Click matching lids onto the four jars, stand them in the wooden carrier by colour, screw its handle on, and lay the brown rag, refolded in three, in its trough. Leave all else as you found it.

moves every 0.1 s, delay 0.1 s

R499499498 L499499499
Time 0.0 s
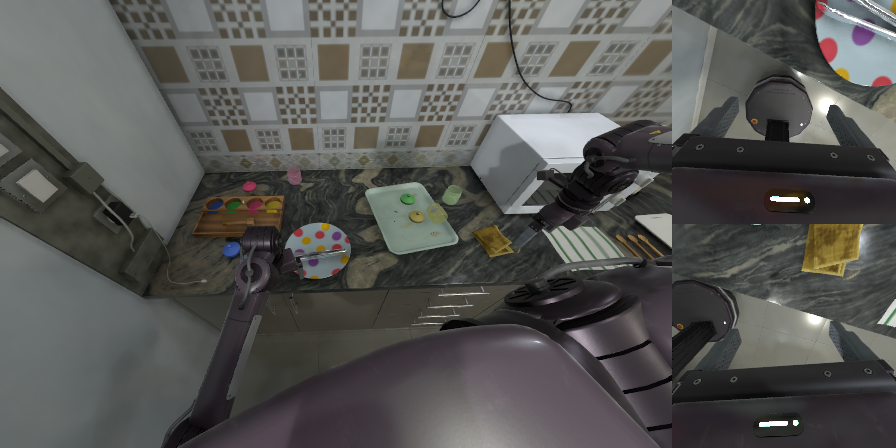C551 R640625340500600500591500540110e617521276 L461652318500600500591500540110e447620231 E476551

L500499499503500500500
L500499500507500499500
L500500502512500498500
L500499503518500498500
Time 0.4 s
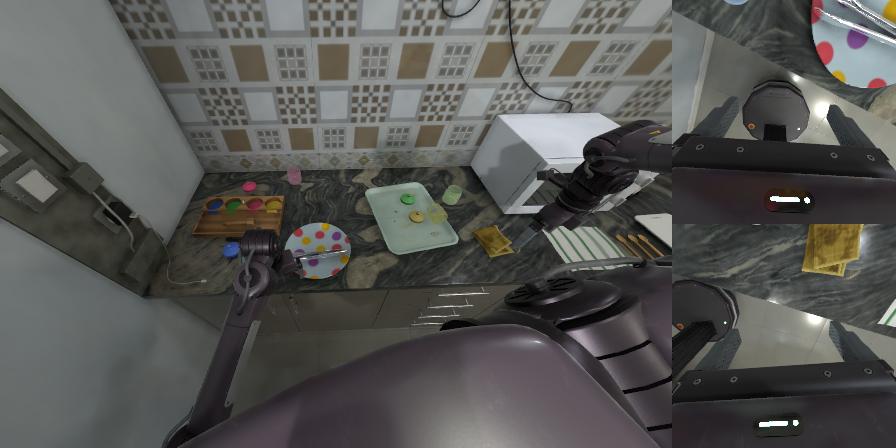C551 R640626340500600500591500540110e617521276 L462652318501599510591495540110e447621226 E476551

L500498503521500497500
L500498504522500497500
L500498503519500498500
L500498502514500499500
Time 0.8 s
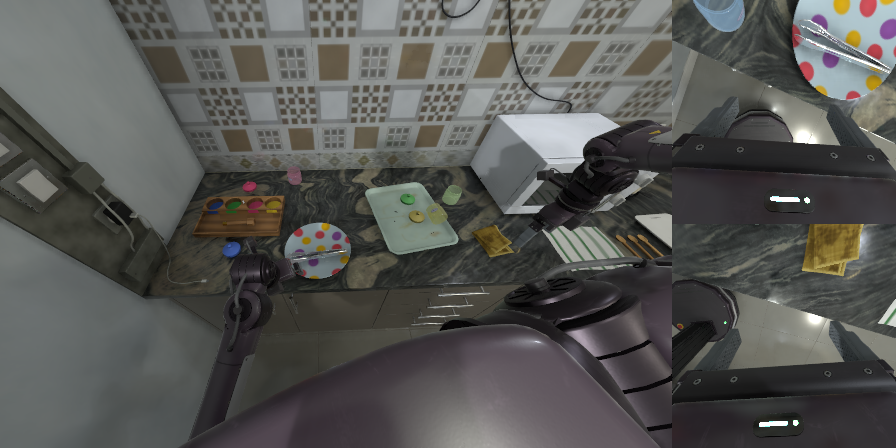C551 R640625340500600500591500540110e617521276 L462651321505592540591479536110e448623212 E476551

L499499501508500499500
L499499500
L500499499501500500500
hold
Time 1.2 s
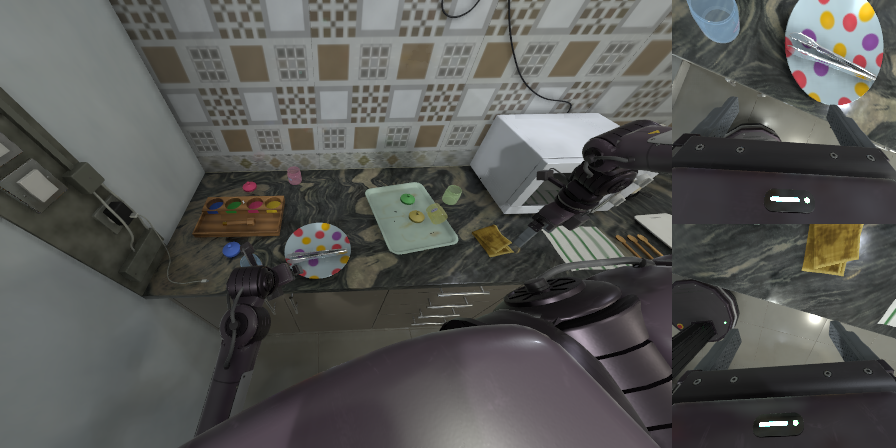C551 R640626340500600500591500540110e617521276 L462651321506588546591476534110e450623208 E476551

hold
R500499498
R500503498e500506502 Le499504504
R499507498e500510502 L499499499e498508505
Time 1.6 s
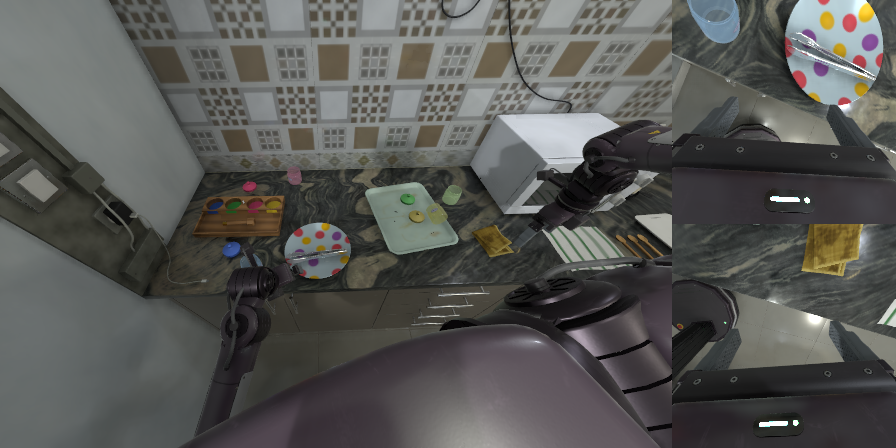C551 R640626340500600500591500540110e617521276 L462650321506588547591476534110e449623208 E476551

R499510499e500513502 Le496512506
R499512499e500516502 Le495514507
R499515498e500518501 Le495517509
R499517498e500520501 L500498499e495519510
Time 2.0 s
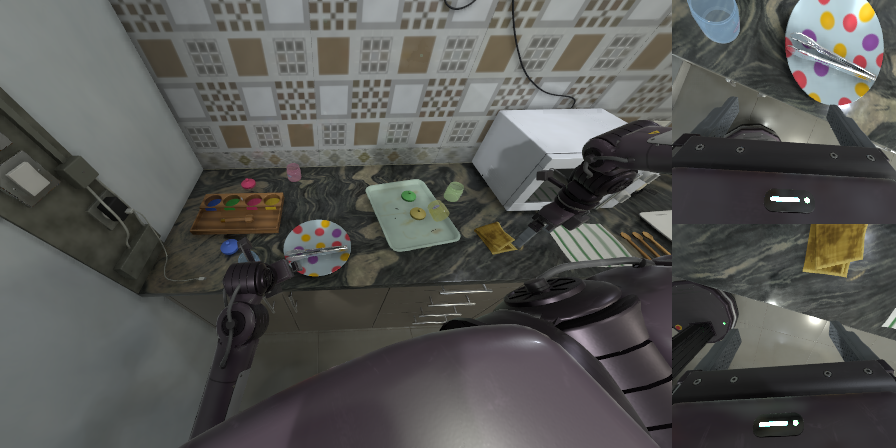C551 R640626340500600500591500540110e617521276 L462644321506588547591476534110e448623210 E476551

R500518498e500521502 Le495519510
R500518499e500521502 Le496519511
R499517499e500521502 Le497519511
R499516498e500519501 Le497517511
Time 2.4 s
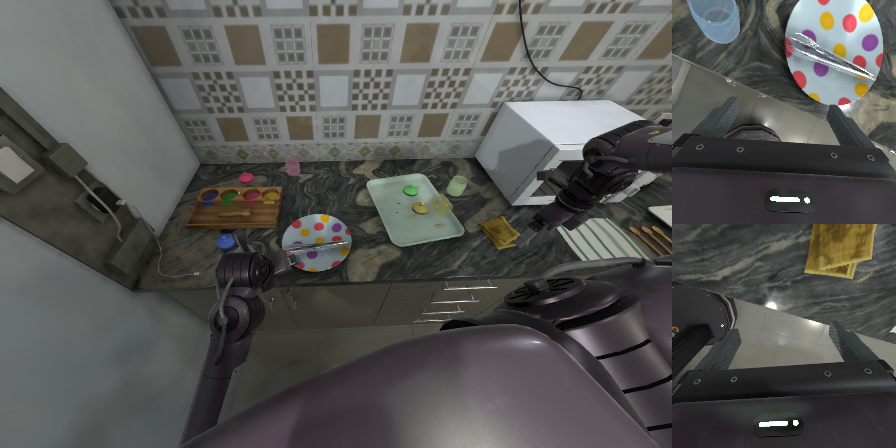C551 R640625340500600500591500540110e617521276 L462635321506588547591476534110e446623214 E476551

R499514498e500517501 Le497515510
R499512498e500515502 L499500498e498512508
R500509499e500512502 Le499509507
R500505499e500508502 L500501499
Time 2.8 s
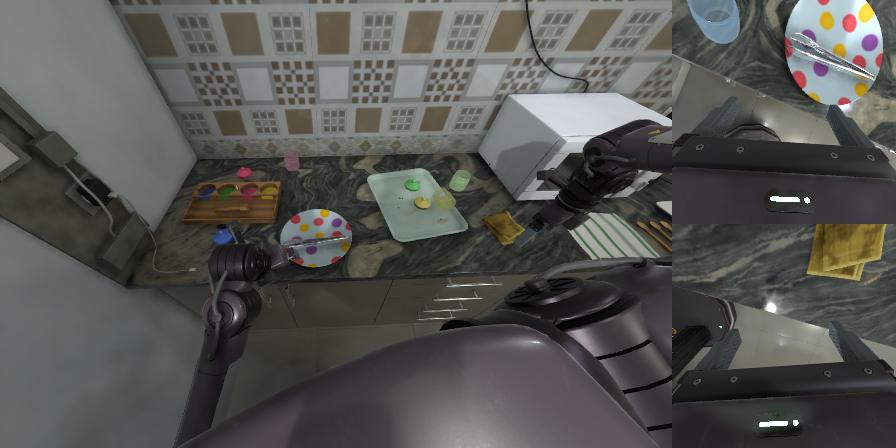C551 R640625340500600500591500540110e617521276 L462629321506588547591476534110e445623217 E476551

L500500499
hold
hold
hold
L490501506500500501460
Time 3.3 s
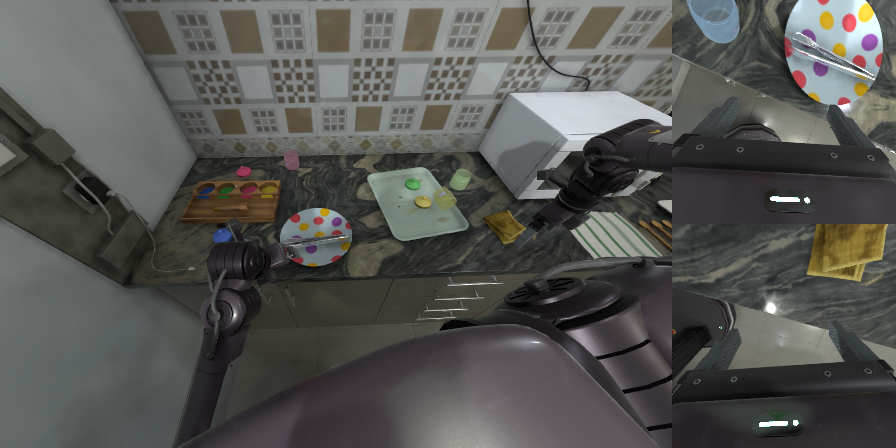C551 R640625340500600500591500540110e617521276 L462629321506588547591476534110e445623217 E476551

L479502514500500502460
L466503524501501504460
L456505532501501506500
L451505535502501506460
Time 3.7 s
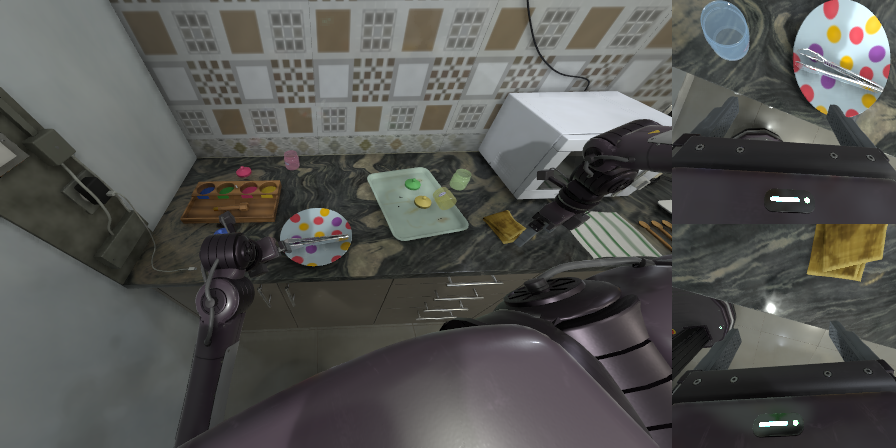C551 R640625341500600500591500540110e617521276 L453630328503588547592479534105e447623222 E476551

R499499498 L449504536502501506460
L448504536502501507460
L448504536502501507500
L448504536501501507500
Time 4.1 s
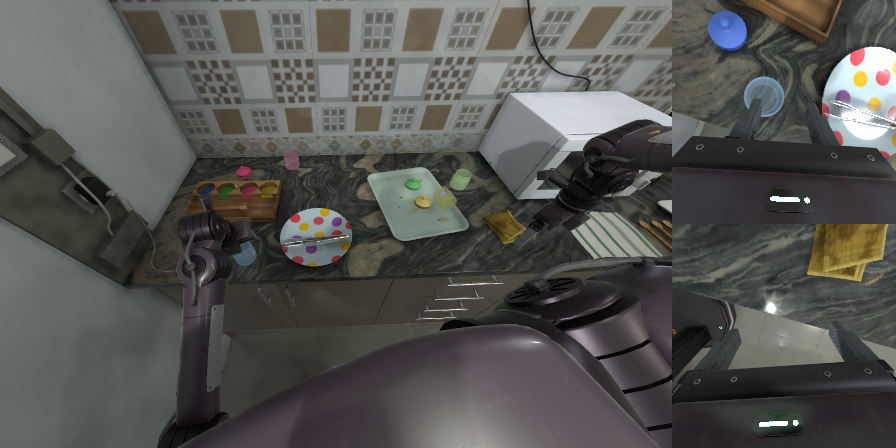C551 R640625340500600500591500540110e617521276 L431632344496587548594487532047e446619235 E476551

L449504536501502507500
L450504535502501507500
L455506531502501506500
L469511520502501504500
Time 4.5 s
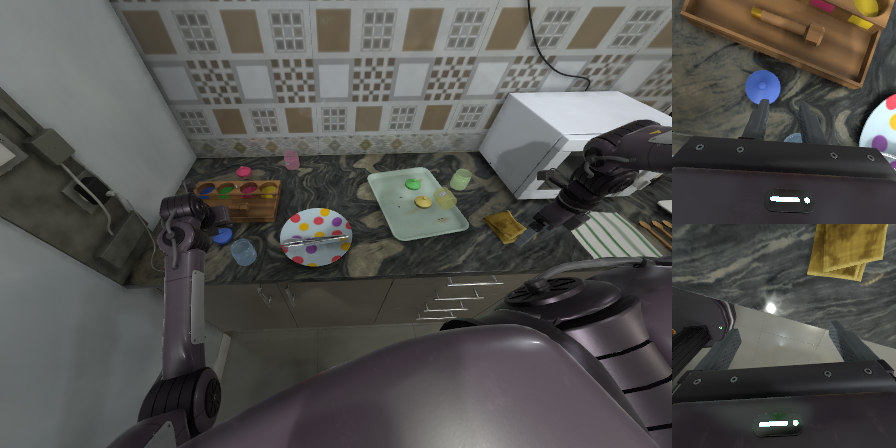C551 R640625340500600500591500540110e617521276 L410635361488586549596496529036e439612249 E476551

L485515509
L495511501501499502500
hold
L499500498500500500500
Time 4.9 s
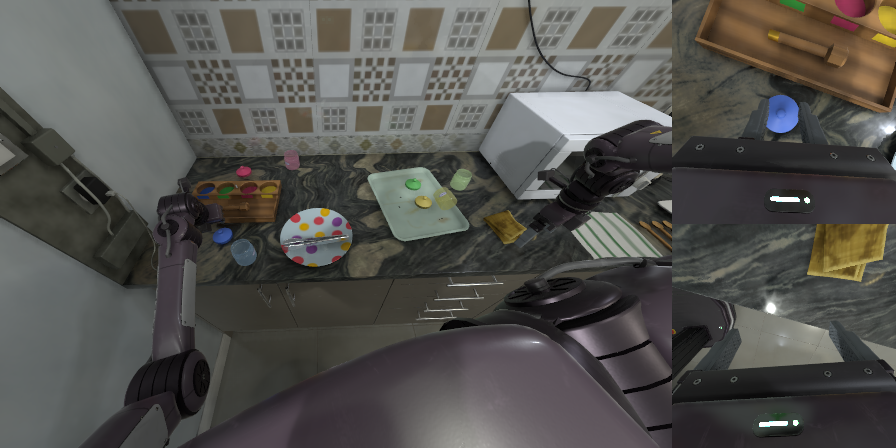C551 R640625340500600500591500540110e617521275 L401640367485585551596500529036e435608253 E476551

hold
L499499499
hold
hold
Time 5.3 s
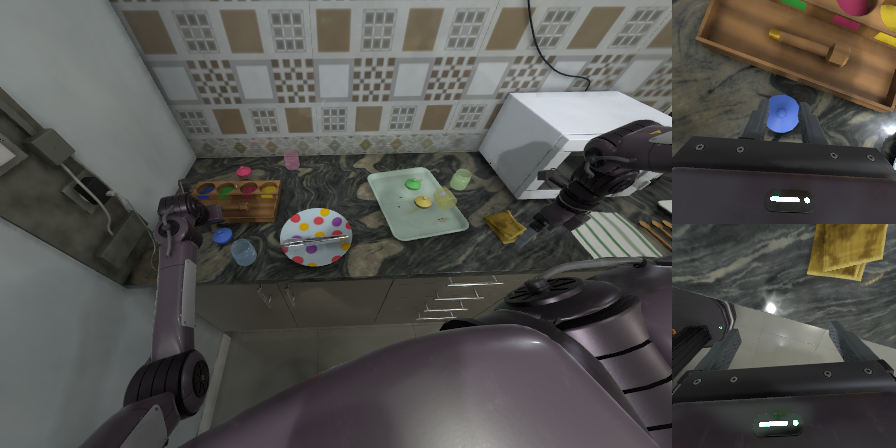C551 R640625340500600500591500540110e617521276 L401641367485585550596500529036e435608253 E476551

L500498498
L499498497
hold
hold
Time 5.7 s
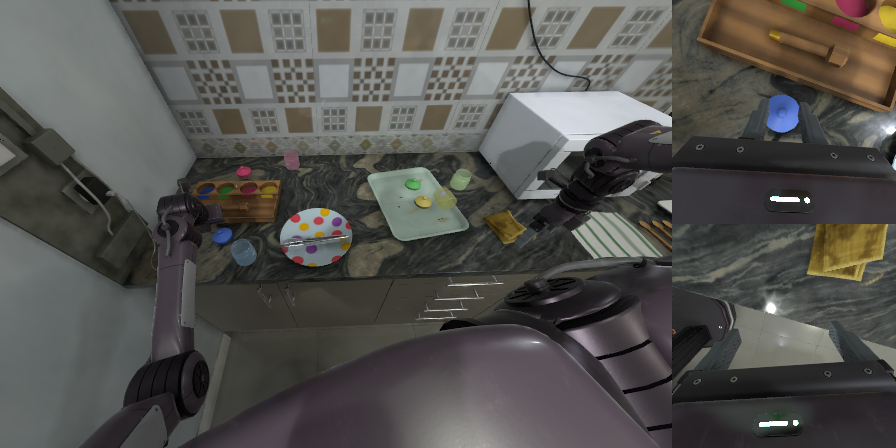C551 R640625340500600500591500540110e617521276 L401640366485585551596500529036e435608253 E476551

hold
L500507499
L500516499
L499520499
L499519499
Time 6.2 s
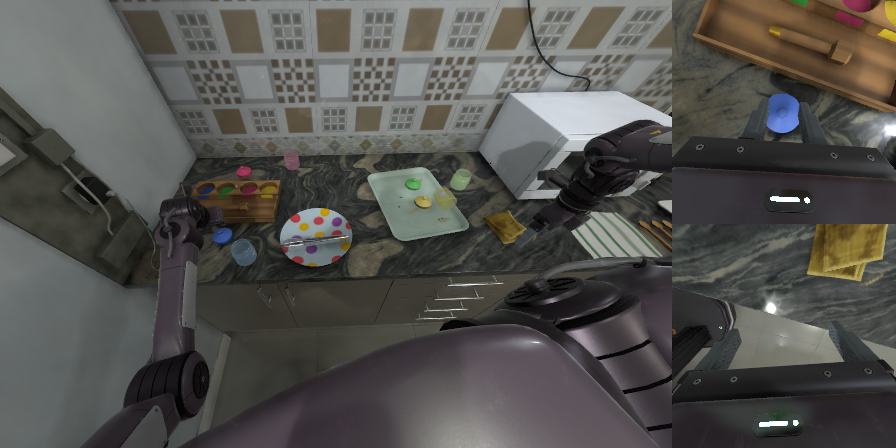C551 R640625340500600500591500540110e617521276 L401644367485585550596500529036e435608252 E476551

L499516499
L500513499
L500507498
hold
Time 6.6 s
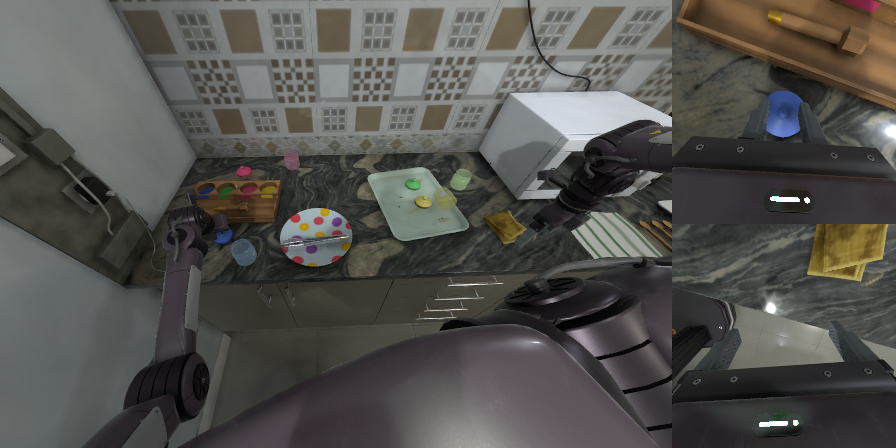C551 R640625340500600500591500540110e617521276 L401652367485585550596500529036e435609252 E476551

hold
L499499499501500500474
hold
L500499499
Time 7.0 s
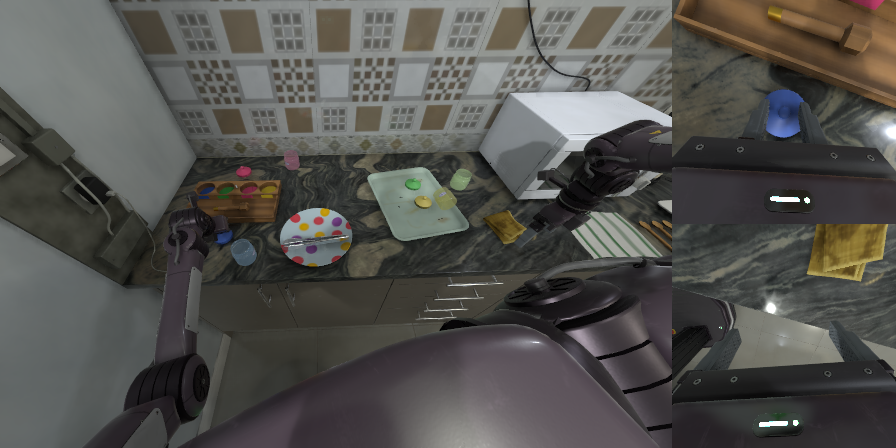C551 R640625340500600500591500540110e617521276 L401652367485585551596500529036e435609251 E476551

hold
hold
hold
hold
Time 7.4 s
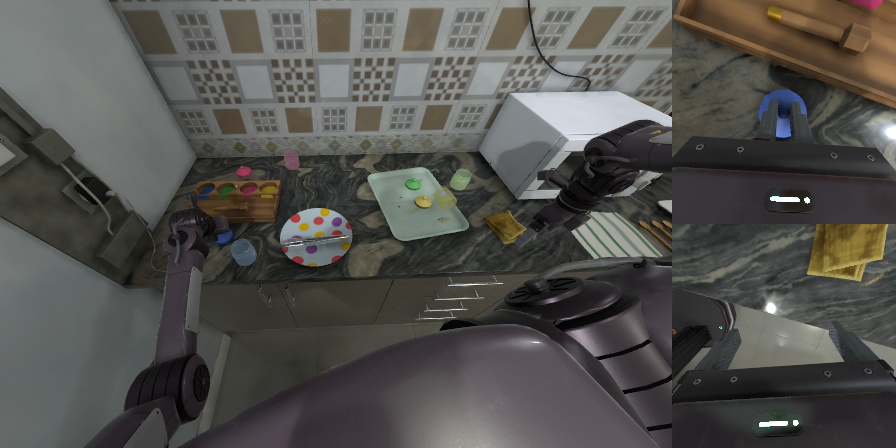C551 R640625340500600500591500540110e617521276 L401652367485585551596500529014e435609251 E476551

hold
L499499499500500500496
L500499498500500500504
L500499498
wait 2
L499490499
L499478499
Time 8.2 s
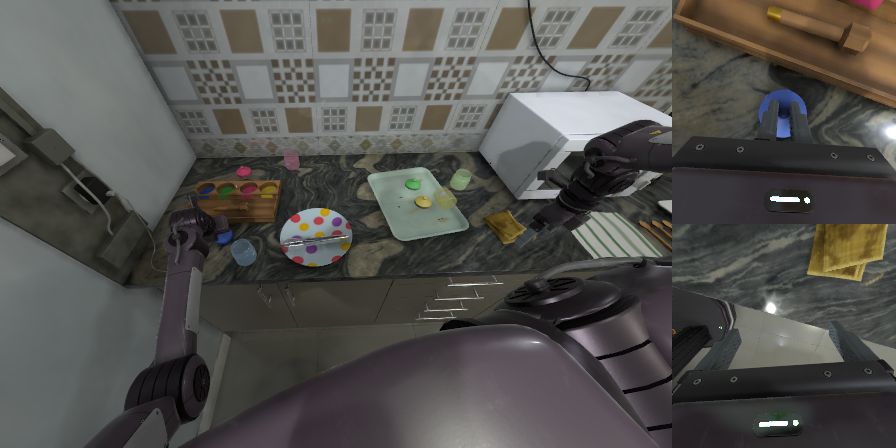C551 R640625340500600500591500540110e617521276 L401652367485585551596500529014e435609251 E476551

L500464498
L503455496
L515459487500502500500
L528470476500505500500
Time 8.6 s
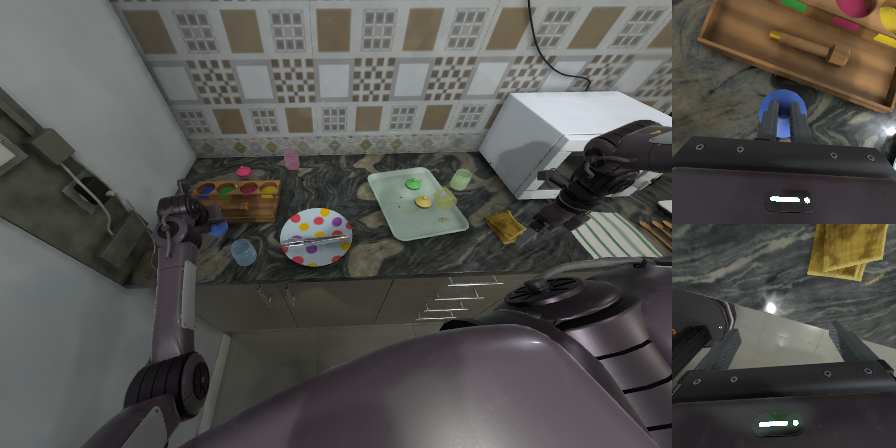C551 R640625340500600500591500540110e617521276 L402635366485584551596500528014e436609251 E476551

L537484467500506500500
L542494464499506500500
L542499465499506500500
L537500468500506500500
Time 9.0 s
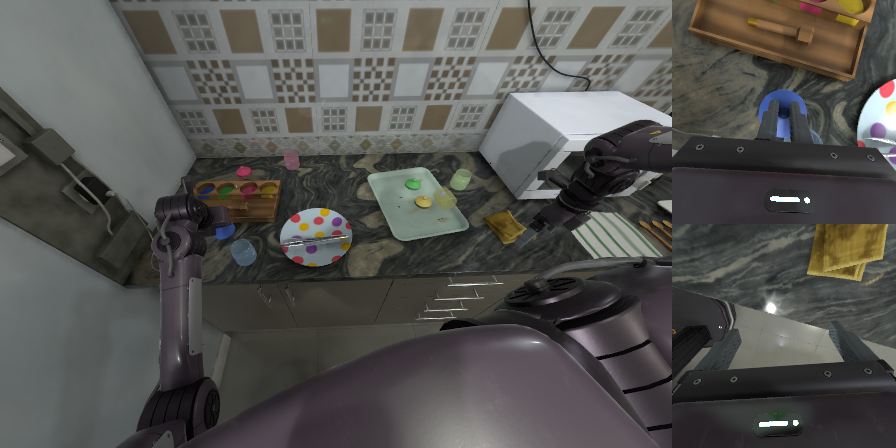C551 R640625340500600500591500540110e617521276 L419629352489585552598500520014e442617239 E476551

L525506477500505499500
L513511488
L505508495
hold
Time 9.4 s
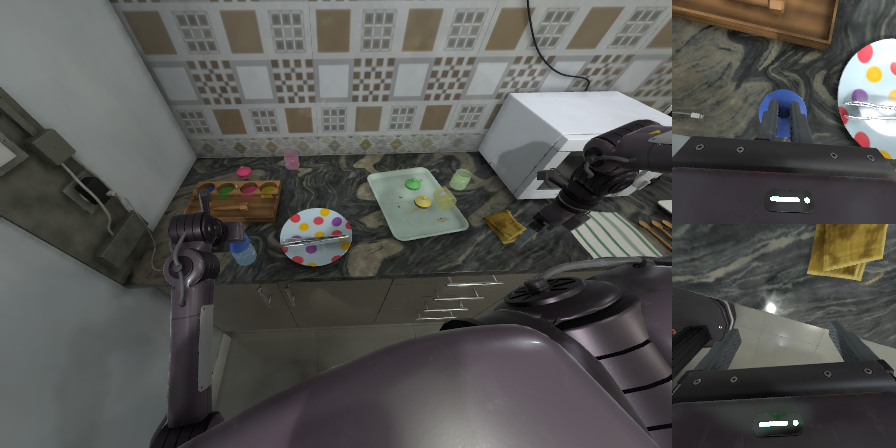C551 R640625340500600500591500540110e617521276 L428631344493585553599500514014e444620232 E476551

hold
hold
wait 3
L499501499
hold
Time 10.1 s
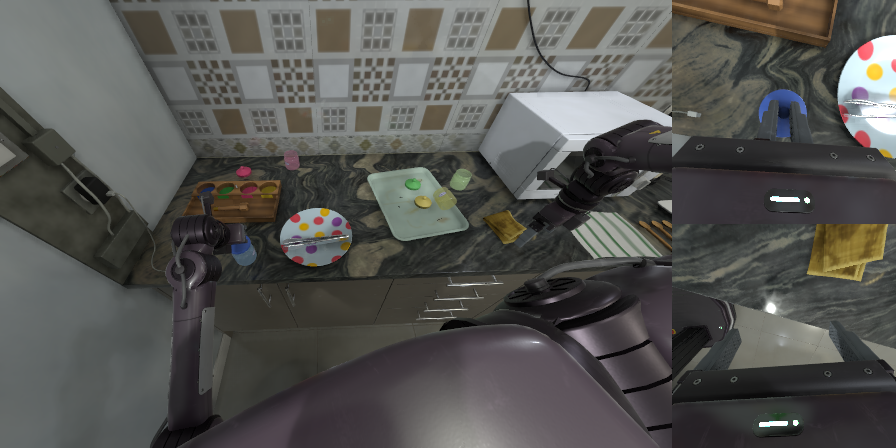C551 R640625340500600500591500540110e617521276 L429632344493585553599500514014e445620232 E476551

hold
L500499498
hold
L499500499502500501500
L497501499506500501500
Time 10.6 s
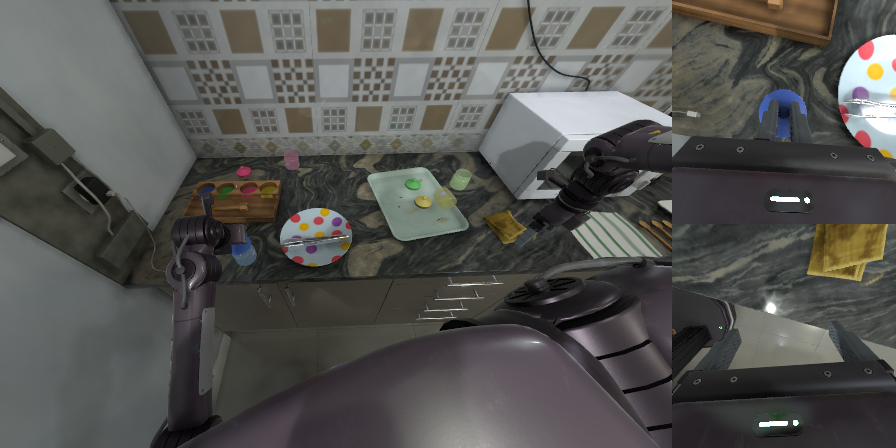C551 R640625340500600500591500540110e617521276 L428632344492584554599500514014e444620231 E476551

L497502498509500501500
L498502498510500501500
L499503498507500501500
L499504498
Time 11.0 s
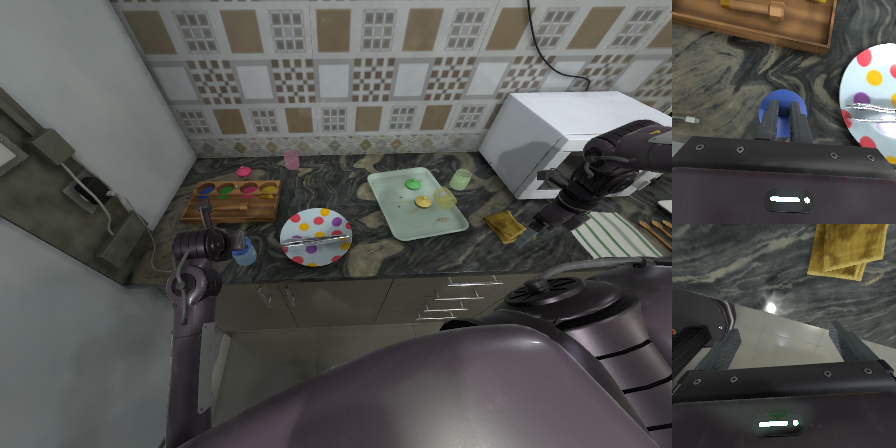C551 R640625340500600500591500540110e617521276 L428633344491577563599500514014e445622226 E476551

L499504500
L499501502
L499499502499500500500
L500501501495500499500
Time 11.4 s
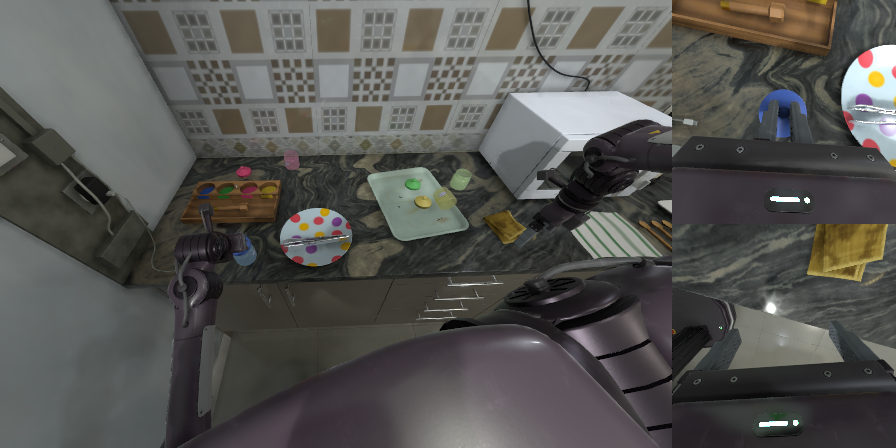C551 R640625340500600500591500540110e617521276 L428635345491577564599500514014e445622224 E476551

L499503501492500499500
L499502502491500499500
L499503501492500499500
L499504500495500499500
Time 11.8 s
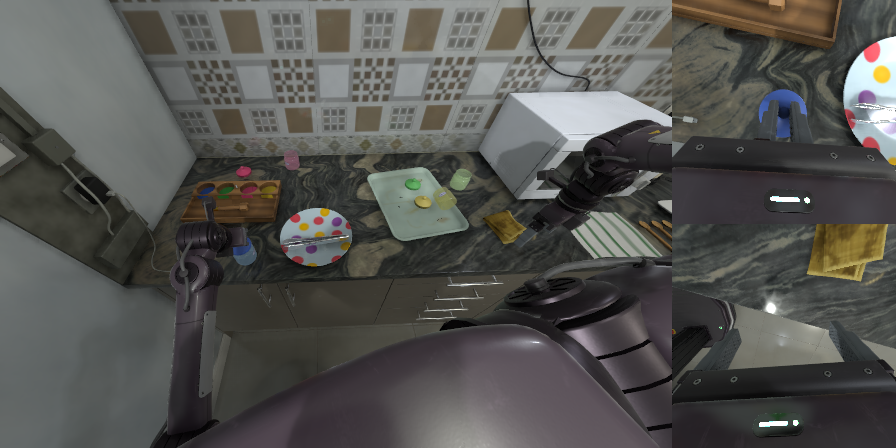C551 R640625340500600500591500540110e617521276 L427636346492584554599500514014e444620230 E476551

L500505499
L500506498
L499509497
L499513498
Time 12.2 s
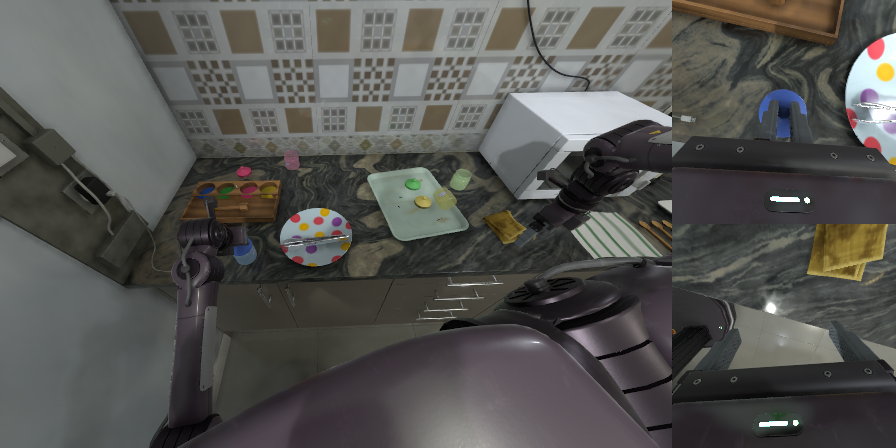C551 R640625340500600500591500540110e617521276 L427637346492585553599500514014e444620232 E476551

L500515498
hold
L499510498
L499505498
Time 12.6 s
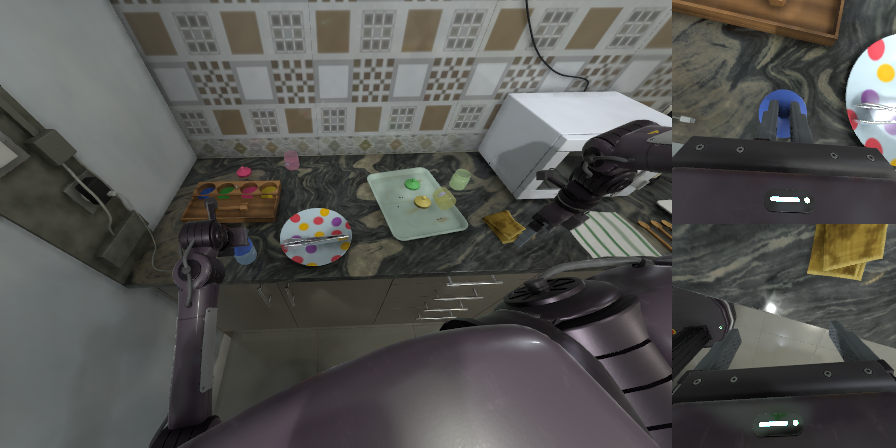C551 R640626341500600500591500540110e617521277 L427638347492584554599500515014e444620233 E476551

L500499497
L500494498
L500491498
L500490498
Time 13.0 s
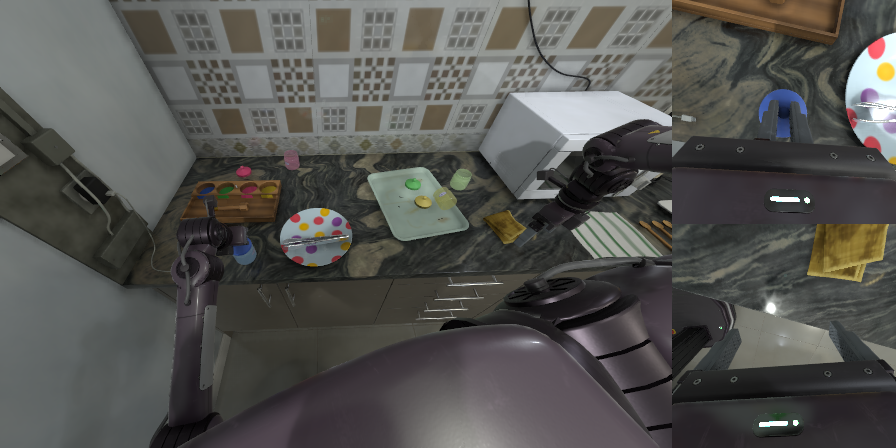C551 R640625340500600500591500540110e617521276 L427636346492585552599500514013e444620232 E476551

L500493498
hold
hold
hold
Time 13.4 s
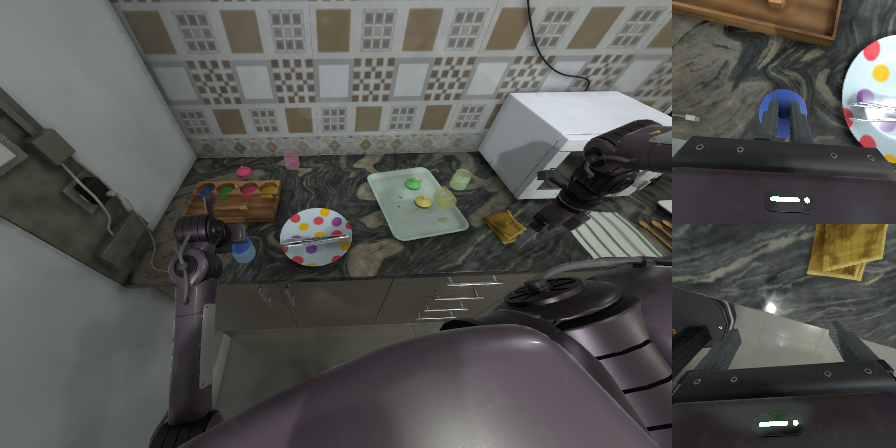C551 R640625340500600500591500540110e617521276 L428634346492585552599500514013e444619233 E476551

hold
hold
L499502498
L499506498
L499507499
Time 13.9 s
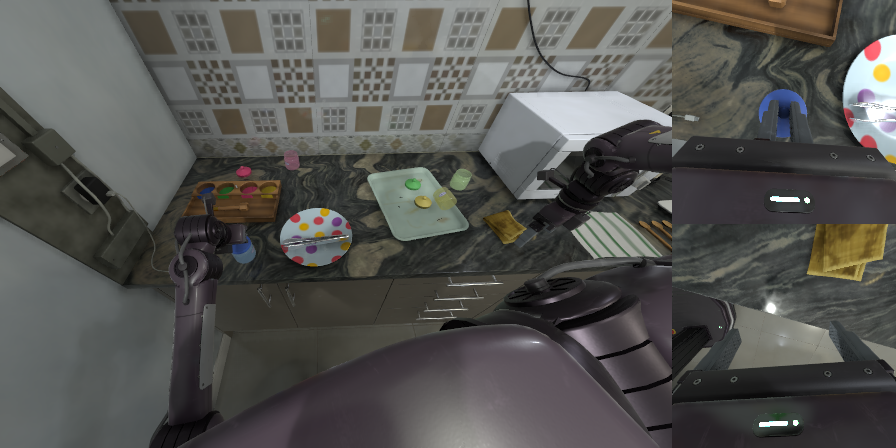C551 R640625340500600500591500540110e617521276 L427635346492585552599500514013e444619233 E476551

L500506499500500500523
hold
hold
hold
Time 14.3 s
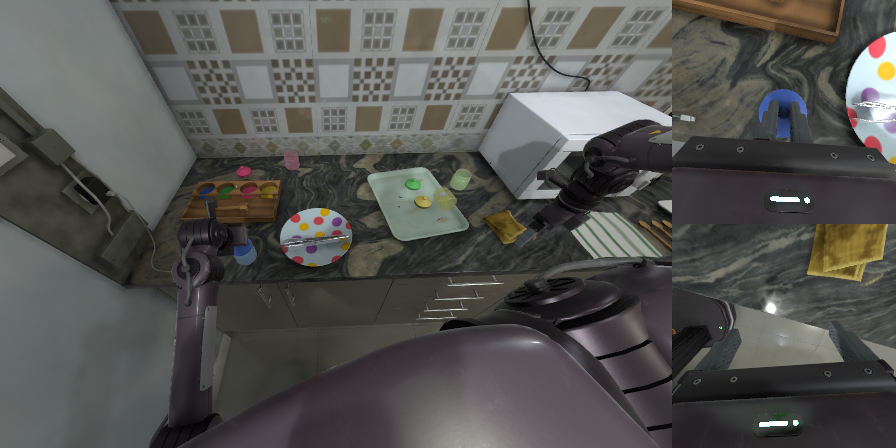C551 R640625340500600500591500540110e617521276 L428638346492585552599500514026e444620232 E476551

hold
L499500499
hold
hold
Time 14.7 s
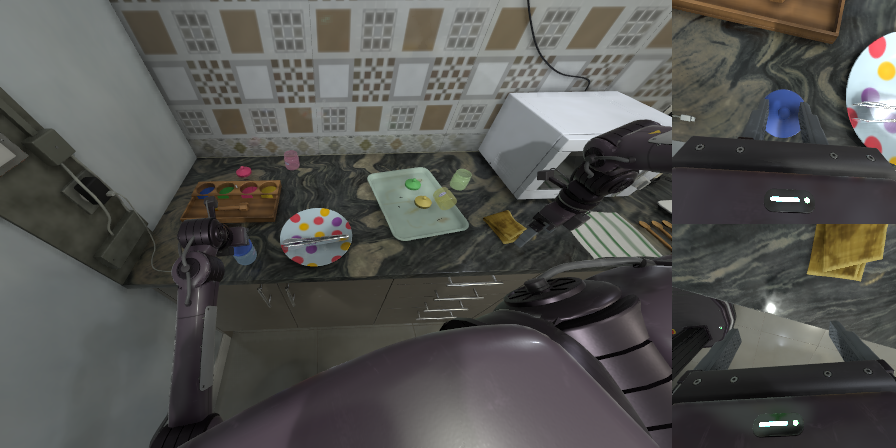C551 R640625340500600500591500540110e617521276 L427638346492585552599500514036e444620232 E476551

hold
L500488497
L501478492501500500500
L506478475504500500500
L510484457507500501500
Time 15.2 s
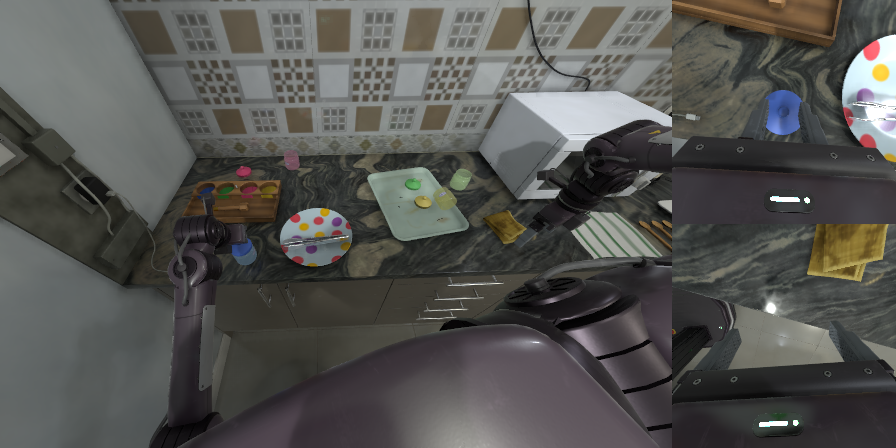C551 R640625340500600500591500540110e617521276 L428632343492584553599500514036e445621229 E476551

L513490447509500501500
L513494447510500501500
L510497458508500501500
L506498472505500501500
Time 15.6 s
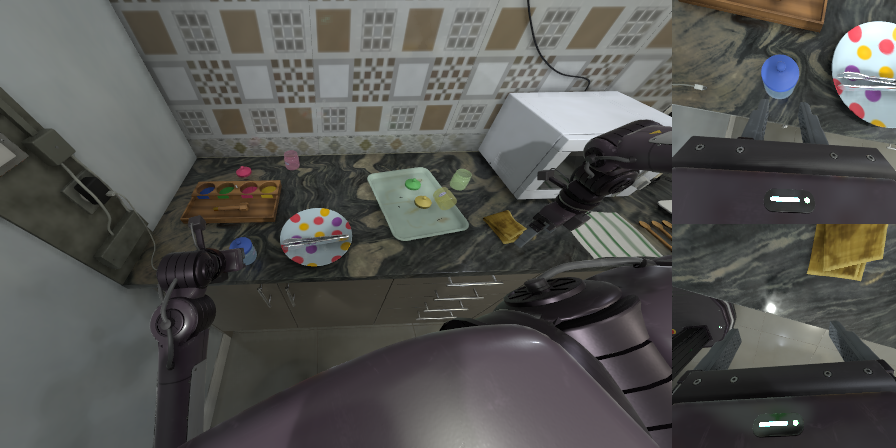C551 R640625340500600500591500540110e617521276 L434628322491576564599500514036e445623203 E476551

L503500487502500500500
L501500496
hold
hold
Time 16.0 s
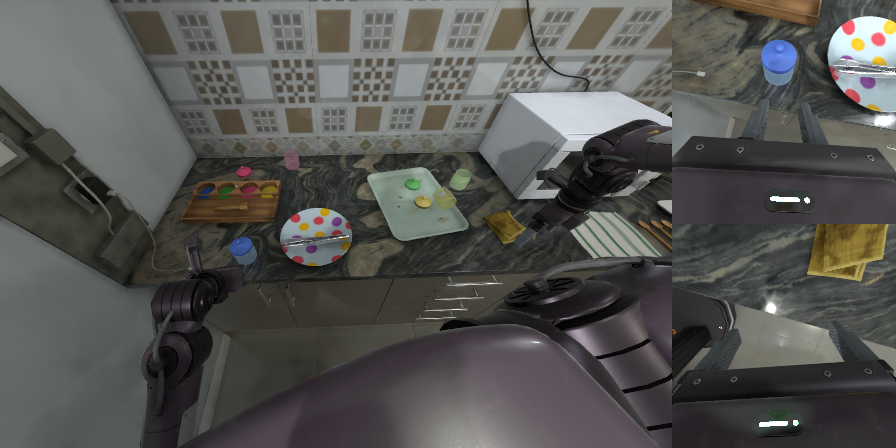C551 R640625341500600500591500540110e617521276 L435627317490574566599500515036e444622198 E476551

hold
L500499499
L501497502501500500500
L504495506503501499500
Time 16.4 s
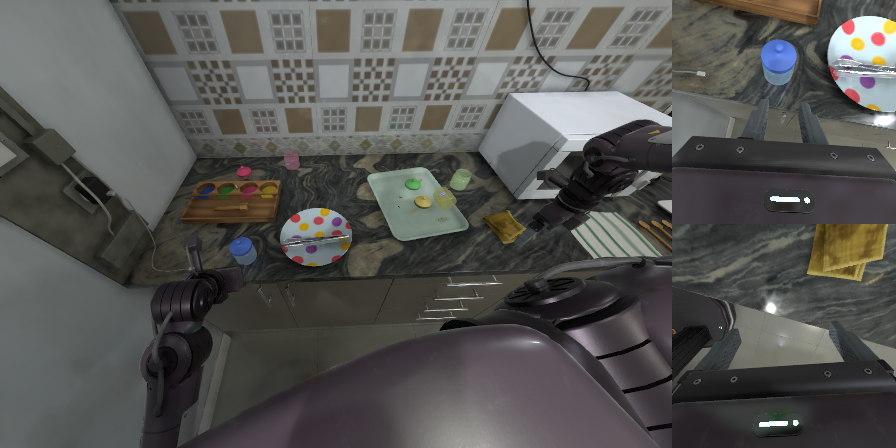C551 R640625341500600500591500540110e617521277 L435627318491574566599500514036e443623199 E476551

L507492510504501499500
L510489513504501499500e487501511
L513486515505502499500e485500514
L516484517507503498500e488500516
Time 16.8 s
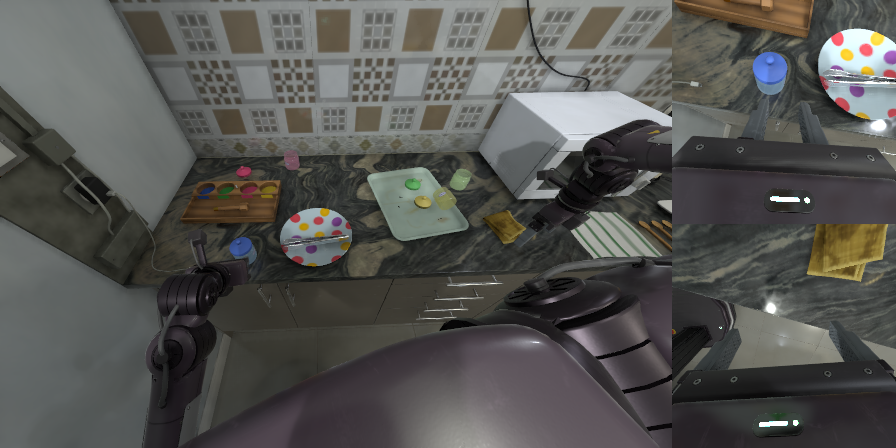C551 R640625341500600500591500540110e617521276 L438624322492571570599498513036e442623201 E476551

L520482518507504497500e487500518
L523481519507505497500e486499521
L526480519507505497500e486498522
L529481518507506496500e485497524
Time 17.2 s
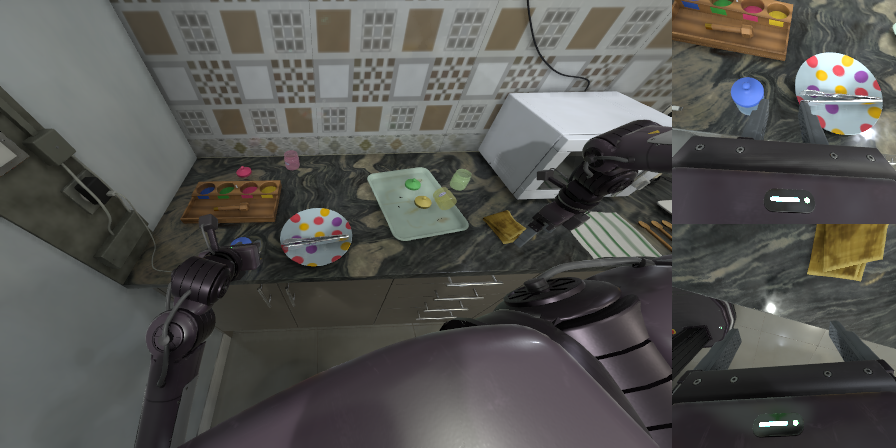C551 R640625340500600500591500540110e617521276 L447616331499564577600494507036e436623209 E476551

L531482516506507495500e483495526
L531484513505508495500e482493527
L531487510503508495500e481490528
L531491506501508495500e480488529
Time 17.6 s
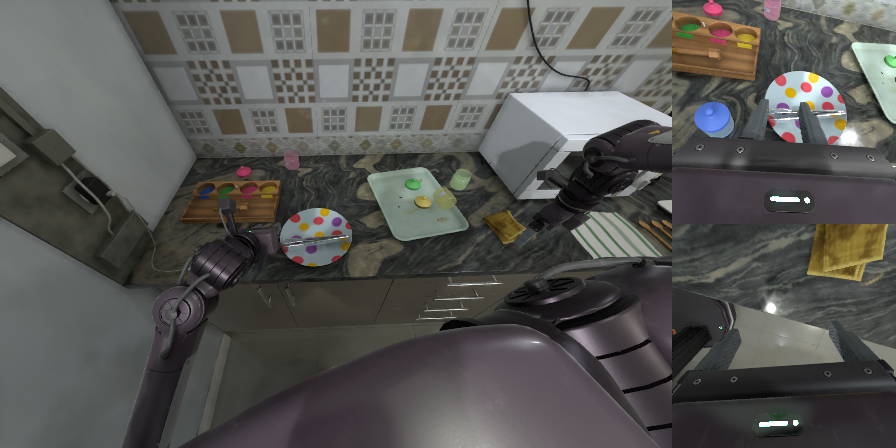C551 R640625340500600500591500540110e617521276 L462608339512556582599486495036e425619223 E476551

L528496503499508496500e479485530
L523500500497507496500e479483530
L518505497494506497500e479479530
L513507495492507499500e478475531
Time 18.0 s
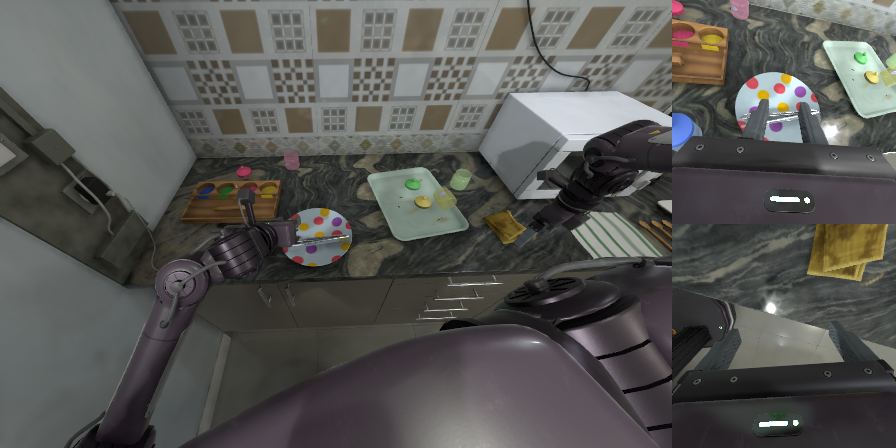C551 R640625340500600500591500540110e617521276 L474607340523557579597480485036e415611235 E476551

L511505495494508501500e477470530
L511503496495509503500e475466529
L507503496495510504500e475462527
L499505495494509505500e476460522
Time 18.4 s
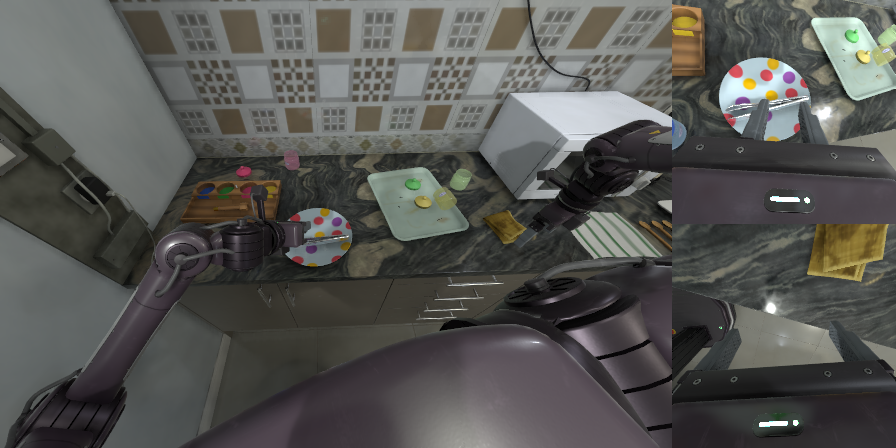C551 R640625340500600500591500540110e617521276 L480610339531565570595481475036e404596247 E476551

L490508494492506506500e478459519
L481509493491503506500e479457515
L473509493491500506500e482457511
L467508494490498506500e484457508
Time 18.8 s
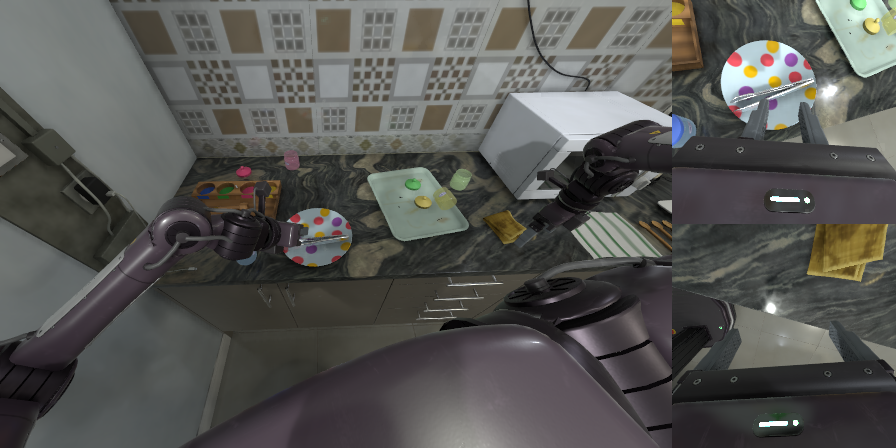C551 R640625340500600500591500540110e617521276 L474614337529575559595486470036e394578253 E476551

L461506494489496506500e487457506
L457502494490494506500e488458502
L455499493490492506500e490460500
L453496492490490505500e492462498
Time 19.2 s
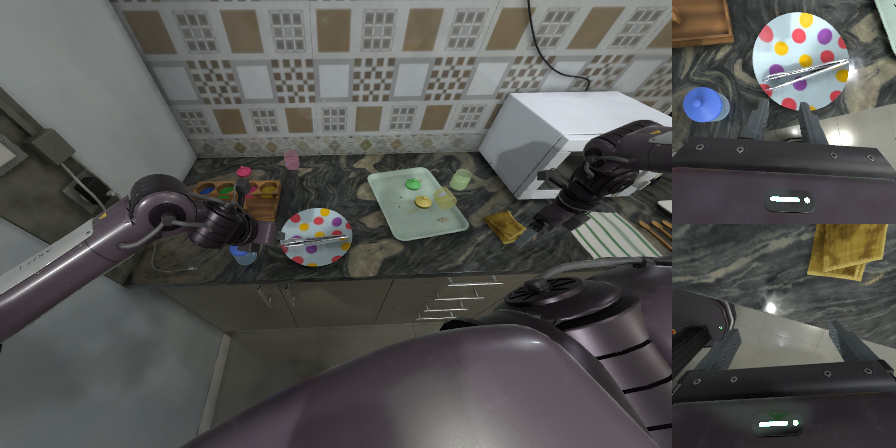C551 R640625340500600500591500540110e617521276 L459616335519585550597491478036e389564253 E476551

L452493491491488504500e493465495
Re500502502 L454491491492487504500e494468493
L456489490493487503500e496469493
L459488489494488503500e496472491
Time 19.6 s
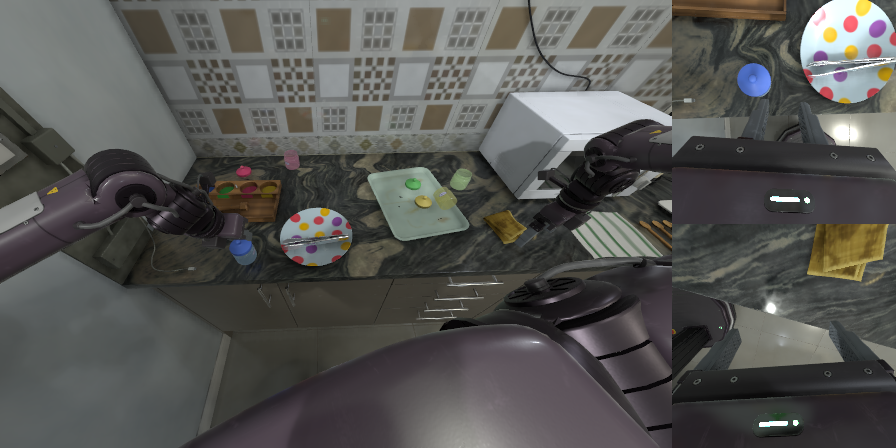C551 R640625340500600500591500540110e617521276 L436613332504592538600496499036e384544249 E476551

L463488489495488502500e497477491
L467487489495488501500e498480492
L470488489496489501500e500482494
L475489491497490501500e500484494
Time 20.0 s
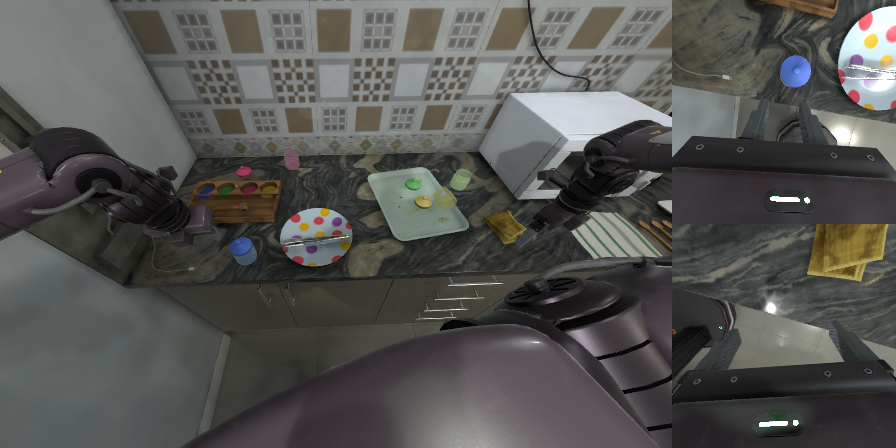C551 R640625340500600500591500540110e617521276 L422608328496595532599499516036e383537245 E476551

L479490491497492500500e500488495
L483491492498493500500e499491494
L487494494499495500500e501493498
L492496495499497500500e501495499
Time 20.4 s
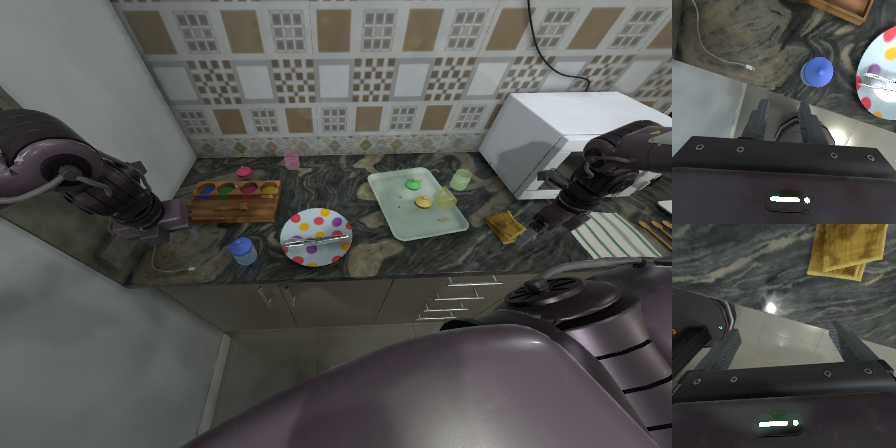C551 R640625340500600500591500540110e618521276 L412604325492596527596500529036e382531242 E476551

L496497497500498500500
L498499498500499500500
hold
hold
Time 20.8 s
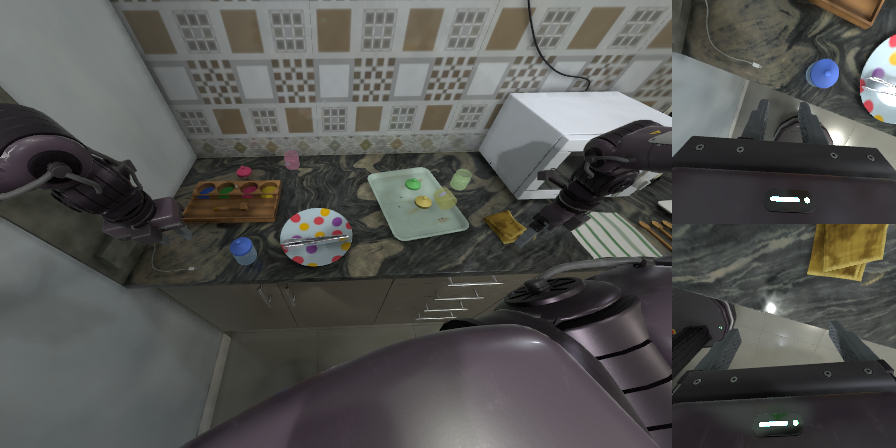C551 R640625340500600500591500540110e618521276 L410603324491596526595500532036e382530241 E476551

hold
R498500499
R495502500501498502500
R490505503501495504500
R483508506502493506500e504514504
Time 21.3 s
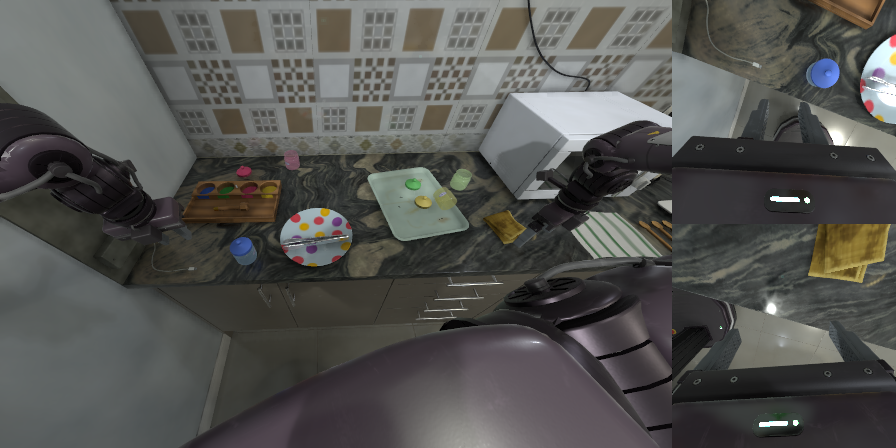C551 R639626341499600500591501542110e618521276 L410603324491596526595500532036e382530241 E476551

R476511510503490509500e506520503 L500499499
R469512513504487511500e505522506
R462513516505484512500e504525509
R453513521507481514500e503528511
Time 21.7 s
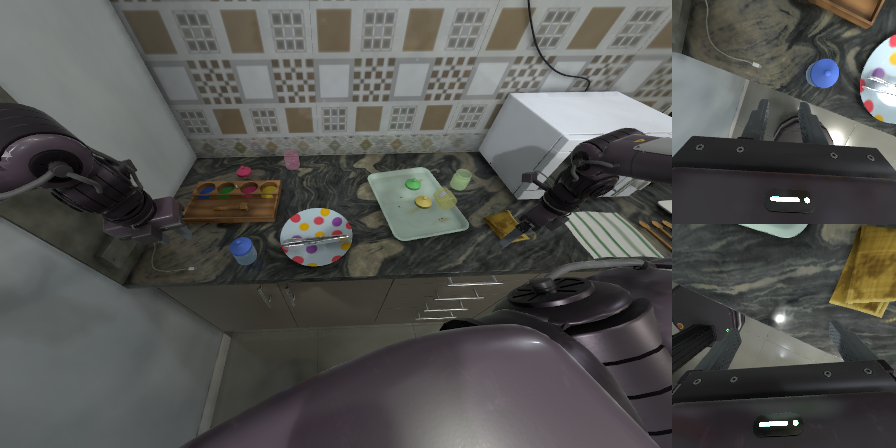C551 R629631345485599503583511555110e620528277 L410603324491596526595500532036e382530241 E476551

R445511525509478516500e501530514
R437507527511476518500e499533517
R429501531514473519500e494535522
R422495532516471519500
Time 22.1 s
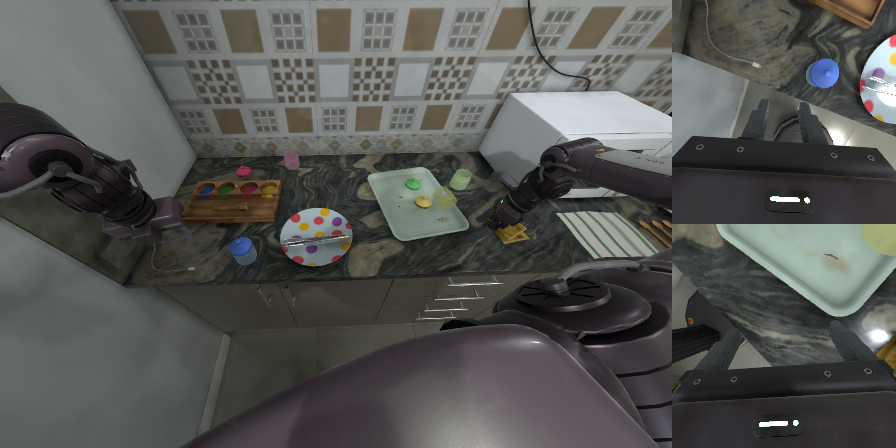C551 R606636357460592506556519581110e620541283 L410603324491596526595500532036e382530241 E476551

R416492528517470519500
R413492519517469518500e480529532
R411496507515468516500e474522533
R413499495512468512500e470518536
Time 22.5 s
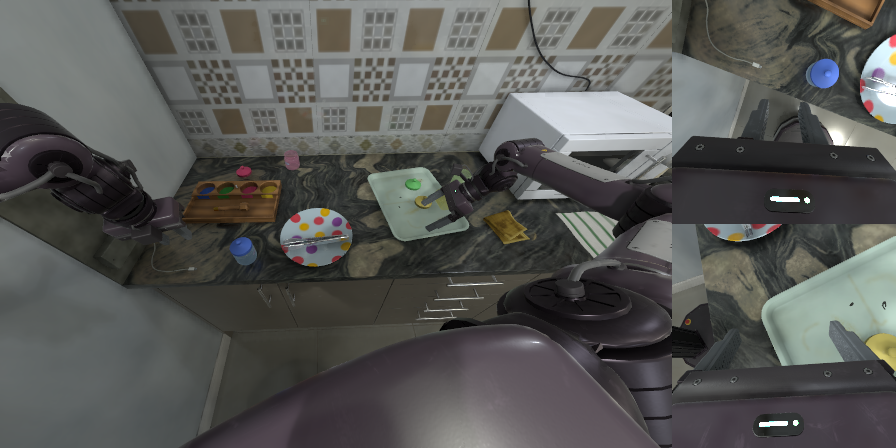C551 R564634369431573500502503600110e611557298 L410603324491596526595500532036e382530241 E476551

R418502484509467509500e464512539
R424499480509466508500e459505539
R431494480510466506500e455497537
R439490480511466504500e453489534
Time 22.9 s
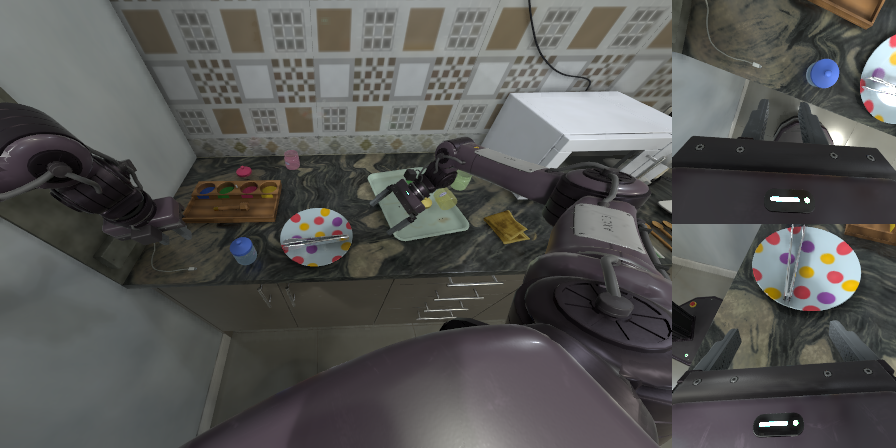C551 R533634365428565476459487590110e600560311 L410603324491596526595500532036e382530240 E476551

R449486481512467502500e452482530
R462486483513469500500e454479525
R476488485511472497500e456476519
R491493488509475494500e459474515
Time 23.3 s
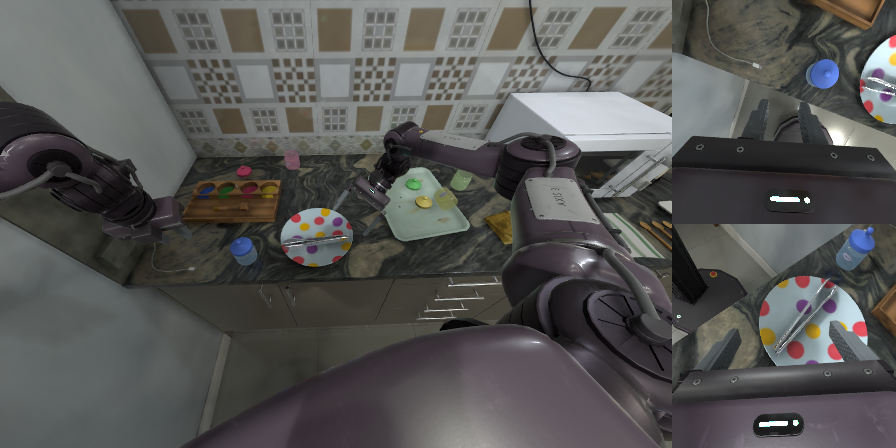C551 R510630357443569455422472555110e581553323 L411603323491596526595500532036e383530240 E476551

R503495493508479492500e464474510
R510495497507483490500e468475507
R515494500506485490500e469475504
R517492503506487490500
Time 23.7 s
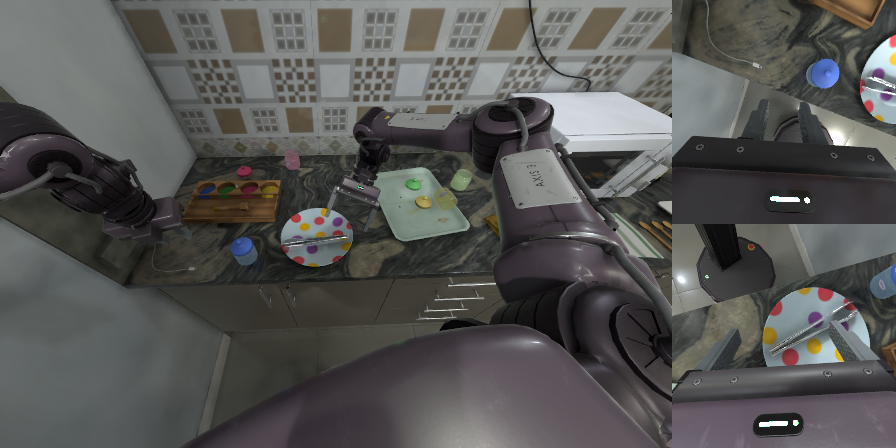C551 R510627354469580449405477523110e568541327 L411603323491596526595500532036e383530240 E476551

R517489505506489490500
R517488506505491491500e477482499
R516488506505492493500e480483498
R515489505504494493500e482487498
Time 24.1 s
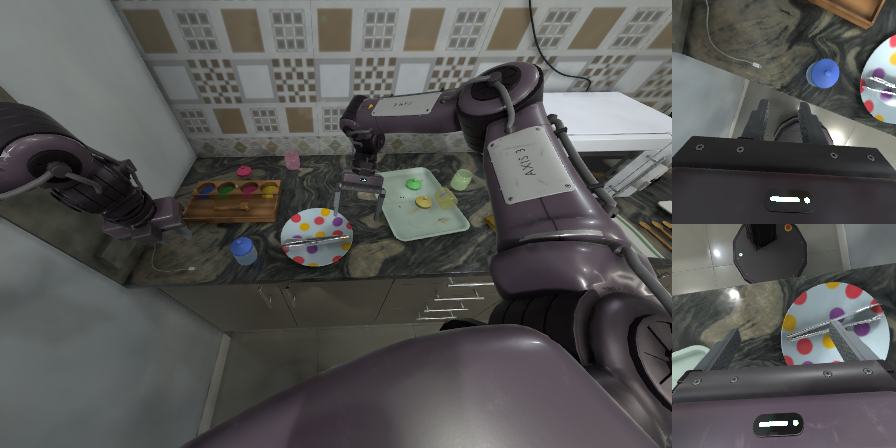C551 R517623357489587453401490504110e559531327 L411603323491596526595500532036e383530240 E476551

R513490504503496494500e483490498
R509491504503496496500
R506494502502497497500
R504497500
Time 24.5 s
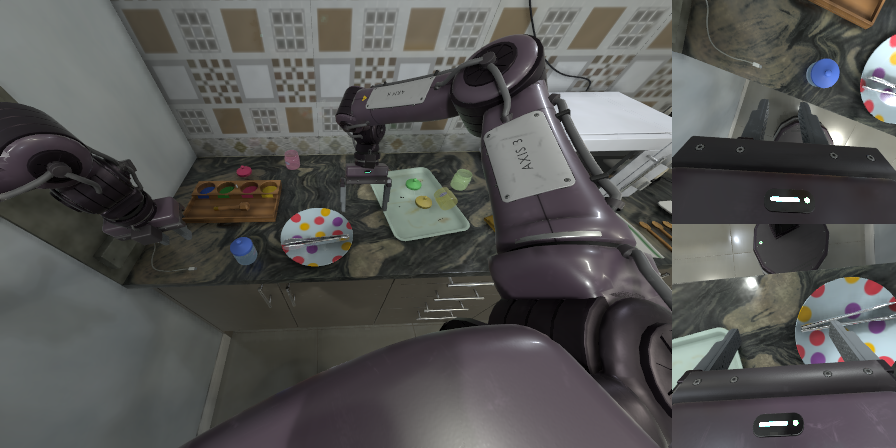C551 R523618360500590457400499496110e555525326 L411603323491596526595500532036e383530240 E476551

hold
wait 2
R500499498
B500499500
B499494501
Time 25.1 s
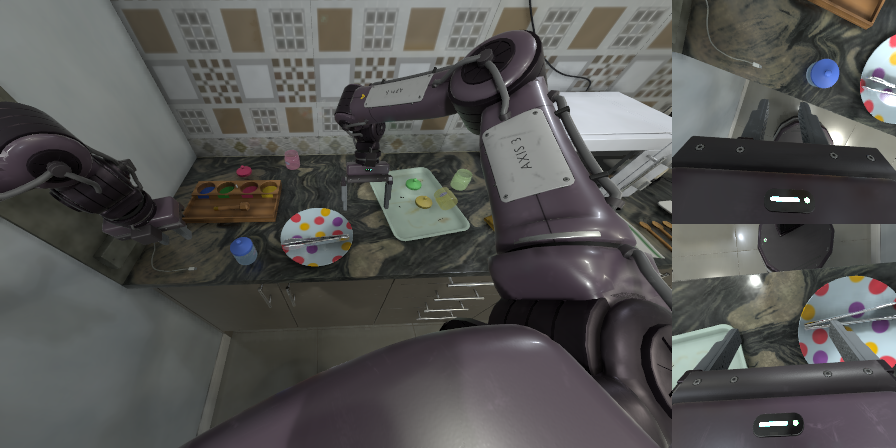C551 R523617361502591458400500495110e554525326 L411603323491596526595500532036e383530240 E476551

B498487503
B497479504
B496472505
B495465507
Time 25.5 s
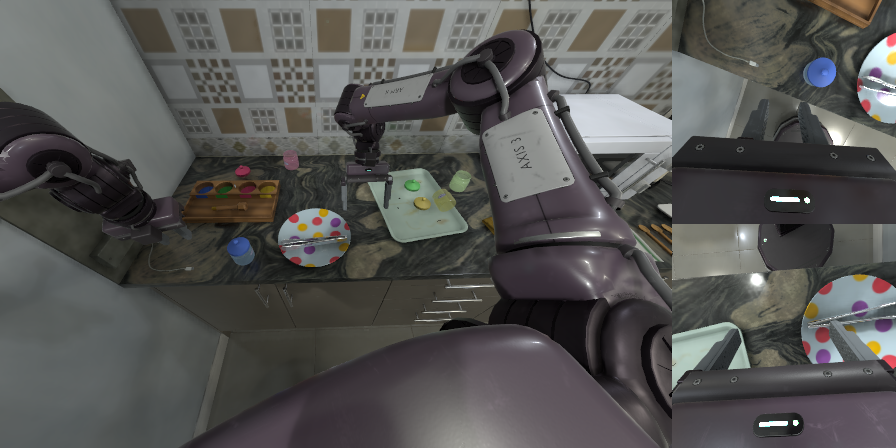C551 R524617361502591458400500495110e557525327 L411603323492596526595500532036e386530241 E476551

B494459508
B494453509
B494448510
B493445511
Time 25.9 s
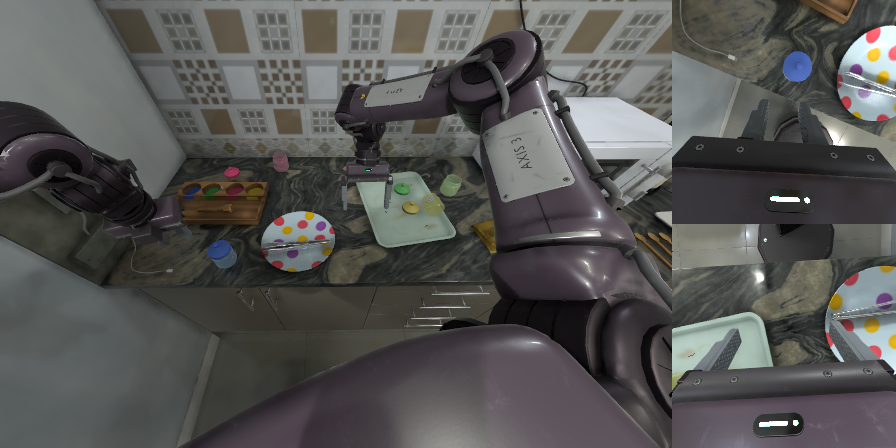C551 R524617361502591458400500495110e554525326 L411603323491596526595500532036e383530241 E476551

B492442511
R502500498 B492439512
B492437512
B492437512
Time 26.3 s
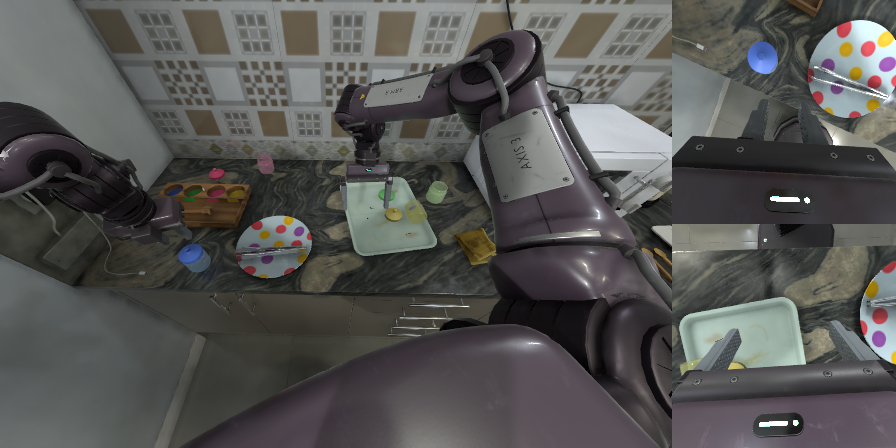C551 R524617361502591458400500495110e557525327 L411603323491596526595500532036e386530241 E476551

B492438512
B492440512
B492442511
B492445510
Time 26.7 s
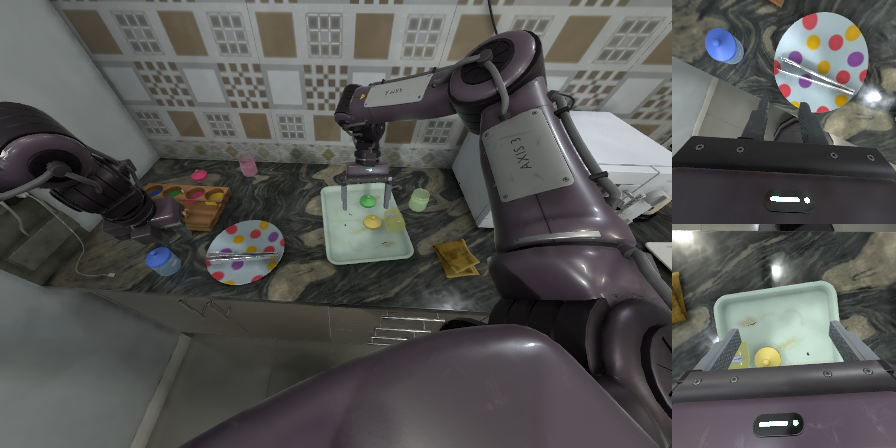C551 R523618361502591458400500495110e553525326 L411603323491596526595500532036e382530240 E476551

B493449510
B494454509
B495460508
B495467506
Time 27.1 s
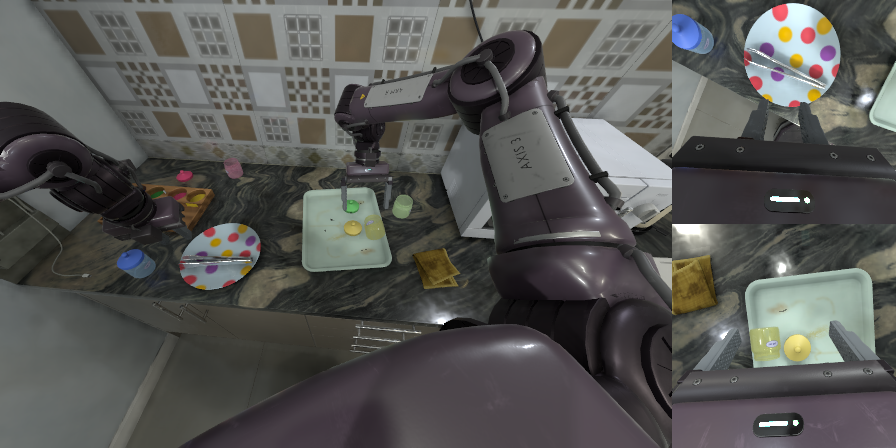C551 R523617361502591458400500495110e553525326 L410603323491596526595500532036e382530240 E476551

B496473505
B497480504
B498488503
hold
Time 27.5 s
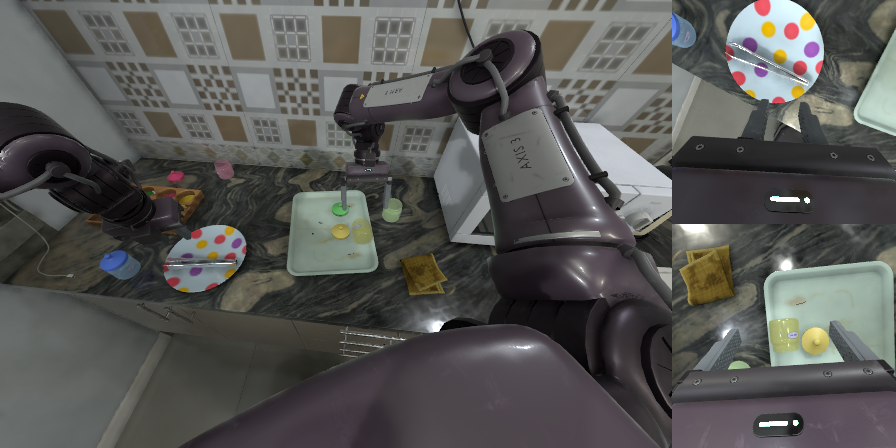C551 R523617360502591458400500495110e553525326 L410603323491596526595500532036e382530240 E476551

hold
L498500498
hold
hold
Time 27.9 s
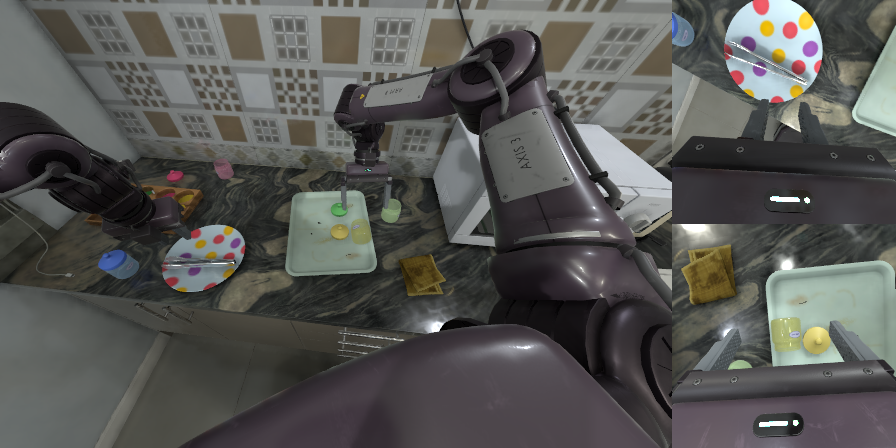C551 R523617361502591458400500495110e554525326 L410603323491596526595500532036e383530240 E476551

hold
R501506500500500500485
R500513502
R501520504
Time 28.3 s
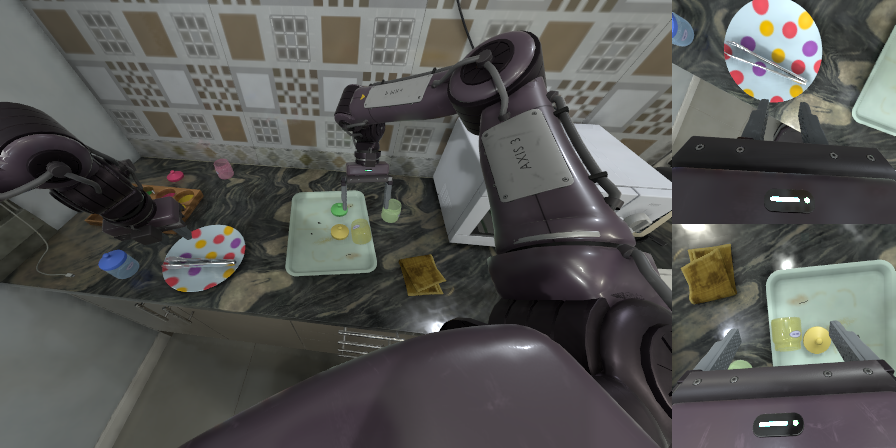C551 R523619361502591458400500495110e553526326 L411603323491596526595500532036e383530240 E476551

R502524506
R502522505
R501515503
R501507501
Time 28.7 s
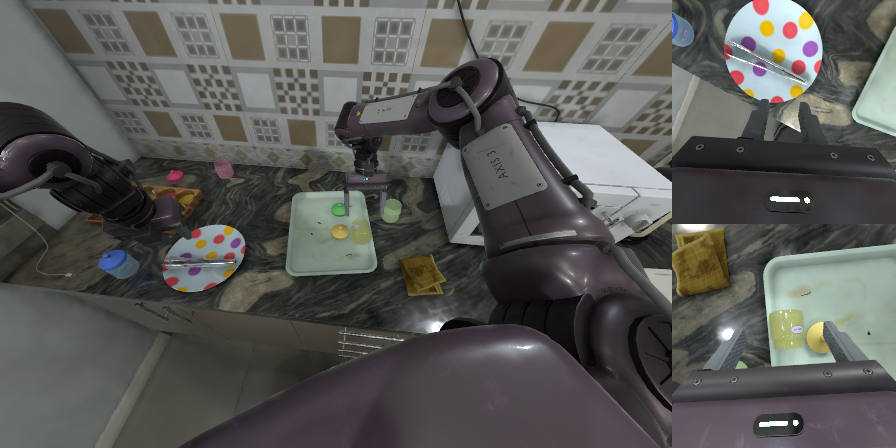C551 R524628364502590457400500495095e550532328 L411603323491596526595500532036e383530240 E476551

hold
hold
hold
hold
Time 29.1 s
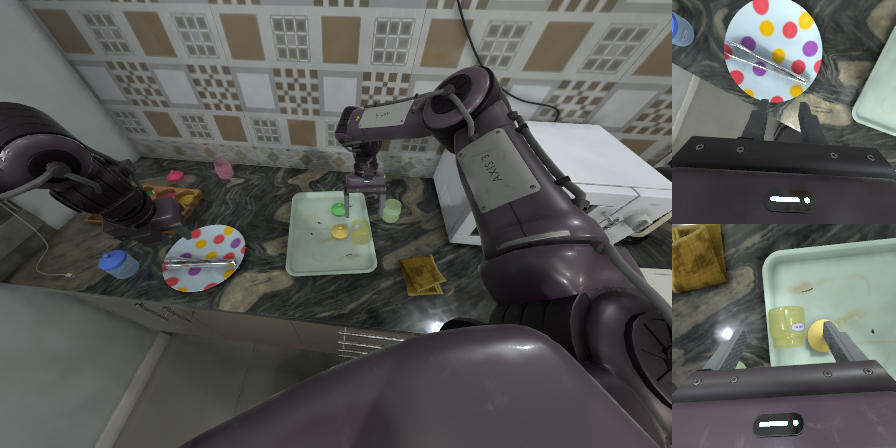C551 R524630365502590458400500495095e549534328 L411603323491596526595500532036e383530240 E476551

hold
R501499497
R501499496
hold
hold
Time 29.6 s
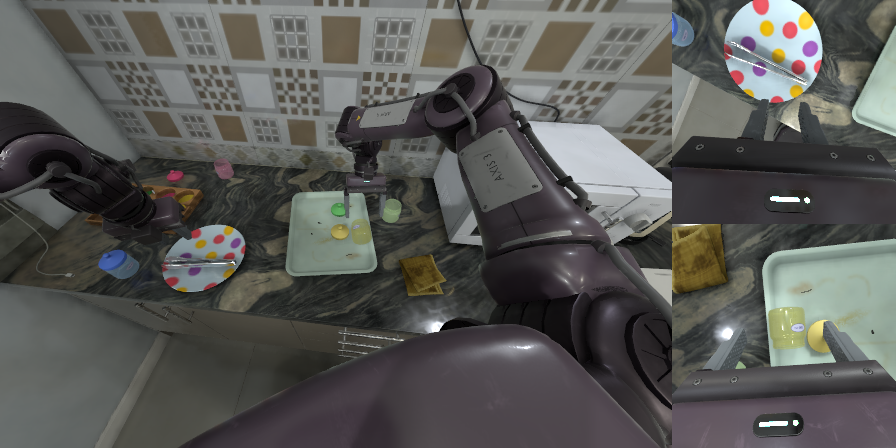C551 R524630364502591458400500495095e550534328 L411603323491596526595500532036e383530240 E476551

hold
R500509498
R499520498501500500500
R498528498
R499531498
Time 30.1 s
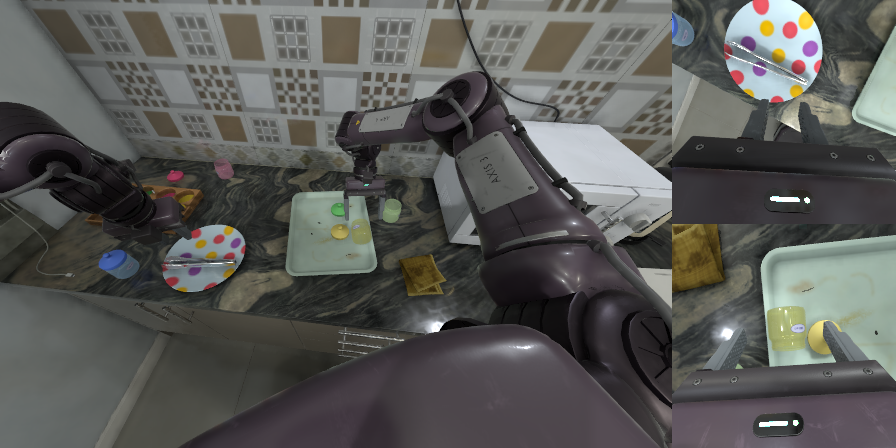C551 R524635364502591458400500495095e549537329 L411603323491596526595500532036e383530240 E476551

R499528496
R499522495
R500518494e497518502
R501515494e498518500
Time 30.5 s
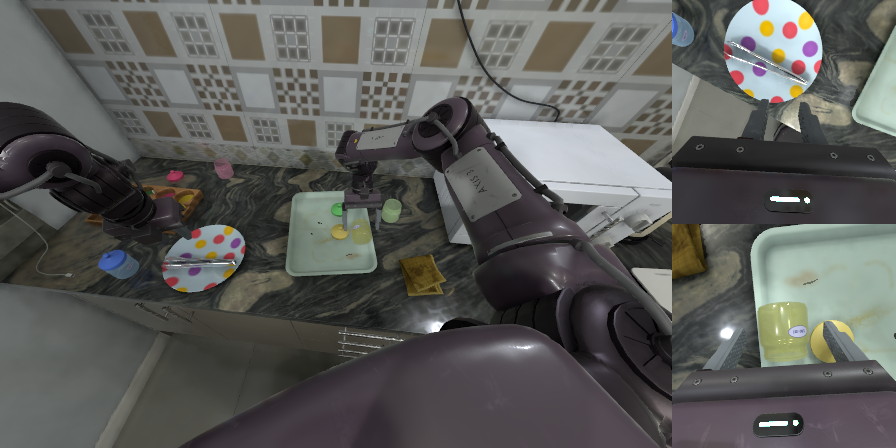C551 R523647363502591458400500495095e548545329 L411603323491596526595500532036e383530240 E476551

R501508496e497511500
Re495503500 Le502498503
R501499498
R501499498501500501497
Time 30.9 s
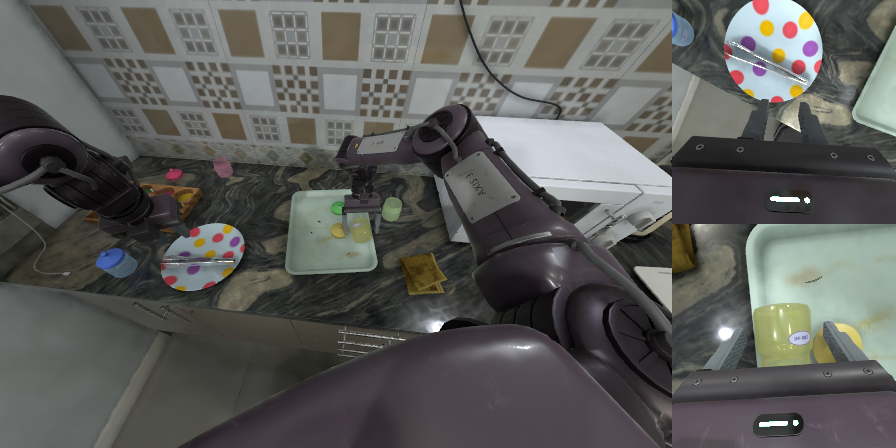C551 R523650362502591458400500495095e548547329 L411601323491596526595500532036e383528240 E476551

hold
R501499498500501500500
R500499498
R500499498500500500497
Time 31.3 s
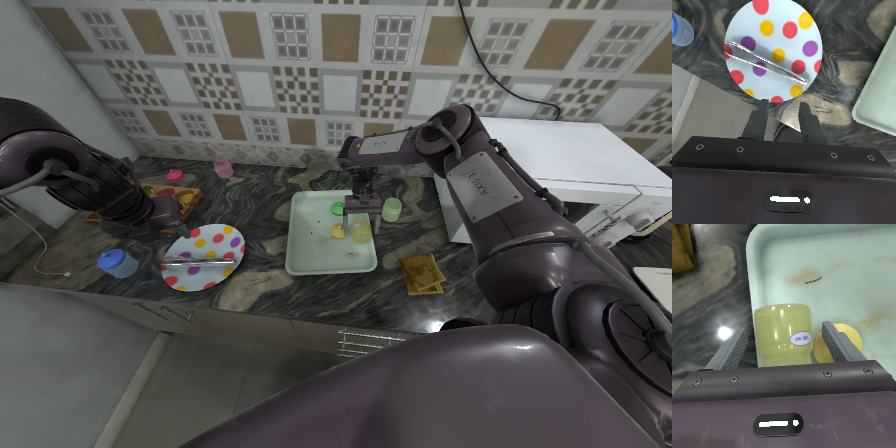C551 R523650362501591459400500496092e549547330 L411601323491596526595500532036e383528240 E476551

hold
R501499498500500500497
hold
R501499498500500500497
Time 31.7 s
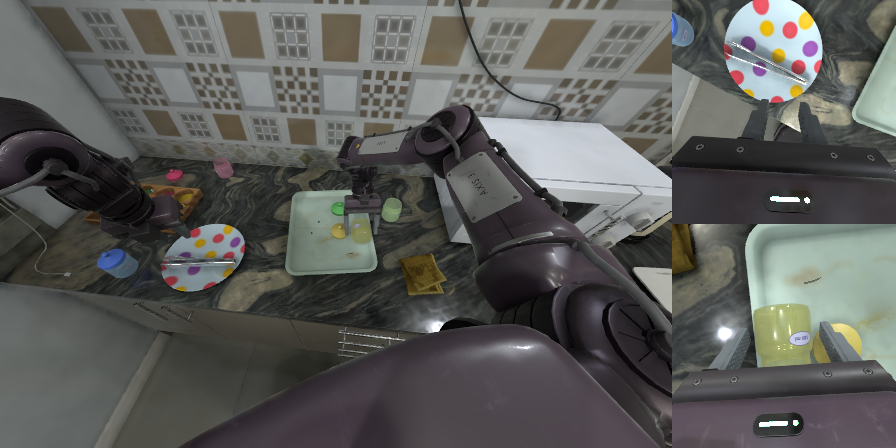C551 R523650362501591458400500496086e549547329 L411601323491596526595500532036e383528240 E476551

hold
R500499498500500500497
hold
R501499498500500500497
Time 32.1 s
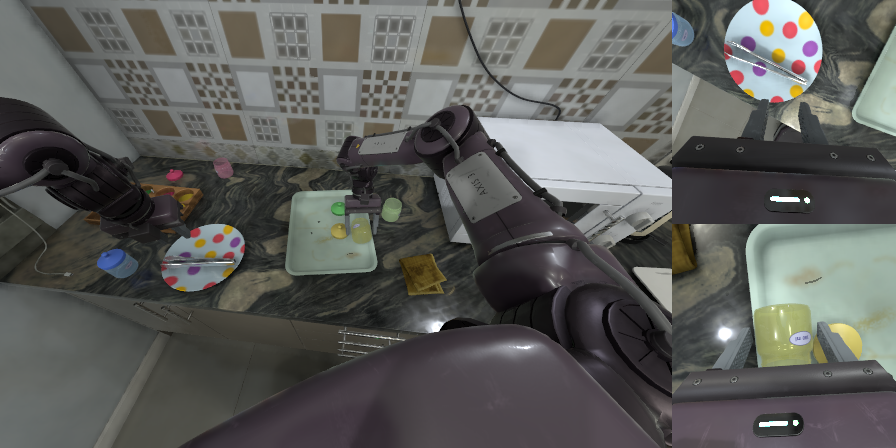C551 R523650362501591458400500495080e549547329 L411601323491596526595500532036e383528240 E476551

hold
R501499498500500500497
hold
R500499498500500500497
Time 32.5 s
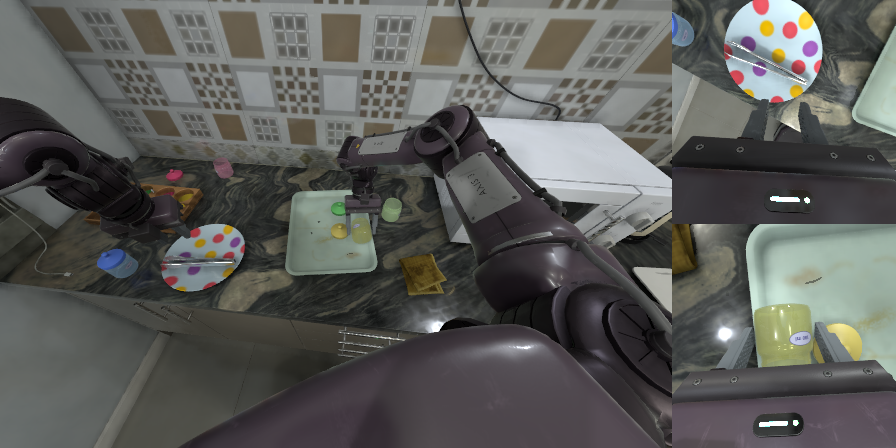C551 R523650362502591458400500495074e549547330 L411601323491596526595500532036e383528240 E476551

hold
R500499498501500500497
hold
R501499498500500500497
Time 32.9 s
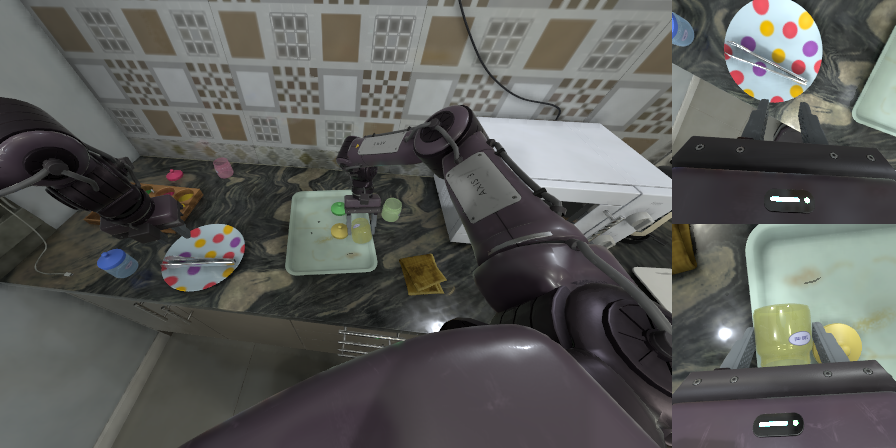C551 R523650362502591459400500495068e550547329 L411601323491596526595500532036e383528240 E476551

hold
R501500498500500500497
hold
R501499499500500500497
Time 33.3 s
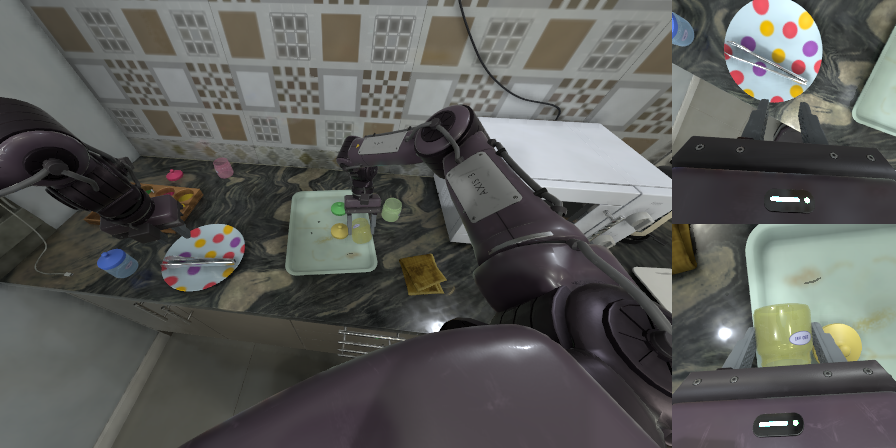C551 R523650362501591459400500495064e549547330 L411601323491596526595500532036e383528240 E476551

R501499499500500500497
R500500498500500500497
R500499497500500500497
hold
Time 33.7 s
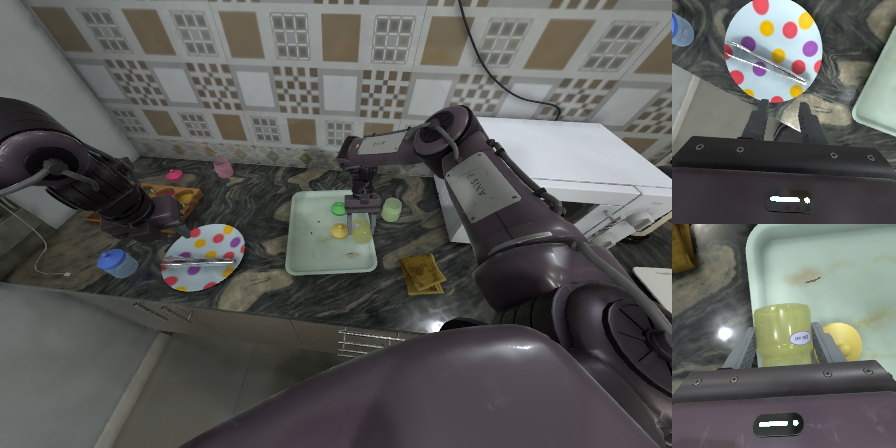C551 R523650362502591458400500495064e549547330 L411601323491596526595500532036e383528240 E476551

R501498498500500500497
R501489499
R499479497501500500500
R489473492507498502500
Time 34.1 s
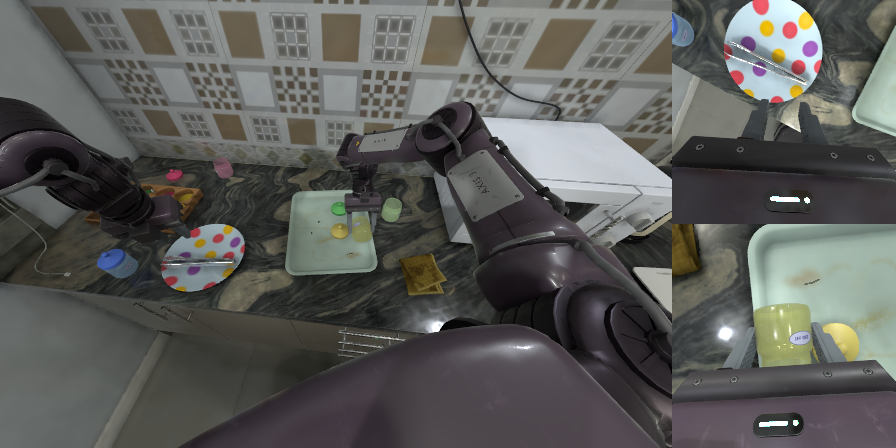C551 R523647362502591459400500495064e550546329 L411602323491596526595500532036e383528240 E476551

R478474486513496504500
R466484480520495506500e539487494
R457496478525493508500e530500495
R452500477526493509500e516502497
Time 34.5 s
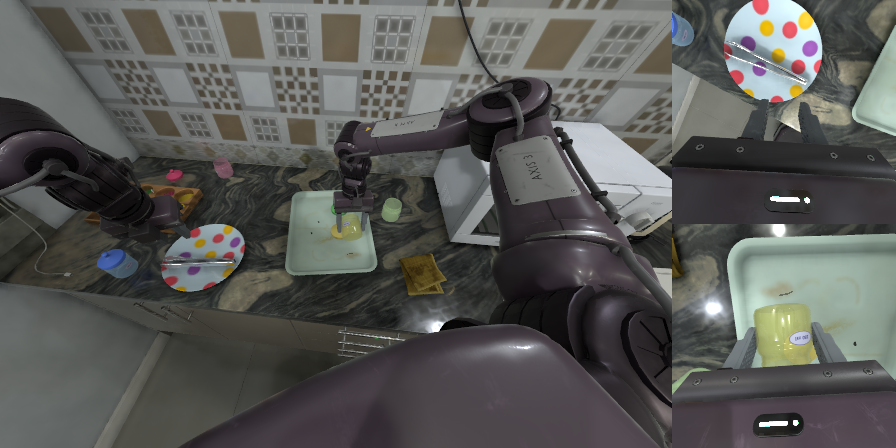C551 R511639356497598482401495488064e565537328 L411601323491596526595500532036e383528240 E476551

R450500477526493509500
R451500477527493509500
R451500476527493509497
R452500475527493509497e466504506
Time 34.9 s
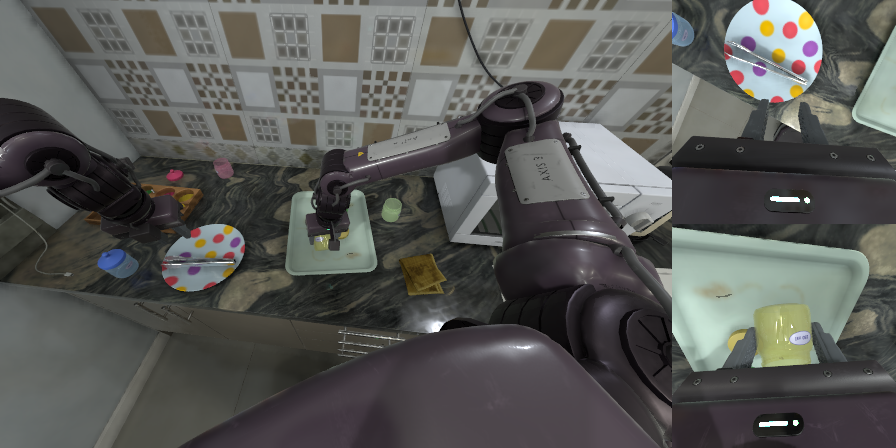C551 R487640345482595526405489472064e565538328 L411602324491596526595500532036e383529240 E476551

R452500476527492509500
R453501476527492508497
R452501475527493508500
R452500475527493509497
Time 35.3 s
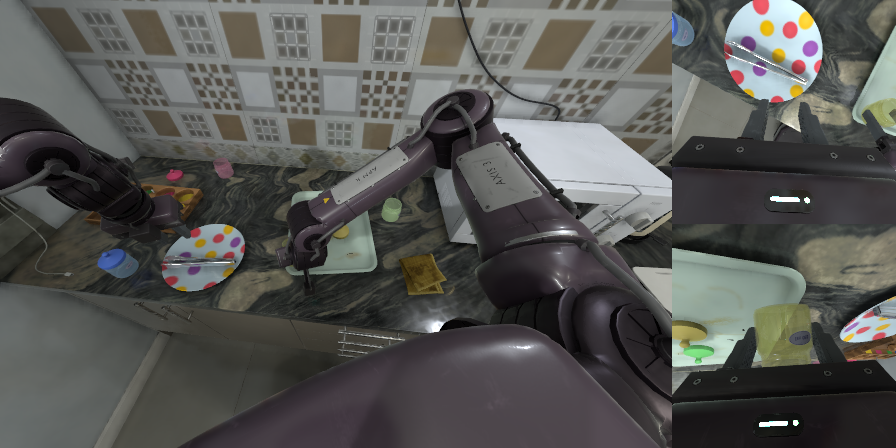C551 R468640336468578554409491459064e549541329 L411602324491596526595500532036e383528241 E476551

R453499475527493509500
R460502477524494507500
R468507480519495506500
R481513488512497504500
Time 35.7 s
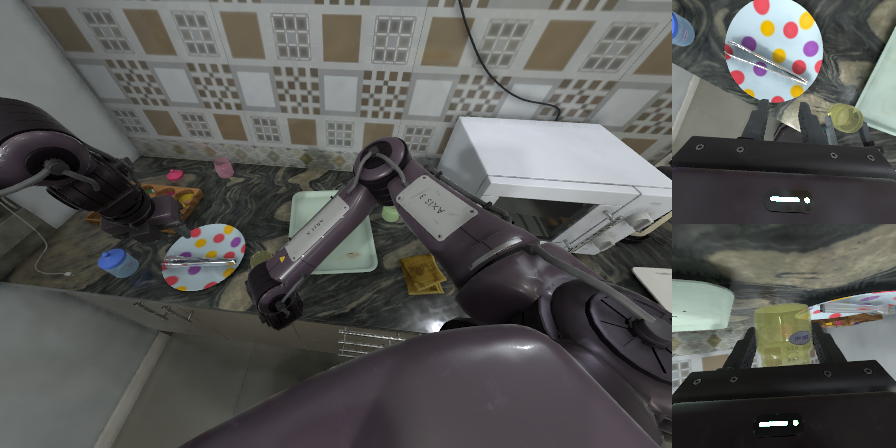C551 R448641326454549574415498448064e524557324 L411602324491596526595500532036e384528241 E476551

R494517496505498502500
R500511500
hold
R502500500
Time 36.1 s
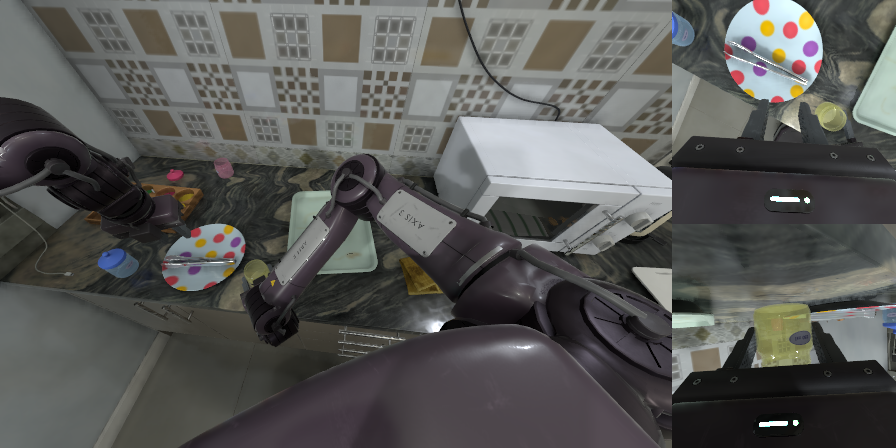C551 R445646324450542576416499446064e515561319 L411602324491596526595500532036e384528241 E476551

R502500499
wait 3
R502500500
hold
R501499499501500500500
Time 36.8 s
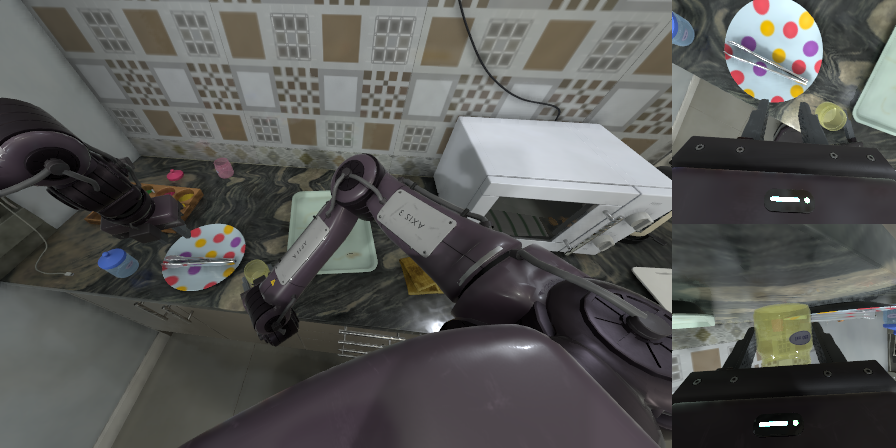C551 R445646324451542576416499446064e515561319 L411602324491596526595500532036e384528241 E476551

hold
hold
R502503499499500500490
R503506499498500500500
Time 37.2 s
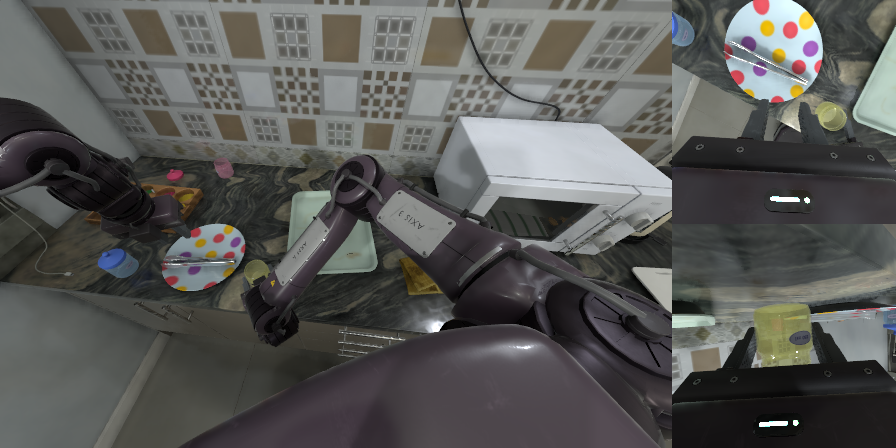C551 R445646324451542576416500446064e515561319 L411602324491596526595500532036e384528241 E476551

R502507499
R502506499499500500526
hold
hold
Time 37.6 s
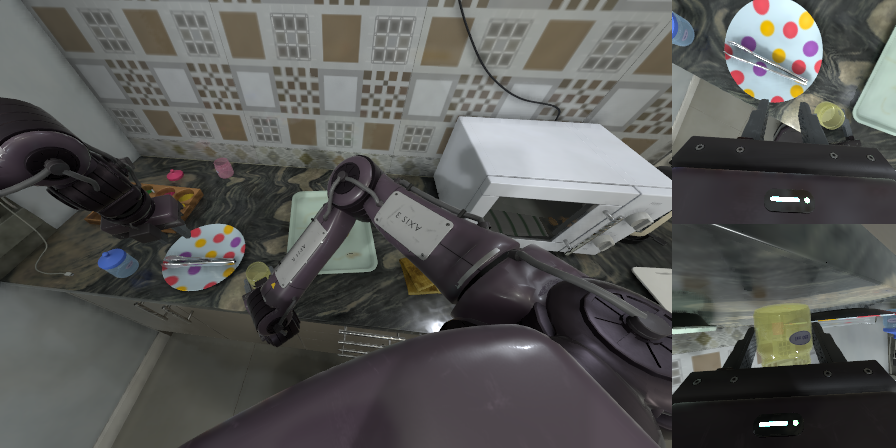C551 R445650324451543575416499446064e513561318 L411602324491596526595500532036e384528241 E476551

hold
hold
hold
hold
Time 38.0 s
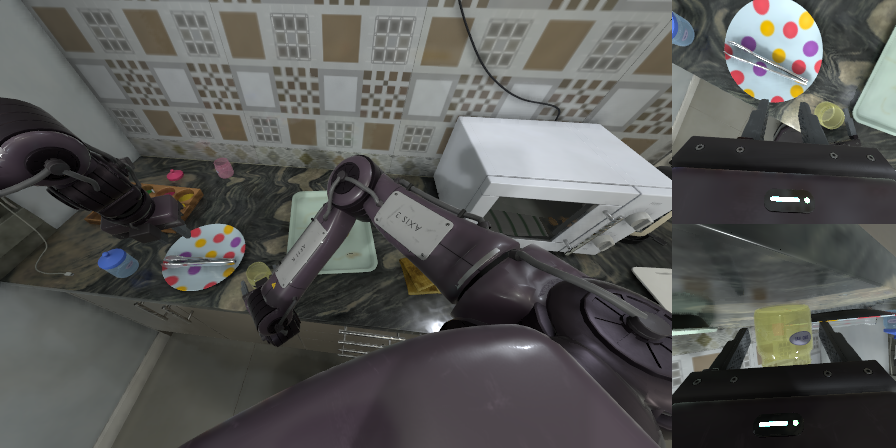C551 R445650324451544575416499446090e513561318 L411602324491596526595500532036e384528241 E476551

hold
R505491493
R509479486
R511463482
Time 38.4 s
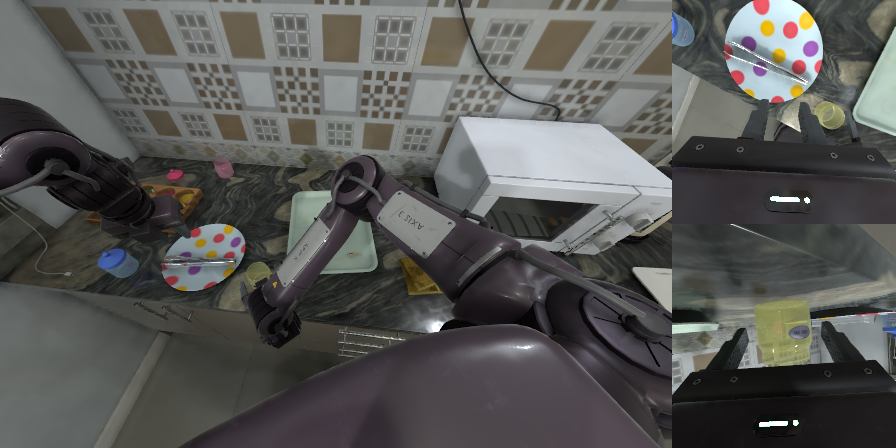C551 R447647322451544575416499446090e515562319 L411602324491596526595500532036e384528241 E476551

R513453485498501502460
R517459498489505510460
R518473510479508519460
R516487514476509522500
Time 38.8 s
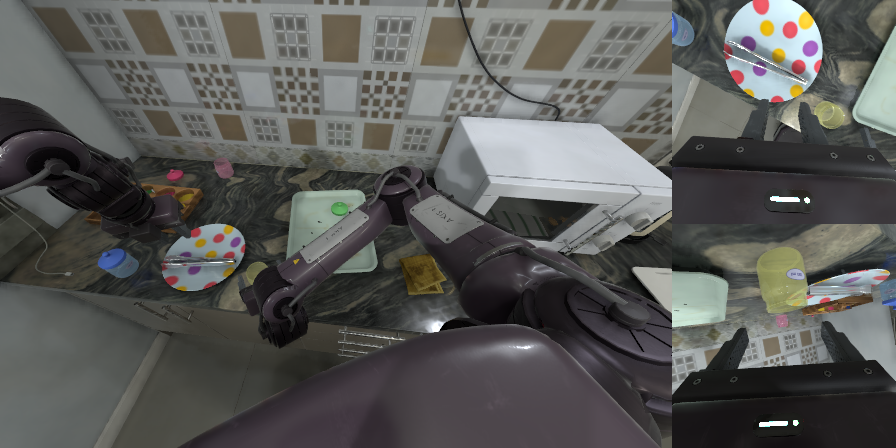C551 R453630320448549571415477453089e535562327 L411602324491596526595500532036e383528241 E476551

R516497514476509521500
R516500514476509520461
R520500518470513521500
R525500523463518524500e548467498
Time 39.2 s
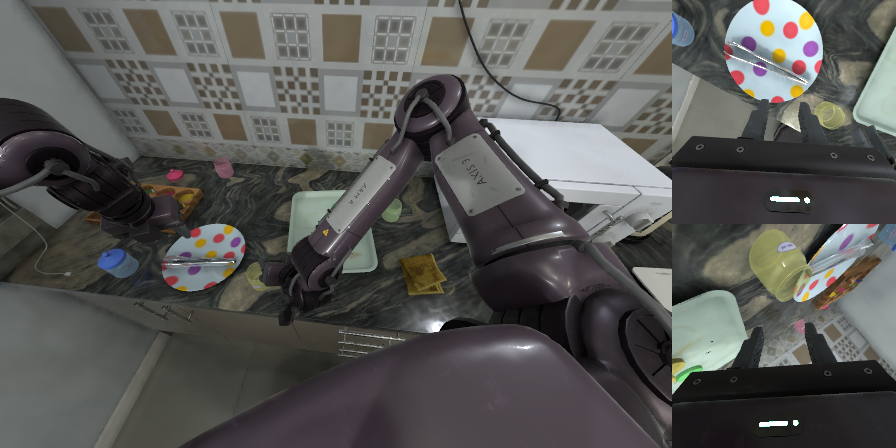C551 R461630327442557559423438485050e543531328 L411602324491596526595500532036e384529241 E476551

R528500526459523524500e565489499
R529502527457526520500e570505496
R529503526458530516500e571521492
R529502525460534513500e564537489
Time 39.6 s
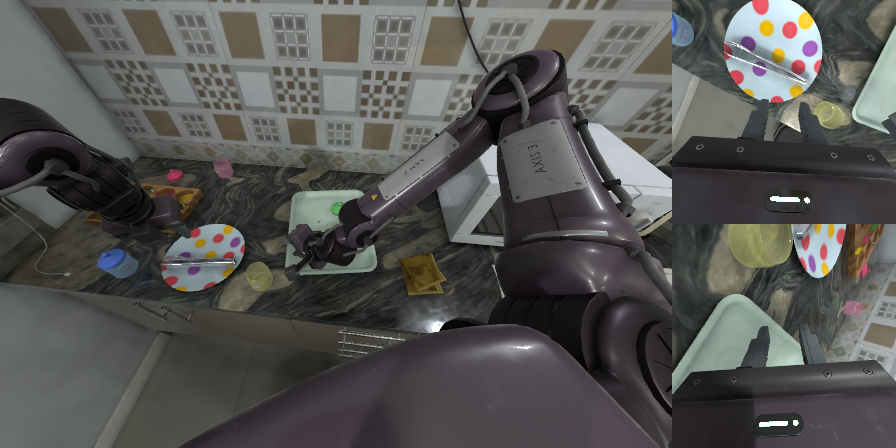C551 R471630338441569543450427547036e564529326 L411601323491596526595500532036e383528240 E476551

R531504527462537509500e545533489
R532504528465540505500e521516493
R531503528469544503500e505504498
R530503528473547503500e498501501
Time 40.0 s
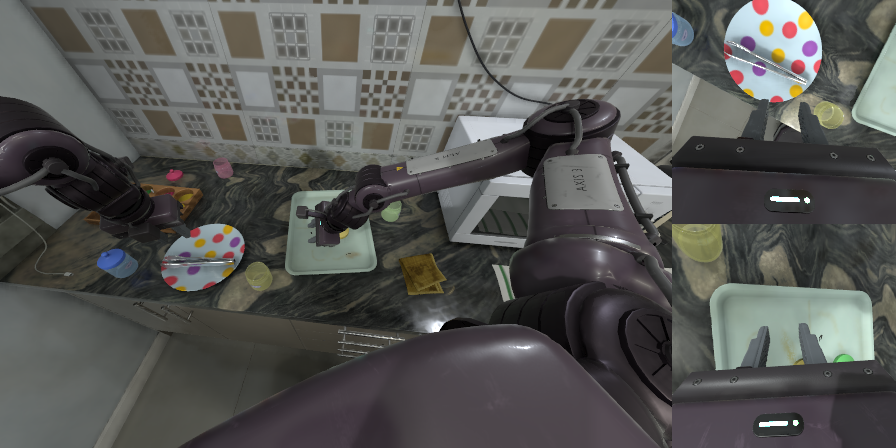C551 R486632351456584531511471595036e585541321 L410601324491596526595500532036e383528240 E476551

R530503528478550503500e494501503
R531502528483551502500e490501505
R529502526488547501500
R525503522491542500500
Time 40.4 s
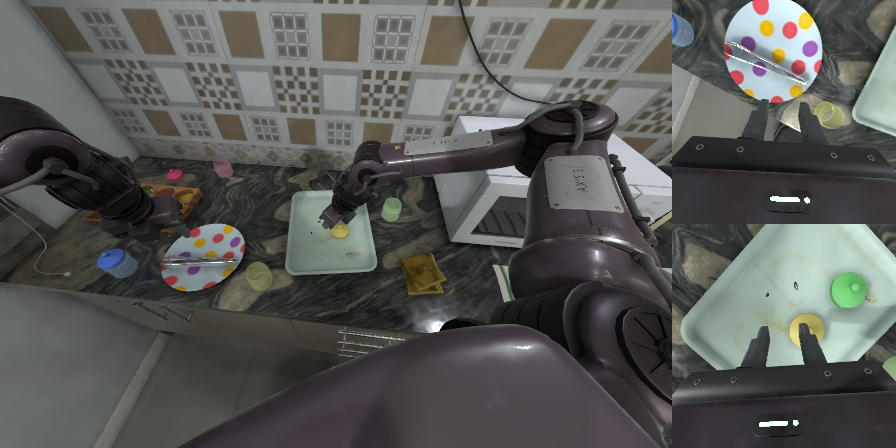C551 R498633363474591531570495571036e584541322 L411601324491596526595500532036e383528240 E476551

R517507515494531499500
R510512509497518499500
R505510504499509500500
hold
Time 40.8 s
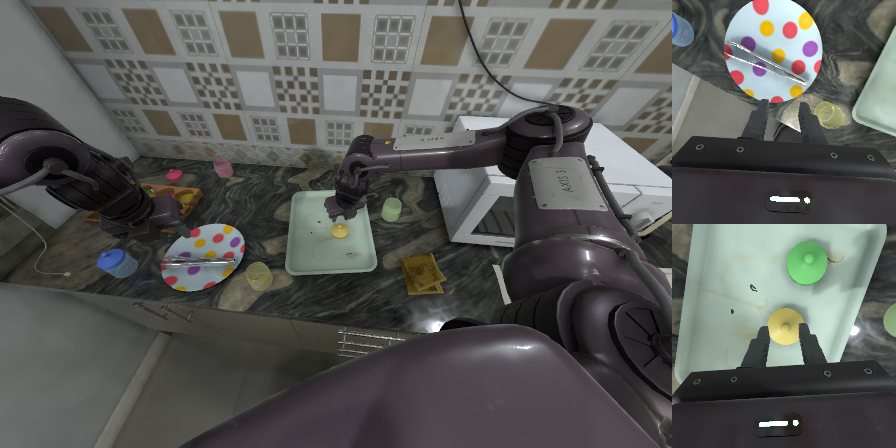C551 R505638369488594531593500537036e580544324 L411601323491596526595500532036e383528240 E476551

hold
hold
hold
hold
hold
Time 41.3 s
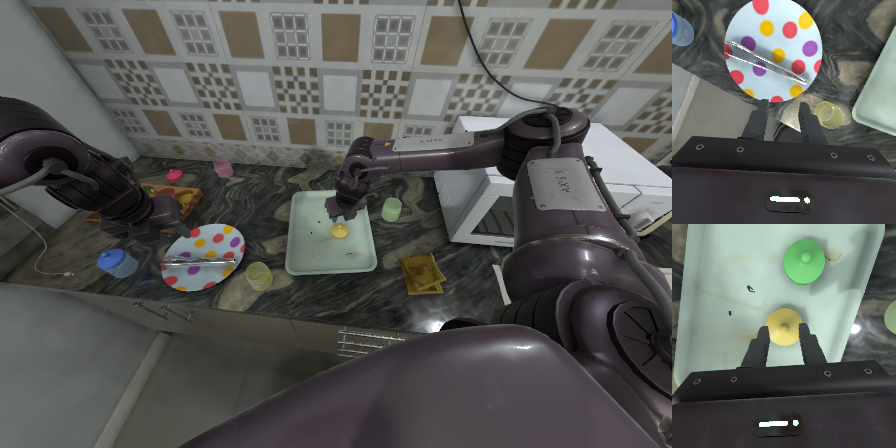C551 R505638369488594532593500537036e579544324 L411601323491596526595500532036e383528240 E476551

R499499499
hold
hold
R500508500
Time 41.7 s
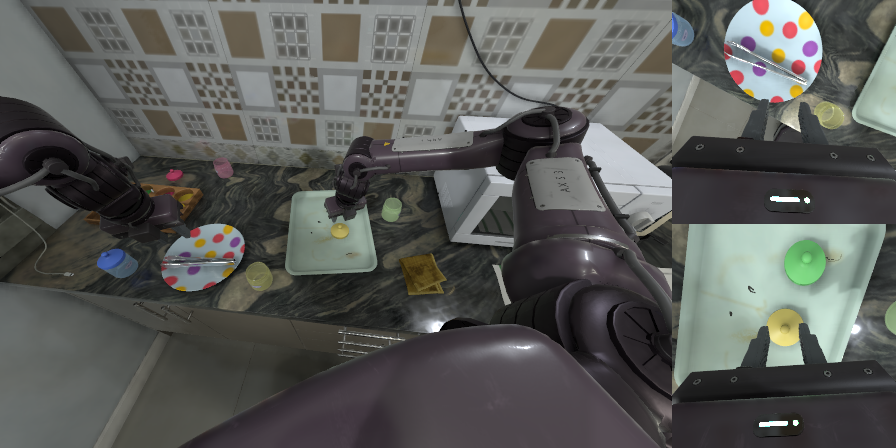C551 R505637369488594532593500537036e579544324 L411601323491596526595500532036e383528240 E476551

R500516500
R500520500e491506504
R499520500
R499517500
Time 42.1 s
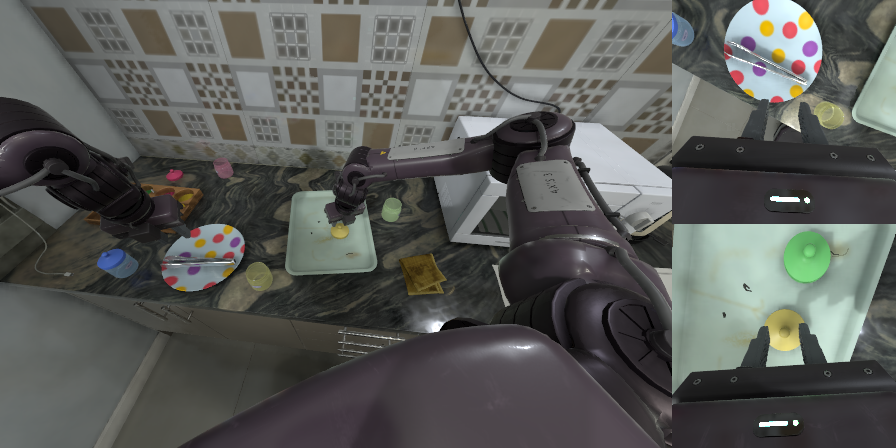C551 R505646370488594532593500537036e577547325 L411602323491596526595500532036e383528240 E476551

R501514499
R501507499
hold
hold
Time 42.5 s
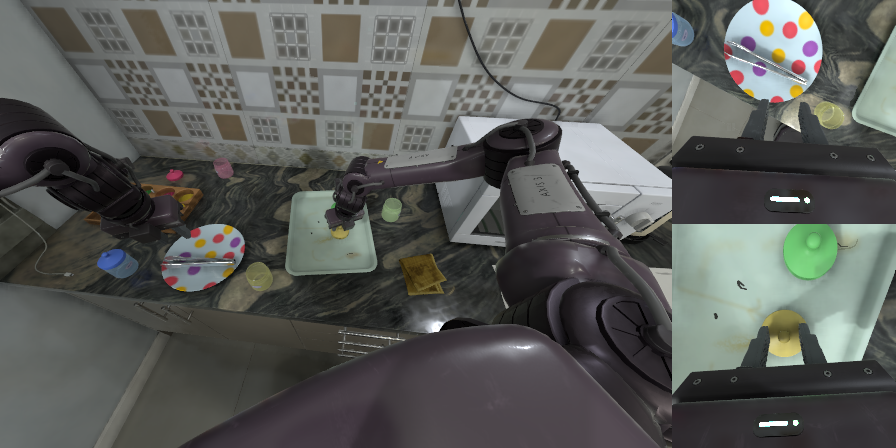C551 R505650370488594532593500537036e576549326 L411602323491596526595500532036e383528240 E476551

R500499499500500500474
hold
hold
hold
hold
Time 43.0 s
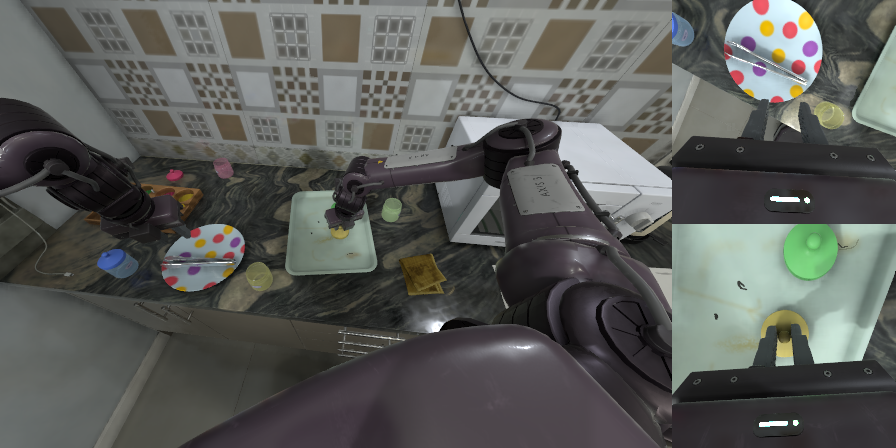C551 R505650370488594532593500537014e576549326 L411602323491596526595500532036e383528240 E476551

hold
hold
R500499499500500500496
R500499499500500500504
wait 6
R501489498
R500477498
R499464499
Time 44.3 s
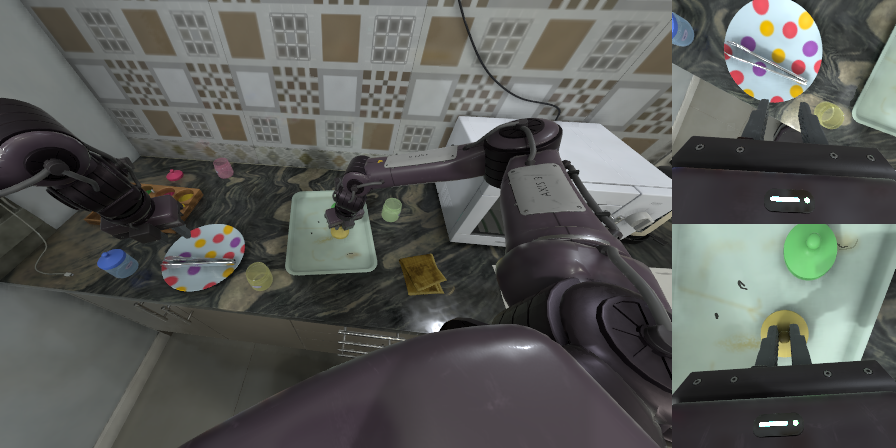C551 R505647370487594532593500537014e577547325 L411602323491596526595500532036e383528240 E476551

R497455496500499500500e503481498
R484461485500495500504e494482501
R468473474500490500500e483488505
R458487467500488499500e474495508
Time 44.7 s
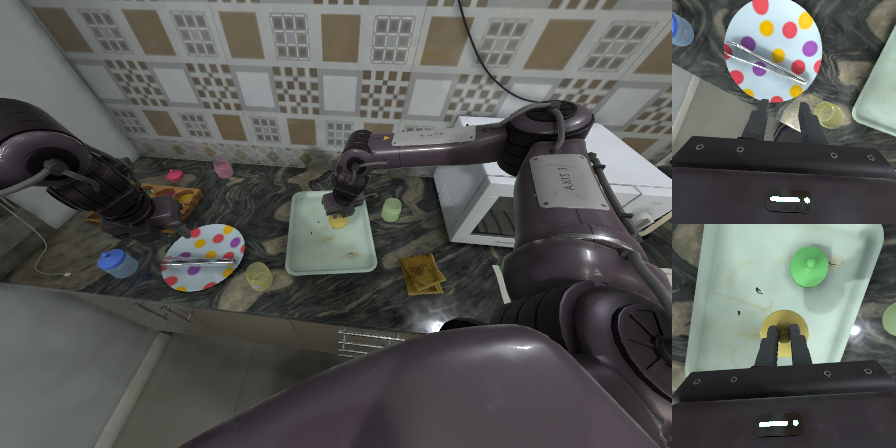C551 R501632367486594531592500540014e578541324 L411601323491596526595500532036e383528240 E476551

R455495465500487499500e468498509
R454499464500486500500e466499508
R455498463500486501500e466498506
R456498462500486501500e462501505
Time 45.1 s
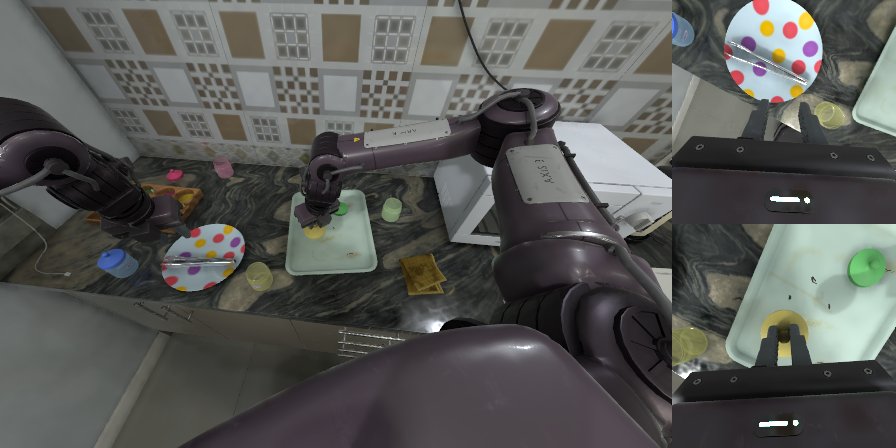C551 R482628353481594528582499558014e566539328 L411602324491596526595500532036e383528240 E476551

R455498463500486500500e460501503
R455498463500486500500e459501501
R456499464500487500500e459501498
R458498466500488501500e462501496
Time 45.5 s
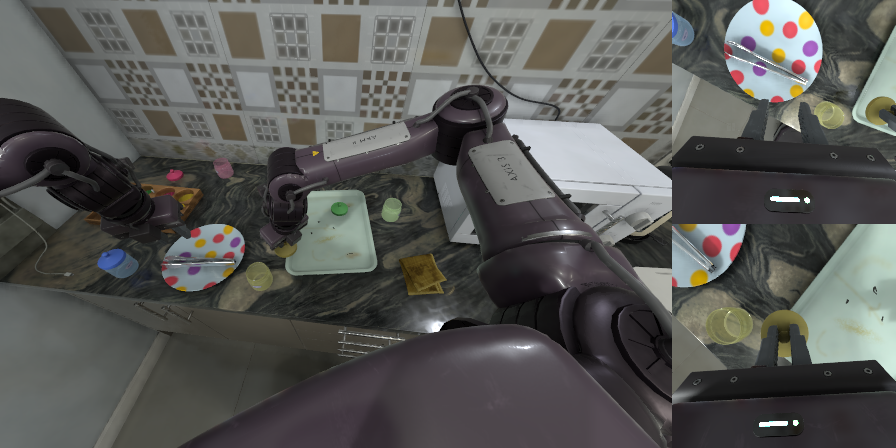C551 R462628336475594523567499574014e549540329 L411602323491596526595500532036e383529240 E476551

R463499469500488501500e464501494
R475504478500492500500e474503495
R489509488500496500500
R497506495
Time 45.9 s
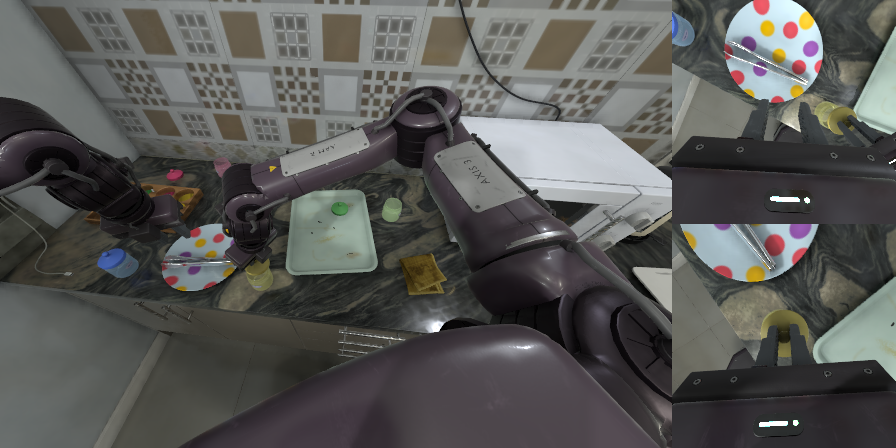C551 R446629324472594519555499584014e534539327 L411602323491596526595500532036e384528241 E476551

R501502499
hold
hold
hold
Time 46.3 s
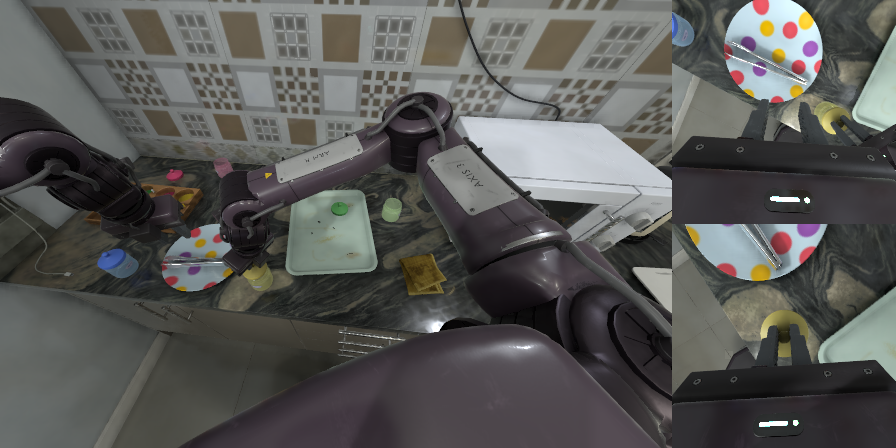C551 R445631323471594518553500585014e532541327 L411602323491596526595500532036e383528240 E476551

hold
hold
R503499500
hold
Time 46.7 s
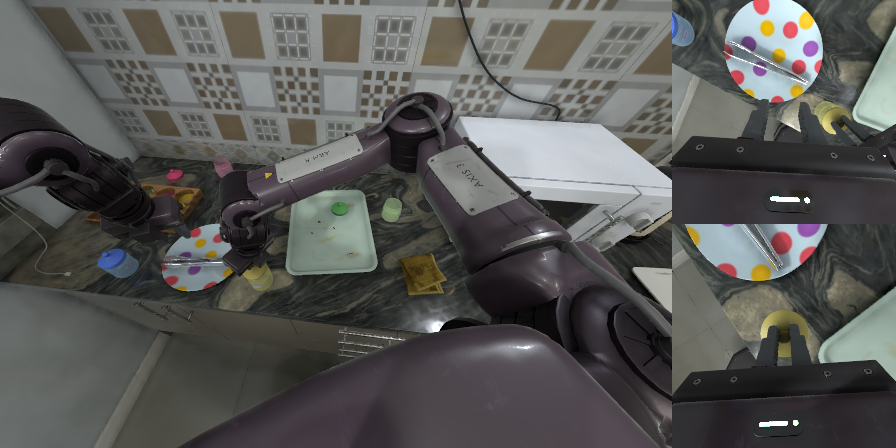C551 R445631323472594518553500585014e533541327 L411602323491596526595500532036e384528240 E476551

R502499499
R501499499
hold
R502500499502500502500
R503502498505500506500
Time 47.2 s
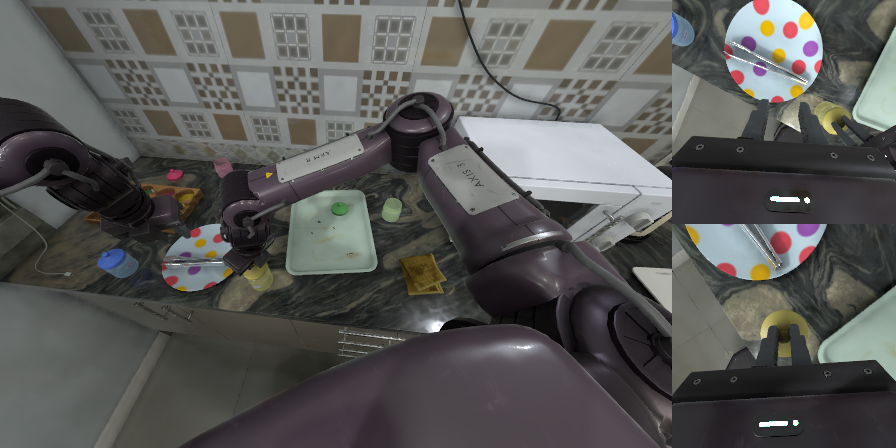C551 R445631323471594519553499585014e533541327 L411602323491596526595500532036e384528240 E476551

R504504498506500508500
R504504498505500508500
R503504498503500506500
R502504499
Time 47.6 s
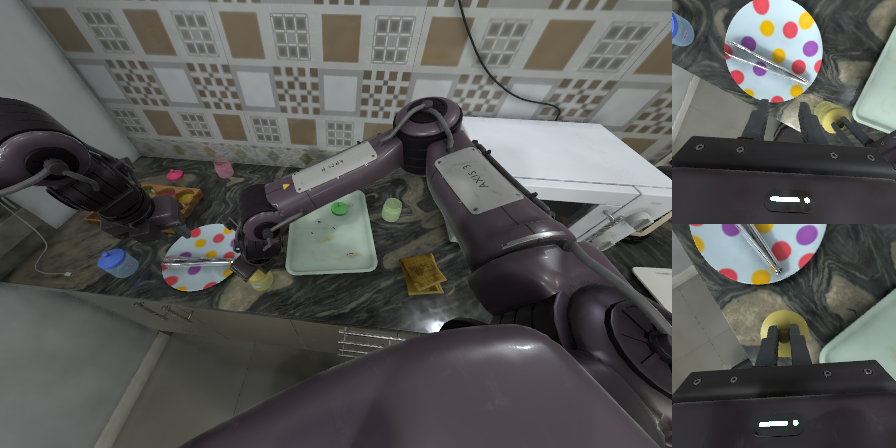C551 R446633322461588526553499585014e538544328 L411602323491596526595500532036e383528240 E476551

R500502500
R498500501
R498500501499500499500
R499501501497500496500
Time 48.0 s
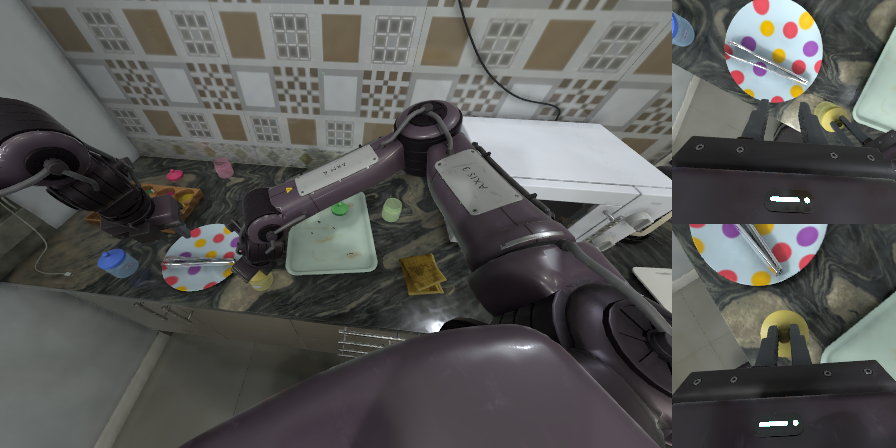C551 R445634322461588526554499584014e538544328 L411602324491596526595500532036e384528240 E476551

R499502501496500493500
R499502500496500492500
R499503500496500493500
R500504500497500496500
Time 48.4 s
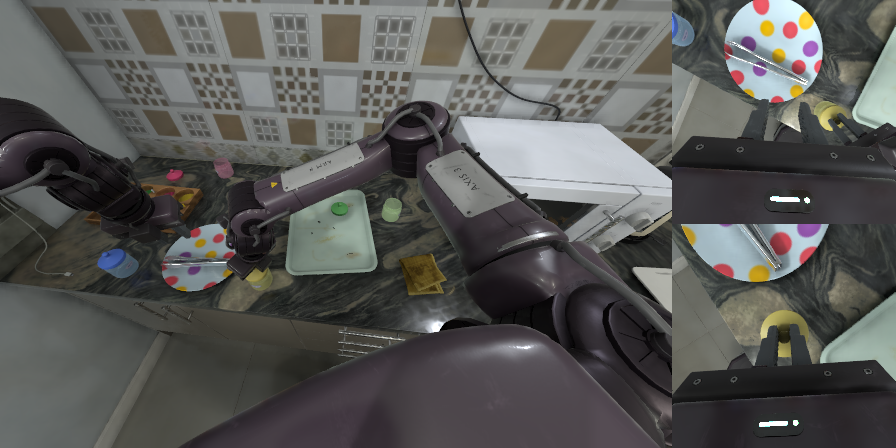C551 R444635323470593520553499585014e533544327 L411602323491596526595500532036e384528240 E476551

R501505499
R502507499
R503510499
R503514500500500499500
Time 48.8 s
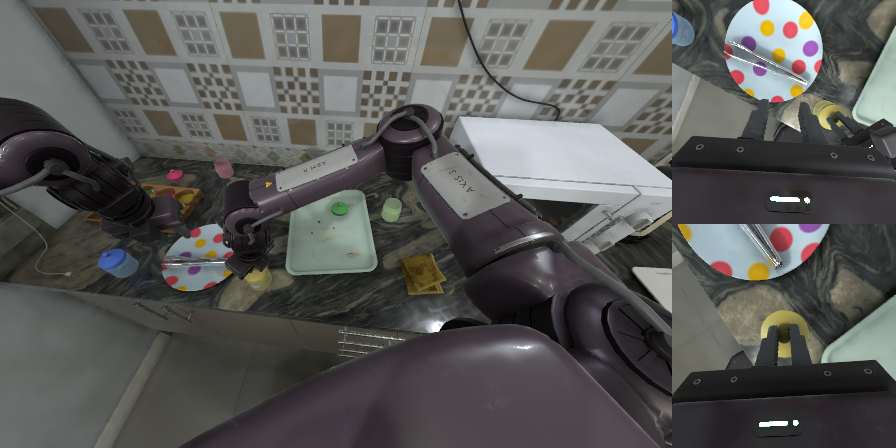C551 R444636323471594519553499585014e531545327 L411602324491596526595500532036e383529241 E476551

R503515500
hold
R503510500
R503504500e497498499
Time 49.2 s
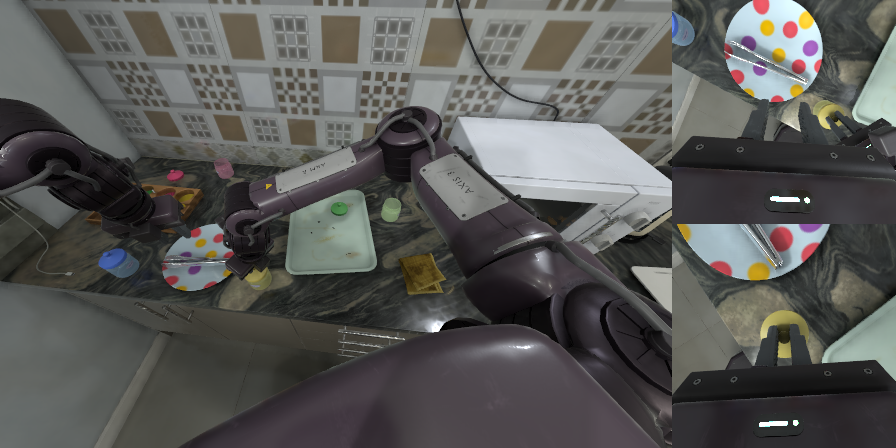C551 R443637324471594520553499585014e530546328 L410602324491596526595500532036e383529242 E476551

R503499500
R503494500
R502491499
R502490498
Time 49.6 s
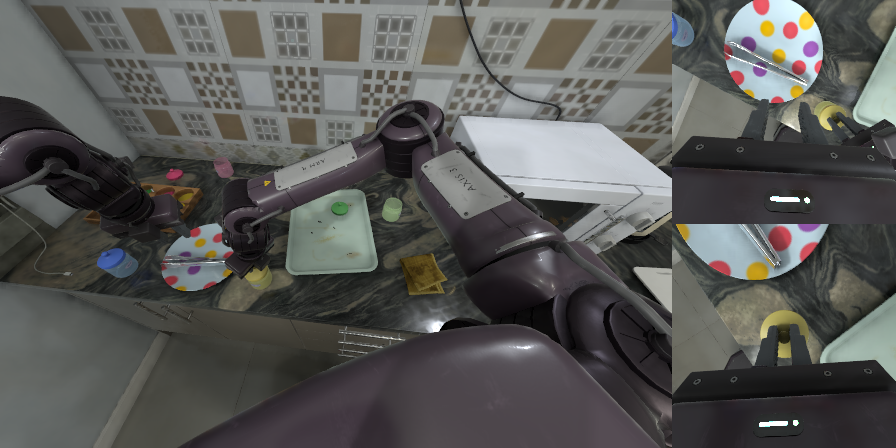C551 R444635323472594519553499585014e531543326 L411601323491596526595500532036e384528240 E476551

R502493498
hold
hold
hold
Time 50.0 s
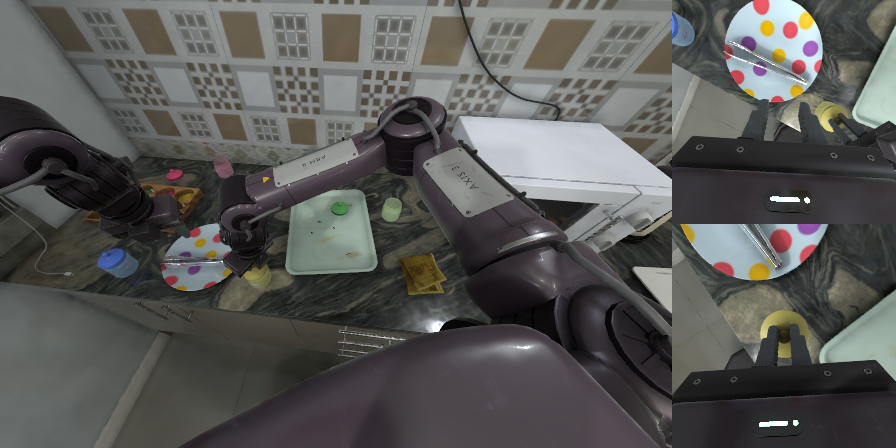C551 R444633323472594519553499585014e531542327 L411601324491596526595500532036e383528241 E476551

hold
hold
R502503499
R502506499
R501507500
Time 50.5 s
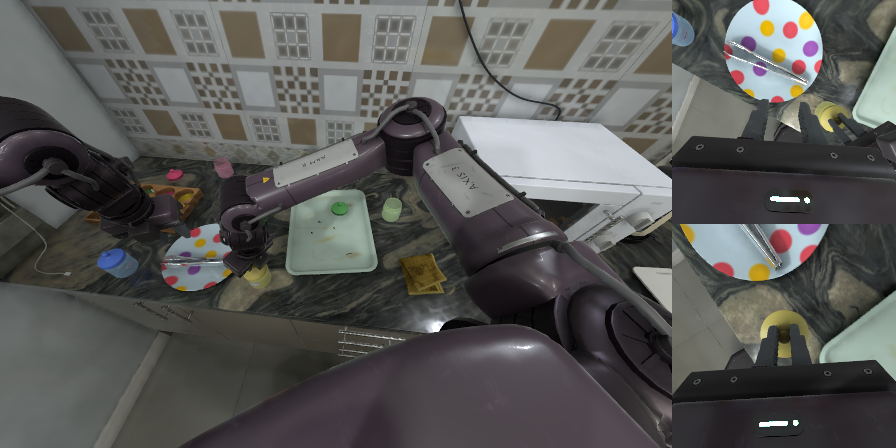C551 R444634323472594519553499585014e531543327 L411601323491596526595500532036e384528240 E476551

R501506500500500500522
R502504499
R502501499
hold
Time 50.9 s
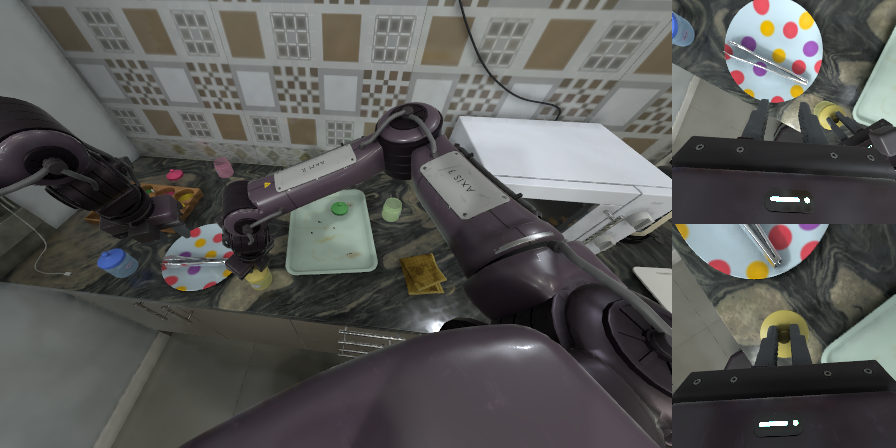C551 R444636323472594519553499585028e531544327 L411601323491596526595500532036e384528240 E476551

hold
hold
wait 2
R502491500
R505481504500501500500
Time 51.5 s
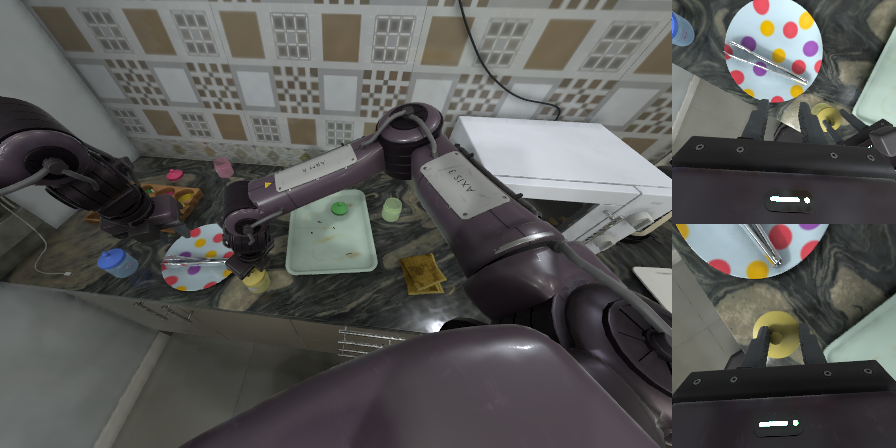C551 R444636323472594519553499585036e531544327 L411601324491596526595500532036e384528240 E476551

R515479517501504501500e516487503
R526484531502508502500
R534491540503511503500
R537496544503512503500
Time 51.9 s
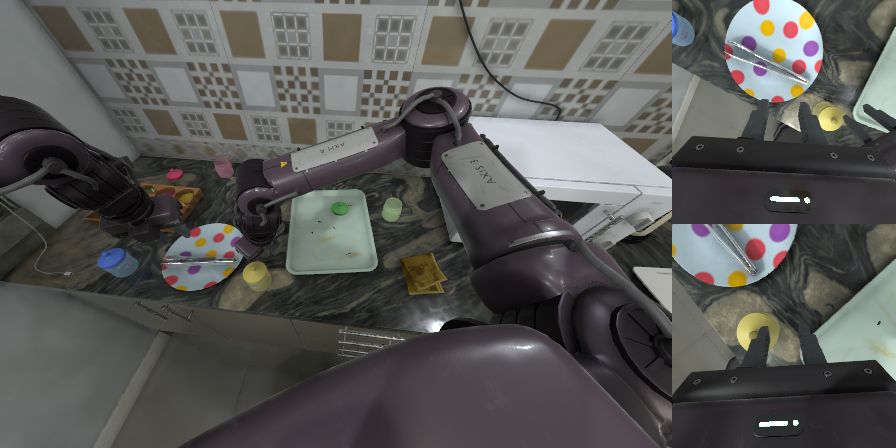C551 R452628333472593523561498580036e539540328 L411601324491596526595500532036e384528241 E476551

R538498545503512502500e535499502
R537498545503512502500e533499500
R537498544503512503500e531501499
R537499544503512503500e528502498
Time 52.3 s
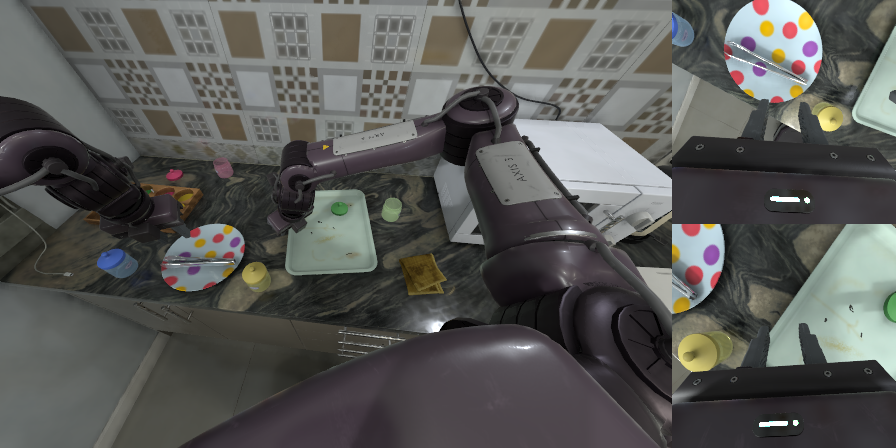C551 R468628353474591532574498567036e555540329 L411601323491596526595500532036e383528240 E476551

R538499544503512502500e525503497
R538498544503512502500e524505496
R538498544503512503500e521504496
R537498544503512503500e517502496
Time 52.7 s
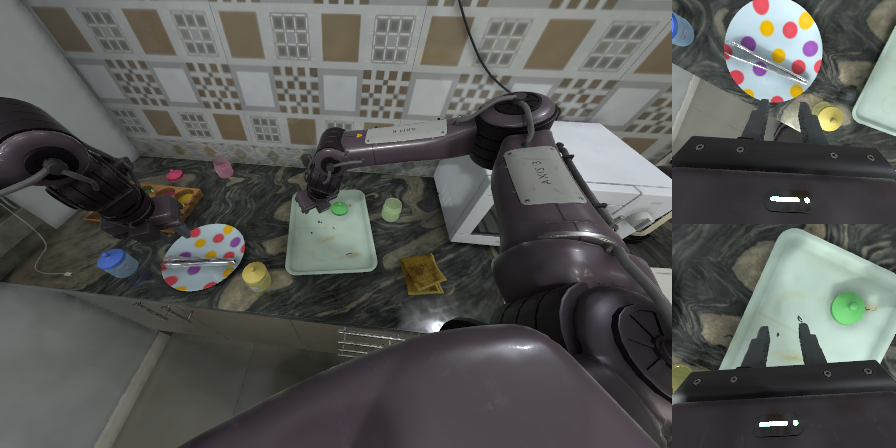C551 R487627376477588542587499550036e570541327 L411601323491596526595500532036e383528240 E476551

R537498544504512502500e514504496
R536500542504512502500e509505498
R529510534503510502500
R521519524502507501500
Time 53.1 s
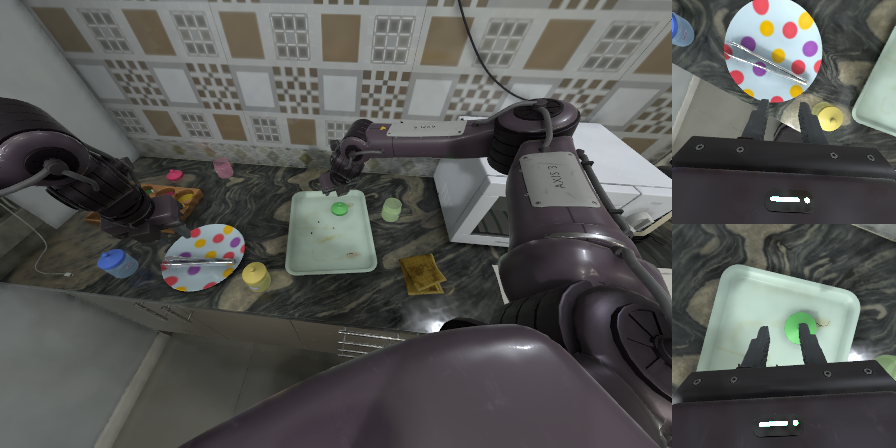C551 R502629394482585549594500534036e576543325 L411602323491596526595500532036e383529240 E476551

R511523511
R503520502
R500511498
hold
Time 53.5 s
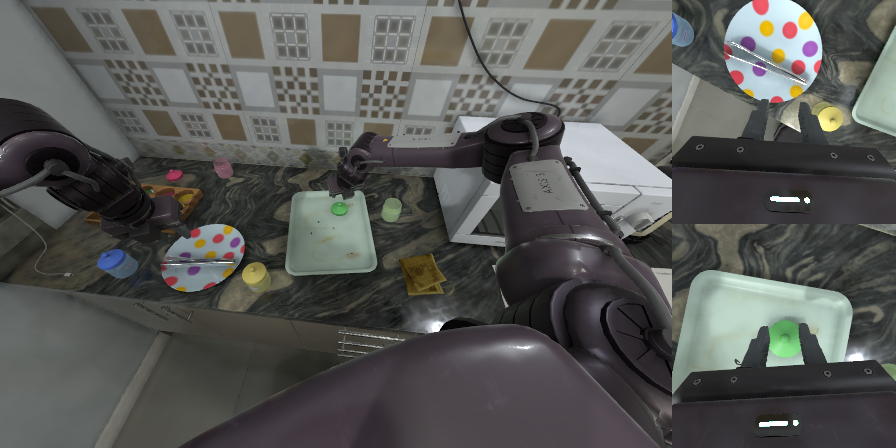C551 R505638397484585550595500531036e575547326 L411602323491596526595500532036e383528240 E476551

R500499498500500501500
R500499499
hold
R500499499
hold
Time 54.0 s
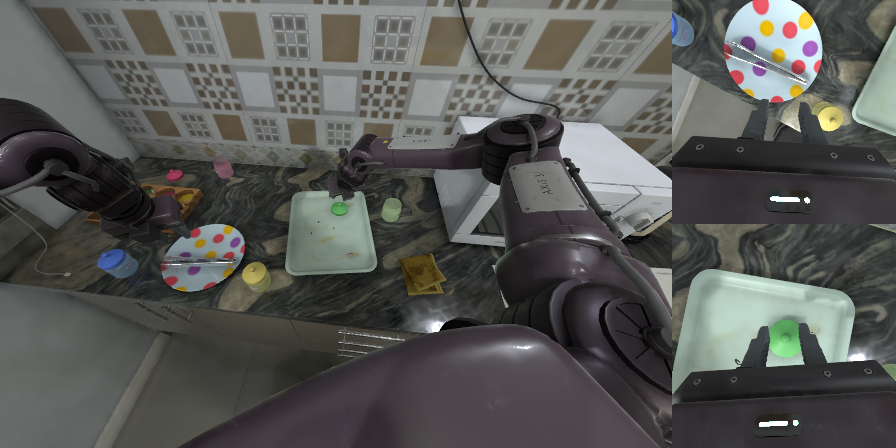C551 R505638397483585550595500531036e575548326 L411602323491596526595500532036e383528240 E476551

R500499498
hold
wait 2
R500507499
R500515499
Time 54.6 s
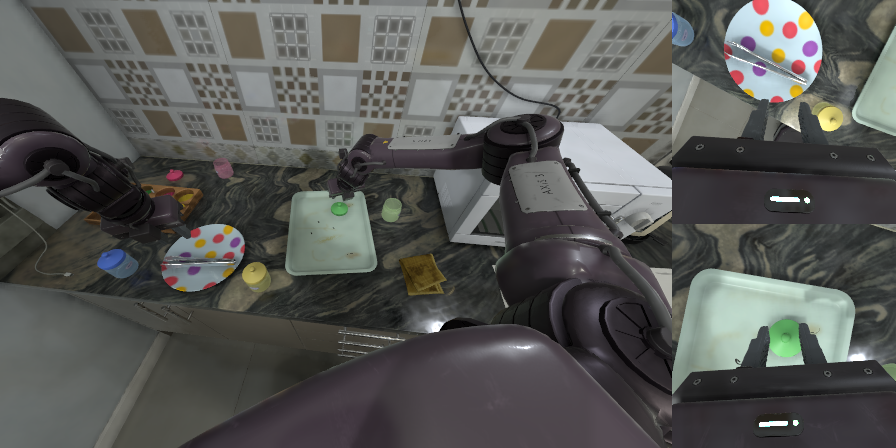C551 R505638397483585550595500531036e575548326 L411602323491596526595500532036e383528240 E476551

R500519499501500499500e490509503
R500518499e489507503
R500516498
R501513498
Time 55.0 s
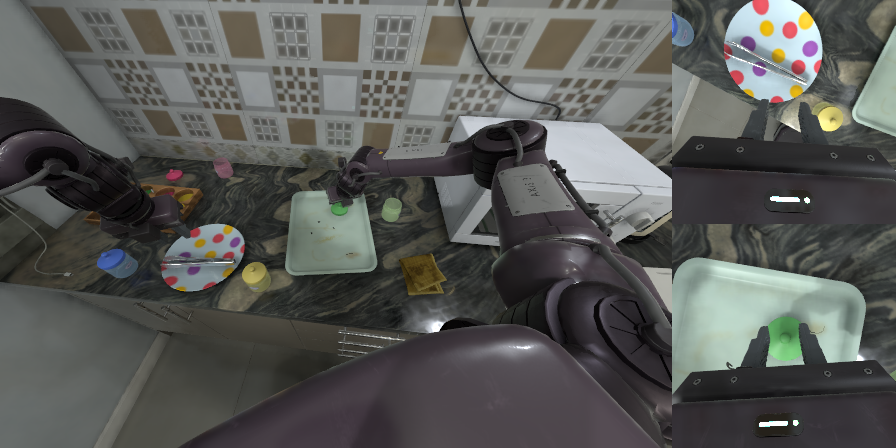C551 R505647397484585551595499531036e572550326 L411601323491596526595500532036e383528240 E476551

R500507499
hold
hold
R501499498500501500474
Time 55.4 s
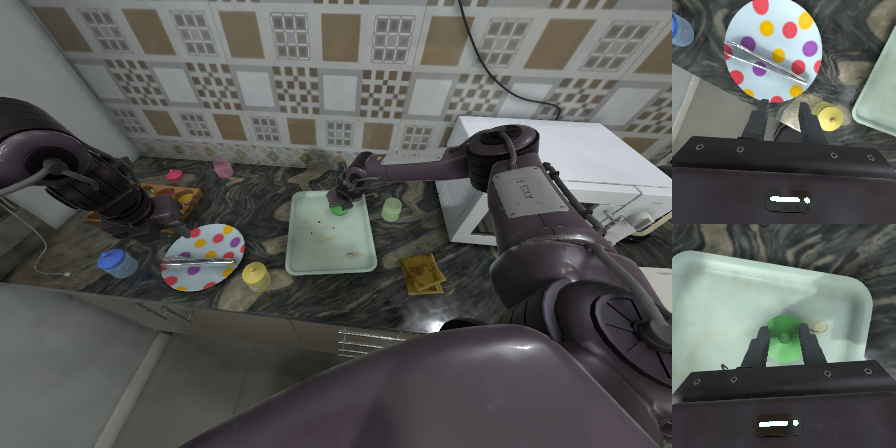C551 R504650397484585551595499531036e571552327 L411601323491596526595500532036e383528240 E476551

hold
R500499499
hold
hold
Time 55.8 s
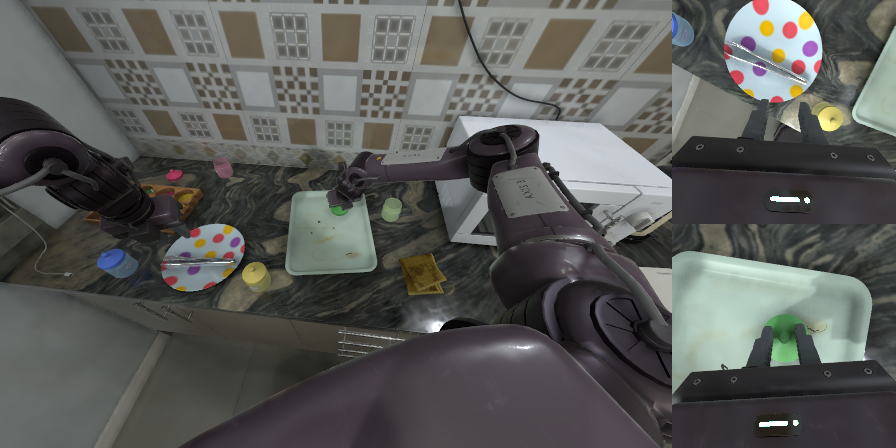C551 R504650397484585551595499531020e571552327 L411601323491596526595500532036e383528240 E476551

hold
hold
R501499499500500500496
R501499499500500500504
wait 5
R500490499
R500478498
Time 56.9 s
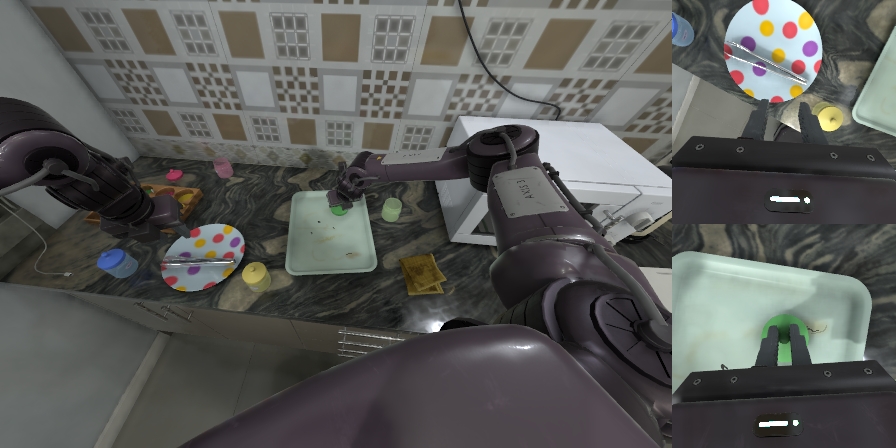C551 R505650397484585551595499531013e571552327 L411601323491596526595500532036e383528240 E476551

R500464498e504484499
R504455498e508480498
R520460496500504500500e518483493
R537471493500508500500e527490489
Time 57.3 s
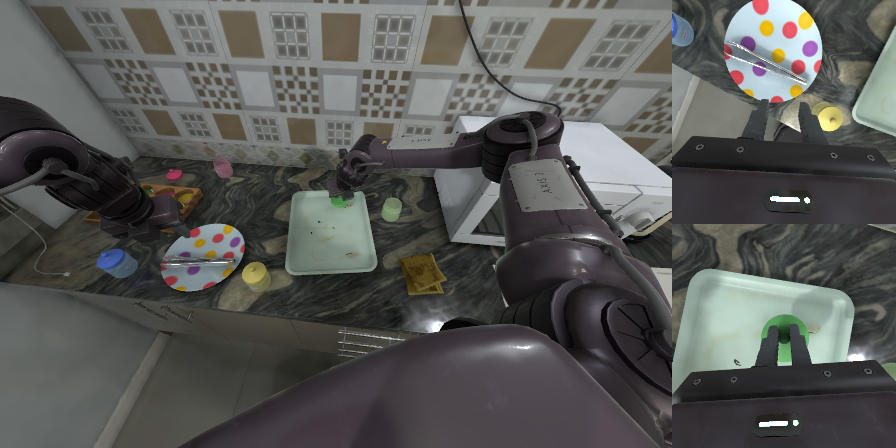C551 R506633397484585551595500530013e579544324 L411602323491596526595500532036e383529240 E476551

R549485491500509500500e532497486
R555494491500510500500e533497482
R557498491500511500500
R556497490500511500500
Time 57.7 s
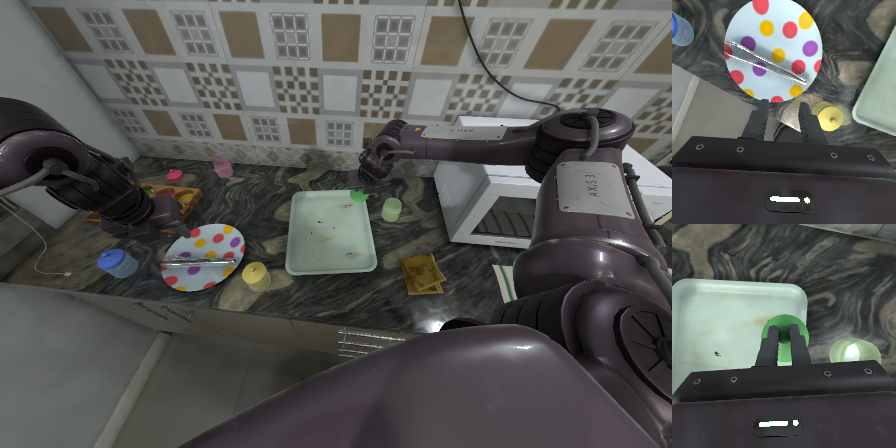C551 R525628394491585553598500518013e591543318 L411601323491596526595500532036e383528240 E476551

R553498490500511500500
R546499491500510500500
R531504494500506499500
R516508497500503499500
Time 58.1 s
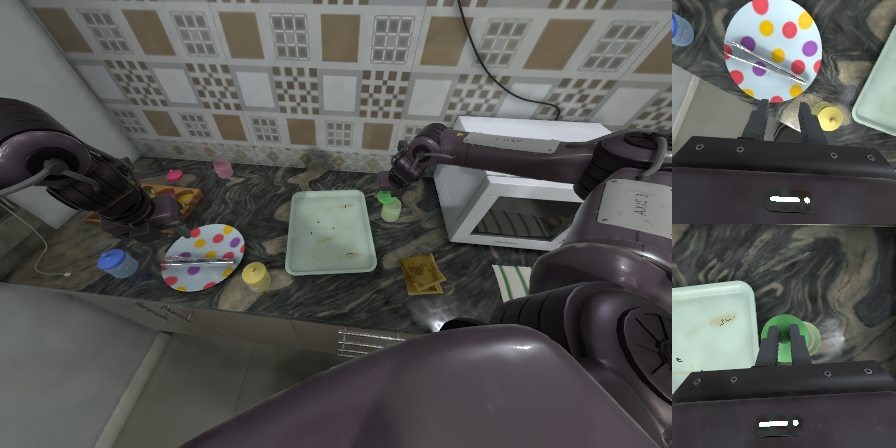C551 R548627390499585553600500501013e604545308 L410601324491596526595500532036e383529240 E476551

R506506498
R501502498
hold
hold
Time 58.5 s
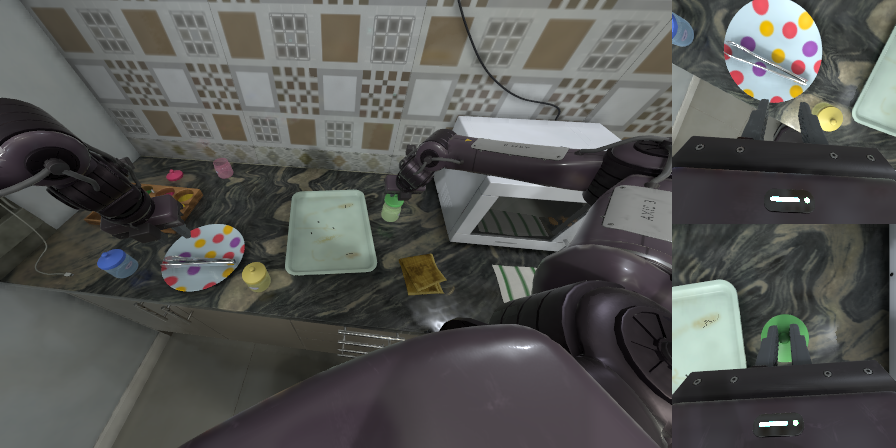C551 R553630389501585553600499499013e606546306 L410602324491596526595500532036e383529240 E476551

hold
hold
R499498500
hold
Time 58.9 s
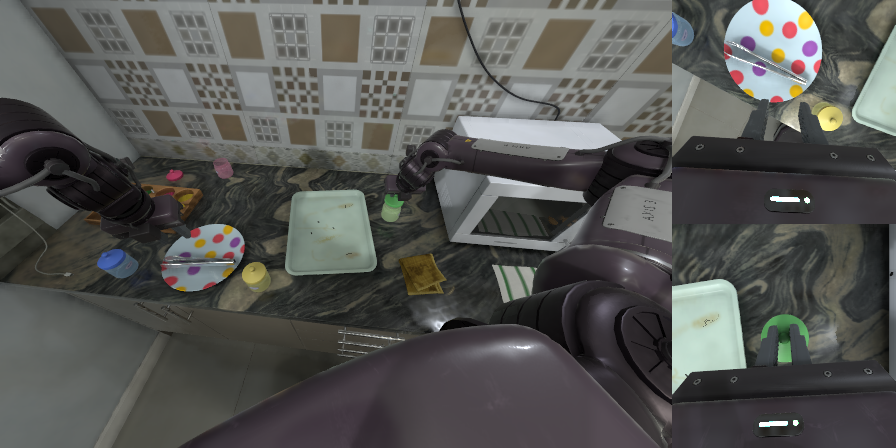C551 R553630390501585553600499499013e606546306 L410602324491596526595500532036e383529240 E476551

hold
hold
R499501496504500500500
R500503495508500500500
R500504495510500500500
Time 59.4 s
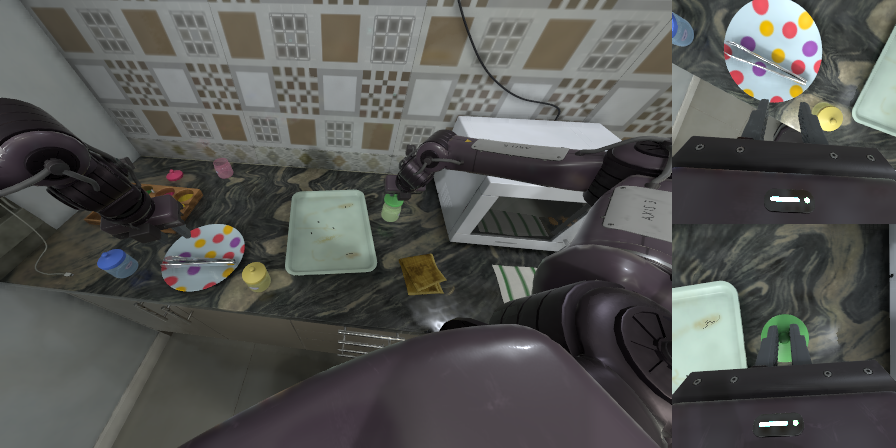C551 R552630389501583555600499499013e607546305 L411602324491596526595500532036e383528240 E476551

R500503497509500500500
R500503498
R499503499
R499502501
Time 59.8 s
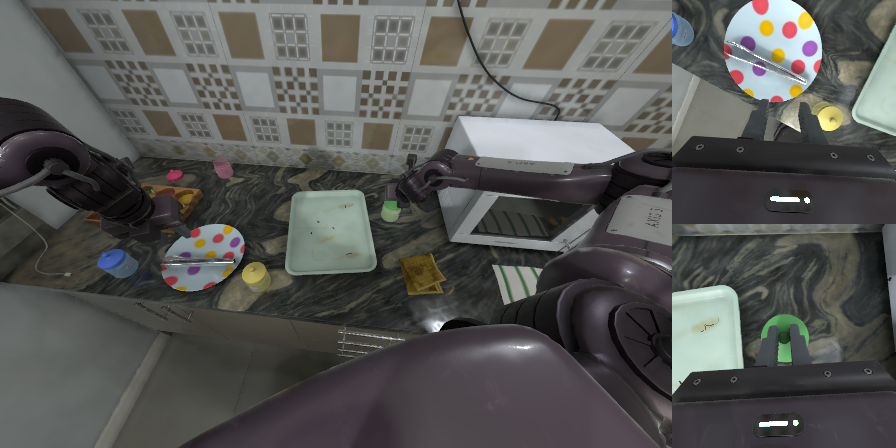C551 R552632389501577564600499498013e609548303 L410601324491596526595500532036e383529241 E476551

R500500502
R500500501497500500500
R500501501493500500500
R499501502491500500500
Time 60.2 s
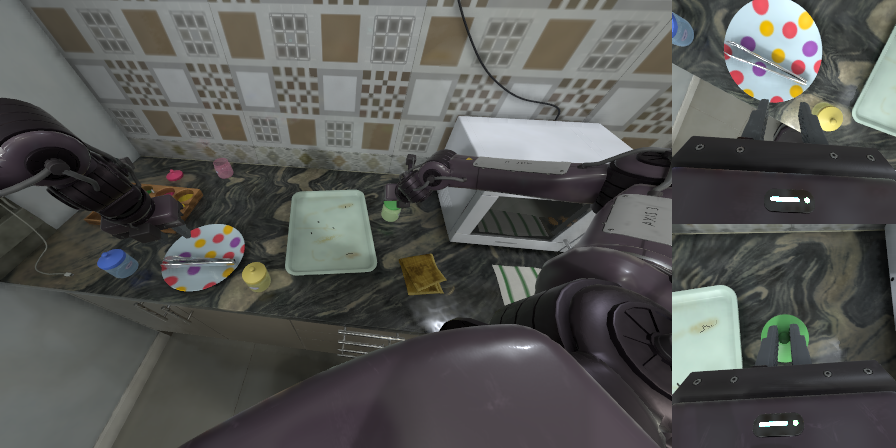C551 R553633390501578563600499499013e608548304 L410602324491596526595500532036e383529241 E476551

R499502502491500500500
R500503500494500500500e490495512
R500504499497500500500
R500505499
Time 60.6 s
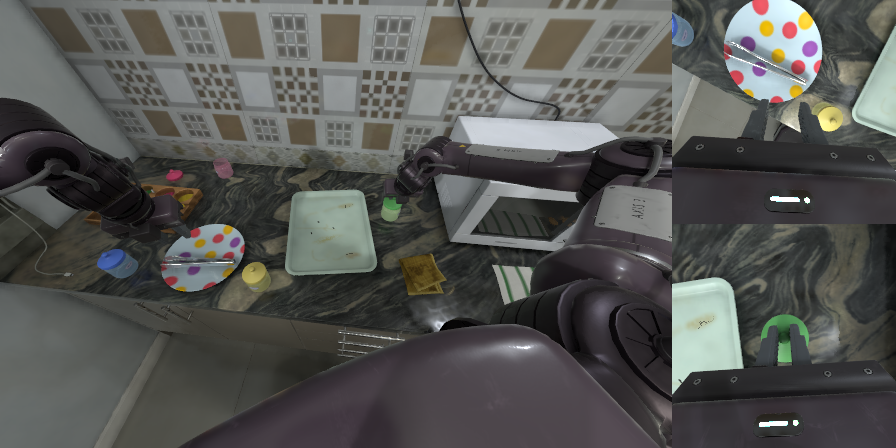C551 R553635391501585553600499499013e604546307 L410602324491596526595500532036e383528240 E476551

R500507498
R500510497
R500513498
R501514498498500500500
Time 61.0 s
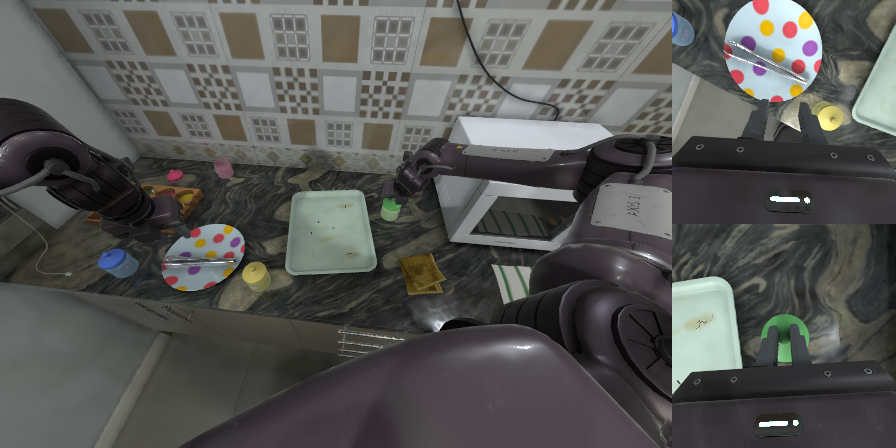C551 R552636392501584554600500498014e603547310 L410601324491596526595500532036e383529242 E476551

R501511498
R501506497
R501500497
R501495498
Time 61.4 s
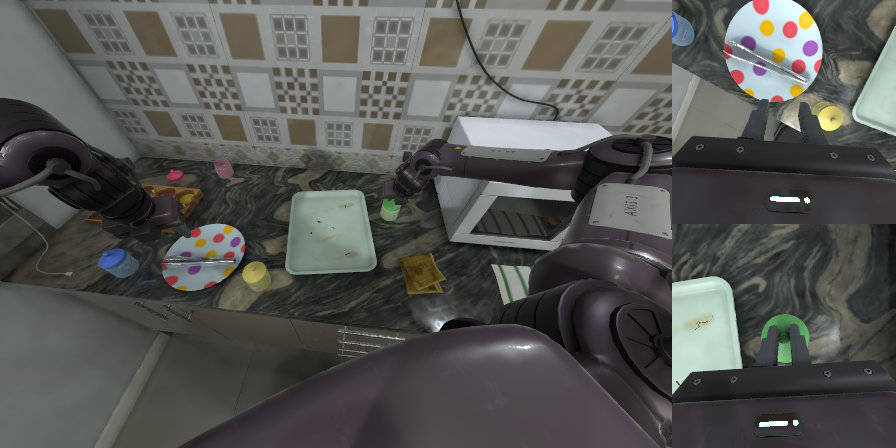C551 R552636392501585553600500498013e603547310 L410602324491596526595500532036e383529242 E476551

R501491498
R500489498
R500491497
hold
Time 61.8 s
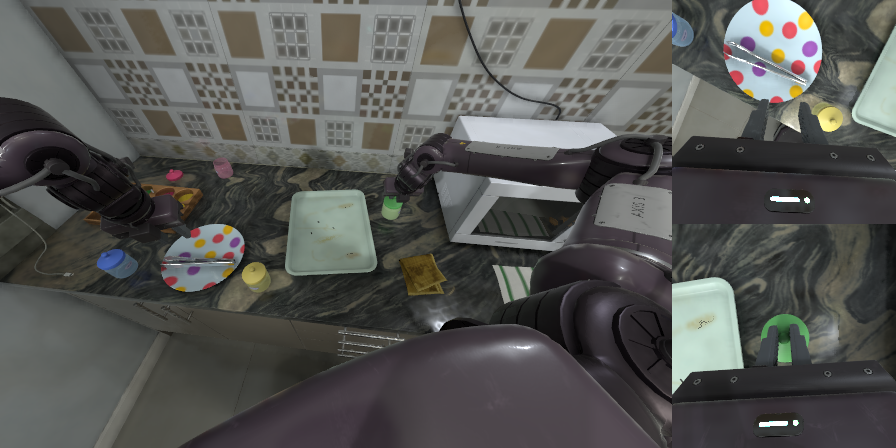C551 R553634391501586552600500499013e604546307 L411602323491596526595500532036e383528240 E476551

R499498499
hold
hold
hold
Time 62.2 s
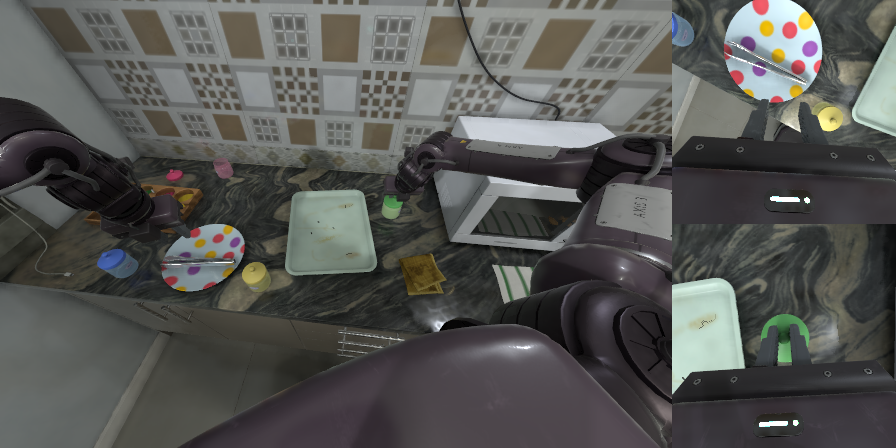C551 R552633391501586552600500499013e604546308 L410601324491596526595500532036e383528240 E476551

R500490498
R500481498
R499471499
R500466499
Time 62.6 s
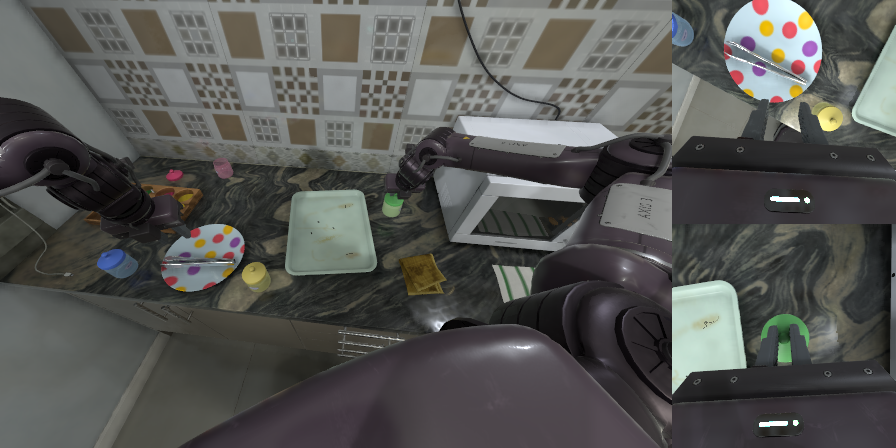C551 R552629391501585552600500499013e605545307 L411602323491596526595500532036e383528240 E476551

R499470498
R499479498
R500488499
hold
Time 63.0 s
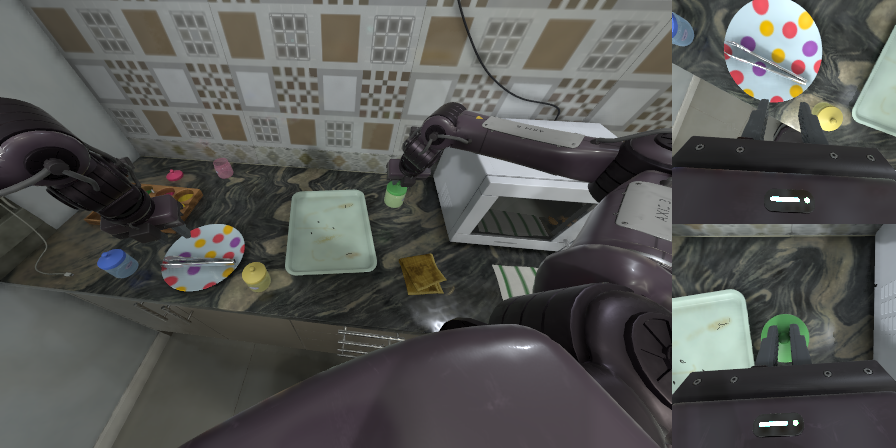C551 R552617391501586552600500499013e606544305 L410601324491596526595500532036e383528240 E476551

hold
hold
hold
B500504496
B500511488
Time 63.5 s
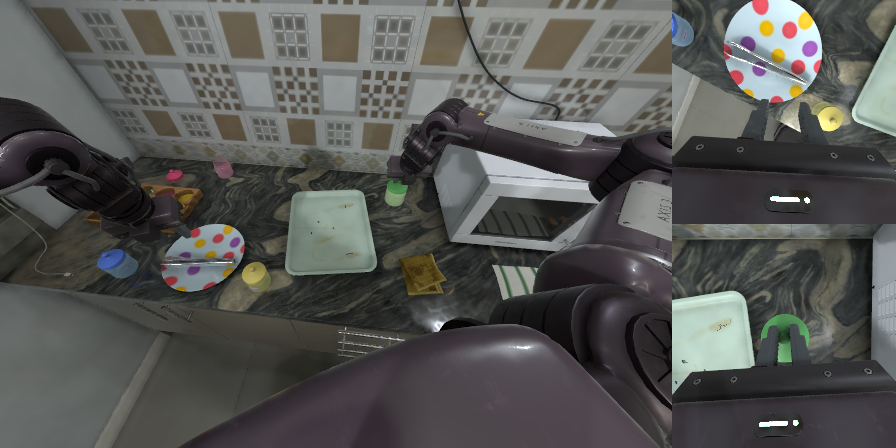C551 R552616391501586552600500499013e606543305 L410602324491596526595500532036e383528240 E476551

B500519480
B500526472
B501532465
B502539457
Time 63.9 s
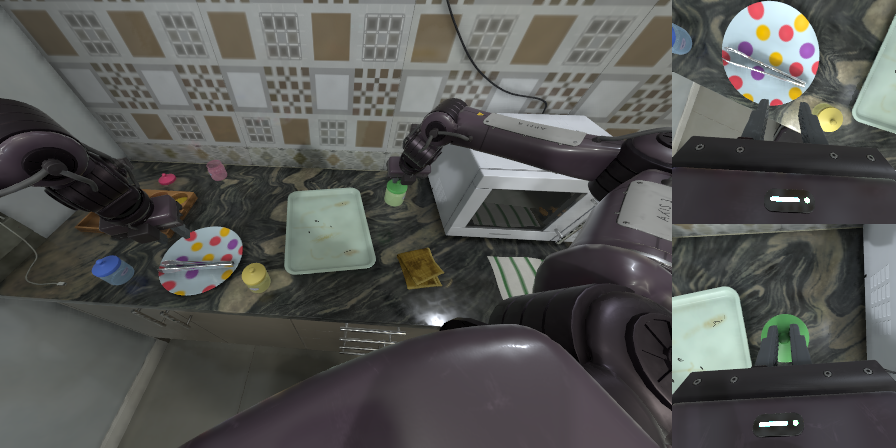C551 R552616390501586552600500499013e605543303 L410601323491596526595500532036e380529241 E476551

B502545451
B502550444
B503554439
B503559435
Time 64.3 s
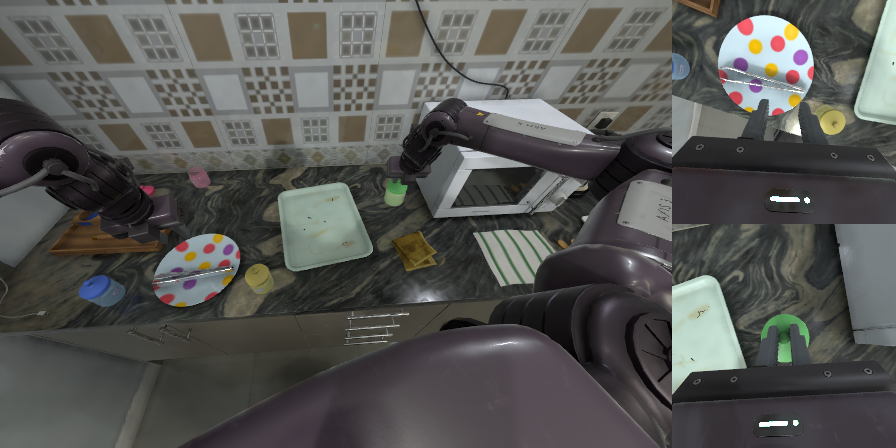C551 R552616391501586552600500499013e606543305 L410602323491596526595500532036e382529240 E476551

B503562432
B504565428
B504567426
B504568425
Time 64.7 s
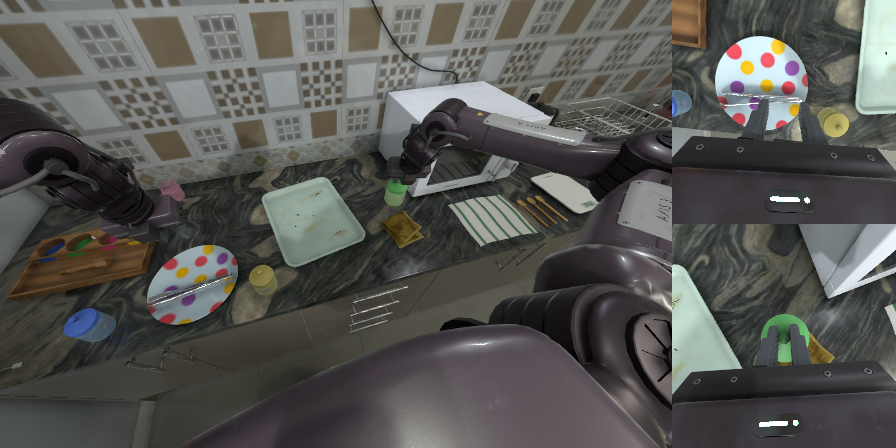C551 R552616391501586552600500499013e606543306 L410601324491596526595500532036e382529241 E476551

B505568425
B505567426
B504565428
B503563430
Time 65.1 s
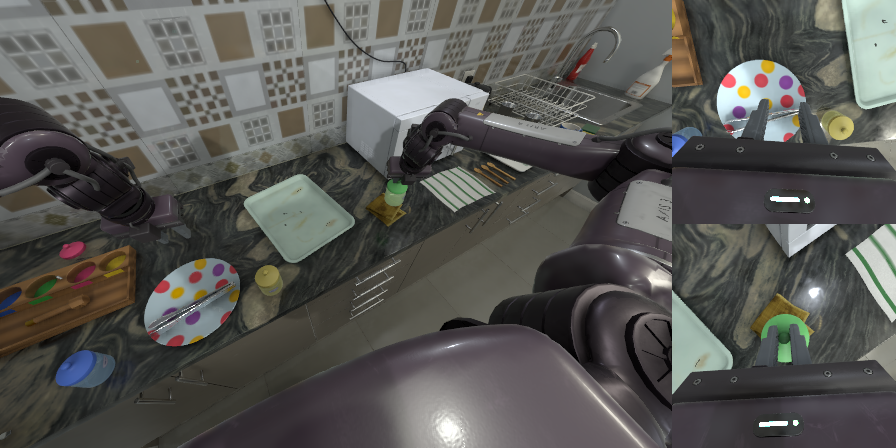C551 R552616391501586552600500499013e605543302 L410602324491596526595500532036e381529243 E476551

B503560433
B503556438
B503551443
B502547448
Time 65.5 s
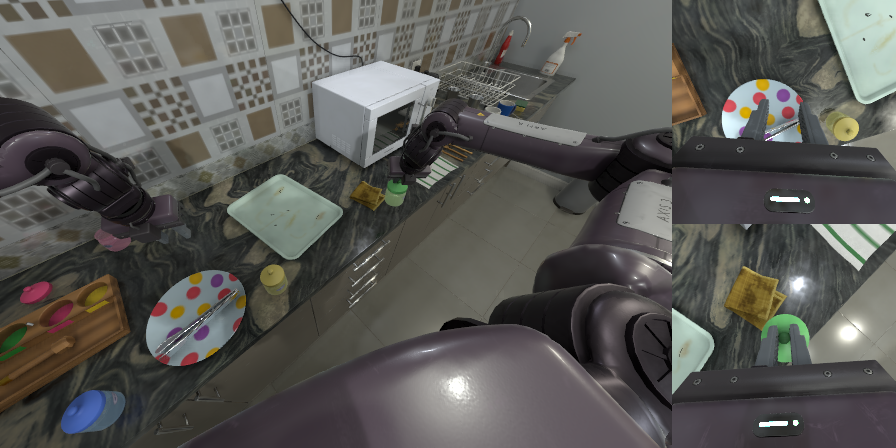C551 R552616391501586552600500499013e606543306 L411602324491596526595500532036e383529241 E476551

B501541455
B501534462
B501527469
B500521477
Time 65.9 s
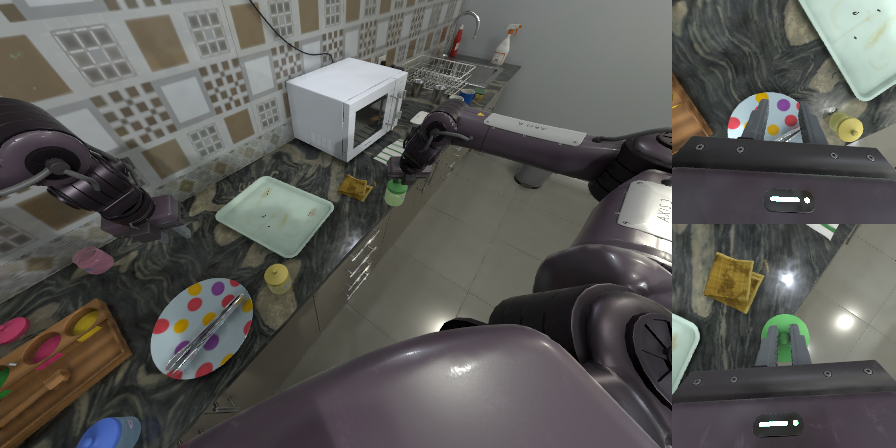C551 R553616391501586552600499499013e607543306 L411602324491596526595500532036e384529241 E476551

B500514485
hold
hold
hold
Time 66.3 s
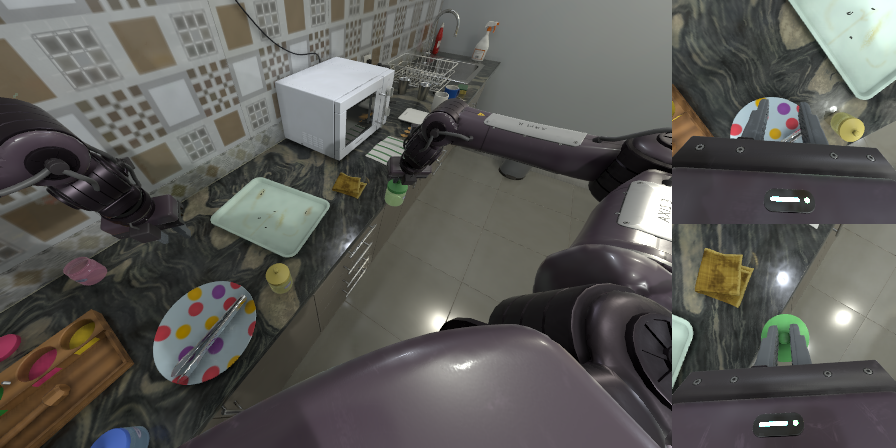C551 R553616391501585552600499499013e607543306 L411602324491596526595500532036e384529241 E476551

hold
hold
hold
hold
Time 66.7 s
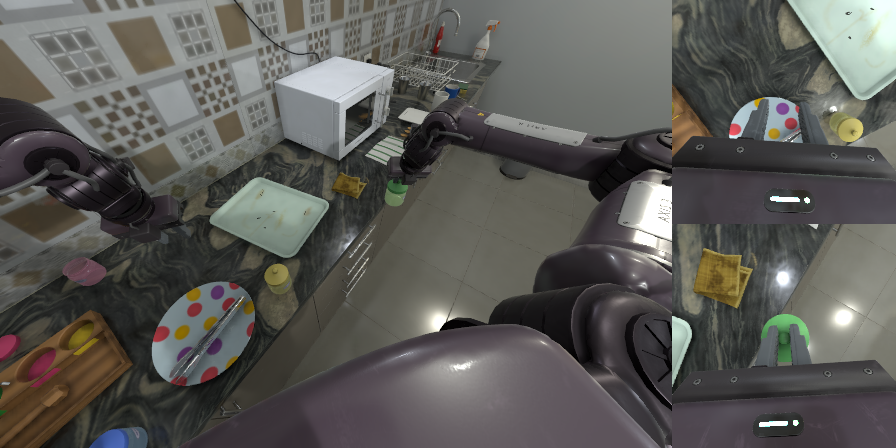C551 R552616391501586552600500499013e606543305 L410601323491596526595500532036e383528240 E476551

hold
hold
E501500
E514500
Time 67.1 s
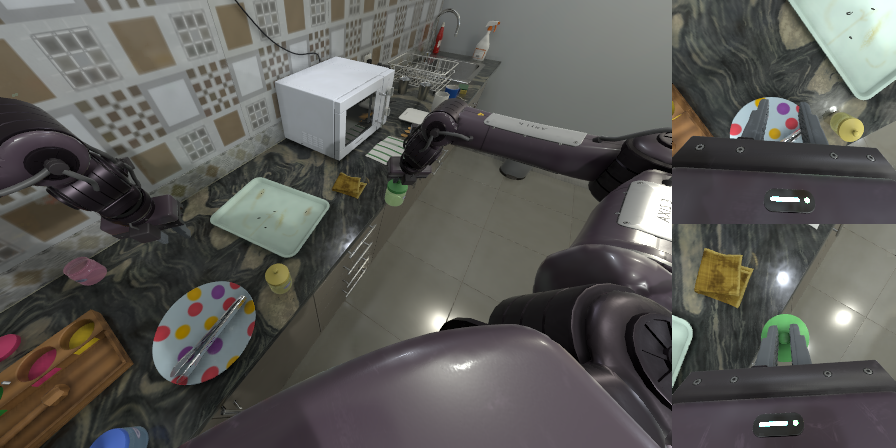C551 R552616391501586552600500499013e606543305 L410602324491596526595500532036e383528240 E476551

E541500
E574500
E600500
E611500
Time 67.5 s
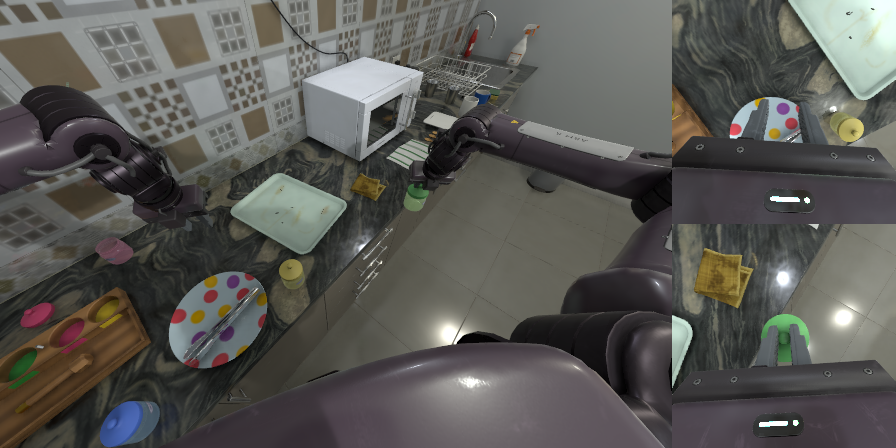C551 R576616382509586551599500484013e616543289 L425602336495596527598500518036e386528258 E484551

E604500
E579500
hold
hold
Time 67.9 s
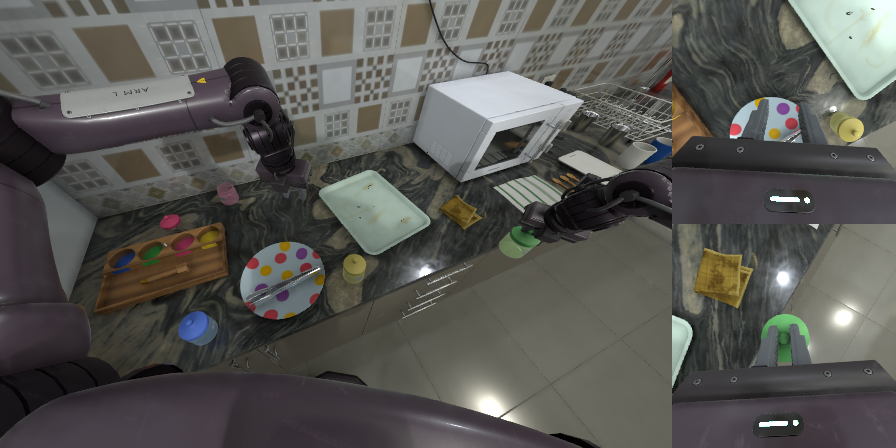C551 R638616330531586541580500440013e631543229 L483602359508596526595500470036e412528308 E512551

hold
hold
hold
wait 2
L488502502501498500500e497499498
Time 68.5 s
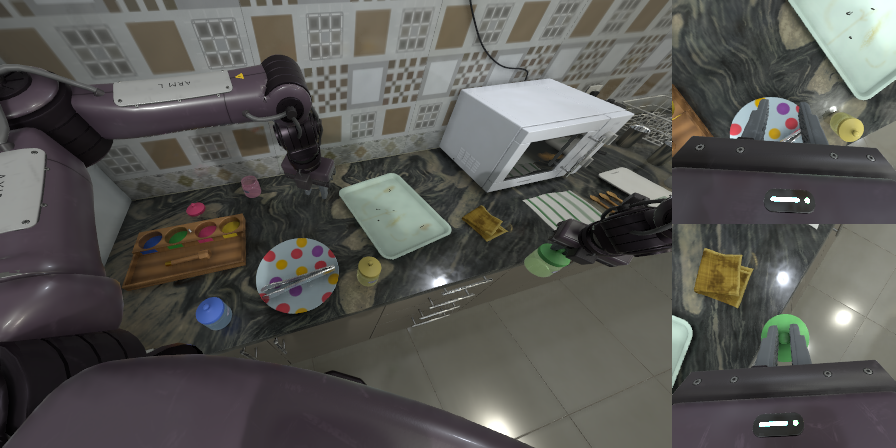C551 R642616324533586540578500437013e631543224 L489602359509596526594500466036e415528311 E514551

L475506506502495500500e486501493
L461510511503493500500e479506490
L448514515503491500500e473511486
L442516516503489500500e472513484
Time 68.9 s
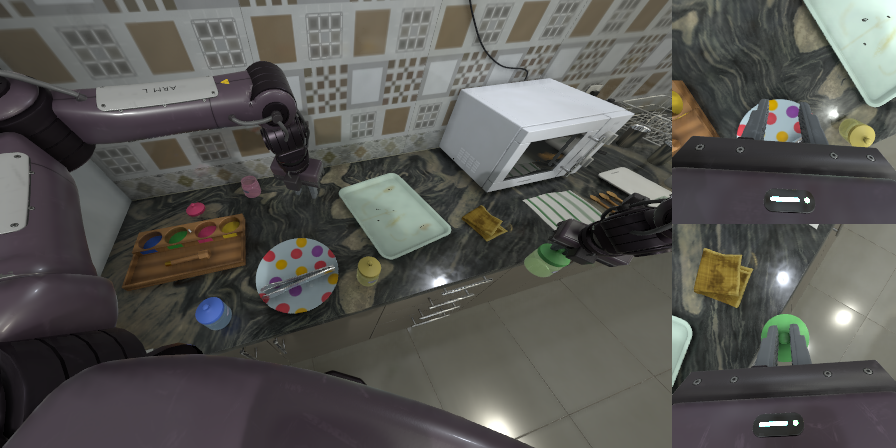C551 R642616325533586540578500437013e631544224 L476605364506595530597501474036e405531306 E514551

L441516517504488500500e473514483
L442515517504489500500e475514482
L442515517504489501500e479513483
L441515517504488501500e482512484
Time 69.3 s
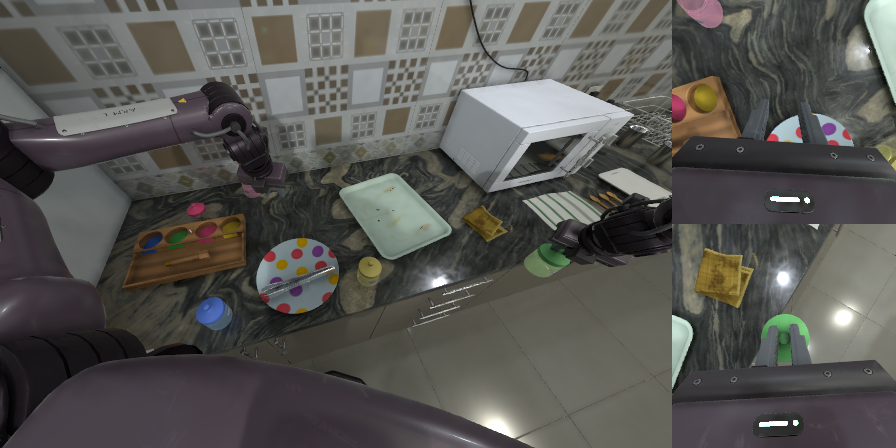C551 R642616325533586540578499437013e632543224 L454612371502594534599502490036e397536300 E514551

L441516517504489500500e485509485
L442516517505489500500
L442514516505488501500
L442515516504488501500
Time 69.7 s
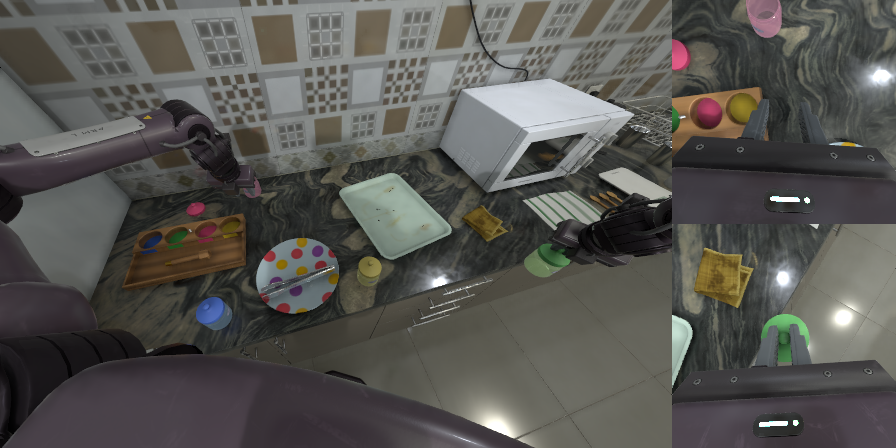C551 R642616325533586540578499437013e632543224 L428619379495592540600502507036e389540292 E514551

L442515517504489500500
L442515517504489500500
L442515516504489501500e502504503
L442515516505489501500e504503507
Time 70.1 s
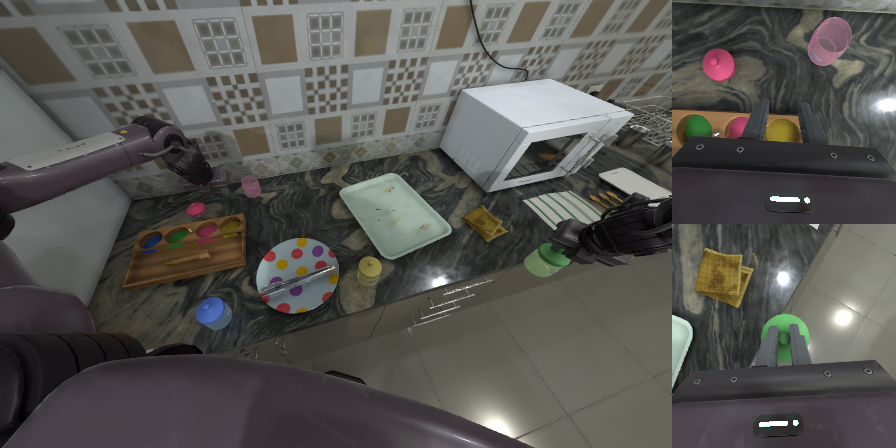C551 R642616325533586540578499437013e632543224 L398627388486589543596502527036e386545289 E514551

L443514517505489500500
L445514516504489500500
L449513515504489501500
L464514510503492501500
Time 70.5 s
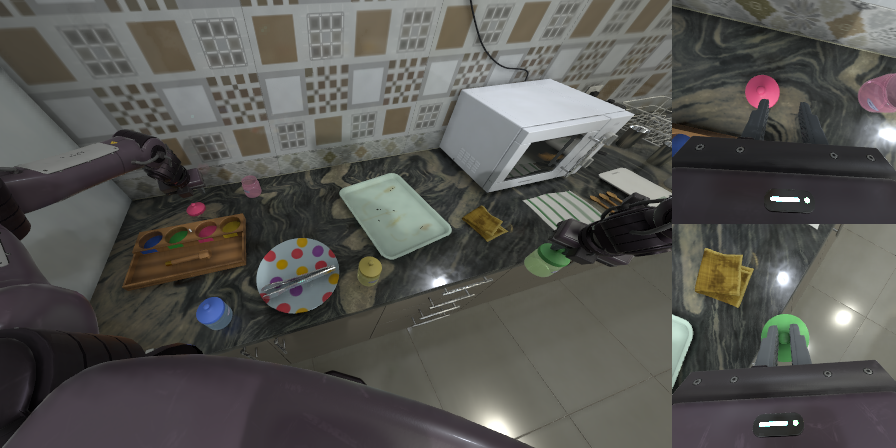C551 R642616325533586540578499437013e632543224 L376633394479587545591501541036e388547292 E514551

L482514505502496500500
L494508502
hold
hold
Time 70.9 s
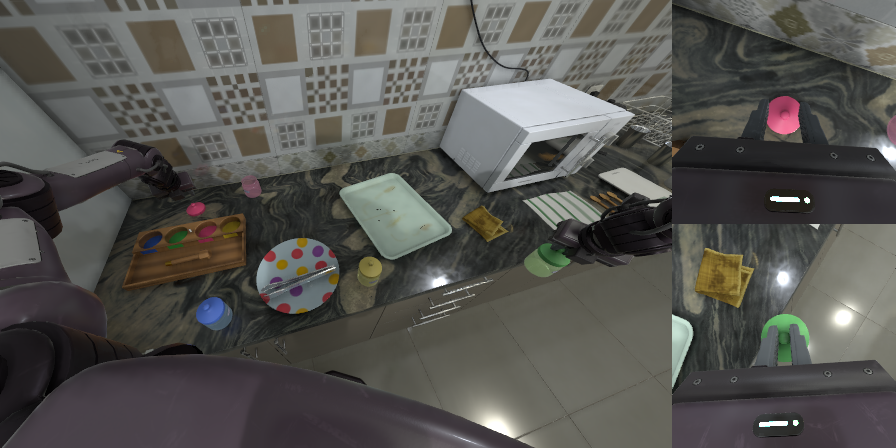C551 R642616324533586540578499437013e632543224 L364639398475585546587500548036e392551296 E514551

hold
hold
hold
L501499499
L502499499
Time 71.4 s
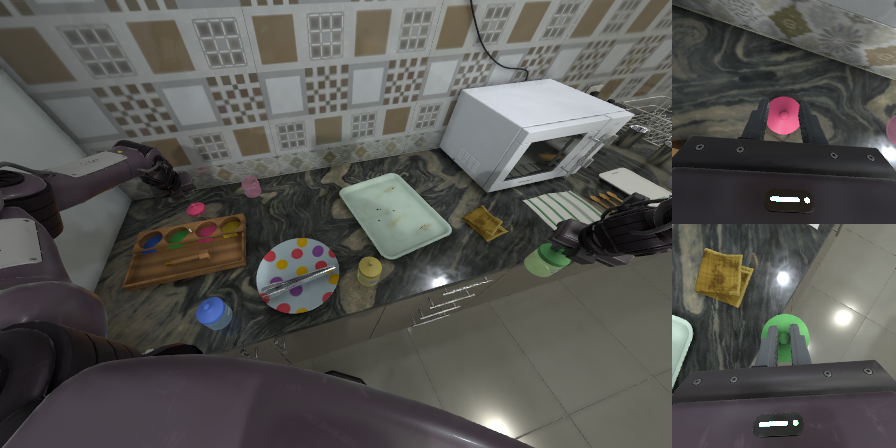C551 R642616325533586540578499437013e632543224 L365639398475585546587500548036e392551296 E514551

hold
hold
L501498498
hold
L500502498
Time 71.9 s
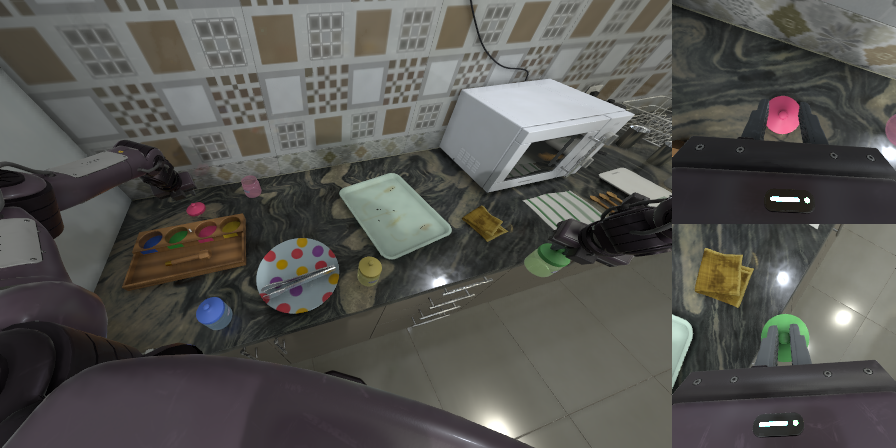C551 R642616325533586540578499437013e632543224 L365639398475585546588500548036e392551296 E514551

L501509498
L502515498501500500500
L502518499
L501517499e509508509
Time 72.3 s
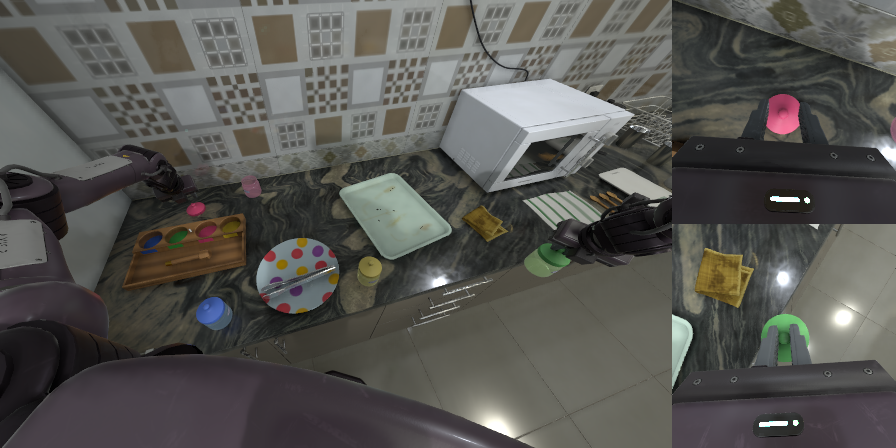C551 R642616325533586540578499437013e632543224 L365644397475585546587500549036e393553297 E514551

L501514499e509506508
L501511498
hold
hold
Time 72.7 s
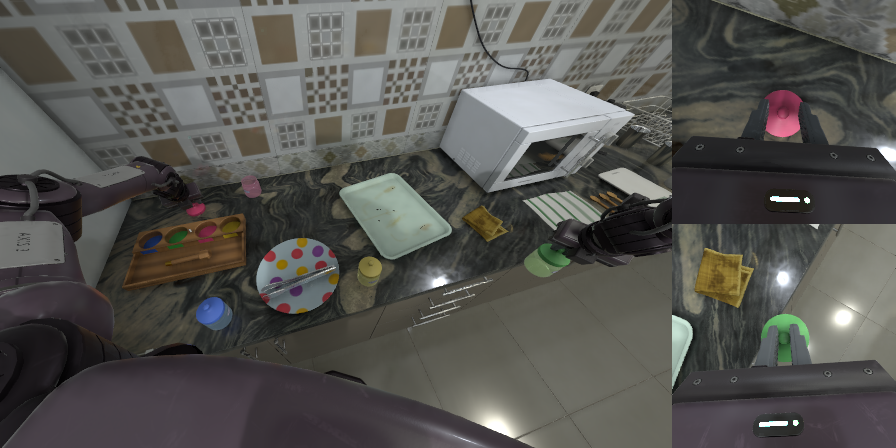C551 R642616324533586540578499437013e632543224 L366651397475585547588500548036e395555299 E514551

L500498498500500500473
L500499498
hold
hold
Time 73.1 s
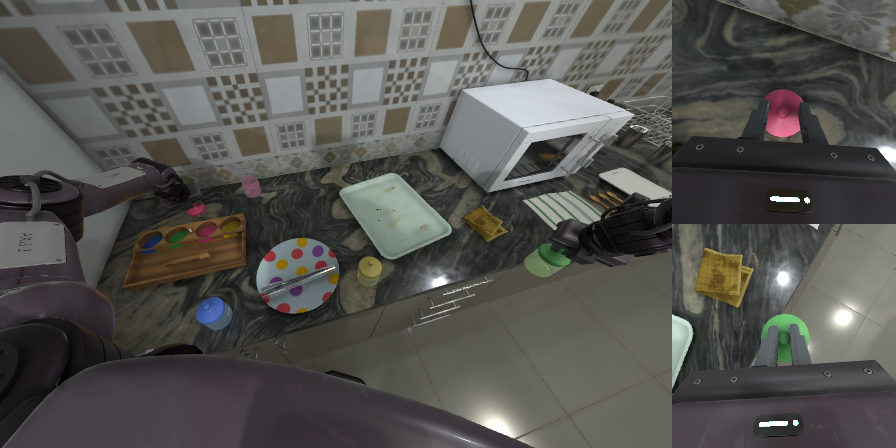C551 R642616325533586540578499437013e632543224 L366651397475585547588500548022e395555299 E514551

hold
hold
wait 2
L500488498
L500474499
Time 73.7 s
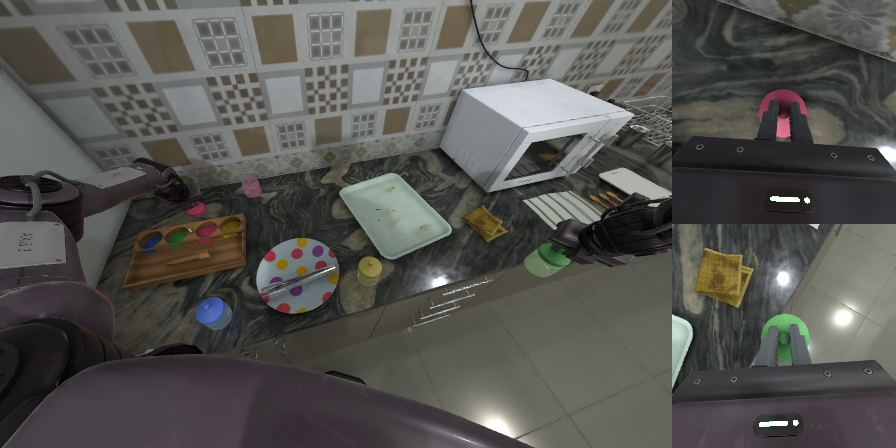C551 R642616324533586540578499437013e632543224 L366650397475585546588500548014e395555299 E514551

L502459499
L506450501500501500500
L523459509500504500500
L542475519500507500500e514489514
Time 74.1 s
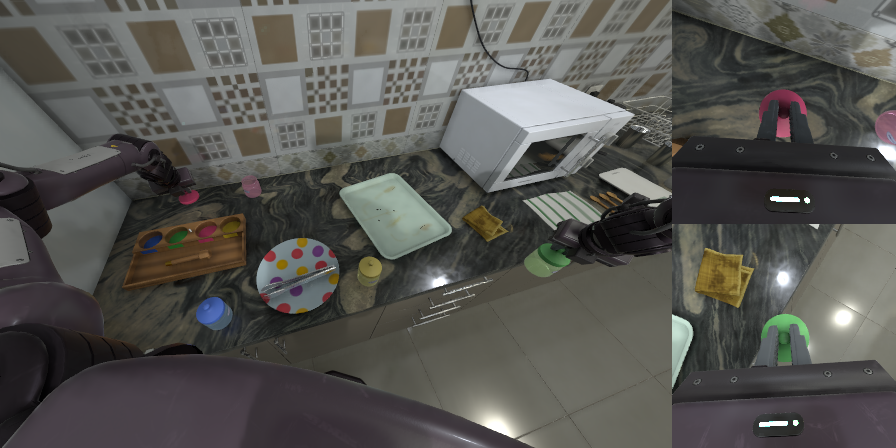C551 R642616325533585540578499437013e632543224 L368632399475585547588499547014e391549295 E514551

L553487525500509501500e521492522
L556494527500510501500
L556498525500511500500
L555497524500511500500
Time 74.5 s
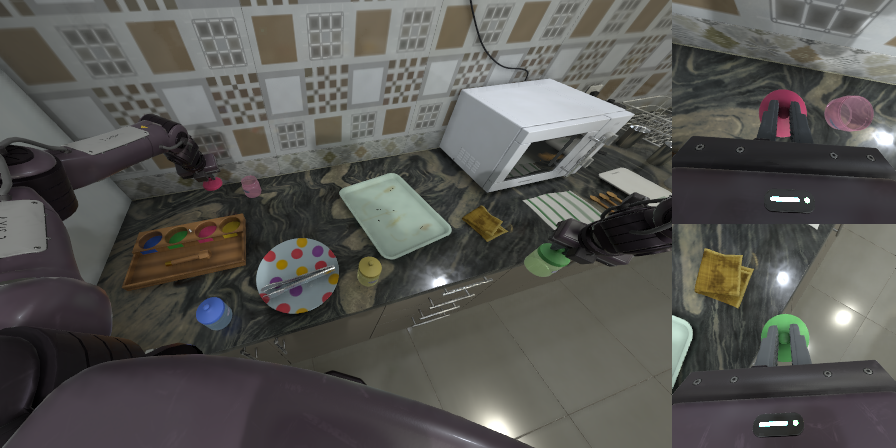C551 R642616324533586540578499437013e631543224 L394628411483585550595500532014e400546304 E514551

L553496523500510500500
L549498521500509500500
L534504515501506500500
L519509507501503500500
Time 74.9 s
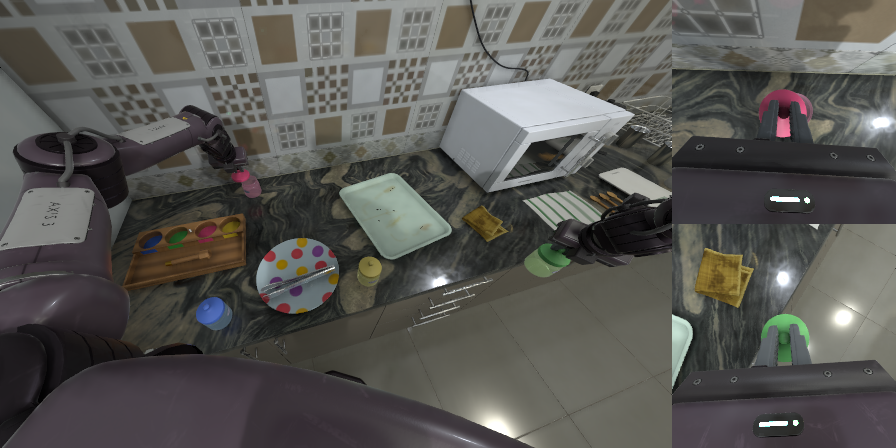C551 R642616324533586540578499437013e631543224 L414628421489585552598500519014e412548312 E514551

L507506502
hold
hold
hold
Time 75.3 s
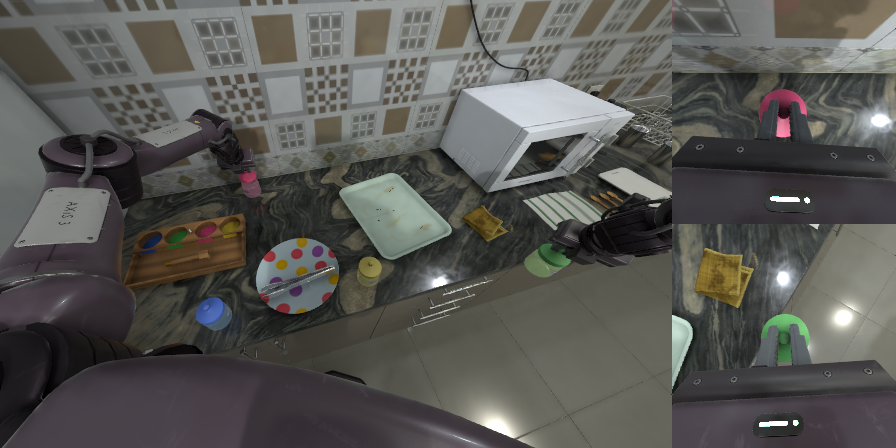C551 R642616324533586540578499437013e632543224 L416630421490584553598500519014e414549313 E514551

hold
hold
L499499498
hold
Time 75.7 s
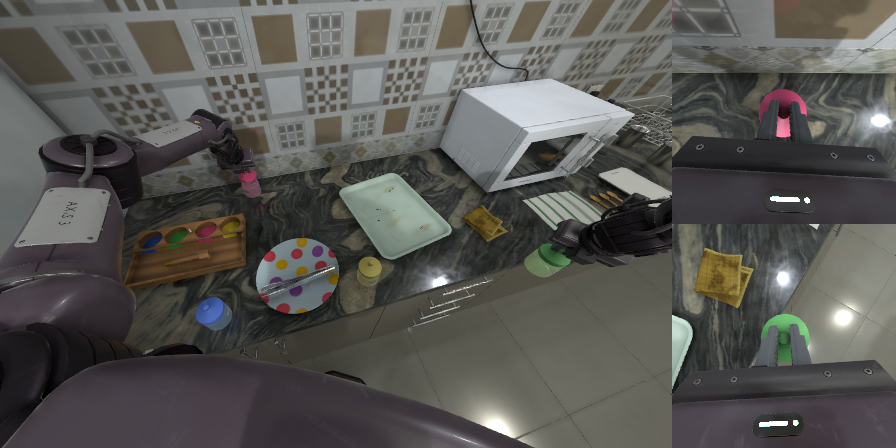C551 R642616324533586540578499437013e631543224 L416630422490584553598500519014e414549313 E514551

hold
L499499498
hold
hold
Re499499504 L500502496504501500500e494499497
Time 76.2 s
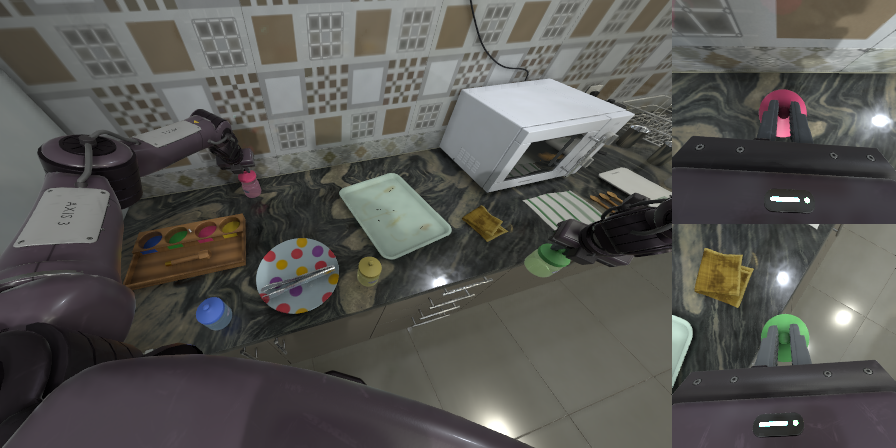C551 R642616324533586540578499437013e632543224 L416630421490584553598500519014e414549313 E514551

L500504494508501500500
L499504494509500501500
L499503496508500501500
L500503498505500500500
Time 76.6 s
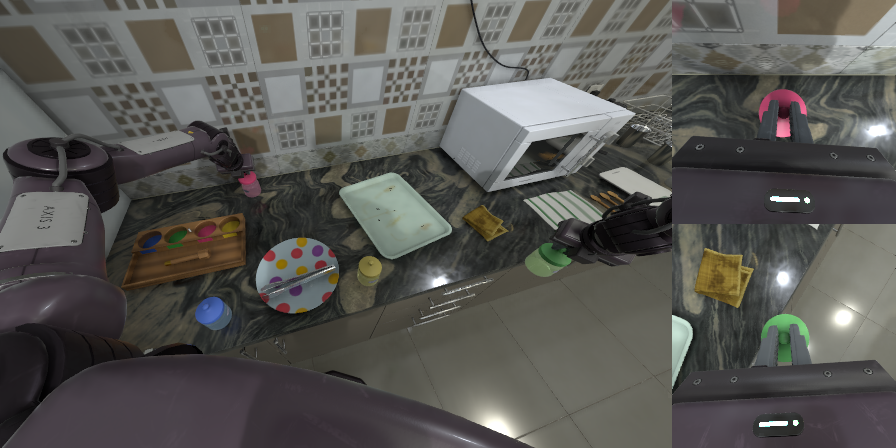C551 R642615324533586540578499437013e632543224 L416631420489578561598499518014e407548309 E514551

L501503499
L500502501
L500500502
L499500502496500500500
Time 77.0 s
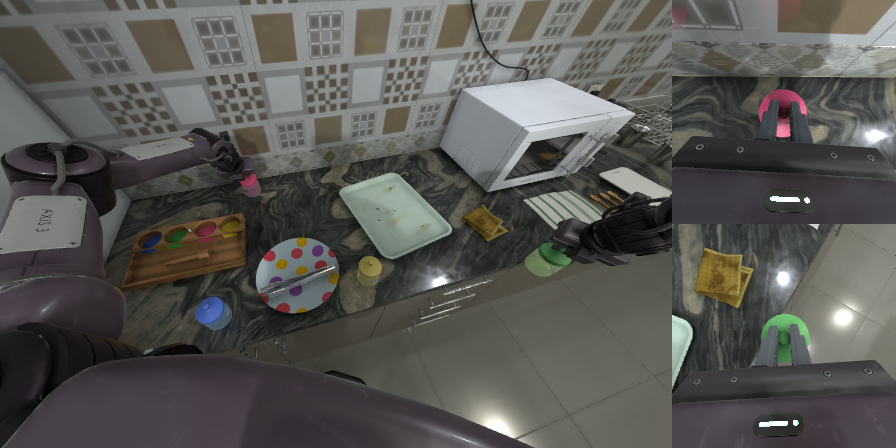C551 R642615324533586540578499437013e631543224 L416632421489576564598499518014e406549308 E514551

L499501501493500499500
L500502501491500498500
L499503501491500498500
L500503500494500499500
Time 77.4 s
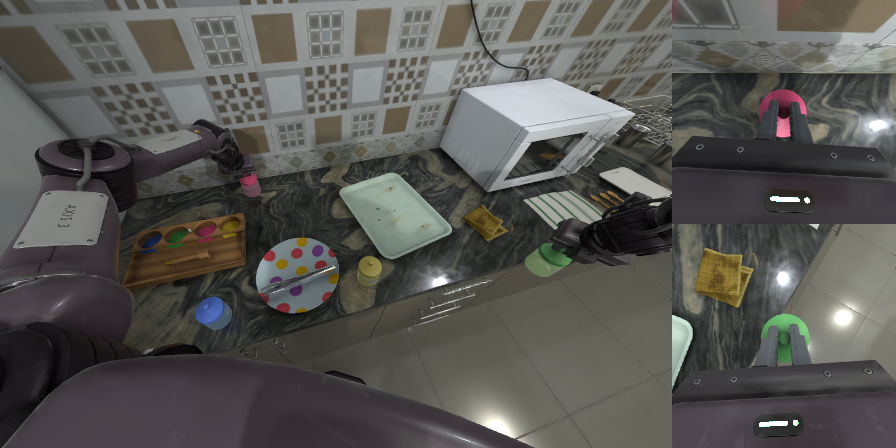C551 R642615324533586540578499437013e632543224 L416634422491583555598499518014e412550312 E514551

L500504498
L500505498499500500500
L499507497
L499511497
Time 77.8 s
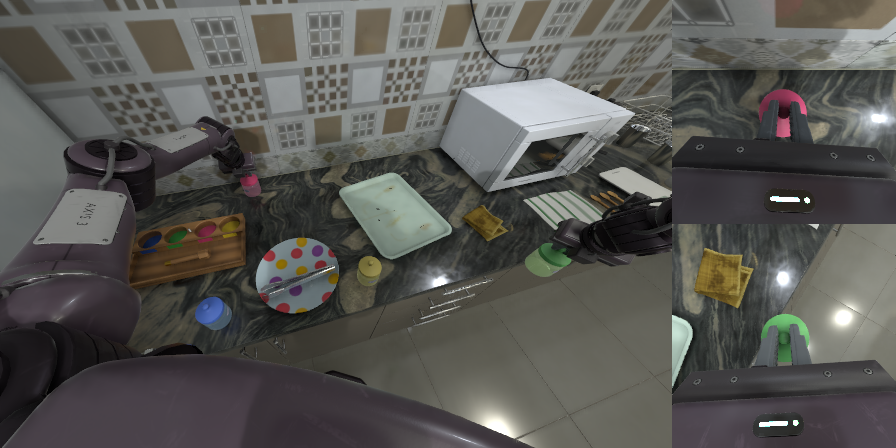C551 R642615324533585540578500437013e631543224 L416635423492585552598499518014e417552315 E514551

L499514498
L499515497
L498512497
L499506497
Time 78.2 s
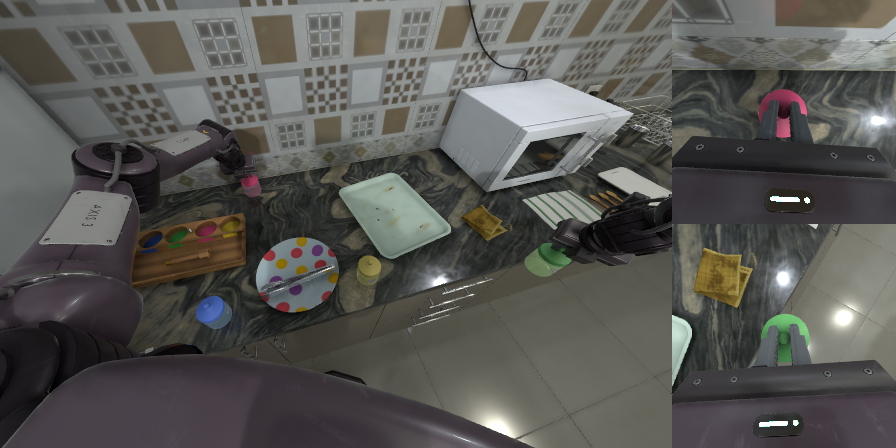C551 R642616325533586540578500437013e631543225 L415636424491584553598499518014e417553316 E514551

L499501497
L499496497
L499491497
L499489497
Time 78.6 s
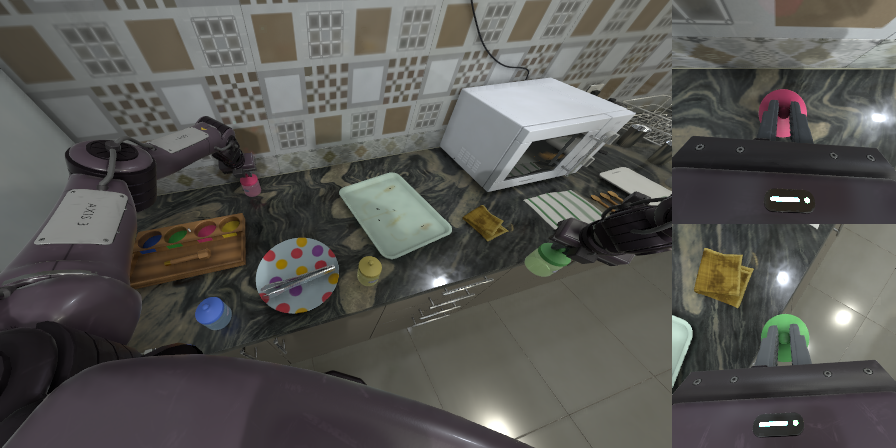C551 R642615324533586540578499437013e631543224 L416635422492586551598499518014e417552314 E514551

L500490497
hold
hold
hold
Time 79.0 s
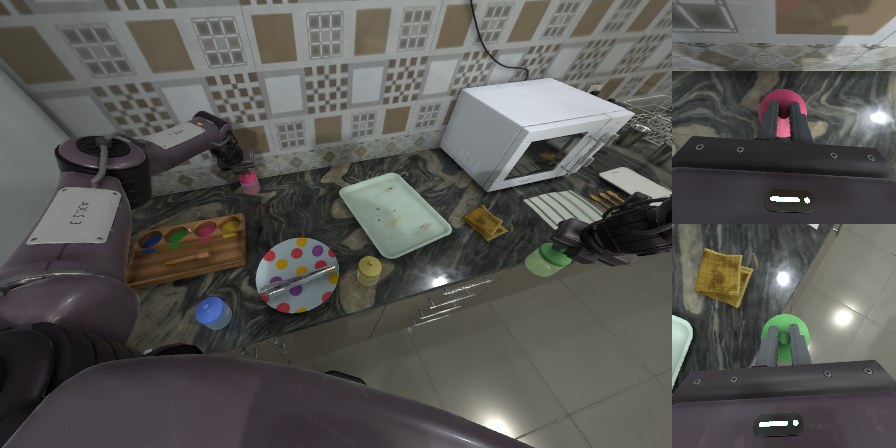C551 R642615324533586540578500437013e631543224 L416632422492586551598499518014e416550314 E514551

hold
hold
hold
L499498497
hold
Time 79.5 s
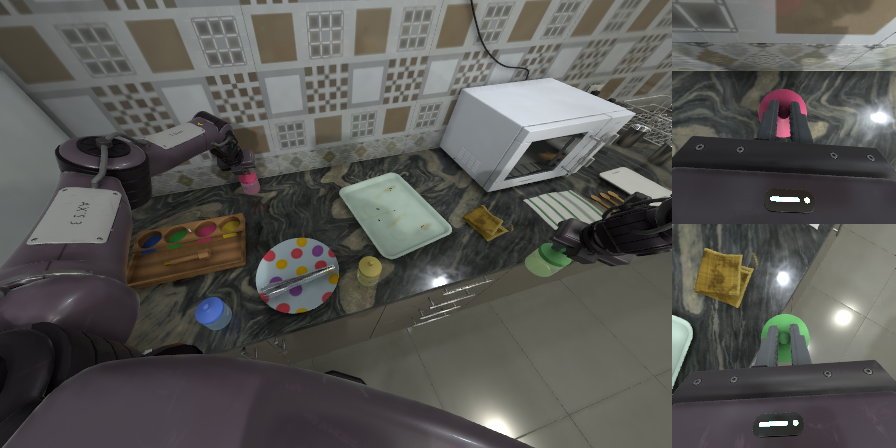C551 R642615324533586540578499437013e631543224 L416632422492586551598499518014e416550314 E514551

hold
hold
L500489497
L503478497e501488500
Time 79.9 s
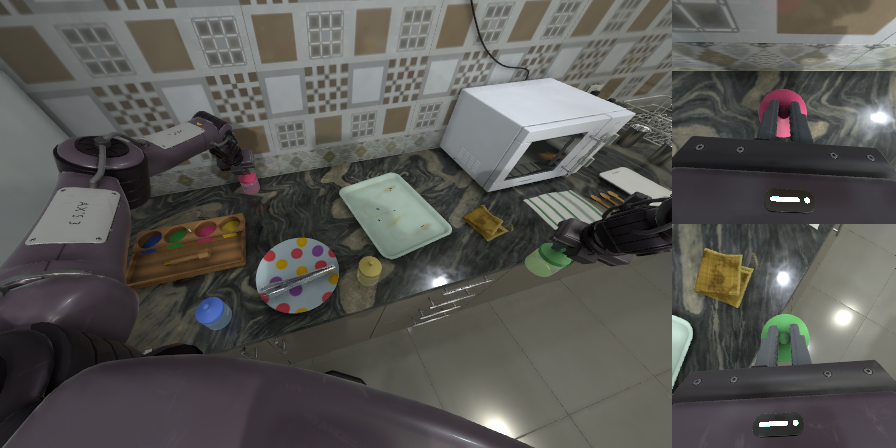C551 R642615324533586540578499437013e631543224 L415632422492586551598499518014e416550314 E514551

L518472495500503500500e500484500
L536474492500506500500e499484498
L549483489501508500500e503489502
L557493488500509500500e508494503
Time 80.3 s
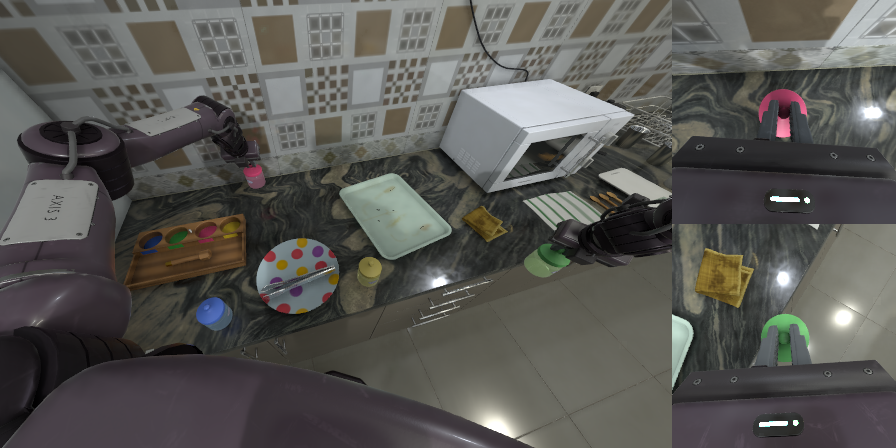C551 R642616324533586540578499437013e632543224 L426622420495585552599499512014e413544313 E514551

L560497489500510500500e513497506
L560497489500510500500e516498507
L558498488500510500500e519497508
L558497488501510500500
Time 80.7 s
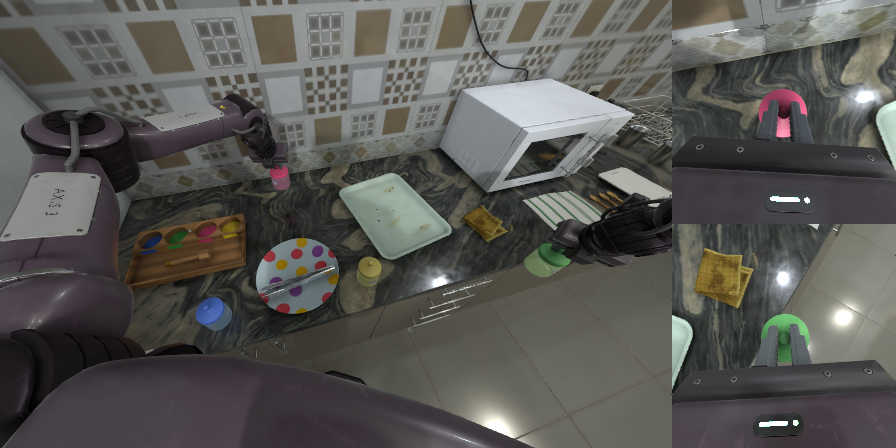C551 R642616324533586540578499437013e631543224 L453620415502585552600499497014e416541314 E514551

L557496488501510499500
L553497489500509499500
L541498491500507500500
L527499494500505500500e517500505
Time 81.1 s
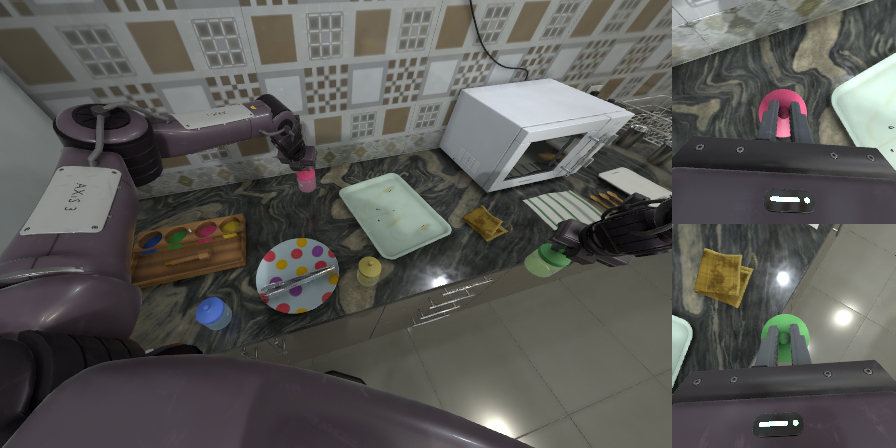C551 R642616324533586540578500437013e631543224 L477619411510585552598499483014e424540317 E514551

L513499496e511499503
Le507499502
hold
hold
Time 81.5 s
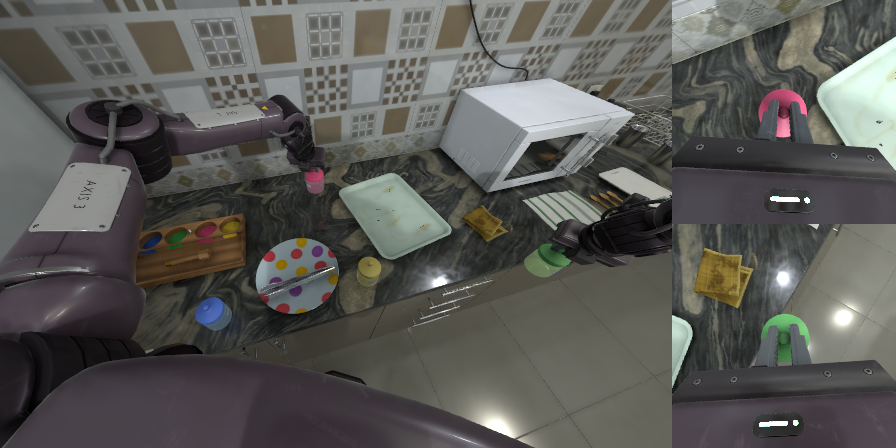C551 R642616324533586540578500437013e631543224 L483619410512585552598499480014e428539318 E514551

hold
hold
L498500500
hold
hold
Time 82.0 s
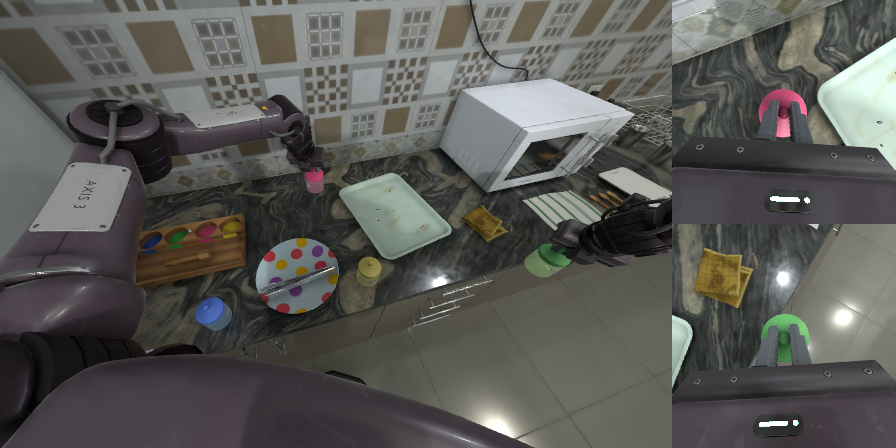C551 R642616324533586540578500437013e631543224 L482619410512585552598499480014e428540318 E514551

L499499499
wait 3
B500499503
B500497512
B500495525
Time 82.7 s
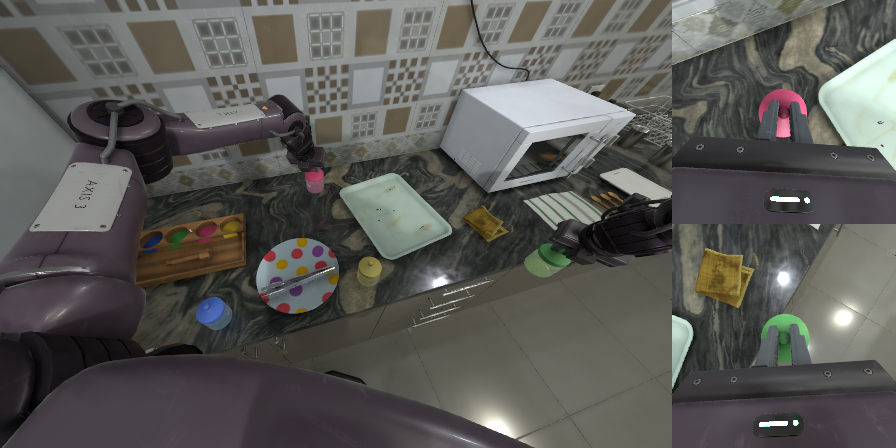C551 R642616324533586540578500437013e631543223 L482619410512585552598499480014e428540318 E514551

B501493539
B501491550
B501489559
B501488566
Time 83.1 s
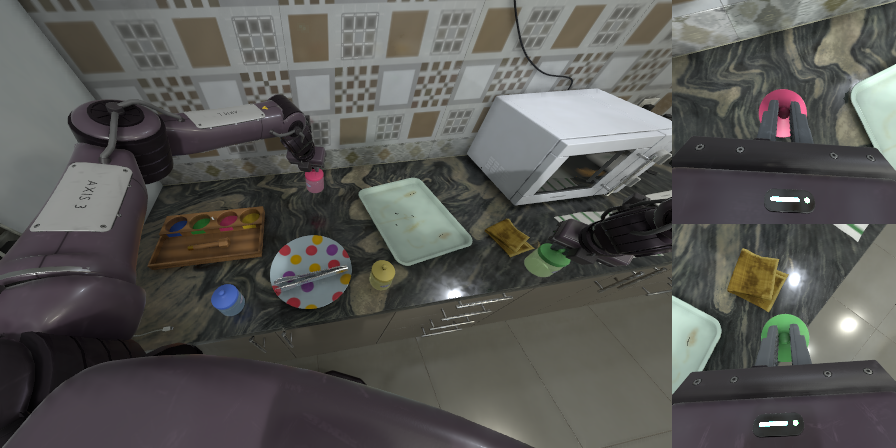C551 R642616324533586540578500437013e631543221 L482619410512585552598499480014e430540320 E514551

B502487571
B502486573
B501486573
B501487570
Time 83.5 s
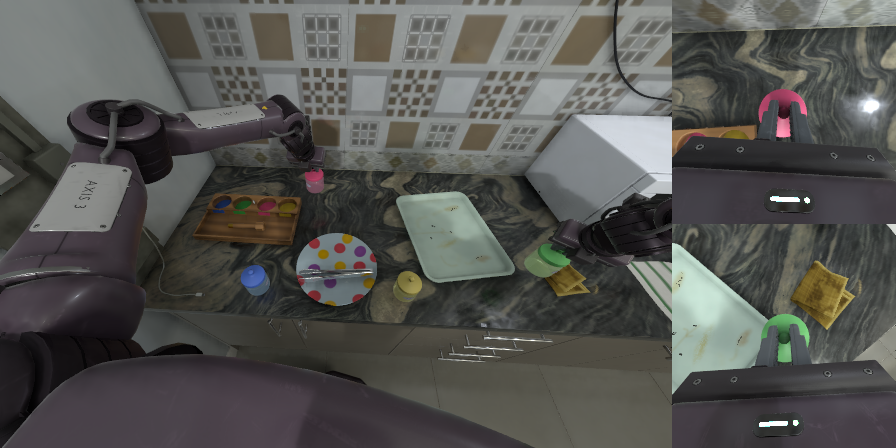C551 R642616324533586540578499437013e631543224 L482619410512585552598499480014e428540318 E514551

B502489565
B502490557
B501491548
B500493537
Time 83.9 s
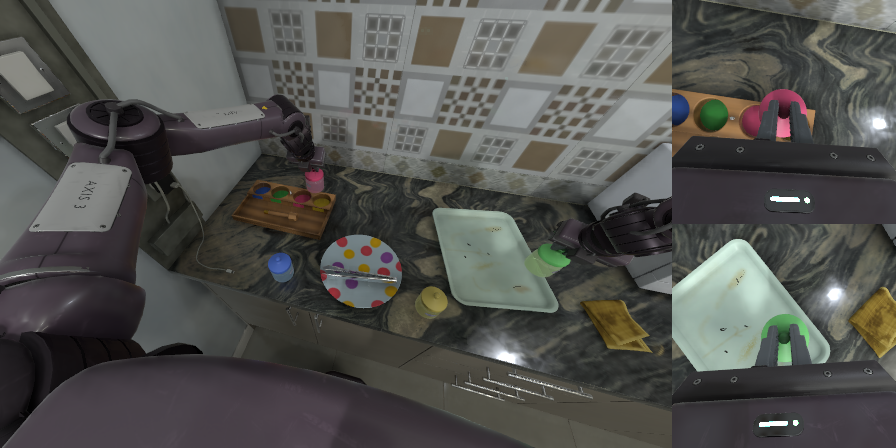C551 R642616324533586540578499437013e631543221 L482619410512585552598499480014e429540319 E514551

B500496524
B500498511
hold
hold
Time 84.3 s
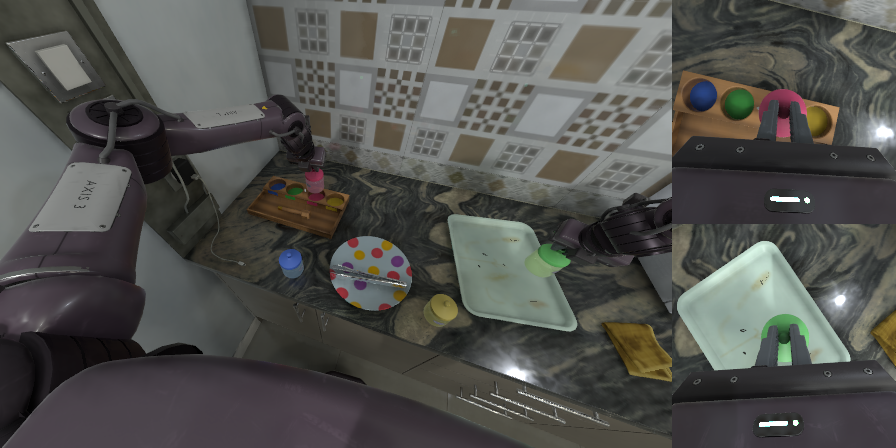C551 R642616324533586540578499437013e631543224 L482619410512585552598499480014e428540318 E514551

hold
hold
L499504499
L499509500
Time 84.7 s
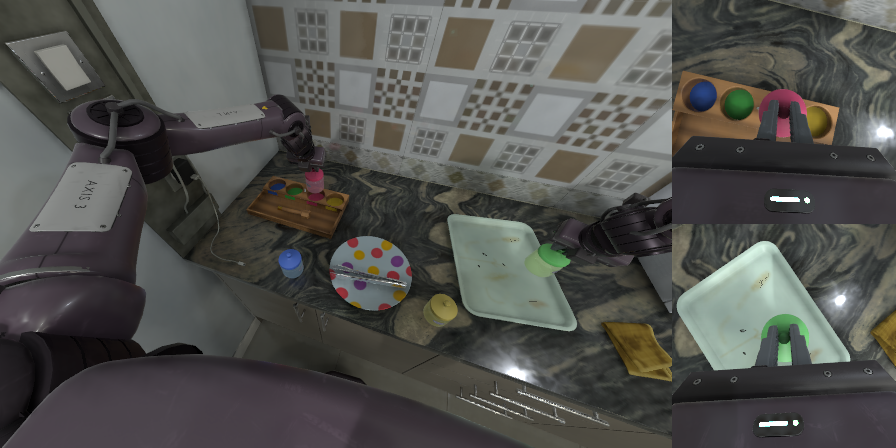C551 R642616324533586540578500437013e631543224 L482620410512585552598499480014e428540318 E514551

L498511500
L498510500
L498506500
L499501499
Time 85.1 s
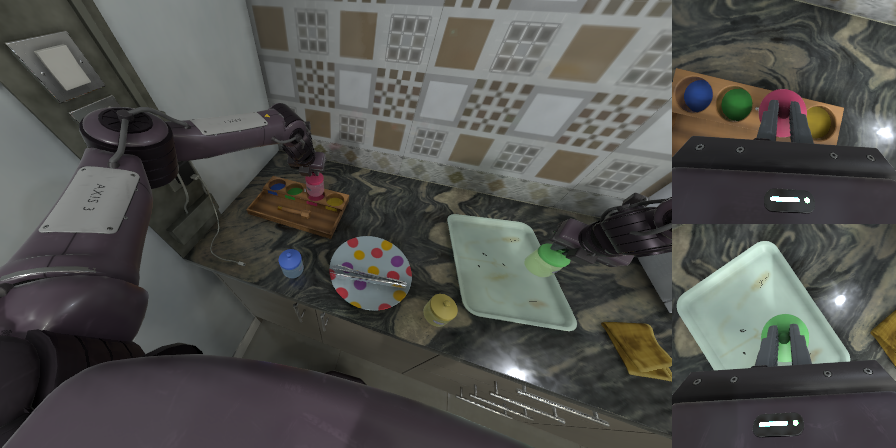C551 R642616324533586540578500437013e631543224 L482625411512585552598499480014e429543318 E514551

hold
hold
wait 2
L498499499
hold
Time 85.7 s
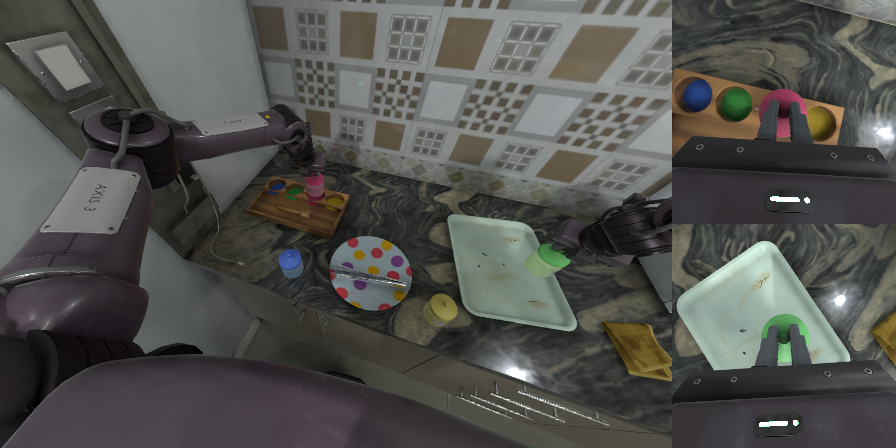C551 R642616324533586540578500437013e631543224 L482625411512585552598499480014e429543319 E514551

L498499499
hold
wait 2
L499506498
L499512498
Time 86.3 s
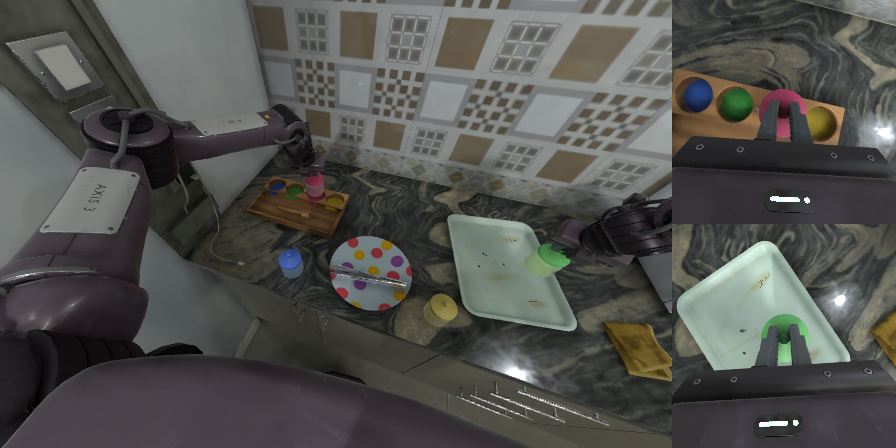C551 R642616324533586540578500437013e631543224 L482626411512585552598499480014e429543319 E514551

L500515498
L499515498
L499514499
L499513499500500500523
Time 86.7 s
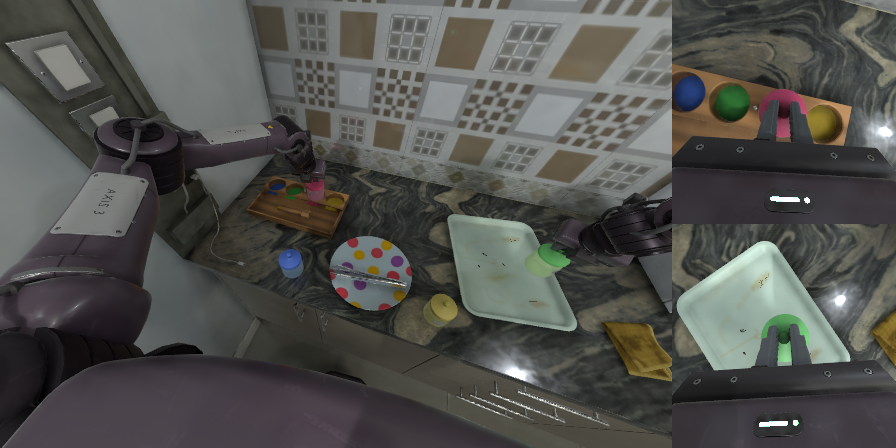C551 R642616324533586540578500437013e631543224 L482632411512585552598499480014e429546319 E514551

L499507499
hold
hold
hold
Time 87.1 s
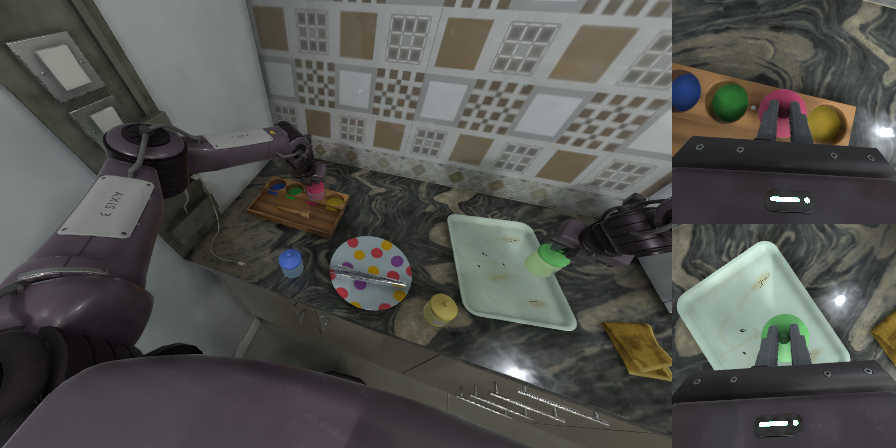C551 R642616324533586540578500437013e631543224 L482634411512585552598499480021e430548319 E514551

L498501498
hold
hold
L499491497
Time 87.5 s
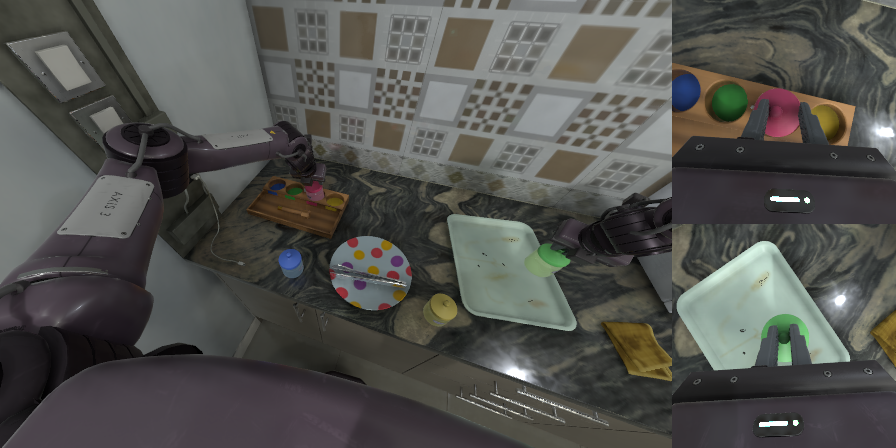C551 R642616324533586540578500437013e631543224 L482634411511585552598499480037e430548319 E514551

L503480493500501500500e499487499
L515478479500505500500
L528484462499509500500
L536492453499512500500
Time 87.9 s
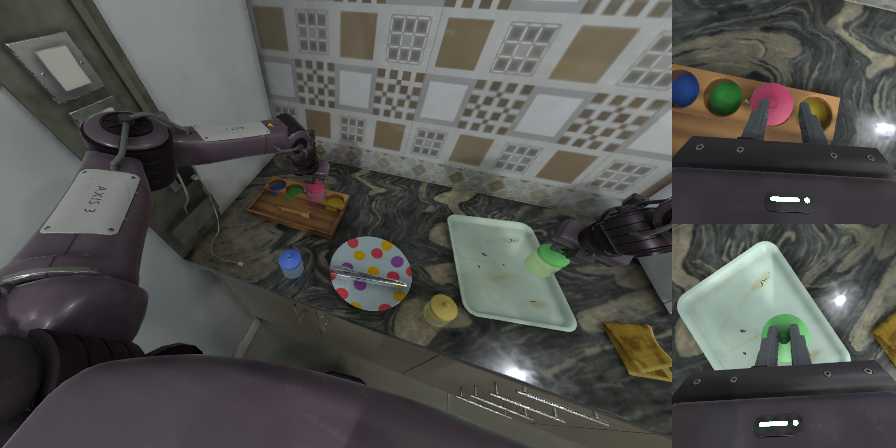C551 R642616324533586540578499437013e631543224 L489627401515585550596499472037e426542318 E514551

L538496451500512500500e499494499
L539499450499512501500e506494501
L539499451499512501500e509496502
L539498451499513500500e511498503
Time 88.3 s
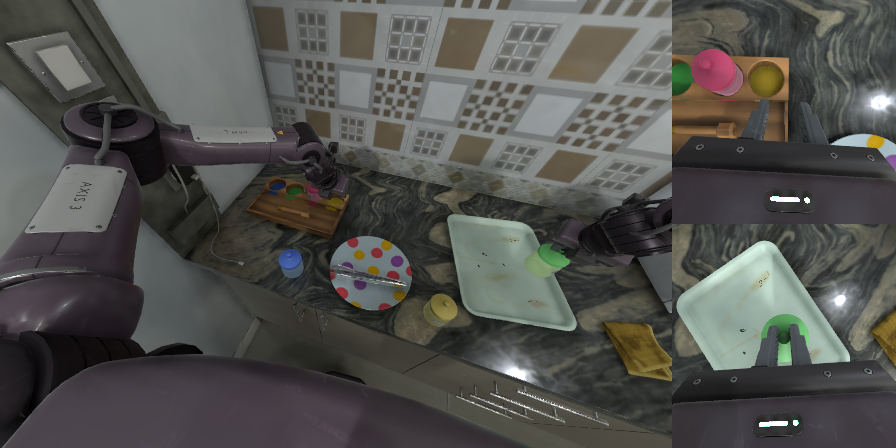C551 R642616324533586540578500437013e631543224 L505626383522586547590500457037e426540318 E514551

L538498449499513501500e516497504
L538498449499512501500e518498504
L539498450499512500500e521498504
L539499450499513500500e524499504
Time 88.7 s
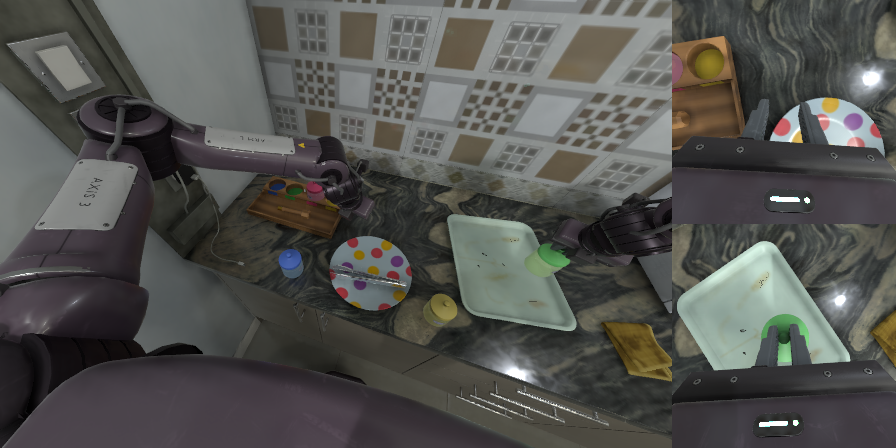C551 R642616324533586540578500437013e631543224 L522625361530586541580500440037e431538319 E514551

L538499450500513501500e528500504
L538499450500512501500e532500503
L538498450499512500500e535501502
L538498449499512500500e536501500
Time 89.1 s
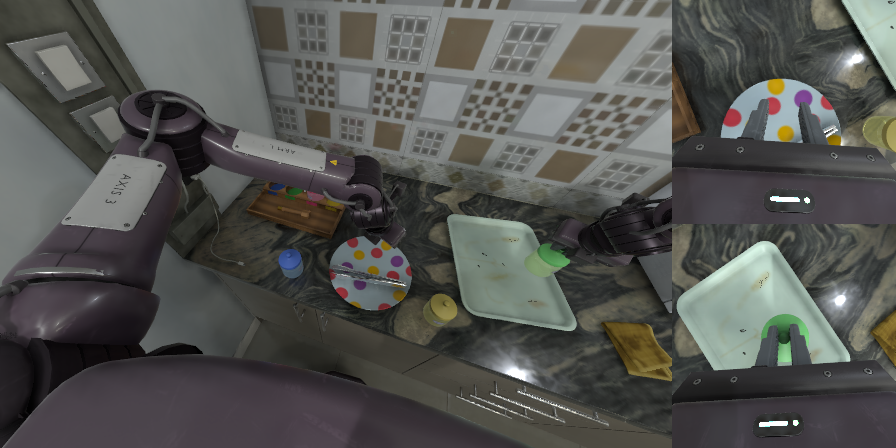C551 R642616324533586540578500437013e631543224 L540625338536587534567501426037e443538321 E514551

L538498449499512500500e538501498
L537498449499513501500e541501495
L537498450499513501500e541502493
L537498451499512500500e539503491
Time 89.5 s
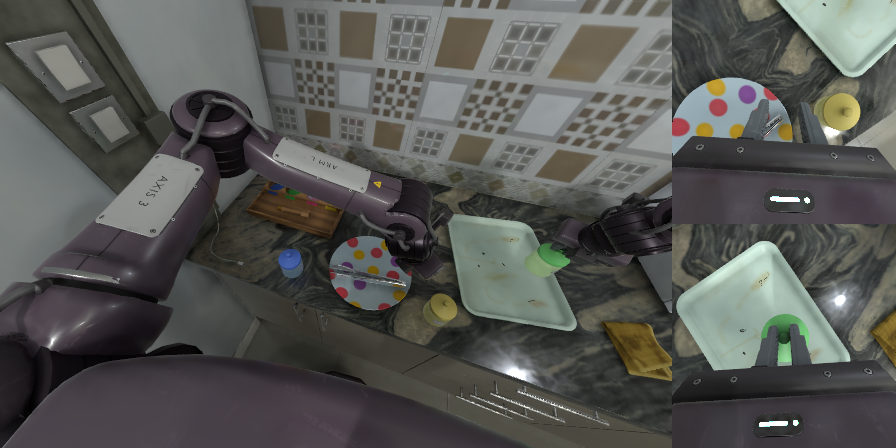C551 R641616325533586540578499437013e631543224 L557624316541588525552501414037e460537320 E514551

L534499454500511500500e537503489
L524504467500508500500e530505490
L513508481500504500500
L504507492500502500500
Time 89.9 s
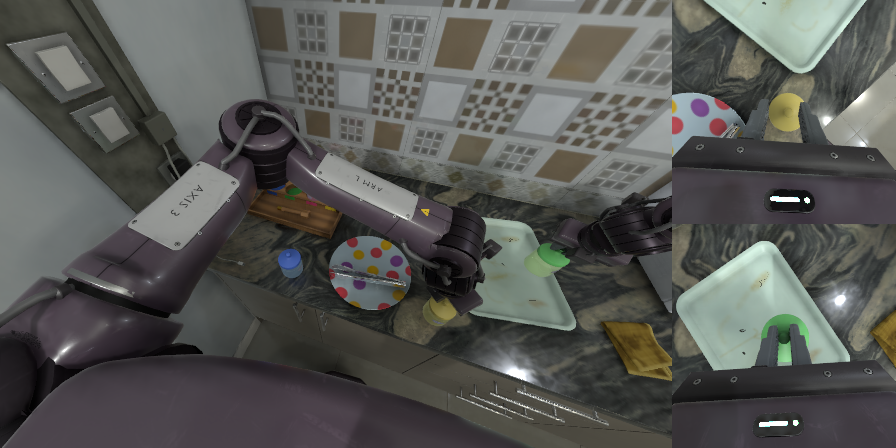C551 R641616325533586540578500437013e630543225 L570626300543588519539501408037e475539316 E514551

hold
hold
L498499499
hold
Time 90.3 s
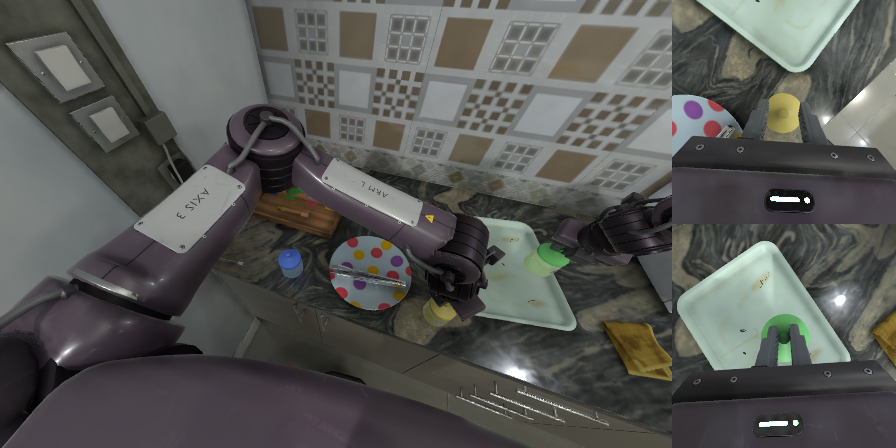C551 R641616325533586540578499437013e631543225 L571627298543588519538501408037e477540314 E514551

L499500499
L498505498
L497510498499500499500
L497513498
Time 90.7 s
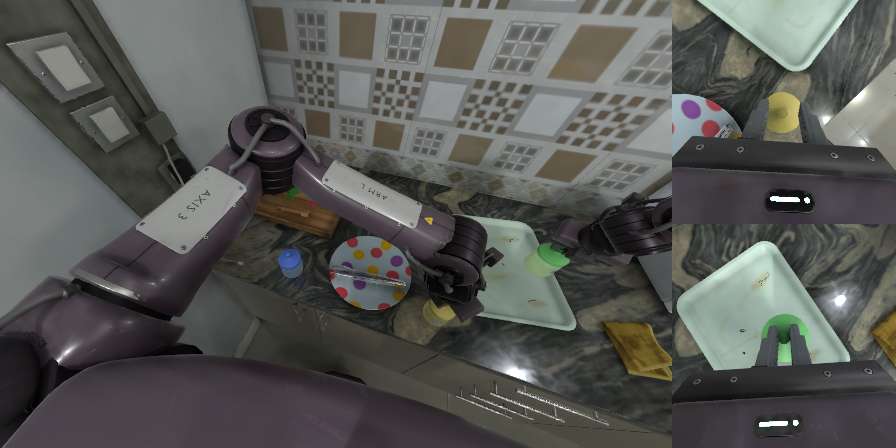C551 R641616325533586540578500437013e631543225 L571630298544588518538500408037e477542315 E514551

L497513499
L498512499
L499510499
L499506499
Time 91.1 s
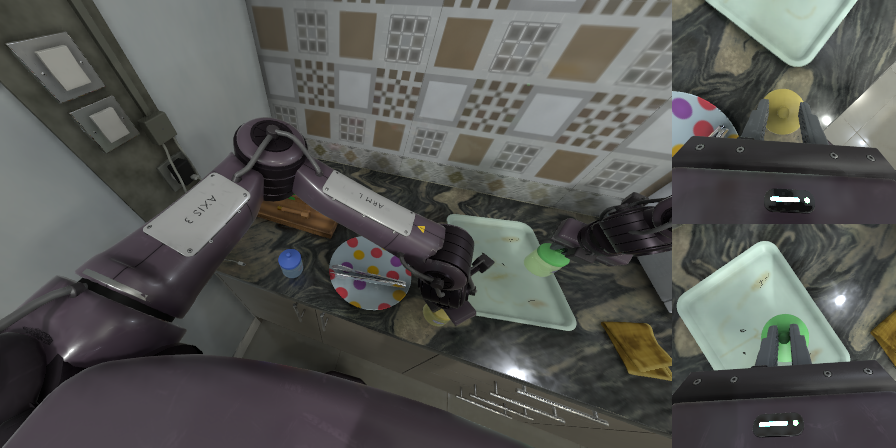C551 R641616325533586540578500437013e631543225 L571635298544588518538500408037e477544315 E514551

hold
hold
L498499499500500500473
hold
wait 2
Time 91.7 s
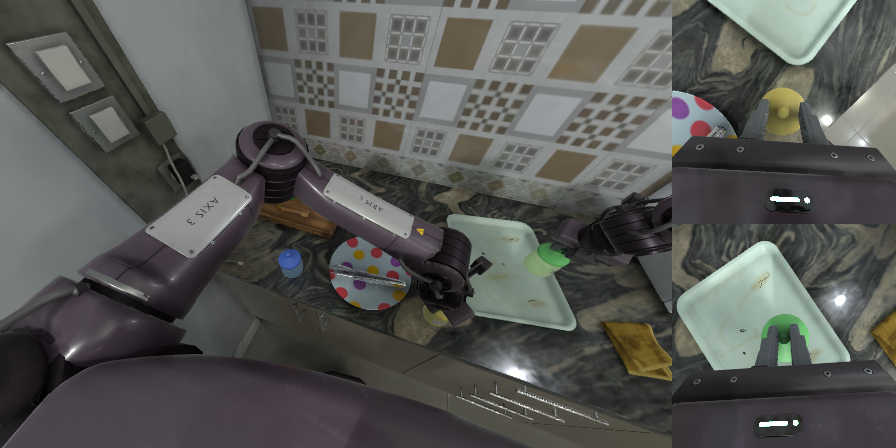C551 R641616325533586540578500437013e631543225 L570636298544588518538500408037e477546315 E514551

hold
hold
hold
hold
L499499499500500500496
L499499499500500500504
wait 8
L499499500
hold
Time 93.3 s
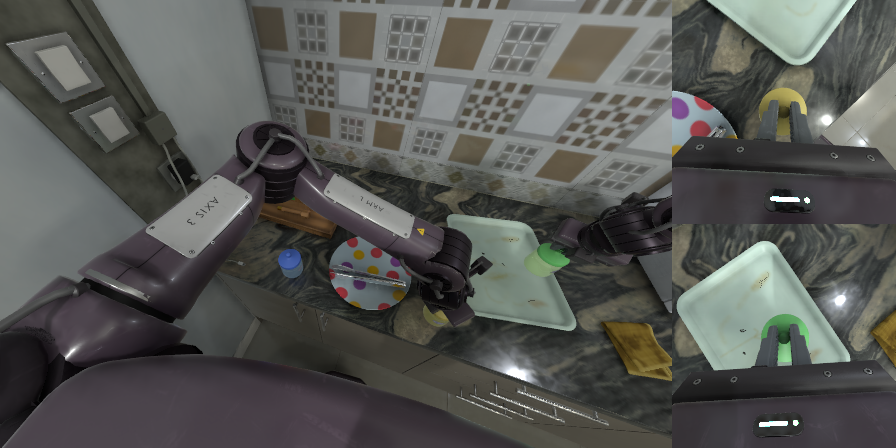C551 R641616325533586540578500437013e631543225 L571636298544588518538500408014e478545315 E514551

L499499500
hold
hold
L499488499
L498476500e498486500
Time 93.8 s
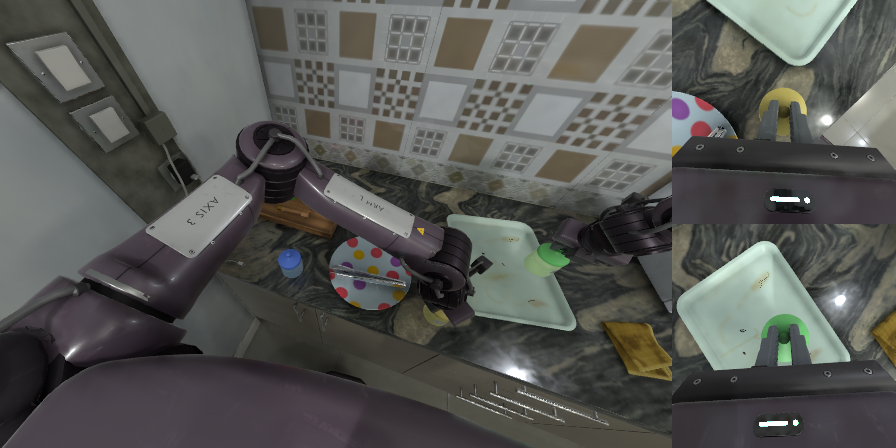C551 R641616325533586540578500437013e631543225 L571635298544588518538500408014e477545315 E514551

L494464506500499500500e493478501
L489458513500497500500e485477503
L479470530500493500500e475486507
L469489544500489500500e469495509
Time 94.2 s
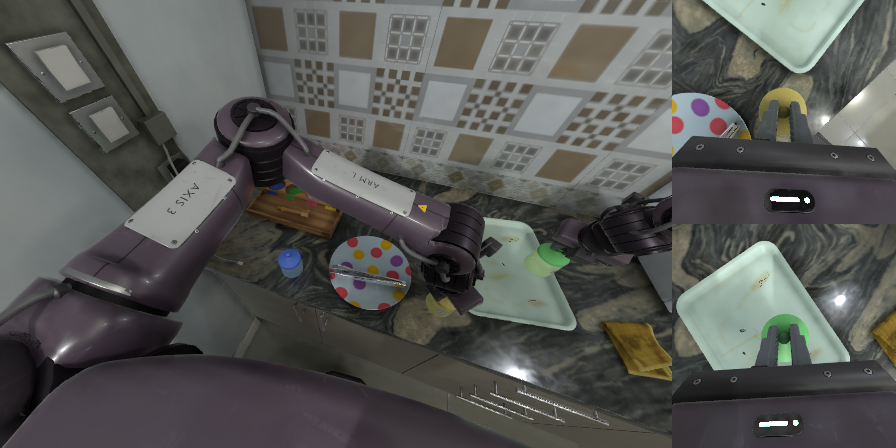C551 R641616325533586540578500437013e630543225 L568621301543588519540500408014e473537316 E514551

L465498551500488500500e465500509
L465500552500488500500e466501507
L465501551500488500500e470499504
L466500550500488500500
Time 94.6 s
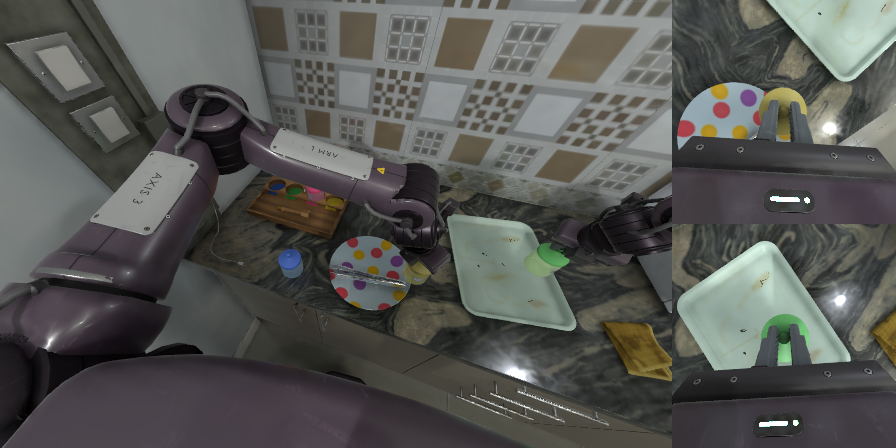C551 R641616325533586540578499437013e631543224 L553619325539588526557499418014e454535320 E514551

L466499550501488500500
L464500550501488500500
L464501550500488500500e479502500
L464501550500488500500e483500499
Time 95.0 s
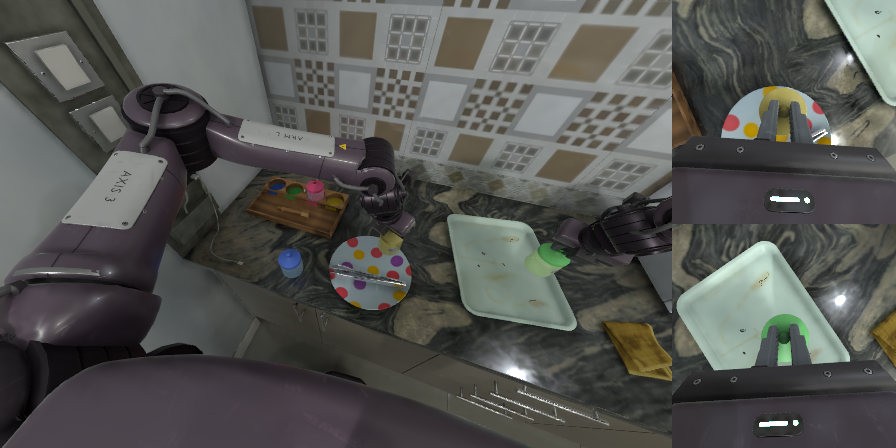C551 R641616325533586540578500437013e631543224 L540619346534588533570500428014e444536320 E514551

L465499551500488500500
L465500550500488500500
L465500550501488500500
L465500550501488500500e500503501
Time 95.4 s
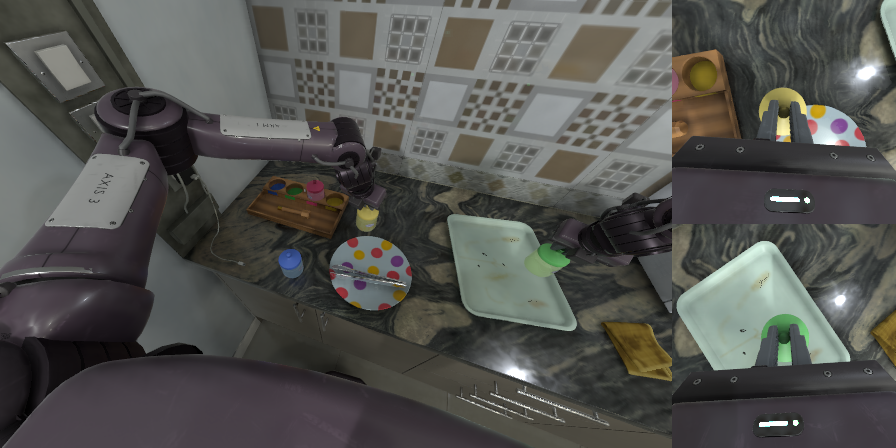C551 R642616324533586540578500437013e631543224 L525620368528588538582499442014e437537320 E514551

L465499550500488500500e503503501
L465499549500488500500e507506502
L467500545500489500500e510506502
L471502540501490500500e514508503
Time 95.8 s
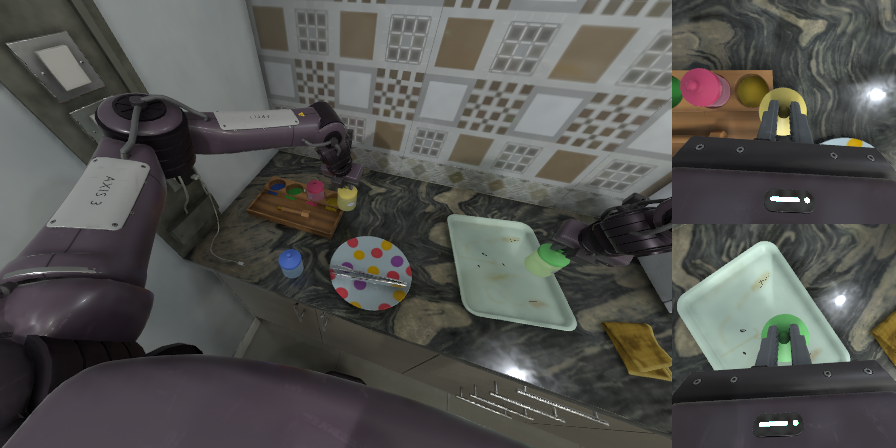C551 R642616324533586540578500437013e631543224 L510620391520589542591499459014e437539320 E514551

L481508526501494500500e514509503
L490514511501497500500
L496510502
hold
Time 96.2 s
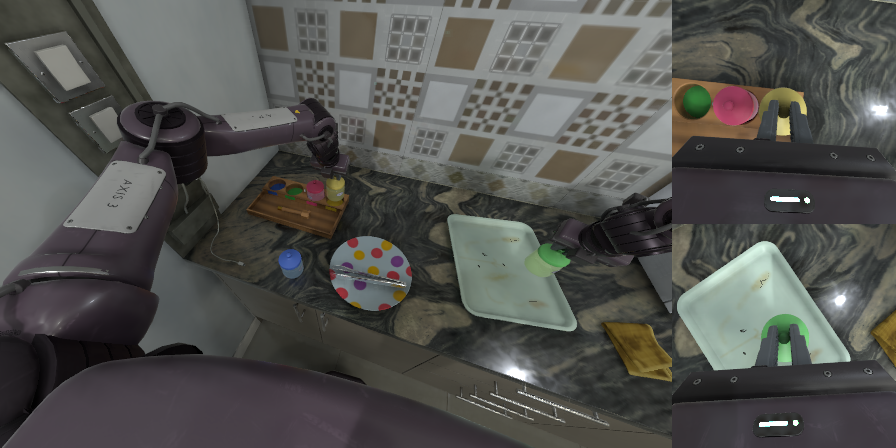C551 R642616324533586540578500437013e631543224 L501624404515588544595499468014e440542320 E514551

hold
hold
hold
hold
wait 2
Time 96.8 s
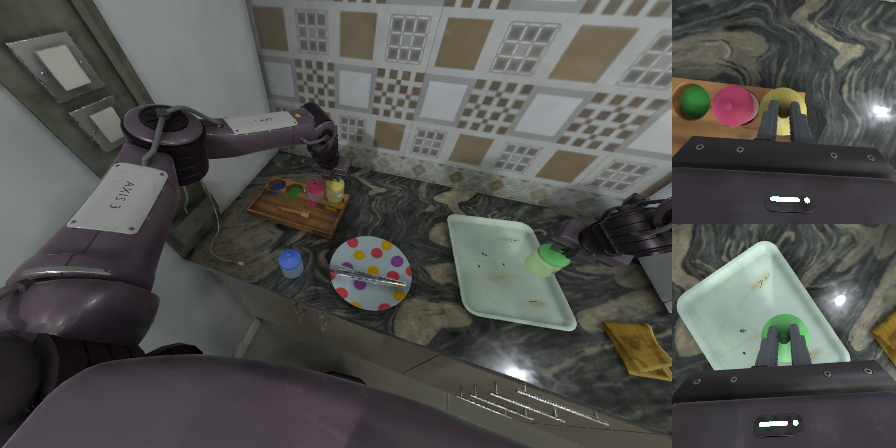C551 R642616324533586540578500437013e631543224 L501625404515588545595500468014e440542320 E514551

L497502497
L497506497500500499500
L497509498
L498510498
L499510499
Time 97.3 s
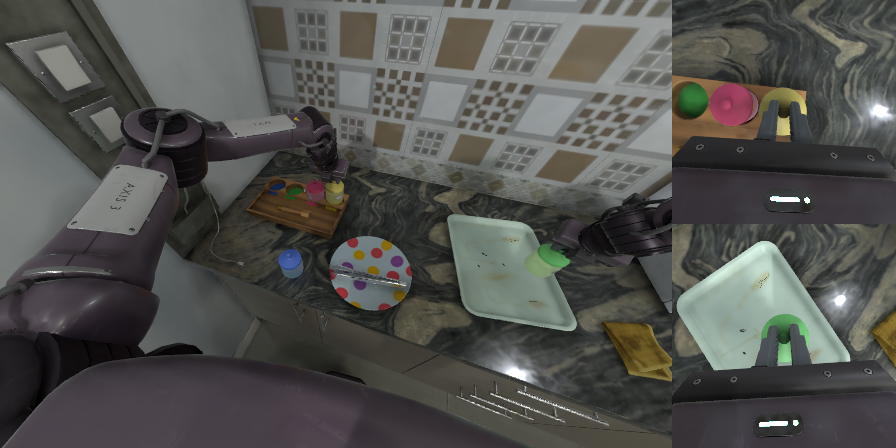C551 R642616324533586540578500437013e631543224 L501628403516588544595499468014e439544321 E514551

L499510499
L498511498
L498510498500500500522
L499505499
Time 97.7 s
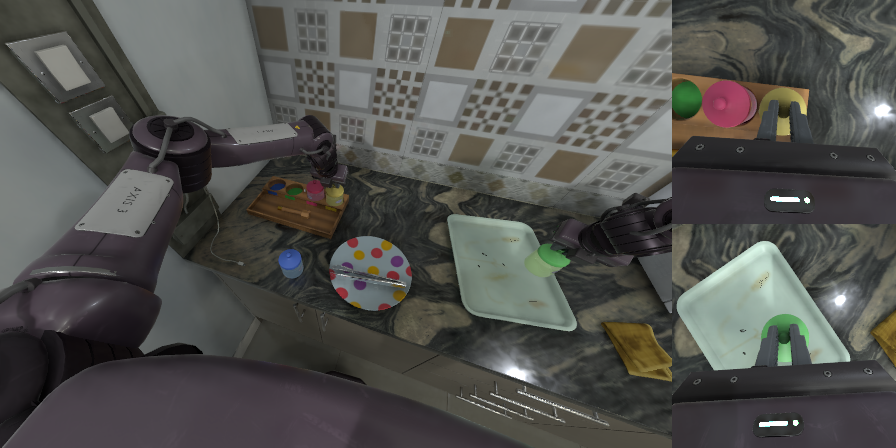C551 R642616324533586540578500437013e631543224 L500633403516588544595499468014e440547321 E514551

hold
hold
hold
hold
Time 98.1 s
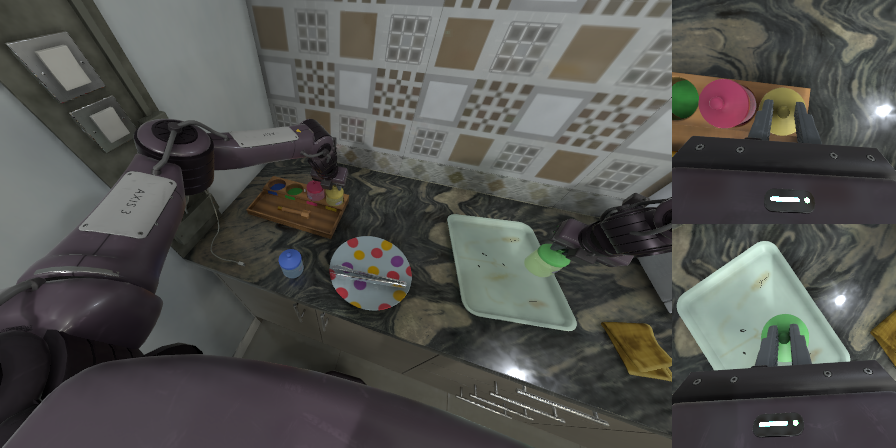C551 R642616324533586540578500437013e631543224 L501634403516588544595499468034e440547321 E514551

hold
hold
L498489498
L496480494
L489479479501499500500
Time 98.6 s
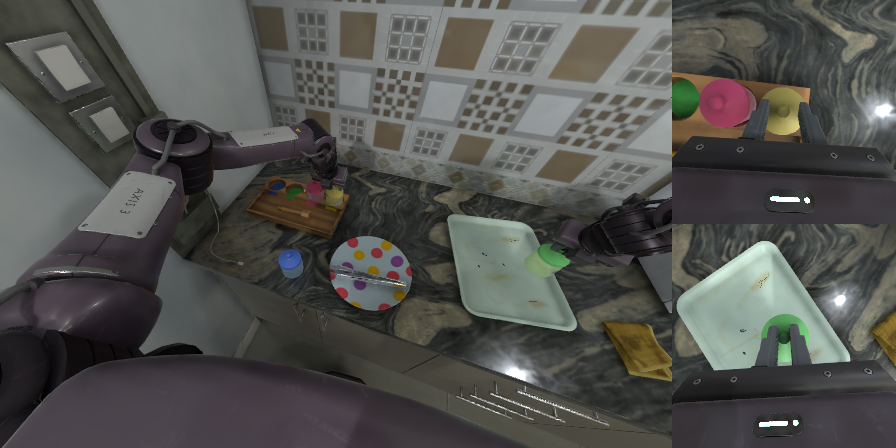C551 R642616324533586540578500437013e631543224 L500633403516588544595499468036e440547321 E514551

L481483463501498500500e464485492
L476489453501498499500e458487488
L475495449501498499500e459494486
L475498448501498500500e462497484
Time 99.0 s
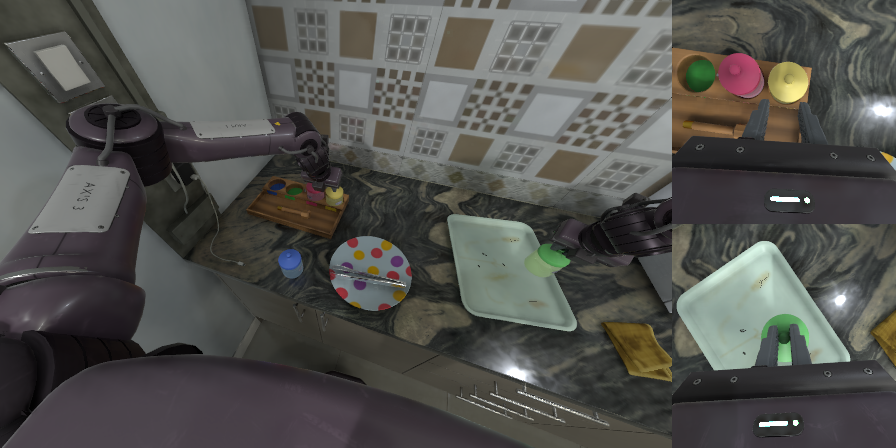C551 R642616324533586540578500437013e631543224 L492625386515587546596499471036e419540315 E514551

L475499447501498500500
L475499447501498500500
L474498447501498500500
L474498448501498500500e471500478
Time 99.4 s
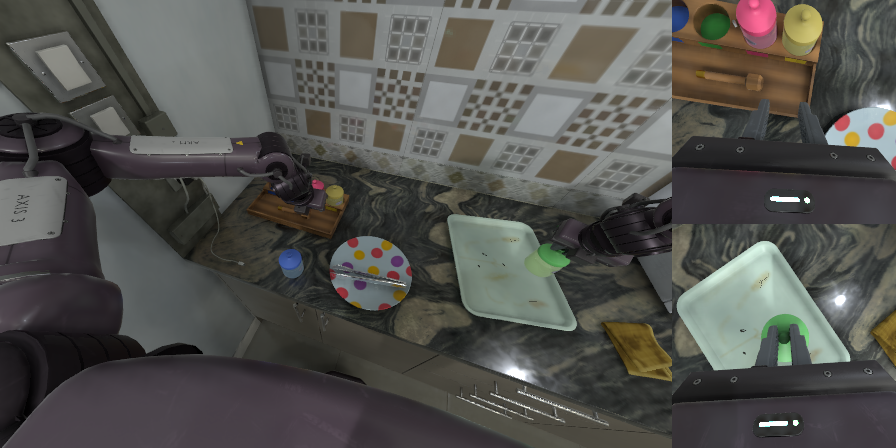C551 R642616324533586540578500437013e631543224 L483624366514586549596500473036e406540308 E514551

L474498448501498500500
L475499449501498500500
L478500453500498500500
L484506466500498500500
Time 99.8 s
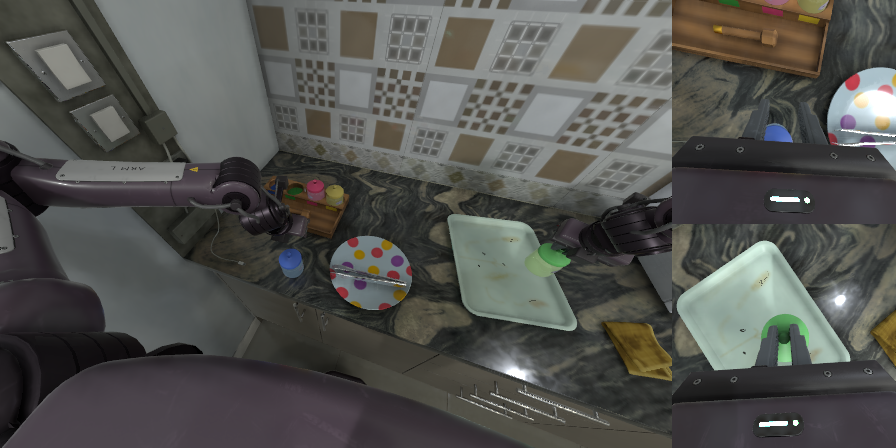C551 R642616325533586540578500437013e631543224 L471623341513585551597500476036e390542294 E514551

L490510481
L496508492
hold
hold
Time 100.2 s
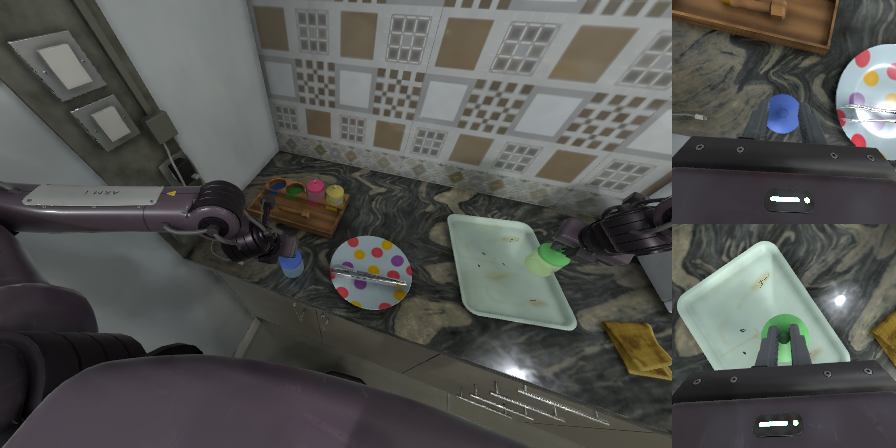C551 R642616325533586540578500437013e631543225 L468626334512585551597500478036e388544292 E514551

L499499499
L499500499
L499506499
L499512500
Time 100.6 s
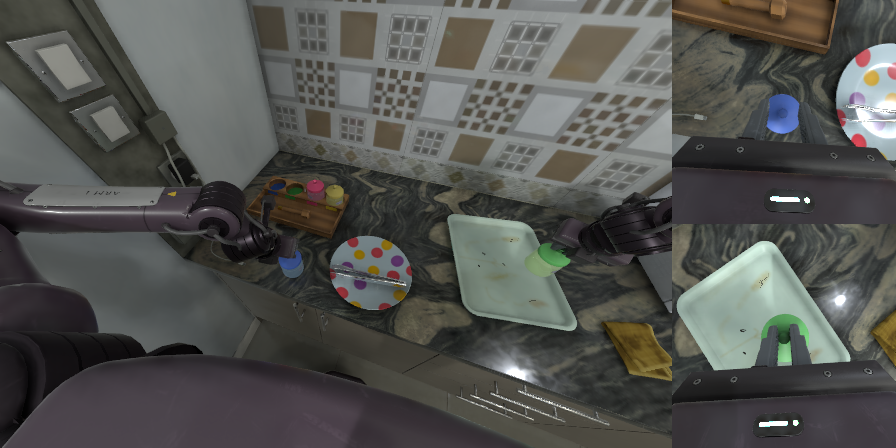C551 R642616325533586540578500437013e631543225 L468626334512585551597500478036e388545292 E514551

L499515500e503500505
L499515499e503500505
L499513499501500500500e501504503
L499511498e501504503
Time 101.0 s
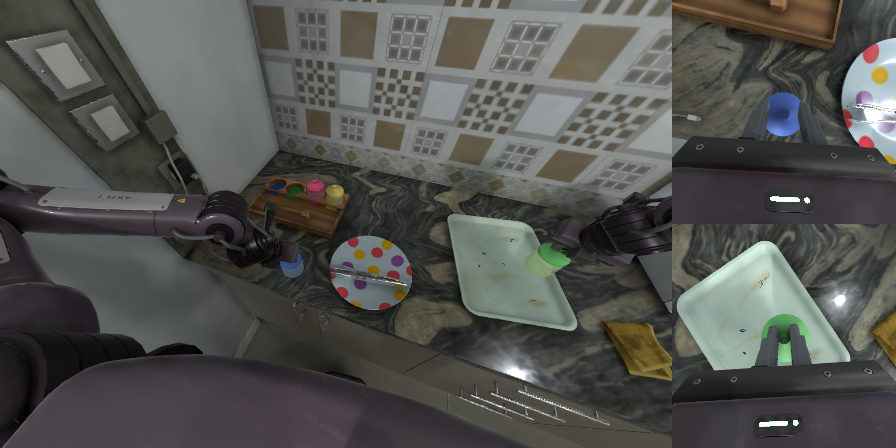C551 R642615325533586540578499437013e631542224 L468633334512585551597500478036e389545293 E514551

L499506499e501503502
L499501499500500500500
L499499499
L499499499500500500474
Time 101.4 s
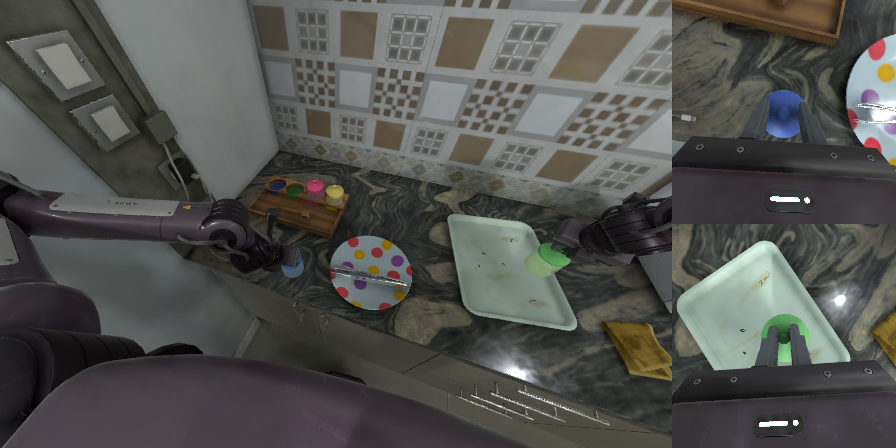C551 R642616325533586540578499437013e631543224 L468635334512585552597500478036e389546293 E514551

hold
hold
hold
hold
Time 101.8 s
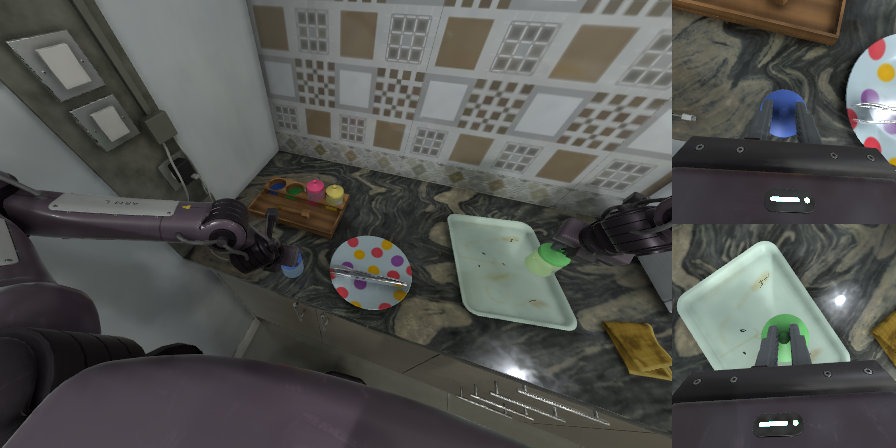C551 R642616325533586540578500437013e631543225 L468635334512585552598500478020e389546293 E514551

hold
hold
L500500499500500500496
L500500499500500500504
hold
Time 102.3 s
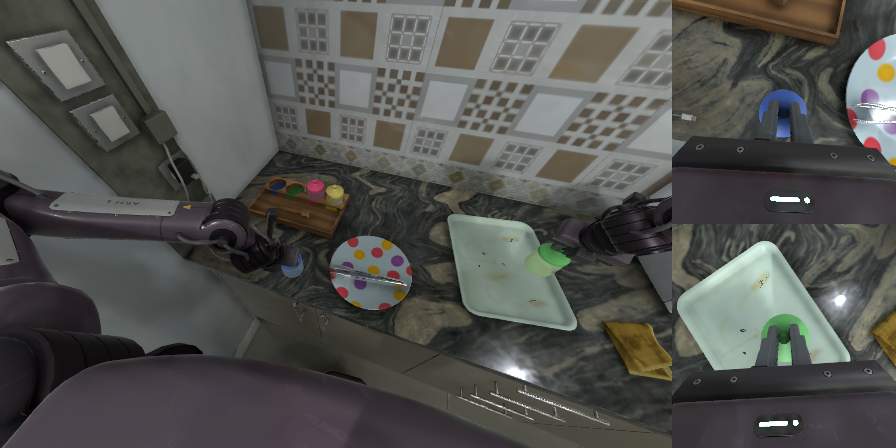C551 R642616325533586540578500437013e631543225 L468635334512585552598500478014e389546293 E514551

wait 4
L499489500
L499477501
L497464505
L495458514500498500500
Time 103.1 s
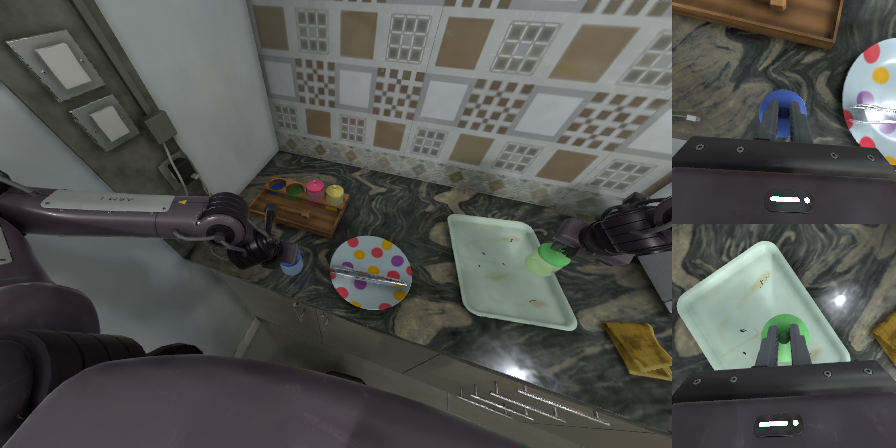C551 R642616325533586540578499437013e631543224 L468629335512585551597500477014e388544292 E514551

L490471532500497500500
L485489549500496500500e503495504
L483498556500495500500e506494507
L483499556501495500500
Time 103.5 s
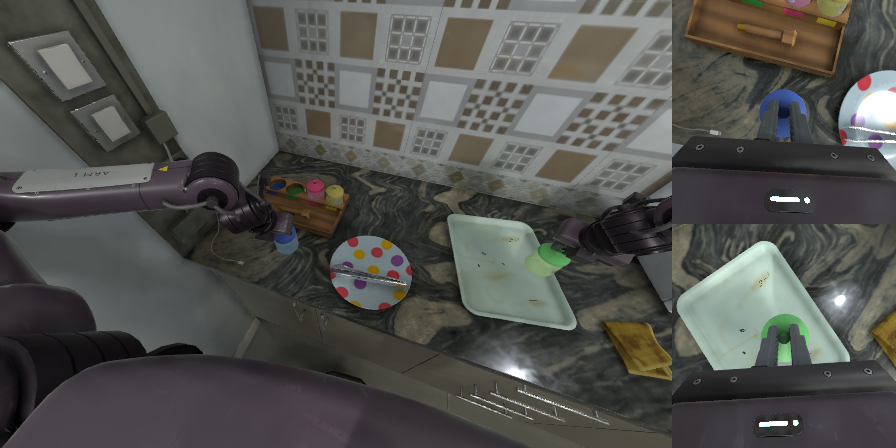C551 R642616325533586540578500437013e631543225 L464619348510585552598500482014e388542292 E514551

L483499556501496500500
L483500555501496500500
L483499555501495500500
L482499555501495500500e522496522
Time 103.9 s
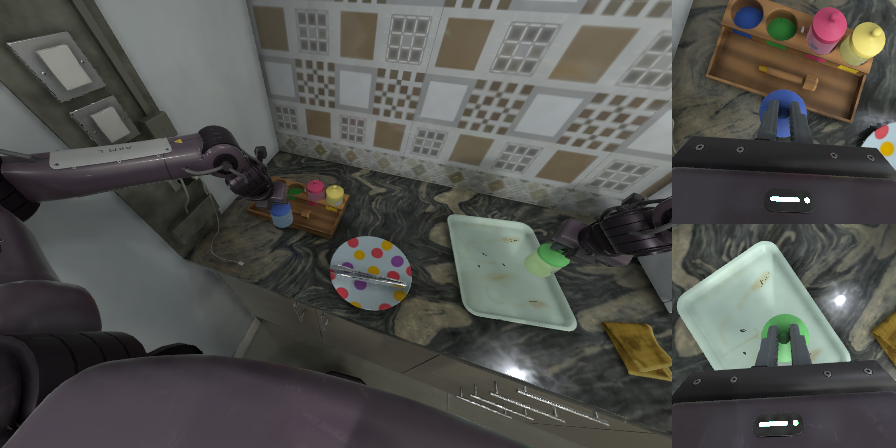C551 R642616325533586540578499437013e631543224 L457619373506585552599500489014e392541296 E514551

L483500556501495500500e525496522
L483499556501496500500e529501525
L483500555500496500500e533503525
L483500555501495500500e539504526
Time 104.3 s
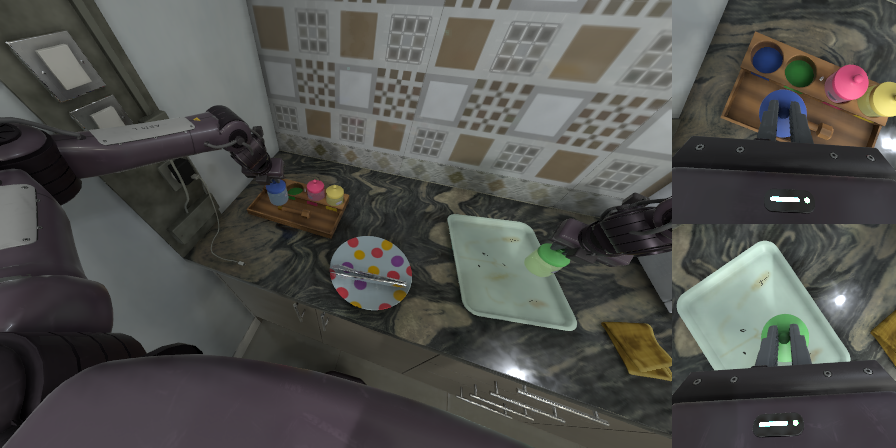C551 R642616324533586540578499437013e631543224 L449619399502585553600500496014e402540305 E514551

L484500552501495500500
L486502546501496500500
L491508530
L496513513
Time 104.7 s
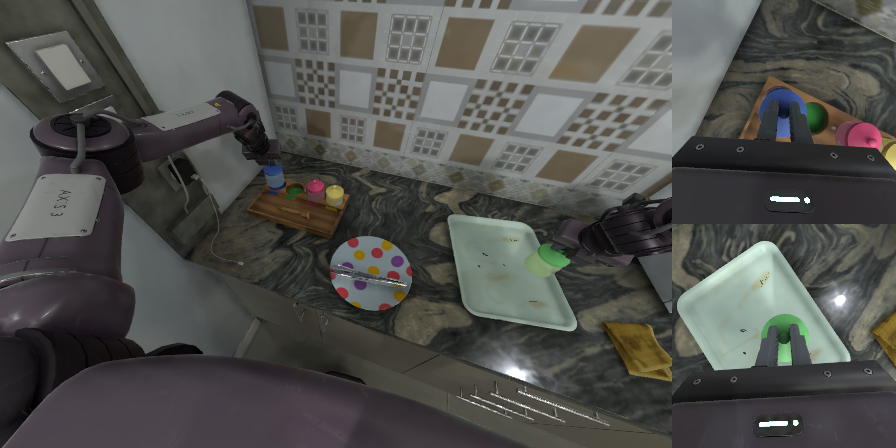C551 R642616324533586540578499437013e631543224 L442620422499585552600500503014e420543315 E514551

L498509503
Re500499506 Le510501503
hold
hold
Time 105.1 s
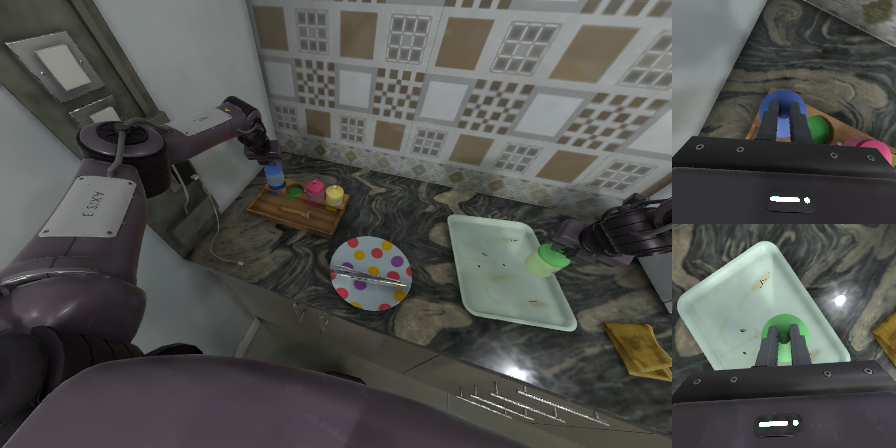C551 R642616324533586540578499437013e631543224 L441625426498585553600500503014e425546317 E514551

hold
L499500498500499500500
hold
hold
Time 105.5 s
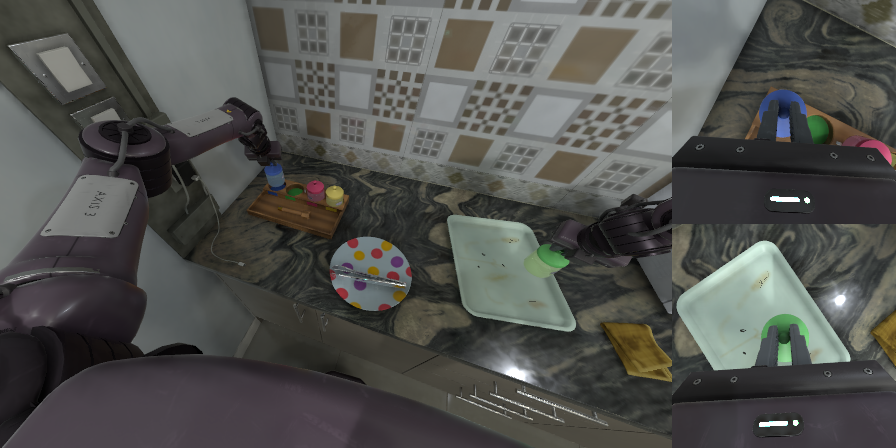C551 R642617324533586540578499437013e631543224 L441625426498585553600500504014e425546317 E514551

hold
L499505498
L499511498
L499514498
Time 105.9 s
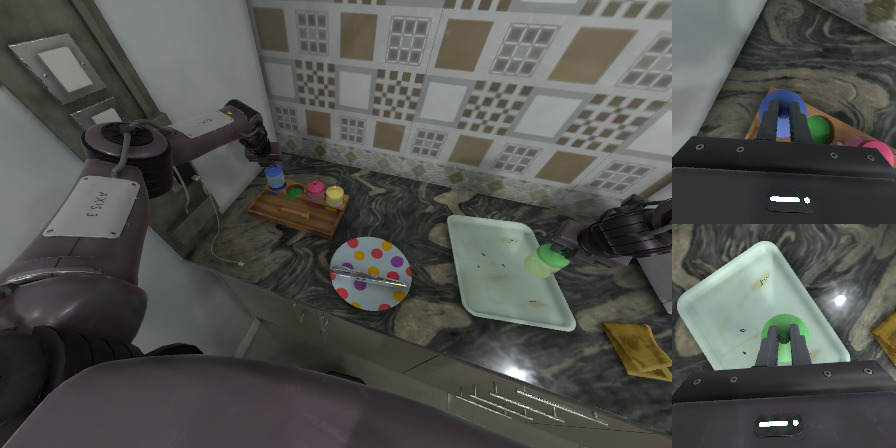C551 R642617324533586540578500437013e631543224 L441628426498585553600500504014e425548318 E514551

L499514498500500500500
L500514498
L500512498500500500523
L500507497
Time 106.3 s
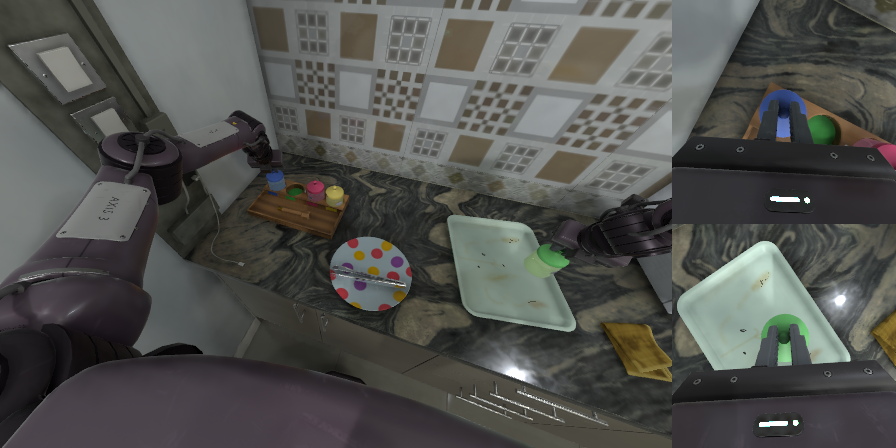C551 R642617324533586540578499437013e631543224 L441634426498585553600500504014e427552318 E514551

hold
L499500498
hold
hold
hold
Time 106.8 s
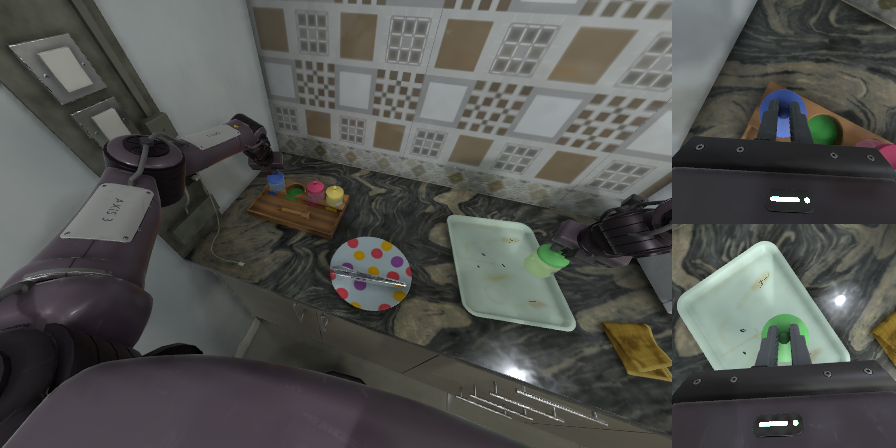C551 R642617324533586540578500437013e631543224 L441635426498585553600500504014e427552318 E514551

hold
hold
hold
hold
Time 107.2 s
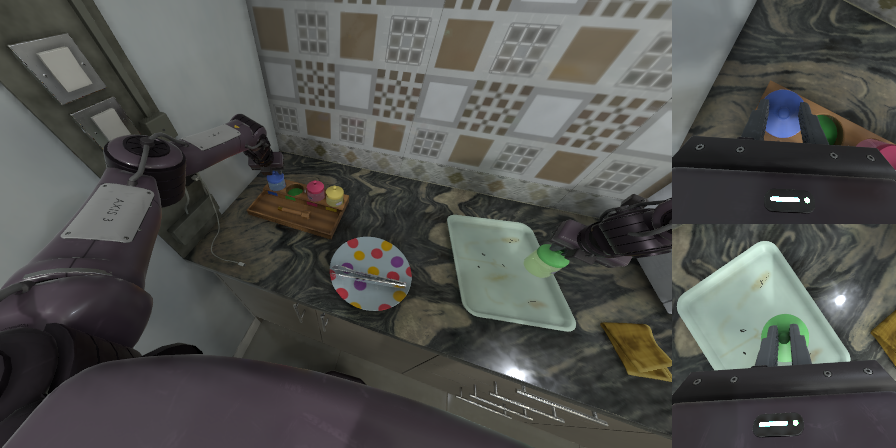C551 R642617324533586540578499437013e631543224 L441635426498585553600500504037e427552318 E514551

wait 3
L499499497
hold
hold
L500499498
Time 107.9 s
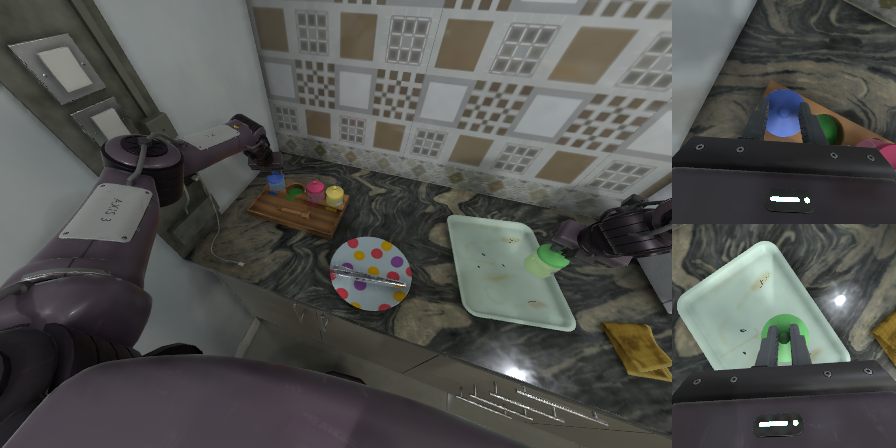C551 R642617324533586540578499437013e631543224 L441635425498585553600500504037e427552318 E514551

hold
R498499500 L500497498
R492498507500498500500 L500488496500501500500
R485496516500496500500 L502479492500503501500
R477494527500494500500 L509480476499511503500
R470493536500492500500 L517486460498519505500
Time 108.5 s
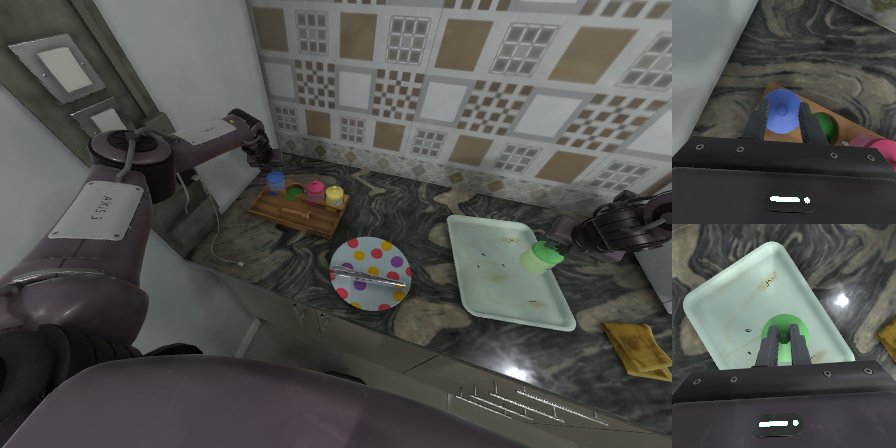C551 R637616330531586541580500440013e630542231 L443629423499585553600502500037e420546316 E514551

R465492541500491500500e487489545 L522491449497524507500
R462491544500491500500 L526495444497527508500
R462490546501490500500 L527498441497529508500
R462491546501490500500 L527498441497529508500
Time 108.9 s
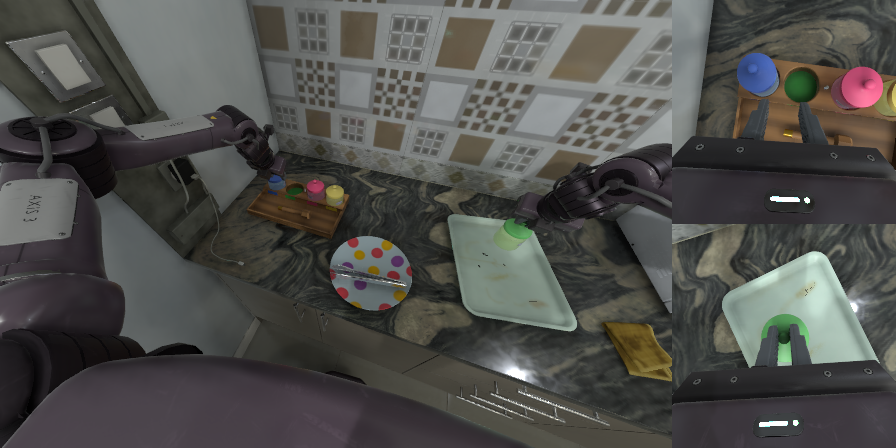C551 R624612346526586544587499450013e626538245 L452625404507587549594510468037e408541309 E514551

R462491545500490500500 L528499440496528508500
R462492545500490501500e470496543 L528499440496528508500e492492492
R463492545501490501500e466496541 L527499440496529508500e494491494
R463491545501490500500 L526498440497529508500e497493496
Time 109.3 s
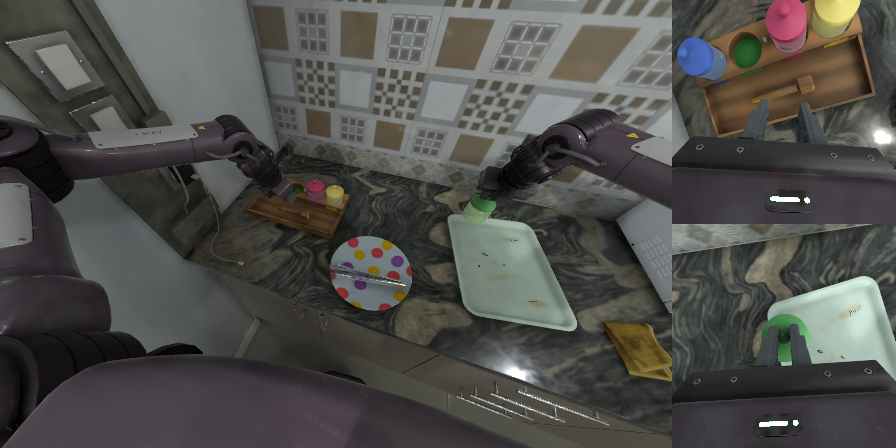C551 R608609367518586548593500464013e615536263 L464624378516590540570518431037e400538303 E514551

R463491544501490500500 L527498439497529508500e502493500
R464491542500491500500 L527499439496529508500e505491503
R472493533500493500500 L526499439496529508500
R481495522501495500500 L526498440497528508500
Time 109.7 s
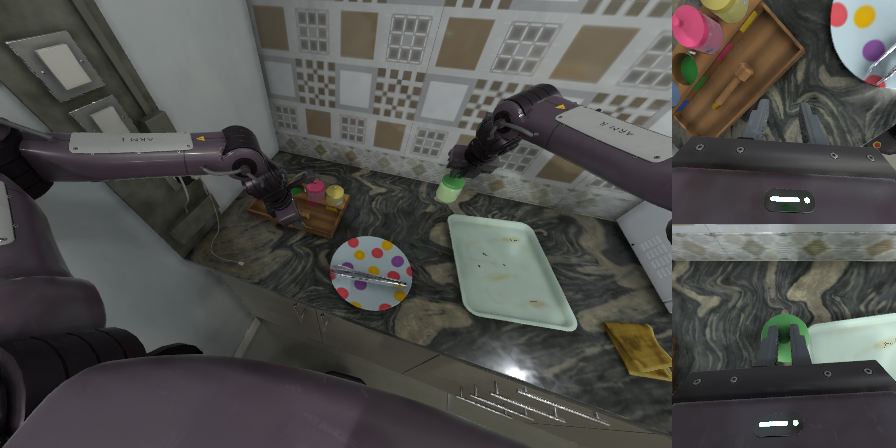C551 R591606388510586549598500479013e598536280 L476623352520594528531521407037e399534301 E514551

R491497510501497500500 L527498439497528508500
R499498501 L527498439497529508500e528487516
L527498440497529509500
L526498441496528509500
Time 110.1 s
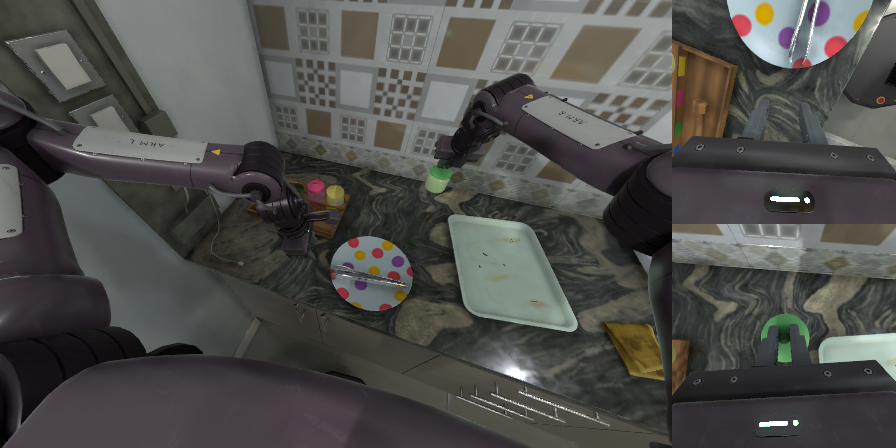C551 R586604394508586550599500484013e589537285 L488623325518597516486518403037e407530305 E514551

L525498441496528508500
L524498441497528507500e553487516
L523498442497528508500e560487513
L523497444497526508500e562490509
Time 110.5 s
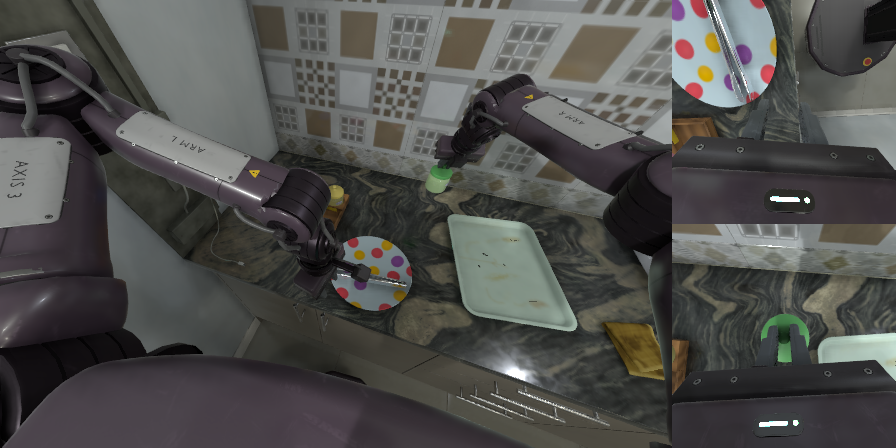C551 R586605394508586550599500484013e589537285 L499622296508600505440509421037e434522315 E514551

L519498454497521506500e552495503
L513499468498515504500
L506499483499508502500
L501499494499503500500
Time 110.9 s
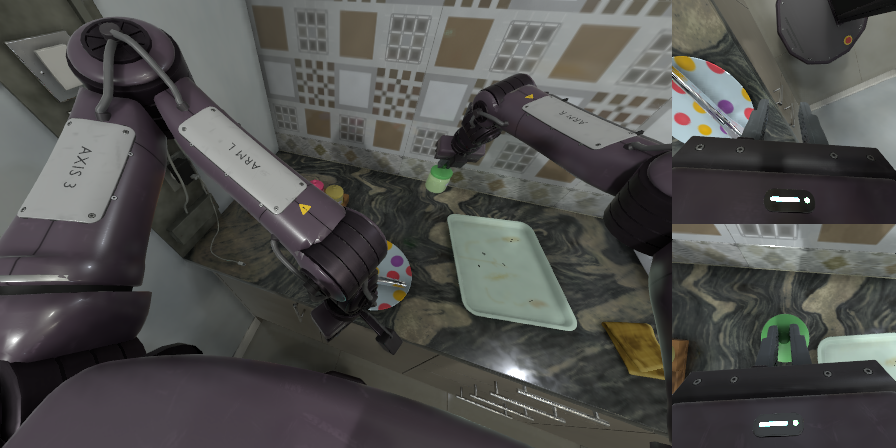C551 R586604395508586551599501483013e588537285 L506621280500600501420500440037e450520316 E514551

hold
R498499499
hold
hold
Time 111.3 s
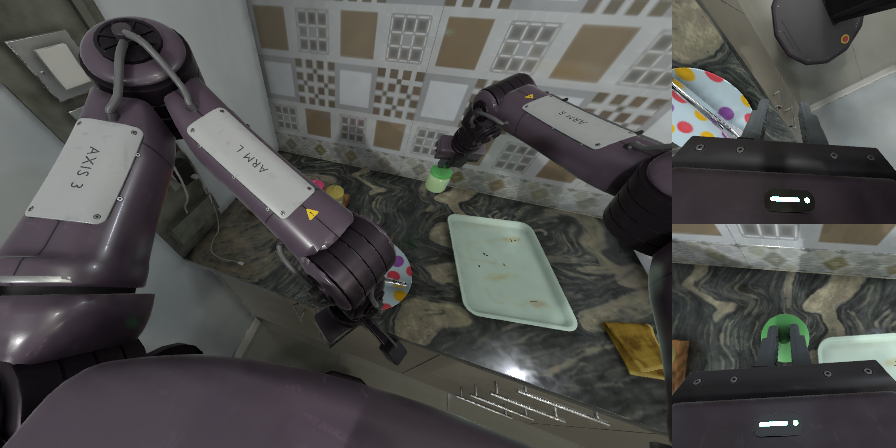C551 R586604395508586551599501483013e589537285 L507621279500600500418500442037e452520315 E514551

hold
R499499497 L500500499
R499500496 L501500500
hold
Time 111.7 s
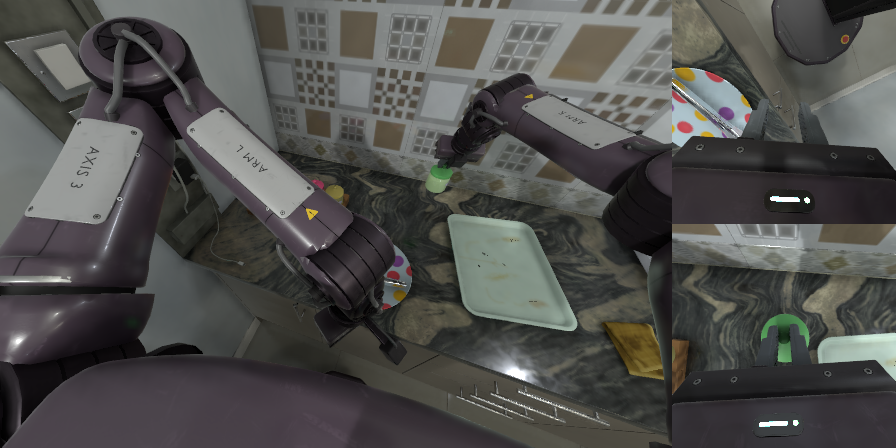C551 R586604395508586551599501484013e589537285 L507621279500600500418500442037e452520316 E514551

hold
hold
B500500503
B501501511
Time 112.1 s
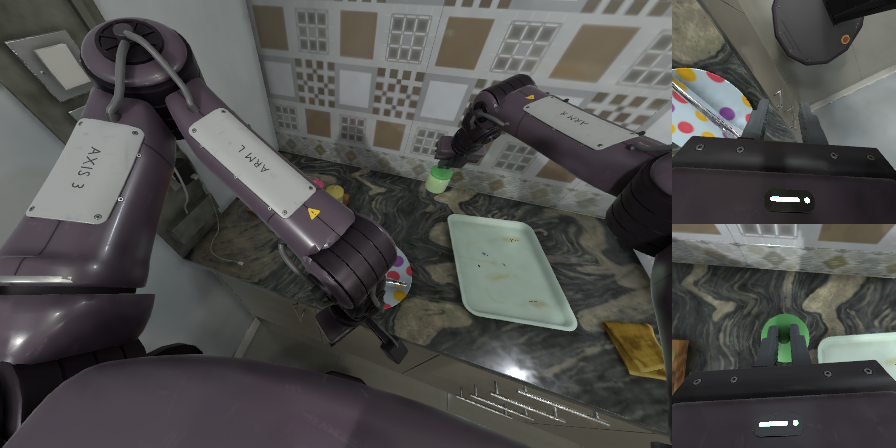C551 R586605394508586551599501483013e589537285 L507621279500600500418500442037e452520316 E514551

B502502523
B503503535
B504504547
B504505557
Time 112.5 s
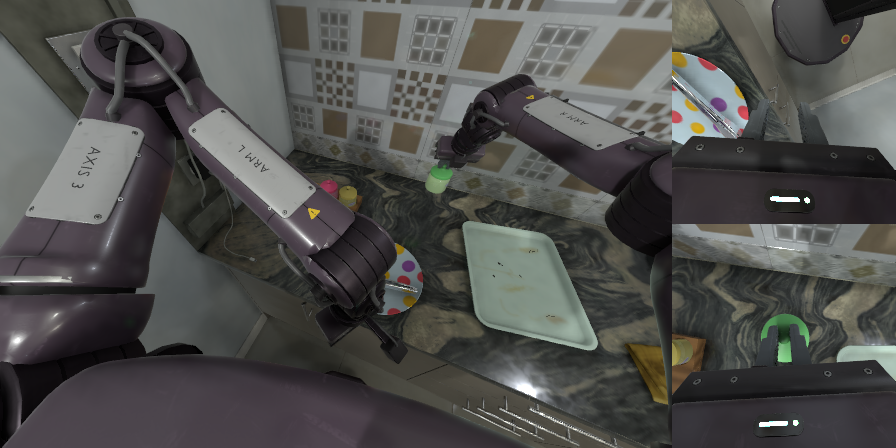C551 R586605394508586551599501484013e588537285 L507621279500600500418500442037e451520316 E514551

B505506565
B505506570
B506506573
B506506573
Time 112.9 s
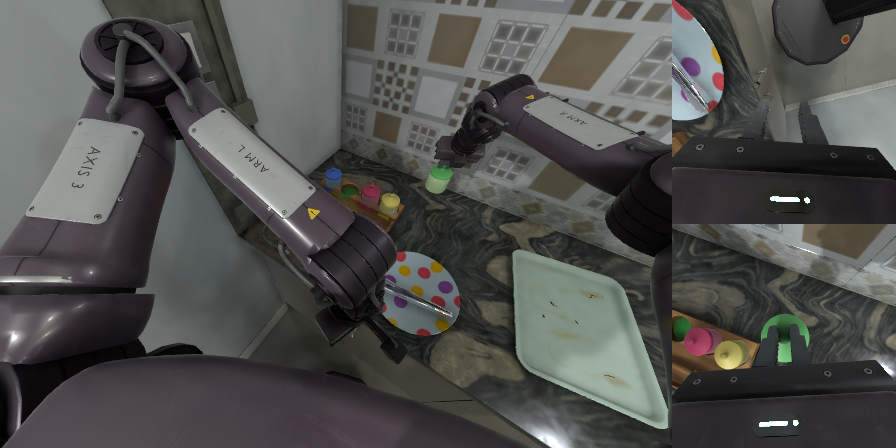C551 R586605394508586550599501484013e589537285 L507621279500600500418500442037e452520315 E514551

B505506571
B505506566
B505505559
B504504550
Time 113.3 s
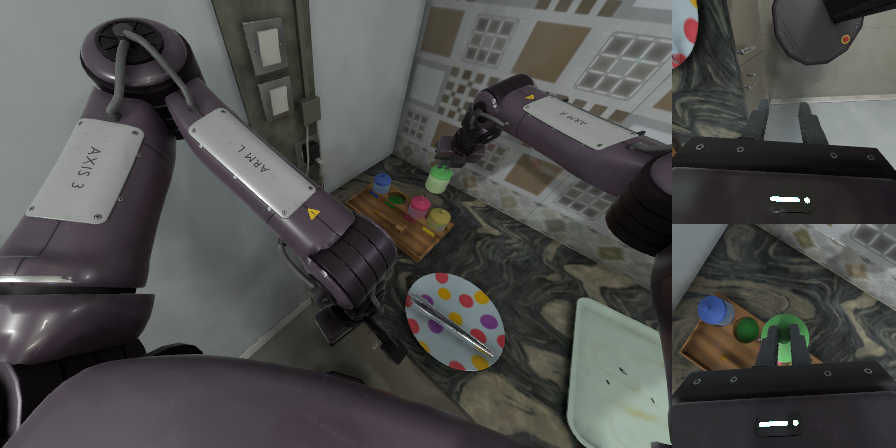C551 R586605394508586550599500483013e591537282 L507621279500600500418500442037e455520316 E514551

B503503539
B502502526
B501501513
hold
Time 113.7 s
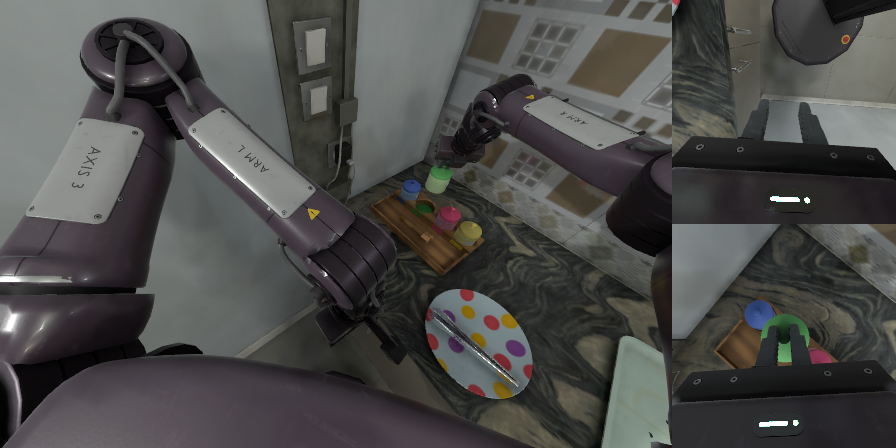C551 R586604394508586550599500483013e590537284 L507621279500600500418500442037e453520315 E514551

hold
hold
hold
hold
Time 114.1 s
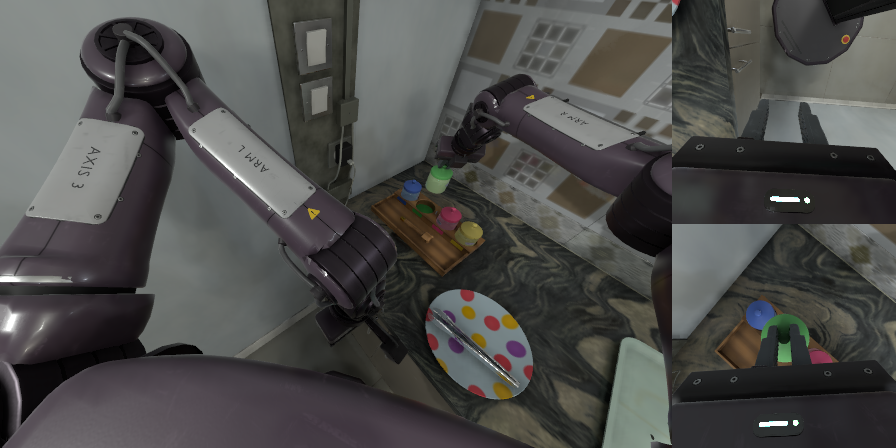C551 R586605394508586551599501483013e589537285 L507621279500600500418500442037e452520316 E514551

hold
hold
hold
R499508498
R499519498
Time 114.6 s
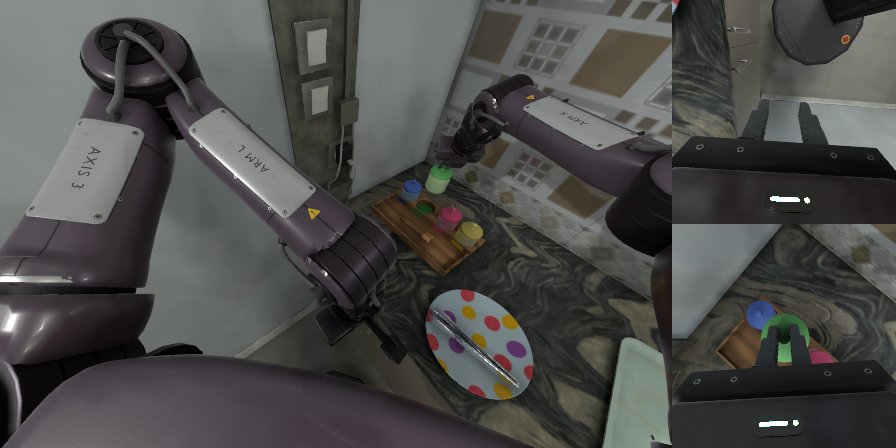C551 R586605394508586551599501483013e589537285 L507621279500600500418500442037e452520316 E514551

R499532499
R499539499
R498535499
R498524498
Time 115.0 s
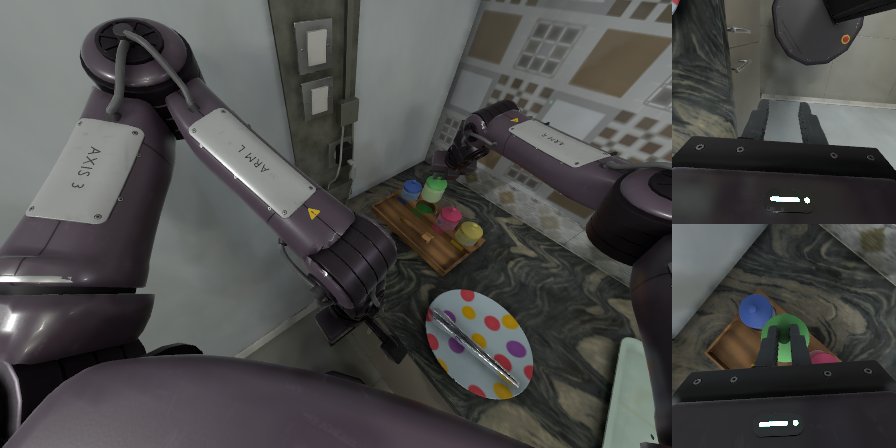C551 R586618394508586550599501483013e589544286 L507621279500600500418500442037e452520316 E514551

R499511497
hold
hold
hold
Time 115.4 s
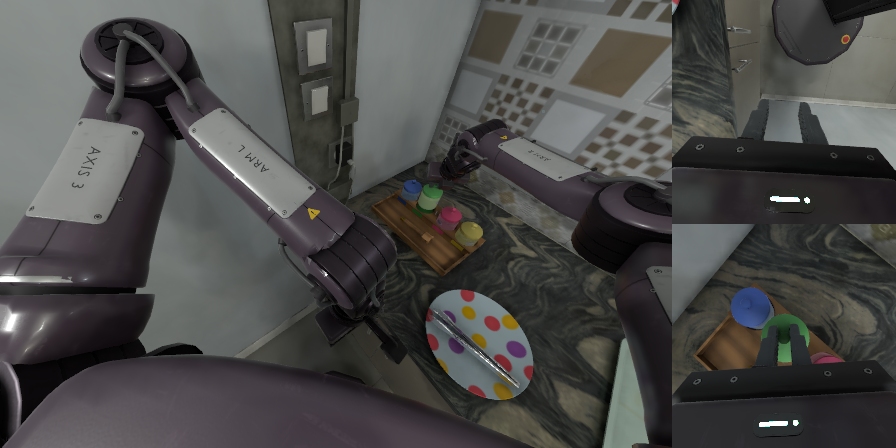C551 R586625394508586551599501483013e588548286 L507621279500600500418500442037e452520316 E514551

hold
R498505499
R498511498501499499500
R499514498
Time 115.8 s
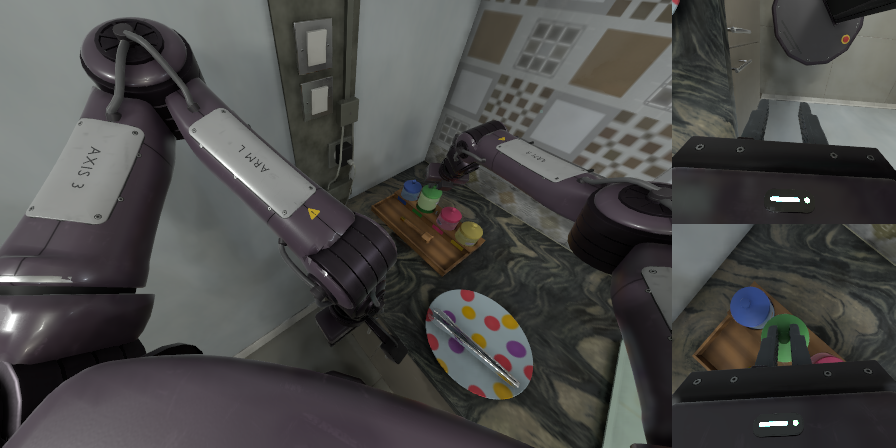C551 R585627394508586551599500484013e588549286 L507621279500600500418500442037e452520315 E514551

R500513498
R499513498
R499511498500501500522
R499507497
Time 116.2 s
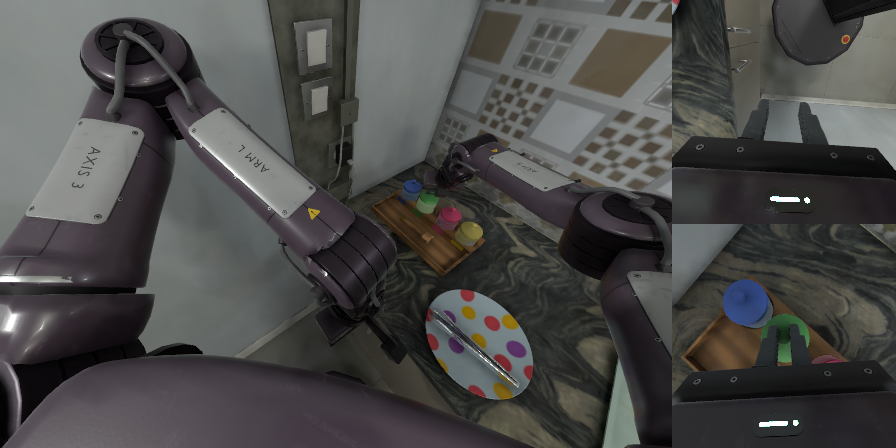C551 R585633395508586551599500484013e587553287 L507621279500600500418500442037e452520315 E514551

R499501498
hold
hold
hold
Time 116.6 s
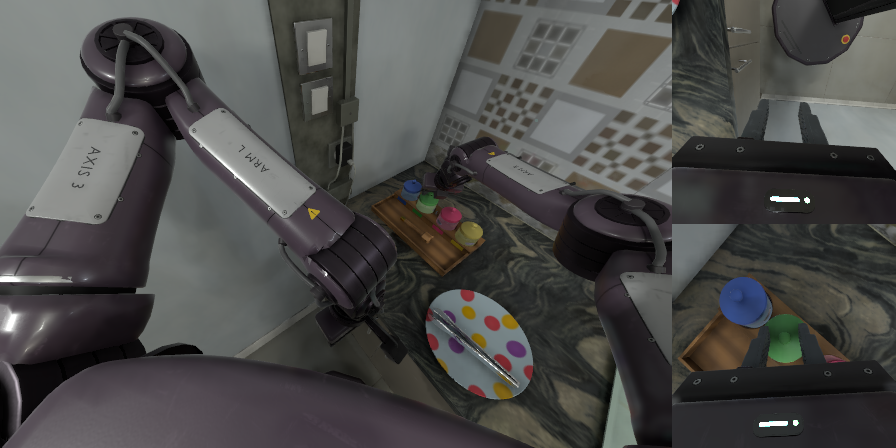C551 R585634395508586551599500484035e587553287 L507621279500600500418500442037e452520316 E514551

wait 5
R500498498
hold
hold
hold
R498489496500499500500e499492502
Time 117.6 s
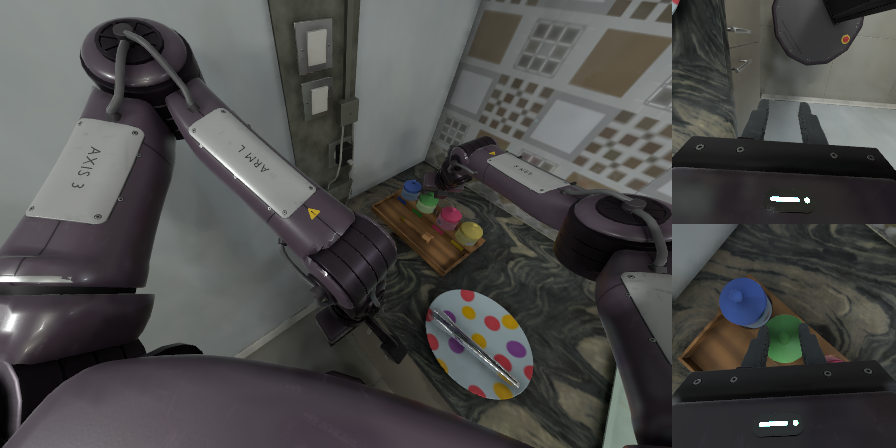C551 R585634395508586551599500484035e587553287 L507621279500600500418500442037e452520316 E514551

R495479492499496500492
R483479477495486499500
R470485460491475498500
R464491451489469497500
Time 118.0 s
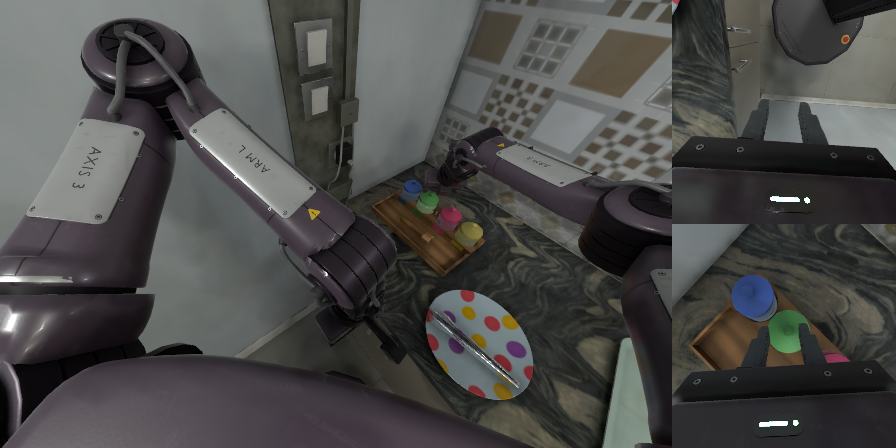C551 R582628390504587549600499494035e592547284 L507621279500600500418500442037e452520315 E514551

R462498447487467497500e509484493
R462502447486467497500e501484497
R465507452488470497500e497489500
R477523470492481499500
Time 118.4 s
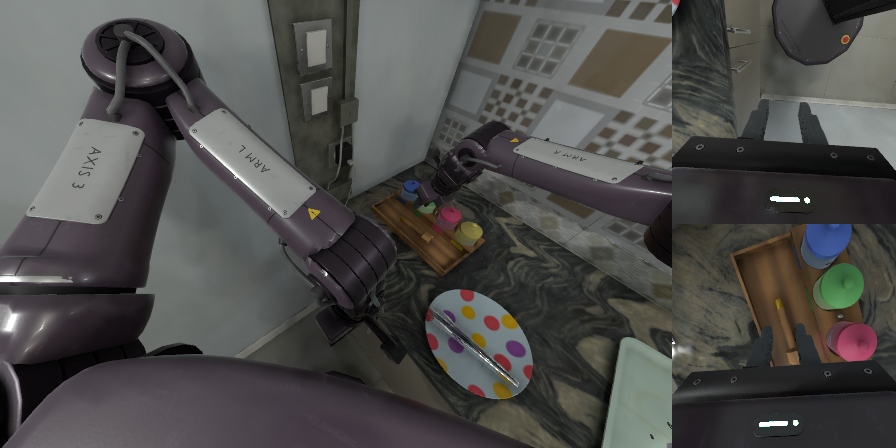C551 R566626369489595531591497541027e598538280 L507621279500600500418500442037e452520316 E514551

R490538487496492500500
R498538496
R500527499
R500513498
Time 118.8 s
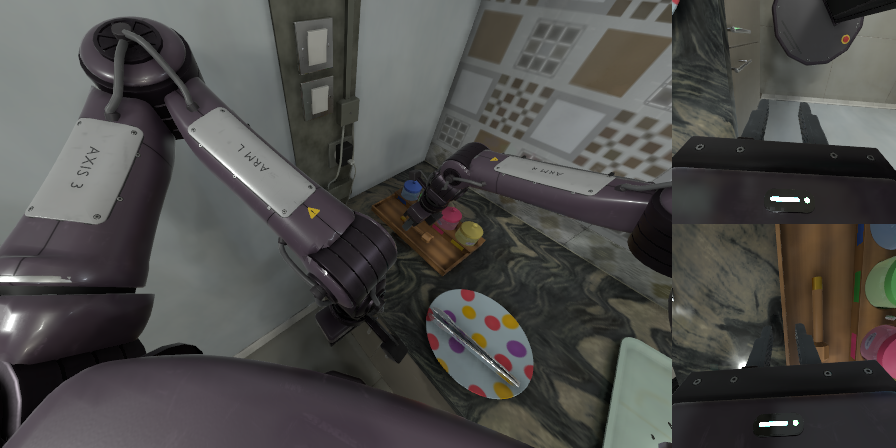C551 R560639361485597521582500557027e597543281 L507621279500600500418500442037e452520316 E514551

hold
R499499498
R499499499
hold
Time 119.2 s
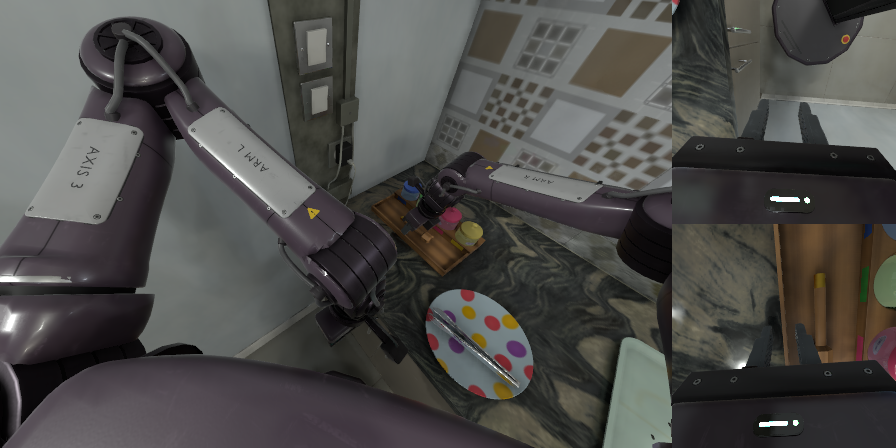C551 R560642361485597521582500557027e597545282 L507621279500600500418500442037e452520316 E514551

hold
R500500500
hold
R499499499
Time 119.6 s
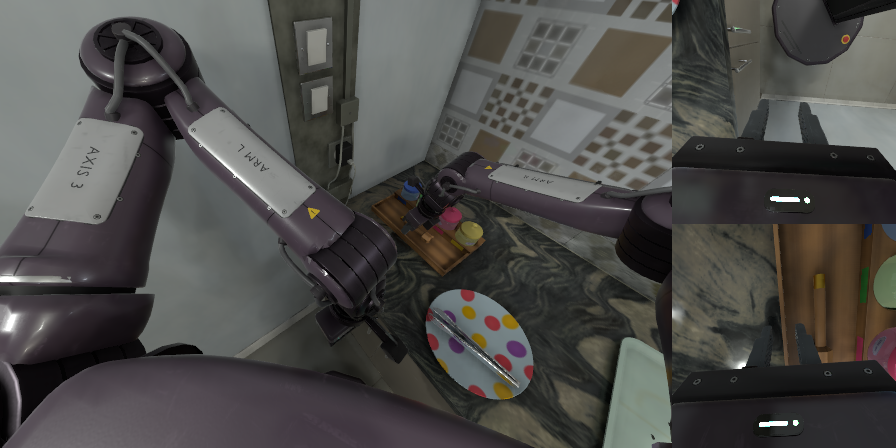C551 R560643361485597521582500557027e596545282 L507621279500600500418500442037e452520316 E514551

hold
R499499499
hold
R499503499
R499509498
R499513498
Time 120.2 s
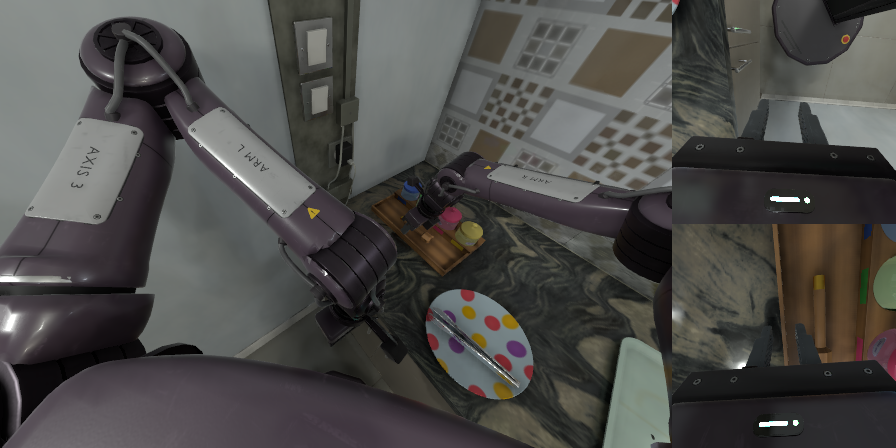C551 R560644361485597521582500557027e596546282 L507621279500600500418500442037e452520316 E514551

R499515499
R499515499
R499514498500501499500
R499509499
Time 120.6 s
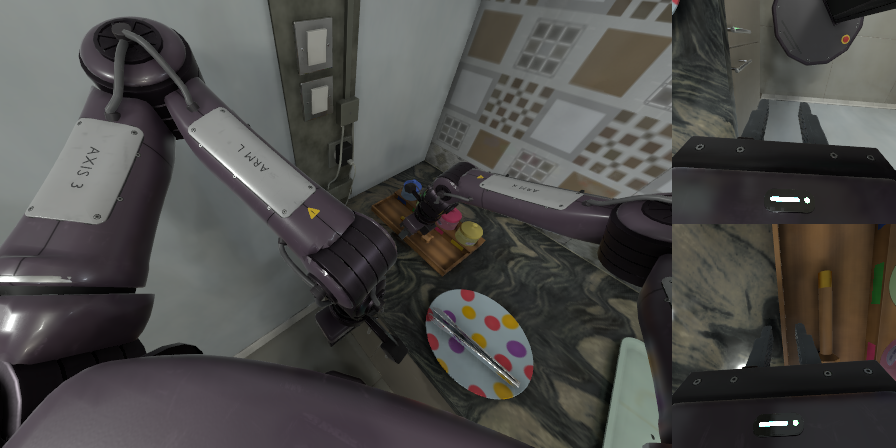C551 R560651361485597521582500557027e594551283 L507621279500600500418500442037e452520316 E514551

hold
hold
R500499499501500500473
R500499499
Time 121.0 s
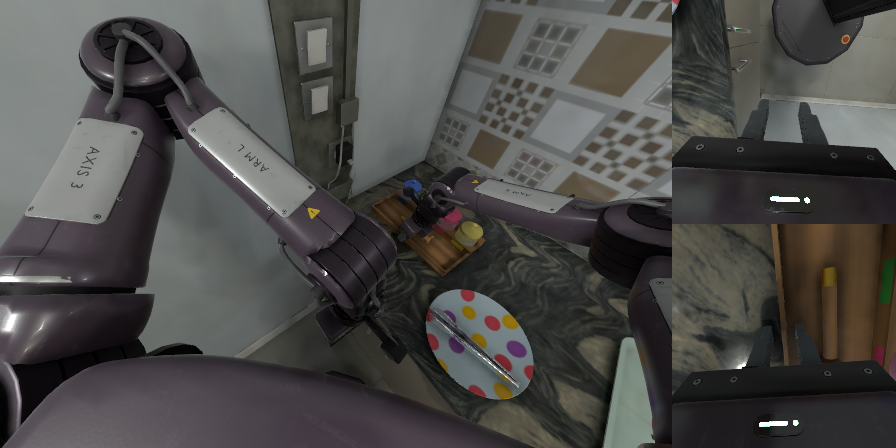C551 R560653361486597521583499556027e594551283 L507621279500600500418500442037e452520316 E514551

hold
hold
hold
hold
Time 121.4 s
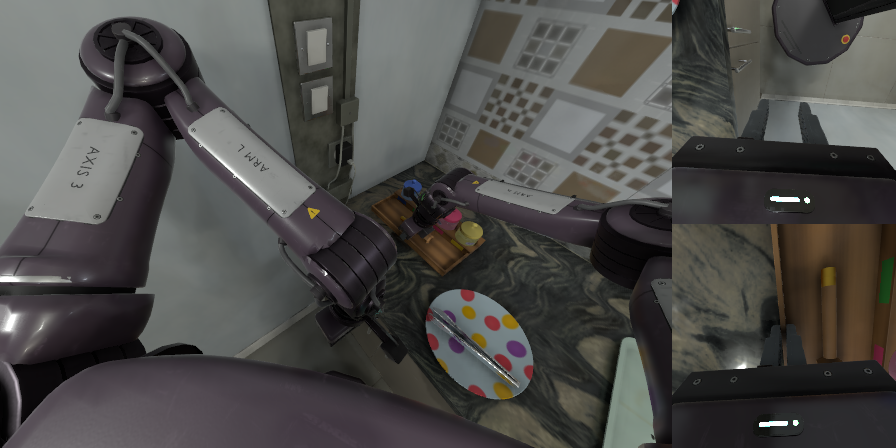C551 R560653361486597522583499556006e594551283 L507621279500600500418500442037e452520316 E514551

hold
R499499499500500500500
Re495498503
hold
hold
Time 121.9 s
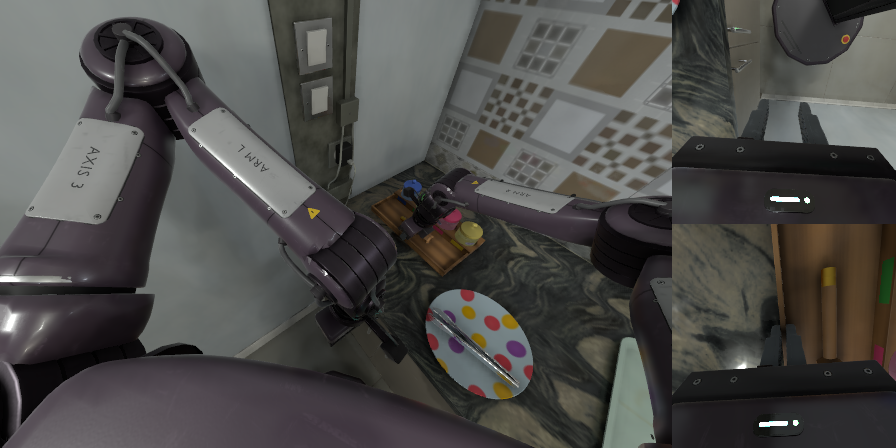C551 R560653361486597522583500556006e594551283 L507621279500600500418500442037e452520316 E514551

R492499494
R484499488
R477499483
R475499482
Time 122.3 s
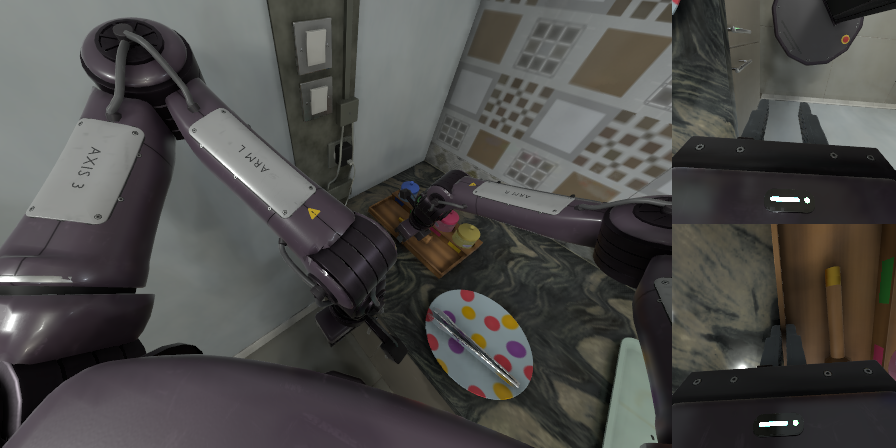C551 R556653358486597522583499556006e594550283 L507621279500600499418500442037e452520315 E514551

R474499482
R475499482
R476499483
R476499483
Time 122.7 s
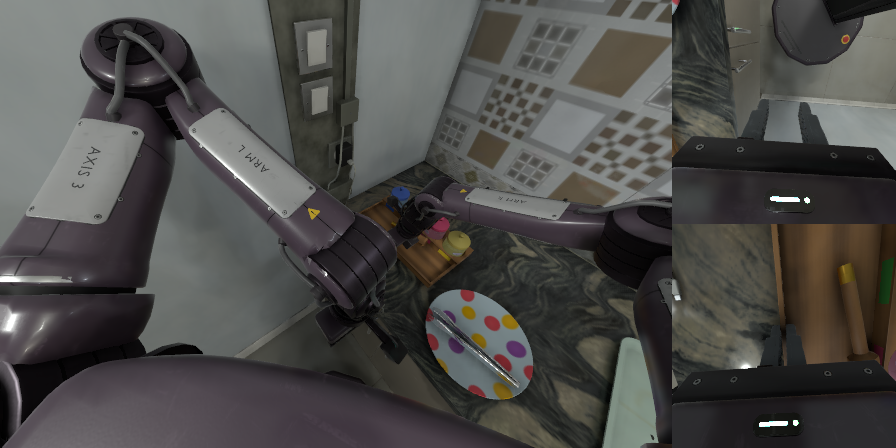C551 R545653351486597522583499556006e595551283 L507621279500600500418500442037e452520316 E514551

R475499483e492499505
R475499482
R476499482
R477499483
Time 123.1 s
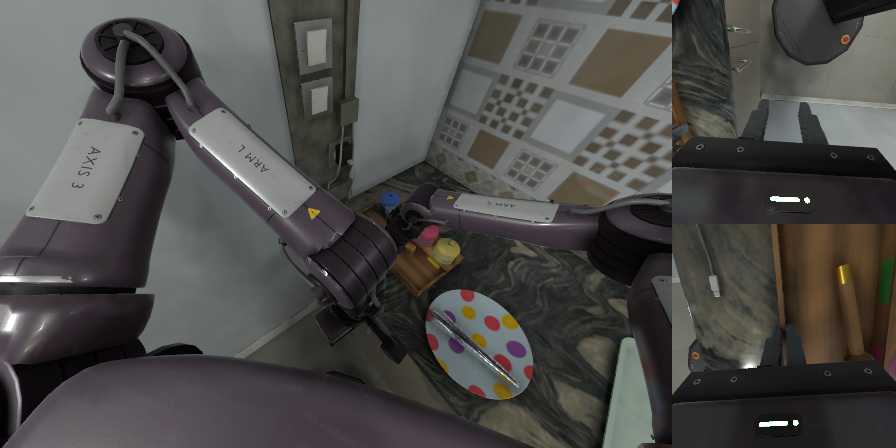C551 R534653343486597522583499556006e593551284 L507621279500600500418500442037e452520316 E514551

R478499485
R481499487499499500522
R489499492
hold
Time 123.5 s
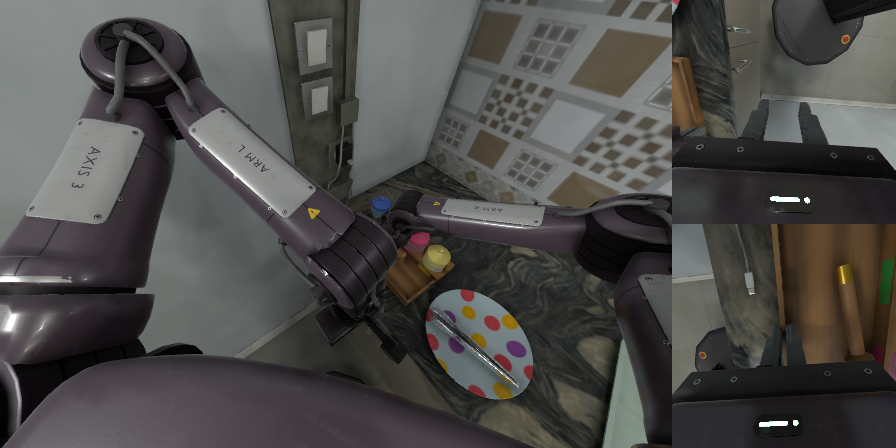C551 R526653338486597522583499556006e591552285 L507621279500600500418500442037e452520316 E514551

hold
R501500499500500500500
hold
hold
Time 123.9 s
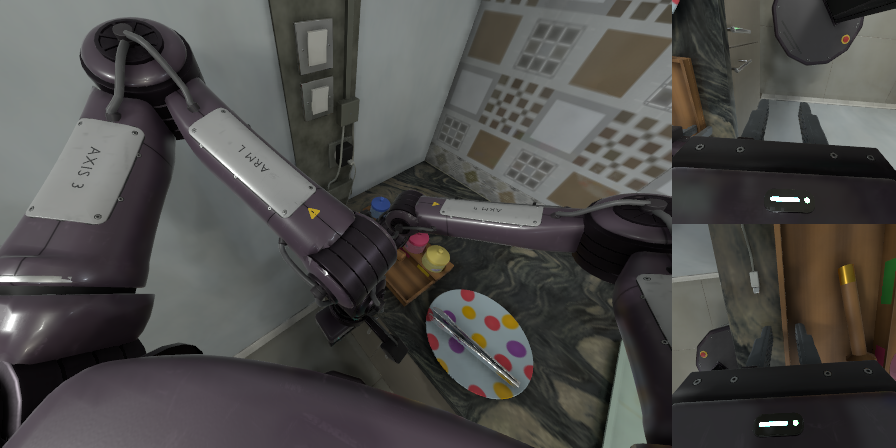C551 R526653338486597521583500556028e591552285 L507621279500600500418500442037e452520316 E514551

hold
hold
hold
hold
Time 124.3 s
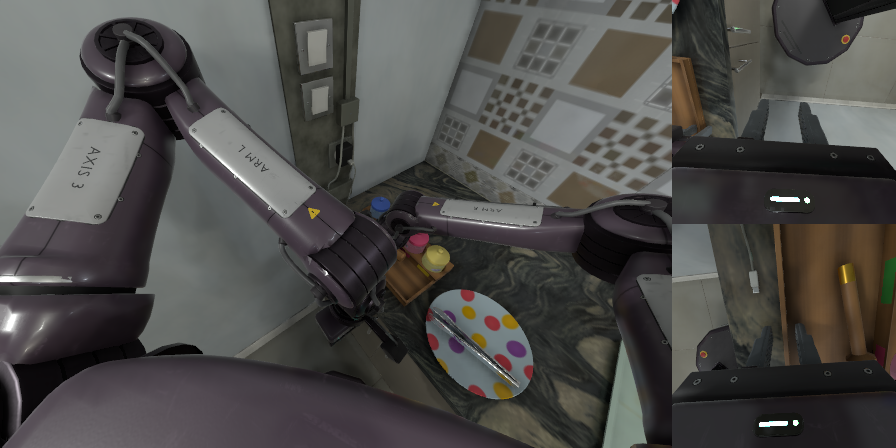C551 R526653338486597521583500557028e591552285 L507621279500600500418500442037e452520316 E514551

R500488499
R500475499500500500527
R500459500e505477497
R501448499500499500500e505470496 L500500500500500500494
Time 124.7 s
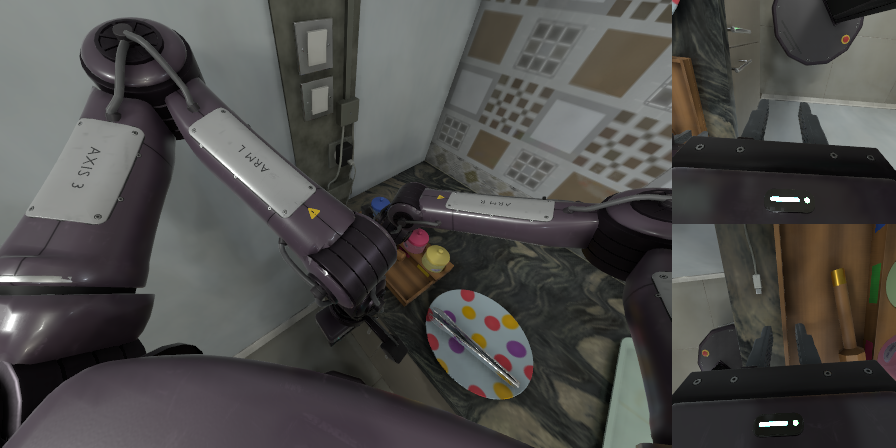C551 R526646338486597521582500557028e592549285 L507621279500600500418500442037e452520316 E514551

R509445496502495500500e516470488 L503501507
R520451493505490502500e529476478 L509504517501499499500
R537465489508482503500e545485463 L516508530502498498500
R550478486511475504500e553493449 L521511541502498498500
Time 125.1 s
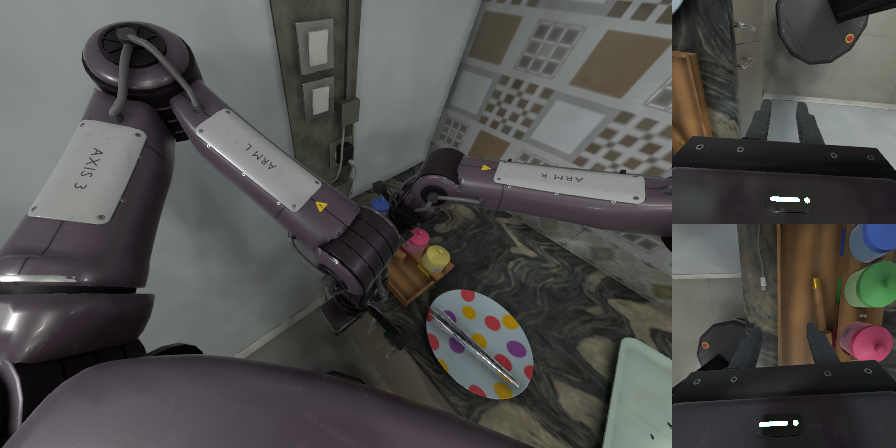C551 R533623336481595525575497566055e601537278 L510623285501600500419501441031e452521316 E514551

R555485484512473504500 L524512546502497498500
R554485483512473504500 L524512548502497498500
R552484483512472504500 L523512549502498498500
R552484483512472504500 L522513549502498497500e512510502
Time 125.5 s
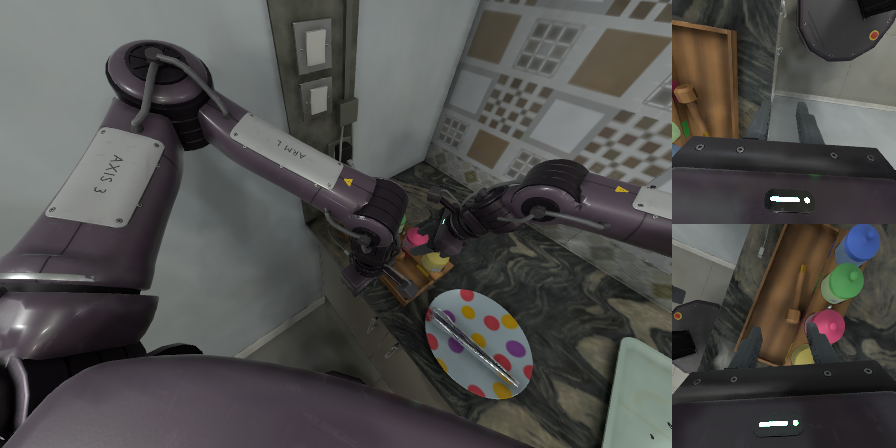C551 R559615328462587531538485591055e625537246 L521629309504600503422505438031e453526318 E514551

R552484483512473504500 L522513549503497497500e516509501
R552485482512473503500 L522512550503497497500e520510500
R553485482512472503500 L523512549502497497500
R553484482512472504500 L523512549502497497500
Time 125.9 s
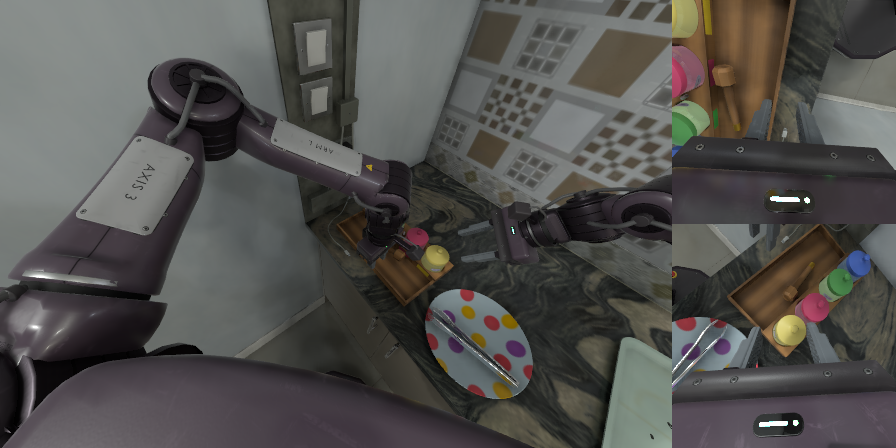C551 R583609321444579526500468595055e630540227 L532635332507600506425509435031e461531318 E514551

R552485482512473504500 L522512548503497498500
R549486483511474503500 L521512543503498498500
R537488486508480502500 L514513529502499498500
R524491491506486501500 L507513515
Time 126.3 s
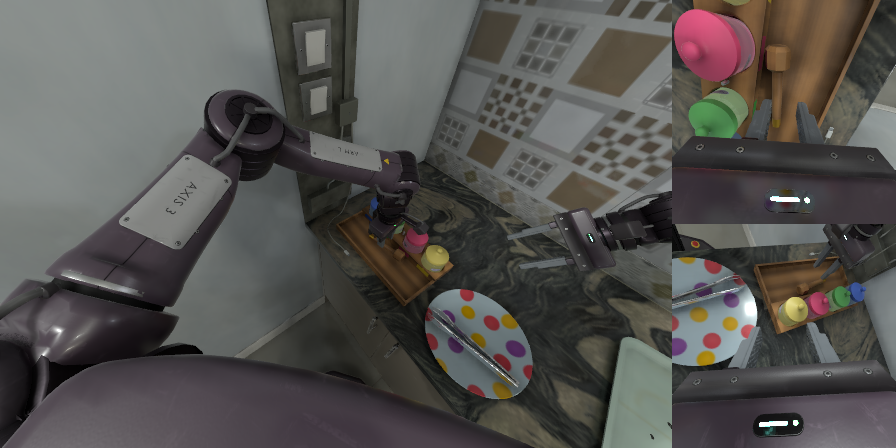C551 R603603314433572517472453584055e630538227 L540640349509599509427513433031e469537317 E514551

R510495494 L502508505
hold
R498499498
hold
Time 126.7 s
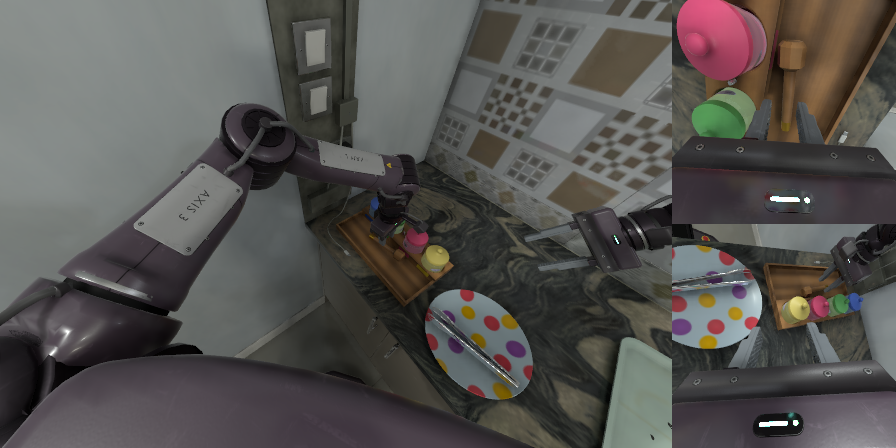C551 R607602312431571514465450579055e629535230 L541643351510599509427514433031e473541316 E514551

R499500500500499500500
hold
L498500499
L497499499
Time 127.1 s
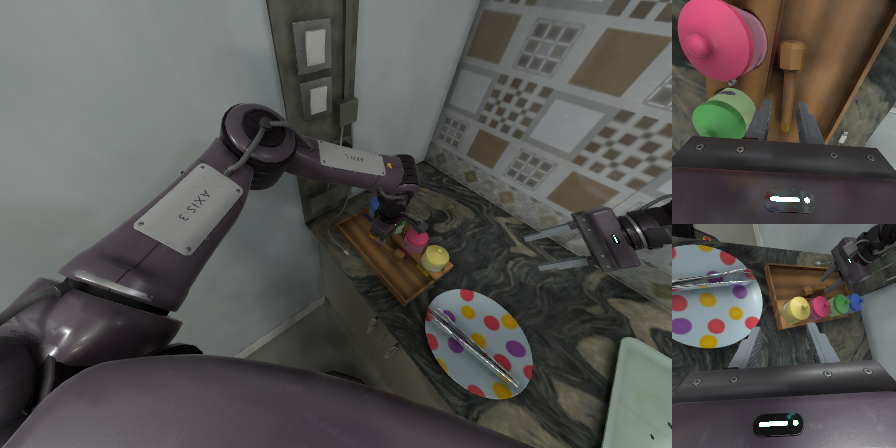C551 R608602312431571513464450579055e629535231 L541644351510599510427514433031e472541316 E514551

hold
hold
hold
L499506499500499499500
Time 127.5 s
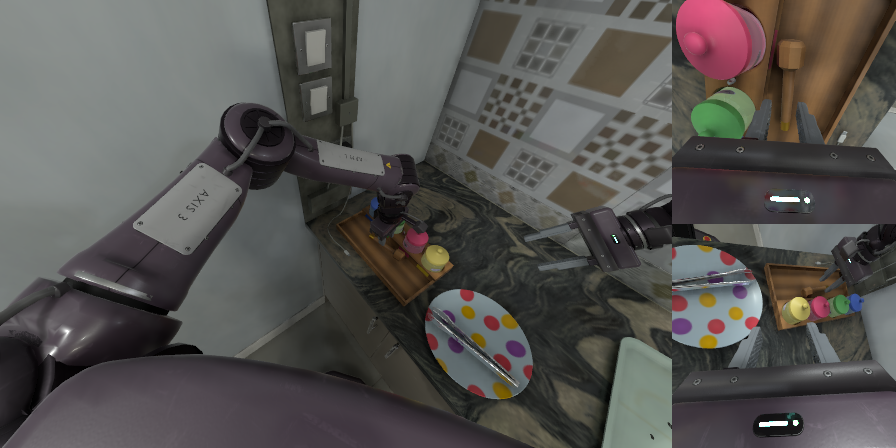C551 R608602313431571514464450579055e629535231 L541643351510599510427514433031e472541317 E514551

L499513499500498499500
L499516499
L499515499500499500500
L499514499
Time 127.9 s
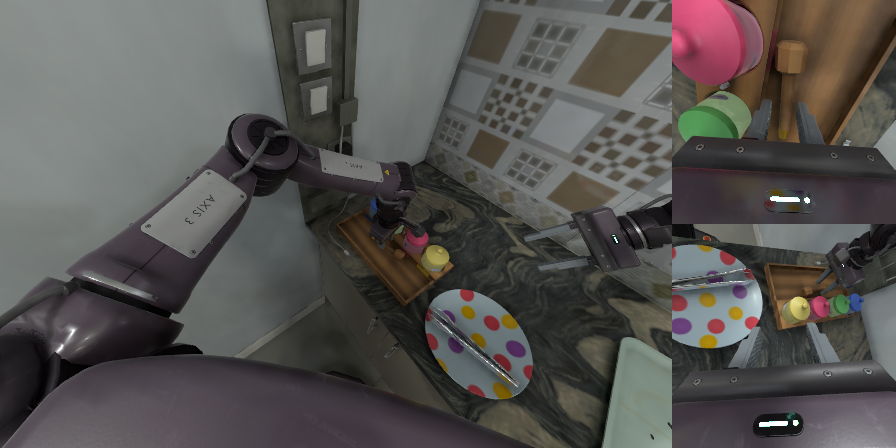C551 R608602313431571514464450579055e629535231 L541649351510599510429514432031e473544316 E514551

L499511498
L498506498
hold
hold
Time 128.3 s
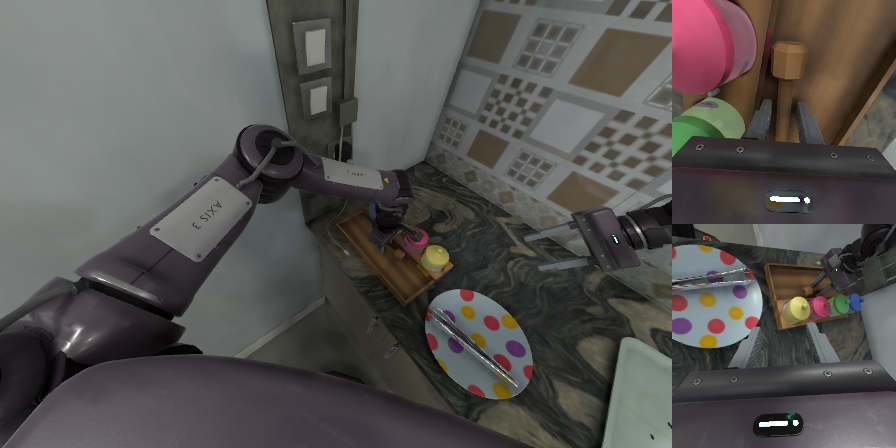C551 R608602313431571514464450579055e629535231 L541653351510599510429514431031e474547316 E514551

L499499499500500500480
hold
hold
hold
hold
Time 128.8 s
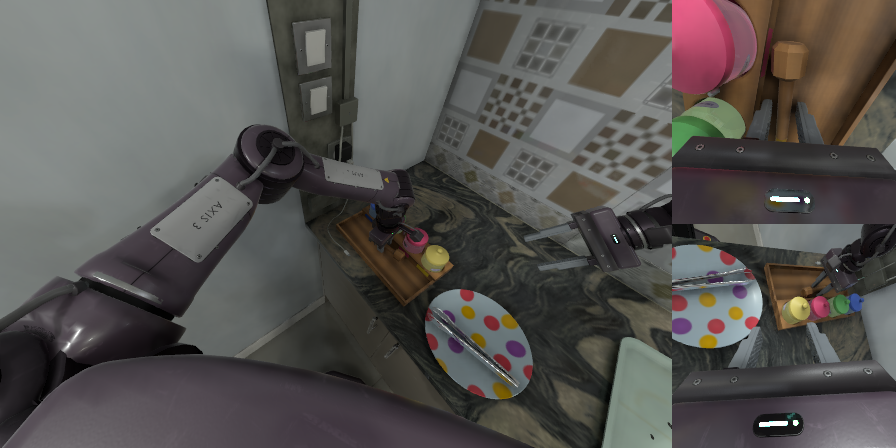C551 R608602313431571514464450579055e629535231 L541653351510599510429514431022e474548316 E514551

hold
hold
L498499499500500499495
L498499499500500499504
hold
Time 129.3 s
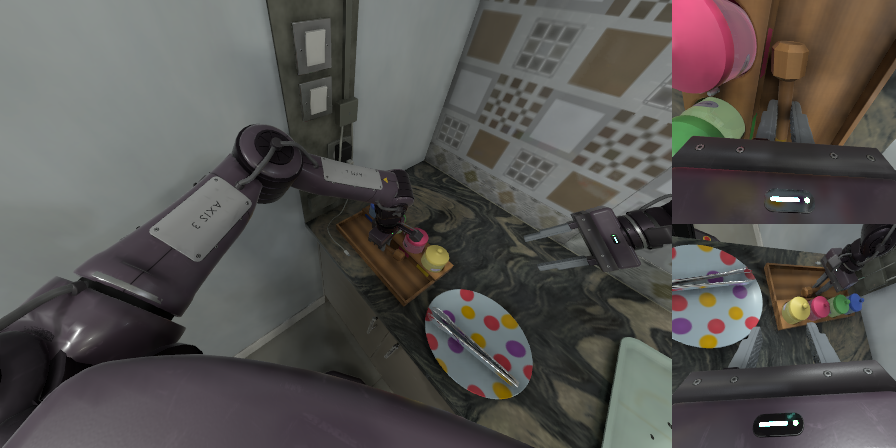C551 R608602313431571514464450579055e629535231 L541653351511599510429514431015e474547316 E514551

L499499499
R497499499 L499497499
R490499500 L499488499
R481500502 L500477498e501486499
R469501504 L503465491497496496500e493479501
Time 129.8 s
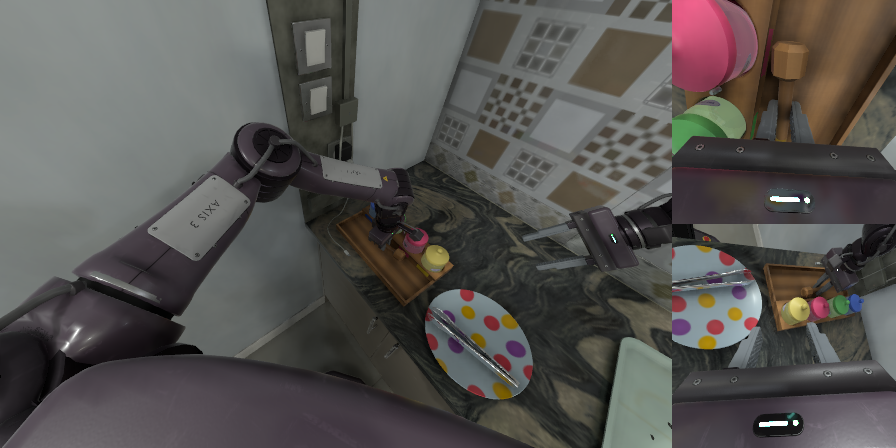C551 R606602313431571514464450579055e629535231 L541651351511599509429514431015e473546316 E514551

R459501506 L509457482493492492500
R453500507 L516462473489488487500
R455500507 L522472467486485483500
R465501506 L525478464484483482500
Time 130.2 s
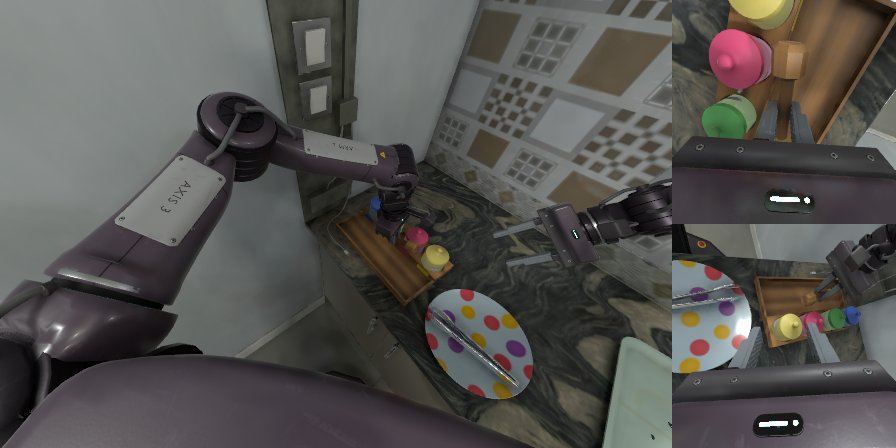C551 R590602316431571513464450579055e629538230 L546635344522598502439515422015e465538319 E514551

R477501504 L526479465484483482500
R489500501e499497505 L527479465485484481500
L525479466486484482500
L519482473489487485500
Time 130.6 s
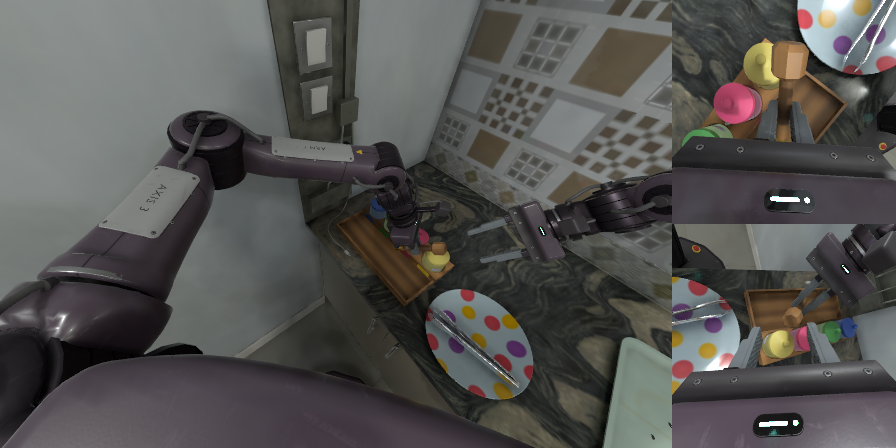C551 R579603318431571513464450579055e630539231 L558626329549587490465509407015e453546321 E514551

L512488481492491489500
L506493490495495494500
hold
hold
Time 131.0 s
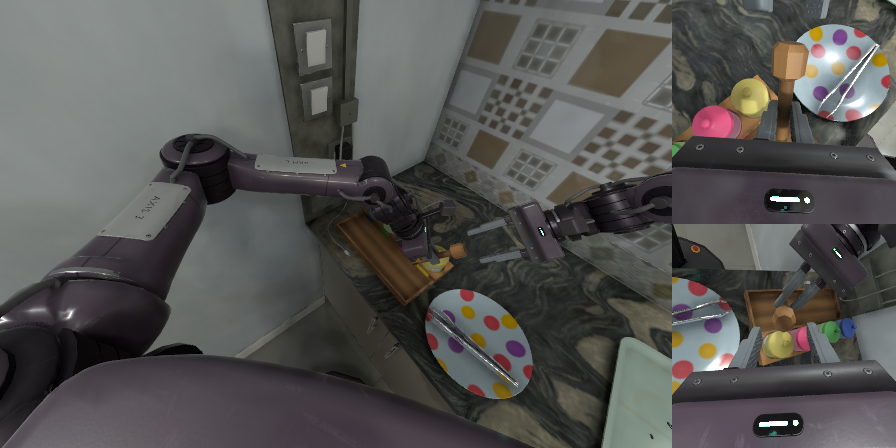C551 R580603318431571514464450579055e630539231 L565620321564576488480501402015e447553321 E514551

R498499499
R497500499
R492503500
R487507500500500499500
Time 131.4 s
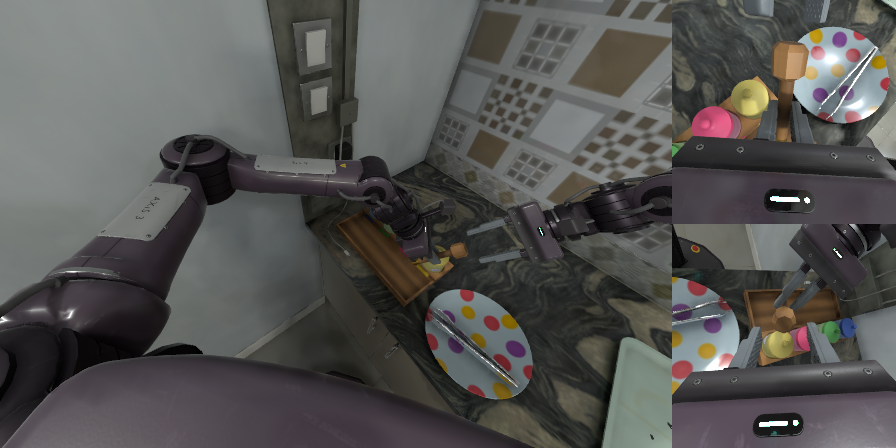C551 R579604318431571514464450579055e630539231 L565621321564576487480500402015e446553321 E514551

R485510501
R486512501
R487512501
R488510501
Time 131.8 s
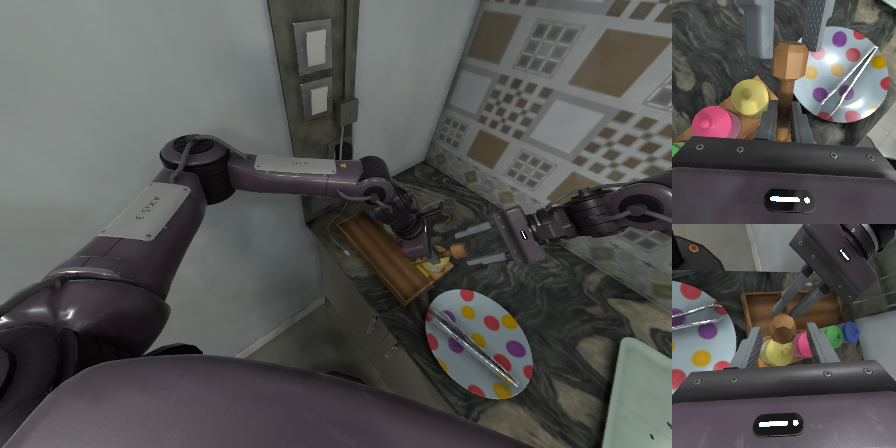C551 R573609319431572513464450579055e629540234 L565621321564576487480500402015e447553321 E514551

R493505500
hold
R499499499
R499499499500501500473
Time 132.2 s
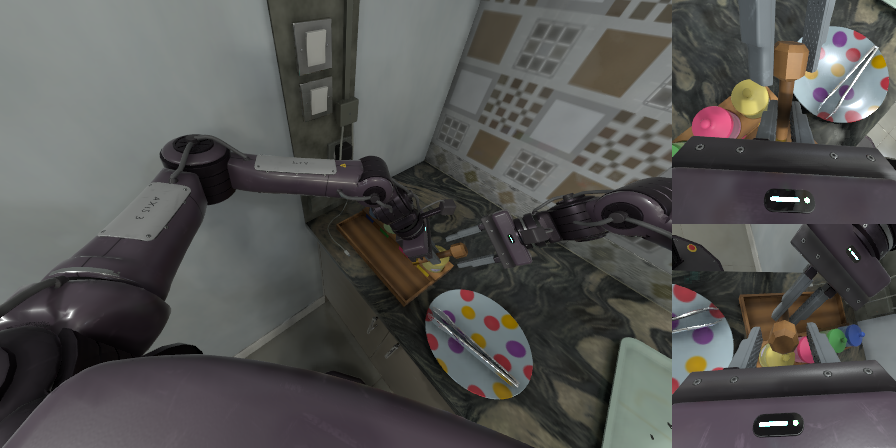C551 R571611319431571513464450579055e629541234 L565621321564576487480500402015e447553321 E514551

hold
hold
hold
R498499499
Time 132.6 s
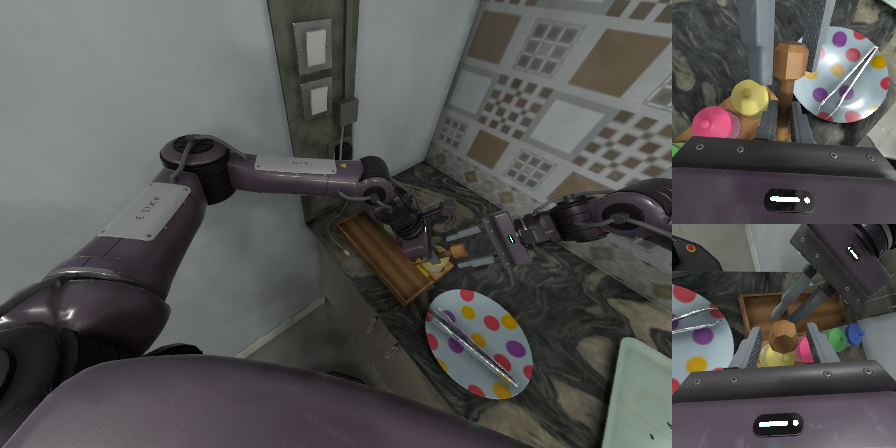C551 R571611319431571514465450579055e629541234 L565621321564576487480500402015e447553321 E514551

hold
hold
hold
R499499499500499500493
R499499499500499500504
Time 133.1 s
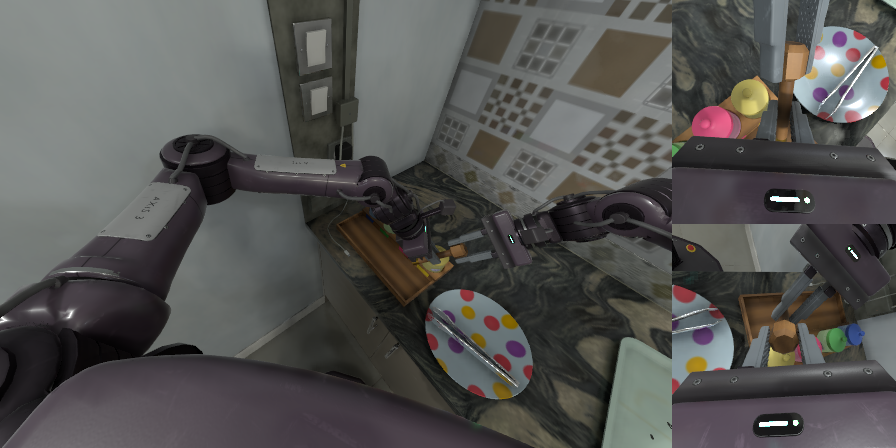C551 R571611319431571514464450579033e629541234 L565621321564576488480500402015e446553321 E514551

R498499499
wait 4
R499499499500500500500
hold
L499499499501501500500
hold
hold
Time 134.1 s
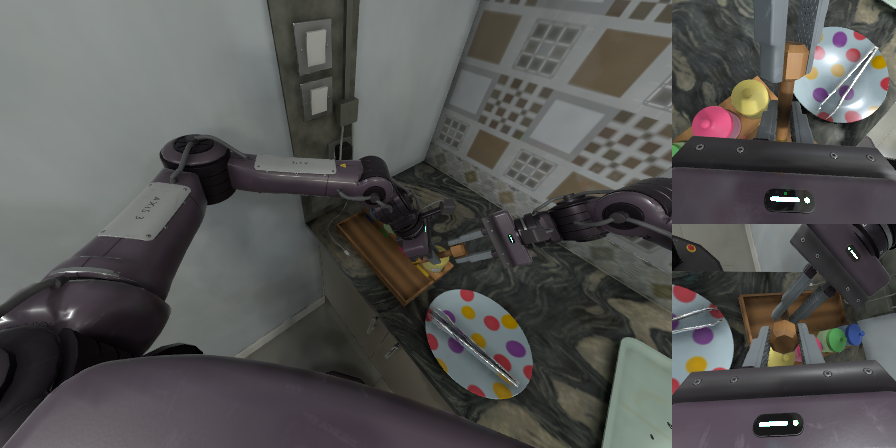C551 R571611319431571514464450579033e629541234 L565620321564576488480501402015e447553321 E514551

R498499499
hold
R497499499
hold
hold
L499500499500500500521
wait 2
L499499499
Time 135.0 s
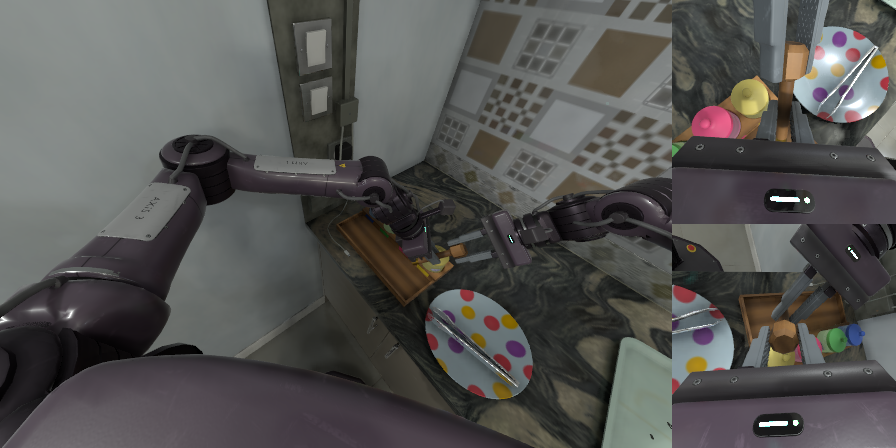C551 R571611319431572514464451579033e629541234 L565621321564576487480500402015e446553321 E514551

hold
hold
hold
hold
L493493500
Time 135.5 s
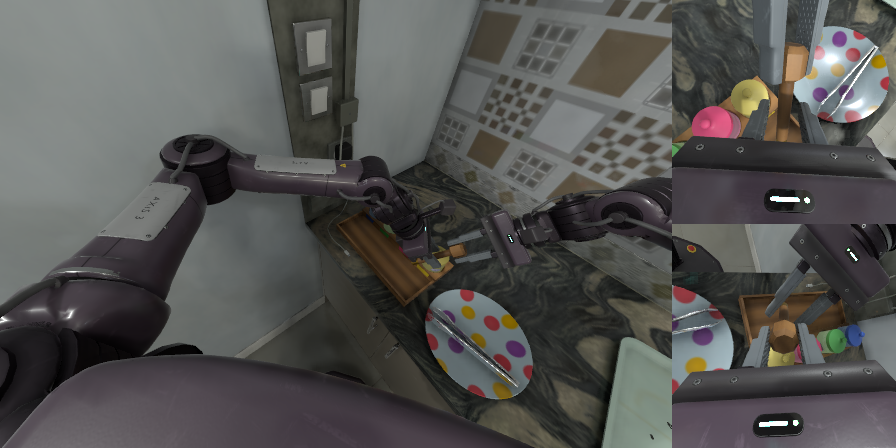C551 R571611319431571513464450579033e629541235 L565621321564576487480501402036e446553321 E514551

L485485502501501501492
L472482508503504503500e483482501
L463486513505507505500e482476498
L460503519507513510500e493479499
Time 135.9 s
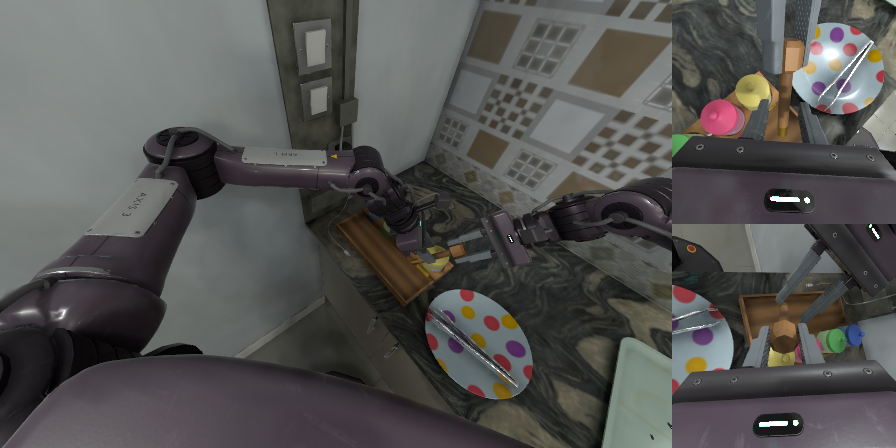C551 R571611319431571514464450579033e629541235 L556615323561578488476503403032e439546321 E514551

L461519523510517514500e506484500
L463528525512519515500e514486500
R499498501500500499500 L463528526512519515500e517485500
R493498505499500495500 L462528526512519516500e521486499
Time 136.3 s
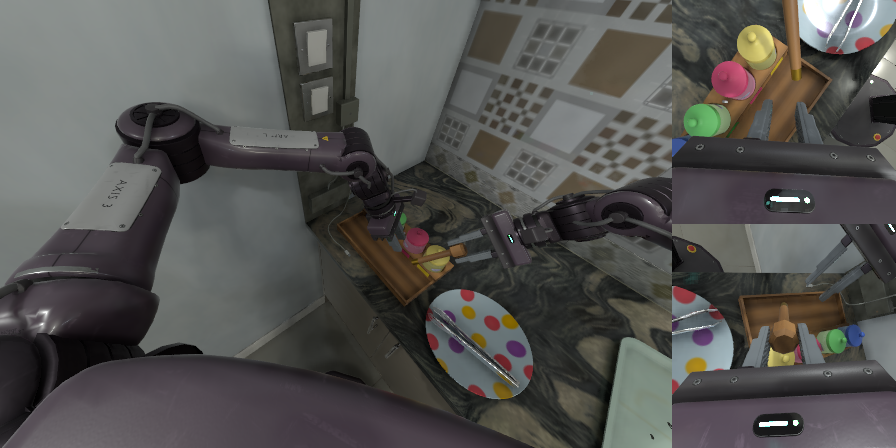C551 R571611319431571514464450579033e630541234 L542622332544589487454510412028e441540321 E514551

R485497512498500490500 L461527526513519516500
R476496523497500483500e482480544 L461527526513519515500
R469494532496500477500e468469561 L464525526512518514500
R466493536495500474500 L471519521509514511500
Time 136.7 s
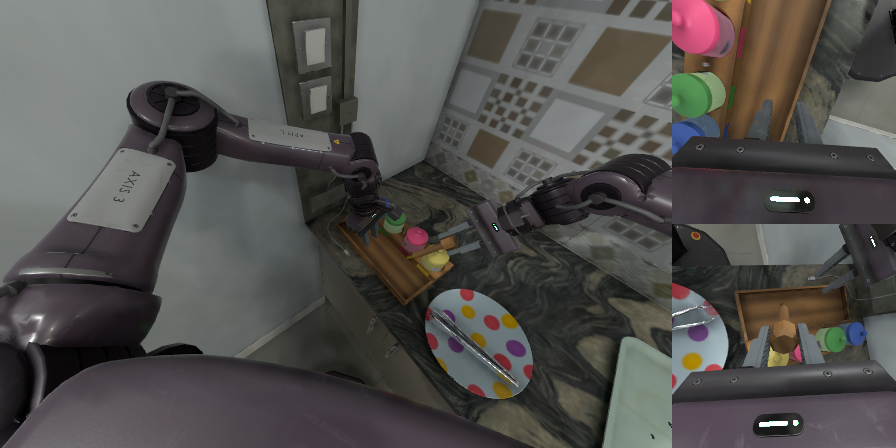C551 R563610328446584510455462581033e621532253 L523636346516599497425510434028e450535320 E514551

R466493537495500473500 L480512514506509507500
R469492534495500475500 L490506505504504504500
R472492531496500477500
R485494530497500481500 L500499498
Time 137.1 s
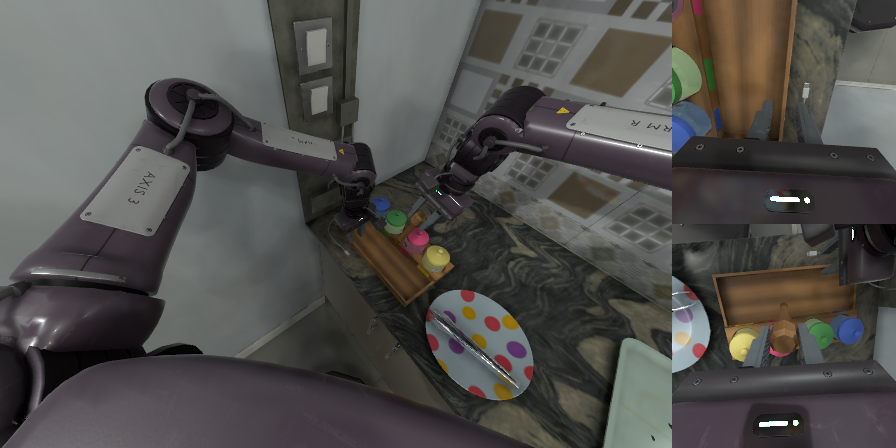C551 R550607343482598502445488583033e593521278 L517641351506600504417507444028e453534319 E514551

R504498530498500486500 L500499498500500500500
R518503526499500492500
R523510519
R519515511501500500500
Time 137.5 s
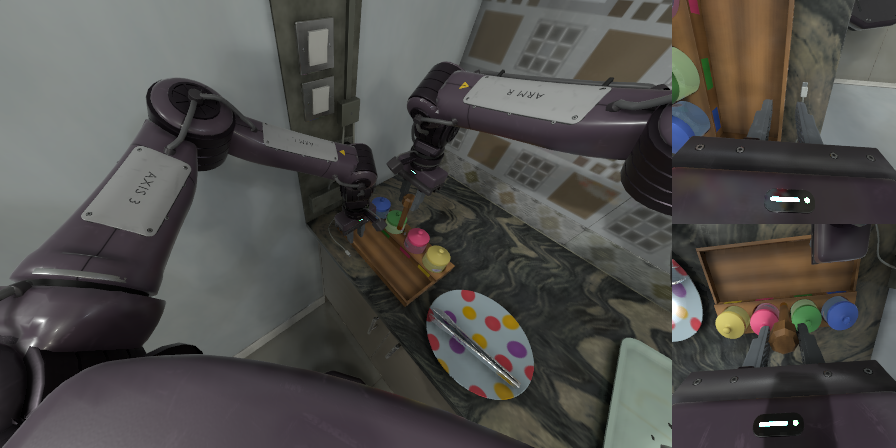C551 R552607355500600499445501583033e577521285 L517641351506600504417507444028e454535319 E514551

R509519503
R502515498
L499498499
hold
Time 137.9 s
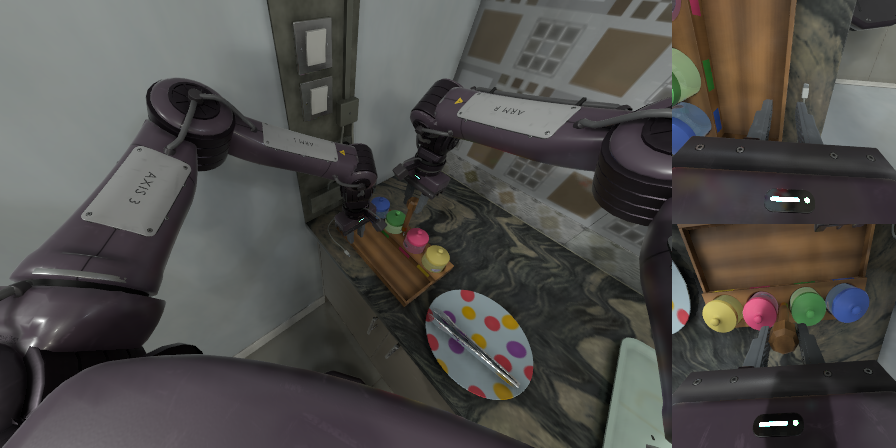C551 R556614358500600500444500583033e576526287 L517641351506600504417507444028e453535319 E514551

hold
hold
hold
hold
R502500497 L500500498
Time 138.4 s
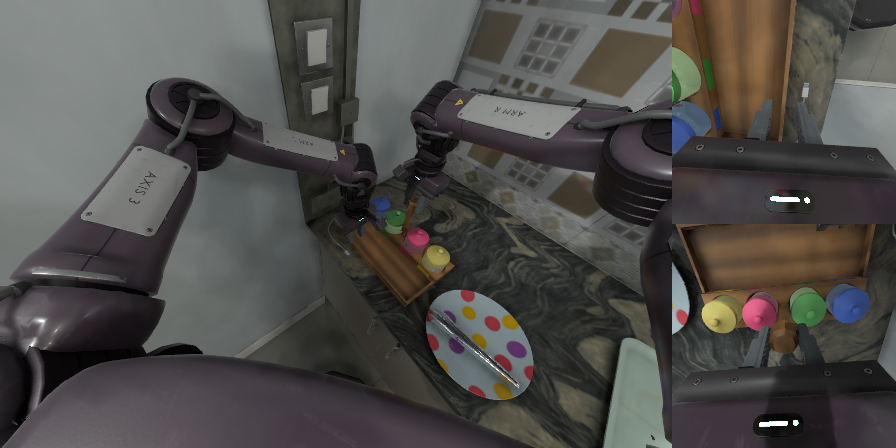C551 R556614358500600500444500583033e576526287 L517641351506600504417507444028e453534319 E514551

L501500498
L501499498
hold
hold
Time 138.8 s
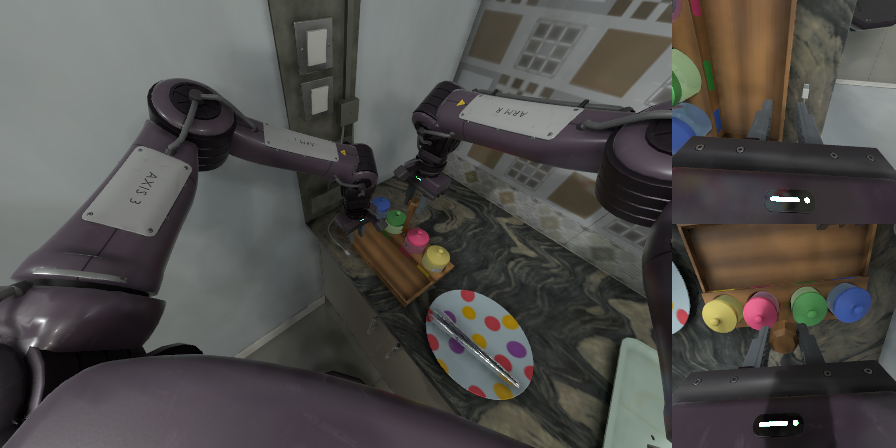C551 R557614358500600500444500583033e576526287 L517641351506600504417507444028e453535319 E514551

R503503500 L499507499
R506506502 L499515499
R505507501501500500500 L500520499
R502506499 L500520500500499500500
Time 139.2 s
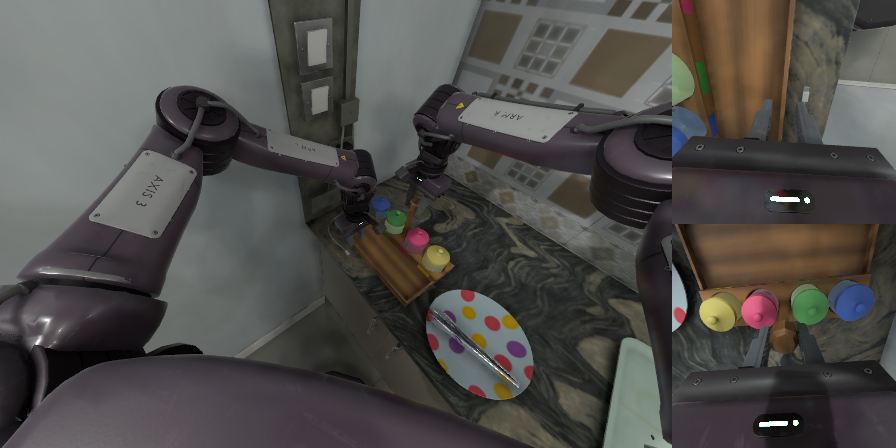C551 R558616359500600500445500583033e576527287 L517645351506600504417507444028e454537320 E514551

R501506498 L499518499
R500506498 L499514499
R500508497 L499507498
R500509497
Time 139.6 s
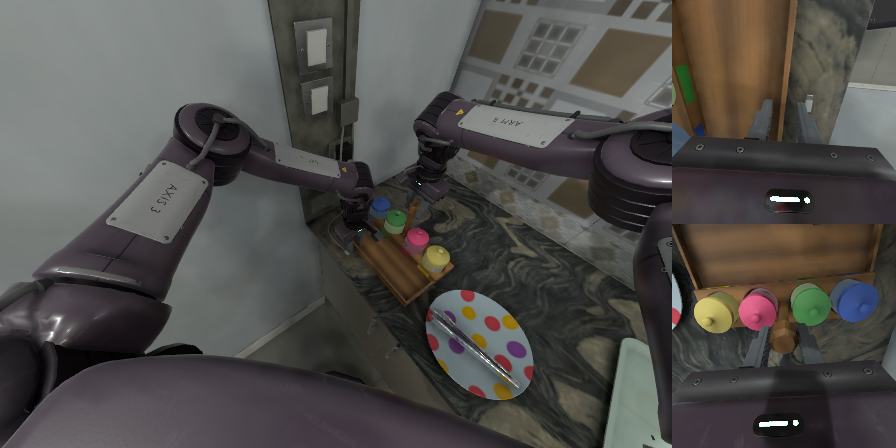C551 R558619359500600501444500583033e577529287 L517653351506600503418507443028e456542320 E514551

R500505498 L500499499
R500501498
hold
hold
R500500498500521500490 L500499499500500500472
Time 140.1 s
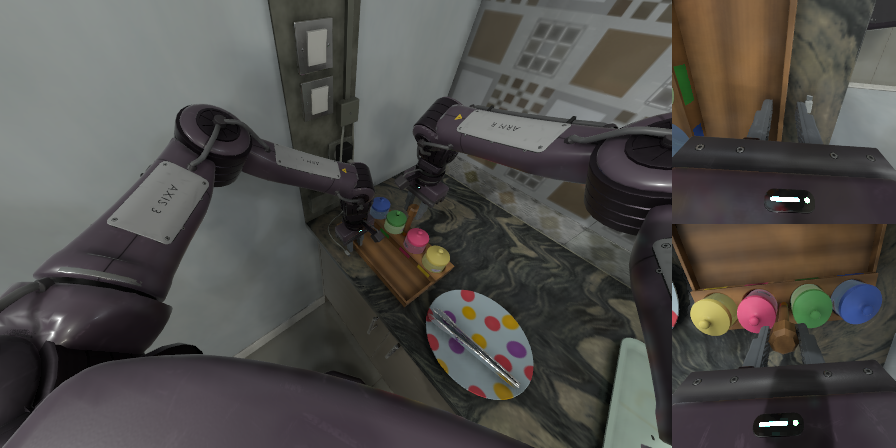C551 R559621359500600501444499583033e577530288 L517653351506600504418507443028e456543320 E514551

R500500498500541500500
R500500498500548500500
R500500498500548500500e496510503
R500500498500548500500e495505502
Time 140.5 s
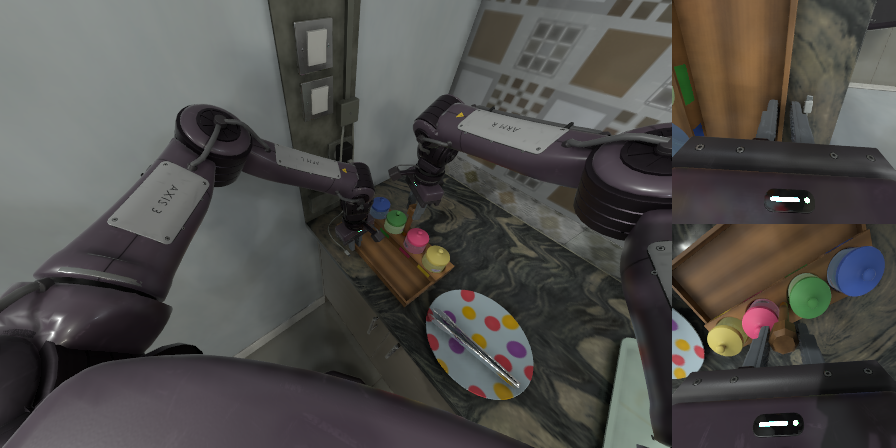C551 R558621359501600500491500600032e578534288 L517653351506600504418507443008e456543320 E514551

R500500498500548500500e495504502
R500500498500549500500e495504502
R500500498501548500500e496503502
R500500498501548500500e497501501
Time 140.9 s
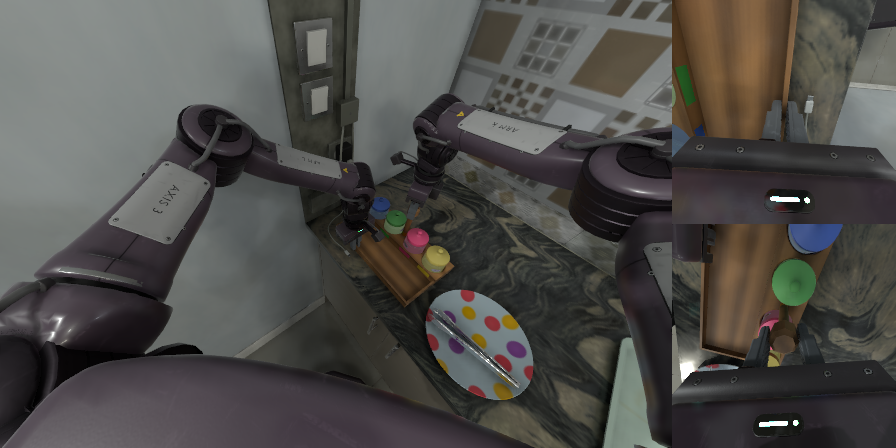C551 R558621359501600500561500579032e578535289 L517653351506600503418506444006e456543320 E514551

R500500498501548500500e496503502
R500500498501548500500e496503502
R500500498501548500500e497502501
R500500498501548500500
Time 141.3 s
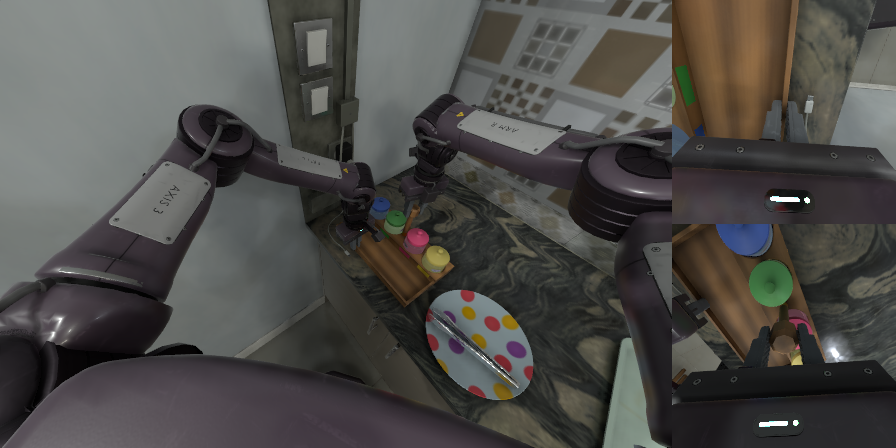C551 R558622359500600500600500509032e578534288 L517653351505600503418506444006e456543320 E514551

R500500498501548500500e497505502
R500500498501548500500
R500500498501545500512
R500500498501528500500
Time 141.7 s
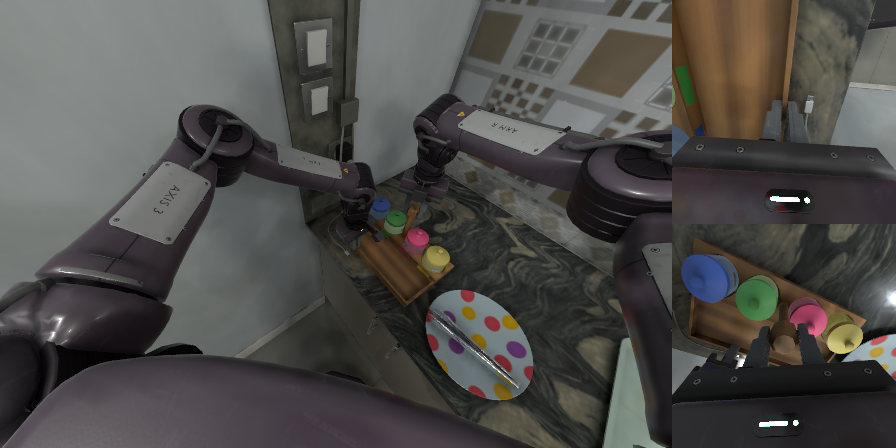C551 R558622359500600500585500447032e578536289 L517653351505600503418506444006e457543320 E514551

hold
hold
R499499499501496500500
R499498498501477500500
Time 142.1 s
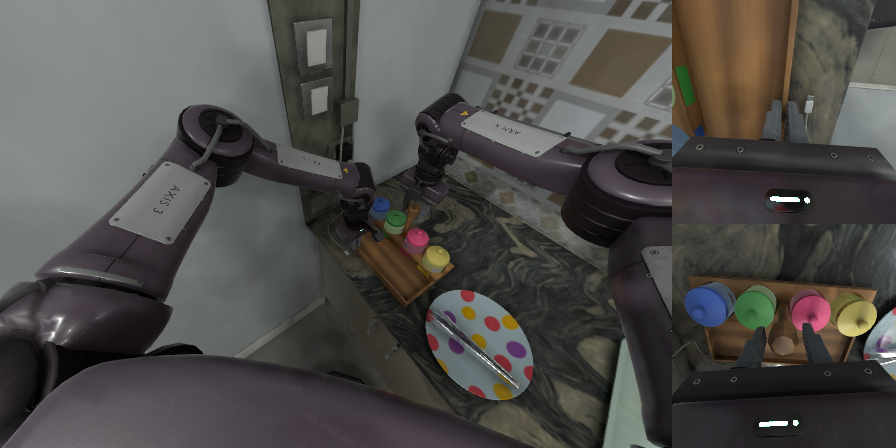C551 R558622359500600500569500428044e579538289 L517653351505600503418506444006e456543320 E514551

R499499498500457499500e491492501
R500499498500449499500
R499498498500447500500
R500499498500448500500
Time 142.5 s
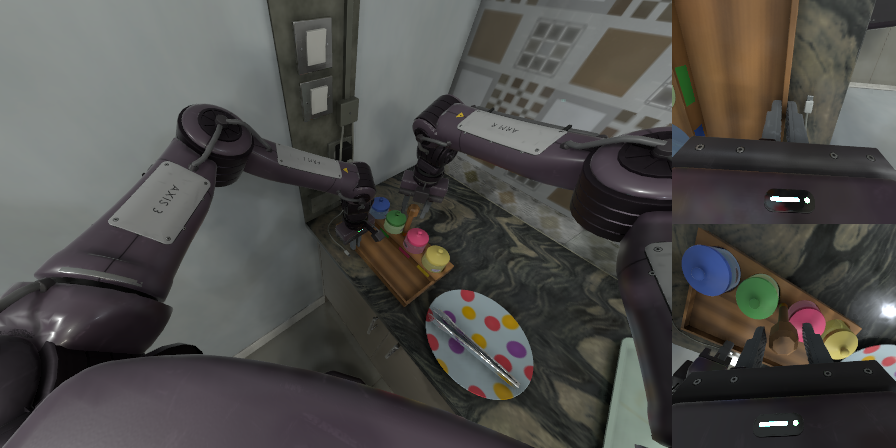C551 R558621359500600501599500484044e578533288 L517653351505600503418506444006e456542320 E514551

R500499498500448500500e489490501
R499499498500447499500e490493501
R499499498500447499500e493500502
R500500498500448500500e496505503
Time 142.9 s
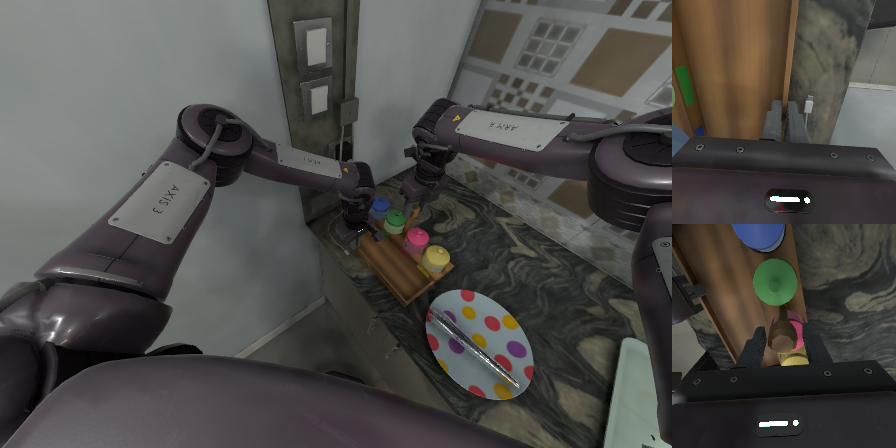C551 R558621359500600501585499552044e576529288 L517653351505600503418506444006e456542320 E514551

R500499498500448500500
R500499497500448500500e496503502
R499499498500447499500e496505502
R500500498500447499500e495506503
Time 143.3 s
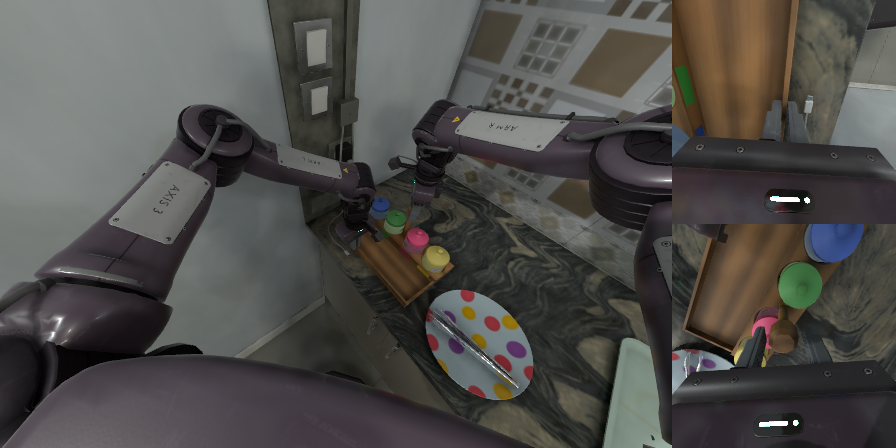C551 R558621359500600500521500598044e576529287 L517653351505600503418506444006e456543320 E514551

R499499498500448500500e495504503
R499499498500448500500e496506503
R500499498500447500500
R500499498500447500500e495503502
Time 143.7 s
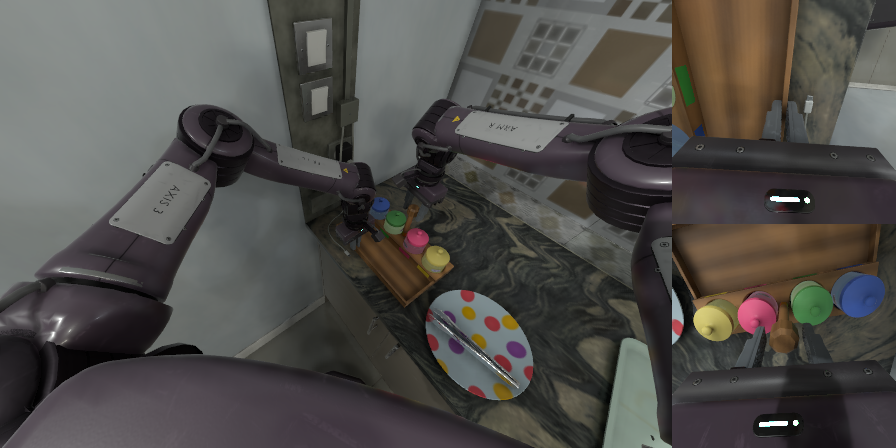C551 R558622359500600500444500583044e576529288 L517653351505600503418506444006e456543320 E514551

R499499498500448499500e495506503
R499500498500448499500e495506503
R499499498500447500500e495502502
R500499498500447500500e496503502
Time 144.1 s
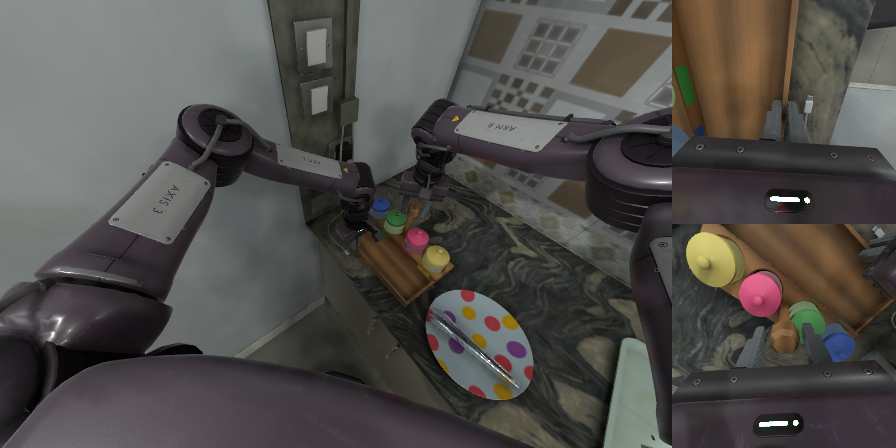C551 R558622359501600500401501516044e576529288 L517653351505600503418506444006e456542320 E514551

R500499498500447500500e496503502
R500499498500447500500e496504502
R499499498500447500500e496504502
R499499498500448500500e495504503
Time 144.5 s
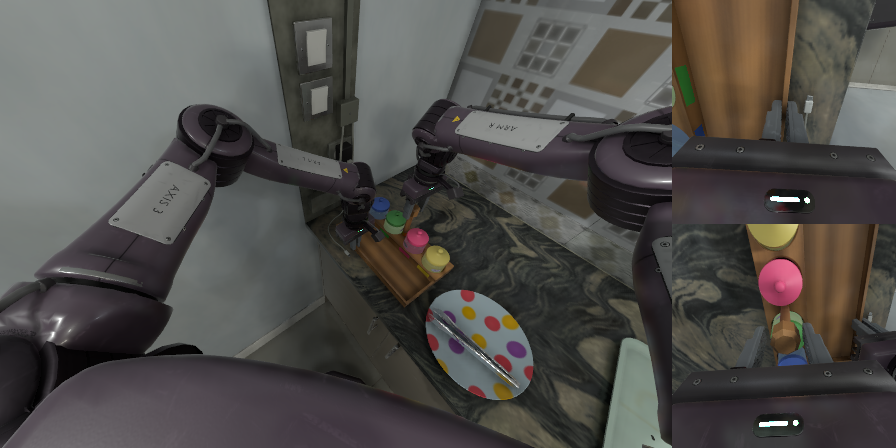C551 R558621359500600501421501439044e576529287 L517653351505600503418506444006e456542320 E514551

R500499497500448499500e495504503
R500500497500447499500
R499499498500451500500
R499498499500470500500
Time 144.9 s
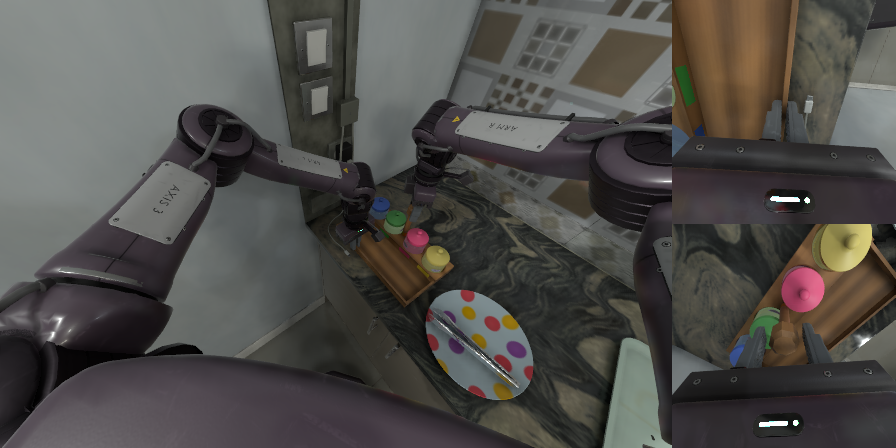C551 R558622359501600501499501400044e576527287 L517653351505600503418506444006e456543320 E514551

hold
R500500498500499500500
hold
hold
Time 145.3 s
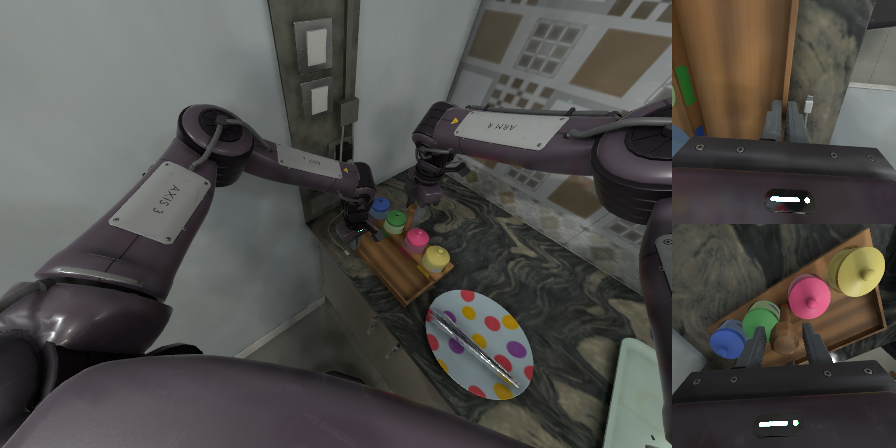C551 R558621359500600501516501401044e575526287 L517653351505600503418506444006e456543320 E514551

R499499497499500500500
R498500497499500500476
R498500498
hold
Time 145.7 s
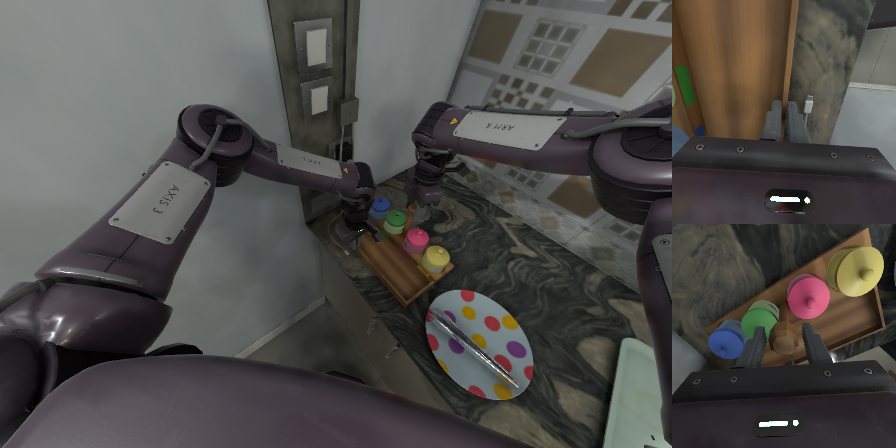C551 R558622359500600500516500401044e575526287 L517653351505600503418506444006e456543320 E514551

hold
hold
hold
R500499498500504500500
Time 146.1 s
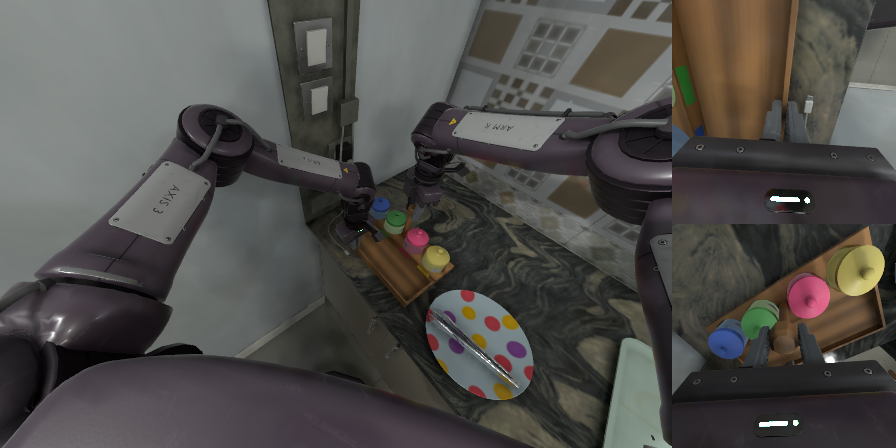C551 R558622359500600500516500401033e574527287 L517653351505600503418506444006e456543320 E514551

R500499498500523500500
R500499498500542500500
R500499498500551500500
R500499498500552500500
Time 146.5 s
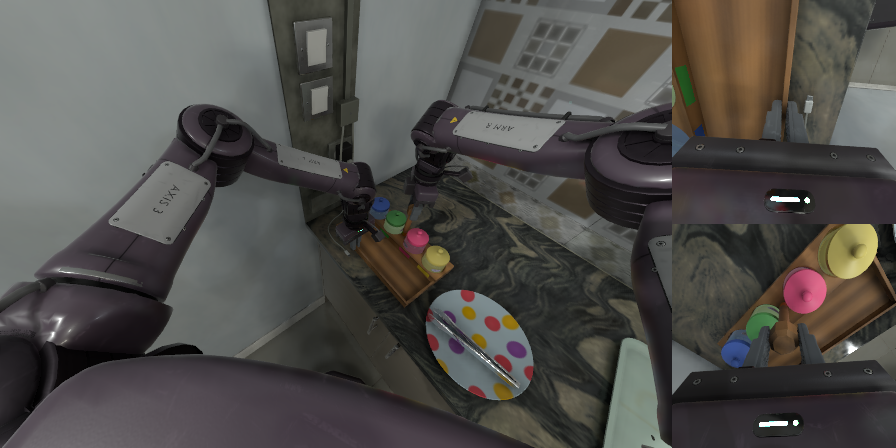C551 R558622359500600499483499402033e576529288 L517653351505600503418506444006e456543320 E514551

R500499498500552500500
R500499498500553499500
R500499497500553499500e495508503
R500499497500553500500e496504502
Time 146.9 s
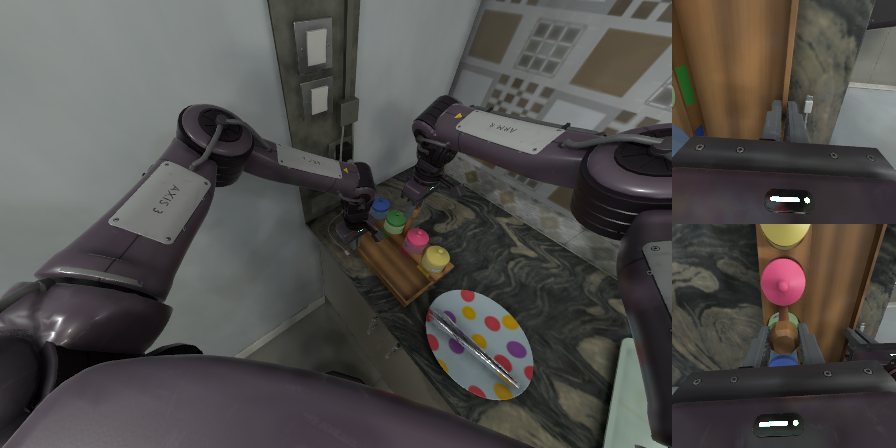C551 R558622359500600499411500454033e578534288 L517653351505600503418506444006e456543320 E514551

R500499497500552499500e494502502
R500499497500552499500e494502502
R500499497500553499500
R500499498500553499500e493505503
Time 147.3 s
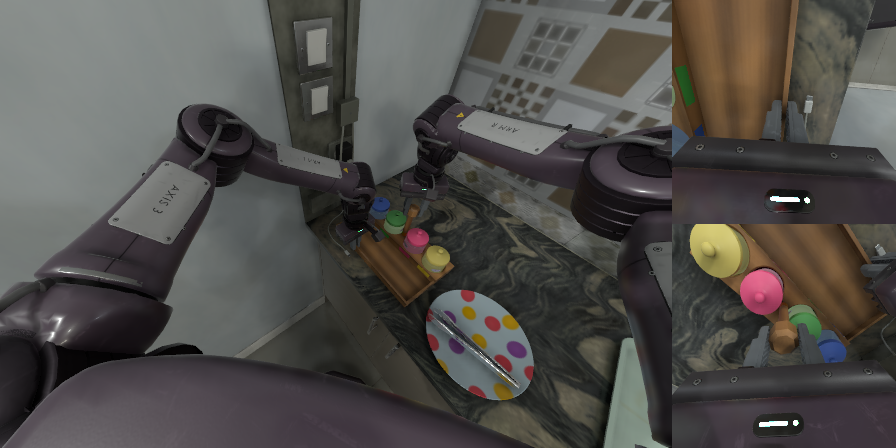C551 R558622359500600500402500522033e578534288 L517653351505600503418506444006e456542320 E514551

R500499497500552499500e493500502
R499499497500552499500e492502503
R500499498499553500500e492504503
R500499498499553500500e493502502
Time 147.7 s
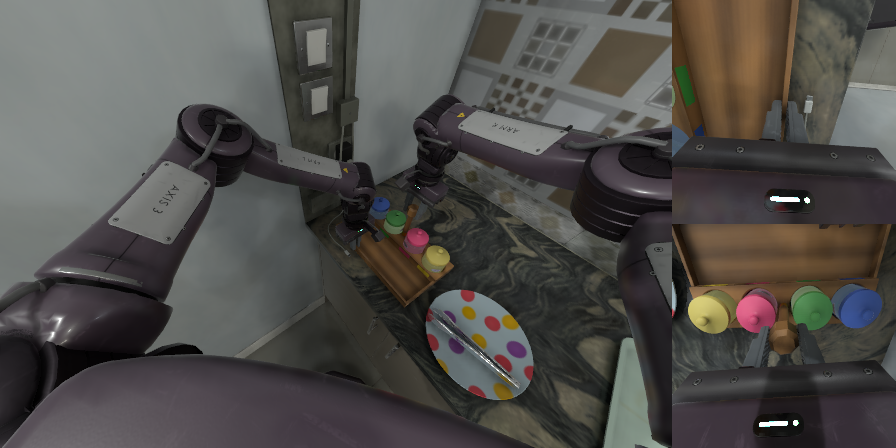C551 R558622359500600500449500586033e578535288 L517653351505600503418506444006e456542320 E514551

R499498497500553499500e492502503
R499498497499552499500e492504503
R500499498499552500500e492504503
R500499497499553500500e491501503
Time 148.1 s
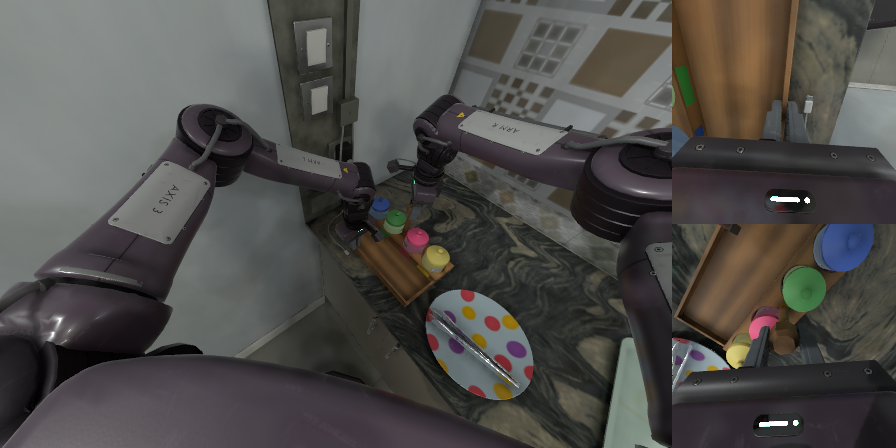C551 R558622359500600500527500596033e578535288 L517653351505600503418506443006e456543320 E514551

R499498497499553499500e492501502
R500498497499553500500e492503503
R500498498499552500500e492504503
R500498497499552500500e492503503
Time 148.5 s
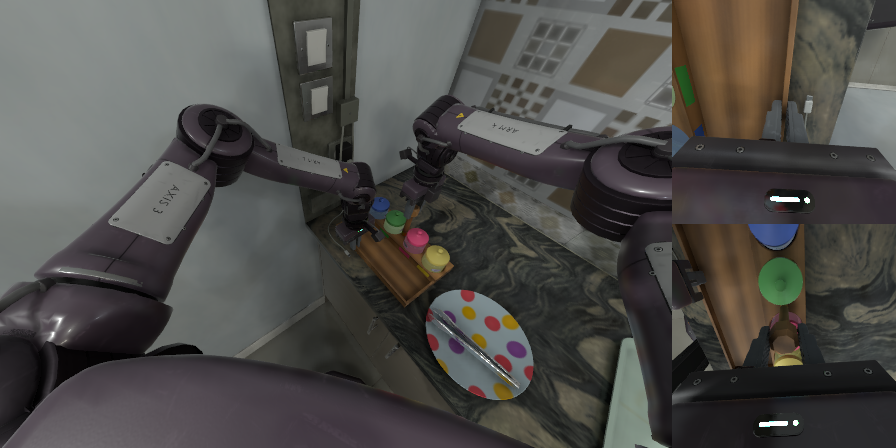C551 R558622359500600500593500538033e578534288 L517653351505600503418506443006e456542320 E514551

R499498497499553500500e492504503
R500498497500553500500e494504503
R500498497500553500500
R500498497500549500511
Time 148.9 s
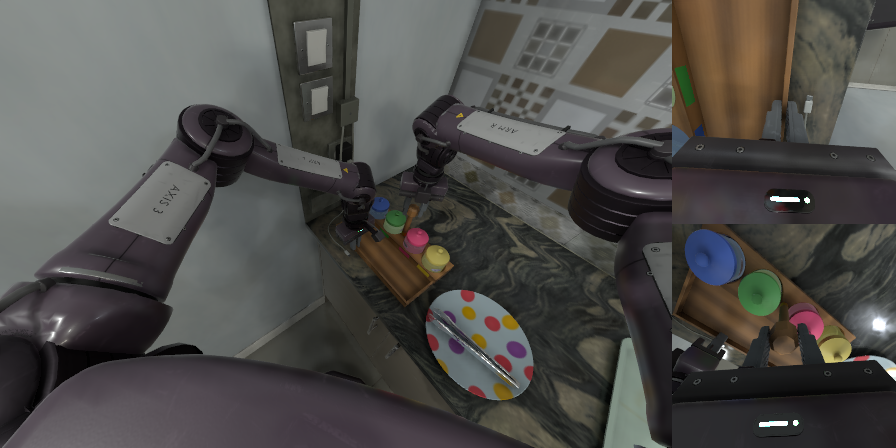C551 R558622359500600500591500459033e578536288 L517653351505600503418506443006e456543320 E514551

R500499497499530500500
R500499497499510500500
R500498497
R500498497500500500500
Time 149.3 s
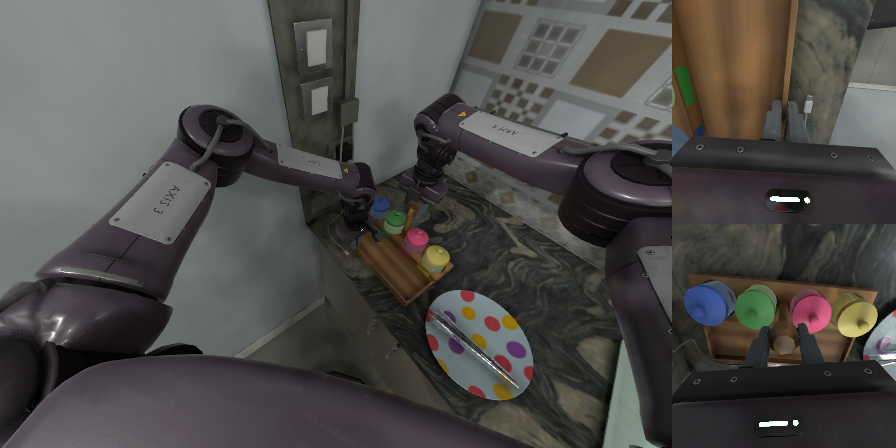C551 R558622359500600500570500429033e578538289 L517653351505600503418506443006e456543320 E514551

hold
R499500497500496500500
R499500497500477500500
R499499498500457500500e491491501
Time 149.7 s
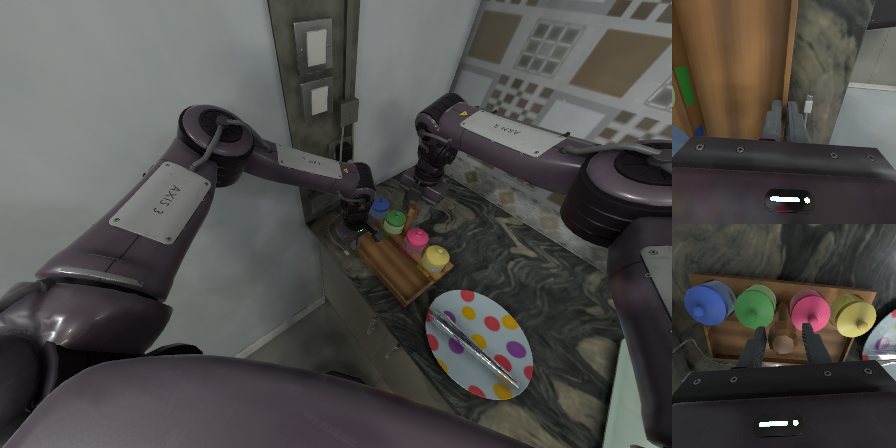C551 R558622359500600500575500434044e579537289 L517653351505600503418506443006e456543320 E514551

R500499498500449500500
R500499498500448500500
R499499498500447500500
R499499498500447500500
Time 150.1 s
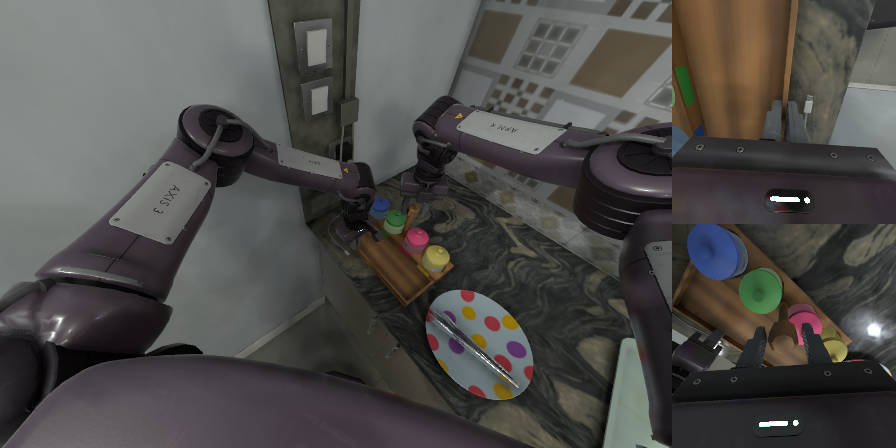C551 R558622359500600500600500495044e577533288 L517653351505600503418506443006e457543320 E514551

R499499497500447500500
R500499498500447500500e494499501
R500500498500447500500e495504502
R500500498500448500500
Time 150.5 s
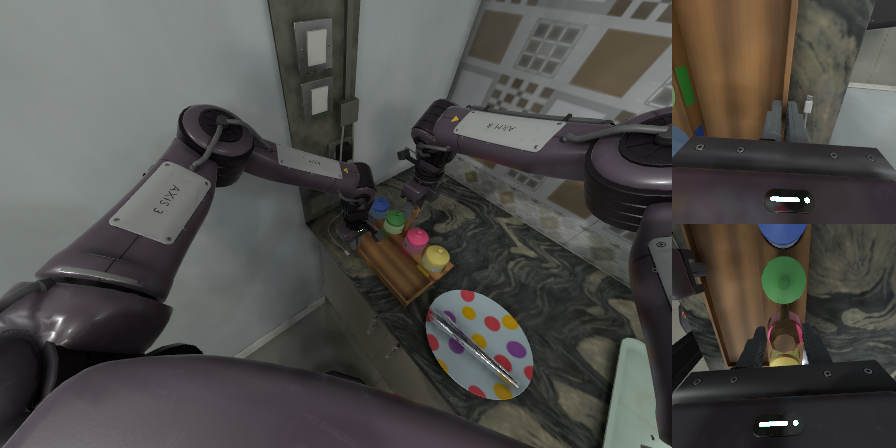C551 R558622359500600500572500570044e576529288 L517653351505600503418506443006e457543320 E514551

R499499498500448500500e495503502
R499498498500447500500e497505502
R500499498500447500500e497505502
R500499498500447500500e496505502
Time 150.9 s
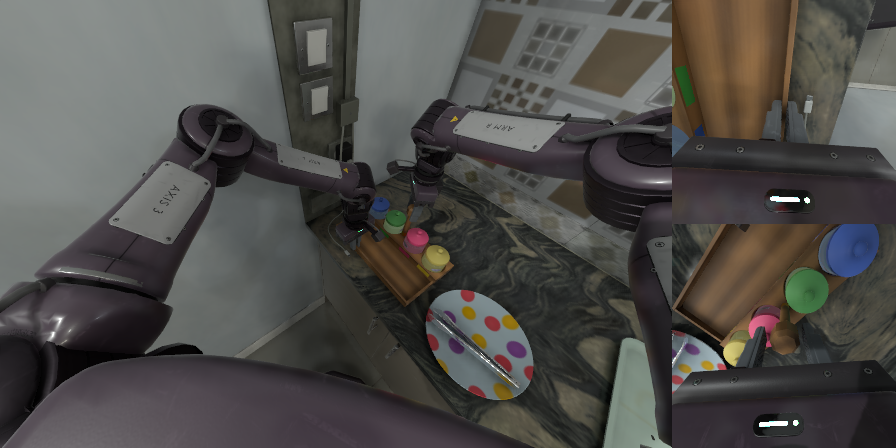C551 R558622359500600499499501600044e576529288 L517653351505600503418506443006e457543320 E514551

R500500498500448500500e496505502
R499500498500448500500e496504502
R499499498500447500500e495503502
R499499498500447501500e495503502
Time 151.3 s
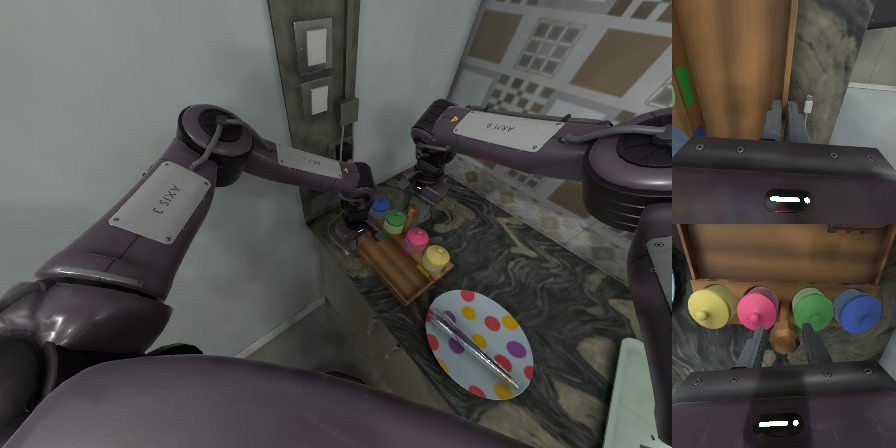C551 R558622359500600500420501560044e576530288 L517653351505600503418506443006e456543320 E514551

R500499498500447501500e496504502
R501499498500447500500e496504502
R500499498500448500500e496502501
R499499498500448500500e496505502
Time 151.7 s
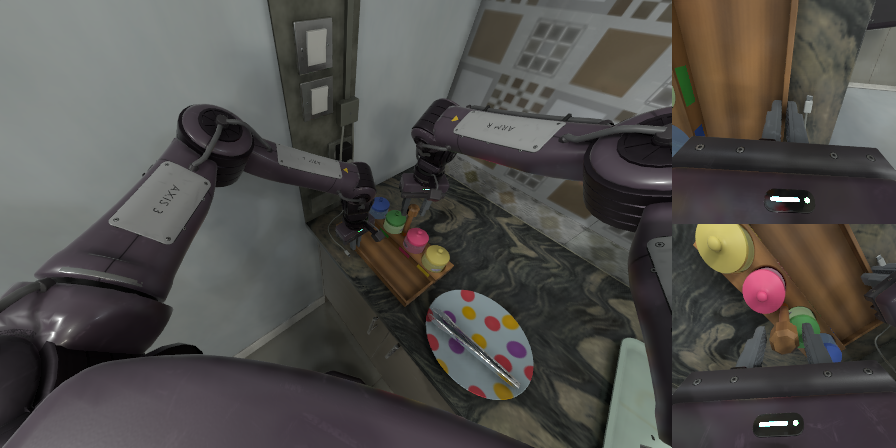C551 R558622359500600499400500493044e576529288 L517653351505600503418506443006e456543320 E514551

R499499498500447500500
R500500498500447500500e495503502
R500499498500447500500e497505502
R500499498500447501500e497505502
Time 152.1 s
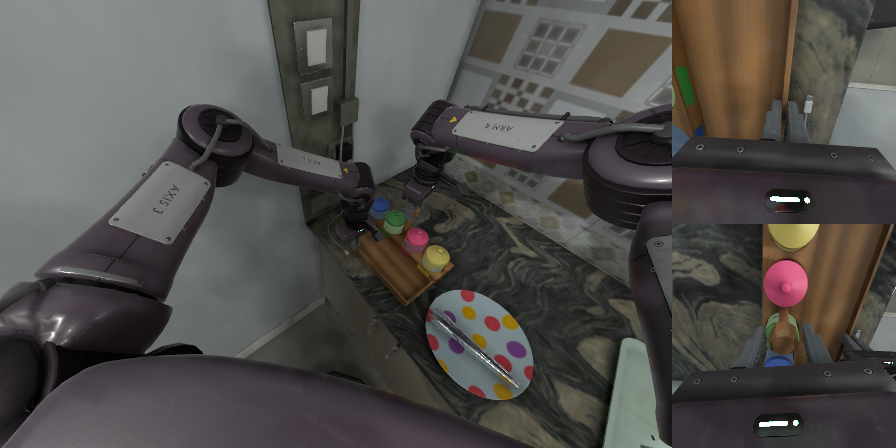C551 R558622359500600500445500417044e576529288 L517653351505600503418506443006e457543320 E514551

R500499498500447500500
R500499498500451500500
R499499498500470500500
hold
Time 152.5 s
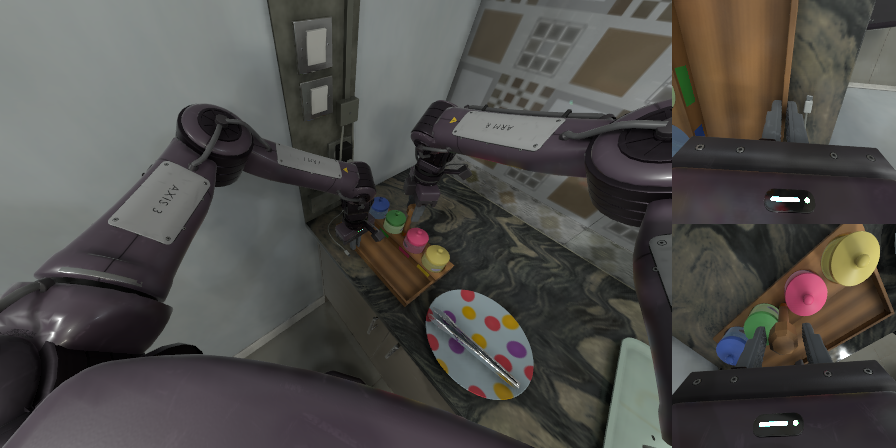C551 R558621359500600500516500401044e574526287 L517653351505600503418506443006e456542320 E514551

R500499498500499500500
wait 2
R499500498
R499500498500500500476
hold
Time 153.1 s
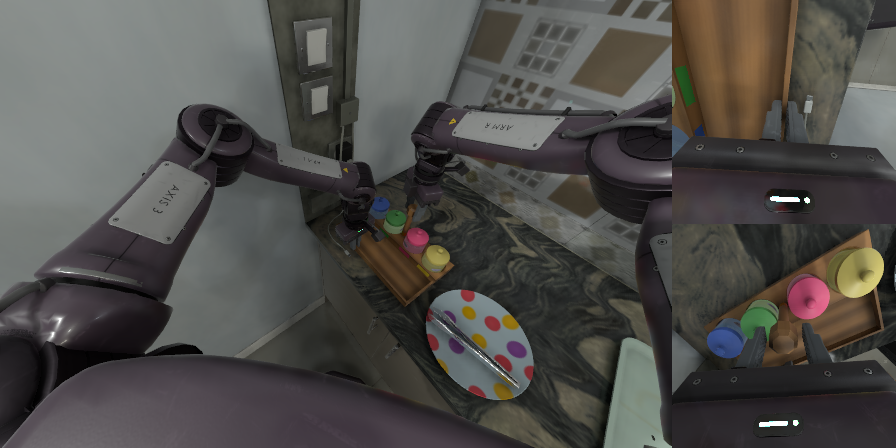C551 R558622359500600500519500402044e574526287 L517653351505600503418506443006e456542320 E514551

hold
hold
hold
hold
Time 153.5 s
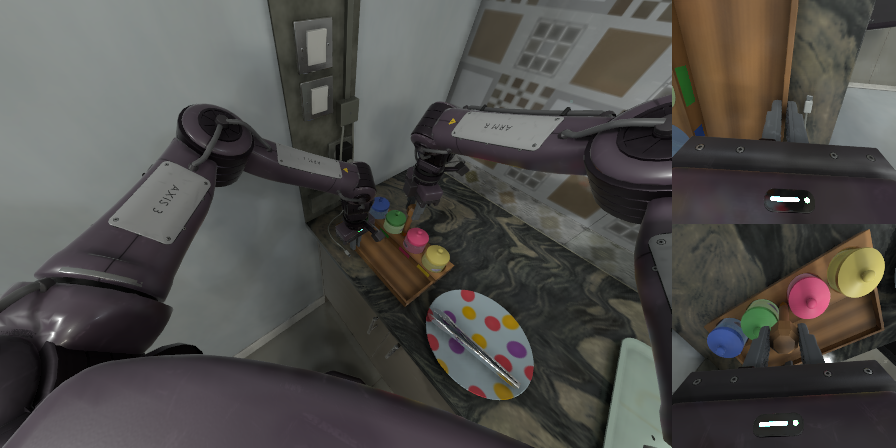C551 R558622359500600500519500402032e574526287 L517653351505600503418506443006e456542320 E514551

R500500498500504500500
R500500498500523500500
R500500498500543500500
R500500498500551500500
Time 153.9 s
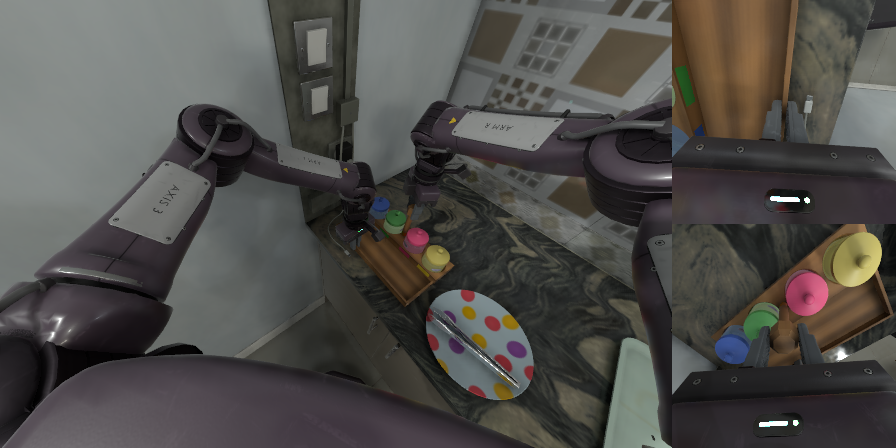C551 R558622359500600499485499401032e575529288 L517653351505600503418506443006e457542320 E514551

R500500498501552500500
R500499498501553500500
R500499498500553500500
R500499498500553500500e497510503
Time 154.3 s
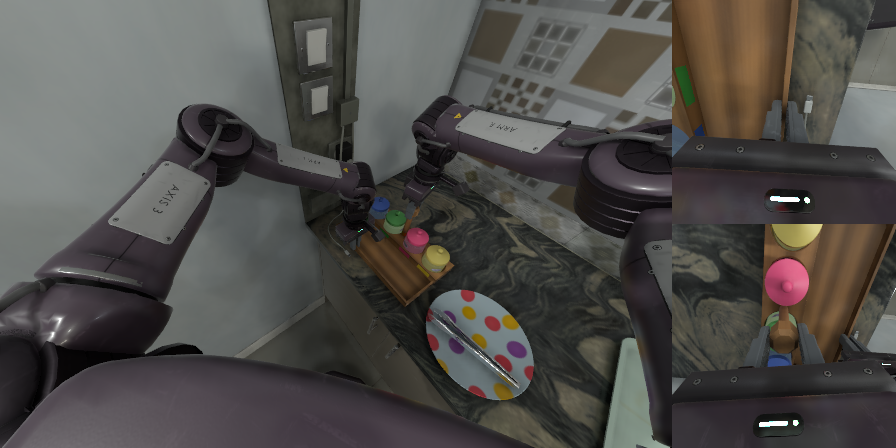C551 R558622359500600500424500435032e577533288 L517653351505600503418506443006e456542320 E514551

R500499498500553500500e495503502
R500499497500553500500e493502503
R500499497500553500500e494504503
R500499497500553500500e494504503
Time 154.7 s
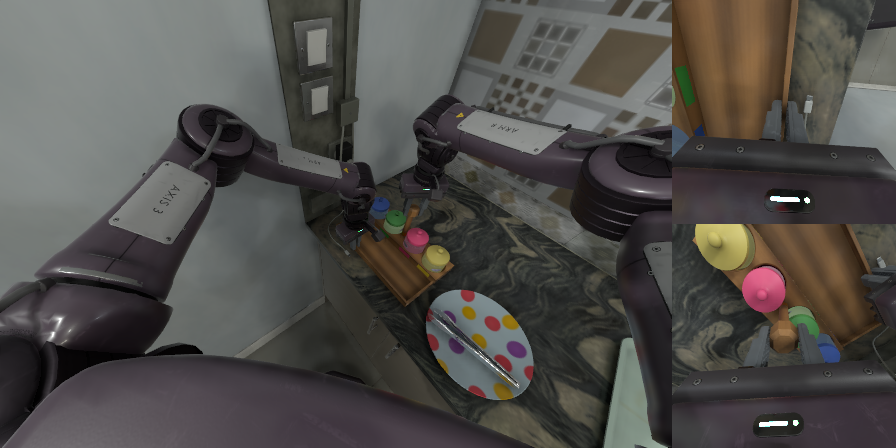C551 R558622359499600500402499521032e578534288 L517653351505600503418506443006e457542320 E514551

R500499497500553500500e494504503
R499499498500553500500e493504503
R499499498499553500500e494504502
R500499497500553500500e493502503
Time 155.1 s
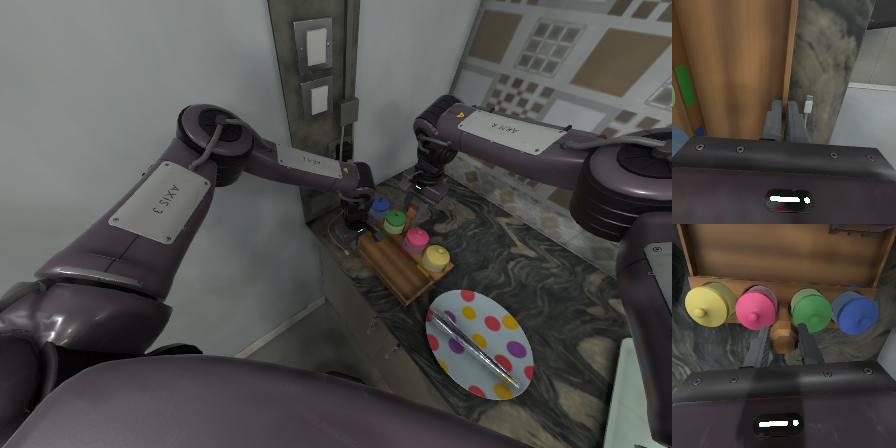C551 R558622359500600500448500585032e578535288 L517653351505600503418506443006e456543320 E514551

R500499497500553500500e493502503
R500499498499553500500e494504502
R499499498499553500500e492505503
R499499497500553500500e493503503
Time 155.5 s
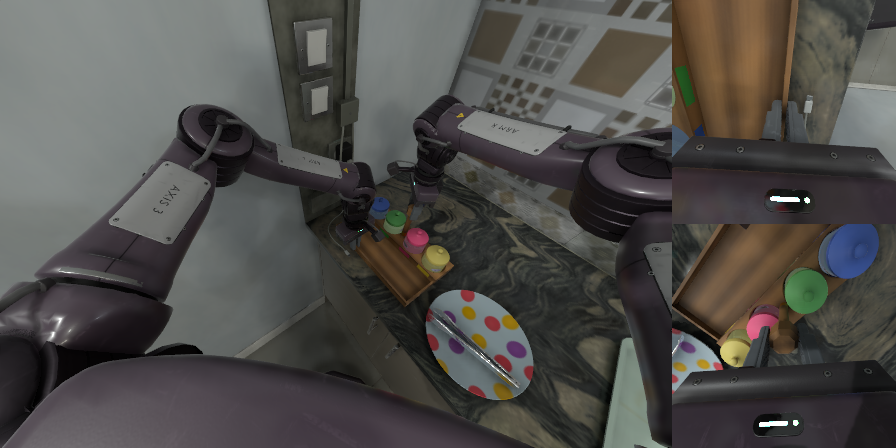C551 R558622359500600500516500599032e578535288 L517653351505600503418506443006e456543320 E514551

R499499497500553500500e494501502
R500499498499553501500e494503502
R499499498499553500500e494505502
R499499498500553500500e494502502
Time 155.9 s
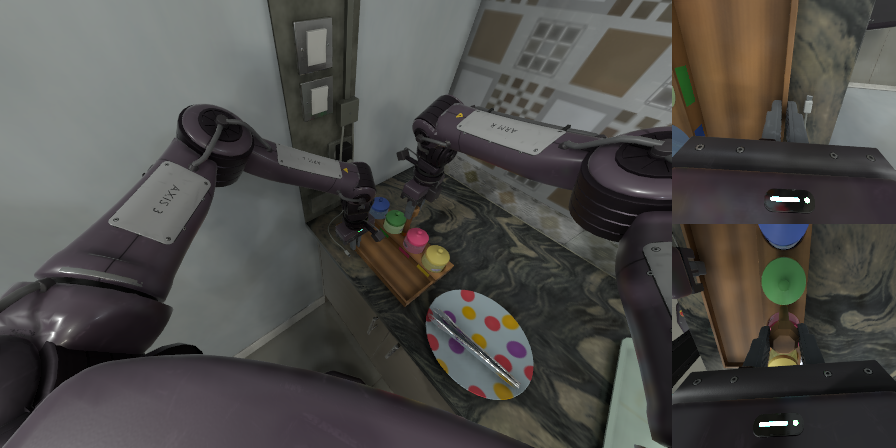C551 R558622359500600500583500556032e578534288 L517653351505600503418506443006e456543320 E514551

R500499498500553501500e495502502
R499499498500553500500
R499499498500553500500e496511503
R500499498500552501500
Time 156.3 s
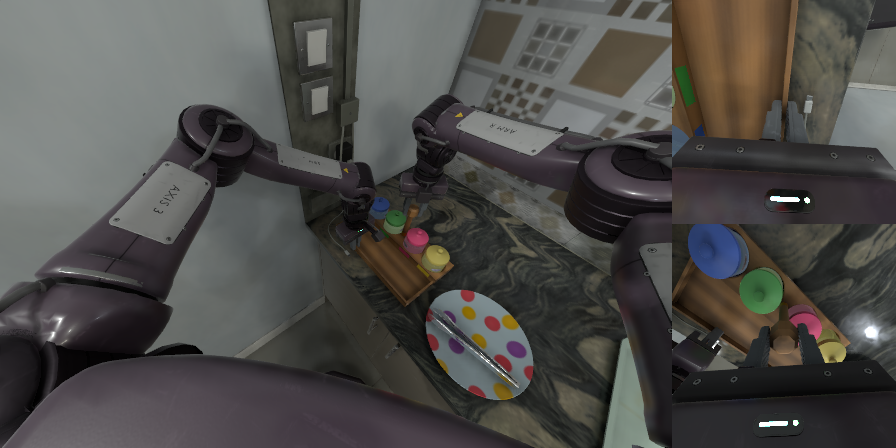C551 R558622359500600500598500478032e578535289 L517653351505600503418506443006e457543320 E514551

R500499498500549500512
R500499497500530500500
R500499497500510501500
hold
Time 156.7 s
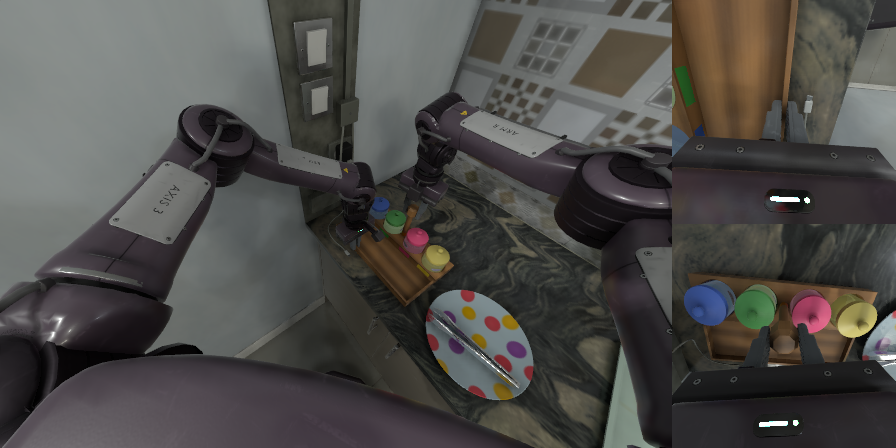C551 R558622359500600500570500429038e578539289 L517653351505600503418506443006e456543320 E514551

R500499497500500500500
hold
R499499498500496500500
R499499498500477500500e493495501
R499499498501457500500e491487501
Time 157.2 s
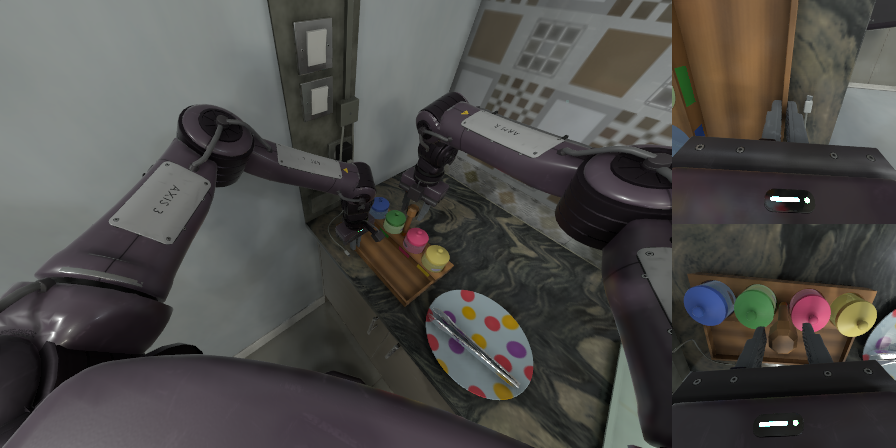C551 R558622359500600500575500434044e578538289 L517653351505600503418506443006e456543320 E514551

R499499498501449500500
R500499497500448500500
R500499497500448500500
R499499498500447500500
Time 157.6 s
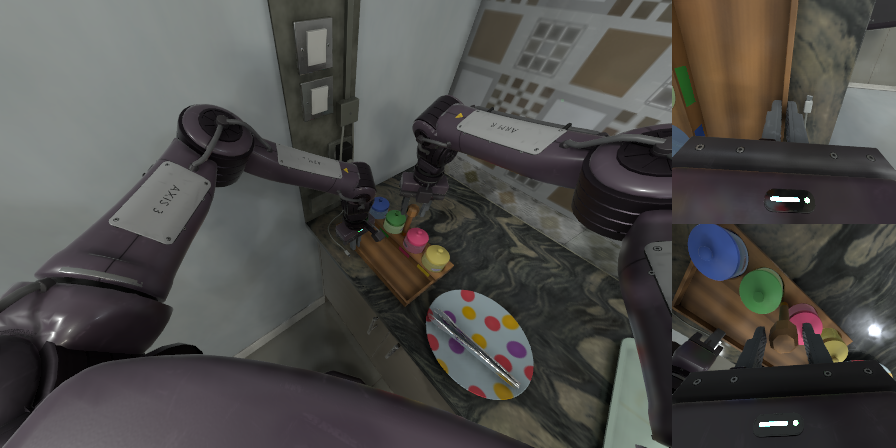C551 R558622359500600500600500495044e577533288 L517653351505600503418506443006e456543320 E514551

R499499498500447500500
R500499498500448500500
R500499498500448500500e494502502
R500500498501447500500e498505502
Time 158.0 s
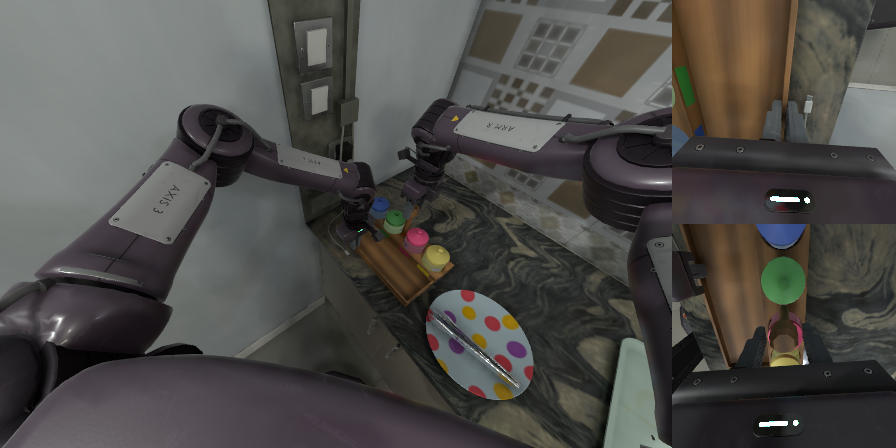C551 R558622359500600499572501569044e576529288 L517653351505600503418506443006e457543320 E514551

R500500498501447500500e498506502
R500499498500448500500
R499499498500448500500e495503502
R499499498501447500500e497504502
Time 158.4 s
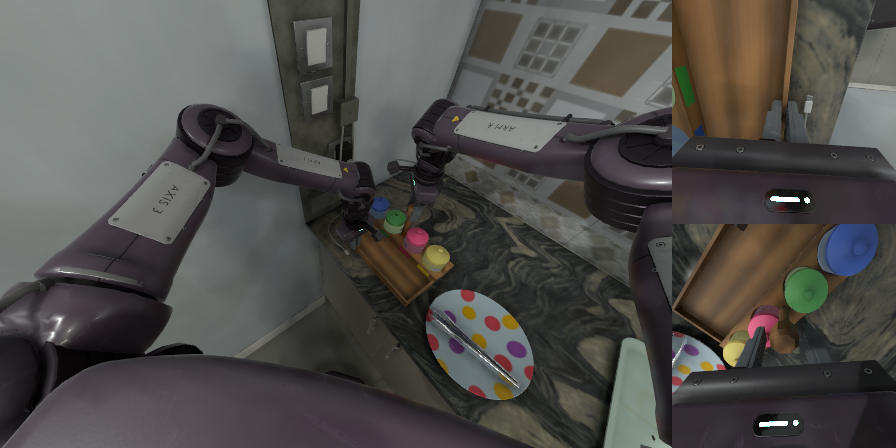C551 R558622359500600500500500600044e575529288 L517653351505600503418506443006e456542320 E514551

R500500497500447500500e496504502
R500499498500447500500e494505503
R500499498501447500500e496505503
R500499498501448500500e496503502
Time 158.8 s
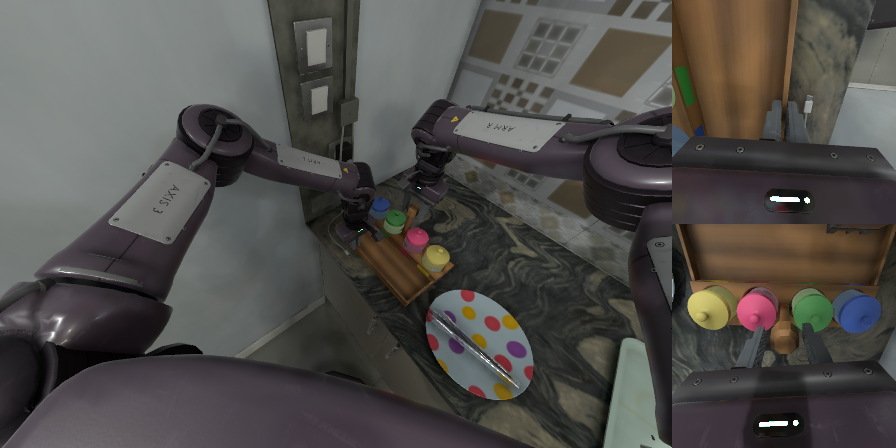C551 R558622359500600500420500560044e576529288 L517653351505600503418506443006e456543320 E514551

R500499498500448500500e495504502
R499499498500447500500e495503502
R499499498500447500500e496504502
R500499498500447500500e496505502
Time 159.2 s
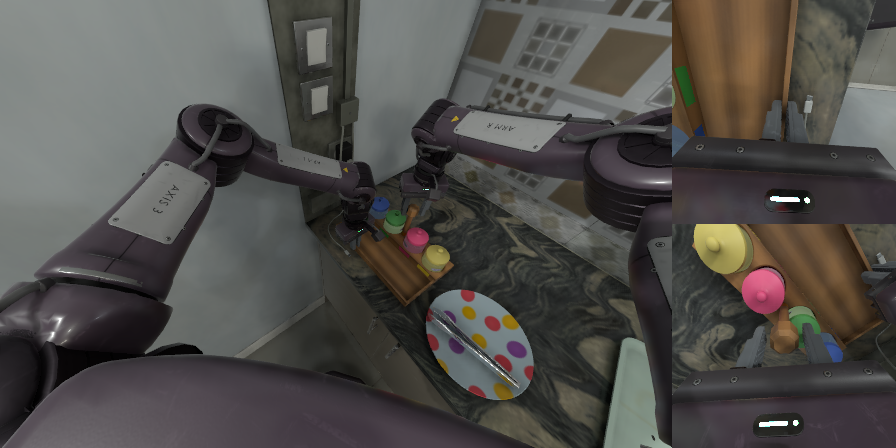C551 R558622359500600500401500484044e576529288 L517653351505600503418506443006e456543320 E514551

R500500498500448500500e495504502
R500500498500448500500e494502502
R499499498500447500500e496502501
R499499498500447500500e496505502
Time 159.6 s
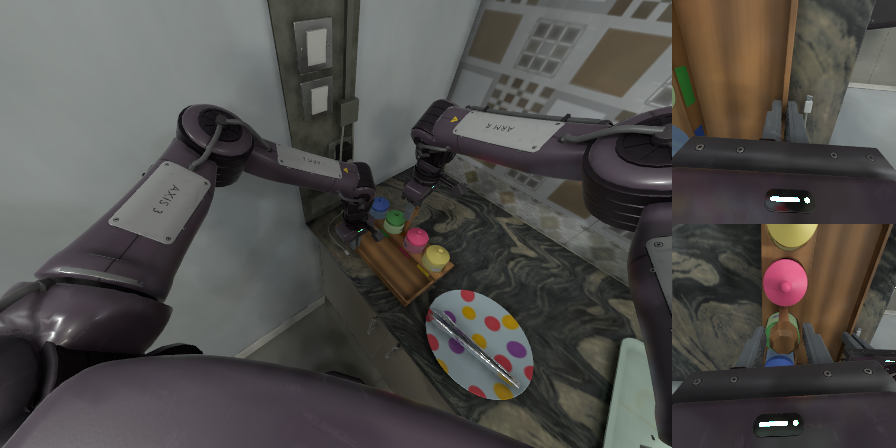C551 R558622359500600500435500424044e575529288 L517653351505600503418506443006e456543320 E514551

R500499498500448500500e497503501
R500499498500451500500
R500499498500470500500
R499499497500490500500
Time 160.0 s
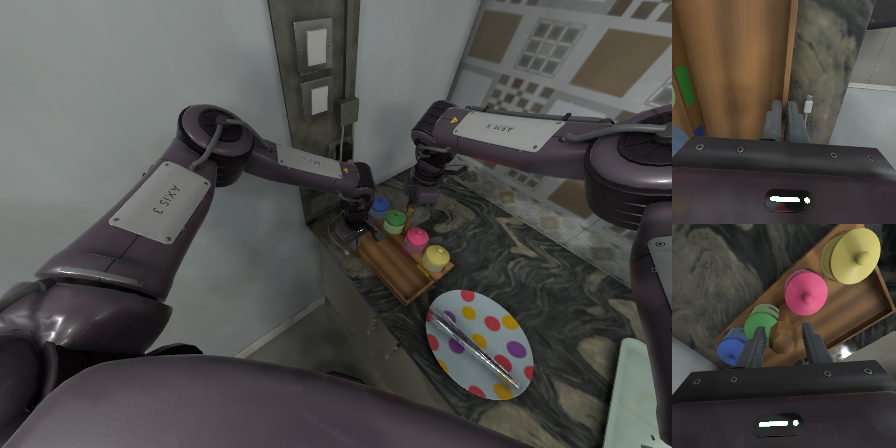C551 R558622359500600500514500401044e575527288 L517653351505600503418506443006e456543320 E514551

hold
hold
R500500499
R500500499500500500476
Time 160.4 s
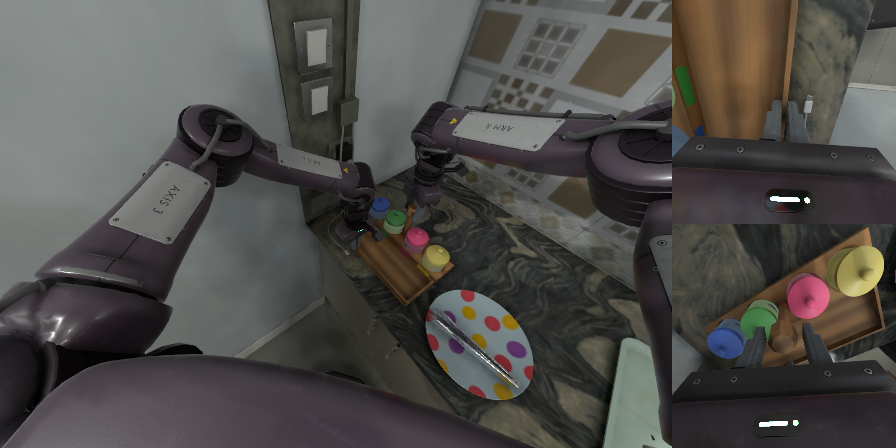C551 R558622359500600500518500402044e575527288 L517653351505600503418506443006e456543320 E514551

hold
hold
hold
hold
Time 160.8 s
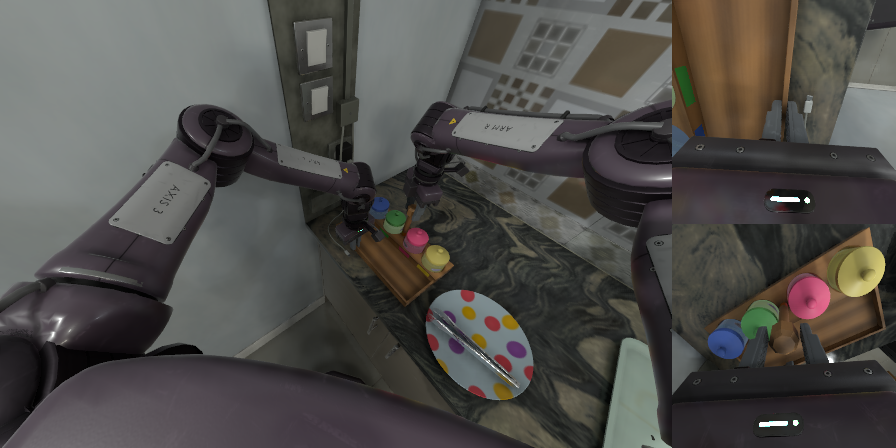C551 R558622359500600500518500402033e575528288 L517653351505600503418506443006e456543320 E514551

hold
R500499498501504500500
R500499498500523500500
R500499498500542500500
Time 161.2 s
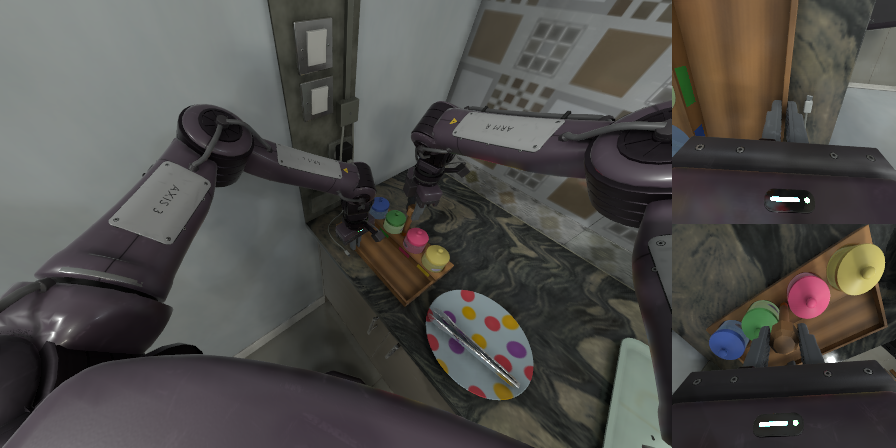C551 R558622359500600500511500401032e575528287 L517653351505600503418506443006e456543320 E514551

R500499498501551500500
R500499498500553500500
R500499498500553500500
R500499498500553500500
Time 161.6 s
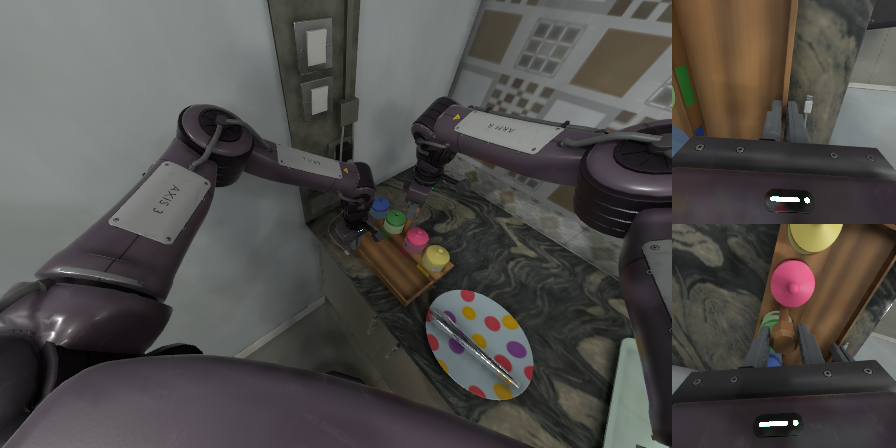C551 R558622359500600500438500422032e577533288 L517653351505600503418506443006e456543320 E514551

R500499498500553500500e495508503
R500499498500552500500e494502502
R500499498500552500500e494502502
R500499498500553500500e494501502
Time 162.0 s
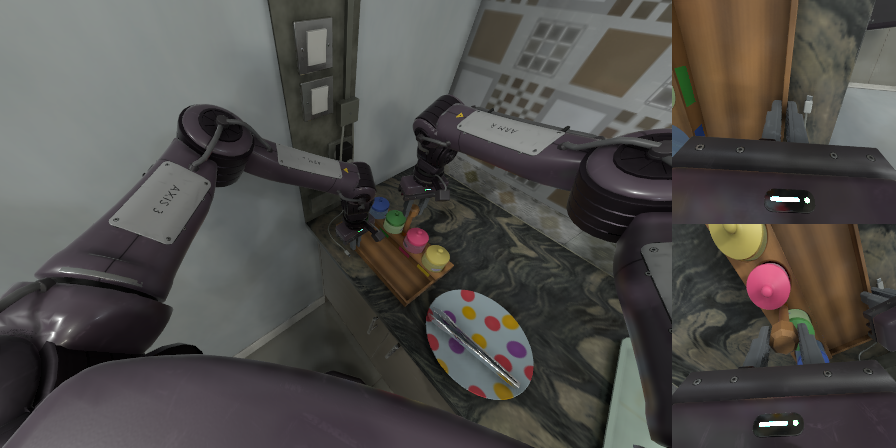C551 R558622359500600500400500491032e578535289 L517653351505600503418506443006e457542320 E514551

R500499498500553500500
R500499498500552500500e494505503
R500499498500553500500e494501502
R500499498500553500500e493500502
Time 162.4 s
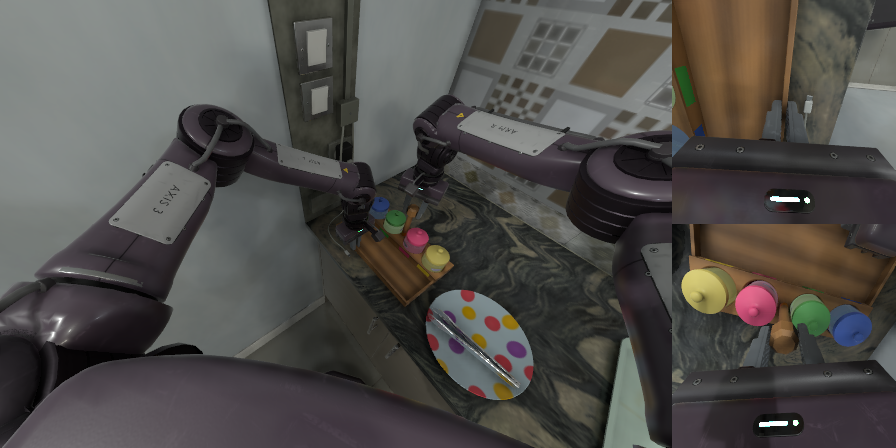C551 R558622359500600500425500566032e578535289 L517653351505600503418506443006e457543320 E514551

R500499498500553500500e492502503
R500499498500553500500e495503502
R500499498500553500500e495503502
R500499498500552500500e494502502
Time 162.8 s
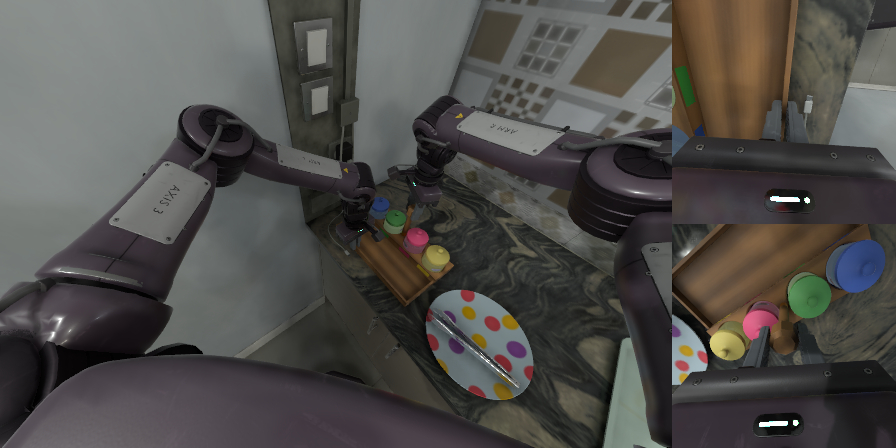C551 R558622359500600500497500600032e578535289 L517653351505600503418506443006e457543320 E514551

R500499498500552500500e494502502
R500499498500553500500e495504502
R500499498500553500500e495504502
R500499498500553500500e495504502
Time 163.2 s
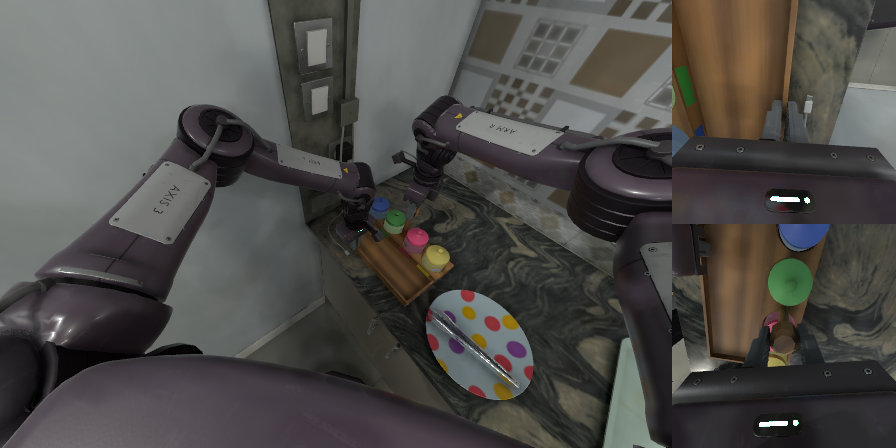C551 R558622360500600500577500564032e577535289 L517653351505600503418506443006e456543320 E514551

R500499498500553500500e495504502
R500499498500553500500e495504502
R500499498500554500500e495504502
R500499497500555500500
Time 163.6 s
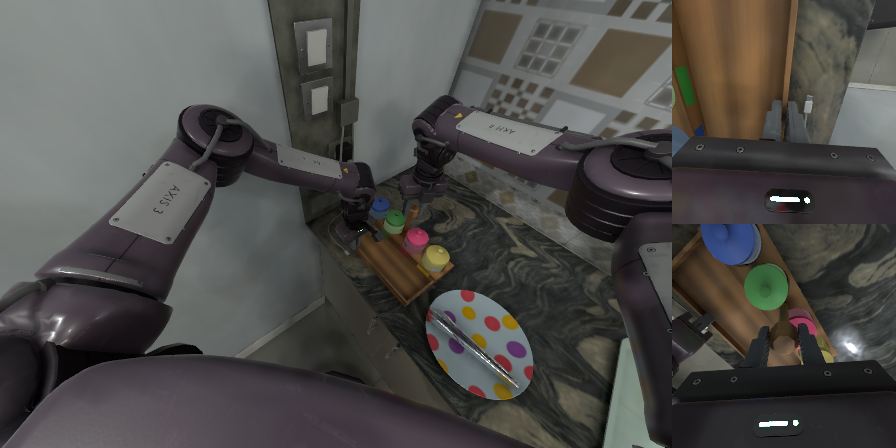C551 R558622360500600500600500501034e577535289 L517653351505600503418506443006e456543320 E514551

R500499497500555500500e497508502
R500499498500552500500
R499499498500532500500
hold
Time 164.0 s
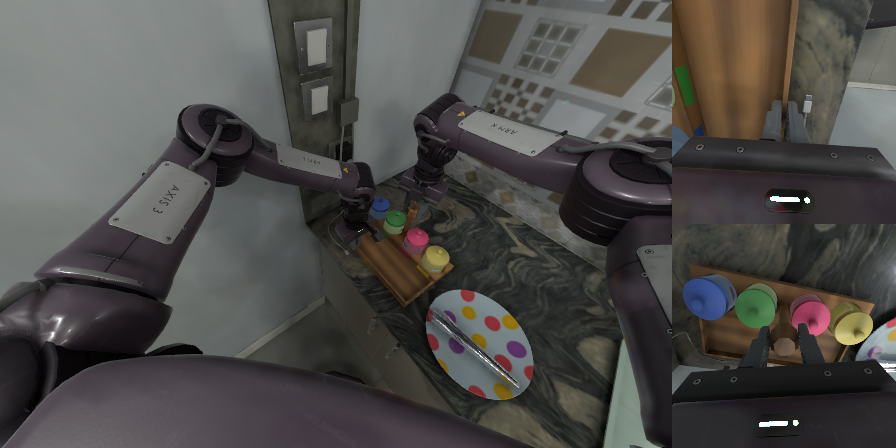C551 R558622360500600500574500432033e578537289 L517653351505600503418506444006e456542320 E514551

R498499498500503500500
hold
hold
R499499498500502500518 L500499499501500499518
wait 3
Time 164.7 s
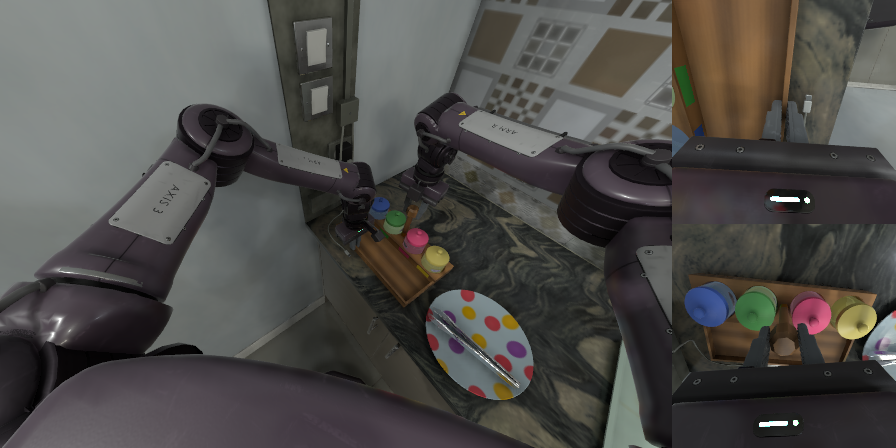C551 R558622359500600500571500429032e578538289 L517653351505600503418505444006e456542320 E514551

hold
hold
hold
hold
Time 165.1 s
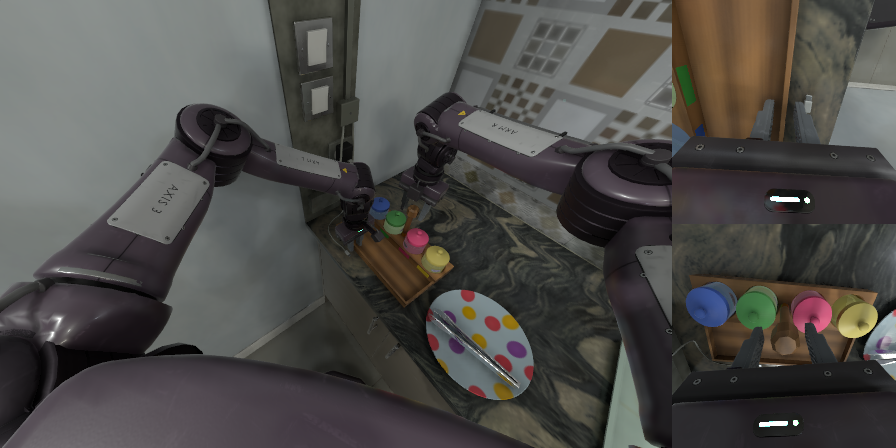C551 R558622360500600500570500428050e578538289 L517653351506600503418507444024e456542320 E514551

R499490498 L500492499
R500479496501499500500e498488499 L499484499
R504471485501494500500e512473491 L499480499
R509471471500488500500e525468483 L500480498500500500493
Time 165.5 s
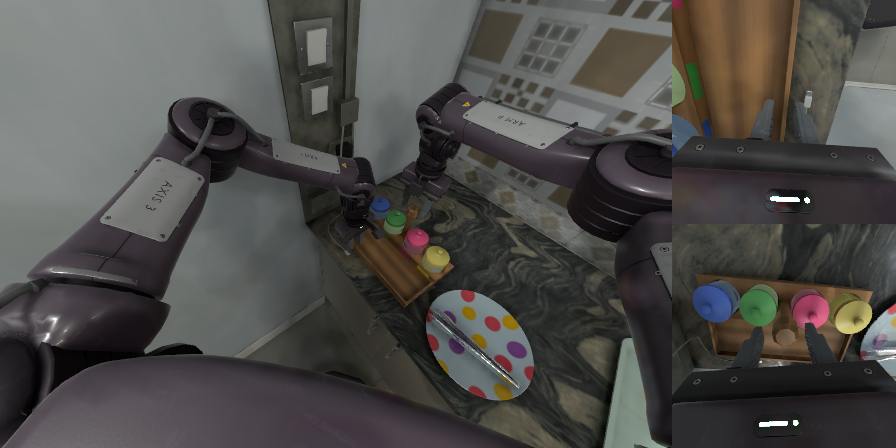C551 R559614357500600500573500431050e581531286 L517648350506600504418507444024e455539319 E514551

R514481458500482501500e538476476 L502480496
R516495449500477501465 L504482493499502501500
R513504444499475500500 L506488490498503503500
R506509445499474500500 L507493487498503504500
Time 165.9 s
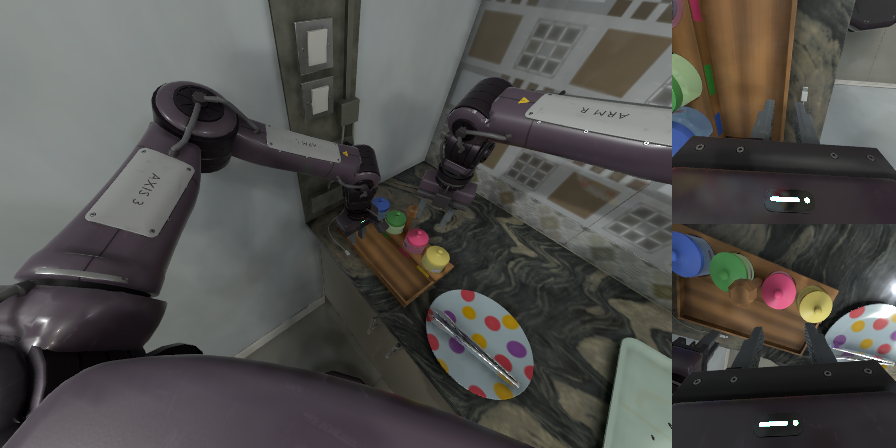C551 R564610340500600501589501454050e596524277 L518641349505600503417505445017e454535320 E514551

R495515448499474501500e525500478 L507496486498504504500
R485520450499475500500 L507498486498504504500
R476524455500477500500 L507499486498504504500
R470527460500479500500 L507499485497504504500
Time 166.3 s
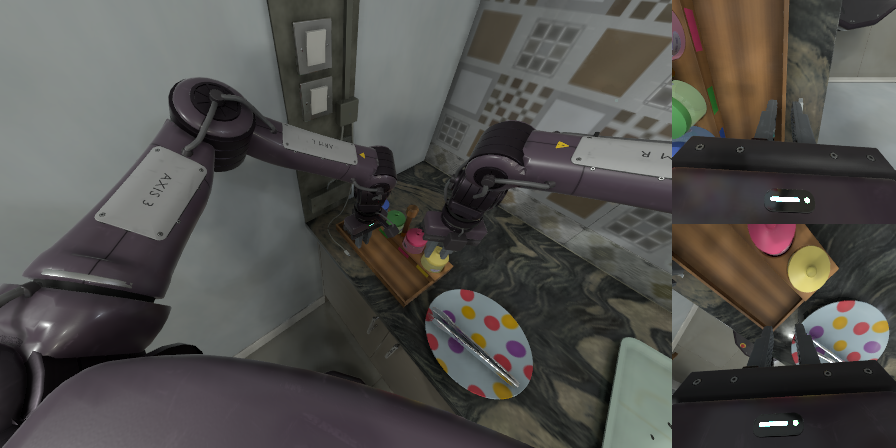C551 R561618318500600500600500491019e608523267 L521639344498600499413498450017e460534319 E514551

R469527463500481500500 L507499486497504504500
R471524467500483501500e492508511 L506499488498504503500
R478518474500487501500 L503499492499502502500
R485512481500491500500
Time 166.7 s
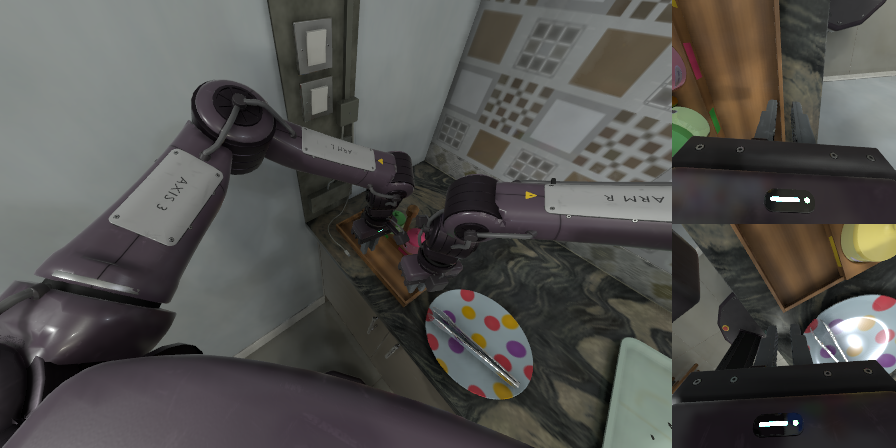C551 R548629302499600500598501519015e607528269 L525639338493600496411492455017e467534317 E514551

R491506490500495500500
hold
hold
hold
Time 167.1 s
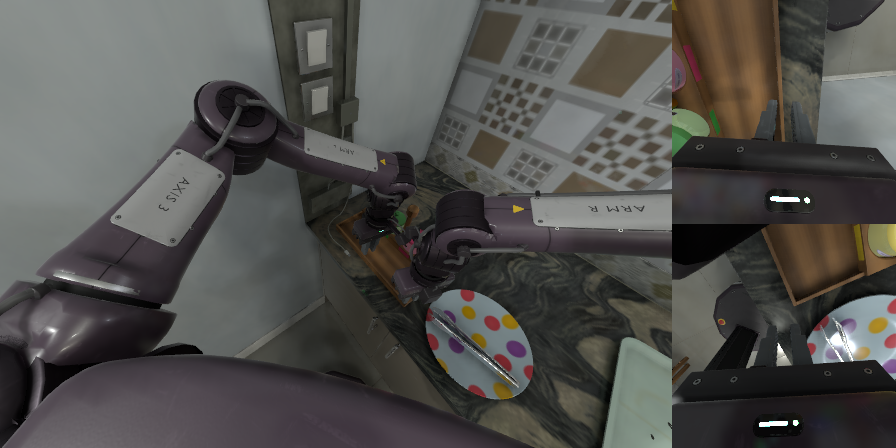C551 R545632299499600500597501525015e606529271 L525639338493600496411491455017e468534317 E514551

hold
hold
R498499500 L498499499
hold
L498499499
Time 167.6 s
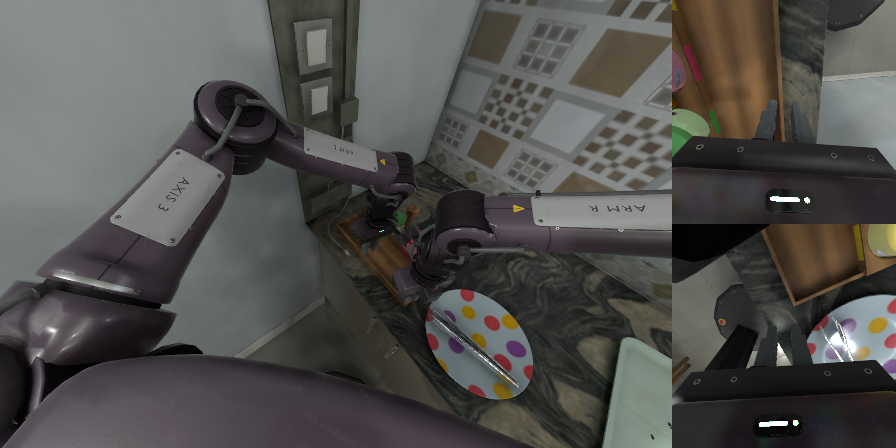C551 R545631299499600500597501525015e606529271 L525639338493600496411491455017e468534317 E514551

R499500500
hold
R499499499
B497497497
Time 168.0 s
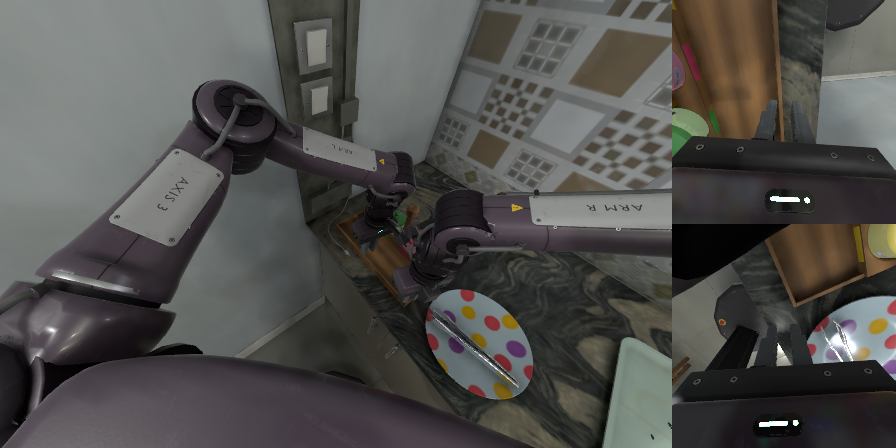C551 R545632300499600500597501525015e606529272 L525639338493600496411491455017e468534317 E514551

B490488488
B480476476
B472466465
B467461459
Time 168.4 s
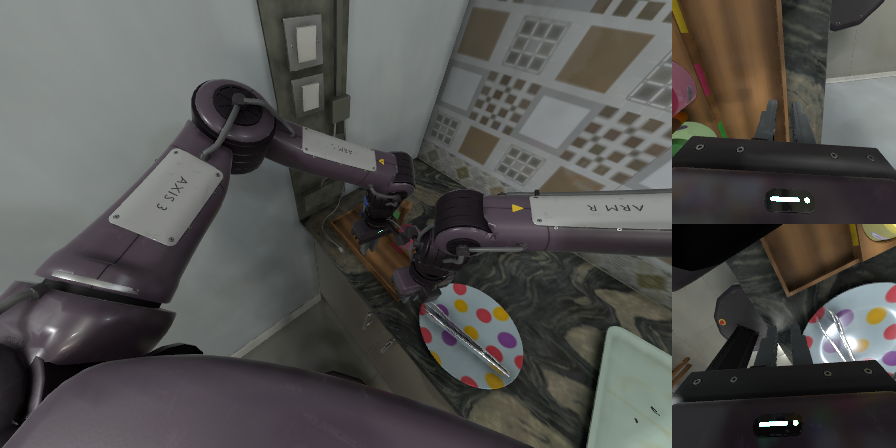C551 R546631298499600500597501525015e608529269 L526639337493600495411492455017e470534314 E514551

B466461459
B470465464
B478474473
R493500504499500499500 B489487485
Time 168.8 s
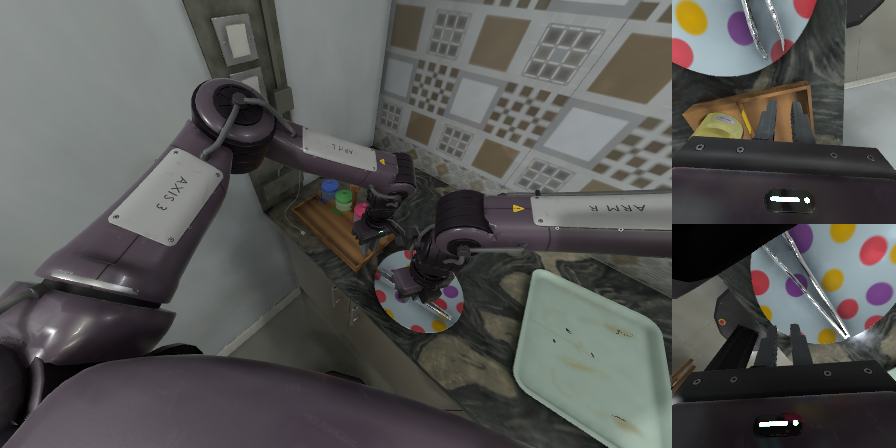C551 R544631300498600501597502525015e605529272 L524639339492600496411491455017e467534318 E514551

B495494493
B494488489
B486474477
B479462466
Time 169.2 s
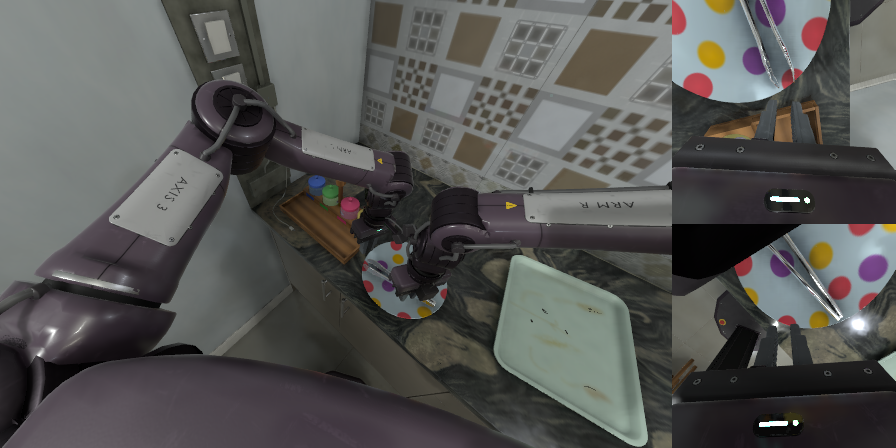C551 R546631299500600499597500525015e611529266 L526640338493600495411492455017e474534313 E514551

B474455459
B474454459
B477460464
B483471474
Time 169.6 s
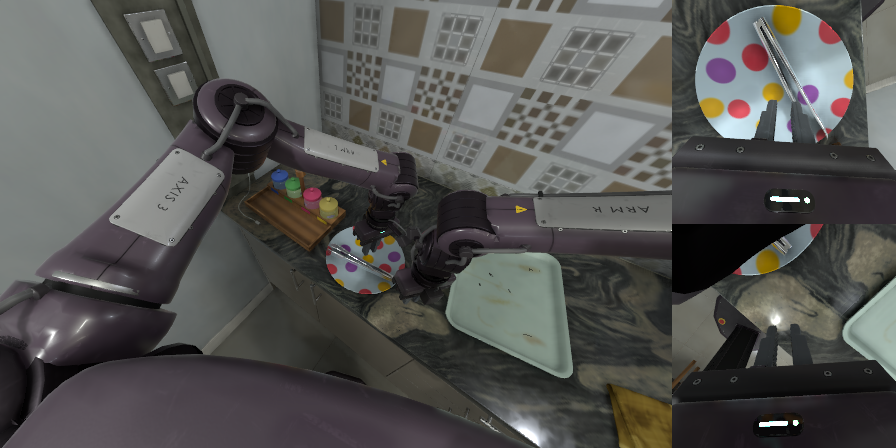C551 R545631299498600500597502525015e604529272 L525638337492600496411491455017e466534318 E514551

R491500506 B491485486
B497493493
B497488489
B492475478
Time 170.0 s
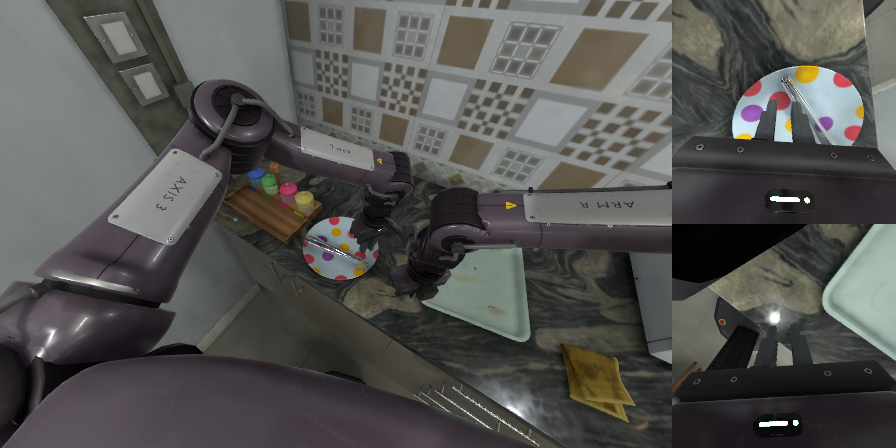C551 R544631301499600500597501525015e604529274 L524639339493600496411492455017e466534318 E514551

B487462468
B484454462
B484452460
B485456464
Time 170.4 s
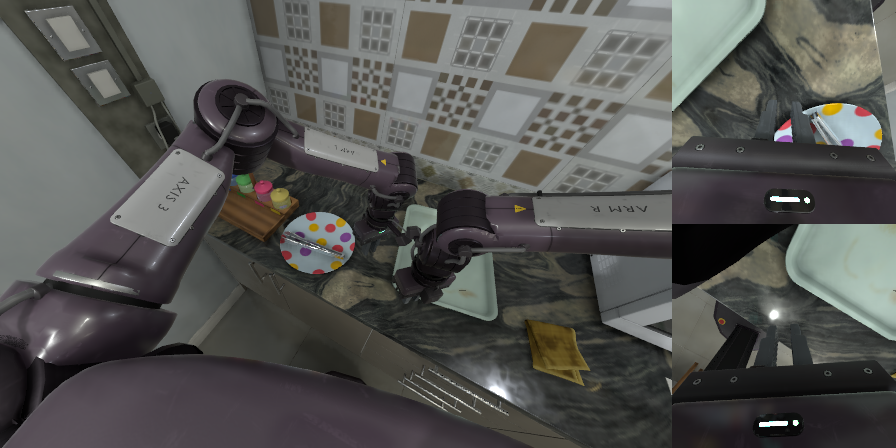C551 R546631298499600500597501525015e607529270 L526639337493600496411492455017e469534316 E514551

B488466471
B492478481
B497491491
B499492493
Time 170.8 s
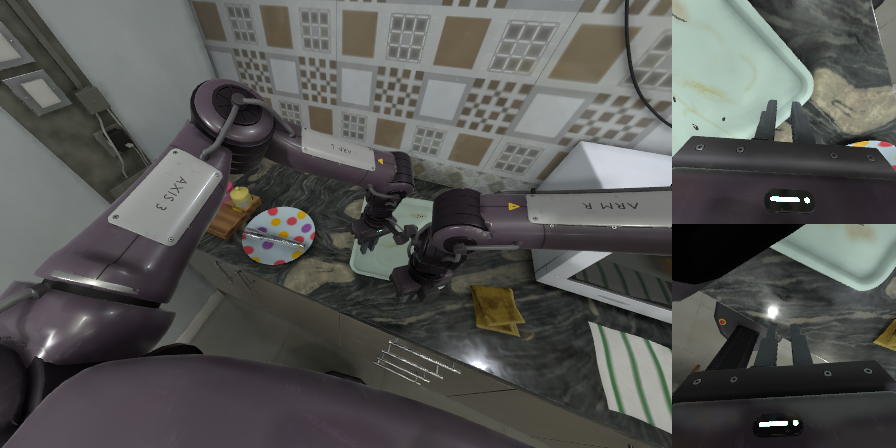C551 R544631300498600500597502525015e603529274 L523639339492600496411491455017e465534318 E514551

B498482485
B496468474
B494457466
B493452462
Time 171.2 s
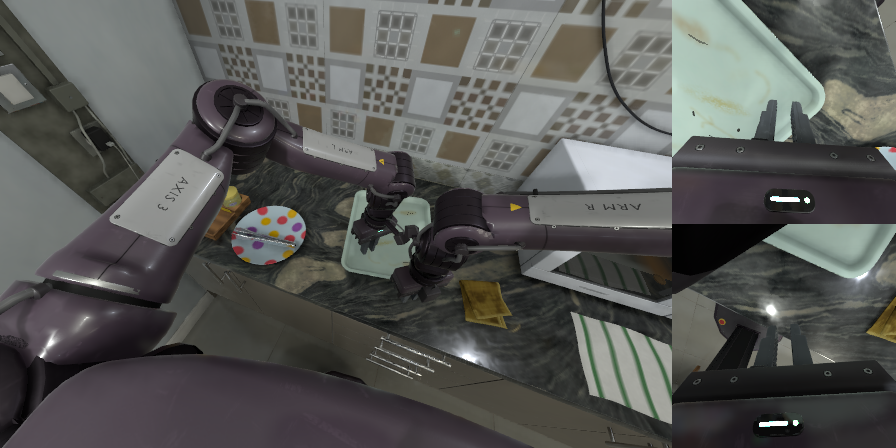C551 R547631299500600499597500525015e610529270 L526639337494600495411492455017e472534315 E514551

B493453462
B493459467
B495469475
B497482485
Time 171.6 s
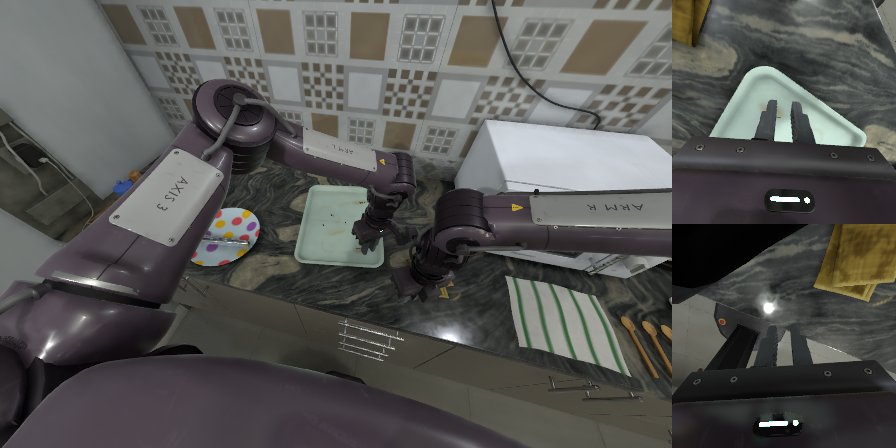C551 R544632300498600500597502525015e604529271 L523639338492600496411491455017e467534318 E514551

B500492493
B501490492
B502478482
B502464472
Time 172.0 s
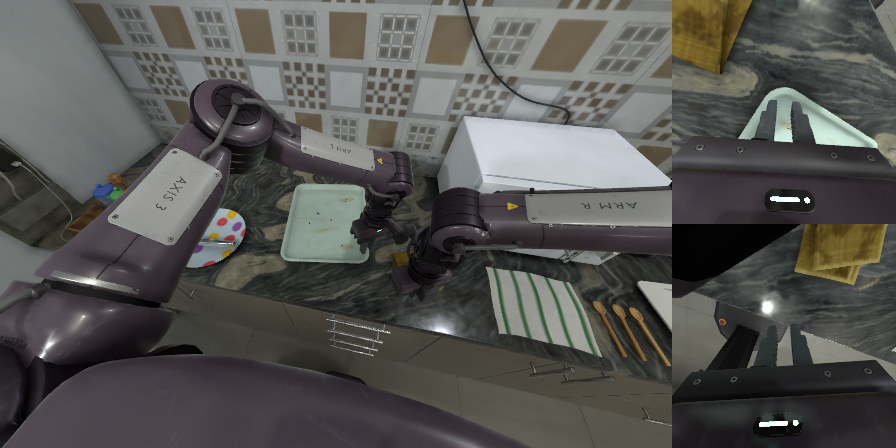C551 R545631300499600500597501525015e606529272 L525639338493600496411492455017e468534317 E514551

B501455464
B501451461
B502453463
B502460469
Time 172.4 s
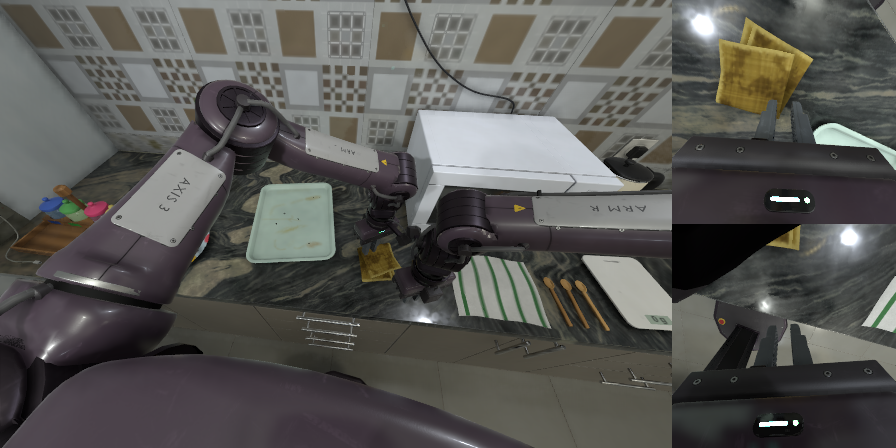C551 R545632299498600500597502525015e607529270 L525639338492600496411491455017e470534317 E514551

B501471477
B500485488
hold
hold
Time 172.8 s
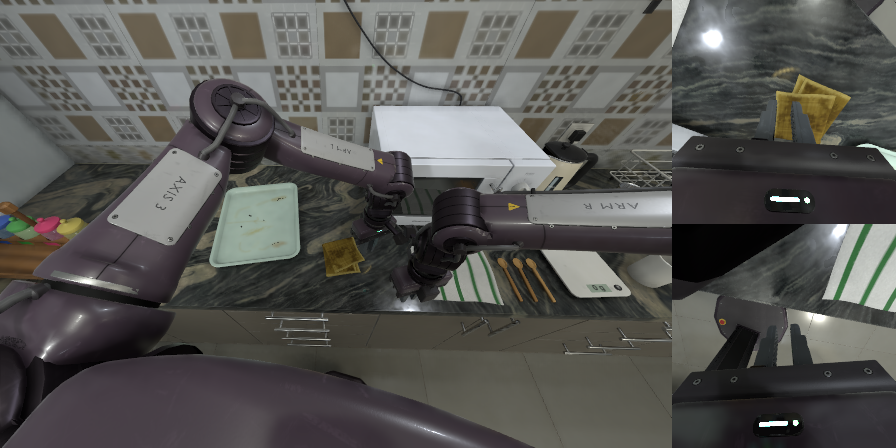C551 R544631300498600500597502525015e603529273 L523639338492600496411491455017e465534318 E514551

hold
hold
hold
hold
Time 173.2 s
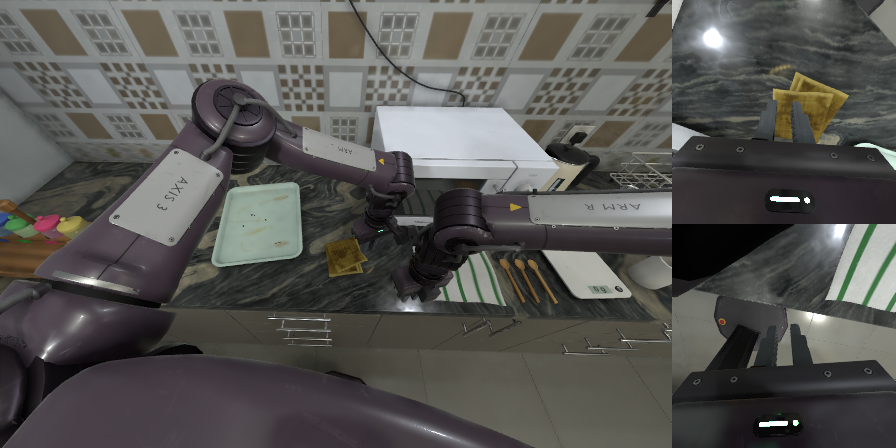C551 R546631299499600500597501525015e607529271 L525639338493600496411492455017e469534317 E514551

hold
hold
hold
L499509498
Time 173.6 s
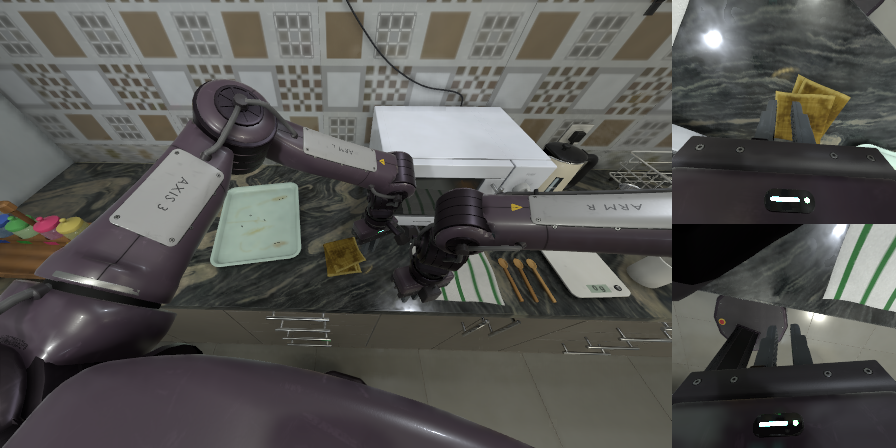C551 R545631300499600500597501525015e605529272 L525639338492600496411491455017e467534317 E514551

L501519497
L501523496
L500521497
L499512498
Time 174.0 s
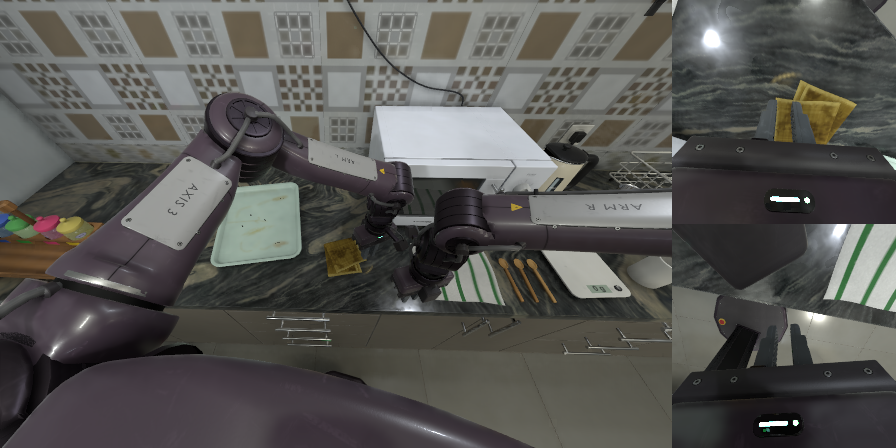C551 R545631300499600500597501525015e606529272 L525646337492600496411491455017e469539317 E514551

L499503498
hold
hold
L497504505500499500500
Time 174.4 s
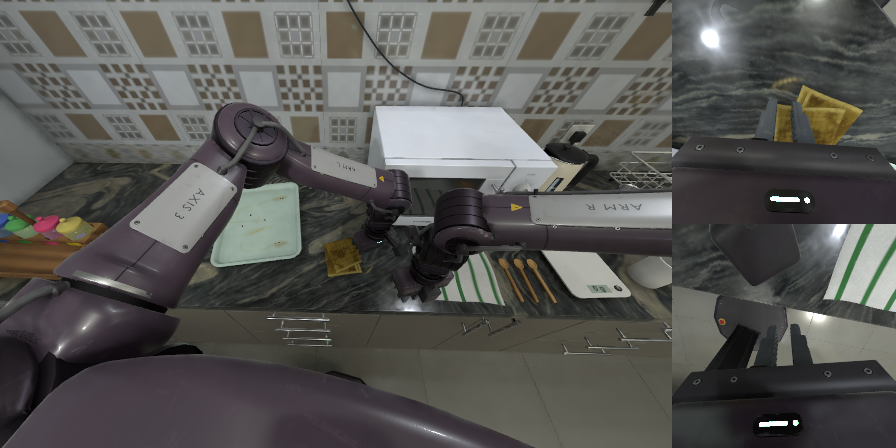C551 R545631300499600500597501525015e606529272 L525649337493600496411491455017e470541317 E514551

L495508510501497500500
L494511511501496500500
L494511511500497500500
L496511506
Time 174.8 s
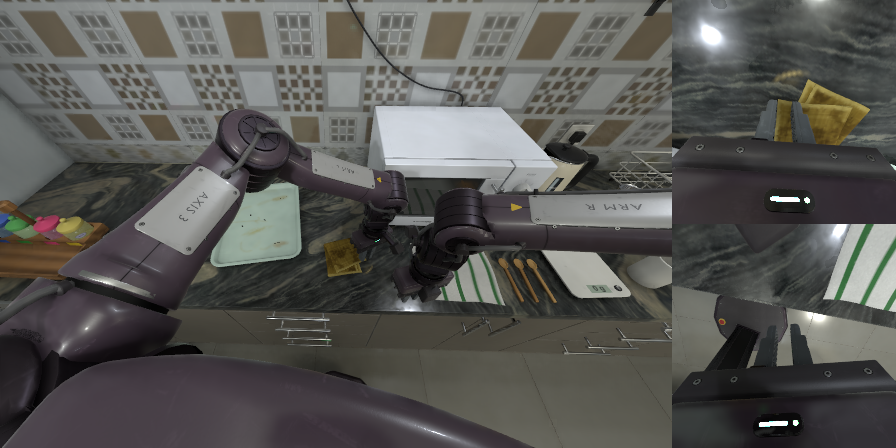C551 R545631300499600500597501525015e606529272 L524653341492600496413492452017e470544317 E514551

L498509501
L499505499
hold
L499501498500500500483
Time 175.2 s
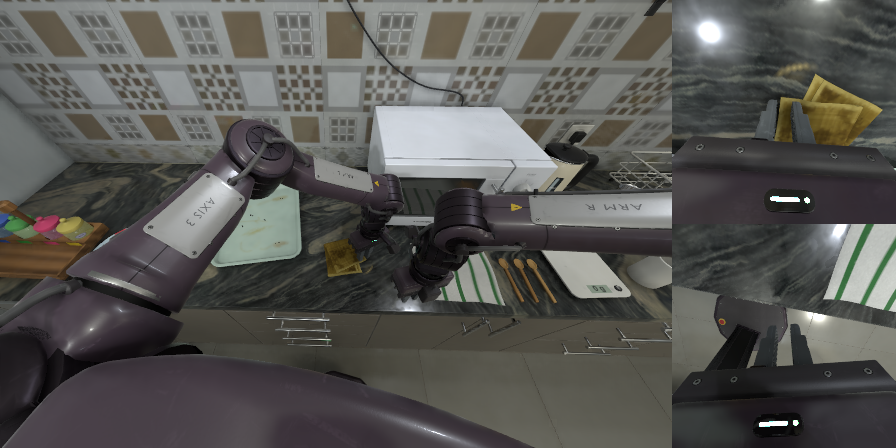C551 R545631300499600500597501525015e606529272 L523656342493600496413491451017e471546317 E514551

hold
hold
hold
hold
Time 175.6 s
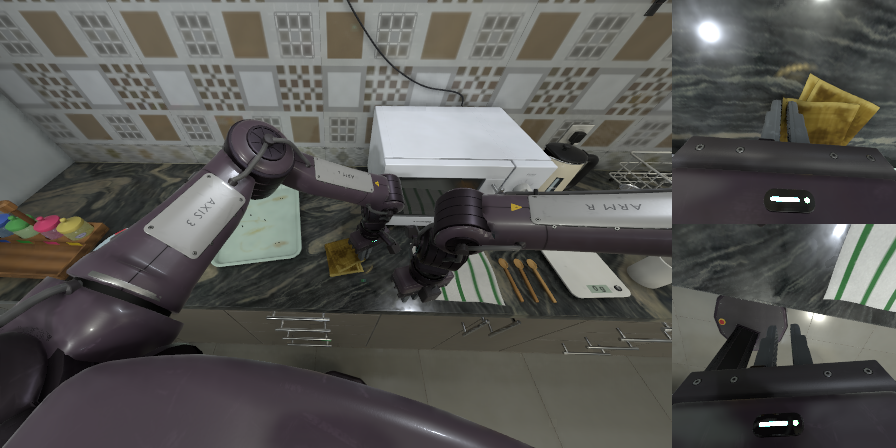C551 R545631300499600500597501525015e606529272 L523656342492600496413491451002e471546317 E514551

hold
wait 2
L497496500500506499500
L494490501501513498500e490494503
L490482502501519498500e485489504
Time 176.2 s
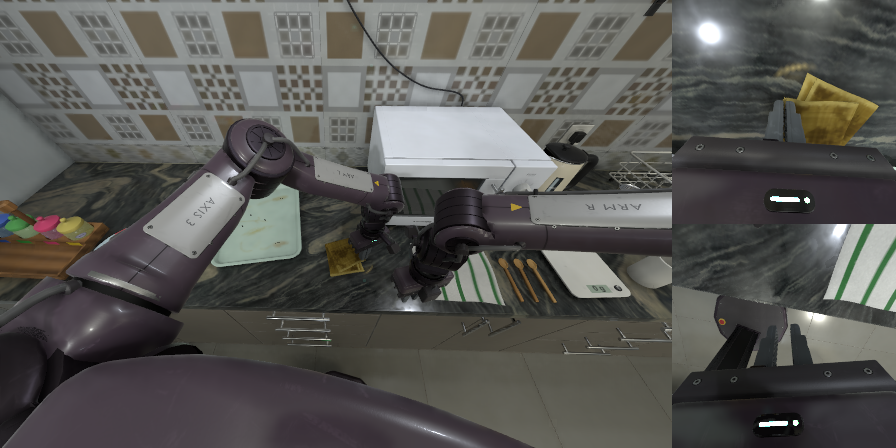C551 R545632300499600500597501525015e605529272 L523655343493600496410492457002e469545318 E514551

L488476502500525497500e483480503
L488475502500529497500
L487477503500529497500
L486480504500529498500e482485500
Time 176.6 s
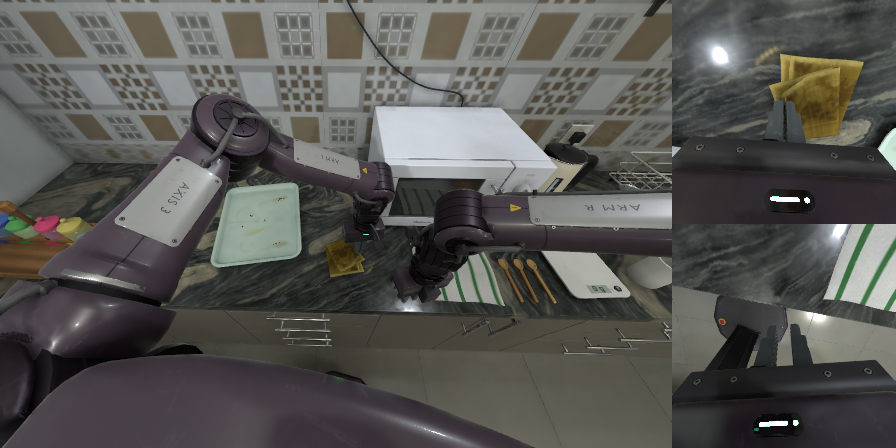C551 R545632299499600500597501525015e606529272 L519647344496600499401496489002e463537319 E514551

L484483505500529498500e482489500
L484486505500529498500e483491500
L483488506500529499500e484496501
L482491506500529499500e484499501
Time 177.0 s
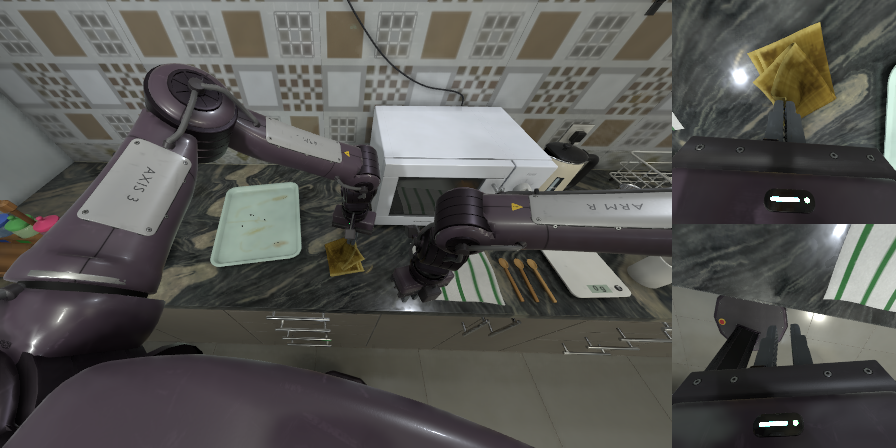C551 R545631300499600500597501525015e606529272 L512639346499600500406499533002e454530319 E514551

R499500500500500500485 L481493506499529500500e485499500
R493503507 L480495508500529500500e486501500
R486506517 L480497508500529500500e485502500
R476511529 L479498508500529500500e485506501
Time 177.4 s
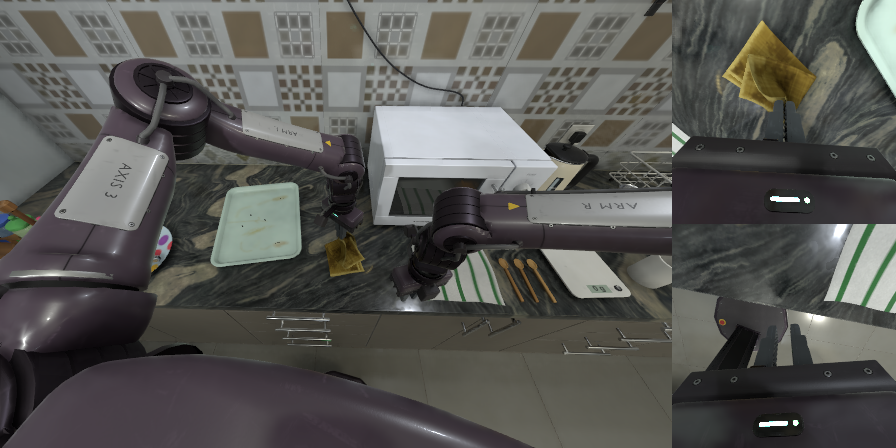C551 R544632301499600500597501525015e604530273 L504636350500600500429500571002e446529319 E514551

R468515539 L479498508500529500500e486504500
R464517544 L479499508500529500500e488505500
R464517544 L480498507500528500500e489502499
R465516544 L484498505500523500500e492501499
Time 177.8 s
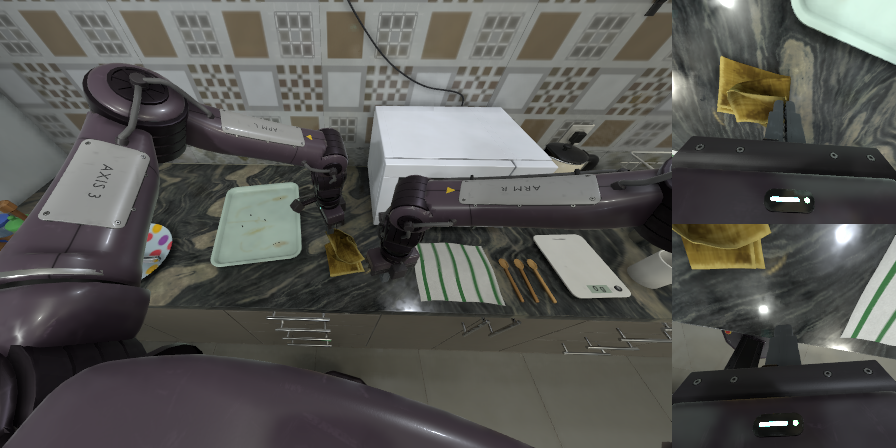C551 R530639320499600499597501525000e584536287 L495635354500600500472500596002e437531318 E514551

R468516540 L490498503500516500500e494505500
R478517527501499500500 L496498501500508501500e498506501
R490517513 L499499499
R498511505501500500500
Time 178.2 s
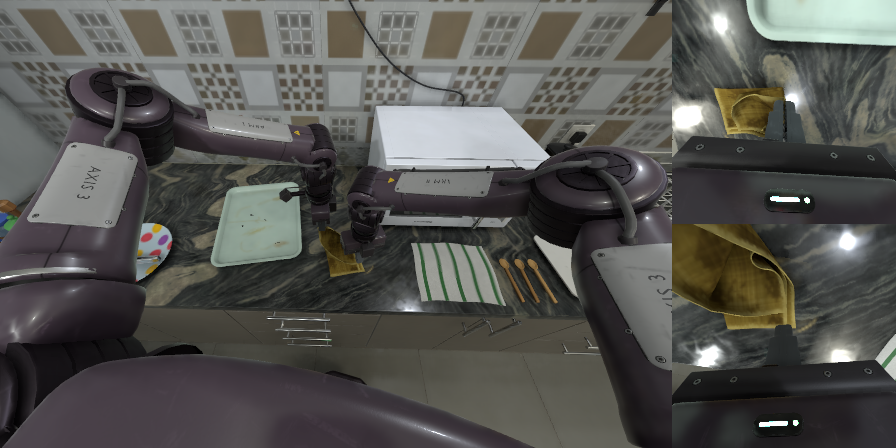C551 R518646334499600499597501525000e570542291 L491635356500600500492500600002e435532318 E514551

hold
hold
hold
hold
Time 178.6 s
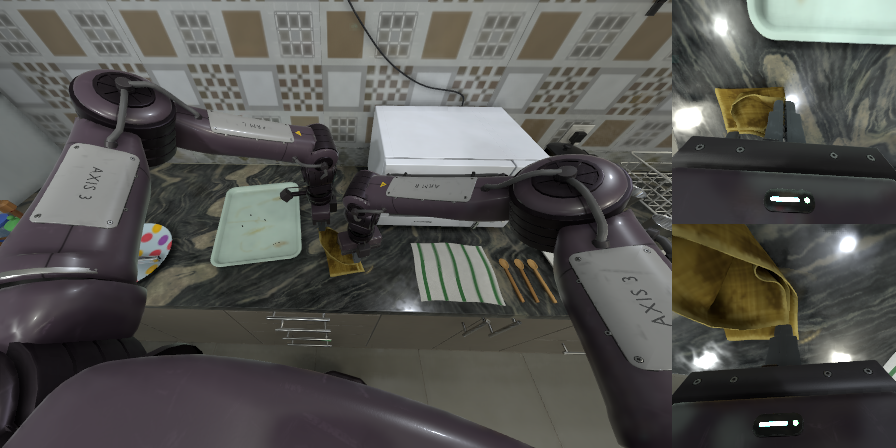C551 R517649336499600499597501525000e567544292 L491635356499600500492500600002e435532318 E514551

L500499499500501499500
R502499498
R503499498 L501499498501500500500
hold
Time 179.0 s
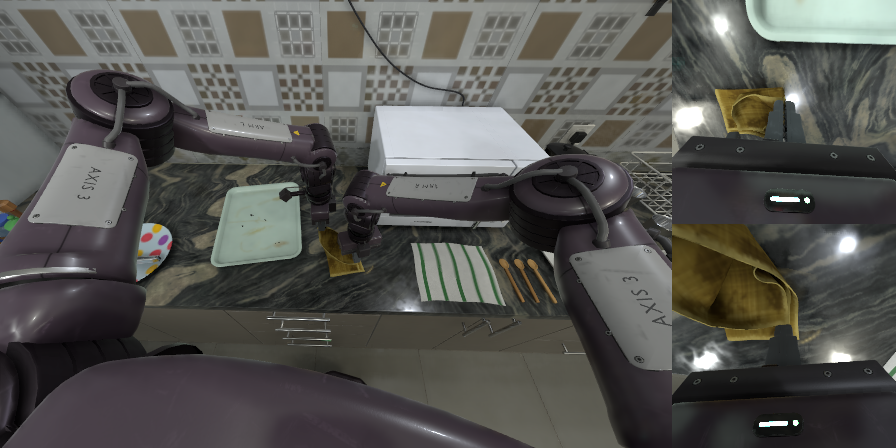C551 R518649336499600500597501525000e567544292 L490635356500600500492500600002e435532318 E514551

L501499499
hold
hold
hold
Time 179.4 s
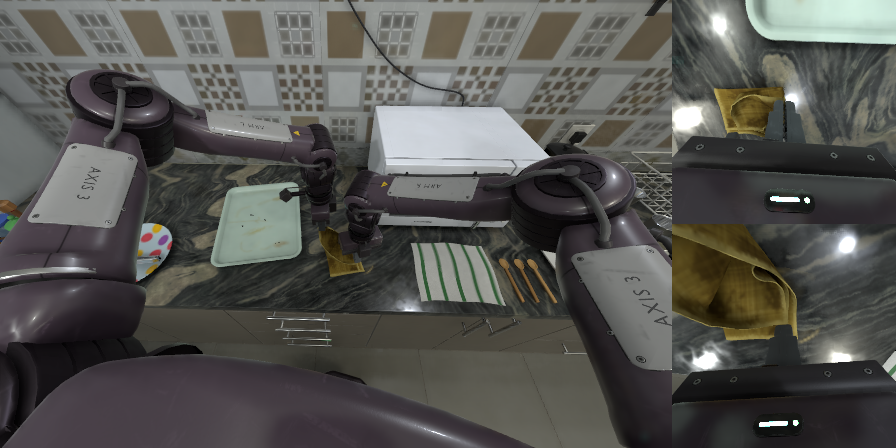C551 R518649336499600500597501525000e568544292 L491635356500600501492499600002e435532318 E514551

R503504494500499501500
R506508490500498502500
R508510489500498503500
R507511491
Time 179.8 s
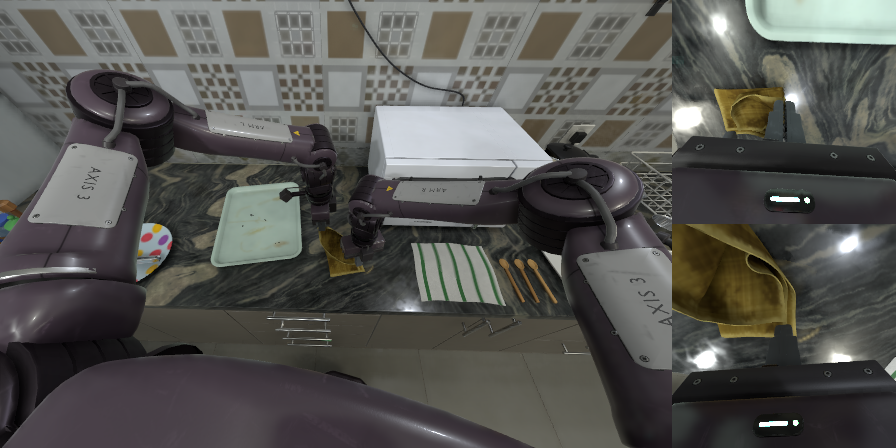C551 R519652333497600499596503527000e570545292 L491635356500600501492499600002e435532318 E514551

R504512494499499501500
R501511497499500501515
R500506499500500500500
hold
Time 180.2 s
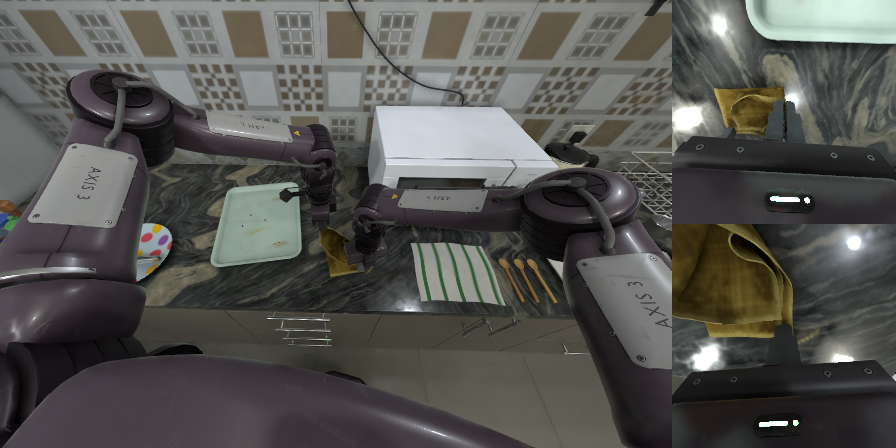C551 R520656332496600499596505528000e573548291 L491635356500600501492499600002e435532318 E514551

hold
hold
hold
R503502498
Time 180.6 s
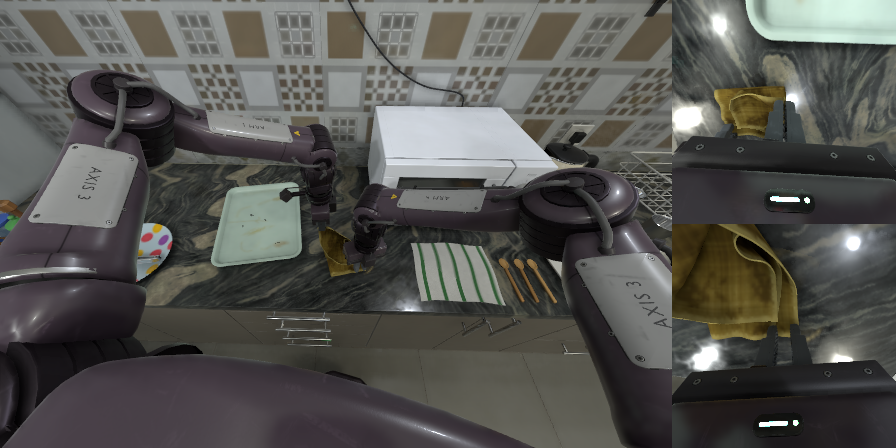C551 R520656332496600499596504528015e572548292 L491635356500600501492499600002e435532318 E514551

R504498499500500499500
R506495499501500498500
R505499499501500498500
R503504499
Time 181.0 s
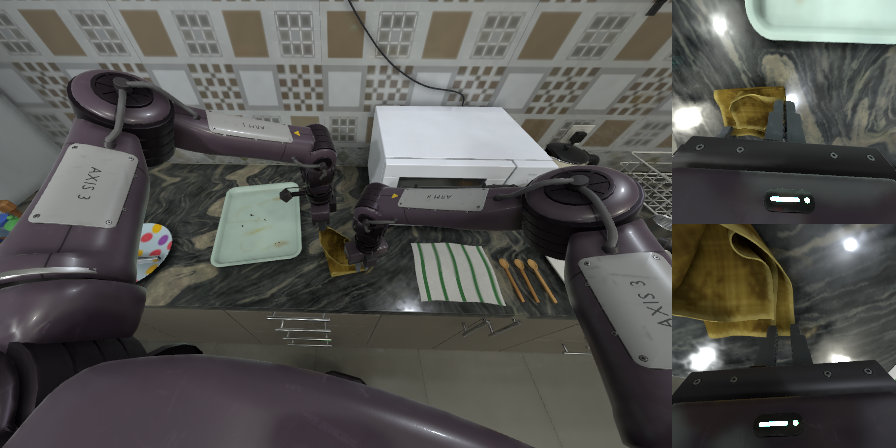C551 R522655332498600500596502528015e573547291 L491635356500600500492500600002e435532318 E514551

R501504499500500499500
hold
hold
R501502499500500500492
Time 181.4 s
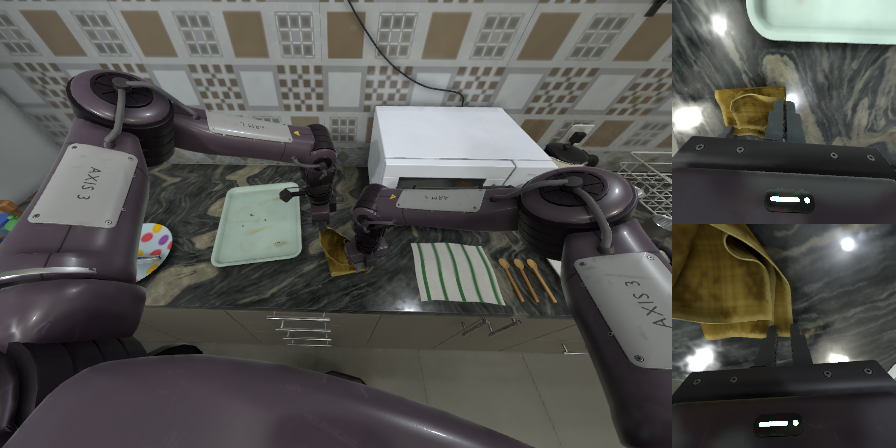C551 R522656332499600499596501528015e572548292 L491635356500600501492499600002e435532318 E514551

R501502499500500500492
R501502499501500500492
hold
hold
hold
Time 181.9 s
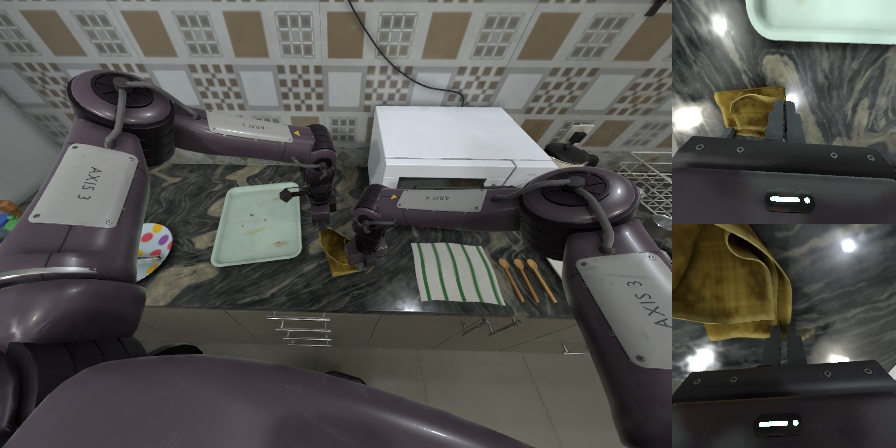C551 R522656332498600500596502528004e572548292 L491635356500600501492499600002e435532318 E514551

R502502499500500499495
hold
hold
hold
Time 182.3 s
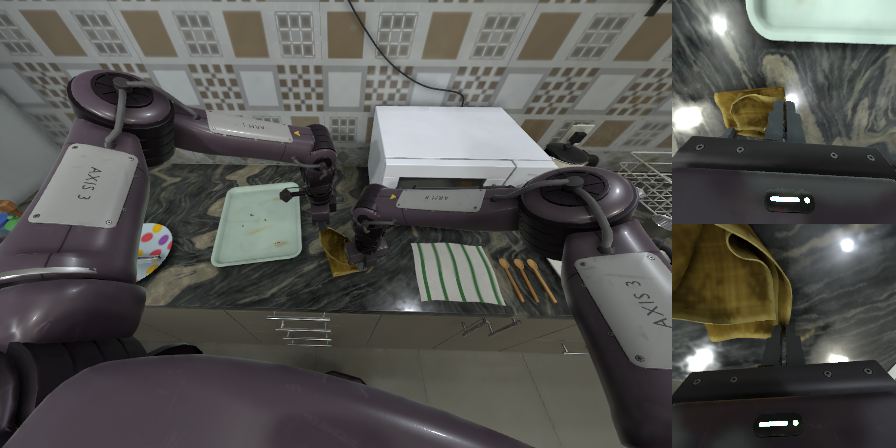C551 R522656332499600500596501528004e572548292 L491635356500600501492499600002e435532318 E514551

hold
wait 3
R502492496500498500500e500491500 L501493496500505500500
R504480494500496499500 L502486493500510500500
R505466491500492499500 L502478487500513500500
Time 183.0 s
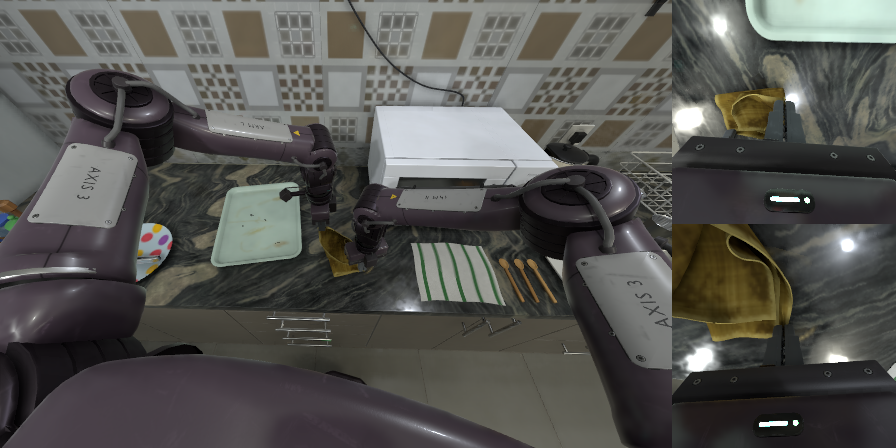C551 R522654331499600500595501530002e573544291 L491633355500600501497499600002e434530317 E514551

R506456487500488500500 L501472482500514500500
R508452484500484500500 L499469477500511501500
R509453482500481500500e514465488 L498470473500506501500
R510455480500478500500 L496472470499501500500
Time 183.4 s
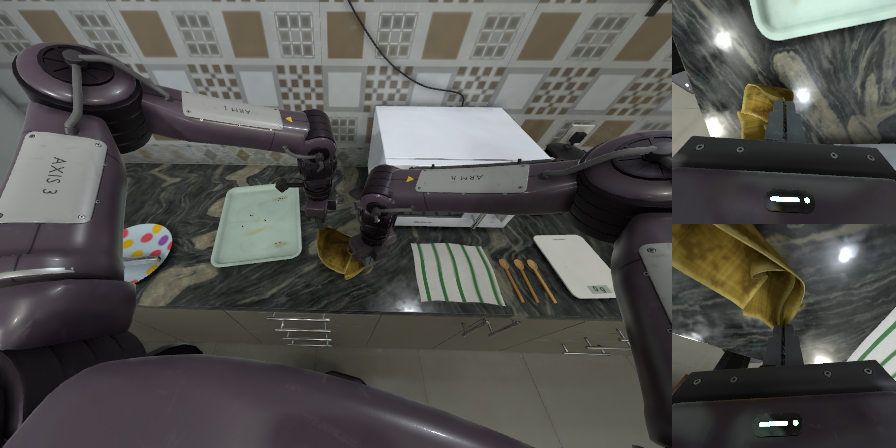C551 R525638327500600500589500546002e579534288 L491623349500600501514499599002e430524315 E514551

R511456479499475499500 L495473466499498500500
R512459478499473499500 L494475462500497500500
R512462477500472500500 L494476460500496500500
R512466477500471500500e514474478 L495478458499496500500e489484486
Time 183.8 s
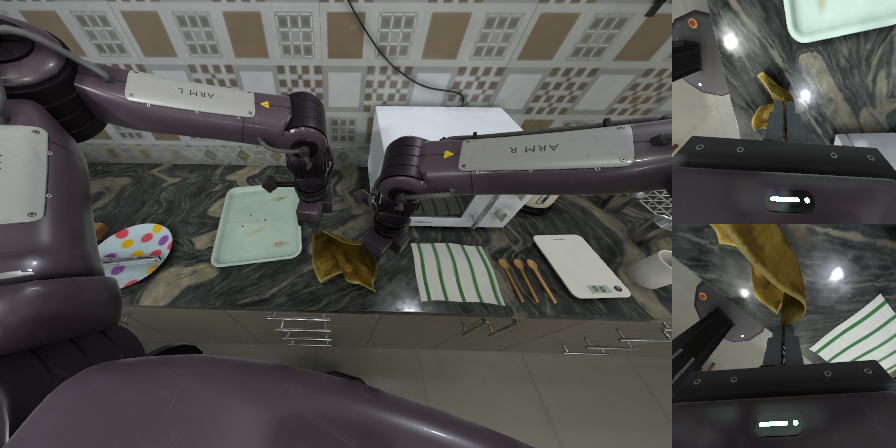C551 R530616317500600500562500579002e589516278 L488610332501600501512499599002e420518308 E514551

R512470478499471500500e511476478 L496481457499496501500e493480485
R511474479499472500500 L496484457499496501500e492487488
R510478481500473500500 L497487459499496500500e491493491
R507484485500478500500 L497490467500497500500
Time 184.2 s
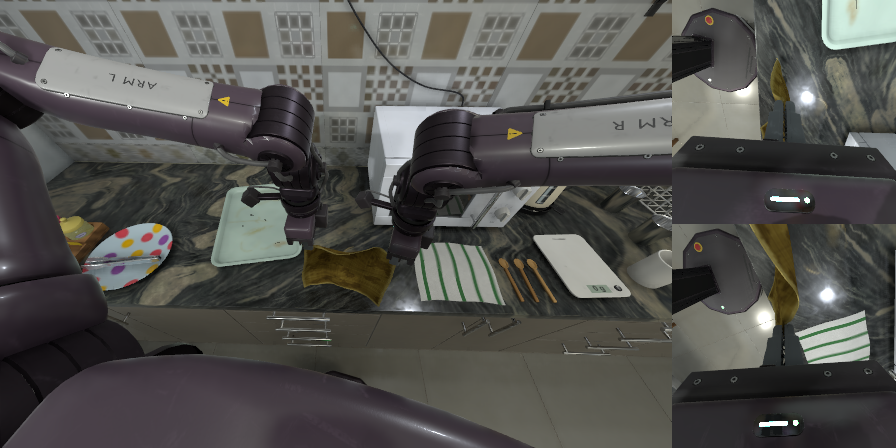C551 R535603308500600500522500597002e594506268 L486602314500600501506499600002e415511303 E514551

R505490489500485500500 L498494476500498500500
R503495495500492500500 L499497488
hold
hold
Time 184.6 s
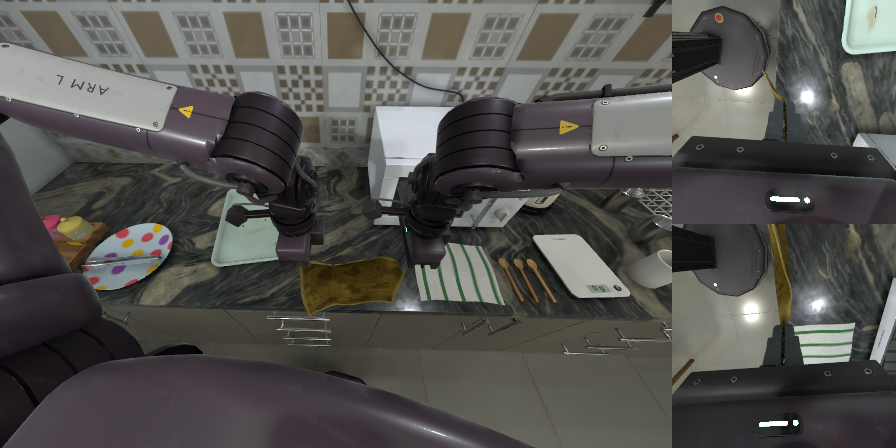C551 R537600305500600500503500600002e596504266 L485599306500600501503499600002e413510302 E514551

hold
R500499498
hold
R500499498 L501499497
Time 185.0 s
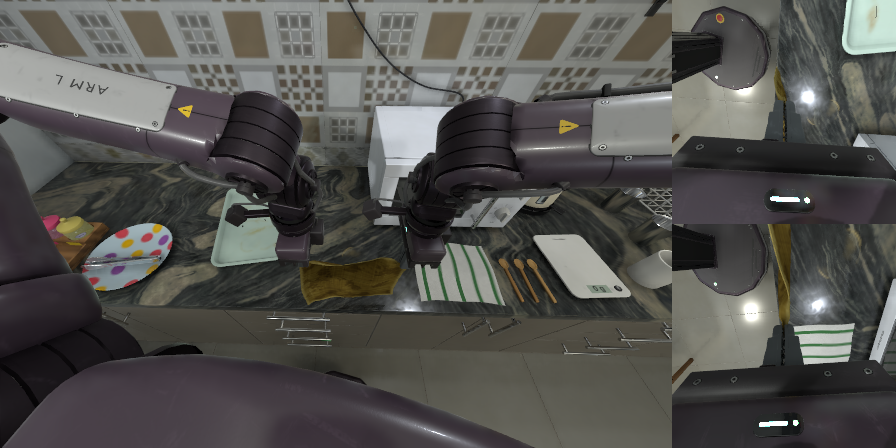C551 R537600305500600500503500600002e596504265 L485600306500600500503500600002e413510301 E514551

R500499498 L502499497
R500499498
L501500499
hold
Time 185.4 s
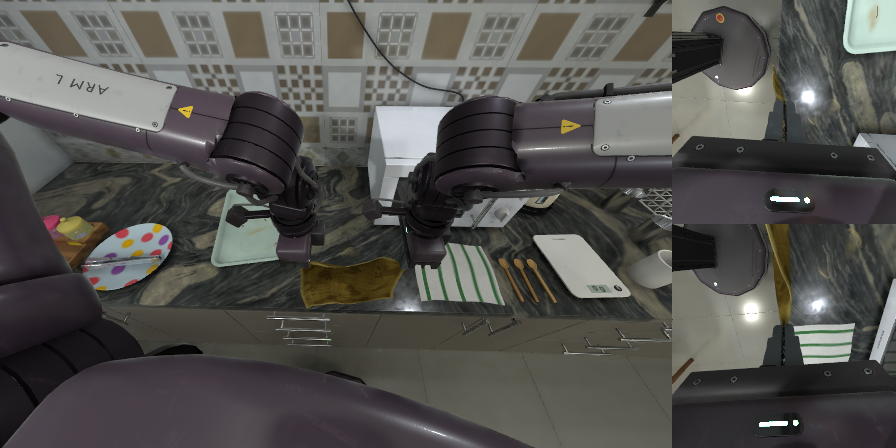C551 R537599305500600500503500600002e596504265 L485599306500600501503499600002e414510301 E514551

hold
hold
hold
hold
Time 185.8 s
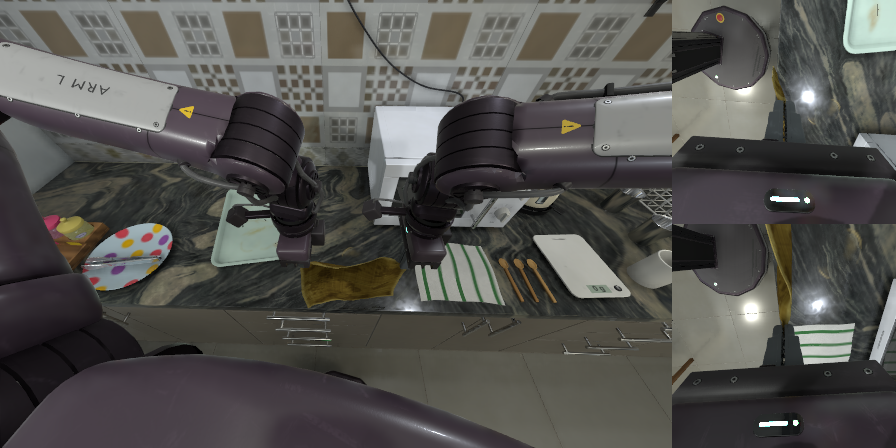C551 R537599305500600500503500600002e596504265 L486600306500600501503499600002e414510301 E514551

hold
hold
hold
hold
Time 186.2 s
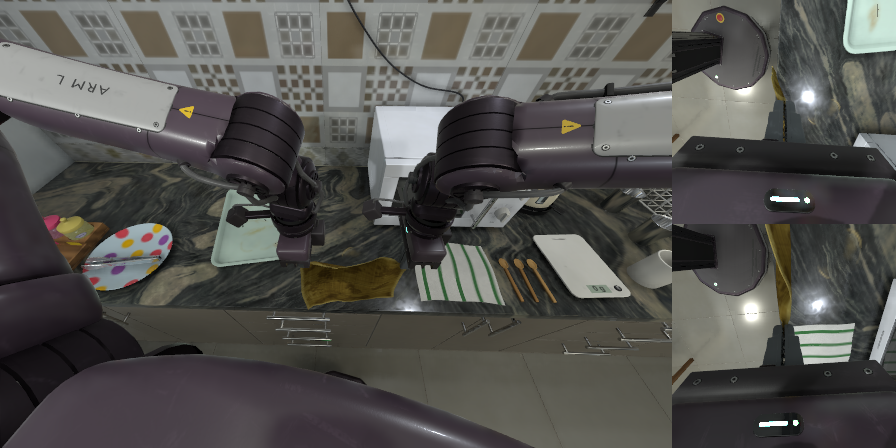C551 R537599305500600500503500600002e596504265 L486600306500600501503499600002e414510301 E514551

hold
hold
hold
hold
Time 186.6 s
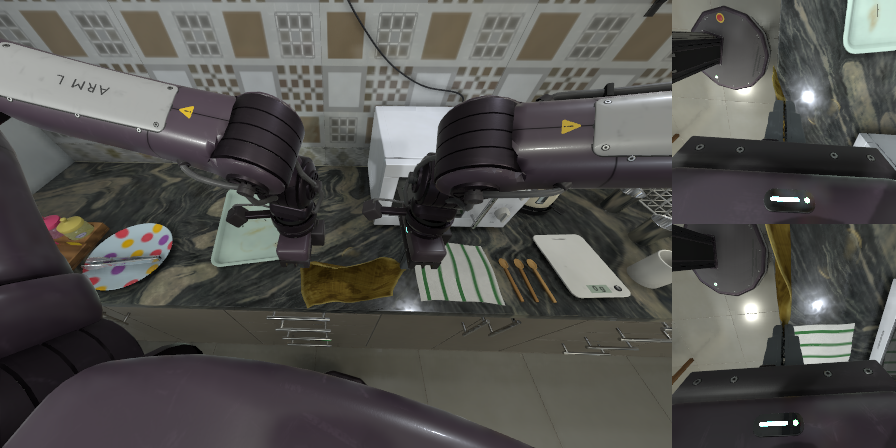C551 R537599305500600500503500600002e596504265 L486600306500600501503499600002e414510301 E514551

hold
hold
hold
hold
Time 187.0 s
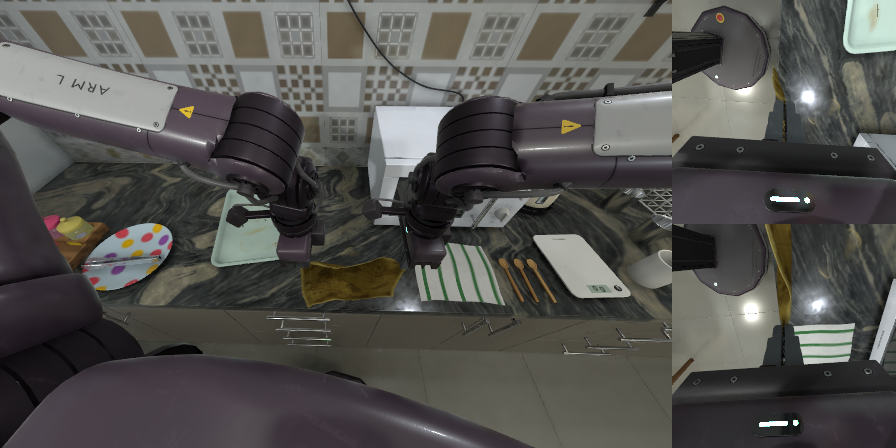C551 R537599305500600500503500600002e596504265 L486600306500600501503499600002e414510301 E514551

hold
hold
hold
hold
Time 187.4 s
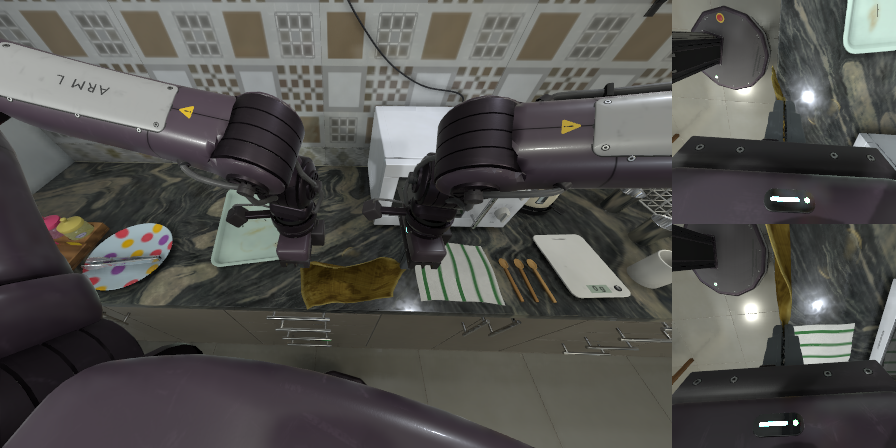C551 R537599305500600500503500600002e596504265 L486600306500600501503499600002e414510301 E514551

hold
hold
hold
hold
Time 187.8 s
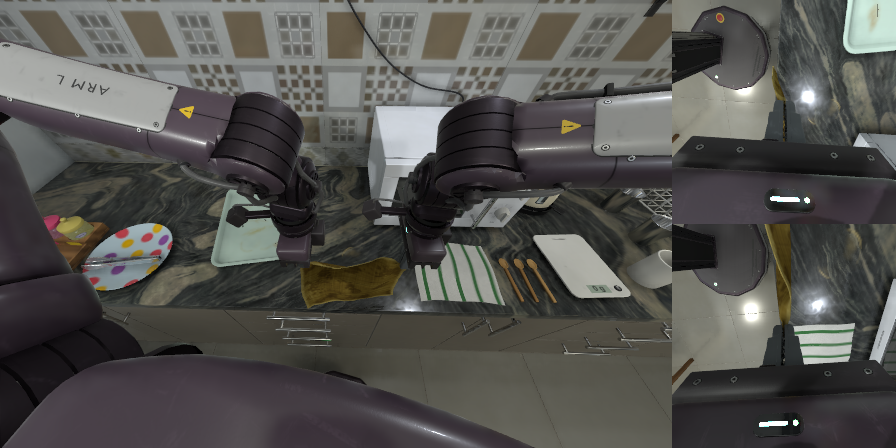C551 R537599305500600500503500600002e596504265 L486600306500600501503499600002e414510301 E514551

hold
hold
hold
R500501500 L500501500
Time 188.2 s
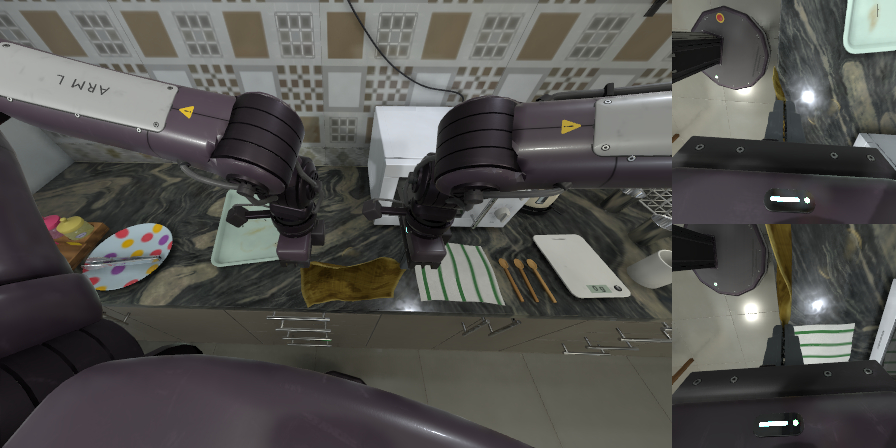C551 R537599305500600500503500600002e596504265 L486600306500600501503499600002e414510301 E514551

R500509505 L500508505
R500518512 L501518512
R501527521 L501527522
R501532528501500500500 L501531528501500500500
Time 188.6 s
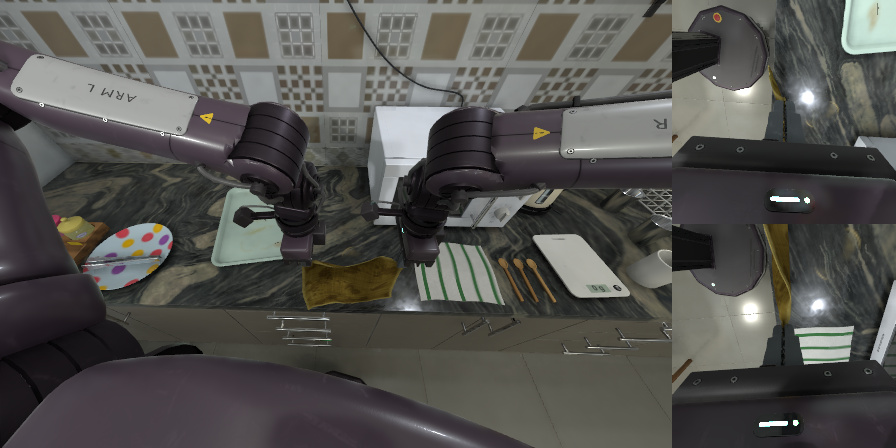C551 R537605309500600500503500600002e595507269 L486605310500600500503500600002e415512304 E514551

R501532533502500500500e484516521 L501531533503500500500e511512512
R501529536504499500500 L501529537504500499500e512511511
R501527538505499500500 L501527538504500499500
R501528538505500500500 L501527538504500500500
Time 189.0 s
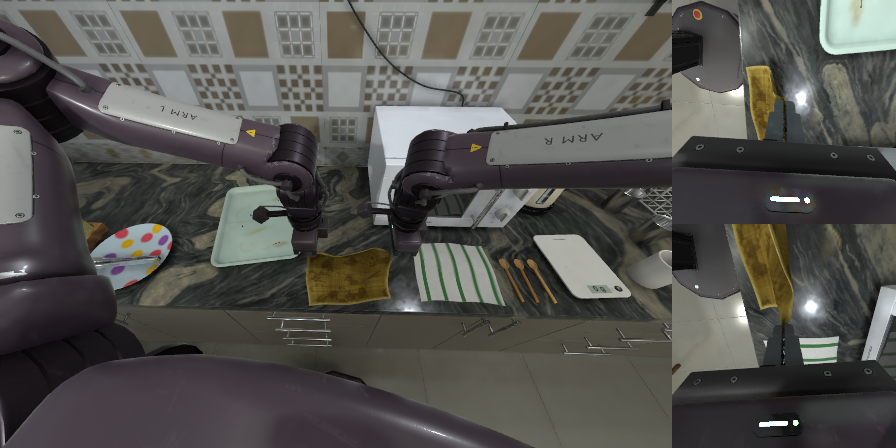C551 R537621326500600504502496600002e587516279 L486621328500600504503496600002e421520310 E514551

R501529538505500500500 L501529538505500500500
R502530538506500500500 L502530538507500499500
R501532537508500500500 L502532537509500499500e510529512
R501534535510500500500e491535513 L502533535510500500500e506537512
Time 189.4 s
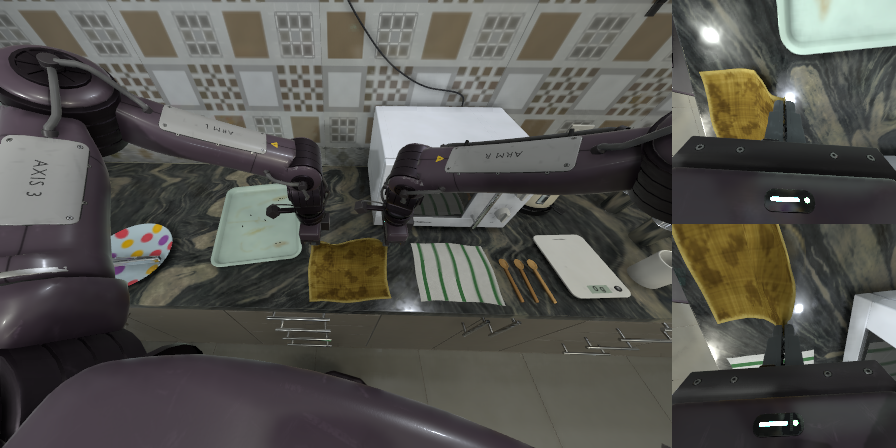C551 R538635344500599512503488599002e580527286 L487635345500599513503487599002e425529315 E514551

R501535533511500500500 L501534534511500500500e507536510
R501532529511500500500e493534508 L502531529510500499500e504533507
R501516508505500500500e501523503 L501516508504500499500e500520503
R500500484498500500500e509507498 L500500485498500500500
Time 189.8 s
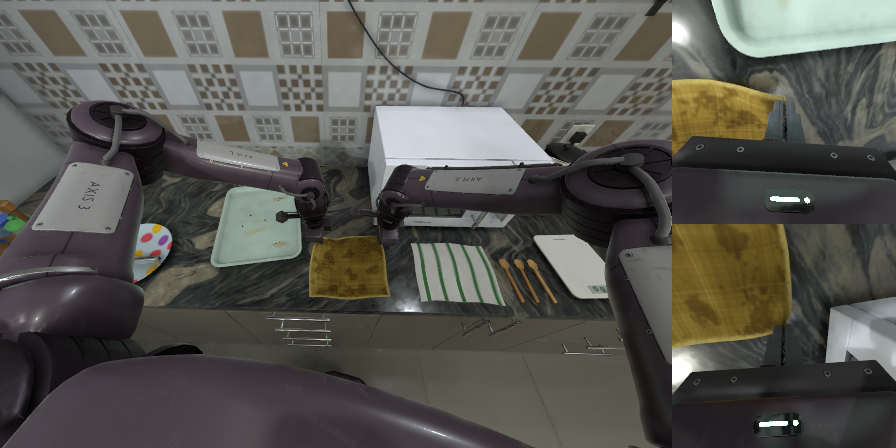C551 R538648354501597523503477597002e579539288 L487648355500597523503477597002e426541317 E514551

R500496467492500500500e506499498 L501495468493500500500
R500501460489500500500e503500499 L500501460489500500500
R499508465489500501500e499505501 L500508465488500500500
R500515473490500501500 L500514472490500500500
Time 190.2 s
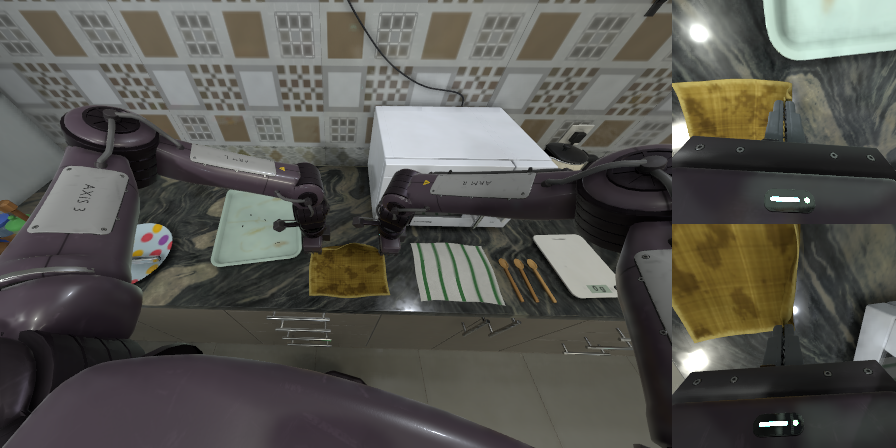C551 R537648342500599512503488599002e582539289 L486648343501599512503488599002e425541317 E514551

R500517478492500500500 L500516479492500500500
R500514482494500500500 L500515482494500500500
R500507489496500500500 L500508489497500500500
R500501495
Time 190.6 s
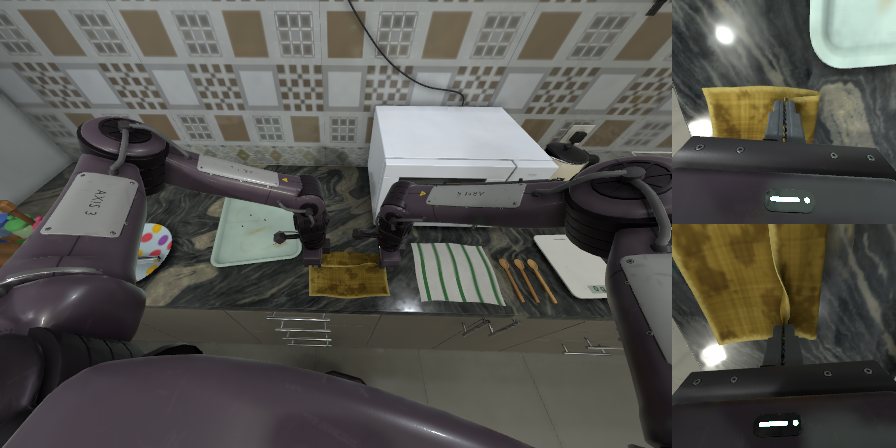C551 R537655333500600500503500600002e581542288 L486655334500600501503499600002e425545317 E514551

hold
hold
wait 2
R501500499
R501500500 L501499499
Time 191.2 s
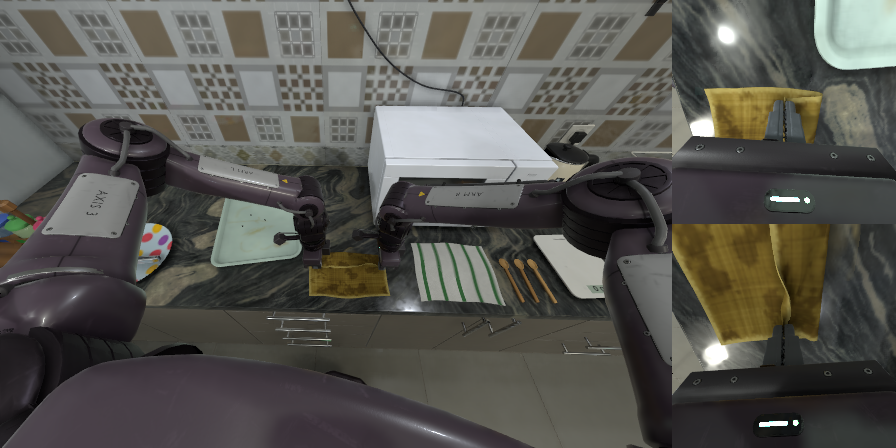C551 R537655333500600500503500600002e581543289 L486655334500600500503500600002e425546317 E514551

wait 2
L500499499
hold
R501498500 L500498498
R501496502 L500496496
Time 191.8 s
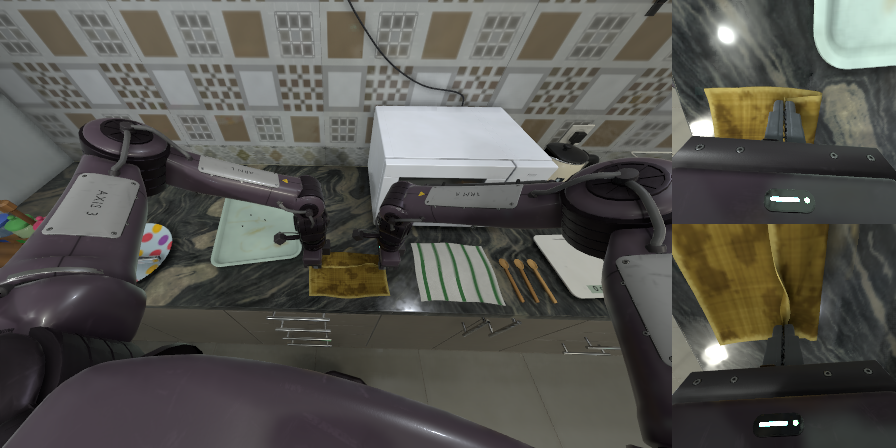C551 R537655333500600500503500600002e581543289 L486655334500600501503499600002e425546317 E514551

R501497504 L500496495
R500500505 L500500495
R500502504500500500512 L501503496500500500512
R501502501
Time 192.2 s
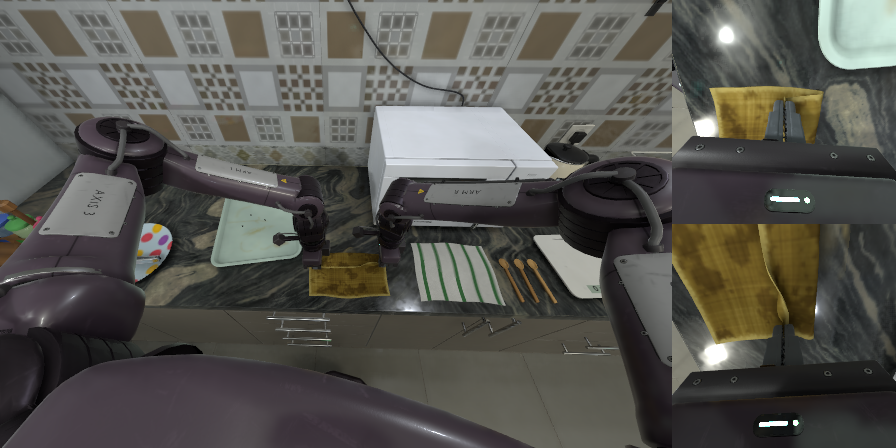C551 R537654336500600500503500600002e579543290 L486654333500600500503500600002e425546317 E514551

hold
hold
hold
hold
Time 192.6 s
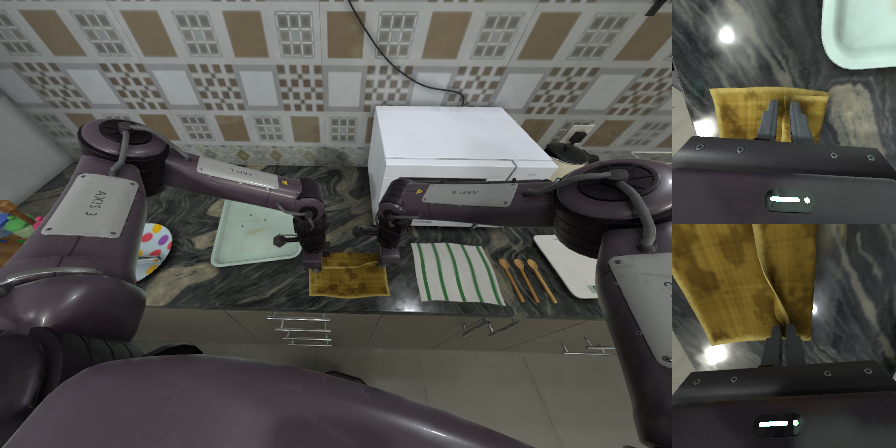C551 R538655336500600500503500600012e579543289 L486655332501600500503500600014e425546317 E514551

hold
hold
R500490500500500500506 L500490500500500501506
R500482502 L501482504499500501500
R500486511497500500500 L503486517496500500500
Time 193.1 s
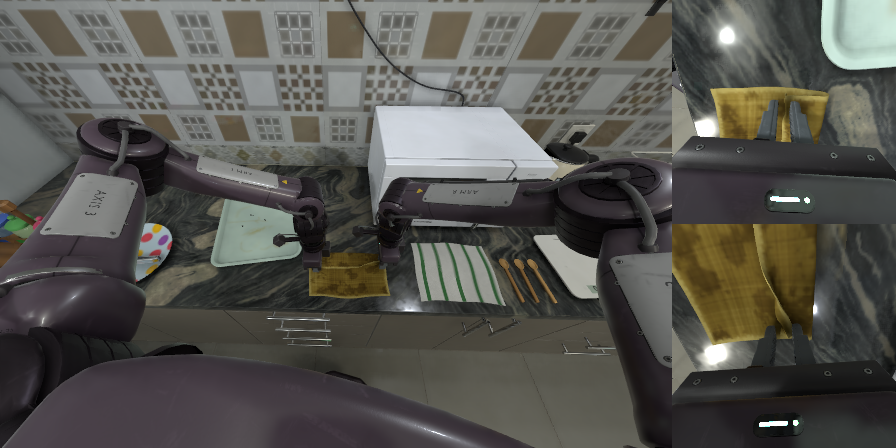C551 R537653336500600499503501600020e580543289 L486653333500600500503500600014e425545317 E514551

R498495519495500500500 L503496528494500500500
R498505517496500500500 L503505525495500500500
R499511510498499501500 L502512514
R500513503 L501514504
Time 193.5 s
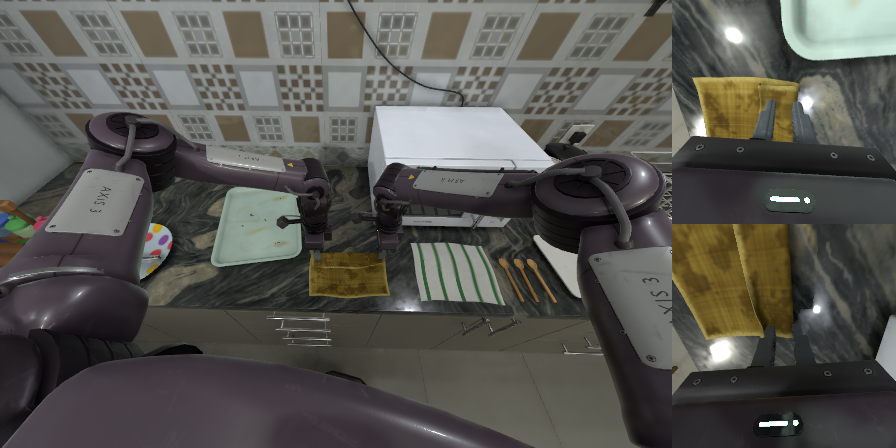C551 R537651343500600494503506600020e573544291 L488651342500600493503507600020e430544318 E514551

R500512499500500500500 L500512499
R500508497 L500507498500500501500
L500502499
hold
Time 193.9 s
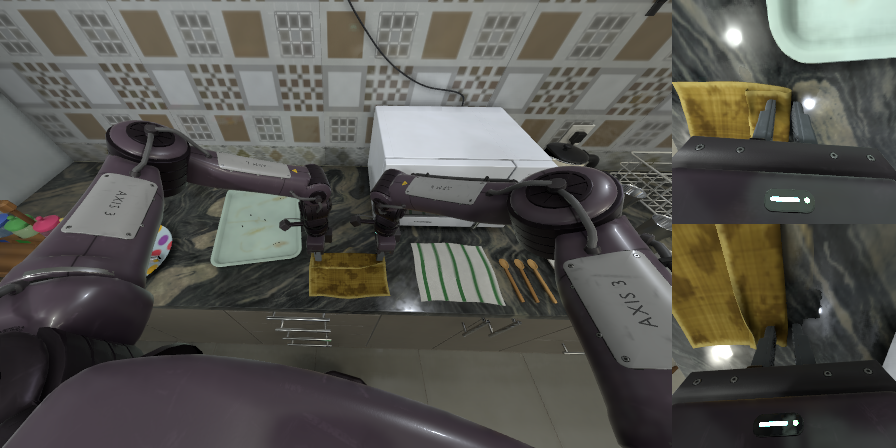C551 R537656344500600493502507600020e570548292 L488656344499600493503507600020e432547319 E514551

R501500499500500500480 L501500499500500500480
hold
hold
hold
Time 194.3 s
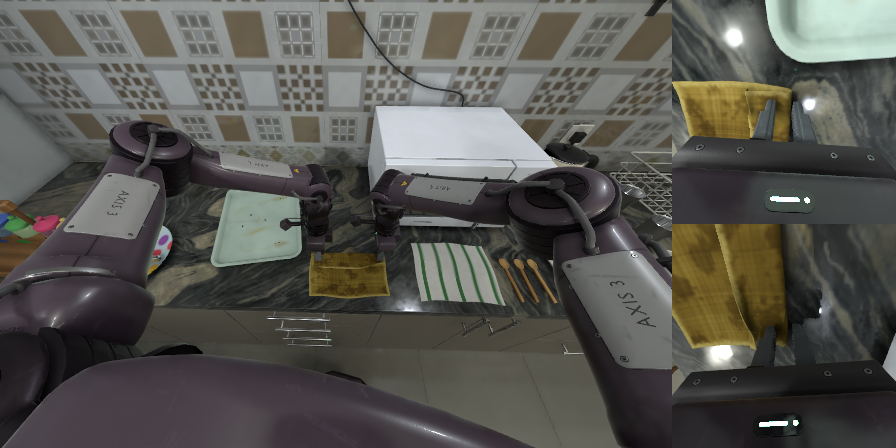C551 R537656344500600493502507600020e570548292 L488656344499600493503507600020e432547319 E514551

hold
R501500498
hold
hold
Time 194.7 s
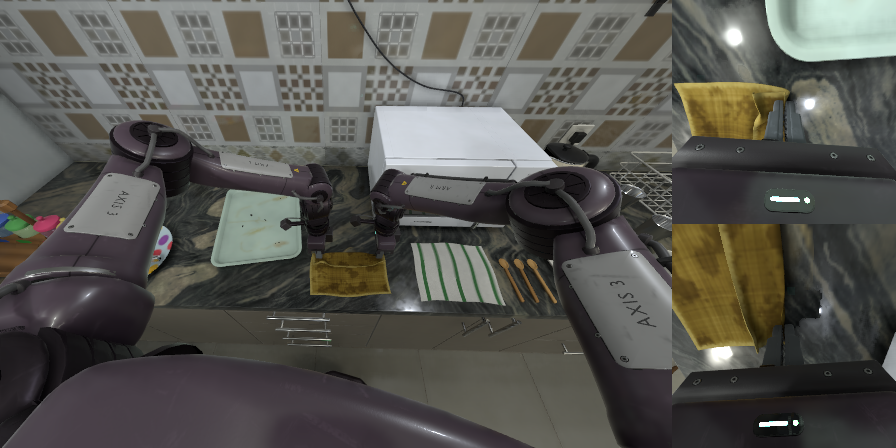C551 R537656344500600493502507600002e570548292 L488656344499600493503507600002e432547319 E514551

hold
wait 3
R501491495501500500500 L499491496502500500500
R501480491503500500500 L499480492503500500500
R501466488504500500500 L500466489503500500500
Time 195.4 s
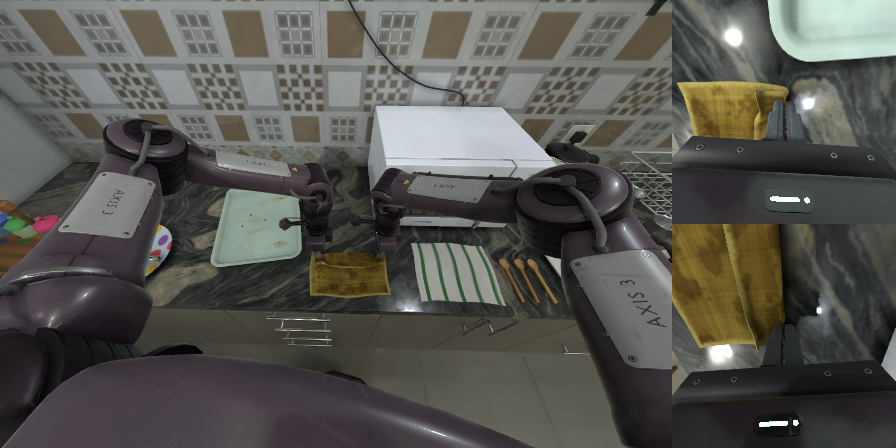C551 R537652342500600495502505600002e574544290 L488652342500600495503505600002e430545318 E514551

R501457485504500500500 L500457487504499500500
R502452487503500500500 L501452489503500500500e490474494
R501451491502501500500 L501451493502501500500
R500452492501506500500 L504452502501506501500
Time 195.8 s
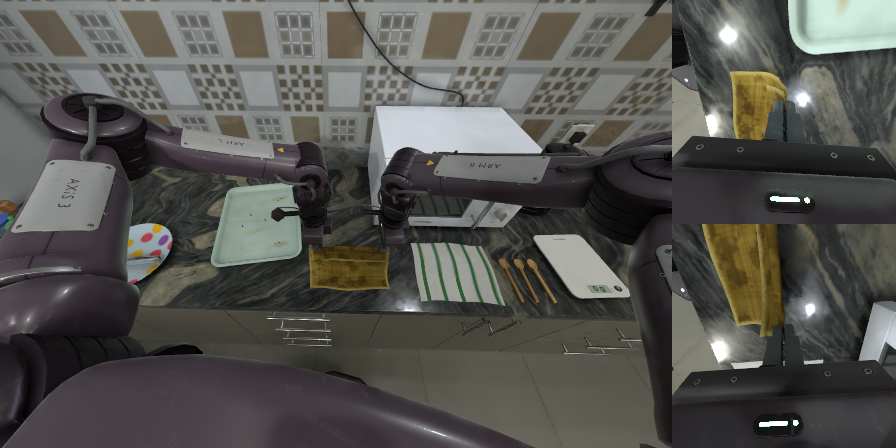C551 R537635338500600500502500600002e581535288 L488635339500600499503501600002e424537317 E514551

R500456490500512500500 L509456509500512501500e511473497
R500465486499520500500 L515464515499519500500e522470498
R500474481499526500500e506485492 L519473519500526500500
R500479479500528500500e505483491 L521479522500529500500
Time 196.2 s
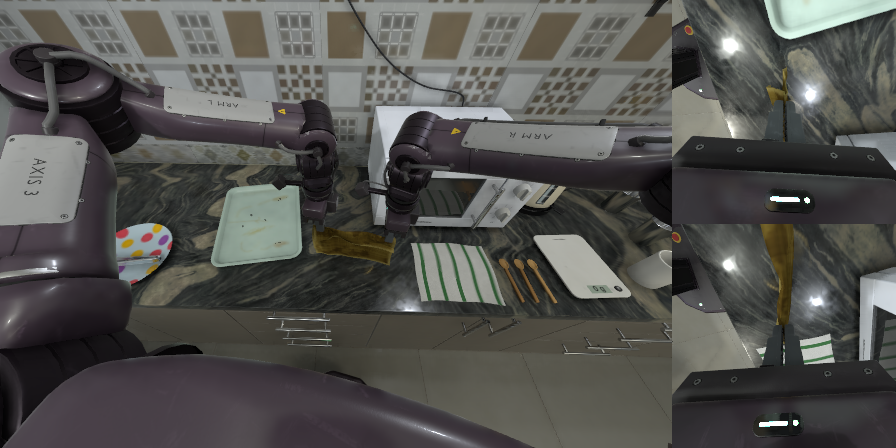C551 R536616332500600501531499595002e587523282 L493616345500600500531500595002e430523314 E514551

R500481480500529500500e505484491 L520482522500529500500
R499483480499528500500e505487491 L520483522501528500500
R499484481499527500500e504487491 L519484521501527500500
R499488484500522500500e502487492 L515487516500522500500
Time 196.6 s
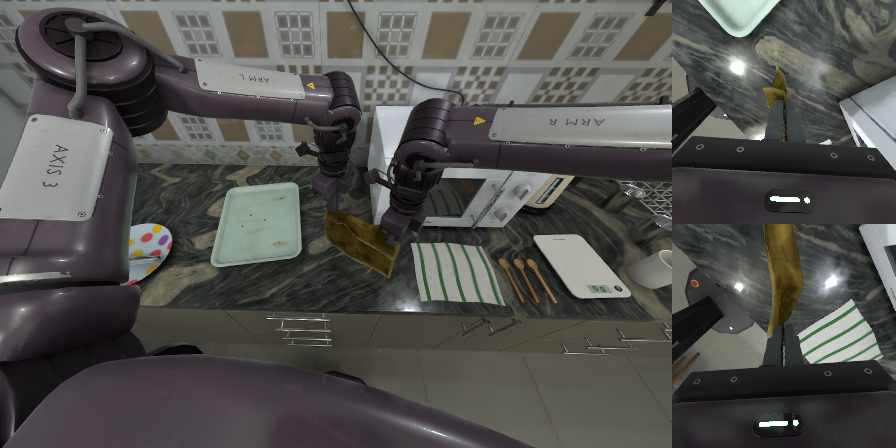C551 R536608324500600500568499573002e590516277 L502608356500600500568501573002e443518314 E514551

R500491488500515500500e502492495 L510490511500515500500
R499495493500508500500e501498498 L505495505501508500500
hold
R499499499499500500500
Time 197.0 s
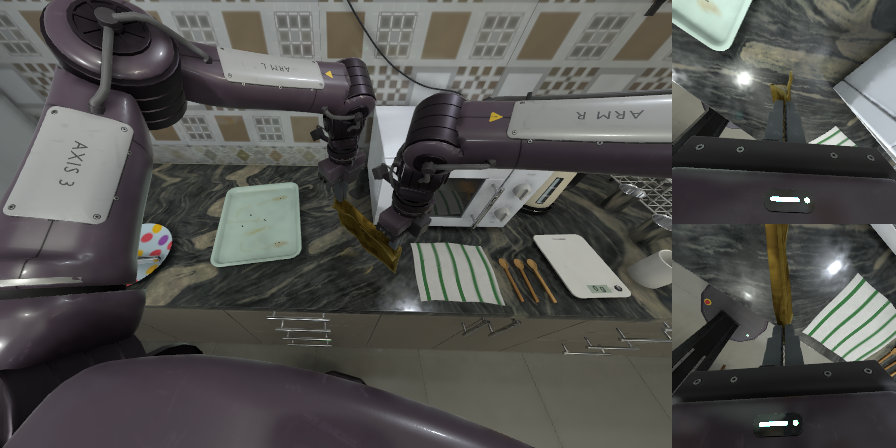C551 R536606321500600501578499563002e591514275 L505606359500600500578500562002e448516314 E514551

hold
R500500499500500500500
hold
hold
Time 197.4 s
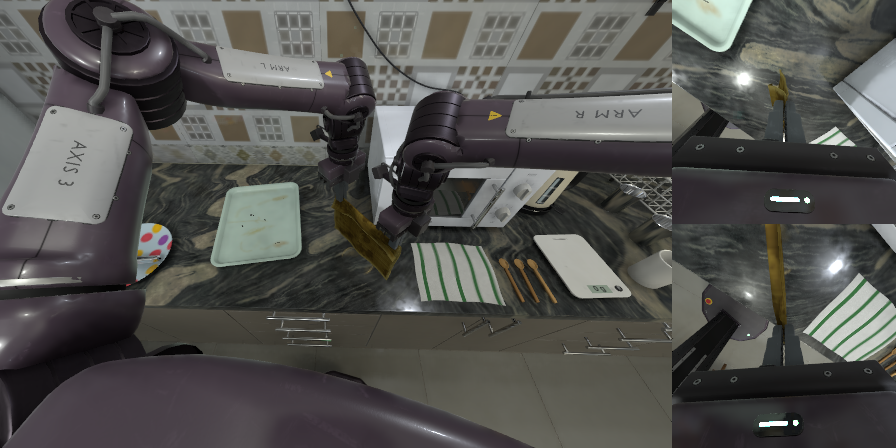C551 R536606321500600500578500563002e591514275 L505606359500600500578500563002e448516314 E514551

L499499498
hold
L499500498
hold
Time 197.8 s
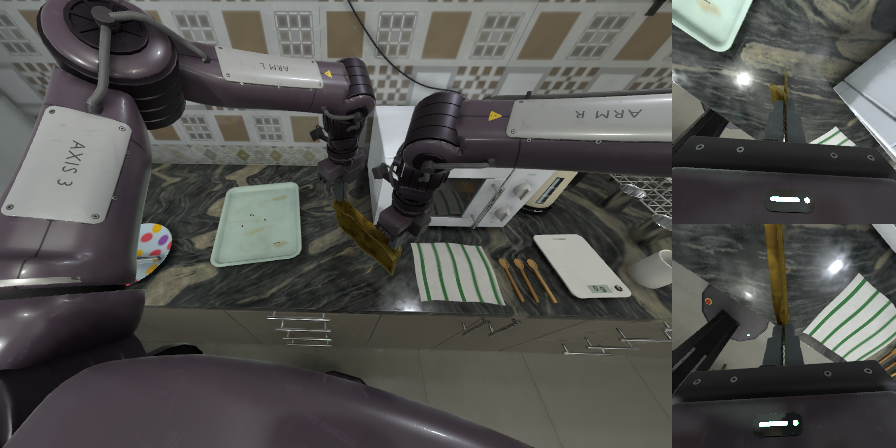C551 R536606321500600500578500563002e591514275 L505606359500600500578500563002e447516314 E514551

hold
hold
hold
hold
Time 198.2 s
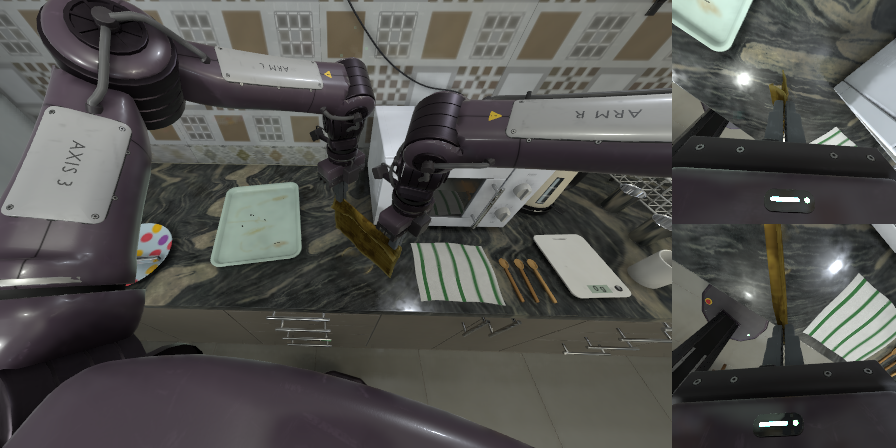C551 R536606321500600500578500563002e591514275 L505606359500600500578500563002e447516314 E514551

hold
hold
hold
hold
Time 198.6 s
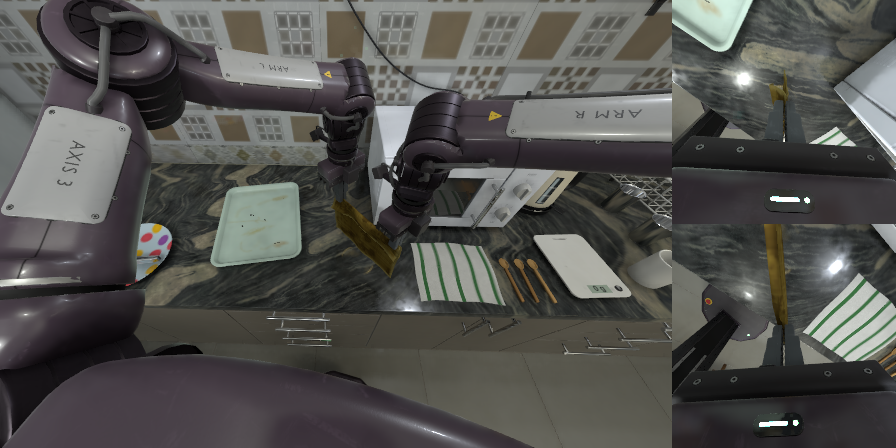C551 R536606321500600500578500563002e591514275 L505606359500600500578500563002e447516314 E514551

hold
hold
hold
hold
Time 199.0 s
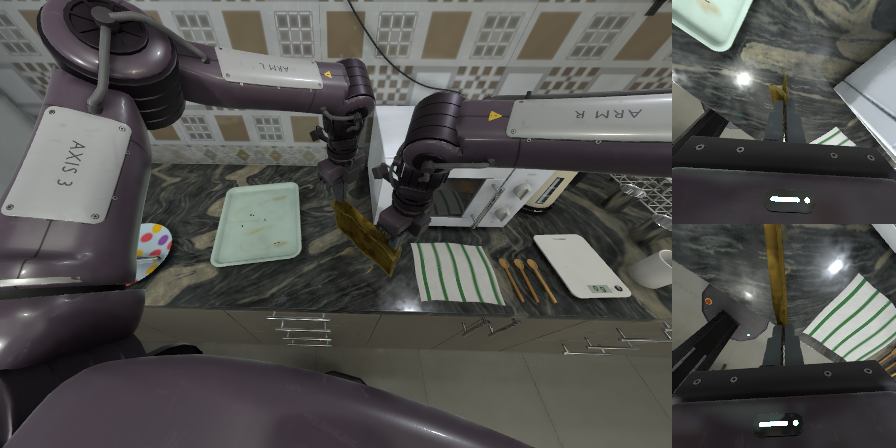C551 R536606321500600500578500563002e591514275 L505606359500600500578500563002e447516314 E514551

hold
B500501500
B499508506
B498521515
B497534525
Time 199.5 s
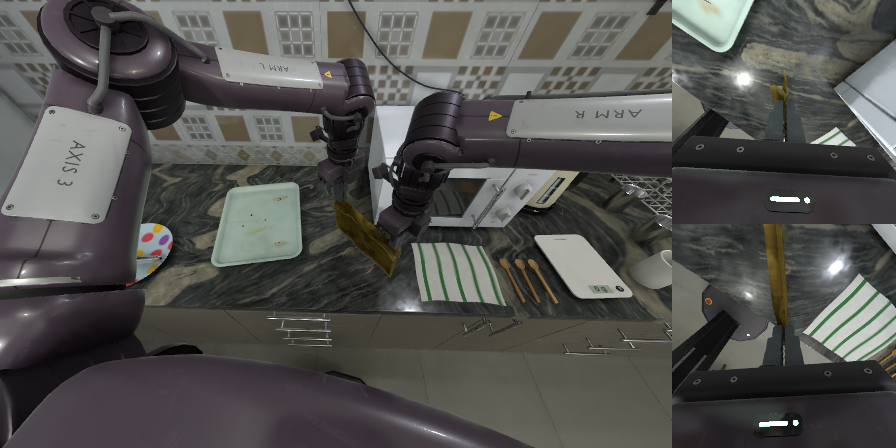C551 R535606321500600500578500563002e589514276 L504606359499600500578501563002e446516314 E514551

B495544532
B494548536
B495547535
L503498497500500500500 B496540530
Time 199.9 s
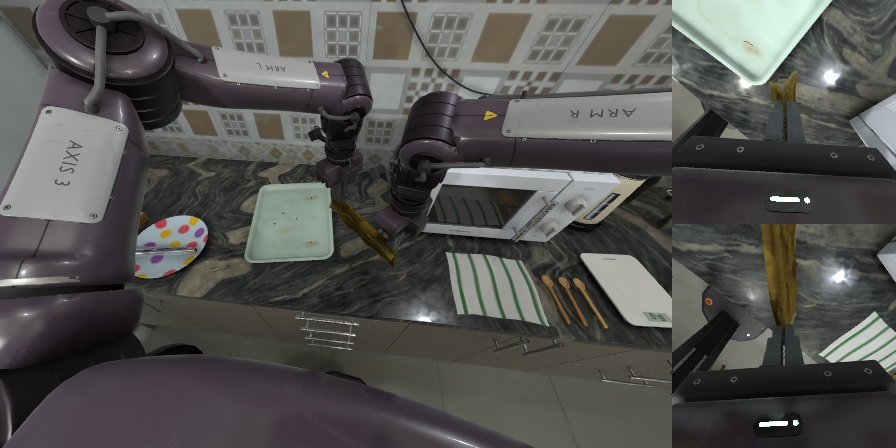C551 R535606321500600500578500563002e590514275 L504606359500600500578500563002e446516313 E514551

B497529521
B498515511
B500507506
L504499498 B501513511
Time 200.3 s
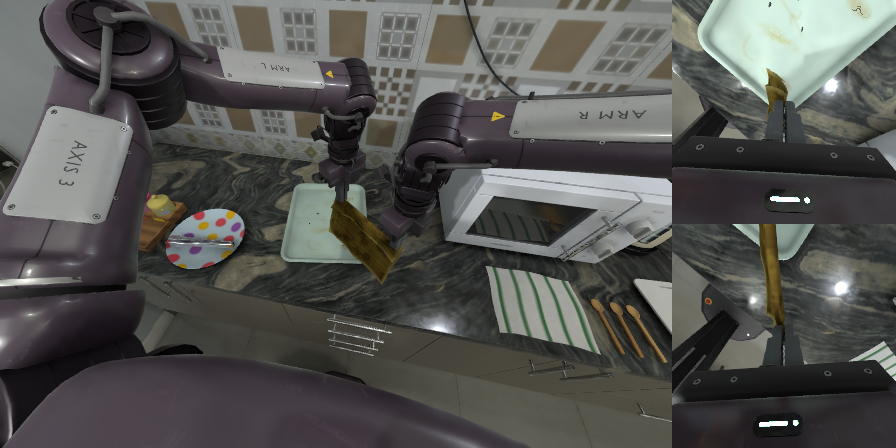C551 R537606321501600500578499563002e593514275 L506606359500600500578500563002e450516314 E514551

B502527520
R491499501 B502540529
B503548534
B503550536
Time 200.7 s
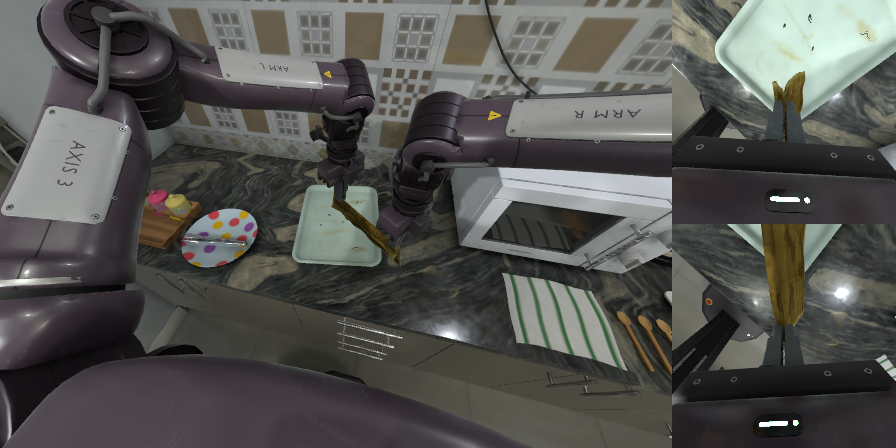C551 R534606321499600500578501563002e586514277 L503606359499600500578501563002e443516315 E514551

B503544532
B502533524
B501520514
B500508506
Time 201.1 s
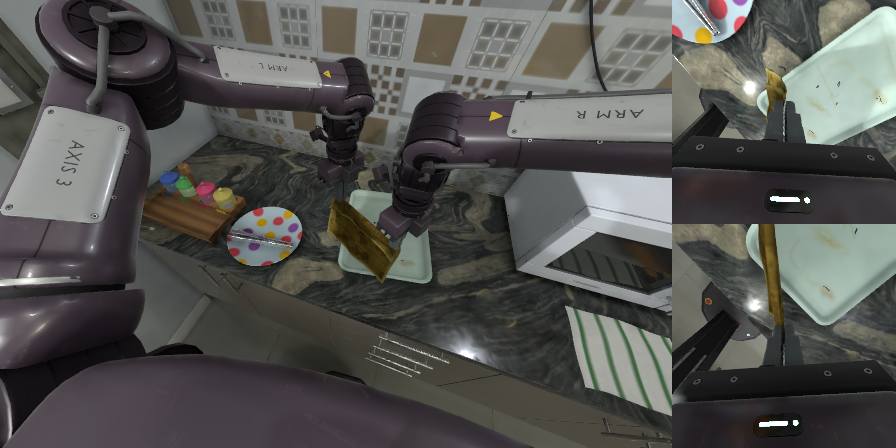C551 R537606320501600500578499563002e595514274 L506606358501600499578500563002e450516312 E514551

B502509508
B506521517
B509535527
B510545534
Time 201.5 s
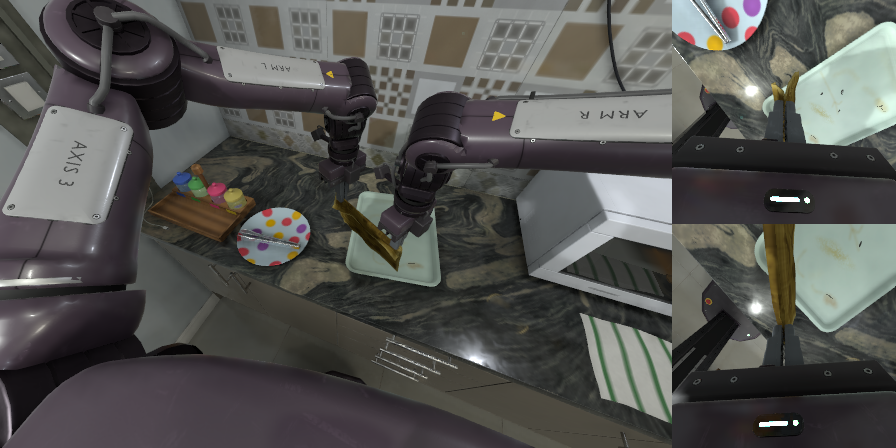C551 R534606322499600501578501563002e584514280 L504605360498600501578501562002e440516316 E514551

B510549537
B510546534
B509537528
B506525519
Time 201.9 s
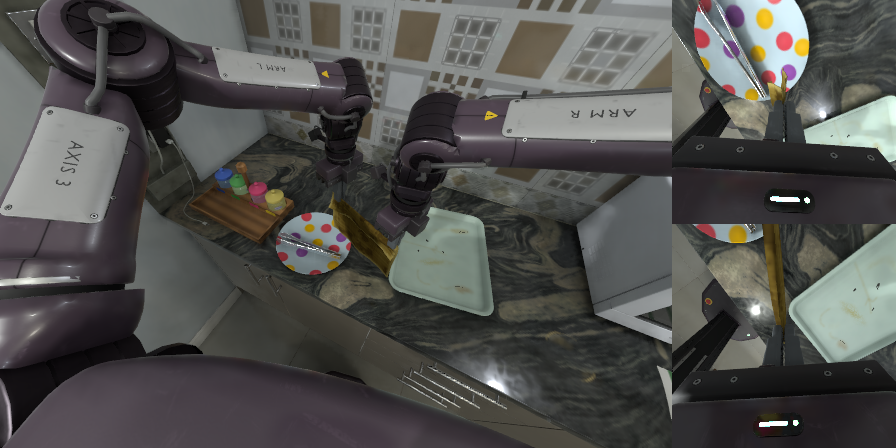C551 R536606320501600500578499563002e593514274 L505606358501600499578500563002e449516312 E514551

B502512509
B502507507
B507516514
B513530524
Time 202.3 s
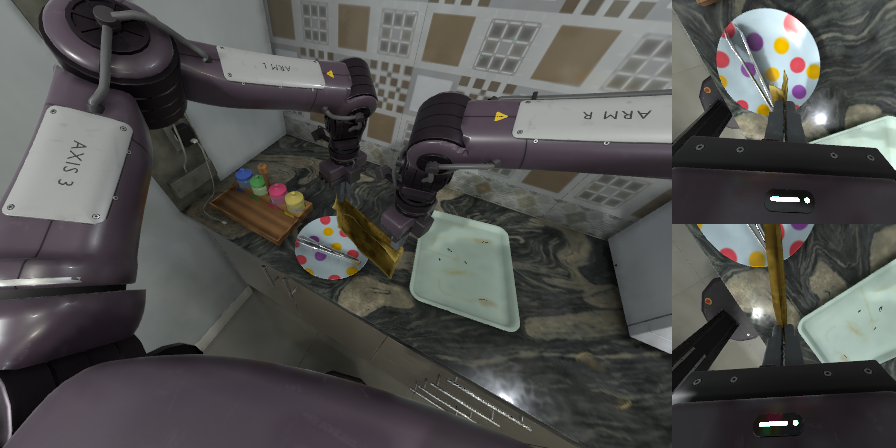C551 R537606320500600500578500563002e592514275 L506606358500600500578500562002e448516314 E514551

B518542533
B519547538
B519547537
B516539530
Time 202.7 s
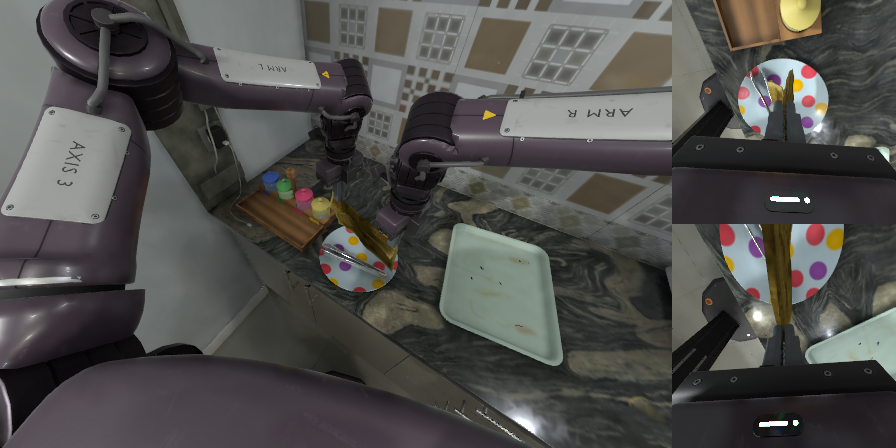C551 R534606321500600500578500563002e589514276 L504606360500600500578500563002e446516314 E514551

B511527521
B505513511
B504507507
B510514513
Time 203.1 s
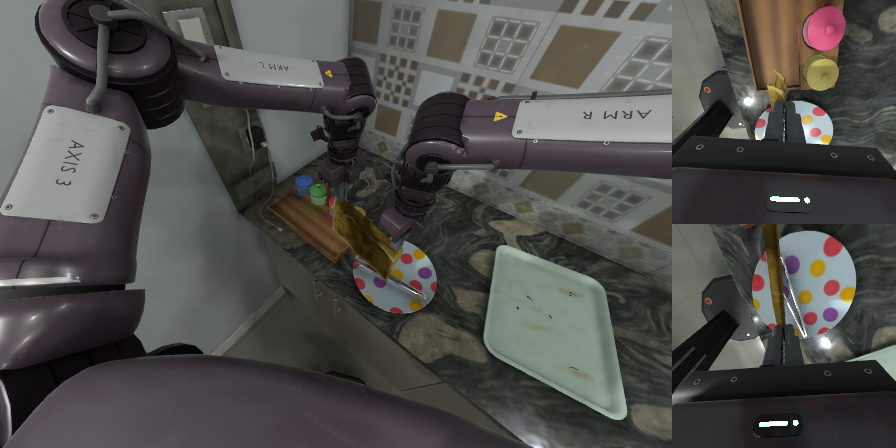C551 R537606320501600500578499563002e594514273 L506606358500600500578500563002e450516312 E514551

B518528525
B524540534
B527545538
B527543537
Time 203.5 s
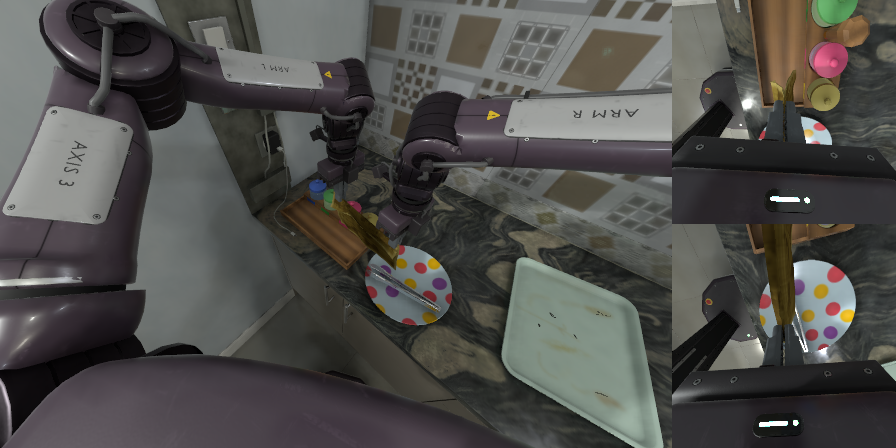C551 R534606322500600500578500563002e584514281 L503606360499600500578501563002e441517316 E514551

B522535531
B514523520
B506509508
hold
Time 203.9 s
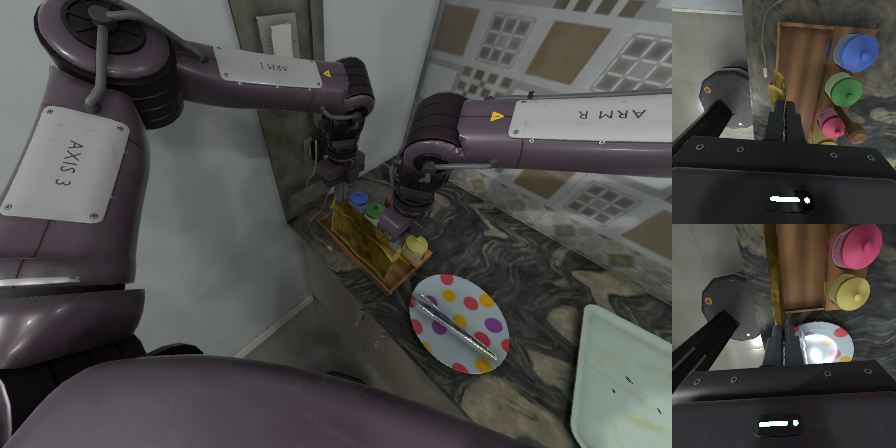C551 R537606319501600500578500563002e594513272 L506606357501600499578500563002e450516311 E514551

hold
hold
hold
hold
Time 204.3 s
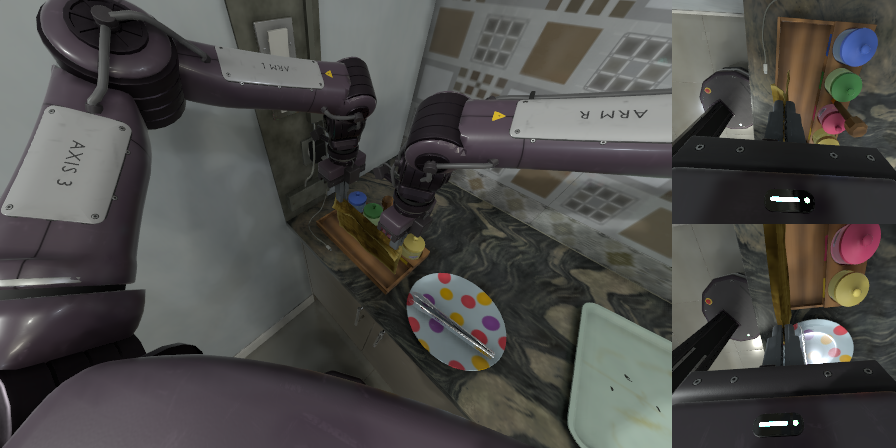C551 R535606321500600501578500563002e590514276 L505605359499600500578500562002e446516315 E514551

hold
hold
hold
hold
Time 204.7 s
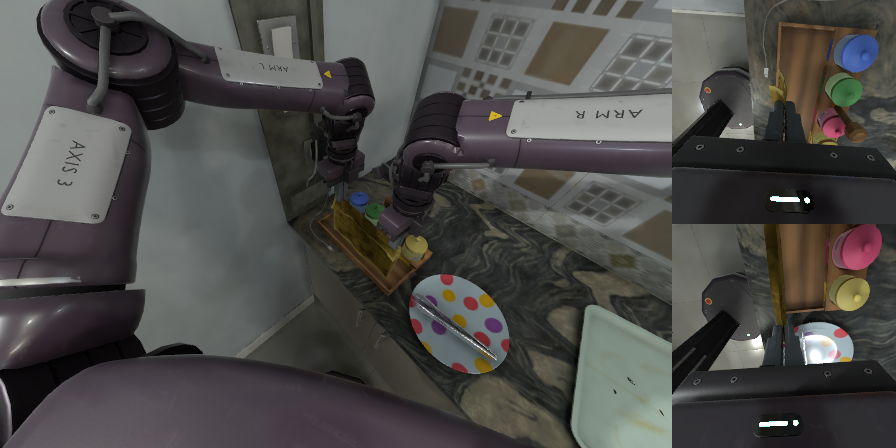C551 R536606321500600500578500563002e591514275 L505606359500600500578500563002e448516313 E514551

hold
hold
hold
hold
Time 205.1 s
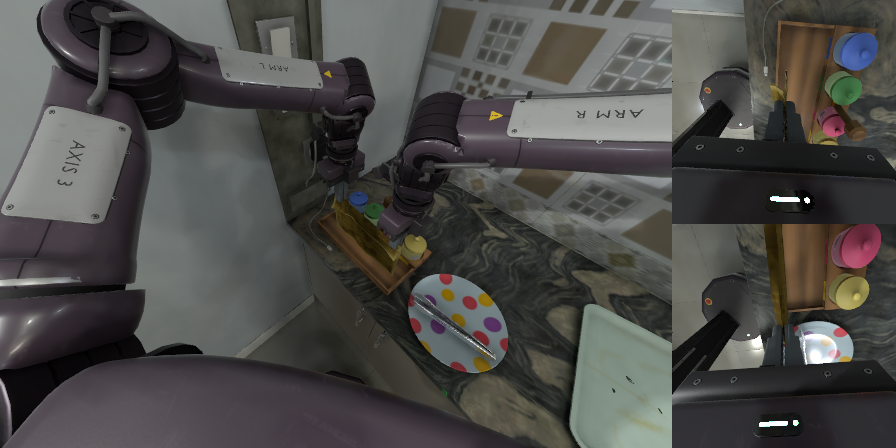C551 R536606321500600500578500563002e591514275 L505606359500600500578500563002e447516314 E514551

hold
hold
hold
hold
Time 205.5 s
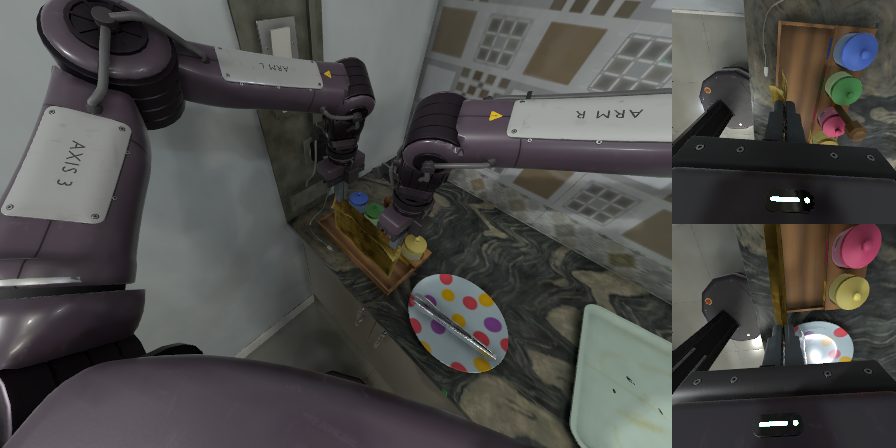C551 R536606321500600500578500563002e591514275 L505606359500600500578500563002e447516314 E514551

hold
hold
hold
hold
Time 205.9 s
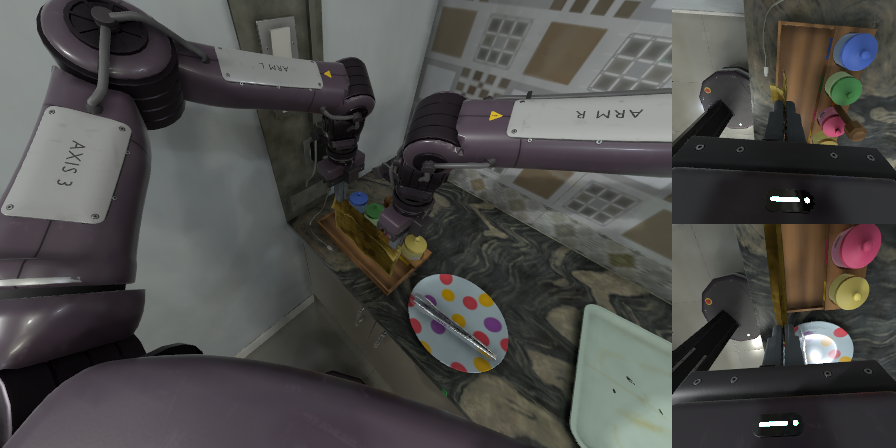C551 R536606321500600500578500563002e591514275 L505606359500600500578500563002e447516314 E514551

hold
R497505507 L496505507
R494511516500499500500 L492511515500499500500
R493519519 L491518517
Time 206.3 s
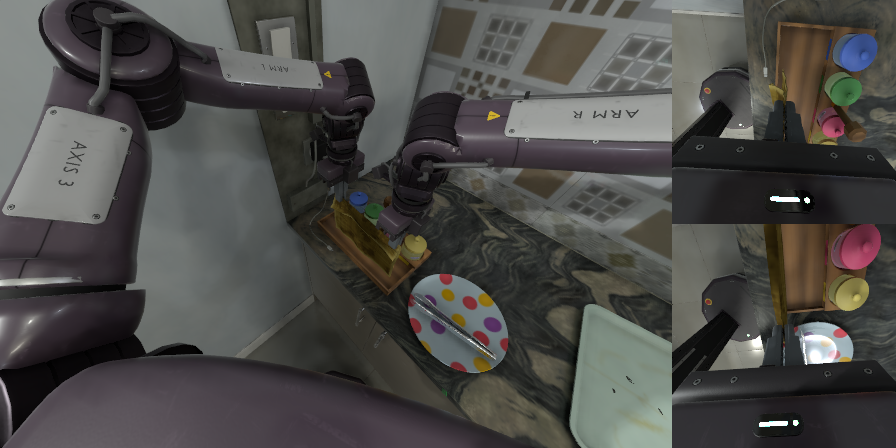C551 R535607324500600500578500563002e588515278 L504607362500600500578500563002e448518315 E514551

R494524517 L493524515
R500525511 L499526511
R507524507 L507524507501499499500
R514523507501499499500 L513522507502500499500
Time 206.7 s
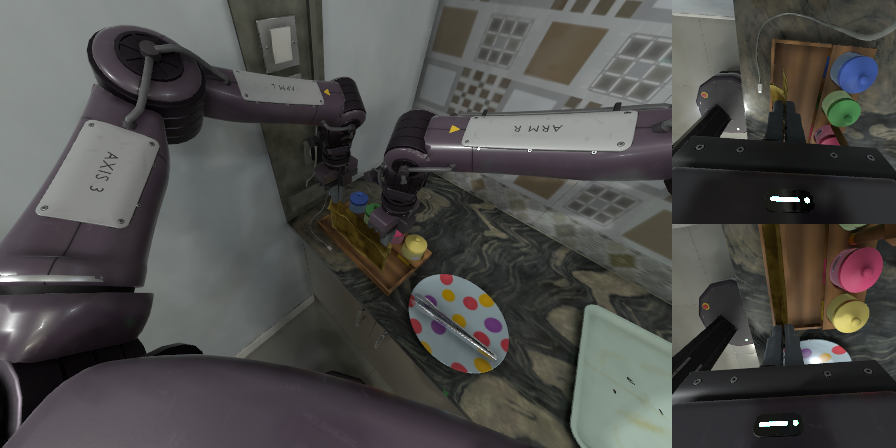C551 R534616329500600500577500563002e585520281 L502617367500600499578501563002e451523316 E514551

R518521510503500497500e496509505 L516521511503500497500
R519523514507500492500 L519523514507500492500
R519525515511500487500 L518526515512500487500
R516527513514500483500 L516527514514500483500
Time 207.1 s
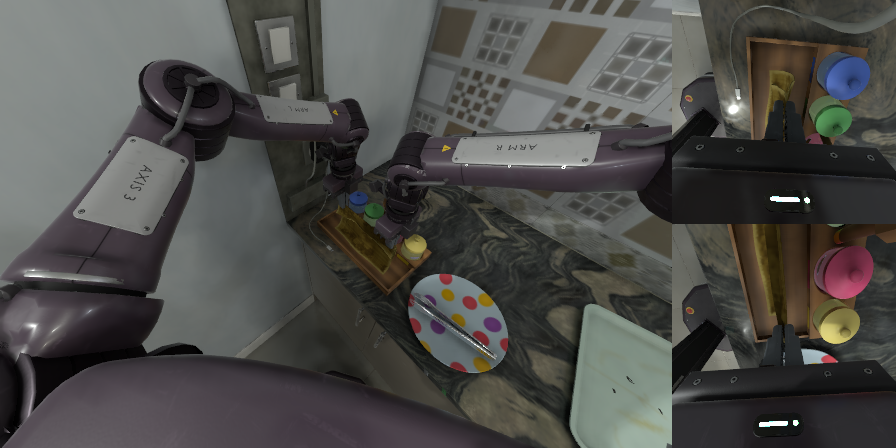C551 R541629336509599507577489563002e581526285 L510629373508599507577489563002e451533319 E514551

R513527511514500483500 L514526511514500482500
R506526504512499485500e478522512 L506526504512499485500
R498526496510499488500e480527511 L498525496510499488500
R489524489507500493500e478522509 L489522489507500492500
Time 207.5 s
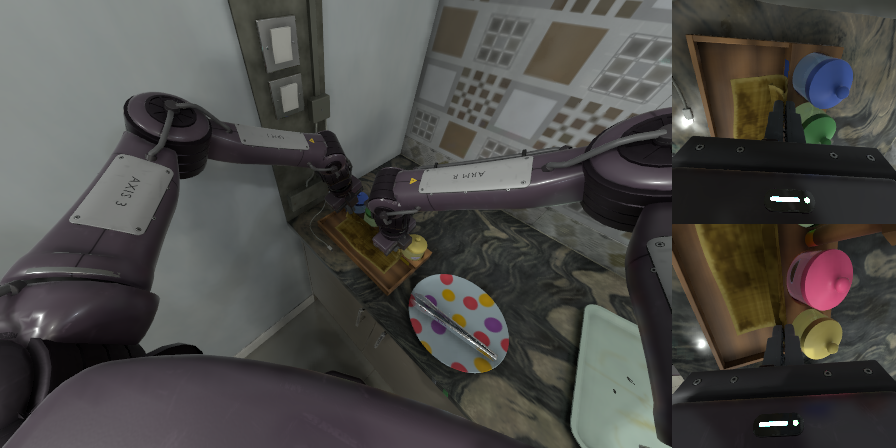C551 R546639340529593523571463559002e575531289 L515640377528593523572463559002e442540320 E514551

R483520484504500496500e478518507 L483519484504500495500
R482515483 L482514483
R483511484501500499500 L484511485
R486508486 L486508487
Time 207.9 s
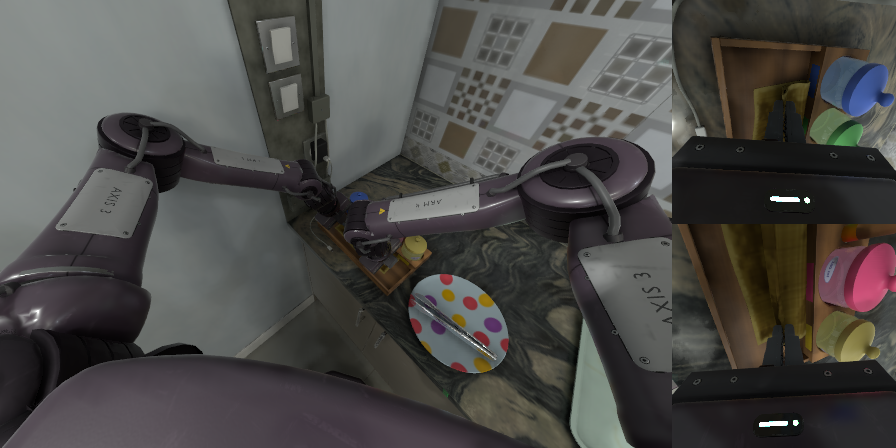C551 R540649335536589530568454557002e567539292 L508649372536588530568453556002e430545318 E514551

R489505488 L488505488
R493502493 L493502492
hold
hold
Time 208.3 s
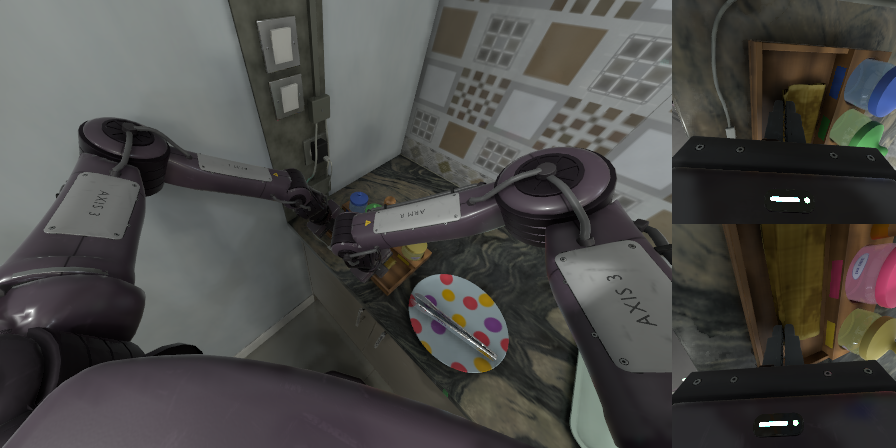C551 R535652330536588530568453556002e563542293 L503652368536588530568453556002e425545317 E514551

hold
R501499498
L500499499501500499500
hold
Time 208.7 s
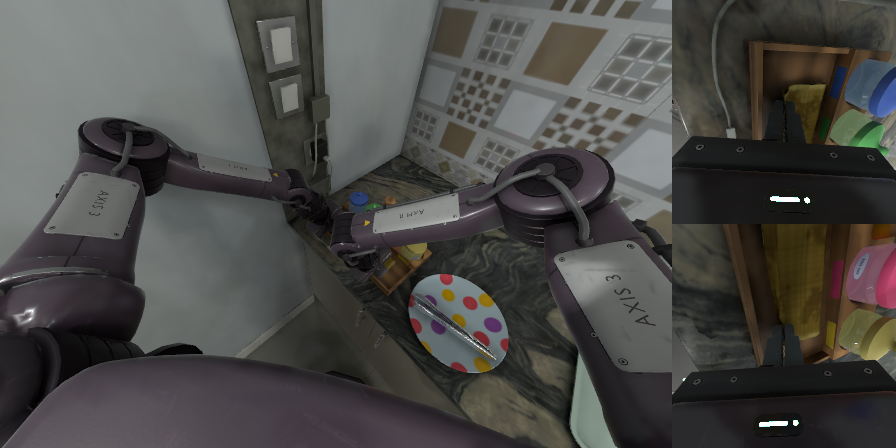C551 R535652330536588530568453556002e562542293 L503652368536588530568453556002e424545317 E514551

hold
R505500502 L504499501
R508500505500500500511 L506499503500500500511
R506499503 L505499502
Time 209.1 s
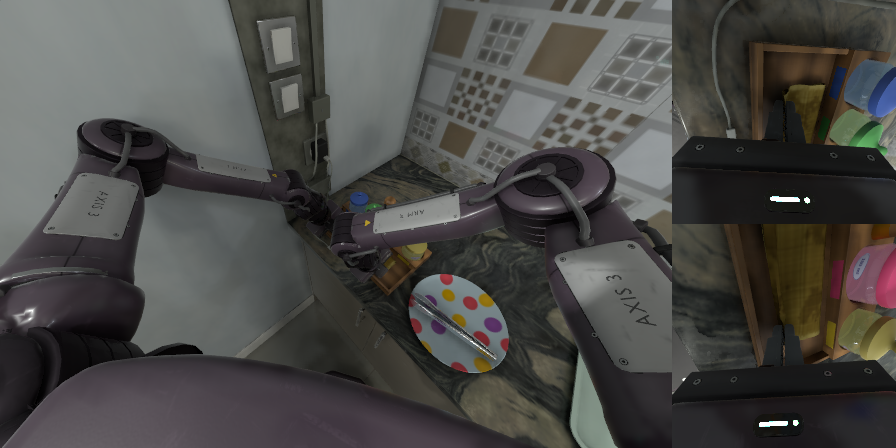C551 R536652331536588530568453556002e564542293 L504652368537588530568453556002e426546317 E514551

R503499500
hold
hold
hold
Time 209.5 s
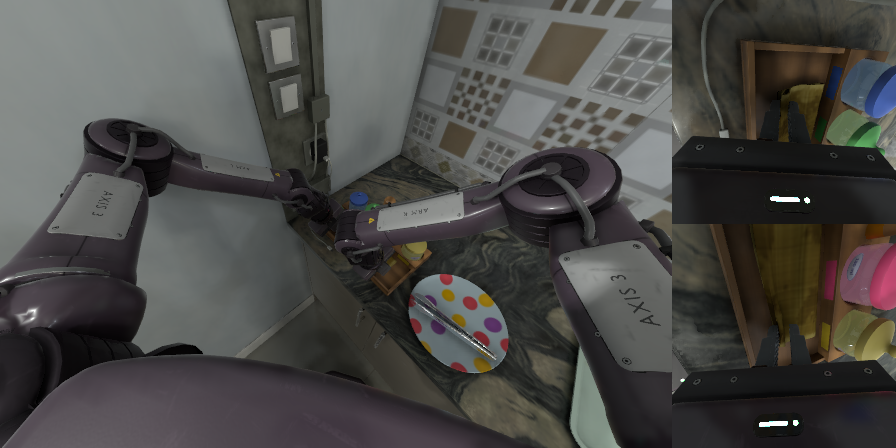C551 R537652332536588530568453556013e564542292 L505652369537588530568453556013e426546317 E514551

hold
hold
L501499499
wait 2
L500498500
hold
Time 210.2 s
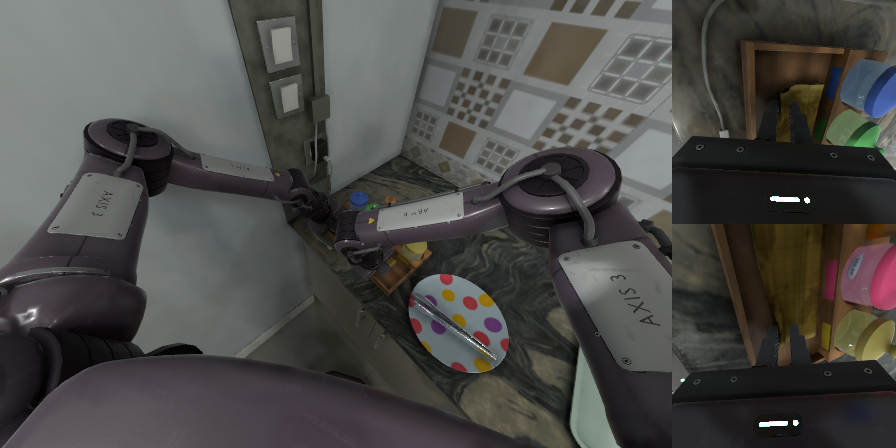C551 R537652332536588530568453556013e564542292 L505652369537588530568453556013e426546317 E514551

L501499499
hold
R500498498 L500498498
R497490496 L497490496
R495482492500500500527 L494481493499500501527
R498475485498500503500e512481496 L493475493497500504500
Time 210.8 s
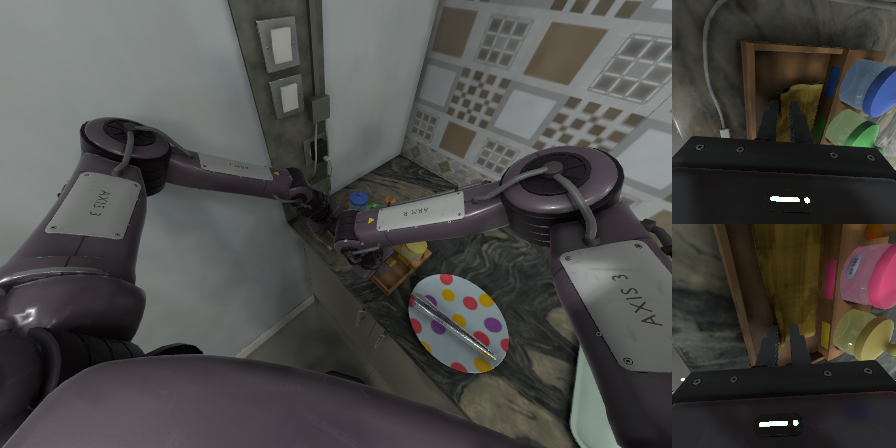C551 R536650331536588530568453557013e564541292 L504650368537588530568453556013e424545317 E514551

R503470478494500507500e528475492 L495472494495500507500
R514466471490501512500 L499469496491501512500
R522464464487501516500 L502467499487501516500
R524463462486500517500 L503466500486500518500
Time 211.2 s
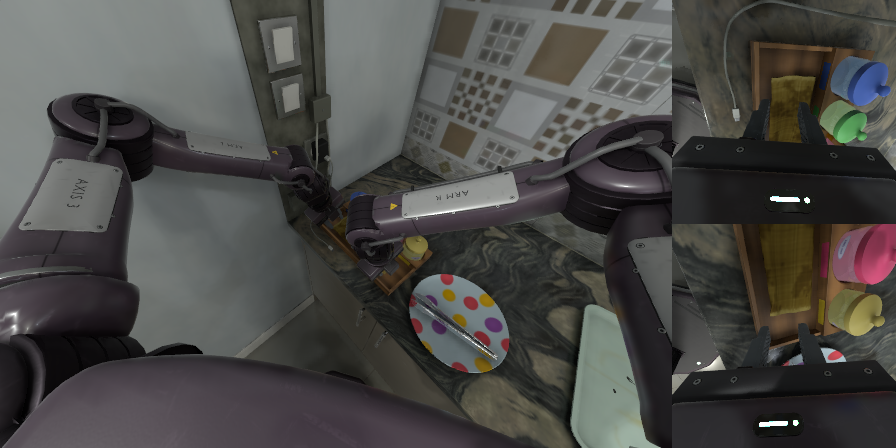C551 R539635321524595520574469560040e586528285 L502636367525595520574469560040e432533318 E514551

R522464463486500516500 L502466499486499517500
R516471470489500513500 L501473498489499513500
R509480479492500509500e527494476 L500481498493500509500
R503490489 L498490499496500505500
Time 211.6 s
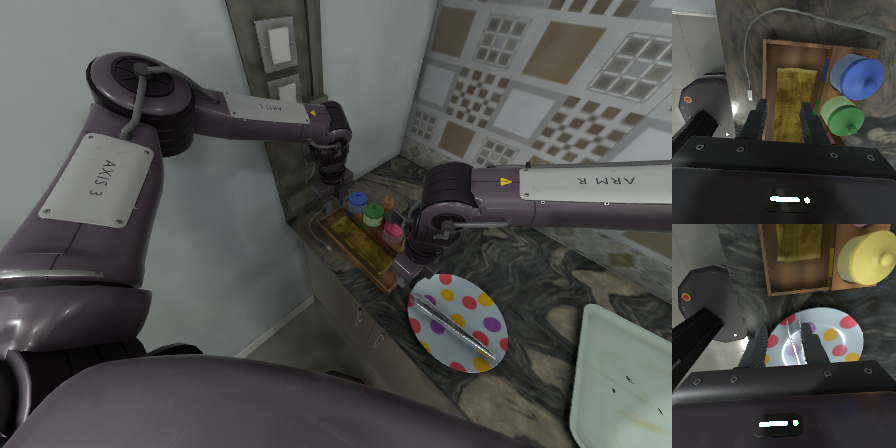C551 R545622308504600504577494563040e602525273 L501625367504600503577495563040e444527318 E514551

hold
R499499499499500500500
hold
R500499499
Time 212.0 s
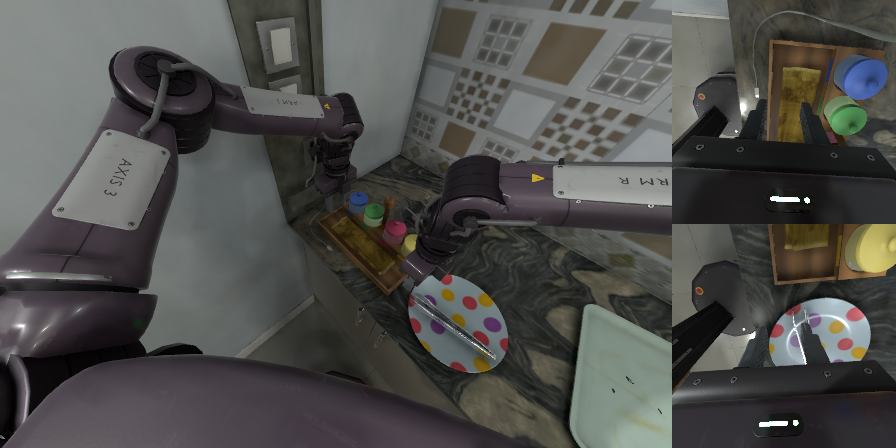C551 R547620305500600500577500564040e606524269 L502623367500600500577500564040e450527318 E514551

hold
hold
R499500499 L499499498
R498500499 L498500498
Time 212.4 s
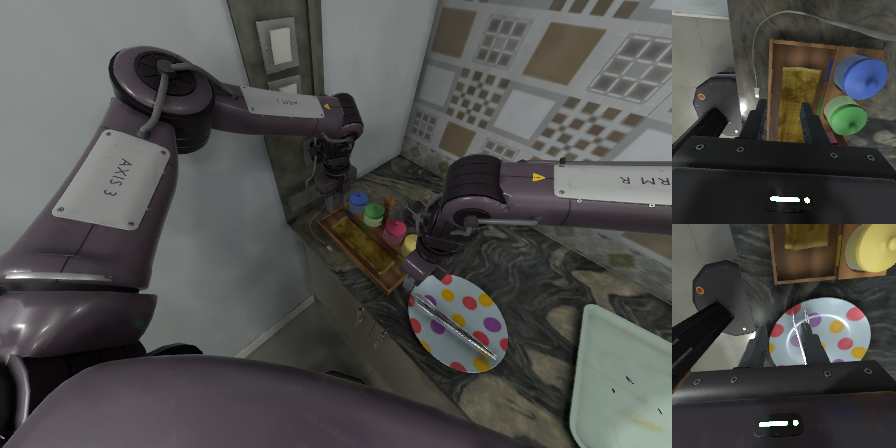C551 R547620305500600500577500564040e606524269 L502622367500600500577500563040e450526318 E514551

hold
hold
hold
hold
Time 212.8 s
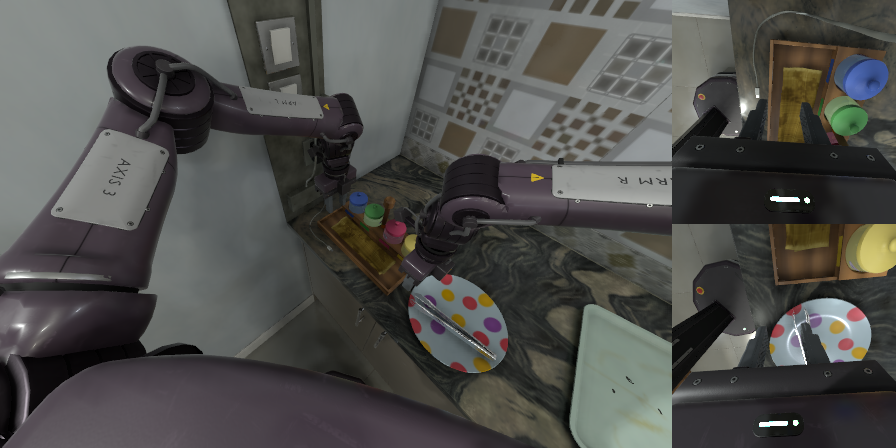C551 R547620305500600500577500564040e606524269 L501623367500600500577500563040e450526318 E514551

hold
hold
hold
hold
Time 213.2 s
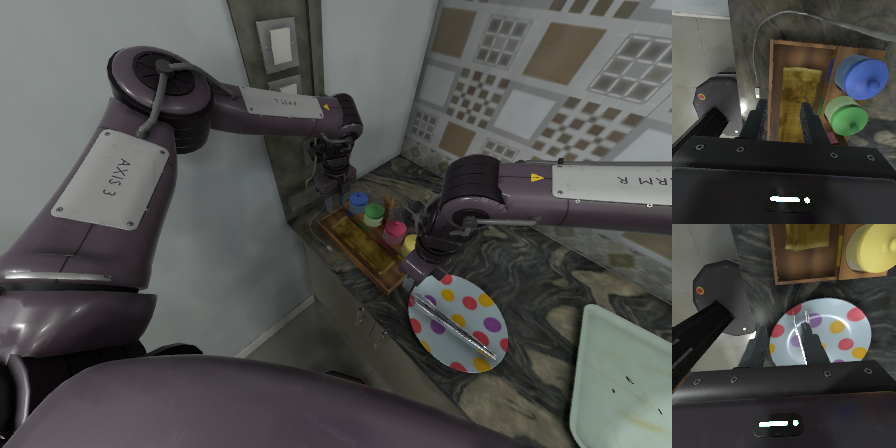C551 R547620305500600500577500564040e606524270 L501623367500600500577500563040e450526318 E514551

hold
hold
hold
hold
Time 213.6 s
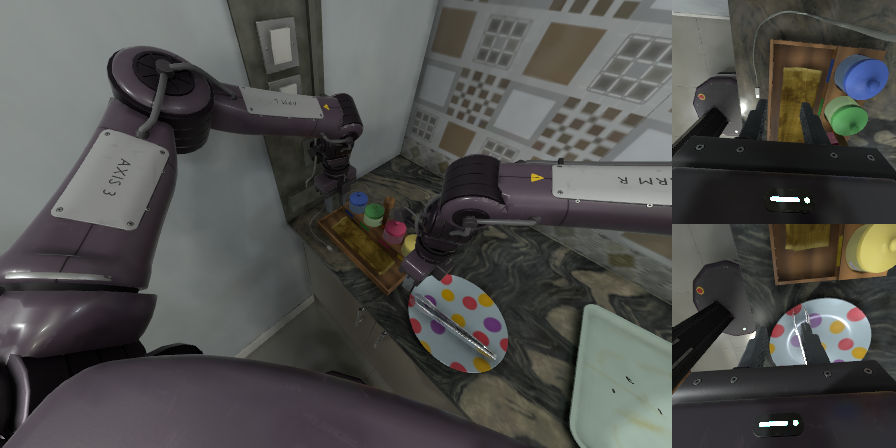C551 R547620305500600500577500564040e606524270 L501623367500600500577500563040e450526318 E514551

done
